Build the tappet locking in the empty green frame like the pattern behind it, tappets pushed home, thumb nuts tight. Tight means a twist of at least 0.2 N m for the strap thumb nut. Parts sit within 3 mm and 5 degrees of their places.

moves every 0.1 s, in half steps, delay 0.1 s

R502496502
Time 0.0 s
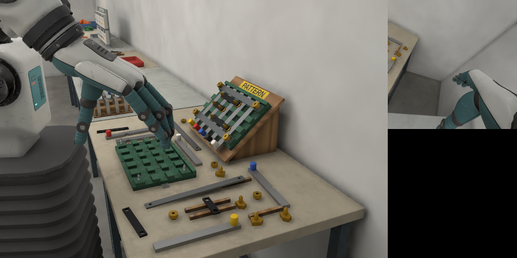C523 R472551364500600500600500503096t515488623i521606624m504606625r487607622l472604602e382548361

hold
Ri501500500r500489501l500498501
Ri502500500m501500500r500458494l502476507
Ri502500500m502500500r502437467l506446496
Rm502500500r503450448l507439468
Rl505462455
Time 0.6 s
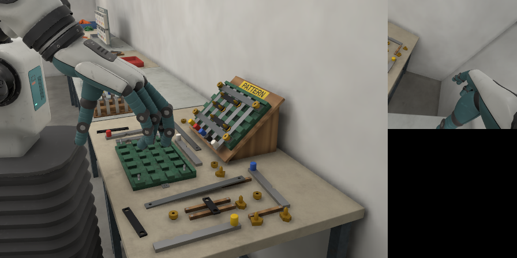C523 R472551364500600500600500503096t515488623i523605624m505606625r488562613l474576609e382547361

Rl501489465
Rl500500486
Rr500501495l501500495
Rl501501497 B500500503
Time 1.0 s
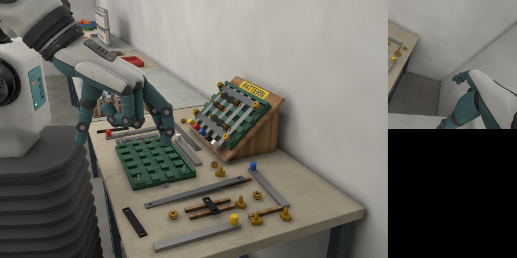C523 R472551364500600500600500503096t515488623i523606624m506606625r490539571l478538563e382547361

Rr500500498l501500498 B498501511
Rr500500499l500501499 B496503522
B494504533
B493505543
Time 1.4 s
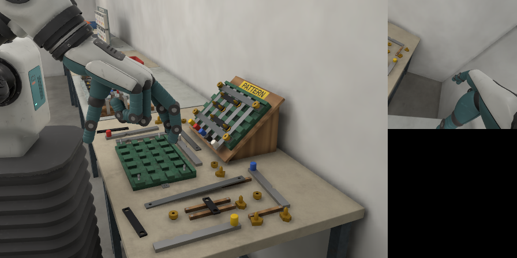C523 R476551367500600500600500506096t515488623i523606624m506606625r490540567l479538560e385547362

B491506553
B490507562
B489508568
B488508574
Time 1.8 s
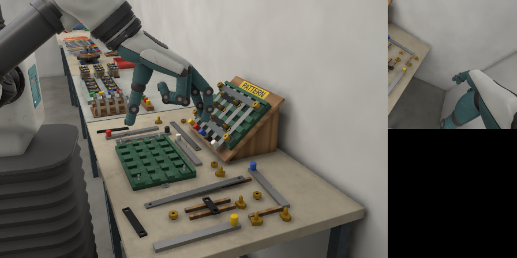C523 R488551386500600500598500520096t515488623i523606624m506606625r490540566l479539560e400547368

R500496504 B486508578
B486509581
B486509582
B486509581
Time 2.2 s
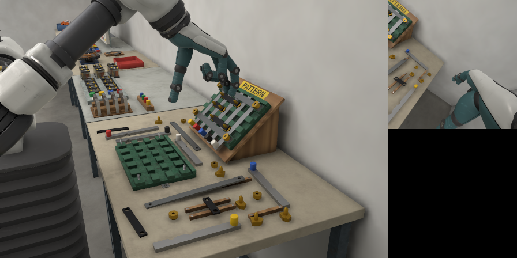C523 R503551419500600500591500542096t515488623i523606624m506606625r490540566l479539560e421548380

B487509578
B488508574
B488507569
B489507564
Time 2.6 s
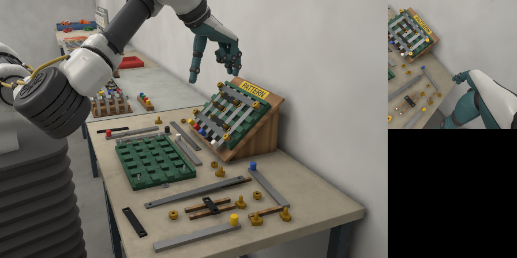C523 R509551454500600500579500562096t515488623i523606624m506606625r490540566l479539560e438548398

B491507557
B492505547
B494504535
B496503526
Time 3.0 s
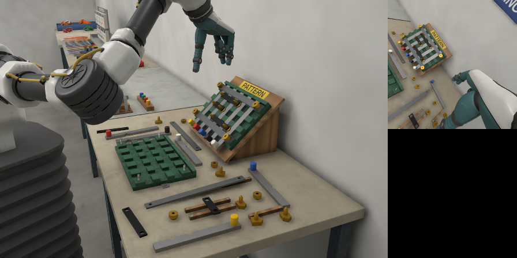C523 R509551480500600500567500574096t515488623i523606624m506606625r490540566l479539560e448548413

B498502514
hold
hold
hold
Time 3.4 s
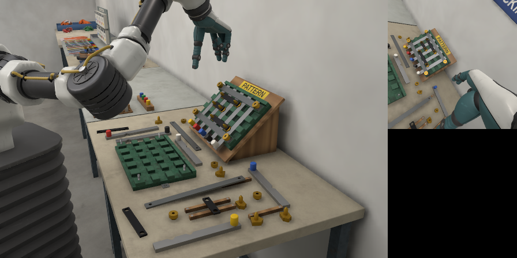C523 R508551488500600500564500577096t515488623i523606624m506606625r490540566l479539560e451548418

hold
hold
R500496504
R508498503502502500500
R522502502504506498500e509518509
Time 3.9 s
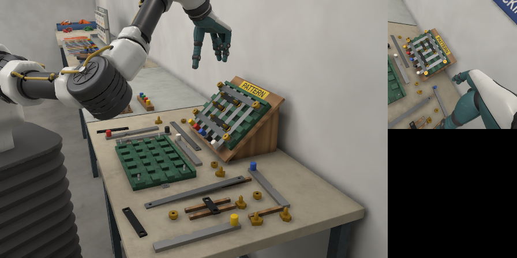C523 R508551488500600500564500577096t515488623i523606624m506606625r490540566l479539560e451548418

R540508504508510497500e516534518
R558518506513514495500e521544528
R576528506515518495500e521552528
R588542505517522496500e524560539
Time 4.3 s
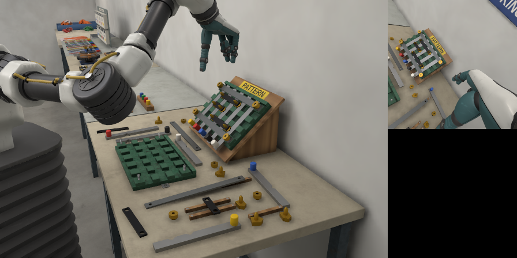C523 R515553488501600505568495573096t515488623i523606624m506606625r490540566l479539560e453552421

R596556504517526496500
R600576502514530497500
R600592502512532499500
R596612506508532499500
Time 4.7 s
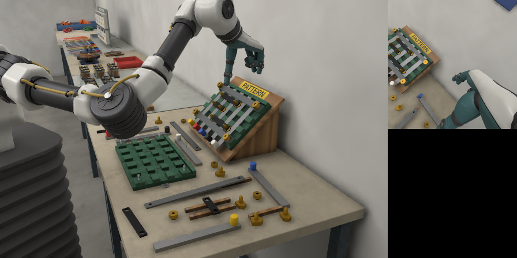C523 R533563489505599515579487560096t515488623i523606624m506606625r490540566l479539560e457564429

R586628507504532500500
R569640509498530502500
R555650514494528503500
R538652520489524505500
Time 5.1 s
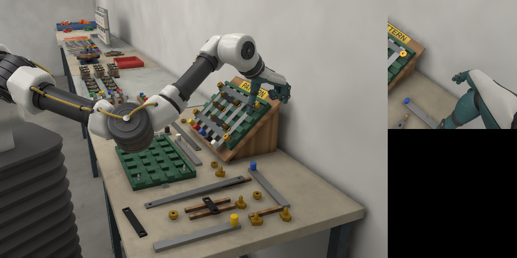C523 R550587490507598518589486542096t515488623i523606624m506606625r490540566l479539560e459580442

R522646524487520505500
R507634527485514505500
R495620528485510505500
R489602527486508503500
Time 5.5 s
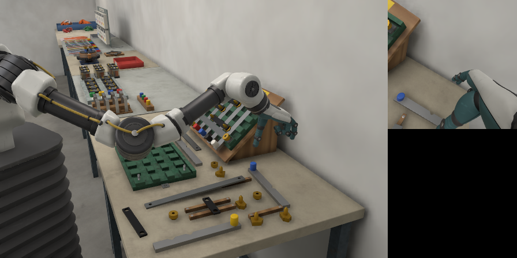C523 R556615494505599510595492531096t515488623i523606624m506606625r490540566l479539560e457593456

R486580523488506503500
R488556517490502501500
R491532511494500501500
hold
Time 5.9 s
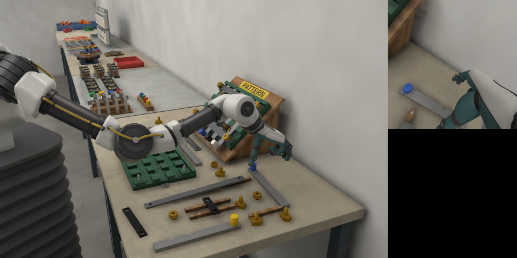C523 R554633499503600502596497528096t515488623i523606624m506606625r490540566l479539560e454599465

hold
hold
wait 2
R494494499
R494492499
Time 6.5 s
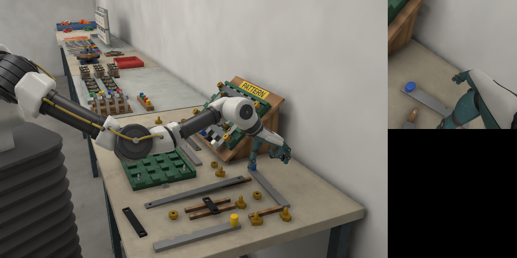C523 R554635499502600501596498528096t515488623i523606624m506606625r490540566l479539560e454600466

R494492499
hold
hold
hold
R496518500t500510501i500486501m500489500
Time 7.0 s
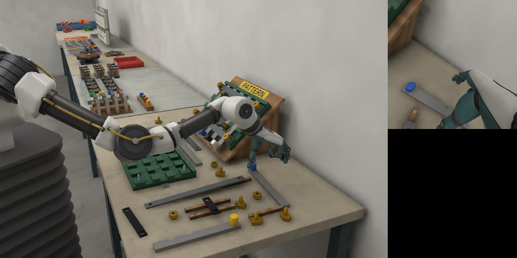C523 R554634499502600501596498528096t515488623i523606624m506606625r490540566l479539560e454600466

R494540499t500512501i500485501m500488500
R494556499t500514501i501487500m500488500
R496550500t500512500i501489500m500488500
R496530500t500512500i500488500m500488500
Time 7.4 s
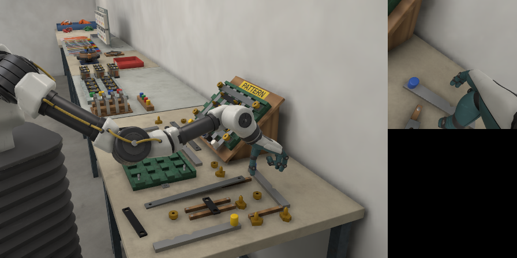C523 R553642499502600501596498528075t515502624i524589625m506593625r490540566l479539560e453602466

R496512500t500512500i500488500m500488500
Rt500511500i500489500m500488500
Rt500510500i500495500m500489500
Rt500502500i500496500m500495500
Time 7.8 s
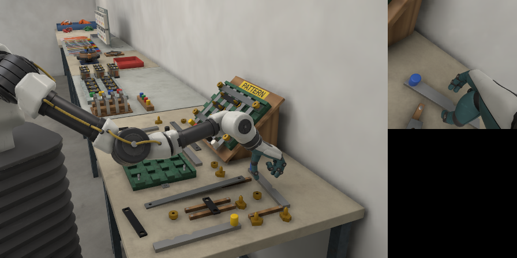C523 R553646499502600501596498528045t515516624i524574626m506577625r490540566l479539560e452603467

Rt500502500m500497500
R496496500t500501500i500498500m500498500
R498510500t500503500i500499500m500499500
R498526500t500506499i500497499m500497499r500500499l500500499
R498536500t500502500i500501500m500501500
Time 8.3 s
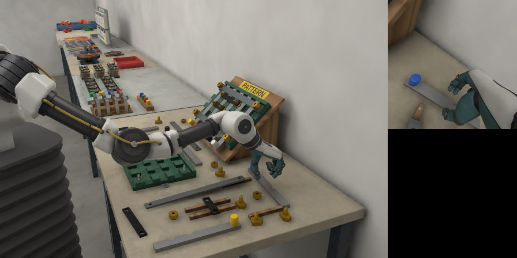C523 R553646499502600501596498528037t515520625i524572625m506572625r490540566l479539560e452603467

R498532500m500501500
R498520500
R496506500500502498500r500500501
Rl500500501
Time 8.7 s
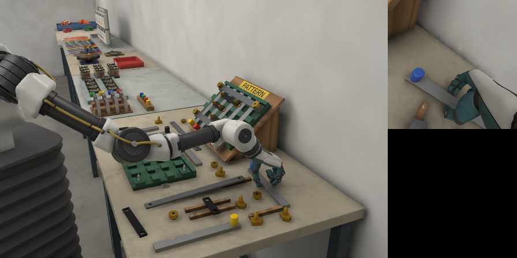C523 R554653499502600501596498528036t515521624i524572625m506572625r490540566l479539559e452603470

hold
Rt500499500
R496500500
R496496500
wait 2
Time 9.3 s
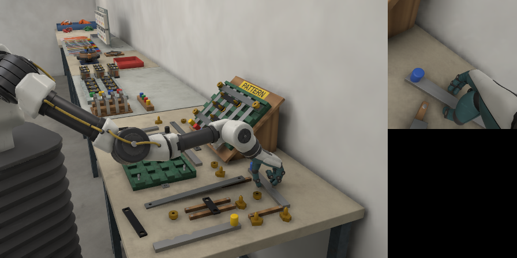C523 R554653499503600501596497527036t515522624i524572625m506572625r490540566l479539560e452604470

Rt500504500i500495500m500495500
hold
Rt500505500i500495500m500495500
Rt500504500i500495500m500495500
Rt500504500i500495500m500495500
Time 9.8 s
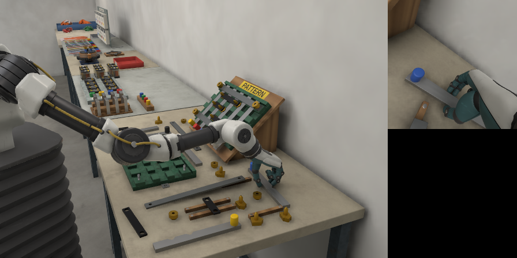C523 R554653499503600501596497527028t515525624i524568625m506568625r490540566l479539560e451604469

Rt500502500i500494500m500495500
Rt500503499i500498499m500499499
Rt501513497i499495498m500495498r500500498l500500498
Rt502522494i498491497m500491496r500500497l501500497
Rt502525492i498489497m500489496
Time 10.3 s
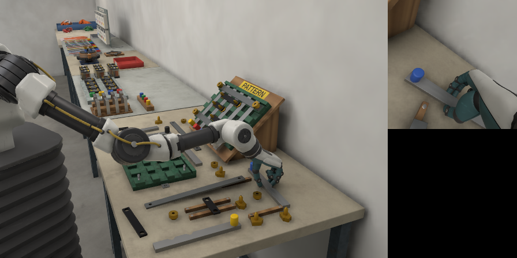C523 R554653499503600501596497527023t515526624i524564625m506564625r490540566l479539560e451604469

Ri498488496m499488495r500500497l501501497
R498490500t502524492i498487496r500500497
R496484500r500500497l501500498
R494464501500498500500r500500497l500500498
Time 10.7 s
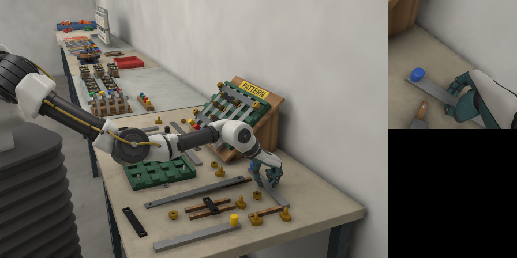C523 R554653499503600501596497527021t515528624i523563625m506564625r490540562l479540556e451604469

R487438505500494498500
R465418512500484496500r500500497l500500498
R435412521500474498500
R408430531500462498500r500501498l500501498
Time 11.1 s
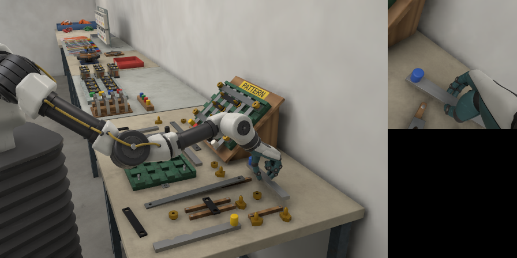C523 R552645500503600501595497531021t515528624i523563625m505563625r491540559l479540553e451604464

R391450539502454498500
R383476542502450500500
R381486544502450500500r499501499l500501499
R381492544502450500500
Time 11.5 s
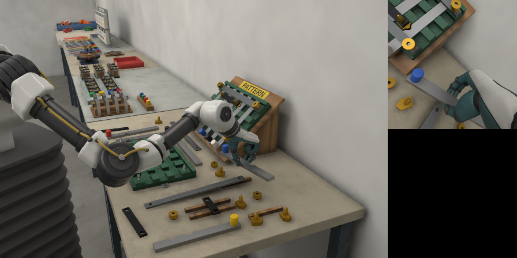C523 R533636507505600502583495556021t515528624i523563625m505563625r491541557l479541552e446606446

R381494544502450498500
R381494546504448498500r500502499
R383494546504448500500
R383492544504450500500
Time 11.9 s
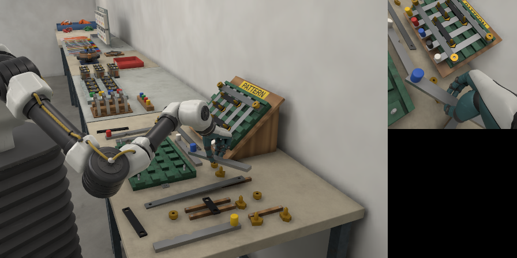C523 R511636515505600504560494579021t515528624i523563625m505563625r490542556l478541551e443603433

R385492544502450500500
R383494544504450500500
R385494544504450500500
R385494544504450500500
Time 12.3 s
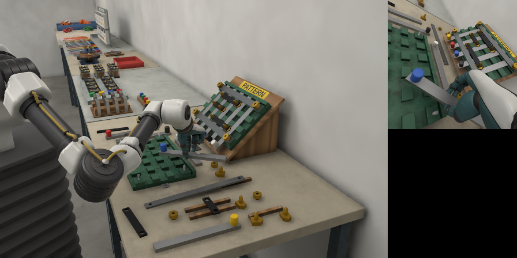C523 R489636523503600507531492595021t515528624i523563625m505563625r490543556l478541551e440602429

R385494546502450500500
R385494546502448500500
R385494546504450500500
R387500545504450502500
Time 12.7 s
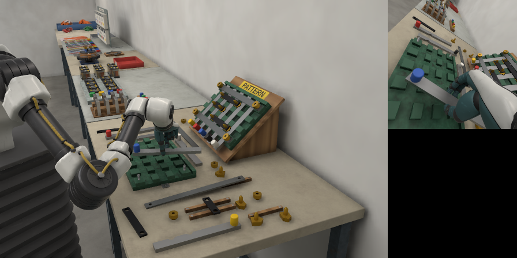C523 R467636531501600509499491600021t515528624i523563625m505563625r490543556l478541551e434613435

R391506543502454502500
R416518534502464502500
R443528522502476500500
R473524509500488500500
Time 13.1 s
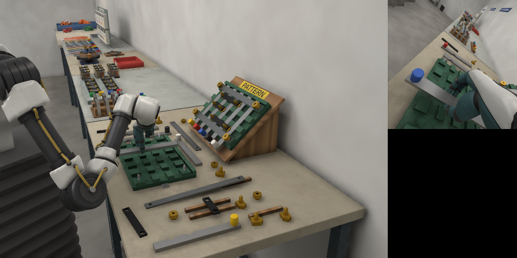C523 R447638539497599511469489595021t515528624i523563625m505563625r490543556l478541551e421627451

hold
hold
hold
hold
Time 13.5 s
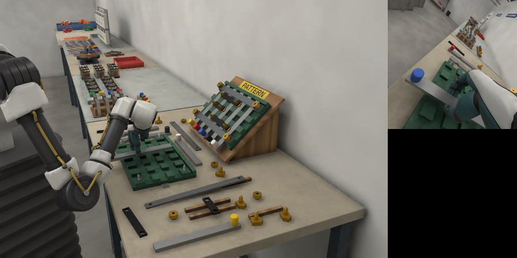C523 R444642540496599511464489593021t515528624i523563625m505563625r490543556l478541551e416630454

hold
hold
R498496504
hold
hold
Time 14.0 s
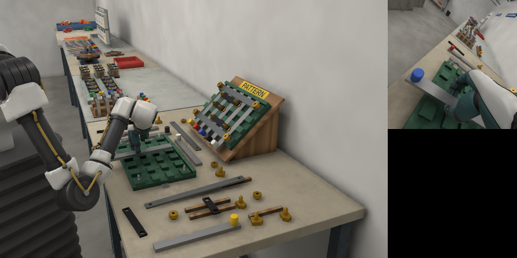C523 R444642540496599511465489593021t515528624i523563625m505563625r490543556l478541551e416630455

R498494500500500500500
hold
R498494500
R498500502500500502500
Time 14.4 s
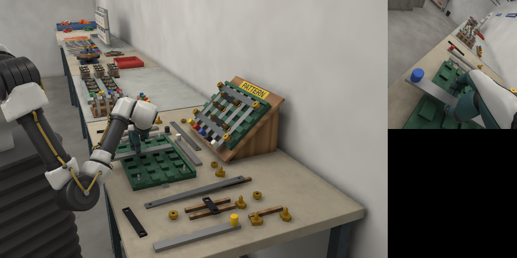C523 R444642540496599511465489593021t515528624i523563625m505563625r490543556l478541551e416630455

R498510502500498504500
R498518502500498504500
R498516502
R498508502
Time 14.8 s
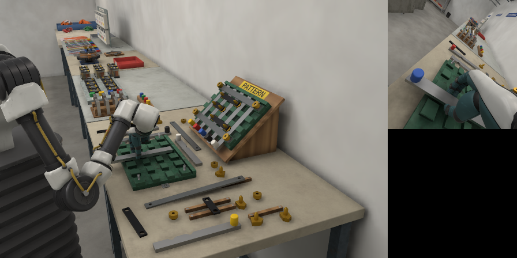C523 R444645540494599510464488593021t515528624i523563625m505563625r490543556l478541551e416631455

hold
R498496498
R500496496t502525491i499488496m500490496
R500496496496500500500
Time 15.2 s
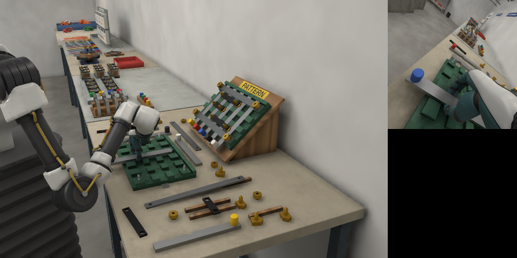C523 R444646540494599510464488593021t515528624i523563625m505563625r490543556l478541551e415631455

R498496500492500497500
R496496504490500495500
R495496506488500495500
R496496504488500497500
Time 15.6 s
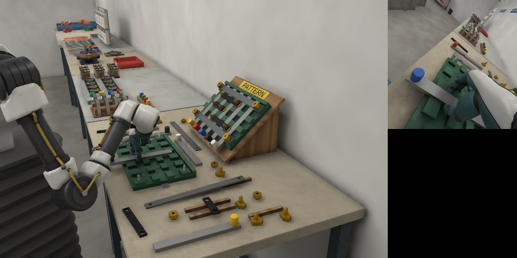C523 R444646540495600506464493593021t515528624i524563626m506564625r490543556l478541551e414632458

hold
hold
hold
R498500500t501514496i499493498m500494498
Rt500501500i500499500m500499500
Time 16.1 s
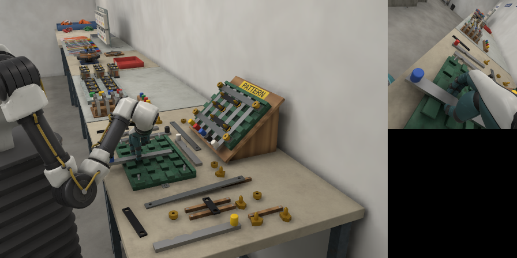C523 R444646540496600502464497593021t515528624i524563625m506564625r490543556l478541551e412633463

Rt500498500i500502500m500502500
Rt500497500i500504500m500504500
Rt500494500i500509500m500509500r500499502l500499501
Rt500495500i500510500r500498504l500499503
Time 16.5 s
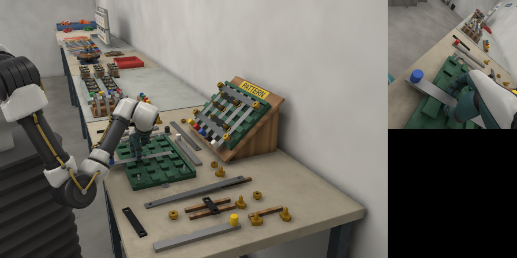C523 R444647540496600502464497593024t515526624i524565625m506565625r490543556l478541551e412633463

Ri500509500r500497505l501498504
Rm500501500r500499506l501499505
R500486502500502500500l500499503
R504462502500506498500r500500504l500500502
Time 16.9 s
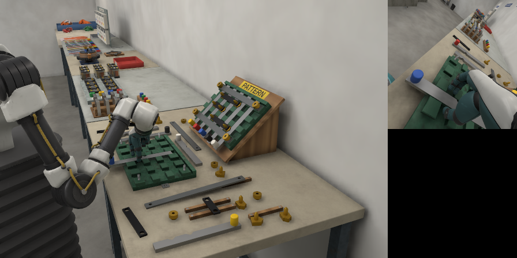C523 R444647540496600502464497593038t515521624i523575625m506573625r490540561l479539555e412633463

R520442502500520498500i500498500l500500502
R544440503500540500500i500497500r500500502
R564456501500560500500i500497500l500500502
R574476500500570500500i500498500
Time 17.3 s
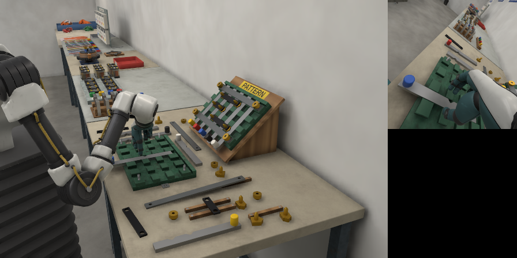C523 R448639540497600502476497597038t515521624i524574625m506573625r490540565l478539558e417631462

R577490494500572498500
R576496488500570498500l501500501
R576498480500570498500
R578498470498572498500
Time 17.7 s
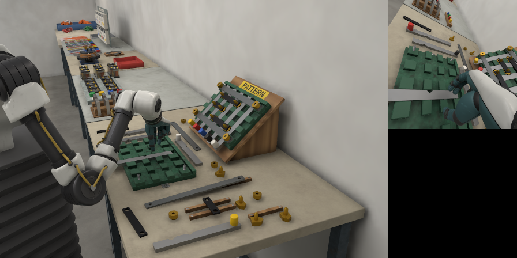C523 R463636539498600503522497598037t515521624i523572625m506573625r490541566l478539559e419630460

R576498462498572498500
R575500453498572498500
R576500444498574498500
R575500435498572498500
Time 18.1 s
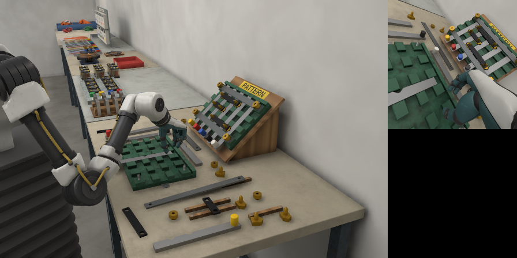C523 R478636533500600504564497577037t515521624i523572625m506573625r490541566l479539560e421629458

R574498425498572498500
R575498415498572500500
R574498409498572500500
R572498405498570500500
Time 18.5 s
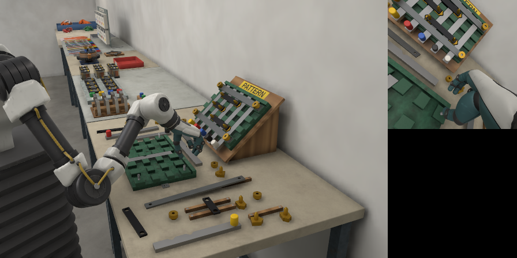C523 R493636519502600502592497539037t515521624i523572625m506573625r490541566l479539560e426625451

R569498399498568498500
R565496396498566498500
R563496394498562500500
R559496394500558500500
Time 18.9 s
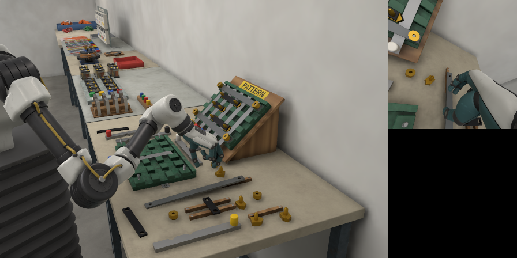C523 R507636500503600501600497495037t515521624i523572625m506573625r490541566l479539560e434616440

R558496389500558500500
R554496389498556500500
R552496389498554500500
R552496387498550500500
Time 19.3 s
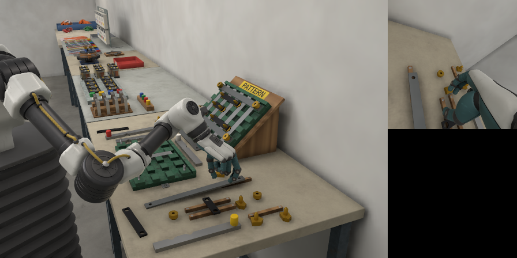C523 R518636479502600500591498458037t515521624i523572625m506573625r490541566l479539560e441602430

R550496387500548500500
R548496384500548500500
R544496386498548500500
R544496386498546500500
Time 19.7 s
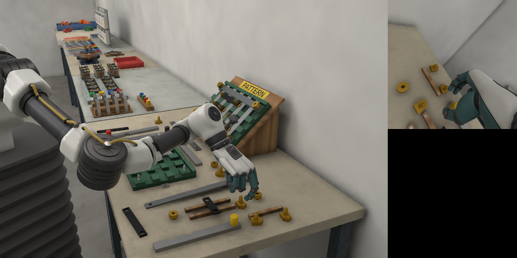C523 R529636457502600499572498431037t515521624i523572625m506573625r490541566l479539560e446590423

R544498386498544500500
R542506388498542498500
R535518399498538500500
R524530426498530500500
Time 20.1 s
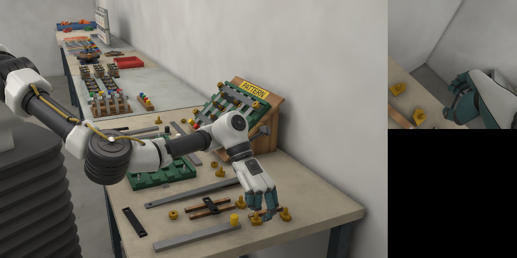C523 R538636435501600498548498412037t515521624i523572625m506573625r490541566l479539560e448590428

R512530459498518500500
R504518484
R498504498
hold
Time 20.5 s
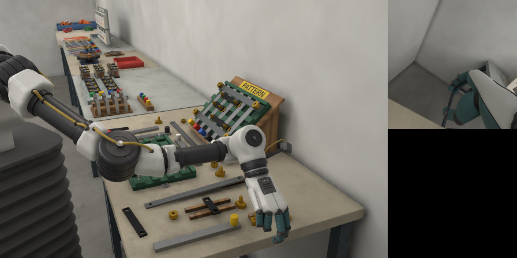C523 R542642424500600498535498406037t515521624i523572625m506573625r490541566l479539560e451594437

hold
hold
hold
B498506500
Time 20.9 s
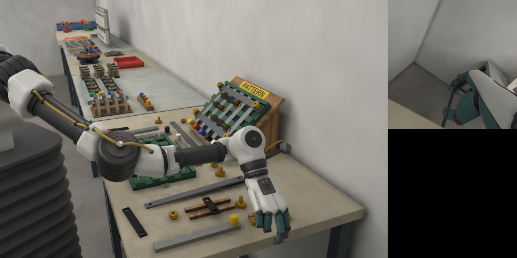C523 R542642424501600497535497406037t515521624i523572625m506573625r490541566l479539560e451594437

B493516501
B487529502
B482540502
B478548502
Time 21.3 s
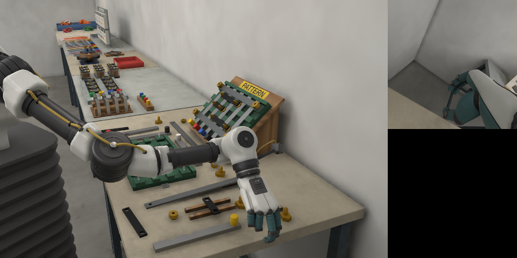C523 R535643428500600497536497407037t515521624i523572625m506573625r490541566l479539560e445594439

B477552502
R492496497 B478551503
B480547502
B482539502
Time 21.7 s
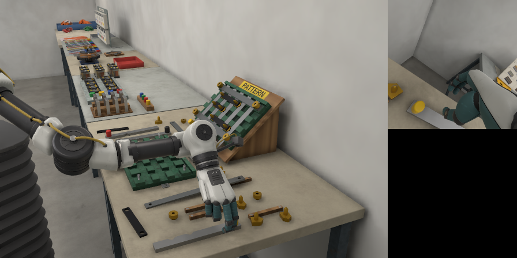C523 R511641435501600497536497407037t515521624i523572625m506573625r490541566l479539560e423594446

B487529501
R502500500 B493516501
hold
hold
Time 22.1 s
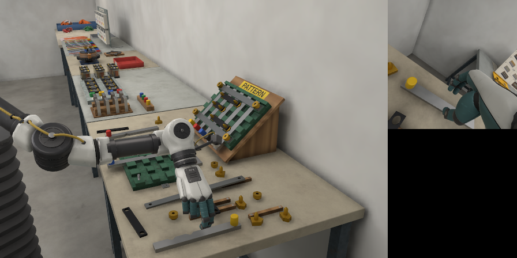C523 R500641438501600497536497407037t515521624i523572625m506573625r490541566l479539560e410594451

hold
hold
hold
hold
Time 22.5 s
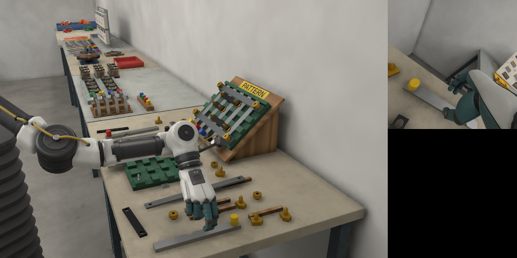C523 R502642438501600497536497407037t515521624i523572625m506573625r490541566l479539560e410595450

hold
hold
hold
hold
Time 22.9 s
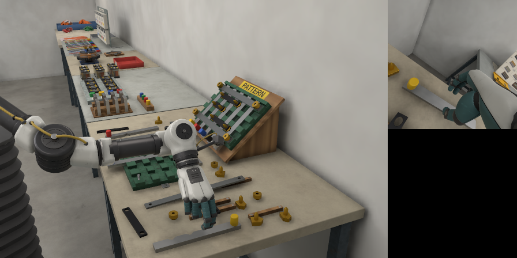C523 R501642438501600497536497407037t515521624i523572625m506573625r490541566l479539560e410594450

hold
R494506503
R493514505
R493514505
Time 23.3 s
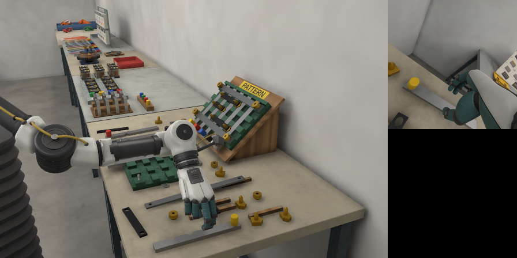C523 R501643439501600497536497407037t515521624i523572625m506573625r490541566l479539560e410595450

R496504504
hold
hold
hold
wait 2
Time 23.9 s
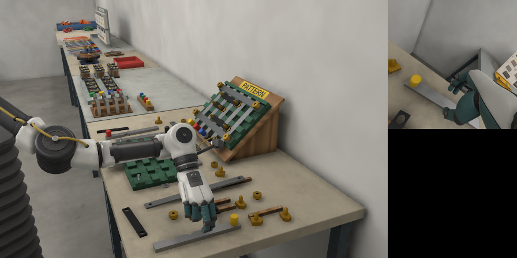C523 R501645439501600497536497407037t515521624i523572625m506573625r490541566l479539560e409596451

R494494499
hold
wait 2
R496514500502500500500
R498532500
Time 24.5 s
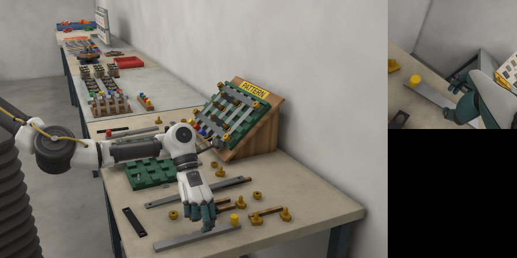C523 R501644439501600497536497407037t515521624i523572625m506573625r490541566l479539560e409596451

R498540502
R498534502
R496520502
hold
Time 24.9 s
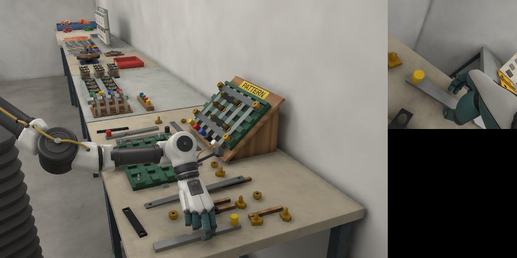C523 R501652439500600498537498407037t515521624i523572625m506573625r490541566l479539560e409598455

hold
hold
Rt500505500i500495500m500495500
hold
Rt500505500i500495500m500495500
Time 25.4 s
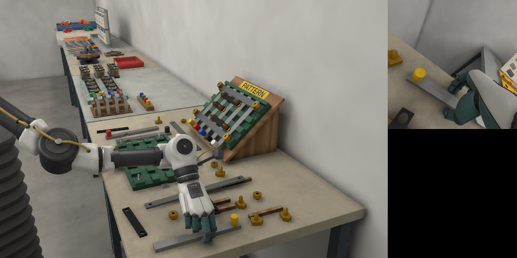C523 R501653439501600498536498407035t515521624i524571625m506571625r490541566l479539560e409599455

Rt500505500i500495500m500495500
Rt500504500i500495500m500495500
Rt500505500i500495500m500494500
Rt500505499i500497499m500497499
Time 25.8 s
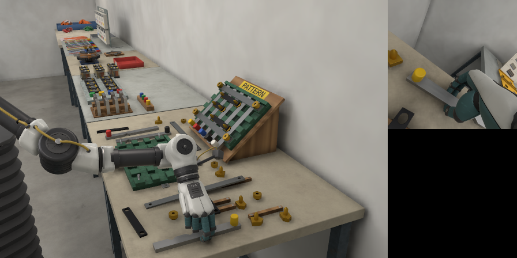C523 R501653439501600498536498407024t515527625i524565626m506565626r490541566l479539560e409599455

Rt501515496i499494498m500494497r500500498l500500498
Rt502524492i498490496m499490495r500500497
Rt502524491i498489496m499489495l501500497
R496494500t503525491i498487496m499487495r500500497
R496488500t503524492r500500497l501500497
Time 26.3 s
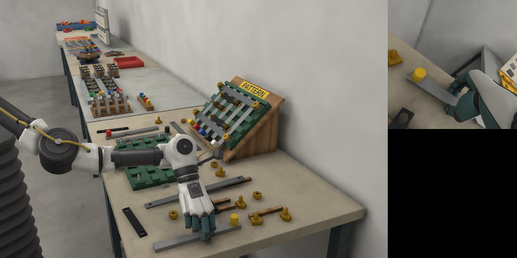C523 R501653439501600498536498407021t515529624i523564625m506564625r490541563l479539558e409599455

R494472501500498498500r500500497
R491448507500496498500r500500497l500500498
R485430525500488498500m500488495r500500497l500500498
R475428548500476500500
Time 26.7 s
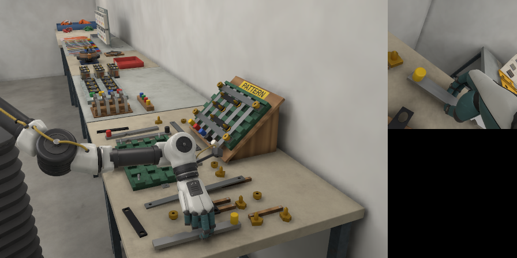C523 R501650439501600498538498407021t515528624i523564625m506564626r490540560l479539555e408598451

R465436571498464500500t502525491i499487496r499501498l500501498
R457452588498456500500
R452472598500452500500
R451488602500450500500r500501499l500501499
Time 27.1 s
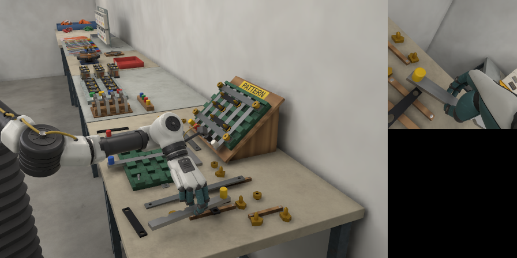C523 R495639451502600497556496417021t515528624i524564625m507564626r490541557l479540552e406588437

R451492602500448500500
R453494602500448500500
R453492600500448500500r500501499l500501499
R454494596502450500500
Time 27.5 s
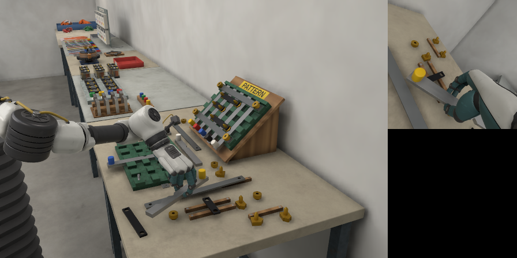C523 R486638470503600497580495440020t515528624i524564625m507564626r490542557l478541551e406576430

R454492592500448498500
R456492592500448498500
R456494592500448498500
R456496592502450500500
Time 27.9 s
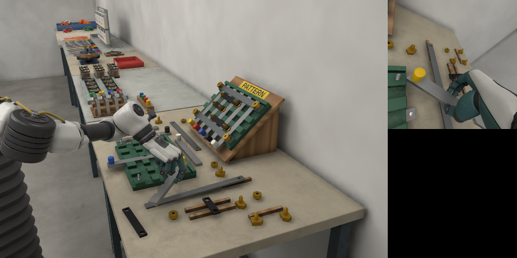C523 R477638488505600498595495470020t515528624i524564625m507564626r490542556l478542551e404579429

R459494588500448498500
R459494586500448498500
R459494582500448498500
R458494580500450498500
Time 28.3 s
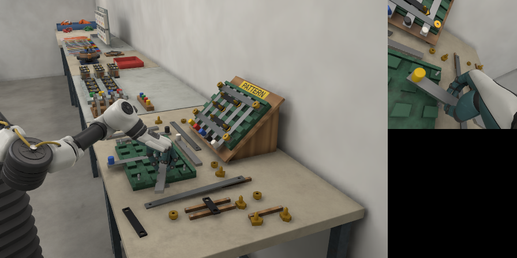C523 R470638504506600500600494504020t515528624i524564625m507564626r490542556l478542551e398598435

R458494578502448498500
R460494576502448498500
R460494572502448498500
R460494572500450498500
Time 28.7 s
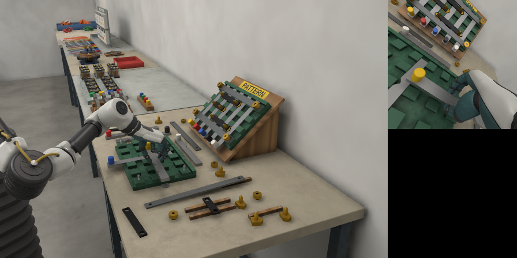C523 R462638519506600503593493537021t515528624i524564625m507564626r490542556l478542551e394608441

R461494568500450498500
R461492568502448500500
R463492565502448500500
R463494565502448498500
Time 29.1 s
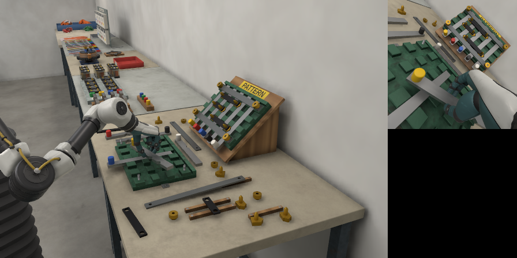C523 R455638532506600505575492566021t515528624i524564625m507564626r490542556l478542551e391616450

R464494561502448498500
R464494559502448498500
R464492557502448500500
R464492555502450500500
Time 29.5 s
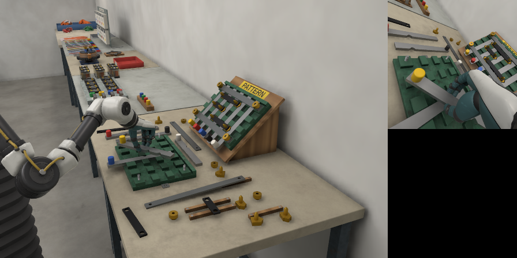C523 R448638544504600508548491587021t515528624i524564625m507564626r490542556l478542551e390620459

R464492553502448500500
R467492551502448498500
R467492549502450500500
R467492547502450500500
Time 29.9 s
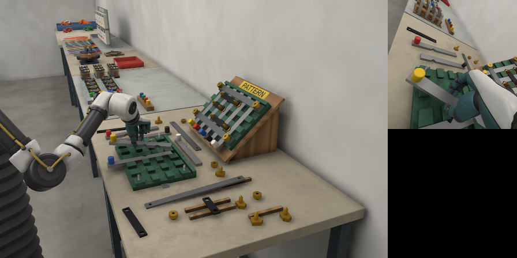C523 R442639554501600509516490598021t515528624i524564625m507564626r490542556l478542551e391622469

R467494545502450500500
R467494543502450500500
R470498539502452500500
R475506532502462500500
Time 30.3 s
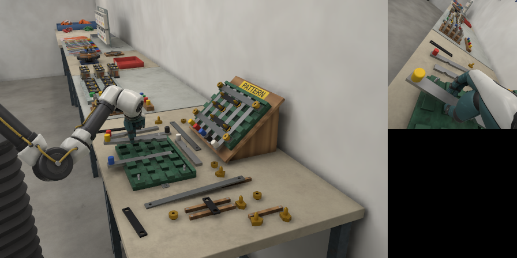C523 R436639563498599510483489598021t515528624i524564625m507564626r490542556l478542551e392622482

R482512520502474500500
R489508509
R496498504500496500500
hold
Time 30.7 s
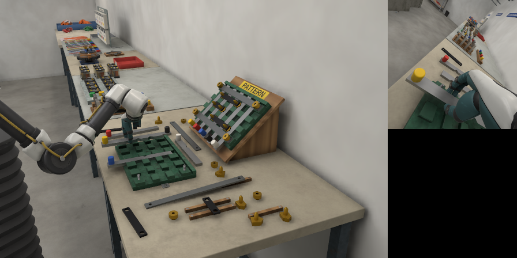C523 R432641568496599511465488593021t515528624i524564625m507564626r490542556l478542551e391621489

R498492500
hold
hold
hold
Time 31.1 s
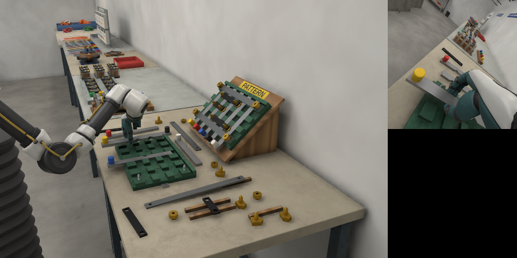C523 R432641568495599511464488593021t515528624i524564625m507564626r490542556l478542551e391621490

R498494498
hold
hold
hold
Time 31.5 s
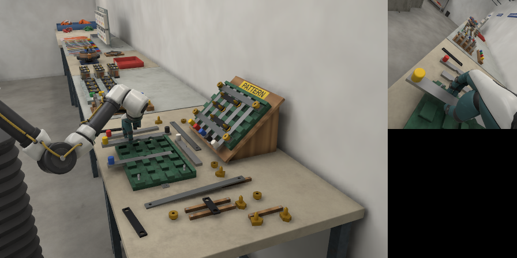C523 R432642568495599511464488593021t515528624i524564625m507564626r490542556l478542551e392621490

R498506500502500498500
R500516500
R500520500
R498510500
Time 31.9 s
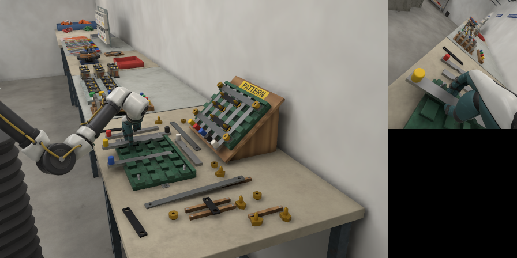C523 R433644568496599511464488593021t515528624i524564625m507564626r490542556l478542551e391622489

R496502500
hold
R498494498
R500494496
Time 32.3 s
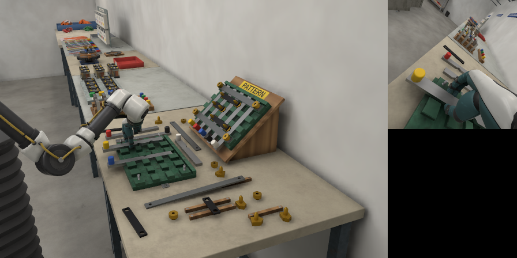C523 R433646568496599511464488593021t515528624i524564625m507564626r490542556l478542551e390622489

R500496498496500498500
R498494500492500497500
R496494504488500495500t503524492m499487494r500501500
R494494503488500495500
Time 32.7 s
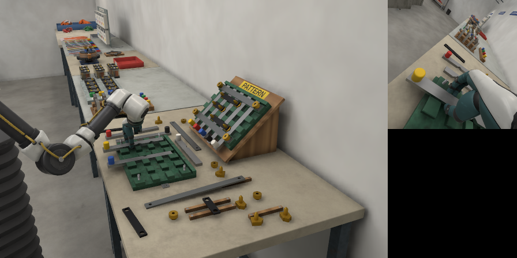C523 R433646568497600508464491593020t515528624i524564626m507564626r490542556l478542551e390622490

R496494502492500497500
hold
R496492500
hold
hold
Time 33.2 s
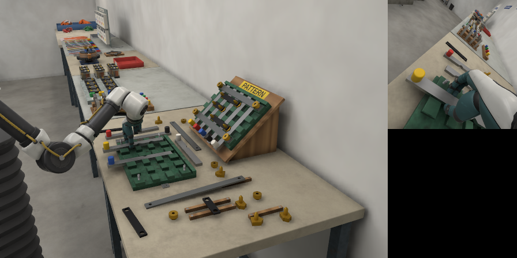C523 R433647568499600504464496593021t515528624i524564625m507564626r490543556l478542551e389622494

hold
R496496500t502519494i499491497m499490496
Rt501507499i500497499m500497499
Rt500499500i500501500m500501500
Rt500497500i500503500m500503500
Rt500496500i500506500m500505500
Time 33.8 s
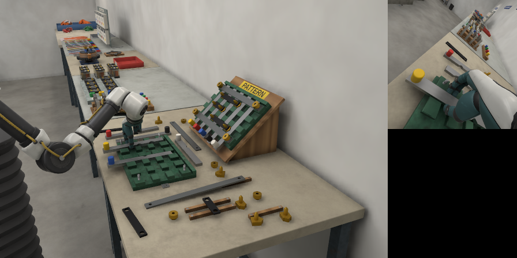C523 R433647568499600504464496593023t515527625i524564625m507564626r490543556l478542551e389623494

Rt500493500i500510500m500508500r500498504l500498504
Rt500496500i500510500r500499503l500499503
Rr500498507l501498506
R498498500i500504500r500500504l501500503
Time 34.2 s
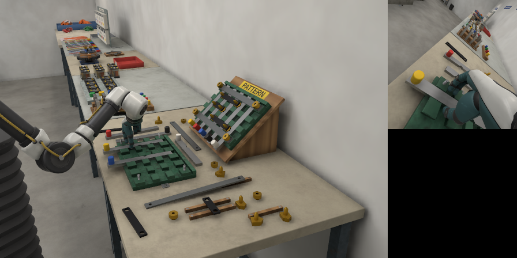C523 R433646568499600504464496593036t515521625i524573625m506571626r490542559l478541553e389622494

Ri500501500r500500504l500500503
R498494504i500498500r500500502l500500502
R494482519i500497500r500500502
R490470543500498500500i500497500
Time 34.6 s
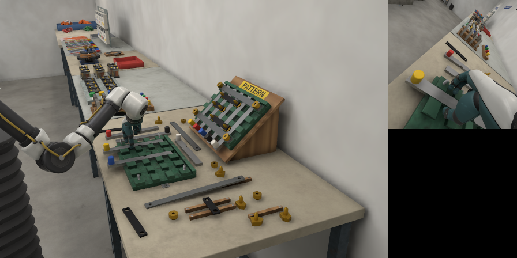C523 R433647568499600504464496593038t515521625i524575625m506573626r490541564l478540557e389622494

R484470577498496500500r500499501l500500501
R479476604498494498500r500499501
R475486622498494498500
R475492624500494500500r500500501l501499501
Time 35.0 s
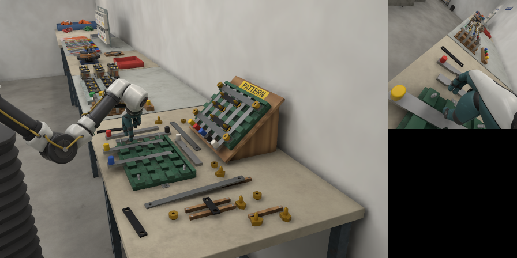C523 R431642581499600503462496592037t515521625i524573625m506573626r490540565l478540559e387619509

R475496622500494500500
R476498614500494498500
R481508590500496498500
R485514563500498498500
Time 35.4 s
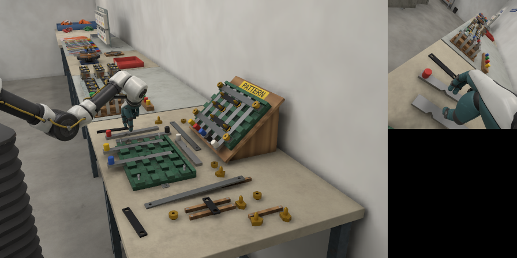C523 R426642604498600502458497591037t515521625i524573625m506573626r490540566l479539560e383608529

R493514531
hold
hold
hold
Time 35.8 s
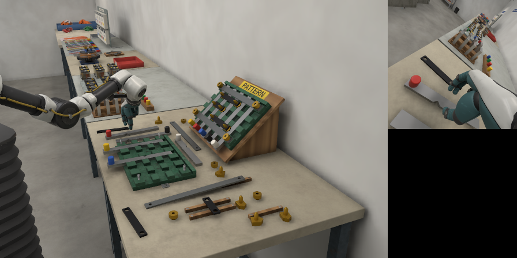C523 R424645613499600502457498590037t515521625i524573625m506573626r490540566l479539560e382602535

hold
R500514500
R502530502
R500540500
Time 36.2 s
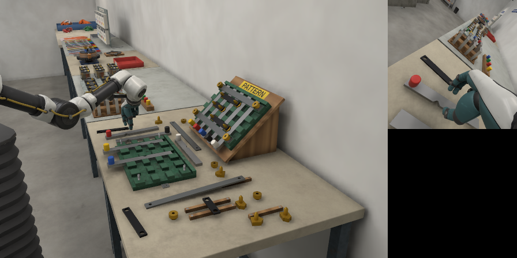C523 R425645613499600503457497590037t515521625i524573625m506573626r490540566l479539560e382602535

R500534500
R498522498
hold
hold
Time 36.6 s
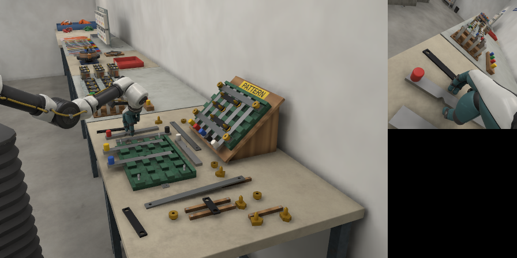C523 R425653613499600502457497590037t515521625i524573625m506573626r490540566l479539560e383602535

hold
Rt500506500i500496500m500494500
hold
Rt500506500i500495500m500494500
Rt500505500i500496500m500494500
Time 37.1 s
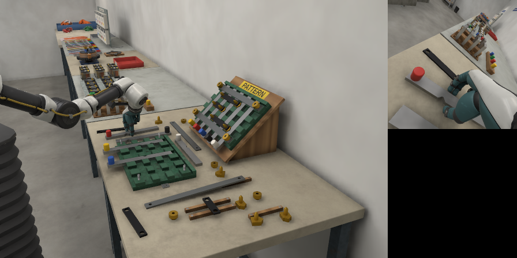C523 R425653613499600502457497590029t515525625i524570625m506568626r490540566l479539560e383602535

Rt500505500i500496500m500494500
Rt500501499i500495500m500499499
R496498500i500498500
Rt501511497i499497499m499493497r500500499l500500499
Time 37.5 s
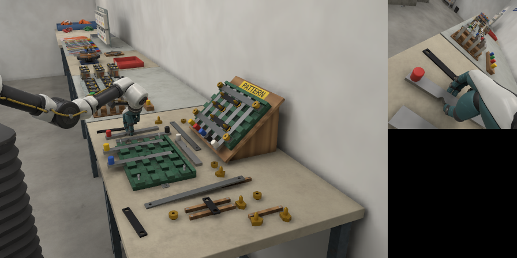C523 R425653613499600502457497590024t515527625i524565626m507566626r490540566l479539560e383601535

Rt502521494i499493497m499489496r500500497l500500497
Rt502527491i499489496m499486495
R498494500r500500497l501500497
R496488500r500500497l501501497
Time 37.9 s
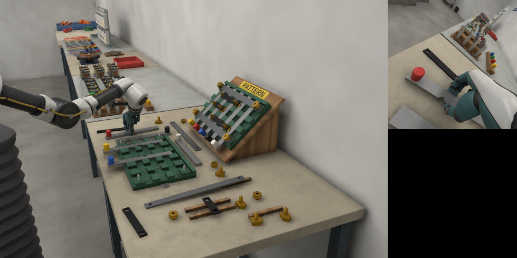C523 R425653613499600502457497590021t515529624i524565625m506564625r490540563l479539557e383602535

R498472498
R499448494r500500497l500500498
R505424474l500500498
R508412445502502500500r499500497l500500498
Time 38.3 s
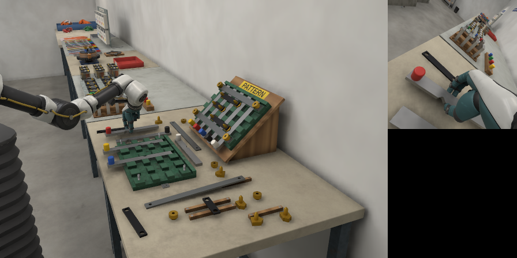C523 R425648612499600502457497590021t515529624i524565625m506564626r491540560l479540554e383602535

R515424413504502500500
R519446393504504502500
R522470382504504502500i498489497r500501498l500501499
R523486378504504504500
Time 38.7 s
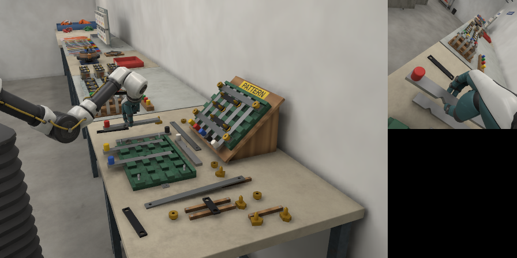C523 R429636596498600505459495591021t515529624i524565625m506564626r490540558l479540552e385610525

R525492376506504503500
R525496374506504503500r500502499l500501499
R523498378504504502500
R523504380504504504500
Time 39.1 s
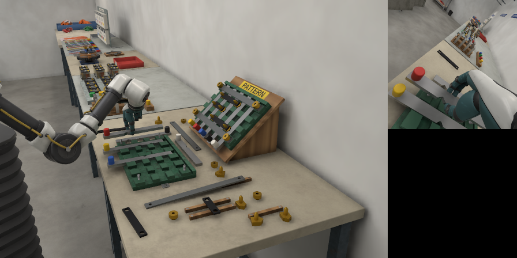C523 R434636572497600509462491592021t515529624i523565625m506564626r490542556l478541551e392618501

R516514399
R511526429502502502500
R504524462
R502514484
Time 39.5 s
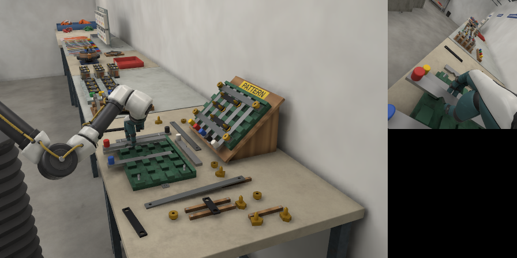C523 R438640555496599510464489593021t515529624i523564625m506564626r490543556l478542551e398617476

hold
hold
hold
R498506500502500500500
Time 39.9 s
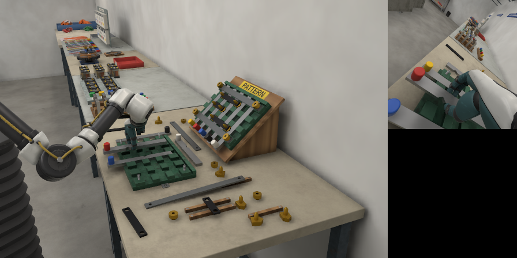C523 R438642554496599510464489593021t515529624i523564625m506564626r490543556l478542551e398617473

R500518500504500500500
R498520500504498500500
R498510500
hold
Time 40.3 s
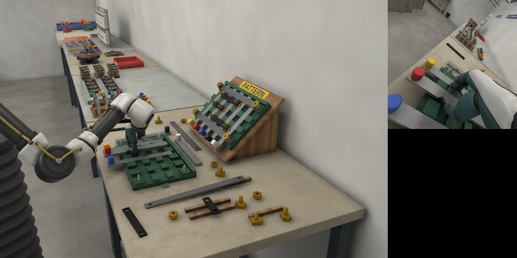C523 R438645554495599512463487592021t515529624i523564625m506564626r490543556l478542551e397618473

R498496500
R498494498
R498496496
R498496496496500498500
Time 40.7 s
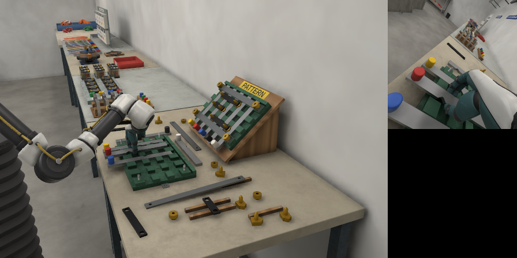C523 R438646554495599512463487592021t515529624i523564625m506564626r490543556l478542551e397618473

R496496500492502495500
R496494504488502495500
R496494504488500495500
R496492504
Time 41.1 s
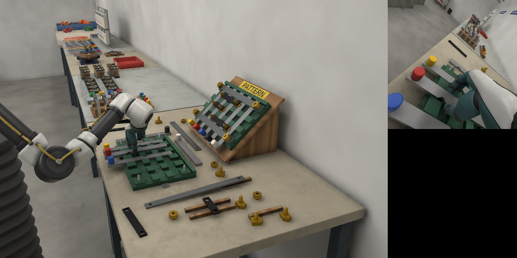C523 R438647554498600507464492593021t515529624i523565625m506564626r490543556l478542551e396619474

R496494502496500498500
R498492500498500500500
hold
Rt502524492
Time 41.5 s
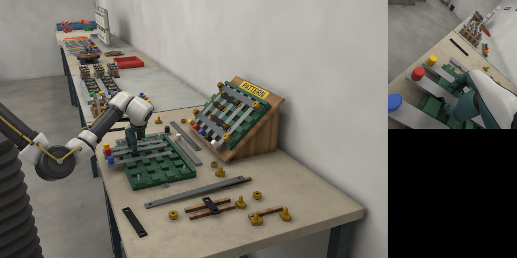C523 R438647554498600504463495593021t515529624i523565625m506564626r490543556l478542551e395619477

hold
R496496502t501513497i499494499m500493498
Rt500501500i500501500m500499500
Rt500498500i500502500m500502500
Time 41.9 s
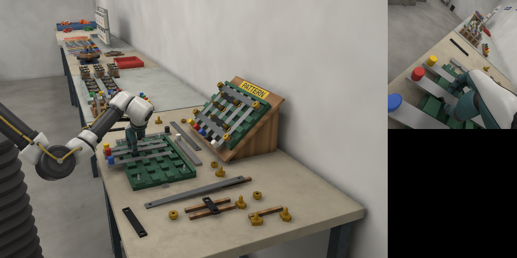C523 R438647554498600504463495593022t515528625i523565626m506565626r490543556l478542551e395619477

Rt500497500i500504500m500504500
Rt500492500i500507500m500509500r500499502l500499501
Rt500494500r500497503l501498505
Rm500504499r500498506l500499504
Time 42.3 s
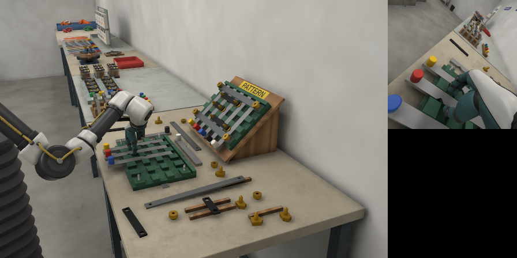C523 R438646554499600504463495593032t515523625i523570625m506571626r490542557l478541551e395619478

Rr500499504l501498504
Rr500500503l501499504
Rr500500502l501499504
R502486504500504500500r500500502
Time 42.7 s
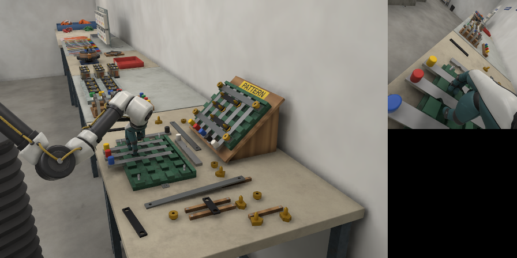C523 R438647554498600504463495593036t515521625i523572625m506573625r490540562l479539557e395619478

R507464511500514500500r500500502
R519448526500530500500r500500502
R534452544500548500500r500500502
R539468552500554500500
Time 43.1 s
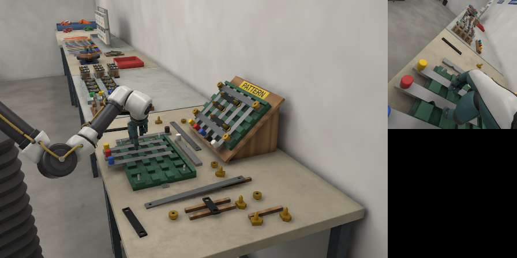C523 R441641557499600504475495597036t515521625i523572625m506573625r490540565l479539559e396619479

R535482548498552498500
R525492533498536498500
R510494515500518498500
R502496502
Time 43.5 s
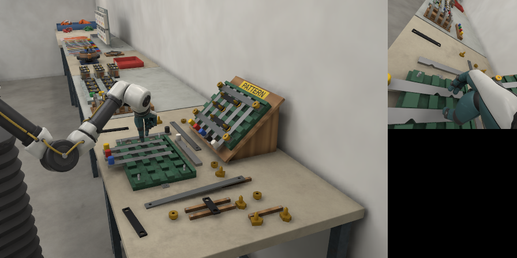C523 R447638565500600504505496600037t515521625i523572625m506573625r490540566l479539559e394620490

hold
hold
B501500499
B505503490
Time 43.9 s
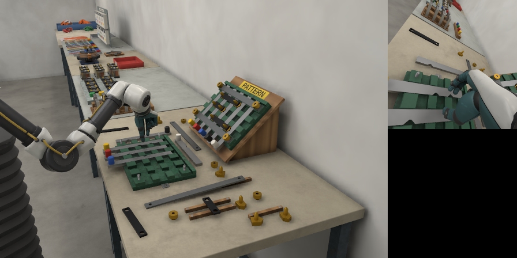C523 R448638565500600504506496600037t515521625i523572625m506573625r490540566l479539559e394620490

B513509473
R498498504 B522514455
B529517443
B532519438
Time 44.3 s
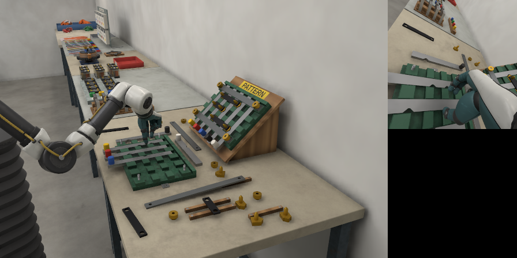C523 R453637559501600505515495599037t515521625i523572625m506573625r490540566l479539559e393620490

B530518441
B525515450
B517510465
hold
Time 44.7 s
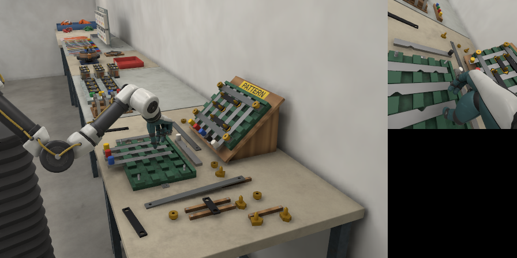C523 R463638549501600504530496595037t515521625i523572625m506573625r490540566l479539559e392620489

hold
hold
hold
hold
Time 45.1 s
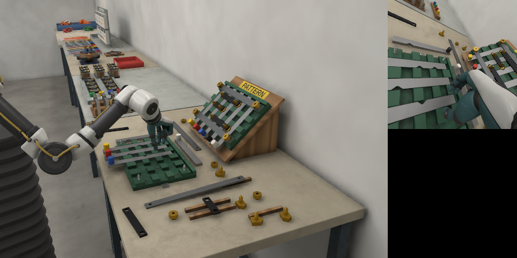C523 R463638546502600504531495595037t515521625i523572625m506573625r490540566l479539559e391620488

hold
hold
hold
hold
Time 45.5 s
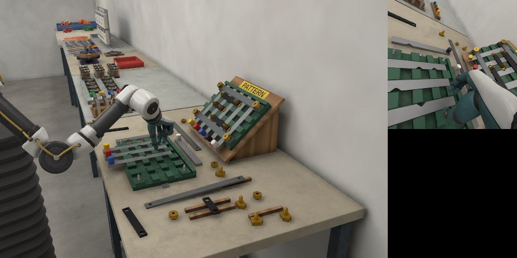C523 R463638548502600504531496595037t515521625i523572625m506573625r490540566l479539559e391620489

hold
hold
hold
R511496511500514500500
R528496523500530500500
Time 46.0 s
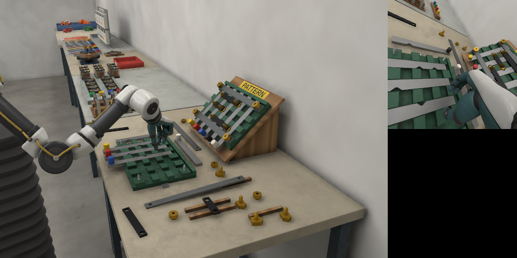C523 R463638547502600504531496595037t515521625i523572625m506573625r490540566l479539559e391620489

R546496537500550500500
R560496544498560500500
R565496549498568500500
R567498549498570500500
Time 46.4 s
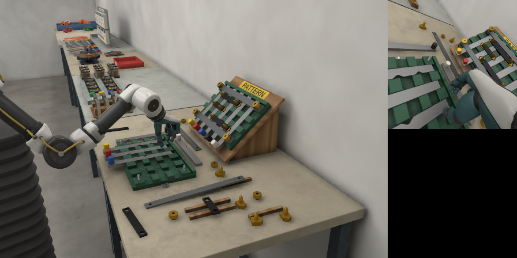C523 R471638553502600503556496583037t515521625i523572625m506573625r490540566l479539559e391619501

R567504549498570500500
R564512547498566500500
R547524535498550498500
R528534523498532498500
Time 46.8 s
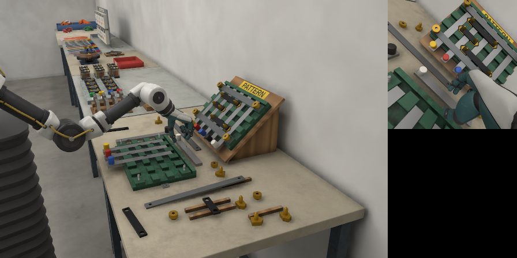C523 R484640562501600502587498550037t515521625i523572625m506573625r490540566l479539559e393613519

R513528509500516498500
R504512504500506498500
hold
hold
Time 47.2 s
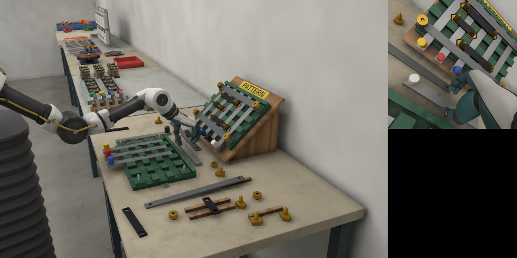C523 R489645565502600501593498537037t515521625i523572625m506573625r490540566l479539559e393610523

hold
R498512500
R496528498
R496540498
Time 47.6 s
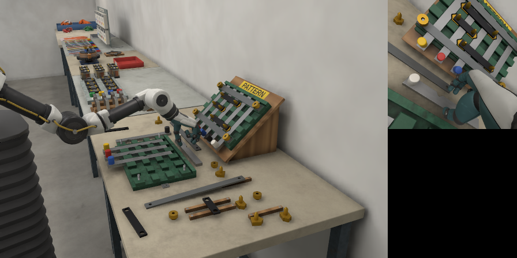C523 R489646566502600501593497537037t515521625i523572625m506573625r490540566l479539559e393610523

R496534498
R498520500
R496508500
hold
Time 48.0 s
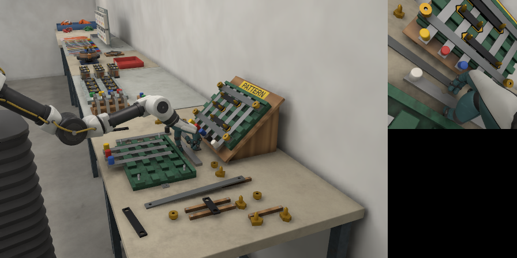C523 R489652565503600501593497537034t515523624i523572625m506573625r490540566l479539559e393611523

Rt500497500
Rt500496500
hold
R494496499t500495500
Rt500494500
hold
Rt500493501
hold
Rt500493501
Rt500502501i501495500m500495500
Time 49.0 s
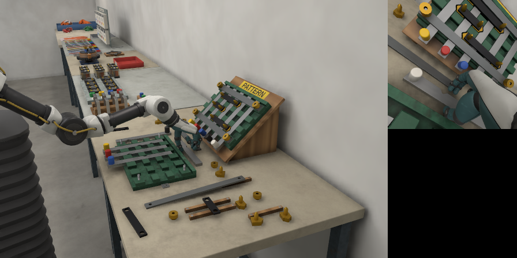C523 R489652565503600501593497537035t515523624i523572625m506573625r490540566l479539559e393611523

Rt500504500
Rt500505500i500495500m500495500
Rt500506500i500495500m500495500
Ri500495500m500495500
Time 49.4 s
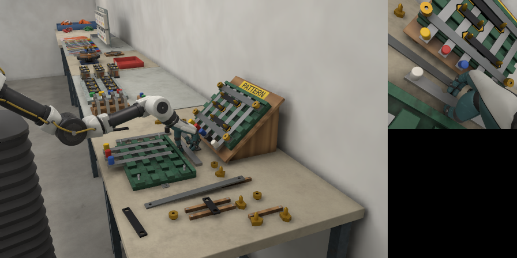C523 R489652565502600501593498537025t515527625i524567625m506567625r490540566l479539559e392611523

Rt500499500i500499500m500495500
Rt501509498i499496499m500497499r500500499
Rt502519494i498492497m500494497r500500497l500501498
R496494500t503526491i498488496m500490495l501500497
R498490500r500500497l501500497
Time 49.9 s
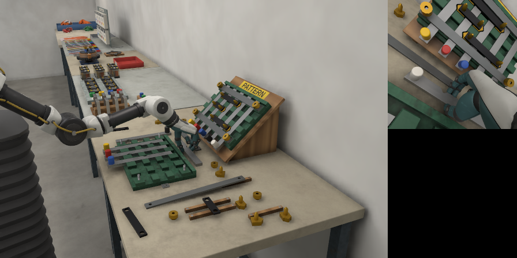C523 R489652565502600501593498537021t515529624i523565625m506565625r490540564l479539558e392611523

R498482500i499487496m499489495r500500497l501500497
R494460495500498498500r500500497
R491438489500492498500r500500497l500500498
R481428472502478498500i498488496r500500497l500500498
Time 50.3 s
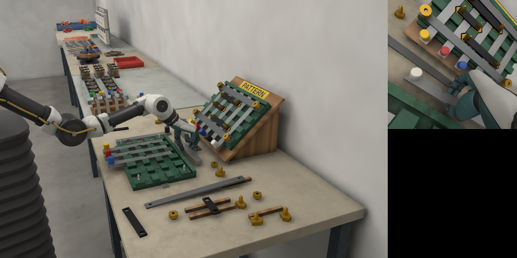C523 R488649565502600501593497537021t515529624i524565625m506565625r491540560l479539555e392612523

R470432457502462498500
R460464444500452498500i499496499m500496500r499501498l500501498
R460484442500450498500
R458498441502450500500t498489506i501503503m501503505r500500508l500500507
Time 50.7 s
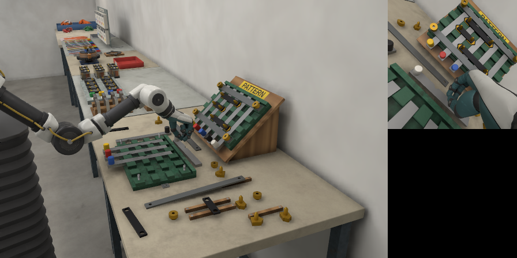C523 R483639556504600502581495558000t517547619i523556623m505554621r490540558l479540552e393615513

R458496441502450500500t498491506i501502503m501502504r500500509
R463498450502456500500t499494504i501500501m501500502
R477498469500472500500t500502501i500495500m500496500l500500502
Rt500505500i500495500m500495500
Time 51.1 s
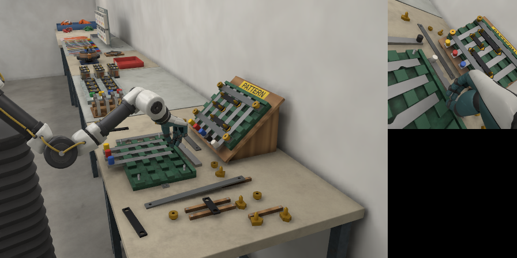C523 R477638546504600505560494580002t515539624i524557625m506555625r490540566l479539559e393619495

Ri500495500m500496500
R498496502500500500500t500504499i500498499m500499499
Rt500500499i500502499m500502499
Rt500490500i501509500m500511500
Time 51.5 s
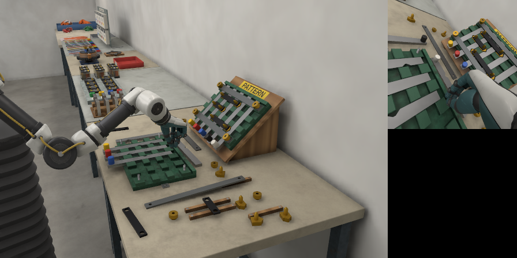C523 R476638546504600505558494581000t515542624i524553625m506552625r490540566l479539560e393618493

Rt500481501i501517501m500517501
Rt500479500i500516500m500518500
Ri499513500m500512500
hold
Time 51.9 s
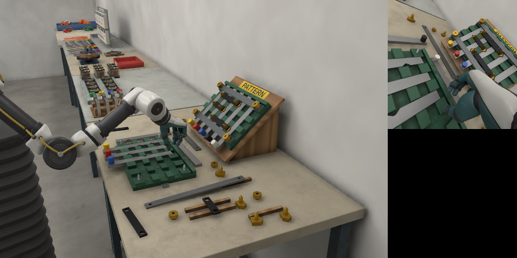C523 R476638546504600505558494581032t515524625i524569625m506571625r490540566l479539560e393618493

hold
hold
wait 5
R498492522500492500500t500501500m500499500
R499490548498484500500t501506500i500497500m500497500r500500499l500500499
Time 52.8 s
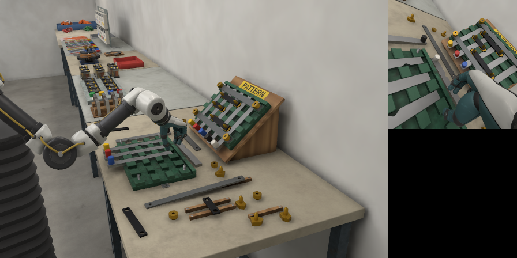C523 R476639546504600505558494581040t515519624i524574625m506574625r490540566l479539560e393618493

R502490579498476502500t500501500i500499500m500499500r500499500l501500500
R504492597496470502500t500506499i500497499m500497499r500500499l500500499
R503494609496466502500t500498500i500499500m500501500r500500501l501500500
R503494611496464502500i500500501m500501500
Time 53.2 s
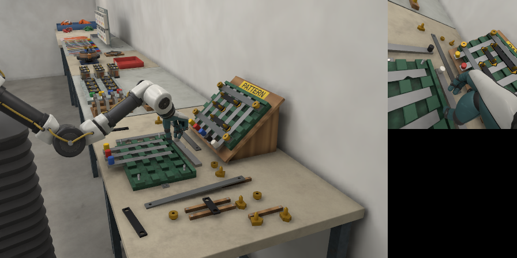C523 R477638561502600503543496590032t515524624i524571625m506571625r490540566l479539559e397614506

R503496607496464502500t500497501i500501501l500500501
R504498601496466500500
R500508578498474500500
R498514554498482500500
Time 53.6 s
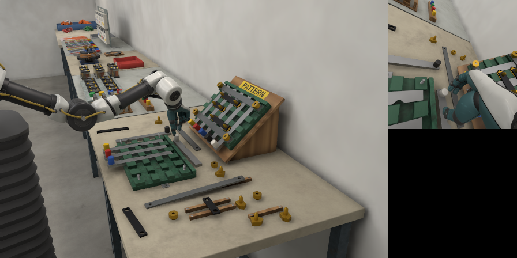C523 R478638581500600501521499598037t515521624i524572626m506573625r490540567l479539560e402600524

R497514526
hold
hold
hold
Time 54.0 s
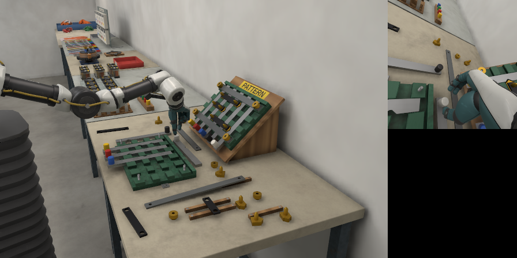C523 R478641586500600500516500599037t515521625i524572626m506573625r490540567l478539560e404591530

hold
R496510500
R496526500
R496536498500498500500
R496532498
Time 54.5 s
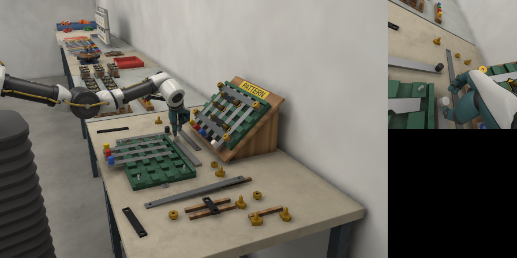C523 R478643586500600500516500599037t515521625i524572626m506573625r490540567l478539560e404591530

R496518498
R496506500
hold
hold
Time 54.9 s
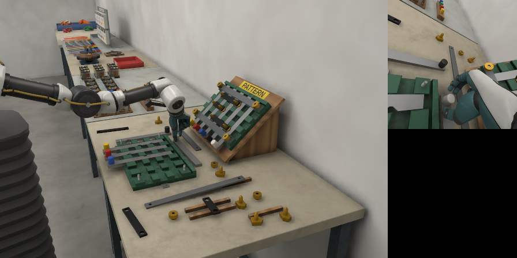C523 R478648586500600500515500599037t515521625i524572626m506573625r490540567l478539560e405590530

hold
Rt500506500i500494500m500495500
hold
Rt500506500i500493500m500495500
Rt500505500i500493500m500495500
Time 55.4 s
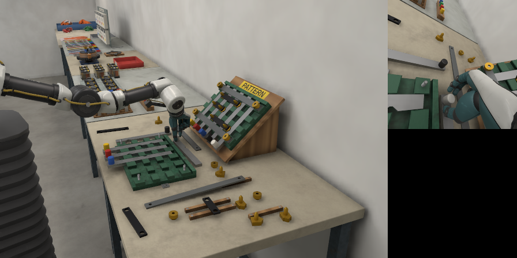C523 R478648586500600500515500599028t515525625i524568626m506569625r490540567l478539560e405590531

Rt500505500i500493500m500495501
Rt500504500i500493499m500495500
Rt500500499i500498499m500495500
Rm500494499
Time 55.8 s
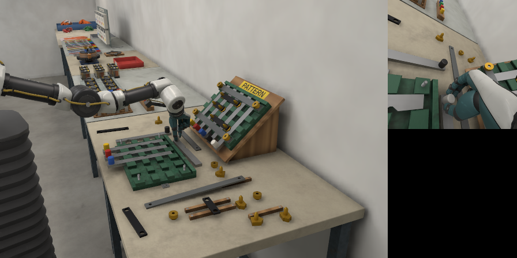C523 R478648586500600500515500599018t515530625i524561626m506563626r490540567l478539560e405590531

Rm500495500
Rt500506499i499497499m500499499r500500499l500500499
Rt501514497i499494498m499497498r500500497l501500497
Rt501517496i499493498m499495497
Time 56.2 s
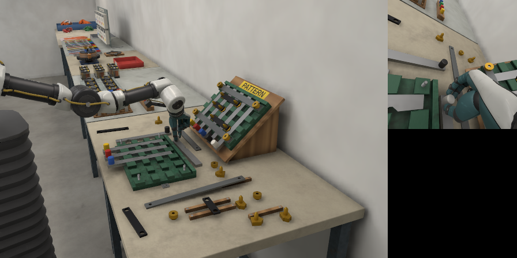C523 R478648586500600500515500599016t515529624i524560625m507560625r490540566l478539559e405590531

R496488500t501515496i499492498r500500497l501501497
R496474500r500500497l501500497
R496460502t501515496i498491497m500493497r500500497l500500498
R496450502t502517495i498490497r500500497l500500498
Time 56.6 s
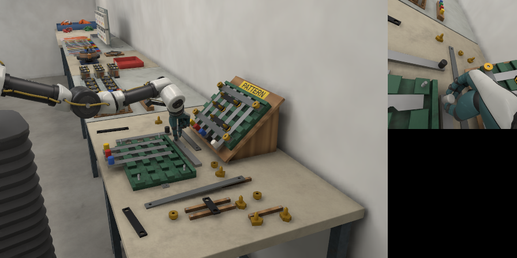C523 R478646586500600500515500599014t515531624i524560626m506560625r490540562l479540555e404590530

R492448499500498500500t502519493i498490496m500492496r500500497l500500498
R486456497500496500500t502520493l500501498
R481468494500492500500r500501497l500501498
R473482491500488500500t502521493i498491497l500501498
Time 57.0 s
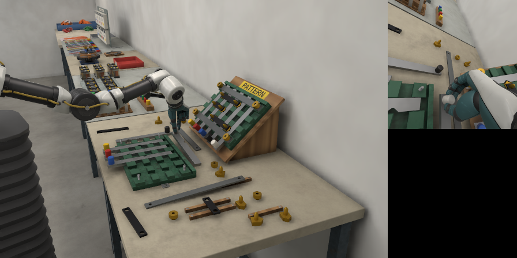C523 R477638585500600500514500599014t515530624i524559625m506559625r490540559l479540553e404592530

R471488489500486500500
R467494487498484500500r499501499l500501499
R467494487498484498500
R467494489498484500500
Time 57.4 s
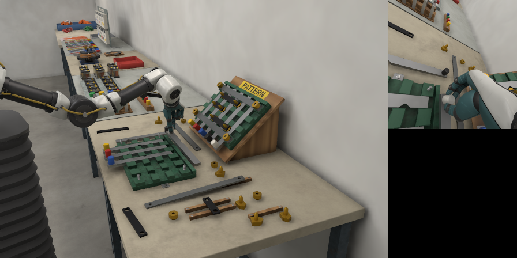C523 R472637583500600500504500600014t514530624i524559625m506559625r490541557l478541551e402597527

R467496489500486500500t503521493m500493497r500502499
R469496489500486500500
R469496487500486500500
R469494487498484500500t507521493i499492498
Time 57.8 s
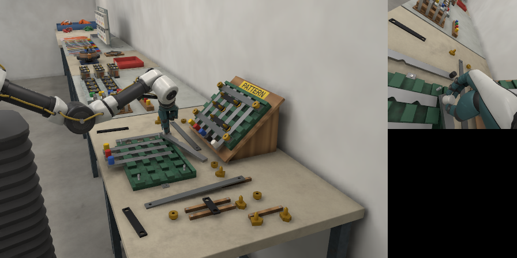C523 R467637581500600501494499600014t511530624i524558625m506560625r490543556l478542551e400602525

R467496489498484500500
R467496489498486500500t508520493m499491496
R469496491500486500500
R469498489500486500500t509520493m499489495
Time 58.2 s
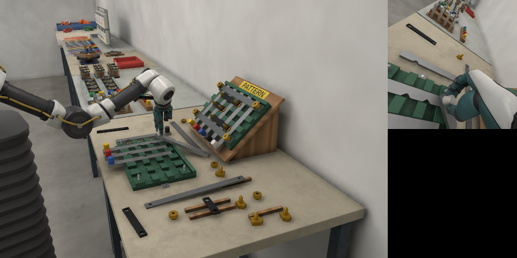C523 R461637579501600500484500599013t511531624i524558625m506561626r490543556l478542551e398605523

R475504489500488500500
R483514494
R490514497t510519494i497492497
R496508500
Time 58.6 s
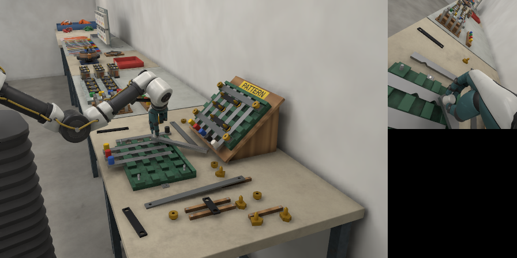C523 R457639577500600501477499597013t512532624i525558625m505561626r490543556l478542551e396608522

hold
hold
hold
R496500500t505510498i499495499m500495498
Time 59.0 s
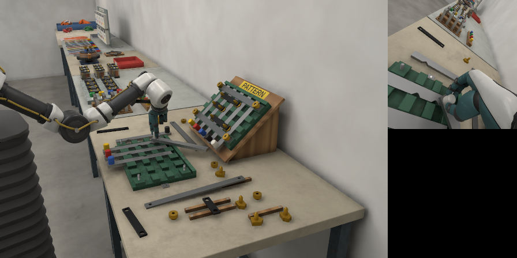C523 R457640577500600501477500597013t513532624i524559625m505561625r490543556l478542551e396608521

R496500500t499500500i500499500m500499500
Rt500498500i500502500m500502500
R498496500500500500500t500496500i500504500m500504500
Rt501491500i500512500m500511500r500499502l500499501
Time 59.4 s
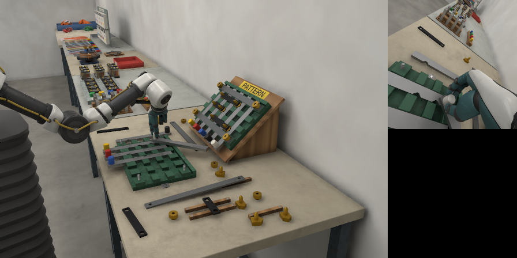C523 R457640577500600500478500597017t512529624i524561626m505562626r490543556l478542551e396609521

Rt502490500i500513499m501511500r500497503l500499503
Rt502494500i500508499m501507500r500498506l500499503
Rt501499500r500499504l501498505
Rm500499500l501500503
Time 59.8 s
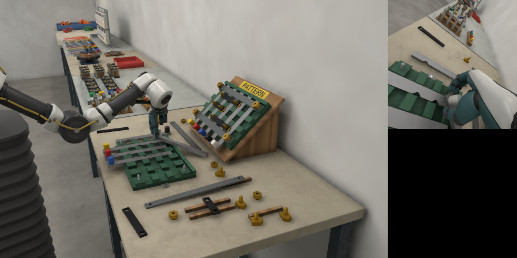C523 R457640577500600500478500597038t514520624i524573625m506573626r490540560l478540554e396609521

Rr500500502l500501503
R496490502r500500502l500500502
R498474502r500500502l500500502
R498458502r500500502
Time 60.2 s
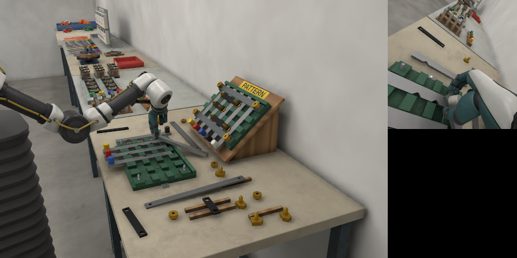C523 R457640577500600500478500597036t515521624i524573625m506572625r490540563l478540558e396609521

R498448500r500500502l500500501
R496456500r500500502
R496474500
Rl501499500
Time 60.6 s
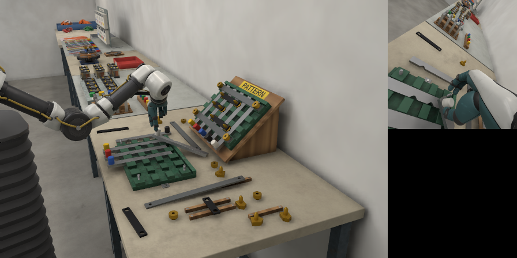C523 R457632577500600501478500597036t515521624i524573625m506572625r490540566l478540559e397607522

R498496500
Rl501499501
R498492500
R498474500
R500448498
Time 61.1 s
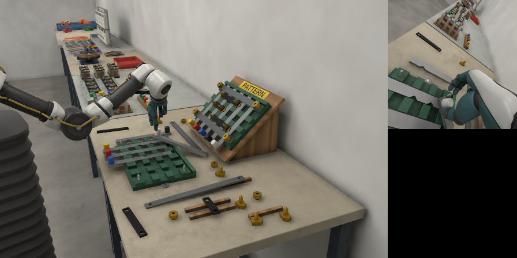C523 R457631577500600500477500597036t515521624i524573625m506572625r490540566l479539560e398606522

R507420493
R516406482
R534412463
R550432445
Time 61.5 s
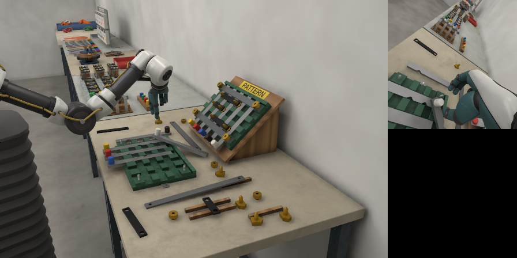C523 R460617575500600501477500597036t515521624i524573625m506572625r490540566l479539560e401602522

R563462432
R566486428
R554506441
R534514461
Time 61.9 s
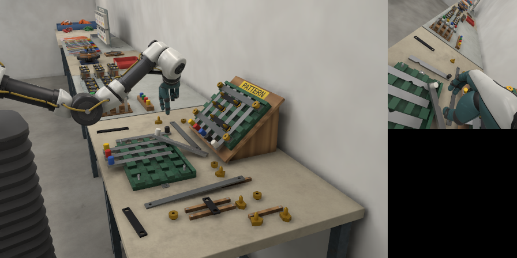C523 R472611562500600500477500597036t515521624i524573625m506572625r490540566l479539560e410592516

R514512483
hold
hold
hold
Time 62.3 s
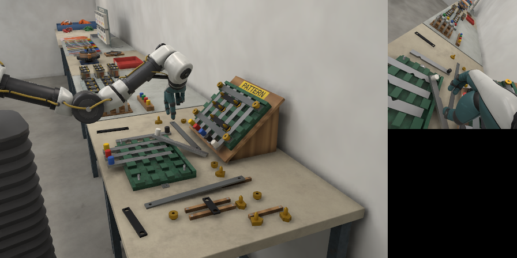C523 R476613558500600501478499597036t515521624i524573625m506572625r490540566l479539560e413589514

R490484515496512502500
R485472531493524505500
R482472542491532509500
R482482540491532509500
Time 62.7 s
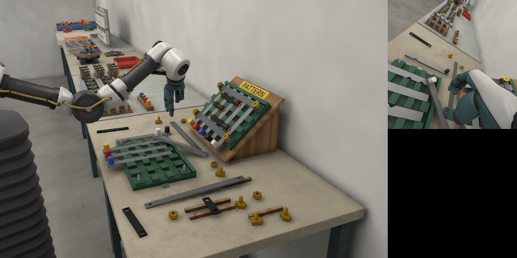C523 R474610562498600498487502599036t515521624i524573625m506572625r490540566l479539560e412589516

R487492527493522505500
R493496511
hold
R496498500
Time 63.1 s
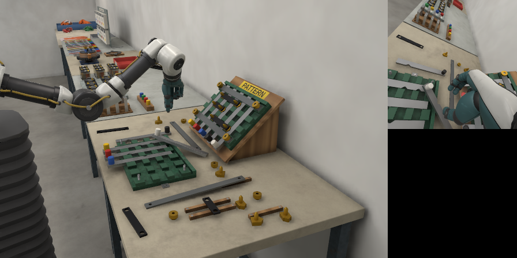C523 R473609566494600495499505600036t515521624i524573625m506572625r490540566l479539560e410590520

hold
B501496500
B503485501
B505471501
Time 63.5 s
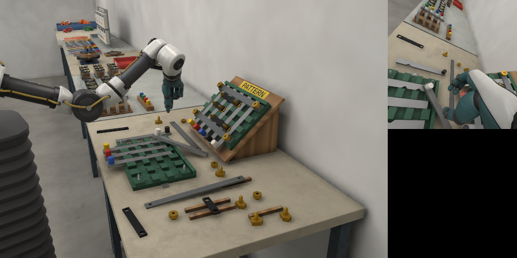C523 R473609566494600495499505600036t515521624i524573625m506572625r490540566l479539560e410590520

B507461501
B507458501
B506465501
B504478500
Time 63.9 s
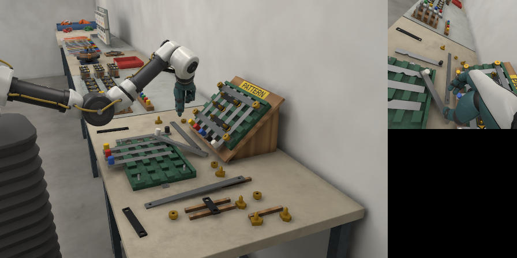C523 R486610554494600495499505600036t515521624i524573625m506572625r490540566l479539560e421590510

hold
hold
hold
hold
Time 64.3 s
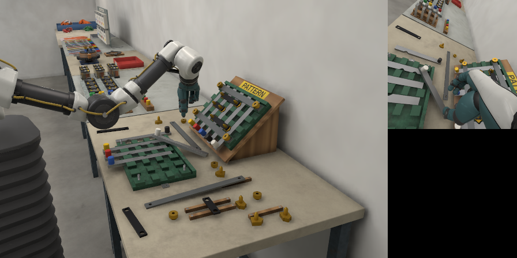C523 R486609554494600495499505600036t515521624i524573625m506572625r490540566l479539560e424590507

hold
hold
hold
hold
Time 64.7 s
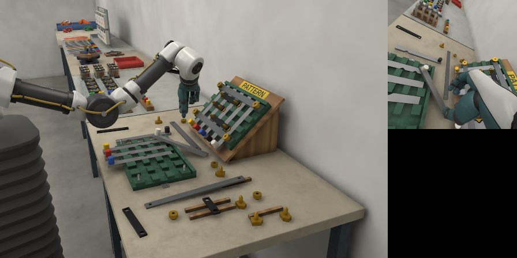C523 R488610552494600495499505600036t515521624i524573625m506572625r490540566l479539560e425590506

hold
hold
hold
R493498511498512504500
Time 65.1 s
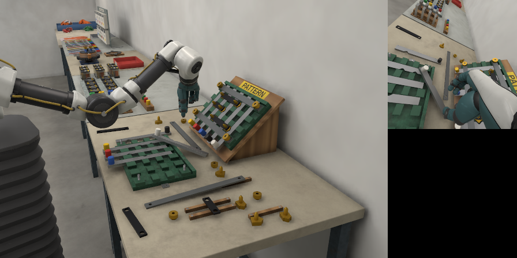C523 R487609553494600495499505600036t515521624i524573625m506572625r490540566l479539560e424590506

R487500527495526508500
R477512548493540511500
R474530558490548515500
R474558556492548515500
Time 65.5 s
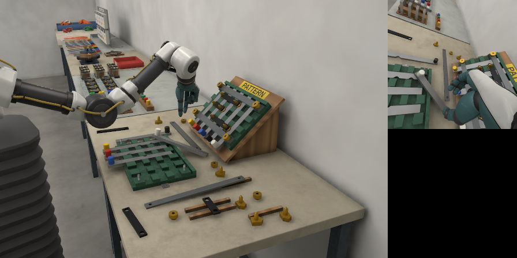C523 R484611558487599493517509598036t515521624i524573625m506572625r490540566l479539560e422591510

R479582544495540514500
R485596529497528510500
R490598517497516506500
R495582508
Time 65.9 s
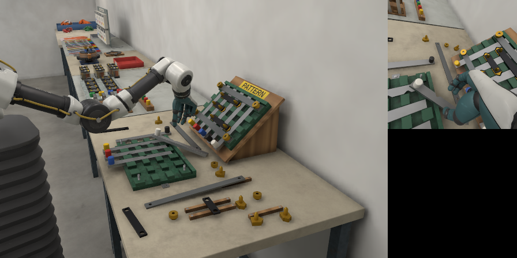C523 R481627566477597494539515591036t515521624i524573625m506572625r490540566l479539560e416597515

R496562504500502500500
R496532502
hold
hold
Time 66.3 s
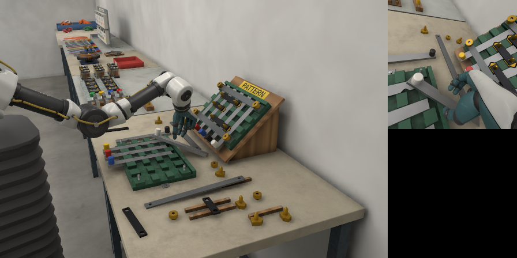C523 R481638567476597494541516590036t515521624i524573625m506572625r490540566l479539560e413601514

hold
R498512502
R498530502500502498500
R496540502
R496534502
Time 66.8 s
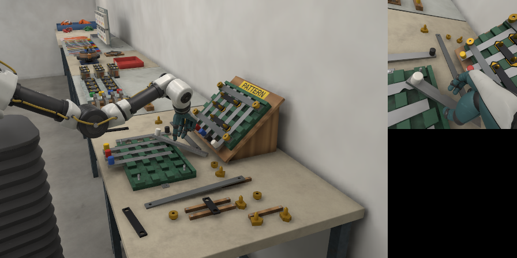C523 R481641567476597494541515590036t515521624i524573625m506572625r490540566l479539560e413602514

R498516500
R496506500
hold
hold
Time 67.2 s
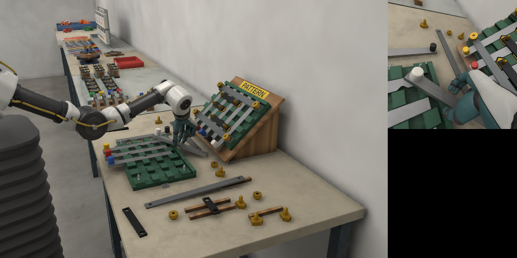C523 R481646567477597494541515590036t515521624i524573625m506572625r490540566l479539560e412603514

hold
Rt500505500i500496500m500495500
R498496500
Ri500496500m500495500
Rt500504500i500496500m500495500
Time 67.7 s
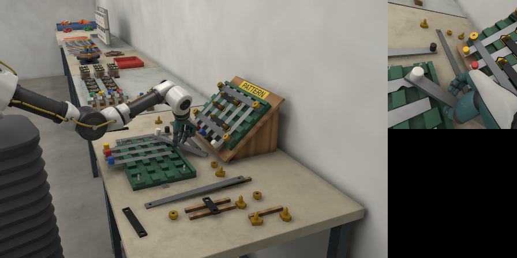C523 R480646567477597494541515590029t515525624i524570625m506568626r490540566l479539560e412603514

Rt500504500i500496500m500495500
Rt500499500i500496500m500497500
Ri500496500m500500499
Rt501505499i499499500m500496499
Rt501515497i499495499m500492497r500500498l500500498
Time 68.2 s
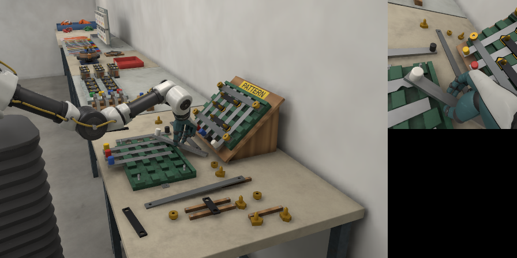C523 R481646567477597494541515590023t515527624i524565625m506565626r490540566l479539560e412603514

Rt502523493i498491497m500488495r500500497
R496494500t502525492i498489496m499487494l501500497
R498488502i498488496m499486494r500500497
R495478493500496498500r500500497l501501497
R486464480500490496500r500500497
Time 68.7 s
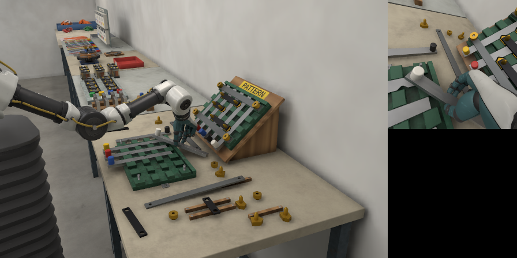C523 R480646567477597494541515590021t515529624i523564625m506564625r490540562l479539557e412603514

R474456455505482492500r500500497l500500498
R461456430507470491500r500500497l500500498
R451468406509462489500
R448480400511458487500r500501498l500501498
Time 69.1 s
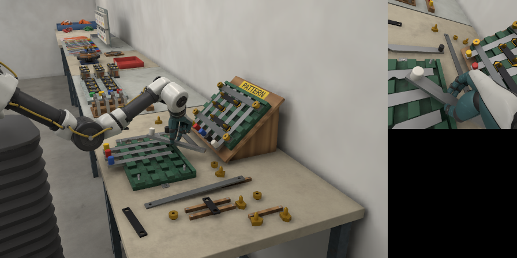C523 R476640558483598494529511595021t515529624i523564625m506564625r490540559l479540554e410609507

R446490396513456489500
R446492396513456489500
R449492394513456491500i499489497r499501499l500501499
R448494396515456491500
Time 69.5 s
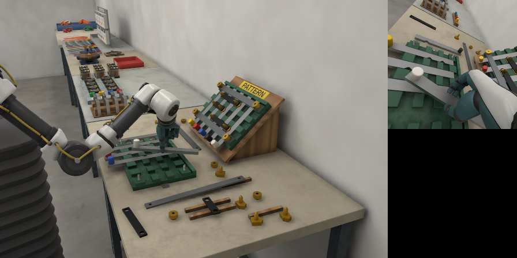C523 R467639538492600499502501600021t515528624i523564625m506564625r490541557l479540552e407619484

R448496398515458493500
R448496398517458496500r500501499l500501499
R455500413514464497500
R468508436510474499500
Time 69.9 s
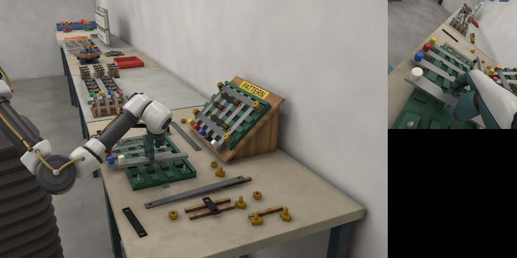C523 R458639518496600507474492596021t515528624i523564625m506564625r490542556l478542551e406615453

R480512464506484499500
hold
hold
hold
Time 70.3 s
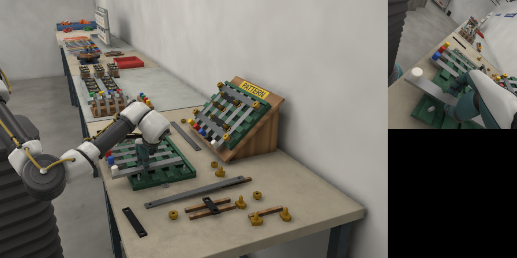C523 R454642512496599511464489593021t515528624i523564625m506564625r490542556l478542551e404609440

hold
R500506500499498506500
R500516500501496510500
R498518502t501525492m500487495r500501500
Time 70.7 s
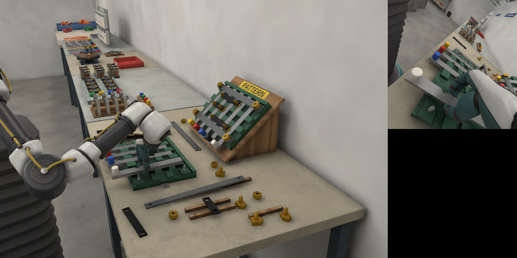C523 R455643512494599510464488592021t515528624i523564625m506564625r490542556l478542551e405610441

R498510500
R498502500
hold
R498496498
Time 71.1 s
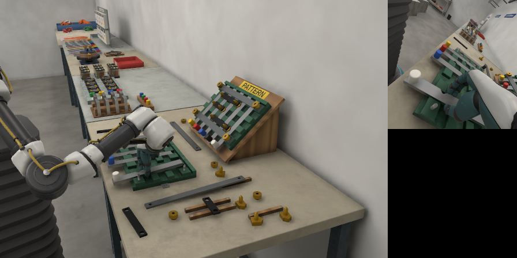C523 R455646512491599511463487592020t514528625i523563625m507564626r490543556l478542551e404611443

R498496496498500500500t502525491i500493497m499486493
R498496500494500497500t504524491i500495498m499484493
R496496504490500497500
R495500506488500495500t503520493m499481492
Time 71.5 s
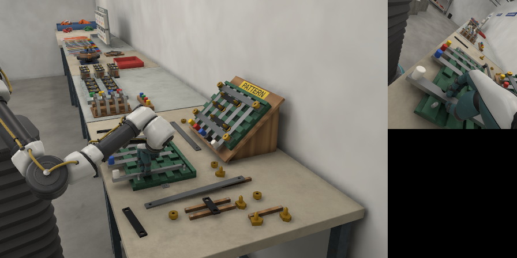C523 R455646511492599509463489592011t514534623i523555622m507565627r490543556l478542551e405611444

R495502506488500497500
R495502506492500497500
hold
Rt502521492i499499500m497481490
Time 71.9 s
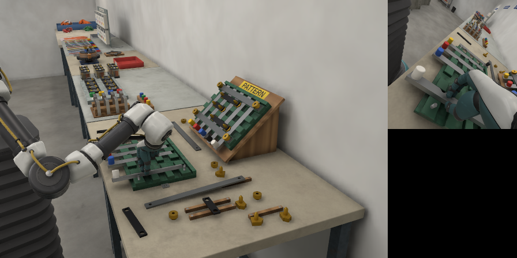C523 R455646512495600502463496593010t515533624i523553622m508564628r490543556l478542551e404614447

hold
hold
R496482504
R498468504
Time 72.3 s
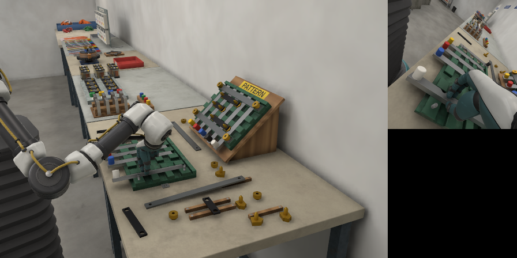C523 R455646511495600502463496593010t513534623i522553622m505564628r490543556l478542551e404614447

R497466506t504519494i500499500
hold
hold
hold
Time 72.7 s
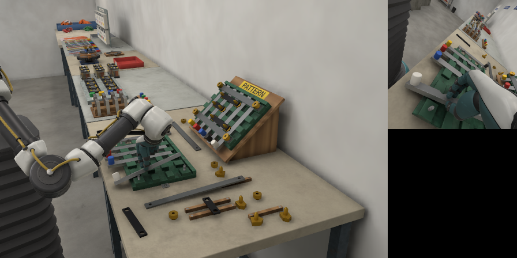C523 R454642512495600502463496593008t514535624i522552622m504564628r490543556l478542551e405612446

R498494500504500504500t502518493m501480489
R500494498509500509500
R500494496513500513500t503521492m501483492
R502496496512500515500
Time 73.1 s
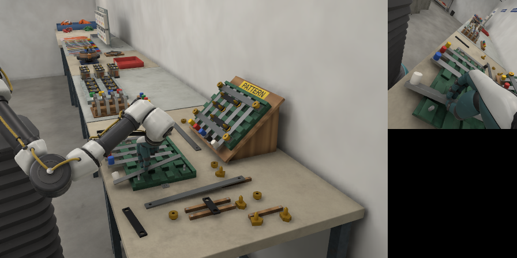C523 R455642512491599506463491592000t515542621i522552622m505551621r490543556l478542551e406611446

R501504494512500515500t502510496i500497499m501498500
R503504494512500515500t499494504i502503503m501503504r500497510l501497509
R501502494512500515500t499495504i501502503m501502504
R500498496512500515500t499497503i501500502m500500503
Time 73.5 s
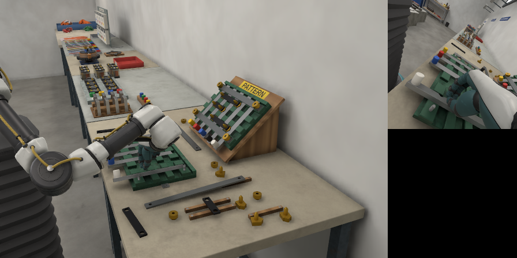C523 R455642511481597514464480591000t516542623i523556625m506552624r490541561l479540555e407609444

R500498496513500513500t500502501i500495500m500498501
R500498498511500511500m500499500
Rt501511496i499494498m500495497r500500499l500500499
Rt502520492i498491496m499490495r500500497l500500497
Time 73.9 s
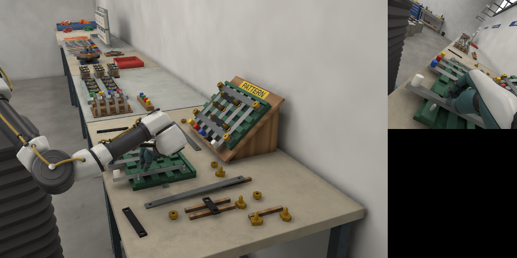C523 R455642511472594521466470589000t515542625i524552626m506552626r490540566l479539560e409608445

Rt502520491i498491496m499490495l501500497
Rt502515493i498494497m499493496l501500499
Rt500499498i501506500m500506499r500500501l501500501
Rt500480501i501515501m500516501r500500502l500500502
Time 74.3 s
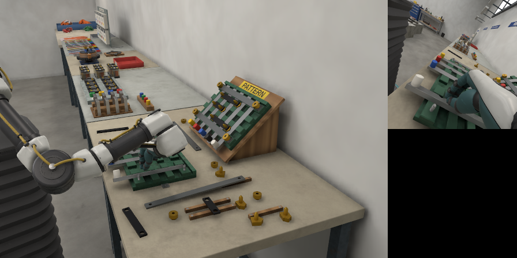C523 R455642511472594522466469589000t516545623i524552625m506550625r490540563l479539557e409609445

Rt500474501i501518501m500520501r500500502
Ri500517500m500519501r500500502l500500502
Rt499489500i499510500m500510500l500500501
hold
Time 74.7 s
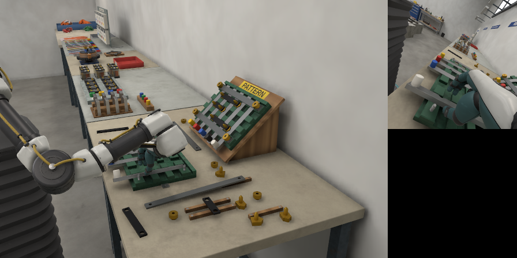C523 R455642511472594522466469589036t516521624i525572625m506572625r490540566l479539559e409609445

hold
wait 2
R498488500
R498474500
R498468500
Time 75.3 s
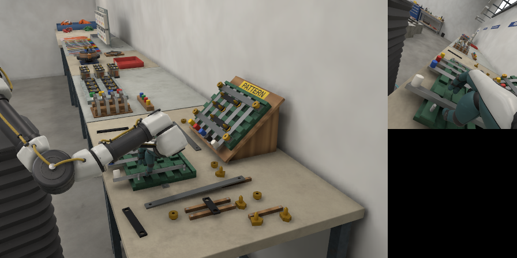C523 R455642511472594522466469589041t515519624i524574626m506574625r490540566l479539560e409608445

hold
hold
R498496502
hold
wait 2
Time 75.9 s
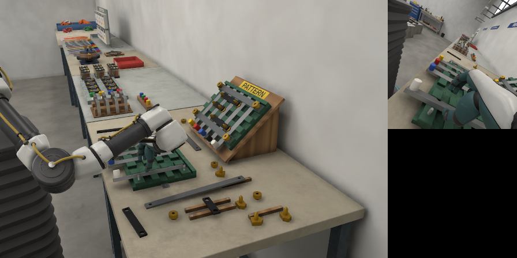C523 R455638511472594522466469589041t515519624i524574626m506574625r490540566l479539560e410607444

R500482500500508496500t500503500i500498500m500499500
R504468500499520492500t501509499i499495499m500496499r500501498l500500498
R510466501495536487500t500504500i500497500m500498500r500500499l500500499
R514474503494548483500t501509499i500495499m500495499r500500498l500500498
R516484504492554483500t500497500i500502500m500501500r500500501l500500501
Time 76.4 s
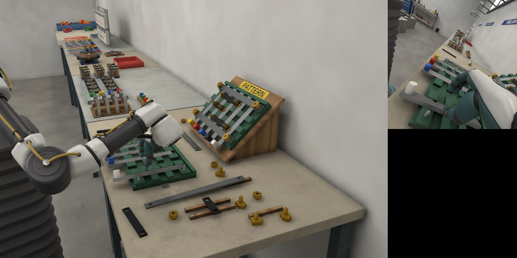C523 R457635511479595523476472593032t515525624i523571625m506572625r490540565l479539558e408603437

R514488505492552483500i500502500
R512494505493544485500t499494501
R509496507495534487500
R506496505497520494500
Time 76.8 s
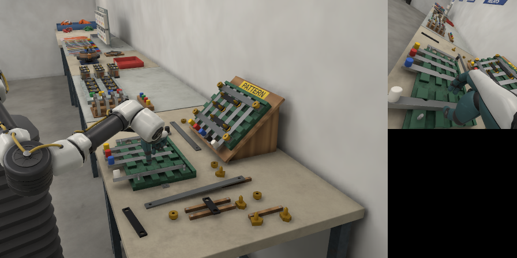C523 R460633511497597522505478597035t515522624i523572625m506572625r490540566l479539559e404593424

hold
R500498502
hold
hold
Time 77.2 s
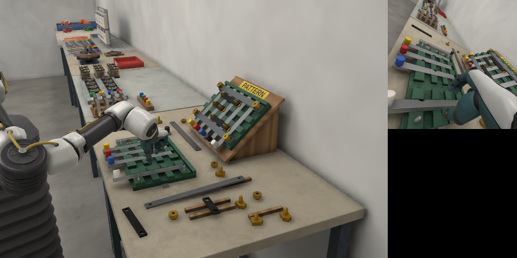C523 R461633511501598521513479597036t515521624i523572625m506572625r490540566l478539559e403592422

B497502500
B487506500
B474513500
B461520500
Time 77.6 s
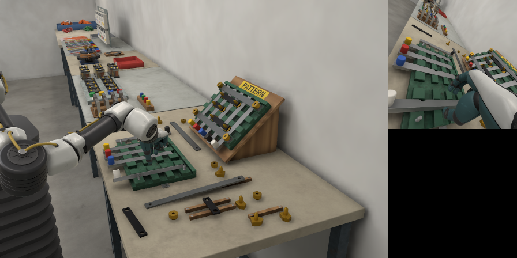C523 R461633511501598521513479597036t515521624i523572625m506572625r490540566l478539559e401592421

B452525499
B447527499
B446527499
B451525500
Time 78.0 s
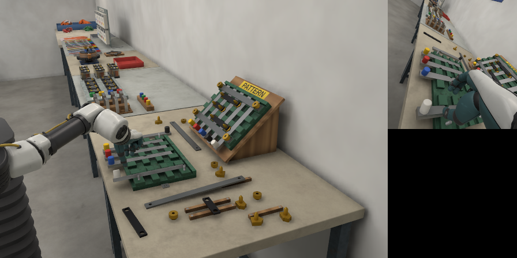C523 R438632508501598521513479597036t515521624i523572625m506572625r490540566l478539559e380591417

B459521500
B471515500
B485508499
hold
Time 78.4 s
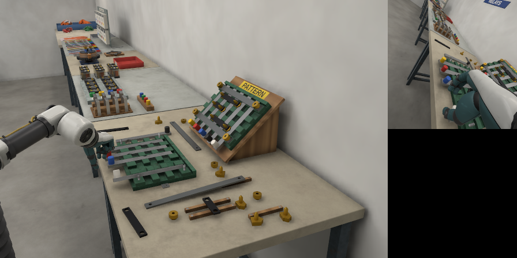C523 R418632504502598521513479597036t515521624i524572625m506572625r490540566l479539559e361592415

hold
hold
hold
hold
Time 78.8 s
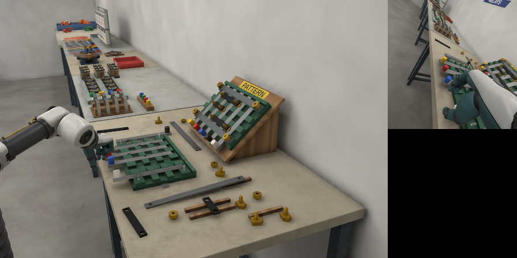C523 R419633504501598521514479597036t515521624i524572625m506572625r490540566l479539559e360593415

hold
hold
hold
hold
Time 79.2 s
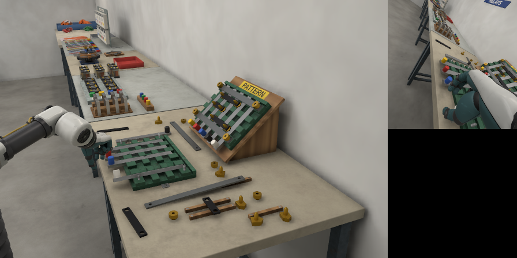C523 R418633504501598521513479597036t515521624i524572625m506572625r490540566l479539559e359592415

hold
hold
R504498502496514496500
R508498505493530493500
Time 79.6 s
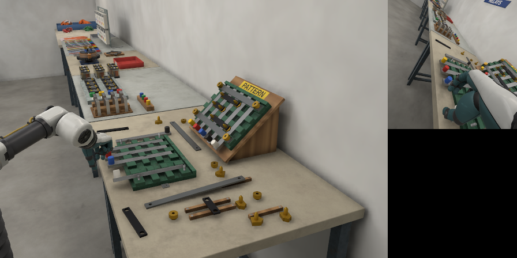C523 R418633504501598521513479597036t515521624i524572625m506572625r490540566l479539559e359592415

R513498507487544489500
R517496510485552486500
R521496510483556486500
R523496510481560488500
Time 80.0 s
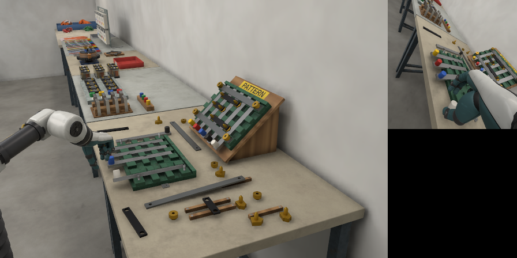C523 R421633504511599513536484592036t515521624i524572625m506572625r490540566l479539559e355600417

R525496511479560490500
R525498511479562494500
R527500511476562496500
R527500511474564497500
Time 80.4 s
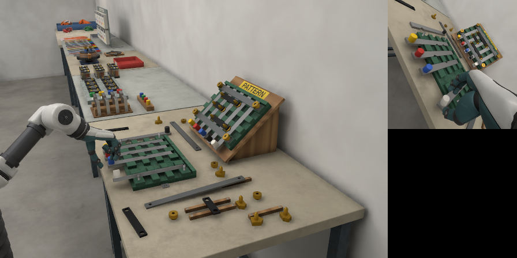C523 R426633505519598495568491573036t515521624i524572625m506572625r490540566l479539559e348625445

R525504511474560499500
R519512510480548502500
R511516507486532501500
R504512504
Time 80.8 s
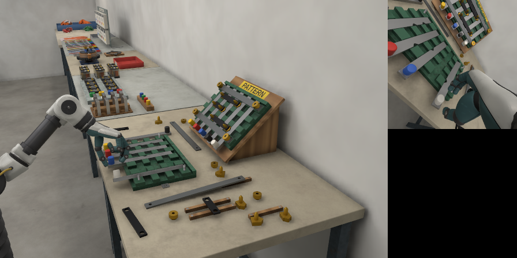C523 R431634506514596474591499542036t515521624i524572625m506572625r490540566l479539559e345630477

R500502502496506500500
hold
hold
R498512500
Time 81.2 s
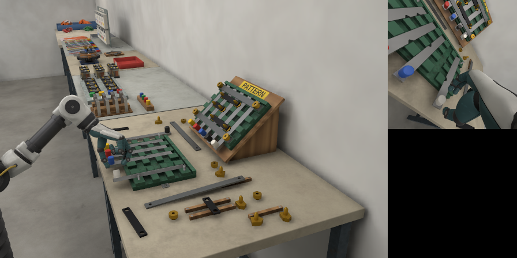C523 R432636506511595470593500536036t515521624i524572625m506572625r490540566l479539559e344630481

R498528500
R496538498
R496534500500498498500
R496522500
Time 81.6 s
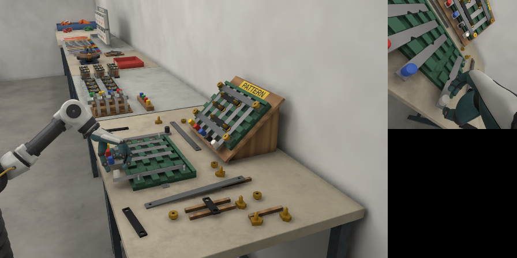C523 R432640506511595470593500536036t515521624i524572625m506572625r490540566l479539559e342631480

hold
hold
hold
Rt500506500i500496500m500496500
hold
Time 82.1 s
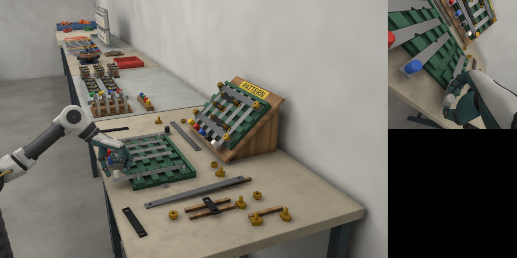C523 R432643506512595470593500537036t515521624i524572625m506572625r490540566l479539559e341632479

Rt500506500i500496500m500496500
Rt500505500i500496500m500496500
Rt500505500i500496500m500496500
Rt500504500i500496500m500496500
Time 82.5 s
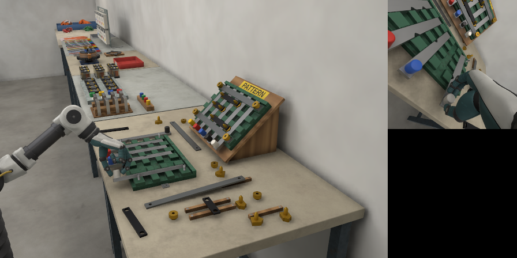C523 R432643506512595470593500537023t515529625i524566625m506567625r490540566l479539559e341632479

Rt500502500i500496500m500496500
Rt500499499i500496500m500496500
Ri500495500m500496500
Rt500499500i500501500m500496500
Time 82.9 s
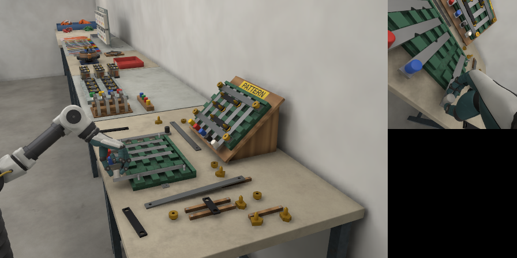C523 R432643506512595470593500537018t515529624i524562626m506562625r490540566l479539559e341632479

Rt501508499i499497499m500498499
Rt501516496i499494497m499496497r500500497l501500498
Ri499493498m499495497
Rr500500497l501500497
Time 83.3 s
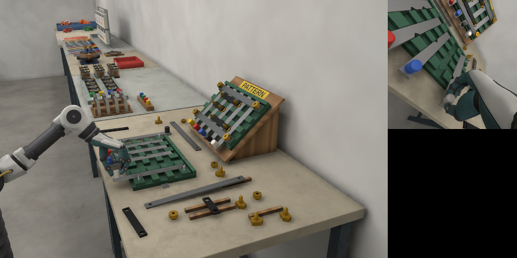C523 R432643506512595470593500537015t515531624i524561625m506561624r490540564l479539558e341632479

R498488502i499493498r500500497
R498474502r500500497l501500498
R500464500502500500500r500500497l500500498
R503460494506498501500t501514496i498491497m500495498r500500497l500500498
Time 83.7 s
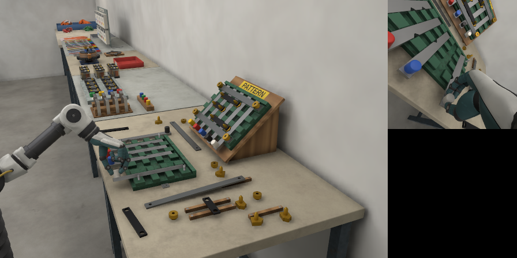C523 R432642506512595470593500536014t515532624i524562625m506560624r490540561l480539555e341632479

R503472488510496503500t502516495i498490497m500494498l500500498
R504484484512494505500t502518494i498488496m500493497r500501497l500501498
R502490482514494505500
R504490482514494505500l500501499
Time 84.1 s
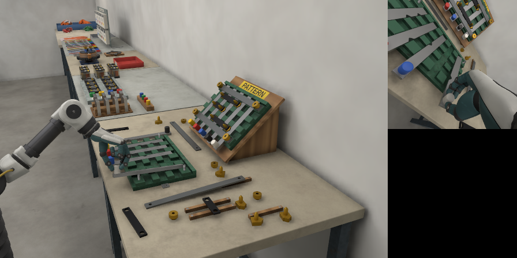C523 R433638504510597476592500539013t515533624i524562626m506560624r491541558l479540553e345630474

R504492482514494505500r499501499l500501499
R504494484514494505500
R504494484514494505500
R504492484514494505500r500502499l500501499
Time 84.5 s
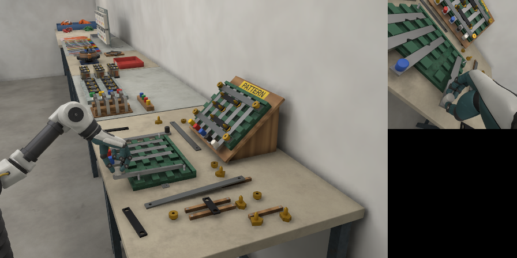C523 R434638501507599485590500543013t515533624i524562626m506560624r490542556l478541552e349628462

R504494482514494505500
R504494482514494505500
R504496482512494505500
R506496481512496505500i497487495m500495498
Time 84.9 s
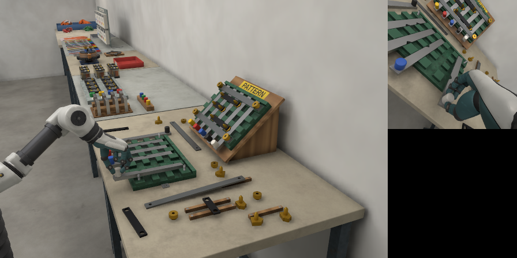C523 R435638499503600494589500546013t516533624i525562626m506559624r490543556l478542551e352624450

R504502482510496505500
R503512486506498503500
R501516490t499517494m501497499
hold
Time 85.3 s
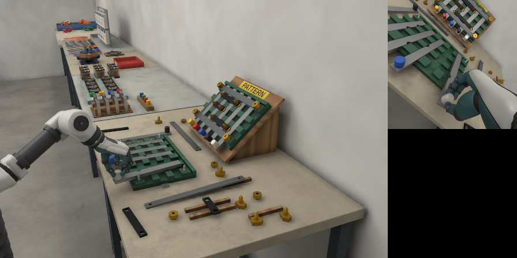C523 R436640496500600500587500549012t515533624i525562625m506558624r490543556l478542551e354619440

hold
hold
Rt503518494
R498498502t502514496i498491497m500497499
Rt501505499i499497499m500499500
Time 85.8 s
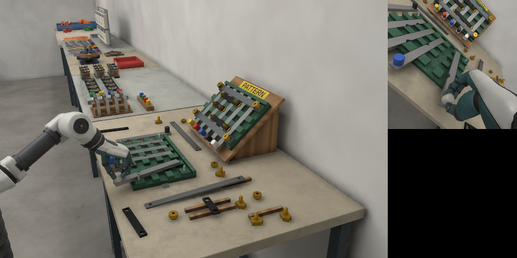C523 R436640496501600500588499548013t514533624i525561625m506559624r490543556l478542551e353619439

Rt500499500i500501500m500501500
Rt500497500i500503500m500503500
Rt500495500i500505500m500505500
Rt501490500i500510500m500512501r500498504l500498504
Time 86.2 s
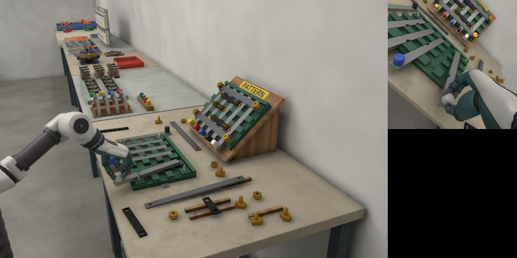C523 R436641496501600500588500548017t513530624i525563625m506561624r490543556l478542551e353619440

Rt501492500i499508500l500499503
Rt501495500r500498507l501498506
Ri499501500m500502500r500500504l501500503
Rr500500504l500500503
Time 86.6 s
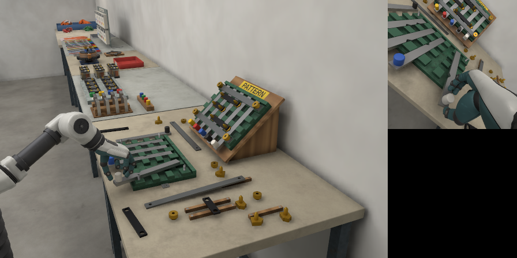C523 R436641496500600500588500548036t514522624i524572625m506572625r490541560l478540555e353619440

Rl500500502
R500482502r500500502
R500466502r500500502
R500452500l500500501
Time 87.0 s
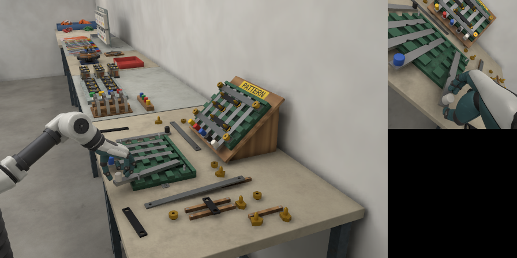C523 R436640496500600500588500548037t514521624i524573625m506572625r490541564l478540558e353619440

R498450502r500499501
R496464502
R498482502l501499501
hold
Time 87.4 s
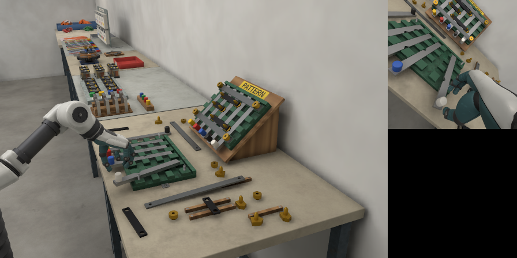C523 R436632496501600500588499548037t514521624i524573625m506572625r490540566l478540559e357616438

hold
R498496502
R498496502500502500500
R503496506500512500500
R511498511500526500500
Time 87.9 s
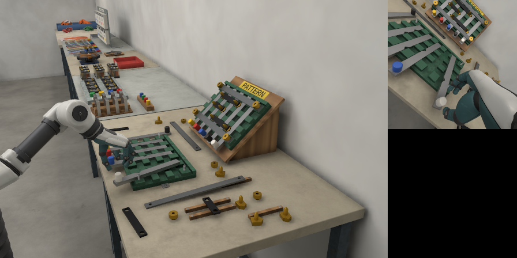C523 R436632496500600500588500548037t514521624i524573625m506572625r490540566l479539560e357616438

R518498516500544498500
R524496521500556498500
R526496525500564498500
R526496525500566500500
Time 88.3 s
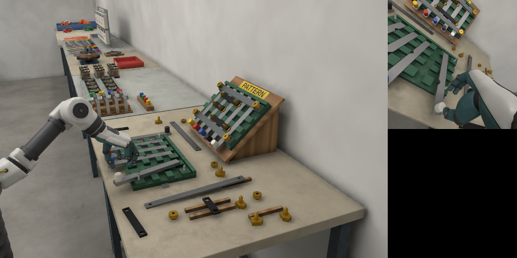C523 R439632498501600500597499525037t514521624i524573625m506572625r490540566l479539560e356622453

R526498523498566500500
R528496521498566498500
R528496523498566498500
R528496523498566498500
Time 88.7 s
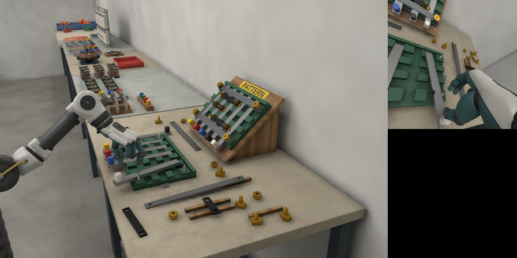C523 R445632502501600500598499482037t514521624i524573625m506572625r490540566l479539560e357624476

R528498523498564498500
R526500523498566498500
R526504521498564498500
R524508521498560500500
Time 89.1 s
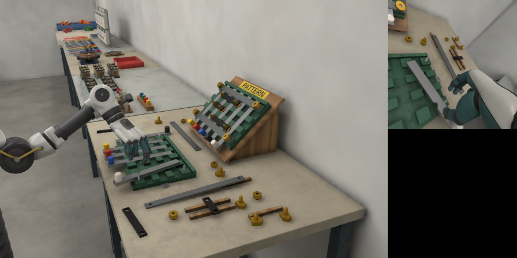C523 R450632507502600499582498442037t514521624i524573625m506572625r490540566l479539560e362617492

R519520514500546500500
R509530511500530498500
R502524502
R498508502500504500500
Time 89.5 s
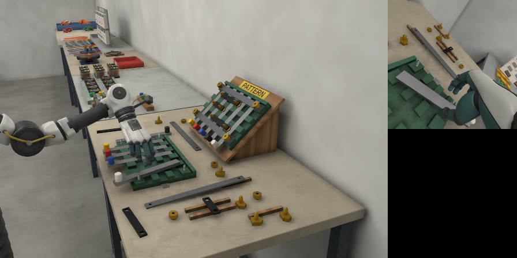C523 R455636510501600498559498419037t514521624i524573625m506572625r490540566l479539560e367609501

R498498500
R498496500500500500500
hold
R498506500
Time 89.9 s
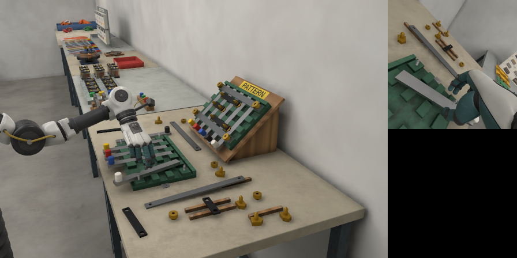C523 R455638510501600498557498418037t514521624i524573625m506572625r490540566l479539560e367608501

R496522500
R496534500
R496536500
R498528500
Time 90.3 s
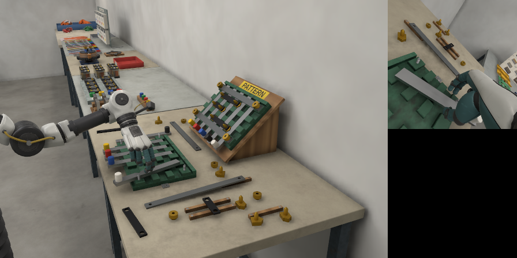C523 R455642510501600498557497418037t514521624i524573625m506572625r490540566l479539560e366609501

hold
hold
hold
Rt501505500i500496500m500495500
hold
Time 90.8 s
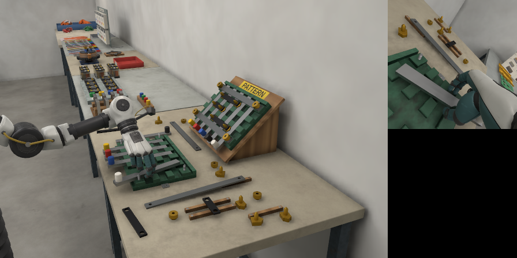C523 R455646510501600498557497418037t514521624i524573625m506572625r490540566l479539560e366610500

Ri500496500m500495500
Rt500504500i500496500m500495500
Ri500496500m500495500
Rt500499500i500495500m500495500
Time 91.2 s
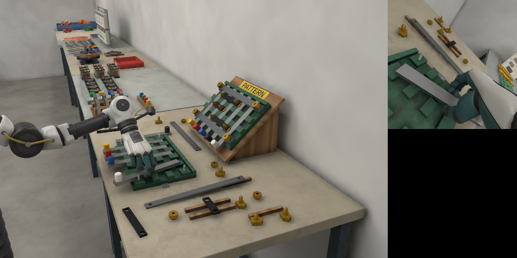C523 R455646510501600498557497418026t515526624i524568625m506566625r490540566l479539560e366610500

Ri500495500m500500499
Rt500504499i500499500m500498499
Rt501515496i499495498m500494497r500500498l500501498
Rt502523493i499491496m499489496r500500497l501500497
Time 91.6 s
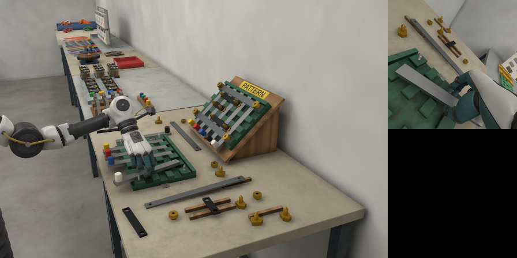C523 R455646509501600498557497418024t515526624i524564626m506564625r490540566l479539560e366610500

Rt502524492i498489496m499488495r500500497l501500497
R496490500t502523493r500500497l501500497
R496484502500502498500r500500497
R496466502498506498500r500500497l500500498
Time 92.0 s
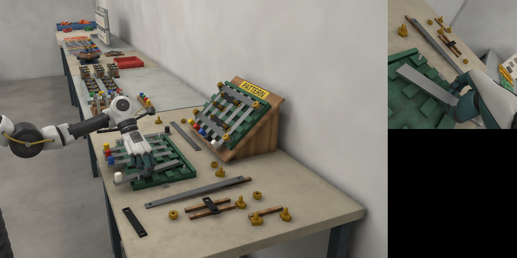C523 R455646510501600498557498418021t515528624i523564625m506564625r490540562l479539556e366610500

R497452506496512496500r500500497l500500498
R499454510492524495500
R497472514488532495500r500501497l500501498
R497494512488532495500
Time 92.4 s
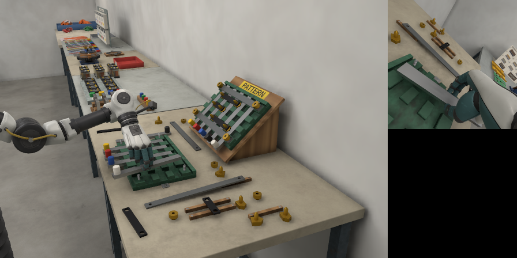C523 R455640511503600494548494413021t515528624i523564625m506564625r490540559l479539553e367607503

R497508508492522495500
R496510504496512498500r499501499l500501499
hold
hold
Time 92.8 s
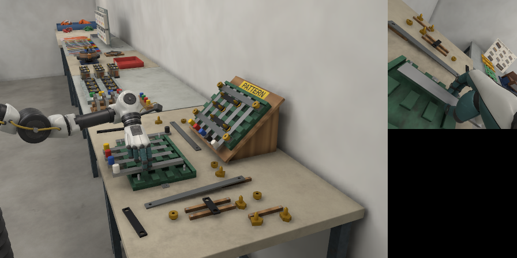C523 R455642512504599489536488407021t515528624i523564625m506564625r490541557l479541552e369601508

Rt501522493r500502499l500501499
hold
R496500500502498502500
R496512500506496505500
R496518498506494505500
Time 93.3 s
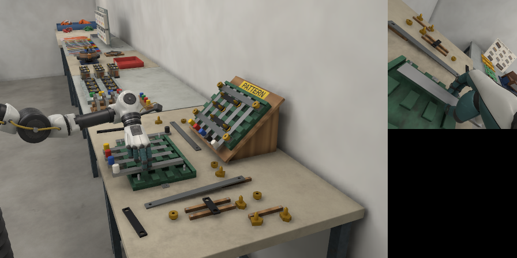C523 R455642512504599489536489407021t515528624i523564625m506564625r490543556l478542551e370601508

R496514498
R496504500
hold
R496494502
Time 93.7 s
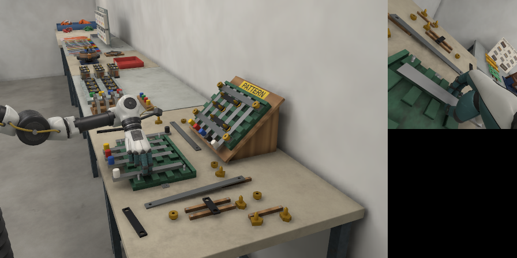C523 R455646512502600492539492408021t515528624i523564625m506564625r490543556l478542551e369602507

hold
hold
R496492502502500498500
R496492504502502498500
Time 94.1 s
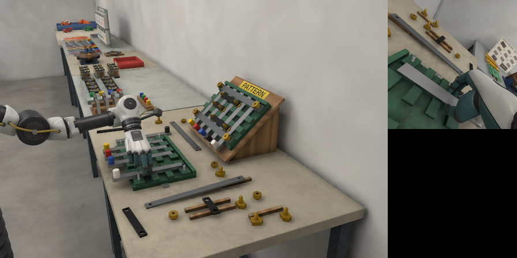C523 R454646512502600492539492408021t515528624i523564625m506563625r490543556l478542551e369602507

R496494502506502501500
R496494500510500503500
R498496498512500503500
R498496496512500503500
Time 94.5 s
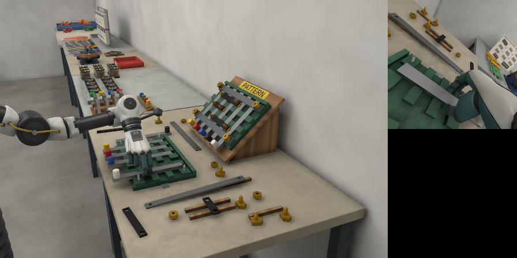C523 R454647512502600496538495408021t515528624i523564625m506564625r490543556l478542551e369603506

R496496498508500503500
hold
R496492500
hold
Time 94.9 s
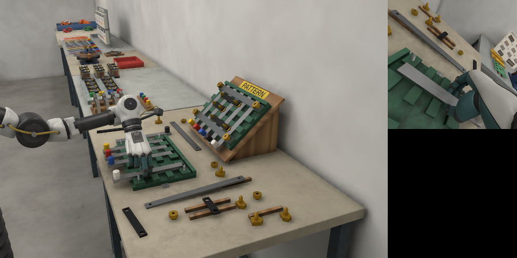C523 R455647512500600501538501408021t515528624i523564625m506564625r490543556l478542551e370604504

Rt500523492i500490497
R496496500t500512497i500495499m500494498
Rt501500500i499500500m500499500
Rt500498500i499502500m500502500
Rt500496500i500504500m500504500
Rt500494500i500506500m500508500r500499502l500499501
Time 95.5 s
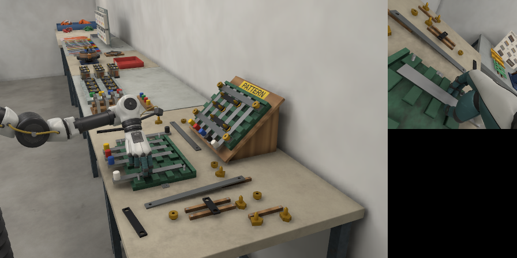C523 R455647512500600501538501408022t515527624i523565625m506564625r490543556l478542551e370603504

Rt500495500i501505500m500508500r500500504l501497503
Ri501504500r500499503l500499504
Rr500498506l500499503
R496484502500496500500r500498505l500501504
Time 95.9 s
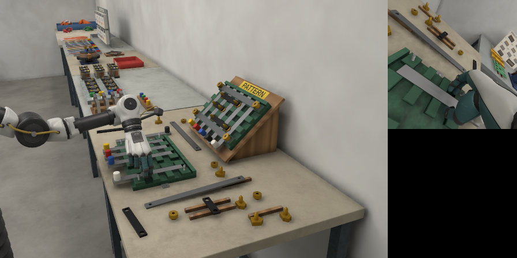C523 R454647512500600501538501408035t515522624i523571625m506572625r490542559l478540554e370603504

R493464505500490500500r500499505l501499504
R491452511500474500500m500499500r500500502l501499504
R488454521500456498500r500500502
R485466527500442500500
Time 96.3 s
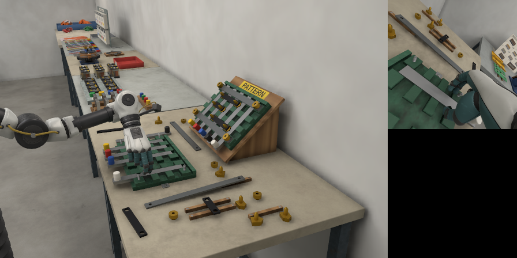C523 R454642513499600501545501411036t515521624i524572625m506573625r490540565l479539558e369605504

R485480529500436500500
R485490529498434500500
R485496531498434498500
R485496531500436498500
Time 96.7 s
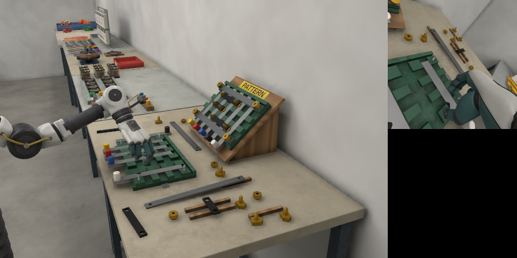C523 R452638518499600500576501436036t515521624i524572625m506572625r490540566l479539559e362613502

R485496531500438498500
R485496525500444498500
R488496521500454500500
R493496513500468500500
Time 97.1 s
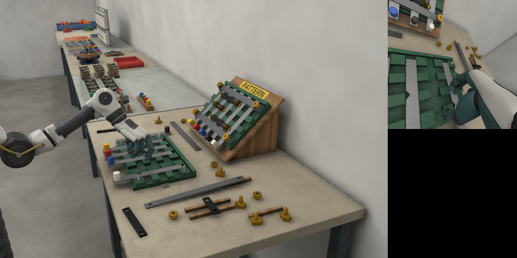C523 R449638523500600500596500471036t515521624i524572625m506572625r490540566l479539559e357618498

R495496508
hold
hold
hold
B505505500
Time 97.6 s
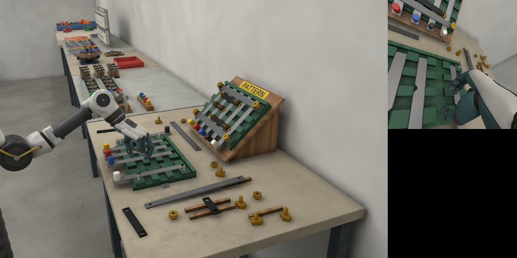C523 R448638525500600500599500485036t515521624i524572625m506572625r490540566l479539559e356619497

B514513500
B524523500
B533531500
B539538500
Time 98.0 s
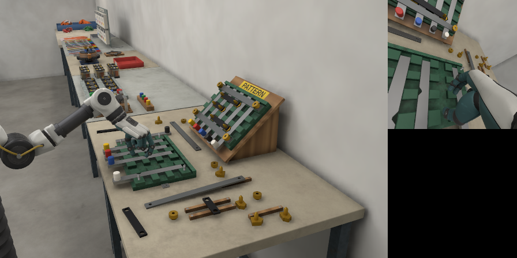C523 R449638530500600501599500485036t515521624i524572625m506572625r490540566l479539559e357619504

B543541500
B544541500
B543540500
B537536500
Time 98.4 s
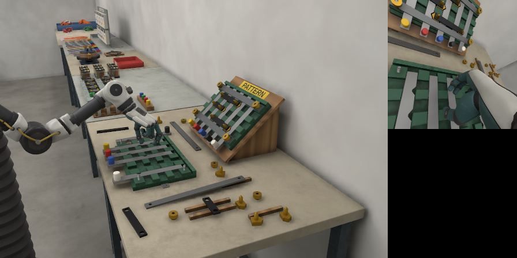C523 R454638556500600500599500485036t515521624i524572625m506572625r490540566l479539559e362619528

B530529500
B522521500
B512511500
hold
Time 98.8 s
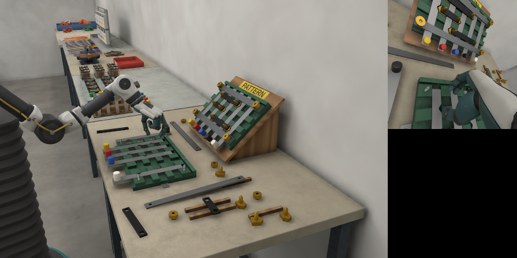C523 R457638574500600500599500485036t515521624i524572625m506572625r490540566l479539559e365620545

hold
hold
hold
hold
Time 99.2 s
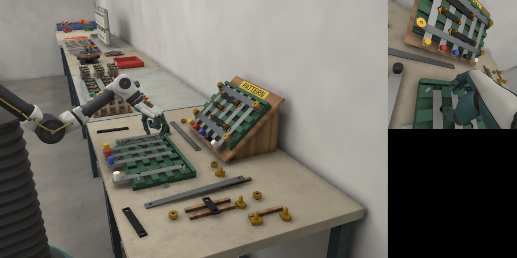C523 R457638573500600500599500485036t515521624i524572625m506572625r490540566l479539559e365620546

hold
hold
hold
hold
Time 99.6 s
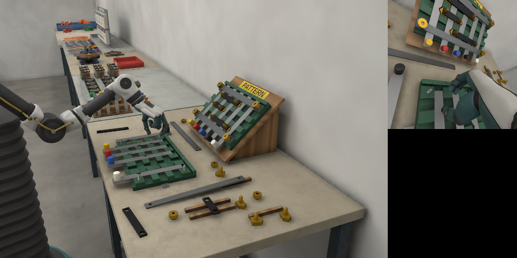C523 R458638575500600500599500485036t515521624i524572625m506572625r490540566l479539559e366619547

R493496507500486500500
R490496517500468500500
R487496525500450498500
R485496527500438498500
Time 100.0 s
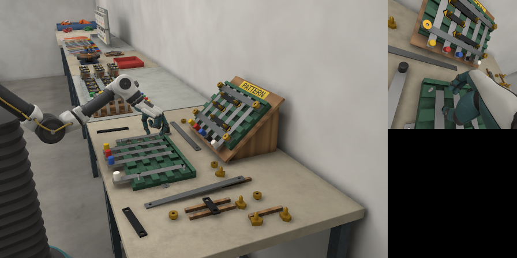C523 R457638576500600500600500494036t515521624i524572625m506572625r490540566l479539559e365620546

R483496528500430498500
R483496530500430498500
R483496532502430500500
R483496532502428500500
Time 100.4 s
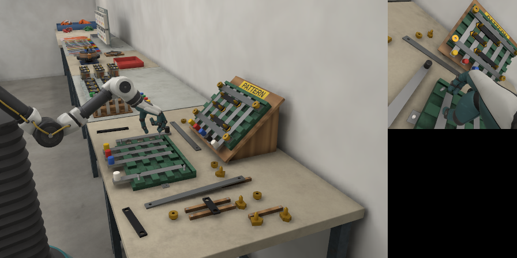C523 R454638581501600500593499536036t515521624i524572625m506572625r490540566l479539559e365621542

R483494532502428500500
R483496530500428498500
R483496532502428498500
R483496530502430500500
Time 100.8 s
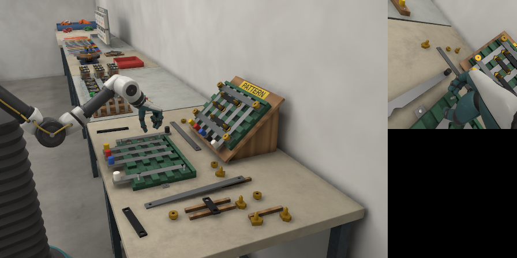C523 R451638587501600501566499575036t515521624i524572625m506572625r490540566l479539559e369620538

R483496532502428500500
R485496531502428500500
R483496532502428500500
R483498532502430500500
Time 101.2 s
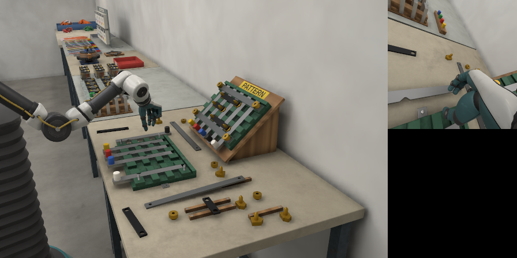C523 R449638593500600502525498597036t515521624i524572625m506572625r490540566l479539559e376614539

R483502532502430500500
R483510530500432500500
R486524523500448498500
R490534515500466498500
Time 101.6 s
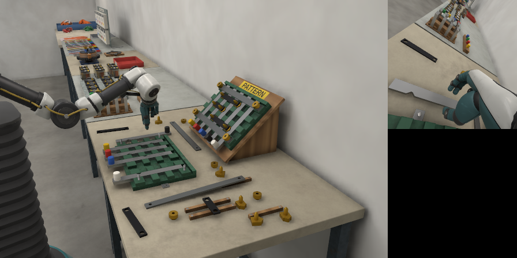C523 R446639599499600502479497598036t515521624i524572625m506572625r490540566l479539559e382604546

R493528505500484500500
hold
hold
hold
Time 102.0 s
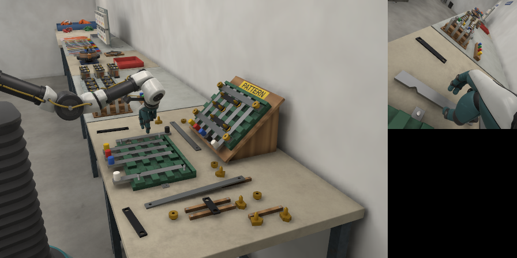C523 R445645601498600502464497593036t515521624i524572625m506572625r490540566l479539559e384600550

hold
R498514502500500498500
R498532502
R498540502
R498534502
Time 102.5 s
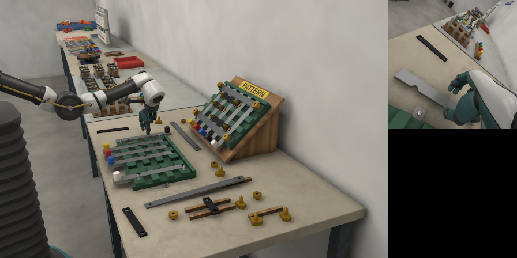C523 R445648601499600502464497593036t515521624i524572625m506572625r490540566l479539559e384600550

R498518502
R496506500
hold
hold
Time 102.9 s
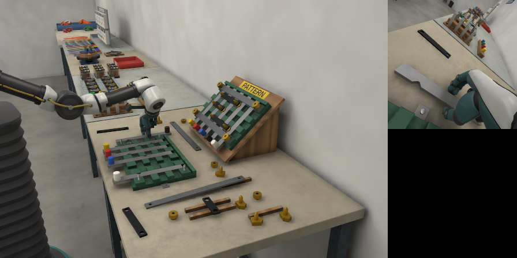C523 R445653602499600502464498593036t515521624i524572625m506572625r490540566l479539559e384599551

Rt500505500i500496500m500496500
hold
Ri500496500m500496500
Rt500504500i500496500m500496500
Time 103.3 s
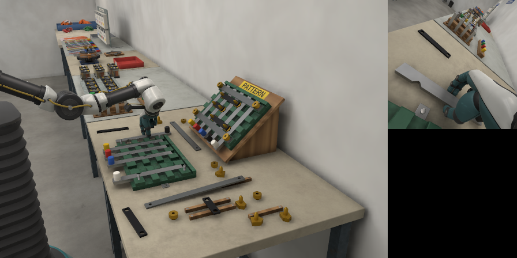C523 R445653601499600502464498593029t515525624i524569625m506569625r490540566l479539559e384599550

Rt500504500i500496500m500496500
Ri500496500m500496500
Rt500501500i499500500m500501500
Rt500509498i499496499m500497499r500500499l500500499
Rt501518495i499492498m499492497r500500497l500500497
Rt502524492i499489497m499489496l501500497
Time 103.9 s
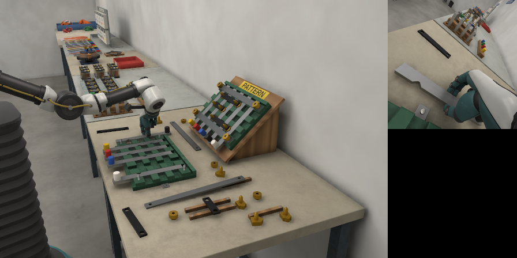C523 R445653601499600502464498593024t515527624i523566625m506566625r490540566l479539559e384599550

R496494502t502522492r500500497
R496490502t502523492i498488496m500488496r500500497l501501497
R496472500502502500500
R498448498502504500500r500500497l500500498
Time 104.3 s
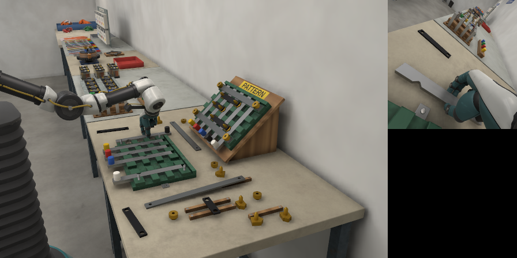C523 R445653601499600502464498593021t515529624i523565625m506565625r490540562l479539556e384600550

R501424488500514498500r500500497l500500498
R504410476500528498500
R506420464500540500500
R509444457502546500500r500501498l500501499
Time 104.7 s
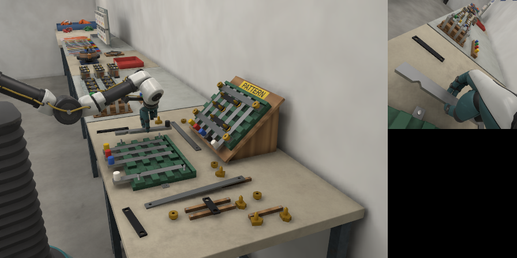C523 R446642600500600503472497596021t515529624i523565625m507565625r490540559l479540553e382603547

R511474455502550500500
R511488455502552500500
R510492457502552500500r499501499l500501499
R510492457502550500500
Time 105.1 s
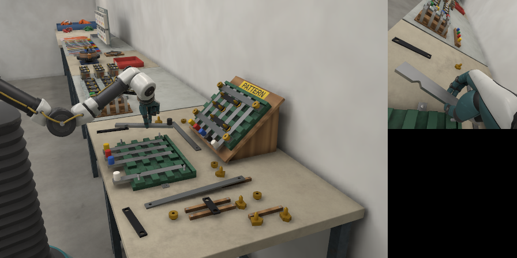C523 R448636591501600504504496600021t515529624i523565625m507565625r490541557l479541552e379611536

R510494457502550500500
R511494455500552498500m499488495r500502499
R509494457500552498500
R510492457500552498500
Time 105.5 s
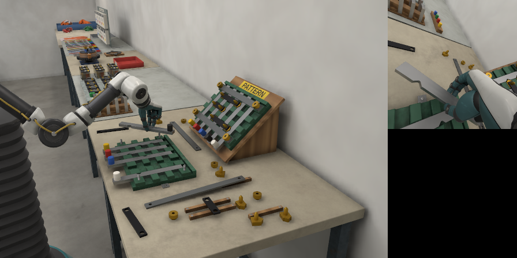C523 R451636583502600505537495593021t515529624i523565625m506565625r490542556l478542551e375617527

R511492455502552500500
R510494457502550500500
R511494455500550498500
R509494457500550498500
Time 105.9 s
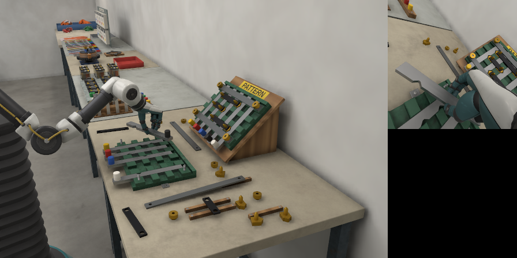C523 R454636574504600505566494575021t515529624i523565625m506565625r490543556l478542551e371621522

R510492457500552498500
R510492457500552498500
R510492457500552498500
R509494457500550498500
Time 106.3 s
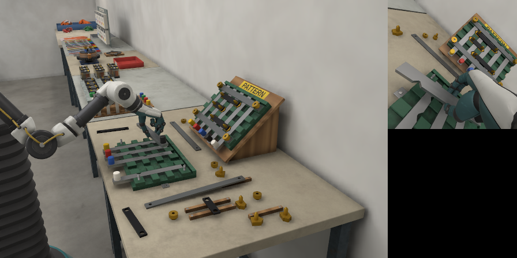C523 R456636566506600504587493548021t515529624i523565625m506564625r490543556l478542551e368623519

R510492457500550500500
R511494455498552500500
R510492457498552498500
R509492457498552498500
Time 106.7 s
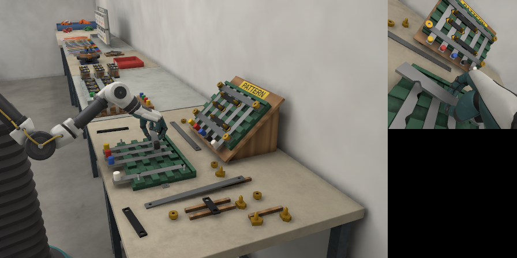C523 R459636557507600502598493516021t515529624i523565625m506564625r490543556l478542551e367624520

R510492457500550498500
R510492457500552498500
R510492457498550498500
R510492457498550498500
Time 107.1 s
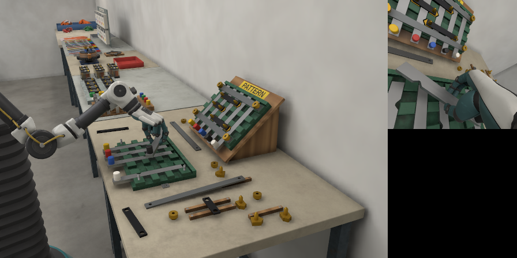C523 R462636548508600499598492482021t515529624i523565625m506564625r490543556l478542551e367623522

R510492457498550498500
R510492457498552498500
R510494457498552500500
R510492457498552500500
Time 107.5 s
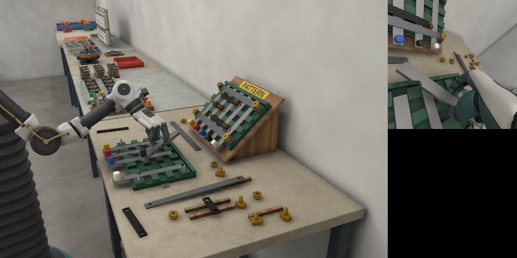C523 R464636540508600495587490451021t515529624i523565625m506564625r490543556l478542551e370621525

R510492457498550498500
R510492457498550498500
R510494457498550498500
R510496457498550500500
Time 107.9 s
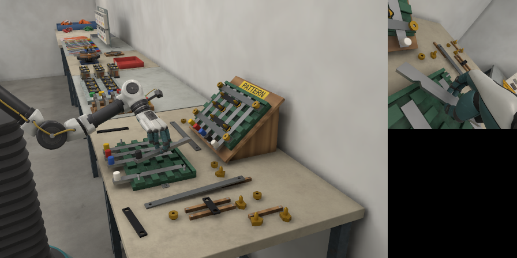C523 R467636531507599492565489425021t515529624i523565625m506564625r490543556l478542551e375617528

R508502461500546500500
R507508471500536500500
R502508482498524500500
R499502492
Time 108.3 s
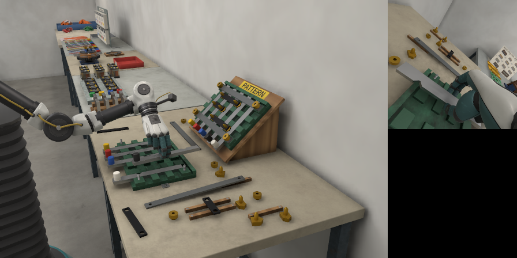C523 R469638524504599490540489409021t515529624i523565625m506564625r490543556l478542551e381611530

Rt501523492i499489497m500488494
hold
hold
B497503500
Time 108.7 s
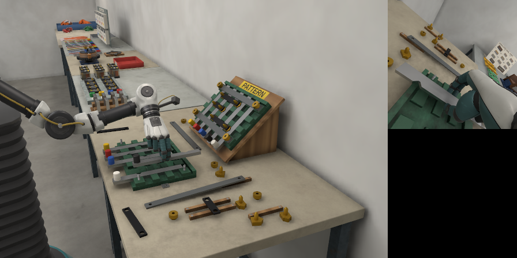C523 R470639522504599489535488407021t515529624i523564625m507564625r490543556l478542551e382610531

B489510500
R494490501500500498500 B478520501
B470527501
B468529501
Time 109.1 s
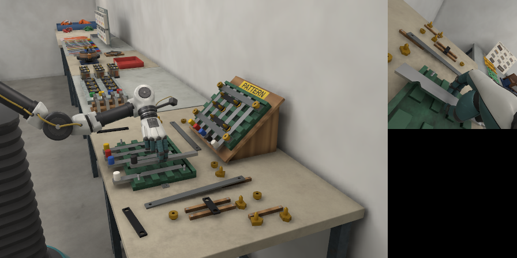C523 R465640523503599489536489407021t515529624i523564625m507564625r490543556l478542551e376610531

B475523500
B486513500
hold
hold
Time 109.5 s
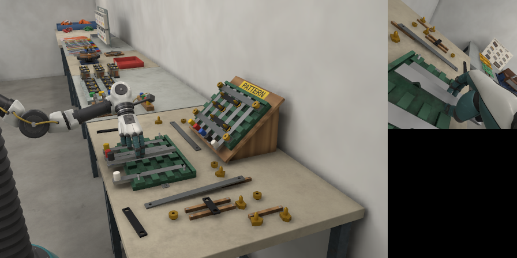C523 R447637525505599489536488407021t515529624i523564625m507564625r490543556l478542551e362610533

hold
hold
hold
hold
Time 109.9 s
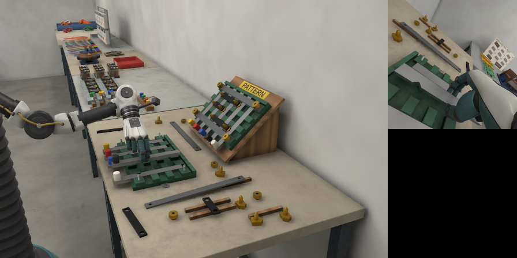C523 R451640525504599489536489407021t515529624i523564625m507564625r490543556l478542551e362610533

hold
hold
hold
hold
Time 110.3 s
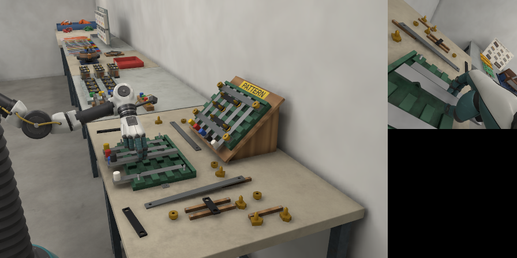C523 R450639525504599489536488407021t515529624i523564625m507564625r490543556l478542551e362610533

hold
R492502503
R490512503
R489512505
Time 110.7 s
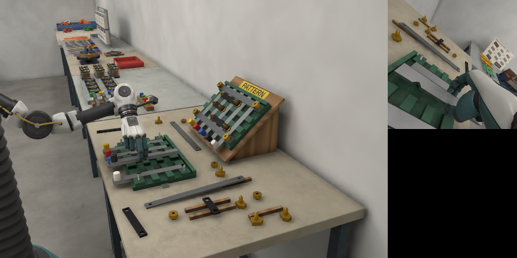C523 R450639525504599489536488407021t515529624i523564625m507564625r490543556l478542551e362610533

R494500501
hold
hold
hold
R498504502504500500500
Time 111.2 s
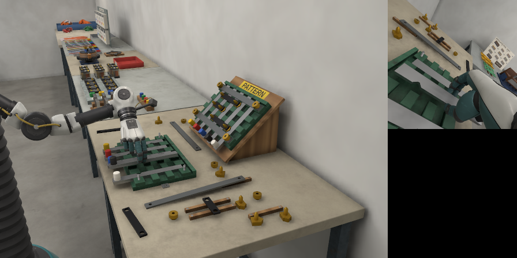C523 R449642526504599489536488407021t515529624i523564625m507564625r490543556l478542551e361611533

R498516502
R498520500504500500500
R498510500
R498500502
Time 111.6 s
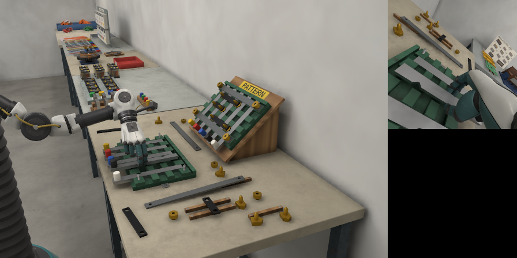C523 R449645526504600491536490407021t515529624i523564625m507564625r490543556l478542551e360612533

hold
R496494504
R496494504
R496494504506500503500
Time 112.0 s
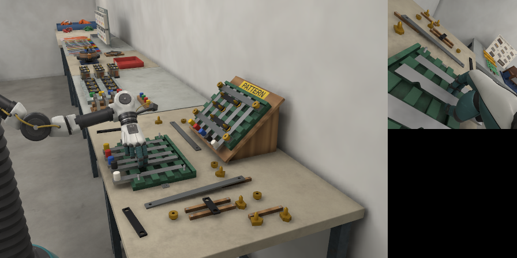C523 R449646526504600491536491407021t515529624i523564625m507564625r490543556l478542551e360612533

R496494500510500503500
R498494498512500503500
R498494498512500503500
hold
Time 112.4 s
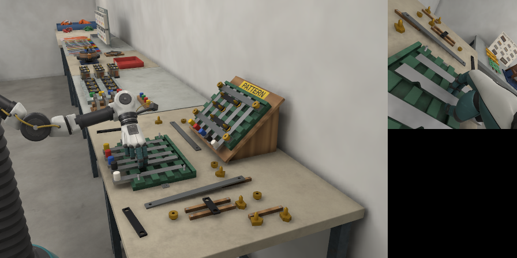C523 R449647526502600496536496407021t515529624i523564625m507564625r490543556l478542551e361611532

hold
R496492500
R496492500500500500500
hold
R498496500t501512497i500495499m499494498
Rt501500500i499500500m500499500
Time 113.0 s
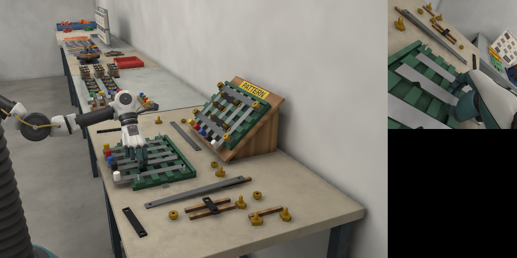C523 R449647526501600500536499407021t515529624i523564625m507564625r490543556l478542551e361611531

Rt500498500i500502500m500502500
Rt500497500i500504500m500504500
Rt500493500i500507500m500507500r500498502l500499501
Rt500494500i500506500m500506500r500499504l500499503
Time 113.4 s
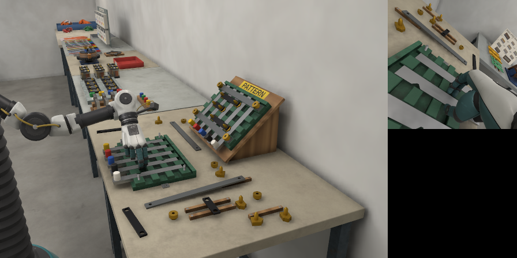C523 R449646526501600500536499407024t515527624i523566625m507566625r490543556l478542551e362611531

Rr500497504l500499503
Rr500499506l501499505
R496490502r500499503
R496478502r500500502l500500503
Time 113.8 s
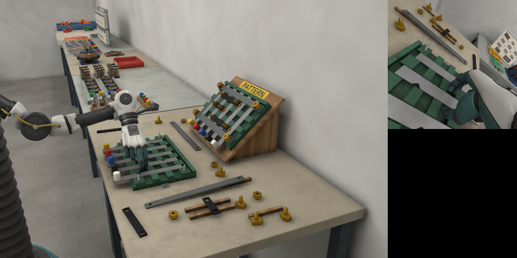C523 R449647526501600500536499407036t515521624i523572625m507572625r490540561l478540555e362611531

R496474500r500500502l500500502
hold
Rr500500502
Rr500500502l501500501
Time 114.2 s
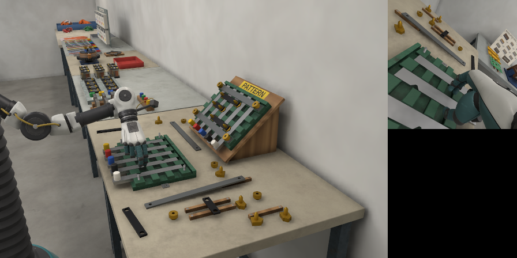C523 R449644526501600500536499407036t515521624i523572625m507572625r490540564l478540558e362610530

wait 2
Rt500497501i500505501m499496498
Rt500487502i498516502m498483487
Rt500475501i496525501m499476471
Rt500472498i494523498m501478457
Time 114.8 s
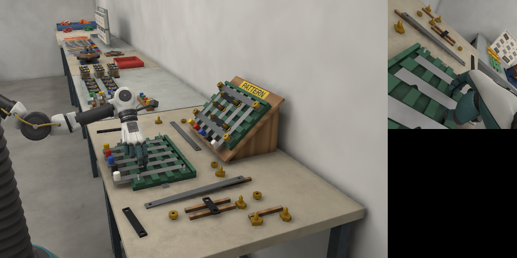C523 R449644526501600500536499407041t515517625i523579627m505565621r490540566l479540559e362610530

Rt500480496i494517496l500499500
Ri496508497m501499483
Rm500500493
Rt500499500
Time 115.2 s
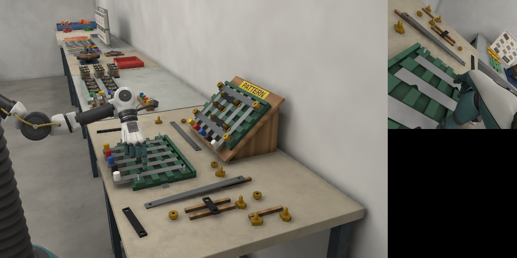C523 R449644526501600500536499407070t515489623i516604624m506544578r490540566l479539559e362610530

hold
R497492510500496500500t500515502i500485502
R493482529500484500500t500517502i500482502
R488474557498468500500i500485501
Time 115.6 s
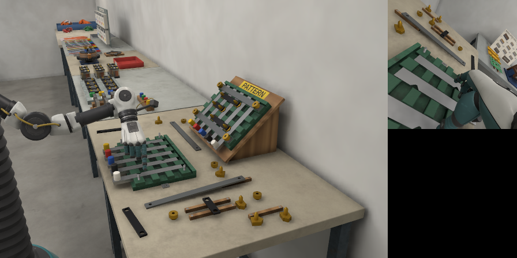C523 R449644526501600500536499407067t515491624i515602625m506544575r490540566l479539559e362610531

R481476587496448498500t500509500i500489500
R479484608496436498500t500509500i500489500
R478490618496430496500t500510500i500489500
R478494618496430496500t500509500i500489500
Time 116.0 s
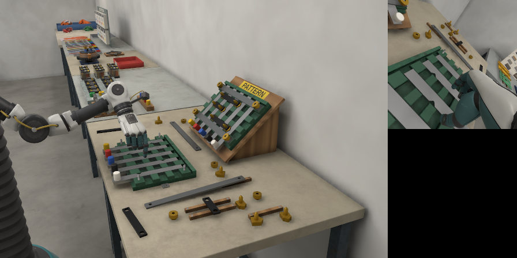C523 R446640541502600498562498422040t515508625i515582626m506544575r490540566l479539559e356615535

R478496618498430496500t500508500i500494500
R478496618498430496500t500508499i500495499
R478496618500428496500t500503499i500492499m500500499
R476498618500428496500t500501500i499498500
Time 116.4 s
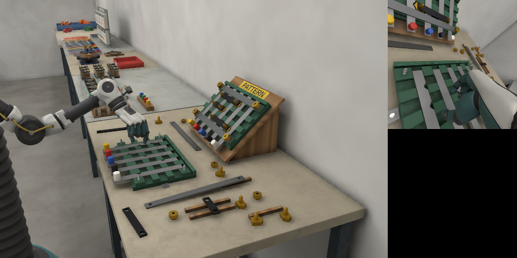C523 R443640564505600498591494458024t515519625i516572626m506544575r490540566l479539559e348620544

R478496618501428494500t500506499i500495499
R478496618501430494500t501518496i502486496m500500497r500500497l500501498
R478496618501430494500t500502500i500502500m500500501r499500500l500500501
R477496620500428496500r500500501l500500501
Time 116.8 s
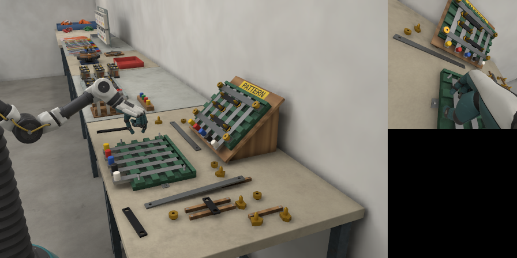C523 R439640586509600501600491504011t515527623i516563624m506544573r490540565l479539559e342621552

R478498618502428496500m500500502
R478496616502428496500
R478498616504428496500
R480496617504430496500
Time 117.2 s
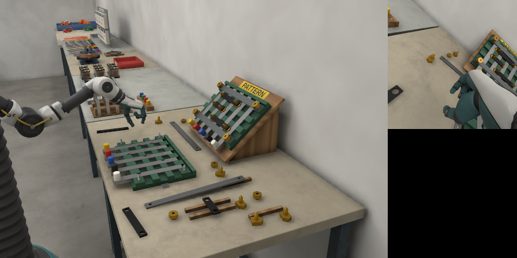C523 R435640609510599505586489549018t515524624i515570625m506544574r490540566l479539560e342617559

R480496617504430496500
R481496607504434496500
R483496589504446498500
R487496563504460500500
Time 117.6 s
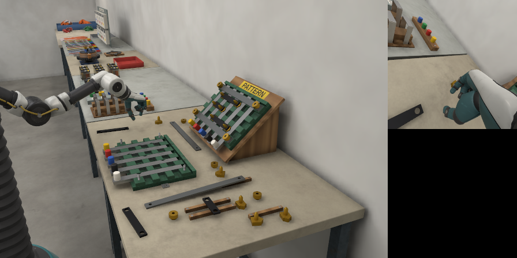C523 R431640631508599512555486582018t515524624i515570625m506544574r490540566l479539560e347608567

R491496533
hold
hold
hold
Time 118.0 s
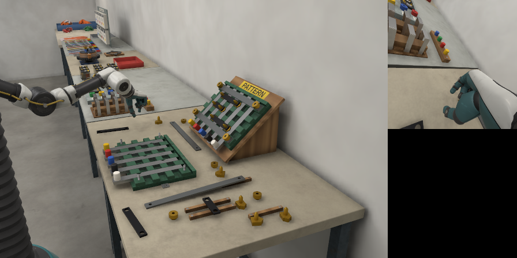C523 R429640640506599514540485590018t515524624i515570625m506544574r490540566l479539560e351602570

hold
B503498500
B511495500
B521490500
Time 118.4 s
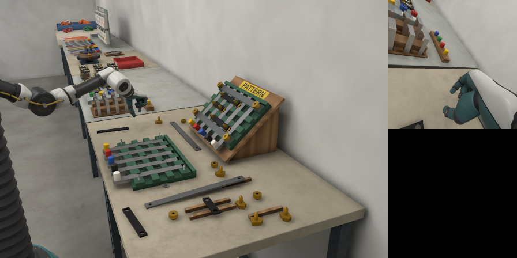C523 R430640640506599515540484590018t515524624i515570625m506544574r490540566l479539560e351602570

B529485500
B535482500
B541480500
B543478500
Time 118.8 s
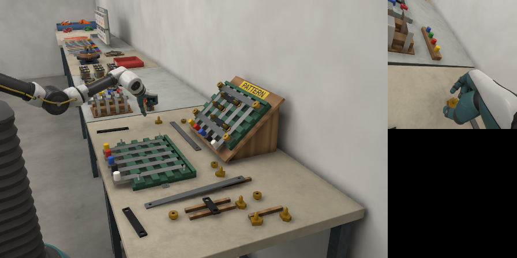C523 R444640642506599515540484590018t515524624i515570625m506544574r490540566l479539560e364601572

B543478500
B541479500
B537482500
B529485500
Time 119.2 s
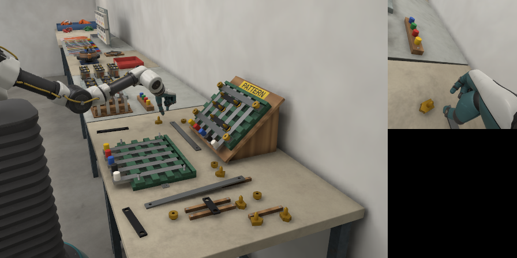C523 R464640645505599514540485590018t515524624i515570625m506544574r490540566l479539560e383602575

B522489500
B513494500
hold
hold
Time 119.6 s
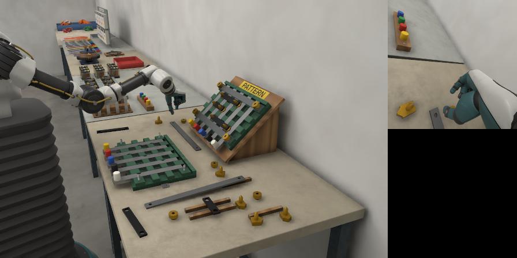C523 R473640647505599515540485590018t515524624i515570625m506544574r490540566l479539560e394602577

hold
R500498500
hold
hold
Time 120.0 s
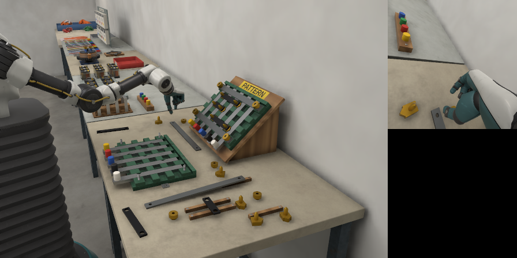C523 R472640647506599514540485590018t515524624i515570625m506544574r490540566l479539560e394602577

hold
hold
hold
R498510500
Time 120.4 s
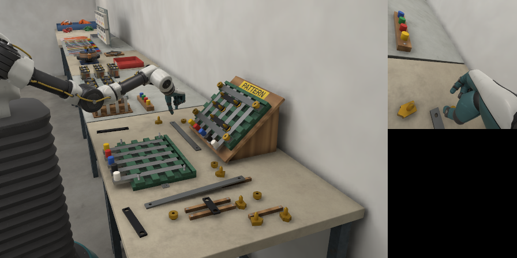C523 R473640647506599514540485590018t515524624i515570625m506544574r490540566l479539560e394602577

R500522498500500498500
R500520498
R498508500
hold
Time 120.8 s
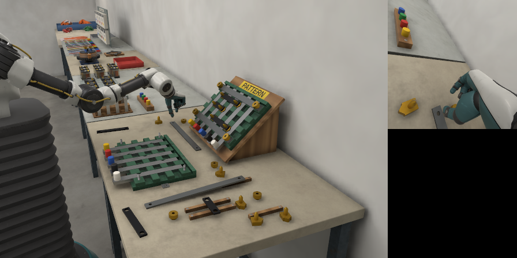C523 R473644647506599515540484590018t515524624i515570625m506544574r490540566l479539560e394602577

hold
hold
R496512500498498500500
R498530500
R498538500
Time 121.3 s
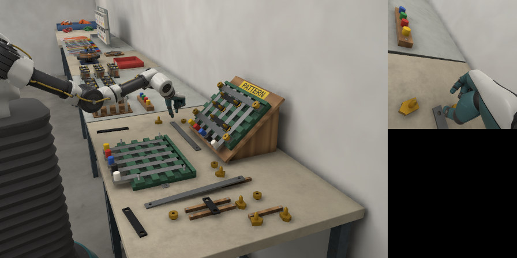C523 R473645647506599514540485591018t515524624i515570625m506544574r490540566l479539560e394602577

R498534500
R498520500
R496508502
R489500511
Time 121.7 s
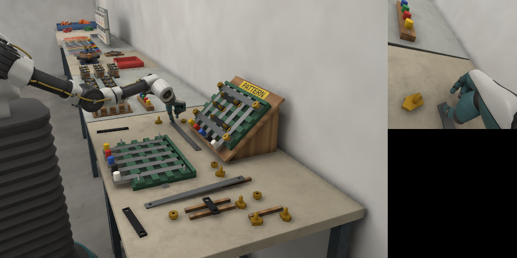C523 R473651647506599514539485591017t515525624i515570625m506544574r490540566l479539560e395601577

R480500520t500498500
R473500531
R470500535
R468500539t505501500
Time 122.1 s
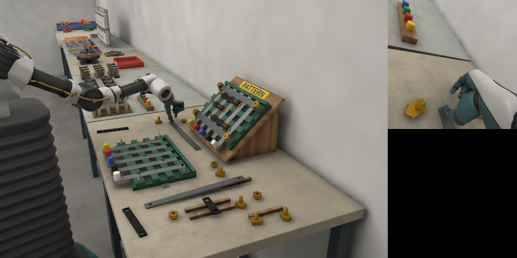C523 R471651650507599514539485591020t511521624i515570625m506544574r490540566l479539560e394601578

R468500539
R468500537t507502501
R472500533t507503501
R480502522
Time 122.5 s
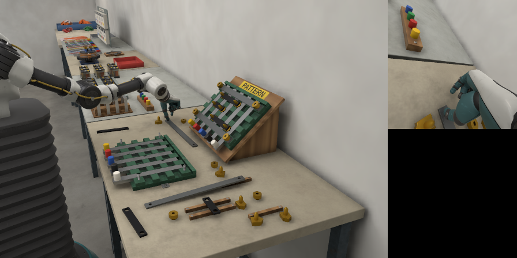C523 R466651657507599513539485591021t513521624i515570625m506544574r490540566l479539560e391600582

R487500511t506504500
R491488505t506504500
R494472503
R496456504
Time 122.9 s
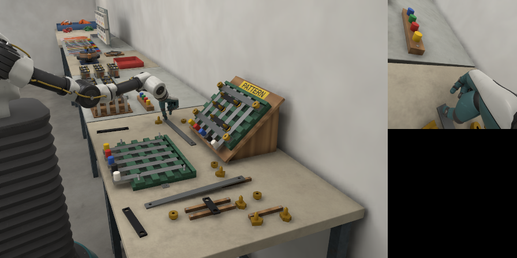C523 R464650659506599513539485591019t517523625i515570625m506544574r490540566l479539560e390599583

R496454500t499500499
R496468498t497499499
Rt496498500
hold
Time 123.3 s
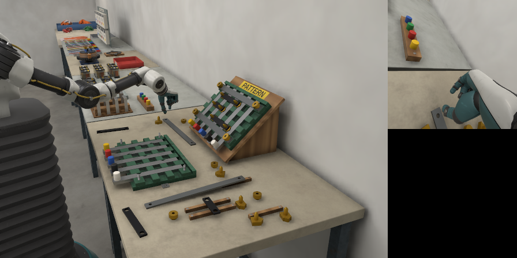C523 R464644659506599514539485591018t517524624i515570625m506544574r490540566l479539560e389600584

hold
hold
R498492500
R498488500
hold
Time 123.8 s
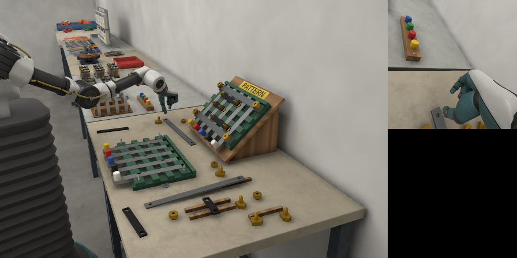C523 R464643659506599514539485591019t515523625i515570625m506544574r490540566l479539560e389600584

hold
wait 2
Rt500497500i499506501
Rt500486502i499517502
Rt500474501i500526501
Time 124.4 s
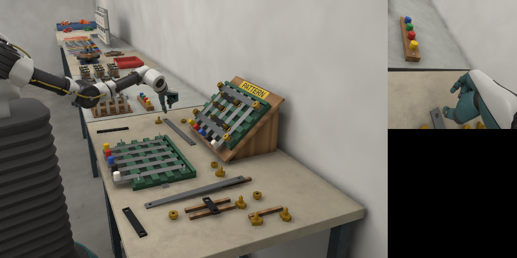C523 R464643659506599514539485591023t515521625i515574626m506544574r490540566l479539560e389600584

Rt500473499i500525498
Rt500479496i501518496
hold
hold
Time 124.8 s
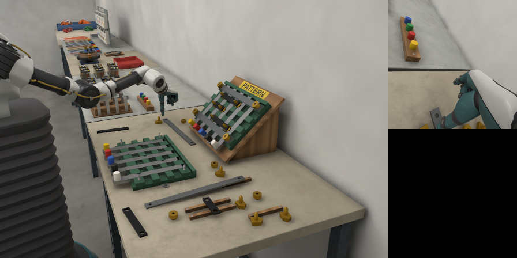C523 R464643659506599514539485591066t515491624i515600626m506544574r490540566l479539560e389600584

hold
Rt500499500
R499496492500504500500t500515501i500492500
R505496470498516500500t500517499i499489500
R514498443494530503500t500515497i500490499
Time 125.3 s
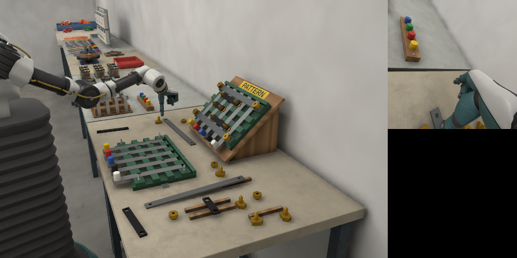C523 R464643659506599514540485590066t515491624i515600626m506544574r490540566l479539560e389600584

R523498416491544505500t500510492i500490489
R531496399491554507500t501511484i501488482
R531498391491558507500t501511486i501490484
R533502391491560509500t501511491i501491492
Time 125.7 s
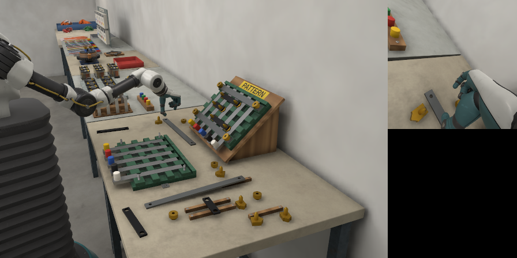C523 R469643644506600508562490578036t516511615i515581615m506544574r490540566l479539560e386608579

R531510393491558509500t499502499i500499501r500500499
R528520406493550509500t500501499i500498500r499500500
R519532434493536505500t500503499i500496499r499500500
R510534463496520504500i501495499r500500501
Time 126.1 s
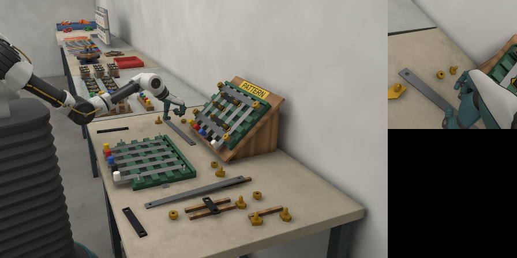C523 R475645624502600501587498549026t516519607i516575609m506544574r490540566l479539560e386613572

R501522486r501500500
Rt500505499i501494498m500500498r501500499l501500499
Rt500499500i500499500m500499500r500500499l501500500
Rt501499500i500501500m500500501
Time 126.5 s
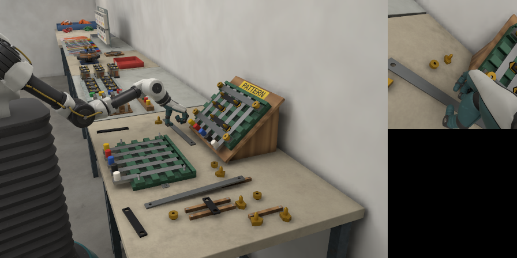C523 R477650619500600500591500542018t516523606i517569607m506544574r490540566l479539560e386614570

R498498502t500499501m500500501r500500501
R498512502
R500528502502500500500
R500538500
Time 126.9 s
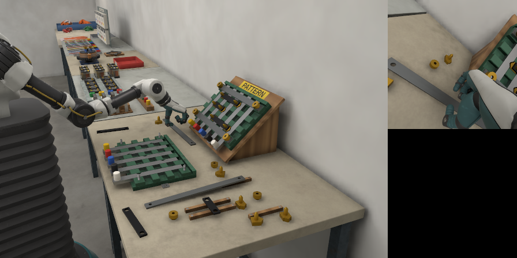C523 R477651619500600500591500542019t517523606i517570607m506544574r490540566l479539560e386614570

R500536500
R498524500
hold
hold
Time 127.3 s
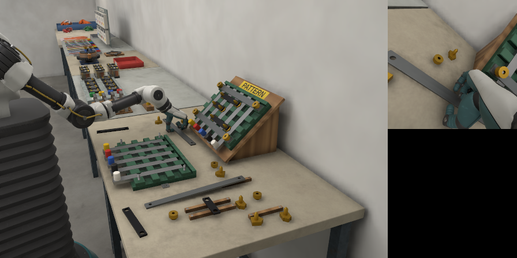C523 R477658619500600500591500542019t516523607i517570607m506544574r490540566l479539560e386615569

Rt501504500i500497501
Rt501505500i500496501
Ri500496501
Ri500495500
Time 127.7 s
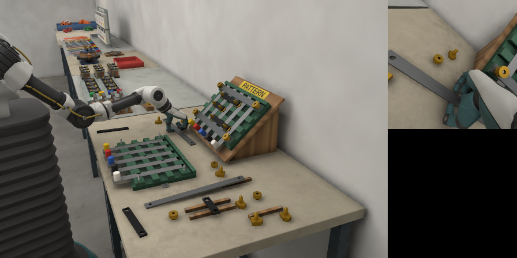C523 R478658619500600501591500542015t517526606i517568607m506543574r490540566l479539560e386615569

Rt500499500i501495500
Rt500497500i501495500
Rt500501499i500498499r500500499l500500499
Rt501508497i501494497m500500497r500500497l500500498
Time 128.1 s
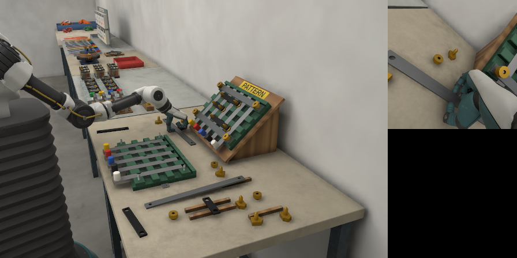C523 R478658619500600501591500542012t517527606i518563607m506543574r490540566l479539560e386615569

R494500499t501513495i502491495l500500497
R496494500i502490495m500500497r500500497
R496484500t501513495i502488495m500500497r500500497l501500497
R496464500m500500497r500500497
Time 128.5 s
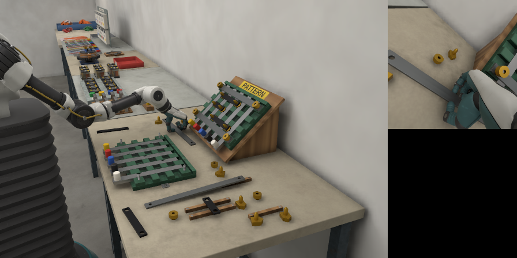C523 R477658619500600500591500542010t518529606i518564607m506543571r490540563l479539557e386615569

R498440500t501513494i502486494m500500497r500500497l501501498
R496416483500500498500t501514493m500500497r500500497l500500498
R494400461
R493410429500502500500m500500497r499501497l500500498
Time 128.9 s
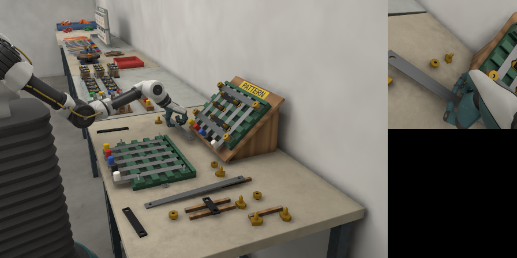C523 R477649618500600500591500542010t518529607i518563608m506544567r491540560l479540554e386615569

R492432405
R490462386498504500500
R490480380m500501498r500501499l500501499
R488490378498504500500
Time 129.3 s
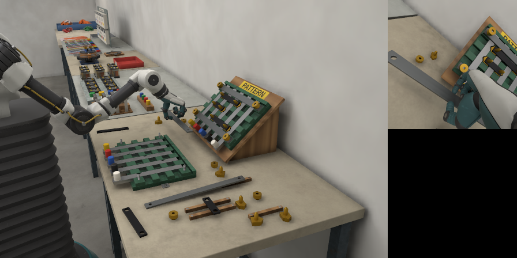C523 R476637602500600501592499540010t518529607i518563609m506544565r490541557l479540552e388619560

R488492378
R488494378500504502500i503486492r500502499l500501499
R490494378
R490496378500504500500
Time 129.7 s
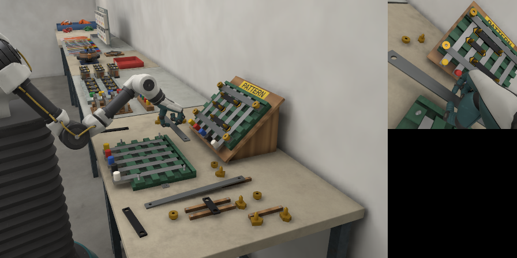C523 R475636578500600500592500538010t518529607i518563609m506545563r490542556l478541551e389624537

R490498384
R490504406
R491512435
R493510467
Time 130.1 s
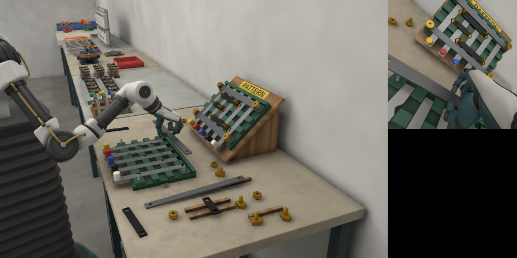C523 R473637556501600500593500537010t518529607i520563609m506545563r490543556l478541551e389621508

R497504488498502500500
hold
hold
R498494502
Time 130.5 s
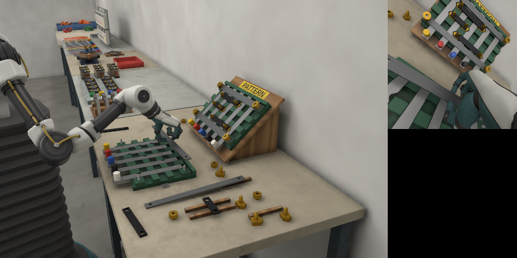C523 R473639552500600500593500536010t518529607i520563609m506545563r490543556l478541551e388619501

R498496500
R498500500500502500500
R498506500500504500500
R500508502500506500500
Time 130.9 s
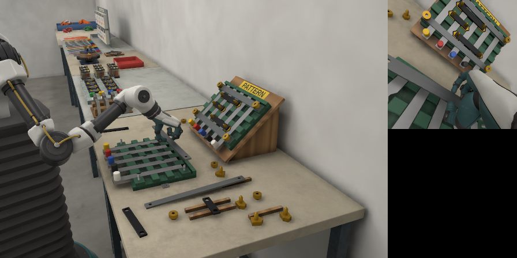C523 R473639552500600499593500536010t518529607i520563609m506545563r490543556l478541551e388619501

R500510502500506500500
R500508502500506500500
R500508500t502513493
R500506500500504498500
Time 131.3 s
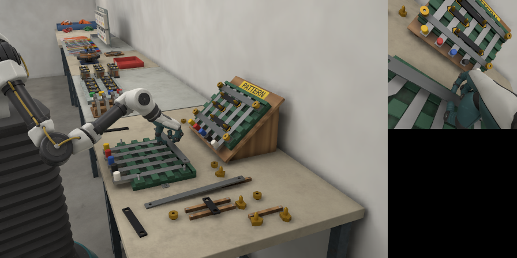C523 R474642552500600500595500532010t518529607i520563609m506545563r490543556l478541551e387621503

R500504500
R498500500500502500500
R498498500
R498500502
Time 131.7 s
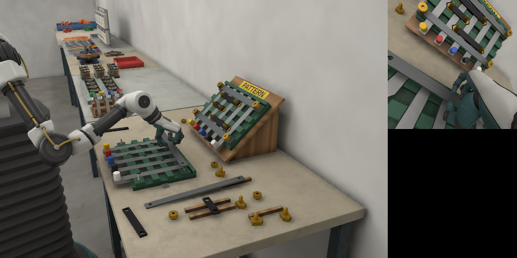C523 R474644552500600500595500530010t519529607i520563609m506545563r490543556l478541551e386622504

R498502502
R496504500
R496502500
R496504500
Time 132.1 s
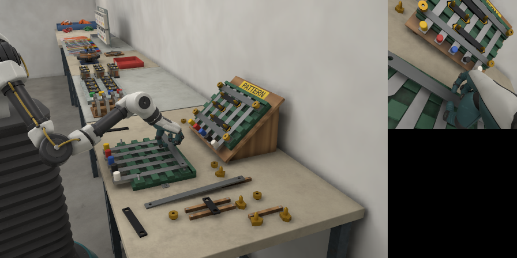C523 R474645552500600500595500530010t519529607i520563609m506545563r490543556l478541551e385622505

hold
hold
R498494500
R498488500
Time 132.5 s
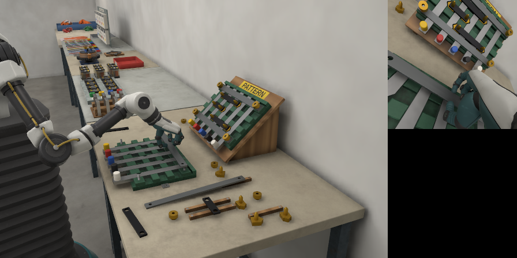C523 R474645552501600500595500530010t519529607i520563609m506545563r490543556l478541551e385622504

R498486502
hold
R498490502500498500500
R498494500500496500500
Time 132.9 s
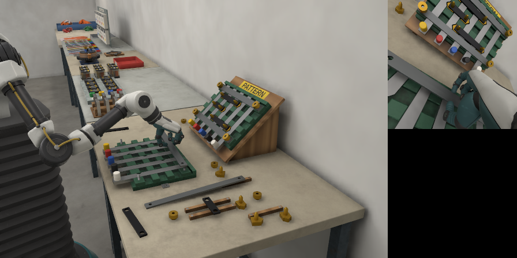C523 R474644552500600500595500530010t519529607i520563609m506545563r490543556l478541551e386622504

hold
R496496500500496500500t502513494
R498494500500496498500
R498494502500496498500
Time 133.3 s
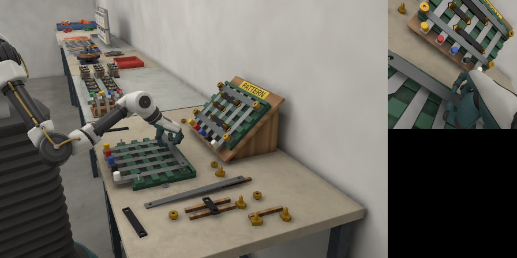C523 R474644552500600500595500533010t519529607i520563609m506545563r490543556l478541551e386621503

R498494502
hold
R498498500
R498502500
R498504500
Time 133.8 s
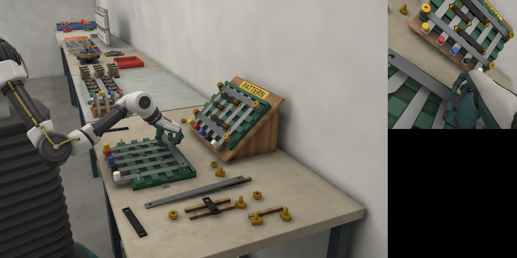C523 R474645552501600500594500534010t520529608i520563609m506545563r490543556l478541551e386621503

R496504502
hold
hold
R498504500500500502500
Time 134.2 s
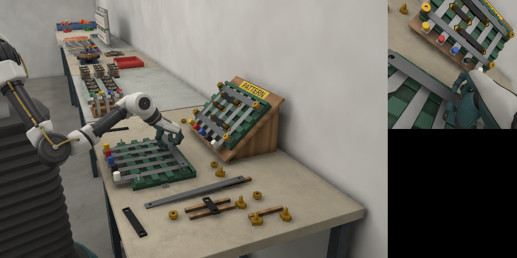C523 R474645552501600500594499534010t519529607i520563608m506545563r490543556l478541551e386621503

hold
hold
R498496502
R498488502500500500500
R498486502
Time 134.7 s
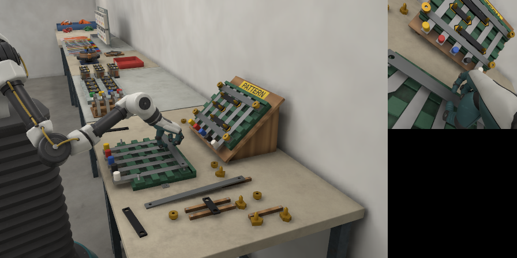C523 R474645551500600500594500534010t520529607i520563608m506545563r490543556l478541551e386621503

hold
R496492502500498500500
R498494502500496500500
hold
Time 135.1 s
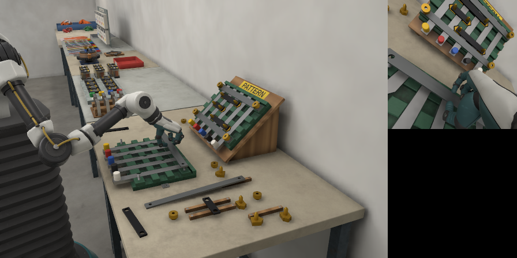C523 R474644552500600500594500534010t520529608i520563608m506545563r490543556l478541551e386621502

R498494500500496500500
hold
R498494500
R498498502
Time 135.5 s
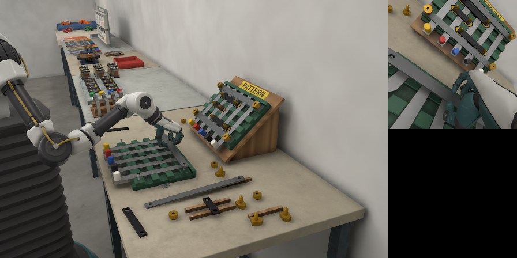C523 R474644551500600500593500537010t520529608i520563608m506545563r490543556l478541551e386620501

R498502502
R498504502
R498504500
R498500500500500498500
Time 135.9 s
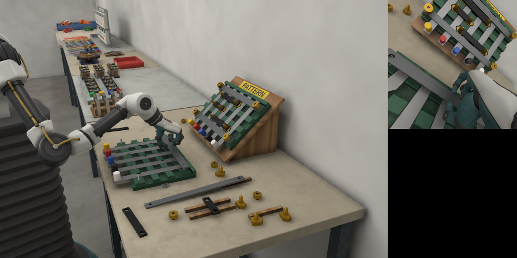C523 R474646552500600500593500537010t520529608i520563608m506545563r490543556l478541551e386620502

hold
R496494502
hold
hold
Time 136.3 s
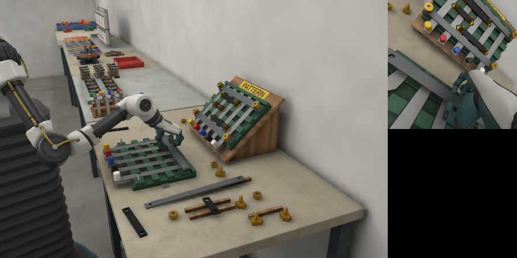C523 R474646552501600500593499537010t520529608i520563608m506545563r490543556l478541551e386621502

R498492502
R498490502
hold
hold
R496500500
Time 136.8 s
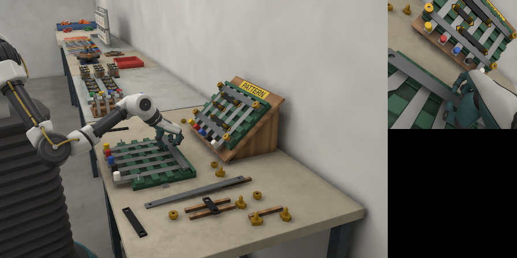C523 R474646552501600500593499537010t520529608i520563608m506545563r490543556l478541551e386621502

R496506500
hold
R498500502
hold
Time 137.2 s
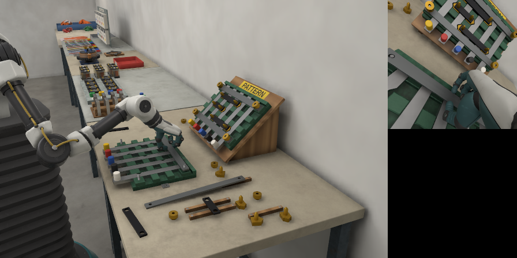C523 R474647552501600500593499537010t520529608i520563608m506545563r490543556l478541551e385621502

R498494502
hold
R498498500
R498506500
R498510500
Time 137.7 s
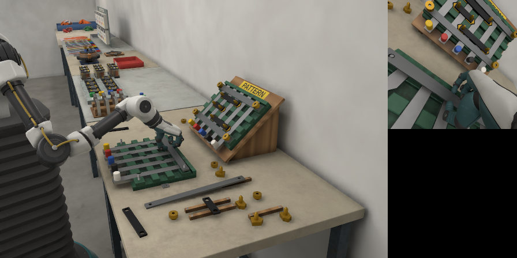C523 R474648552501600500593499537010t520529608i520563608m506545563r490543556l478541551e385621502

hold
R498498502
hold
hold
R498496502t501507497i500493497
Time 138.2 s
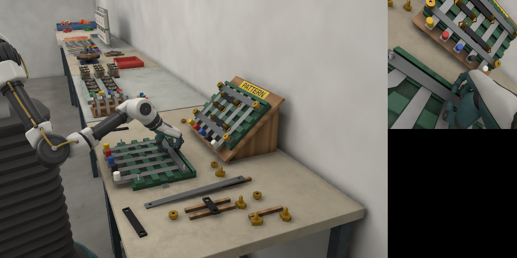C523 R474650552501600500593499537010t520529608i520563608m506545563r490543556l478541551e384622503

Rt500500499i500499500
Rt500498500i500502500
Rt499495500i500505500
Rt499493500i499509500m500499503r500499502l500499501
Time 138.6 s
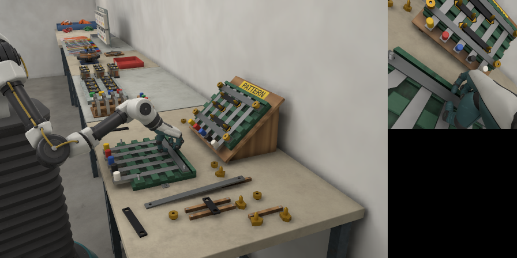C523 R474650552501600500593499537011t520528607i520563609m506545563r490543556l478541551e384622503

Rt498496500i498506500m500500506r500497503l501498505
Rt498499499i498503499m500499507r500498506l500499504
Rm500500506r500499504l500499503
R501486494500504500500i499500499m500500505l500499504
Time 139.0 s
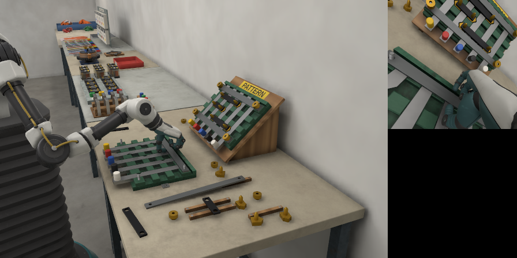C523 R474650552501600500593499537020t518523607i518571608m506544569r490540559l478540554e384622503

R506466481500514500500i499500500r500500502l501499504
R514456457500530500500m500500502
R523460432502550500500r500500502
R531474413502564500500r500500502l500500501
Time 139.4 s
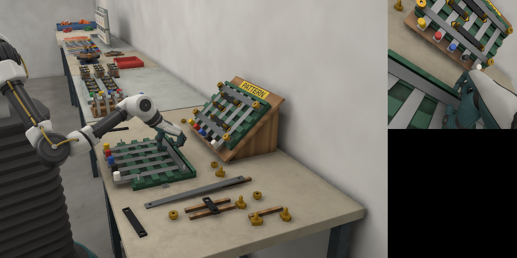C523 R476645548501600500596499528019t517523606i517571608m506544573r490540563l479539558e386620500

R534484403502570500500r500500502
R534492403502570500500r500500502
R534494403500570500500
R536496403500570500500
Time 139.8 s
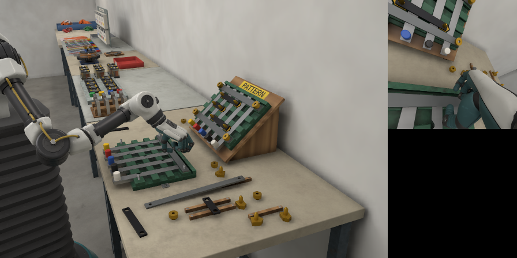C523 R482642530500600502599500485019t517523606i517571608m506544574r490540565l478539559e389614494

R534496403500570500500
R534496403500570498500
R534496403500572498500
R534502405500570498500
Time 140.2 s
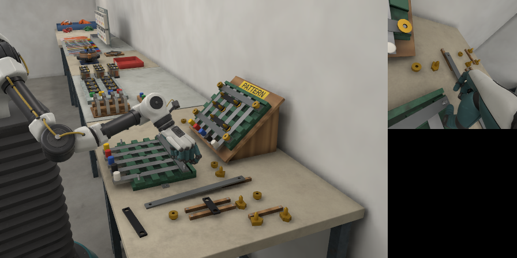C523 R489642511501600503582500442019t517523606i517571608m506544574r490540566l478539559e394611495

R534506407500568498500
R528516420500560498500
R518528444500544498500
R507532469500524500500
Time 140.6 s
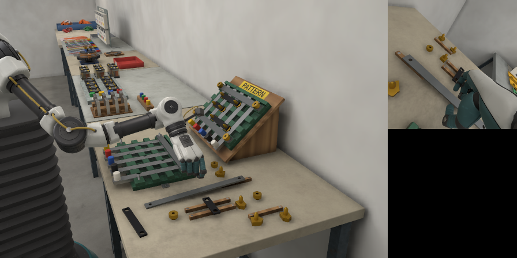C523 R497644493504600502548500412019t517523606i517571608m506544574r490540566l478539559e402607503

R501518488
R498502498498502500500
hold
hold
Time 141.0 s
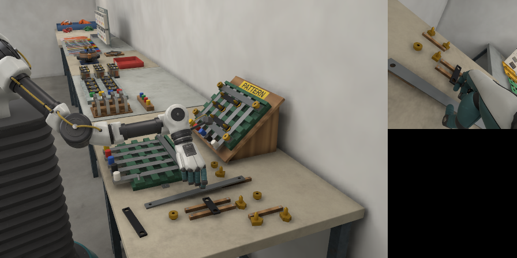C523 R498648489504600502539500408019t517523606i517571608m506544574r490540566l478539559e405606507

hold
hold
R498514502500500498500
R498530502
R498540502
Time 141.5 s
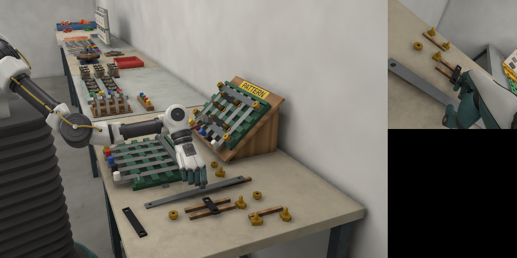C523 R498649489504600502539500408019t517523606i517571608m506544574r490540566l478539559e405606507

R498532502
R498520500
hold
hold
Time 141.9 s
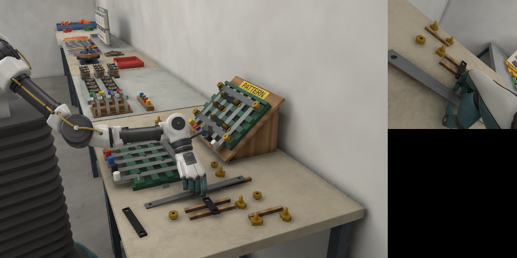C523 R498656490504600502539500408019t517523606i517571608m506544574r490540566l478539559e404608509

R496494502
hold
hold
Rt500505500i500495500
hold
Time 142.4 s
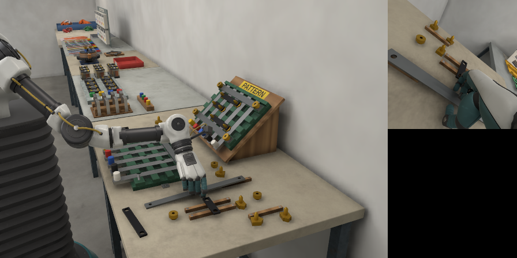C523 R498656490504600502539500408019t517523606i517571608m506544574r490540566l478539559e404608509

Ri500495500
Ri501495500
Rt500501500i500499500
Rt500502500
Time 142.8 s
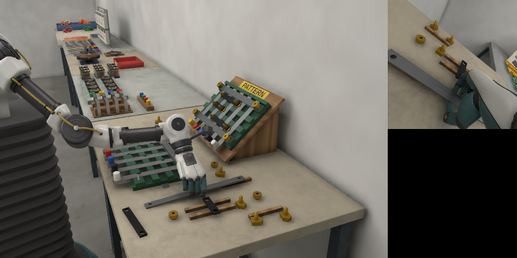C523 R498656490504600502538500408012t517528607i518565608m506544574r490540566l478539559e404608509

Rt500501499i500497498
Rt501505497i502491496m500500498r500500498l501501498
Rt501510495i502487494m500500497r500500497
Rt501511495i502488494m500500497l501500497
R498490502t501513495i502487494m500500497r500500497l501500497
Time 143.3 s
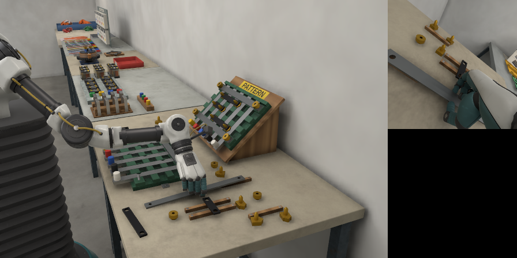C523 R498656490504600502538500408009t517529606i518562607m506544571r490540564l479539558e404608509

R498482502m500500497r500500497
R498466500m500500497l500500498
R496444500m500500497r500500497l500500498
R496420504500498500500
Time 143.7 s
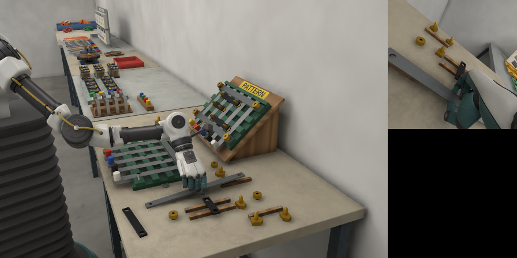C523 R498653490504600502538500408009t517530606i518563608m506544568r491540561l479539555e404608509

R495394512500494500500m500500497r499501497l500501498
R497384528500486500500
R495390546500476500500
R495416566500466500500m500501498r500501499l500501499
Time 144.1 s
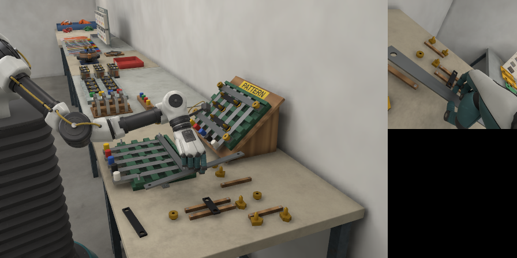C523 R498635493505600502544500410009t517530607i518563608m506544565r490541558l479540552e405604504

R494446576500462502500
R494474580500458502500
R496486582500458502500r500501499l500501499
R496494582500458500500
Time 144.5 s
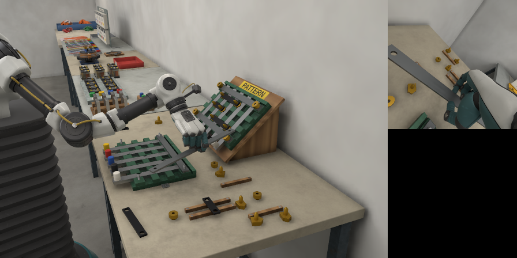C523 R497626507503600502565500424009t517530607i518563608m506545563r490542557l478541552e405605505

R496494582500458500500
R494494582500458500500
R494494580500458500500
R494494582500458500500
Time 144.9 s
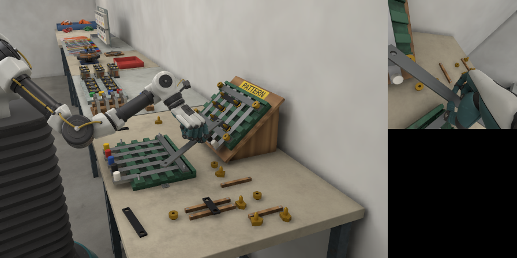C523 R497626523502600503584500445009t517530607i518563608m506545563r490542556l478542551e404609511

R496494582500458500500
R495492584498456500500
R496494582498458500500
R494498582500458500500
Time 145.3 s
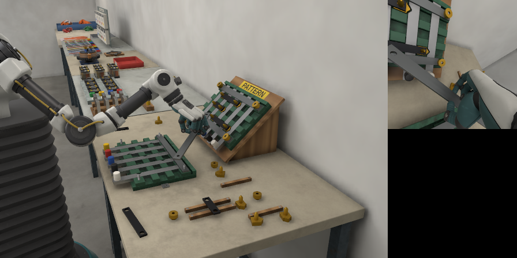C523 R496626539501600502596500471009t517530607i518563608m506545563r490542556l478542551e403611518

R494504580500458500500
R495512568500464500500
R495526552500474500500
R495526532500484500500
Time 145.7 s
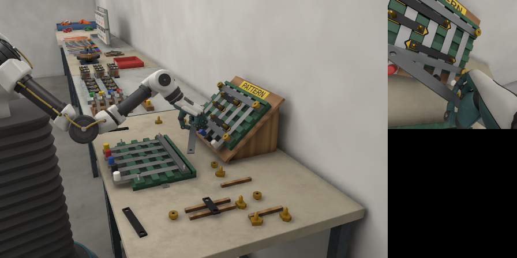C523 R496629553500600501600500496009t517530607i518563608m506545563r490542556l478542551e403613526

R494514516
R498498504
hold
hold
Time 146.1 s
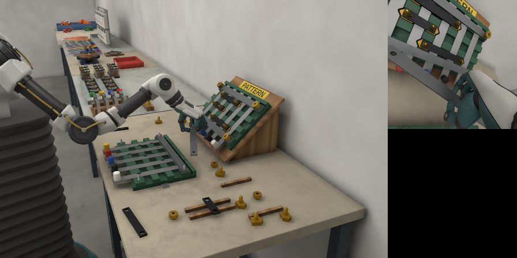C523 R495632556500600501600500501009t517530607i518563608m506545563r490542556l478542551e401615528

B497501498
B489505492
B477511483
B465517474
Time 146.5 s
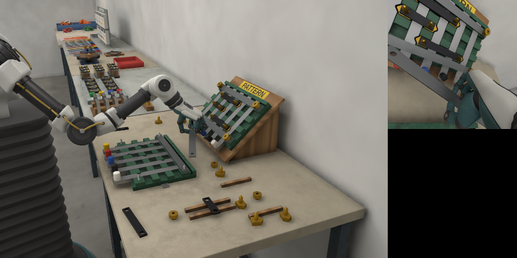C523 R493633553499600501600501500009t517530607i518563608m506545563r490542556l478542551e399615527

B454522467
B447526462
B443528459
B443529458
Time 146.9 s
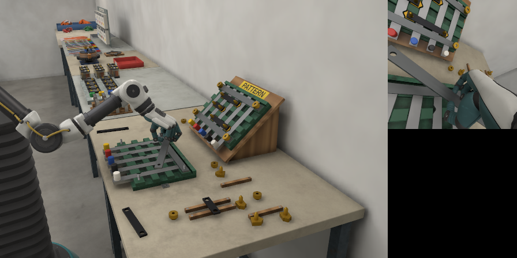C523 R468632531500600502599500490009t517530607i518563608m506545563r490542556l478542551e376615515

B445528459
B450525463
B458521469
B467516476
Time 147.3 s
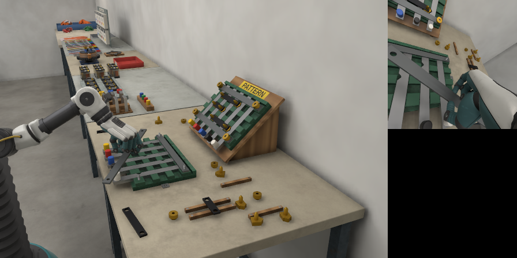C523 R438632510500600502598500479009t517530607i518563608m506545563r490542556l478542551e344615506

B479510484
B491504493
hold
hold
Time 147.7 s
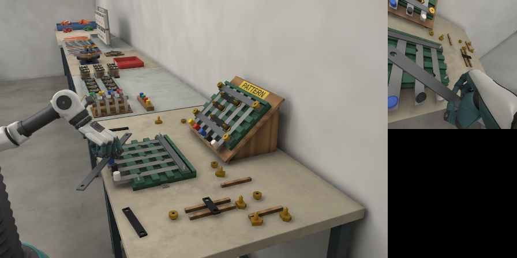C523 R428632503501600502597500475009t517530607i518563608m506545563r490542556l478542551e331614502

hold
hold
hold
hold
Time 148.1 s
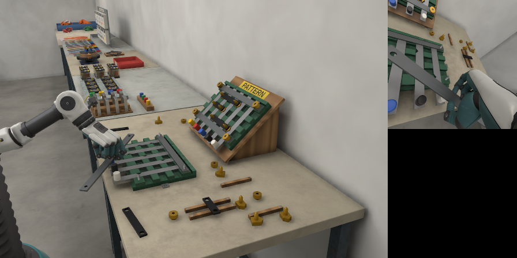C523 R429632504500600502597500475009t517530607i518563608m506545563r490542556l478542551e331615502

hold
hold
hold
hold
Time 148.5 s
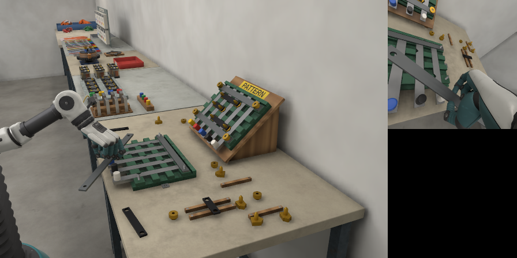C523 R429632504500600502597500475009t517530607i518563608m506545563r490542556l478542551e331615502

hold
R500494516500492500500
R505494533500484500500
R510494555498472500500
R513492568498466500500
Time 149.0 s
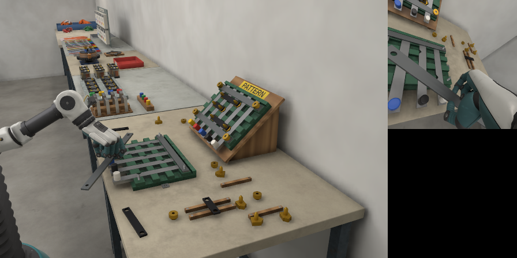C523 R429633506500600502598501479009t517530607i518563608m506545563r490542556l478542551e331615503

R514492576498462498500
R514492576500460498500
R514494576500460498500
R516496576500460500500
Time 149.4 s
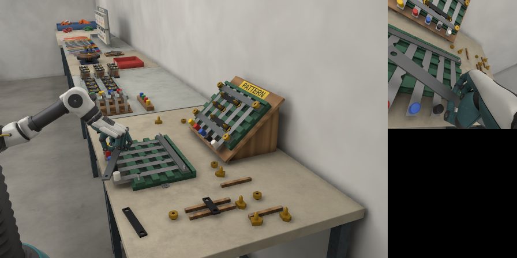C523 R432633520500600501600500503009t518530607i518563608m506545563r490542556l478542551e334614511

R514504576498460500500
R513510572500464498500
R509522553500472498500
R505530533500484500500
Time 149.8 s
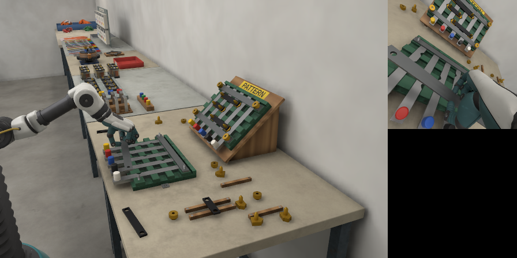C523 R436634534500600500596500529009t518530607i518563608m506545563r490542556l478542551e337611519

R501522514500492500500
hold
hold
R496494502
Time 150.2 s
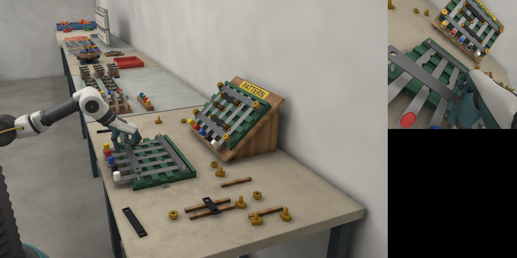C523 R436639538500600500593500536009t518530607i518563608m506545563r490542556l478542551e338610522

hold
hold
R498498500498500498500
R498504500496500498500
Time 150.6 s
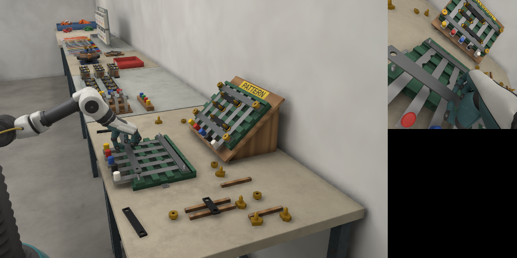C523 R436639538500600500593500536009t518530607i518563608m506545563r490542556l478542551e337610522

R498510502494500497500
R498510502492500497500
R498510502492500497500
R498510502494500497500
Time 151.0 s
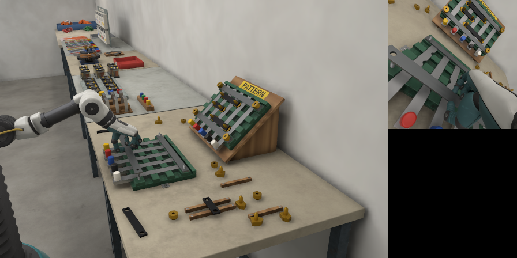C523 R437642538502600496593500536009t518530607i518563608m506545563r490542556l478542551e337611523

R498510502494500497500
R498508502
hold
R498496500
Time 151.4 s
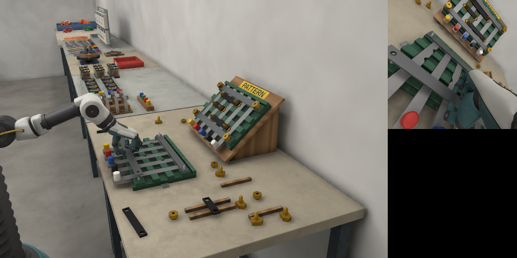C523 R437645538503600493593500536009t518530607i518563608m506545563r490542556l478542551e336612524

R498496500
R498500500
R498504502
R498504502
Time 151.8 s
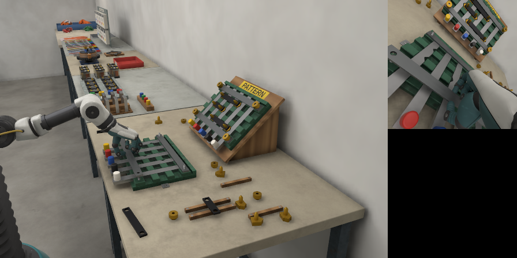C523 R437646538503600493593500536009t518530607i518563608m506545563r490542556l478542551e336612524

R498500502
hold
hold
Rt500513493i502487494r500501500
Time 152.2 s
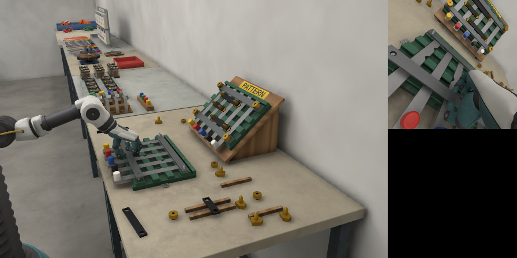C523 R437647538503600493593500536009t518530607i518563608m506545563r490542556l478542551e335612524

hold
R496498502
R496504502
R496510502
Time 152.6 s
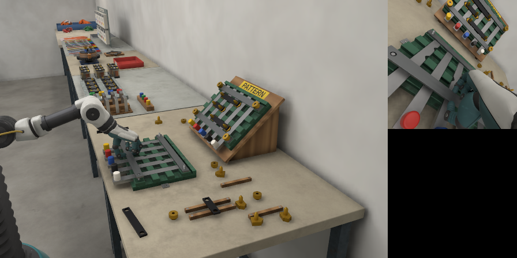C523 R437647538503600493593500536009t517530606i518563608m506545563r490543556l478542551e335612524

R498512500
R498508500
R496502502
R496496502
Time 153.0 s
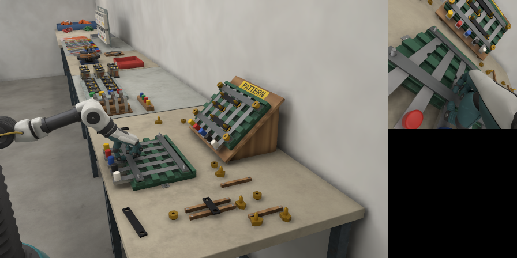C523 R437650538503600493593500536009t517530606i518563608m506545563r490543556l478542551e335613524

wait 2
R498498502t500506497i501493497
R498498502498500500500t499500500i500499500
Rt500498500i500502500
Rt500496500i500504500
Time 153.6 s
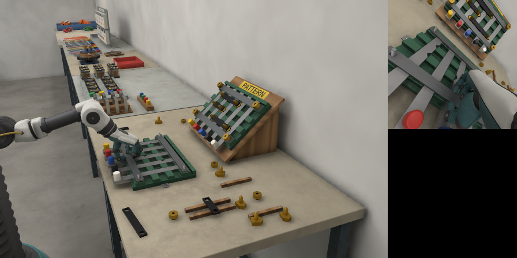C523 R437650538503600493593500536010t517530607i518563608m506545563r490543556l478542551e335613524

Rt500493501i499508500m500499503r500499502l500499501
Rt500493501i499508500m500500506r500500504l501497503
Rt500497499i499507500m500500506r500499504l500499504
R496498500m500500506l500499503
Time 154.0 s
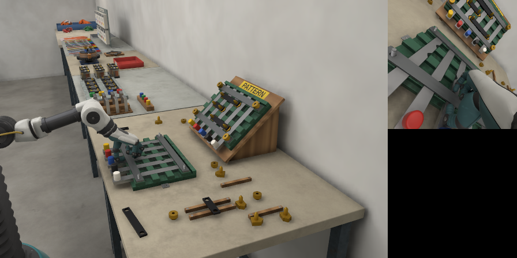C523 R437650538503600493593500536019t517523607i517570608m506544566r490542558l478541552e335613524

R496486500m500499505r500497504l500501504
R496464500t500501500i500499500m500499504r500498505l501499505
R498440500t500505499i501494499m500500501r500499503l501499502
R498424502t500508498i501491497m500500497r500501498l501500498
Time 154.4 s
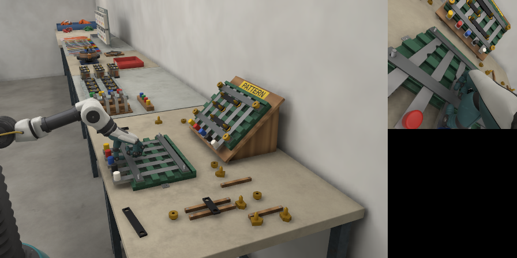C523 R437649538503600493593500536020t517523606i517573608m506543573r490540563l478540557e335613524

R498436502t500508497i501491497r500500497
R496462502t500496501i499503501m500500502r500500502l500500502
Rt500493502r500500502l500500502
Rr500500502l500500502
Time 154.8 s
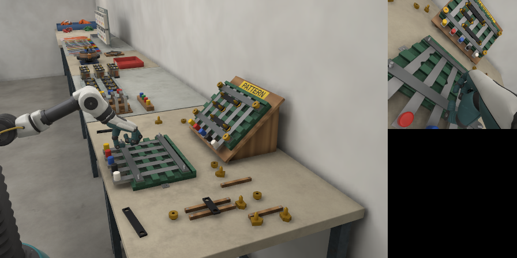C523 R437638538503600493593500536009t517530604i518565605m506543571r490540563l479540557e337611524

Rr500500502l500500501
R498496502i500500501
Rt500498503i499503506
Rt501489514i498514515
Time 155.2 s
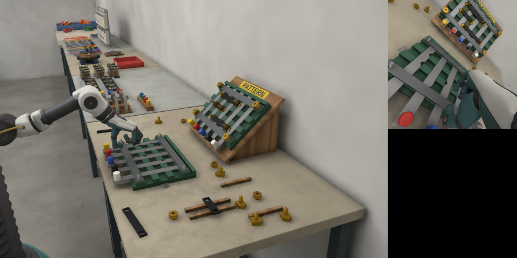C523 R437638538503600493593500536019t517523606i517571608m506544574r490540566l479539559e337611524

Rt502477518i498527516
Rt498470512i500529508
Rt498477503
Rt498488499i501507499
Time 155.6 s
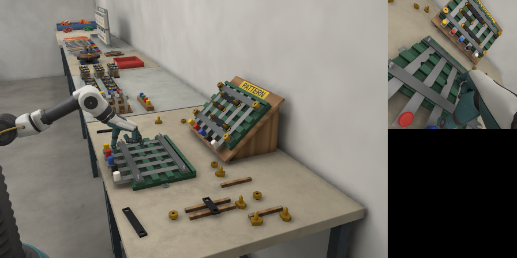C523 R437638538503600493593500536061t517496625i515602625m506544574r490540566l479539559e337611524

Rt499495499
hold
hold
R487486505502514500500t500511501i500492502
R477478508502530500500i500489501
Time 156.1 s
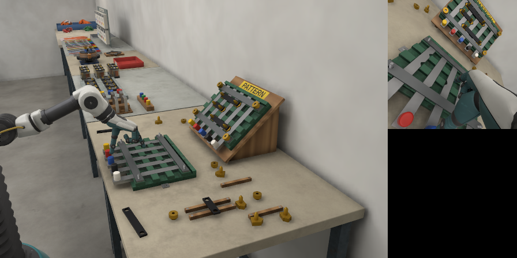C523 R437638538503600493593500536071t515488623i515605624m506544574r490540566l479539559e337611524

R464478514502548500500t500514501i500487501
R456486518502560500500t500511500i500489500
R452492519502568500500t500512500i500488500
R452494519502572500500t500512500i500488500
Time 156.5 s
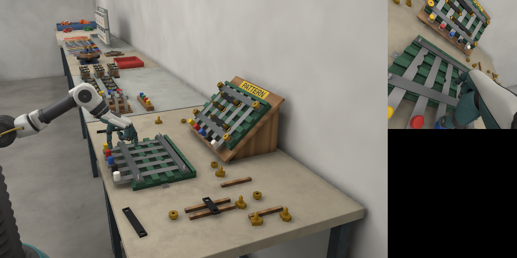C523 R431635540501600494599500510048t515504625i515590625m506544574r490540566l479539559e333614529

R450496519502572500500t500503500i500497500
R450498519502572500500t500514499i500487499m500500498r500500498l500500499
R450498519502572498500t500502500i500497500m500500501r499500500l500500501
R450498519502570498500t500502500m500500501
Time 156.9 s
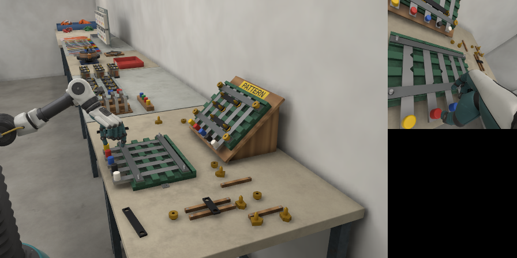C523 R422634543499600496593500463032t515515625i515579625m506544574r490540566l479539559e327617540

R450498519502570498500r500500501
R450498519502570498500
R452504519502570498500
R452512517502566498500
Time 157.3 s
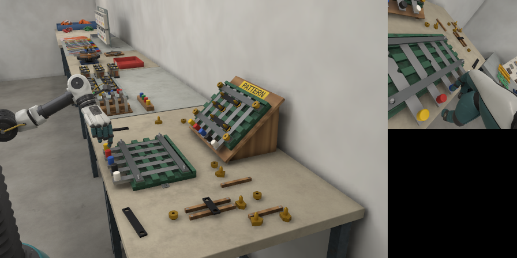C523 R413635547499600499566499425029t515517625i515577625m506544574r490540566l478539560e324616548

R462524514500552498500
R475534509500534500500
R487526505500516500500
R494510501
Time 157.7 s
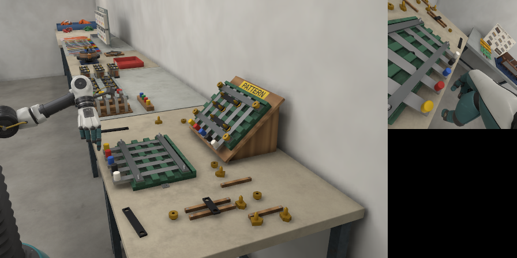C523 R406639549500600500536499407029t515517625i515577625m506544574r490540566l478539560e322615553

hold
R498496502500500500500
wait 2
R500520502
R504540502
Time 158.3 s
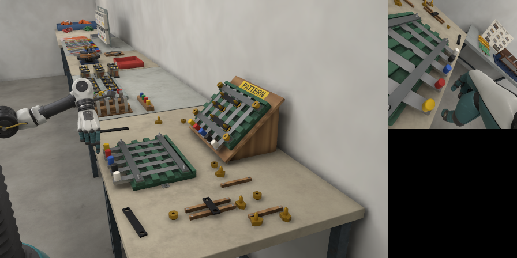C523 R405641549500600500534500406029t515517625i515577625m506544574r490540566l478539560e322615553

R510546503
R517530506502502500500
R523514510
R527502513500500500500
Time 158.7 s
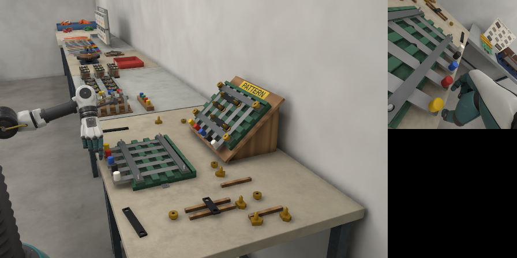C523 R407649550500600500533500406029t515517625i515577625m506544574r490540566l478539560e323615552

R529496515
R531496515t502499500i500499500
R521496510t503499500
R508496505t504499500
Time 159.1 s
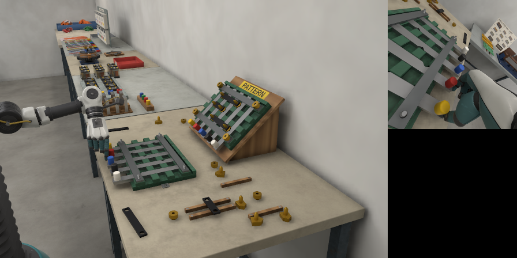C523 R412649552499600500533500406029t512517624i514578625m506544574r490540566l478539560e328610553

R479496494i501499500
R458496480
R463496454
R487494430t500501500
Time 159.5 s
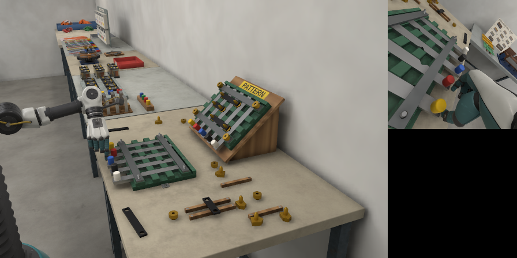C523 R411650551500600500533500406030t516516624i515577625m506544575r490540566l478539560e325613552

R513496413t499501500
R527498410
R531498411t499500500
R531494419
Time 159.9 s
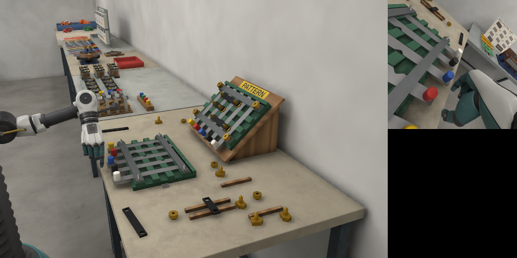C523 R411650536500600500533500406029t516516624i515577625m506544575r490540566l478539560e326617543

R529494437
R528494461
R529496487
R530496505
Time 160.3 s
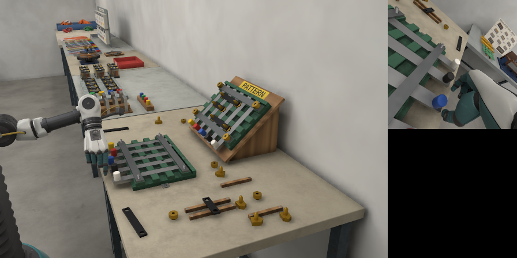C523 R418649523500600500533500406029t515516624i515577625m506544575r490540566l478539560e331615534

R531496513
R531496515t503500500
R523496512t504500500
R506496505t505500500
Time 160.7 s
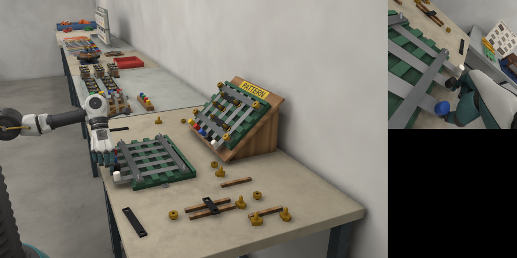C523 R423649524499600500533500406029t512516624i515577625m506544575r490540566l478539560e336610536

R477496494i501500500
R454496477t506500500
R463496448t503500500
R492496425t499500500
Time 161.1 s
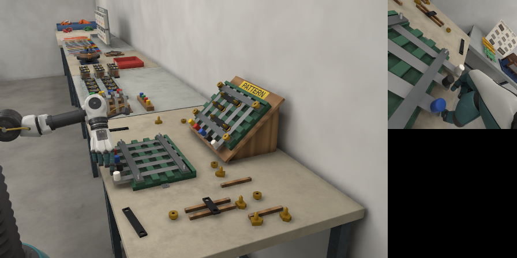C523 R421649523500600500534500406029t517516624i515577625m506544575r490540566l478539560e333613535

R518494425
R528498445t498500500
R533494475
R532496499
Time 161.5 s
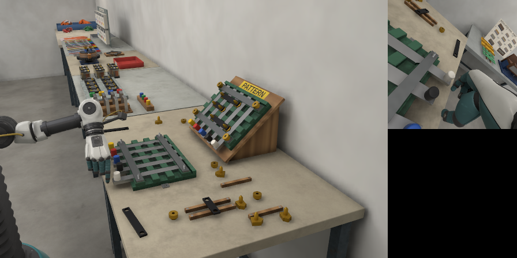C523 R423649510500600500534500406029t516516624i516577625m506544575r490540566l478539560e334613526

R533494515
R530494517
R521494510
R506494503
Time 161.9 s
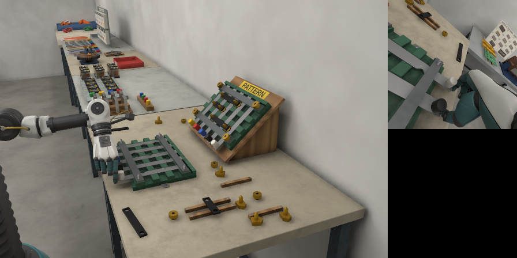C523 R429649510499600500533500406030t515516624i515578625m506544575r490540566l478539560e340607528

R484484494
R469472491
R467450489
R477438494
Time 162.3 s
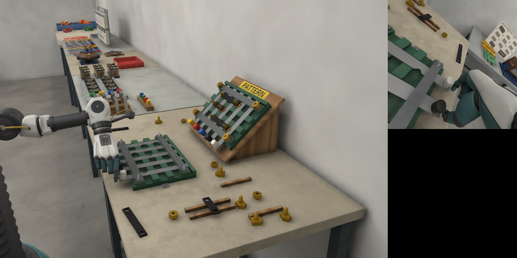C523 R428647510500600500534500406030t515516624i515577625m506544575r490540566l478539560e339608528

R490450499
hold
R498494502
hold
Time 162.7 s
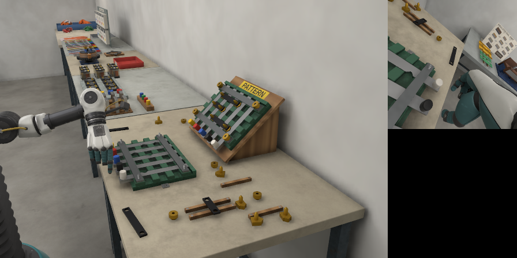C523 R425639509500600500534500406030t515516624i516577625m506544575r490540566l478539560e338609526

hold
R496484520500488500500t500512500i500488500
R496474540500472500500
R495474568500452500500t500507500i500493500
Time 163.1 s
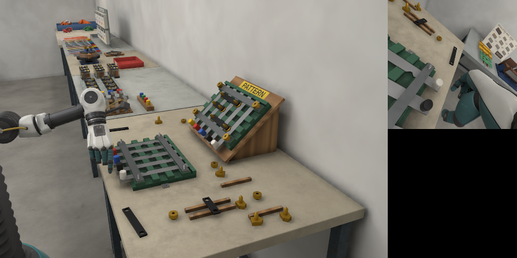C523 R425639509500600500535500406026t515518624i515575626m506544575r490540566l478539560e338609526

R493482584500440500500t501508498i501492498m500500499r500500499l501500499
R492490596500432500500t500502500i500498500m499500500r499500500
R494494598500430498500t500506499i500492498m500500499r500500499
R494496600500428498500t501517495i502482494m500500497r500500497l500500497
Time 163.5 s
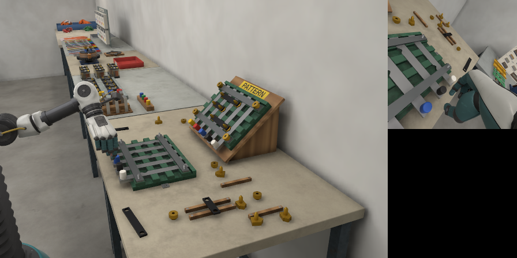C523 R424636524499600500566500425009t516530623i516563625m506544574r490540566l479539559e333614532

R494498598500428500500t500502500i500497500m501500500r501500500l500499500
R494496598500428500500t499494502i498508503m500500501r500500501
R494498598500430500500i498512504l500500502
R494496598502430500500
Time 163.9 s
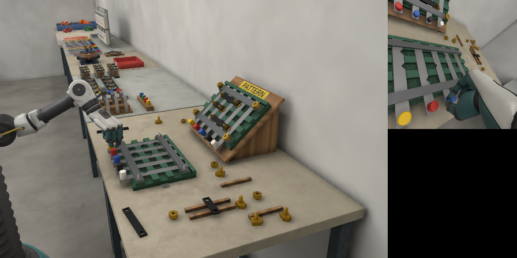C523 R424636543500600499593500464002t515534623i516558624m507543573r491540565l479539559e328617538

R494496600502428500500
R494494598502428498500
R492496598500428498500
R494496598500430498500
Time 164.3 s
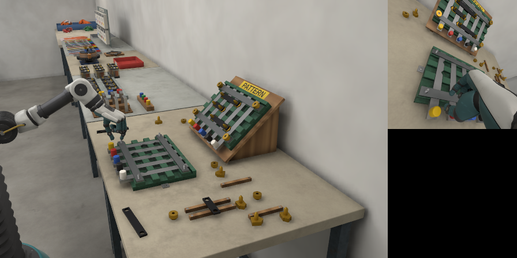C523 R423636562500600500599500510010t515529624i515564626m506544574r490540566l479539560e326616544

R494496598500430500500
R494498598502430500500
R494496594502432500500
R494496578502442500500
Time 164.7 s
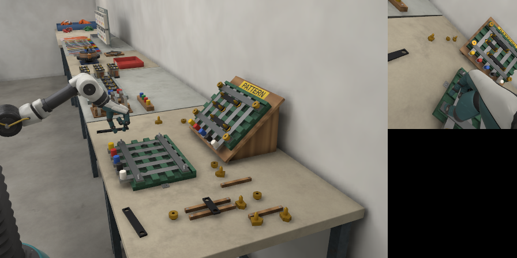C523 R422636580500600500584500554010t515529624i515564626m506544574r490540566l479539560e329611549

R494494560500456500500
R495496534500476498500
hold
hold
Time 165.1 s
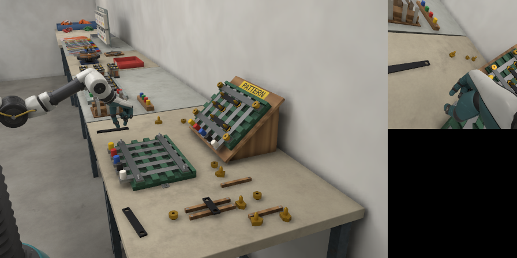C523 R421635593500600500564500577010t515529624i515564626m506544574r490540566l479539560e333605553

R498496500500500500500
hold
hold
B502499502
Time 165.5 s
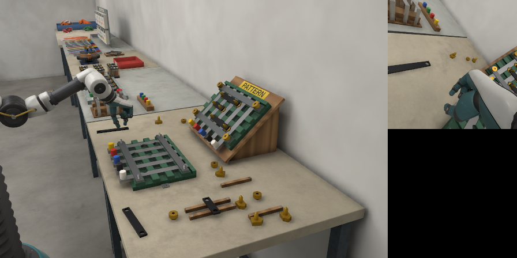C523 R421635593500600500563500578010t515529624i515564626m506544574r490540566l479539560e333605553

B508498506
B516496513
B525493520
B532491526
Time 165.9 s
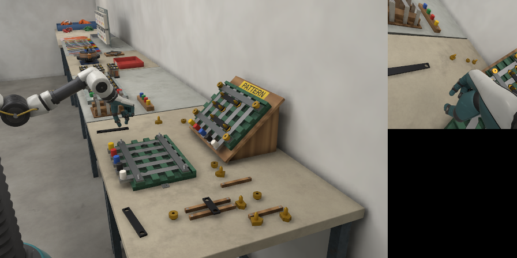C523 R423635596501600500562499579010t515529624i515564626m506544574r490540566l479539560e337605554

B538490531
B542489534
R498498504 B545488536
B546488538
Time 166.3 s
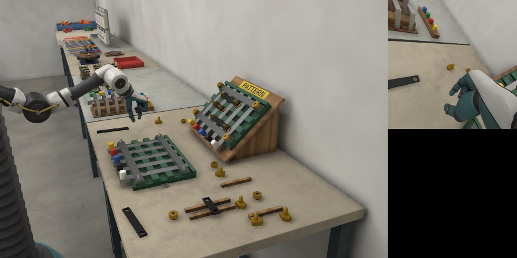C523 R436636612500600500555500584010t515529624i515564626m506544574r490540566l479539560e352605563

B544489537
B541490534
B536491529
B530492525
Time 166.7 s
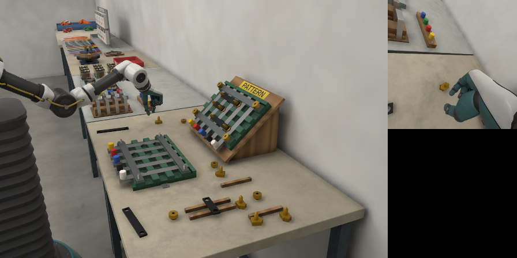C523 R449636633500600500546500589010t515529624i515564626m506544574r490540566l479539560e370605576

B522494519
B515495512
hold
hold
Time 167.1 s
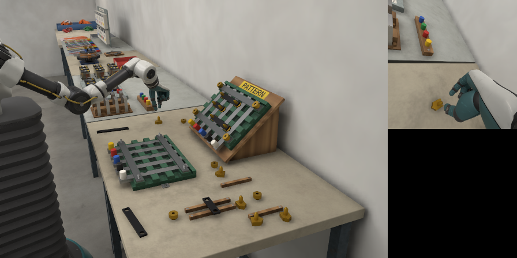C523 R454636646500600500540500592010t515529624i515564626m506544574r490540566l479539560e379605584

hold
hold
hold
hold
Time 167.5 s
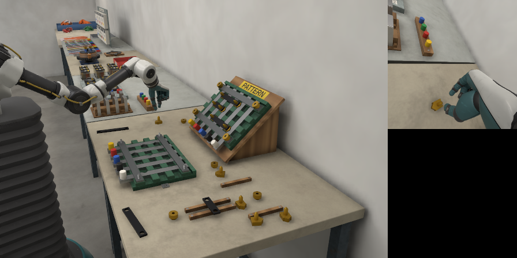C523 R454635645501600500540500592010t515529624i515564626m506544574r490540566l479539560e380605584

hold
hold
hold
hold
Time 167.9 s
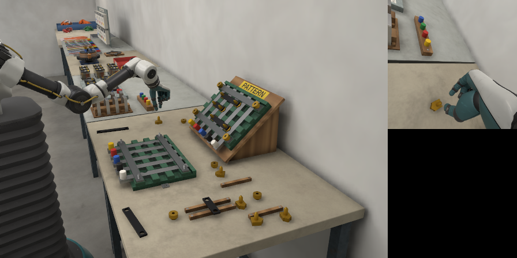C523 R454636646500600500540500592010t515529624i515564626m506544574r490540566l479539560e380605584

hold
hold
R498508498
R496518498
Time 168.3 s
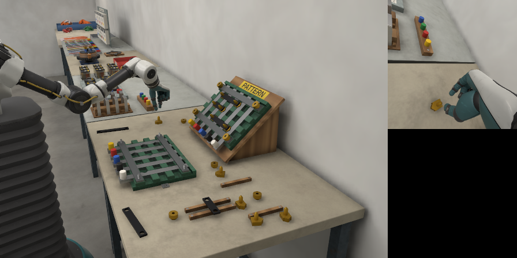C523 R454636646500600500540500592010t515529624i515564626m506544574r490540566l479539560e380605584

R496526496
R496522500
R498514500
hold
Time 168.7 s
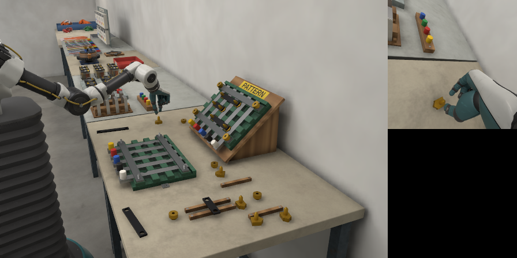C523 R454641645500600500540500592010t515529624i515564626m506544574r490540566l479539560e379606583

hold
hold
R498514500
R498530500500502500500
R496540500
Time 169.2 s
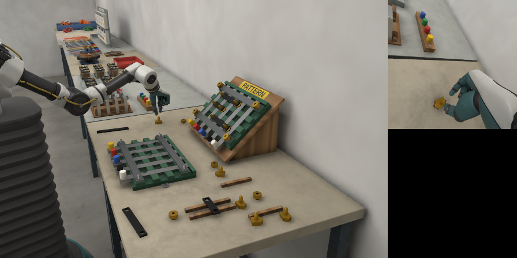C523 R454642645500600500540500592010t515529624i515564626m506544574r490540566l479539560e379606582

R496532500
R496520500
hold
hold
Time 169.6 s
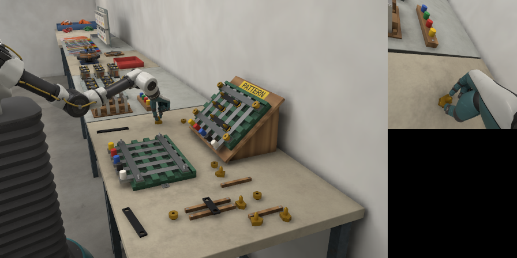C523 R454649645500600500541500591010t515529624i515564626m506544574r490540566l479539560e379608582

hold
Rt500506500i500494500
hold
R498496502t500506500i501493500
Rt500505500i501493500
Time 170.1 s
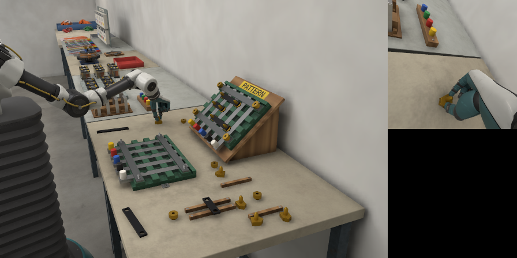C523 R454649645500600500541500591004t515533625i515560626m506544574r490540566l479539560e378608582

Rt500502499i500496499
Rt501506498i501493497m500500498r500500498l500500498
Rm500500497r500500497
Rt501509498i501492498m500500497r500500497l501500497
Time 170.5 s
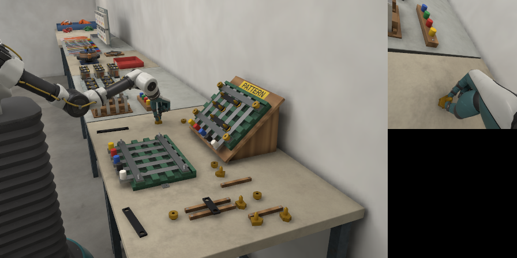C523 R454649645500600500541500591002t515534625i516557626m506544574r490540565l478539559e379608582

Rm500500497r500500497
Rt500507498m500500497r500500497l501501498
hold
R498492500m500500497r500501498l500501498
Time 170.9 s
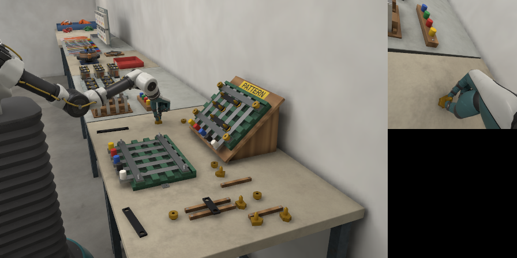C523 R454649645500600500541500591001t515535625i516557626m506544569r490540561l479540556e379608582

R498484498
R497464492500504500500
R494448479500512500500
R491442449500532500500
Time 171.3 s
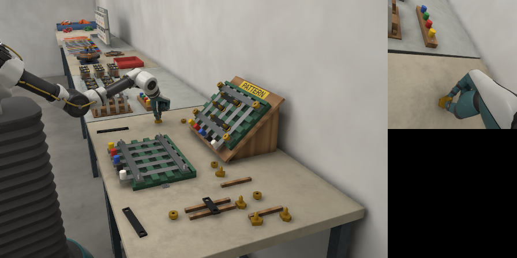C523 R454647644500600500542500591001t515534625i516557626m506544567r490541560l479541554e378608582

R488448418498550500500
R487464396498564500500
R487480392500568500500
R487492388500570500500
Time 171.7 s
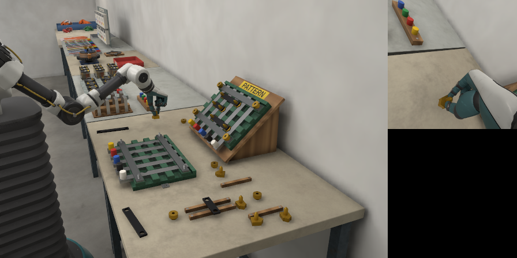C523 R453637631500600500565500576001t515534625i516557626m506544567r490541560l479541554e373616577

R487496388498570502500
R488498386498570502500
R487498388498570500500
R487498388498570500500
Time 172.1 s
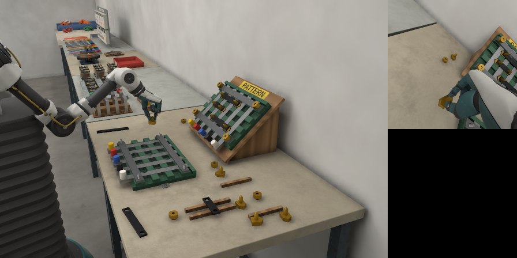C523 R451637610500600500592500539001t515534625i516557626m506544567r490541560l479541554e365624569

R487496390498570500500
R489496388498570500500
R489498390498568500500
R487500388498568500500
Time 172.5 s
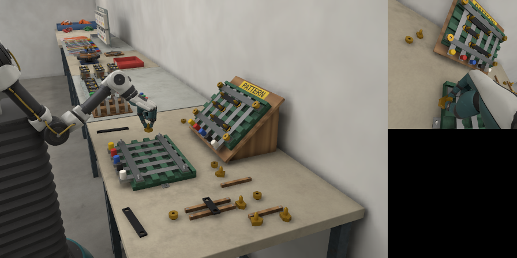C523 R449637589500600501600500494001t515534625i516557626m506544567r490541560l479541554e362629561

R489502394498566500500
R491510417498552502500
R494514443498536502500
R495512471498518500500
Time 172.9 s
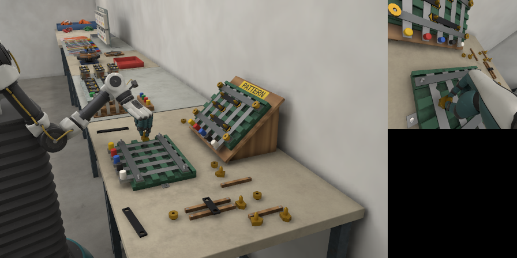C523 R448638569500600500589500454001t515534625i516557626m506544567r490541560l479541554e364631550

R497504490500508500500
hold
hold
hold
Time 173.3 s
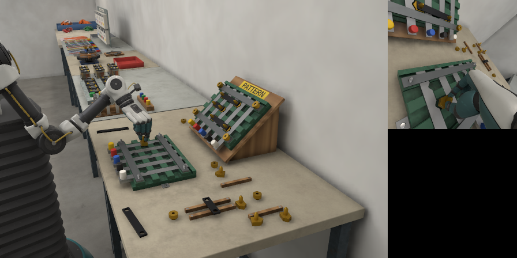C523 R447640565500600500585500447001t515534625i516557626m506544567r490541560l479541554e364631548

R498500500496496496500
R496502500493494491500
R496504502495496491500
R496504502
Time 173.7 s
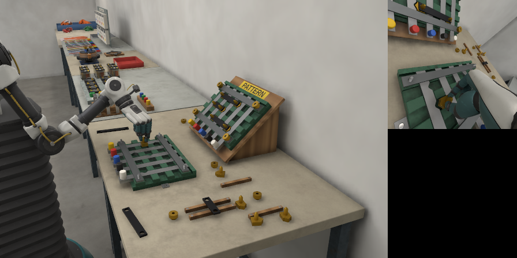C523 R447641565503600497586496449001t515534625i516557626m506544567r490541560l479541554e362632548

R498506502t501507498r499501499l500500499
R498508500
R498508500
R498508500
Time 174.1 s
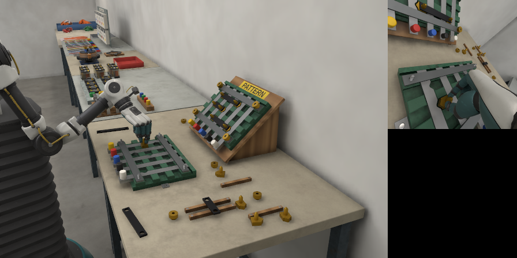C523 R447642565504600497586495449001t515534625i516557626m506544567r490542559l478541553e361632547

R498508502
R498508502
hold
hold
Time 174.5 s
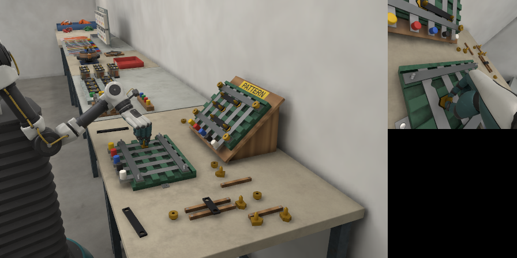C523 R447645565504600497586495449001t515534625i516557626m506544567r490542559l478541553e360633547

hold
R498498500t501504499i501496499
Rt499500500i500499500
Rt500498500i500502500
Rt500496500i499504500
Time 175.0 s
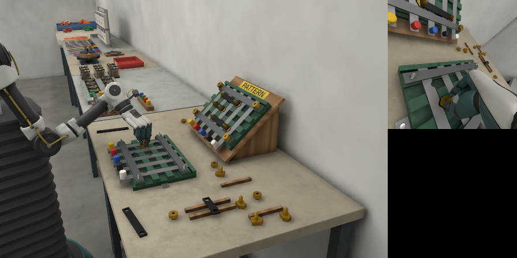C523 R447645565504600497586495449002t515534625i516558627m506544567r490542559l478541553e360633547

Rt500492500i499510499m500500502r500500502l500500501
R498496502i499508499m500500505l500500502
Rt500499500i500505499m500500505
Ri500501500m500500505r500500502l500500502
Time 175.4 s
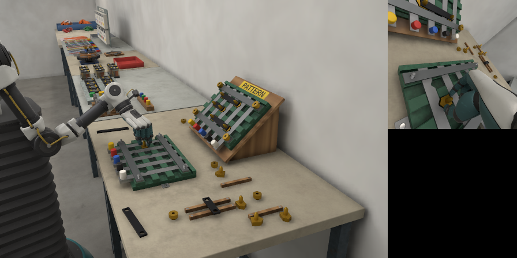C523 R447645565504600497586495449014t515526625i515566626m507544570r490541560l478541555e360633547

R498486502i500499500m500500502r500500502
R498470502m500500502r500500502l500500502
R509454511500492500500r500500502
R527448527500482500500r500500502
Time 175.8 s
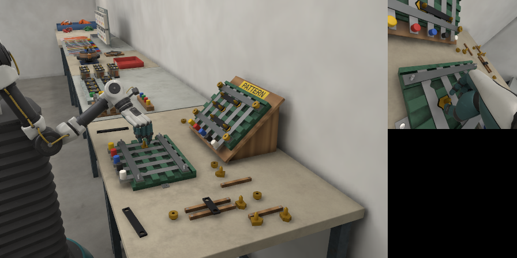C523 R447642565504600498586495449011t515529625i515565626m507544573r490541563l478541557e360633547

R546454545500472502500r500500502l501500501
R557468554500466502500
R555482554502466502500r500499501
R544490545502472500500r500499501l500499501
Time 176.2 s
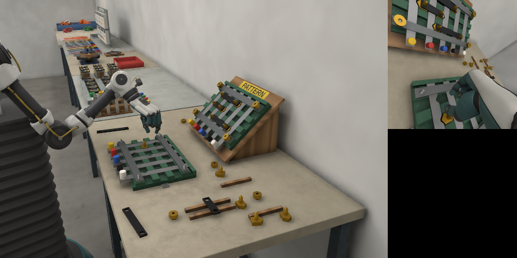C523 R456635574503600498594496466011t515529625i515565626m507544574r490541565l478540558e368628552

R527494529502482500500
R513496513500490498500
Rl501499501
hold
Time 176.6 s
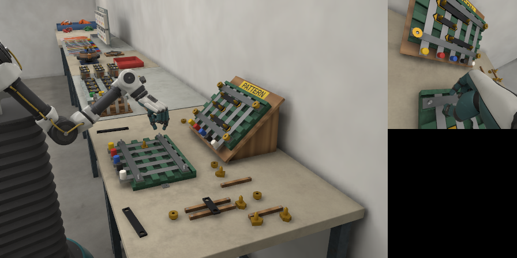C523 R462634579503600499597497477011t515529625i515565626m507544574r490540566l478539559e373625555

hold
B500499501
B504493510
B510483527
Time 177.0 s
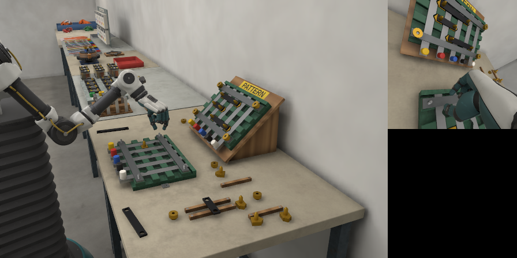C523 R462634579503600499597496477011t515529625i515565626m507544574r490540566l479539560e373626555

B516472546
B521464558
R506502499 B523460563
B522462559
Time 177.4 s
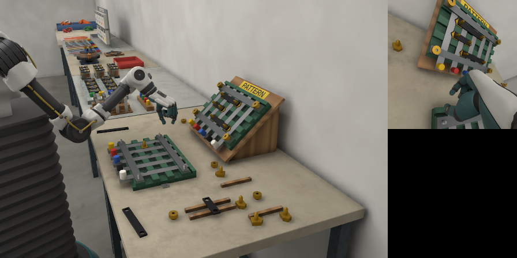C523 R472634595504600500599496490011t515529625i515565626m507544574r490540566l479539560e385626558

B517469549
B510481531
hold
hold
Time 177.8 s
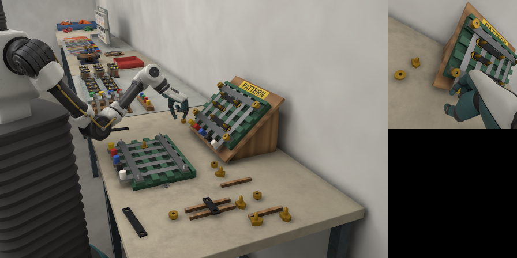C523 R481635611503600500600497503011t515529625i515565626m507544574r490540566l479539560e399626564

R492494499
hold
hold
hold
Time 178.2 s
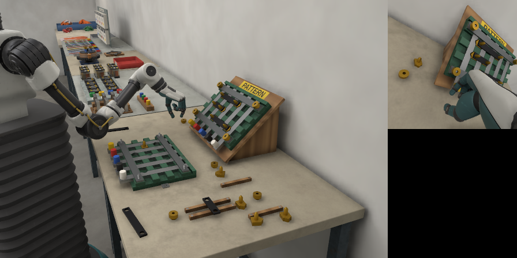C523 R478634611504600500600496503011t515529625i515565626m507544574r490540566l479539560e399626564

hold
hold
hold
hold
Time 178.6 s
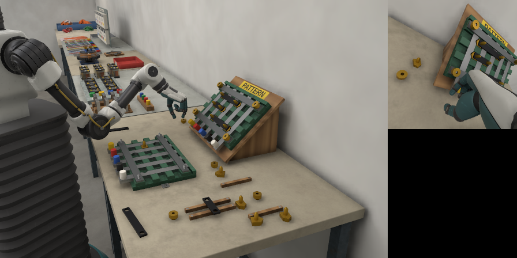C523 R480634610503600500600497503011t515529625i515565626m507544574r490540566l479539560e400626564

hold
R510488517500490500500
R524480539500480500500
R541476567500466502500
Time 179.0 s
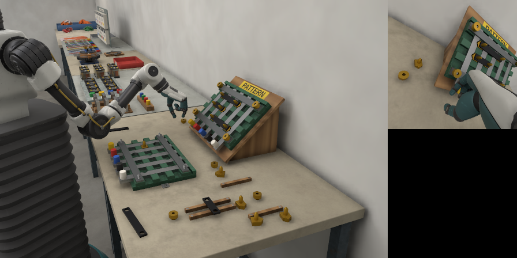C523 R481633612503600500600497506011t515529625i515565626m507544574r490540566l479539560e400625565

R552484584500456502500
R561492595500450502500
R562500599500448502500
R557510592500452502500
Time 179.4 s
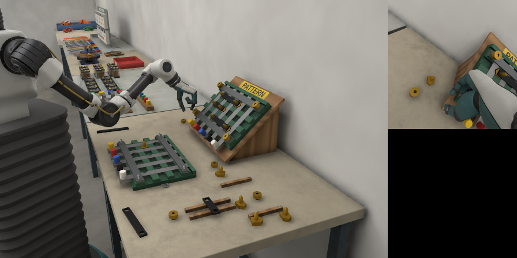C523 R491632629501600500594499534011t515529625i515565626m507544574r490540566l479539560e409616573

R552522584502456502500
R538536562502468500500
R521544534502480498500
R505538515
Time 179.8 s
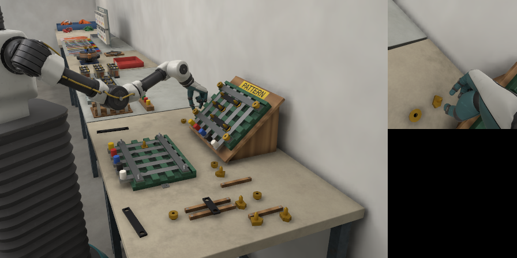C523 R500637643499600500582501557011t515529625i515565626m507544574r490540566l479539560e417603581

hold
hold
hold
R496514500
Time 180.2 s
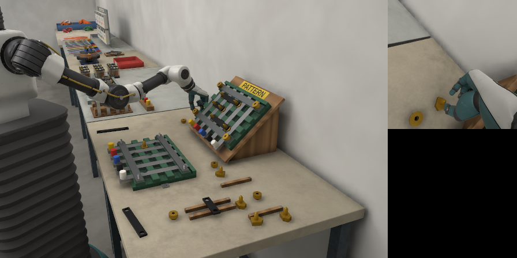C523 R501641644500600500581500559011t515529625i515565626m507544574r490540566l479539560e417602582

R496530500
R496540500
R496532500
R496520498
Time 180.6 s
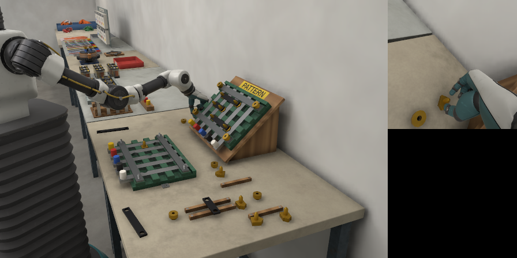C523 R501647644500600500581500559011t515529625i515565626m507544574r490540566l479539560e417603582

hold
hold
hold
Rt500506500i500494500
hold
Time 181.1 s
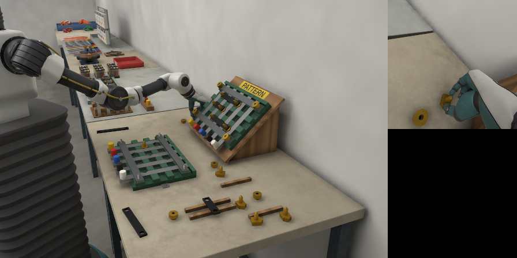C523 R501649644500600500581500559011t515529625i515565626m507544574r490540566l479539560e417603582

Rt500506500i501494500
Rt500506500i501494500
Rt500506500i501494500
Rt500504498i500496498
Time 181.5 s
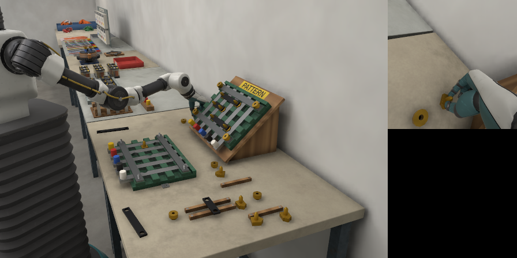C523 R501649644500600500581500559001t515535625i516559626m507544574r490540566l479539560e417603582

Rt501506497i501494497m500500497r500500497l500500498
Rl501500497
Rt501509498i501491498m500500497r500500497
Rm500500497r500500497l501501497
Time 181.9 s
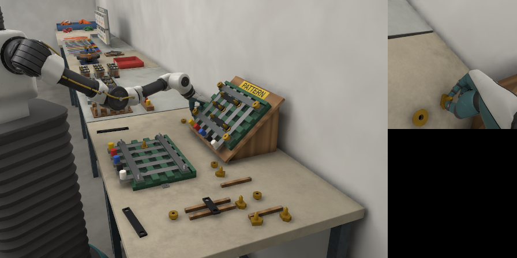C523 R501649644500600500581500559001t515535624i516558625m507544571r490540563l479539557e417603582

R496494500
R496490500m500500497r500501498
R496482500m500500497r500501498l500501498
R492462497498498500500
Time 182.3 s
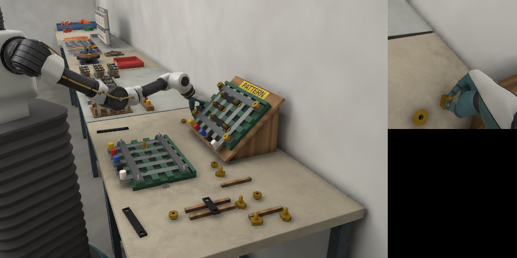C523 R501649644500600500581500559000t515535625i516558626m507544568r490541561l479540555e417603582

R484444494498494500500
R463432484500484500500
R439432472500474500500
R416446459500464500500
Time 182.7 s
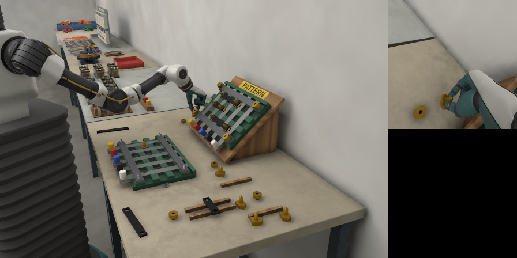C523 R497639642500600500577500564000t515535625i516558626m507544566r490541559l479541553e416605580

R398462451500456500500
R389482446500450502500
R385492446500448502500
R387496446500448502500
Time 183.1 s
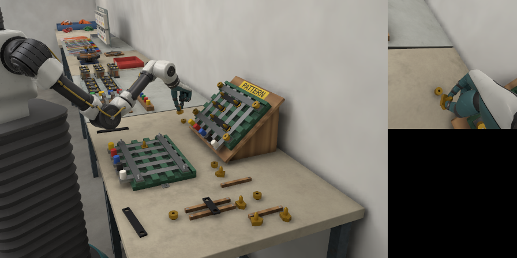C523 R478633633501600500555499583000t515535625i516558626m507544566r490541559l479541553e411617568

R389498446500448502500
R402498454498454502500
R419498463498464502500
R448496479500476502500
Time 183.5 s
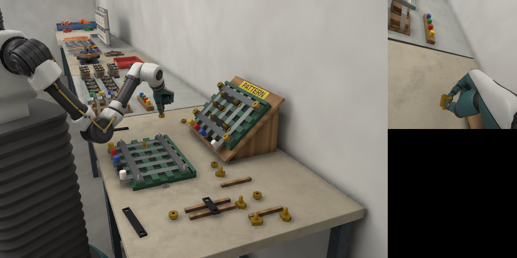C523 R459633623501600500527500596000t515535625i516558626m507544566r490541559l479541553e405626554

hold
hold
R498498500
hold
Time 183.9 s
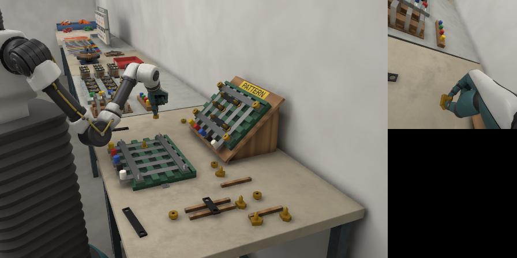C523 R454633621500600500520500598000t515535625i516558626m507544566r490541559l479541553e404627550

B500499500
B498496500
B494490500
B491484500
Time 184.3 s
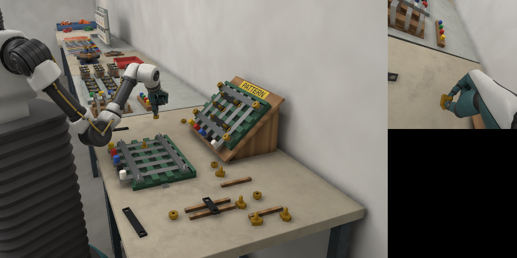C523 R454633621500600500520500598000t515535625i516558626m507544566r490541559l479541553e405627549

B487477500
B484472501
B482467501
B480464501
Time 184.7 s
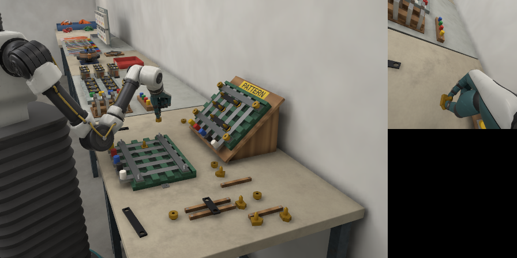C523 R459633610500600500519500598000t515535625i516558626m507544566r490541559l479541553e409627539

B478461500
B477459500
B477458500
B477459501
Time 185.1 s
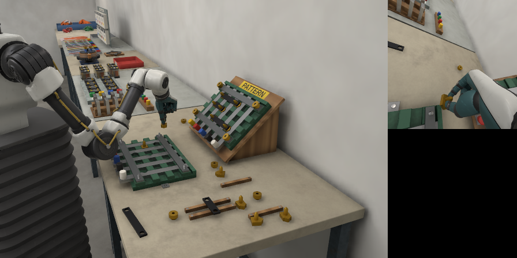C523 R466633592500600500519500598000t515535625i516558626m507544566r490541559l479541553e416627523

B477460501
B479463501
B481466500
B484470500
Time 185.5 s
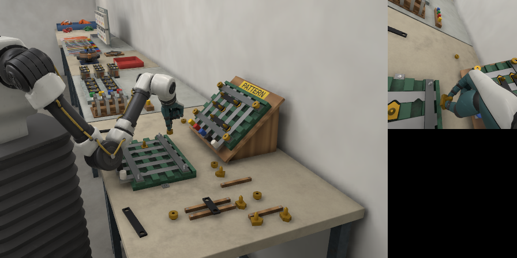C523 R473633575500600500519500598000t515535625i516558626m507544566r490541559l479541553e423627506

B487475500
B490481501
B493488501
B496494500
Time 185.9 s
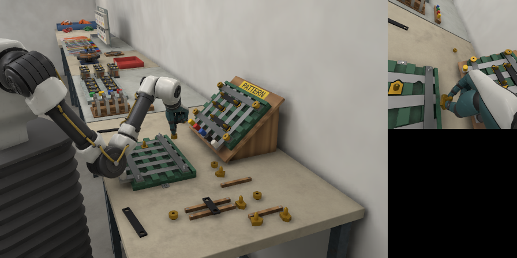C523 R477633565500600500519500598000t515535625i516558626m507544566r490541559l479541553e427627495

hold
hold
hold
hold
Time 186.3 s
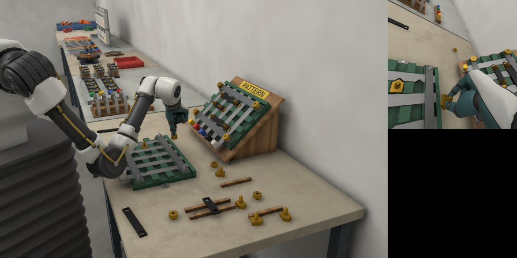C523 R477633564500600500519500598000t515535625i516558626m507544566r490541559l479541553e428627493

hold
hold
hold
hold
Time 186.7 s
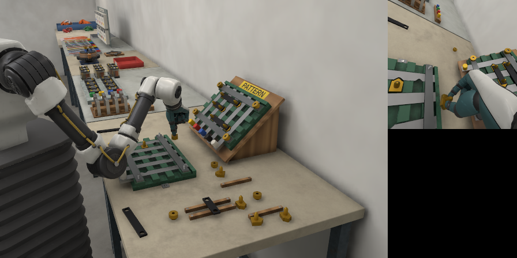C523 R478633564500600500519500598000t515535625i516558626m507544566r490541559l479541553e428627493

R477496490500492500500
R456496479500482500500
R429498465500470500500
R414500457500464500500
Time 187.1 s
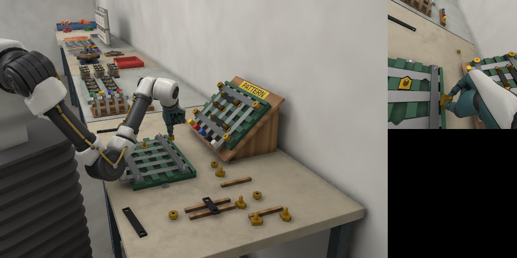C523 R473633562500600500512500599000t515535625i516558626m507544566r490541559l479541553e427628490

R406506454500460500500
R410514457500462500500
R431526469500470500500
R458534482500482500500
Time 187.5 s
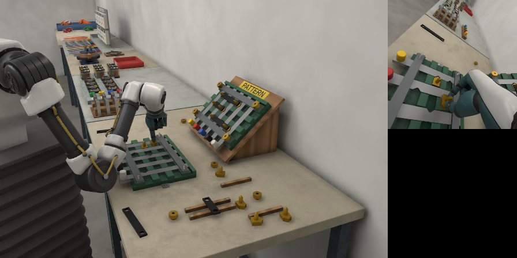C523 R456635553501600500487500599000t515535625i516558626m507544566r490541559l479541553e423631479

R481524494
R492510499498498502500
hold
hold
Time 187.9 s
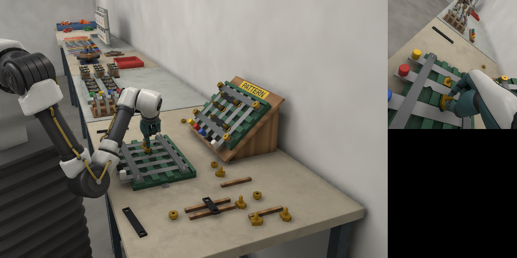C523 R453640551500600500482500598000t515535625i516558626m507544566r490541559l479541553e418633475

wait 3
R500498502
Rt502508498r500501499
hold
hold
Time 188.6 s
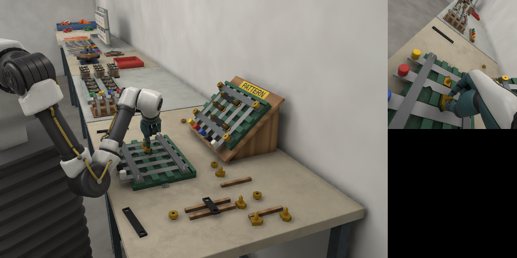C523 R453640551500600500482500598000t515535625i516558626m507544566r490541559l479541553e419633475

R498500500504504500500
R498504500506508501500
R498510500506508501500
R498514500
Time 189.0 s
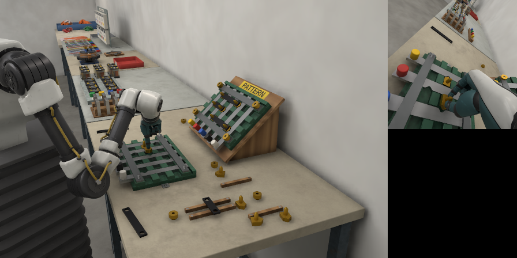C523 R453640551500600502484498599000t515535625i516557626m507544566r490542559l479541553e419633473

R498514502
R498512502
R498510502
R498508500
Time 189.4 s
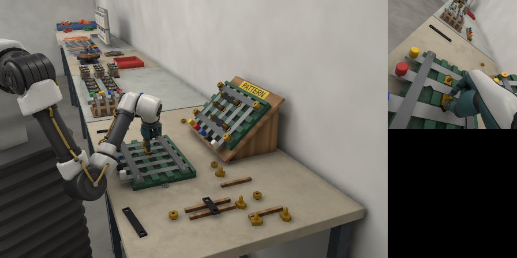C523 R453643551499600503486497599001t515535625i516557626m507544566r490542559l479541553e417633472

R498504500500500498500
hold
hold
hold
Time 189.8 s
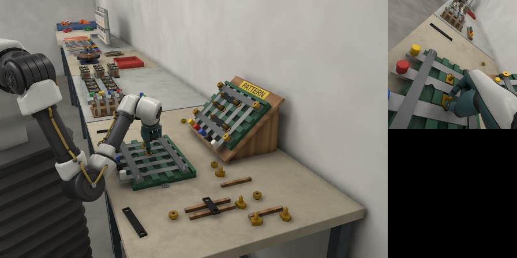C523 R453645551500600503486497599000t515535625i516557626m507544566r490542559l479541553e415634471

R498498502t501504499i501496499
Rt500501500i500499500
Rt500498500i500502500
Rt500496500i499504500
Rt500492499i499508499m500500502r500500502l500500502
Rt500494499m500500505l500500503
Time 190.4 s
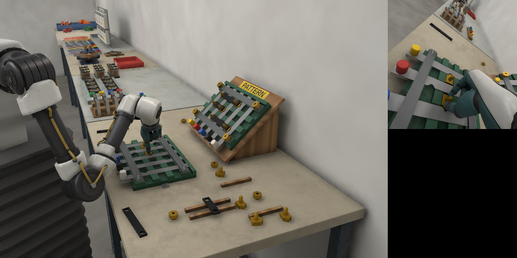C523 R453645551500600503486497599004t515533625i516560626m507544566r490542559l479541553e415634471

Rt500497499i500504499m500500505
Rm499500505r500500502
R500484500t500501500i500499500m499500502l500500502
R502458500500502500500m500500502r500500502
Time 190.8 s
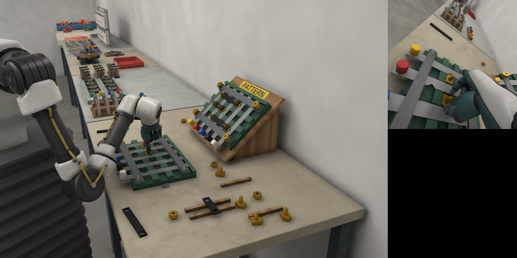C523 R453645551500600503486497599012t515528624i515566625m507544572r490542561l478541556e415634471

R523444492500518500500r500500502
R555448478500540500500l500499501
R582466462498560500500r500500502
R595482454498568500500
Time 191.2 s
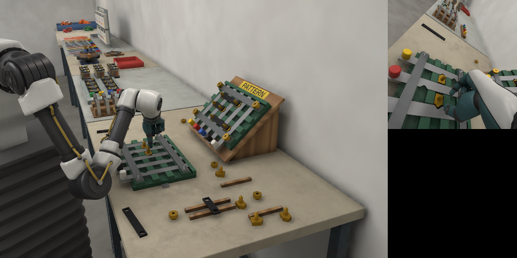C523 R458637550500600503498497600011t515528624i515565625m507544574r490542564l478540558e423630468

R600494448500570500500r500499501l501500501
R602498444500572500500r500499501l501500501
R601498438500570500500
R600496432498570500500r500499501
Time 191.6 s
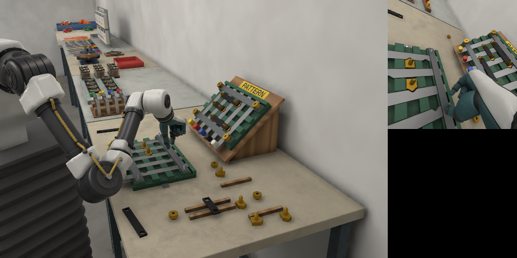C523 R477635540501600502542498591011t515528624i515565625m507544574r490541565l479540559e434620452

R598496428498568500500
R596498424498566500500
R593498421500564498500
R593498417500562498500
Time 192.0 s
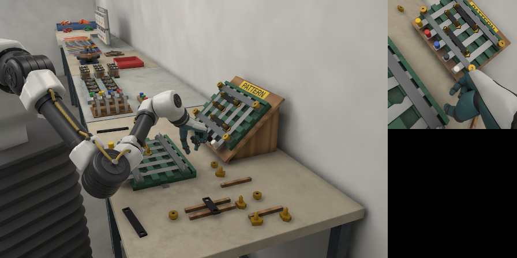C523 R497635526501600501577499563011t515528624i515565625m507544574r490540566l479540559e443606439

R591496415500560500500
R587496413500560500500
R585496412500558500500
R583498412498556500500
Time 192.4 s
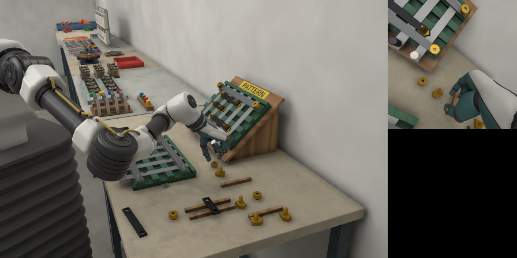C523 R515635510501600500596499528011t515528624i515565625m507544574r490540566l479540559e450588431

R582496408498554500500
R580496406500552500500
R578496404500550500500
R579496402500550500500
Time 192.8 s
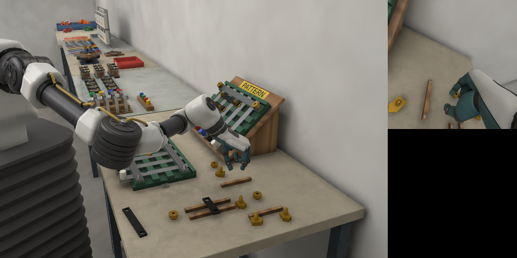C523 R531635492501600500600499492011t515528624i515565625m507544574r490540566l479540559e453582431

R574498403498548500500
R572498403498548500500
R570500405500546500500
R566504408500544500500
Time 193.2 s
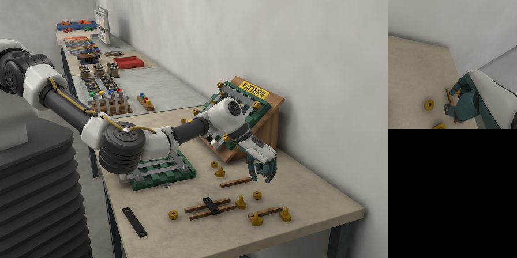C523 R547635473500600500592500461011t515528624i515565625m507544574r490540566l479540559e454590439

R556514421498538500500
R535530449498526500500
R517536476498512500500
R503524492498504500500
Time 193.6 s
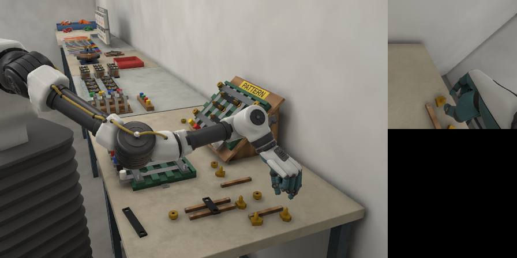C523 R558638458500600500579501439011t515528624i515565625m507544574r490540566l479540559e459595454

hold
hold
hold
hold
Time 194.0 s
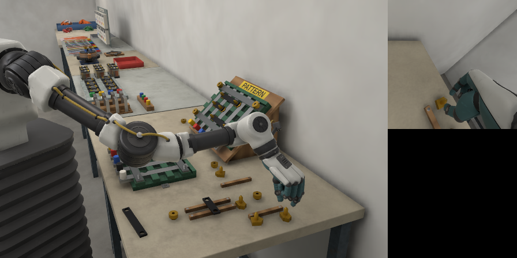C523 R559641456500600500578500437011t515528624i515565625m507544574r490540566l479540559e459596457

hold
hold
R494494501
hold
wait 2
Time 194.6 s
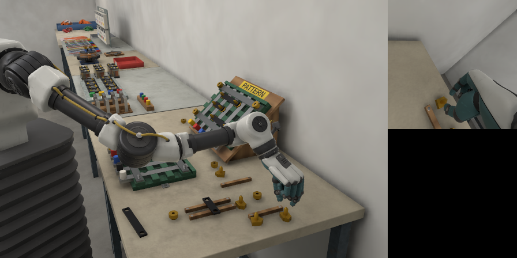C523 R559641457500600500578500437011t515528624i515565625m507544574r490540566l479540559e459596457

R496512498500500498500
R496528496
R496540498
R496534500
R496518502
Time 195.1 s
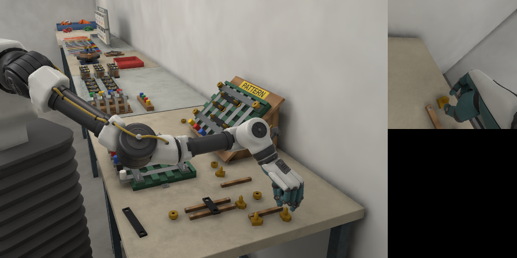C523 R559646456500600500578500437011t515528624i515565625m507544574r490540566l479540559e458598458

hold
hold
R496496500
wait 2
Rt500505500i501495500
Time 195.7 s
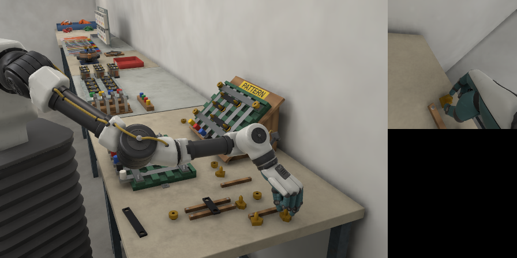C523 R559649456500600500578500437011t515528624i515565625m507544574r490540566l479540559e458599459

hold
Ri500495500
Rt500504500i500495500
Rt500504500i500495500
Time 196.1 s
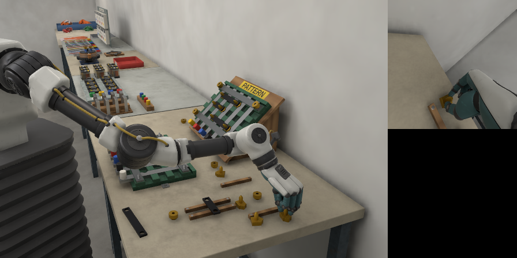C523 R559649456500600500578500437004t515533624i516560626m507544574r490540566l479540559e458599459

Rt500504500i501494500
Rt500503499i501496499r500500499
Rt500505498i501494497m500500497r500500497l500500498
hold
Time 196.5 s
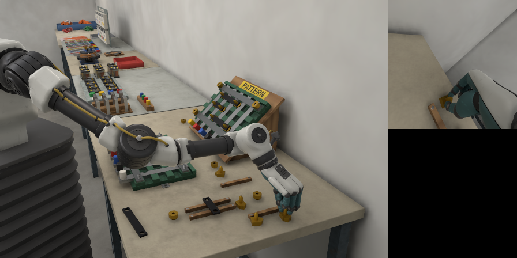C523 R559649456500600500578500437002t515534625i516557626m507544574r490540566l479540559e458599459

Rt501509498i501492498m500500497r500500497l500500497
Rm500500497r500500497
Rm500500497l500500498
R496494500m500500497r500501498l500501498
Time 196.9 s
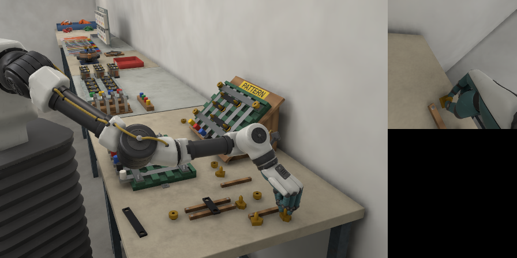C523 R559649456500600500578500437001t515535625i516557626m507544569r490540562l479540556e458599459

R496488500
R494474503
R489454511m500500499r499501498l500500499
R475444532500498500500
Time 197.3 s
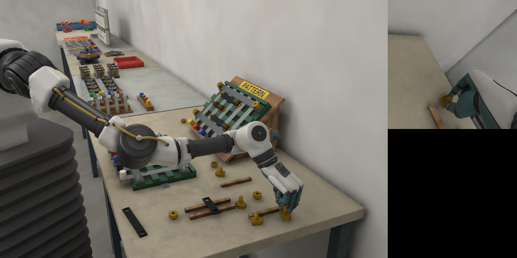C523 R559647457500600500578500437001t515535625i516557626m507544567r490541560l478541554e458598458

R458442560500496500500
R441456584500496500500
R436470596500496500500
R433486602502494500500
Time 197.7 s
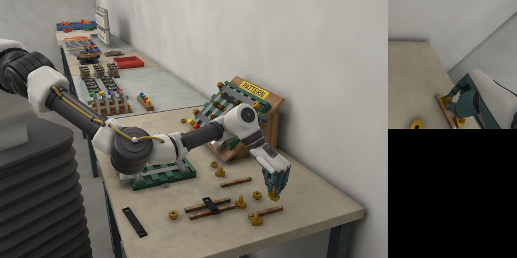C523 R551638468501600499579499439001t515535625i516557626m507544567r490541559l478541554e456598452

R435494602502494502500
R440496590
R450496575500496502500
R467494551
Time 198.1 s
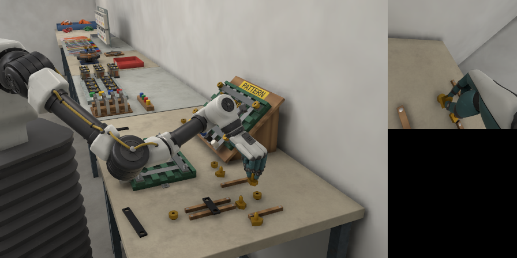C523 R539637486500600500581500441001t515535625i516557626m507544567r490541559l478541554e452605456

R483496524500498500500
hold
hold
hold
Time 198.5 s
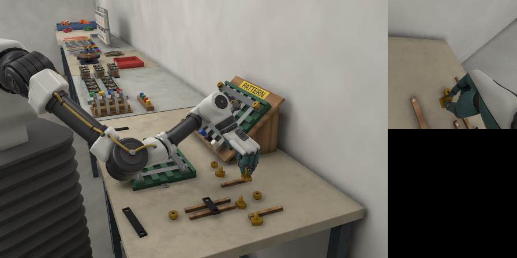C523 R536637491500600500582500442001t515535625i516557626m507544567r490541559l478541554e451609460

hold
B496501500
B484504499
B468507498
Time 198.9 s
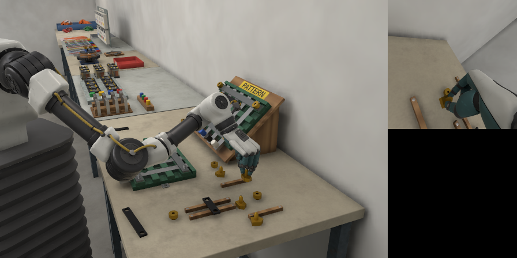C523 R536637491500600500582500442001t515535625i516557626m507544567r490541559l478541554e450609460

B455510497
B449511497
B450511497
B460509497
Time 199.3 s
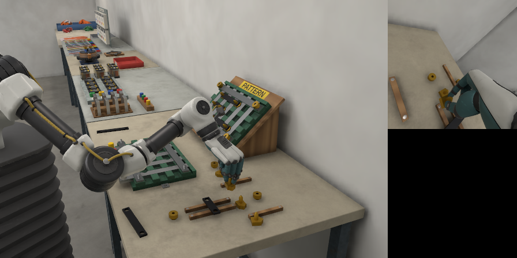C523 R520636476501600500581499442001t515535625i516557626m507544567r490541559l478541554e437608447

B477505498
hold
hold
hold
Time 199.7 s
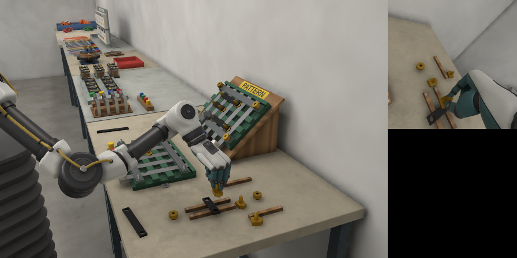C523 R513637470500600500581500441001t515535625i516557626m507544567r490541559l478541554e427609442

hold
hold
hold
hold
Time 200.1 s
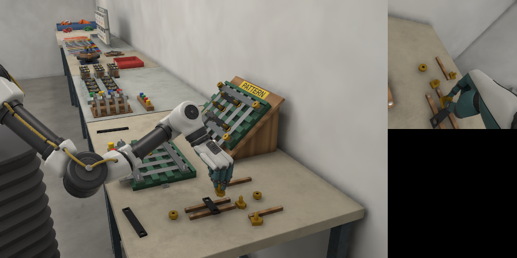C523 R514637471500600500581500441001t515535625i516557626m507544567r490541559l478541554e428609441

hold
hold
hold
hold
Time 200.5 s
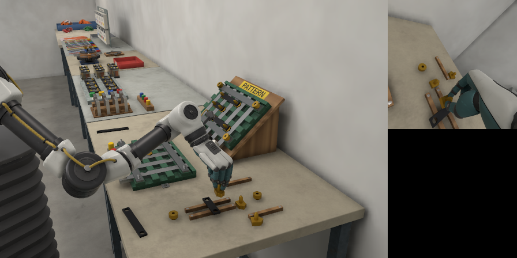C523 R514637471500600500581500441001t515535625i516557626m507544567r490541559l478541554e428609441

R486486517
R474478538500498500500
R459476564500496500500
R447484581500496500500
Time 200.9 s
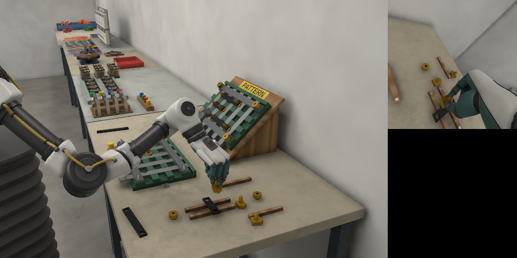C523 R511635475500600500581500442001t515535625i516557626m507544567r490541559l478541554e427610443

R440490594500496500500
R438494598500494500500
R440496598500494500500
R438496598500494500500
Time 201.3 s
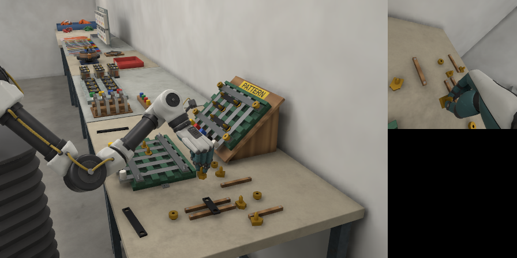C523 R500634492500600500583500445001t515535625i516557626m507544567r490541559l478541554e422617458

R438496598500496500500
R438496598500496500500
R438496598500494500500
R438498596500494500500
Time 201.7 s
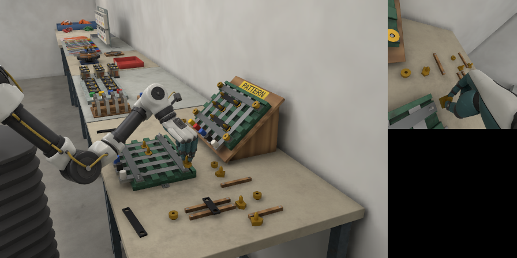C523 R489634511500600500585500447001t515535625i516557626m507544567r490541559l478541554e413622478

R438498596500494500500
R438500598
R438504596500496500500
R443512589502494500500
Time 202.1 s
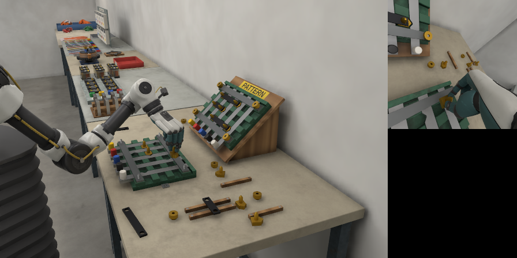C523 R477634530500600500587499450001t515535625i516557626m507544567r490541559l478541554e402622495

R457522564
R474530540
R486522517
hold
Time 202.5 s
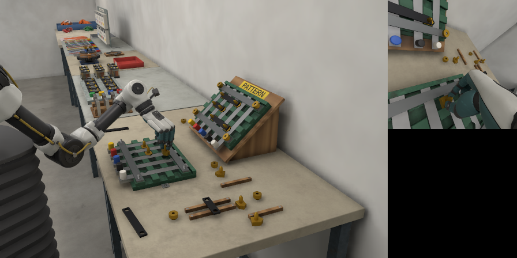C523 R470639541500600500588500452001t515535625i516557626m507544567r490541559l478541554e393621503

hold
hold
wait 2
R498496498
hold
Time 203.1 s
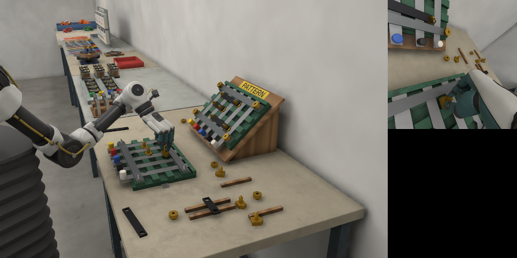C523 R469640542500600500588500452001t515535625i516557626m507544567r490541559l478541554e392621504

hold
hold
R498500500494498495500
R498504502491496493500
R496510502493496493500
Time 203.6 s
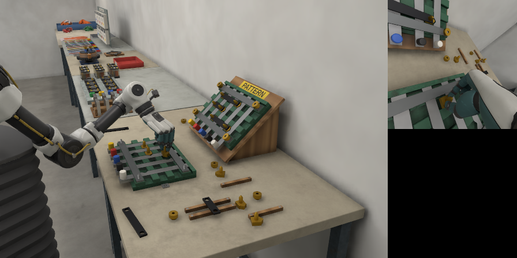C523 R470640541501600500588499452001t515535625i516557626m507544567r490541559l478541554e392621503

R498512502
R498512500
R498510500
R498508498
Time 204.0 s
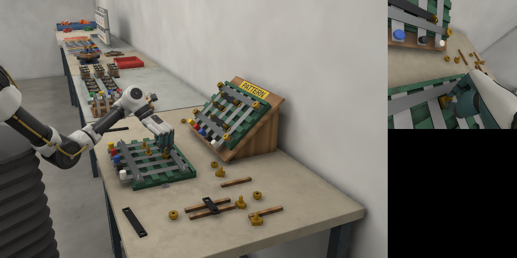C523 R470643542504600496589495454001t515535625i516557626m507544567r490541559l478541554e390622503

R498508498
R498504500
hold
hold
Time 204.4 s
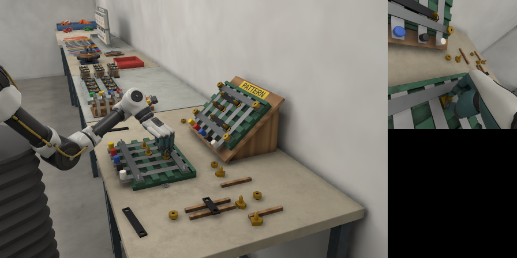C523 R470645541504600496589495454001t515535625i516557626m507544567r490541559l478541554e390623502

Rt501505499i501493498
Rt500502499i500498499
Rt500499500i500501500
R496498500t500497500i500503500
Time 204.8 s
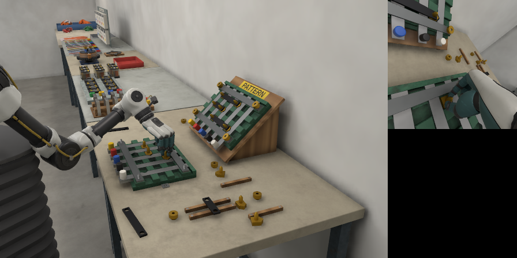C523 R470645542504600497589495454002t515534625i516558626m507544567r490541559l478541554e390623502

Rt500495500i499505500
Rt500493500i499509499m500500502r500499503l500499502
Rt500496499i499506499m500501504r500498503l501499504
Rt500499500i500502500r500498503
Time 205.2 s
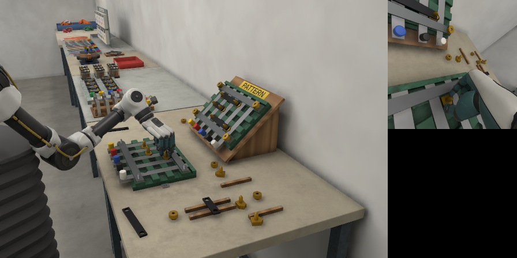C523 R470645542504600497589495454011t515528625i515565626m507544568r490541560l478540555e390623502

R498492500m500500502r500499503l501500503
R498472500i500499500m499500502l500500502
R503450494r500500502
R519444470m500500502r500500502l500500501
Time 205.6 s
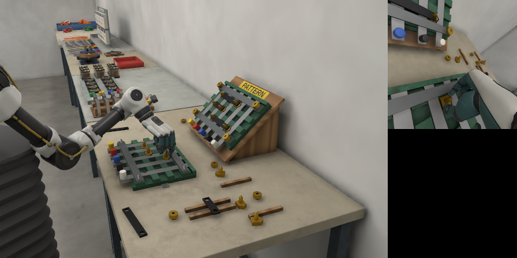C523 R470642541504600497589495454011t515528625i515565626m506544571r490539564l478539559e390623503

R540454440500498500500
R559470416m500500502r500501501
R566484406502498502500r500501501
R568492403m500499501
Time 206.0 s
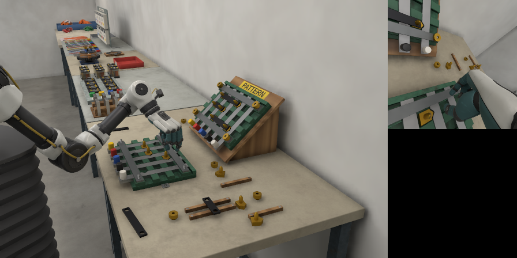C523 R478635530504600497589495455011t515528625i515565626m506544573r490540565l478539559e398623498

R568496403502498500500
R568496405500498500500
R568494405500498500500
R568494405500498500500
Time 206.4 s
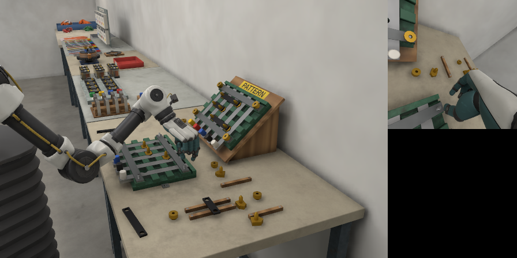C523 R492635511503600498590497456011t515528625i515565626m507543574r490540566l478539559e411623480

R568496403502498500500
R568496403
R568494403502498500500
R568494403
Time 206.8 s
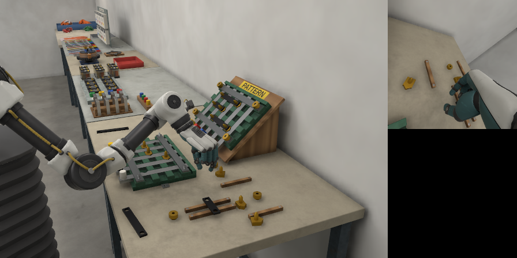C523 R506635493502600499590498457011t515528625i515565626m507543574r490540566l478539559e422618461

R566496402500498500500
R568496403500498500500
R568496405
R568494405502498500500
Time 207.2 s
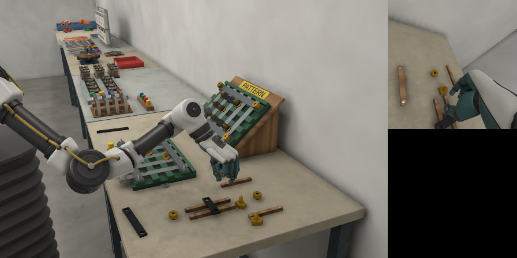C523 R520635474501600499591499458011t515528625i515565626m507543574r490540566l478539559e429609445

R568494405
R568494405
R561500414500498500500
R538520444
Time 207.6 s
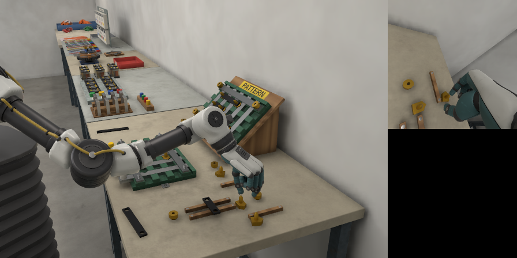C523 R534635456500600500591500459011t515528625i515565626m507543574r490540566l478539559e434599438

R515538475
R498534498
hold
hold
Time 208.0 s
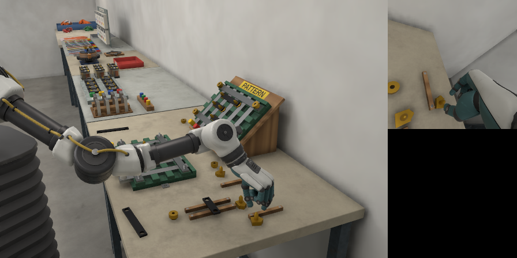C523 R538641451500600500592500460011t515528625i515565626m507543574r490540566l478539559e436598441

hold
hold
R498514502
R498532502
R496540502
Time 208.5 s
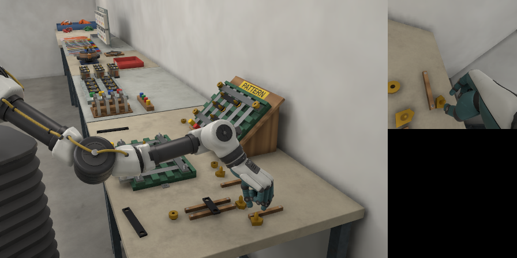C523 R538642451500600500592500460011t515528625i515565626m507543574r490540566l478539559e435599441

R496532502
R496518500
hold
R496498500
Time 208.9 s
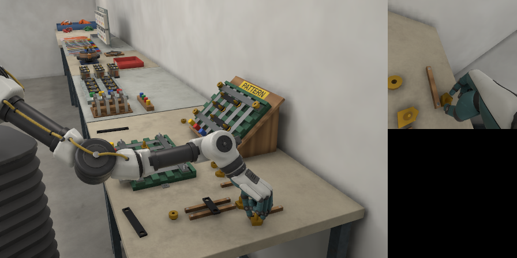C523 R538649451500600500592500460011t515528625i515565626m507543574r490540566l478539559e435601444

hold
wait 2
Rt500506500i501495500
hold
Rt500506500i501494500
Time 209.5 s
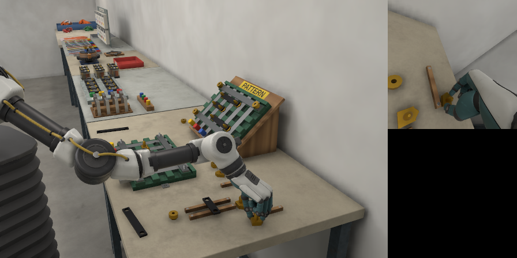C523 R538649451500600500592500460007t515531625i516563626m507543574r490540566l478539559e435601444

Rt500506500i500495500
Rt500506500i500495500
Rt500503499i500497499
Rt500506497i501493497m500500498r500500498l501500498
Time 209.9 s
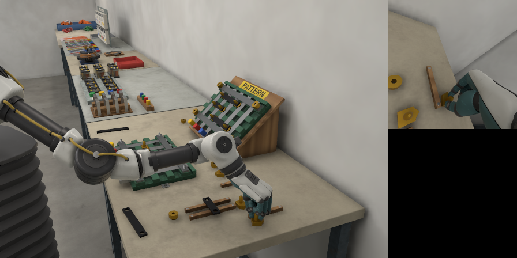C523 R538649451500600500592500460001t515536626i516559626m507543574r490540566l478539559e435601444

Rm500500497r500500497
Rt500509498i501492498m500500497r500500497l501500497
Rm500500497r500500497
Rm500500497r500500497l500500498
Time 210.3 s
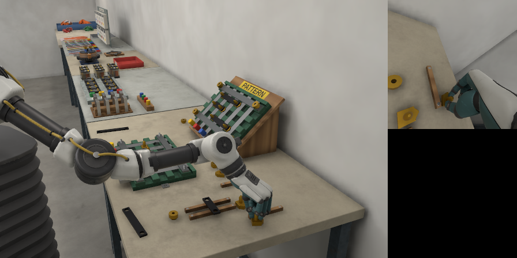C523 R538649451500600500592500460000t515536625i516558626m507543571r490540563l479540557e435601444

R496494500500502500500
Rm500500497r500501498l500501498
R496490500
R496482500
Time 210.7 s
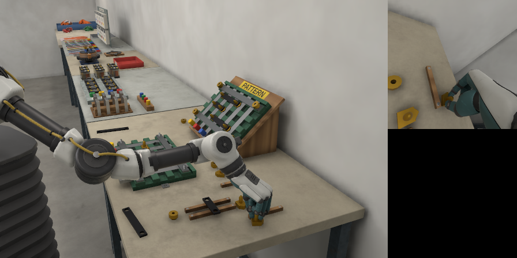C523 R538649451500600500591500459000t515536625i516559626m507544568r490540560l479540554e435601444

R496460500r500501499
R494440503500498500500
R473436523500486498500
R446448551500470500500
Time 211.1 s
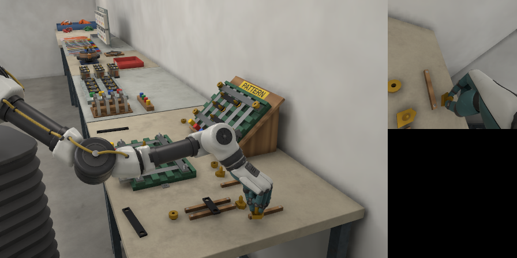C523 R537642452500600500592500460000t515536625i516559626m507544567r490541559l479541554e435600442

R422468572500458500500
R411480583502452500500
R404492591502450502500
R406496593502450502500
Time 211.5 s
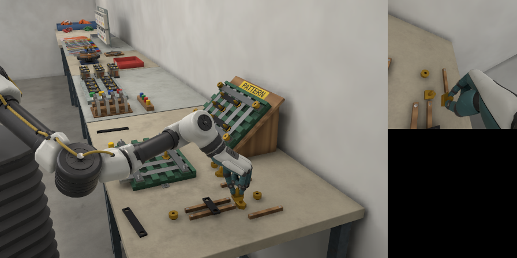C523 R523637465501600500599499486000t515536625i516559626m507544567r490541559l479541554e431596426

R406496595500448502500
R408496593500448502500
R406498593502448502500
R408498591502448500500
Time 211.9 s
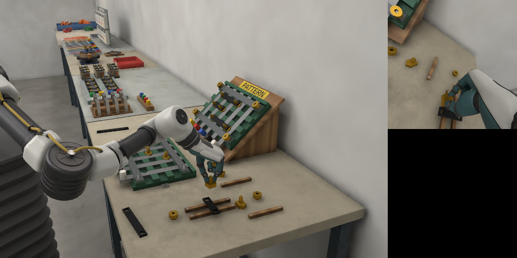C523 R506636483500600499598500519000t515536625i516559626m507544567r490541559l479541554e428592417

R408498591502448500500
R408496593502448500500
R410496593500450502500
R410496595500450502500
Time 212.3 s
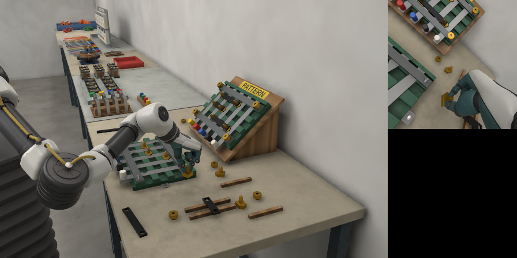C523 R488637500500600500586499551000t515536625i516559626m507544567r490541559l479541554e424599418

R410496595500450500500
R410496593500448500500
R410498591500448500500
R408498593500448500500
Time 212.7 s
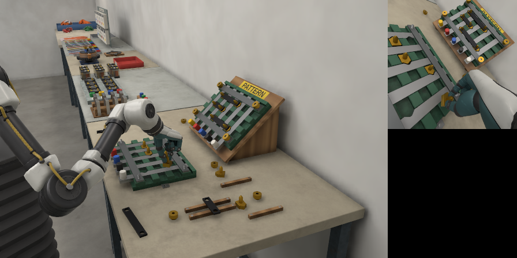C523 R471636517500600500565500576000t515536625i516559626m507544567r490541559l479541554e416617434

R408496591500450500500
R408496591500450500500
R408496591500448500500
R413498585500450500500
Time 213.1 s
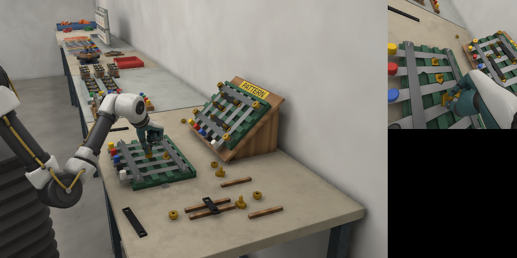C523 R453637534500600500536500593000t515536625i516559626m507544567r490541559l479541554e404630458

R431506569500460500500
R453516545500474500500
R476516522500488500500
hold
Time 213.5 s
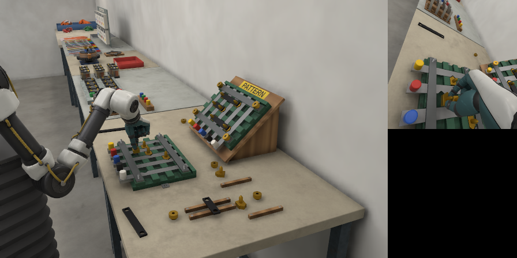C523 R442639546500600500513500599000t515536625i516559626m507544567r490541559l479541554e392632477

hold
hold
hold
R496502500502494500500
R494508499504490500500
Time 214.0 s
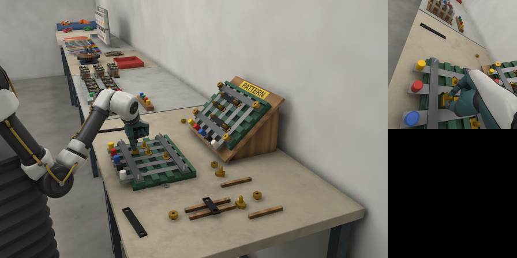C523 R441640547500600500512500599000t515536625i516559626m507544567r490541559l479541554e391633478

R496514498504490500500
R496514500
R498512500
R498510502
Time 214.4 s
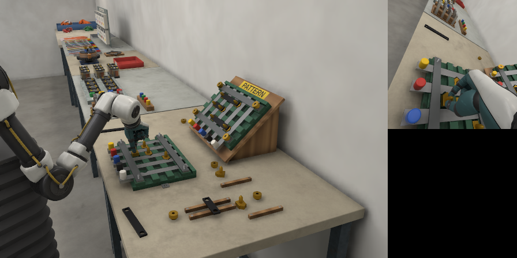C523 R441642547500600502506498600000t515536625i516559626m507544567r490541559l479541554e391633475

R498508502
R498508500
R498504500
R498500500
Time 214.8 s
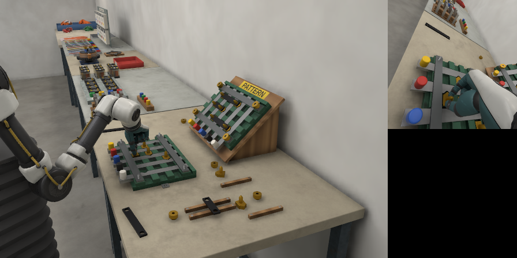C523 R441645547500600502506498600000t515536625i516559626m507544567r490541559l479541554e391633474

hold
hold
Rt500504499i501496499
Rt500501500i500499500
Rt500498500i500502500
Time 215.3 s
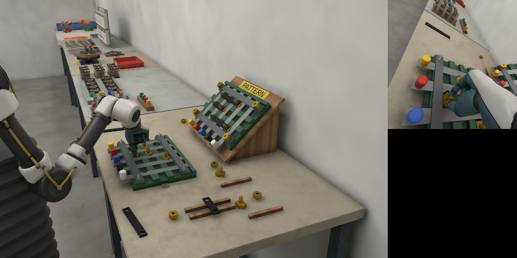C523 R441645547500600502506498600000t515536625i516559626m507544567r490541559l479541554e390633474

Rt500496500i499504500
Rt500491499i499508499m500500502r500500502l500500501
Rt500493499i499506499m500501503r500500503l500498503
Rt500496499i500502499m500501504r500500503l500499504
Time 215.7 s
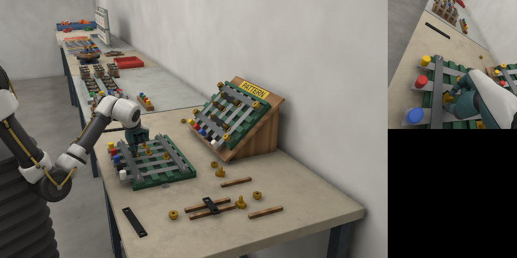C523 R441645547500600502506498600009t515530625i515565626m507544568r490541560l478541554e390633474

Rt500500499m499501503r500500503l500499504
R498484500t500501500i500499500l500500502
R498460500m500500502r500500502l501500502
R513444487500504500500m500500502
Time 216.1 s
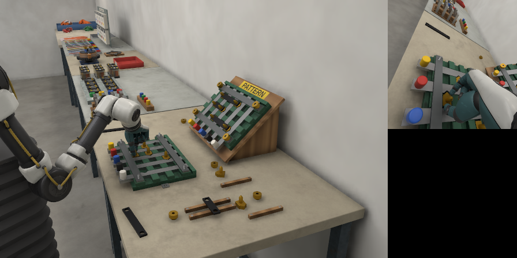C523 R441644547500600502506498600012t515528624i515566625m506545571r490541564l478539559e391633474

R540448464500508500500i500499500r500499501
R569462439498514500500m500500501r500499501
R586478424500518500500m500499501
R591490421500518500500
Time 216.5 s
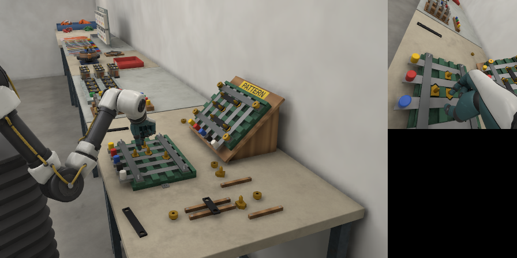C523 R450635539500600502513498599011t515529624i515565625m506544573r490540565l479539560e402630467

R589496419500518500500m500499501
R589496421500518500500m500500501
R591496421500520500500
R593496421500520500500
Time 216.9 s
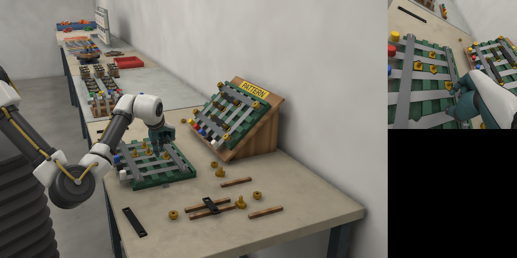C523 R468635524500600502525498597011t515529624i515565625m506543574r490540566l479539560e419617441

R593498421500520500500
R591498421498518498500
R591496421498518498500
R591496421498518500500
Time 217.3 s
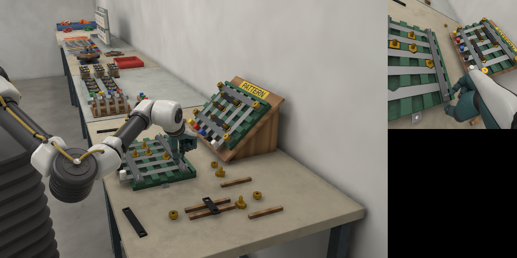C523 R486635508500600501537499593011t515529624i515565625m506544574r490540566l479539560e428599424

R593496419500520500500
R593498419500520500500
R593496419500520498500
R593496421500518500500
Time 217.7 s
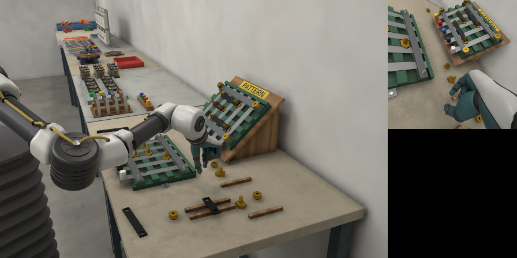C523 R504635493500600501548499588011t515529624i515565625m506544574r490540566l479539560e432588419

R593496421498518500500
R590498423498518500500
R588496423498518498500
R566510441498514498500
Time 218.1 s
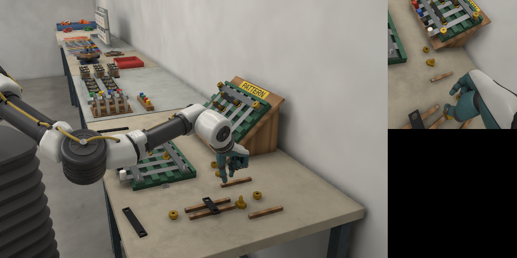C523 R523635478500600501559499581011t515529624i515565625m506544574r490540566l479539560e435588426

R536532467498508500500
R507540491
R496524500
hold
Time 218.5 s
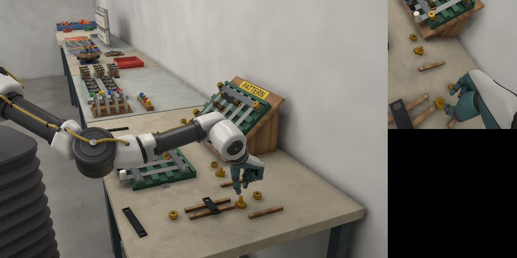C523 R530641472499600500563500578011t515529624i515565625m506544574r490540566l479539560e438591435

hold
hold
R496496502
hold
hold
R496494502
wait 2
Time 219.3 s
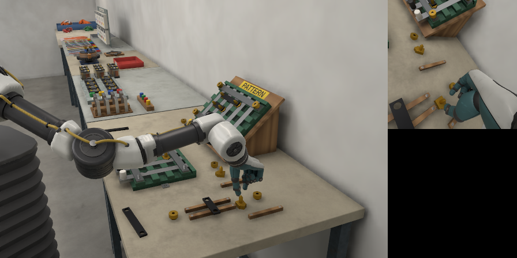C523 R530641472500600500563500578011t515529624i515565625m506544574r490540566l479539560e438591435

R496496502
hold
R496498502
R494512499
R494530501500502498500
R494538501
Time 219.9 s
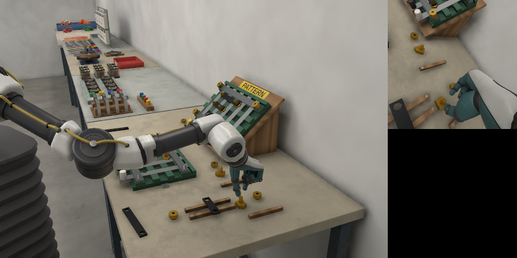C523 R530643472500600500563500578011t515529624i515565625m506544574r490540566l479539560e438592436

R496534502
R496518500
hold
hold
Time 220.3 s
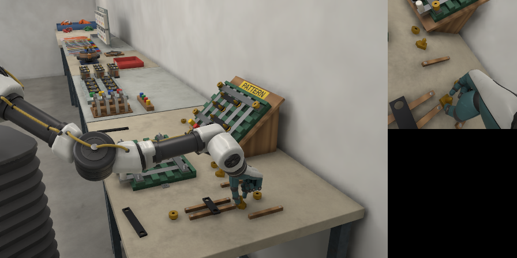C523 R530649472500600500563500577011t515529624i515565625m506544574r490540566l479539560e437594438

hold
R496496500
Rt500505500i500495500
hold
Rt500505500i500495500
Rt500505500i501495500
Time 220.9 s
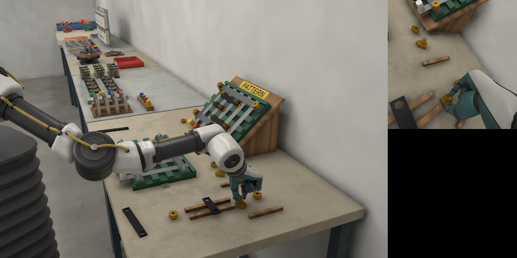C523 R530649472500600500563500577005t515533624i515561625m506544574r490540566l479539560e437594438

Ri501495500
Rt500501500i500498500
Rt501505498i501495498m500500499l500500499
Rt501506498i501494498m500500497r500500497l500500497
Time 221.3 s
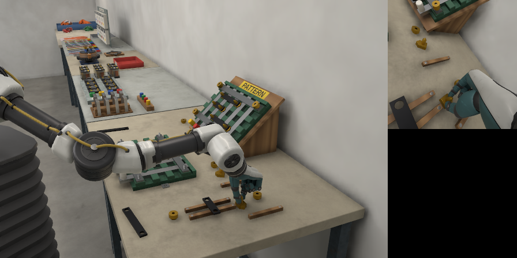C523 R530649472500600500563500577002t515534625i516558626m506544574r490540566l479539560e437594438

Rt501508498i501493498
Rm500500497r500500497l500500497
Rm500500497r500500497l500500498
Rm500500497l500501498
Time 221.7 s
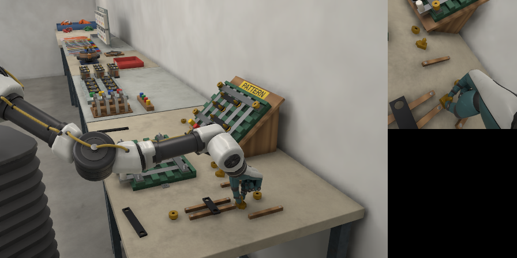C523 R530649472500600500563500577001t515535625i516558626m506544571r491540562l479539556e437594438

hold
R496490500m500500497r499501498l500501498
R496482500
R494460501
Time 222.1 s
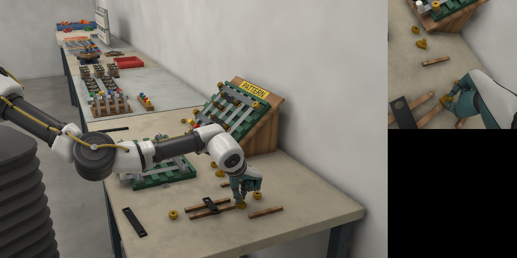C523 R530649472500600500563500577001t515535625i516558626m507544567r490541560l478540554e437594438

R489442509
R472428533
R453430562
R435448586
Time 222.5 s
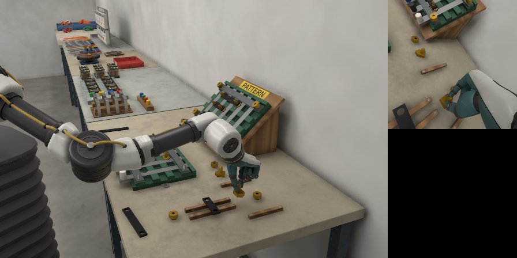C523 R527638476501600500563500577001t515535625i516558626m507544567r490541559l478541554e437592433

R426472597
R423488603
R425494603
R425496603
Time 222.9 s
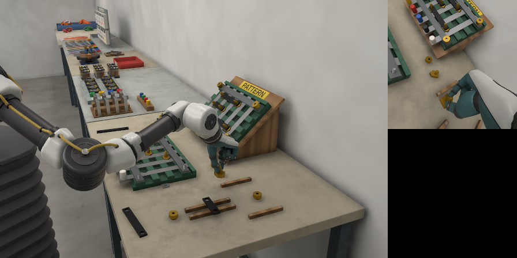C523 R514634494501600500563500577001t515535625i516558626m507544567r490541559l478541553e433595429

R425496603
R425496603
R425496603
R425496605
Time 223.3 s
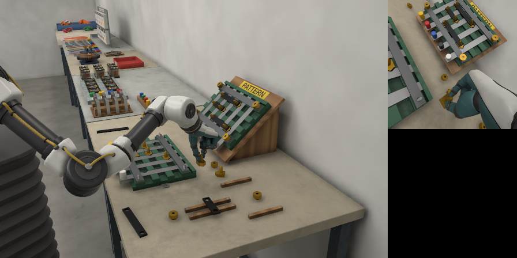C523 R500634514501600500563499577001t515535625i516558626m507544567r490541559l478541553e429608441

R425496603
R425496603
R425496601
R425496603
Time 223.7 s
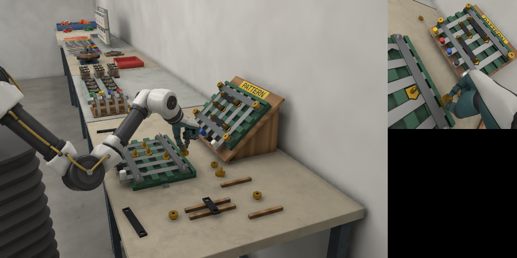C523 R486634533500600500563500577001t515535625i516558626m507544567r490541559l478541553e419620463

R423496603
R423496601500500502500
R423498603
R427502599
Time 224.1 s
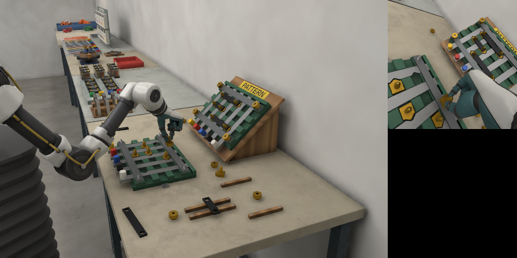C523 R471634553500600500563500577001t515535625i516558626m507544567r490541559l478541553e406624486

R430508595
R449520569
R468532541
R486526515
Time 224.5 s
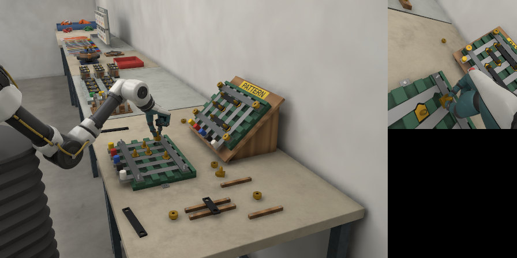C523 R460637569500600500563500577001t515535625i516558626m507544567r490541559l478541553e392622503

hold
hold
hold
hold
R496502500500502496500
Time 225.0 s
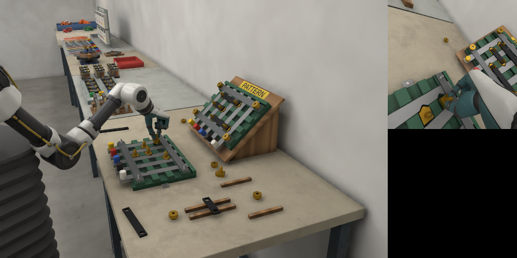C523 R459640570500600500563500577001t515535625i516558626m507544567r490541559l478541553e390622503

R496506500501506492500
R496512500
R498512502
R498512500
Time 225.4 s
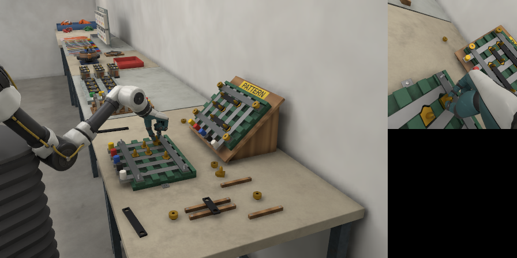C523 R459642570503600501565498576001t515535625i516558626m507544567r490541559l478541553e387623503

R498510500
R498508498
R498508498
R498508498
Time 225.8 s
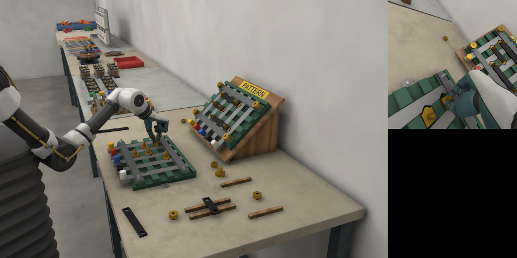C523 R459643570503600501565497576000t515536624i516558626m507544567r490541559l478541553e387624502

R498508498500500500500
hold
Rt499504499r500501500
hold
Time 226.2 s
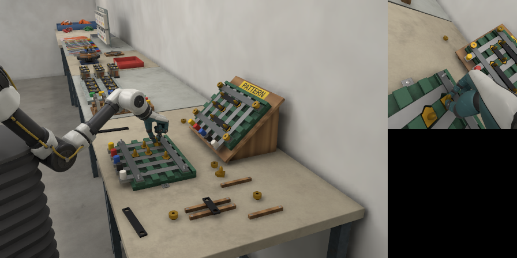C523 R459644570503600501565497576000t517537624i516559626m507544567r490541559l478541553e387624502

R496502498
R496490498
R498478498
R498476498
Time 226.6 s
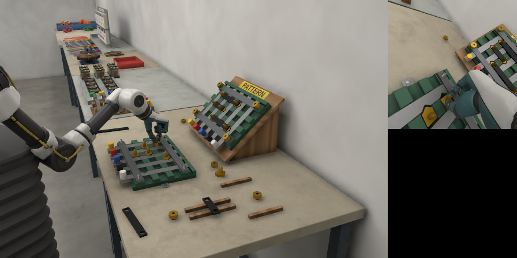C523 R459643570503600501565498576000t516536624i516558626m507544567r490542559l478541553e387624502

hold
R496492500
hold
hold
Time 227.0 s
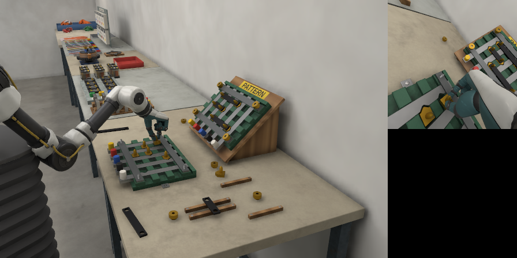C523 R459641570503600501565497576000t515536625i516558626m507544566r490542559l478541553e387623503

R498496500500506504500
R500496500501512508500
R502494500501516510500
R502494500501516510500
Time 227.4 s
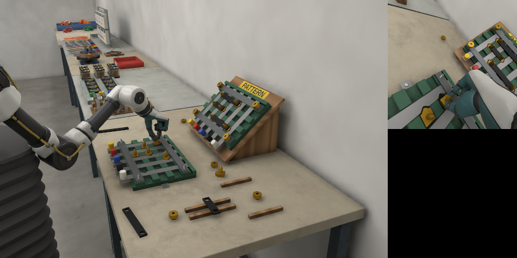C523 R459641570500600501569500572000t515536625i516558626m507544566r490542559l478541553e388623503

R502496498501516512500
R500498498503516512500
R500496498503518512500
R500494500503518512500
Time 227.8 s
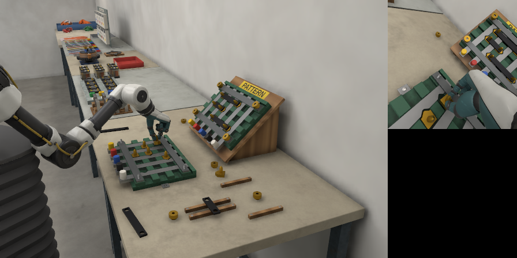C523 R460641570492600503576505565000t515536625i516558626m507544566r490542559l478541553e390622504

R502494500503518512500
R502496498503518512500
R500498498503516512500
R500496498505516513500
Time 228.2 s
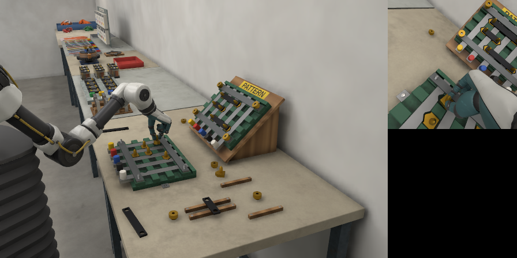C523 R460641570484599506583510555000t515536625i516558626m507544566r490542559l478541553e392621504

R500494498505516511500
R500496498505518511500
R500496498505518513500
R502496498505518513500
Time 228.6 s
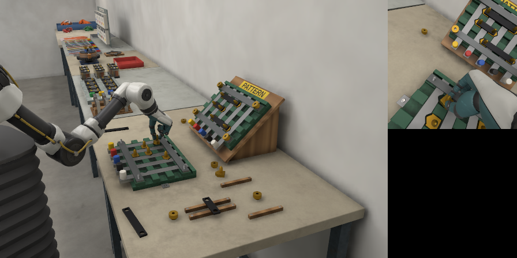C523 R460641570477597511588515546000t515536625i516558626m507544566r490542559l478541553e394620504

R502496498507516511500
R500498498507516511500
R498498498507516511500
R500496498507518511500
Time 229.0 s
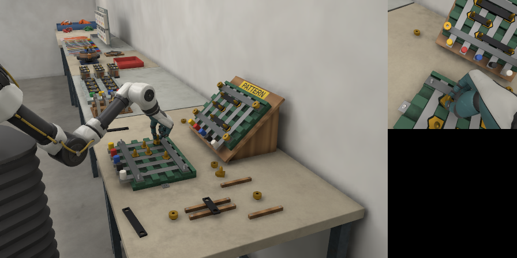C523 R461641570471594518591521537000t515536625i516557626m507544566r490542559l478541553e396620503

R500496498507518511500
R500496498507518511500
R500496496507516509500
R500496496505514507500
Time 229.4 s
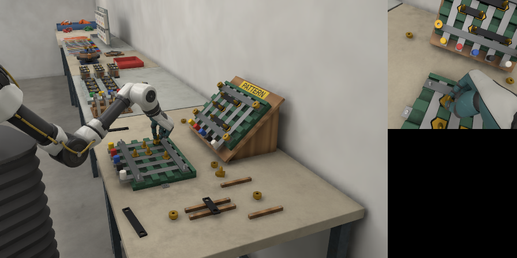C523 R461641570467591526593526527000t515536625i516557626m507544566r490542559l478541553e397620502

R498496498504508504500
hold
hold
hold
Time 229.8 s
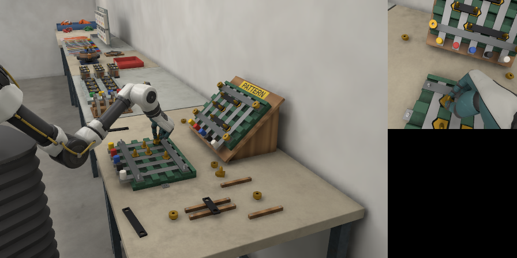C523 R461641570466589529593528523000t515536625i516557626m507544566r490542559l478541553e397621501

R498496500494500499500
R498496502488500499500
R498498502484500496500
R498500502482500496500
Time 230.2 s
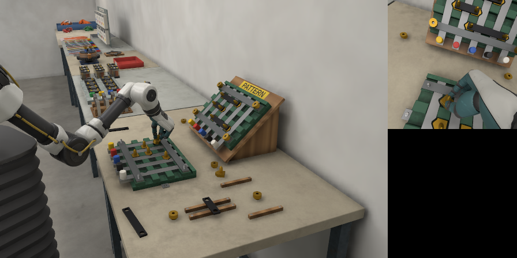C523 R461641570466591525593529521000t515536625i516557626m507544566r490542559l478541553e397620503

R500498500480500496500
R500498502480500498500
R500500502482500498500
R498500502484500498500
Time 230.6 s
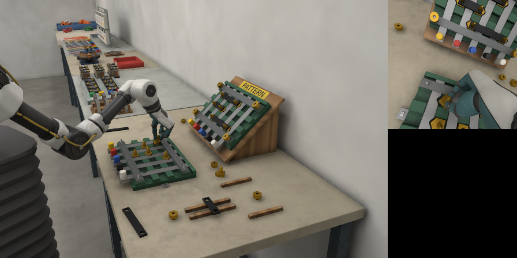C523 R462641569468594514594529518000t515535625i516556625m507544566r490542559l478541553e397616507

hold
hold
hold
R498478500500500498500
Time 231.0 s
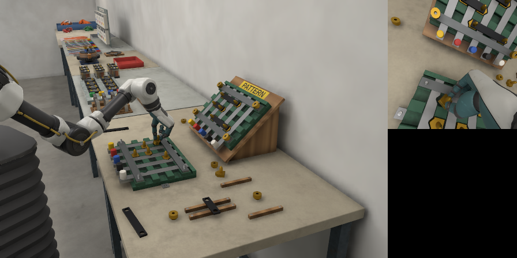C523 R462642569468595508594530516001t514534625i516556625m507544566r490542559l478541553e397614510

R495460506500502496500
R483456532499510488500t502508498
R468470561500520482500
R455484582498524478500
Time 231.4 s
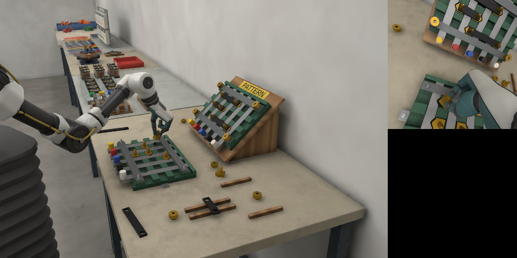C523 R460636573473596509596526512000t515535625i516556625m507544566r490542559l478541553e396613512

R458490576498522478500
R473494547500514484500
R490498517
hold
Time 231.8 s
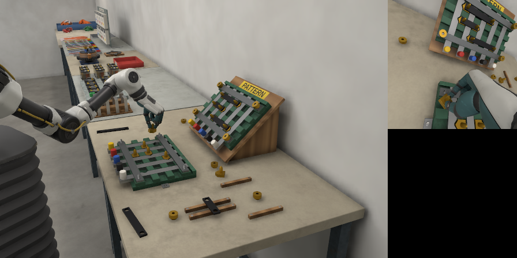C523 R454635585486598511599514500000t515535625i516557625m507544566r490542559l478541553e386608521

hold
hold
hold
R514494483
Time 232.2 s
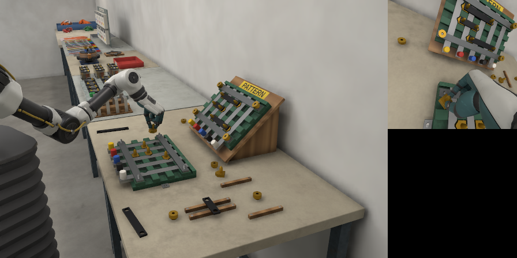C523 R455635585487598512599514500000t515535625i516557625m507544566r490542559l478541553e386608521

R534492465
R560490446500504498500
R575492439503508494500
R587496441503514490500
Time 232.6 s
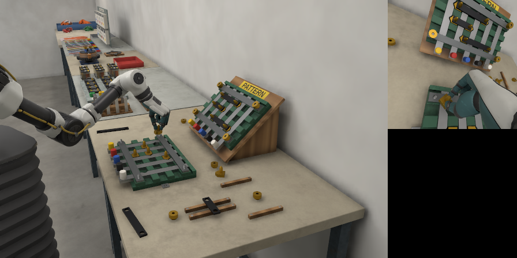C523 R463635578487598512599513499000t515535625i516557625m507544566r490542559l478541553e390610518

R592500447504520484500
R593500453502522482500
R591504455502522482500
R576518462502520484500
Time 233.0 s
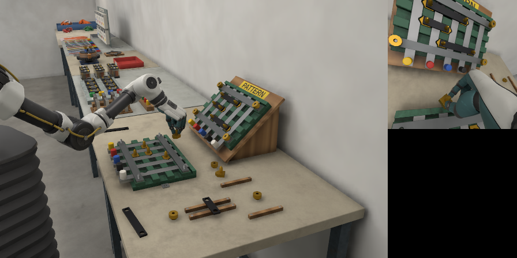C523 R482635568498599515599504487000t515535625i516557625m507544566r490542559l478541553e400611512

R557538470501516486500
R532550481
R511550491
R498532498
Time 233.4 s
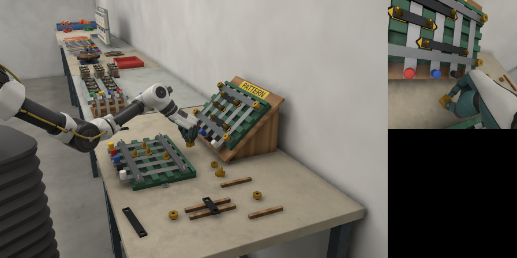C523 R492643563507599515598497478000t515535625i516557625m507544566r490542559l478541553e405611509

hold
hold
hold
R498496500
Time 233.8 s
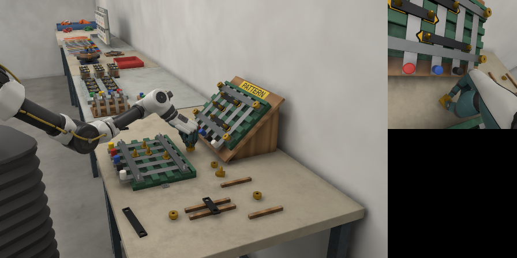C523 R492647563507599515598497478000t515535625i516557625m507544566r490542559l478541553e405612508

hold
R498500500502500500500
R498508498504500498500
R496512498506500499500
R496508498
hold
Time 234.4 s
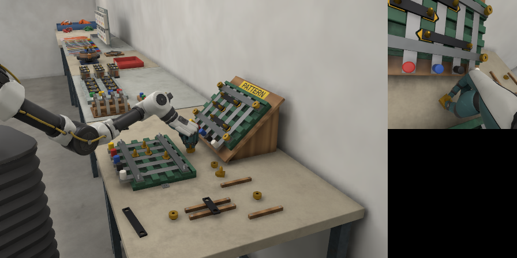C523 R492649563507598518598497478000t515535625i516557625m507544566r490542559l478541553e405613507

hold
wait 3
R498496498
hold
hold
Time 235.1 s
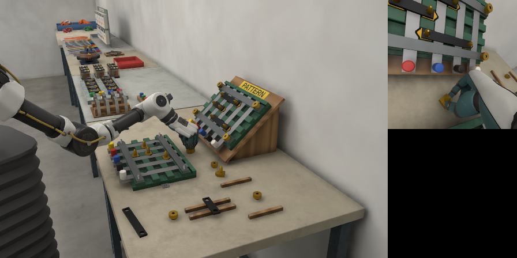C523 R492649563507598518598497478000t515535625i516557625m507544566r490542559l478541553e404613506

hold
Rt500505499i500496499
Rt500502500i500499500
Rt500499500i500501500
Rt500497500i500503500
Rt500495500i499505500
Rt500490499i499510499m500500502r500499503l500499502
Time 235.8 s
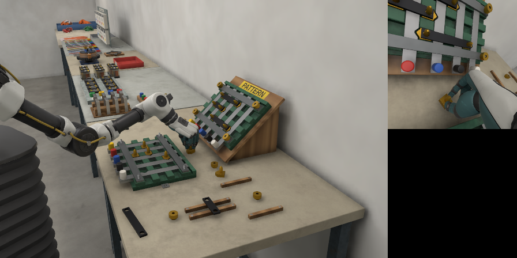C523 R492649563507598518598497478003t515533625i516559626m507544566r490542559l478541553e404613506

Rt500493499r500498503l500499504
Ri500505500m500500502r500498504
Rm500500502r500499503l501499504
Rm500500502
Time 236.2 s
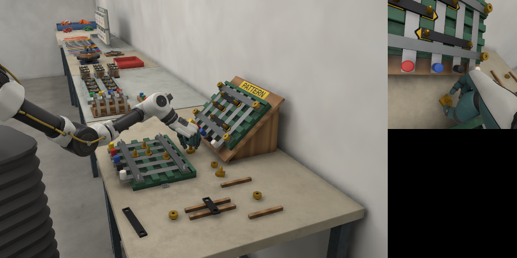C523 R492649563507598518598497478016t515525624i515568625m507544569r490540563l478539557e404613506

R498494500m500500502r500500502
R498486500m500500502
R498474500m500500502r500501501
R498464500m500500502r500501501
R496462500m500500502
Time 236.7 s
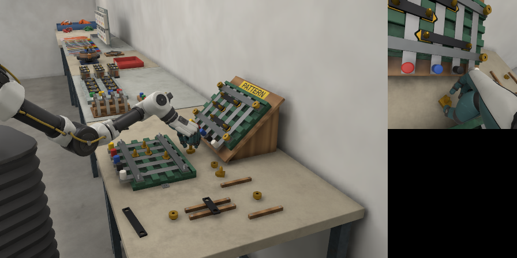C523 R492647563507598519598497478016t515525624i515568626m507544571r490540565l479539559e405613506

R496472500m499500502
R496486500
Rm500500501
hold
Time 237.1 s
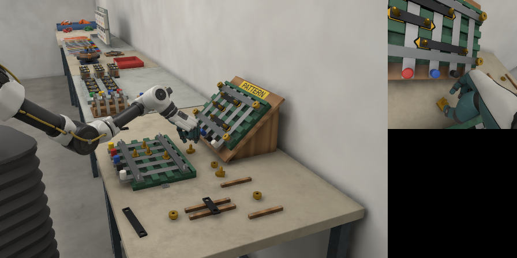C523 R492643563507598518598497478016t515525624i515568626m506543574r490540566l479539559e405612507

hold
R498480502494492501500t500501500i500497499
R498466504488480503500t500505499i500494498m500500498r500500498l500501498
R499464506481466504500t500501500i500499500m499500500r500500501l500501500
R499484508475458505500t500504499i500497499m500500499r500500499l500500499
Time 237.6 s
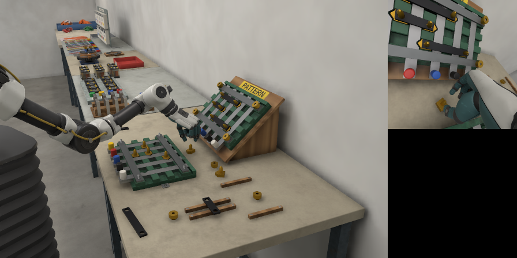C523 R492640563505599515599497483013t515527624i515565625m507543573r490540566l479539559e406611508

R499504508477460506500i500497500m500500497r500500497l500500498
R497516506482470502500t500501501i500500501m500500501r500500501l500500501
R498514502t500500501i500500501m500500501r500500501l501500501
Rt500499501i500502501m500500503r500500502l501500502
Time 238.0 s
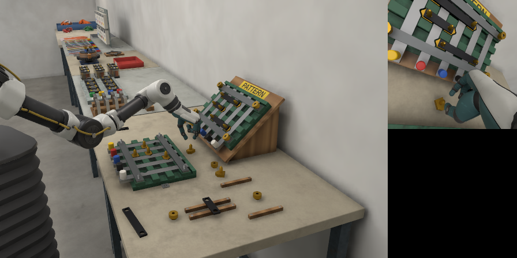C523 R492640564500600502600500508008t515530623i516563625m506543571r490540564l478539558e408608509

R496496500500500500500
hold
hold
R498514500
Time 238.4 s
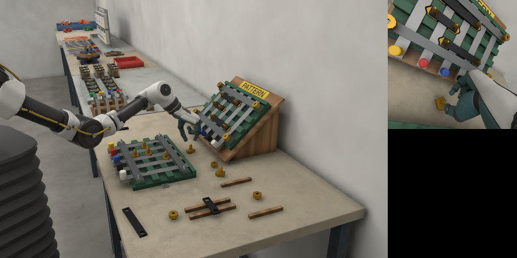C523 R492641564500600500599500510010t515529624i516565626m506543574r490540566l479539559e408608509

R498530500
R498540500
R498534500
R496520500500500500500
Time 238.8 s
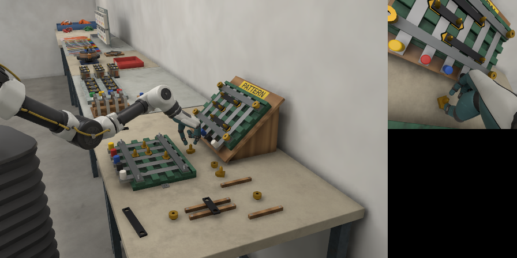C523 R492646564500600500599500510010t515529624i516565626m506543574r490540566l479539559e408609509

hold
hold
hold
Rt500505500i500494500
R498496500
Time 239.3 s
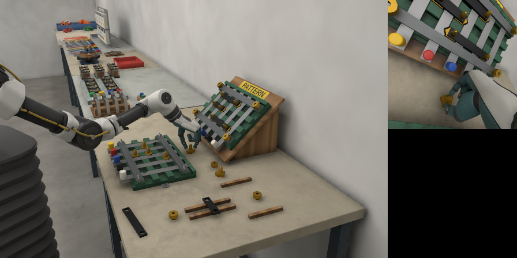C523 R492649564500600500599500510010t515529624i516565626m506543574r490540566l479539559e408609508

Rt500505500i500493500
Rt500504500i501493500
Rt500504500i501493500
Rt500502499i501496498
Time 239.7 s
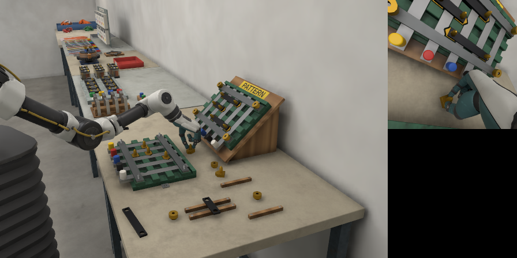C523 R492649564500600500599500510002t515534625i516558626m506543574r490540566l479539559e408609509

Rt501506498i501493497m500500498r500500498l500500498
Ri501494497m500500497r500500497
Rt501509498i501493498m500500497r500500497l500500497
Rt501508498m500500497r500500497
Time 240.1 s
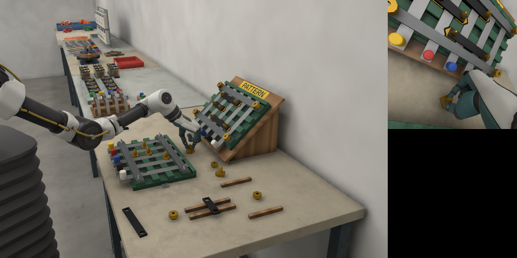C523 R492649564500600500599500510001t515534624i516556626m506543572r490540564l479539558e408609509

Rm500500497r500500497l501500498
Rm500500497l500501498
R498492500
R498488500m500501498r500501498l500501498
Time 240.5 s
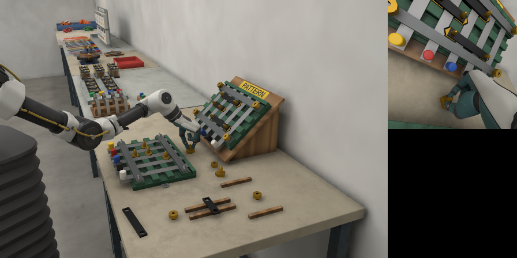C523 R492649564500600500599500510001t515535624i516557626m506543569r490540561l479540555e408609509

R496474498500498500500
R494456495
R485438486500490500500
R471424471500480500500
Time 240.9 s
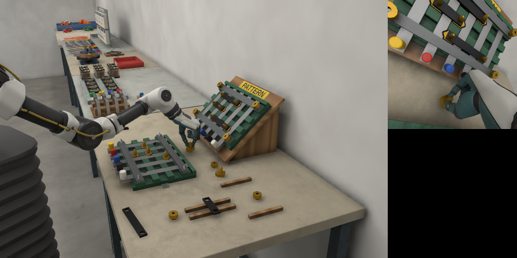C523 R492645564500600500599500511001t515535624i516557626m506544567r490541559l479541553e408609508

R453426451500468500500
R439440433500458500500
R429462424500450500500
R424480420500444500500
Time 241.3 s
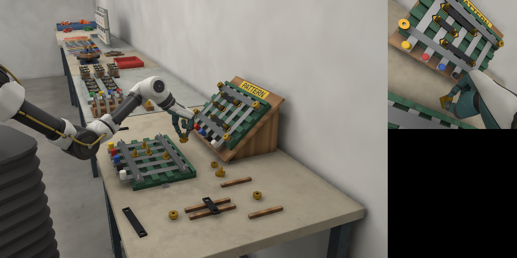C523 R485633556500600500596500529001t515535624i516557626m506544567r490541559l479541553e405616501

R422490416500442500500
R422496416500444502500
R422498416500444502500
R420502415498442502500
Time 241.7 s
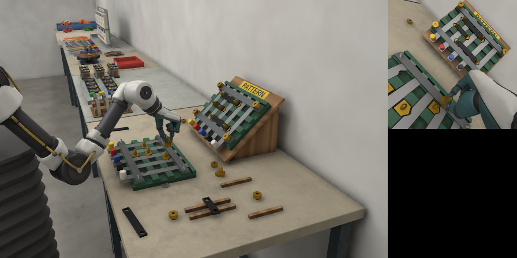C523 R471631540501600501579499561001t515535624i516557626m506544567r490541559l479541553e403627481

R422508418498444500500
R426520422500446502500
R434532435500454502500
R454542457500470504500
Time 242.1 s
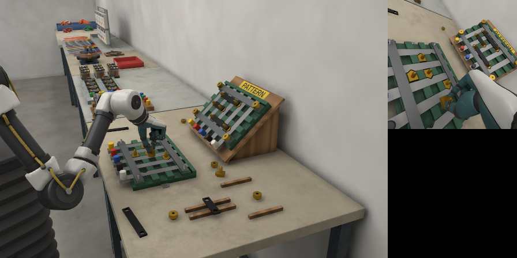C523 R458632524502600500552499585001t515535624i516557626m506544567r490541559l479541553e407627448

R476538481502486504500
hold
R498506504
hold
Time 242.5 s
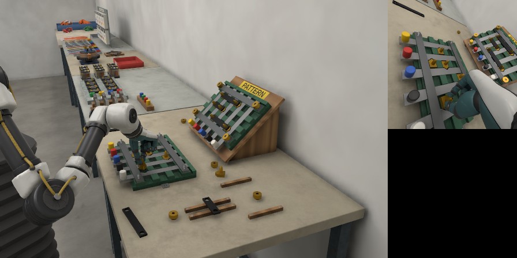C523 R452639518500600500540500592001t515535624i516557626m506544567r490541559l479541553e408621430

hold
hold
hold
R500498502
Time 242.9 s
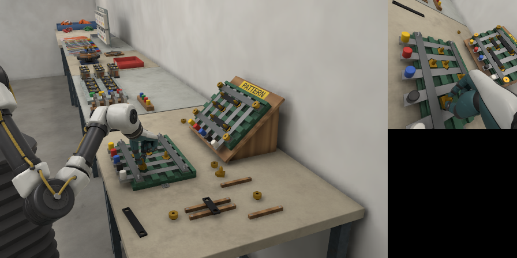C523 R452640518499600500540500592001t515535624i516557626m506544567r490541559l479541553e408621431

hold
R500498504
hold
hold
hold
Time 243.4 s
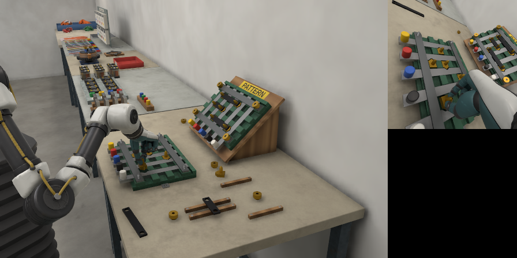C523 R452640519499600500540500592001t515535624i516557626m506544567r490541559l479541553e408621431

R498500502499502494500
R498504502499506492500
R496510504
R496512502500502496500
R498514502
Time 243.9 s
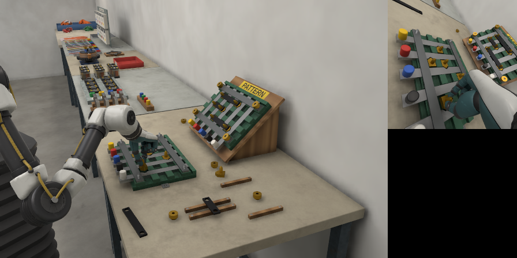C523 R452641519503600500542499591001t515535624i516557626m506544567r490541559l479541553e404624434

R498512500
R498510502
R498508502
hold
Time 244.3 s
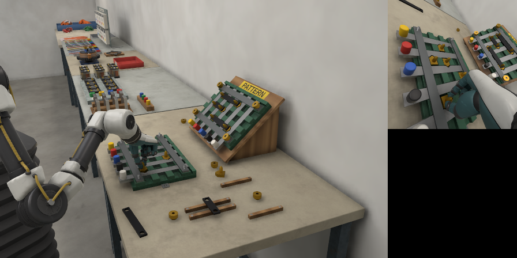C523 R452644519504600500542498591001t515535624i516557626m506544567r490541559l479541553e402626434

R500500502
hold
hold
hold
R498498502t501504499i501496499
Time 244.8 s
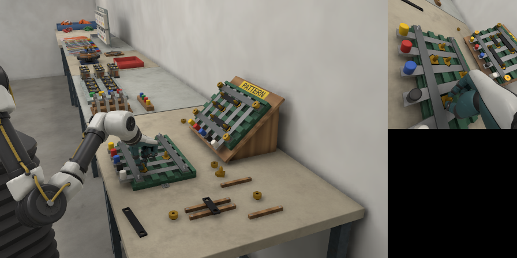C523 R452645519504600500542498591001t515535624i516557626m506544567r490541559l479541553e401626434

Rt500501500i500499500
Rt500498500i500502500
Rt500496500i499504500
Rt500492500i499509499m500500502r500500502l500500501
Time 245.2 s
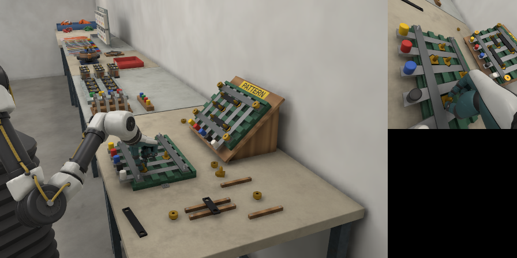C523 R452645519504600500542498591004t515533625i516559626m506544567r490541559l479541553e401626434

Rt500494500i499507499r500499504l500500503
Rt500498500m500501503r500499504
Rt500499500i500501500m500500502r500500504l500500503
R496484500i500499500m500500502r500500502
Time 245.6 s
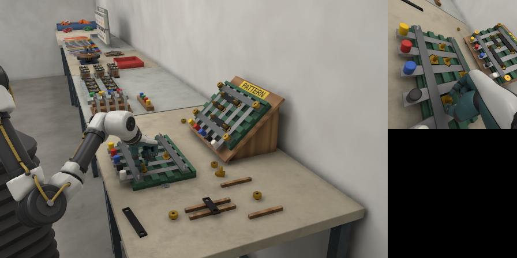C523 R452645519504600500542498591012t515529624i515566625m507545570r490540563l478541556e401626434

R496462502m500500502r500500502l500500502
R518454502500508500500m500500502r500500502
R554464502500518502500l501499502
R589482499500530502500m500500502
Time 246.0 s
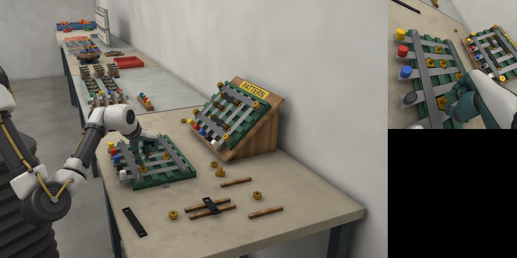C523 R454639519504600500545498589012t515528624i515565625m507545572r490540566l478540558e405624434

R609492499500536502500t500501500
R613498498500538500500m500499501
R615498498500538500500m500499501
R613498498500538500500
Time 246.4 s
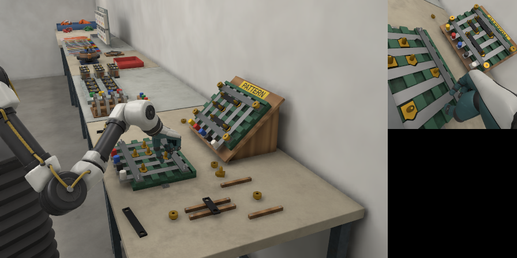C523 R475638518502600500564499577010t515529624i515565625m507544574r490540566l479540560e414621439

R613496498500538500500
R613496498500538500500
R613496498500538500500
R611498497500538500500
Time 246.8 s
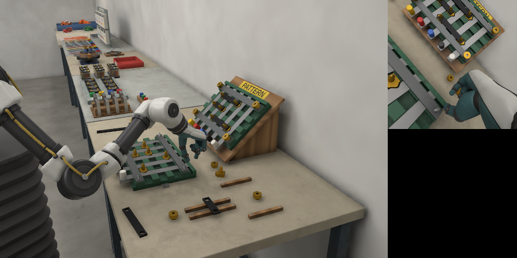C523 R497638518500600500581500558010t515529624i515565625m507543574r490540566l479540560e420618451

R609498497500538500500
R589504497500530498500
R558514500500520498500
R526518499500510498500
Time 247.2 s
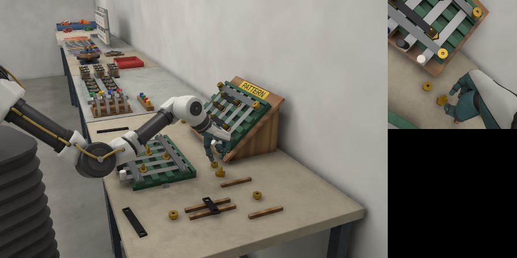C523 R516639517499600500592501539010t515529624i515565625m507543574r490540566l479540560e427612467

R508510501
R500500500500502498500
hold
R496496500
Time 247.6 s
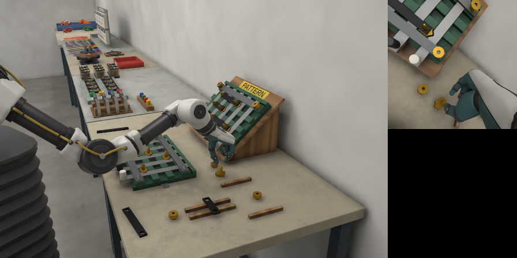C523 R519641518500600500593500536010t515529624i515565625m507543574r490540566l479540560e428611470

R496500500
R496514500
R496528500498500498500
R496536500
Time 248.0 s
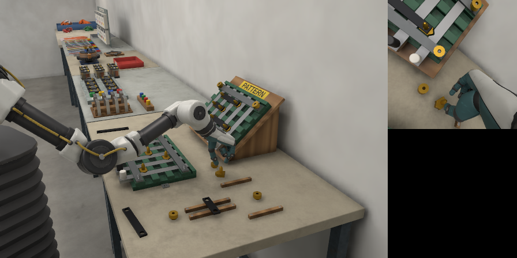C523 R519643518500600500593500536010t515529624i515565625m507543574r490540566l479540560e428611470

R496532500
R496518500
R496506500
hold
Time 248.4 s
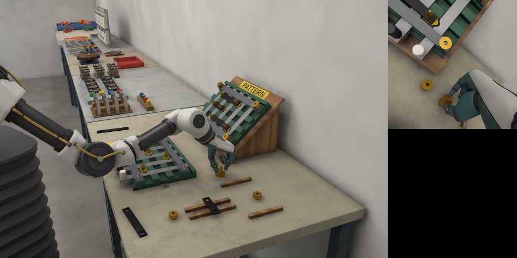C523 R519649518501600500593500536010t515529624i515565625m507543574r490540566l479540560e426613470

hold
hold
hold
R496494498
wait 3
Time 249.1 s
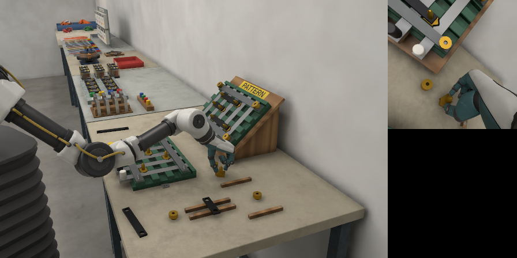C523 R518649517501600500593500536010t515529624i515565625m507543574r490540566l479540560e426613470

Rt500504500i500495500
hold
Rt500504500i500495500
Rt500504500i501495500
Rt500504500i501495500
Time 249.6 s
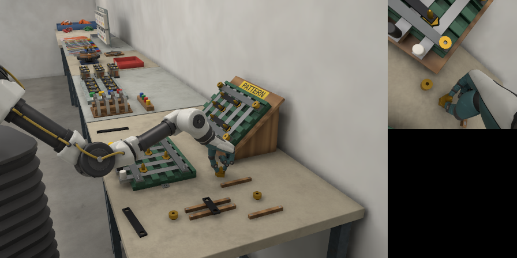C523 R518649517501600499593500536004t515533624i515560626m507543574r490540566l479540560e426613470

Rt500504500i500498500
Rt500503499i500496499r500500499
Rt501505498i501494498m500500497r500500497l500500497
hold
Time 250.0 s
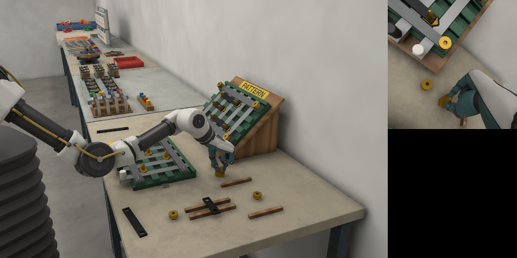C523 R518649517501600500593500536001t515535625i516558626m507543574r490540566l479540560e426613470

Rt500507498i501492498m500500497r500500497
Rt500508498i501493498m500500497r500500497l500500498
Rm500500497l500500498
hold
R496492500t501507498m500500497r499501498l500501498
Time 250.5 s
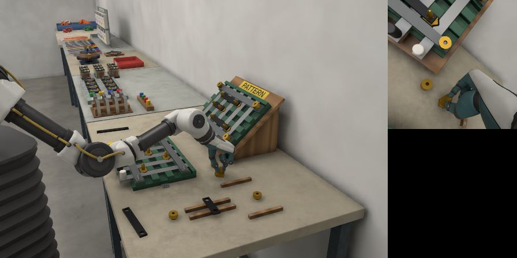C523 R518649517501600500593500536001t515534624i516557626m507544569r491540561l479540556e426613470

R496484500
R496464502
R491442507500502500500
R471428525500512500500
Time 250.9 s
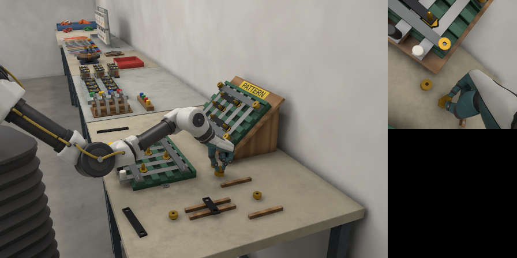C523 R518647517500600499593500536001t515534624i516557626m507544567r490541560l478541554e426613469

R445432545500524500500
R423450566502534500500
R414468576500540500500
R409484581500542500500
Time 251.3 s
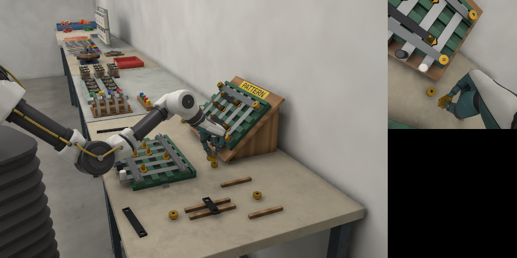C523 R510635524501600500597499523001t515535624i516557626m507544566r490541560l478541554e423614476

R409492581500542500500
R407496581500542500500
R407496581500542502500
R407496579500542502500
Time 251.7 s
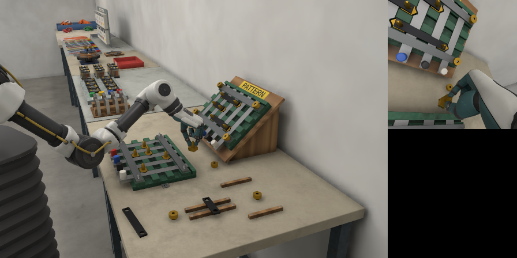C523 R493634540501600500600499495001t515535624i516557626m507544566r490541560l478541554e410617495

R409496579500542500500
R409498579500542500500
R407498581500542500500
R409502579500542500500
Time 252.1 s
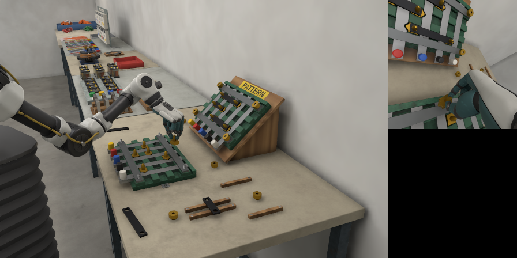C523 R476634555500600500595500468001t515535624i516557626m507544566r490541560l478541554e397614511

R416508572500538500500
R438522552500528500500
R465532529500516502500
R485526509
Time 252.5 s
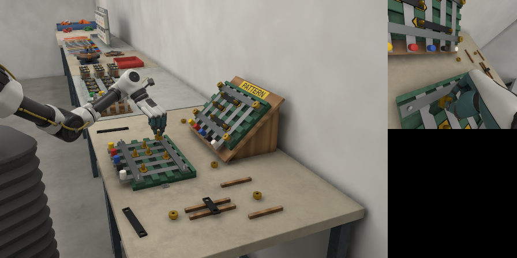C523 R460636569501600500584499446001t515534624i516557626m507544566r490541560l478541554e389607522

R496508504502502500500
hold
R496496500
R496496500
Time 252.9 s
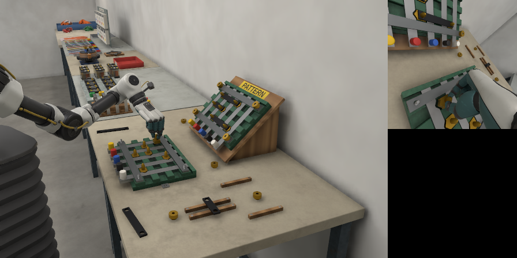C523 R459640570500600500582500443001t515535624i516557626m507544566r490541560l478541554e388606522

R496498500498500500500
R498500500494500497500
R498504498492500495500
R498510500
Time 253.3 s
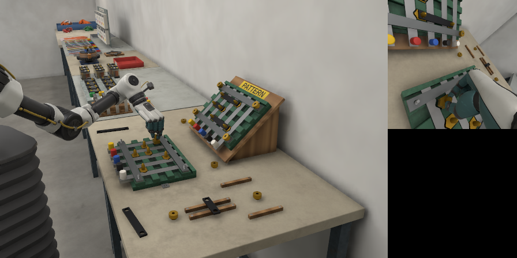C523 R459640570501600499582499443001t515535624i516557626m507544566r490541560l478541554e388606522

R496512500
R496512500
R498510498
R498510498
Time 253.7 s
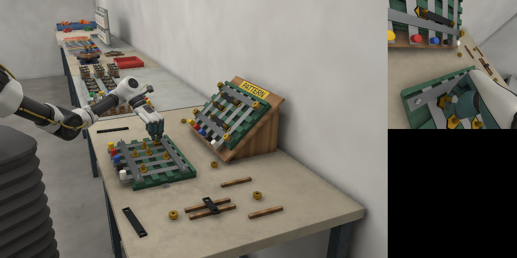C523 R459643570502600497582496443001t515535624i516557626m507544566r490541560l478541554e388606522

R498506500
hold
hold
hold
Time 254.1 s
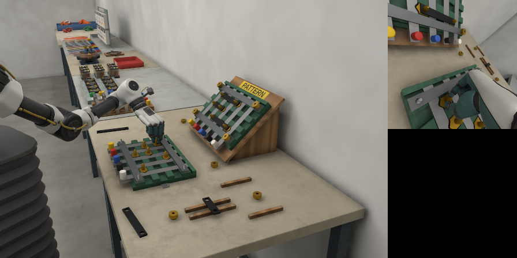C523 R459645570502600497582496443001t515535624i516557626m507544566r490541560l478541554e388607522

Rt501504499i501497499
Rt500499500i500499500
Rt500498500i500502500
Rt500496500i499504500
Rt500494500i499508499m500500502r500500502l500500501
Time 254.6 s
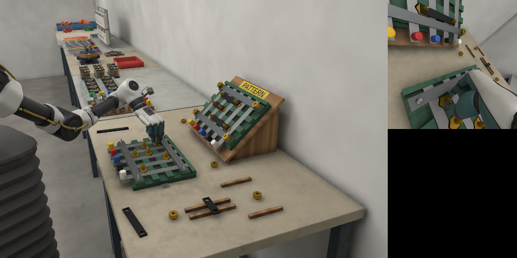C523 R459645570502600497582496443004t515533625i516558626m507544566r490541560l478541554e388607522

Rt500495500m500499503r500499503l500500502
Rt500498500i500504500m500498504
Ri500501500m500499504r500499503l500500502
R496492498t500501500r500500502
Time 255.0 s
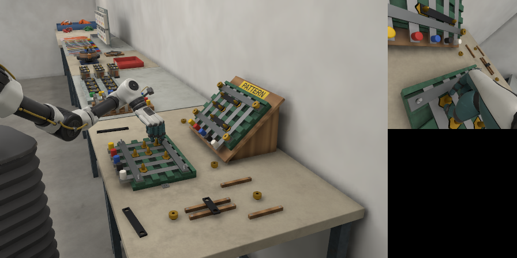C523 R459645570502600497582496443011t515528624i515566625m507542570r490540562l478541556e388607522

R496480498r500500502l500500502
R496476500m499501502r500500502
Rr500500502
R498492500r500501501
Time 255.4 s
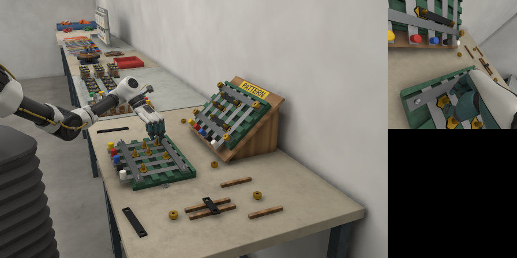C523 R459642569502600497582496443011t515529624i515565625m506543573r490539565l478541558e388606522

Rm500501501l501498502
hold
Rl501500500
Rt500496501i499505501l500501499
Rt500484502i499519502
Rt499470501i499531500
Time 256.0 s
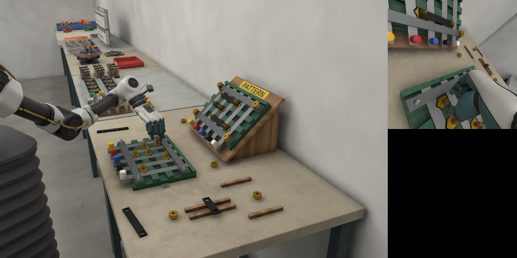C523 R459642569502600497582496443015t515526625i515569626m506544574r490540566l479540559e388606522

Rt500468498i500532497l500499501
Rt500475496i501521496
hold
hold
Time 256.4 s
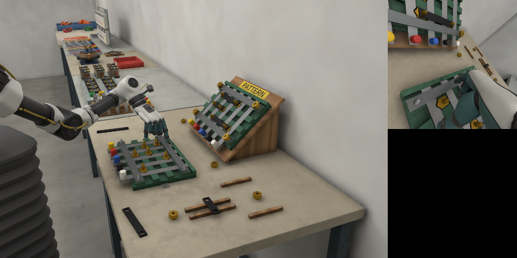C523 R459642569502600497582496443067t515492624i515604624m506544574r490540566l478539559e388606522

Ri500501500
hold
R498492500t500514502i500485502
R498478500t501517499i500482499
R498470500t500515496i500485496
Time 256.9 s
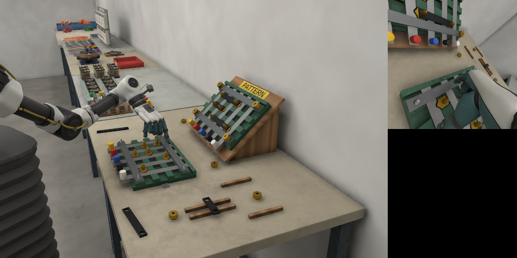C523 R459641569502600497582496443060t515496624i515596625m506544574r490540566l478539559e388606522

R496474500t500511490i500487484
Rt501511485i501489485
Rt501511487i501490489
R498498500t501513492i501491496
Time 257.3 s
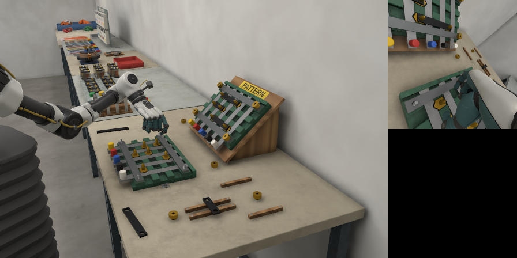C523 R459638569502600497582496443032t516514612i516577609m506544574r490540566l478539559e388605523

Rt499504497i500498498l501500500
Rt500504499i500496500 B499501500
B491505500
Rt501502500 B478512500
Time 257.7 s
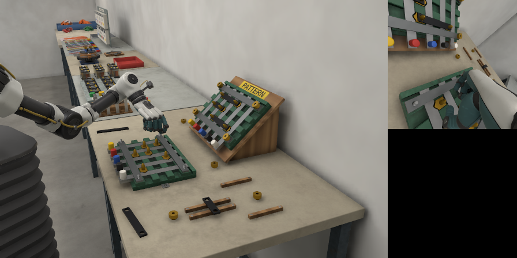C523 R459638569502600497582497443021t516522606i517571607m506544574r490540566l479539559e388605523

Ri500499500 B466519500
Ri500498500 B458523501
Rt500506498i501492497m500500498r500500498l500500499 B458523501
Rt500501500i500499500m500500501r500500501l500500501 B465520500
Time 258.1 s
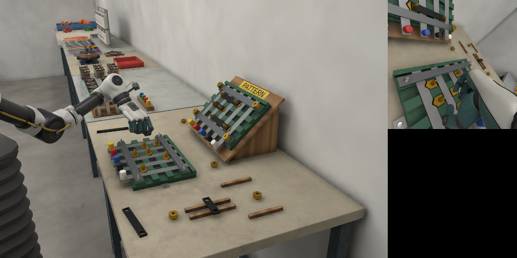C523 R442637563502600497582496443018t517523606i517569608m506544574r490540566l479539559e374606518

Ri500503500m500500501r500500501 B477513500
Rl500500501
hold
R510504503
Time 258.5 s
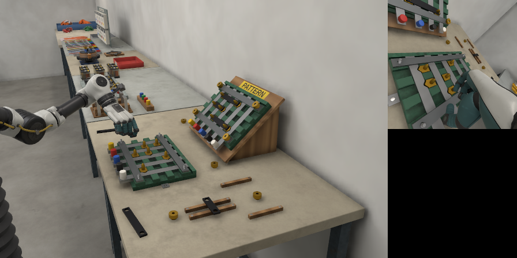C523 R433637560503600497582496443017t517524606i517570607m506544574r490540566l479539560e364605513

hold
hold
hold
hold
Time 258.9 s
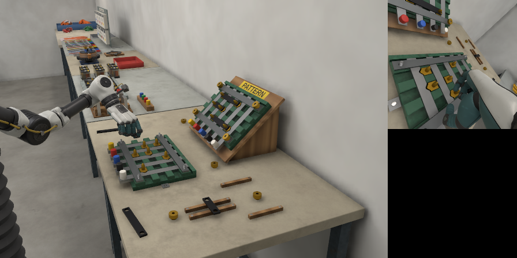C523 R435638560502600497582496443018t517524606i517570607m506544574r490540566l479539560e364605514

hold
hold
hold
hold
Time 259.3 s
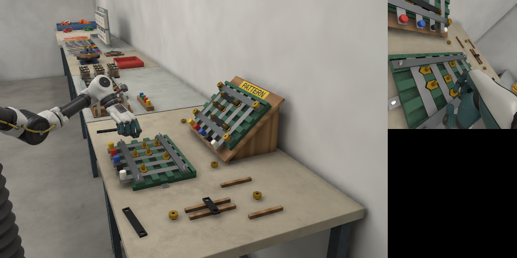C523 R434638560502600497582496443018t517524606i517570607m506544574r490540566l479539560e364605513

R512496479500494500500
R531496455500486500500
R554496427500478500500
R565496412502474500500
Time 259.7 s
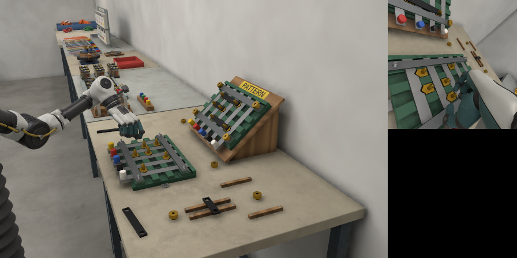C523 R438638555502600497585497448018t517524606i517570607m506544574r490540566l479539560e365608511

R573498401502472500500
R575496399500470500500
R575496399500470500500
R575496399500470500500
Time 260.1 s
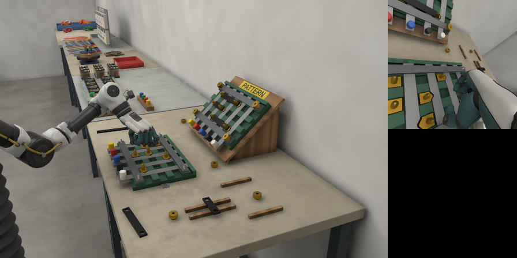C523 R453638537502600498594498465018t517524606i517570607m506544574r490540566l479539560e372617497

R575496399500470500500
R575496399500470500500
R575496399500470500500
R575496401502470500500
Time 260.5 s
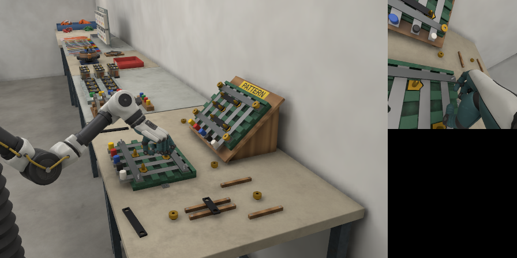C523 R468638518502600499599498484018t517524606i517570607m506544574r490540566l479539560e383622479

R577494401502470500500
R575494401502470500500
R575496399500470500500
R573496401500470500500
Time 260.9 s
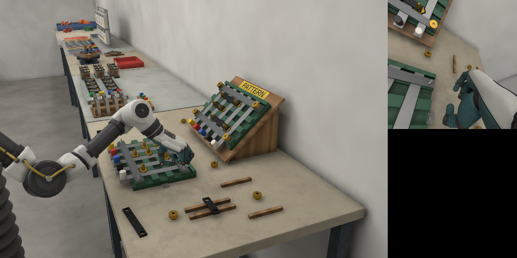C523 R483638499501600500600499505018t517524606i517570607m506544574r490540566l479539560e396619454

R573496401500470502500
R574498403502470500500
R572510405502472500500
R568522410502474500500
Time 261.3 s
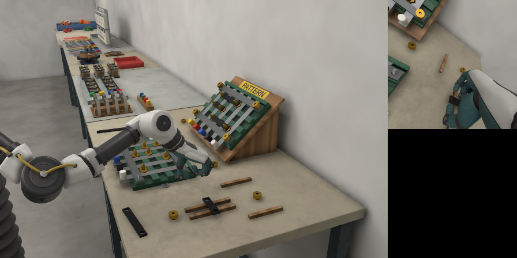C523 R498639480500600500597500525018t517524606i517570607m506544574r490540566l479539560e406608434

R547536433500482500500
R526542462500490500500
R507532487
R500512498500498498500
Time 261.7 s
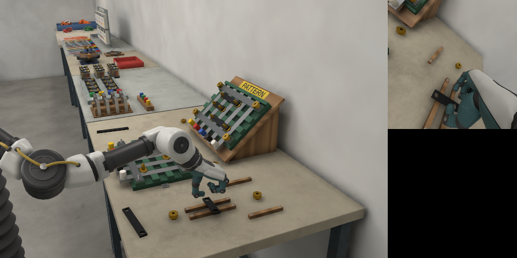C523 R507646468499600500593500535018t517524606i517570607m506544574r490540566l479539560e409601430

hold
R496496500
hold
R496506500
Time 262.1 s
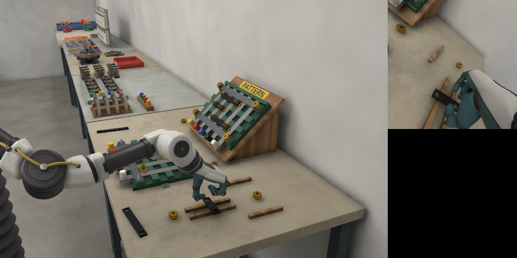C523 R507647468500600500593500536018t517524606i517570607m506544574r490540566l479539560e409602430

R496522502
R496536502
R498536500
R498526500
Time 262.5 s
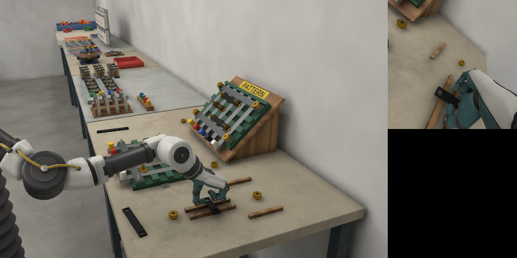C523 R507652468500600500593500536018t517524606i517570607m506544574r490540566l479539560e408603432

R498512502
hold
R496496500
hold
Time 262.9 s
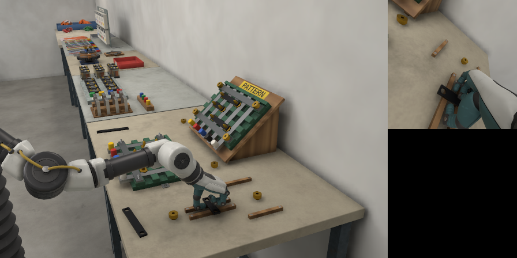C523 R507655468500600500593500536018t517524606i517570607m506544574r490540566l479539560e408605434

hold
Rt501505500i500496501
hold
Ri500495500
Rt500502500i501495500
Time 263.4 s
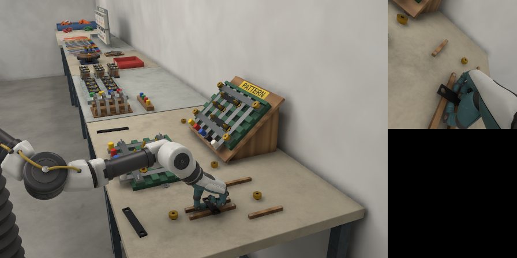C523 R507655468500600500593500536013t517528606i517567608m506544574r490540566l479539560e408605434

Ri501495500
Rt500502500i500499500
Rt500500499i500498498m500500499r500500499l500500499
Rt500503498i500495497m500500497r500500497l501500497
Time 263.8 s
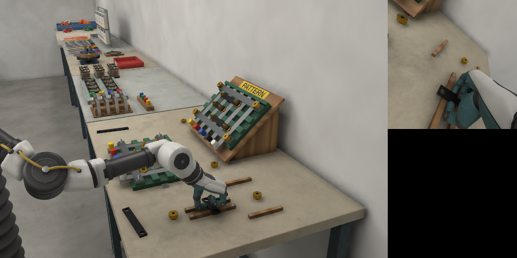C523 R507655468500600500593500536010t517529607i518563609m506544574r490540566l479539560e408605434

Rt500505497i501492496
R498488502i501494497m500500497r500500497l501501497
R496476502t501507497i501492497m500500497r500500497l501500497
R496454502m500500497r500500497l500500498
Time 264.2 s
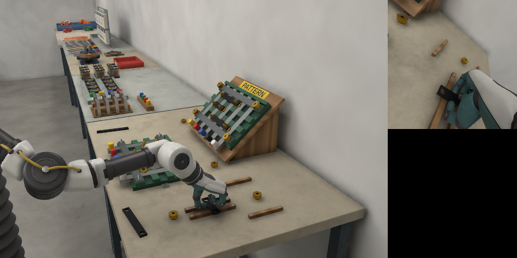C523 R507655468500600500593500536008t517530606i518562607m506544571r490540563l479539557e408605434

R493436505m500500497r500500497l500500498
R481418526m500500497r500500497l500500498
R465414551
R446430579m500500497r500501497l500501498
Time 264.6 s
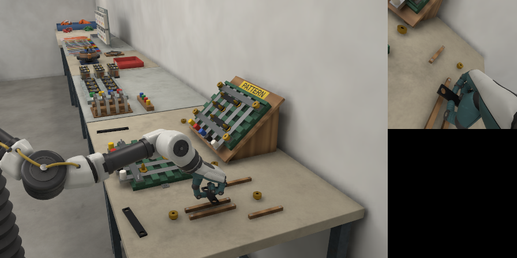C523 R506645470500600500593499536007t518531606i518562608m506544567r490540560l479540554e409602430

R436454596
R431478605500500502500
R433490608m500501498r500501499l500501499
R431496607
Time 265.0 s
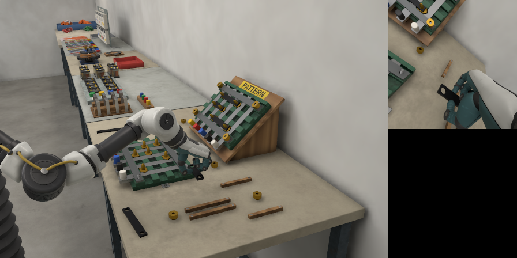C523 R495635487501600500593499536007t518531606i518562608m506544565r490541557l478541552e407606435

R431496607
R431496607r499501499
R430496609
R431496607
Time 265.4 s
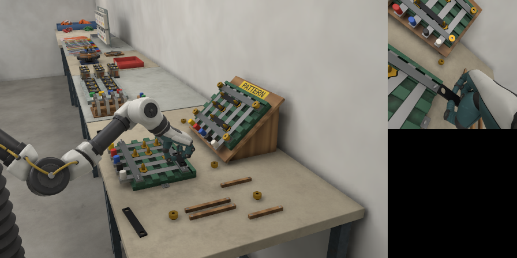C523 R482635507500600500593500536008t518531606i518562608m506545563r490542556l478541551e400616453

R429496607
R429496607
R431496607
R431498607
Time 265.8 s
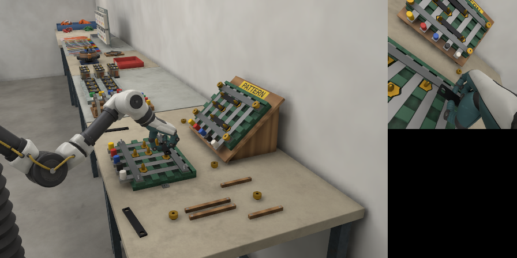C523 R469635528500600500593500536008t518531606i518562608m506545563r490542556l478541551e390620473

R431498607
R431502605
R435506600
R452522571
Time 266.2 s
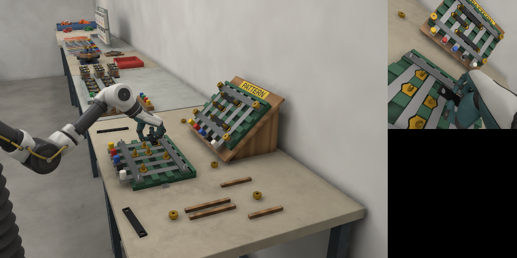C523 R456636548500600500593500536008t518531606i518562608m506545563r490542556l478541551e378618492

R469532543
R486528517
hold
hold
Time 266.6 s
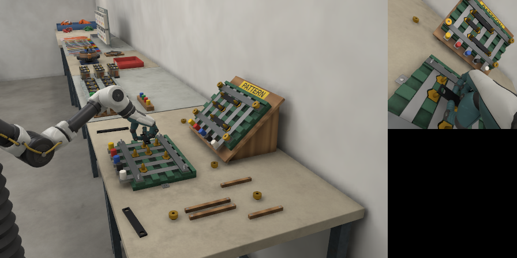C523 R450641559500600500593500536008t518531606i518562608m506545563r490542556l478541551e371617498

hold
R498504500500498500500
R498514498500496500500
R500524496
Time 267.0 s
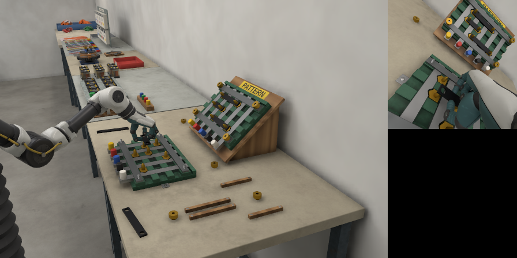C523 R450642559500600500593500536008t518531606i518562608m506545563r490542556l478541551e371617498

R498526498
R498528500
R496526500
R498516500
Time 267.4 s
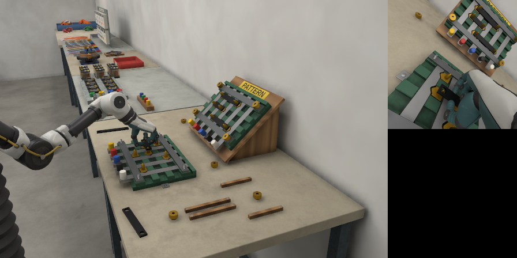C523 R450647558500600500593501537008t518531606i518562608m506545563r490542556l478541551e371619496

hold
R498496500
hold
hold
Rt500503499i501495498
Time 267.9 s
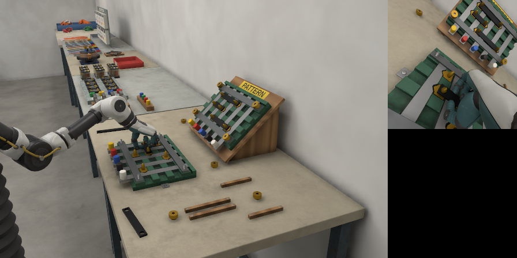C523 R450650558500600500593500537008t518531606i518562608m506545563r490542556l478541551e371619496

Rt501500500i500499500
Rt500498500i500502500
Rt499496500i499504500
Rt498494499i499506499m500499503r500499502l500499502
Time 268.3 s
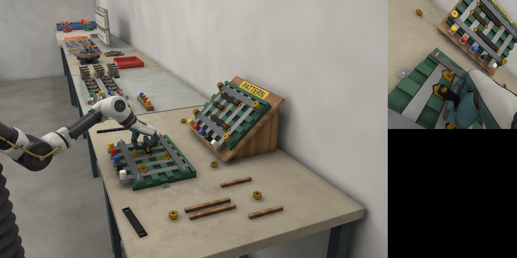C523 R450650558500600500593500537010t519529606i518564608m506545563r490542556l478541551e371619496

Rt499495500m500500506r501497503l500499504
Rm500500506r500499506l500499503
Rm500500506r500499504l501499505
R498486500m500499505r500500503l501499504
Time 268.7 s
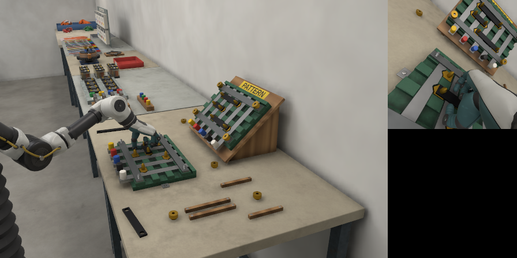C523 R450650558500600500593500537018t517524606i517570608m506544569r490540561l478540555e371619496

R498464500m500499504r500500502l501499504
R498444500t499501500r500500502
R496436500r500500502
R496450500m500500501r500500502
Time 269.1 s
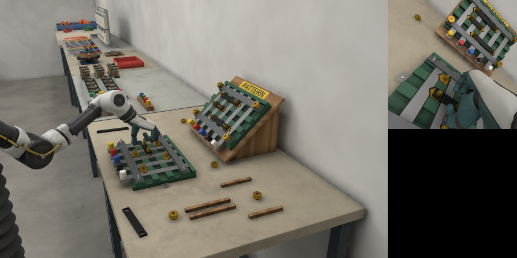C523 R450643558500600500593500537018t517524606i517570608m506543574r490540564l479539559e371618497

R496470500r500500502
hold
hold
hold
B498502495
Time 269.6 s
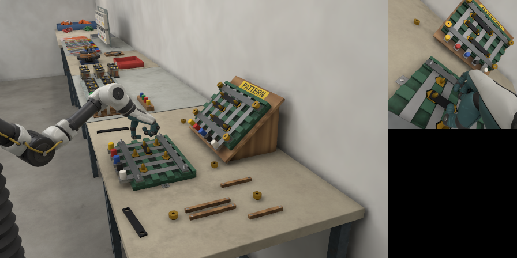C523 R450638558500600500593500537017t517525606i517570608m506543574r490540566l479539559e372617498

B492509482
B484518463
B478526447
B474531439
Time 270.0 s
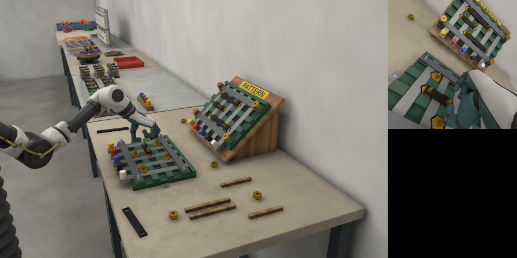C523 R450639551499600500595501533017t517525606i517570608m506543574r490540566l479539559e368617495

B475531440
B478526447
B484518461
R510504499500500500500 B492509481
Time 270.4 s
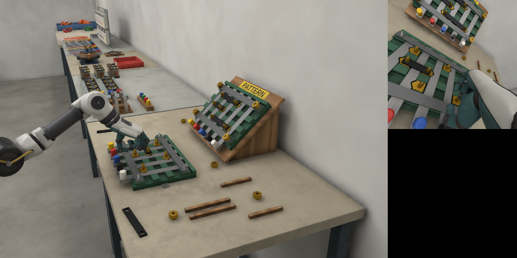C523 R442637526500600500599500516017t517525606i517570608m506543574r490540566l479539559e355617484

hold
hold
hold
hold
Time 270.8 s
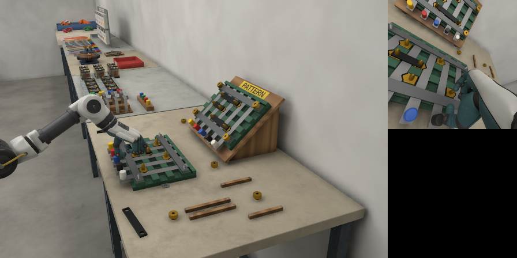C523 R443639521500600500599500513017t517525606i517570608m506543574r490540566l479539559e352617482

hold
hold
hold
hold
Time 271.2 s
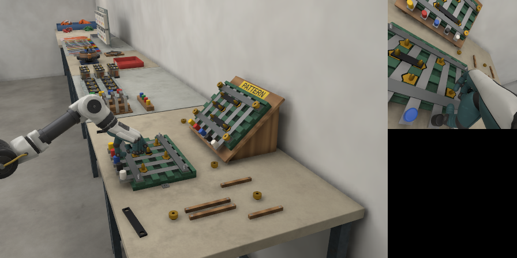C523 R442638521500600500599500513017t517525606i517570608m506543574r490540566l479539559e352617482

hold
hold
hold
R500496476500496500500
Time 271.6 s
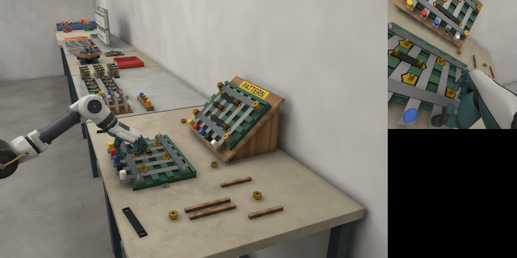C523 R443638521500600500599500513017t517525606i517570608m506543574r490540566l479539559e352617482

R504496446500490500500
R511496411500486500500
R513496391500482500500
R515496379500480500500
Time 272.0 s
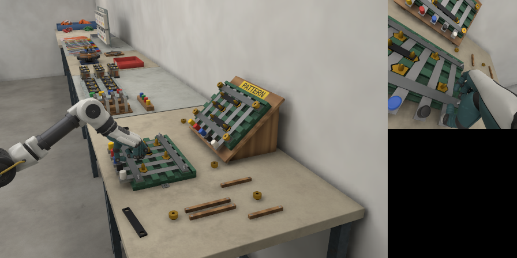C523 R444638509500600500598500519017t517525606i517570608m506543574r490540566l479539559e353620475

R515496377500478500500
R515496377500478500500
R515498377500478500500
R515500377500480500500
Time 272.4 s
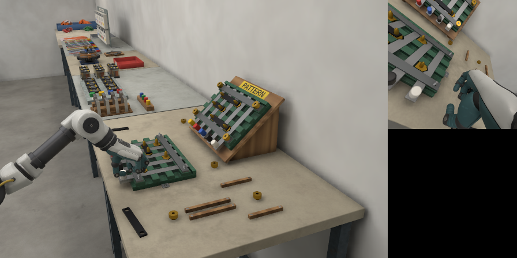C523 R448638486500600500594500533017t517525606i517570608m506543574r490540566l479539559e359623450

R515504379500480500500
R514518385500482500500
R512536399500482500500
R507550430502488500500
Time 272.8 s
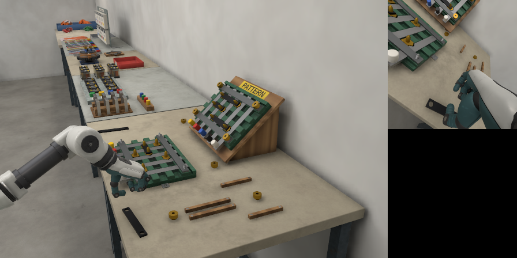C523 R451641463500600500589500545017t517525606i517570608m506543574r490540566l479539559e362617419

R502552464
R499536488500498500500
hold
hold
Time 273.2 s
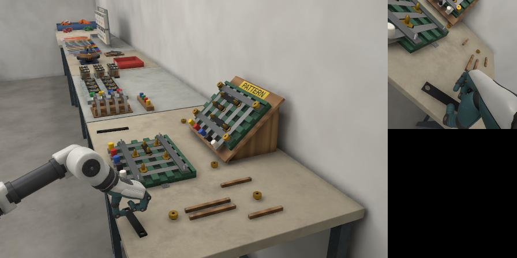C523 R452650455500600500587500549017t517525606i517570608m506543574r490540566l479539559e360613409

hold
R498516502
R500532502
R500540502500502500500
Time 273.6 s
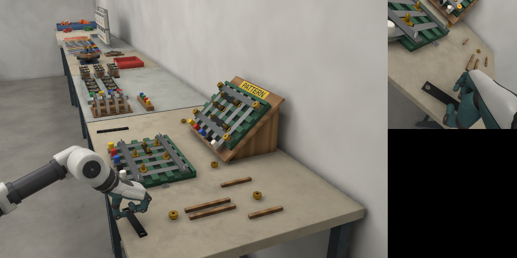C523 R452652456500600500587500549017t517525606i517570608m506543574r490540566l479539559e360614409

R500534502
R498520502
hold
Ri500500501
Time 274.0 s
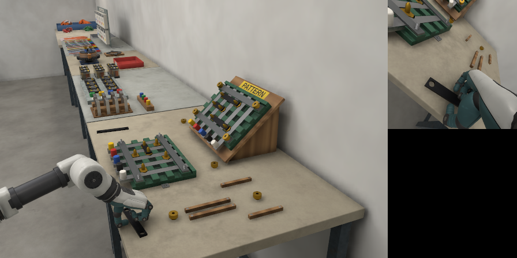C523 R453658456500600500588500548017t517525606i517569607m506543574r490540566l479539559e358617412

hold
Rt501499500
Rt501505500i500496501
hold
Ri500495500
R496502500i500495500
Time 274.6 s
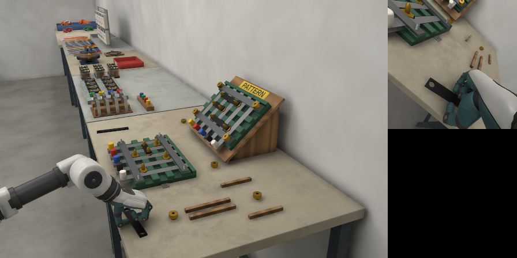C523 R453658456500600500588499548012t517528606i517567607m506543574r490540566l479539559e358617412

Rt500496500
Rt500497500i500500501
Rt500501499i500498499m500500499r500500499
Rt500506498i501495498m500500497r500500497l500500498
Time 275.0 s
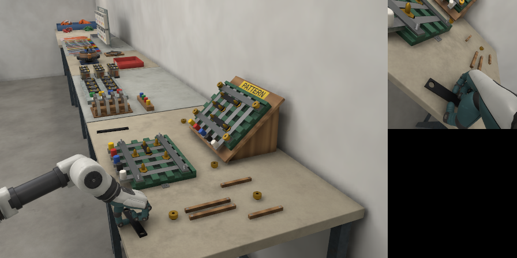C523 R453658456500600500588499548012t517527606i518563607m506543574r490540566l479539559e358617412

Rt500508498i501493498l501500497
Ri501494498m500500497r500500497
R496496500t501507498i501493498m500500497r500500497l501501497
R496490500i501492497m500500497r500500497
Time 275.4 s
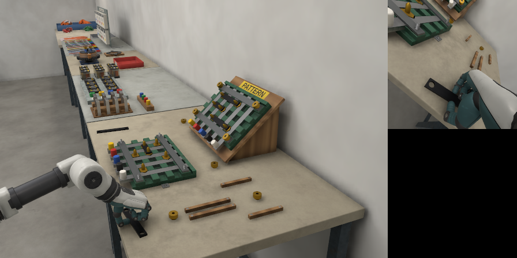C523 R453658456500600500588499548009t517529606i518563607m506543571r490540563l479539557e358617412

R498472502m500500497r500500497l500500498
R498450502m500500497r500501497l500500498
R499424514
R495408532m500500497r500501498l500501498
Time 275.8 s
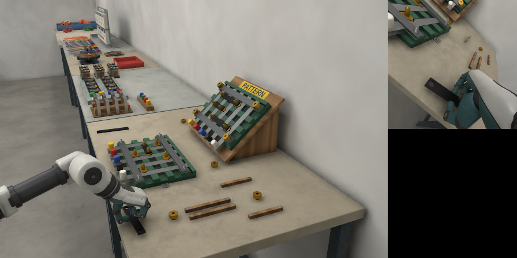C523 R453654456500600500588500548008t518530607i518562608m506543567r490540559l479540554e359615411

R494410562500502500500
R491428590500504500500
R489456609500506500500m500501498r499501499l500501499
R490474620500506500500
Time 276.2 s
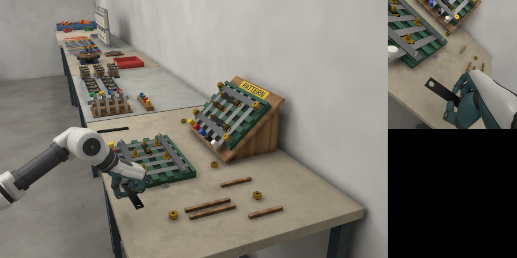C523 R452639465500600500588500547008t518530607i518562608m506543564r490541557l479541552e363616419

R487488621500506500500
R487494621500506500500t499507496m500501499r500502499
R488496619500506500500
R488496619500506500500
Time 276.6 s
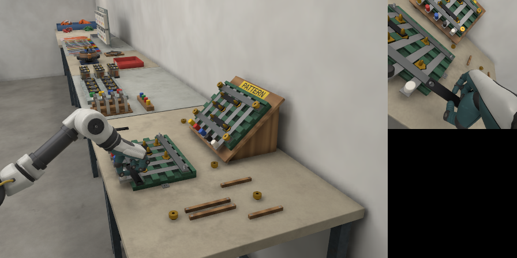C523 R450636488500600500590500544009t518530607i518562608m506545563r490542556l478541551e363621447

R488494619500506498500
R488496619500506498500
R488496619500506498500
R488498615500506500500
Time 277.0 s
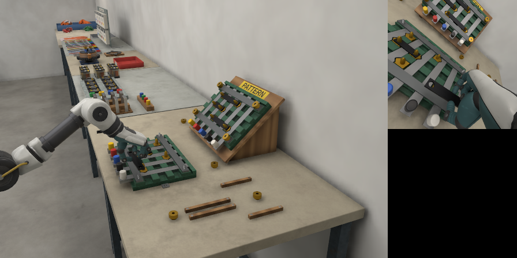C523 R448636511500600500592500540009t518530607i518563608m506545562r490543556l478541551e359618470

R489504601500506500500
R490512573
R493514544
R496506518500502498500
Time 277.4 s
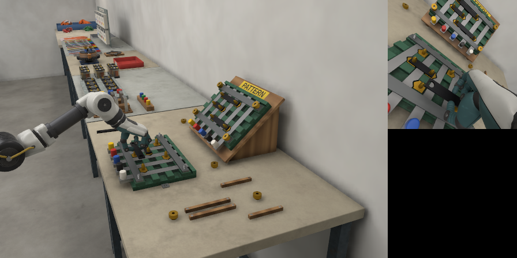C523 R446638531499600500593501537009t518530607i518563608m506545562r490543556l478541551e357612485

hold
hold
hold
R498504502
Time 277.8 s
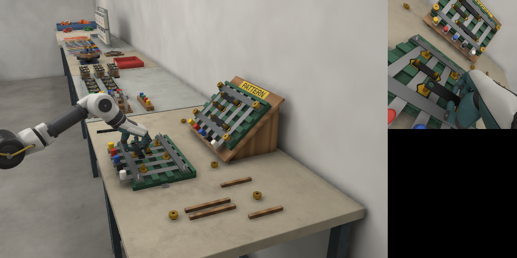C523 R446639533500600500593500536009t518530607i518563608m506545562r490543556l478541551e356611486

R500512502500498500500
R500518502
R500516500
R498518502
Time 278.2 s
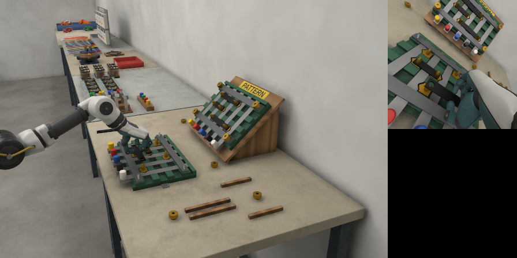C523 R446642533500600500593500537009t518530607i518563608m506545562r490543556l478541551e356611486

R498524502
R496526502
R498524500
R498514500
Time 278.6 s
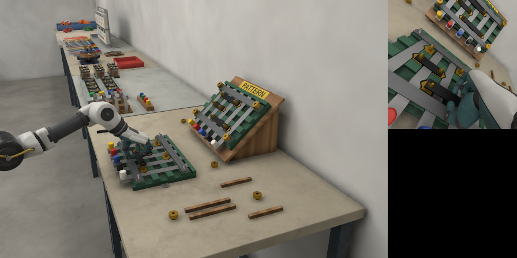C523 R446648534500600500593500537009t517530607i518563608m506545562r490543556l478541551e356612485

R498504500
hold
hold
R496480500
R496462500
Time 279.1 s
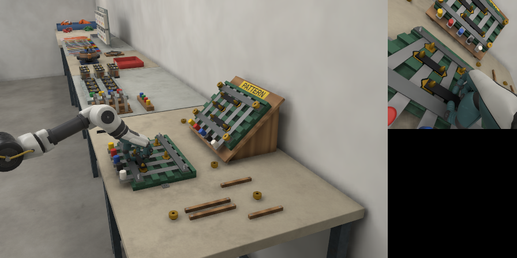C523 R446649533500600500593500537009t517530607i518563608m506545562r490543556l478541551e355613485

R498448502
R498452502
R498466502
hold
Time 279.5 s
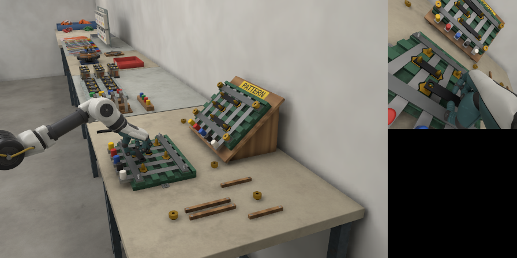C523 R446642533500600500593500537009t517530607i518563608m506545562r490543556l478541551e356611486

hold
hold
R498502500
R496510500
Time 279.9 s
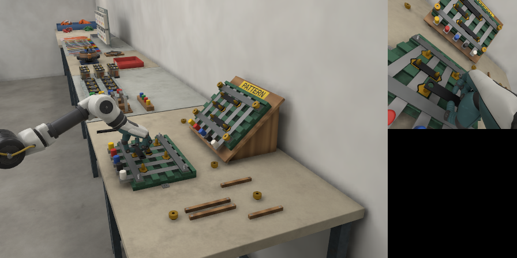C523 R446641534500600500593500537009t517530607i518563608m506545562r490543556l478541551e356611486

R496522498
R496528500
R498530500
R498526500
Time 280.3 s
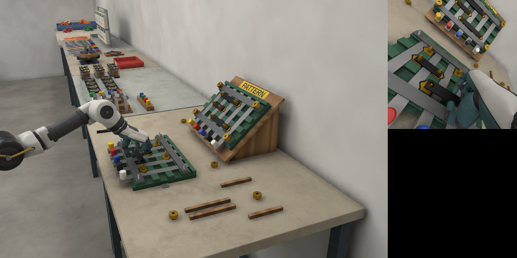C523 R446646533500600500593500537009t517530607i518563608m506545562r490543556l478541551e356612485

R498518500
hold
hold
hold
Rt500503498i501496498
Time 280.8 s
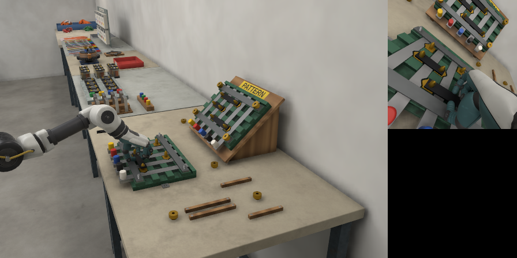C523 R446649533500600500593500537009t517530607i518563608m506545562r490543556l478541551e355613485

Rt501500500i500499500
Rt500498500i500502500
Rt499495500i499504500
Rt499493502i499507500m500499503r500499502l500499502
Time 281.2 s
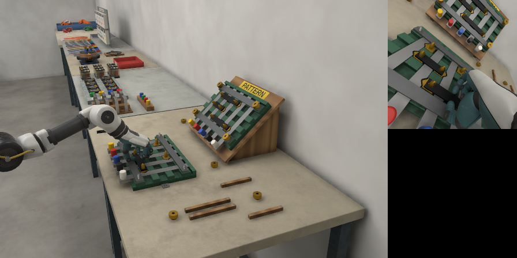C523 R446649533500600500593500537011t518529606i518564608m506545562r490543556l478541551e355613485

Rt499496500m500499506r500500504l500499504
Rr500499503l500499503
Rm500500506r500498506l501499505
R494484499500498500500m500500506
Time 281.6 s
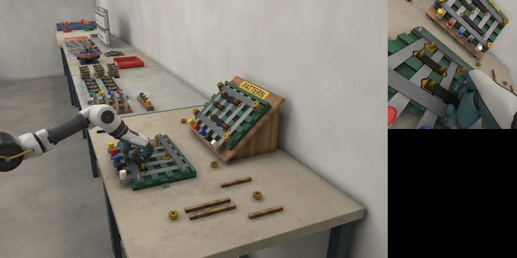C523 R446649533500600500593500537018t517524607i517570608m506544568r490542560l478540555e355613485

R490460499500492500500r500500503l501499504
R480442500500476500500m500500503r500500502l500500502
R464440500500454500500r500500502
R452456499500438500500
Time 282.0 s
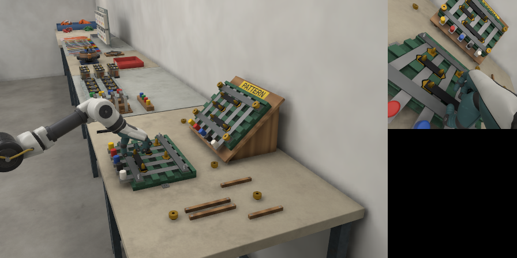C523 R444642533500600500589500546018t517524607i517570608m506544574r490541564l479539559e355613485

R448474497500432500500
R454486497500438500500
R462494498500448500500
R474496501500466500500
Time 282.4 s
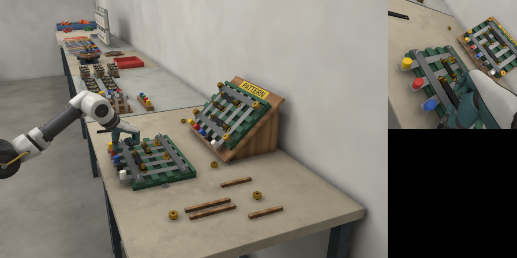C523 R435638533500600500563500578018t517524607i517570608m506544574r490541566l478539559e355616480

R486498501500482500500
hold
hold
hold
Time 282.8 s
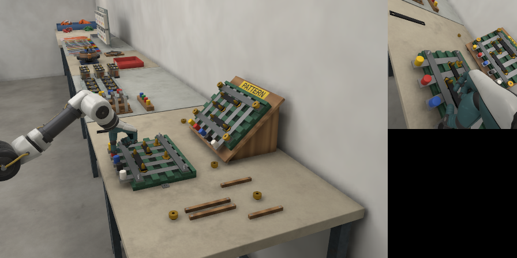C523 R433638533501600500553500585018t517524607i517570608m506544574r490541566l478539559e355617478

B502500503
B506500513
B513500528
B520500543
B527501556
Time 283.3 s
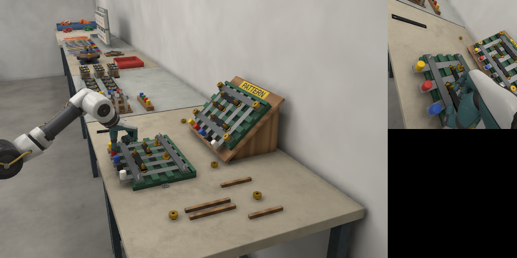C523 R433637539501600500550499586018t517524607i517570608m506544574r490541566l478539559e357617482

B531502566
B534502572
B535502575
B535502575
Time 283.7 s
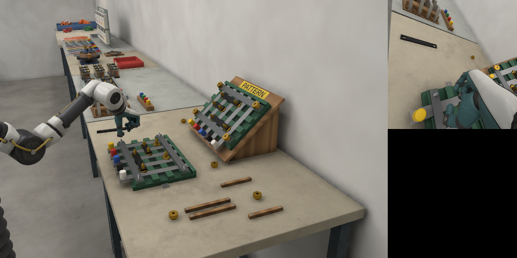C523 R429638574500600500534500594018t517524607i517570608m506544574r490541566l478539559e365617504

B533502571
B529501564
B525501555
B520500543
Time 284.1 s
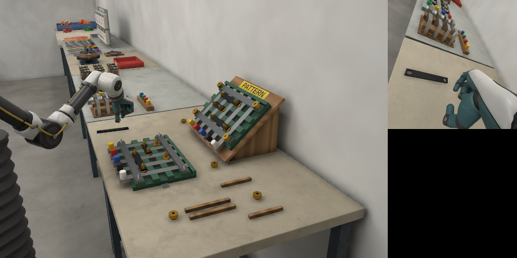C523 R416638612500600500513500599018t517524607i517570608m506544574r490541566l478539559e368617530

R496494496 B514500529
B506500514
hold
hold
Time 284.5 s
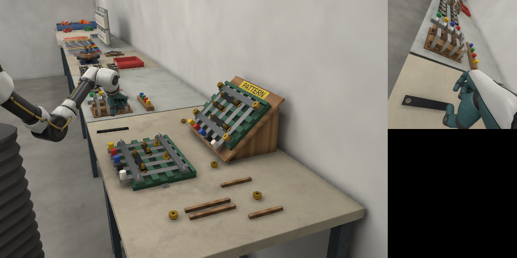C523 R408638628500600500504500600018t517524607i517570608m506544574r490541566l478539559e367617541

hold
hold
hold
hold
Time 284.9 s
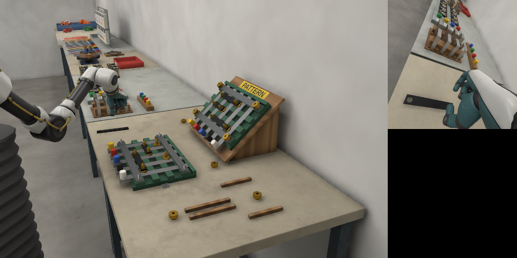C523 R407638627500600500504500600018t517524607i517570608m506544574r490541566l478539559e367617541

hold
hold
hold
hold
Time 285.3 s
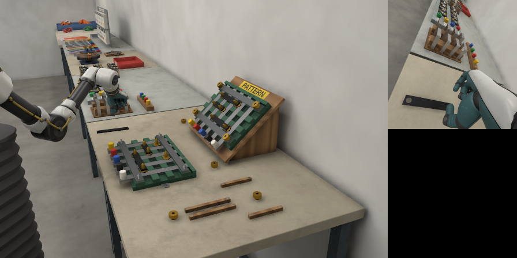C523 R408638627500600500504500600018t517524607i517570608m506544574r490541566l478539559e367617541

R490498495500486500500
R483504492500472500500
R475524487500458500500
R473546487500454500500
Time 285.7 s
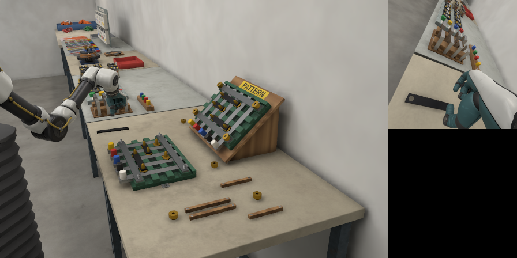C523 R406638627500600500496500600018t517524607i517570608m506544574r490541566l478539559e368617541

R479558490500464500500
R488554495
R494534497500494500500
hold
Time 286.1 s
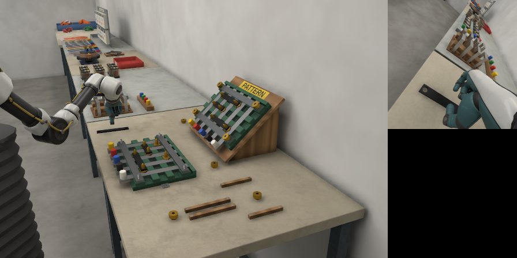C523 R403648625500600500473500596018t517524607i517570608m506544574r490541566l478539559e369618538

hold
hold
R498514498
R498532498
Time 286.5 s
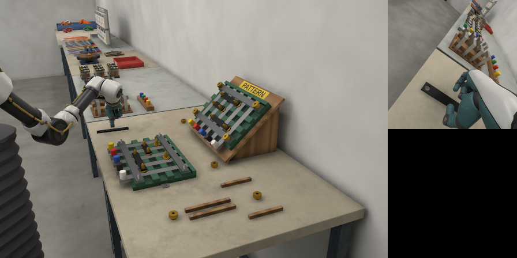C523 R403650625500600500473500596018t517524607i517570608m506544574r490541566l478539559e369619538

R496540498
R498534500
R498518500
R498508500
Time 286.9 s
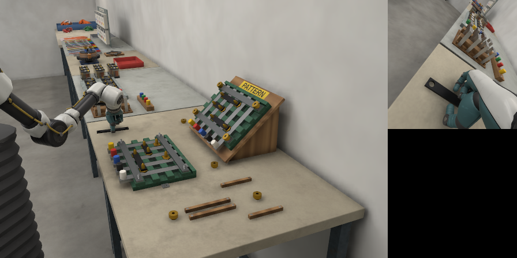C523 R403658625500600500473500596018t517524607i517570608m506544574r490541566l478539559e369620537

hold
hold
Rt501505500i500496501
hold
Ri501495500
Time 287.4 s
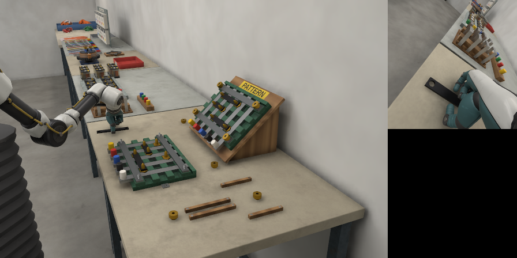C523 R403658625500600501473499596017t517525606i517569607m506544574r490541566l478539559e369620537

Ri500495500
Rt500502500i500495500
Ri500498500
Rt500499500
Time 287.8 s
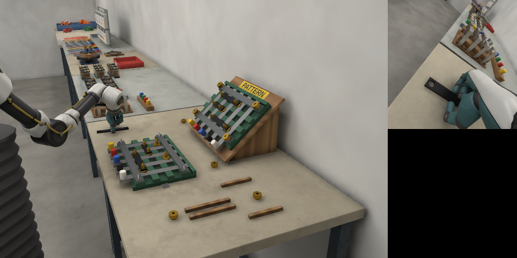C523 R403658625500600501473500596010t517529606i518563607m506544574r490541566l478539559e369620537

Rt500502499i500497499m500500498r500500499l501500499
Rt500505498i501494498m500500497r500500497l501500497
Rt500506497i501494497m500500497
R496498496t501507497i502492497m500500497r500500497l501500497
R496492498m500500497r500500497
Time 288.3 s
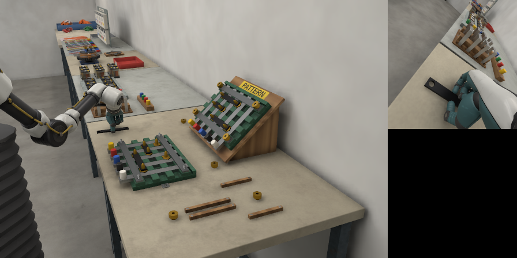C523 R403658625500600501473500596009t517530606i518563607m507544571r490541563l479539557e369620537

R496482498i501492497m500500497l500500498
R498460498500502500500m500500497r500500497l500500498
R500436496500504500500
R514412481500512500500m500500497r500501497l500501498
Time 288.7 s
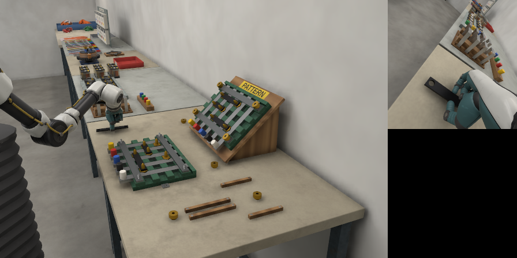C523 R403654625500600500473500596009t518530607i518563608m507544567r490540559l479540554e369620537

R530406463500522500500
R551418439500536500500m500500497l500501498
R564444422500546500500m500501498r499501499
R576470411500552500500
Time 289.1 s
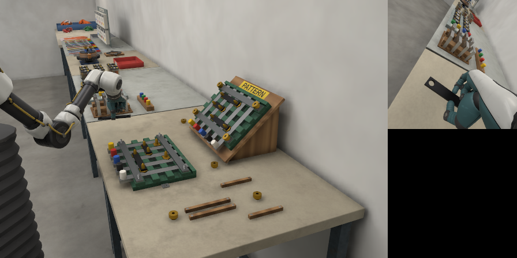C523 R410639617500600500490500600009t518530607i518563608m507544564r490541557l479541552e372620534

R578486408500556500500
R580494406498558500500r500501499l500501499
R578496408498558500500
R578496408500556500500
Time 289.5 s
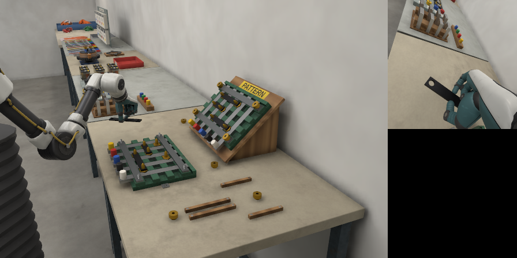C523 R425636599500600500527500596009t518530607i518563608m507545563r490542556l478541551e381625519

R578496408500556500500
R578496408500556500500
R578494408500556500500
R580496408498558500500
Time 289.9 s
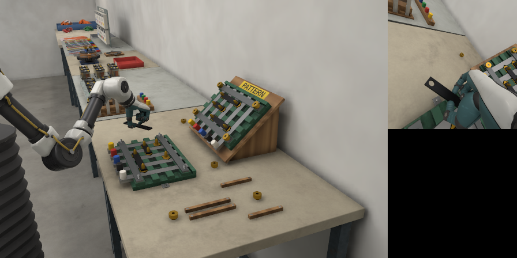C523 R441636582500600501560500580009t518530607i518563608m507545563r490543556l478542551e391624501

R578496408498558500500
R578498408498556498500
R573500413500554498500
R557508432500542500500
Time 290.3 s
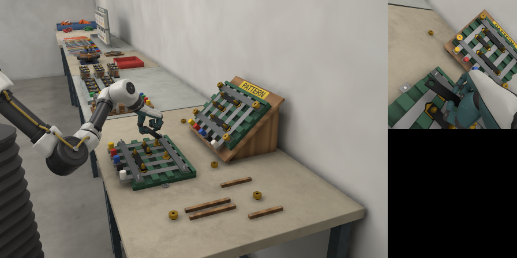C523 R457637564500600500585500552009t518530607i518563608m507545563r490543556l478542551e402617485

R539514452500530500500
R519512476498516500500
hold
hold
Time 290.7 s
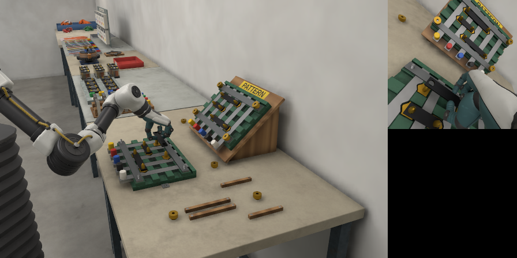C523 R464639556500600500593500536009t518530607i518563608m507545563r490543556l478542551e406612477

hold
R498496500
hold
Rt499507497i502491496
R498498502
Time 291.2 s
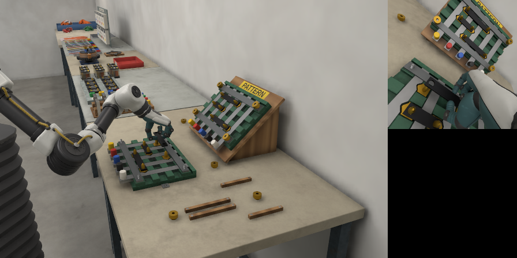C523 R464639556500600500593500536009t518530607i518563608m507545563r490543556l478542551e406612477

hold
hold
R498494500
hold
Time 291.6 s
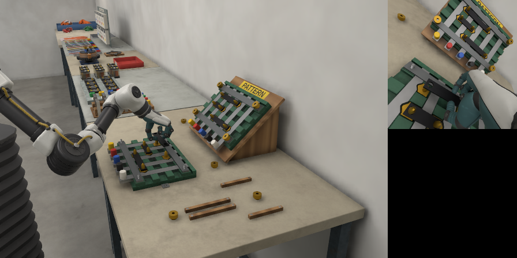C523 R464640556500600499593500536009t517530607i518563608m507545563r490543556l478542551e406613477

R498498500
R498506500500502500500
R498512500500504500500
R498514500502506500500
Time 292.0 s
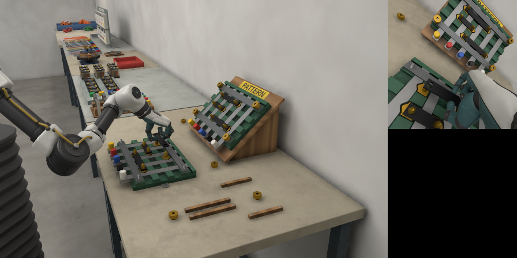C523 R464641556500600499594500535009t517530607i518563608m507545563r490543556l478542551e405613477

R500514500
R500520500
R498524500
R496526500
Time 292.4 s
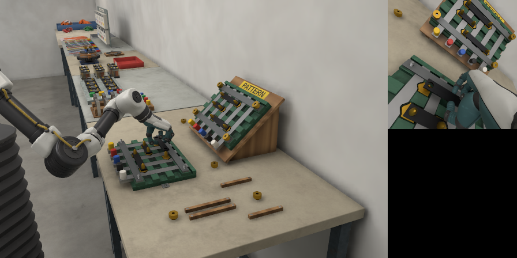C523 R465645556500600500594500533009t517530607i518563608m507545563r490543556l478542551e404615478

R498518500
hold
hold
hold
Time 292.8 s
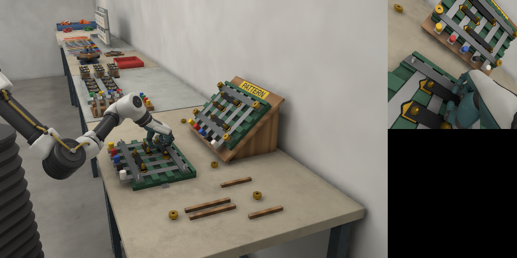C523 R465648556500600500594500533009t517530607i518563608m507545563r490543556l478542551e402617479

R496498500t500505498i500494497
Rt500502499i500498499
Rt500499500i500501500
Rt500496501i500503500
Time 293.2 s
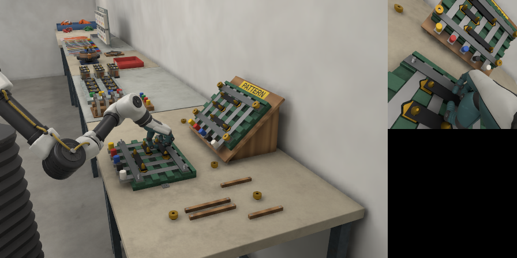C523 R464648556500600500594500533009t517530607i518563608m507545563r490543556l478542551e402617479

Rt500494501i500505500
Rt499492500i499506500m500499505r500500503l500498504
Rt499492500m500499506r500499504l500499503
Rt499493500m500500506r500498507l501498506
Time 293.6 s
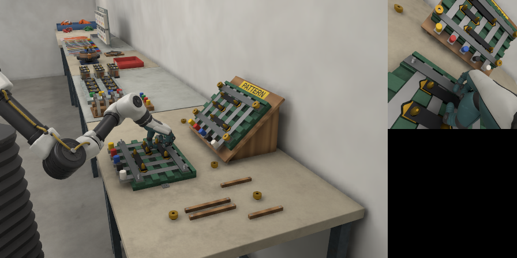C523 R465648556499600500594500533015t517526606i517568608m507544566r490542558l478541553e402617479

R496496498m500500506r500499504l501500503
R494482497m500499505r500501503l500500503
R494464497t499494501r500500502l500500502
R494446497500500498500t499494500r500500502
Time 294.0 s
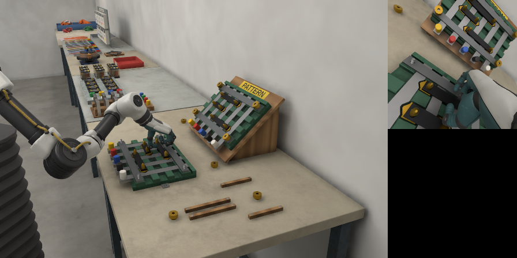C523 R465647556499600500594501533018t517523606i517570608m507543573r490542563l478540557e402616479

R498444498t499498500m500500501
R498458500t500503500r500499501l501500501
Rt501505500r500499501
R498494502t501504500
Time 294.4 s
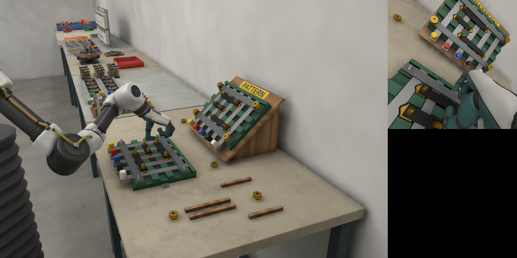C523 R464638556500600500594500533020t516521607i517570608m507543574r490541565l479540559e406612477

Rr500500501
hold
Rt500500501i500501502m500500501
Rt501495508i500508510m499501511
Rt502482516i501522517m498510532l500499501
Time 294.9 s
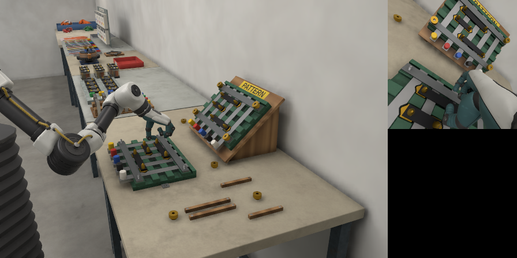C523 R464638556500600500594500533018t517524608i517571610m506543575r490540566l479540559e406612478

Rt499470515i503530513m499538546
Rt500471508i506525505m501559537
Rt498481500i506512499m502544517
Rt498492499i504504499m501526502
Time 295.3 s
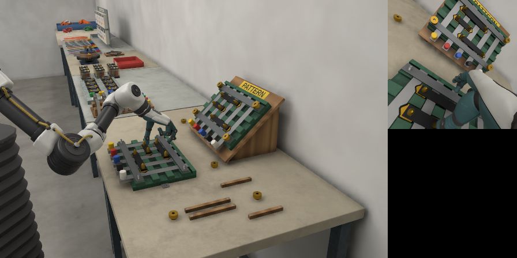C523 R464638556500600500594500533089t518493624i521604625m505589626r490540566l479539560e406612478

Rm500511499
hold
R498494500t499506501i500497500m500496500
R498478500t499517501i500488500m500488500
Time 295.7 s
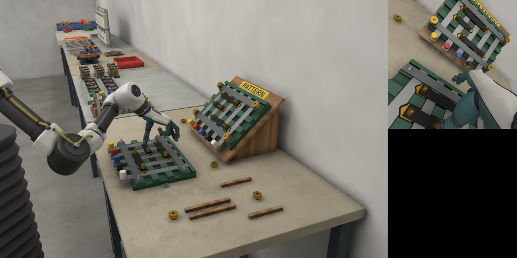C523 R464638556500600500594500533096t515488623i524605625m506605625r490540566l479539560e406612478

R500454500i500489500m500488500
R508424497t500512500i500492499m500488500
R519408490500502500500t500513500i500490499m500488500
R545412476498506500500t500515500i500488500m500488500
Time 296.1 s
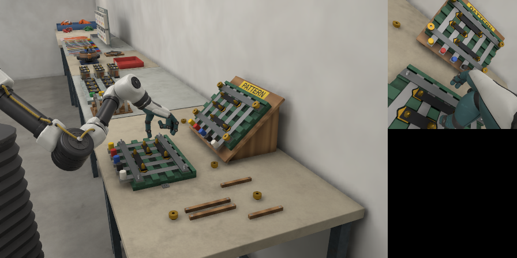C523 R466629556500600500594500533070t515506624i523591625m506590625r490540566l479539560e410608477

R570430467500510500500t500513500i500488500m500488500
R591456457500514500500t500499500i500492500
R599474452500514500500t501505499i500497500m500497499r500500499l500501499
R602488450500514500500t500499500i500498500m500498500r500499500
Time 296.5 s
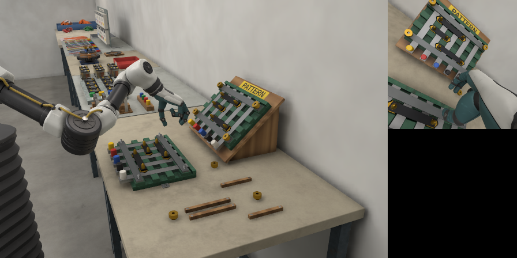C523 R480618549500600500596500526045t515517624i523577625m506576625r490540566l479539560e419594473

R602496450500514498500t500503500i500495500m500496500r500499500
R599506452500514498500t500504500i500497500m500498500r499500500
R599520452500514498500t501519497i499491499m500492498r500501498l500500498
R587544459500512498500t500502500i500498500m500499500r500501500l500500501
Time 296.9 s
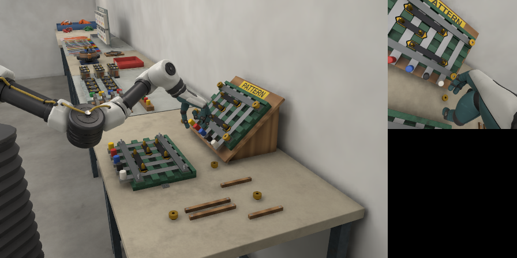C523 R500618540499600500598500517037t515522624i523573625m506573625r490540566l478540559e421590476

R572568465498510498500t500496501i501500500
R549588475498508498500r500500501
R528598487i500502500
R509592495
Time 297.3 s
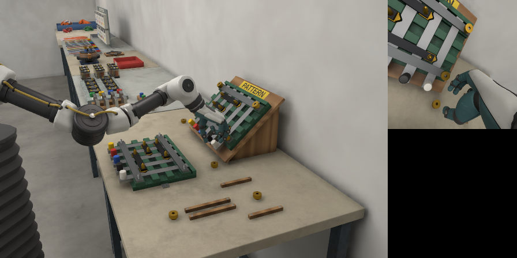C523 R513631533499600500599501511035t515522625i524572625m506572625r490540566l478539560e420594487

R498574498
R496542500
R496518500
hold
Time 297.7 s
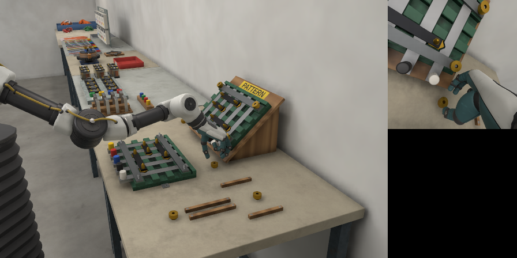C523 R514644533500600500599500511036t515521625i523573625m506572625r490540566l478539560e418599492

hold
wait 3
R494494499
hold
hold
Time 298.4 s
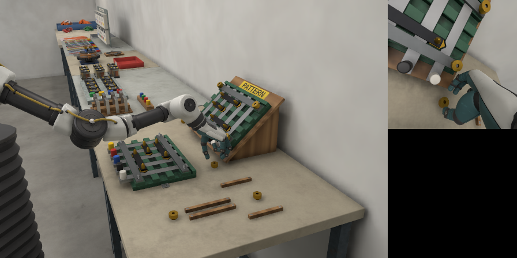C523 R514644533500600500599500511036t515521625i523573625m506572625r490540566l478539560e418599492

hold
R494512497
R494528495
R494540495500500502500
R496532498
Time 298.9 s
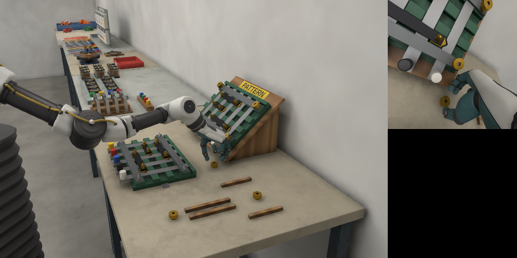C523 R514647533500600500599500511036t515521625i523573625m506572625r490540566l478539560e417600492

R496518500
hold
hold
hold
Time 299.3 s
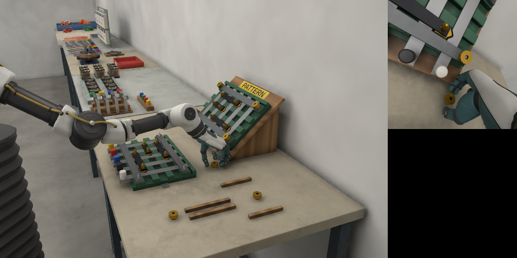C523 R514652533499600500599501511036t515521625i523572625m506572625r490540566l478539560e416601494

Rt500507499i500496500m500496500
hold
R496496500t500506500i500496500m500496500
Rt500503500i500496500m500496500
Rt500503500i500496500m500496500
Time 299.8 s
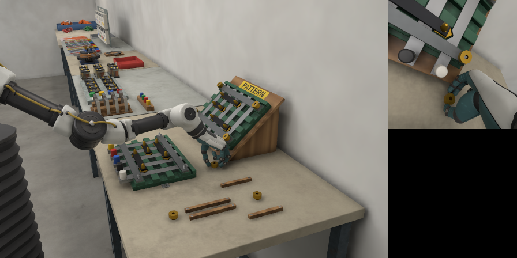C523 R514652533499600500599501511026t515527624i523568625m506568625r490540566l478539560e416601494

Rt500504500i500496500m500496500
Rt500499500i500501500m500495500
Rt500501500i500499500m501500500
Rt500507498i500497499m500498499r500500499l501500499
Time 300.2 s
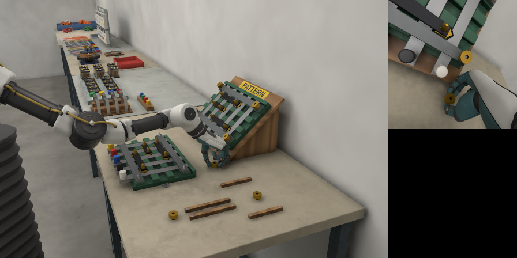C523 R514652533499600500599501511022t515528625i524566625m506565625r490540566l478539560e416601494

Rt501512497i500495499m500497498r500500497l501500497
R496494498t501509498
R496488498t501509498r500500497l501500497
R496472500i499495499r500500497l501500498
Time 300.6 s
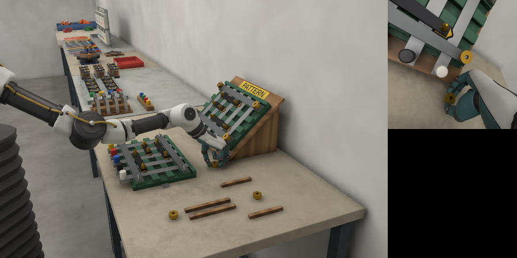C523 R514652533499600500599501511020t515530624i524565625m506565625r490540564l479540557e416601494

R494448501t501510498i499494499m500495499l500500498
R479428512500492498500r500500497l500500498
R455416526500482500500t501510497m500494498l500500498
R427426543500470500500t501512496i499493498r500501497l500501498
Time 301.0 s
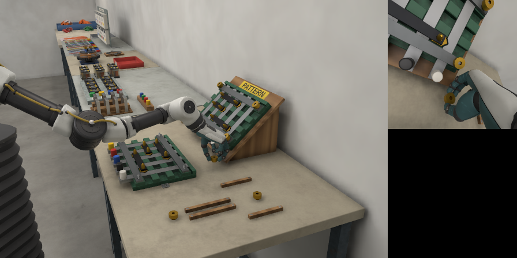C523 R513645533500600500599500512020t515530624i524565626m506564625r490540560l479540555e417600490

R406450557500462500500t502514496m499493497l500501498
R393480563500456502500r500501498l500501498
R389494567502452502500r500501498
R387498567502450502500m500494498l500501499
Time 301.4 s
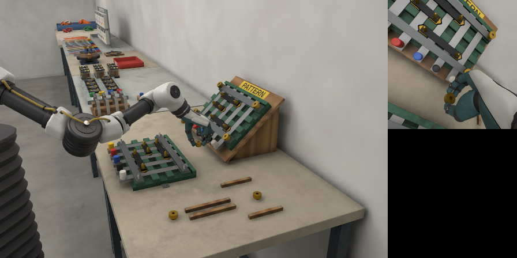C523 R497635543501600499594500534019t515530624i524565625m506564625r490541558l478541552e417597477

R387498565502448502500
R385496564500444500500i498493498r499502499
R385496560500442500500
R383498560500438502500
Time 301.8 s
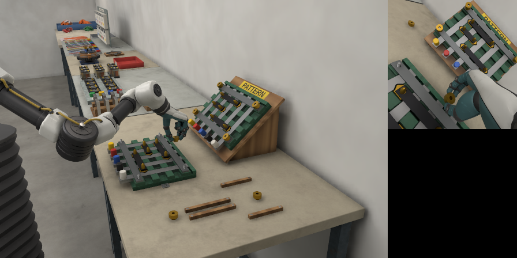C523 R476635555500600500577500564019t516530624i524565625m506564625r490542556l478542551e416597470

R381498558502434502500
R384498554502432502500
R387496547502430500500
R393496539500428500500
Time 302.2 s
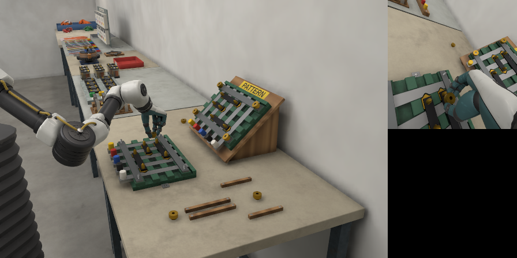C523 R454635566500600500544500590019t516530624i523565626m506564625r490543556l478542551e413602470

R396496531500426500500
R405496524500426502500
R414498517502428502500
R429504509502436502500
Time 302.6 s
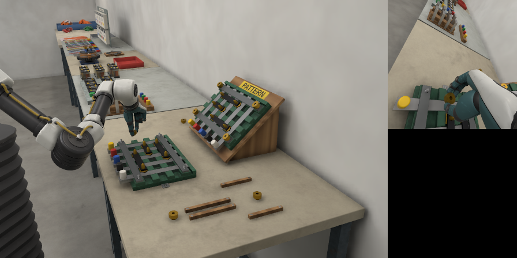C523 R434635571501600499499501600019t516530624i523565626m506564625r490543556l478542551e411606475

R447514505500452500500
R468516503500470500500
hold
hold
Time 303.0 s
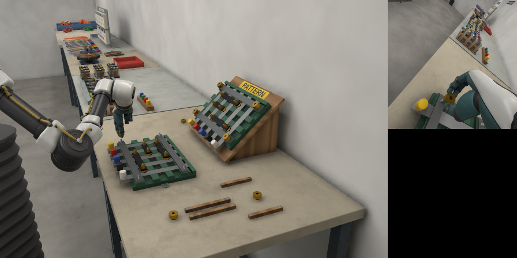C523 R424637573501600500465500594019t516530624i523565626m506564625r490543556l478542551e408610479

R498498500t500513497
hold
hold
hold
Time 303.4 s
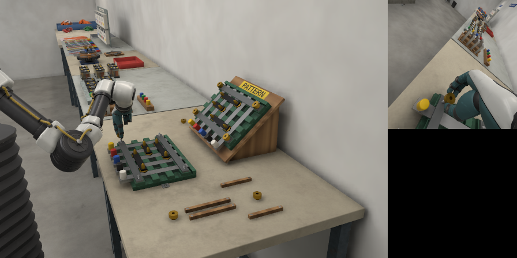C523 R423638573500600500464500593019t515530624i523565625m506564625r490543556l478542551e408611479

hold
R500498502
hold
hold
hold
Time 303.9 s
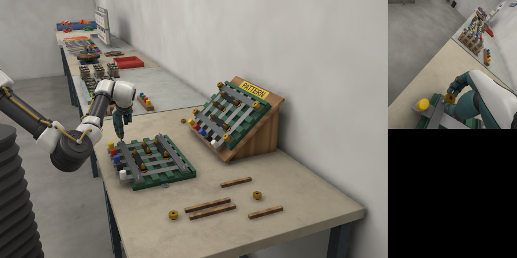C523 R423638573500600500464500593019t515530625i523565625m506564625r490543556l478542551e408611479

R498500498498500502500
R498502496495500506500
R498504498
R498504500
R498506500
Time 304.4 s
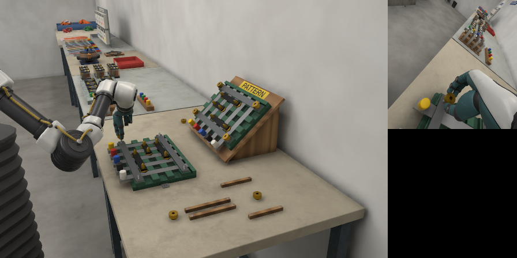C523 R424639572498600498464501593019t515530625i523565625m506564625r490543556l478542551e408611480

R498506500
R496510500
R496512500
Rt502513496
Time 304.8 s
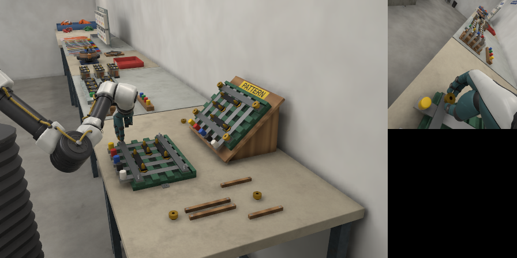C523 R424641572498600498464501593019t515530625i523565625m506564625r490543556l478542551e407612480

R498502500
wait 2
Rt501507498i500496499m500497499
Rt500500501i500499500m500499500
Rt500498500i500502500m500502500
Rt500498500i500503500m500503500
hold
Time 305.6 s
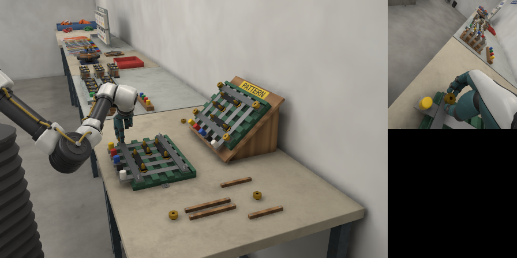C523 R423642572498600498464501593023t514528625i523566626m506565625r490543556l478542551e406613480

Rm500501500
R508496505500500498500i500499500
R523494512502500496500
R524494521505500494500t500499500r500499501l500499501
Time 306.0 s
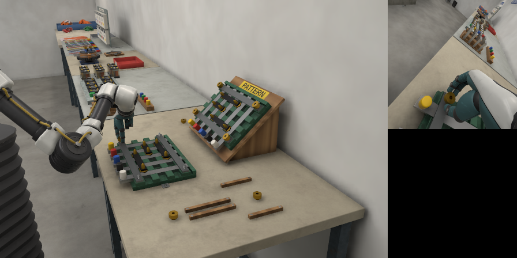C523 R424643573498600498464501593025t514528625i524568626m506567625r490543556l478542551e406613481

R505496525
R474498515r500498502l501499502
R446496496r500499504l501498503
R440496476t501501500l501499505
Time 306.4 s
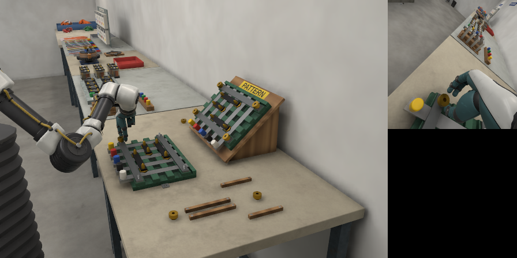C523 R425642576500600500464500593027t511525625i524567626m506567625r490541558l478541553e404615485

R451496465t508504500r500500502
R477496465t509509499r500500502l500500502
R507498471t503504499r500500502l500500502
R534498485t500501500
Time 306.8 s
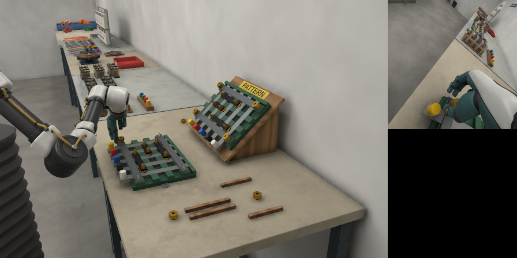C523 R418642570501600500464500593025t516527624i524567626m506567625r490541561l478540557e405613476

R558498506r500500502
R562498523t499499500m500495499r500500502l501500501
R545500533m500490498r500500502
R519500534i498493499
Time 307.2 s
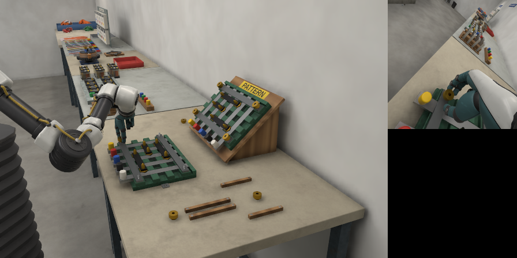C523 R427642572500600500464499593029t516527624i525573627m506568626r490541564l478539559e408610477

R487498531i499493498m500499499r500499501
R458496516i500499499m500501500r500499501
R436496495
R438496476r500500501
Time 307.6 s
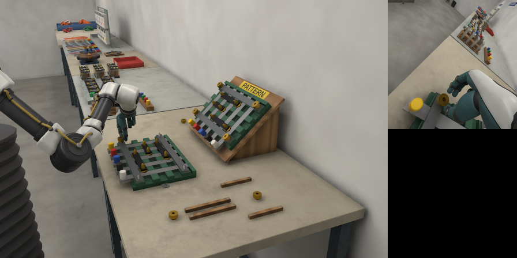C523 R425642576501600500464500593026t512525624i524566625m506566625r490540565l479539559e404615485

R451498465t507505500i500501501
R479496466t508510500
R509498469t503504500
R536498486t500501500l500500501
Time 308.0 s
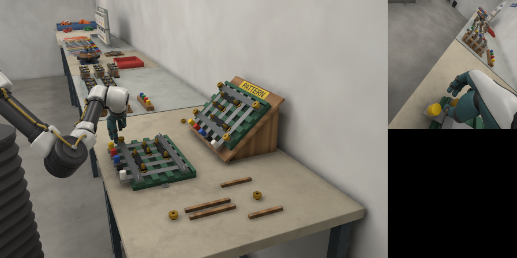C523 R418642570501600500464500593025t516527624i524567626m507566625r490540566l479539559e404614476

R558498506t499499500
R562498524m499496499
R547500533m498490498
R519500534i498493498m499494498
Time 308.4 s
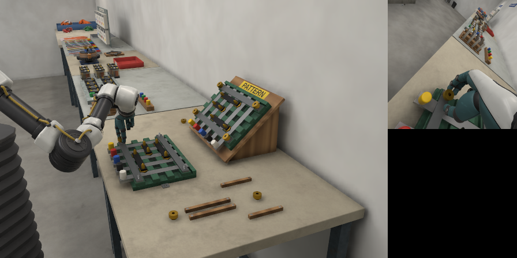C523 R427642572500600500464500593029t515527624i525573627m507568626r490540566l479539560e408610477

R487498529i499493499m500499500
R458496516i500498500m500501500
R436494495i500501500
R438496476m500501500
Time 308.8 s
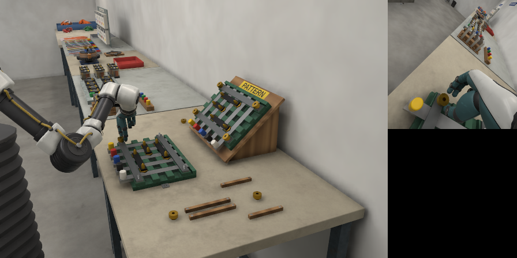C523 R425643576501600500464500593026t512525625i523565625m506566625r490540566l479539560e404615485

R451498465t507505500i500501500
R479498466t508510499
R509498471t502504499
R536498486t500501500
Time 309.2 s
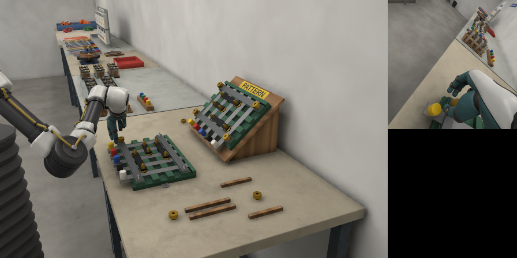C523 R418642570501600500464500593025t516527624i523567625m506567625r490540566l479539560e404614476

R558498506t499499500
R562498524
R547500533m499490498
R519500532i498493499
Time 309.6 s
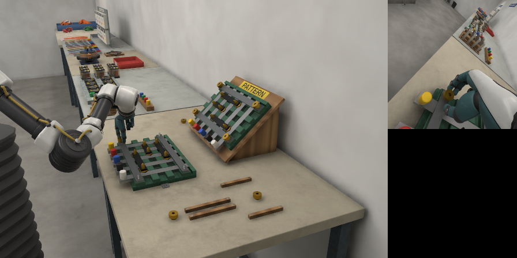C523 R427642572500600500464500593029t515527624i525573626m506568626r490540566l479539560e408610477

R487498529i499494499m500499500
R458496516i500499500m500501500
R436494495
R438496476
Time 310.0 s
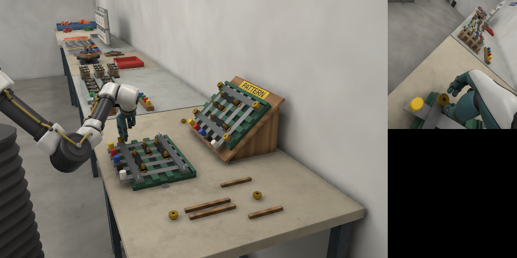C523 R425643576501600500464500593026t512525624i523566625m506566625r490540566l479539560e404615485

R451496465t507505500
R473496471t508509500
R490498483t502504500
Rt500501500
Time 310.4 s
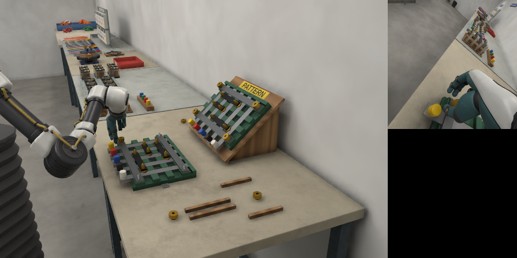C523 R417642571501600500464500593024t516527625i524566626m506567625r490540566l479539560e404614476

Rt499499500
Rt499499500
R500498500
R511496493
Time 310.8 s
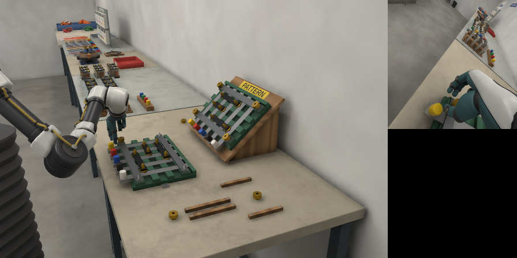C523 R417643570500600500464500593025t515527625i524566626m506567625r490540566l479539560e405613475

R528498487
R549498497498500500500
R563498515
R555500530m499492498
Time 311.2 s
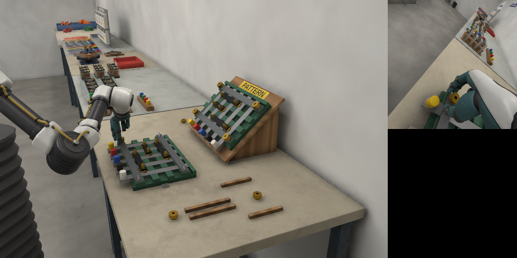C523 R423642570500600500463500593030t515527625i524567626m507575627r490540566l479539560e408609474

R535500534m499491498
R501500532i498492499m500498500
R473496525
R447494505i500499500m500501500
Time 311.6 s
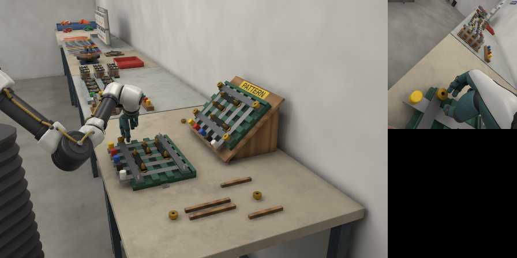C523 R428643576500600499464501593024t515527625i523566626m506566625r490540566l479539560e406613484

R433494485i500501500m500501500
R443496470
R464496464t509507500
R495496467t506509499
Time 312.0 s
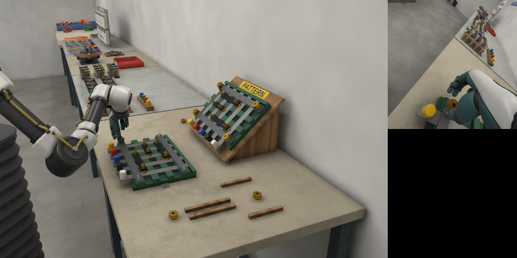C523 R419643573500600499464501593028t513524625i523567626m506567625r490540566l479539560e403616481

R523498476t501502500
R547498497t499500500
R563500515
R557500530m499492498
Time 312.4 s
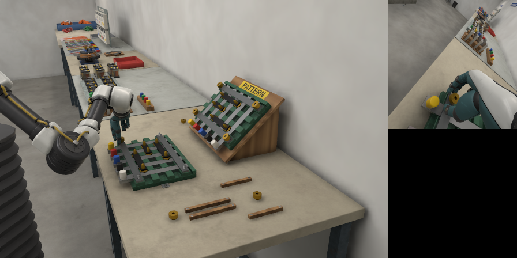C523 R423642570500600500463500593029t516527625i523568626m507575627r490540566l479539560e408610474

R535502534m499491498
R501500532i499492498m500498499
R473496523i500497499m500501500
R447494505i501500500
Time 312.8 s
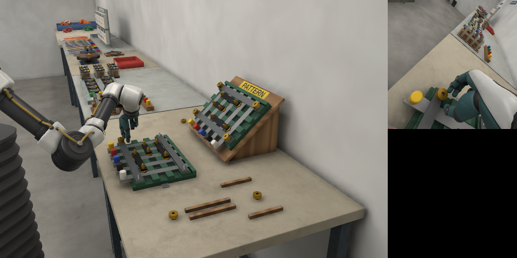C523 R428643576500600499464501593024t515527625i523566625m506565625r490540566l479539560e406613484

R433496485
R443498470i500501500
R464496464t509507499
R497496468t506508499
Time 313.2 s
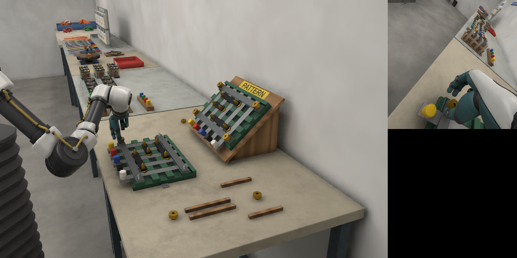C523 R419643573500600499464501593028t513524625i524567625m506567625r490540566l479539560e403616481

R523498476t501502499
R547498497t499500500
R563498515
R557500530m499492498
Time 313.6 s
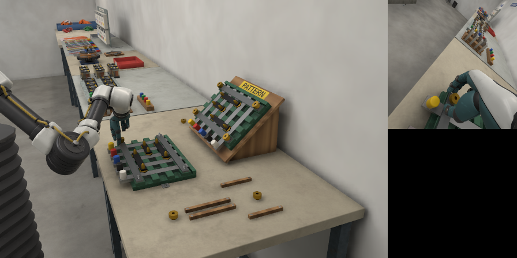C523 R423642570500600500463500593029t516527624i524567625m508575627r490540566l479539560e407610474

R535502534m499491498
R503500532i498492499m500498500
R473496525
R447494507i500499500m500501500
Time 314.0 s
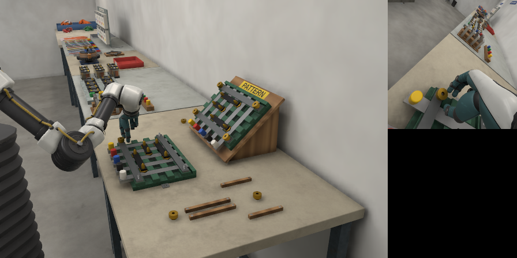C523 R428643576500600499464501593024t515527624i523566625m506566625r490540566l479539560e406613484

R433496485m500501500
R443498468i500501500
R462496464t510507500i500501500
R495496467t507509499
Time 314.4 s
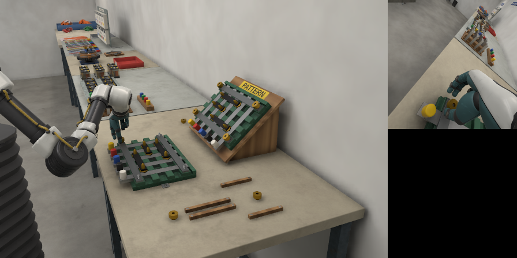C523 R419643573500600499464501593028t513524625i523566625m506567625r490540566l479539560e403616481

R523498476t501502500
R549498495
R563498515t498499500
R557500530m498492498
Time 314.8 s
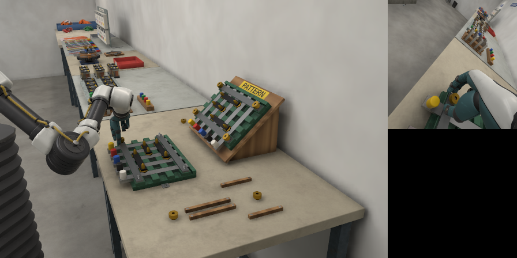C523 R423643570500600500463500593029t516527624i524568625m508575627r490540566l479539560e407610474

R535502534m499491498
R501500532i499492499m500498499
R473496525i500497500m500501500
R447494507i500499500
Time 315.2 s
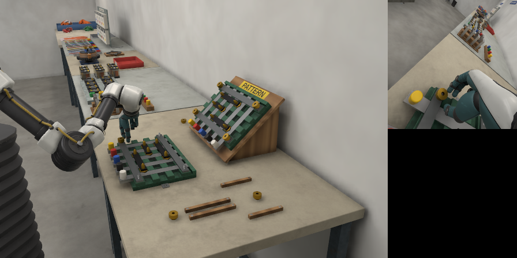C523 R428643576500600499464501593024t515527624i524566625m506565625r490540566l479539560e406613484

R433496485i500501500
R443498468t503501500
R462498464t510507500
R482496476t507508499
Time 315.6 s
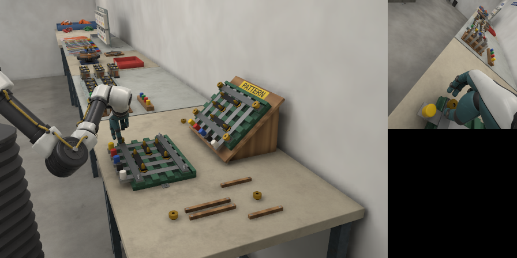C523 R419643573501600499464501593028t513523625i524567625m506567625r490540566l479539560e403616481

Rt501502500
hold
hold
hold
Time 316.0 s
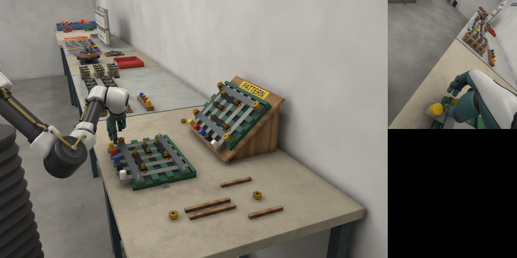C523 R417643571500600499464501593025t516527624i524567625m506567625r490540566l479539560e404614476

R511496491
R526498485502500500500
R549498495
R563500515
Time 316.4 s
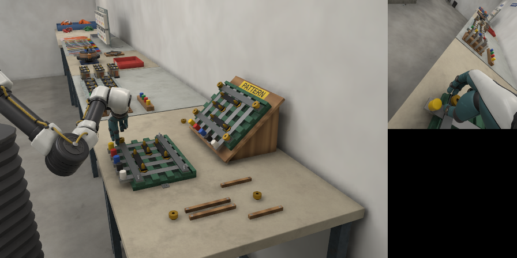C523 R420643569500600500464500593027t515527624i524567625m507572626r490540566l479539560e407611474

R557500530m499491498
R535500534m499490498
R501498532i498491499m500498500
R473496525i499496500
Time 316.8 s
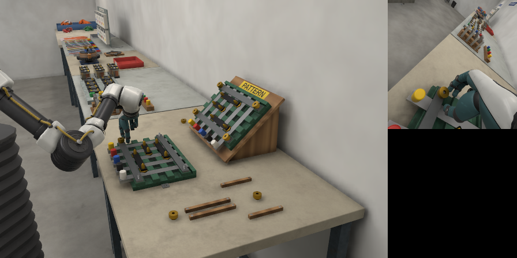C523 R429643574500600500464500593025t515527624i524568625m506565625r490540566l479539560e407612481

R445496506i500499500m500502500
R433496485i500501500m500501500
R443496468
R464496464t509507499
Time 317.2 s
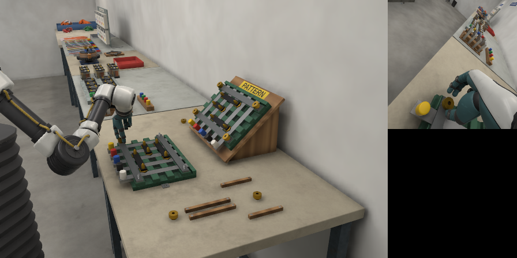C523 R421643574500600500464500593032t509519625i523566625m506567625r490540566l479539560e403616483

R495496467t506508499
R521498476t501502500
R547498497t499500500
R565500515
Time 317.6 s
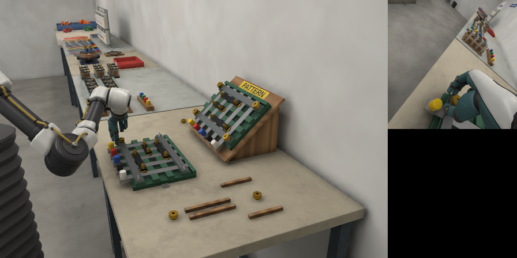C523 R420643569500600501464499593026t516528624i523567625m507571626r490540566l479539560e407611473

R557500530t499499500m499492498
R535500534m499491498
R501498532i499492498m500498499
R473496523i500497499m500501500
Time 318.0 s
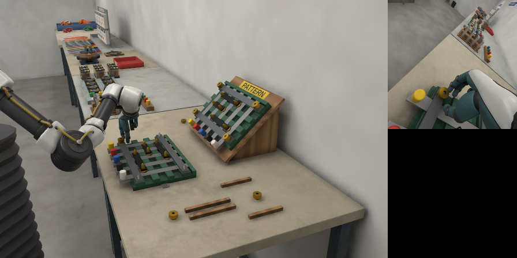C523 R429644574500600500464500593025t515527624i524568626m506565625r490540566l479539560e407612481

R447496505i500499500
R433496485i500501501
R443496470
R465496466t511507500
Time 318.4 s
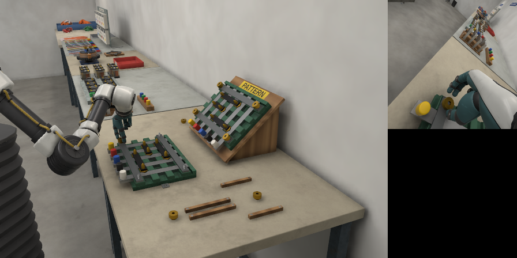C523 R421643574501600500464500593032t507519624i524567626m506567625r490540566l479539560e403616483

R506496484t508508499
R536498504t502502500
R535498514t499500500
hold
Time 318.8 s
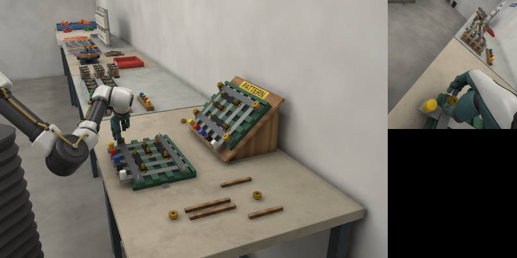C523 R422643572500600500464500593025t517528624i524567626m506567625r490540566l479539560e405613478

hold
Rt499500500
Rt499500500
R498498500
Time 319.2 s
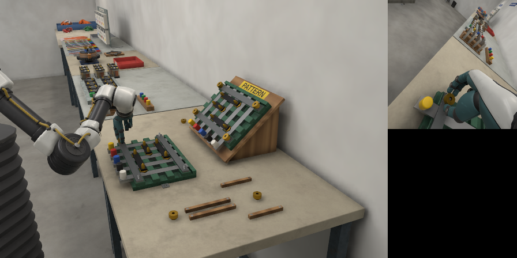C523 R423643573500600500464500593025t515527624i524567626m506567625r490540566l479539560e406613479

Rt500505500i500494500m500495500
hold
Rt499500500i500496499m500495500
Rt500506498i499495498m500498499
Rt502519494i498490497m500493497r500500497l500500498
Rt504531489i497485495m499488494l501500497
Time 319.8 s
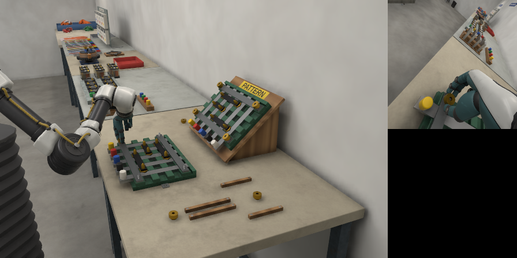C523 R423643573500600500464500593021t515527625i524564626m506564626r490540566l479539560e406613479

R498496500500506500500t504532487i497483494m499486493r500500497
R498496500500528500500t504532487i497482493r500500497l501501497
R496498502498554500500m500486494r500500497
R496498502500570500500r500500497l500500498
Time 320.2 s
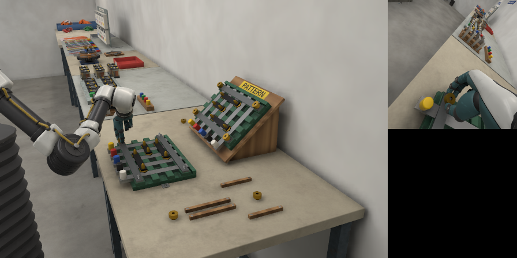C523 R423643572500600500469500595018t513530624i524563626m505563625r490540562l479540557e405613478

R498498502500574500500t508530487i497483494r500500497l500500498
R498496502500574500500
R498496502500570500500t513528489i497485495r500501497l500501498
R498496502500548498500t515527490m499487494l500501498
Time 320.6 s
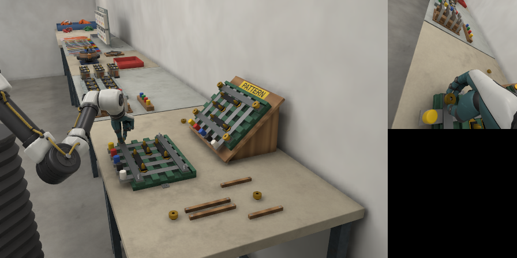C523 R423644573499600500515500599016t507531623i524562625m506563625r490540559l479540554e396621477

R500496500498522498500t515526491i497488496l500501498
Rt516525491r500501499
Rt516524491i498489496m500487494
Rt515523492i498489496m500488495r499501499
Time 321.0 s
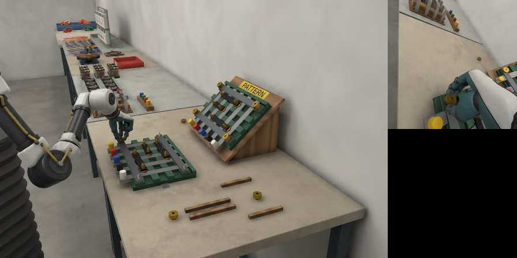C523 R423643573499600500536500593017t509531624i524561625m505564625r490541557l478541551e389626481

R500496500500512498500t514523492i497490496r499501499
R502496500498532498500
R502496502498548498500t513523492i497489496r500501500
R500498502498556498500t513524492i497487496
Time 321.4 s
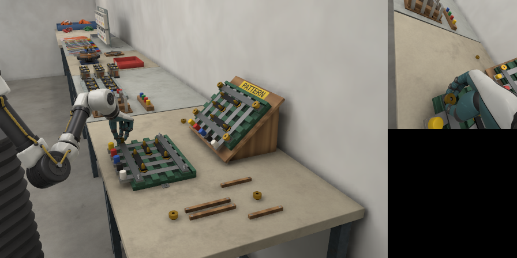C523 R423643573500600500543500590018t512530624i525562625m506564625r490542556l478542551e386628483

R498498502500546500500t513525491i497485495
R496496502500526500500
hold
R498498502
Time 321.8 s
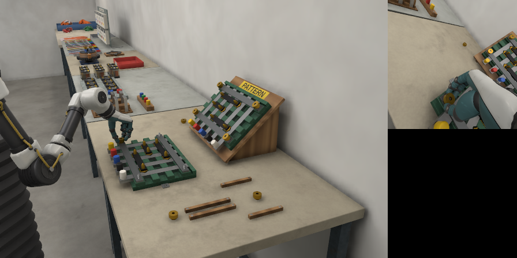C523 R423643573500600500566500575018t517529624i525562626m505562624r490543556l478542551e376633491

hold
R498498502500504500500
R496498502500520500500t507526490m500491496
R496498504500538500500
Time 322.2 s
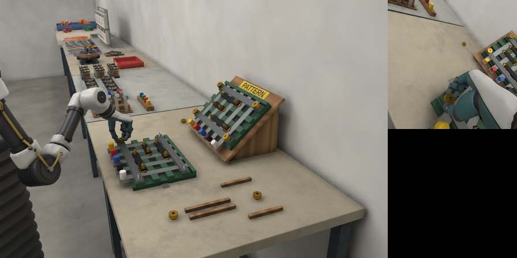C523 R423643573500600500567500574018t517529624i525562626m505562624r490543556l478542551e376633492

R496498504500550498500
R498498504500550498500t508526490i496486495m500489496
R498498500500534500500t502525490m500488495
Rt499523491m500486494
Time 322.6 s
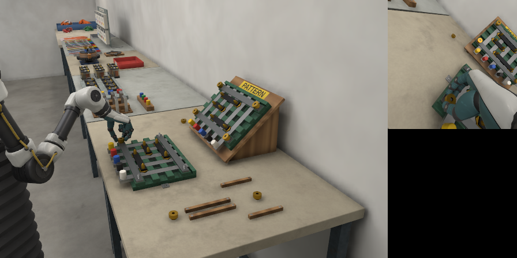C523 R423643573500600500584499554014t522533624i524560625m505564625r490543556l478542551e366635501

Rt495520493m500485494
Rt493519492i499490496m500488495
R499496492t492514494
Rt493511495i499494497m500491496
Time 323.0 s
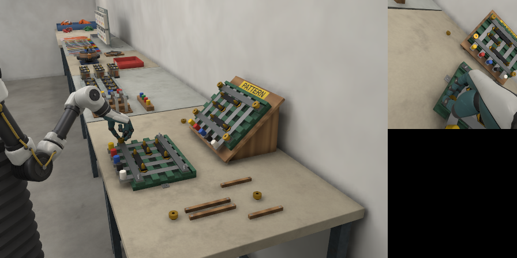C523 R423644574500600501588500548003t527541621i523556624m506562624r490543556l478542551e365635503

Rt491499500i500503500m500498499r500500503l500500502
Rt491485503i501512501m501507500r500497506l501497505
Rt491480504i501515502m501509501r500498505l501498504
Rt489479503i500513501m501509501l500499503
Rt489486501i500506501m500504501r500500502l500500502
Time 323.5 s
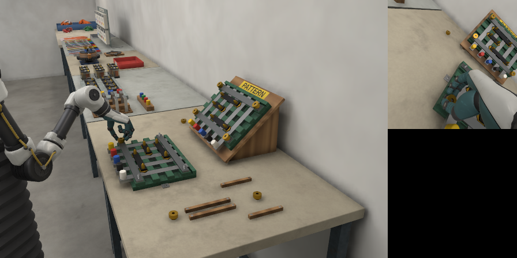C523 R423643573500600500588500548023t522529624i524567625m506568625r490540561l479539555e365635502

Rt495497500i500501500m500501500r500500502
Rt499502500r500500502l501500502
R496484502r500500502
R498464500r500500502l500500502
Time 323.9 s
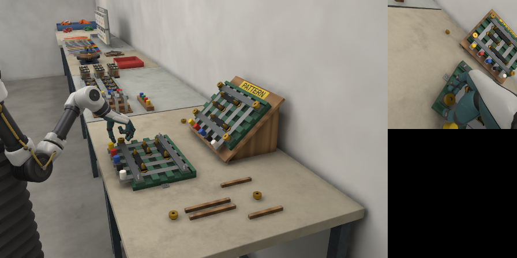C523 R423644573500600500588500548039t514519625i524573626m506573625r490541563l478539558e365635502

R498444500t501501500r500500502
R498438500l500500501
R498450500
R498472500
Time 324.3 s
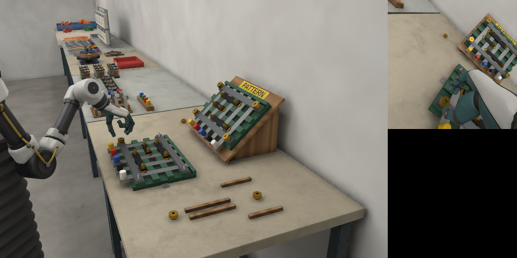C523 R423635573500600500588500548037t515521625i524572626m506572625r490541566l478539559e368634506

hold
hold
B500500499
B500499492
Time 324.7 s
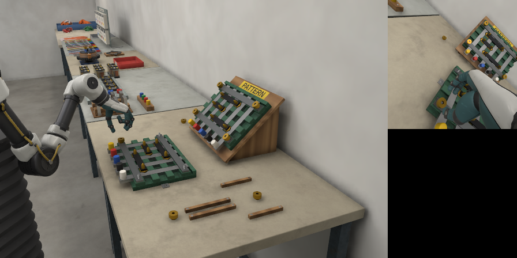C523 R423632573500600500588500548037t515521625i524572626m506572625r490541566l478539560e369633508

B500498480
B500496465
B500494450
B500492439
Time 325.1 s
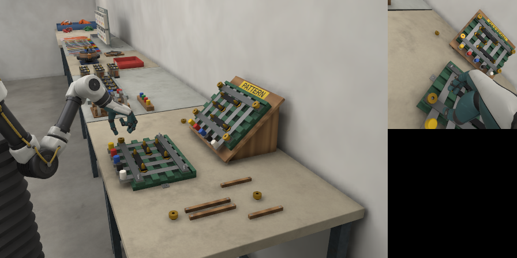C523 R429632564500600500591500542037t515521625i524572626m506572625r490541566l478539560e370633504

B500492431
B500491426
B500491424
B500491425
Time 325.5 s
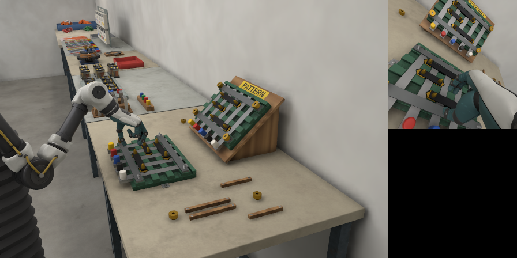C523 R442632536500600500597500522037t515521625i524572626m506572625r490541566l478539560e372633490

B500492430
B500493439
B500495450
R498496504498500500500 B500496462
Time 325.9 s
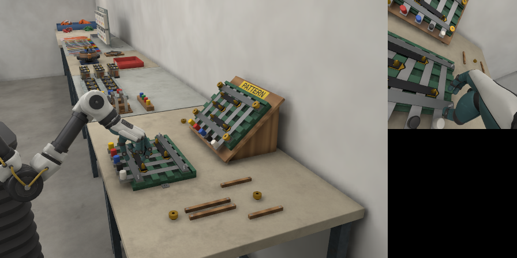C523 R448632507500600500600500503037t515521625i524572626m506572625r490541566l478539560e370633475

B500497478
hold
R498498500
hold
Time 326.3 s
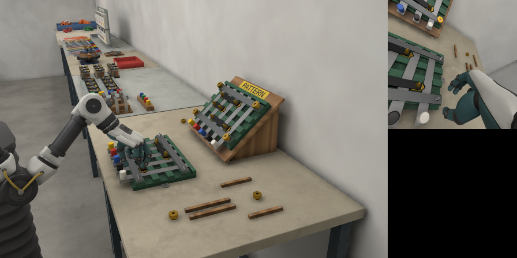C523 R449632499500600500600500497037t515521625i524572626m506572625r490541566l478539560e369633470

hold
hold
R508496497500486500500
R519496494500470500500
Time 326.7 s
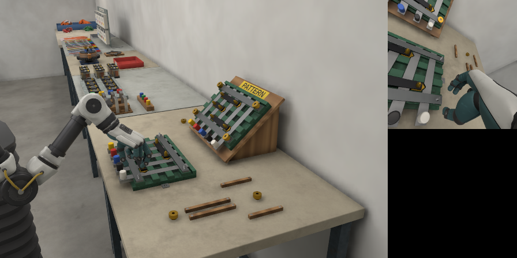C523 R449632499500600500600500498037t515521625i524572626m506572625r490541566l478539560e369633470

R531496487500450500500
R538498482500440500500
R543498474500432500500
R542496468502430500500
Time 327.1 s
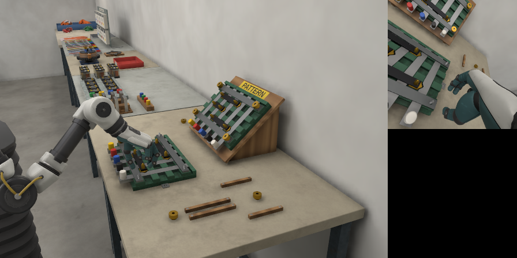C523 R455632496500600499595500530037t515521625i524572626m506572625r490541566l478539560e377629453

R542496464502430500500
R541496458502430500500
R543496452502430500500
R544494444502430500500
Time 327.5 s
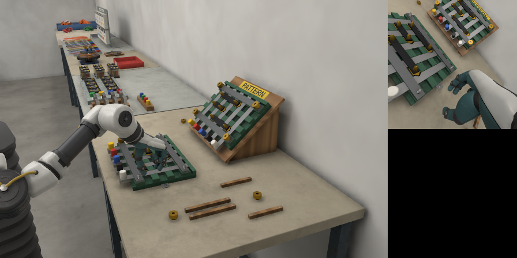C523 R464633488500600499571501570037t515521625i524572626m506572625r490541566l478539560e388611425

R545494436502430500500
R546494428502430498500
R542496420502430498500
R541500416502432500500
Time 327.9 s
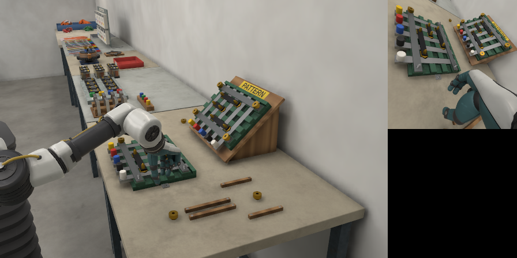C523 R473632476500600499533501595037t515521625i524572626m506572625r490541566l478539560e396596417

R535516419500438500500
R527536432500446500500
R515554455500462500500
R504558480
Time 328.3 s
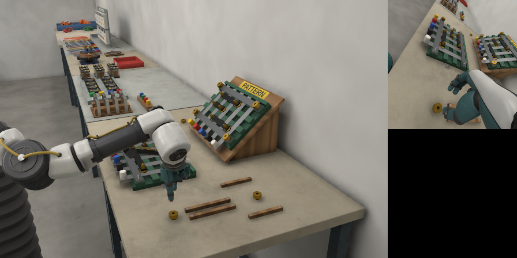C523 R480637461500600501494500600037t515521625i524572626m506572625r490541566l478539560e405594427

R497542494498494500500
hold
R496500500
hold
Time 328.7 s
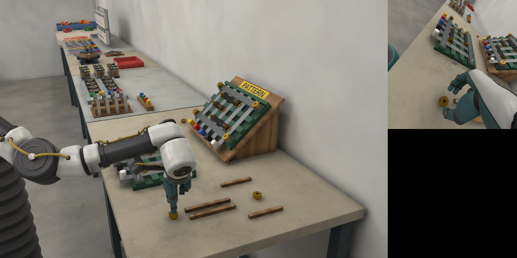C523 R481644459500600500489500599037t515521625i524572626m506572625r490541566l478539560e407595434

hold
R496514502
R496530504
R496538504
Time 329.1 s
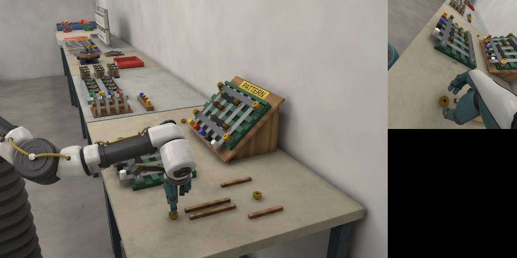C523 R481646459500600500489500599037t515521625i524572626m506572625r490541566l478539560e407595434

R496532502498500498500
R496520500
hold
hold
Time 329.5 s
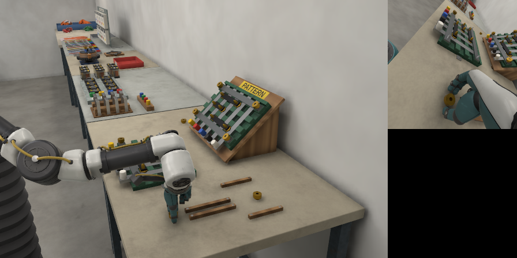C523 R480653459500600499489501599037t515521625i524572626m506572625r490541566l478539560e407597437

hold
hold
hold
R494494499
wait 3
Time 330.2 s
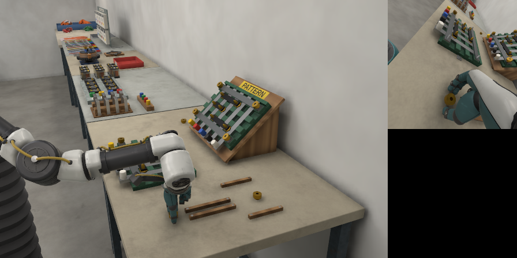C523 R480652459500600499489501599037t515521625i524572626m506572625r490541566l478539560e407598436

Rt500506500i500494500m500495500
hold
Rt500506500i500494500m500495500
Rt500505500i500494500m500495500
Rt500505500i500494500m500495500
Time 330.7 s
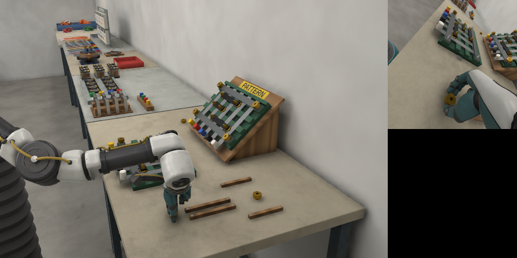C523 R480652459501600499489501599026t515526625i524566626m506568625r490541566l478539560e407597436

Rt500500499i499498500m500495500
Rt501506498i499497499m500498499
Rt501512497i499495498m500497498r500500497l501500498
R496494500t501517495i499494497m500496497
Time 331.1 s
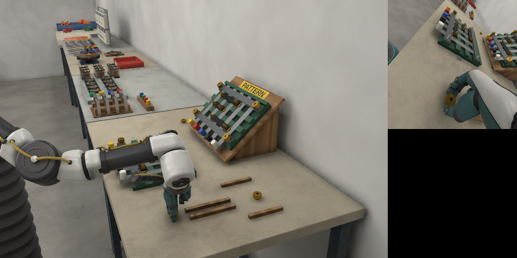C523 R480652459501600499489501599022t515527624i524563626m506564626r490541566l478539560e407597436

R496490500i499493498m499494498r500500497l501500497
R496482500t502515496m499493498r500500497
R496466502t502513496i499492498l501500497
R493446505t502513497m500492497r500500497
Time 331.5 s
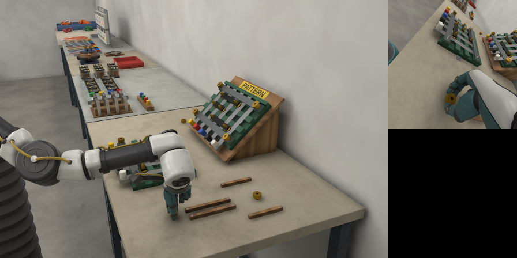C523 R480651459501600499489501599020t515530624i524564626m506565625r490540562l479539557e407597436

R482430522
R465424543m500493497r500501497l500500498
R449438569
R439458584
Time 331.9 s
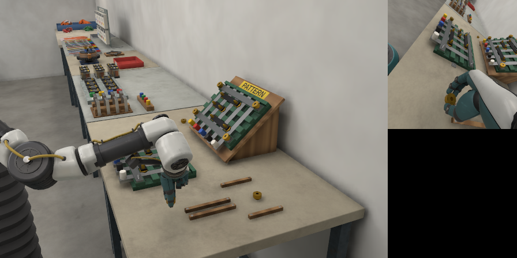C523 R478640463501600499489501599020t515529624i524563625m506565625r490541559l479539554e404596430

R432480592r500501498l500501498
R432490593
R434496594
R434496594502500502500r499501499l500501499
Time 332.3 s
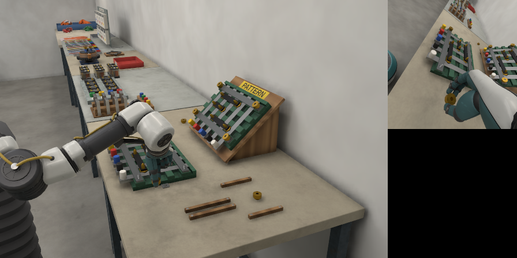C523 R466635479501600499489501599020t515529624i524563625m506564625r490542557l479540552e399599425

R434496592
R439498586502500500500
R453508564
R472518537
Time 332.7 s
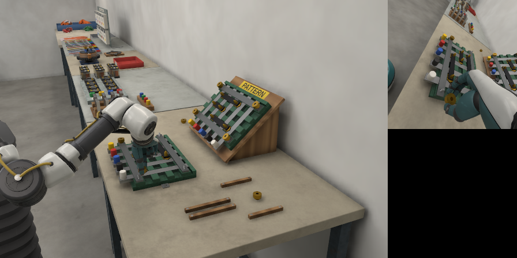C523 R454635497500600500489500599020t515529624i524563625m506564625r490543556l478541551e395609431

R488516517
R495506506
hold
hold
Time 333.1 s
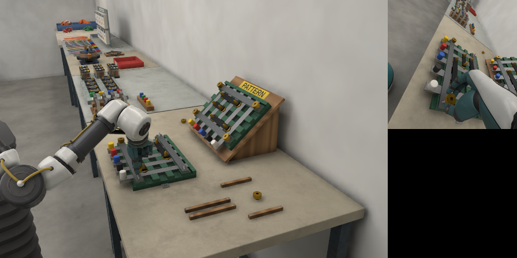C523 R450638502500600500490500599020t515529624i524563625m506564625r490543556l478541551e393613436

hold
hold
R500496502
R500498502
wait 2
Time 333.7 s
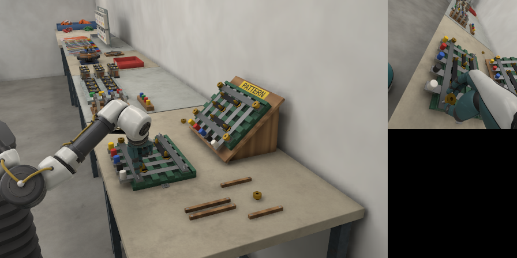C523 R450638502500600500489500599020t515529624i524563625m506564625r490543556l478541551e393613436

hold
R498498500
R498502500500500502500
R498504500
R496504500
R496504500
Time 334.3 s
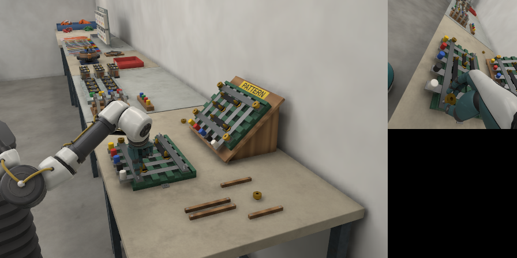C523 R450639502499600500489500599020t515529624i524563625m506564625r490543556l478541551e393613436

R498506500t501514496l500501500
R498510502
R498512502
R498510502
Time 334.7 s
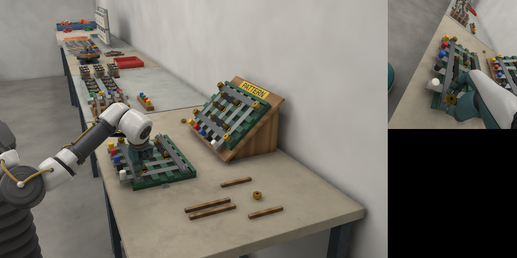C523 R450641501499600500489500599019t515529624i524563625m506564625r490543556l478542551e392614436

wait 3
Rt501507498i499496499m500497499
Rt500499500i500499500m500499500
Rt500498500i500502500m500502500
Rt500498500i500502500m500502500
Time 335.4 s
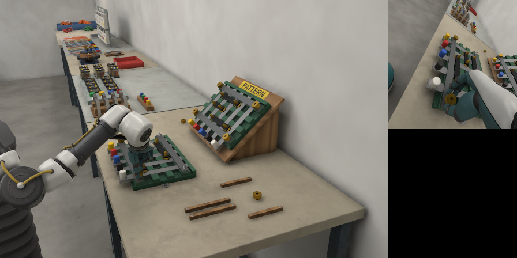C523 R450642502499600500489500599022t514528624i524564626m506565625r490543556l478542551e392615437

hold
Ri500501500
R508496501
R528494505498500498500
R531492513m500499500
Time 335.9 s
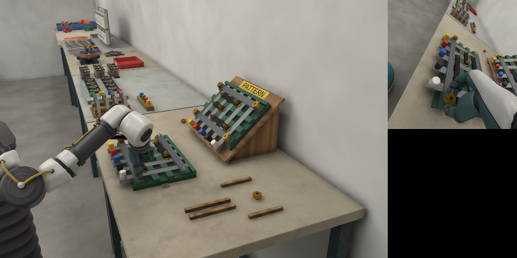C523 R451642502499600500489500599025t514527624i525566626m506567625r490543556l478542551e392615437

R514494522
R480496522i500500499r500499501l500499501
R447496511r501497503
R434496493t501501500i499501500r500498506l501498505
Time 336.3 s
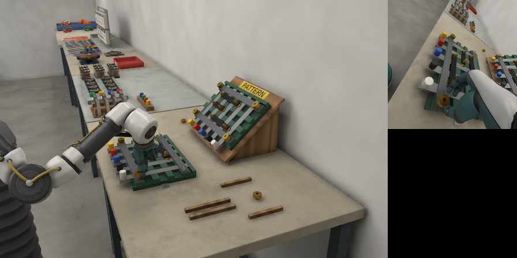C523 R453642505500600499490501599027t511524624i524566625m506566625r490542557l478541551e393616443

R442498478t507505500
R471496473t508509499
R501498470t503504500r500500502l500500502
R533498477t500501500r500500502
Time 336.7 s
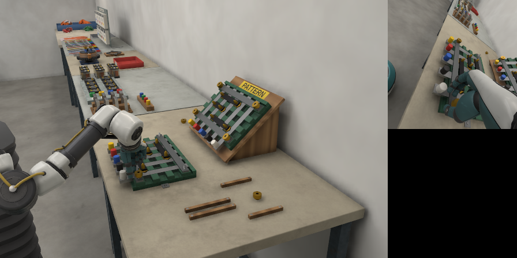C523 R445642501501600499489501599025t516527624i524567625m506566625r490540562l478540556e389615433

R559498490t499499500r500500502l500500502
R568498507r500500502
R552500519m499490498
R523500527i499492499l501500501
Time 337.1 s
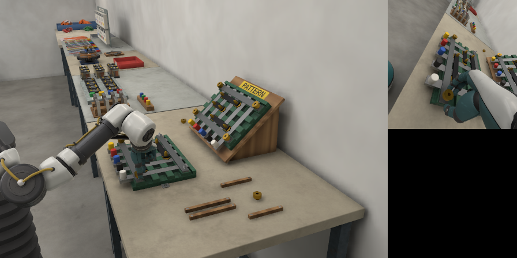C523 R454642500500600500489500599029t515527624i525573626m506568626r490540565l478540558e393613436

R495498532i499494499m500499500
R463496526i500499500m500501500
R436494512r500500501l500499501
R432496493m500501500
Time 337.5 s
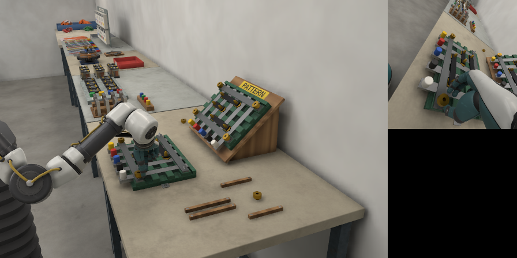C523 R453642505500600499490501599027t511524624i524566625m506566625r490540565l479540559e393616444

R444498480t507505500
R475496473t507509499
R503496468t502503500
R533498477t500501500
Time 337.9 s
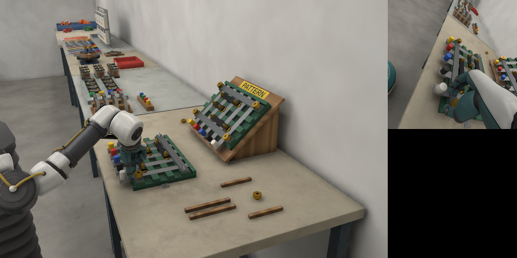C523 R445642501501600499489501599024t516527624i524566625m506567625r490540566l478539559e389615433

R557498490t499499500
R566498507
R552500519m499490498
R525500527m500494498
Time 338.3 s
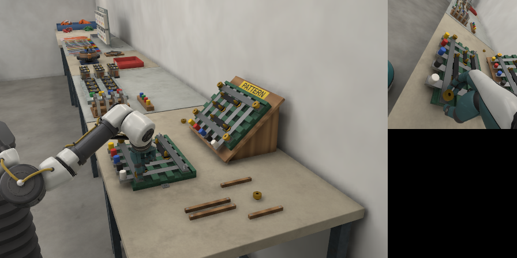C523 R454642500500600500489500599029t516527624i525573627m506568626r490540566l478539559e393613436

R497498532i498493498m500499499
R465496527i500498499m500501500
R438496512i500501500
R432496493
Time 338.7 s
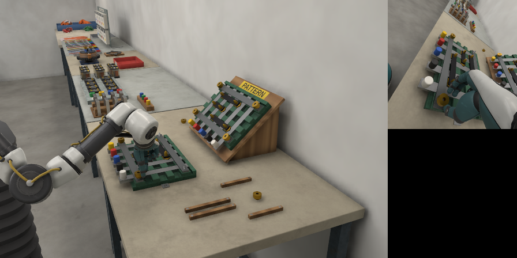C523 R453642505500600499490501599026t512524624i523565625m506566625r490540566l478539559e394616444

R444496480t506505500
R473496473t506509499
R503498470t502503500
R533498477t500501500
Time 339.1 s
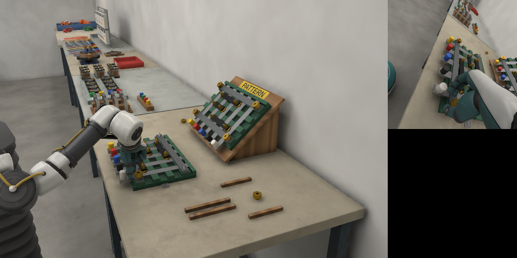C523 R445642501501600499489501599025t516527624i524567625m506566625r490540566l478539559e389615433

R559498492t499499500
R566498507
R552500519i500499500m498490498
R525500527i499493499
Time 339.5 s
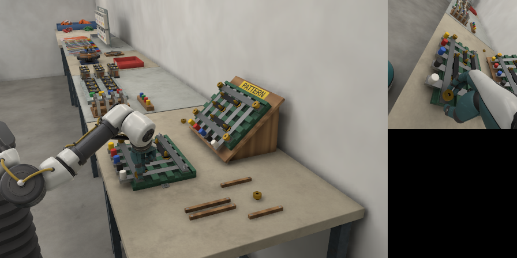C523 R454642500500600500489500599029t515527624i525573626m506568626r490540566l478539559e393613436

R495498532i499493499m500499500
R463496526i500498500m500501500
R436494512i500501500
R434496493i500501500m500501500
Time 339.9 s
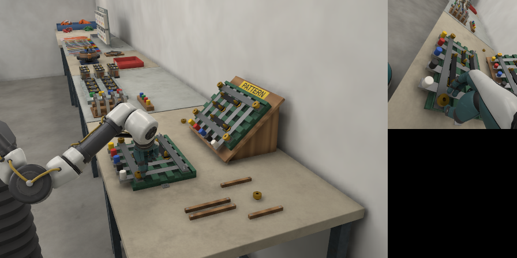C523 R453642505500600499490501599027t511524624i524566625m506566625r490540566l478539559e393616443

R444496480t507505500
R468496481t507509500
R487496487t502503500
Rt500501500
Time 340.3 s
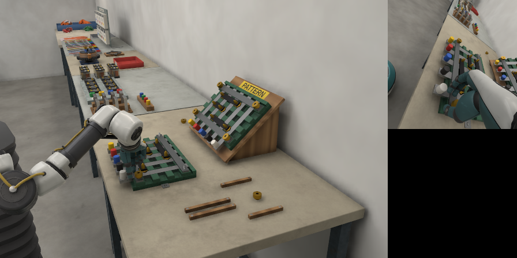C523 R444642501501600499489501599025t516527624i524567625m506567625r490540566l478539559e389615433

Rt499499500
hold
hold
hold
R509498489
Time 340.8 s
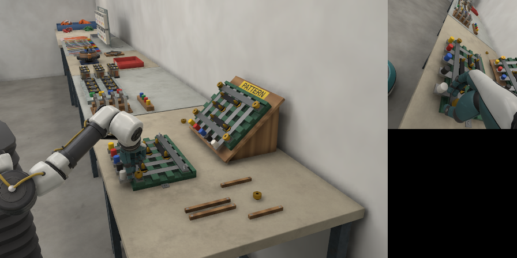C523 R444642501500600499489501599025t515527625i524567625m506567625r490540566l478539559e389614432

R522500480502500500500
R546500485
R564500499
R563500515m499492498
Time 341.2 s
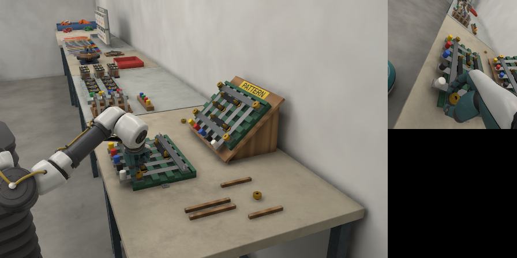C523 R449642499500600501489499599030t515527625i524567625m507575627r490540566l478539559e390613431

R542500524m500490498
R509498529i498492499m500497500
R481496530m500501500
R450494519i500499500m500502500
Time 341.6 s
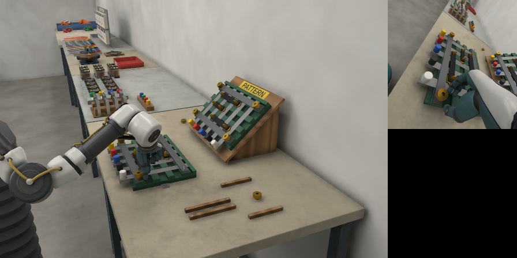C523 R456643503499600500489500599024t515527625i523566625m506565625r490540566l478539559e394615442

R431496503i500501500
R435498485
R456498477t508508499
R489496471
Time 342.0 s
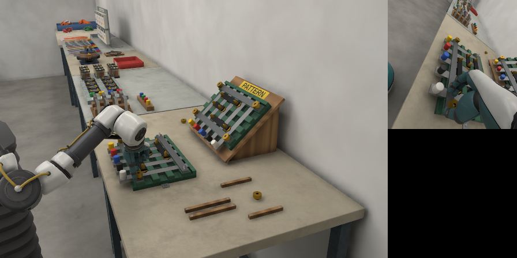C523 R446643503500600500489500599028t514524625i523566625m506567625r490540566l478539559e389616436

R517498472t501502500
R546498483500500500500t499500500
R564498499
R561500514m498492498
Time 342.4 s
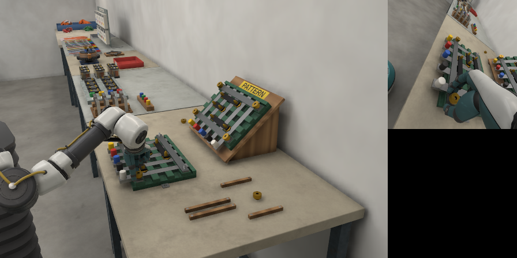C523 R449642499500600501489499599029t515527624i524567625m508575627r490540566l478539559e390613431

R542500524m499491498
R509500529i499492499m500498500
R481496530i500497499
R450494519
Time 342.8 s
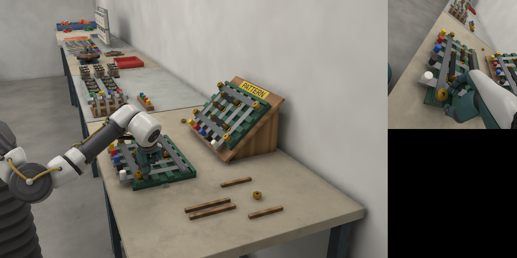C523 R456643503500600500489500599024t515527624i524566625m506566625r490540566l478539559e394615442

R431496503i500501500m500501500
R437498485
R456498477t509507500
R489496471t505506500
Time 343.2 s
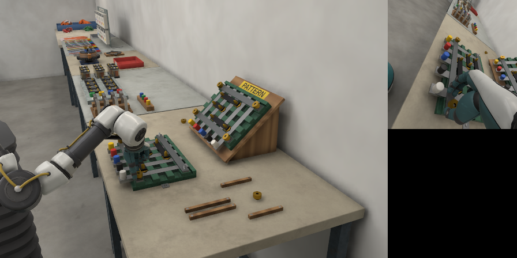C523 R446643503501600500489500599027t513524624i524566625m506567625r490540566l478539559e389617436

R517498472t501502500
R546498483t499500500
R564498499
R561498514m499492498
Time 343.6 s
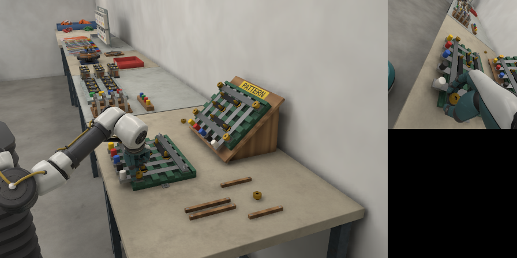C523 R449643499500600501489499599029t516527624i524567625m507575627r490540566l478539559e390613431

R542500524m499491498
R511500529i498492499m500498500
R481496530
R450494519i500499500m500501500
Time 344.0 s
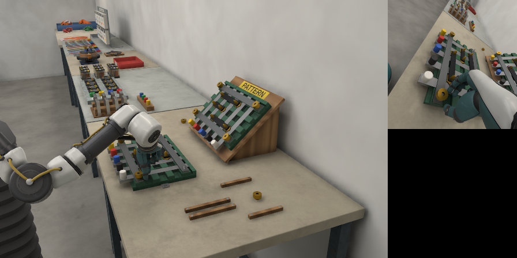C523 R456643503500600500489500599024t515527624i523566625m506566625r490540566l478539559e394615442

R431496503i501501500m500501500
R437498485
R454498477t508507499i500501500
R489496471t505506499
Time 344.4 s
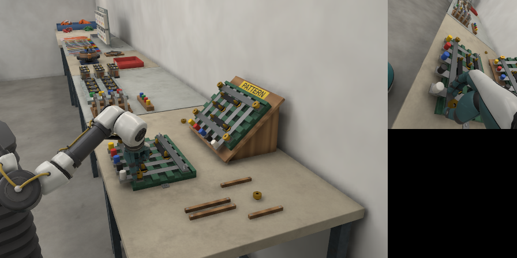C523 R446643503501600500489500599027t514524625i524566625m506567625r490540566l478539559e389617437

R517498472t501502500
R546498483t499500500
R564498499
R561500514m499492498
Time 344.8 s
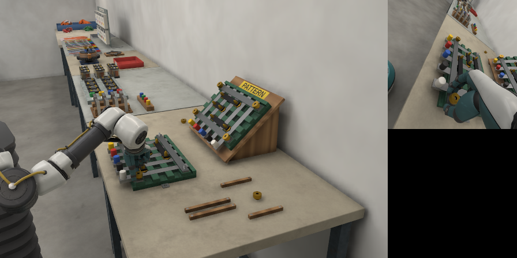C523 R449643499500600501489499599029t515527624i524567625m508575627r490540566l478539559e390613431

R542500524m499491497
R509498529i499492499m500498499
R481496530m500501500
R450494519i500499500
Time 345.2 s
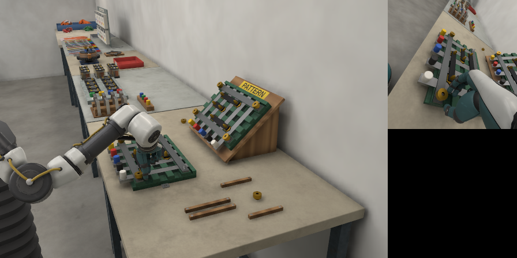C523 R456643503500600500489500599024t515527624i524566625m506566624r490540566l478539559e394615442

R431496503i500501500m500501501
R437498485
R452498479t509507500
R478496482t505507500
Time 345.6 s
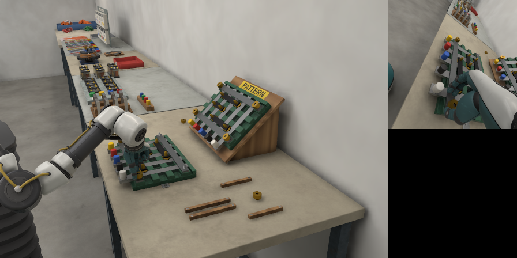C523 R446643503501600500489500599028t513524624i524566625m506567625r490540566l478539559e389617437

Rt501502500
Rt499500500
hold
hold
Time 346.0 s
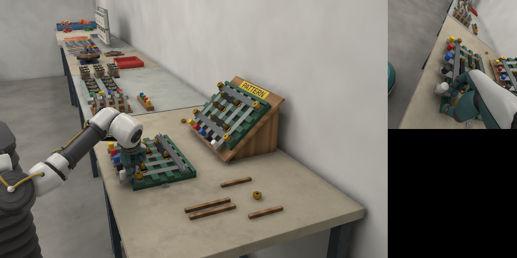C523 R444643501500600500489500599025t516527624i524567625m506567625r490540566l478539559e388615431

hold
R509496489
R522496480
R548496485
R564498499
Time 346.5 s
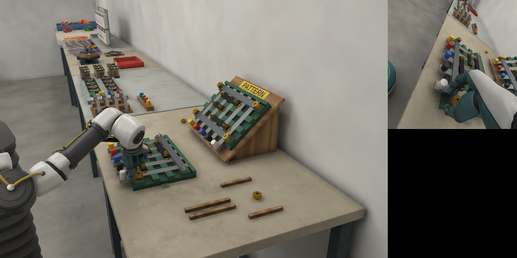C523 R447643499500600501489499599027t515527624i524567625m507571627r490540566l478539559e389613430

R561500514m498491498
R540500524m499491497
R509500529i498492499m500498499
R481496530m500501500
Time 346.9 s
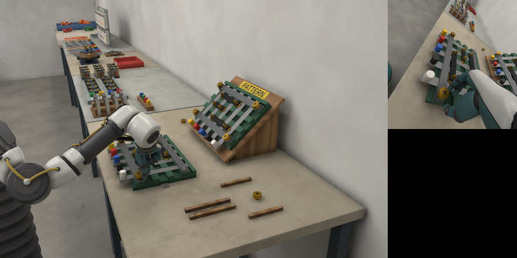C523 R456643502500600500489500599025t515527624i524568625m506565625r490540566l478539559e394614440

R450494519i500499500
R431494503i500501500
R437498485
R454498477t508507499
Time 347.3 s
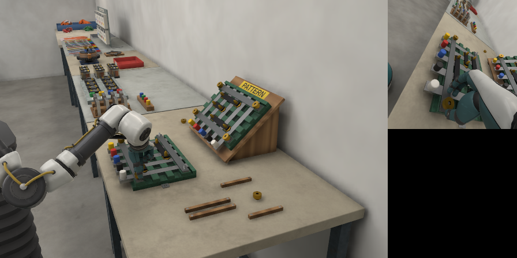C523 R448643504501600500489500599032t509520625i524566625m506567625r490540566l478539559e391617440

R489496471t505507499
R517498472t501502500
R546498483t499500500
R564498499
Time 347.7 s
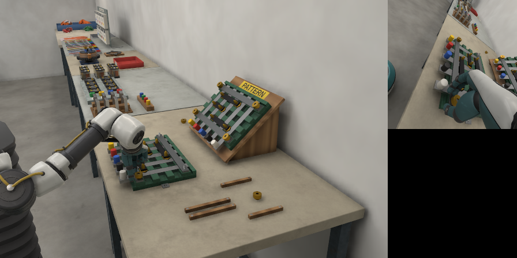C523 R446643499500600501489499599026t516528624i524567625m507571626r490540566l478539559e389613430

R565498515t499499500m499492498
R544500525m499490497
R511500529i498492499m500497500
R481496530m500501500
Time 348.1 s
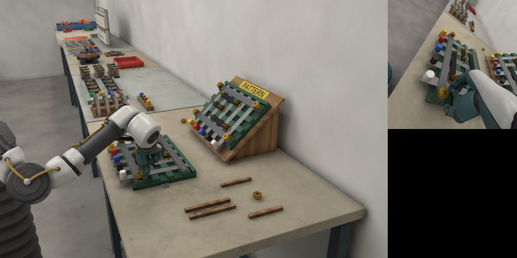C523 R457644502500600500489500599025t515527624i524568626m506565624r490540566l478539559e394614441

R450494519i500499500m500502501
R431496503i500501500
R437498485
R454496475t509507500
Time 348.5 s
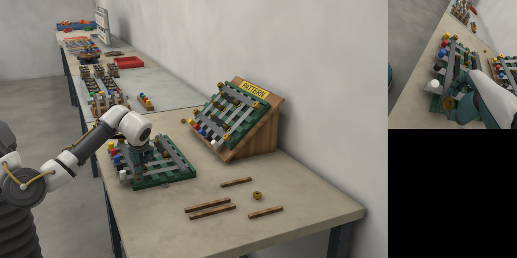C523 R449644504501600500489500599032t508520625i523566625m506567625r490540566l478539559e391617440

R487496471t506507500
R515498471t501502500
R546498485
R566498499t499499500
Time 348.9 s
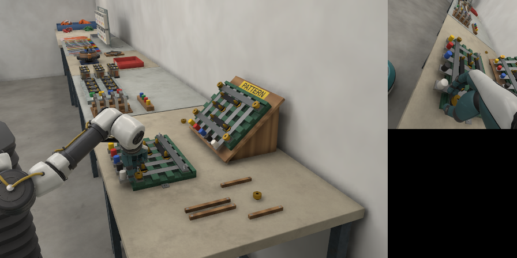C523 R446643499500600501489499599026t516528624i523567625m507571626r490540566l478539559e389613430

R563498515m499492498
R542498522i499496499m499490497
R496498516i499492499m500498499
R461498506
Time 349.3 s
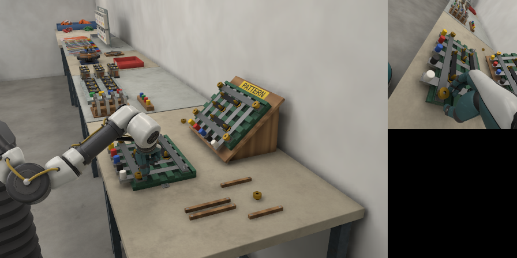C523 R456644502500600500489500599025t515527624i524568625m506565625r490540566l478539559e394614440

R458496498i500499500
R476496500i500500499
R494496501
Ri500501500
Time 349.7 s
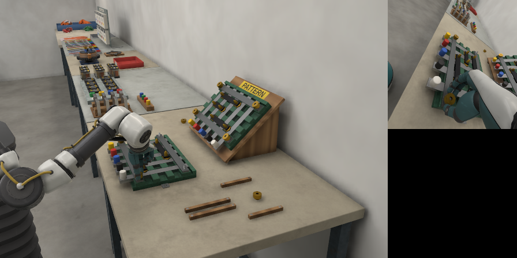C523 R451643502500600500489500599025t515527625i524566625m506566625r490540566l478539559e391615437

hold
Ri500500501
Rt500506500i500496500m500496500
Ri500495500
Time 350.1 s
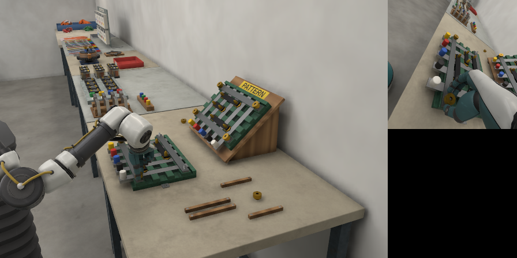C523 R451644502500600500489500599025t515527625i524567626m506566625r490540566l478539559e391615437

Rt500501500i500494500m500496501
Rt500507498i499497499m500498499
Rt501520493i498492497m500492496r500500498l501501498
Rt503531488i498487495m499488494r500500497
R498496500500504500500t504533486i498485494m499486493l501501497
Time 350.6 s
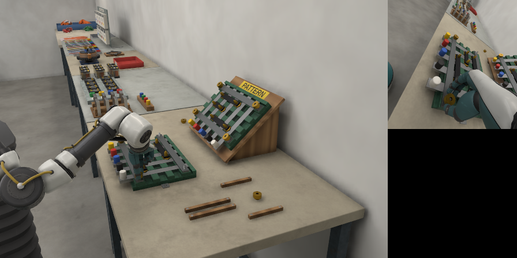C523 R451644502500600500489500599020t515529625i524564625m506564625r490540566l479539559e391615437

R498494502500526500500m499485494r500500497
R498494504498552500500i497485495r500500497l500500498
R496494504498570500500r500500497l500500498
R498494504500574500500m500485493r500500497l500500498
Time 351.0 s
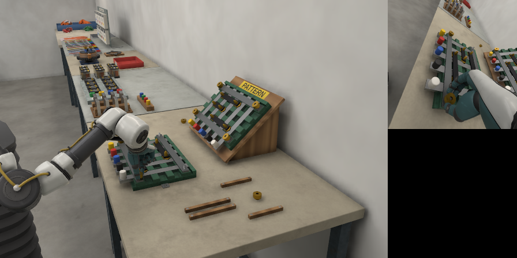C523 R451644502500600500505500600018t515531624i524563625m506563625r490540562l479540556e389616434

R498494504500574500500
R500494502500570498500t508530488r500501497l500501498
R500494502500548498500
Rt511528489i498488496m499485493r500501498l500501498
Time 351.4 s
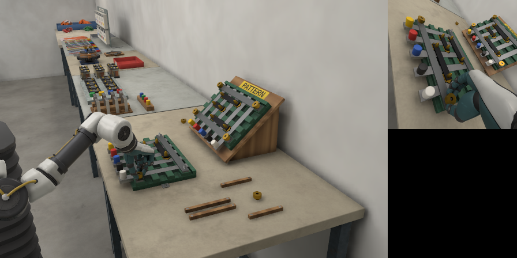C523 R450644502499600500550501586017t510531624i524562625m507564625r490540559l478540553e381621434

Rt512527490i498490496m498486494r500501498l500501498
Rt512526490
Rt512525491m499487494r500501499
R500494502498512500500r500502499
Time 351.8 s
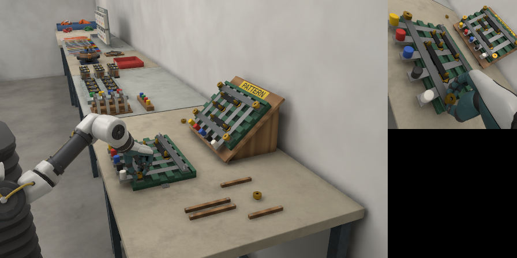C523 R450644502500600500558500581017t511531624i525562625m506564625r490542556l478542551e379623435

R502494502498532500500t511526490i497489496
R502492502500548500500t511527490m499486494
R500492502500554500500
R500494502500546500500
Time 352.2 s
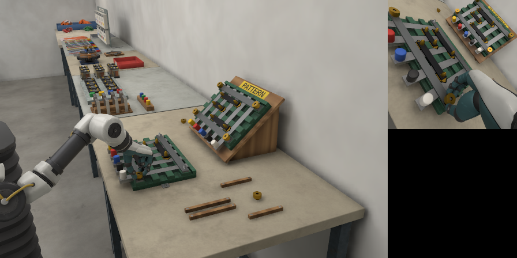C523 R450643502500600500571500570018t512530624i525562625m507564625r490543555l478542551e376626440

Rt512528489i497488496
R500494500498510498500
Rt515528489i497489496
hold
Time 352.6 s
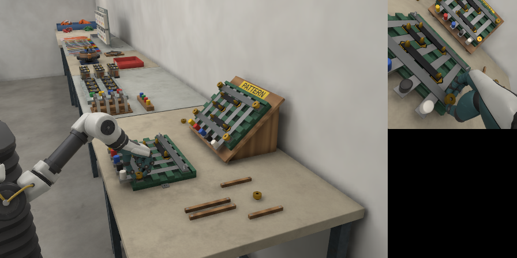C523 R450643502500600500583500555018t511530624i525562625m506564625r490543555l478542551e372630446

R500494500500504500500
R502494502500520500500
R500494504500538500500t513527489i497486495m500490495
R497496506498550500500
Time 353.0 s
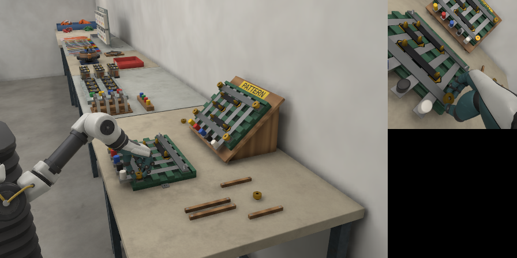C523 R451643501500600500586500552017t514530624i524564625m506560624r490543555l478542551e372630448

R497496506498548500500m500493496
R497496506500532500500
R497496506500516500500
Rt514529488i497485494
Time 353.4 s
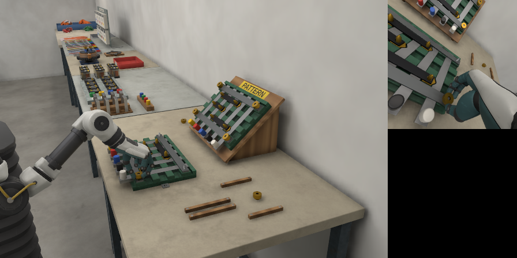C523 R451643501500600499597500526017t513530624i524564625m506560623r490543555l478542551e367633459

Rt515529488i497484495
Rt515530488
Rt508515496i499491498m500497499
Rt500499500i501500500m500499500
Rt500498500i500502500m500502500
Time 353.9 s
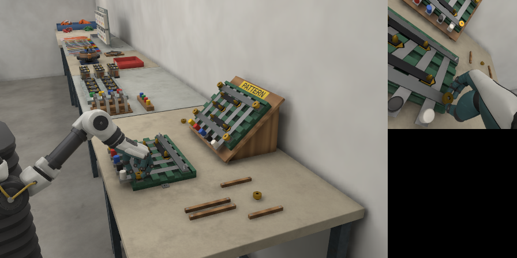C523 R451643501501600499597500524016t513531624i523565626m506559623r490543555l478542551e367634460

R499496508t501496500i500504500m500504500
Rt502492500i500509500m500510501r500499502l500499501
Rt503492500i500506500m500512502r500498506l501497503
Rt503495500m500508502r500499504l500499504
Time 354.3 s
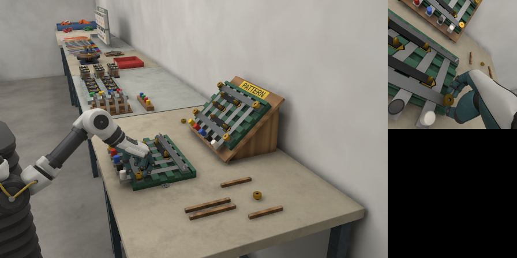C523 R451643502501600499597500524027t512525624i524569626m506564623r490543556l478542551e367634461

Rt502499500r500497504l500499503
R498488498t501501500r500499505l501500505
R502468498
R522458486500502500500t500501500r500501503l501500504
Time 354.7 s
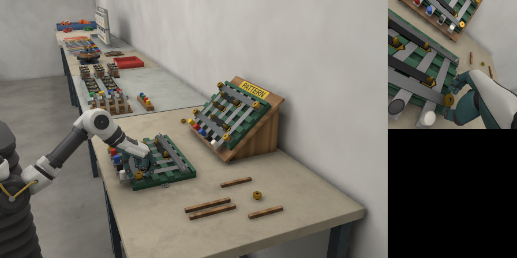C523 R451643502500600499597500524037t515520624i524572626m506572625r490540562l478539556e368633461

R549464469r500500502l500500502
R571480451500504500500
R582492446500506500500
R573502451
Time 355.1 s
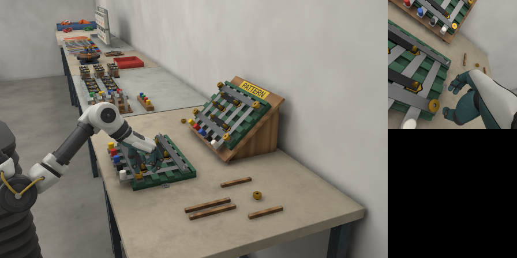C523 R459637496500600499597500523037t515521624i524572626m506572625r490540566l479539559e378629454

R554512465500504500500
R530514479
hold
R502498498
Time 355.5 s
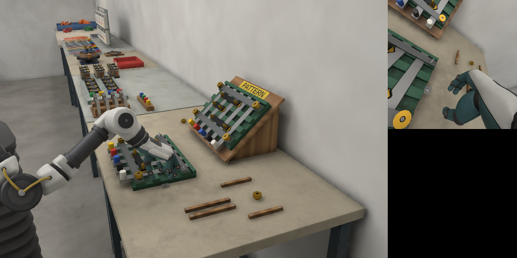C523 R471639489499600499598501520037t515521624i524572626m506572625r490540566l479539560e385623446

hold
hold
B502500500
B510500500
R498498502 B520499500
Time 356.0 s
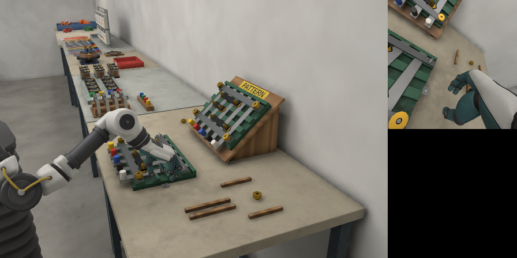C523 R472639488500600499598500520037t515521624i524572626m506572625r490540566l479539560e385623446

R503500506500500500500 B530499499
R507504507 B538498499
B544498499
B545498500
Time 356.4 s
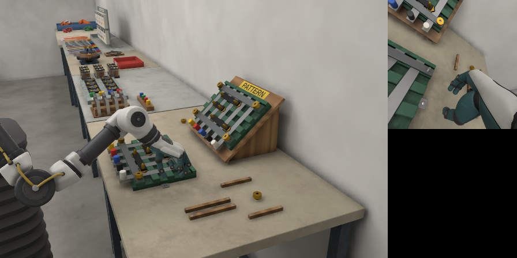C523 R481639494500600500598500519037t515521624i524572626m506572625r490540566l479539560e394623453

B544499500
B540499499
B533499499
B525499500
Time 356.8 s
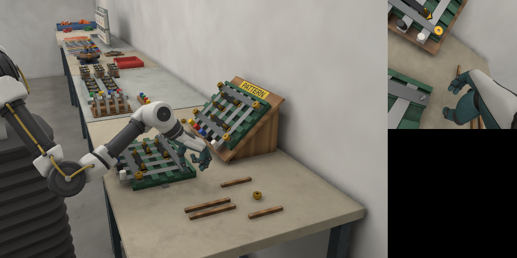C523 R497640505500600499598501519037t515521624i524572626m506572625r490540566l479539560e409623462

B515499500
hold
hold
hold
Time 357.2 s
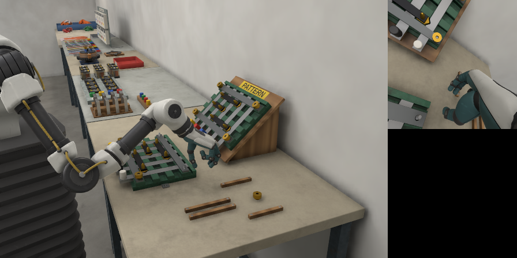C523 R503640509500600499598500519037t515521624i524572626m506572625r490540566l479539560e415623465

hold
hold
hold
hold
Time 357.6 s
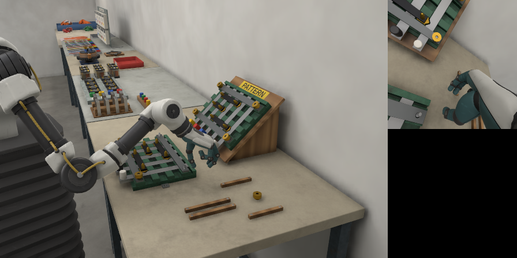C523 R502639508500600500598500519037t515521624i524572626m506572625r490540566l479539560e415623466

hold
hold
R515496490
R537496476500502500500
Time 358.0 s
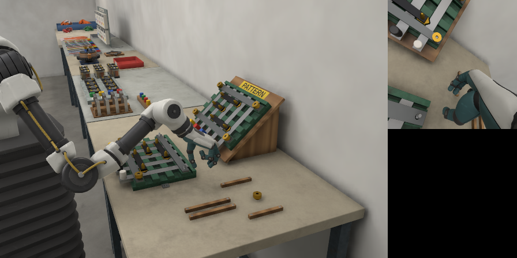C523 R502639508500600499598500519037t515521624i524572626m506572625r490540566l479539560e415623466

R560496460500504500500
R573496451500506500500
R584496444500506498500
R589496441500506498500
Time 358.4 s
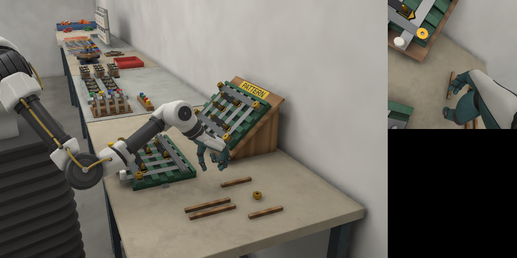C523 R512639502499600499598501517037t515521624i524572626m506572625r490540566l479539560e421618463

R589496441500506498500
R588498443500506498500
R586500443500506498500
R580506446500506498500
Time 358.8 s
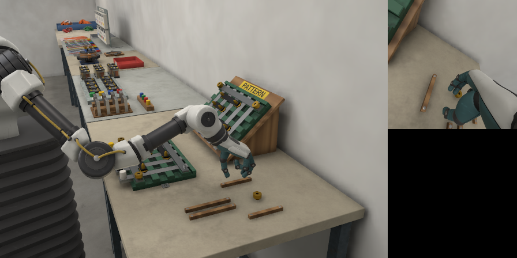C523 R530640491499600500599501513036t515521624i524572626m506572625r490540566l479539560e431610466

R558516460
R535524475
R513518491
R502504498
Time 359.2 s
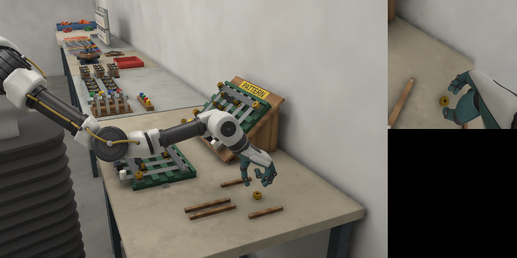C523 R543643482499600500599501511036t515521624i524572626m506572625r490540566l479539560e439602472

hold
hold
hold
R498514500
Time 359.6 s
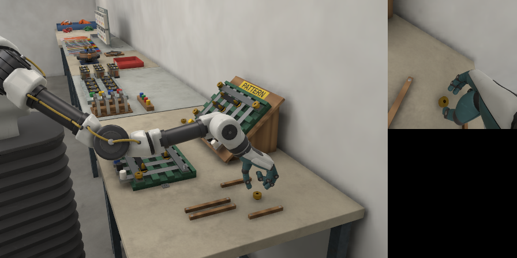C523 R544644482500600500599500511036t515521624i524572626m506572625r490540566l479539560e439602473

R498532500
R496540500
R496534502
R496518502
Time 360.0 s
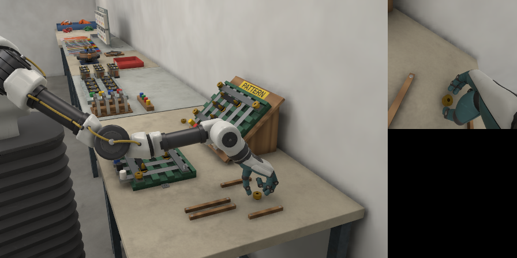C523 R544650482500600500599500511036t515521624i524572626m506572625r490540566l479539560e439603474

R496506500
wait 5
R496494502
hold
hold
hold
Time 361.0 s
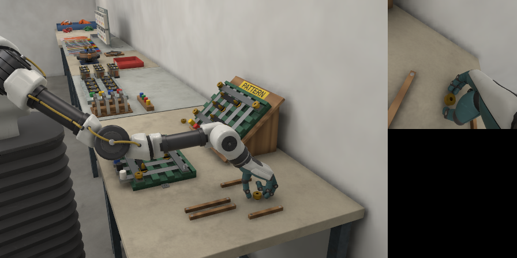C523 R544652482500600500599500511036t515521624i524572626m506572625r490540566l479539560e439603475

Rt500505500i500494500m500495500
hold
Rt500505500i500494500m500495500
Rt500504500i500494500m500495500
Rt500504500i500494500m500495500
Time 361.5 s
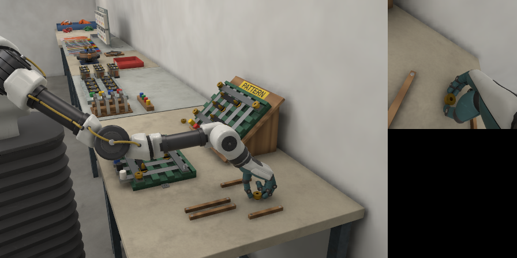C523 R544652482500600500599500511025t515526624i524566626m506567625r490540566l479539560e439603475

Rt500504500i500494500m500495500
Rt500501500i500498500m500499500
R496496500t501507498i499497498m500498498r500500499l500500499
Rt501513497i499495498m500496498r500500497l500500497
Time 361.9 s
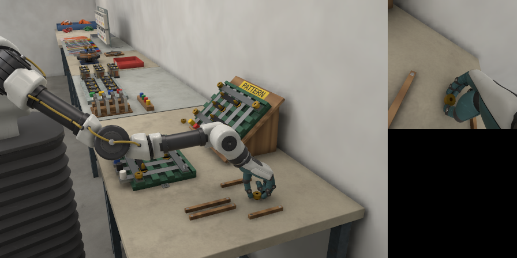C523 R544652482500600500599500511021t515527625i524563626m506564625r490540566l479539559e439603475

Rt502516495i499493497m500494497
R496492500i499492498r500500497l501500497
R496486500i499491498m500493498r500500497l501501498
R496472502l501501498
R494452501r500500497l500500498
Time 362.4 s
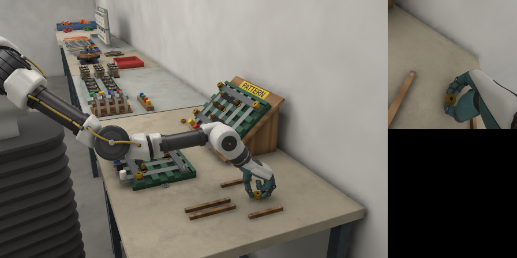C523 R544652482500600500599500511019t515529624i524563626m506564625r491540562l479540556e439603475

R483434508500492500500
R462422522500476500500r499500497l500500498
R434430539500458500500
R412448553500444500500
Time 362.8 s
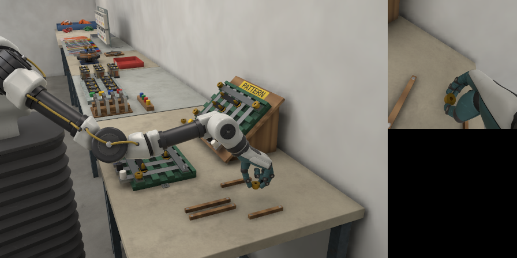C523 R541642483500600500599500516019t515529624i525562626m506563625r490540559l479540553e437604470

R399472560500436500500r500501499l500501498
R395484564500432502500
R395494564502430502500
R399496564502430502500i498491497r500501499l500501499
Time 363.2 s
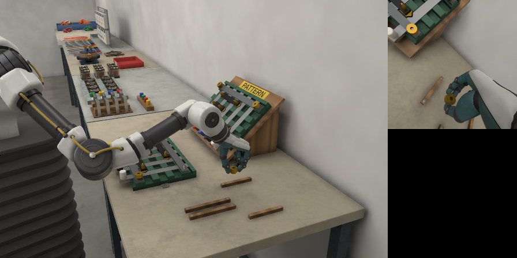C523 R524635494501600499585500553019t515529624i525562626m506563625r490541557l478541551e430606455

R397498564502430502500
R397496566502432502500
R397496564502432502500r500502499
R401496562502434500500
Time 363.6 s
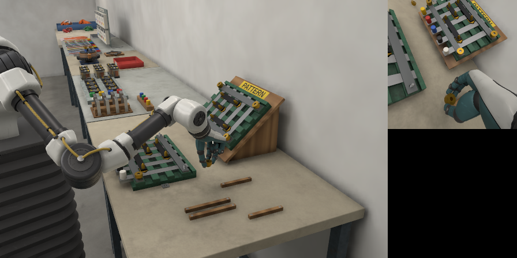C523 R504635505501600499553500585019t515529624i524562626m506563625r490542556l478542550e425606446

R416504552502444500500
R442514538502462502500
R470518521500480502500
R487512509
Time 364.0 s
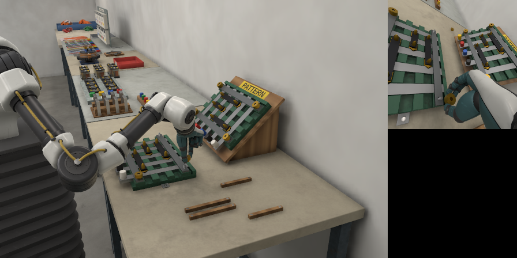C523 R489636515501600500520500598019t515529624i524562626m506563625r490543556l478542550e423608447

R496502504500496500500
hold
hold
R498500502502500500500
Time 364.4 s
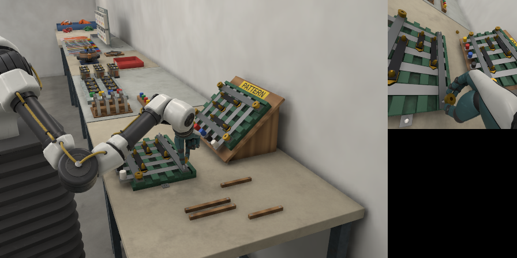C523 R487638516500600500515500599019t515529624i524562626m506563625r490543556l478542550e422610448

R498504502502500498500
R498506500502500498500
R498504500
R498504502
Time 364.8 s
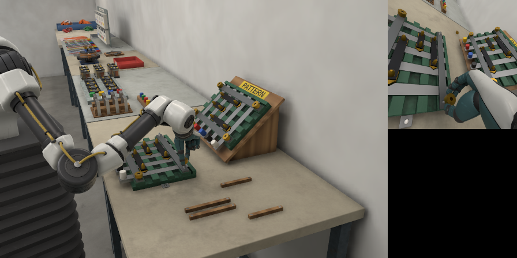C523 R487639516501600501515499599019t515529624i524562626m506563625r490543556l478542550e422610448

R498506502t503514496
R498510502
R498512502
R498508502
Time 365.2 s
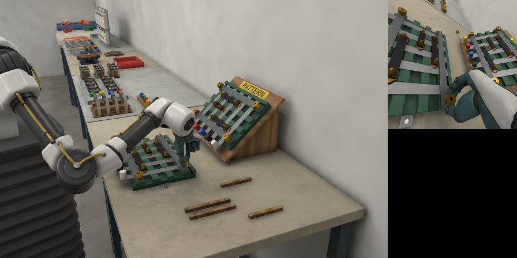C523 R487641516501600501515498599019t516529624i524562626m506563625r490543556l478542550e421610448

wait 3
Rt502511498i499494498m500495498
Rt501504499i500498499m500498499
Rt500499500i500501500m500501500
Rt500497500i500503500m500503500
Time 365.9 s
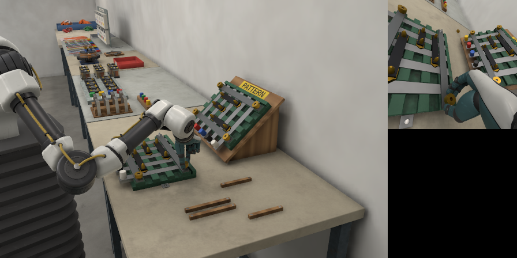C523 R487642516501600501515498599021t515528624i524563626m507564626r490543556l478542550e421611449

hold
hold
R502498500t500501500
R518496498498502500500i500503500m500501500r500498504l500499503
R532494497i499502500
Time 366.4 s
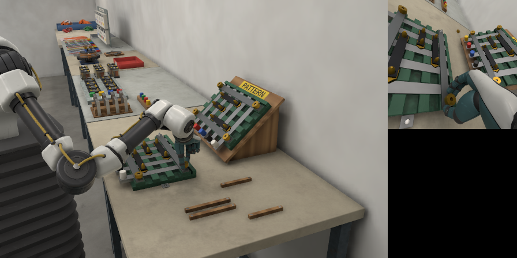C523 R487642516501600501515499599025t515525624i524565626m507566626r490543556l478542550e421611449

R527494509498500500500l501498506
R504496523r500500502
R467496529r500500502l500500503
R440496518l500500502
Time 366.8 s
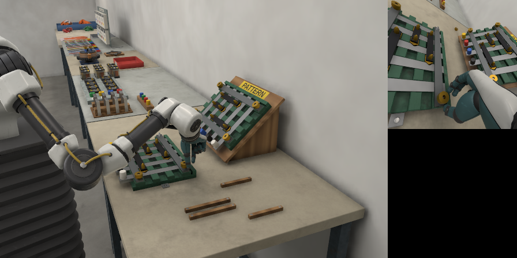C523 R492642517500600501516499599026t515526624i523567626m507567626r490541560l479540556e423613455

R436498501r500500502
R447498486t509509500l501499502
R479496474r500500502
R507496469t501502500r500500502
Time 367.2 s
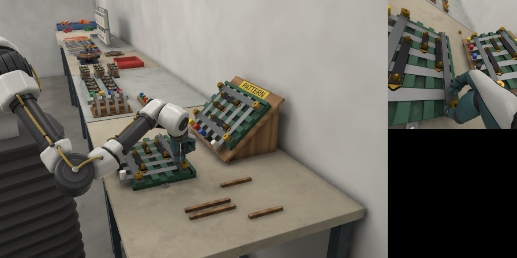C523 R482642518501600500516500599027t515525625i523567626m507567626r490541562l478539558e419613448

R541498474t499500500l500500501
R562500482r500500502
R562500498t499499500m498493498
R545500513i499496499m499491498r500499501
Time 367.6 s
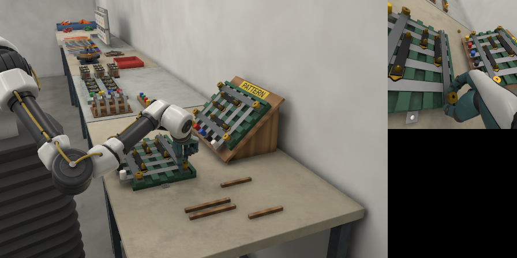C523 R487642514500600501515499599030t516527625i524571626m507573627r490541564l479539559e421609446

R515500526i499492499m500497500
R488496535i500497499m501500500
R455494531i500499500m500501500
R433494521i500501500m500501500r500500501
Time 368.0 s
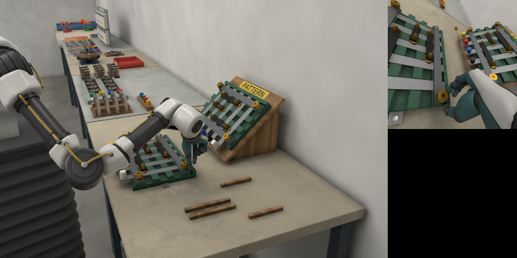C523 R492643517500600500516500599024t515527625i524566625m507566625r490540565l479539560e424613455

R436498501
R451498487t509509499
R481496474
R507496469t501502500
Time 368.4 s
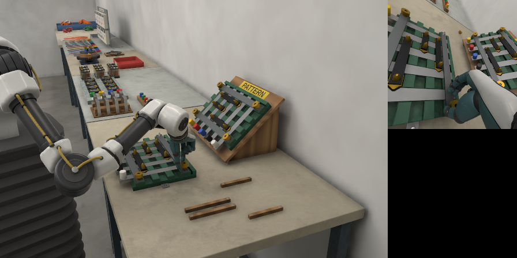C523 R482642518501600500516500599026t515525625i524567625m506566625r490540566l479539560e418613448

R539498472t499500500
R562500482t499499500
R562500498
R545500513m499492497
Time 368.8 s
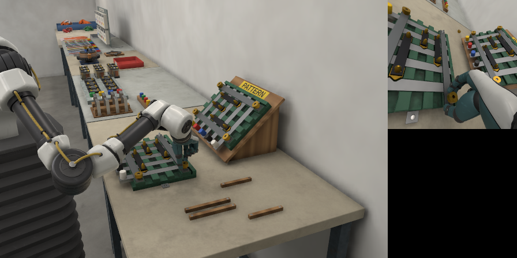C523 R487642514500600501515499599030t515527624i525570626m507573627r490540566l479539560e421609446

R515498526i499493499m499498499
R489496533
R457496532i500499500m500501501
R435496521i500501500
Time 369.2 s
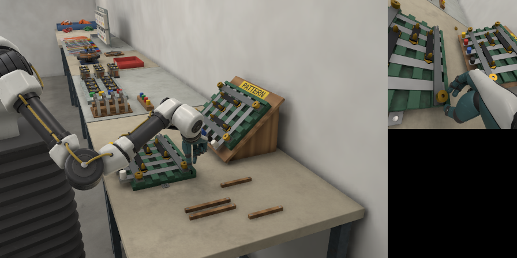C523 R492642517500600500516500599024t515527624i524566625m506566625r490540566l479539560e424613455

R433498503
R449496487t509508500
R481496474t505507500
R507498469t501502500
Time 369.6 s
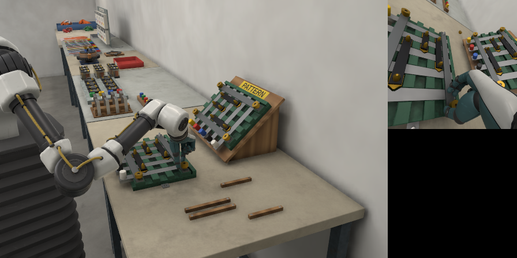C523 R482642518501600500516500599027t515525624i524567625m506567625r490540566l479539560e418613448

R539500474t499500500
R560498482
R563500496m499493498
R547500513m499491498
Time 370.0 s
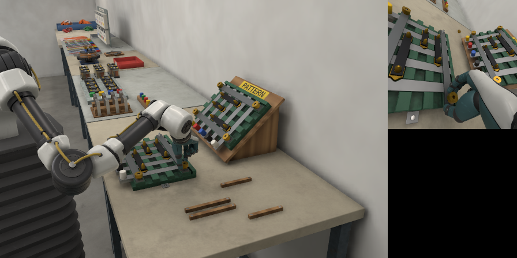C523 R487642514500600501515499599030t515527624i525570626m507573627r490540566l479539560e421609446

R517500526i498493499m500498499
R488496535
R455494531i500499500
R433494521
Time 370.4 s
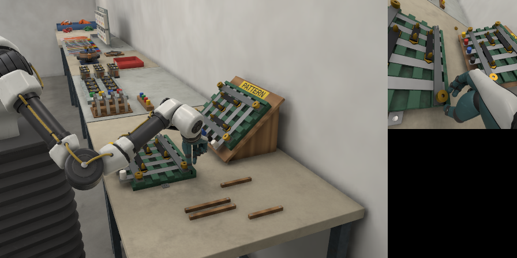C523 R492643517500600500516500599024t515527624i523566625m506566625r490540566l479539560e423613455

R434496501
R449498489t509509500
R475498487t505507499
Rt501502500
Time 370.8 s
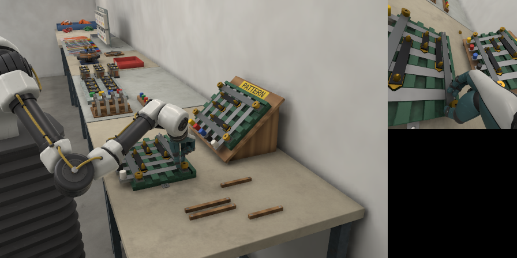C523 R482642518501600500516500599026t515526625i524566625m506566625r490540566l479539560e418613448

Rt499499500
hold
hold
hold
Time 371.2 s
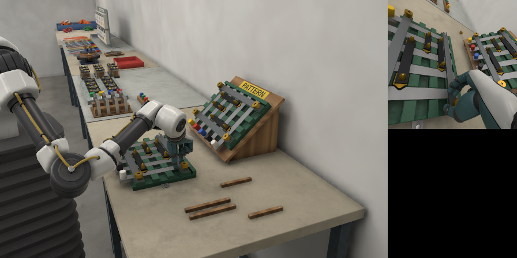C523 R481643517501600500516500599024t515527625i524566625m506566625r490540566l479539560e418612446

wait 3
R507498489
R519498476498500502500
R541498472
R560496482
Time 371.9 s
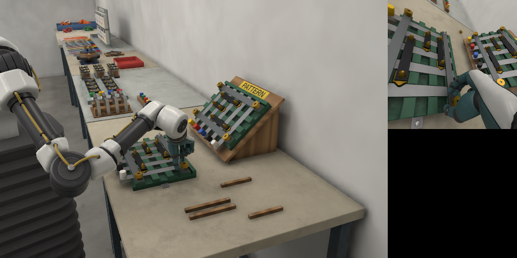C523 R483643515500600500515500599026t515527625i524566625m507568625r490540566l479539560e419610444

R563498496
R547500511m499492498
R517500526i498493499m500498500
R488496535m500500501
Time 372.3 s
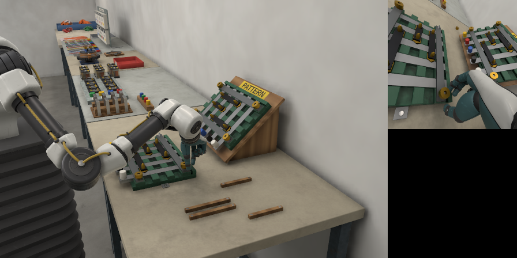C523 R493643514499600500516500599026t515527625i524568626m506566625r490540566l479539560e424611452

R455494531i500500499
R434496519i500501500m500501500
R436498501
R451496487t509508500
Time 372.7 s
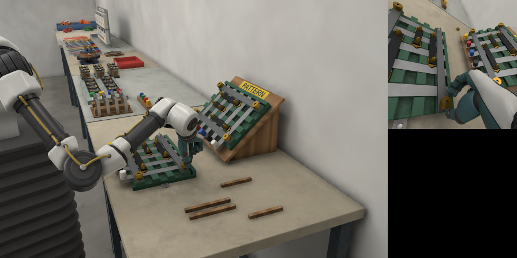C523 R488643519500600499516501599031t507520625i523566625m506567626r490540566l479539560e421614454

R481496474t506508499
R507496469t501502500
R539498474
R562498482
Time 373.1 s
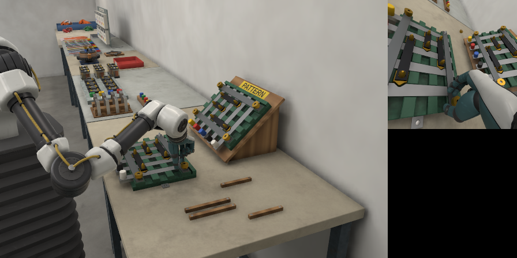C523 R482643515500600500515500599025t516528624i523567625m507569626r490540566l479539560e419610445

R565500497m499493498
R547500511m499492498
R515500526i499493499m500498500
R488496535
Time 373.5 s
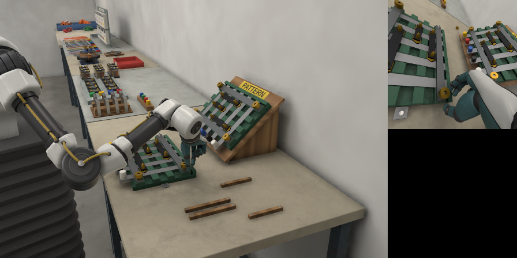C523 R493643514499600500516500599026t515527625i524569626m506567625r490540566l479539560e424611453

R457494532i500499500
R436494519m500501500
R436496501i500501500
R449496489t509507499
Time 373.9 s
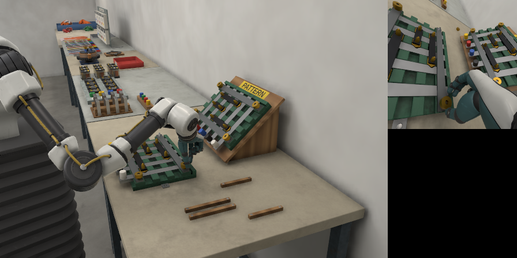C523 R488643519500600499516501599031t507521625i523566626m507566625r490540566l479539560e421614454

R478496476t506508499
R507498469t501502499
R539498472t499500500
R562498480
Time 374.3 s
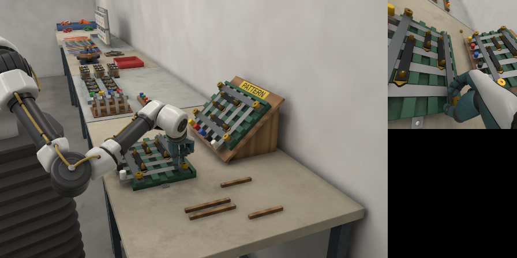C523 R482643515500600499515501599025t516528624i523567625m507568626r490540566l479539560e419610445

R565500497m499493498
R547500513i499496499m499491498
R517500528i499492499m500498500
R488496535i500497499
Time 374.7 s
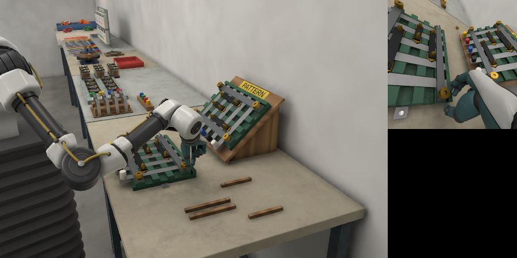C523 R493643514499600500516500599026t515527624i524569626m506566625r490540566l479539560e424611453

R457494530i500499500
R434496519i500501500m500501500
R436496501
R449496489t510507500
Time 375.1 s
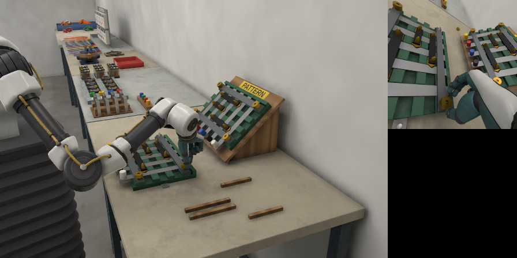C523 R488643519500600499516501599030t507521624i524566625m507566625r490540566l479539560e421614454

R481496474t507508499
R507498469t501502500
R539498472t499500500
R562498482
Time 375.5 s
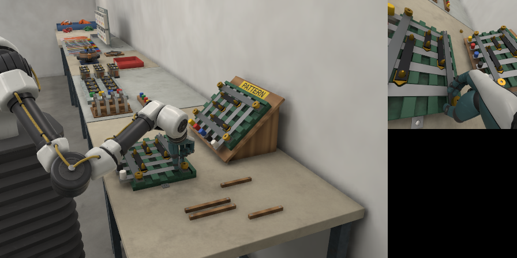C523 R482643515500600500515501599025t517528624i524567625m507568626r490540566l479539560e419610445

R565500497m498493498
R547500513m499492498
R515498526i498493499m500498499
R488494535
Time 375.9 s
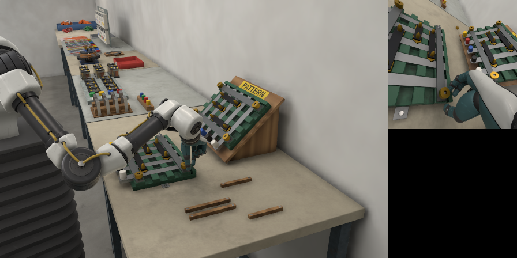C523 R493643514499600500516501599025t515527624i524568625m506566625r490540566l479539560e424611453

R455494529i500499500m500501500
R434496519i500501500
R436498501
R449498491t509507499i500501500
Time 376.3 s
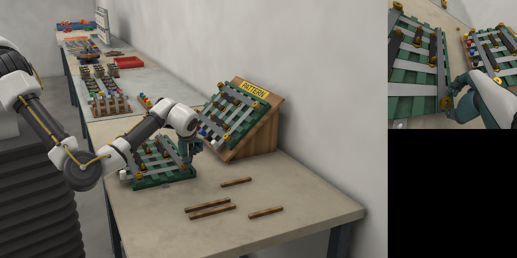C523 R488643519500600499516501599031t507521625i523566625m506566625r490540566l479539560e421614454

R473496489t506508499
Rt501502500
Rt499500500
hold
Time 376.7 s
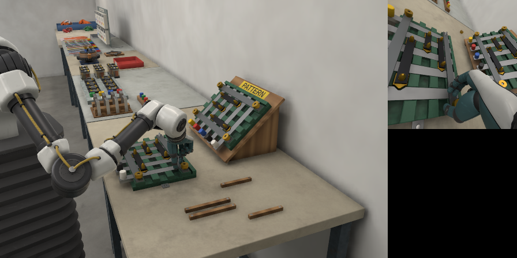C523 R481643517500600499516501599024t517528624i523567625m506566625r490540566l479539560e418612447

R500498500t499499500
hold
R498496498
R503496486
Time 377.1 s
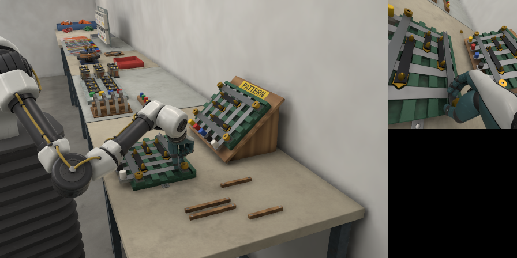C523 R481643517500600499516501599025t515527624i523567625m506566625r490540566l479539560e418612447

R515496475502500500500
R539498474
R560498480
R563500496m499492498
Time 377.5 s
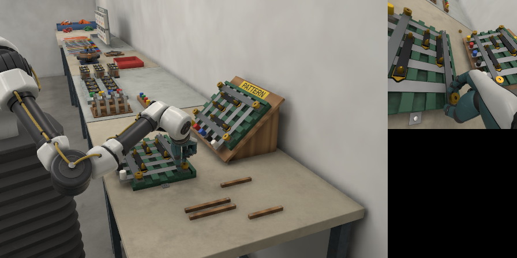C523 R486643514500600501515499599030t515527624i524568625m507575627r490540566l479539560e420609444

R547500513i499495499m499491498
R517498528i499491499m500498500
R488496535i500497499
R455496529i500499500m500501500
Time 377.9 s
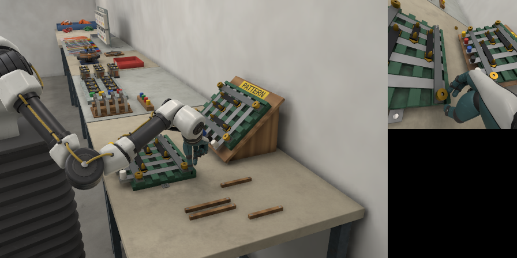C523 R493643516499600500516500599024t515527624i524566625m506566625r490540566l479539560e424612454

R434496519i500501500m500501500
R436496501
R451496487t509507500
R481496474t505507499
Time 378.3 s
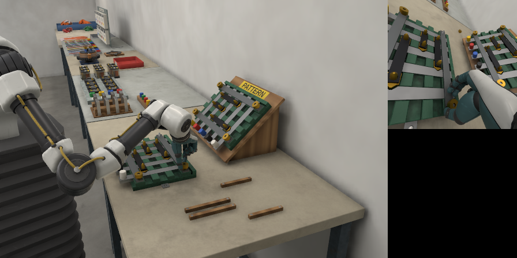C523 R483643518500600500516500599028t513524625i524566625m506567625r490540566l479539560e419614451

R507498469500500500500t501502500
R539498474t499500500
R562498482
R565498497m499492498
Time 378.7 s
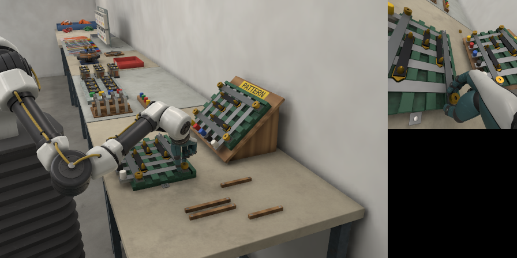C523 R486643514500600501515499599029t515527624i524567625m507575627r490540566l479539560e420609444

R547500511m499491498
R517500526i498492499m500498500
R488496535i499497500m500501500
R455494531i500500501
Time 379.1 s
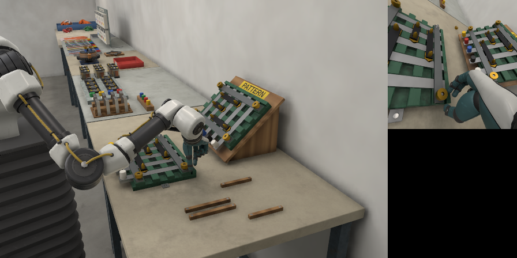C523 R493644516499600500515500599024t515527624i523566625m506565625r490540566l479539560e424612454

R434494519i500501500m500501500
R436498501
R449498487t512505500
R478496476t509508499
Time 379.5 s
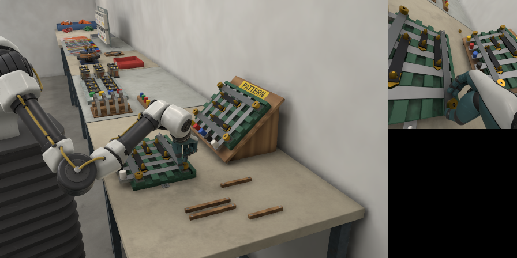C523 R484643518500600500515500599028t512523625i523567625m506567625r490540566l479539560e419614451

R505496468t502502500
R539498472t499500500
R562498480
R565500497m499493498
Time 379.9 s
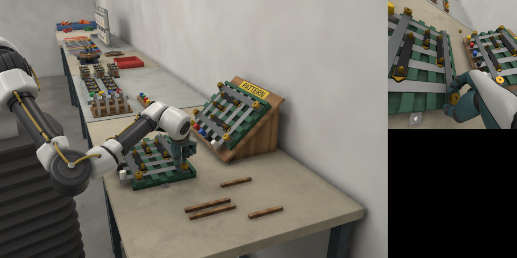C523 R485643514500600501515499599029t516527624i524567625m507575627r490540566l479539560e419609444

R545500511m499491498
R500500516i499492499m500497500
R464496516m500500501
R459494510i500499500m500501500
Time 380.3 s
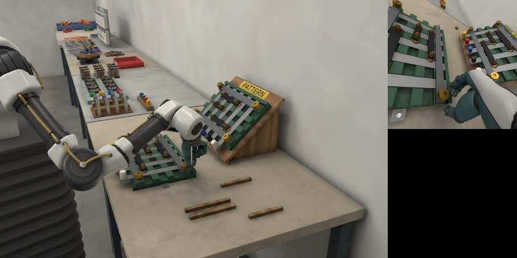C523 R491644515499600500515500599024t515527624i524566625m506566625r490540566l479539560e423611453

hold
R494496501
Ri500501500
hold
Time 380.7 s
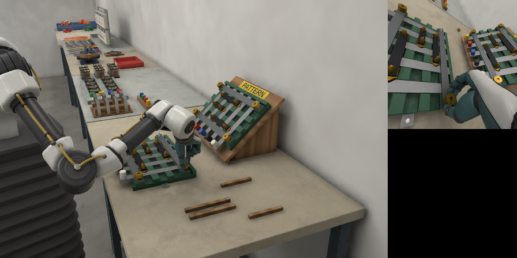C523 R487643516500600500516500599025t515527624i524566625m506566625r490540566l479539560e421612450

hold
Rt500504500i500495500m500495500
hold
Rt500501500i500495500m500495500
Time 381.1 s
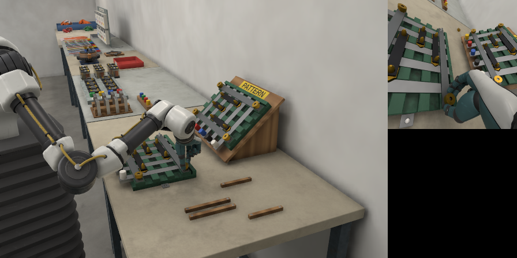C523 R488643516500600500516500599022t515528624i524565626m506564625r490540566l479539560e421612450

Rt500506499i499497499m500498499r500500499
Rt502519494i499492497m500493496r500500497l500500498
Rt503530489i498487495m499488494l501500497
R498496500500504500500t504532487i498485494m499486493r500500497
R498496502500528500500i497484494m499485493r500500497l501501497
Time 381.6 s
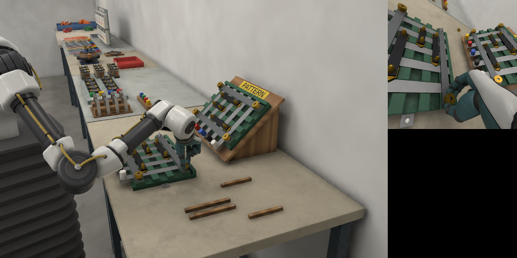C523 R488643516500600500516500599018t515530624i524563625m506563625r491540564l479539557e421612450

R498496504500552498500
R498496504500570498500r500500497l500500498
R498496502500574498500m500486494r499500497l500500498
R498496502500574500500
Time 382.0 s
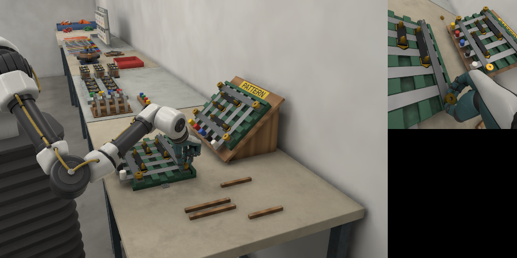C523 R487643516500600500548500588018t515530624i524563625m505562624r491540560l479540555e416614448

R498496502500570500500r500501497l500501498
R498496502500546500500
R500496502498522500500
R500496502r499501499l500501499
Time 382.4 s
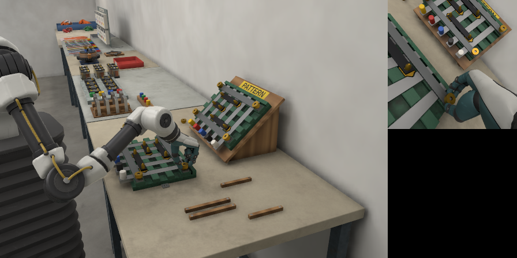C523 R487643516500600501577499564018t514530624i524563625m505563625r490541557l479541552e409622454

hold
hold
R500496502500518500500t504530488i498485495r500501499
R500496504500538500500
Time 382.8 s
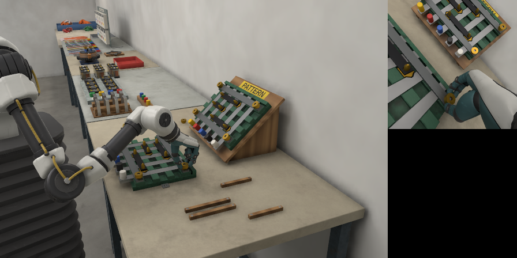C523 R487643516500600500578500563018t515530624i524563625m505562625r490542557l478542552e409623455

R500496504500554498500
R500496504500552498500
R500496502500536500500t506529488i497487495m500487494r500501500l500500499
Rt508528489i497488496
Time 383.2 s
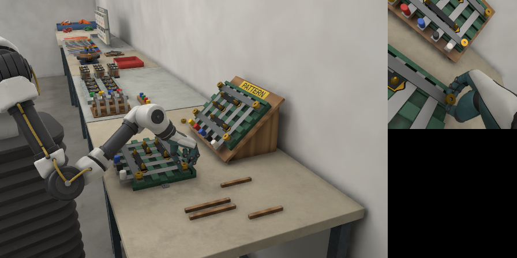C523 R487643516500600500593499536018t510530624i524561625m505563625r490542556l478542551e405628465

R500496500t510527490
R500496500498502500500
Rt511527490
hold
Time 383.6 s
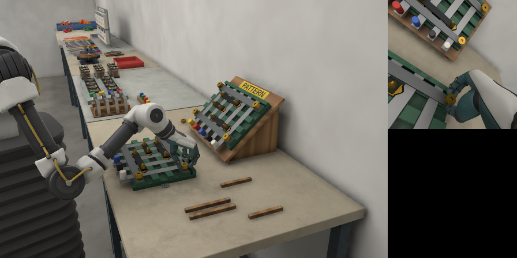C523 R487643516500600500595500532018t510530624i524562625m506564625r490543556l478542551e404629468

hold
Rt506514496i499494498m500493497
Rt499500500i500499500m500499500
Rt500498500i500502500m500502500
Rt500497500i500505500m500504500
Rt502492500i500510500m500509500r500499502l500499501
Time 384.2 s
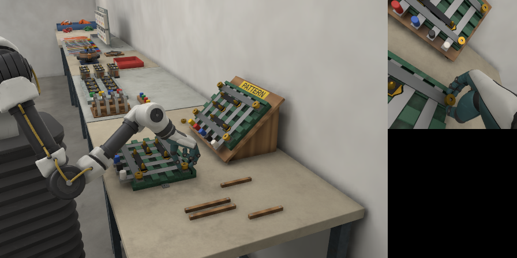C523 R488643516500600500595500532023t509527624i524563625m506565625r490543556l478542551e404630469

Rt504492500m500507500r500500504l501498505
Rt504496500m500504500r500499504l501499504
Rt503500500l501498504
R498488502i499500500r500497504l500499504
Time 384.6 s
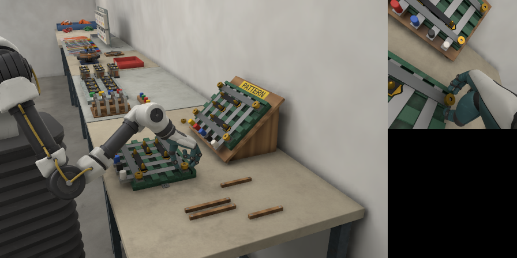C523 R488643516500600500595500532038t513520624i524572625m506573625r490542560l478540555e404630469

R498474502t501501500r500498504
R498462502r500499505l500501503
R498458500r500500502l501500502
R498468500r500500502
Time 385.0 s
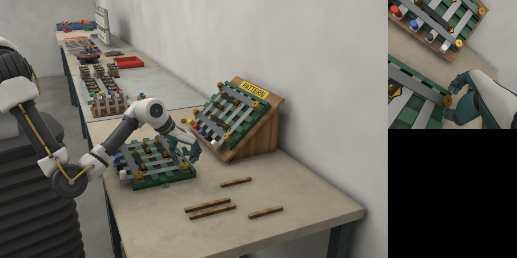C523 R488639516500600500595500532036t514521624i523572625m506573625r490540565l478539559e406629469

R498480502
hold
R498496502
hold
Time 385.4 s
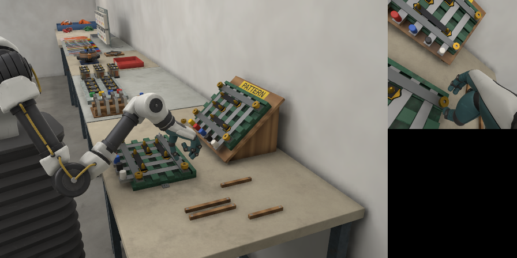C523 R487636516500600500595500532036t514521624i523572625m506573625r490540566l479539560e408628469

B500501501
B502509509
B504523524
B507538540
B508550552
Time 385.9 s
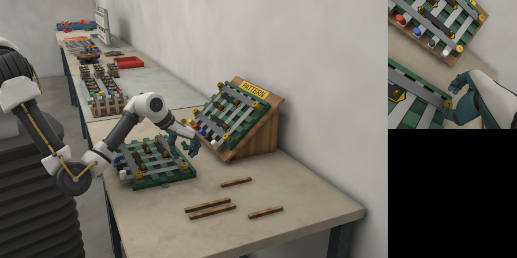C523 R486636522500600500594500534036t514521624i523572625m506573625r490540566l479539560e408628475

B509557558
B509556557
B509548551
B506536538
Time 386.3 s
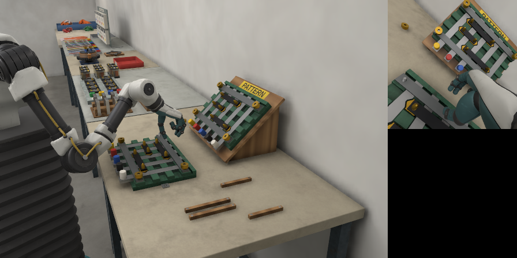C523 R472636568500600499587500549036t514521624i523572625m506573625r490540566l479539560e403628506

B503520522
hold
hold
hold
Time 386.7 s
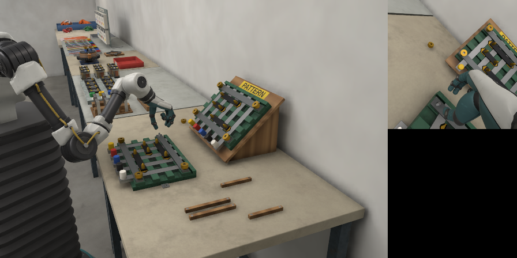C523 R463635586501600499583500555036t514521624i523572625m506573625r490540566l479539560e400627518

hold
hold
hold
hold
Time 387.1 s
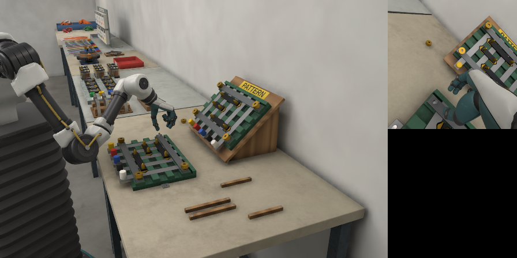C523 R465636585500600500583500555036t514521624i523572625m506573625r490540566l479539560e400628519

hold
hold
R506496523500496500500
R513496550500492500500
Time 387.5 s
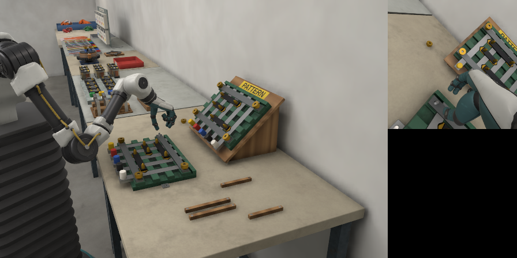C523 R464636585500600500583500555036t514521624i523572625m506573625r490540566l479539560e400628519

R522496581500488500500
R530496598500486500500
R533496606500484498500
R535496608500484498500
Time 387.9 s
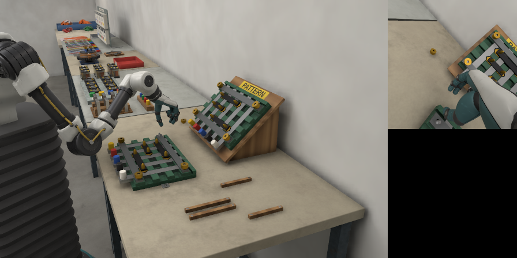C523 R468636598499600500579501561036t514521624i523572625m506573625r490540566l479539560e400627536

R535496608500484498500
R535496608502484500500
R535498608502484498500
R535502608502484498500
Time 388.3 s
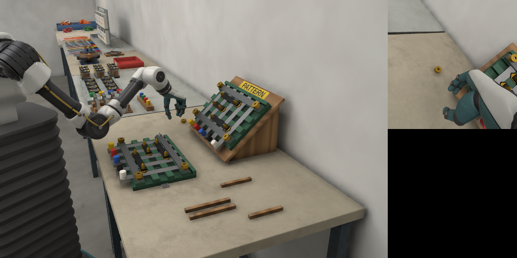C523 R476636619499600499572501569036t514521624i523572625m506573625r490540566l479539560e403620556

R533510604500484498500
R530522596500486498500
R521534569502490498500
R510540537
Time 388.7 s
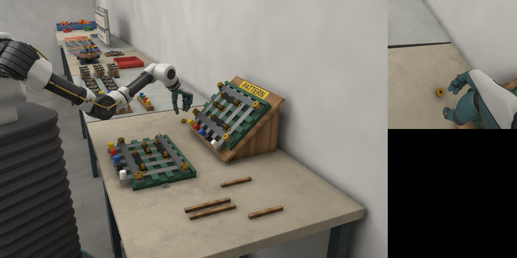C523 R482638639500600499565501576036t514521624i523572625m506573625r490540566l479539560e407606572

R503530510502498498500
hold
hold
hold
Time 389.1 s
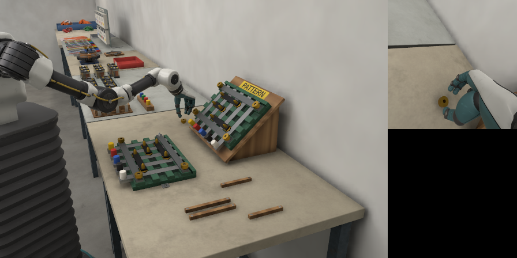C523 R484644644500600500562500578036t514521624i523572625m506573625r490540566l479539560e408602575

hold
R496514500
R496530500500502502500
R496540500
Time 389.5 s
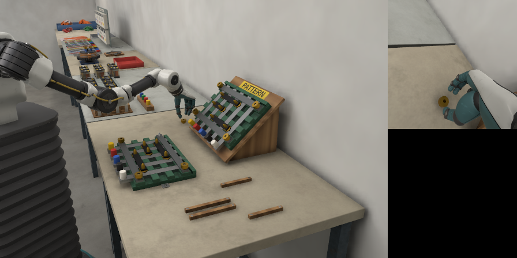C523 R484646644500600500563500578036t514521624i523572625m506573625r490540566l479539560e408603575

R498532502500500500500
R496518502
R496504500
hold
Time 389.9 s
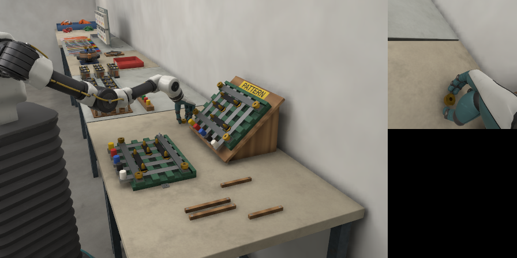C523 R484652644500600500563500578036t514521624i523572625m506573625r490540566l479539560e408602575

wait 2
Rt501504500i500495500m500495500
hold
Rt500504500i500495500m500495500
Rt500503500i500495500m500495500
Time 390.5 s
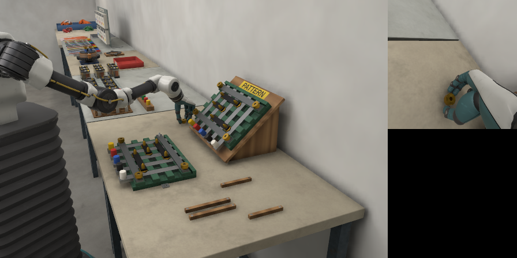C523 R484652644500600500563500578030t515524624i523569625m506569625r490540566l479539560e407603575

Rt500503500i500495500m500495500
Rt500503500i500495500m500495500
Rt500504500i500499500m500495500
Rt500499500i500499500m500499500
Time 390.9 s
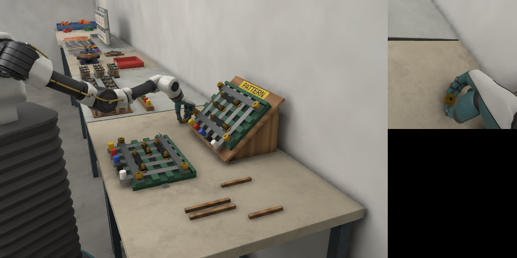C523 R484652644500600500563500578022t515526624i523564626m506563626r490540566l479539560e407603575

Rt500506499i500497499m500498499r500500499l500500499
Rt501511497i499494498m500496497r500500497l500500498
Rm500496498l501500497
R496492500i499494498m500495498r500500497
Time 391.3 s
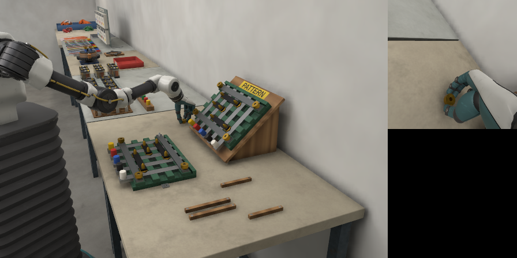C523 R484652644500600500563500578020t515527624i524563625m506562625r490540565l479539559e407603575

R496484500t501510498r500500497l501501497
R496466500r500500497
R494446495500498500500t501511497r500500497l500500498
R489430475500488500500m500495498r500500497l500500498
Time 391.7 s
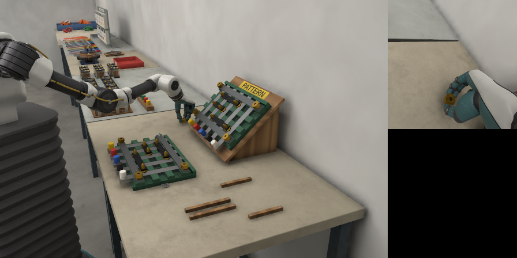C523 R484650644500600500563500578020t515527624i524562625m506562625r490540561l479540555e407603575

R479426450500474500500t501512497l500500498
R468440424500462500500t501512497i499493498m500494498r500501498l500501498
R459458407500452500500t501514496r500501498
R454478397500446500500i499492498m499493497l500501499
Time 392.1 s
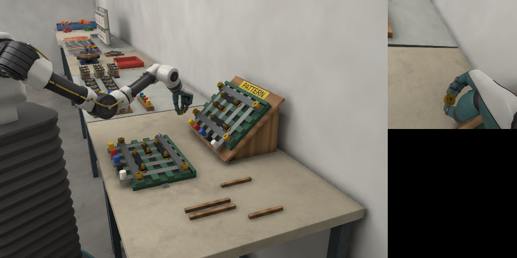C523 R481638636500600500552500586020t515528624i524562625m507562625r490540558l479540553e408608568

R453488395500444500500r499501499l500501499
R453494395500442502500
R452496397500444502500
R453496395498442502500m500493498r500502499l500501499
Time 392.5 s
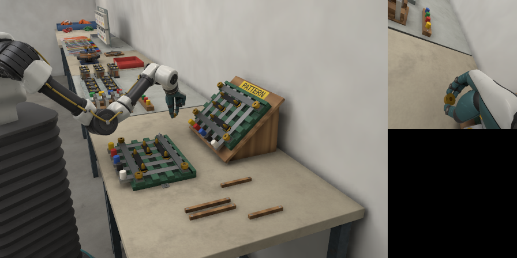C523 R473635617501600500519499598019t515528624i524562625m506562625r490541557l478541551e412616547

R453498393500444502500
R456496397500444502500
R458498403500450502500
R469508430500462502500
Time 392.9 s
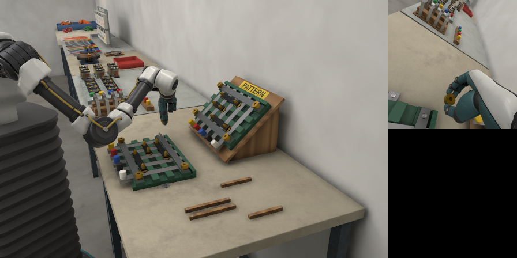C523 R464635597501600500482500598019t515528624i524562625m506562625r490543556l478542551e418615522

R480518458500478502500
R490516483500490502500
hold
hold
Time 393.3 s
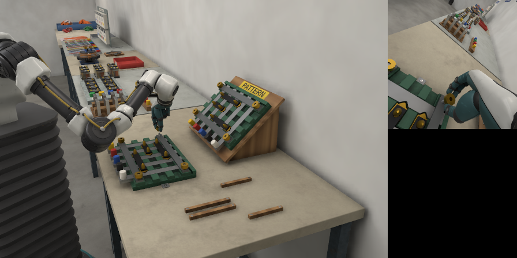C523 R460638587500600500464500593019t515528624i524562625m506562626r490543556l478542551e420611510

hold
hold
R498498502
R498500502498500502500
R498502504
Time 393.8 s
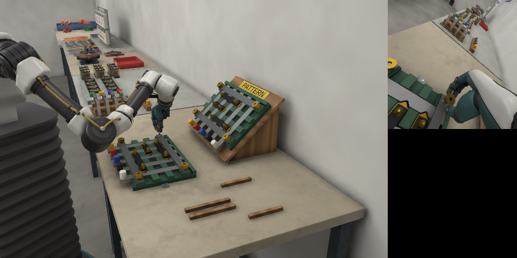C523 R460638587500600500464500593019t515528624i524562625m506562626r490543556l478542551e420611510

R498504502
R498506502
R498508500
R498510500
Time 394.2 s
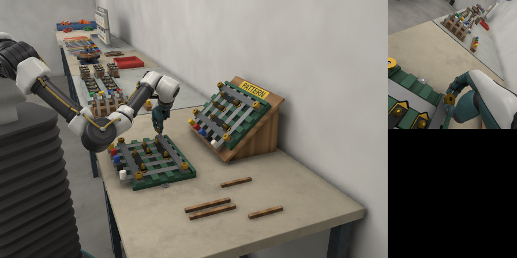C523 R460640587499600499464501593019t515528624i524562625m506562626r490543556l478542551e419612511

R498512500
hold
hold
hold
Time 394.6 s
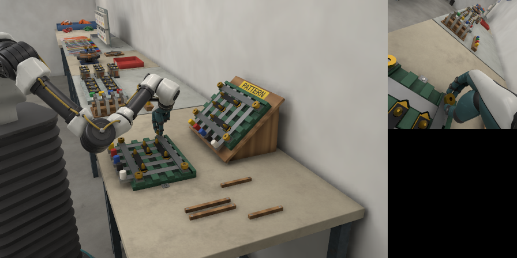C523 R460642587499600499464500593019t515528624i524562625m506562626r490543556l478542551e418613512

Rt502511498i499494499m500495498
Rt501504499i500498499m500498499
Rt500499500i500501500m500501500
Rt500497500i500503500m500503500
Rm500502500
R496498500
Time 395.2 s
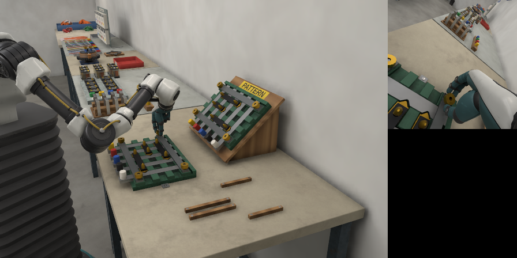C523 R460642587499600499464501593024t515526624i524565626m506564626r490543556l478542551e418613512

R500498500t500502500
R514496505500500498500
R527494513502500496500
R518494520
R492496521i499498499
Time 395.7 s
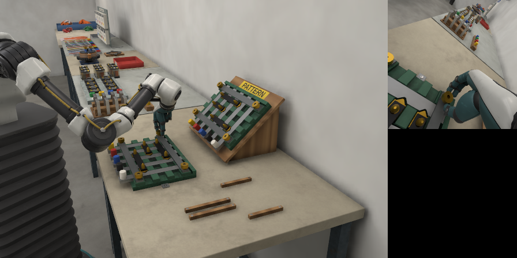C523 R463642588500600499464501593024t516527624i525567626m506565626r490543556l478542551e419613514

R459496506i499501500m500502500r500499502l500499501
R437496487i500501500r500497504l501498505
R443496470
R461498466t508507500r500499503
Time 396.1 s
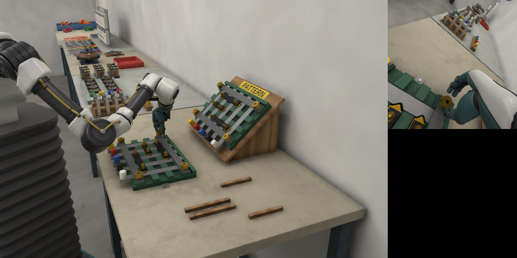C523 R459642589501600500464501593031t508521625i524566626m506566626r490541558l478541552e417615512

R495496467t505507499l500500502
R523498476t501501500r500500502
R549498495t499500500r500500502l500499503
R563498515m500498499r500500502
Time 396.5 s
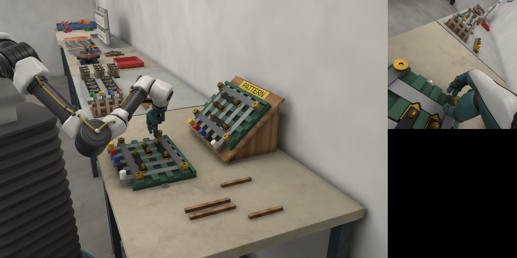C523 R456642583501600500464500593025t516528624i524567626m507569626r490540561l478540556e418611503

R555500530t499499500m499492498r500500502
R535500534i498496499m499490497r500500502
R503500532i497492498m500497499r500500502
R473496523m500501500
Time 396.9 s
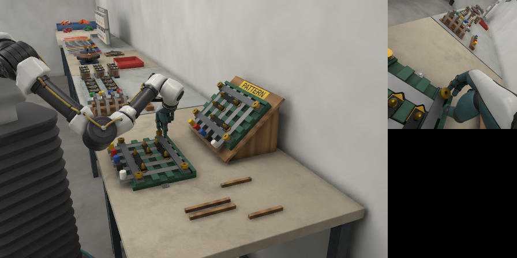C523 R465642588500600500464500593026t515527624i525569626m506566625r490540564l478539559e420612514

R445494504i500499500r500500501l501500501
R433496485i501501500r500500501
R443498470
R463498466t507508499i500501500
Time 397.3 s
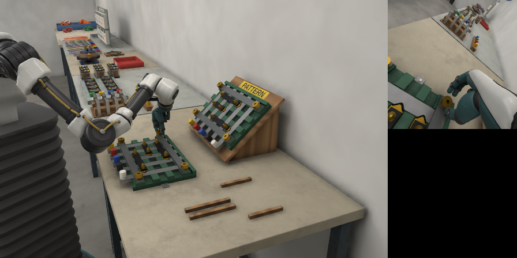C523 R459642589501600500464501593031t509520625i524566625m506567625r490540566l479539559e417615512

R497496468
R525496476t501502500
R549498497
R563498517t499499501
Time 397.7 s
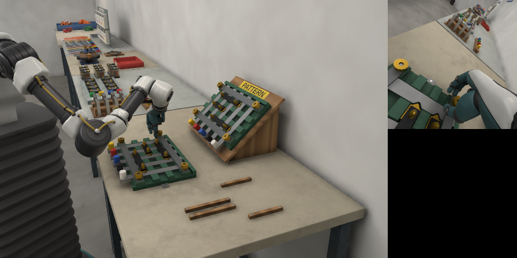C523 R456642583501600500464500593025t516528624i524567625m507569626r490540566l479539560e418611502

R555500530m498491498
R535500534m499490498
R503500530i498492499m500497500
R473496523m500501500
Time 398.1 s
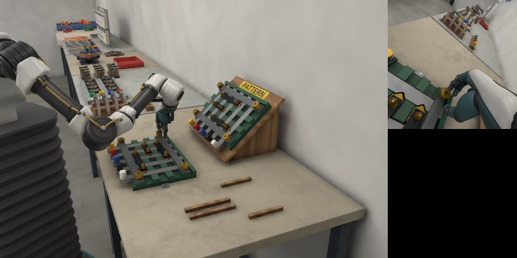C523 R465643588500600500464500593026t515527625i524569625m506566625r490540566l479539560e420612514

R447494505i500499500
R433496485
R443496470t504502499
R463498466t508507499i500501500
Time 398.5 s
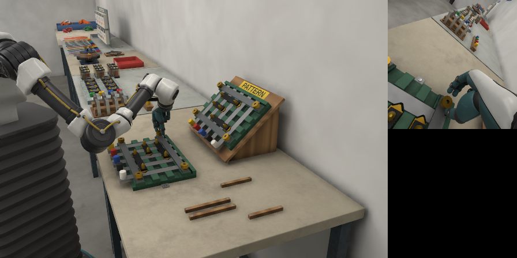C523 R459642589501600500464501593031t508521625i523566625m506567625r490540566l479539560e417615512

R497496470t504506499
R525498476t501501500
R549498497t499500500
R563498515
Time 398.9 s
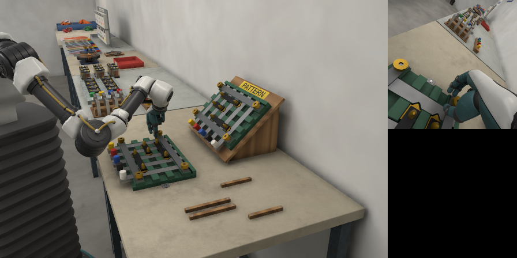C523 R456642583500600500464500593025t516528624i523567625m506569626r490540566l479539560e418611503

R555500530m499491498
R535500534m499491498
R501500530i499492499m500498500
R473496523
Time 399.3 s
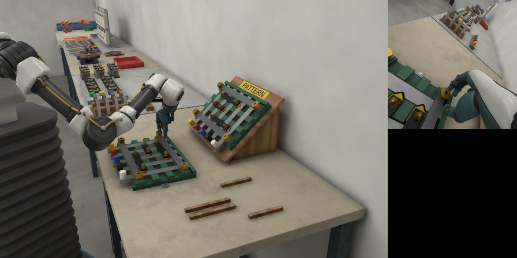C523 R465643588500600500464500593025t515527624i524569626m506566625r490540566l479539560e420612514

R447494505i500499500m500501500
R433496485i500501500m500501500
R443498470
R461498468t508507500
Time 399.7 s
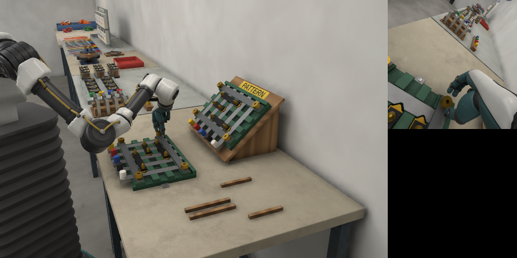C523 R459643589501600500464501593031t508521625i524566625m506566625r490540566l479539560e417615512

R484496478
Rt501501500
hold
hold
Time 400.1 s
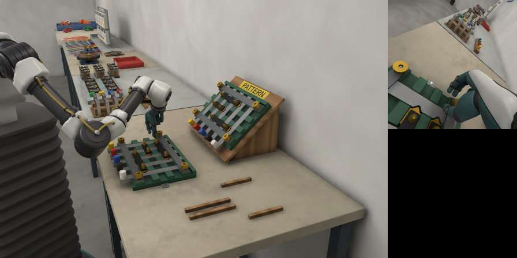C523 R454643585501600500464500593025t516527624i524567625m506567625r490540566l479539560e417613503

hold
R511496491
R528498485
R551498495
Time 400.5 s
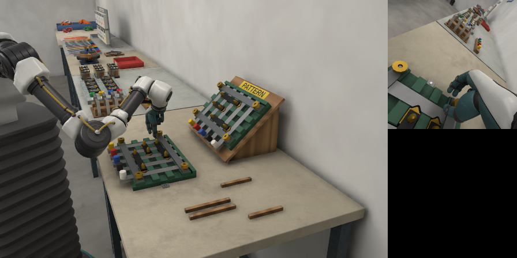C523 R455643584500600500464500593025t516527624i524567625m506567625r490540566l479539560e417612503

R565498515
R557500530m499491498
R533502534m499491498
R501500530498500500500i498491499m500498500
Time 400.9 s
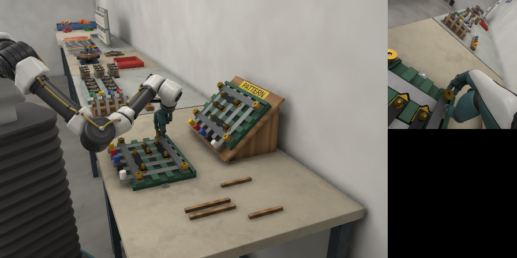C523 R464642586500600500464500593029t516527624i525574626m506568626r490540566l479539560e420612512

R473496523i499497500
R445494506m500501500
R431496487i500501500m500501500
R443498470
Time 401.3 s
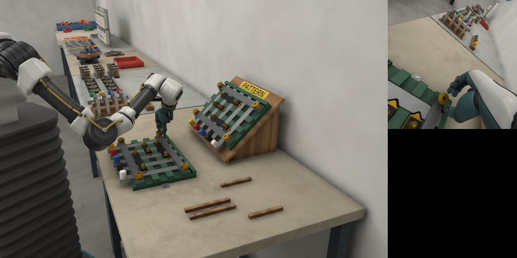C523 R462643590500600500464500593026t513525625i523566626m506566625r490540566l479539560e418615516

R463498466t508508500
R497496468t504507499
R525496476t500502500
R549498495t499500500
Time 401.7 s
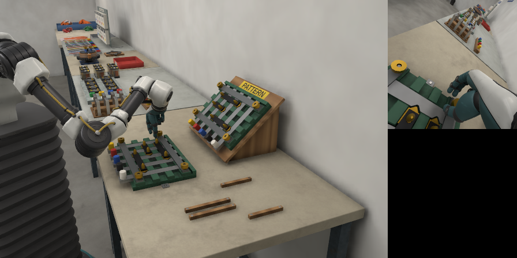C523 R455643584500600500464500593024t516527625i523567625m506567625r490540566l479539560e417613504

R565498515t499499500
R555500530m499491498
R535500534i499495499m499491497
R501500532i499491499m500498499
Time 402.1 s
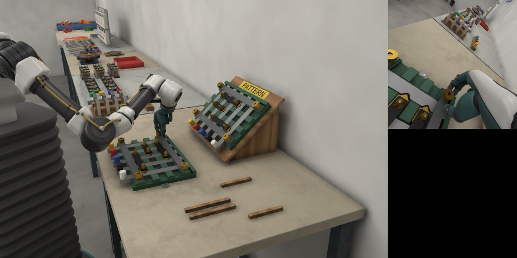C523 R464643586500600500463500593029t515527624i525574626m506568626r490540566l479539560e420612512

R473496523i500497499m500501500
R447496505
R433496485i500501500
R443496470
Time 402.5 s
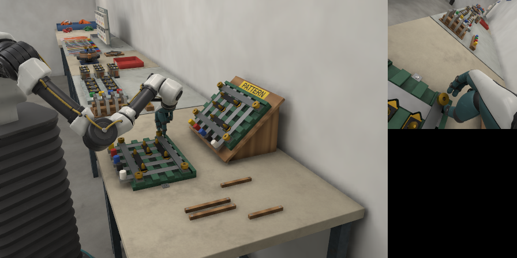C523 R462643590500600500464500593025t512526624i524565625m506566625r490540566l479539560e418615516

R461496466t508506500
R497496470t505506499
R523498476t501502499
R551500495t499500500
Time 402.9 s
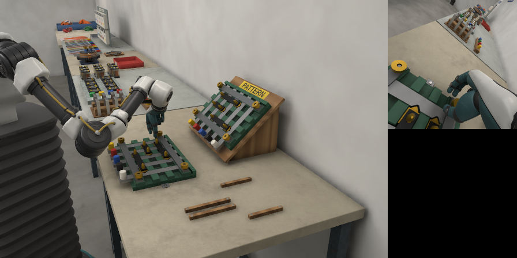C523 R455643584500600500464500593025t516527624i524567625m506567625r490540566l479539560e417613504

R565498515
R557500530m499492498
R533500534m499491498
R501500530i498492499m500498500
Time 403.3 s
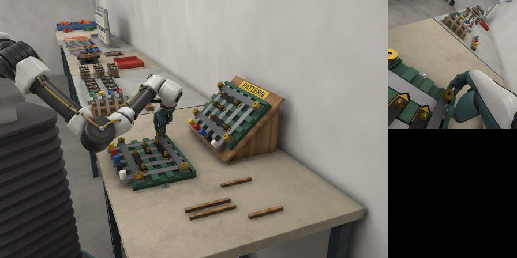C523 R464643586500600500463500593029t515527624i525573626m507568625r490540566l479539560e420612512

R473496525
R447494507i500499500
R433494485i501501500m500501500
R443496468
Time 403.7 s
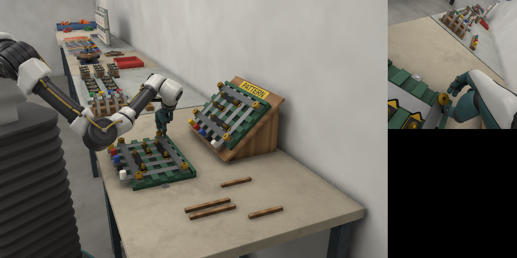C523 R462643590500600500464500593026t512525625i523566625m506566625r490540566l479539560e418615516

R462498464t508507499i500501500
R495496467t505507499
R524498478t501502500
R551498497
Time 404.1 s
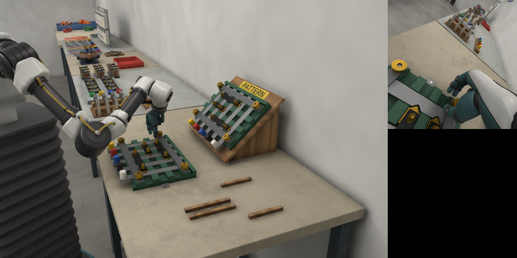C523 R455643584500600500464500593025t516527624i524567625m506567625r490540566l479539560e417613504

R565498517t499499500
R555500528m498492498
R535500532i499495499m499491498
R514498524i498492499m500498500
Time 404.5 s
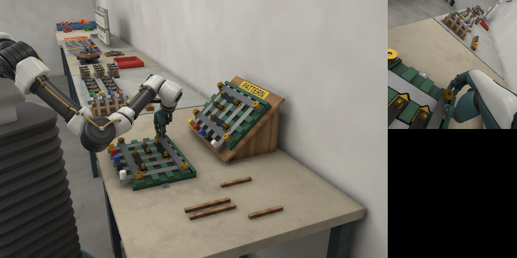C523 R464643586500600500463500593029t515527624i525573626m506568625r490540566l479539560e420612512

hold
Ri500499500m500501500
Ri501501500m500501500
hold
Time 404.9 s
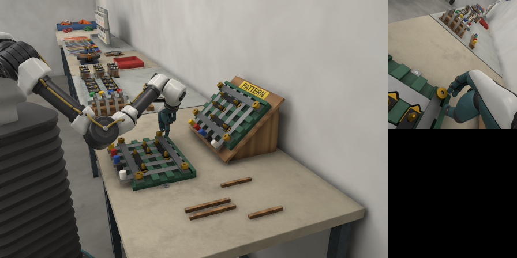C523 R466643589500600500464500593024t515527624i523566625m506566625r490540566l479539560e420613517

R491498505i500501500
R478498514
R457498510
R436496493500502500500
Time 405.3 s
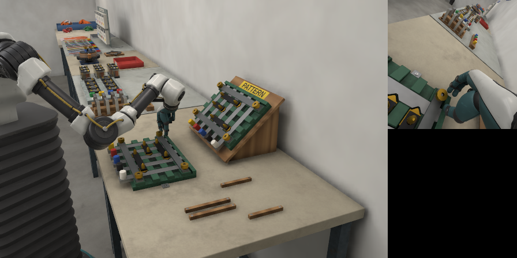C523 R465643590500600500464500593025t515527624i524567625m506566625r490540566l479539560e419614518

R436496475
R449496465t508505500
R479496468t509510500
R509498471t503504500
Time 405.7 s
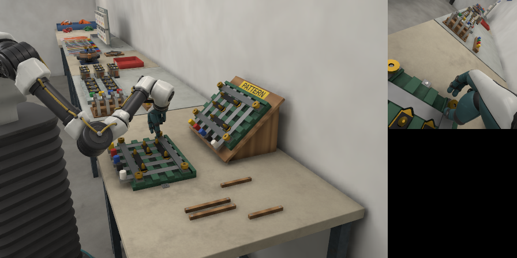C523 R455643587500600500464500593028t514524624i524567625m506567625r490540566l479539560e416615507

R538498486t500501500
R560498506t498499500
R562498524
R545500533m499491498
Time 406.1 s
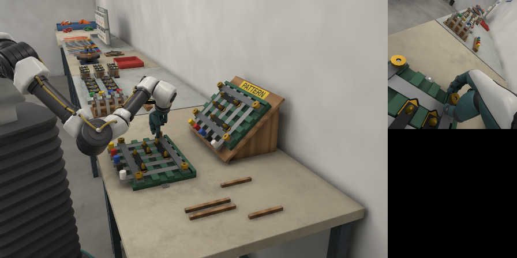C523 R459643584500600500464500593028t516528624i524567625m507575627r490540566l479539560e418612506

R517498532i499493499
R487496529500500498500i499494499m500499500
R458494516i500499500
R436496495m500501500
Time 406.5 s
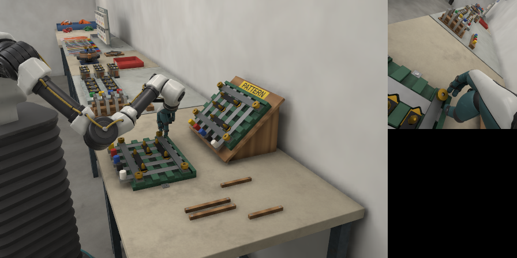C523 R465644590500600500464500593024t515527624i524566625m506566625r490540566l479539560e419614517

R438496477
R451498467t508505500
R484496476t510509499
R524498497t503504499
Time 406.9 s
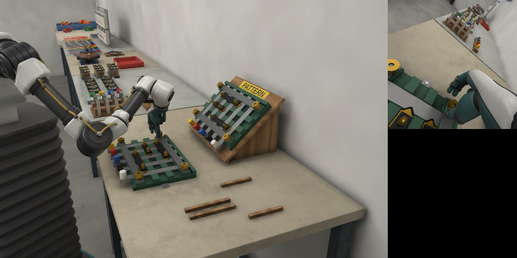C523 R455643587501600500464500593028t513524625i524566625m506567625r490540566l479539560e416615507

R539498510t500501500
Rt498499500
R508496505
hold
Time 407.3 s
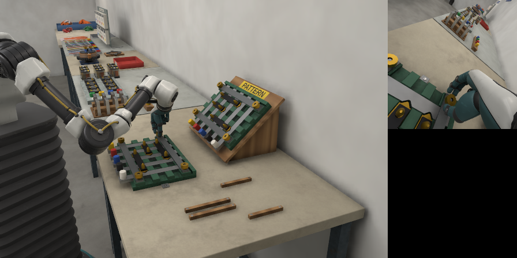C523 R460643587500600500464500593025t516527624i524566625m506567625r490540566l479539560e418614510

hold
Ri500495500m500495500
hold
Rt500499500i500494500m500495500
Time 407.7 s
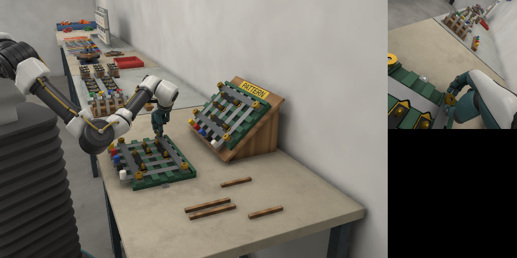C523 R460643587500600500464500593025t515526624i524566626m506566625r490540566l479539560e418614510

R498498500t501506499i499498499m500498499
Rt502519495i498493497m499493496r500500498l500500498
Rt503531489i498488495m499488494r500500497l500500497
R498496500500504500500t503531488i498486495m499486494r500500497
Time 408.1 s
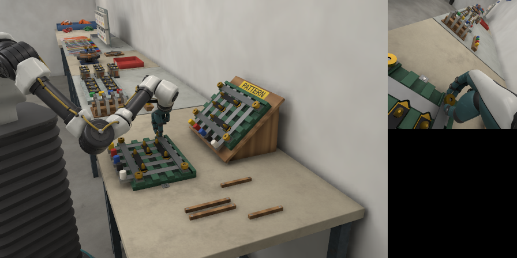C523 R460643587500600500464500593020t515528624i523562625m506563625r490540565l479539558e418614510

R498496500500526500500t503530488i498484494m500486494r500500497l501501497
R498496500500552500500r500500497
R498496500500570500500m500486494r500500497l501501498
R498496500500574500500m499485493r500500497l500500498
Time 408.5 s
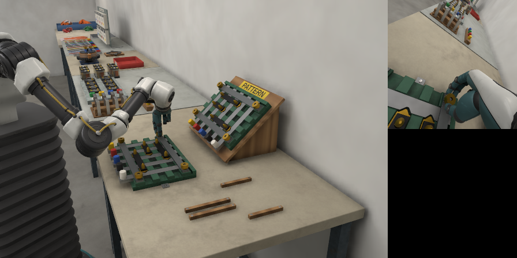C523 R460643587500600500485500599018t513530624i525561625m507563625r490540561l479540555e416614506

R500496502500574498500
R500496502500570498500t508529489m499484493r500501497l500500498
R500496502500548500500
Rt510529489i497487495l500501498
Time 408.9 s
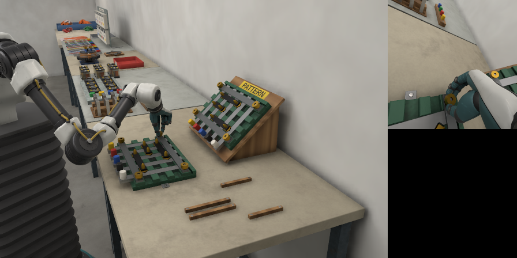C523 R460643587500600500531500595017t510530623i525560625m507564625r490541558l479540553e409618502

Rt511528489r499501499
Rt512527490i497489496m498485493l500501499
Rt512526490r500501499
R502496500498512498500t513526491m498485494r500502499
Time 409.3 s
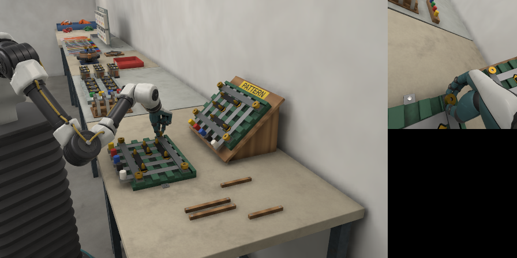C523 R460643587500600500535500594017t510530623i525560625m507564625r490542557l478541551e407620503

R502496500498532498500m499486494l500501500
R502496500498548498500
R502496500498556500500
R502496500498546500500t512525491
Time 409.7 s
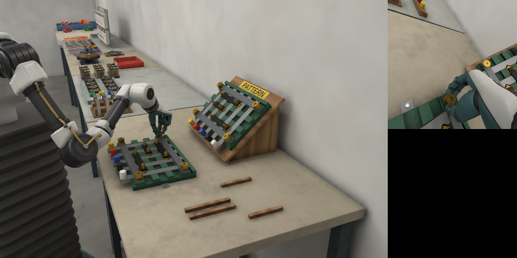C523 R460643587500600500554500584018t511530624i525560625m507564625r490543556l478542551e403624507

Rt513525491
Rt515525491m499488495
R496496500500502500500i496487495m499491496
R496496502
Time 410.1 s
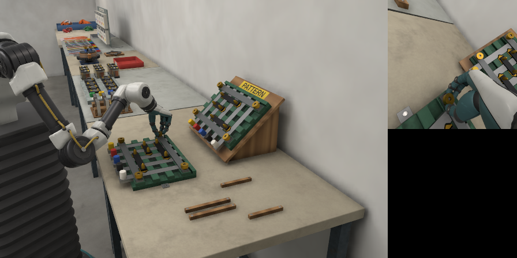C523 R461643587500600499566500575017t512529624i525562625m506560624r490543556l478542551e399627512

hold
R496496504500504500500
R493498505500520500500t514526490i497485494
R493498507500538500500
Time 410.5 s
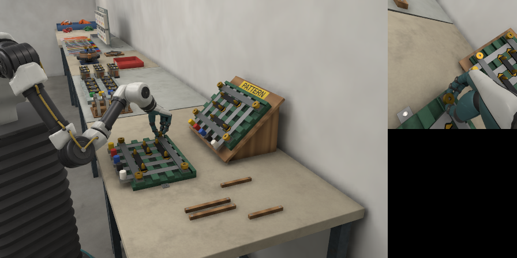C523 R461643587500600500568500574017t512530624i524563625m506561624r490543556l478542551e399628512

R493498507500550500500
R493496505500548500500t515527489i497485495m500491496
R496496504500534500500t509530488i497485495m500488495
Rt501527489i497485495m500485494
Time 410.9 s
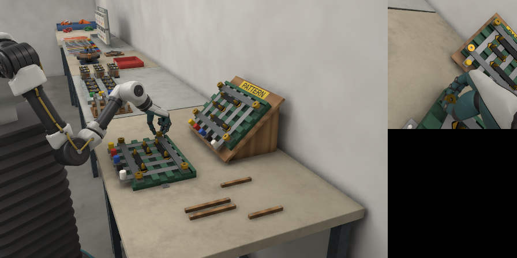C523 R460643588500600500586500552010t526536622i524559624m505563625r490543556l478542551e391632523

R498498498t491519492m500484494
Rt490507497
Rt490504499i499491497m500489496
Rt492501500i499493498m500491496r500500501
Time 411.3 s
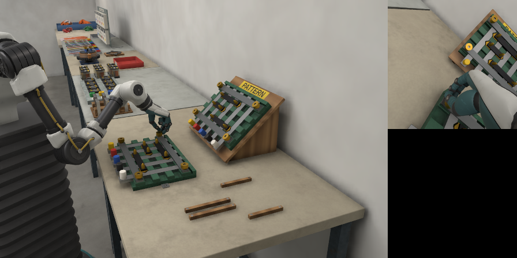C523 R461643589500600500588500548000t528550617i523555624m506559624r490543556l478542551e390633526

Rt490490504i500503500m500500499r500499502l501498503
Rt490476506i501513501m501510500r500499505l501498506
Rt490471507i501516501m501513501r500498505l501498507
Rt488467507m501512501
Rt486467506m500505501r500500502l500499503
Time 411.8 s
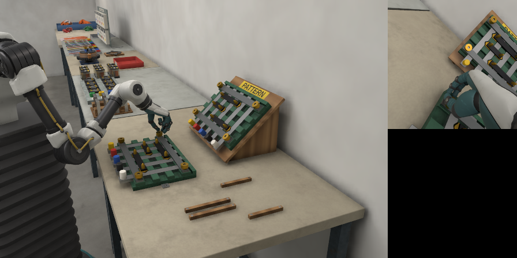C523 R460642589501600501588499548009t526543619i524566625m506568625r490542561l479540556e390633526

Rt489483501m500501500r500500502
Rt497500500r500500502
R498482502t501507500r500500502
R496456502t503508500r500500502
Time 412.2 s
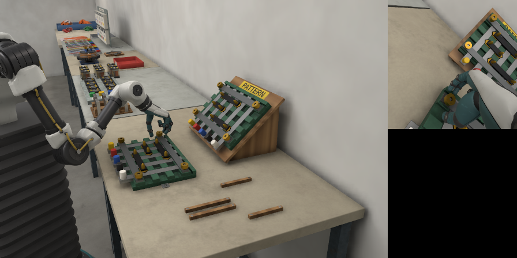C523 R460643587500600500588500548044t512513625i524572625m506573625r490541563l478539559e390633525

R498424502
R498398502r500499501
R498386500r500499501
R498390500
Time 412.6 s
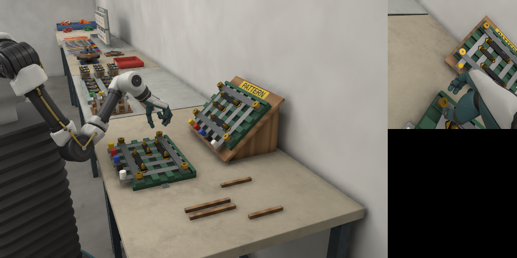C523 R460632588500600500588500548037t515521625i524572625m506573625r490541565l478539559e395630528

R498418500
R498456502
hold
hold
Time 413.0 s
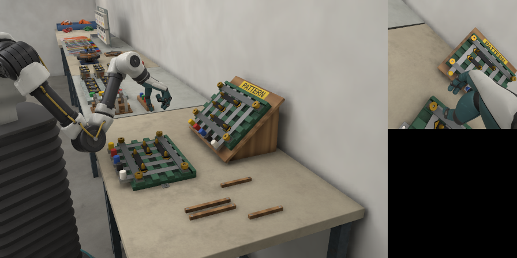C523 R460616588500600500588500548036t515521625i524572625m506573625r490540566l479539559e403626535

R496498500
hold
hold
hold
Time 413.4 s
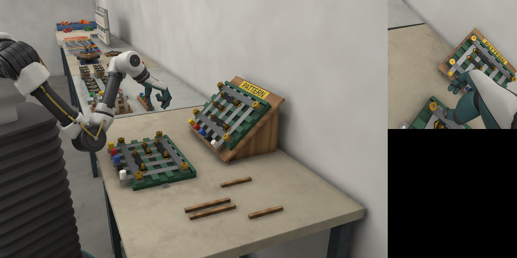C523 R460616588500600500588500548036t515521625i524572625m506573625r490540566l479539559e403626535

hold
hold
hold
hold
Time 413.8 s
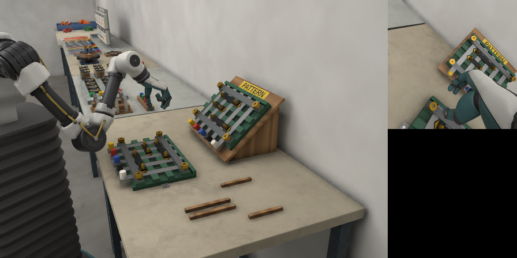C523 R460616588500600500588500548036t515521625i524572625m506573625r490540566l479539559e403626535

done
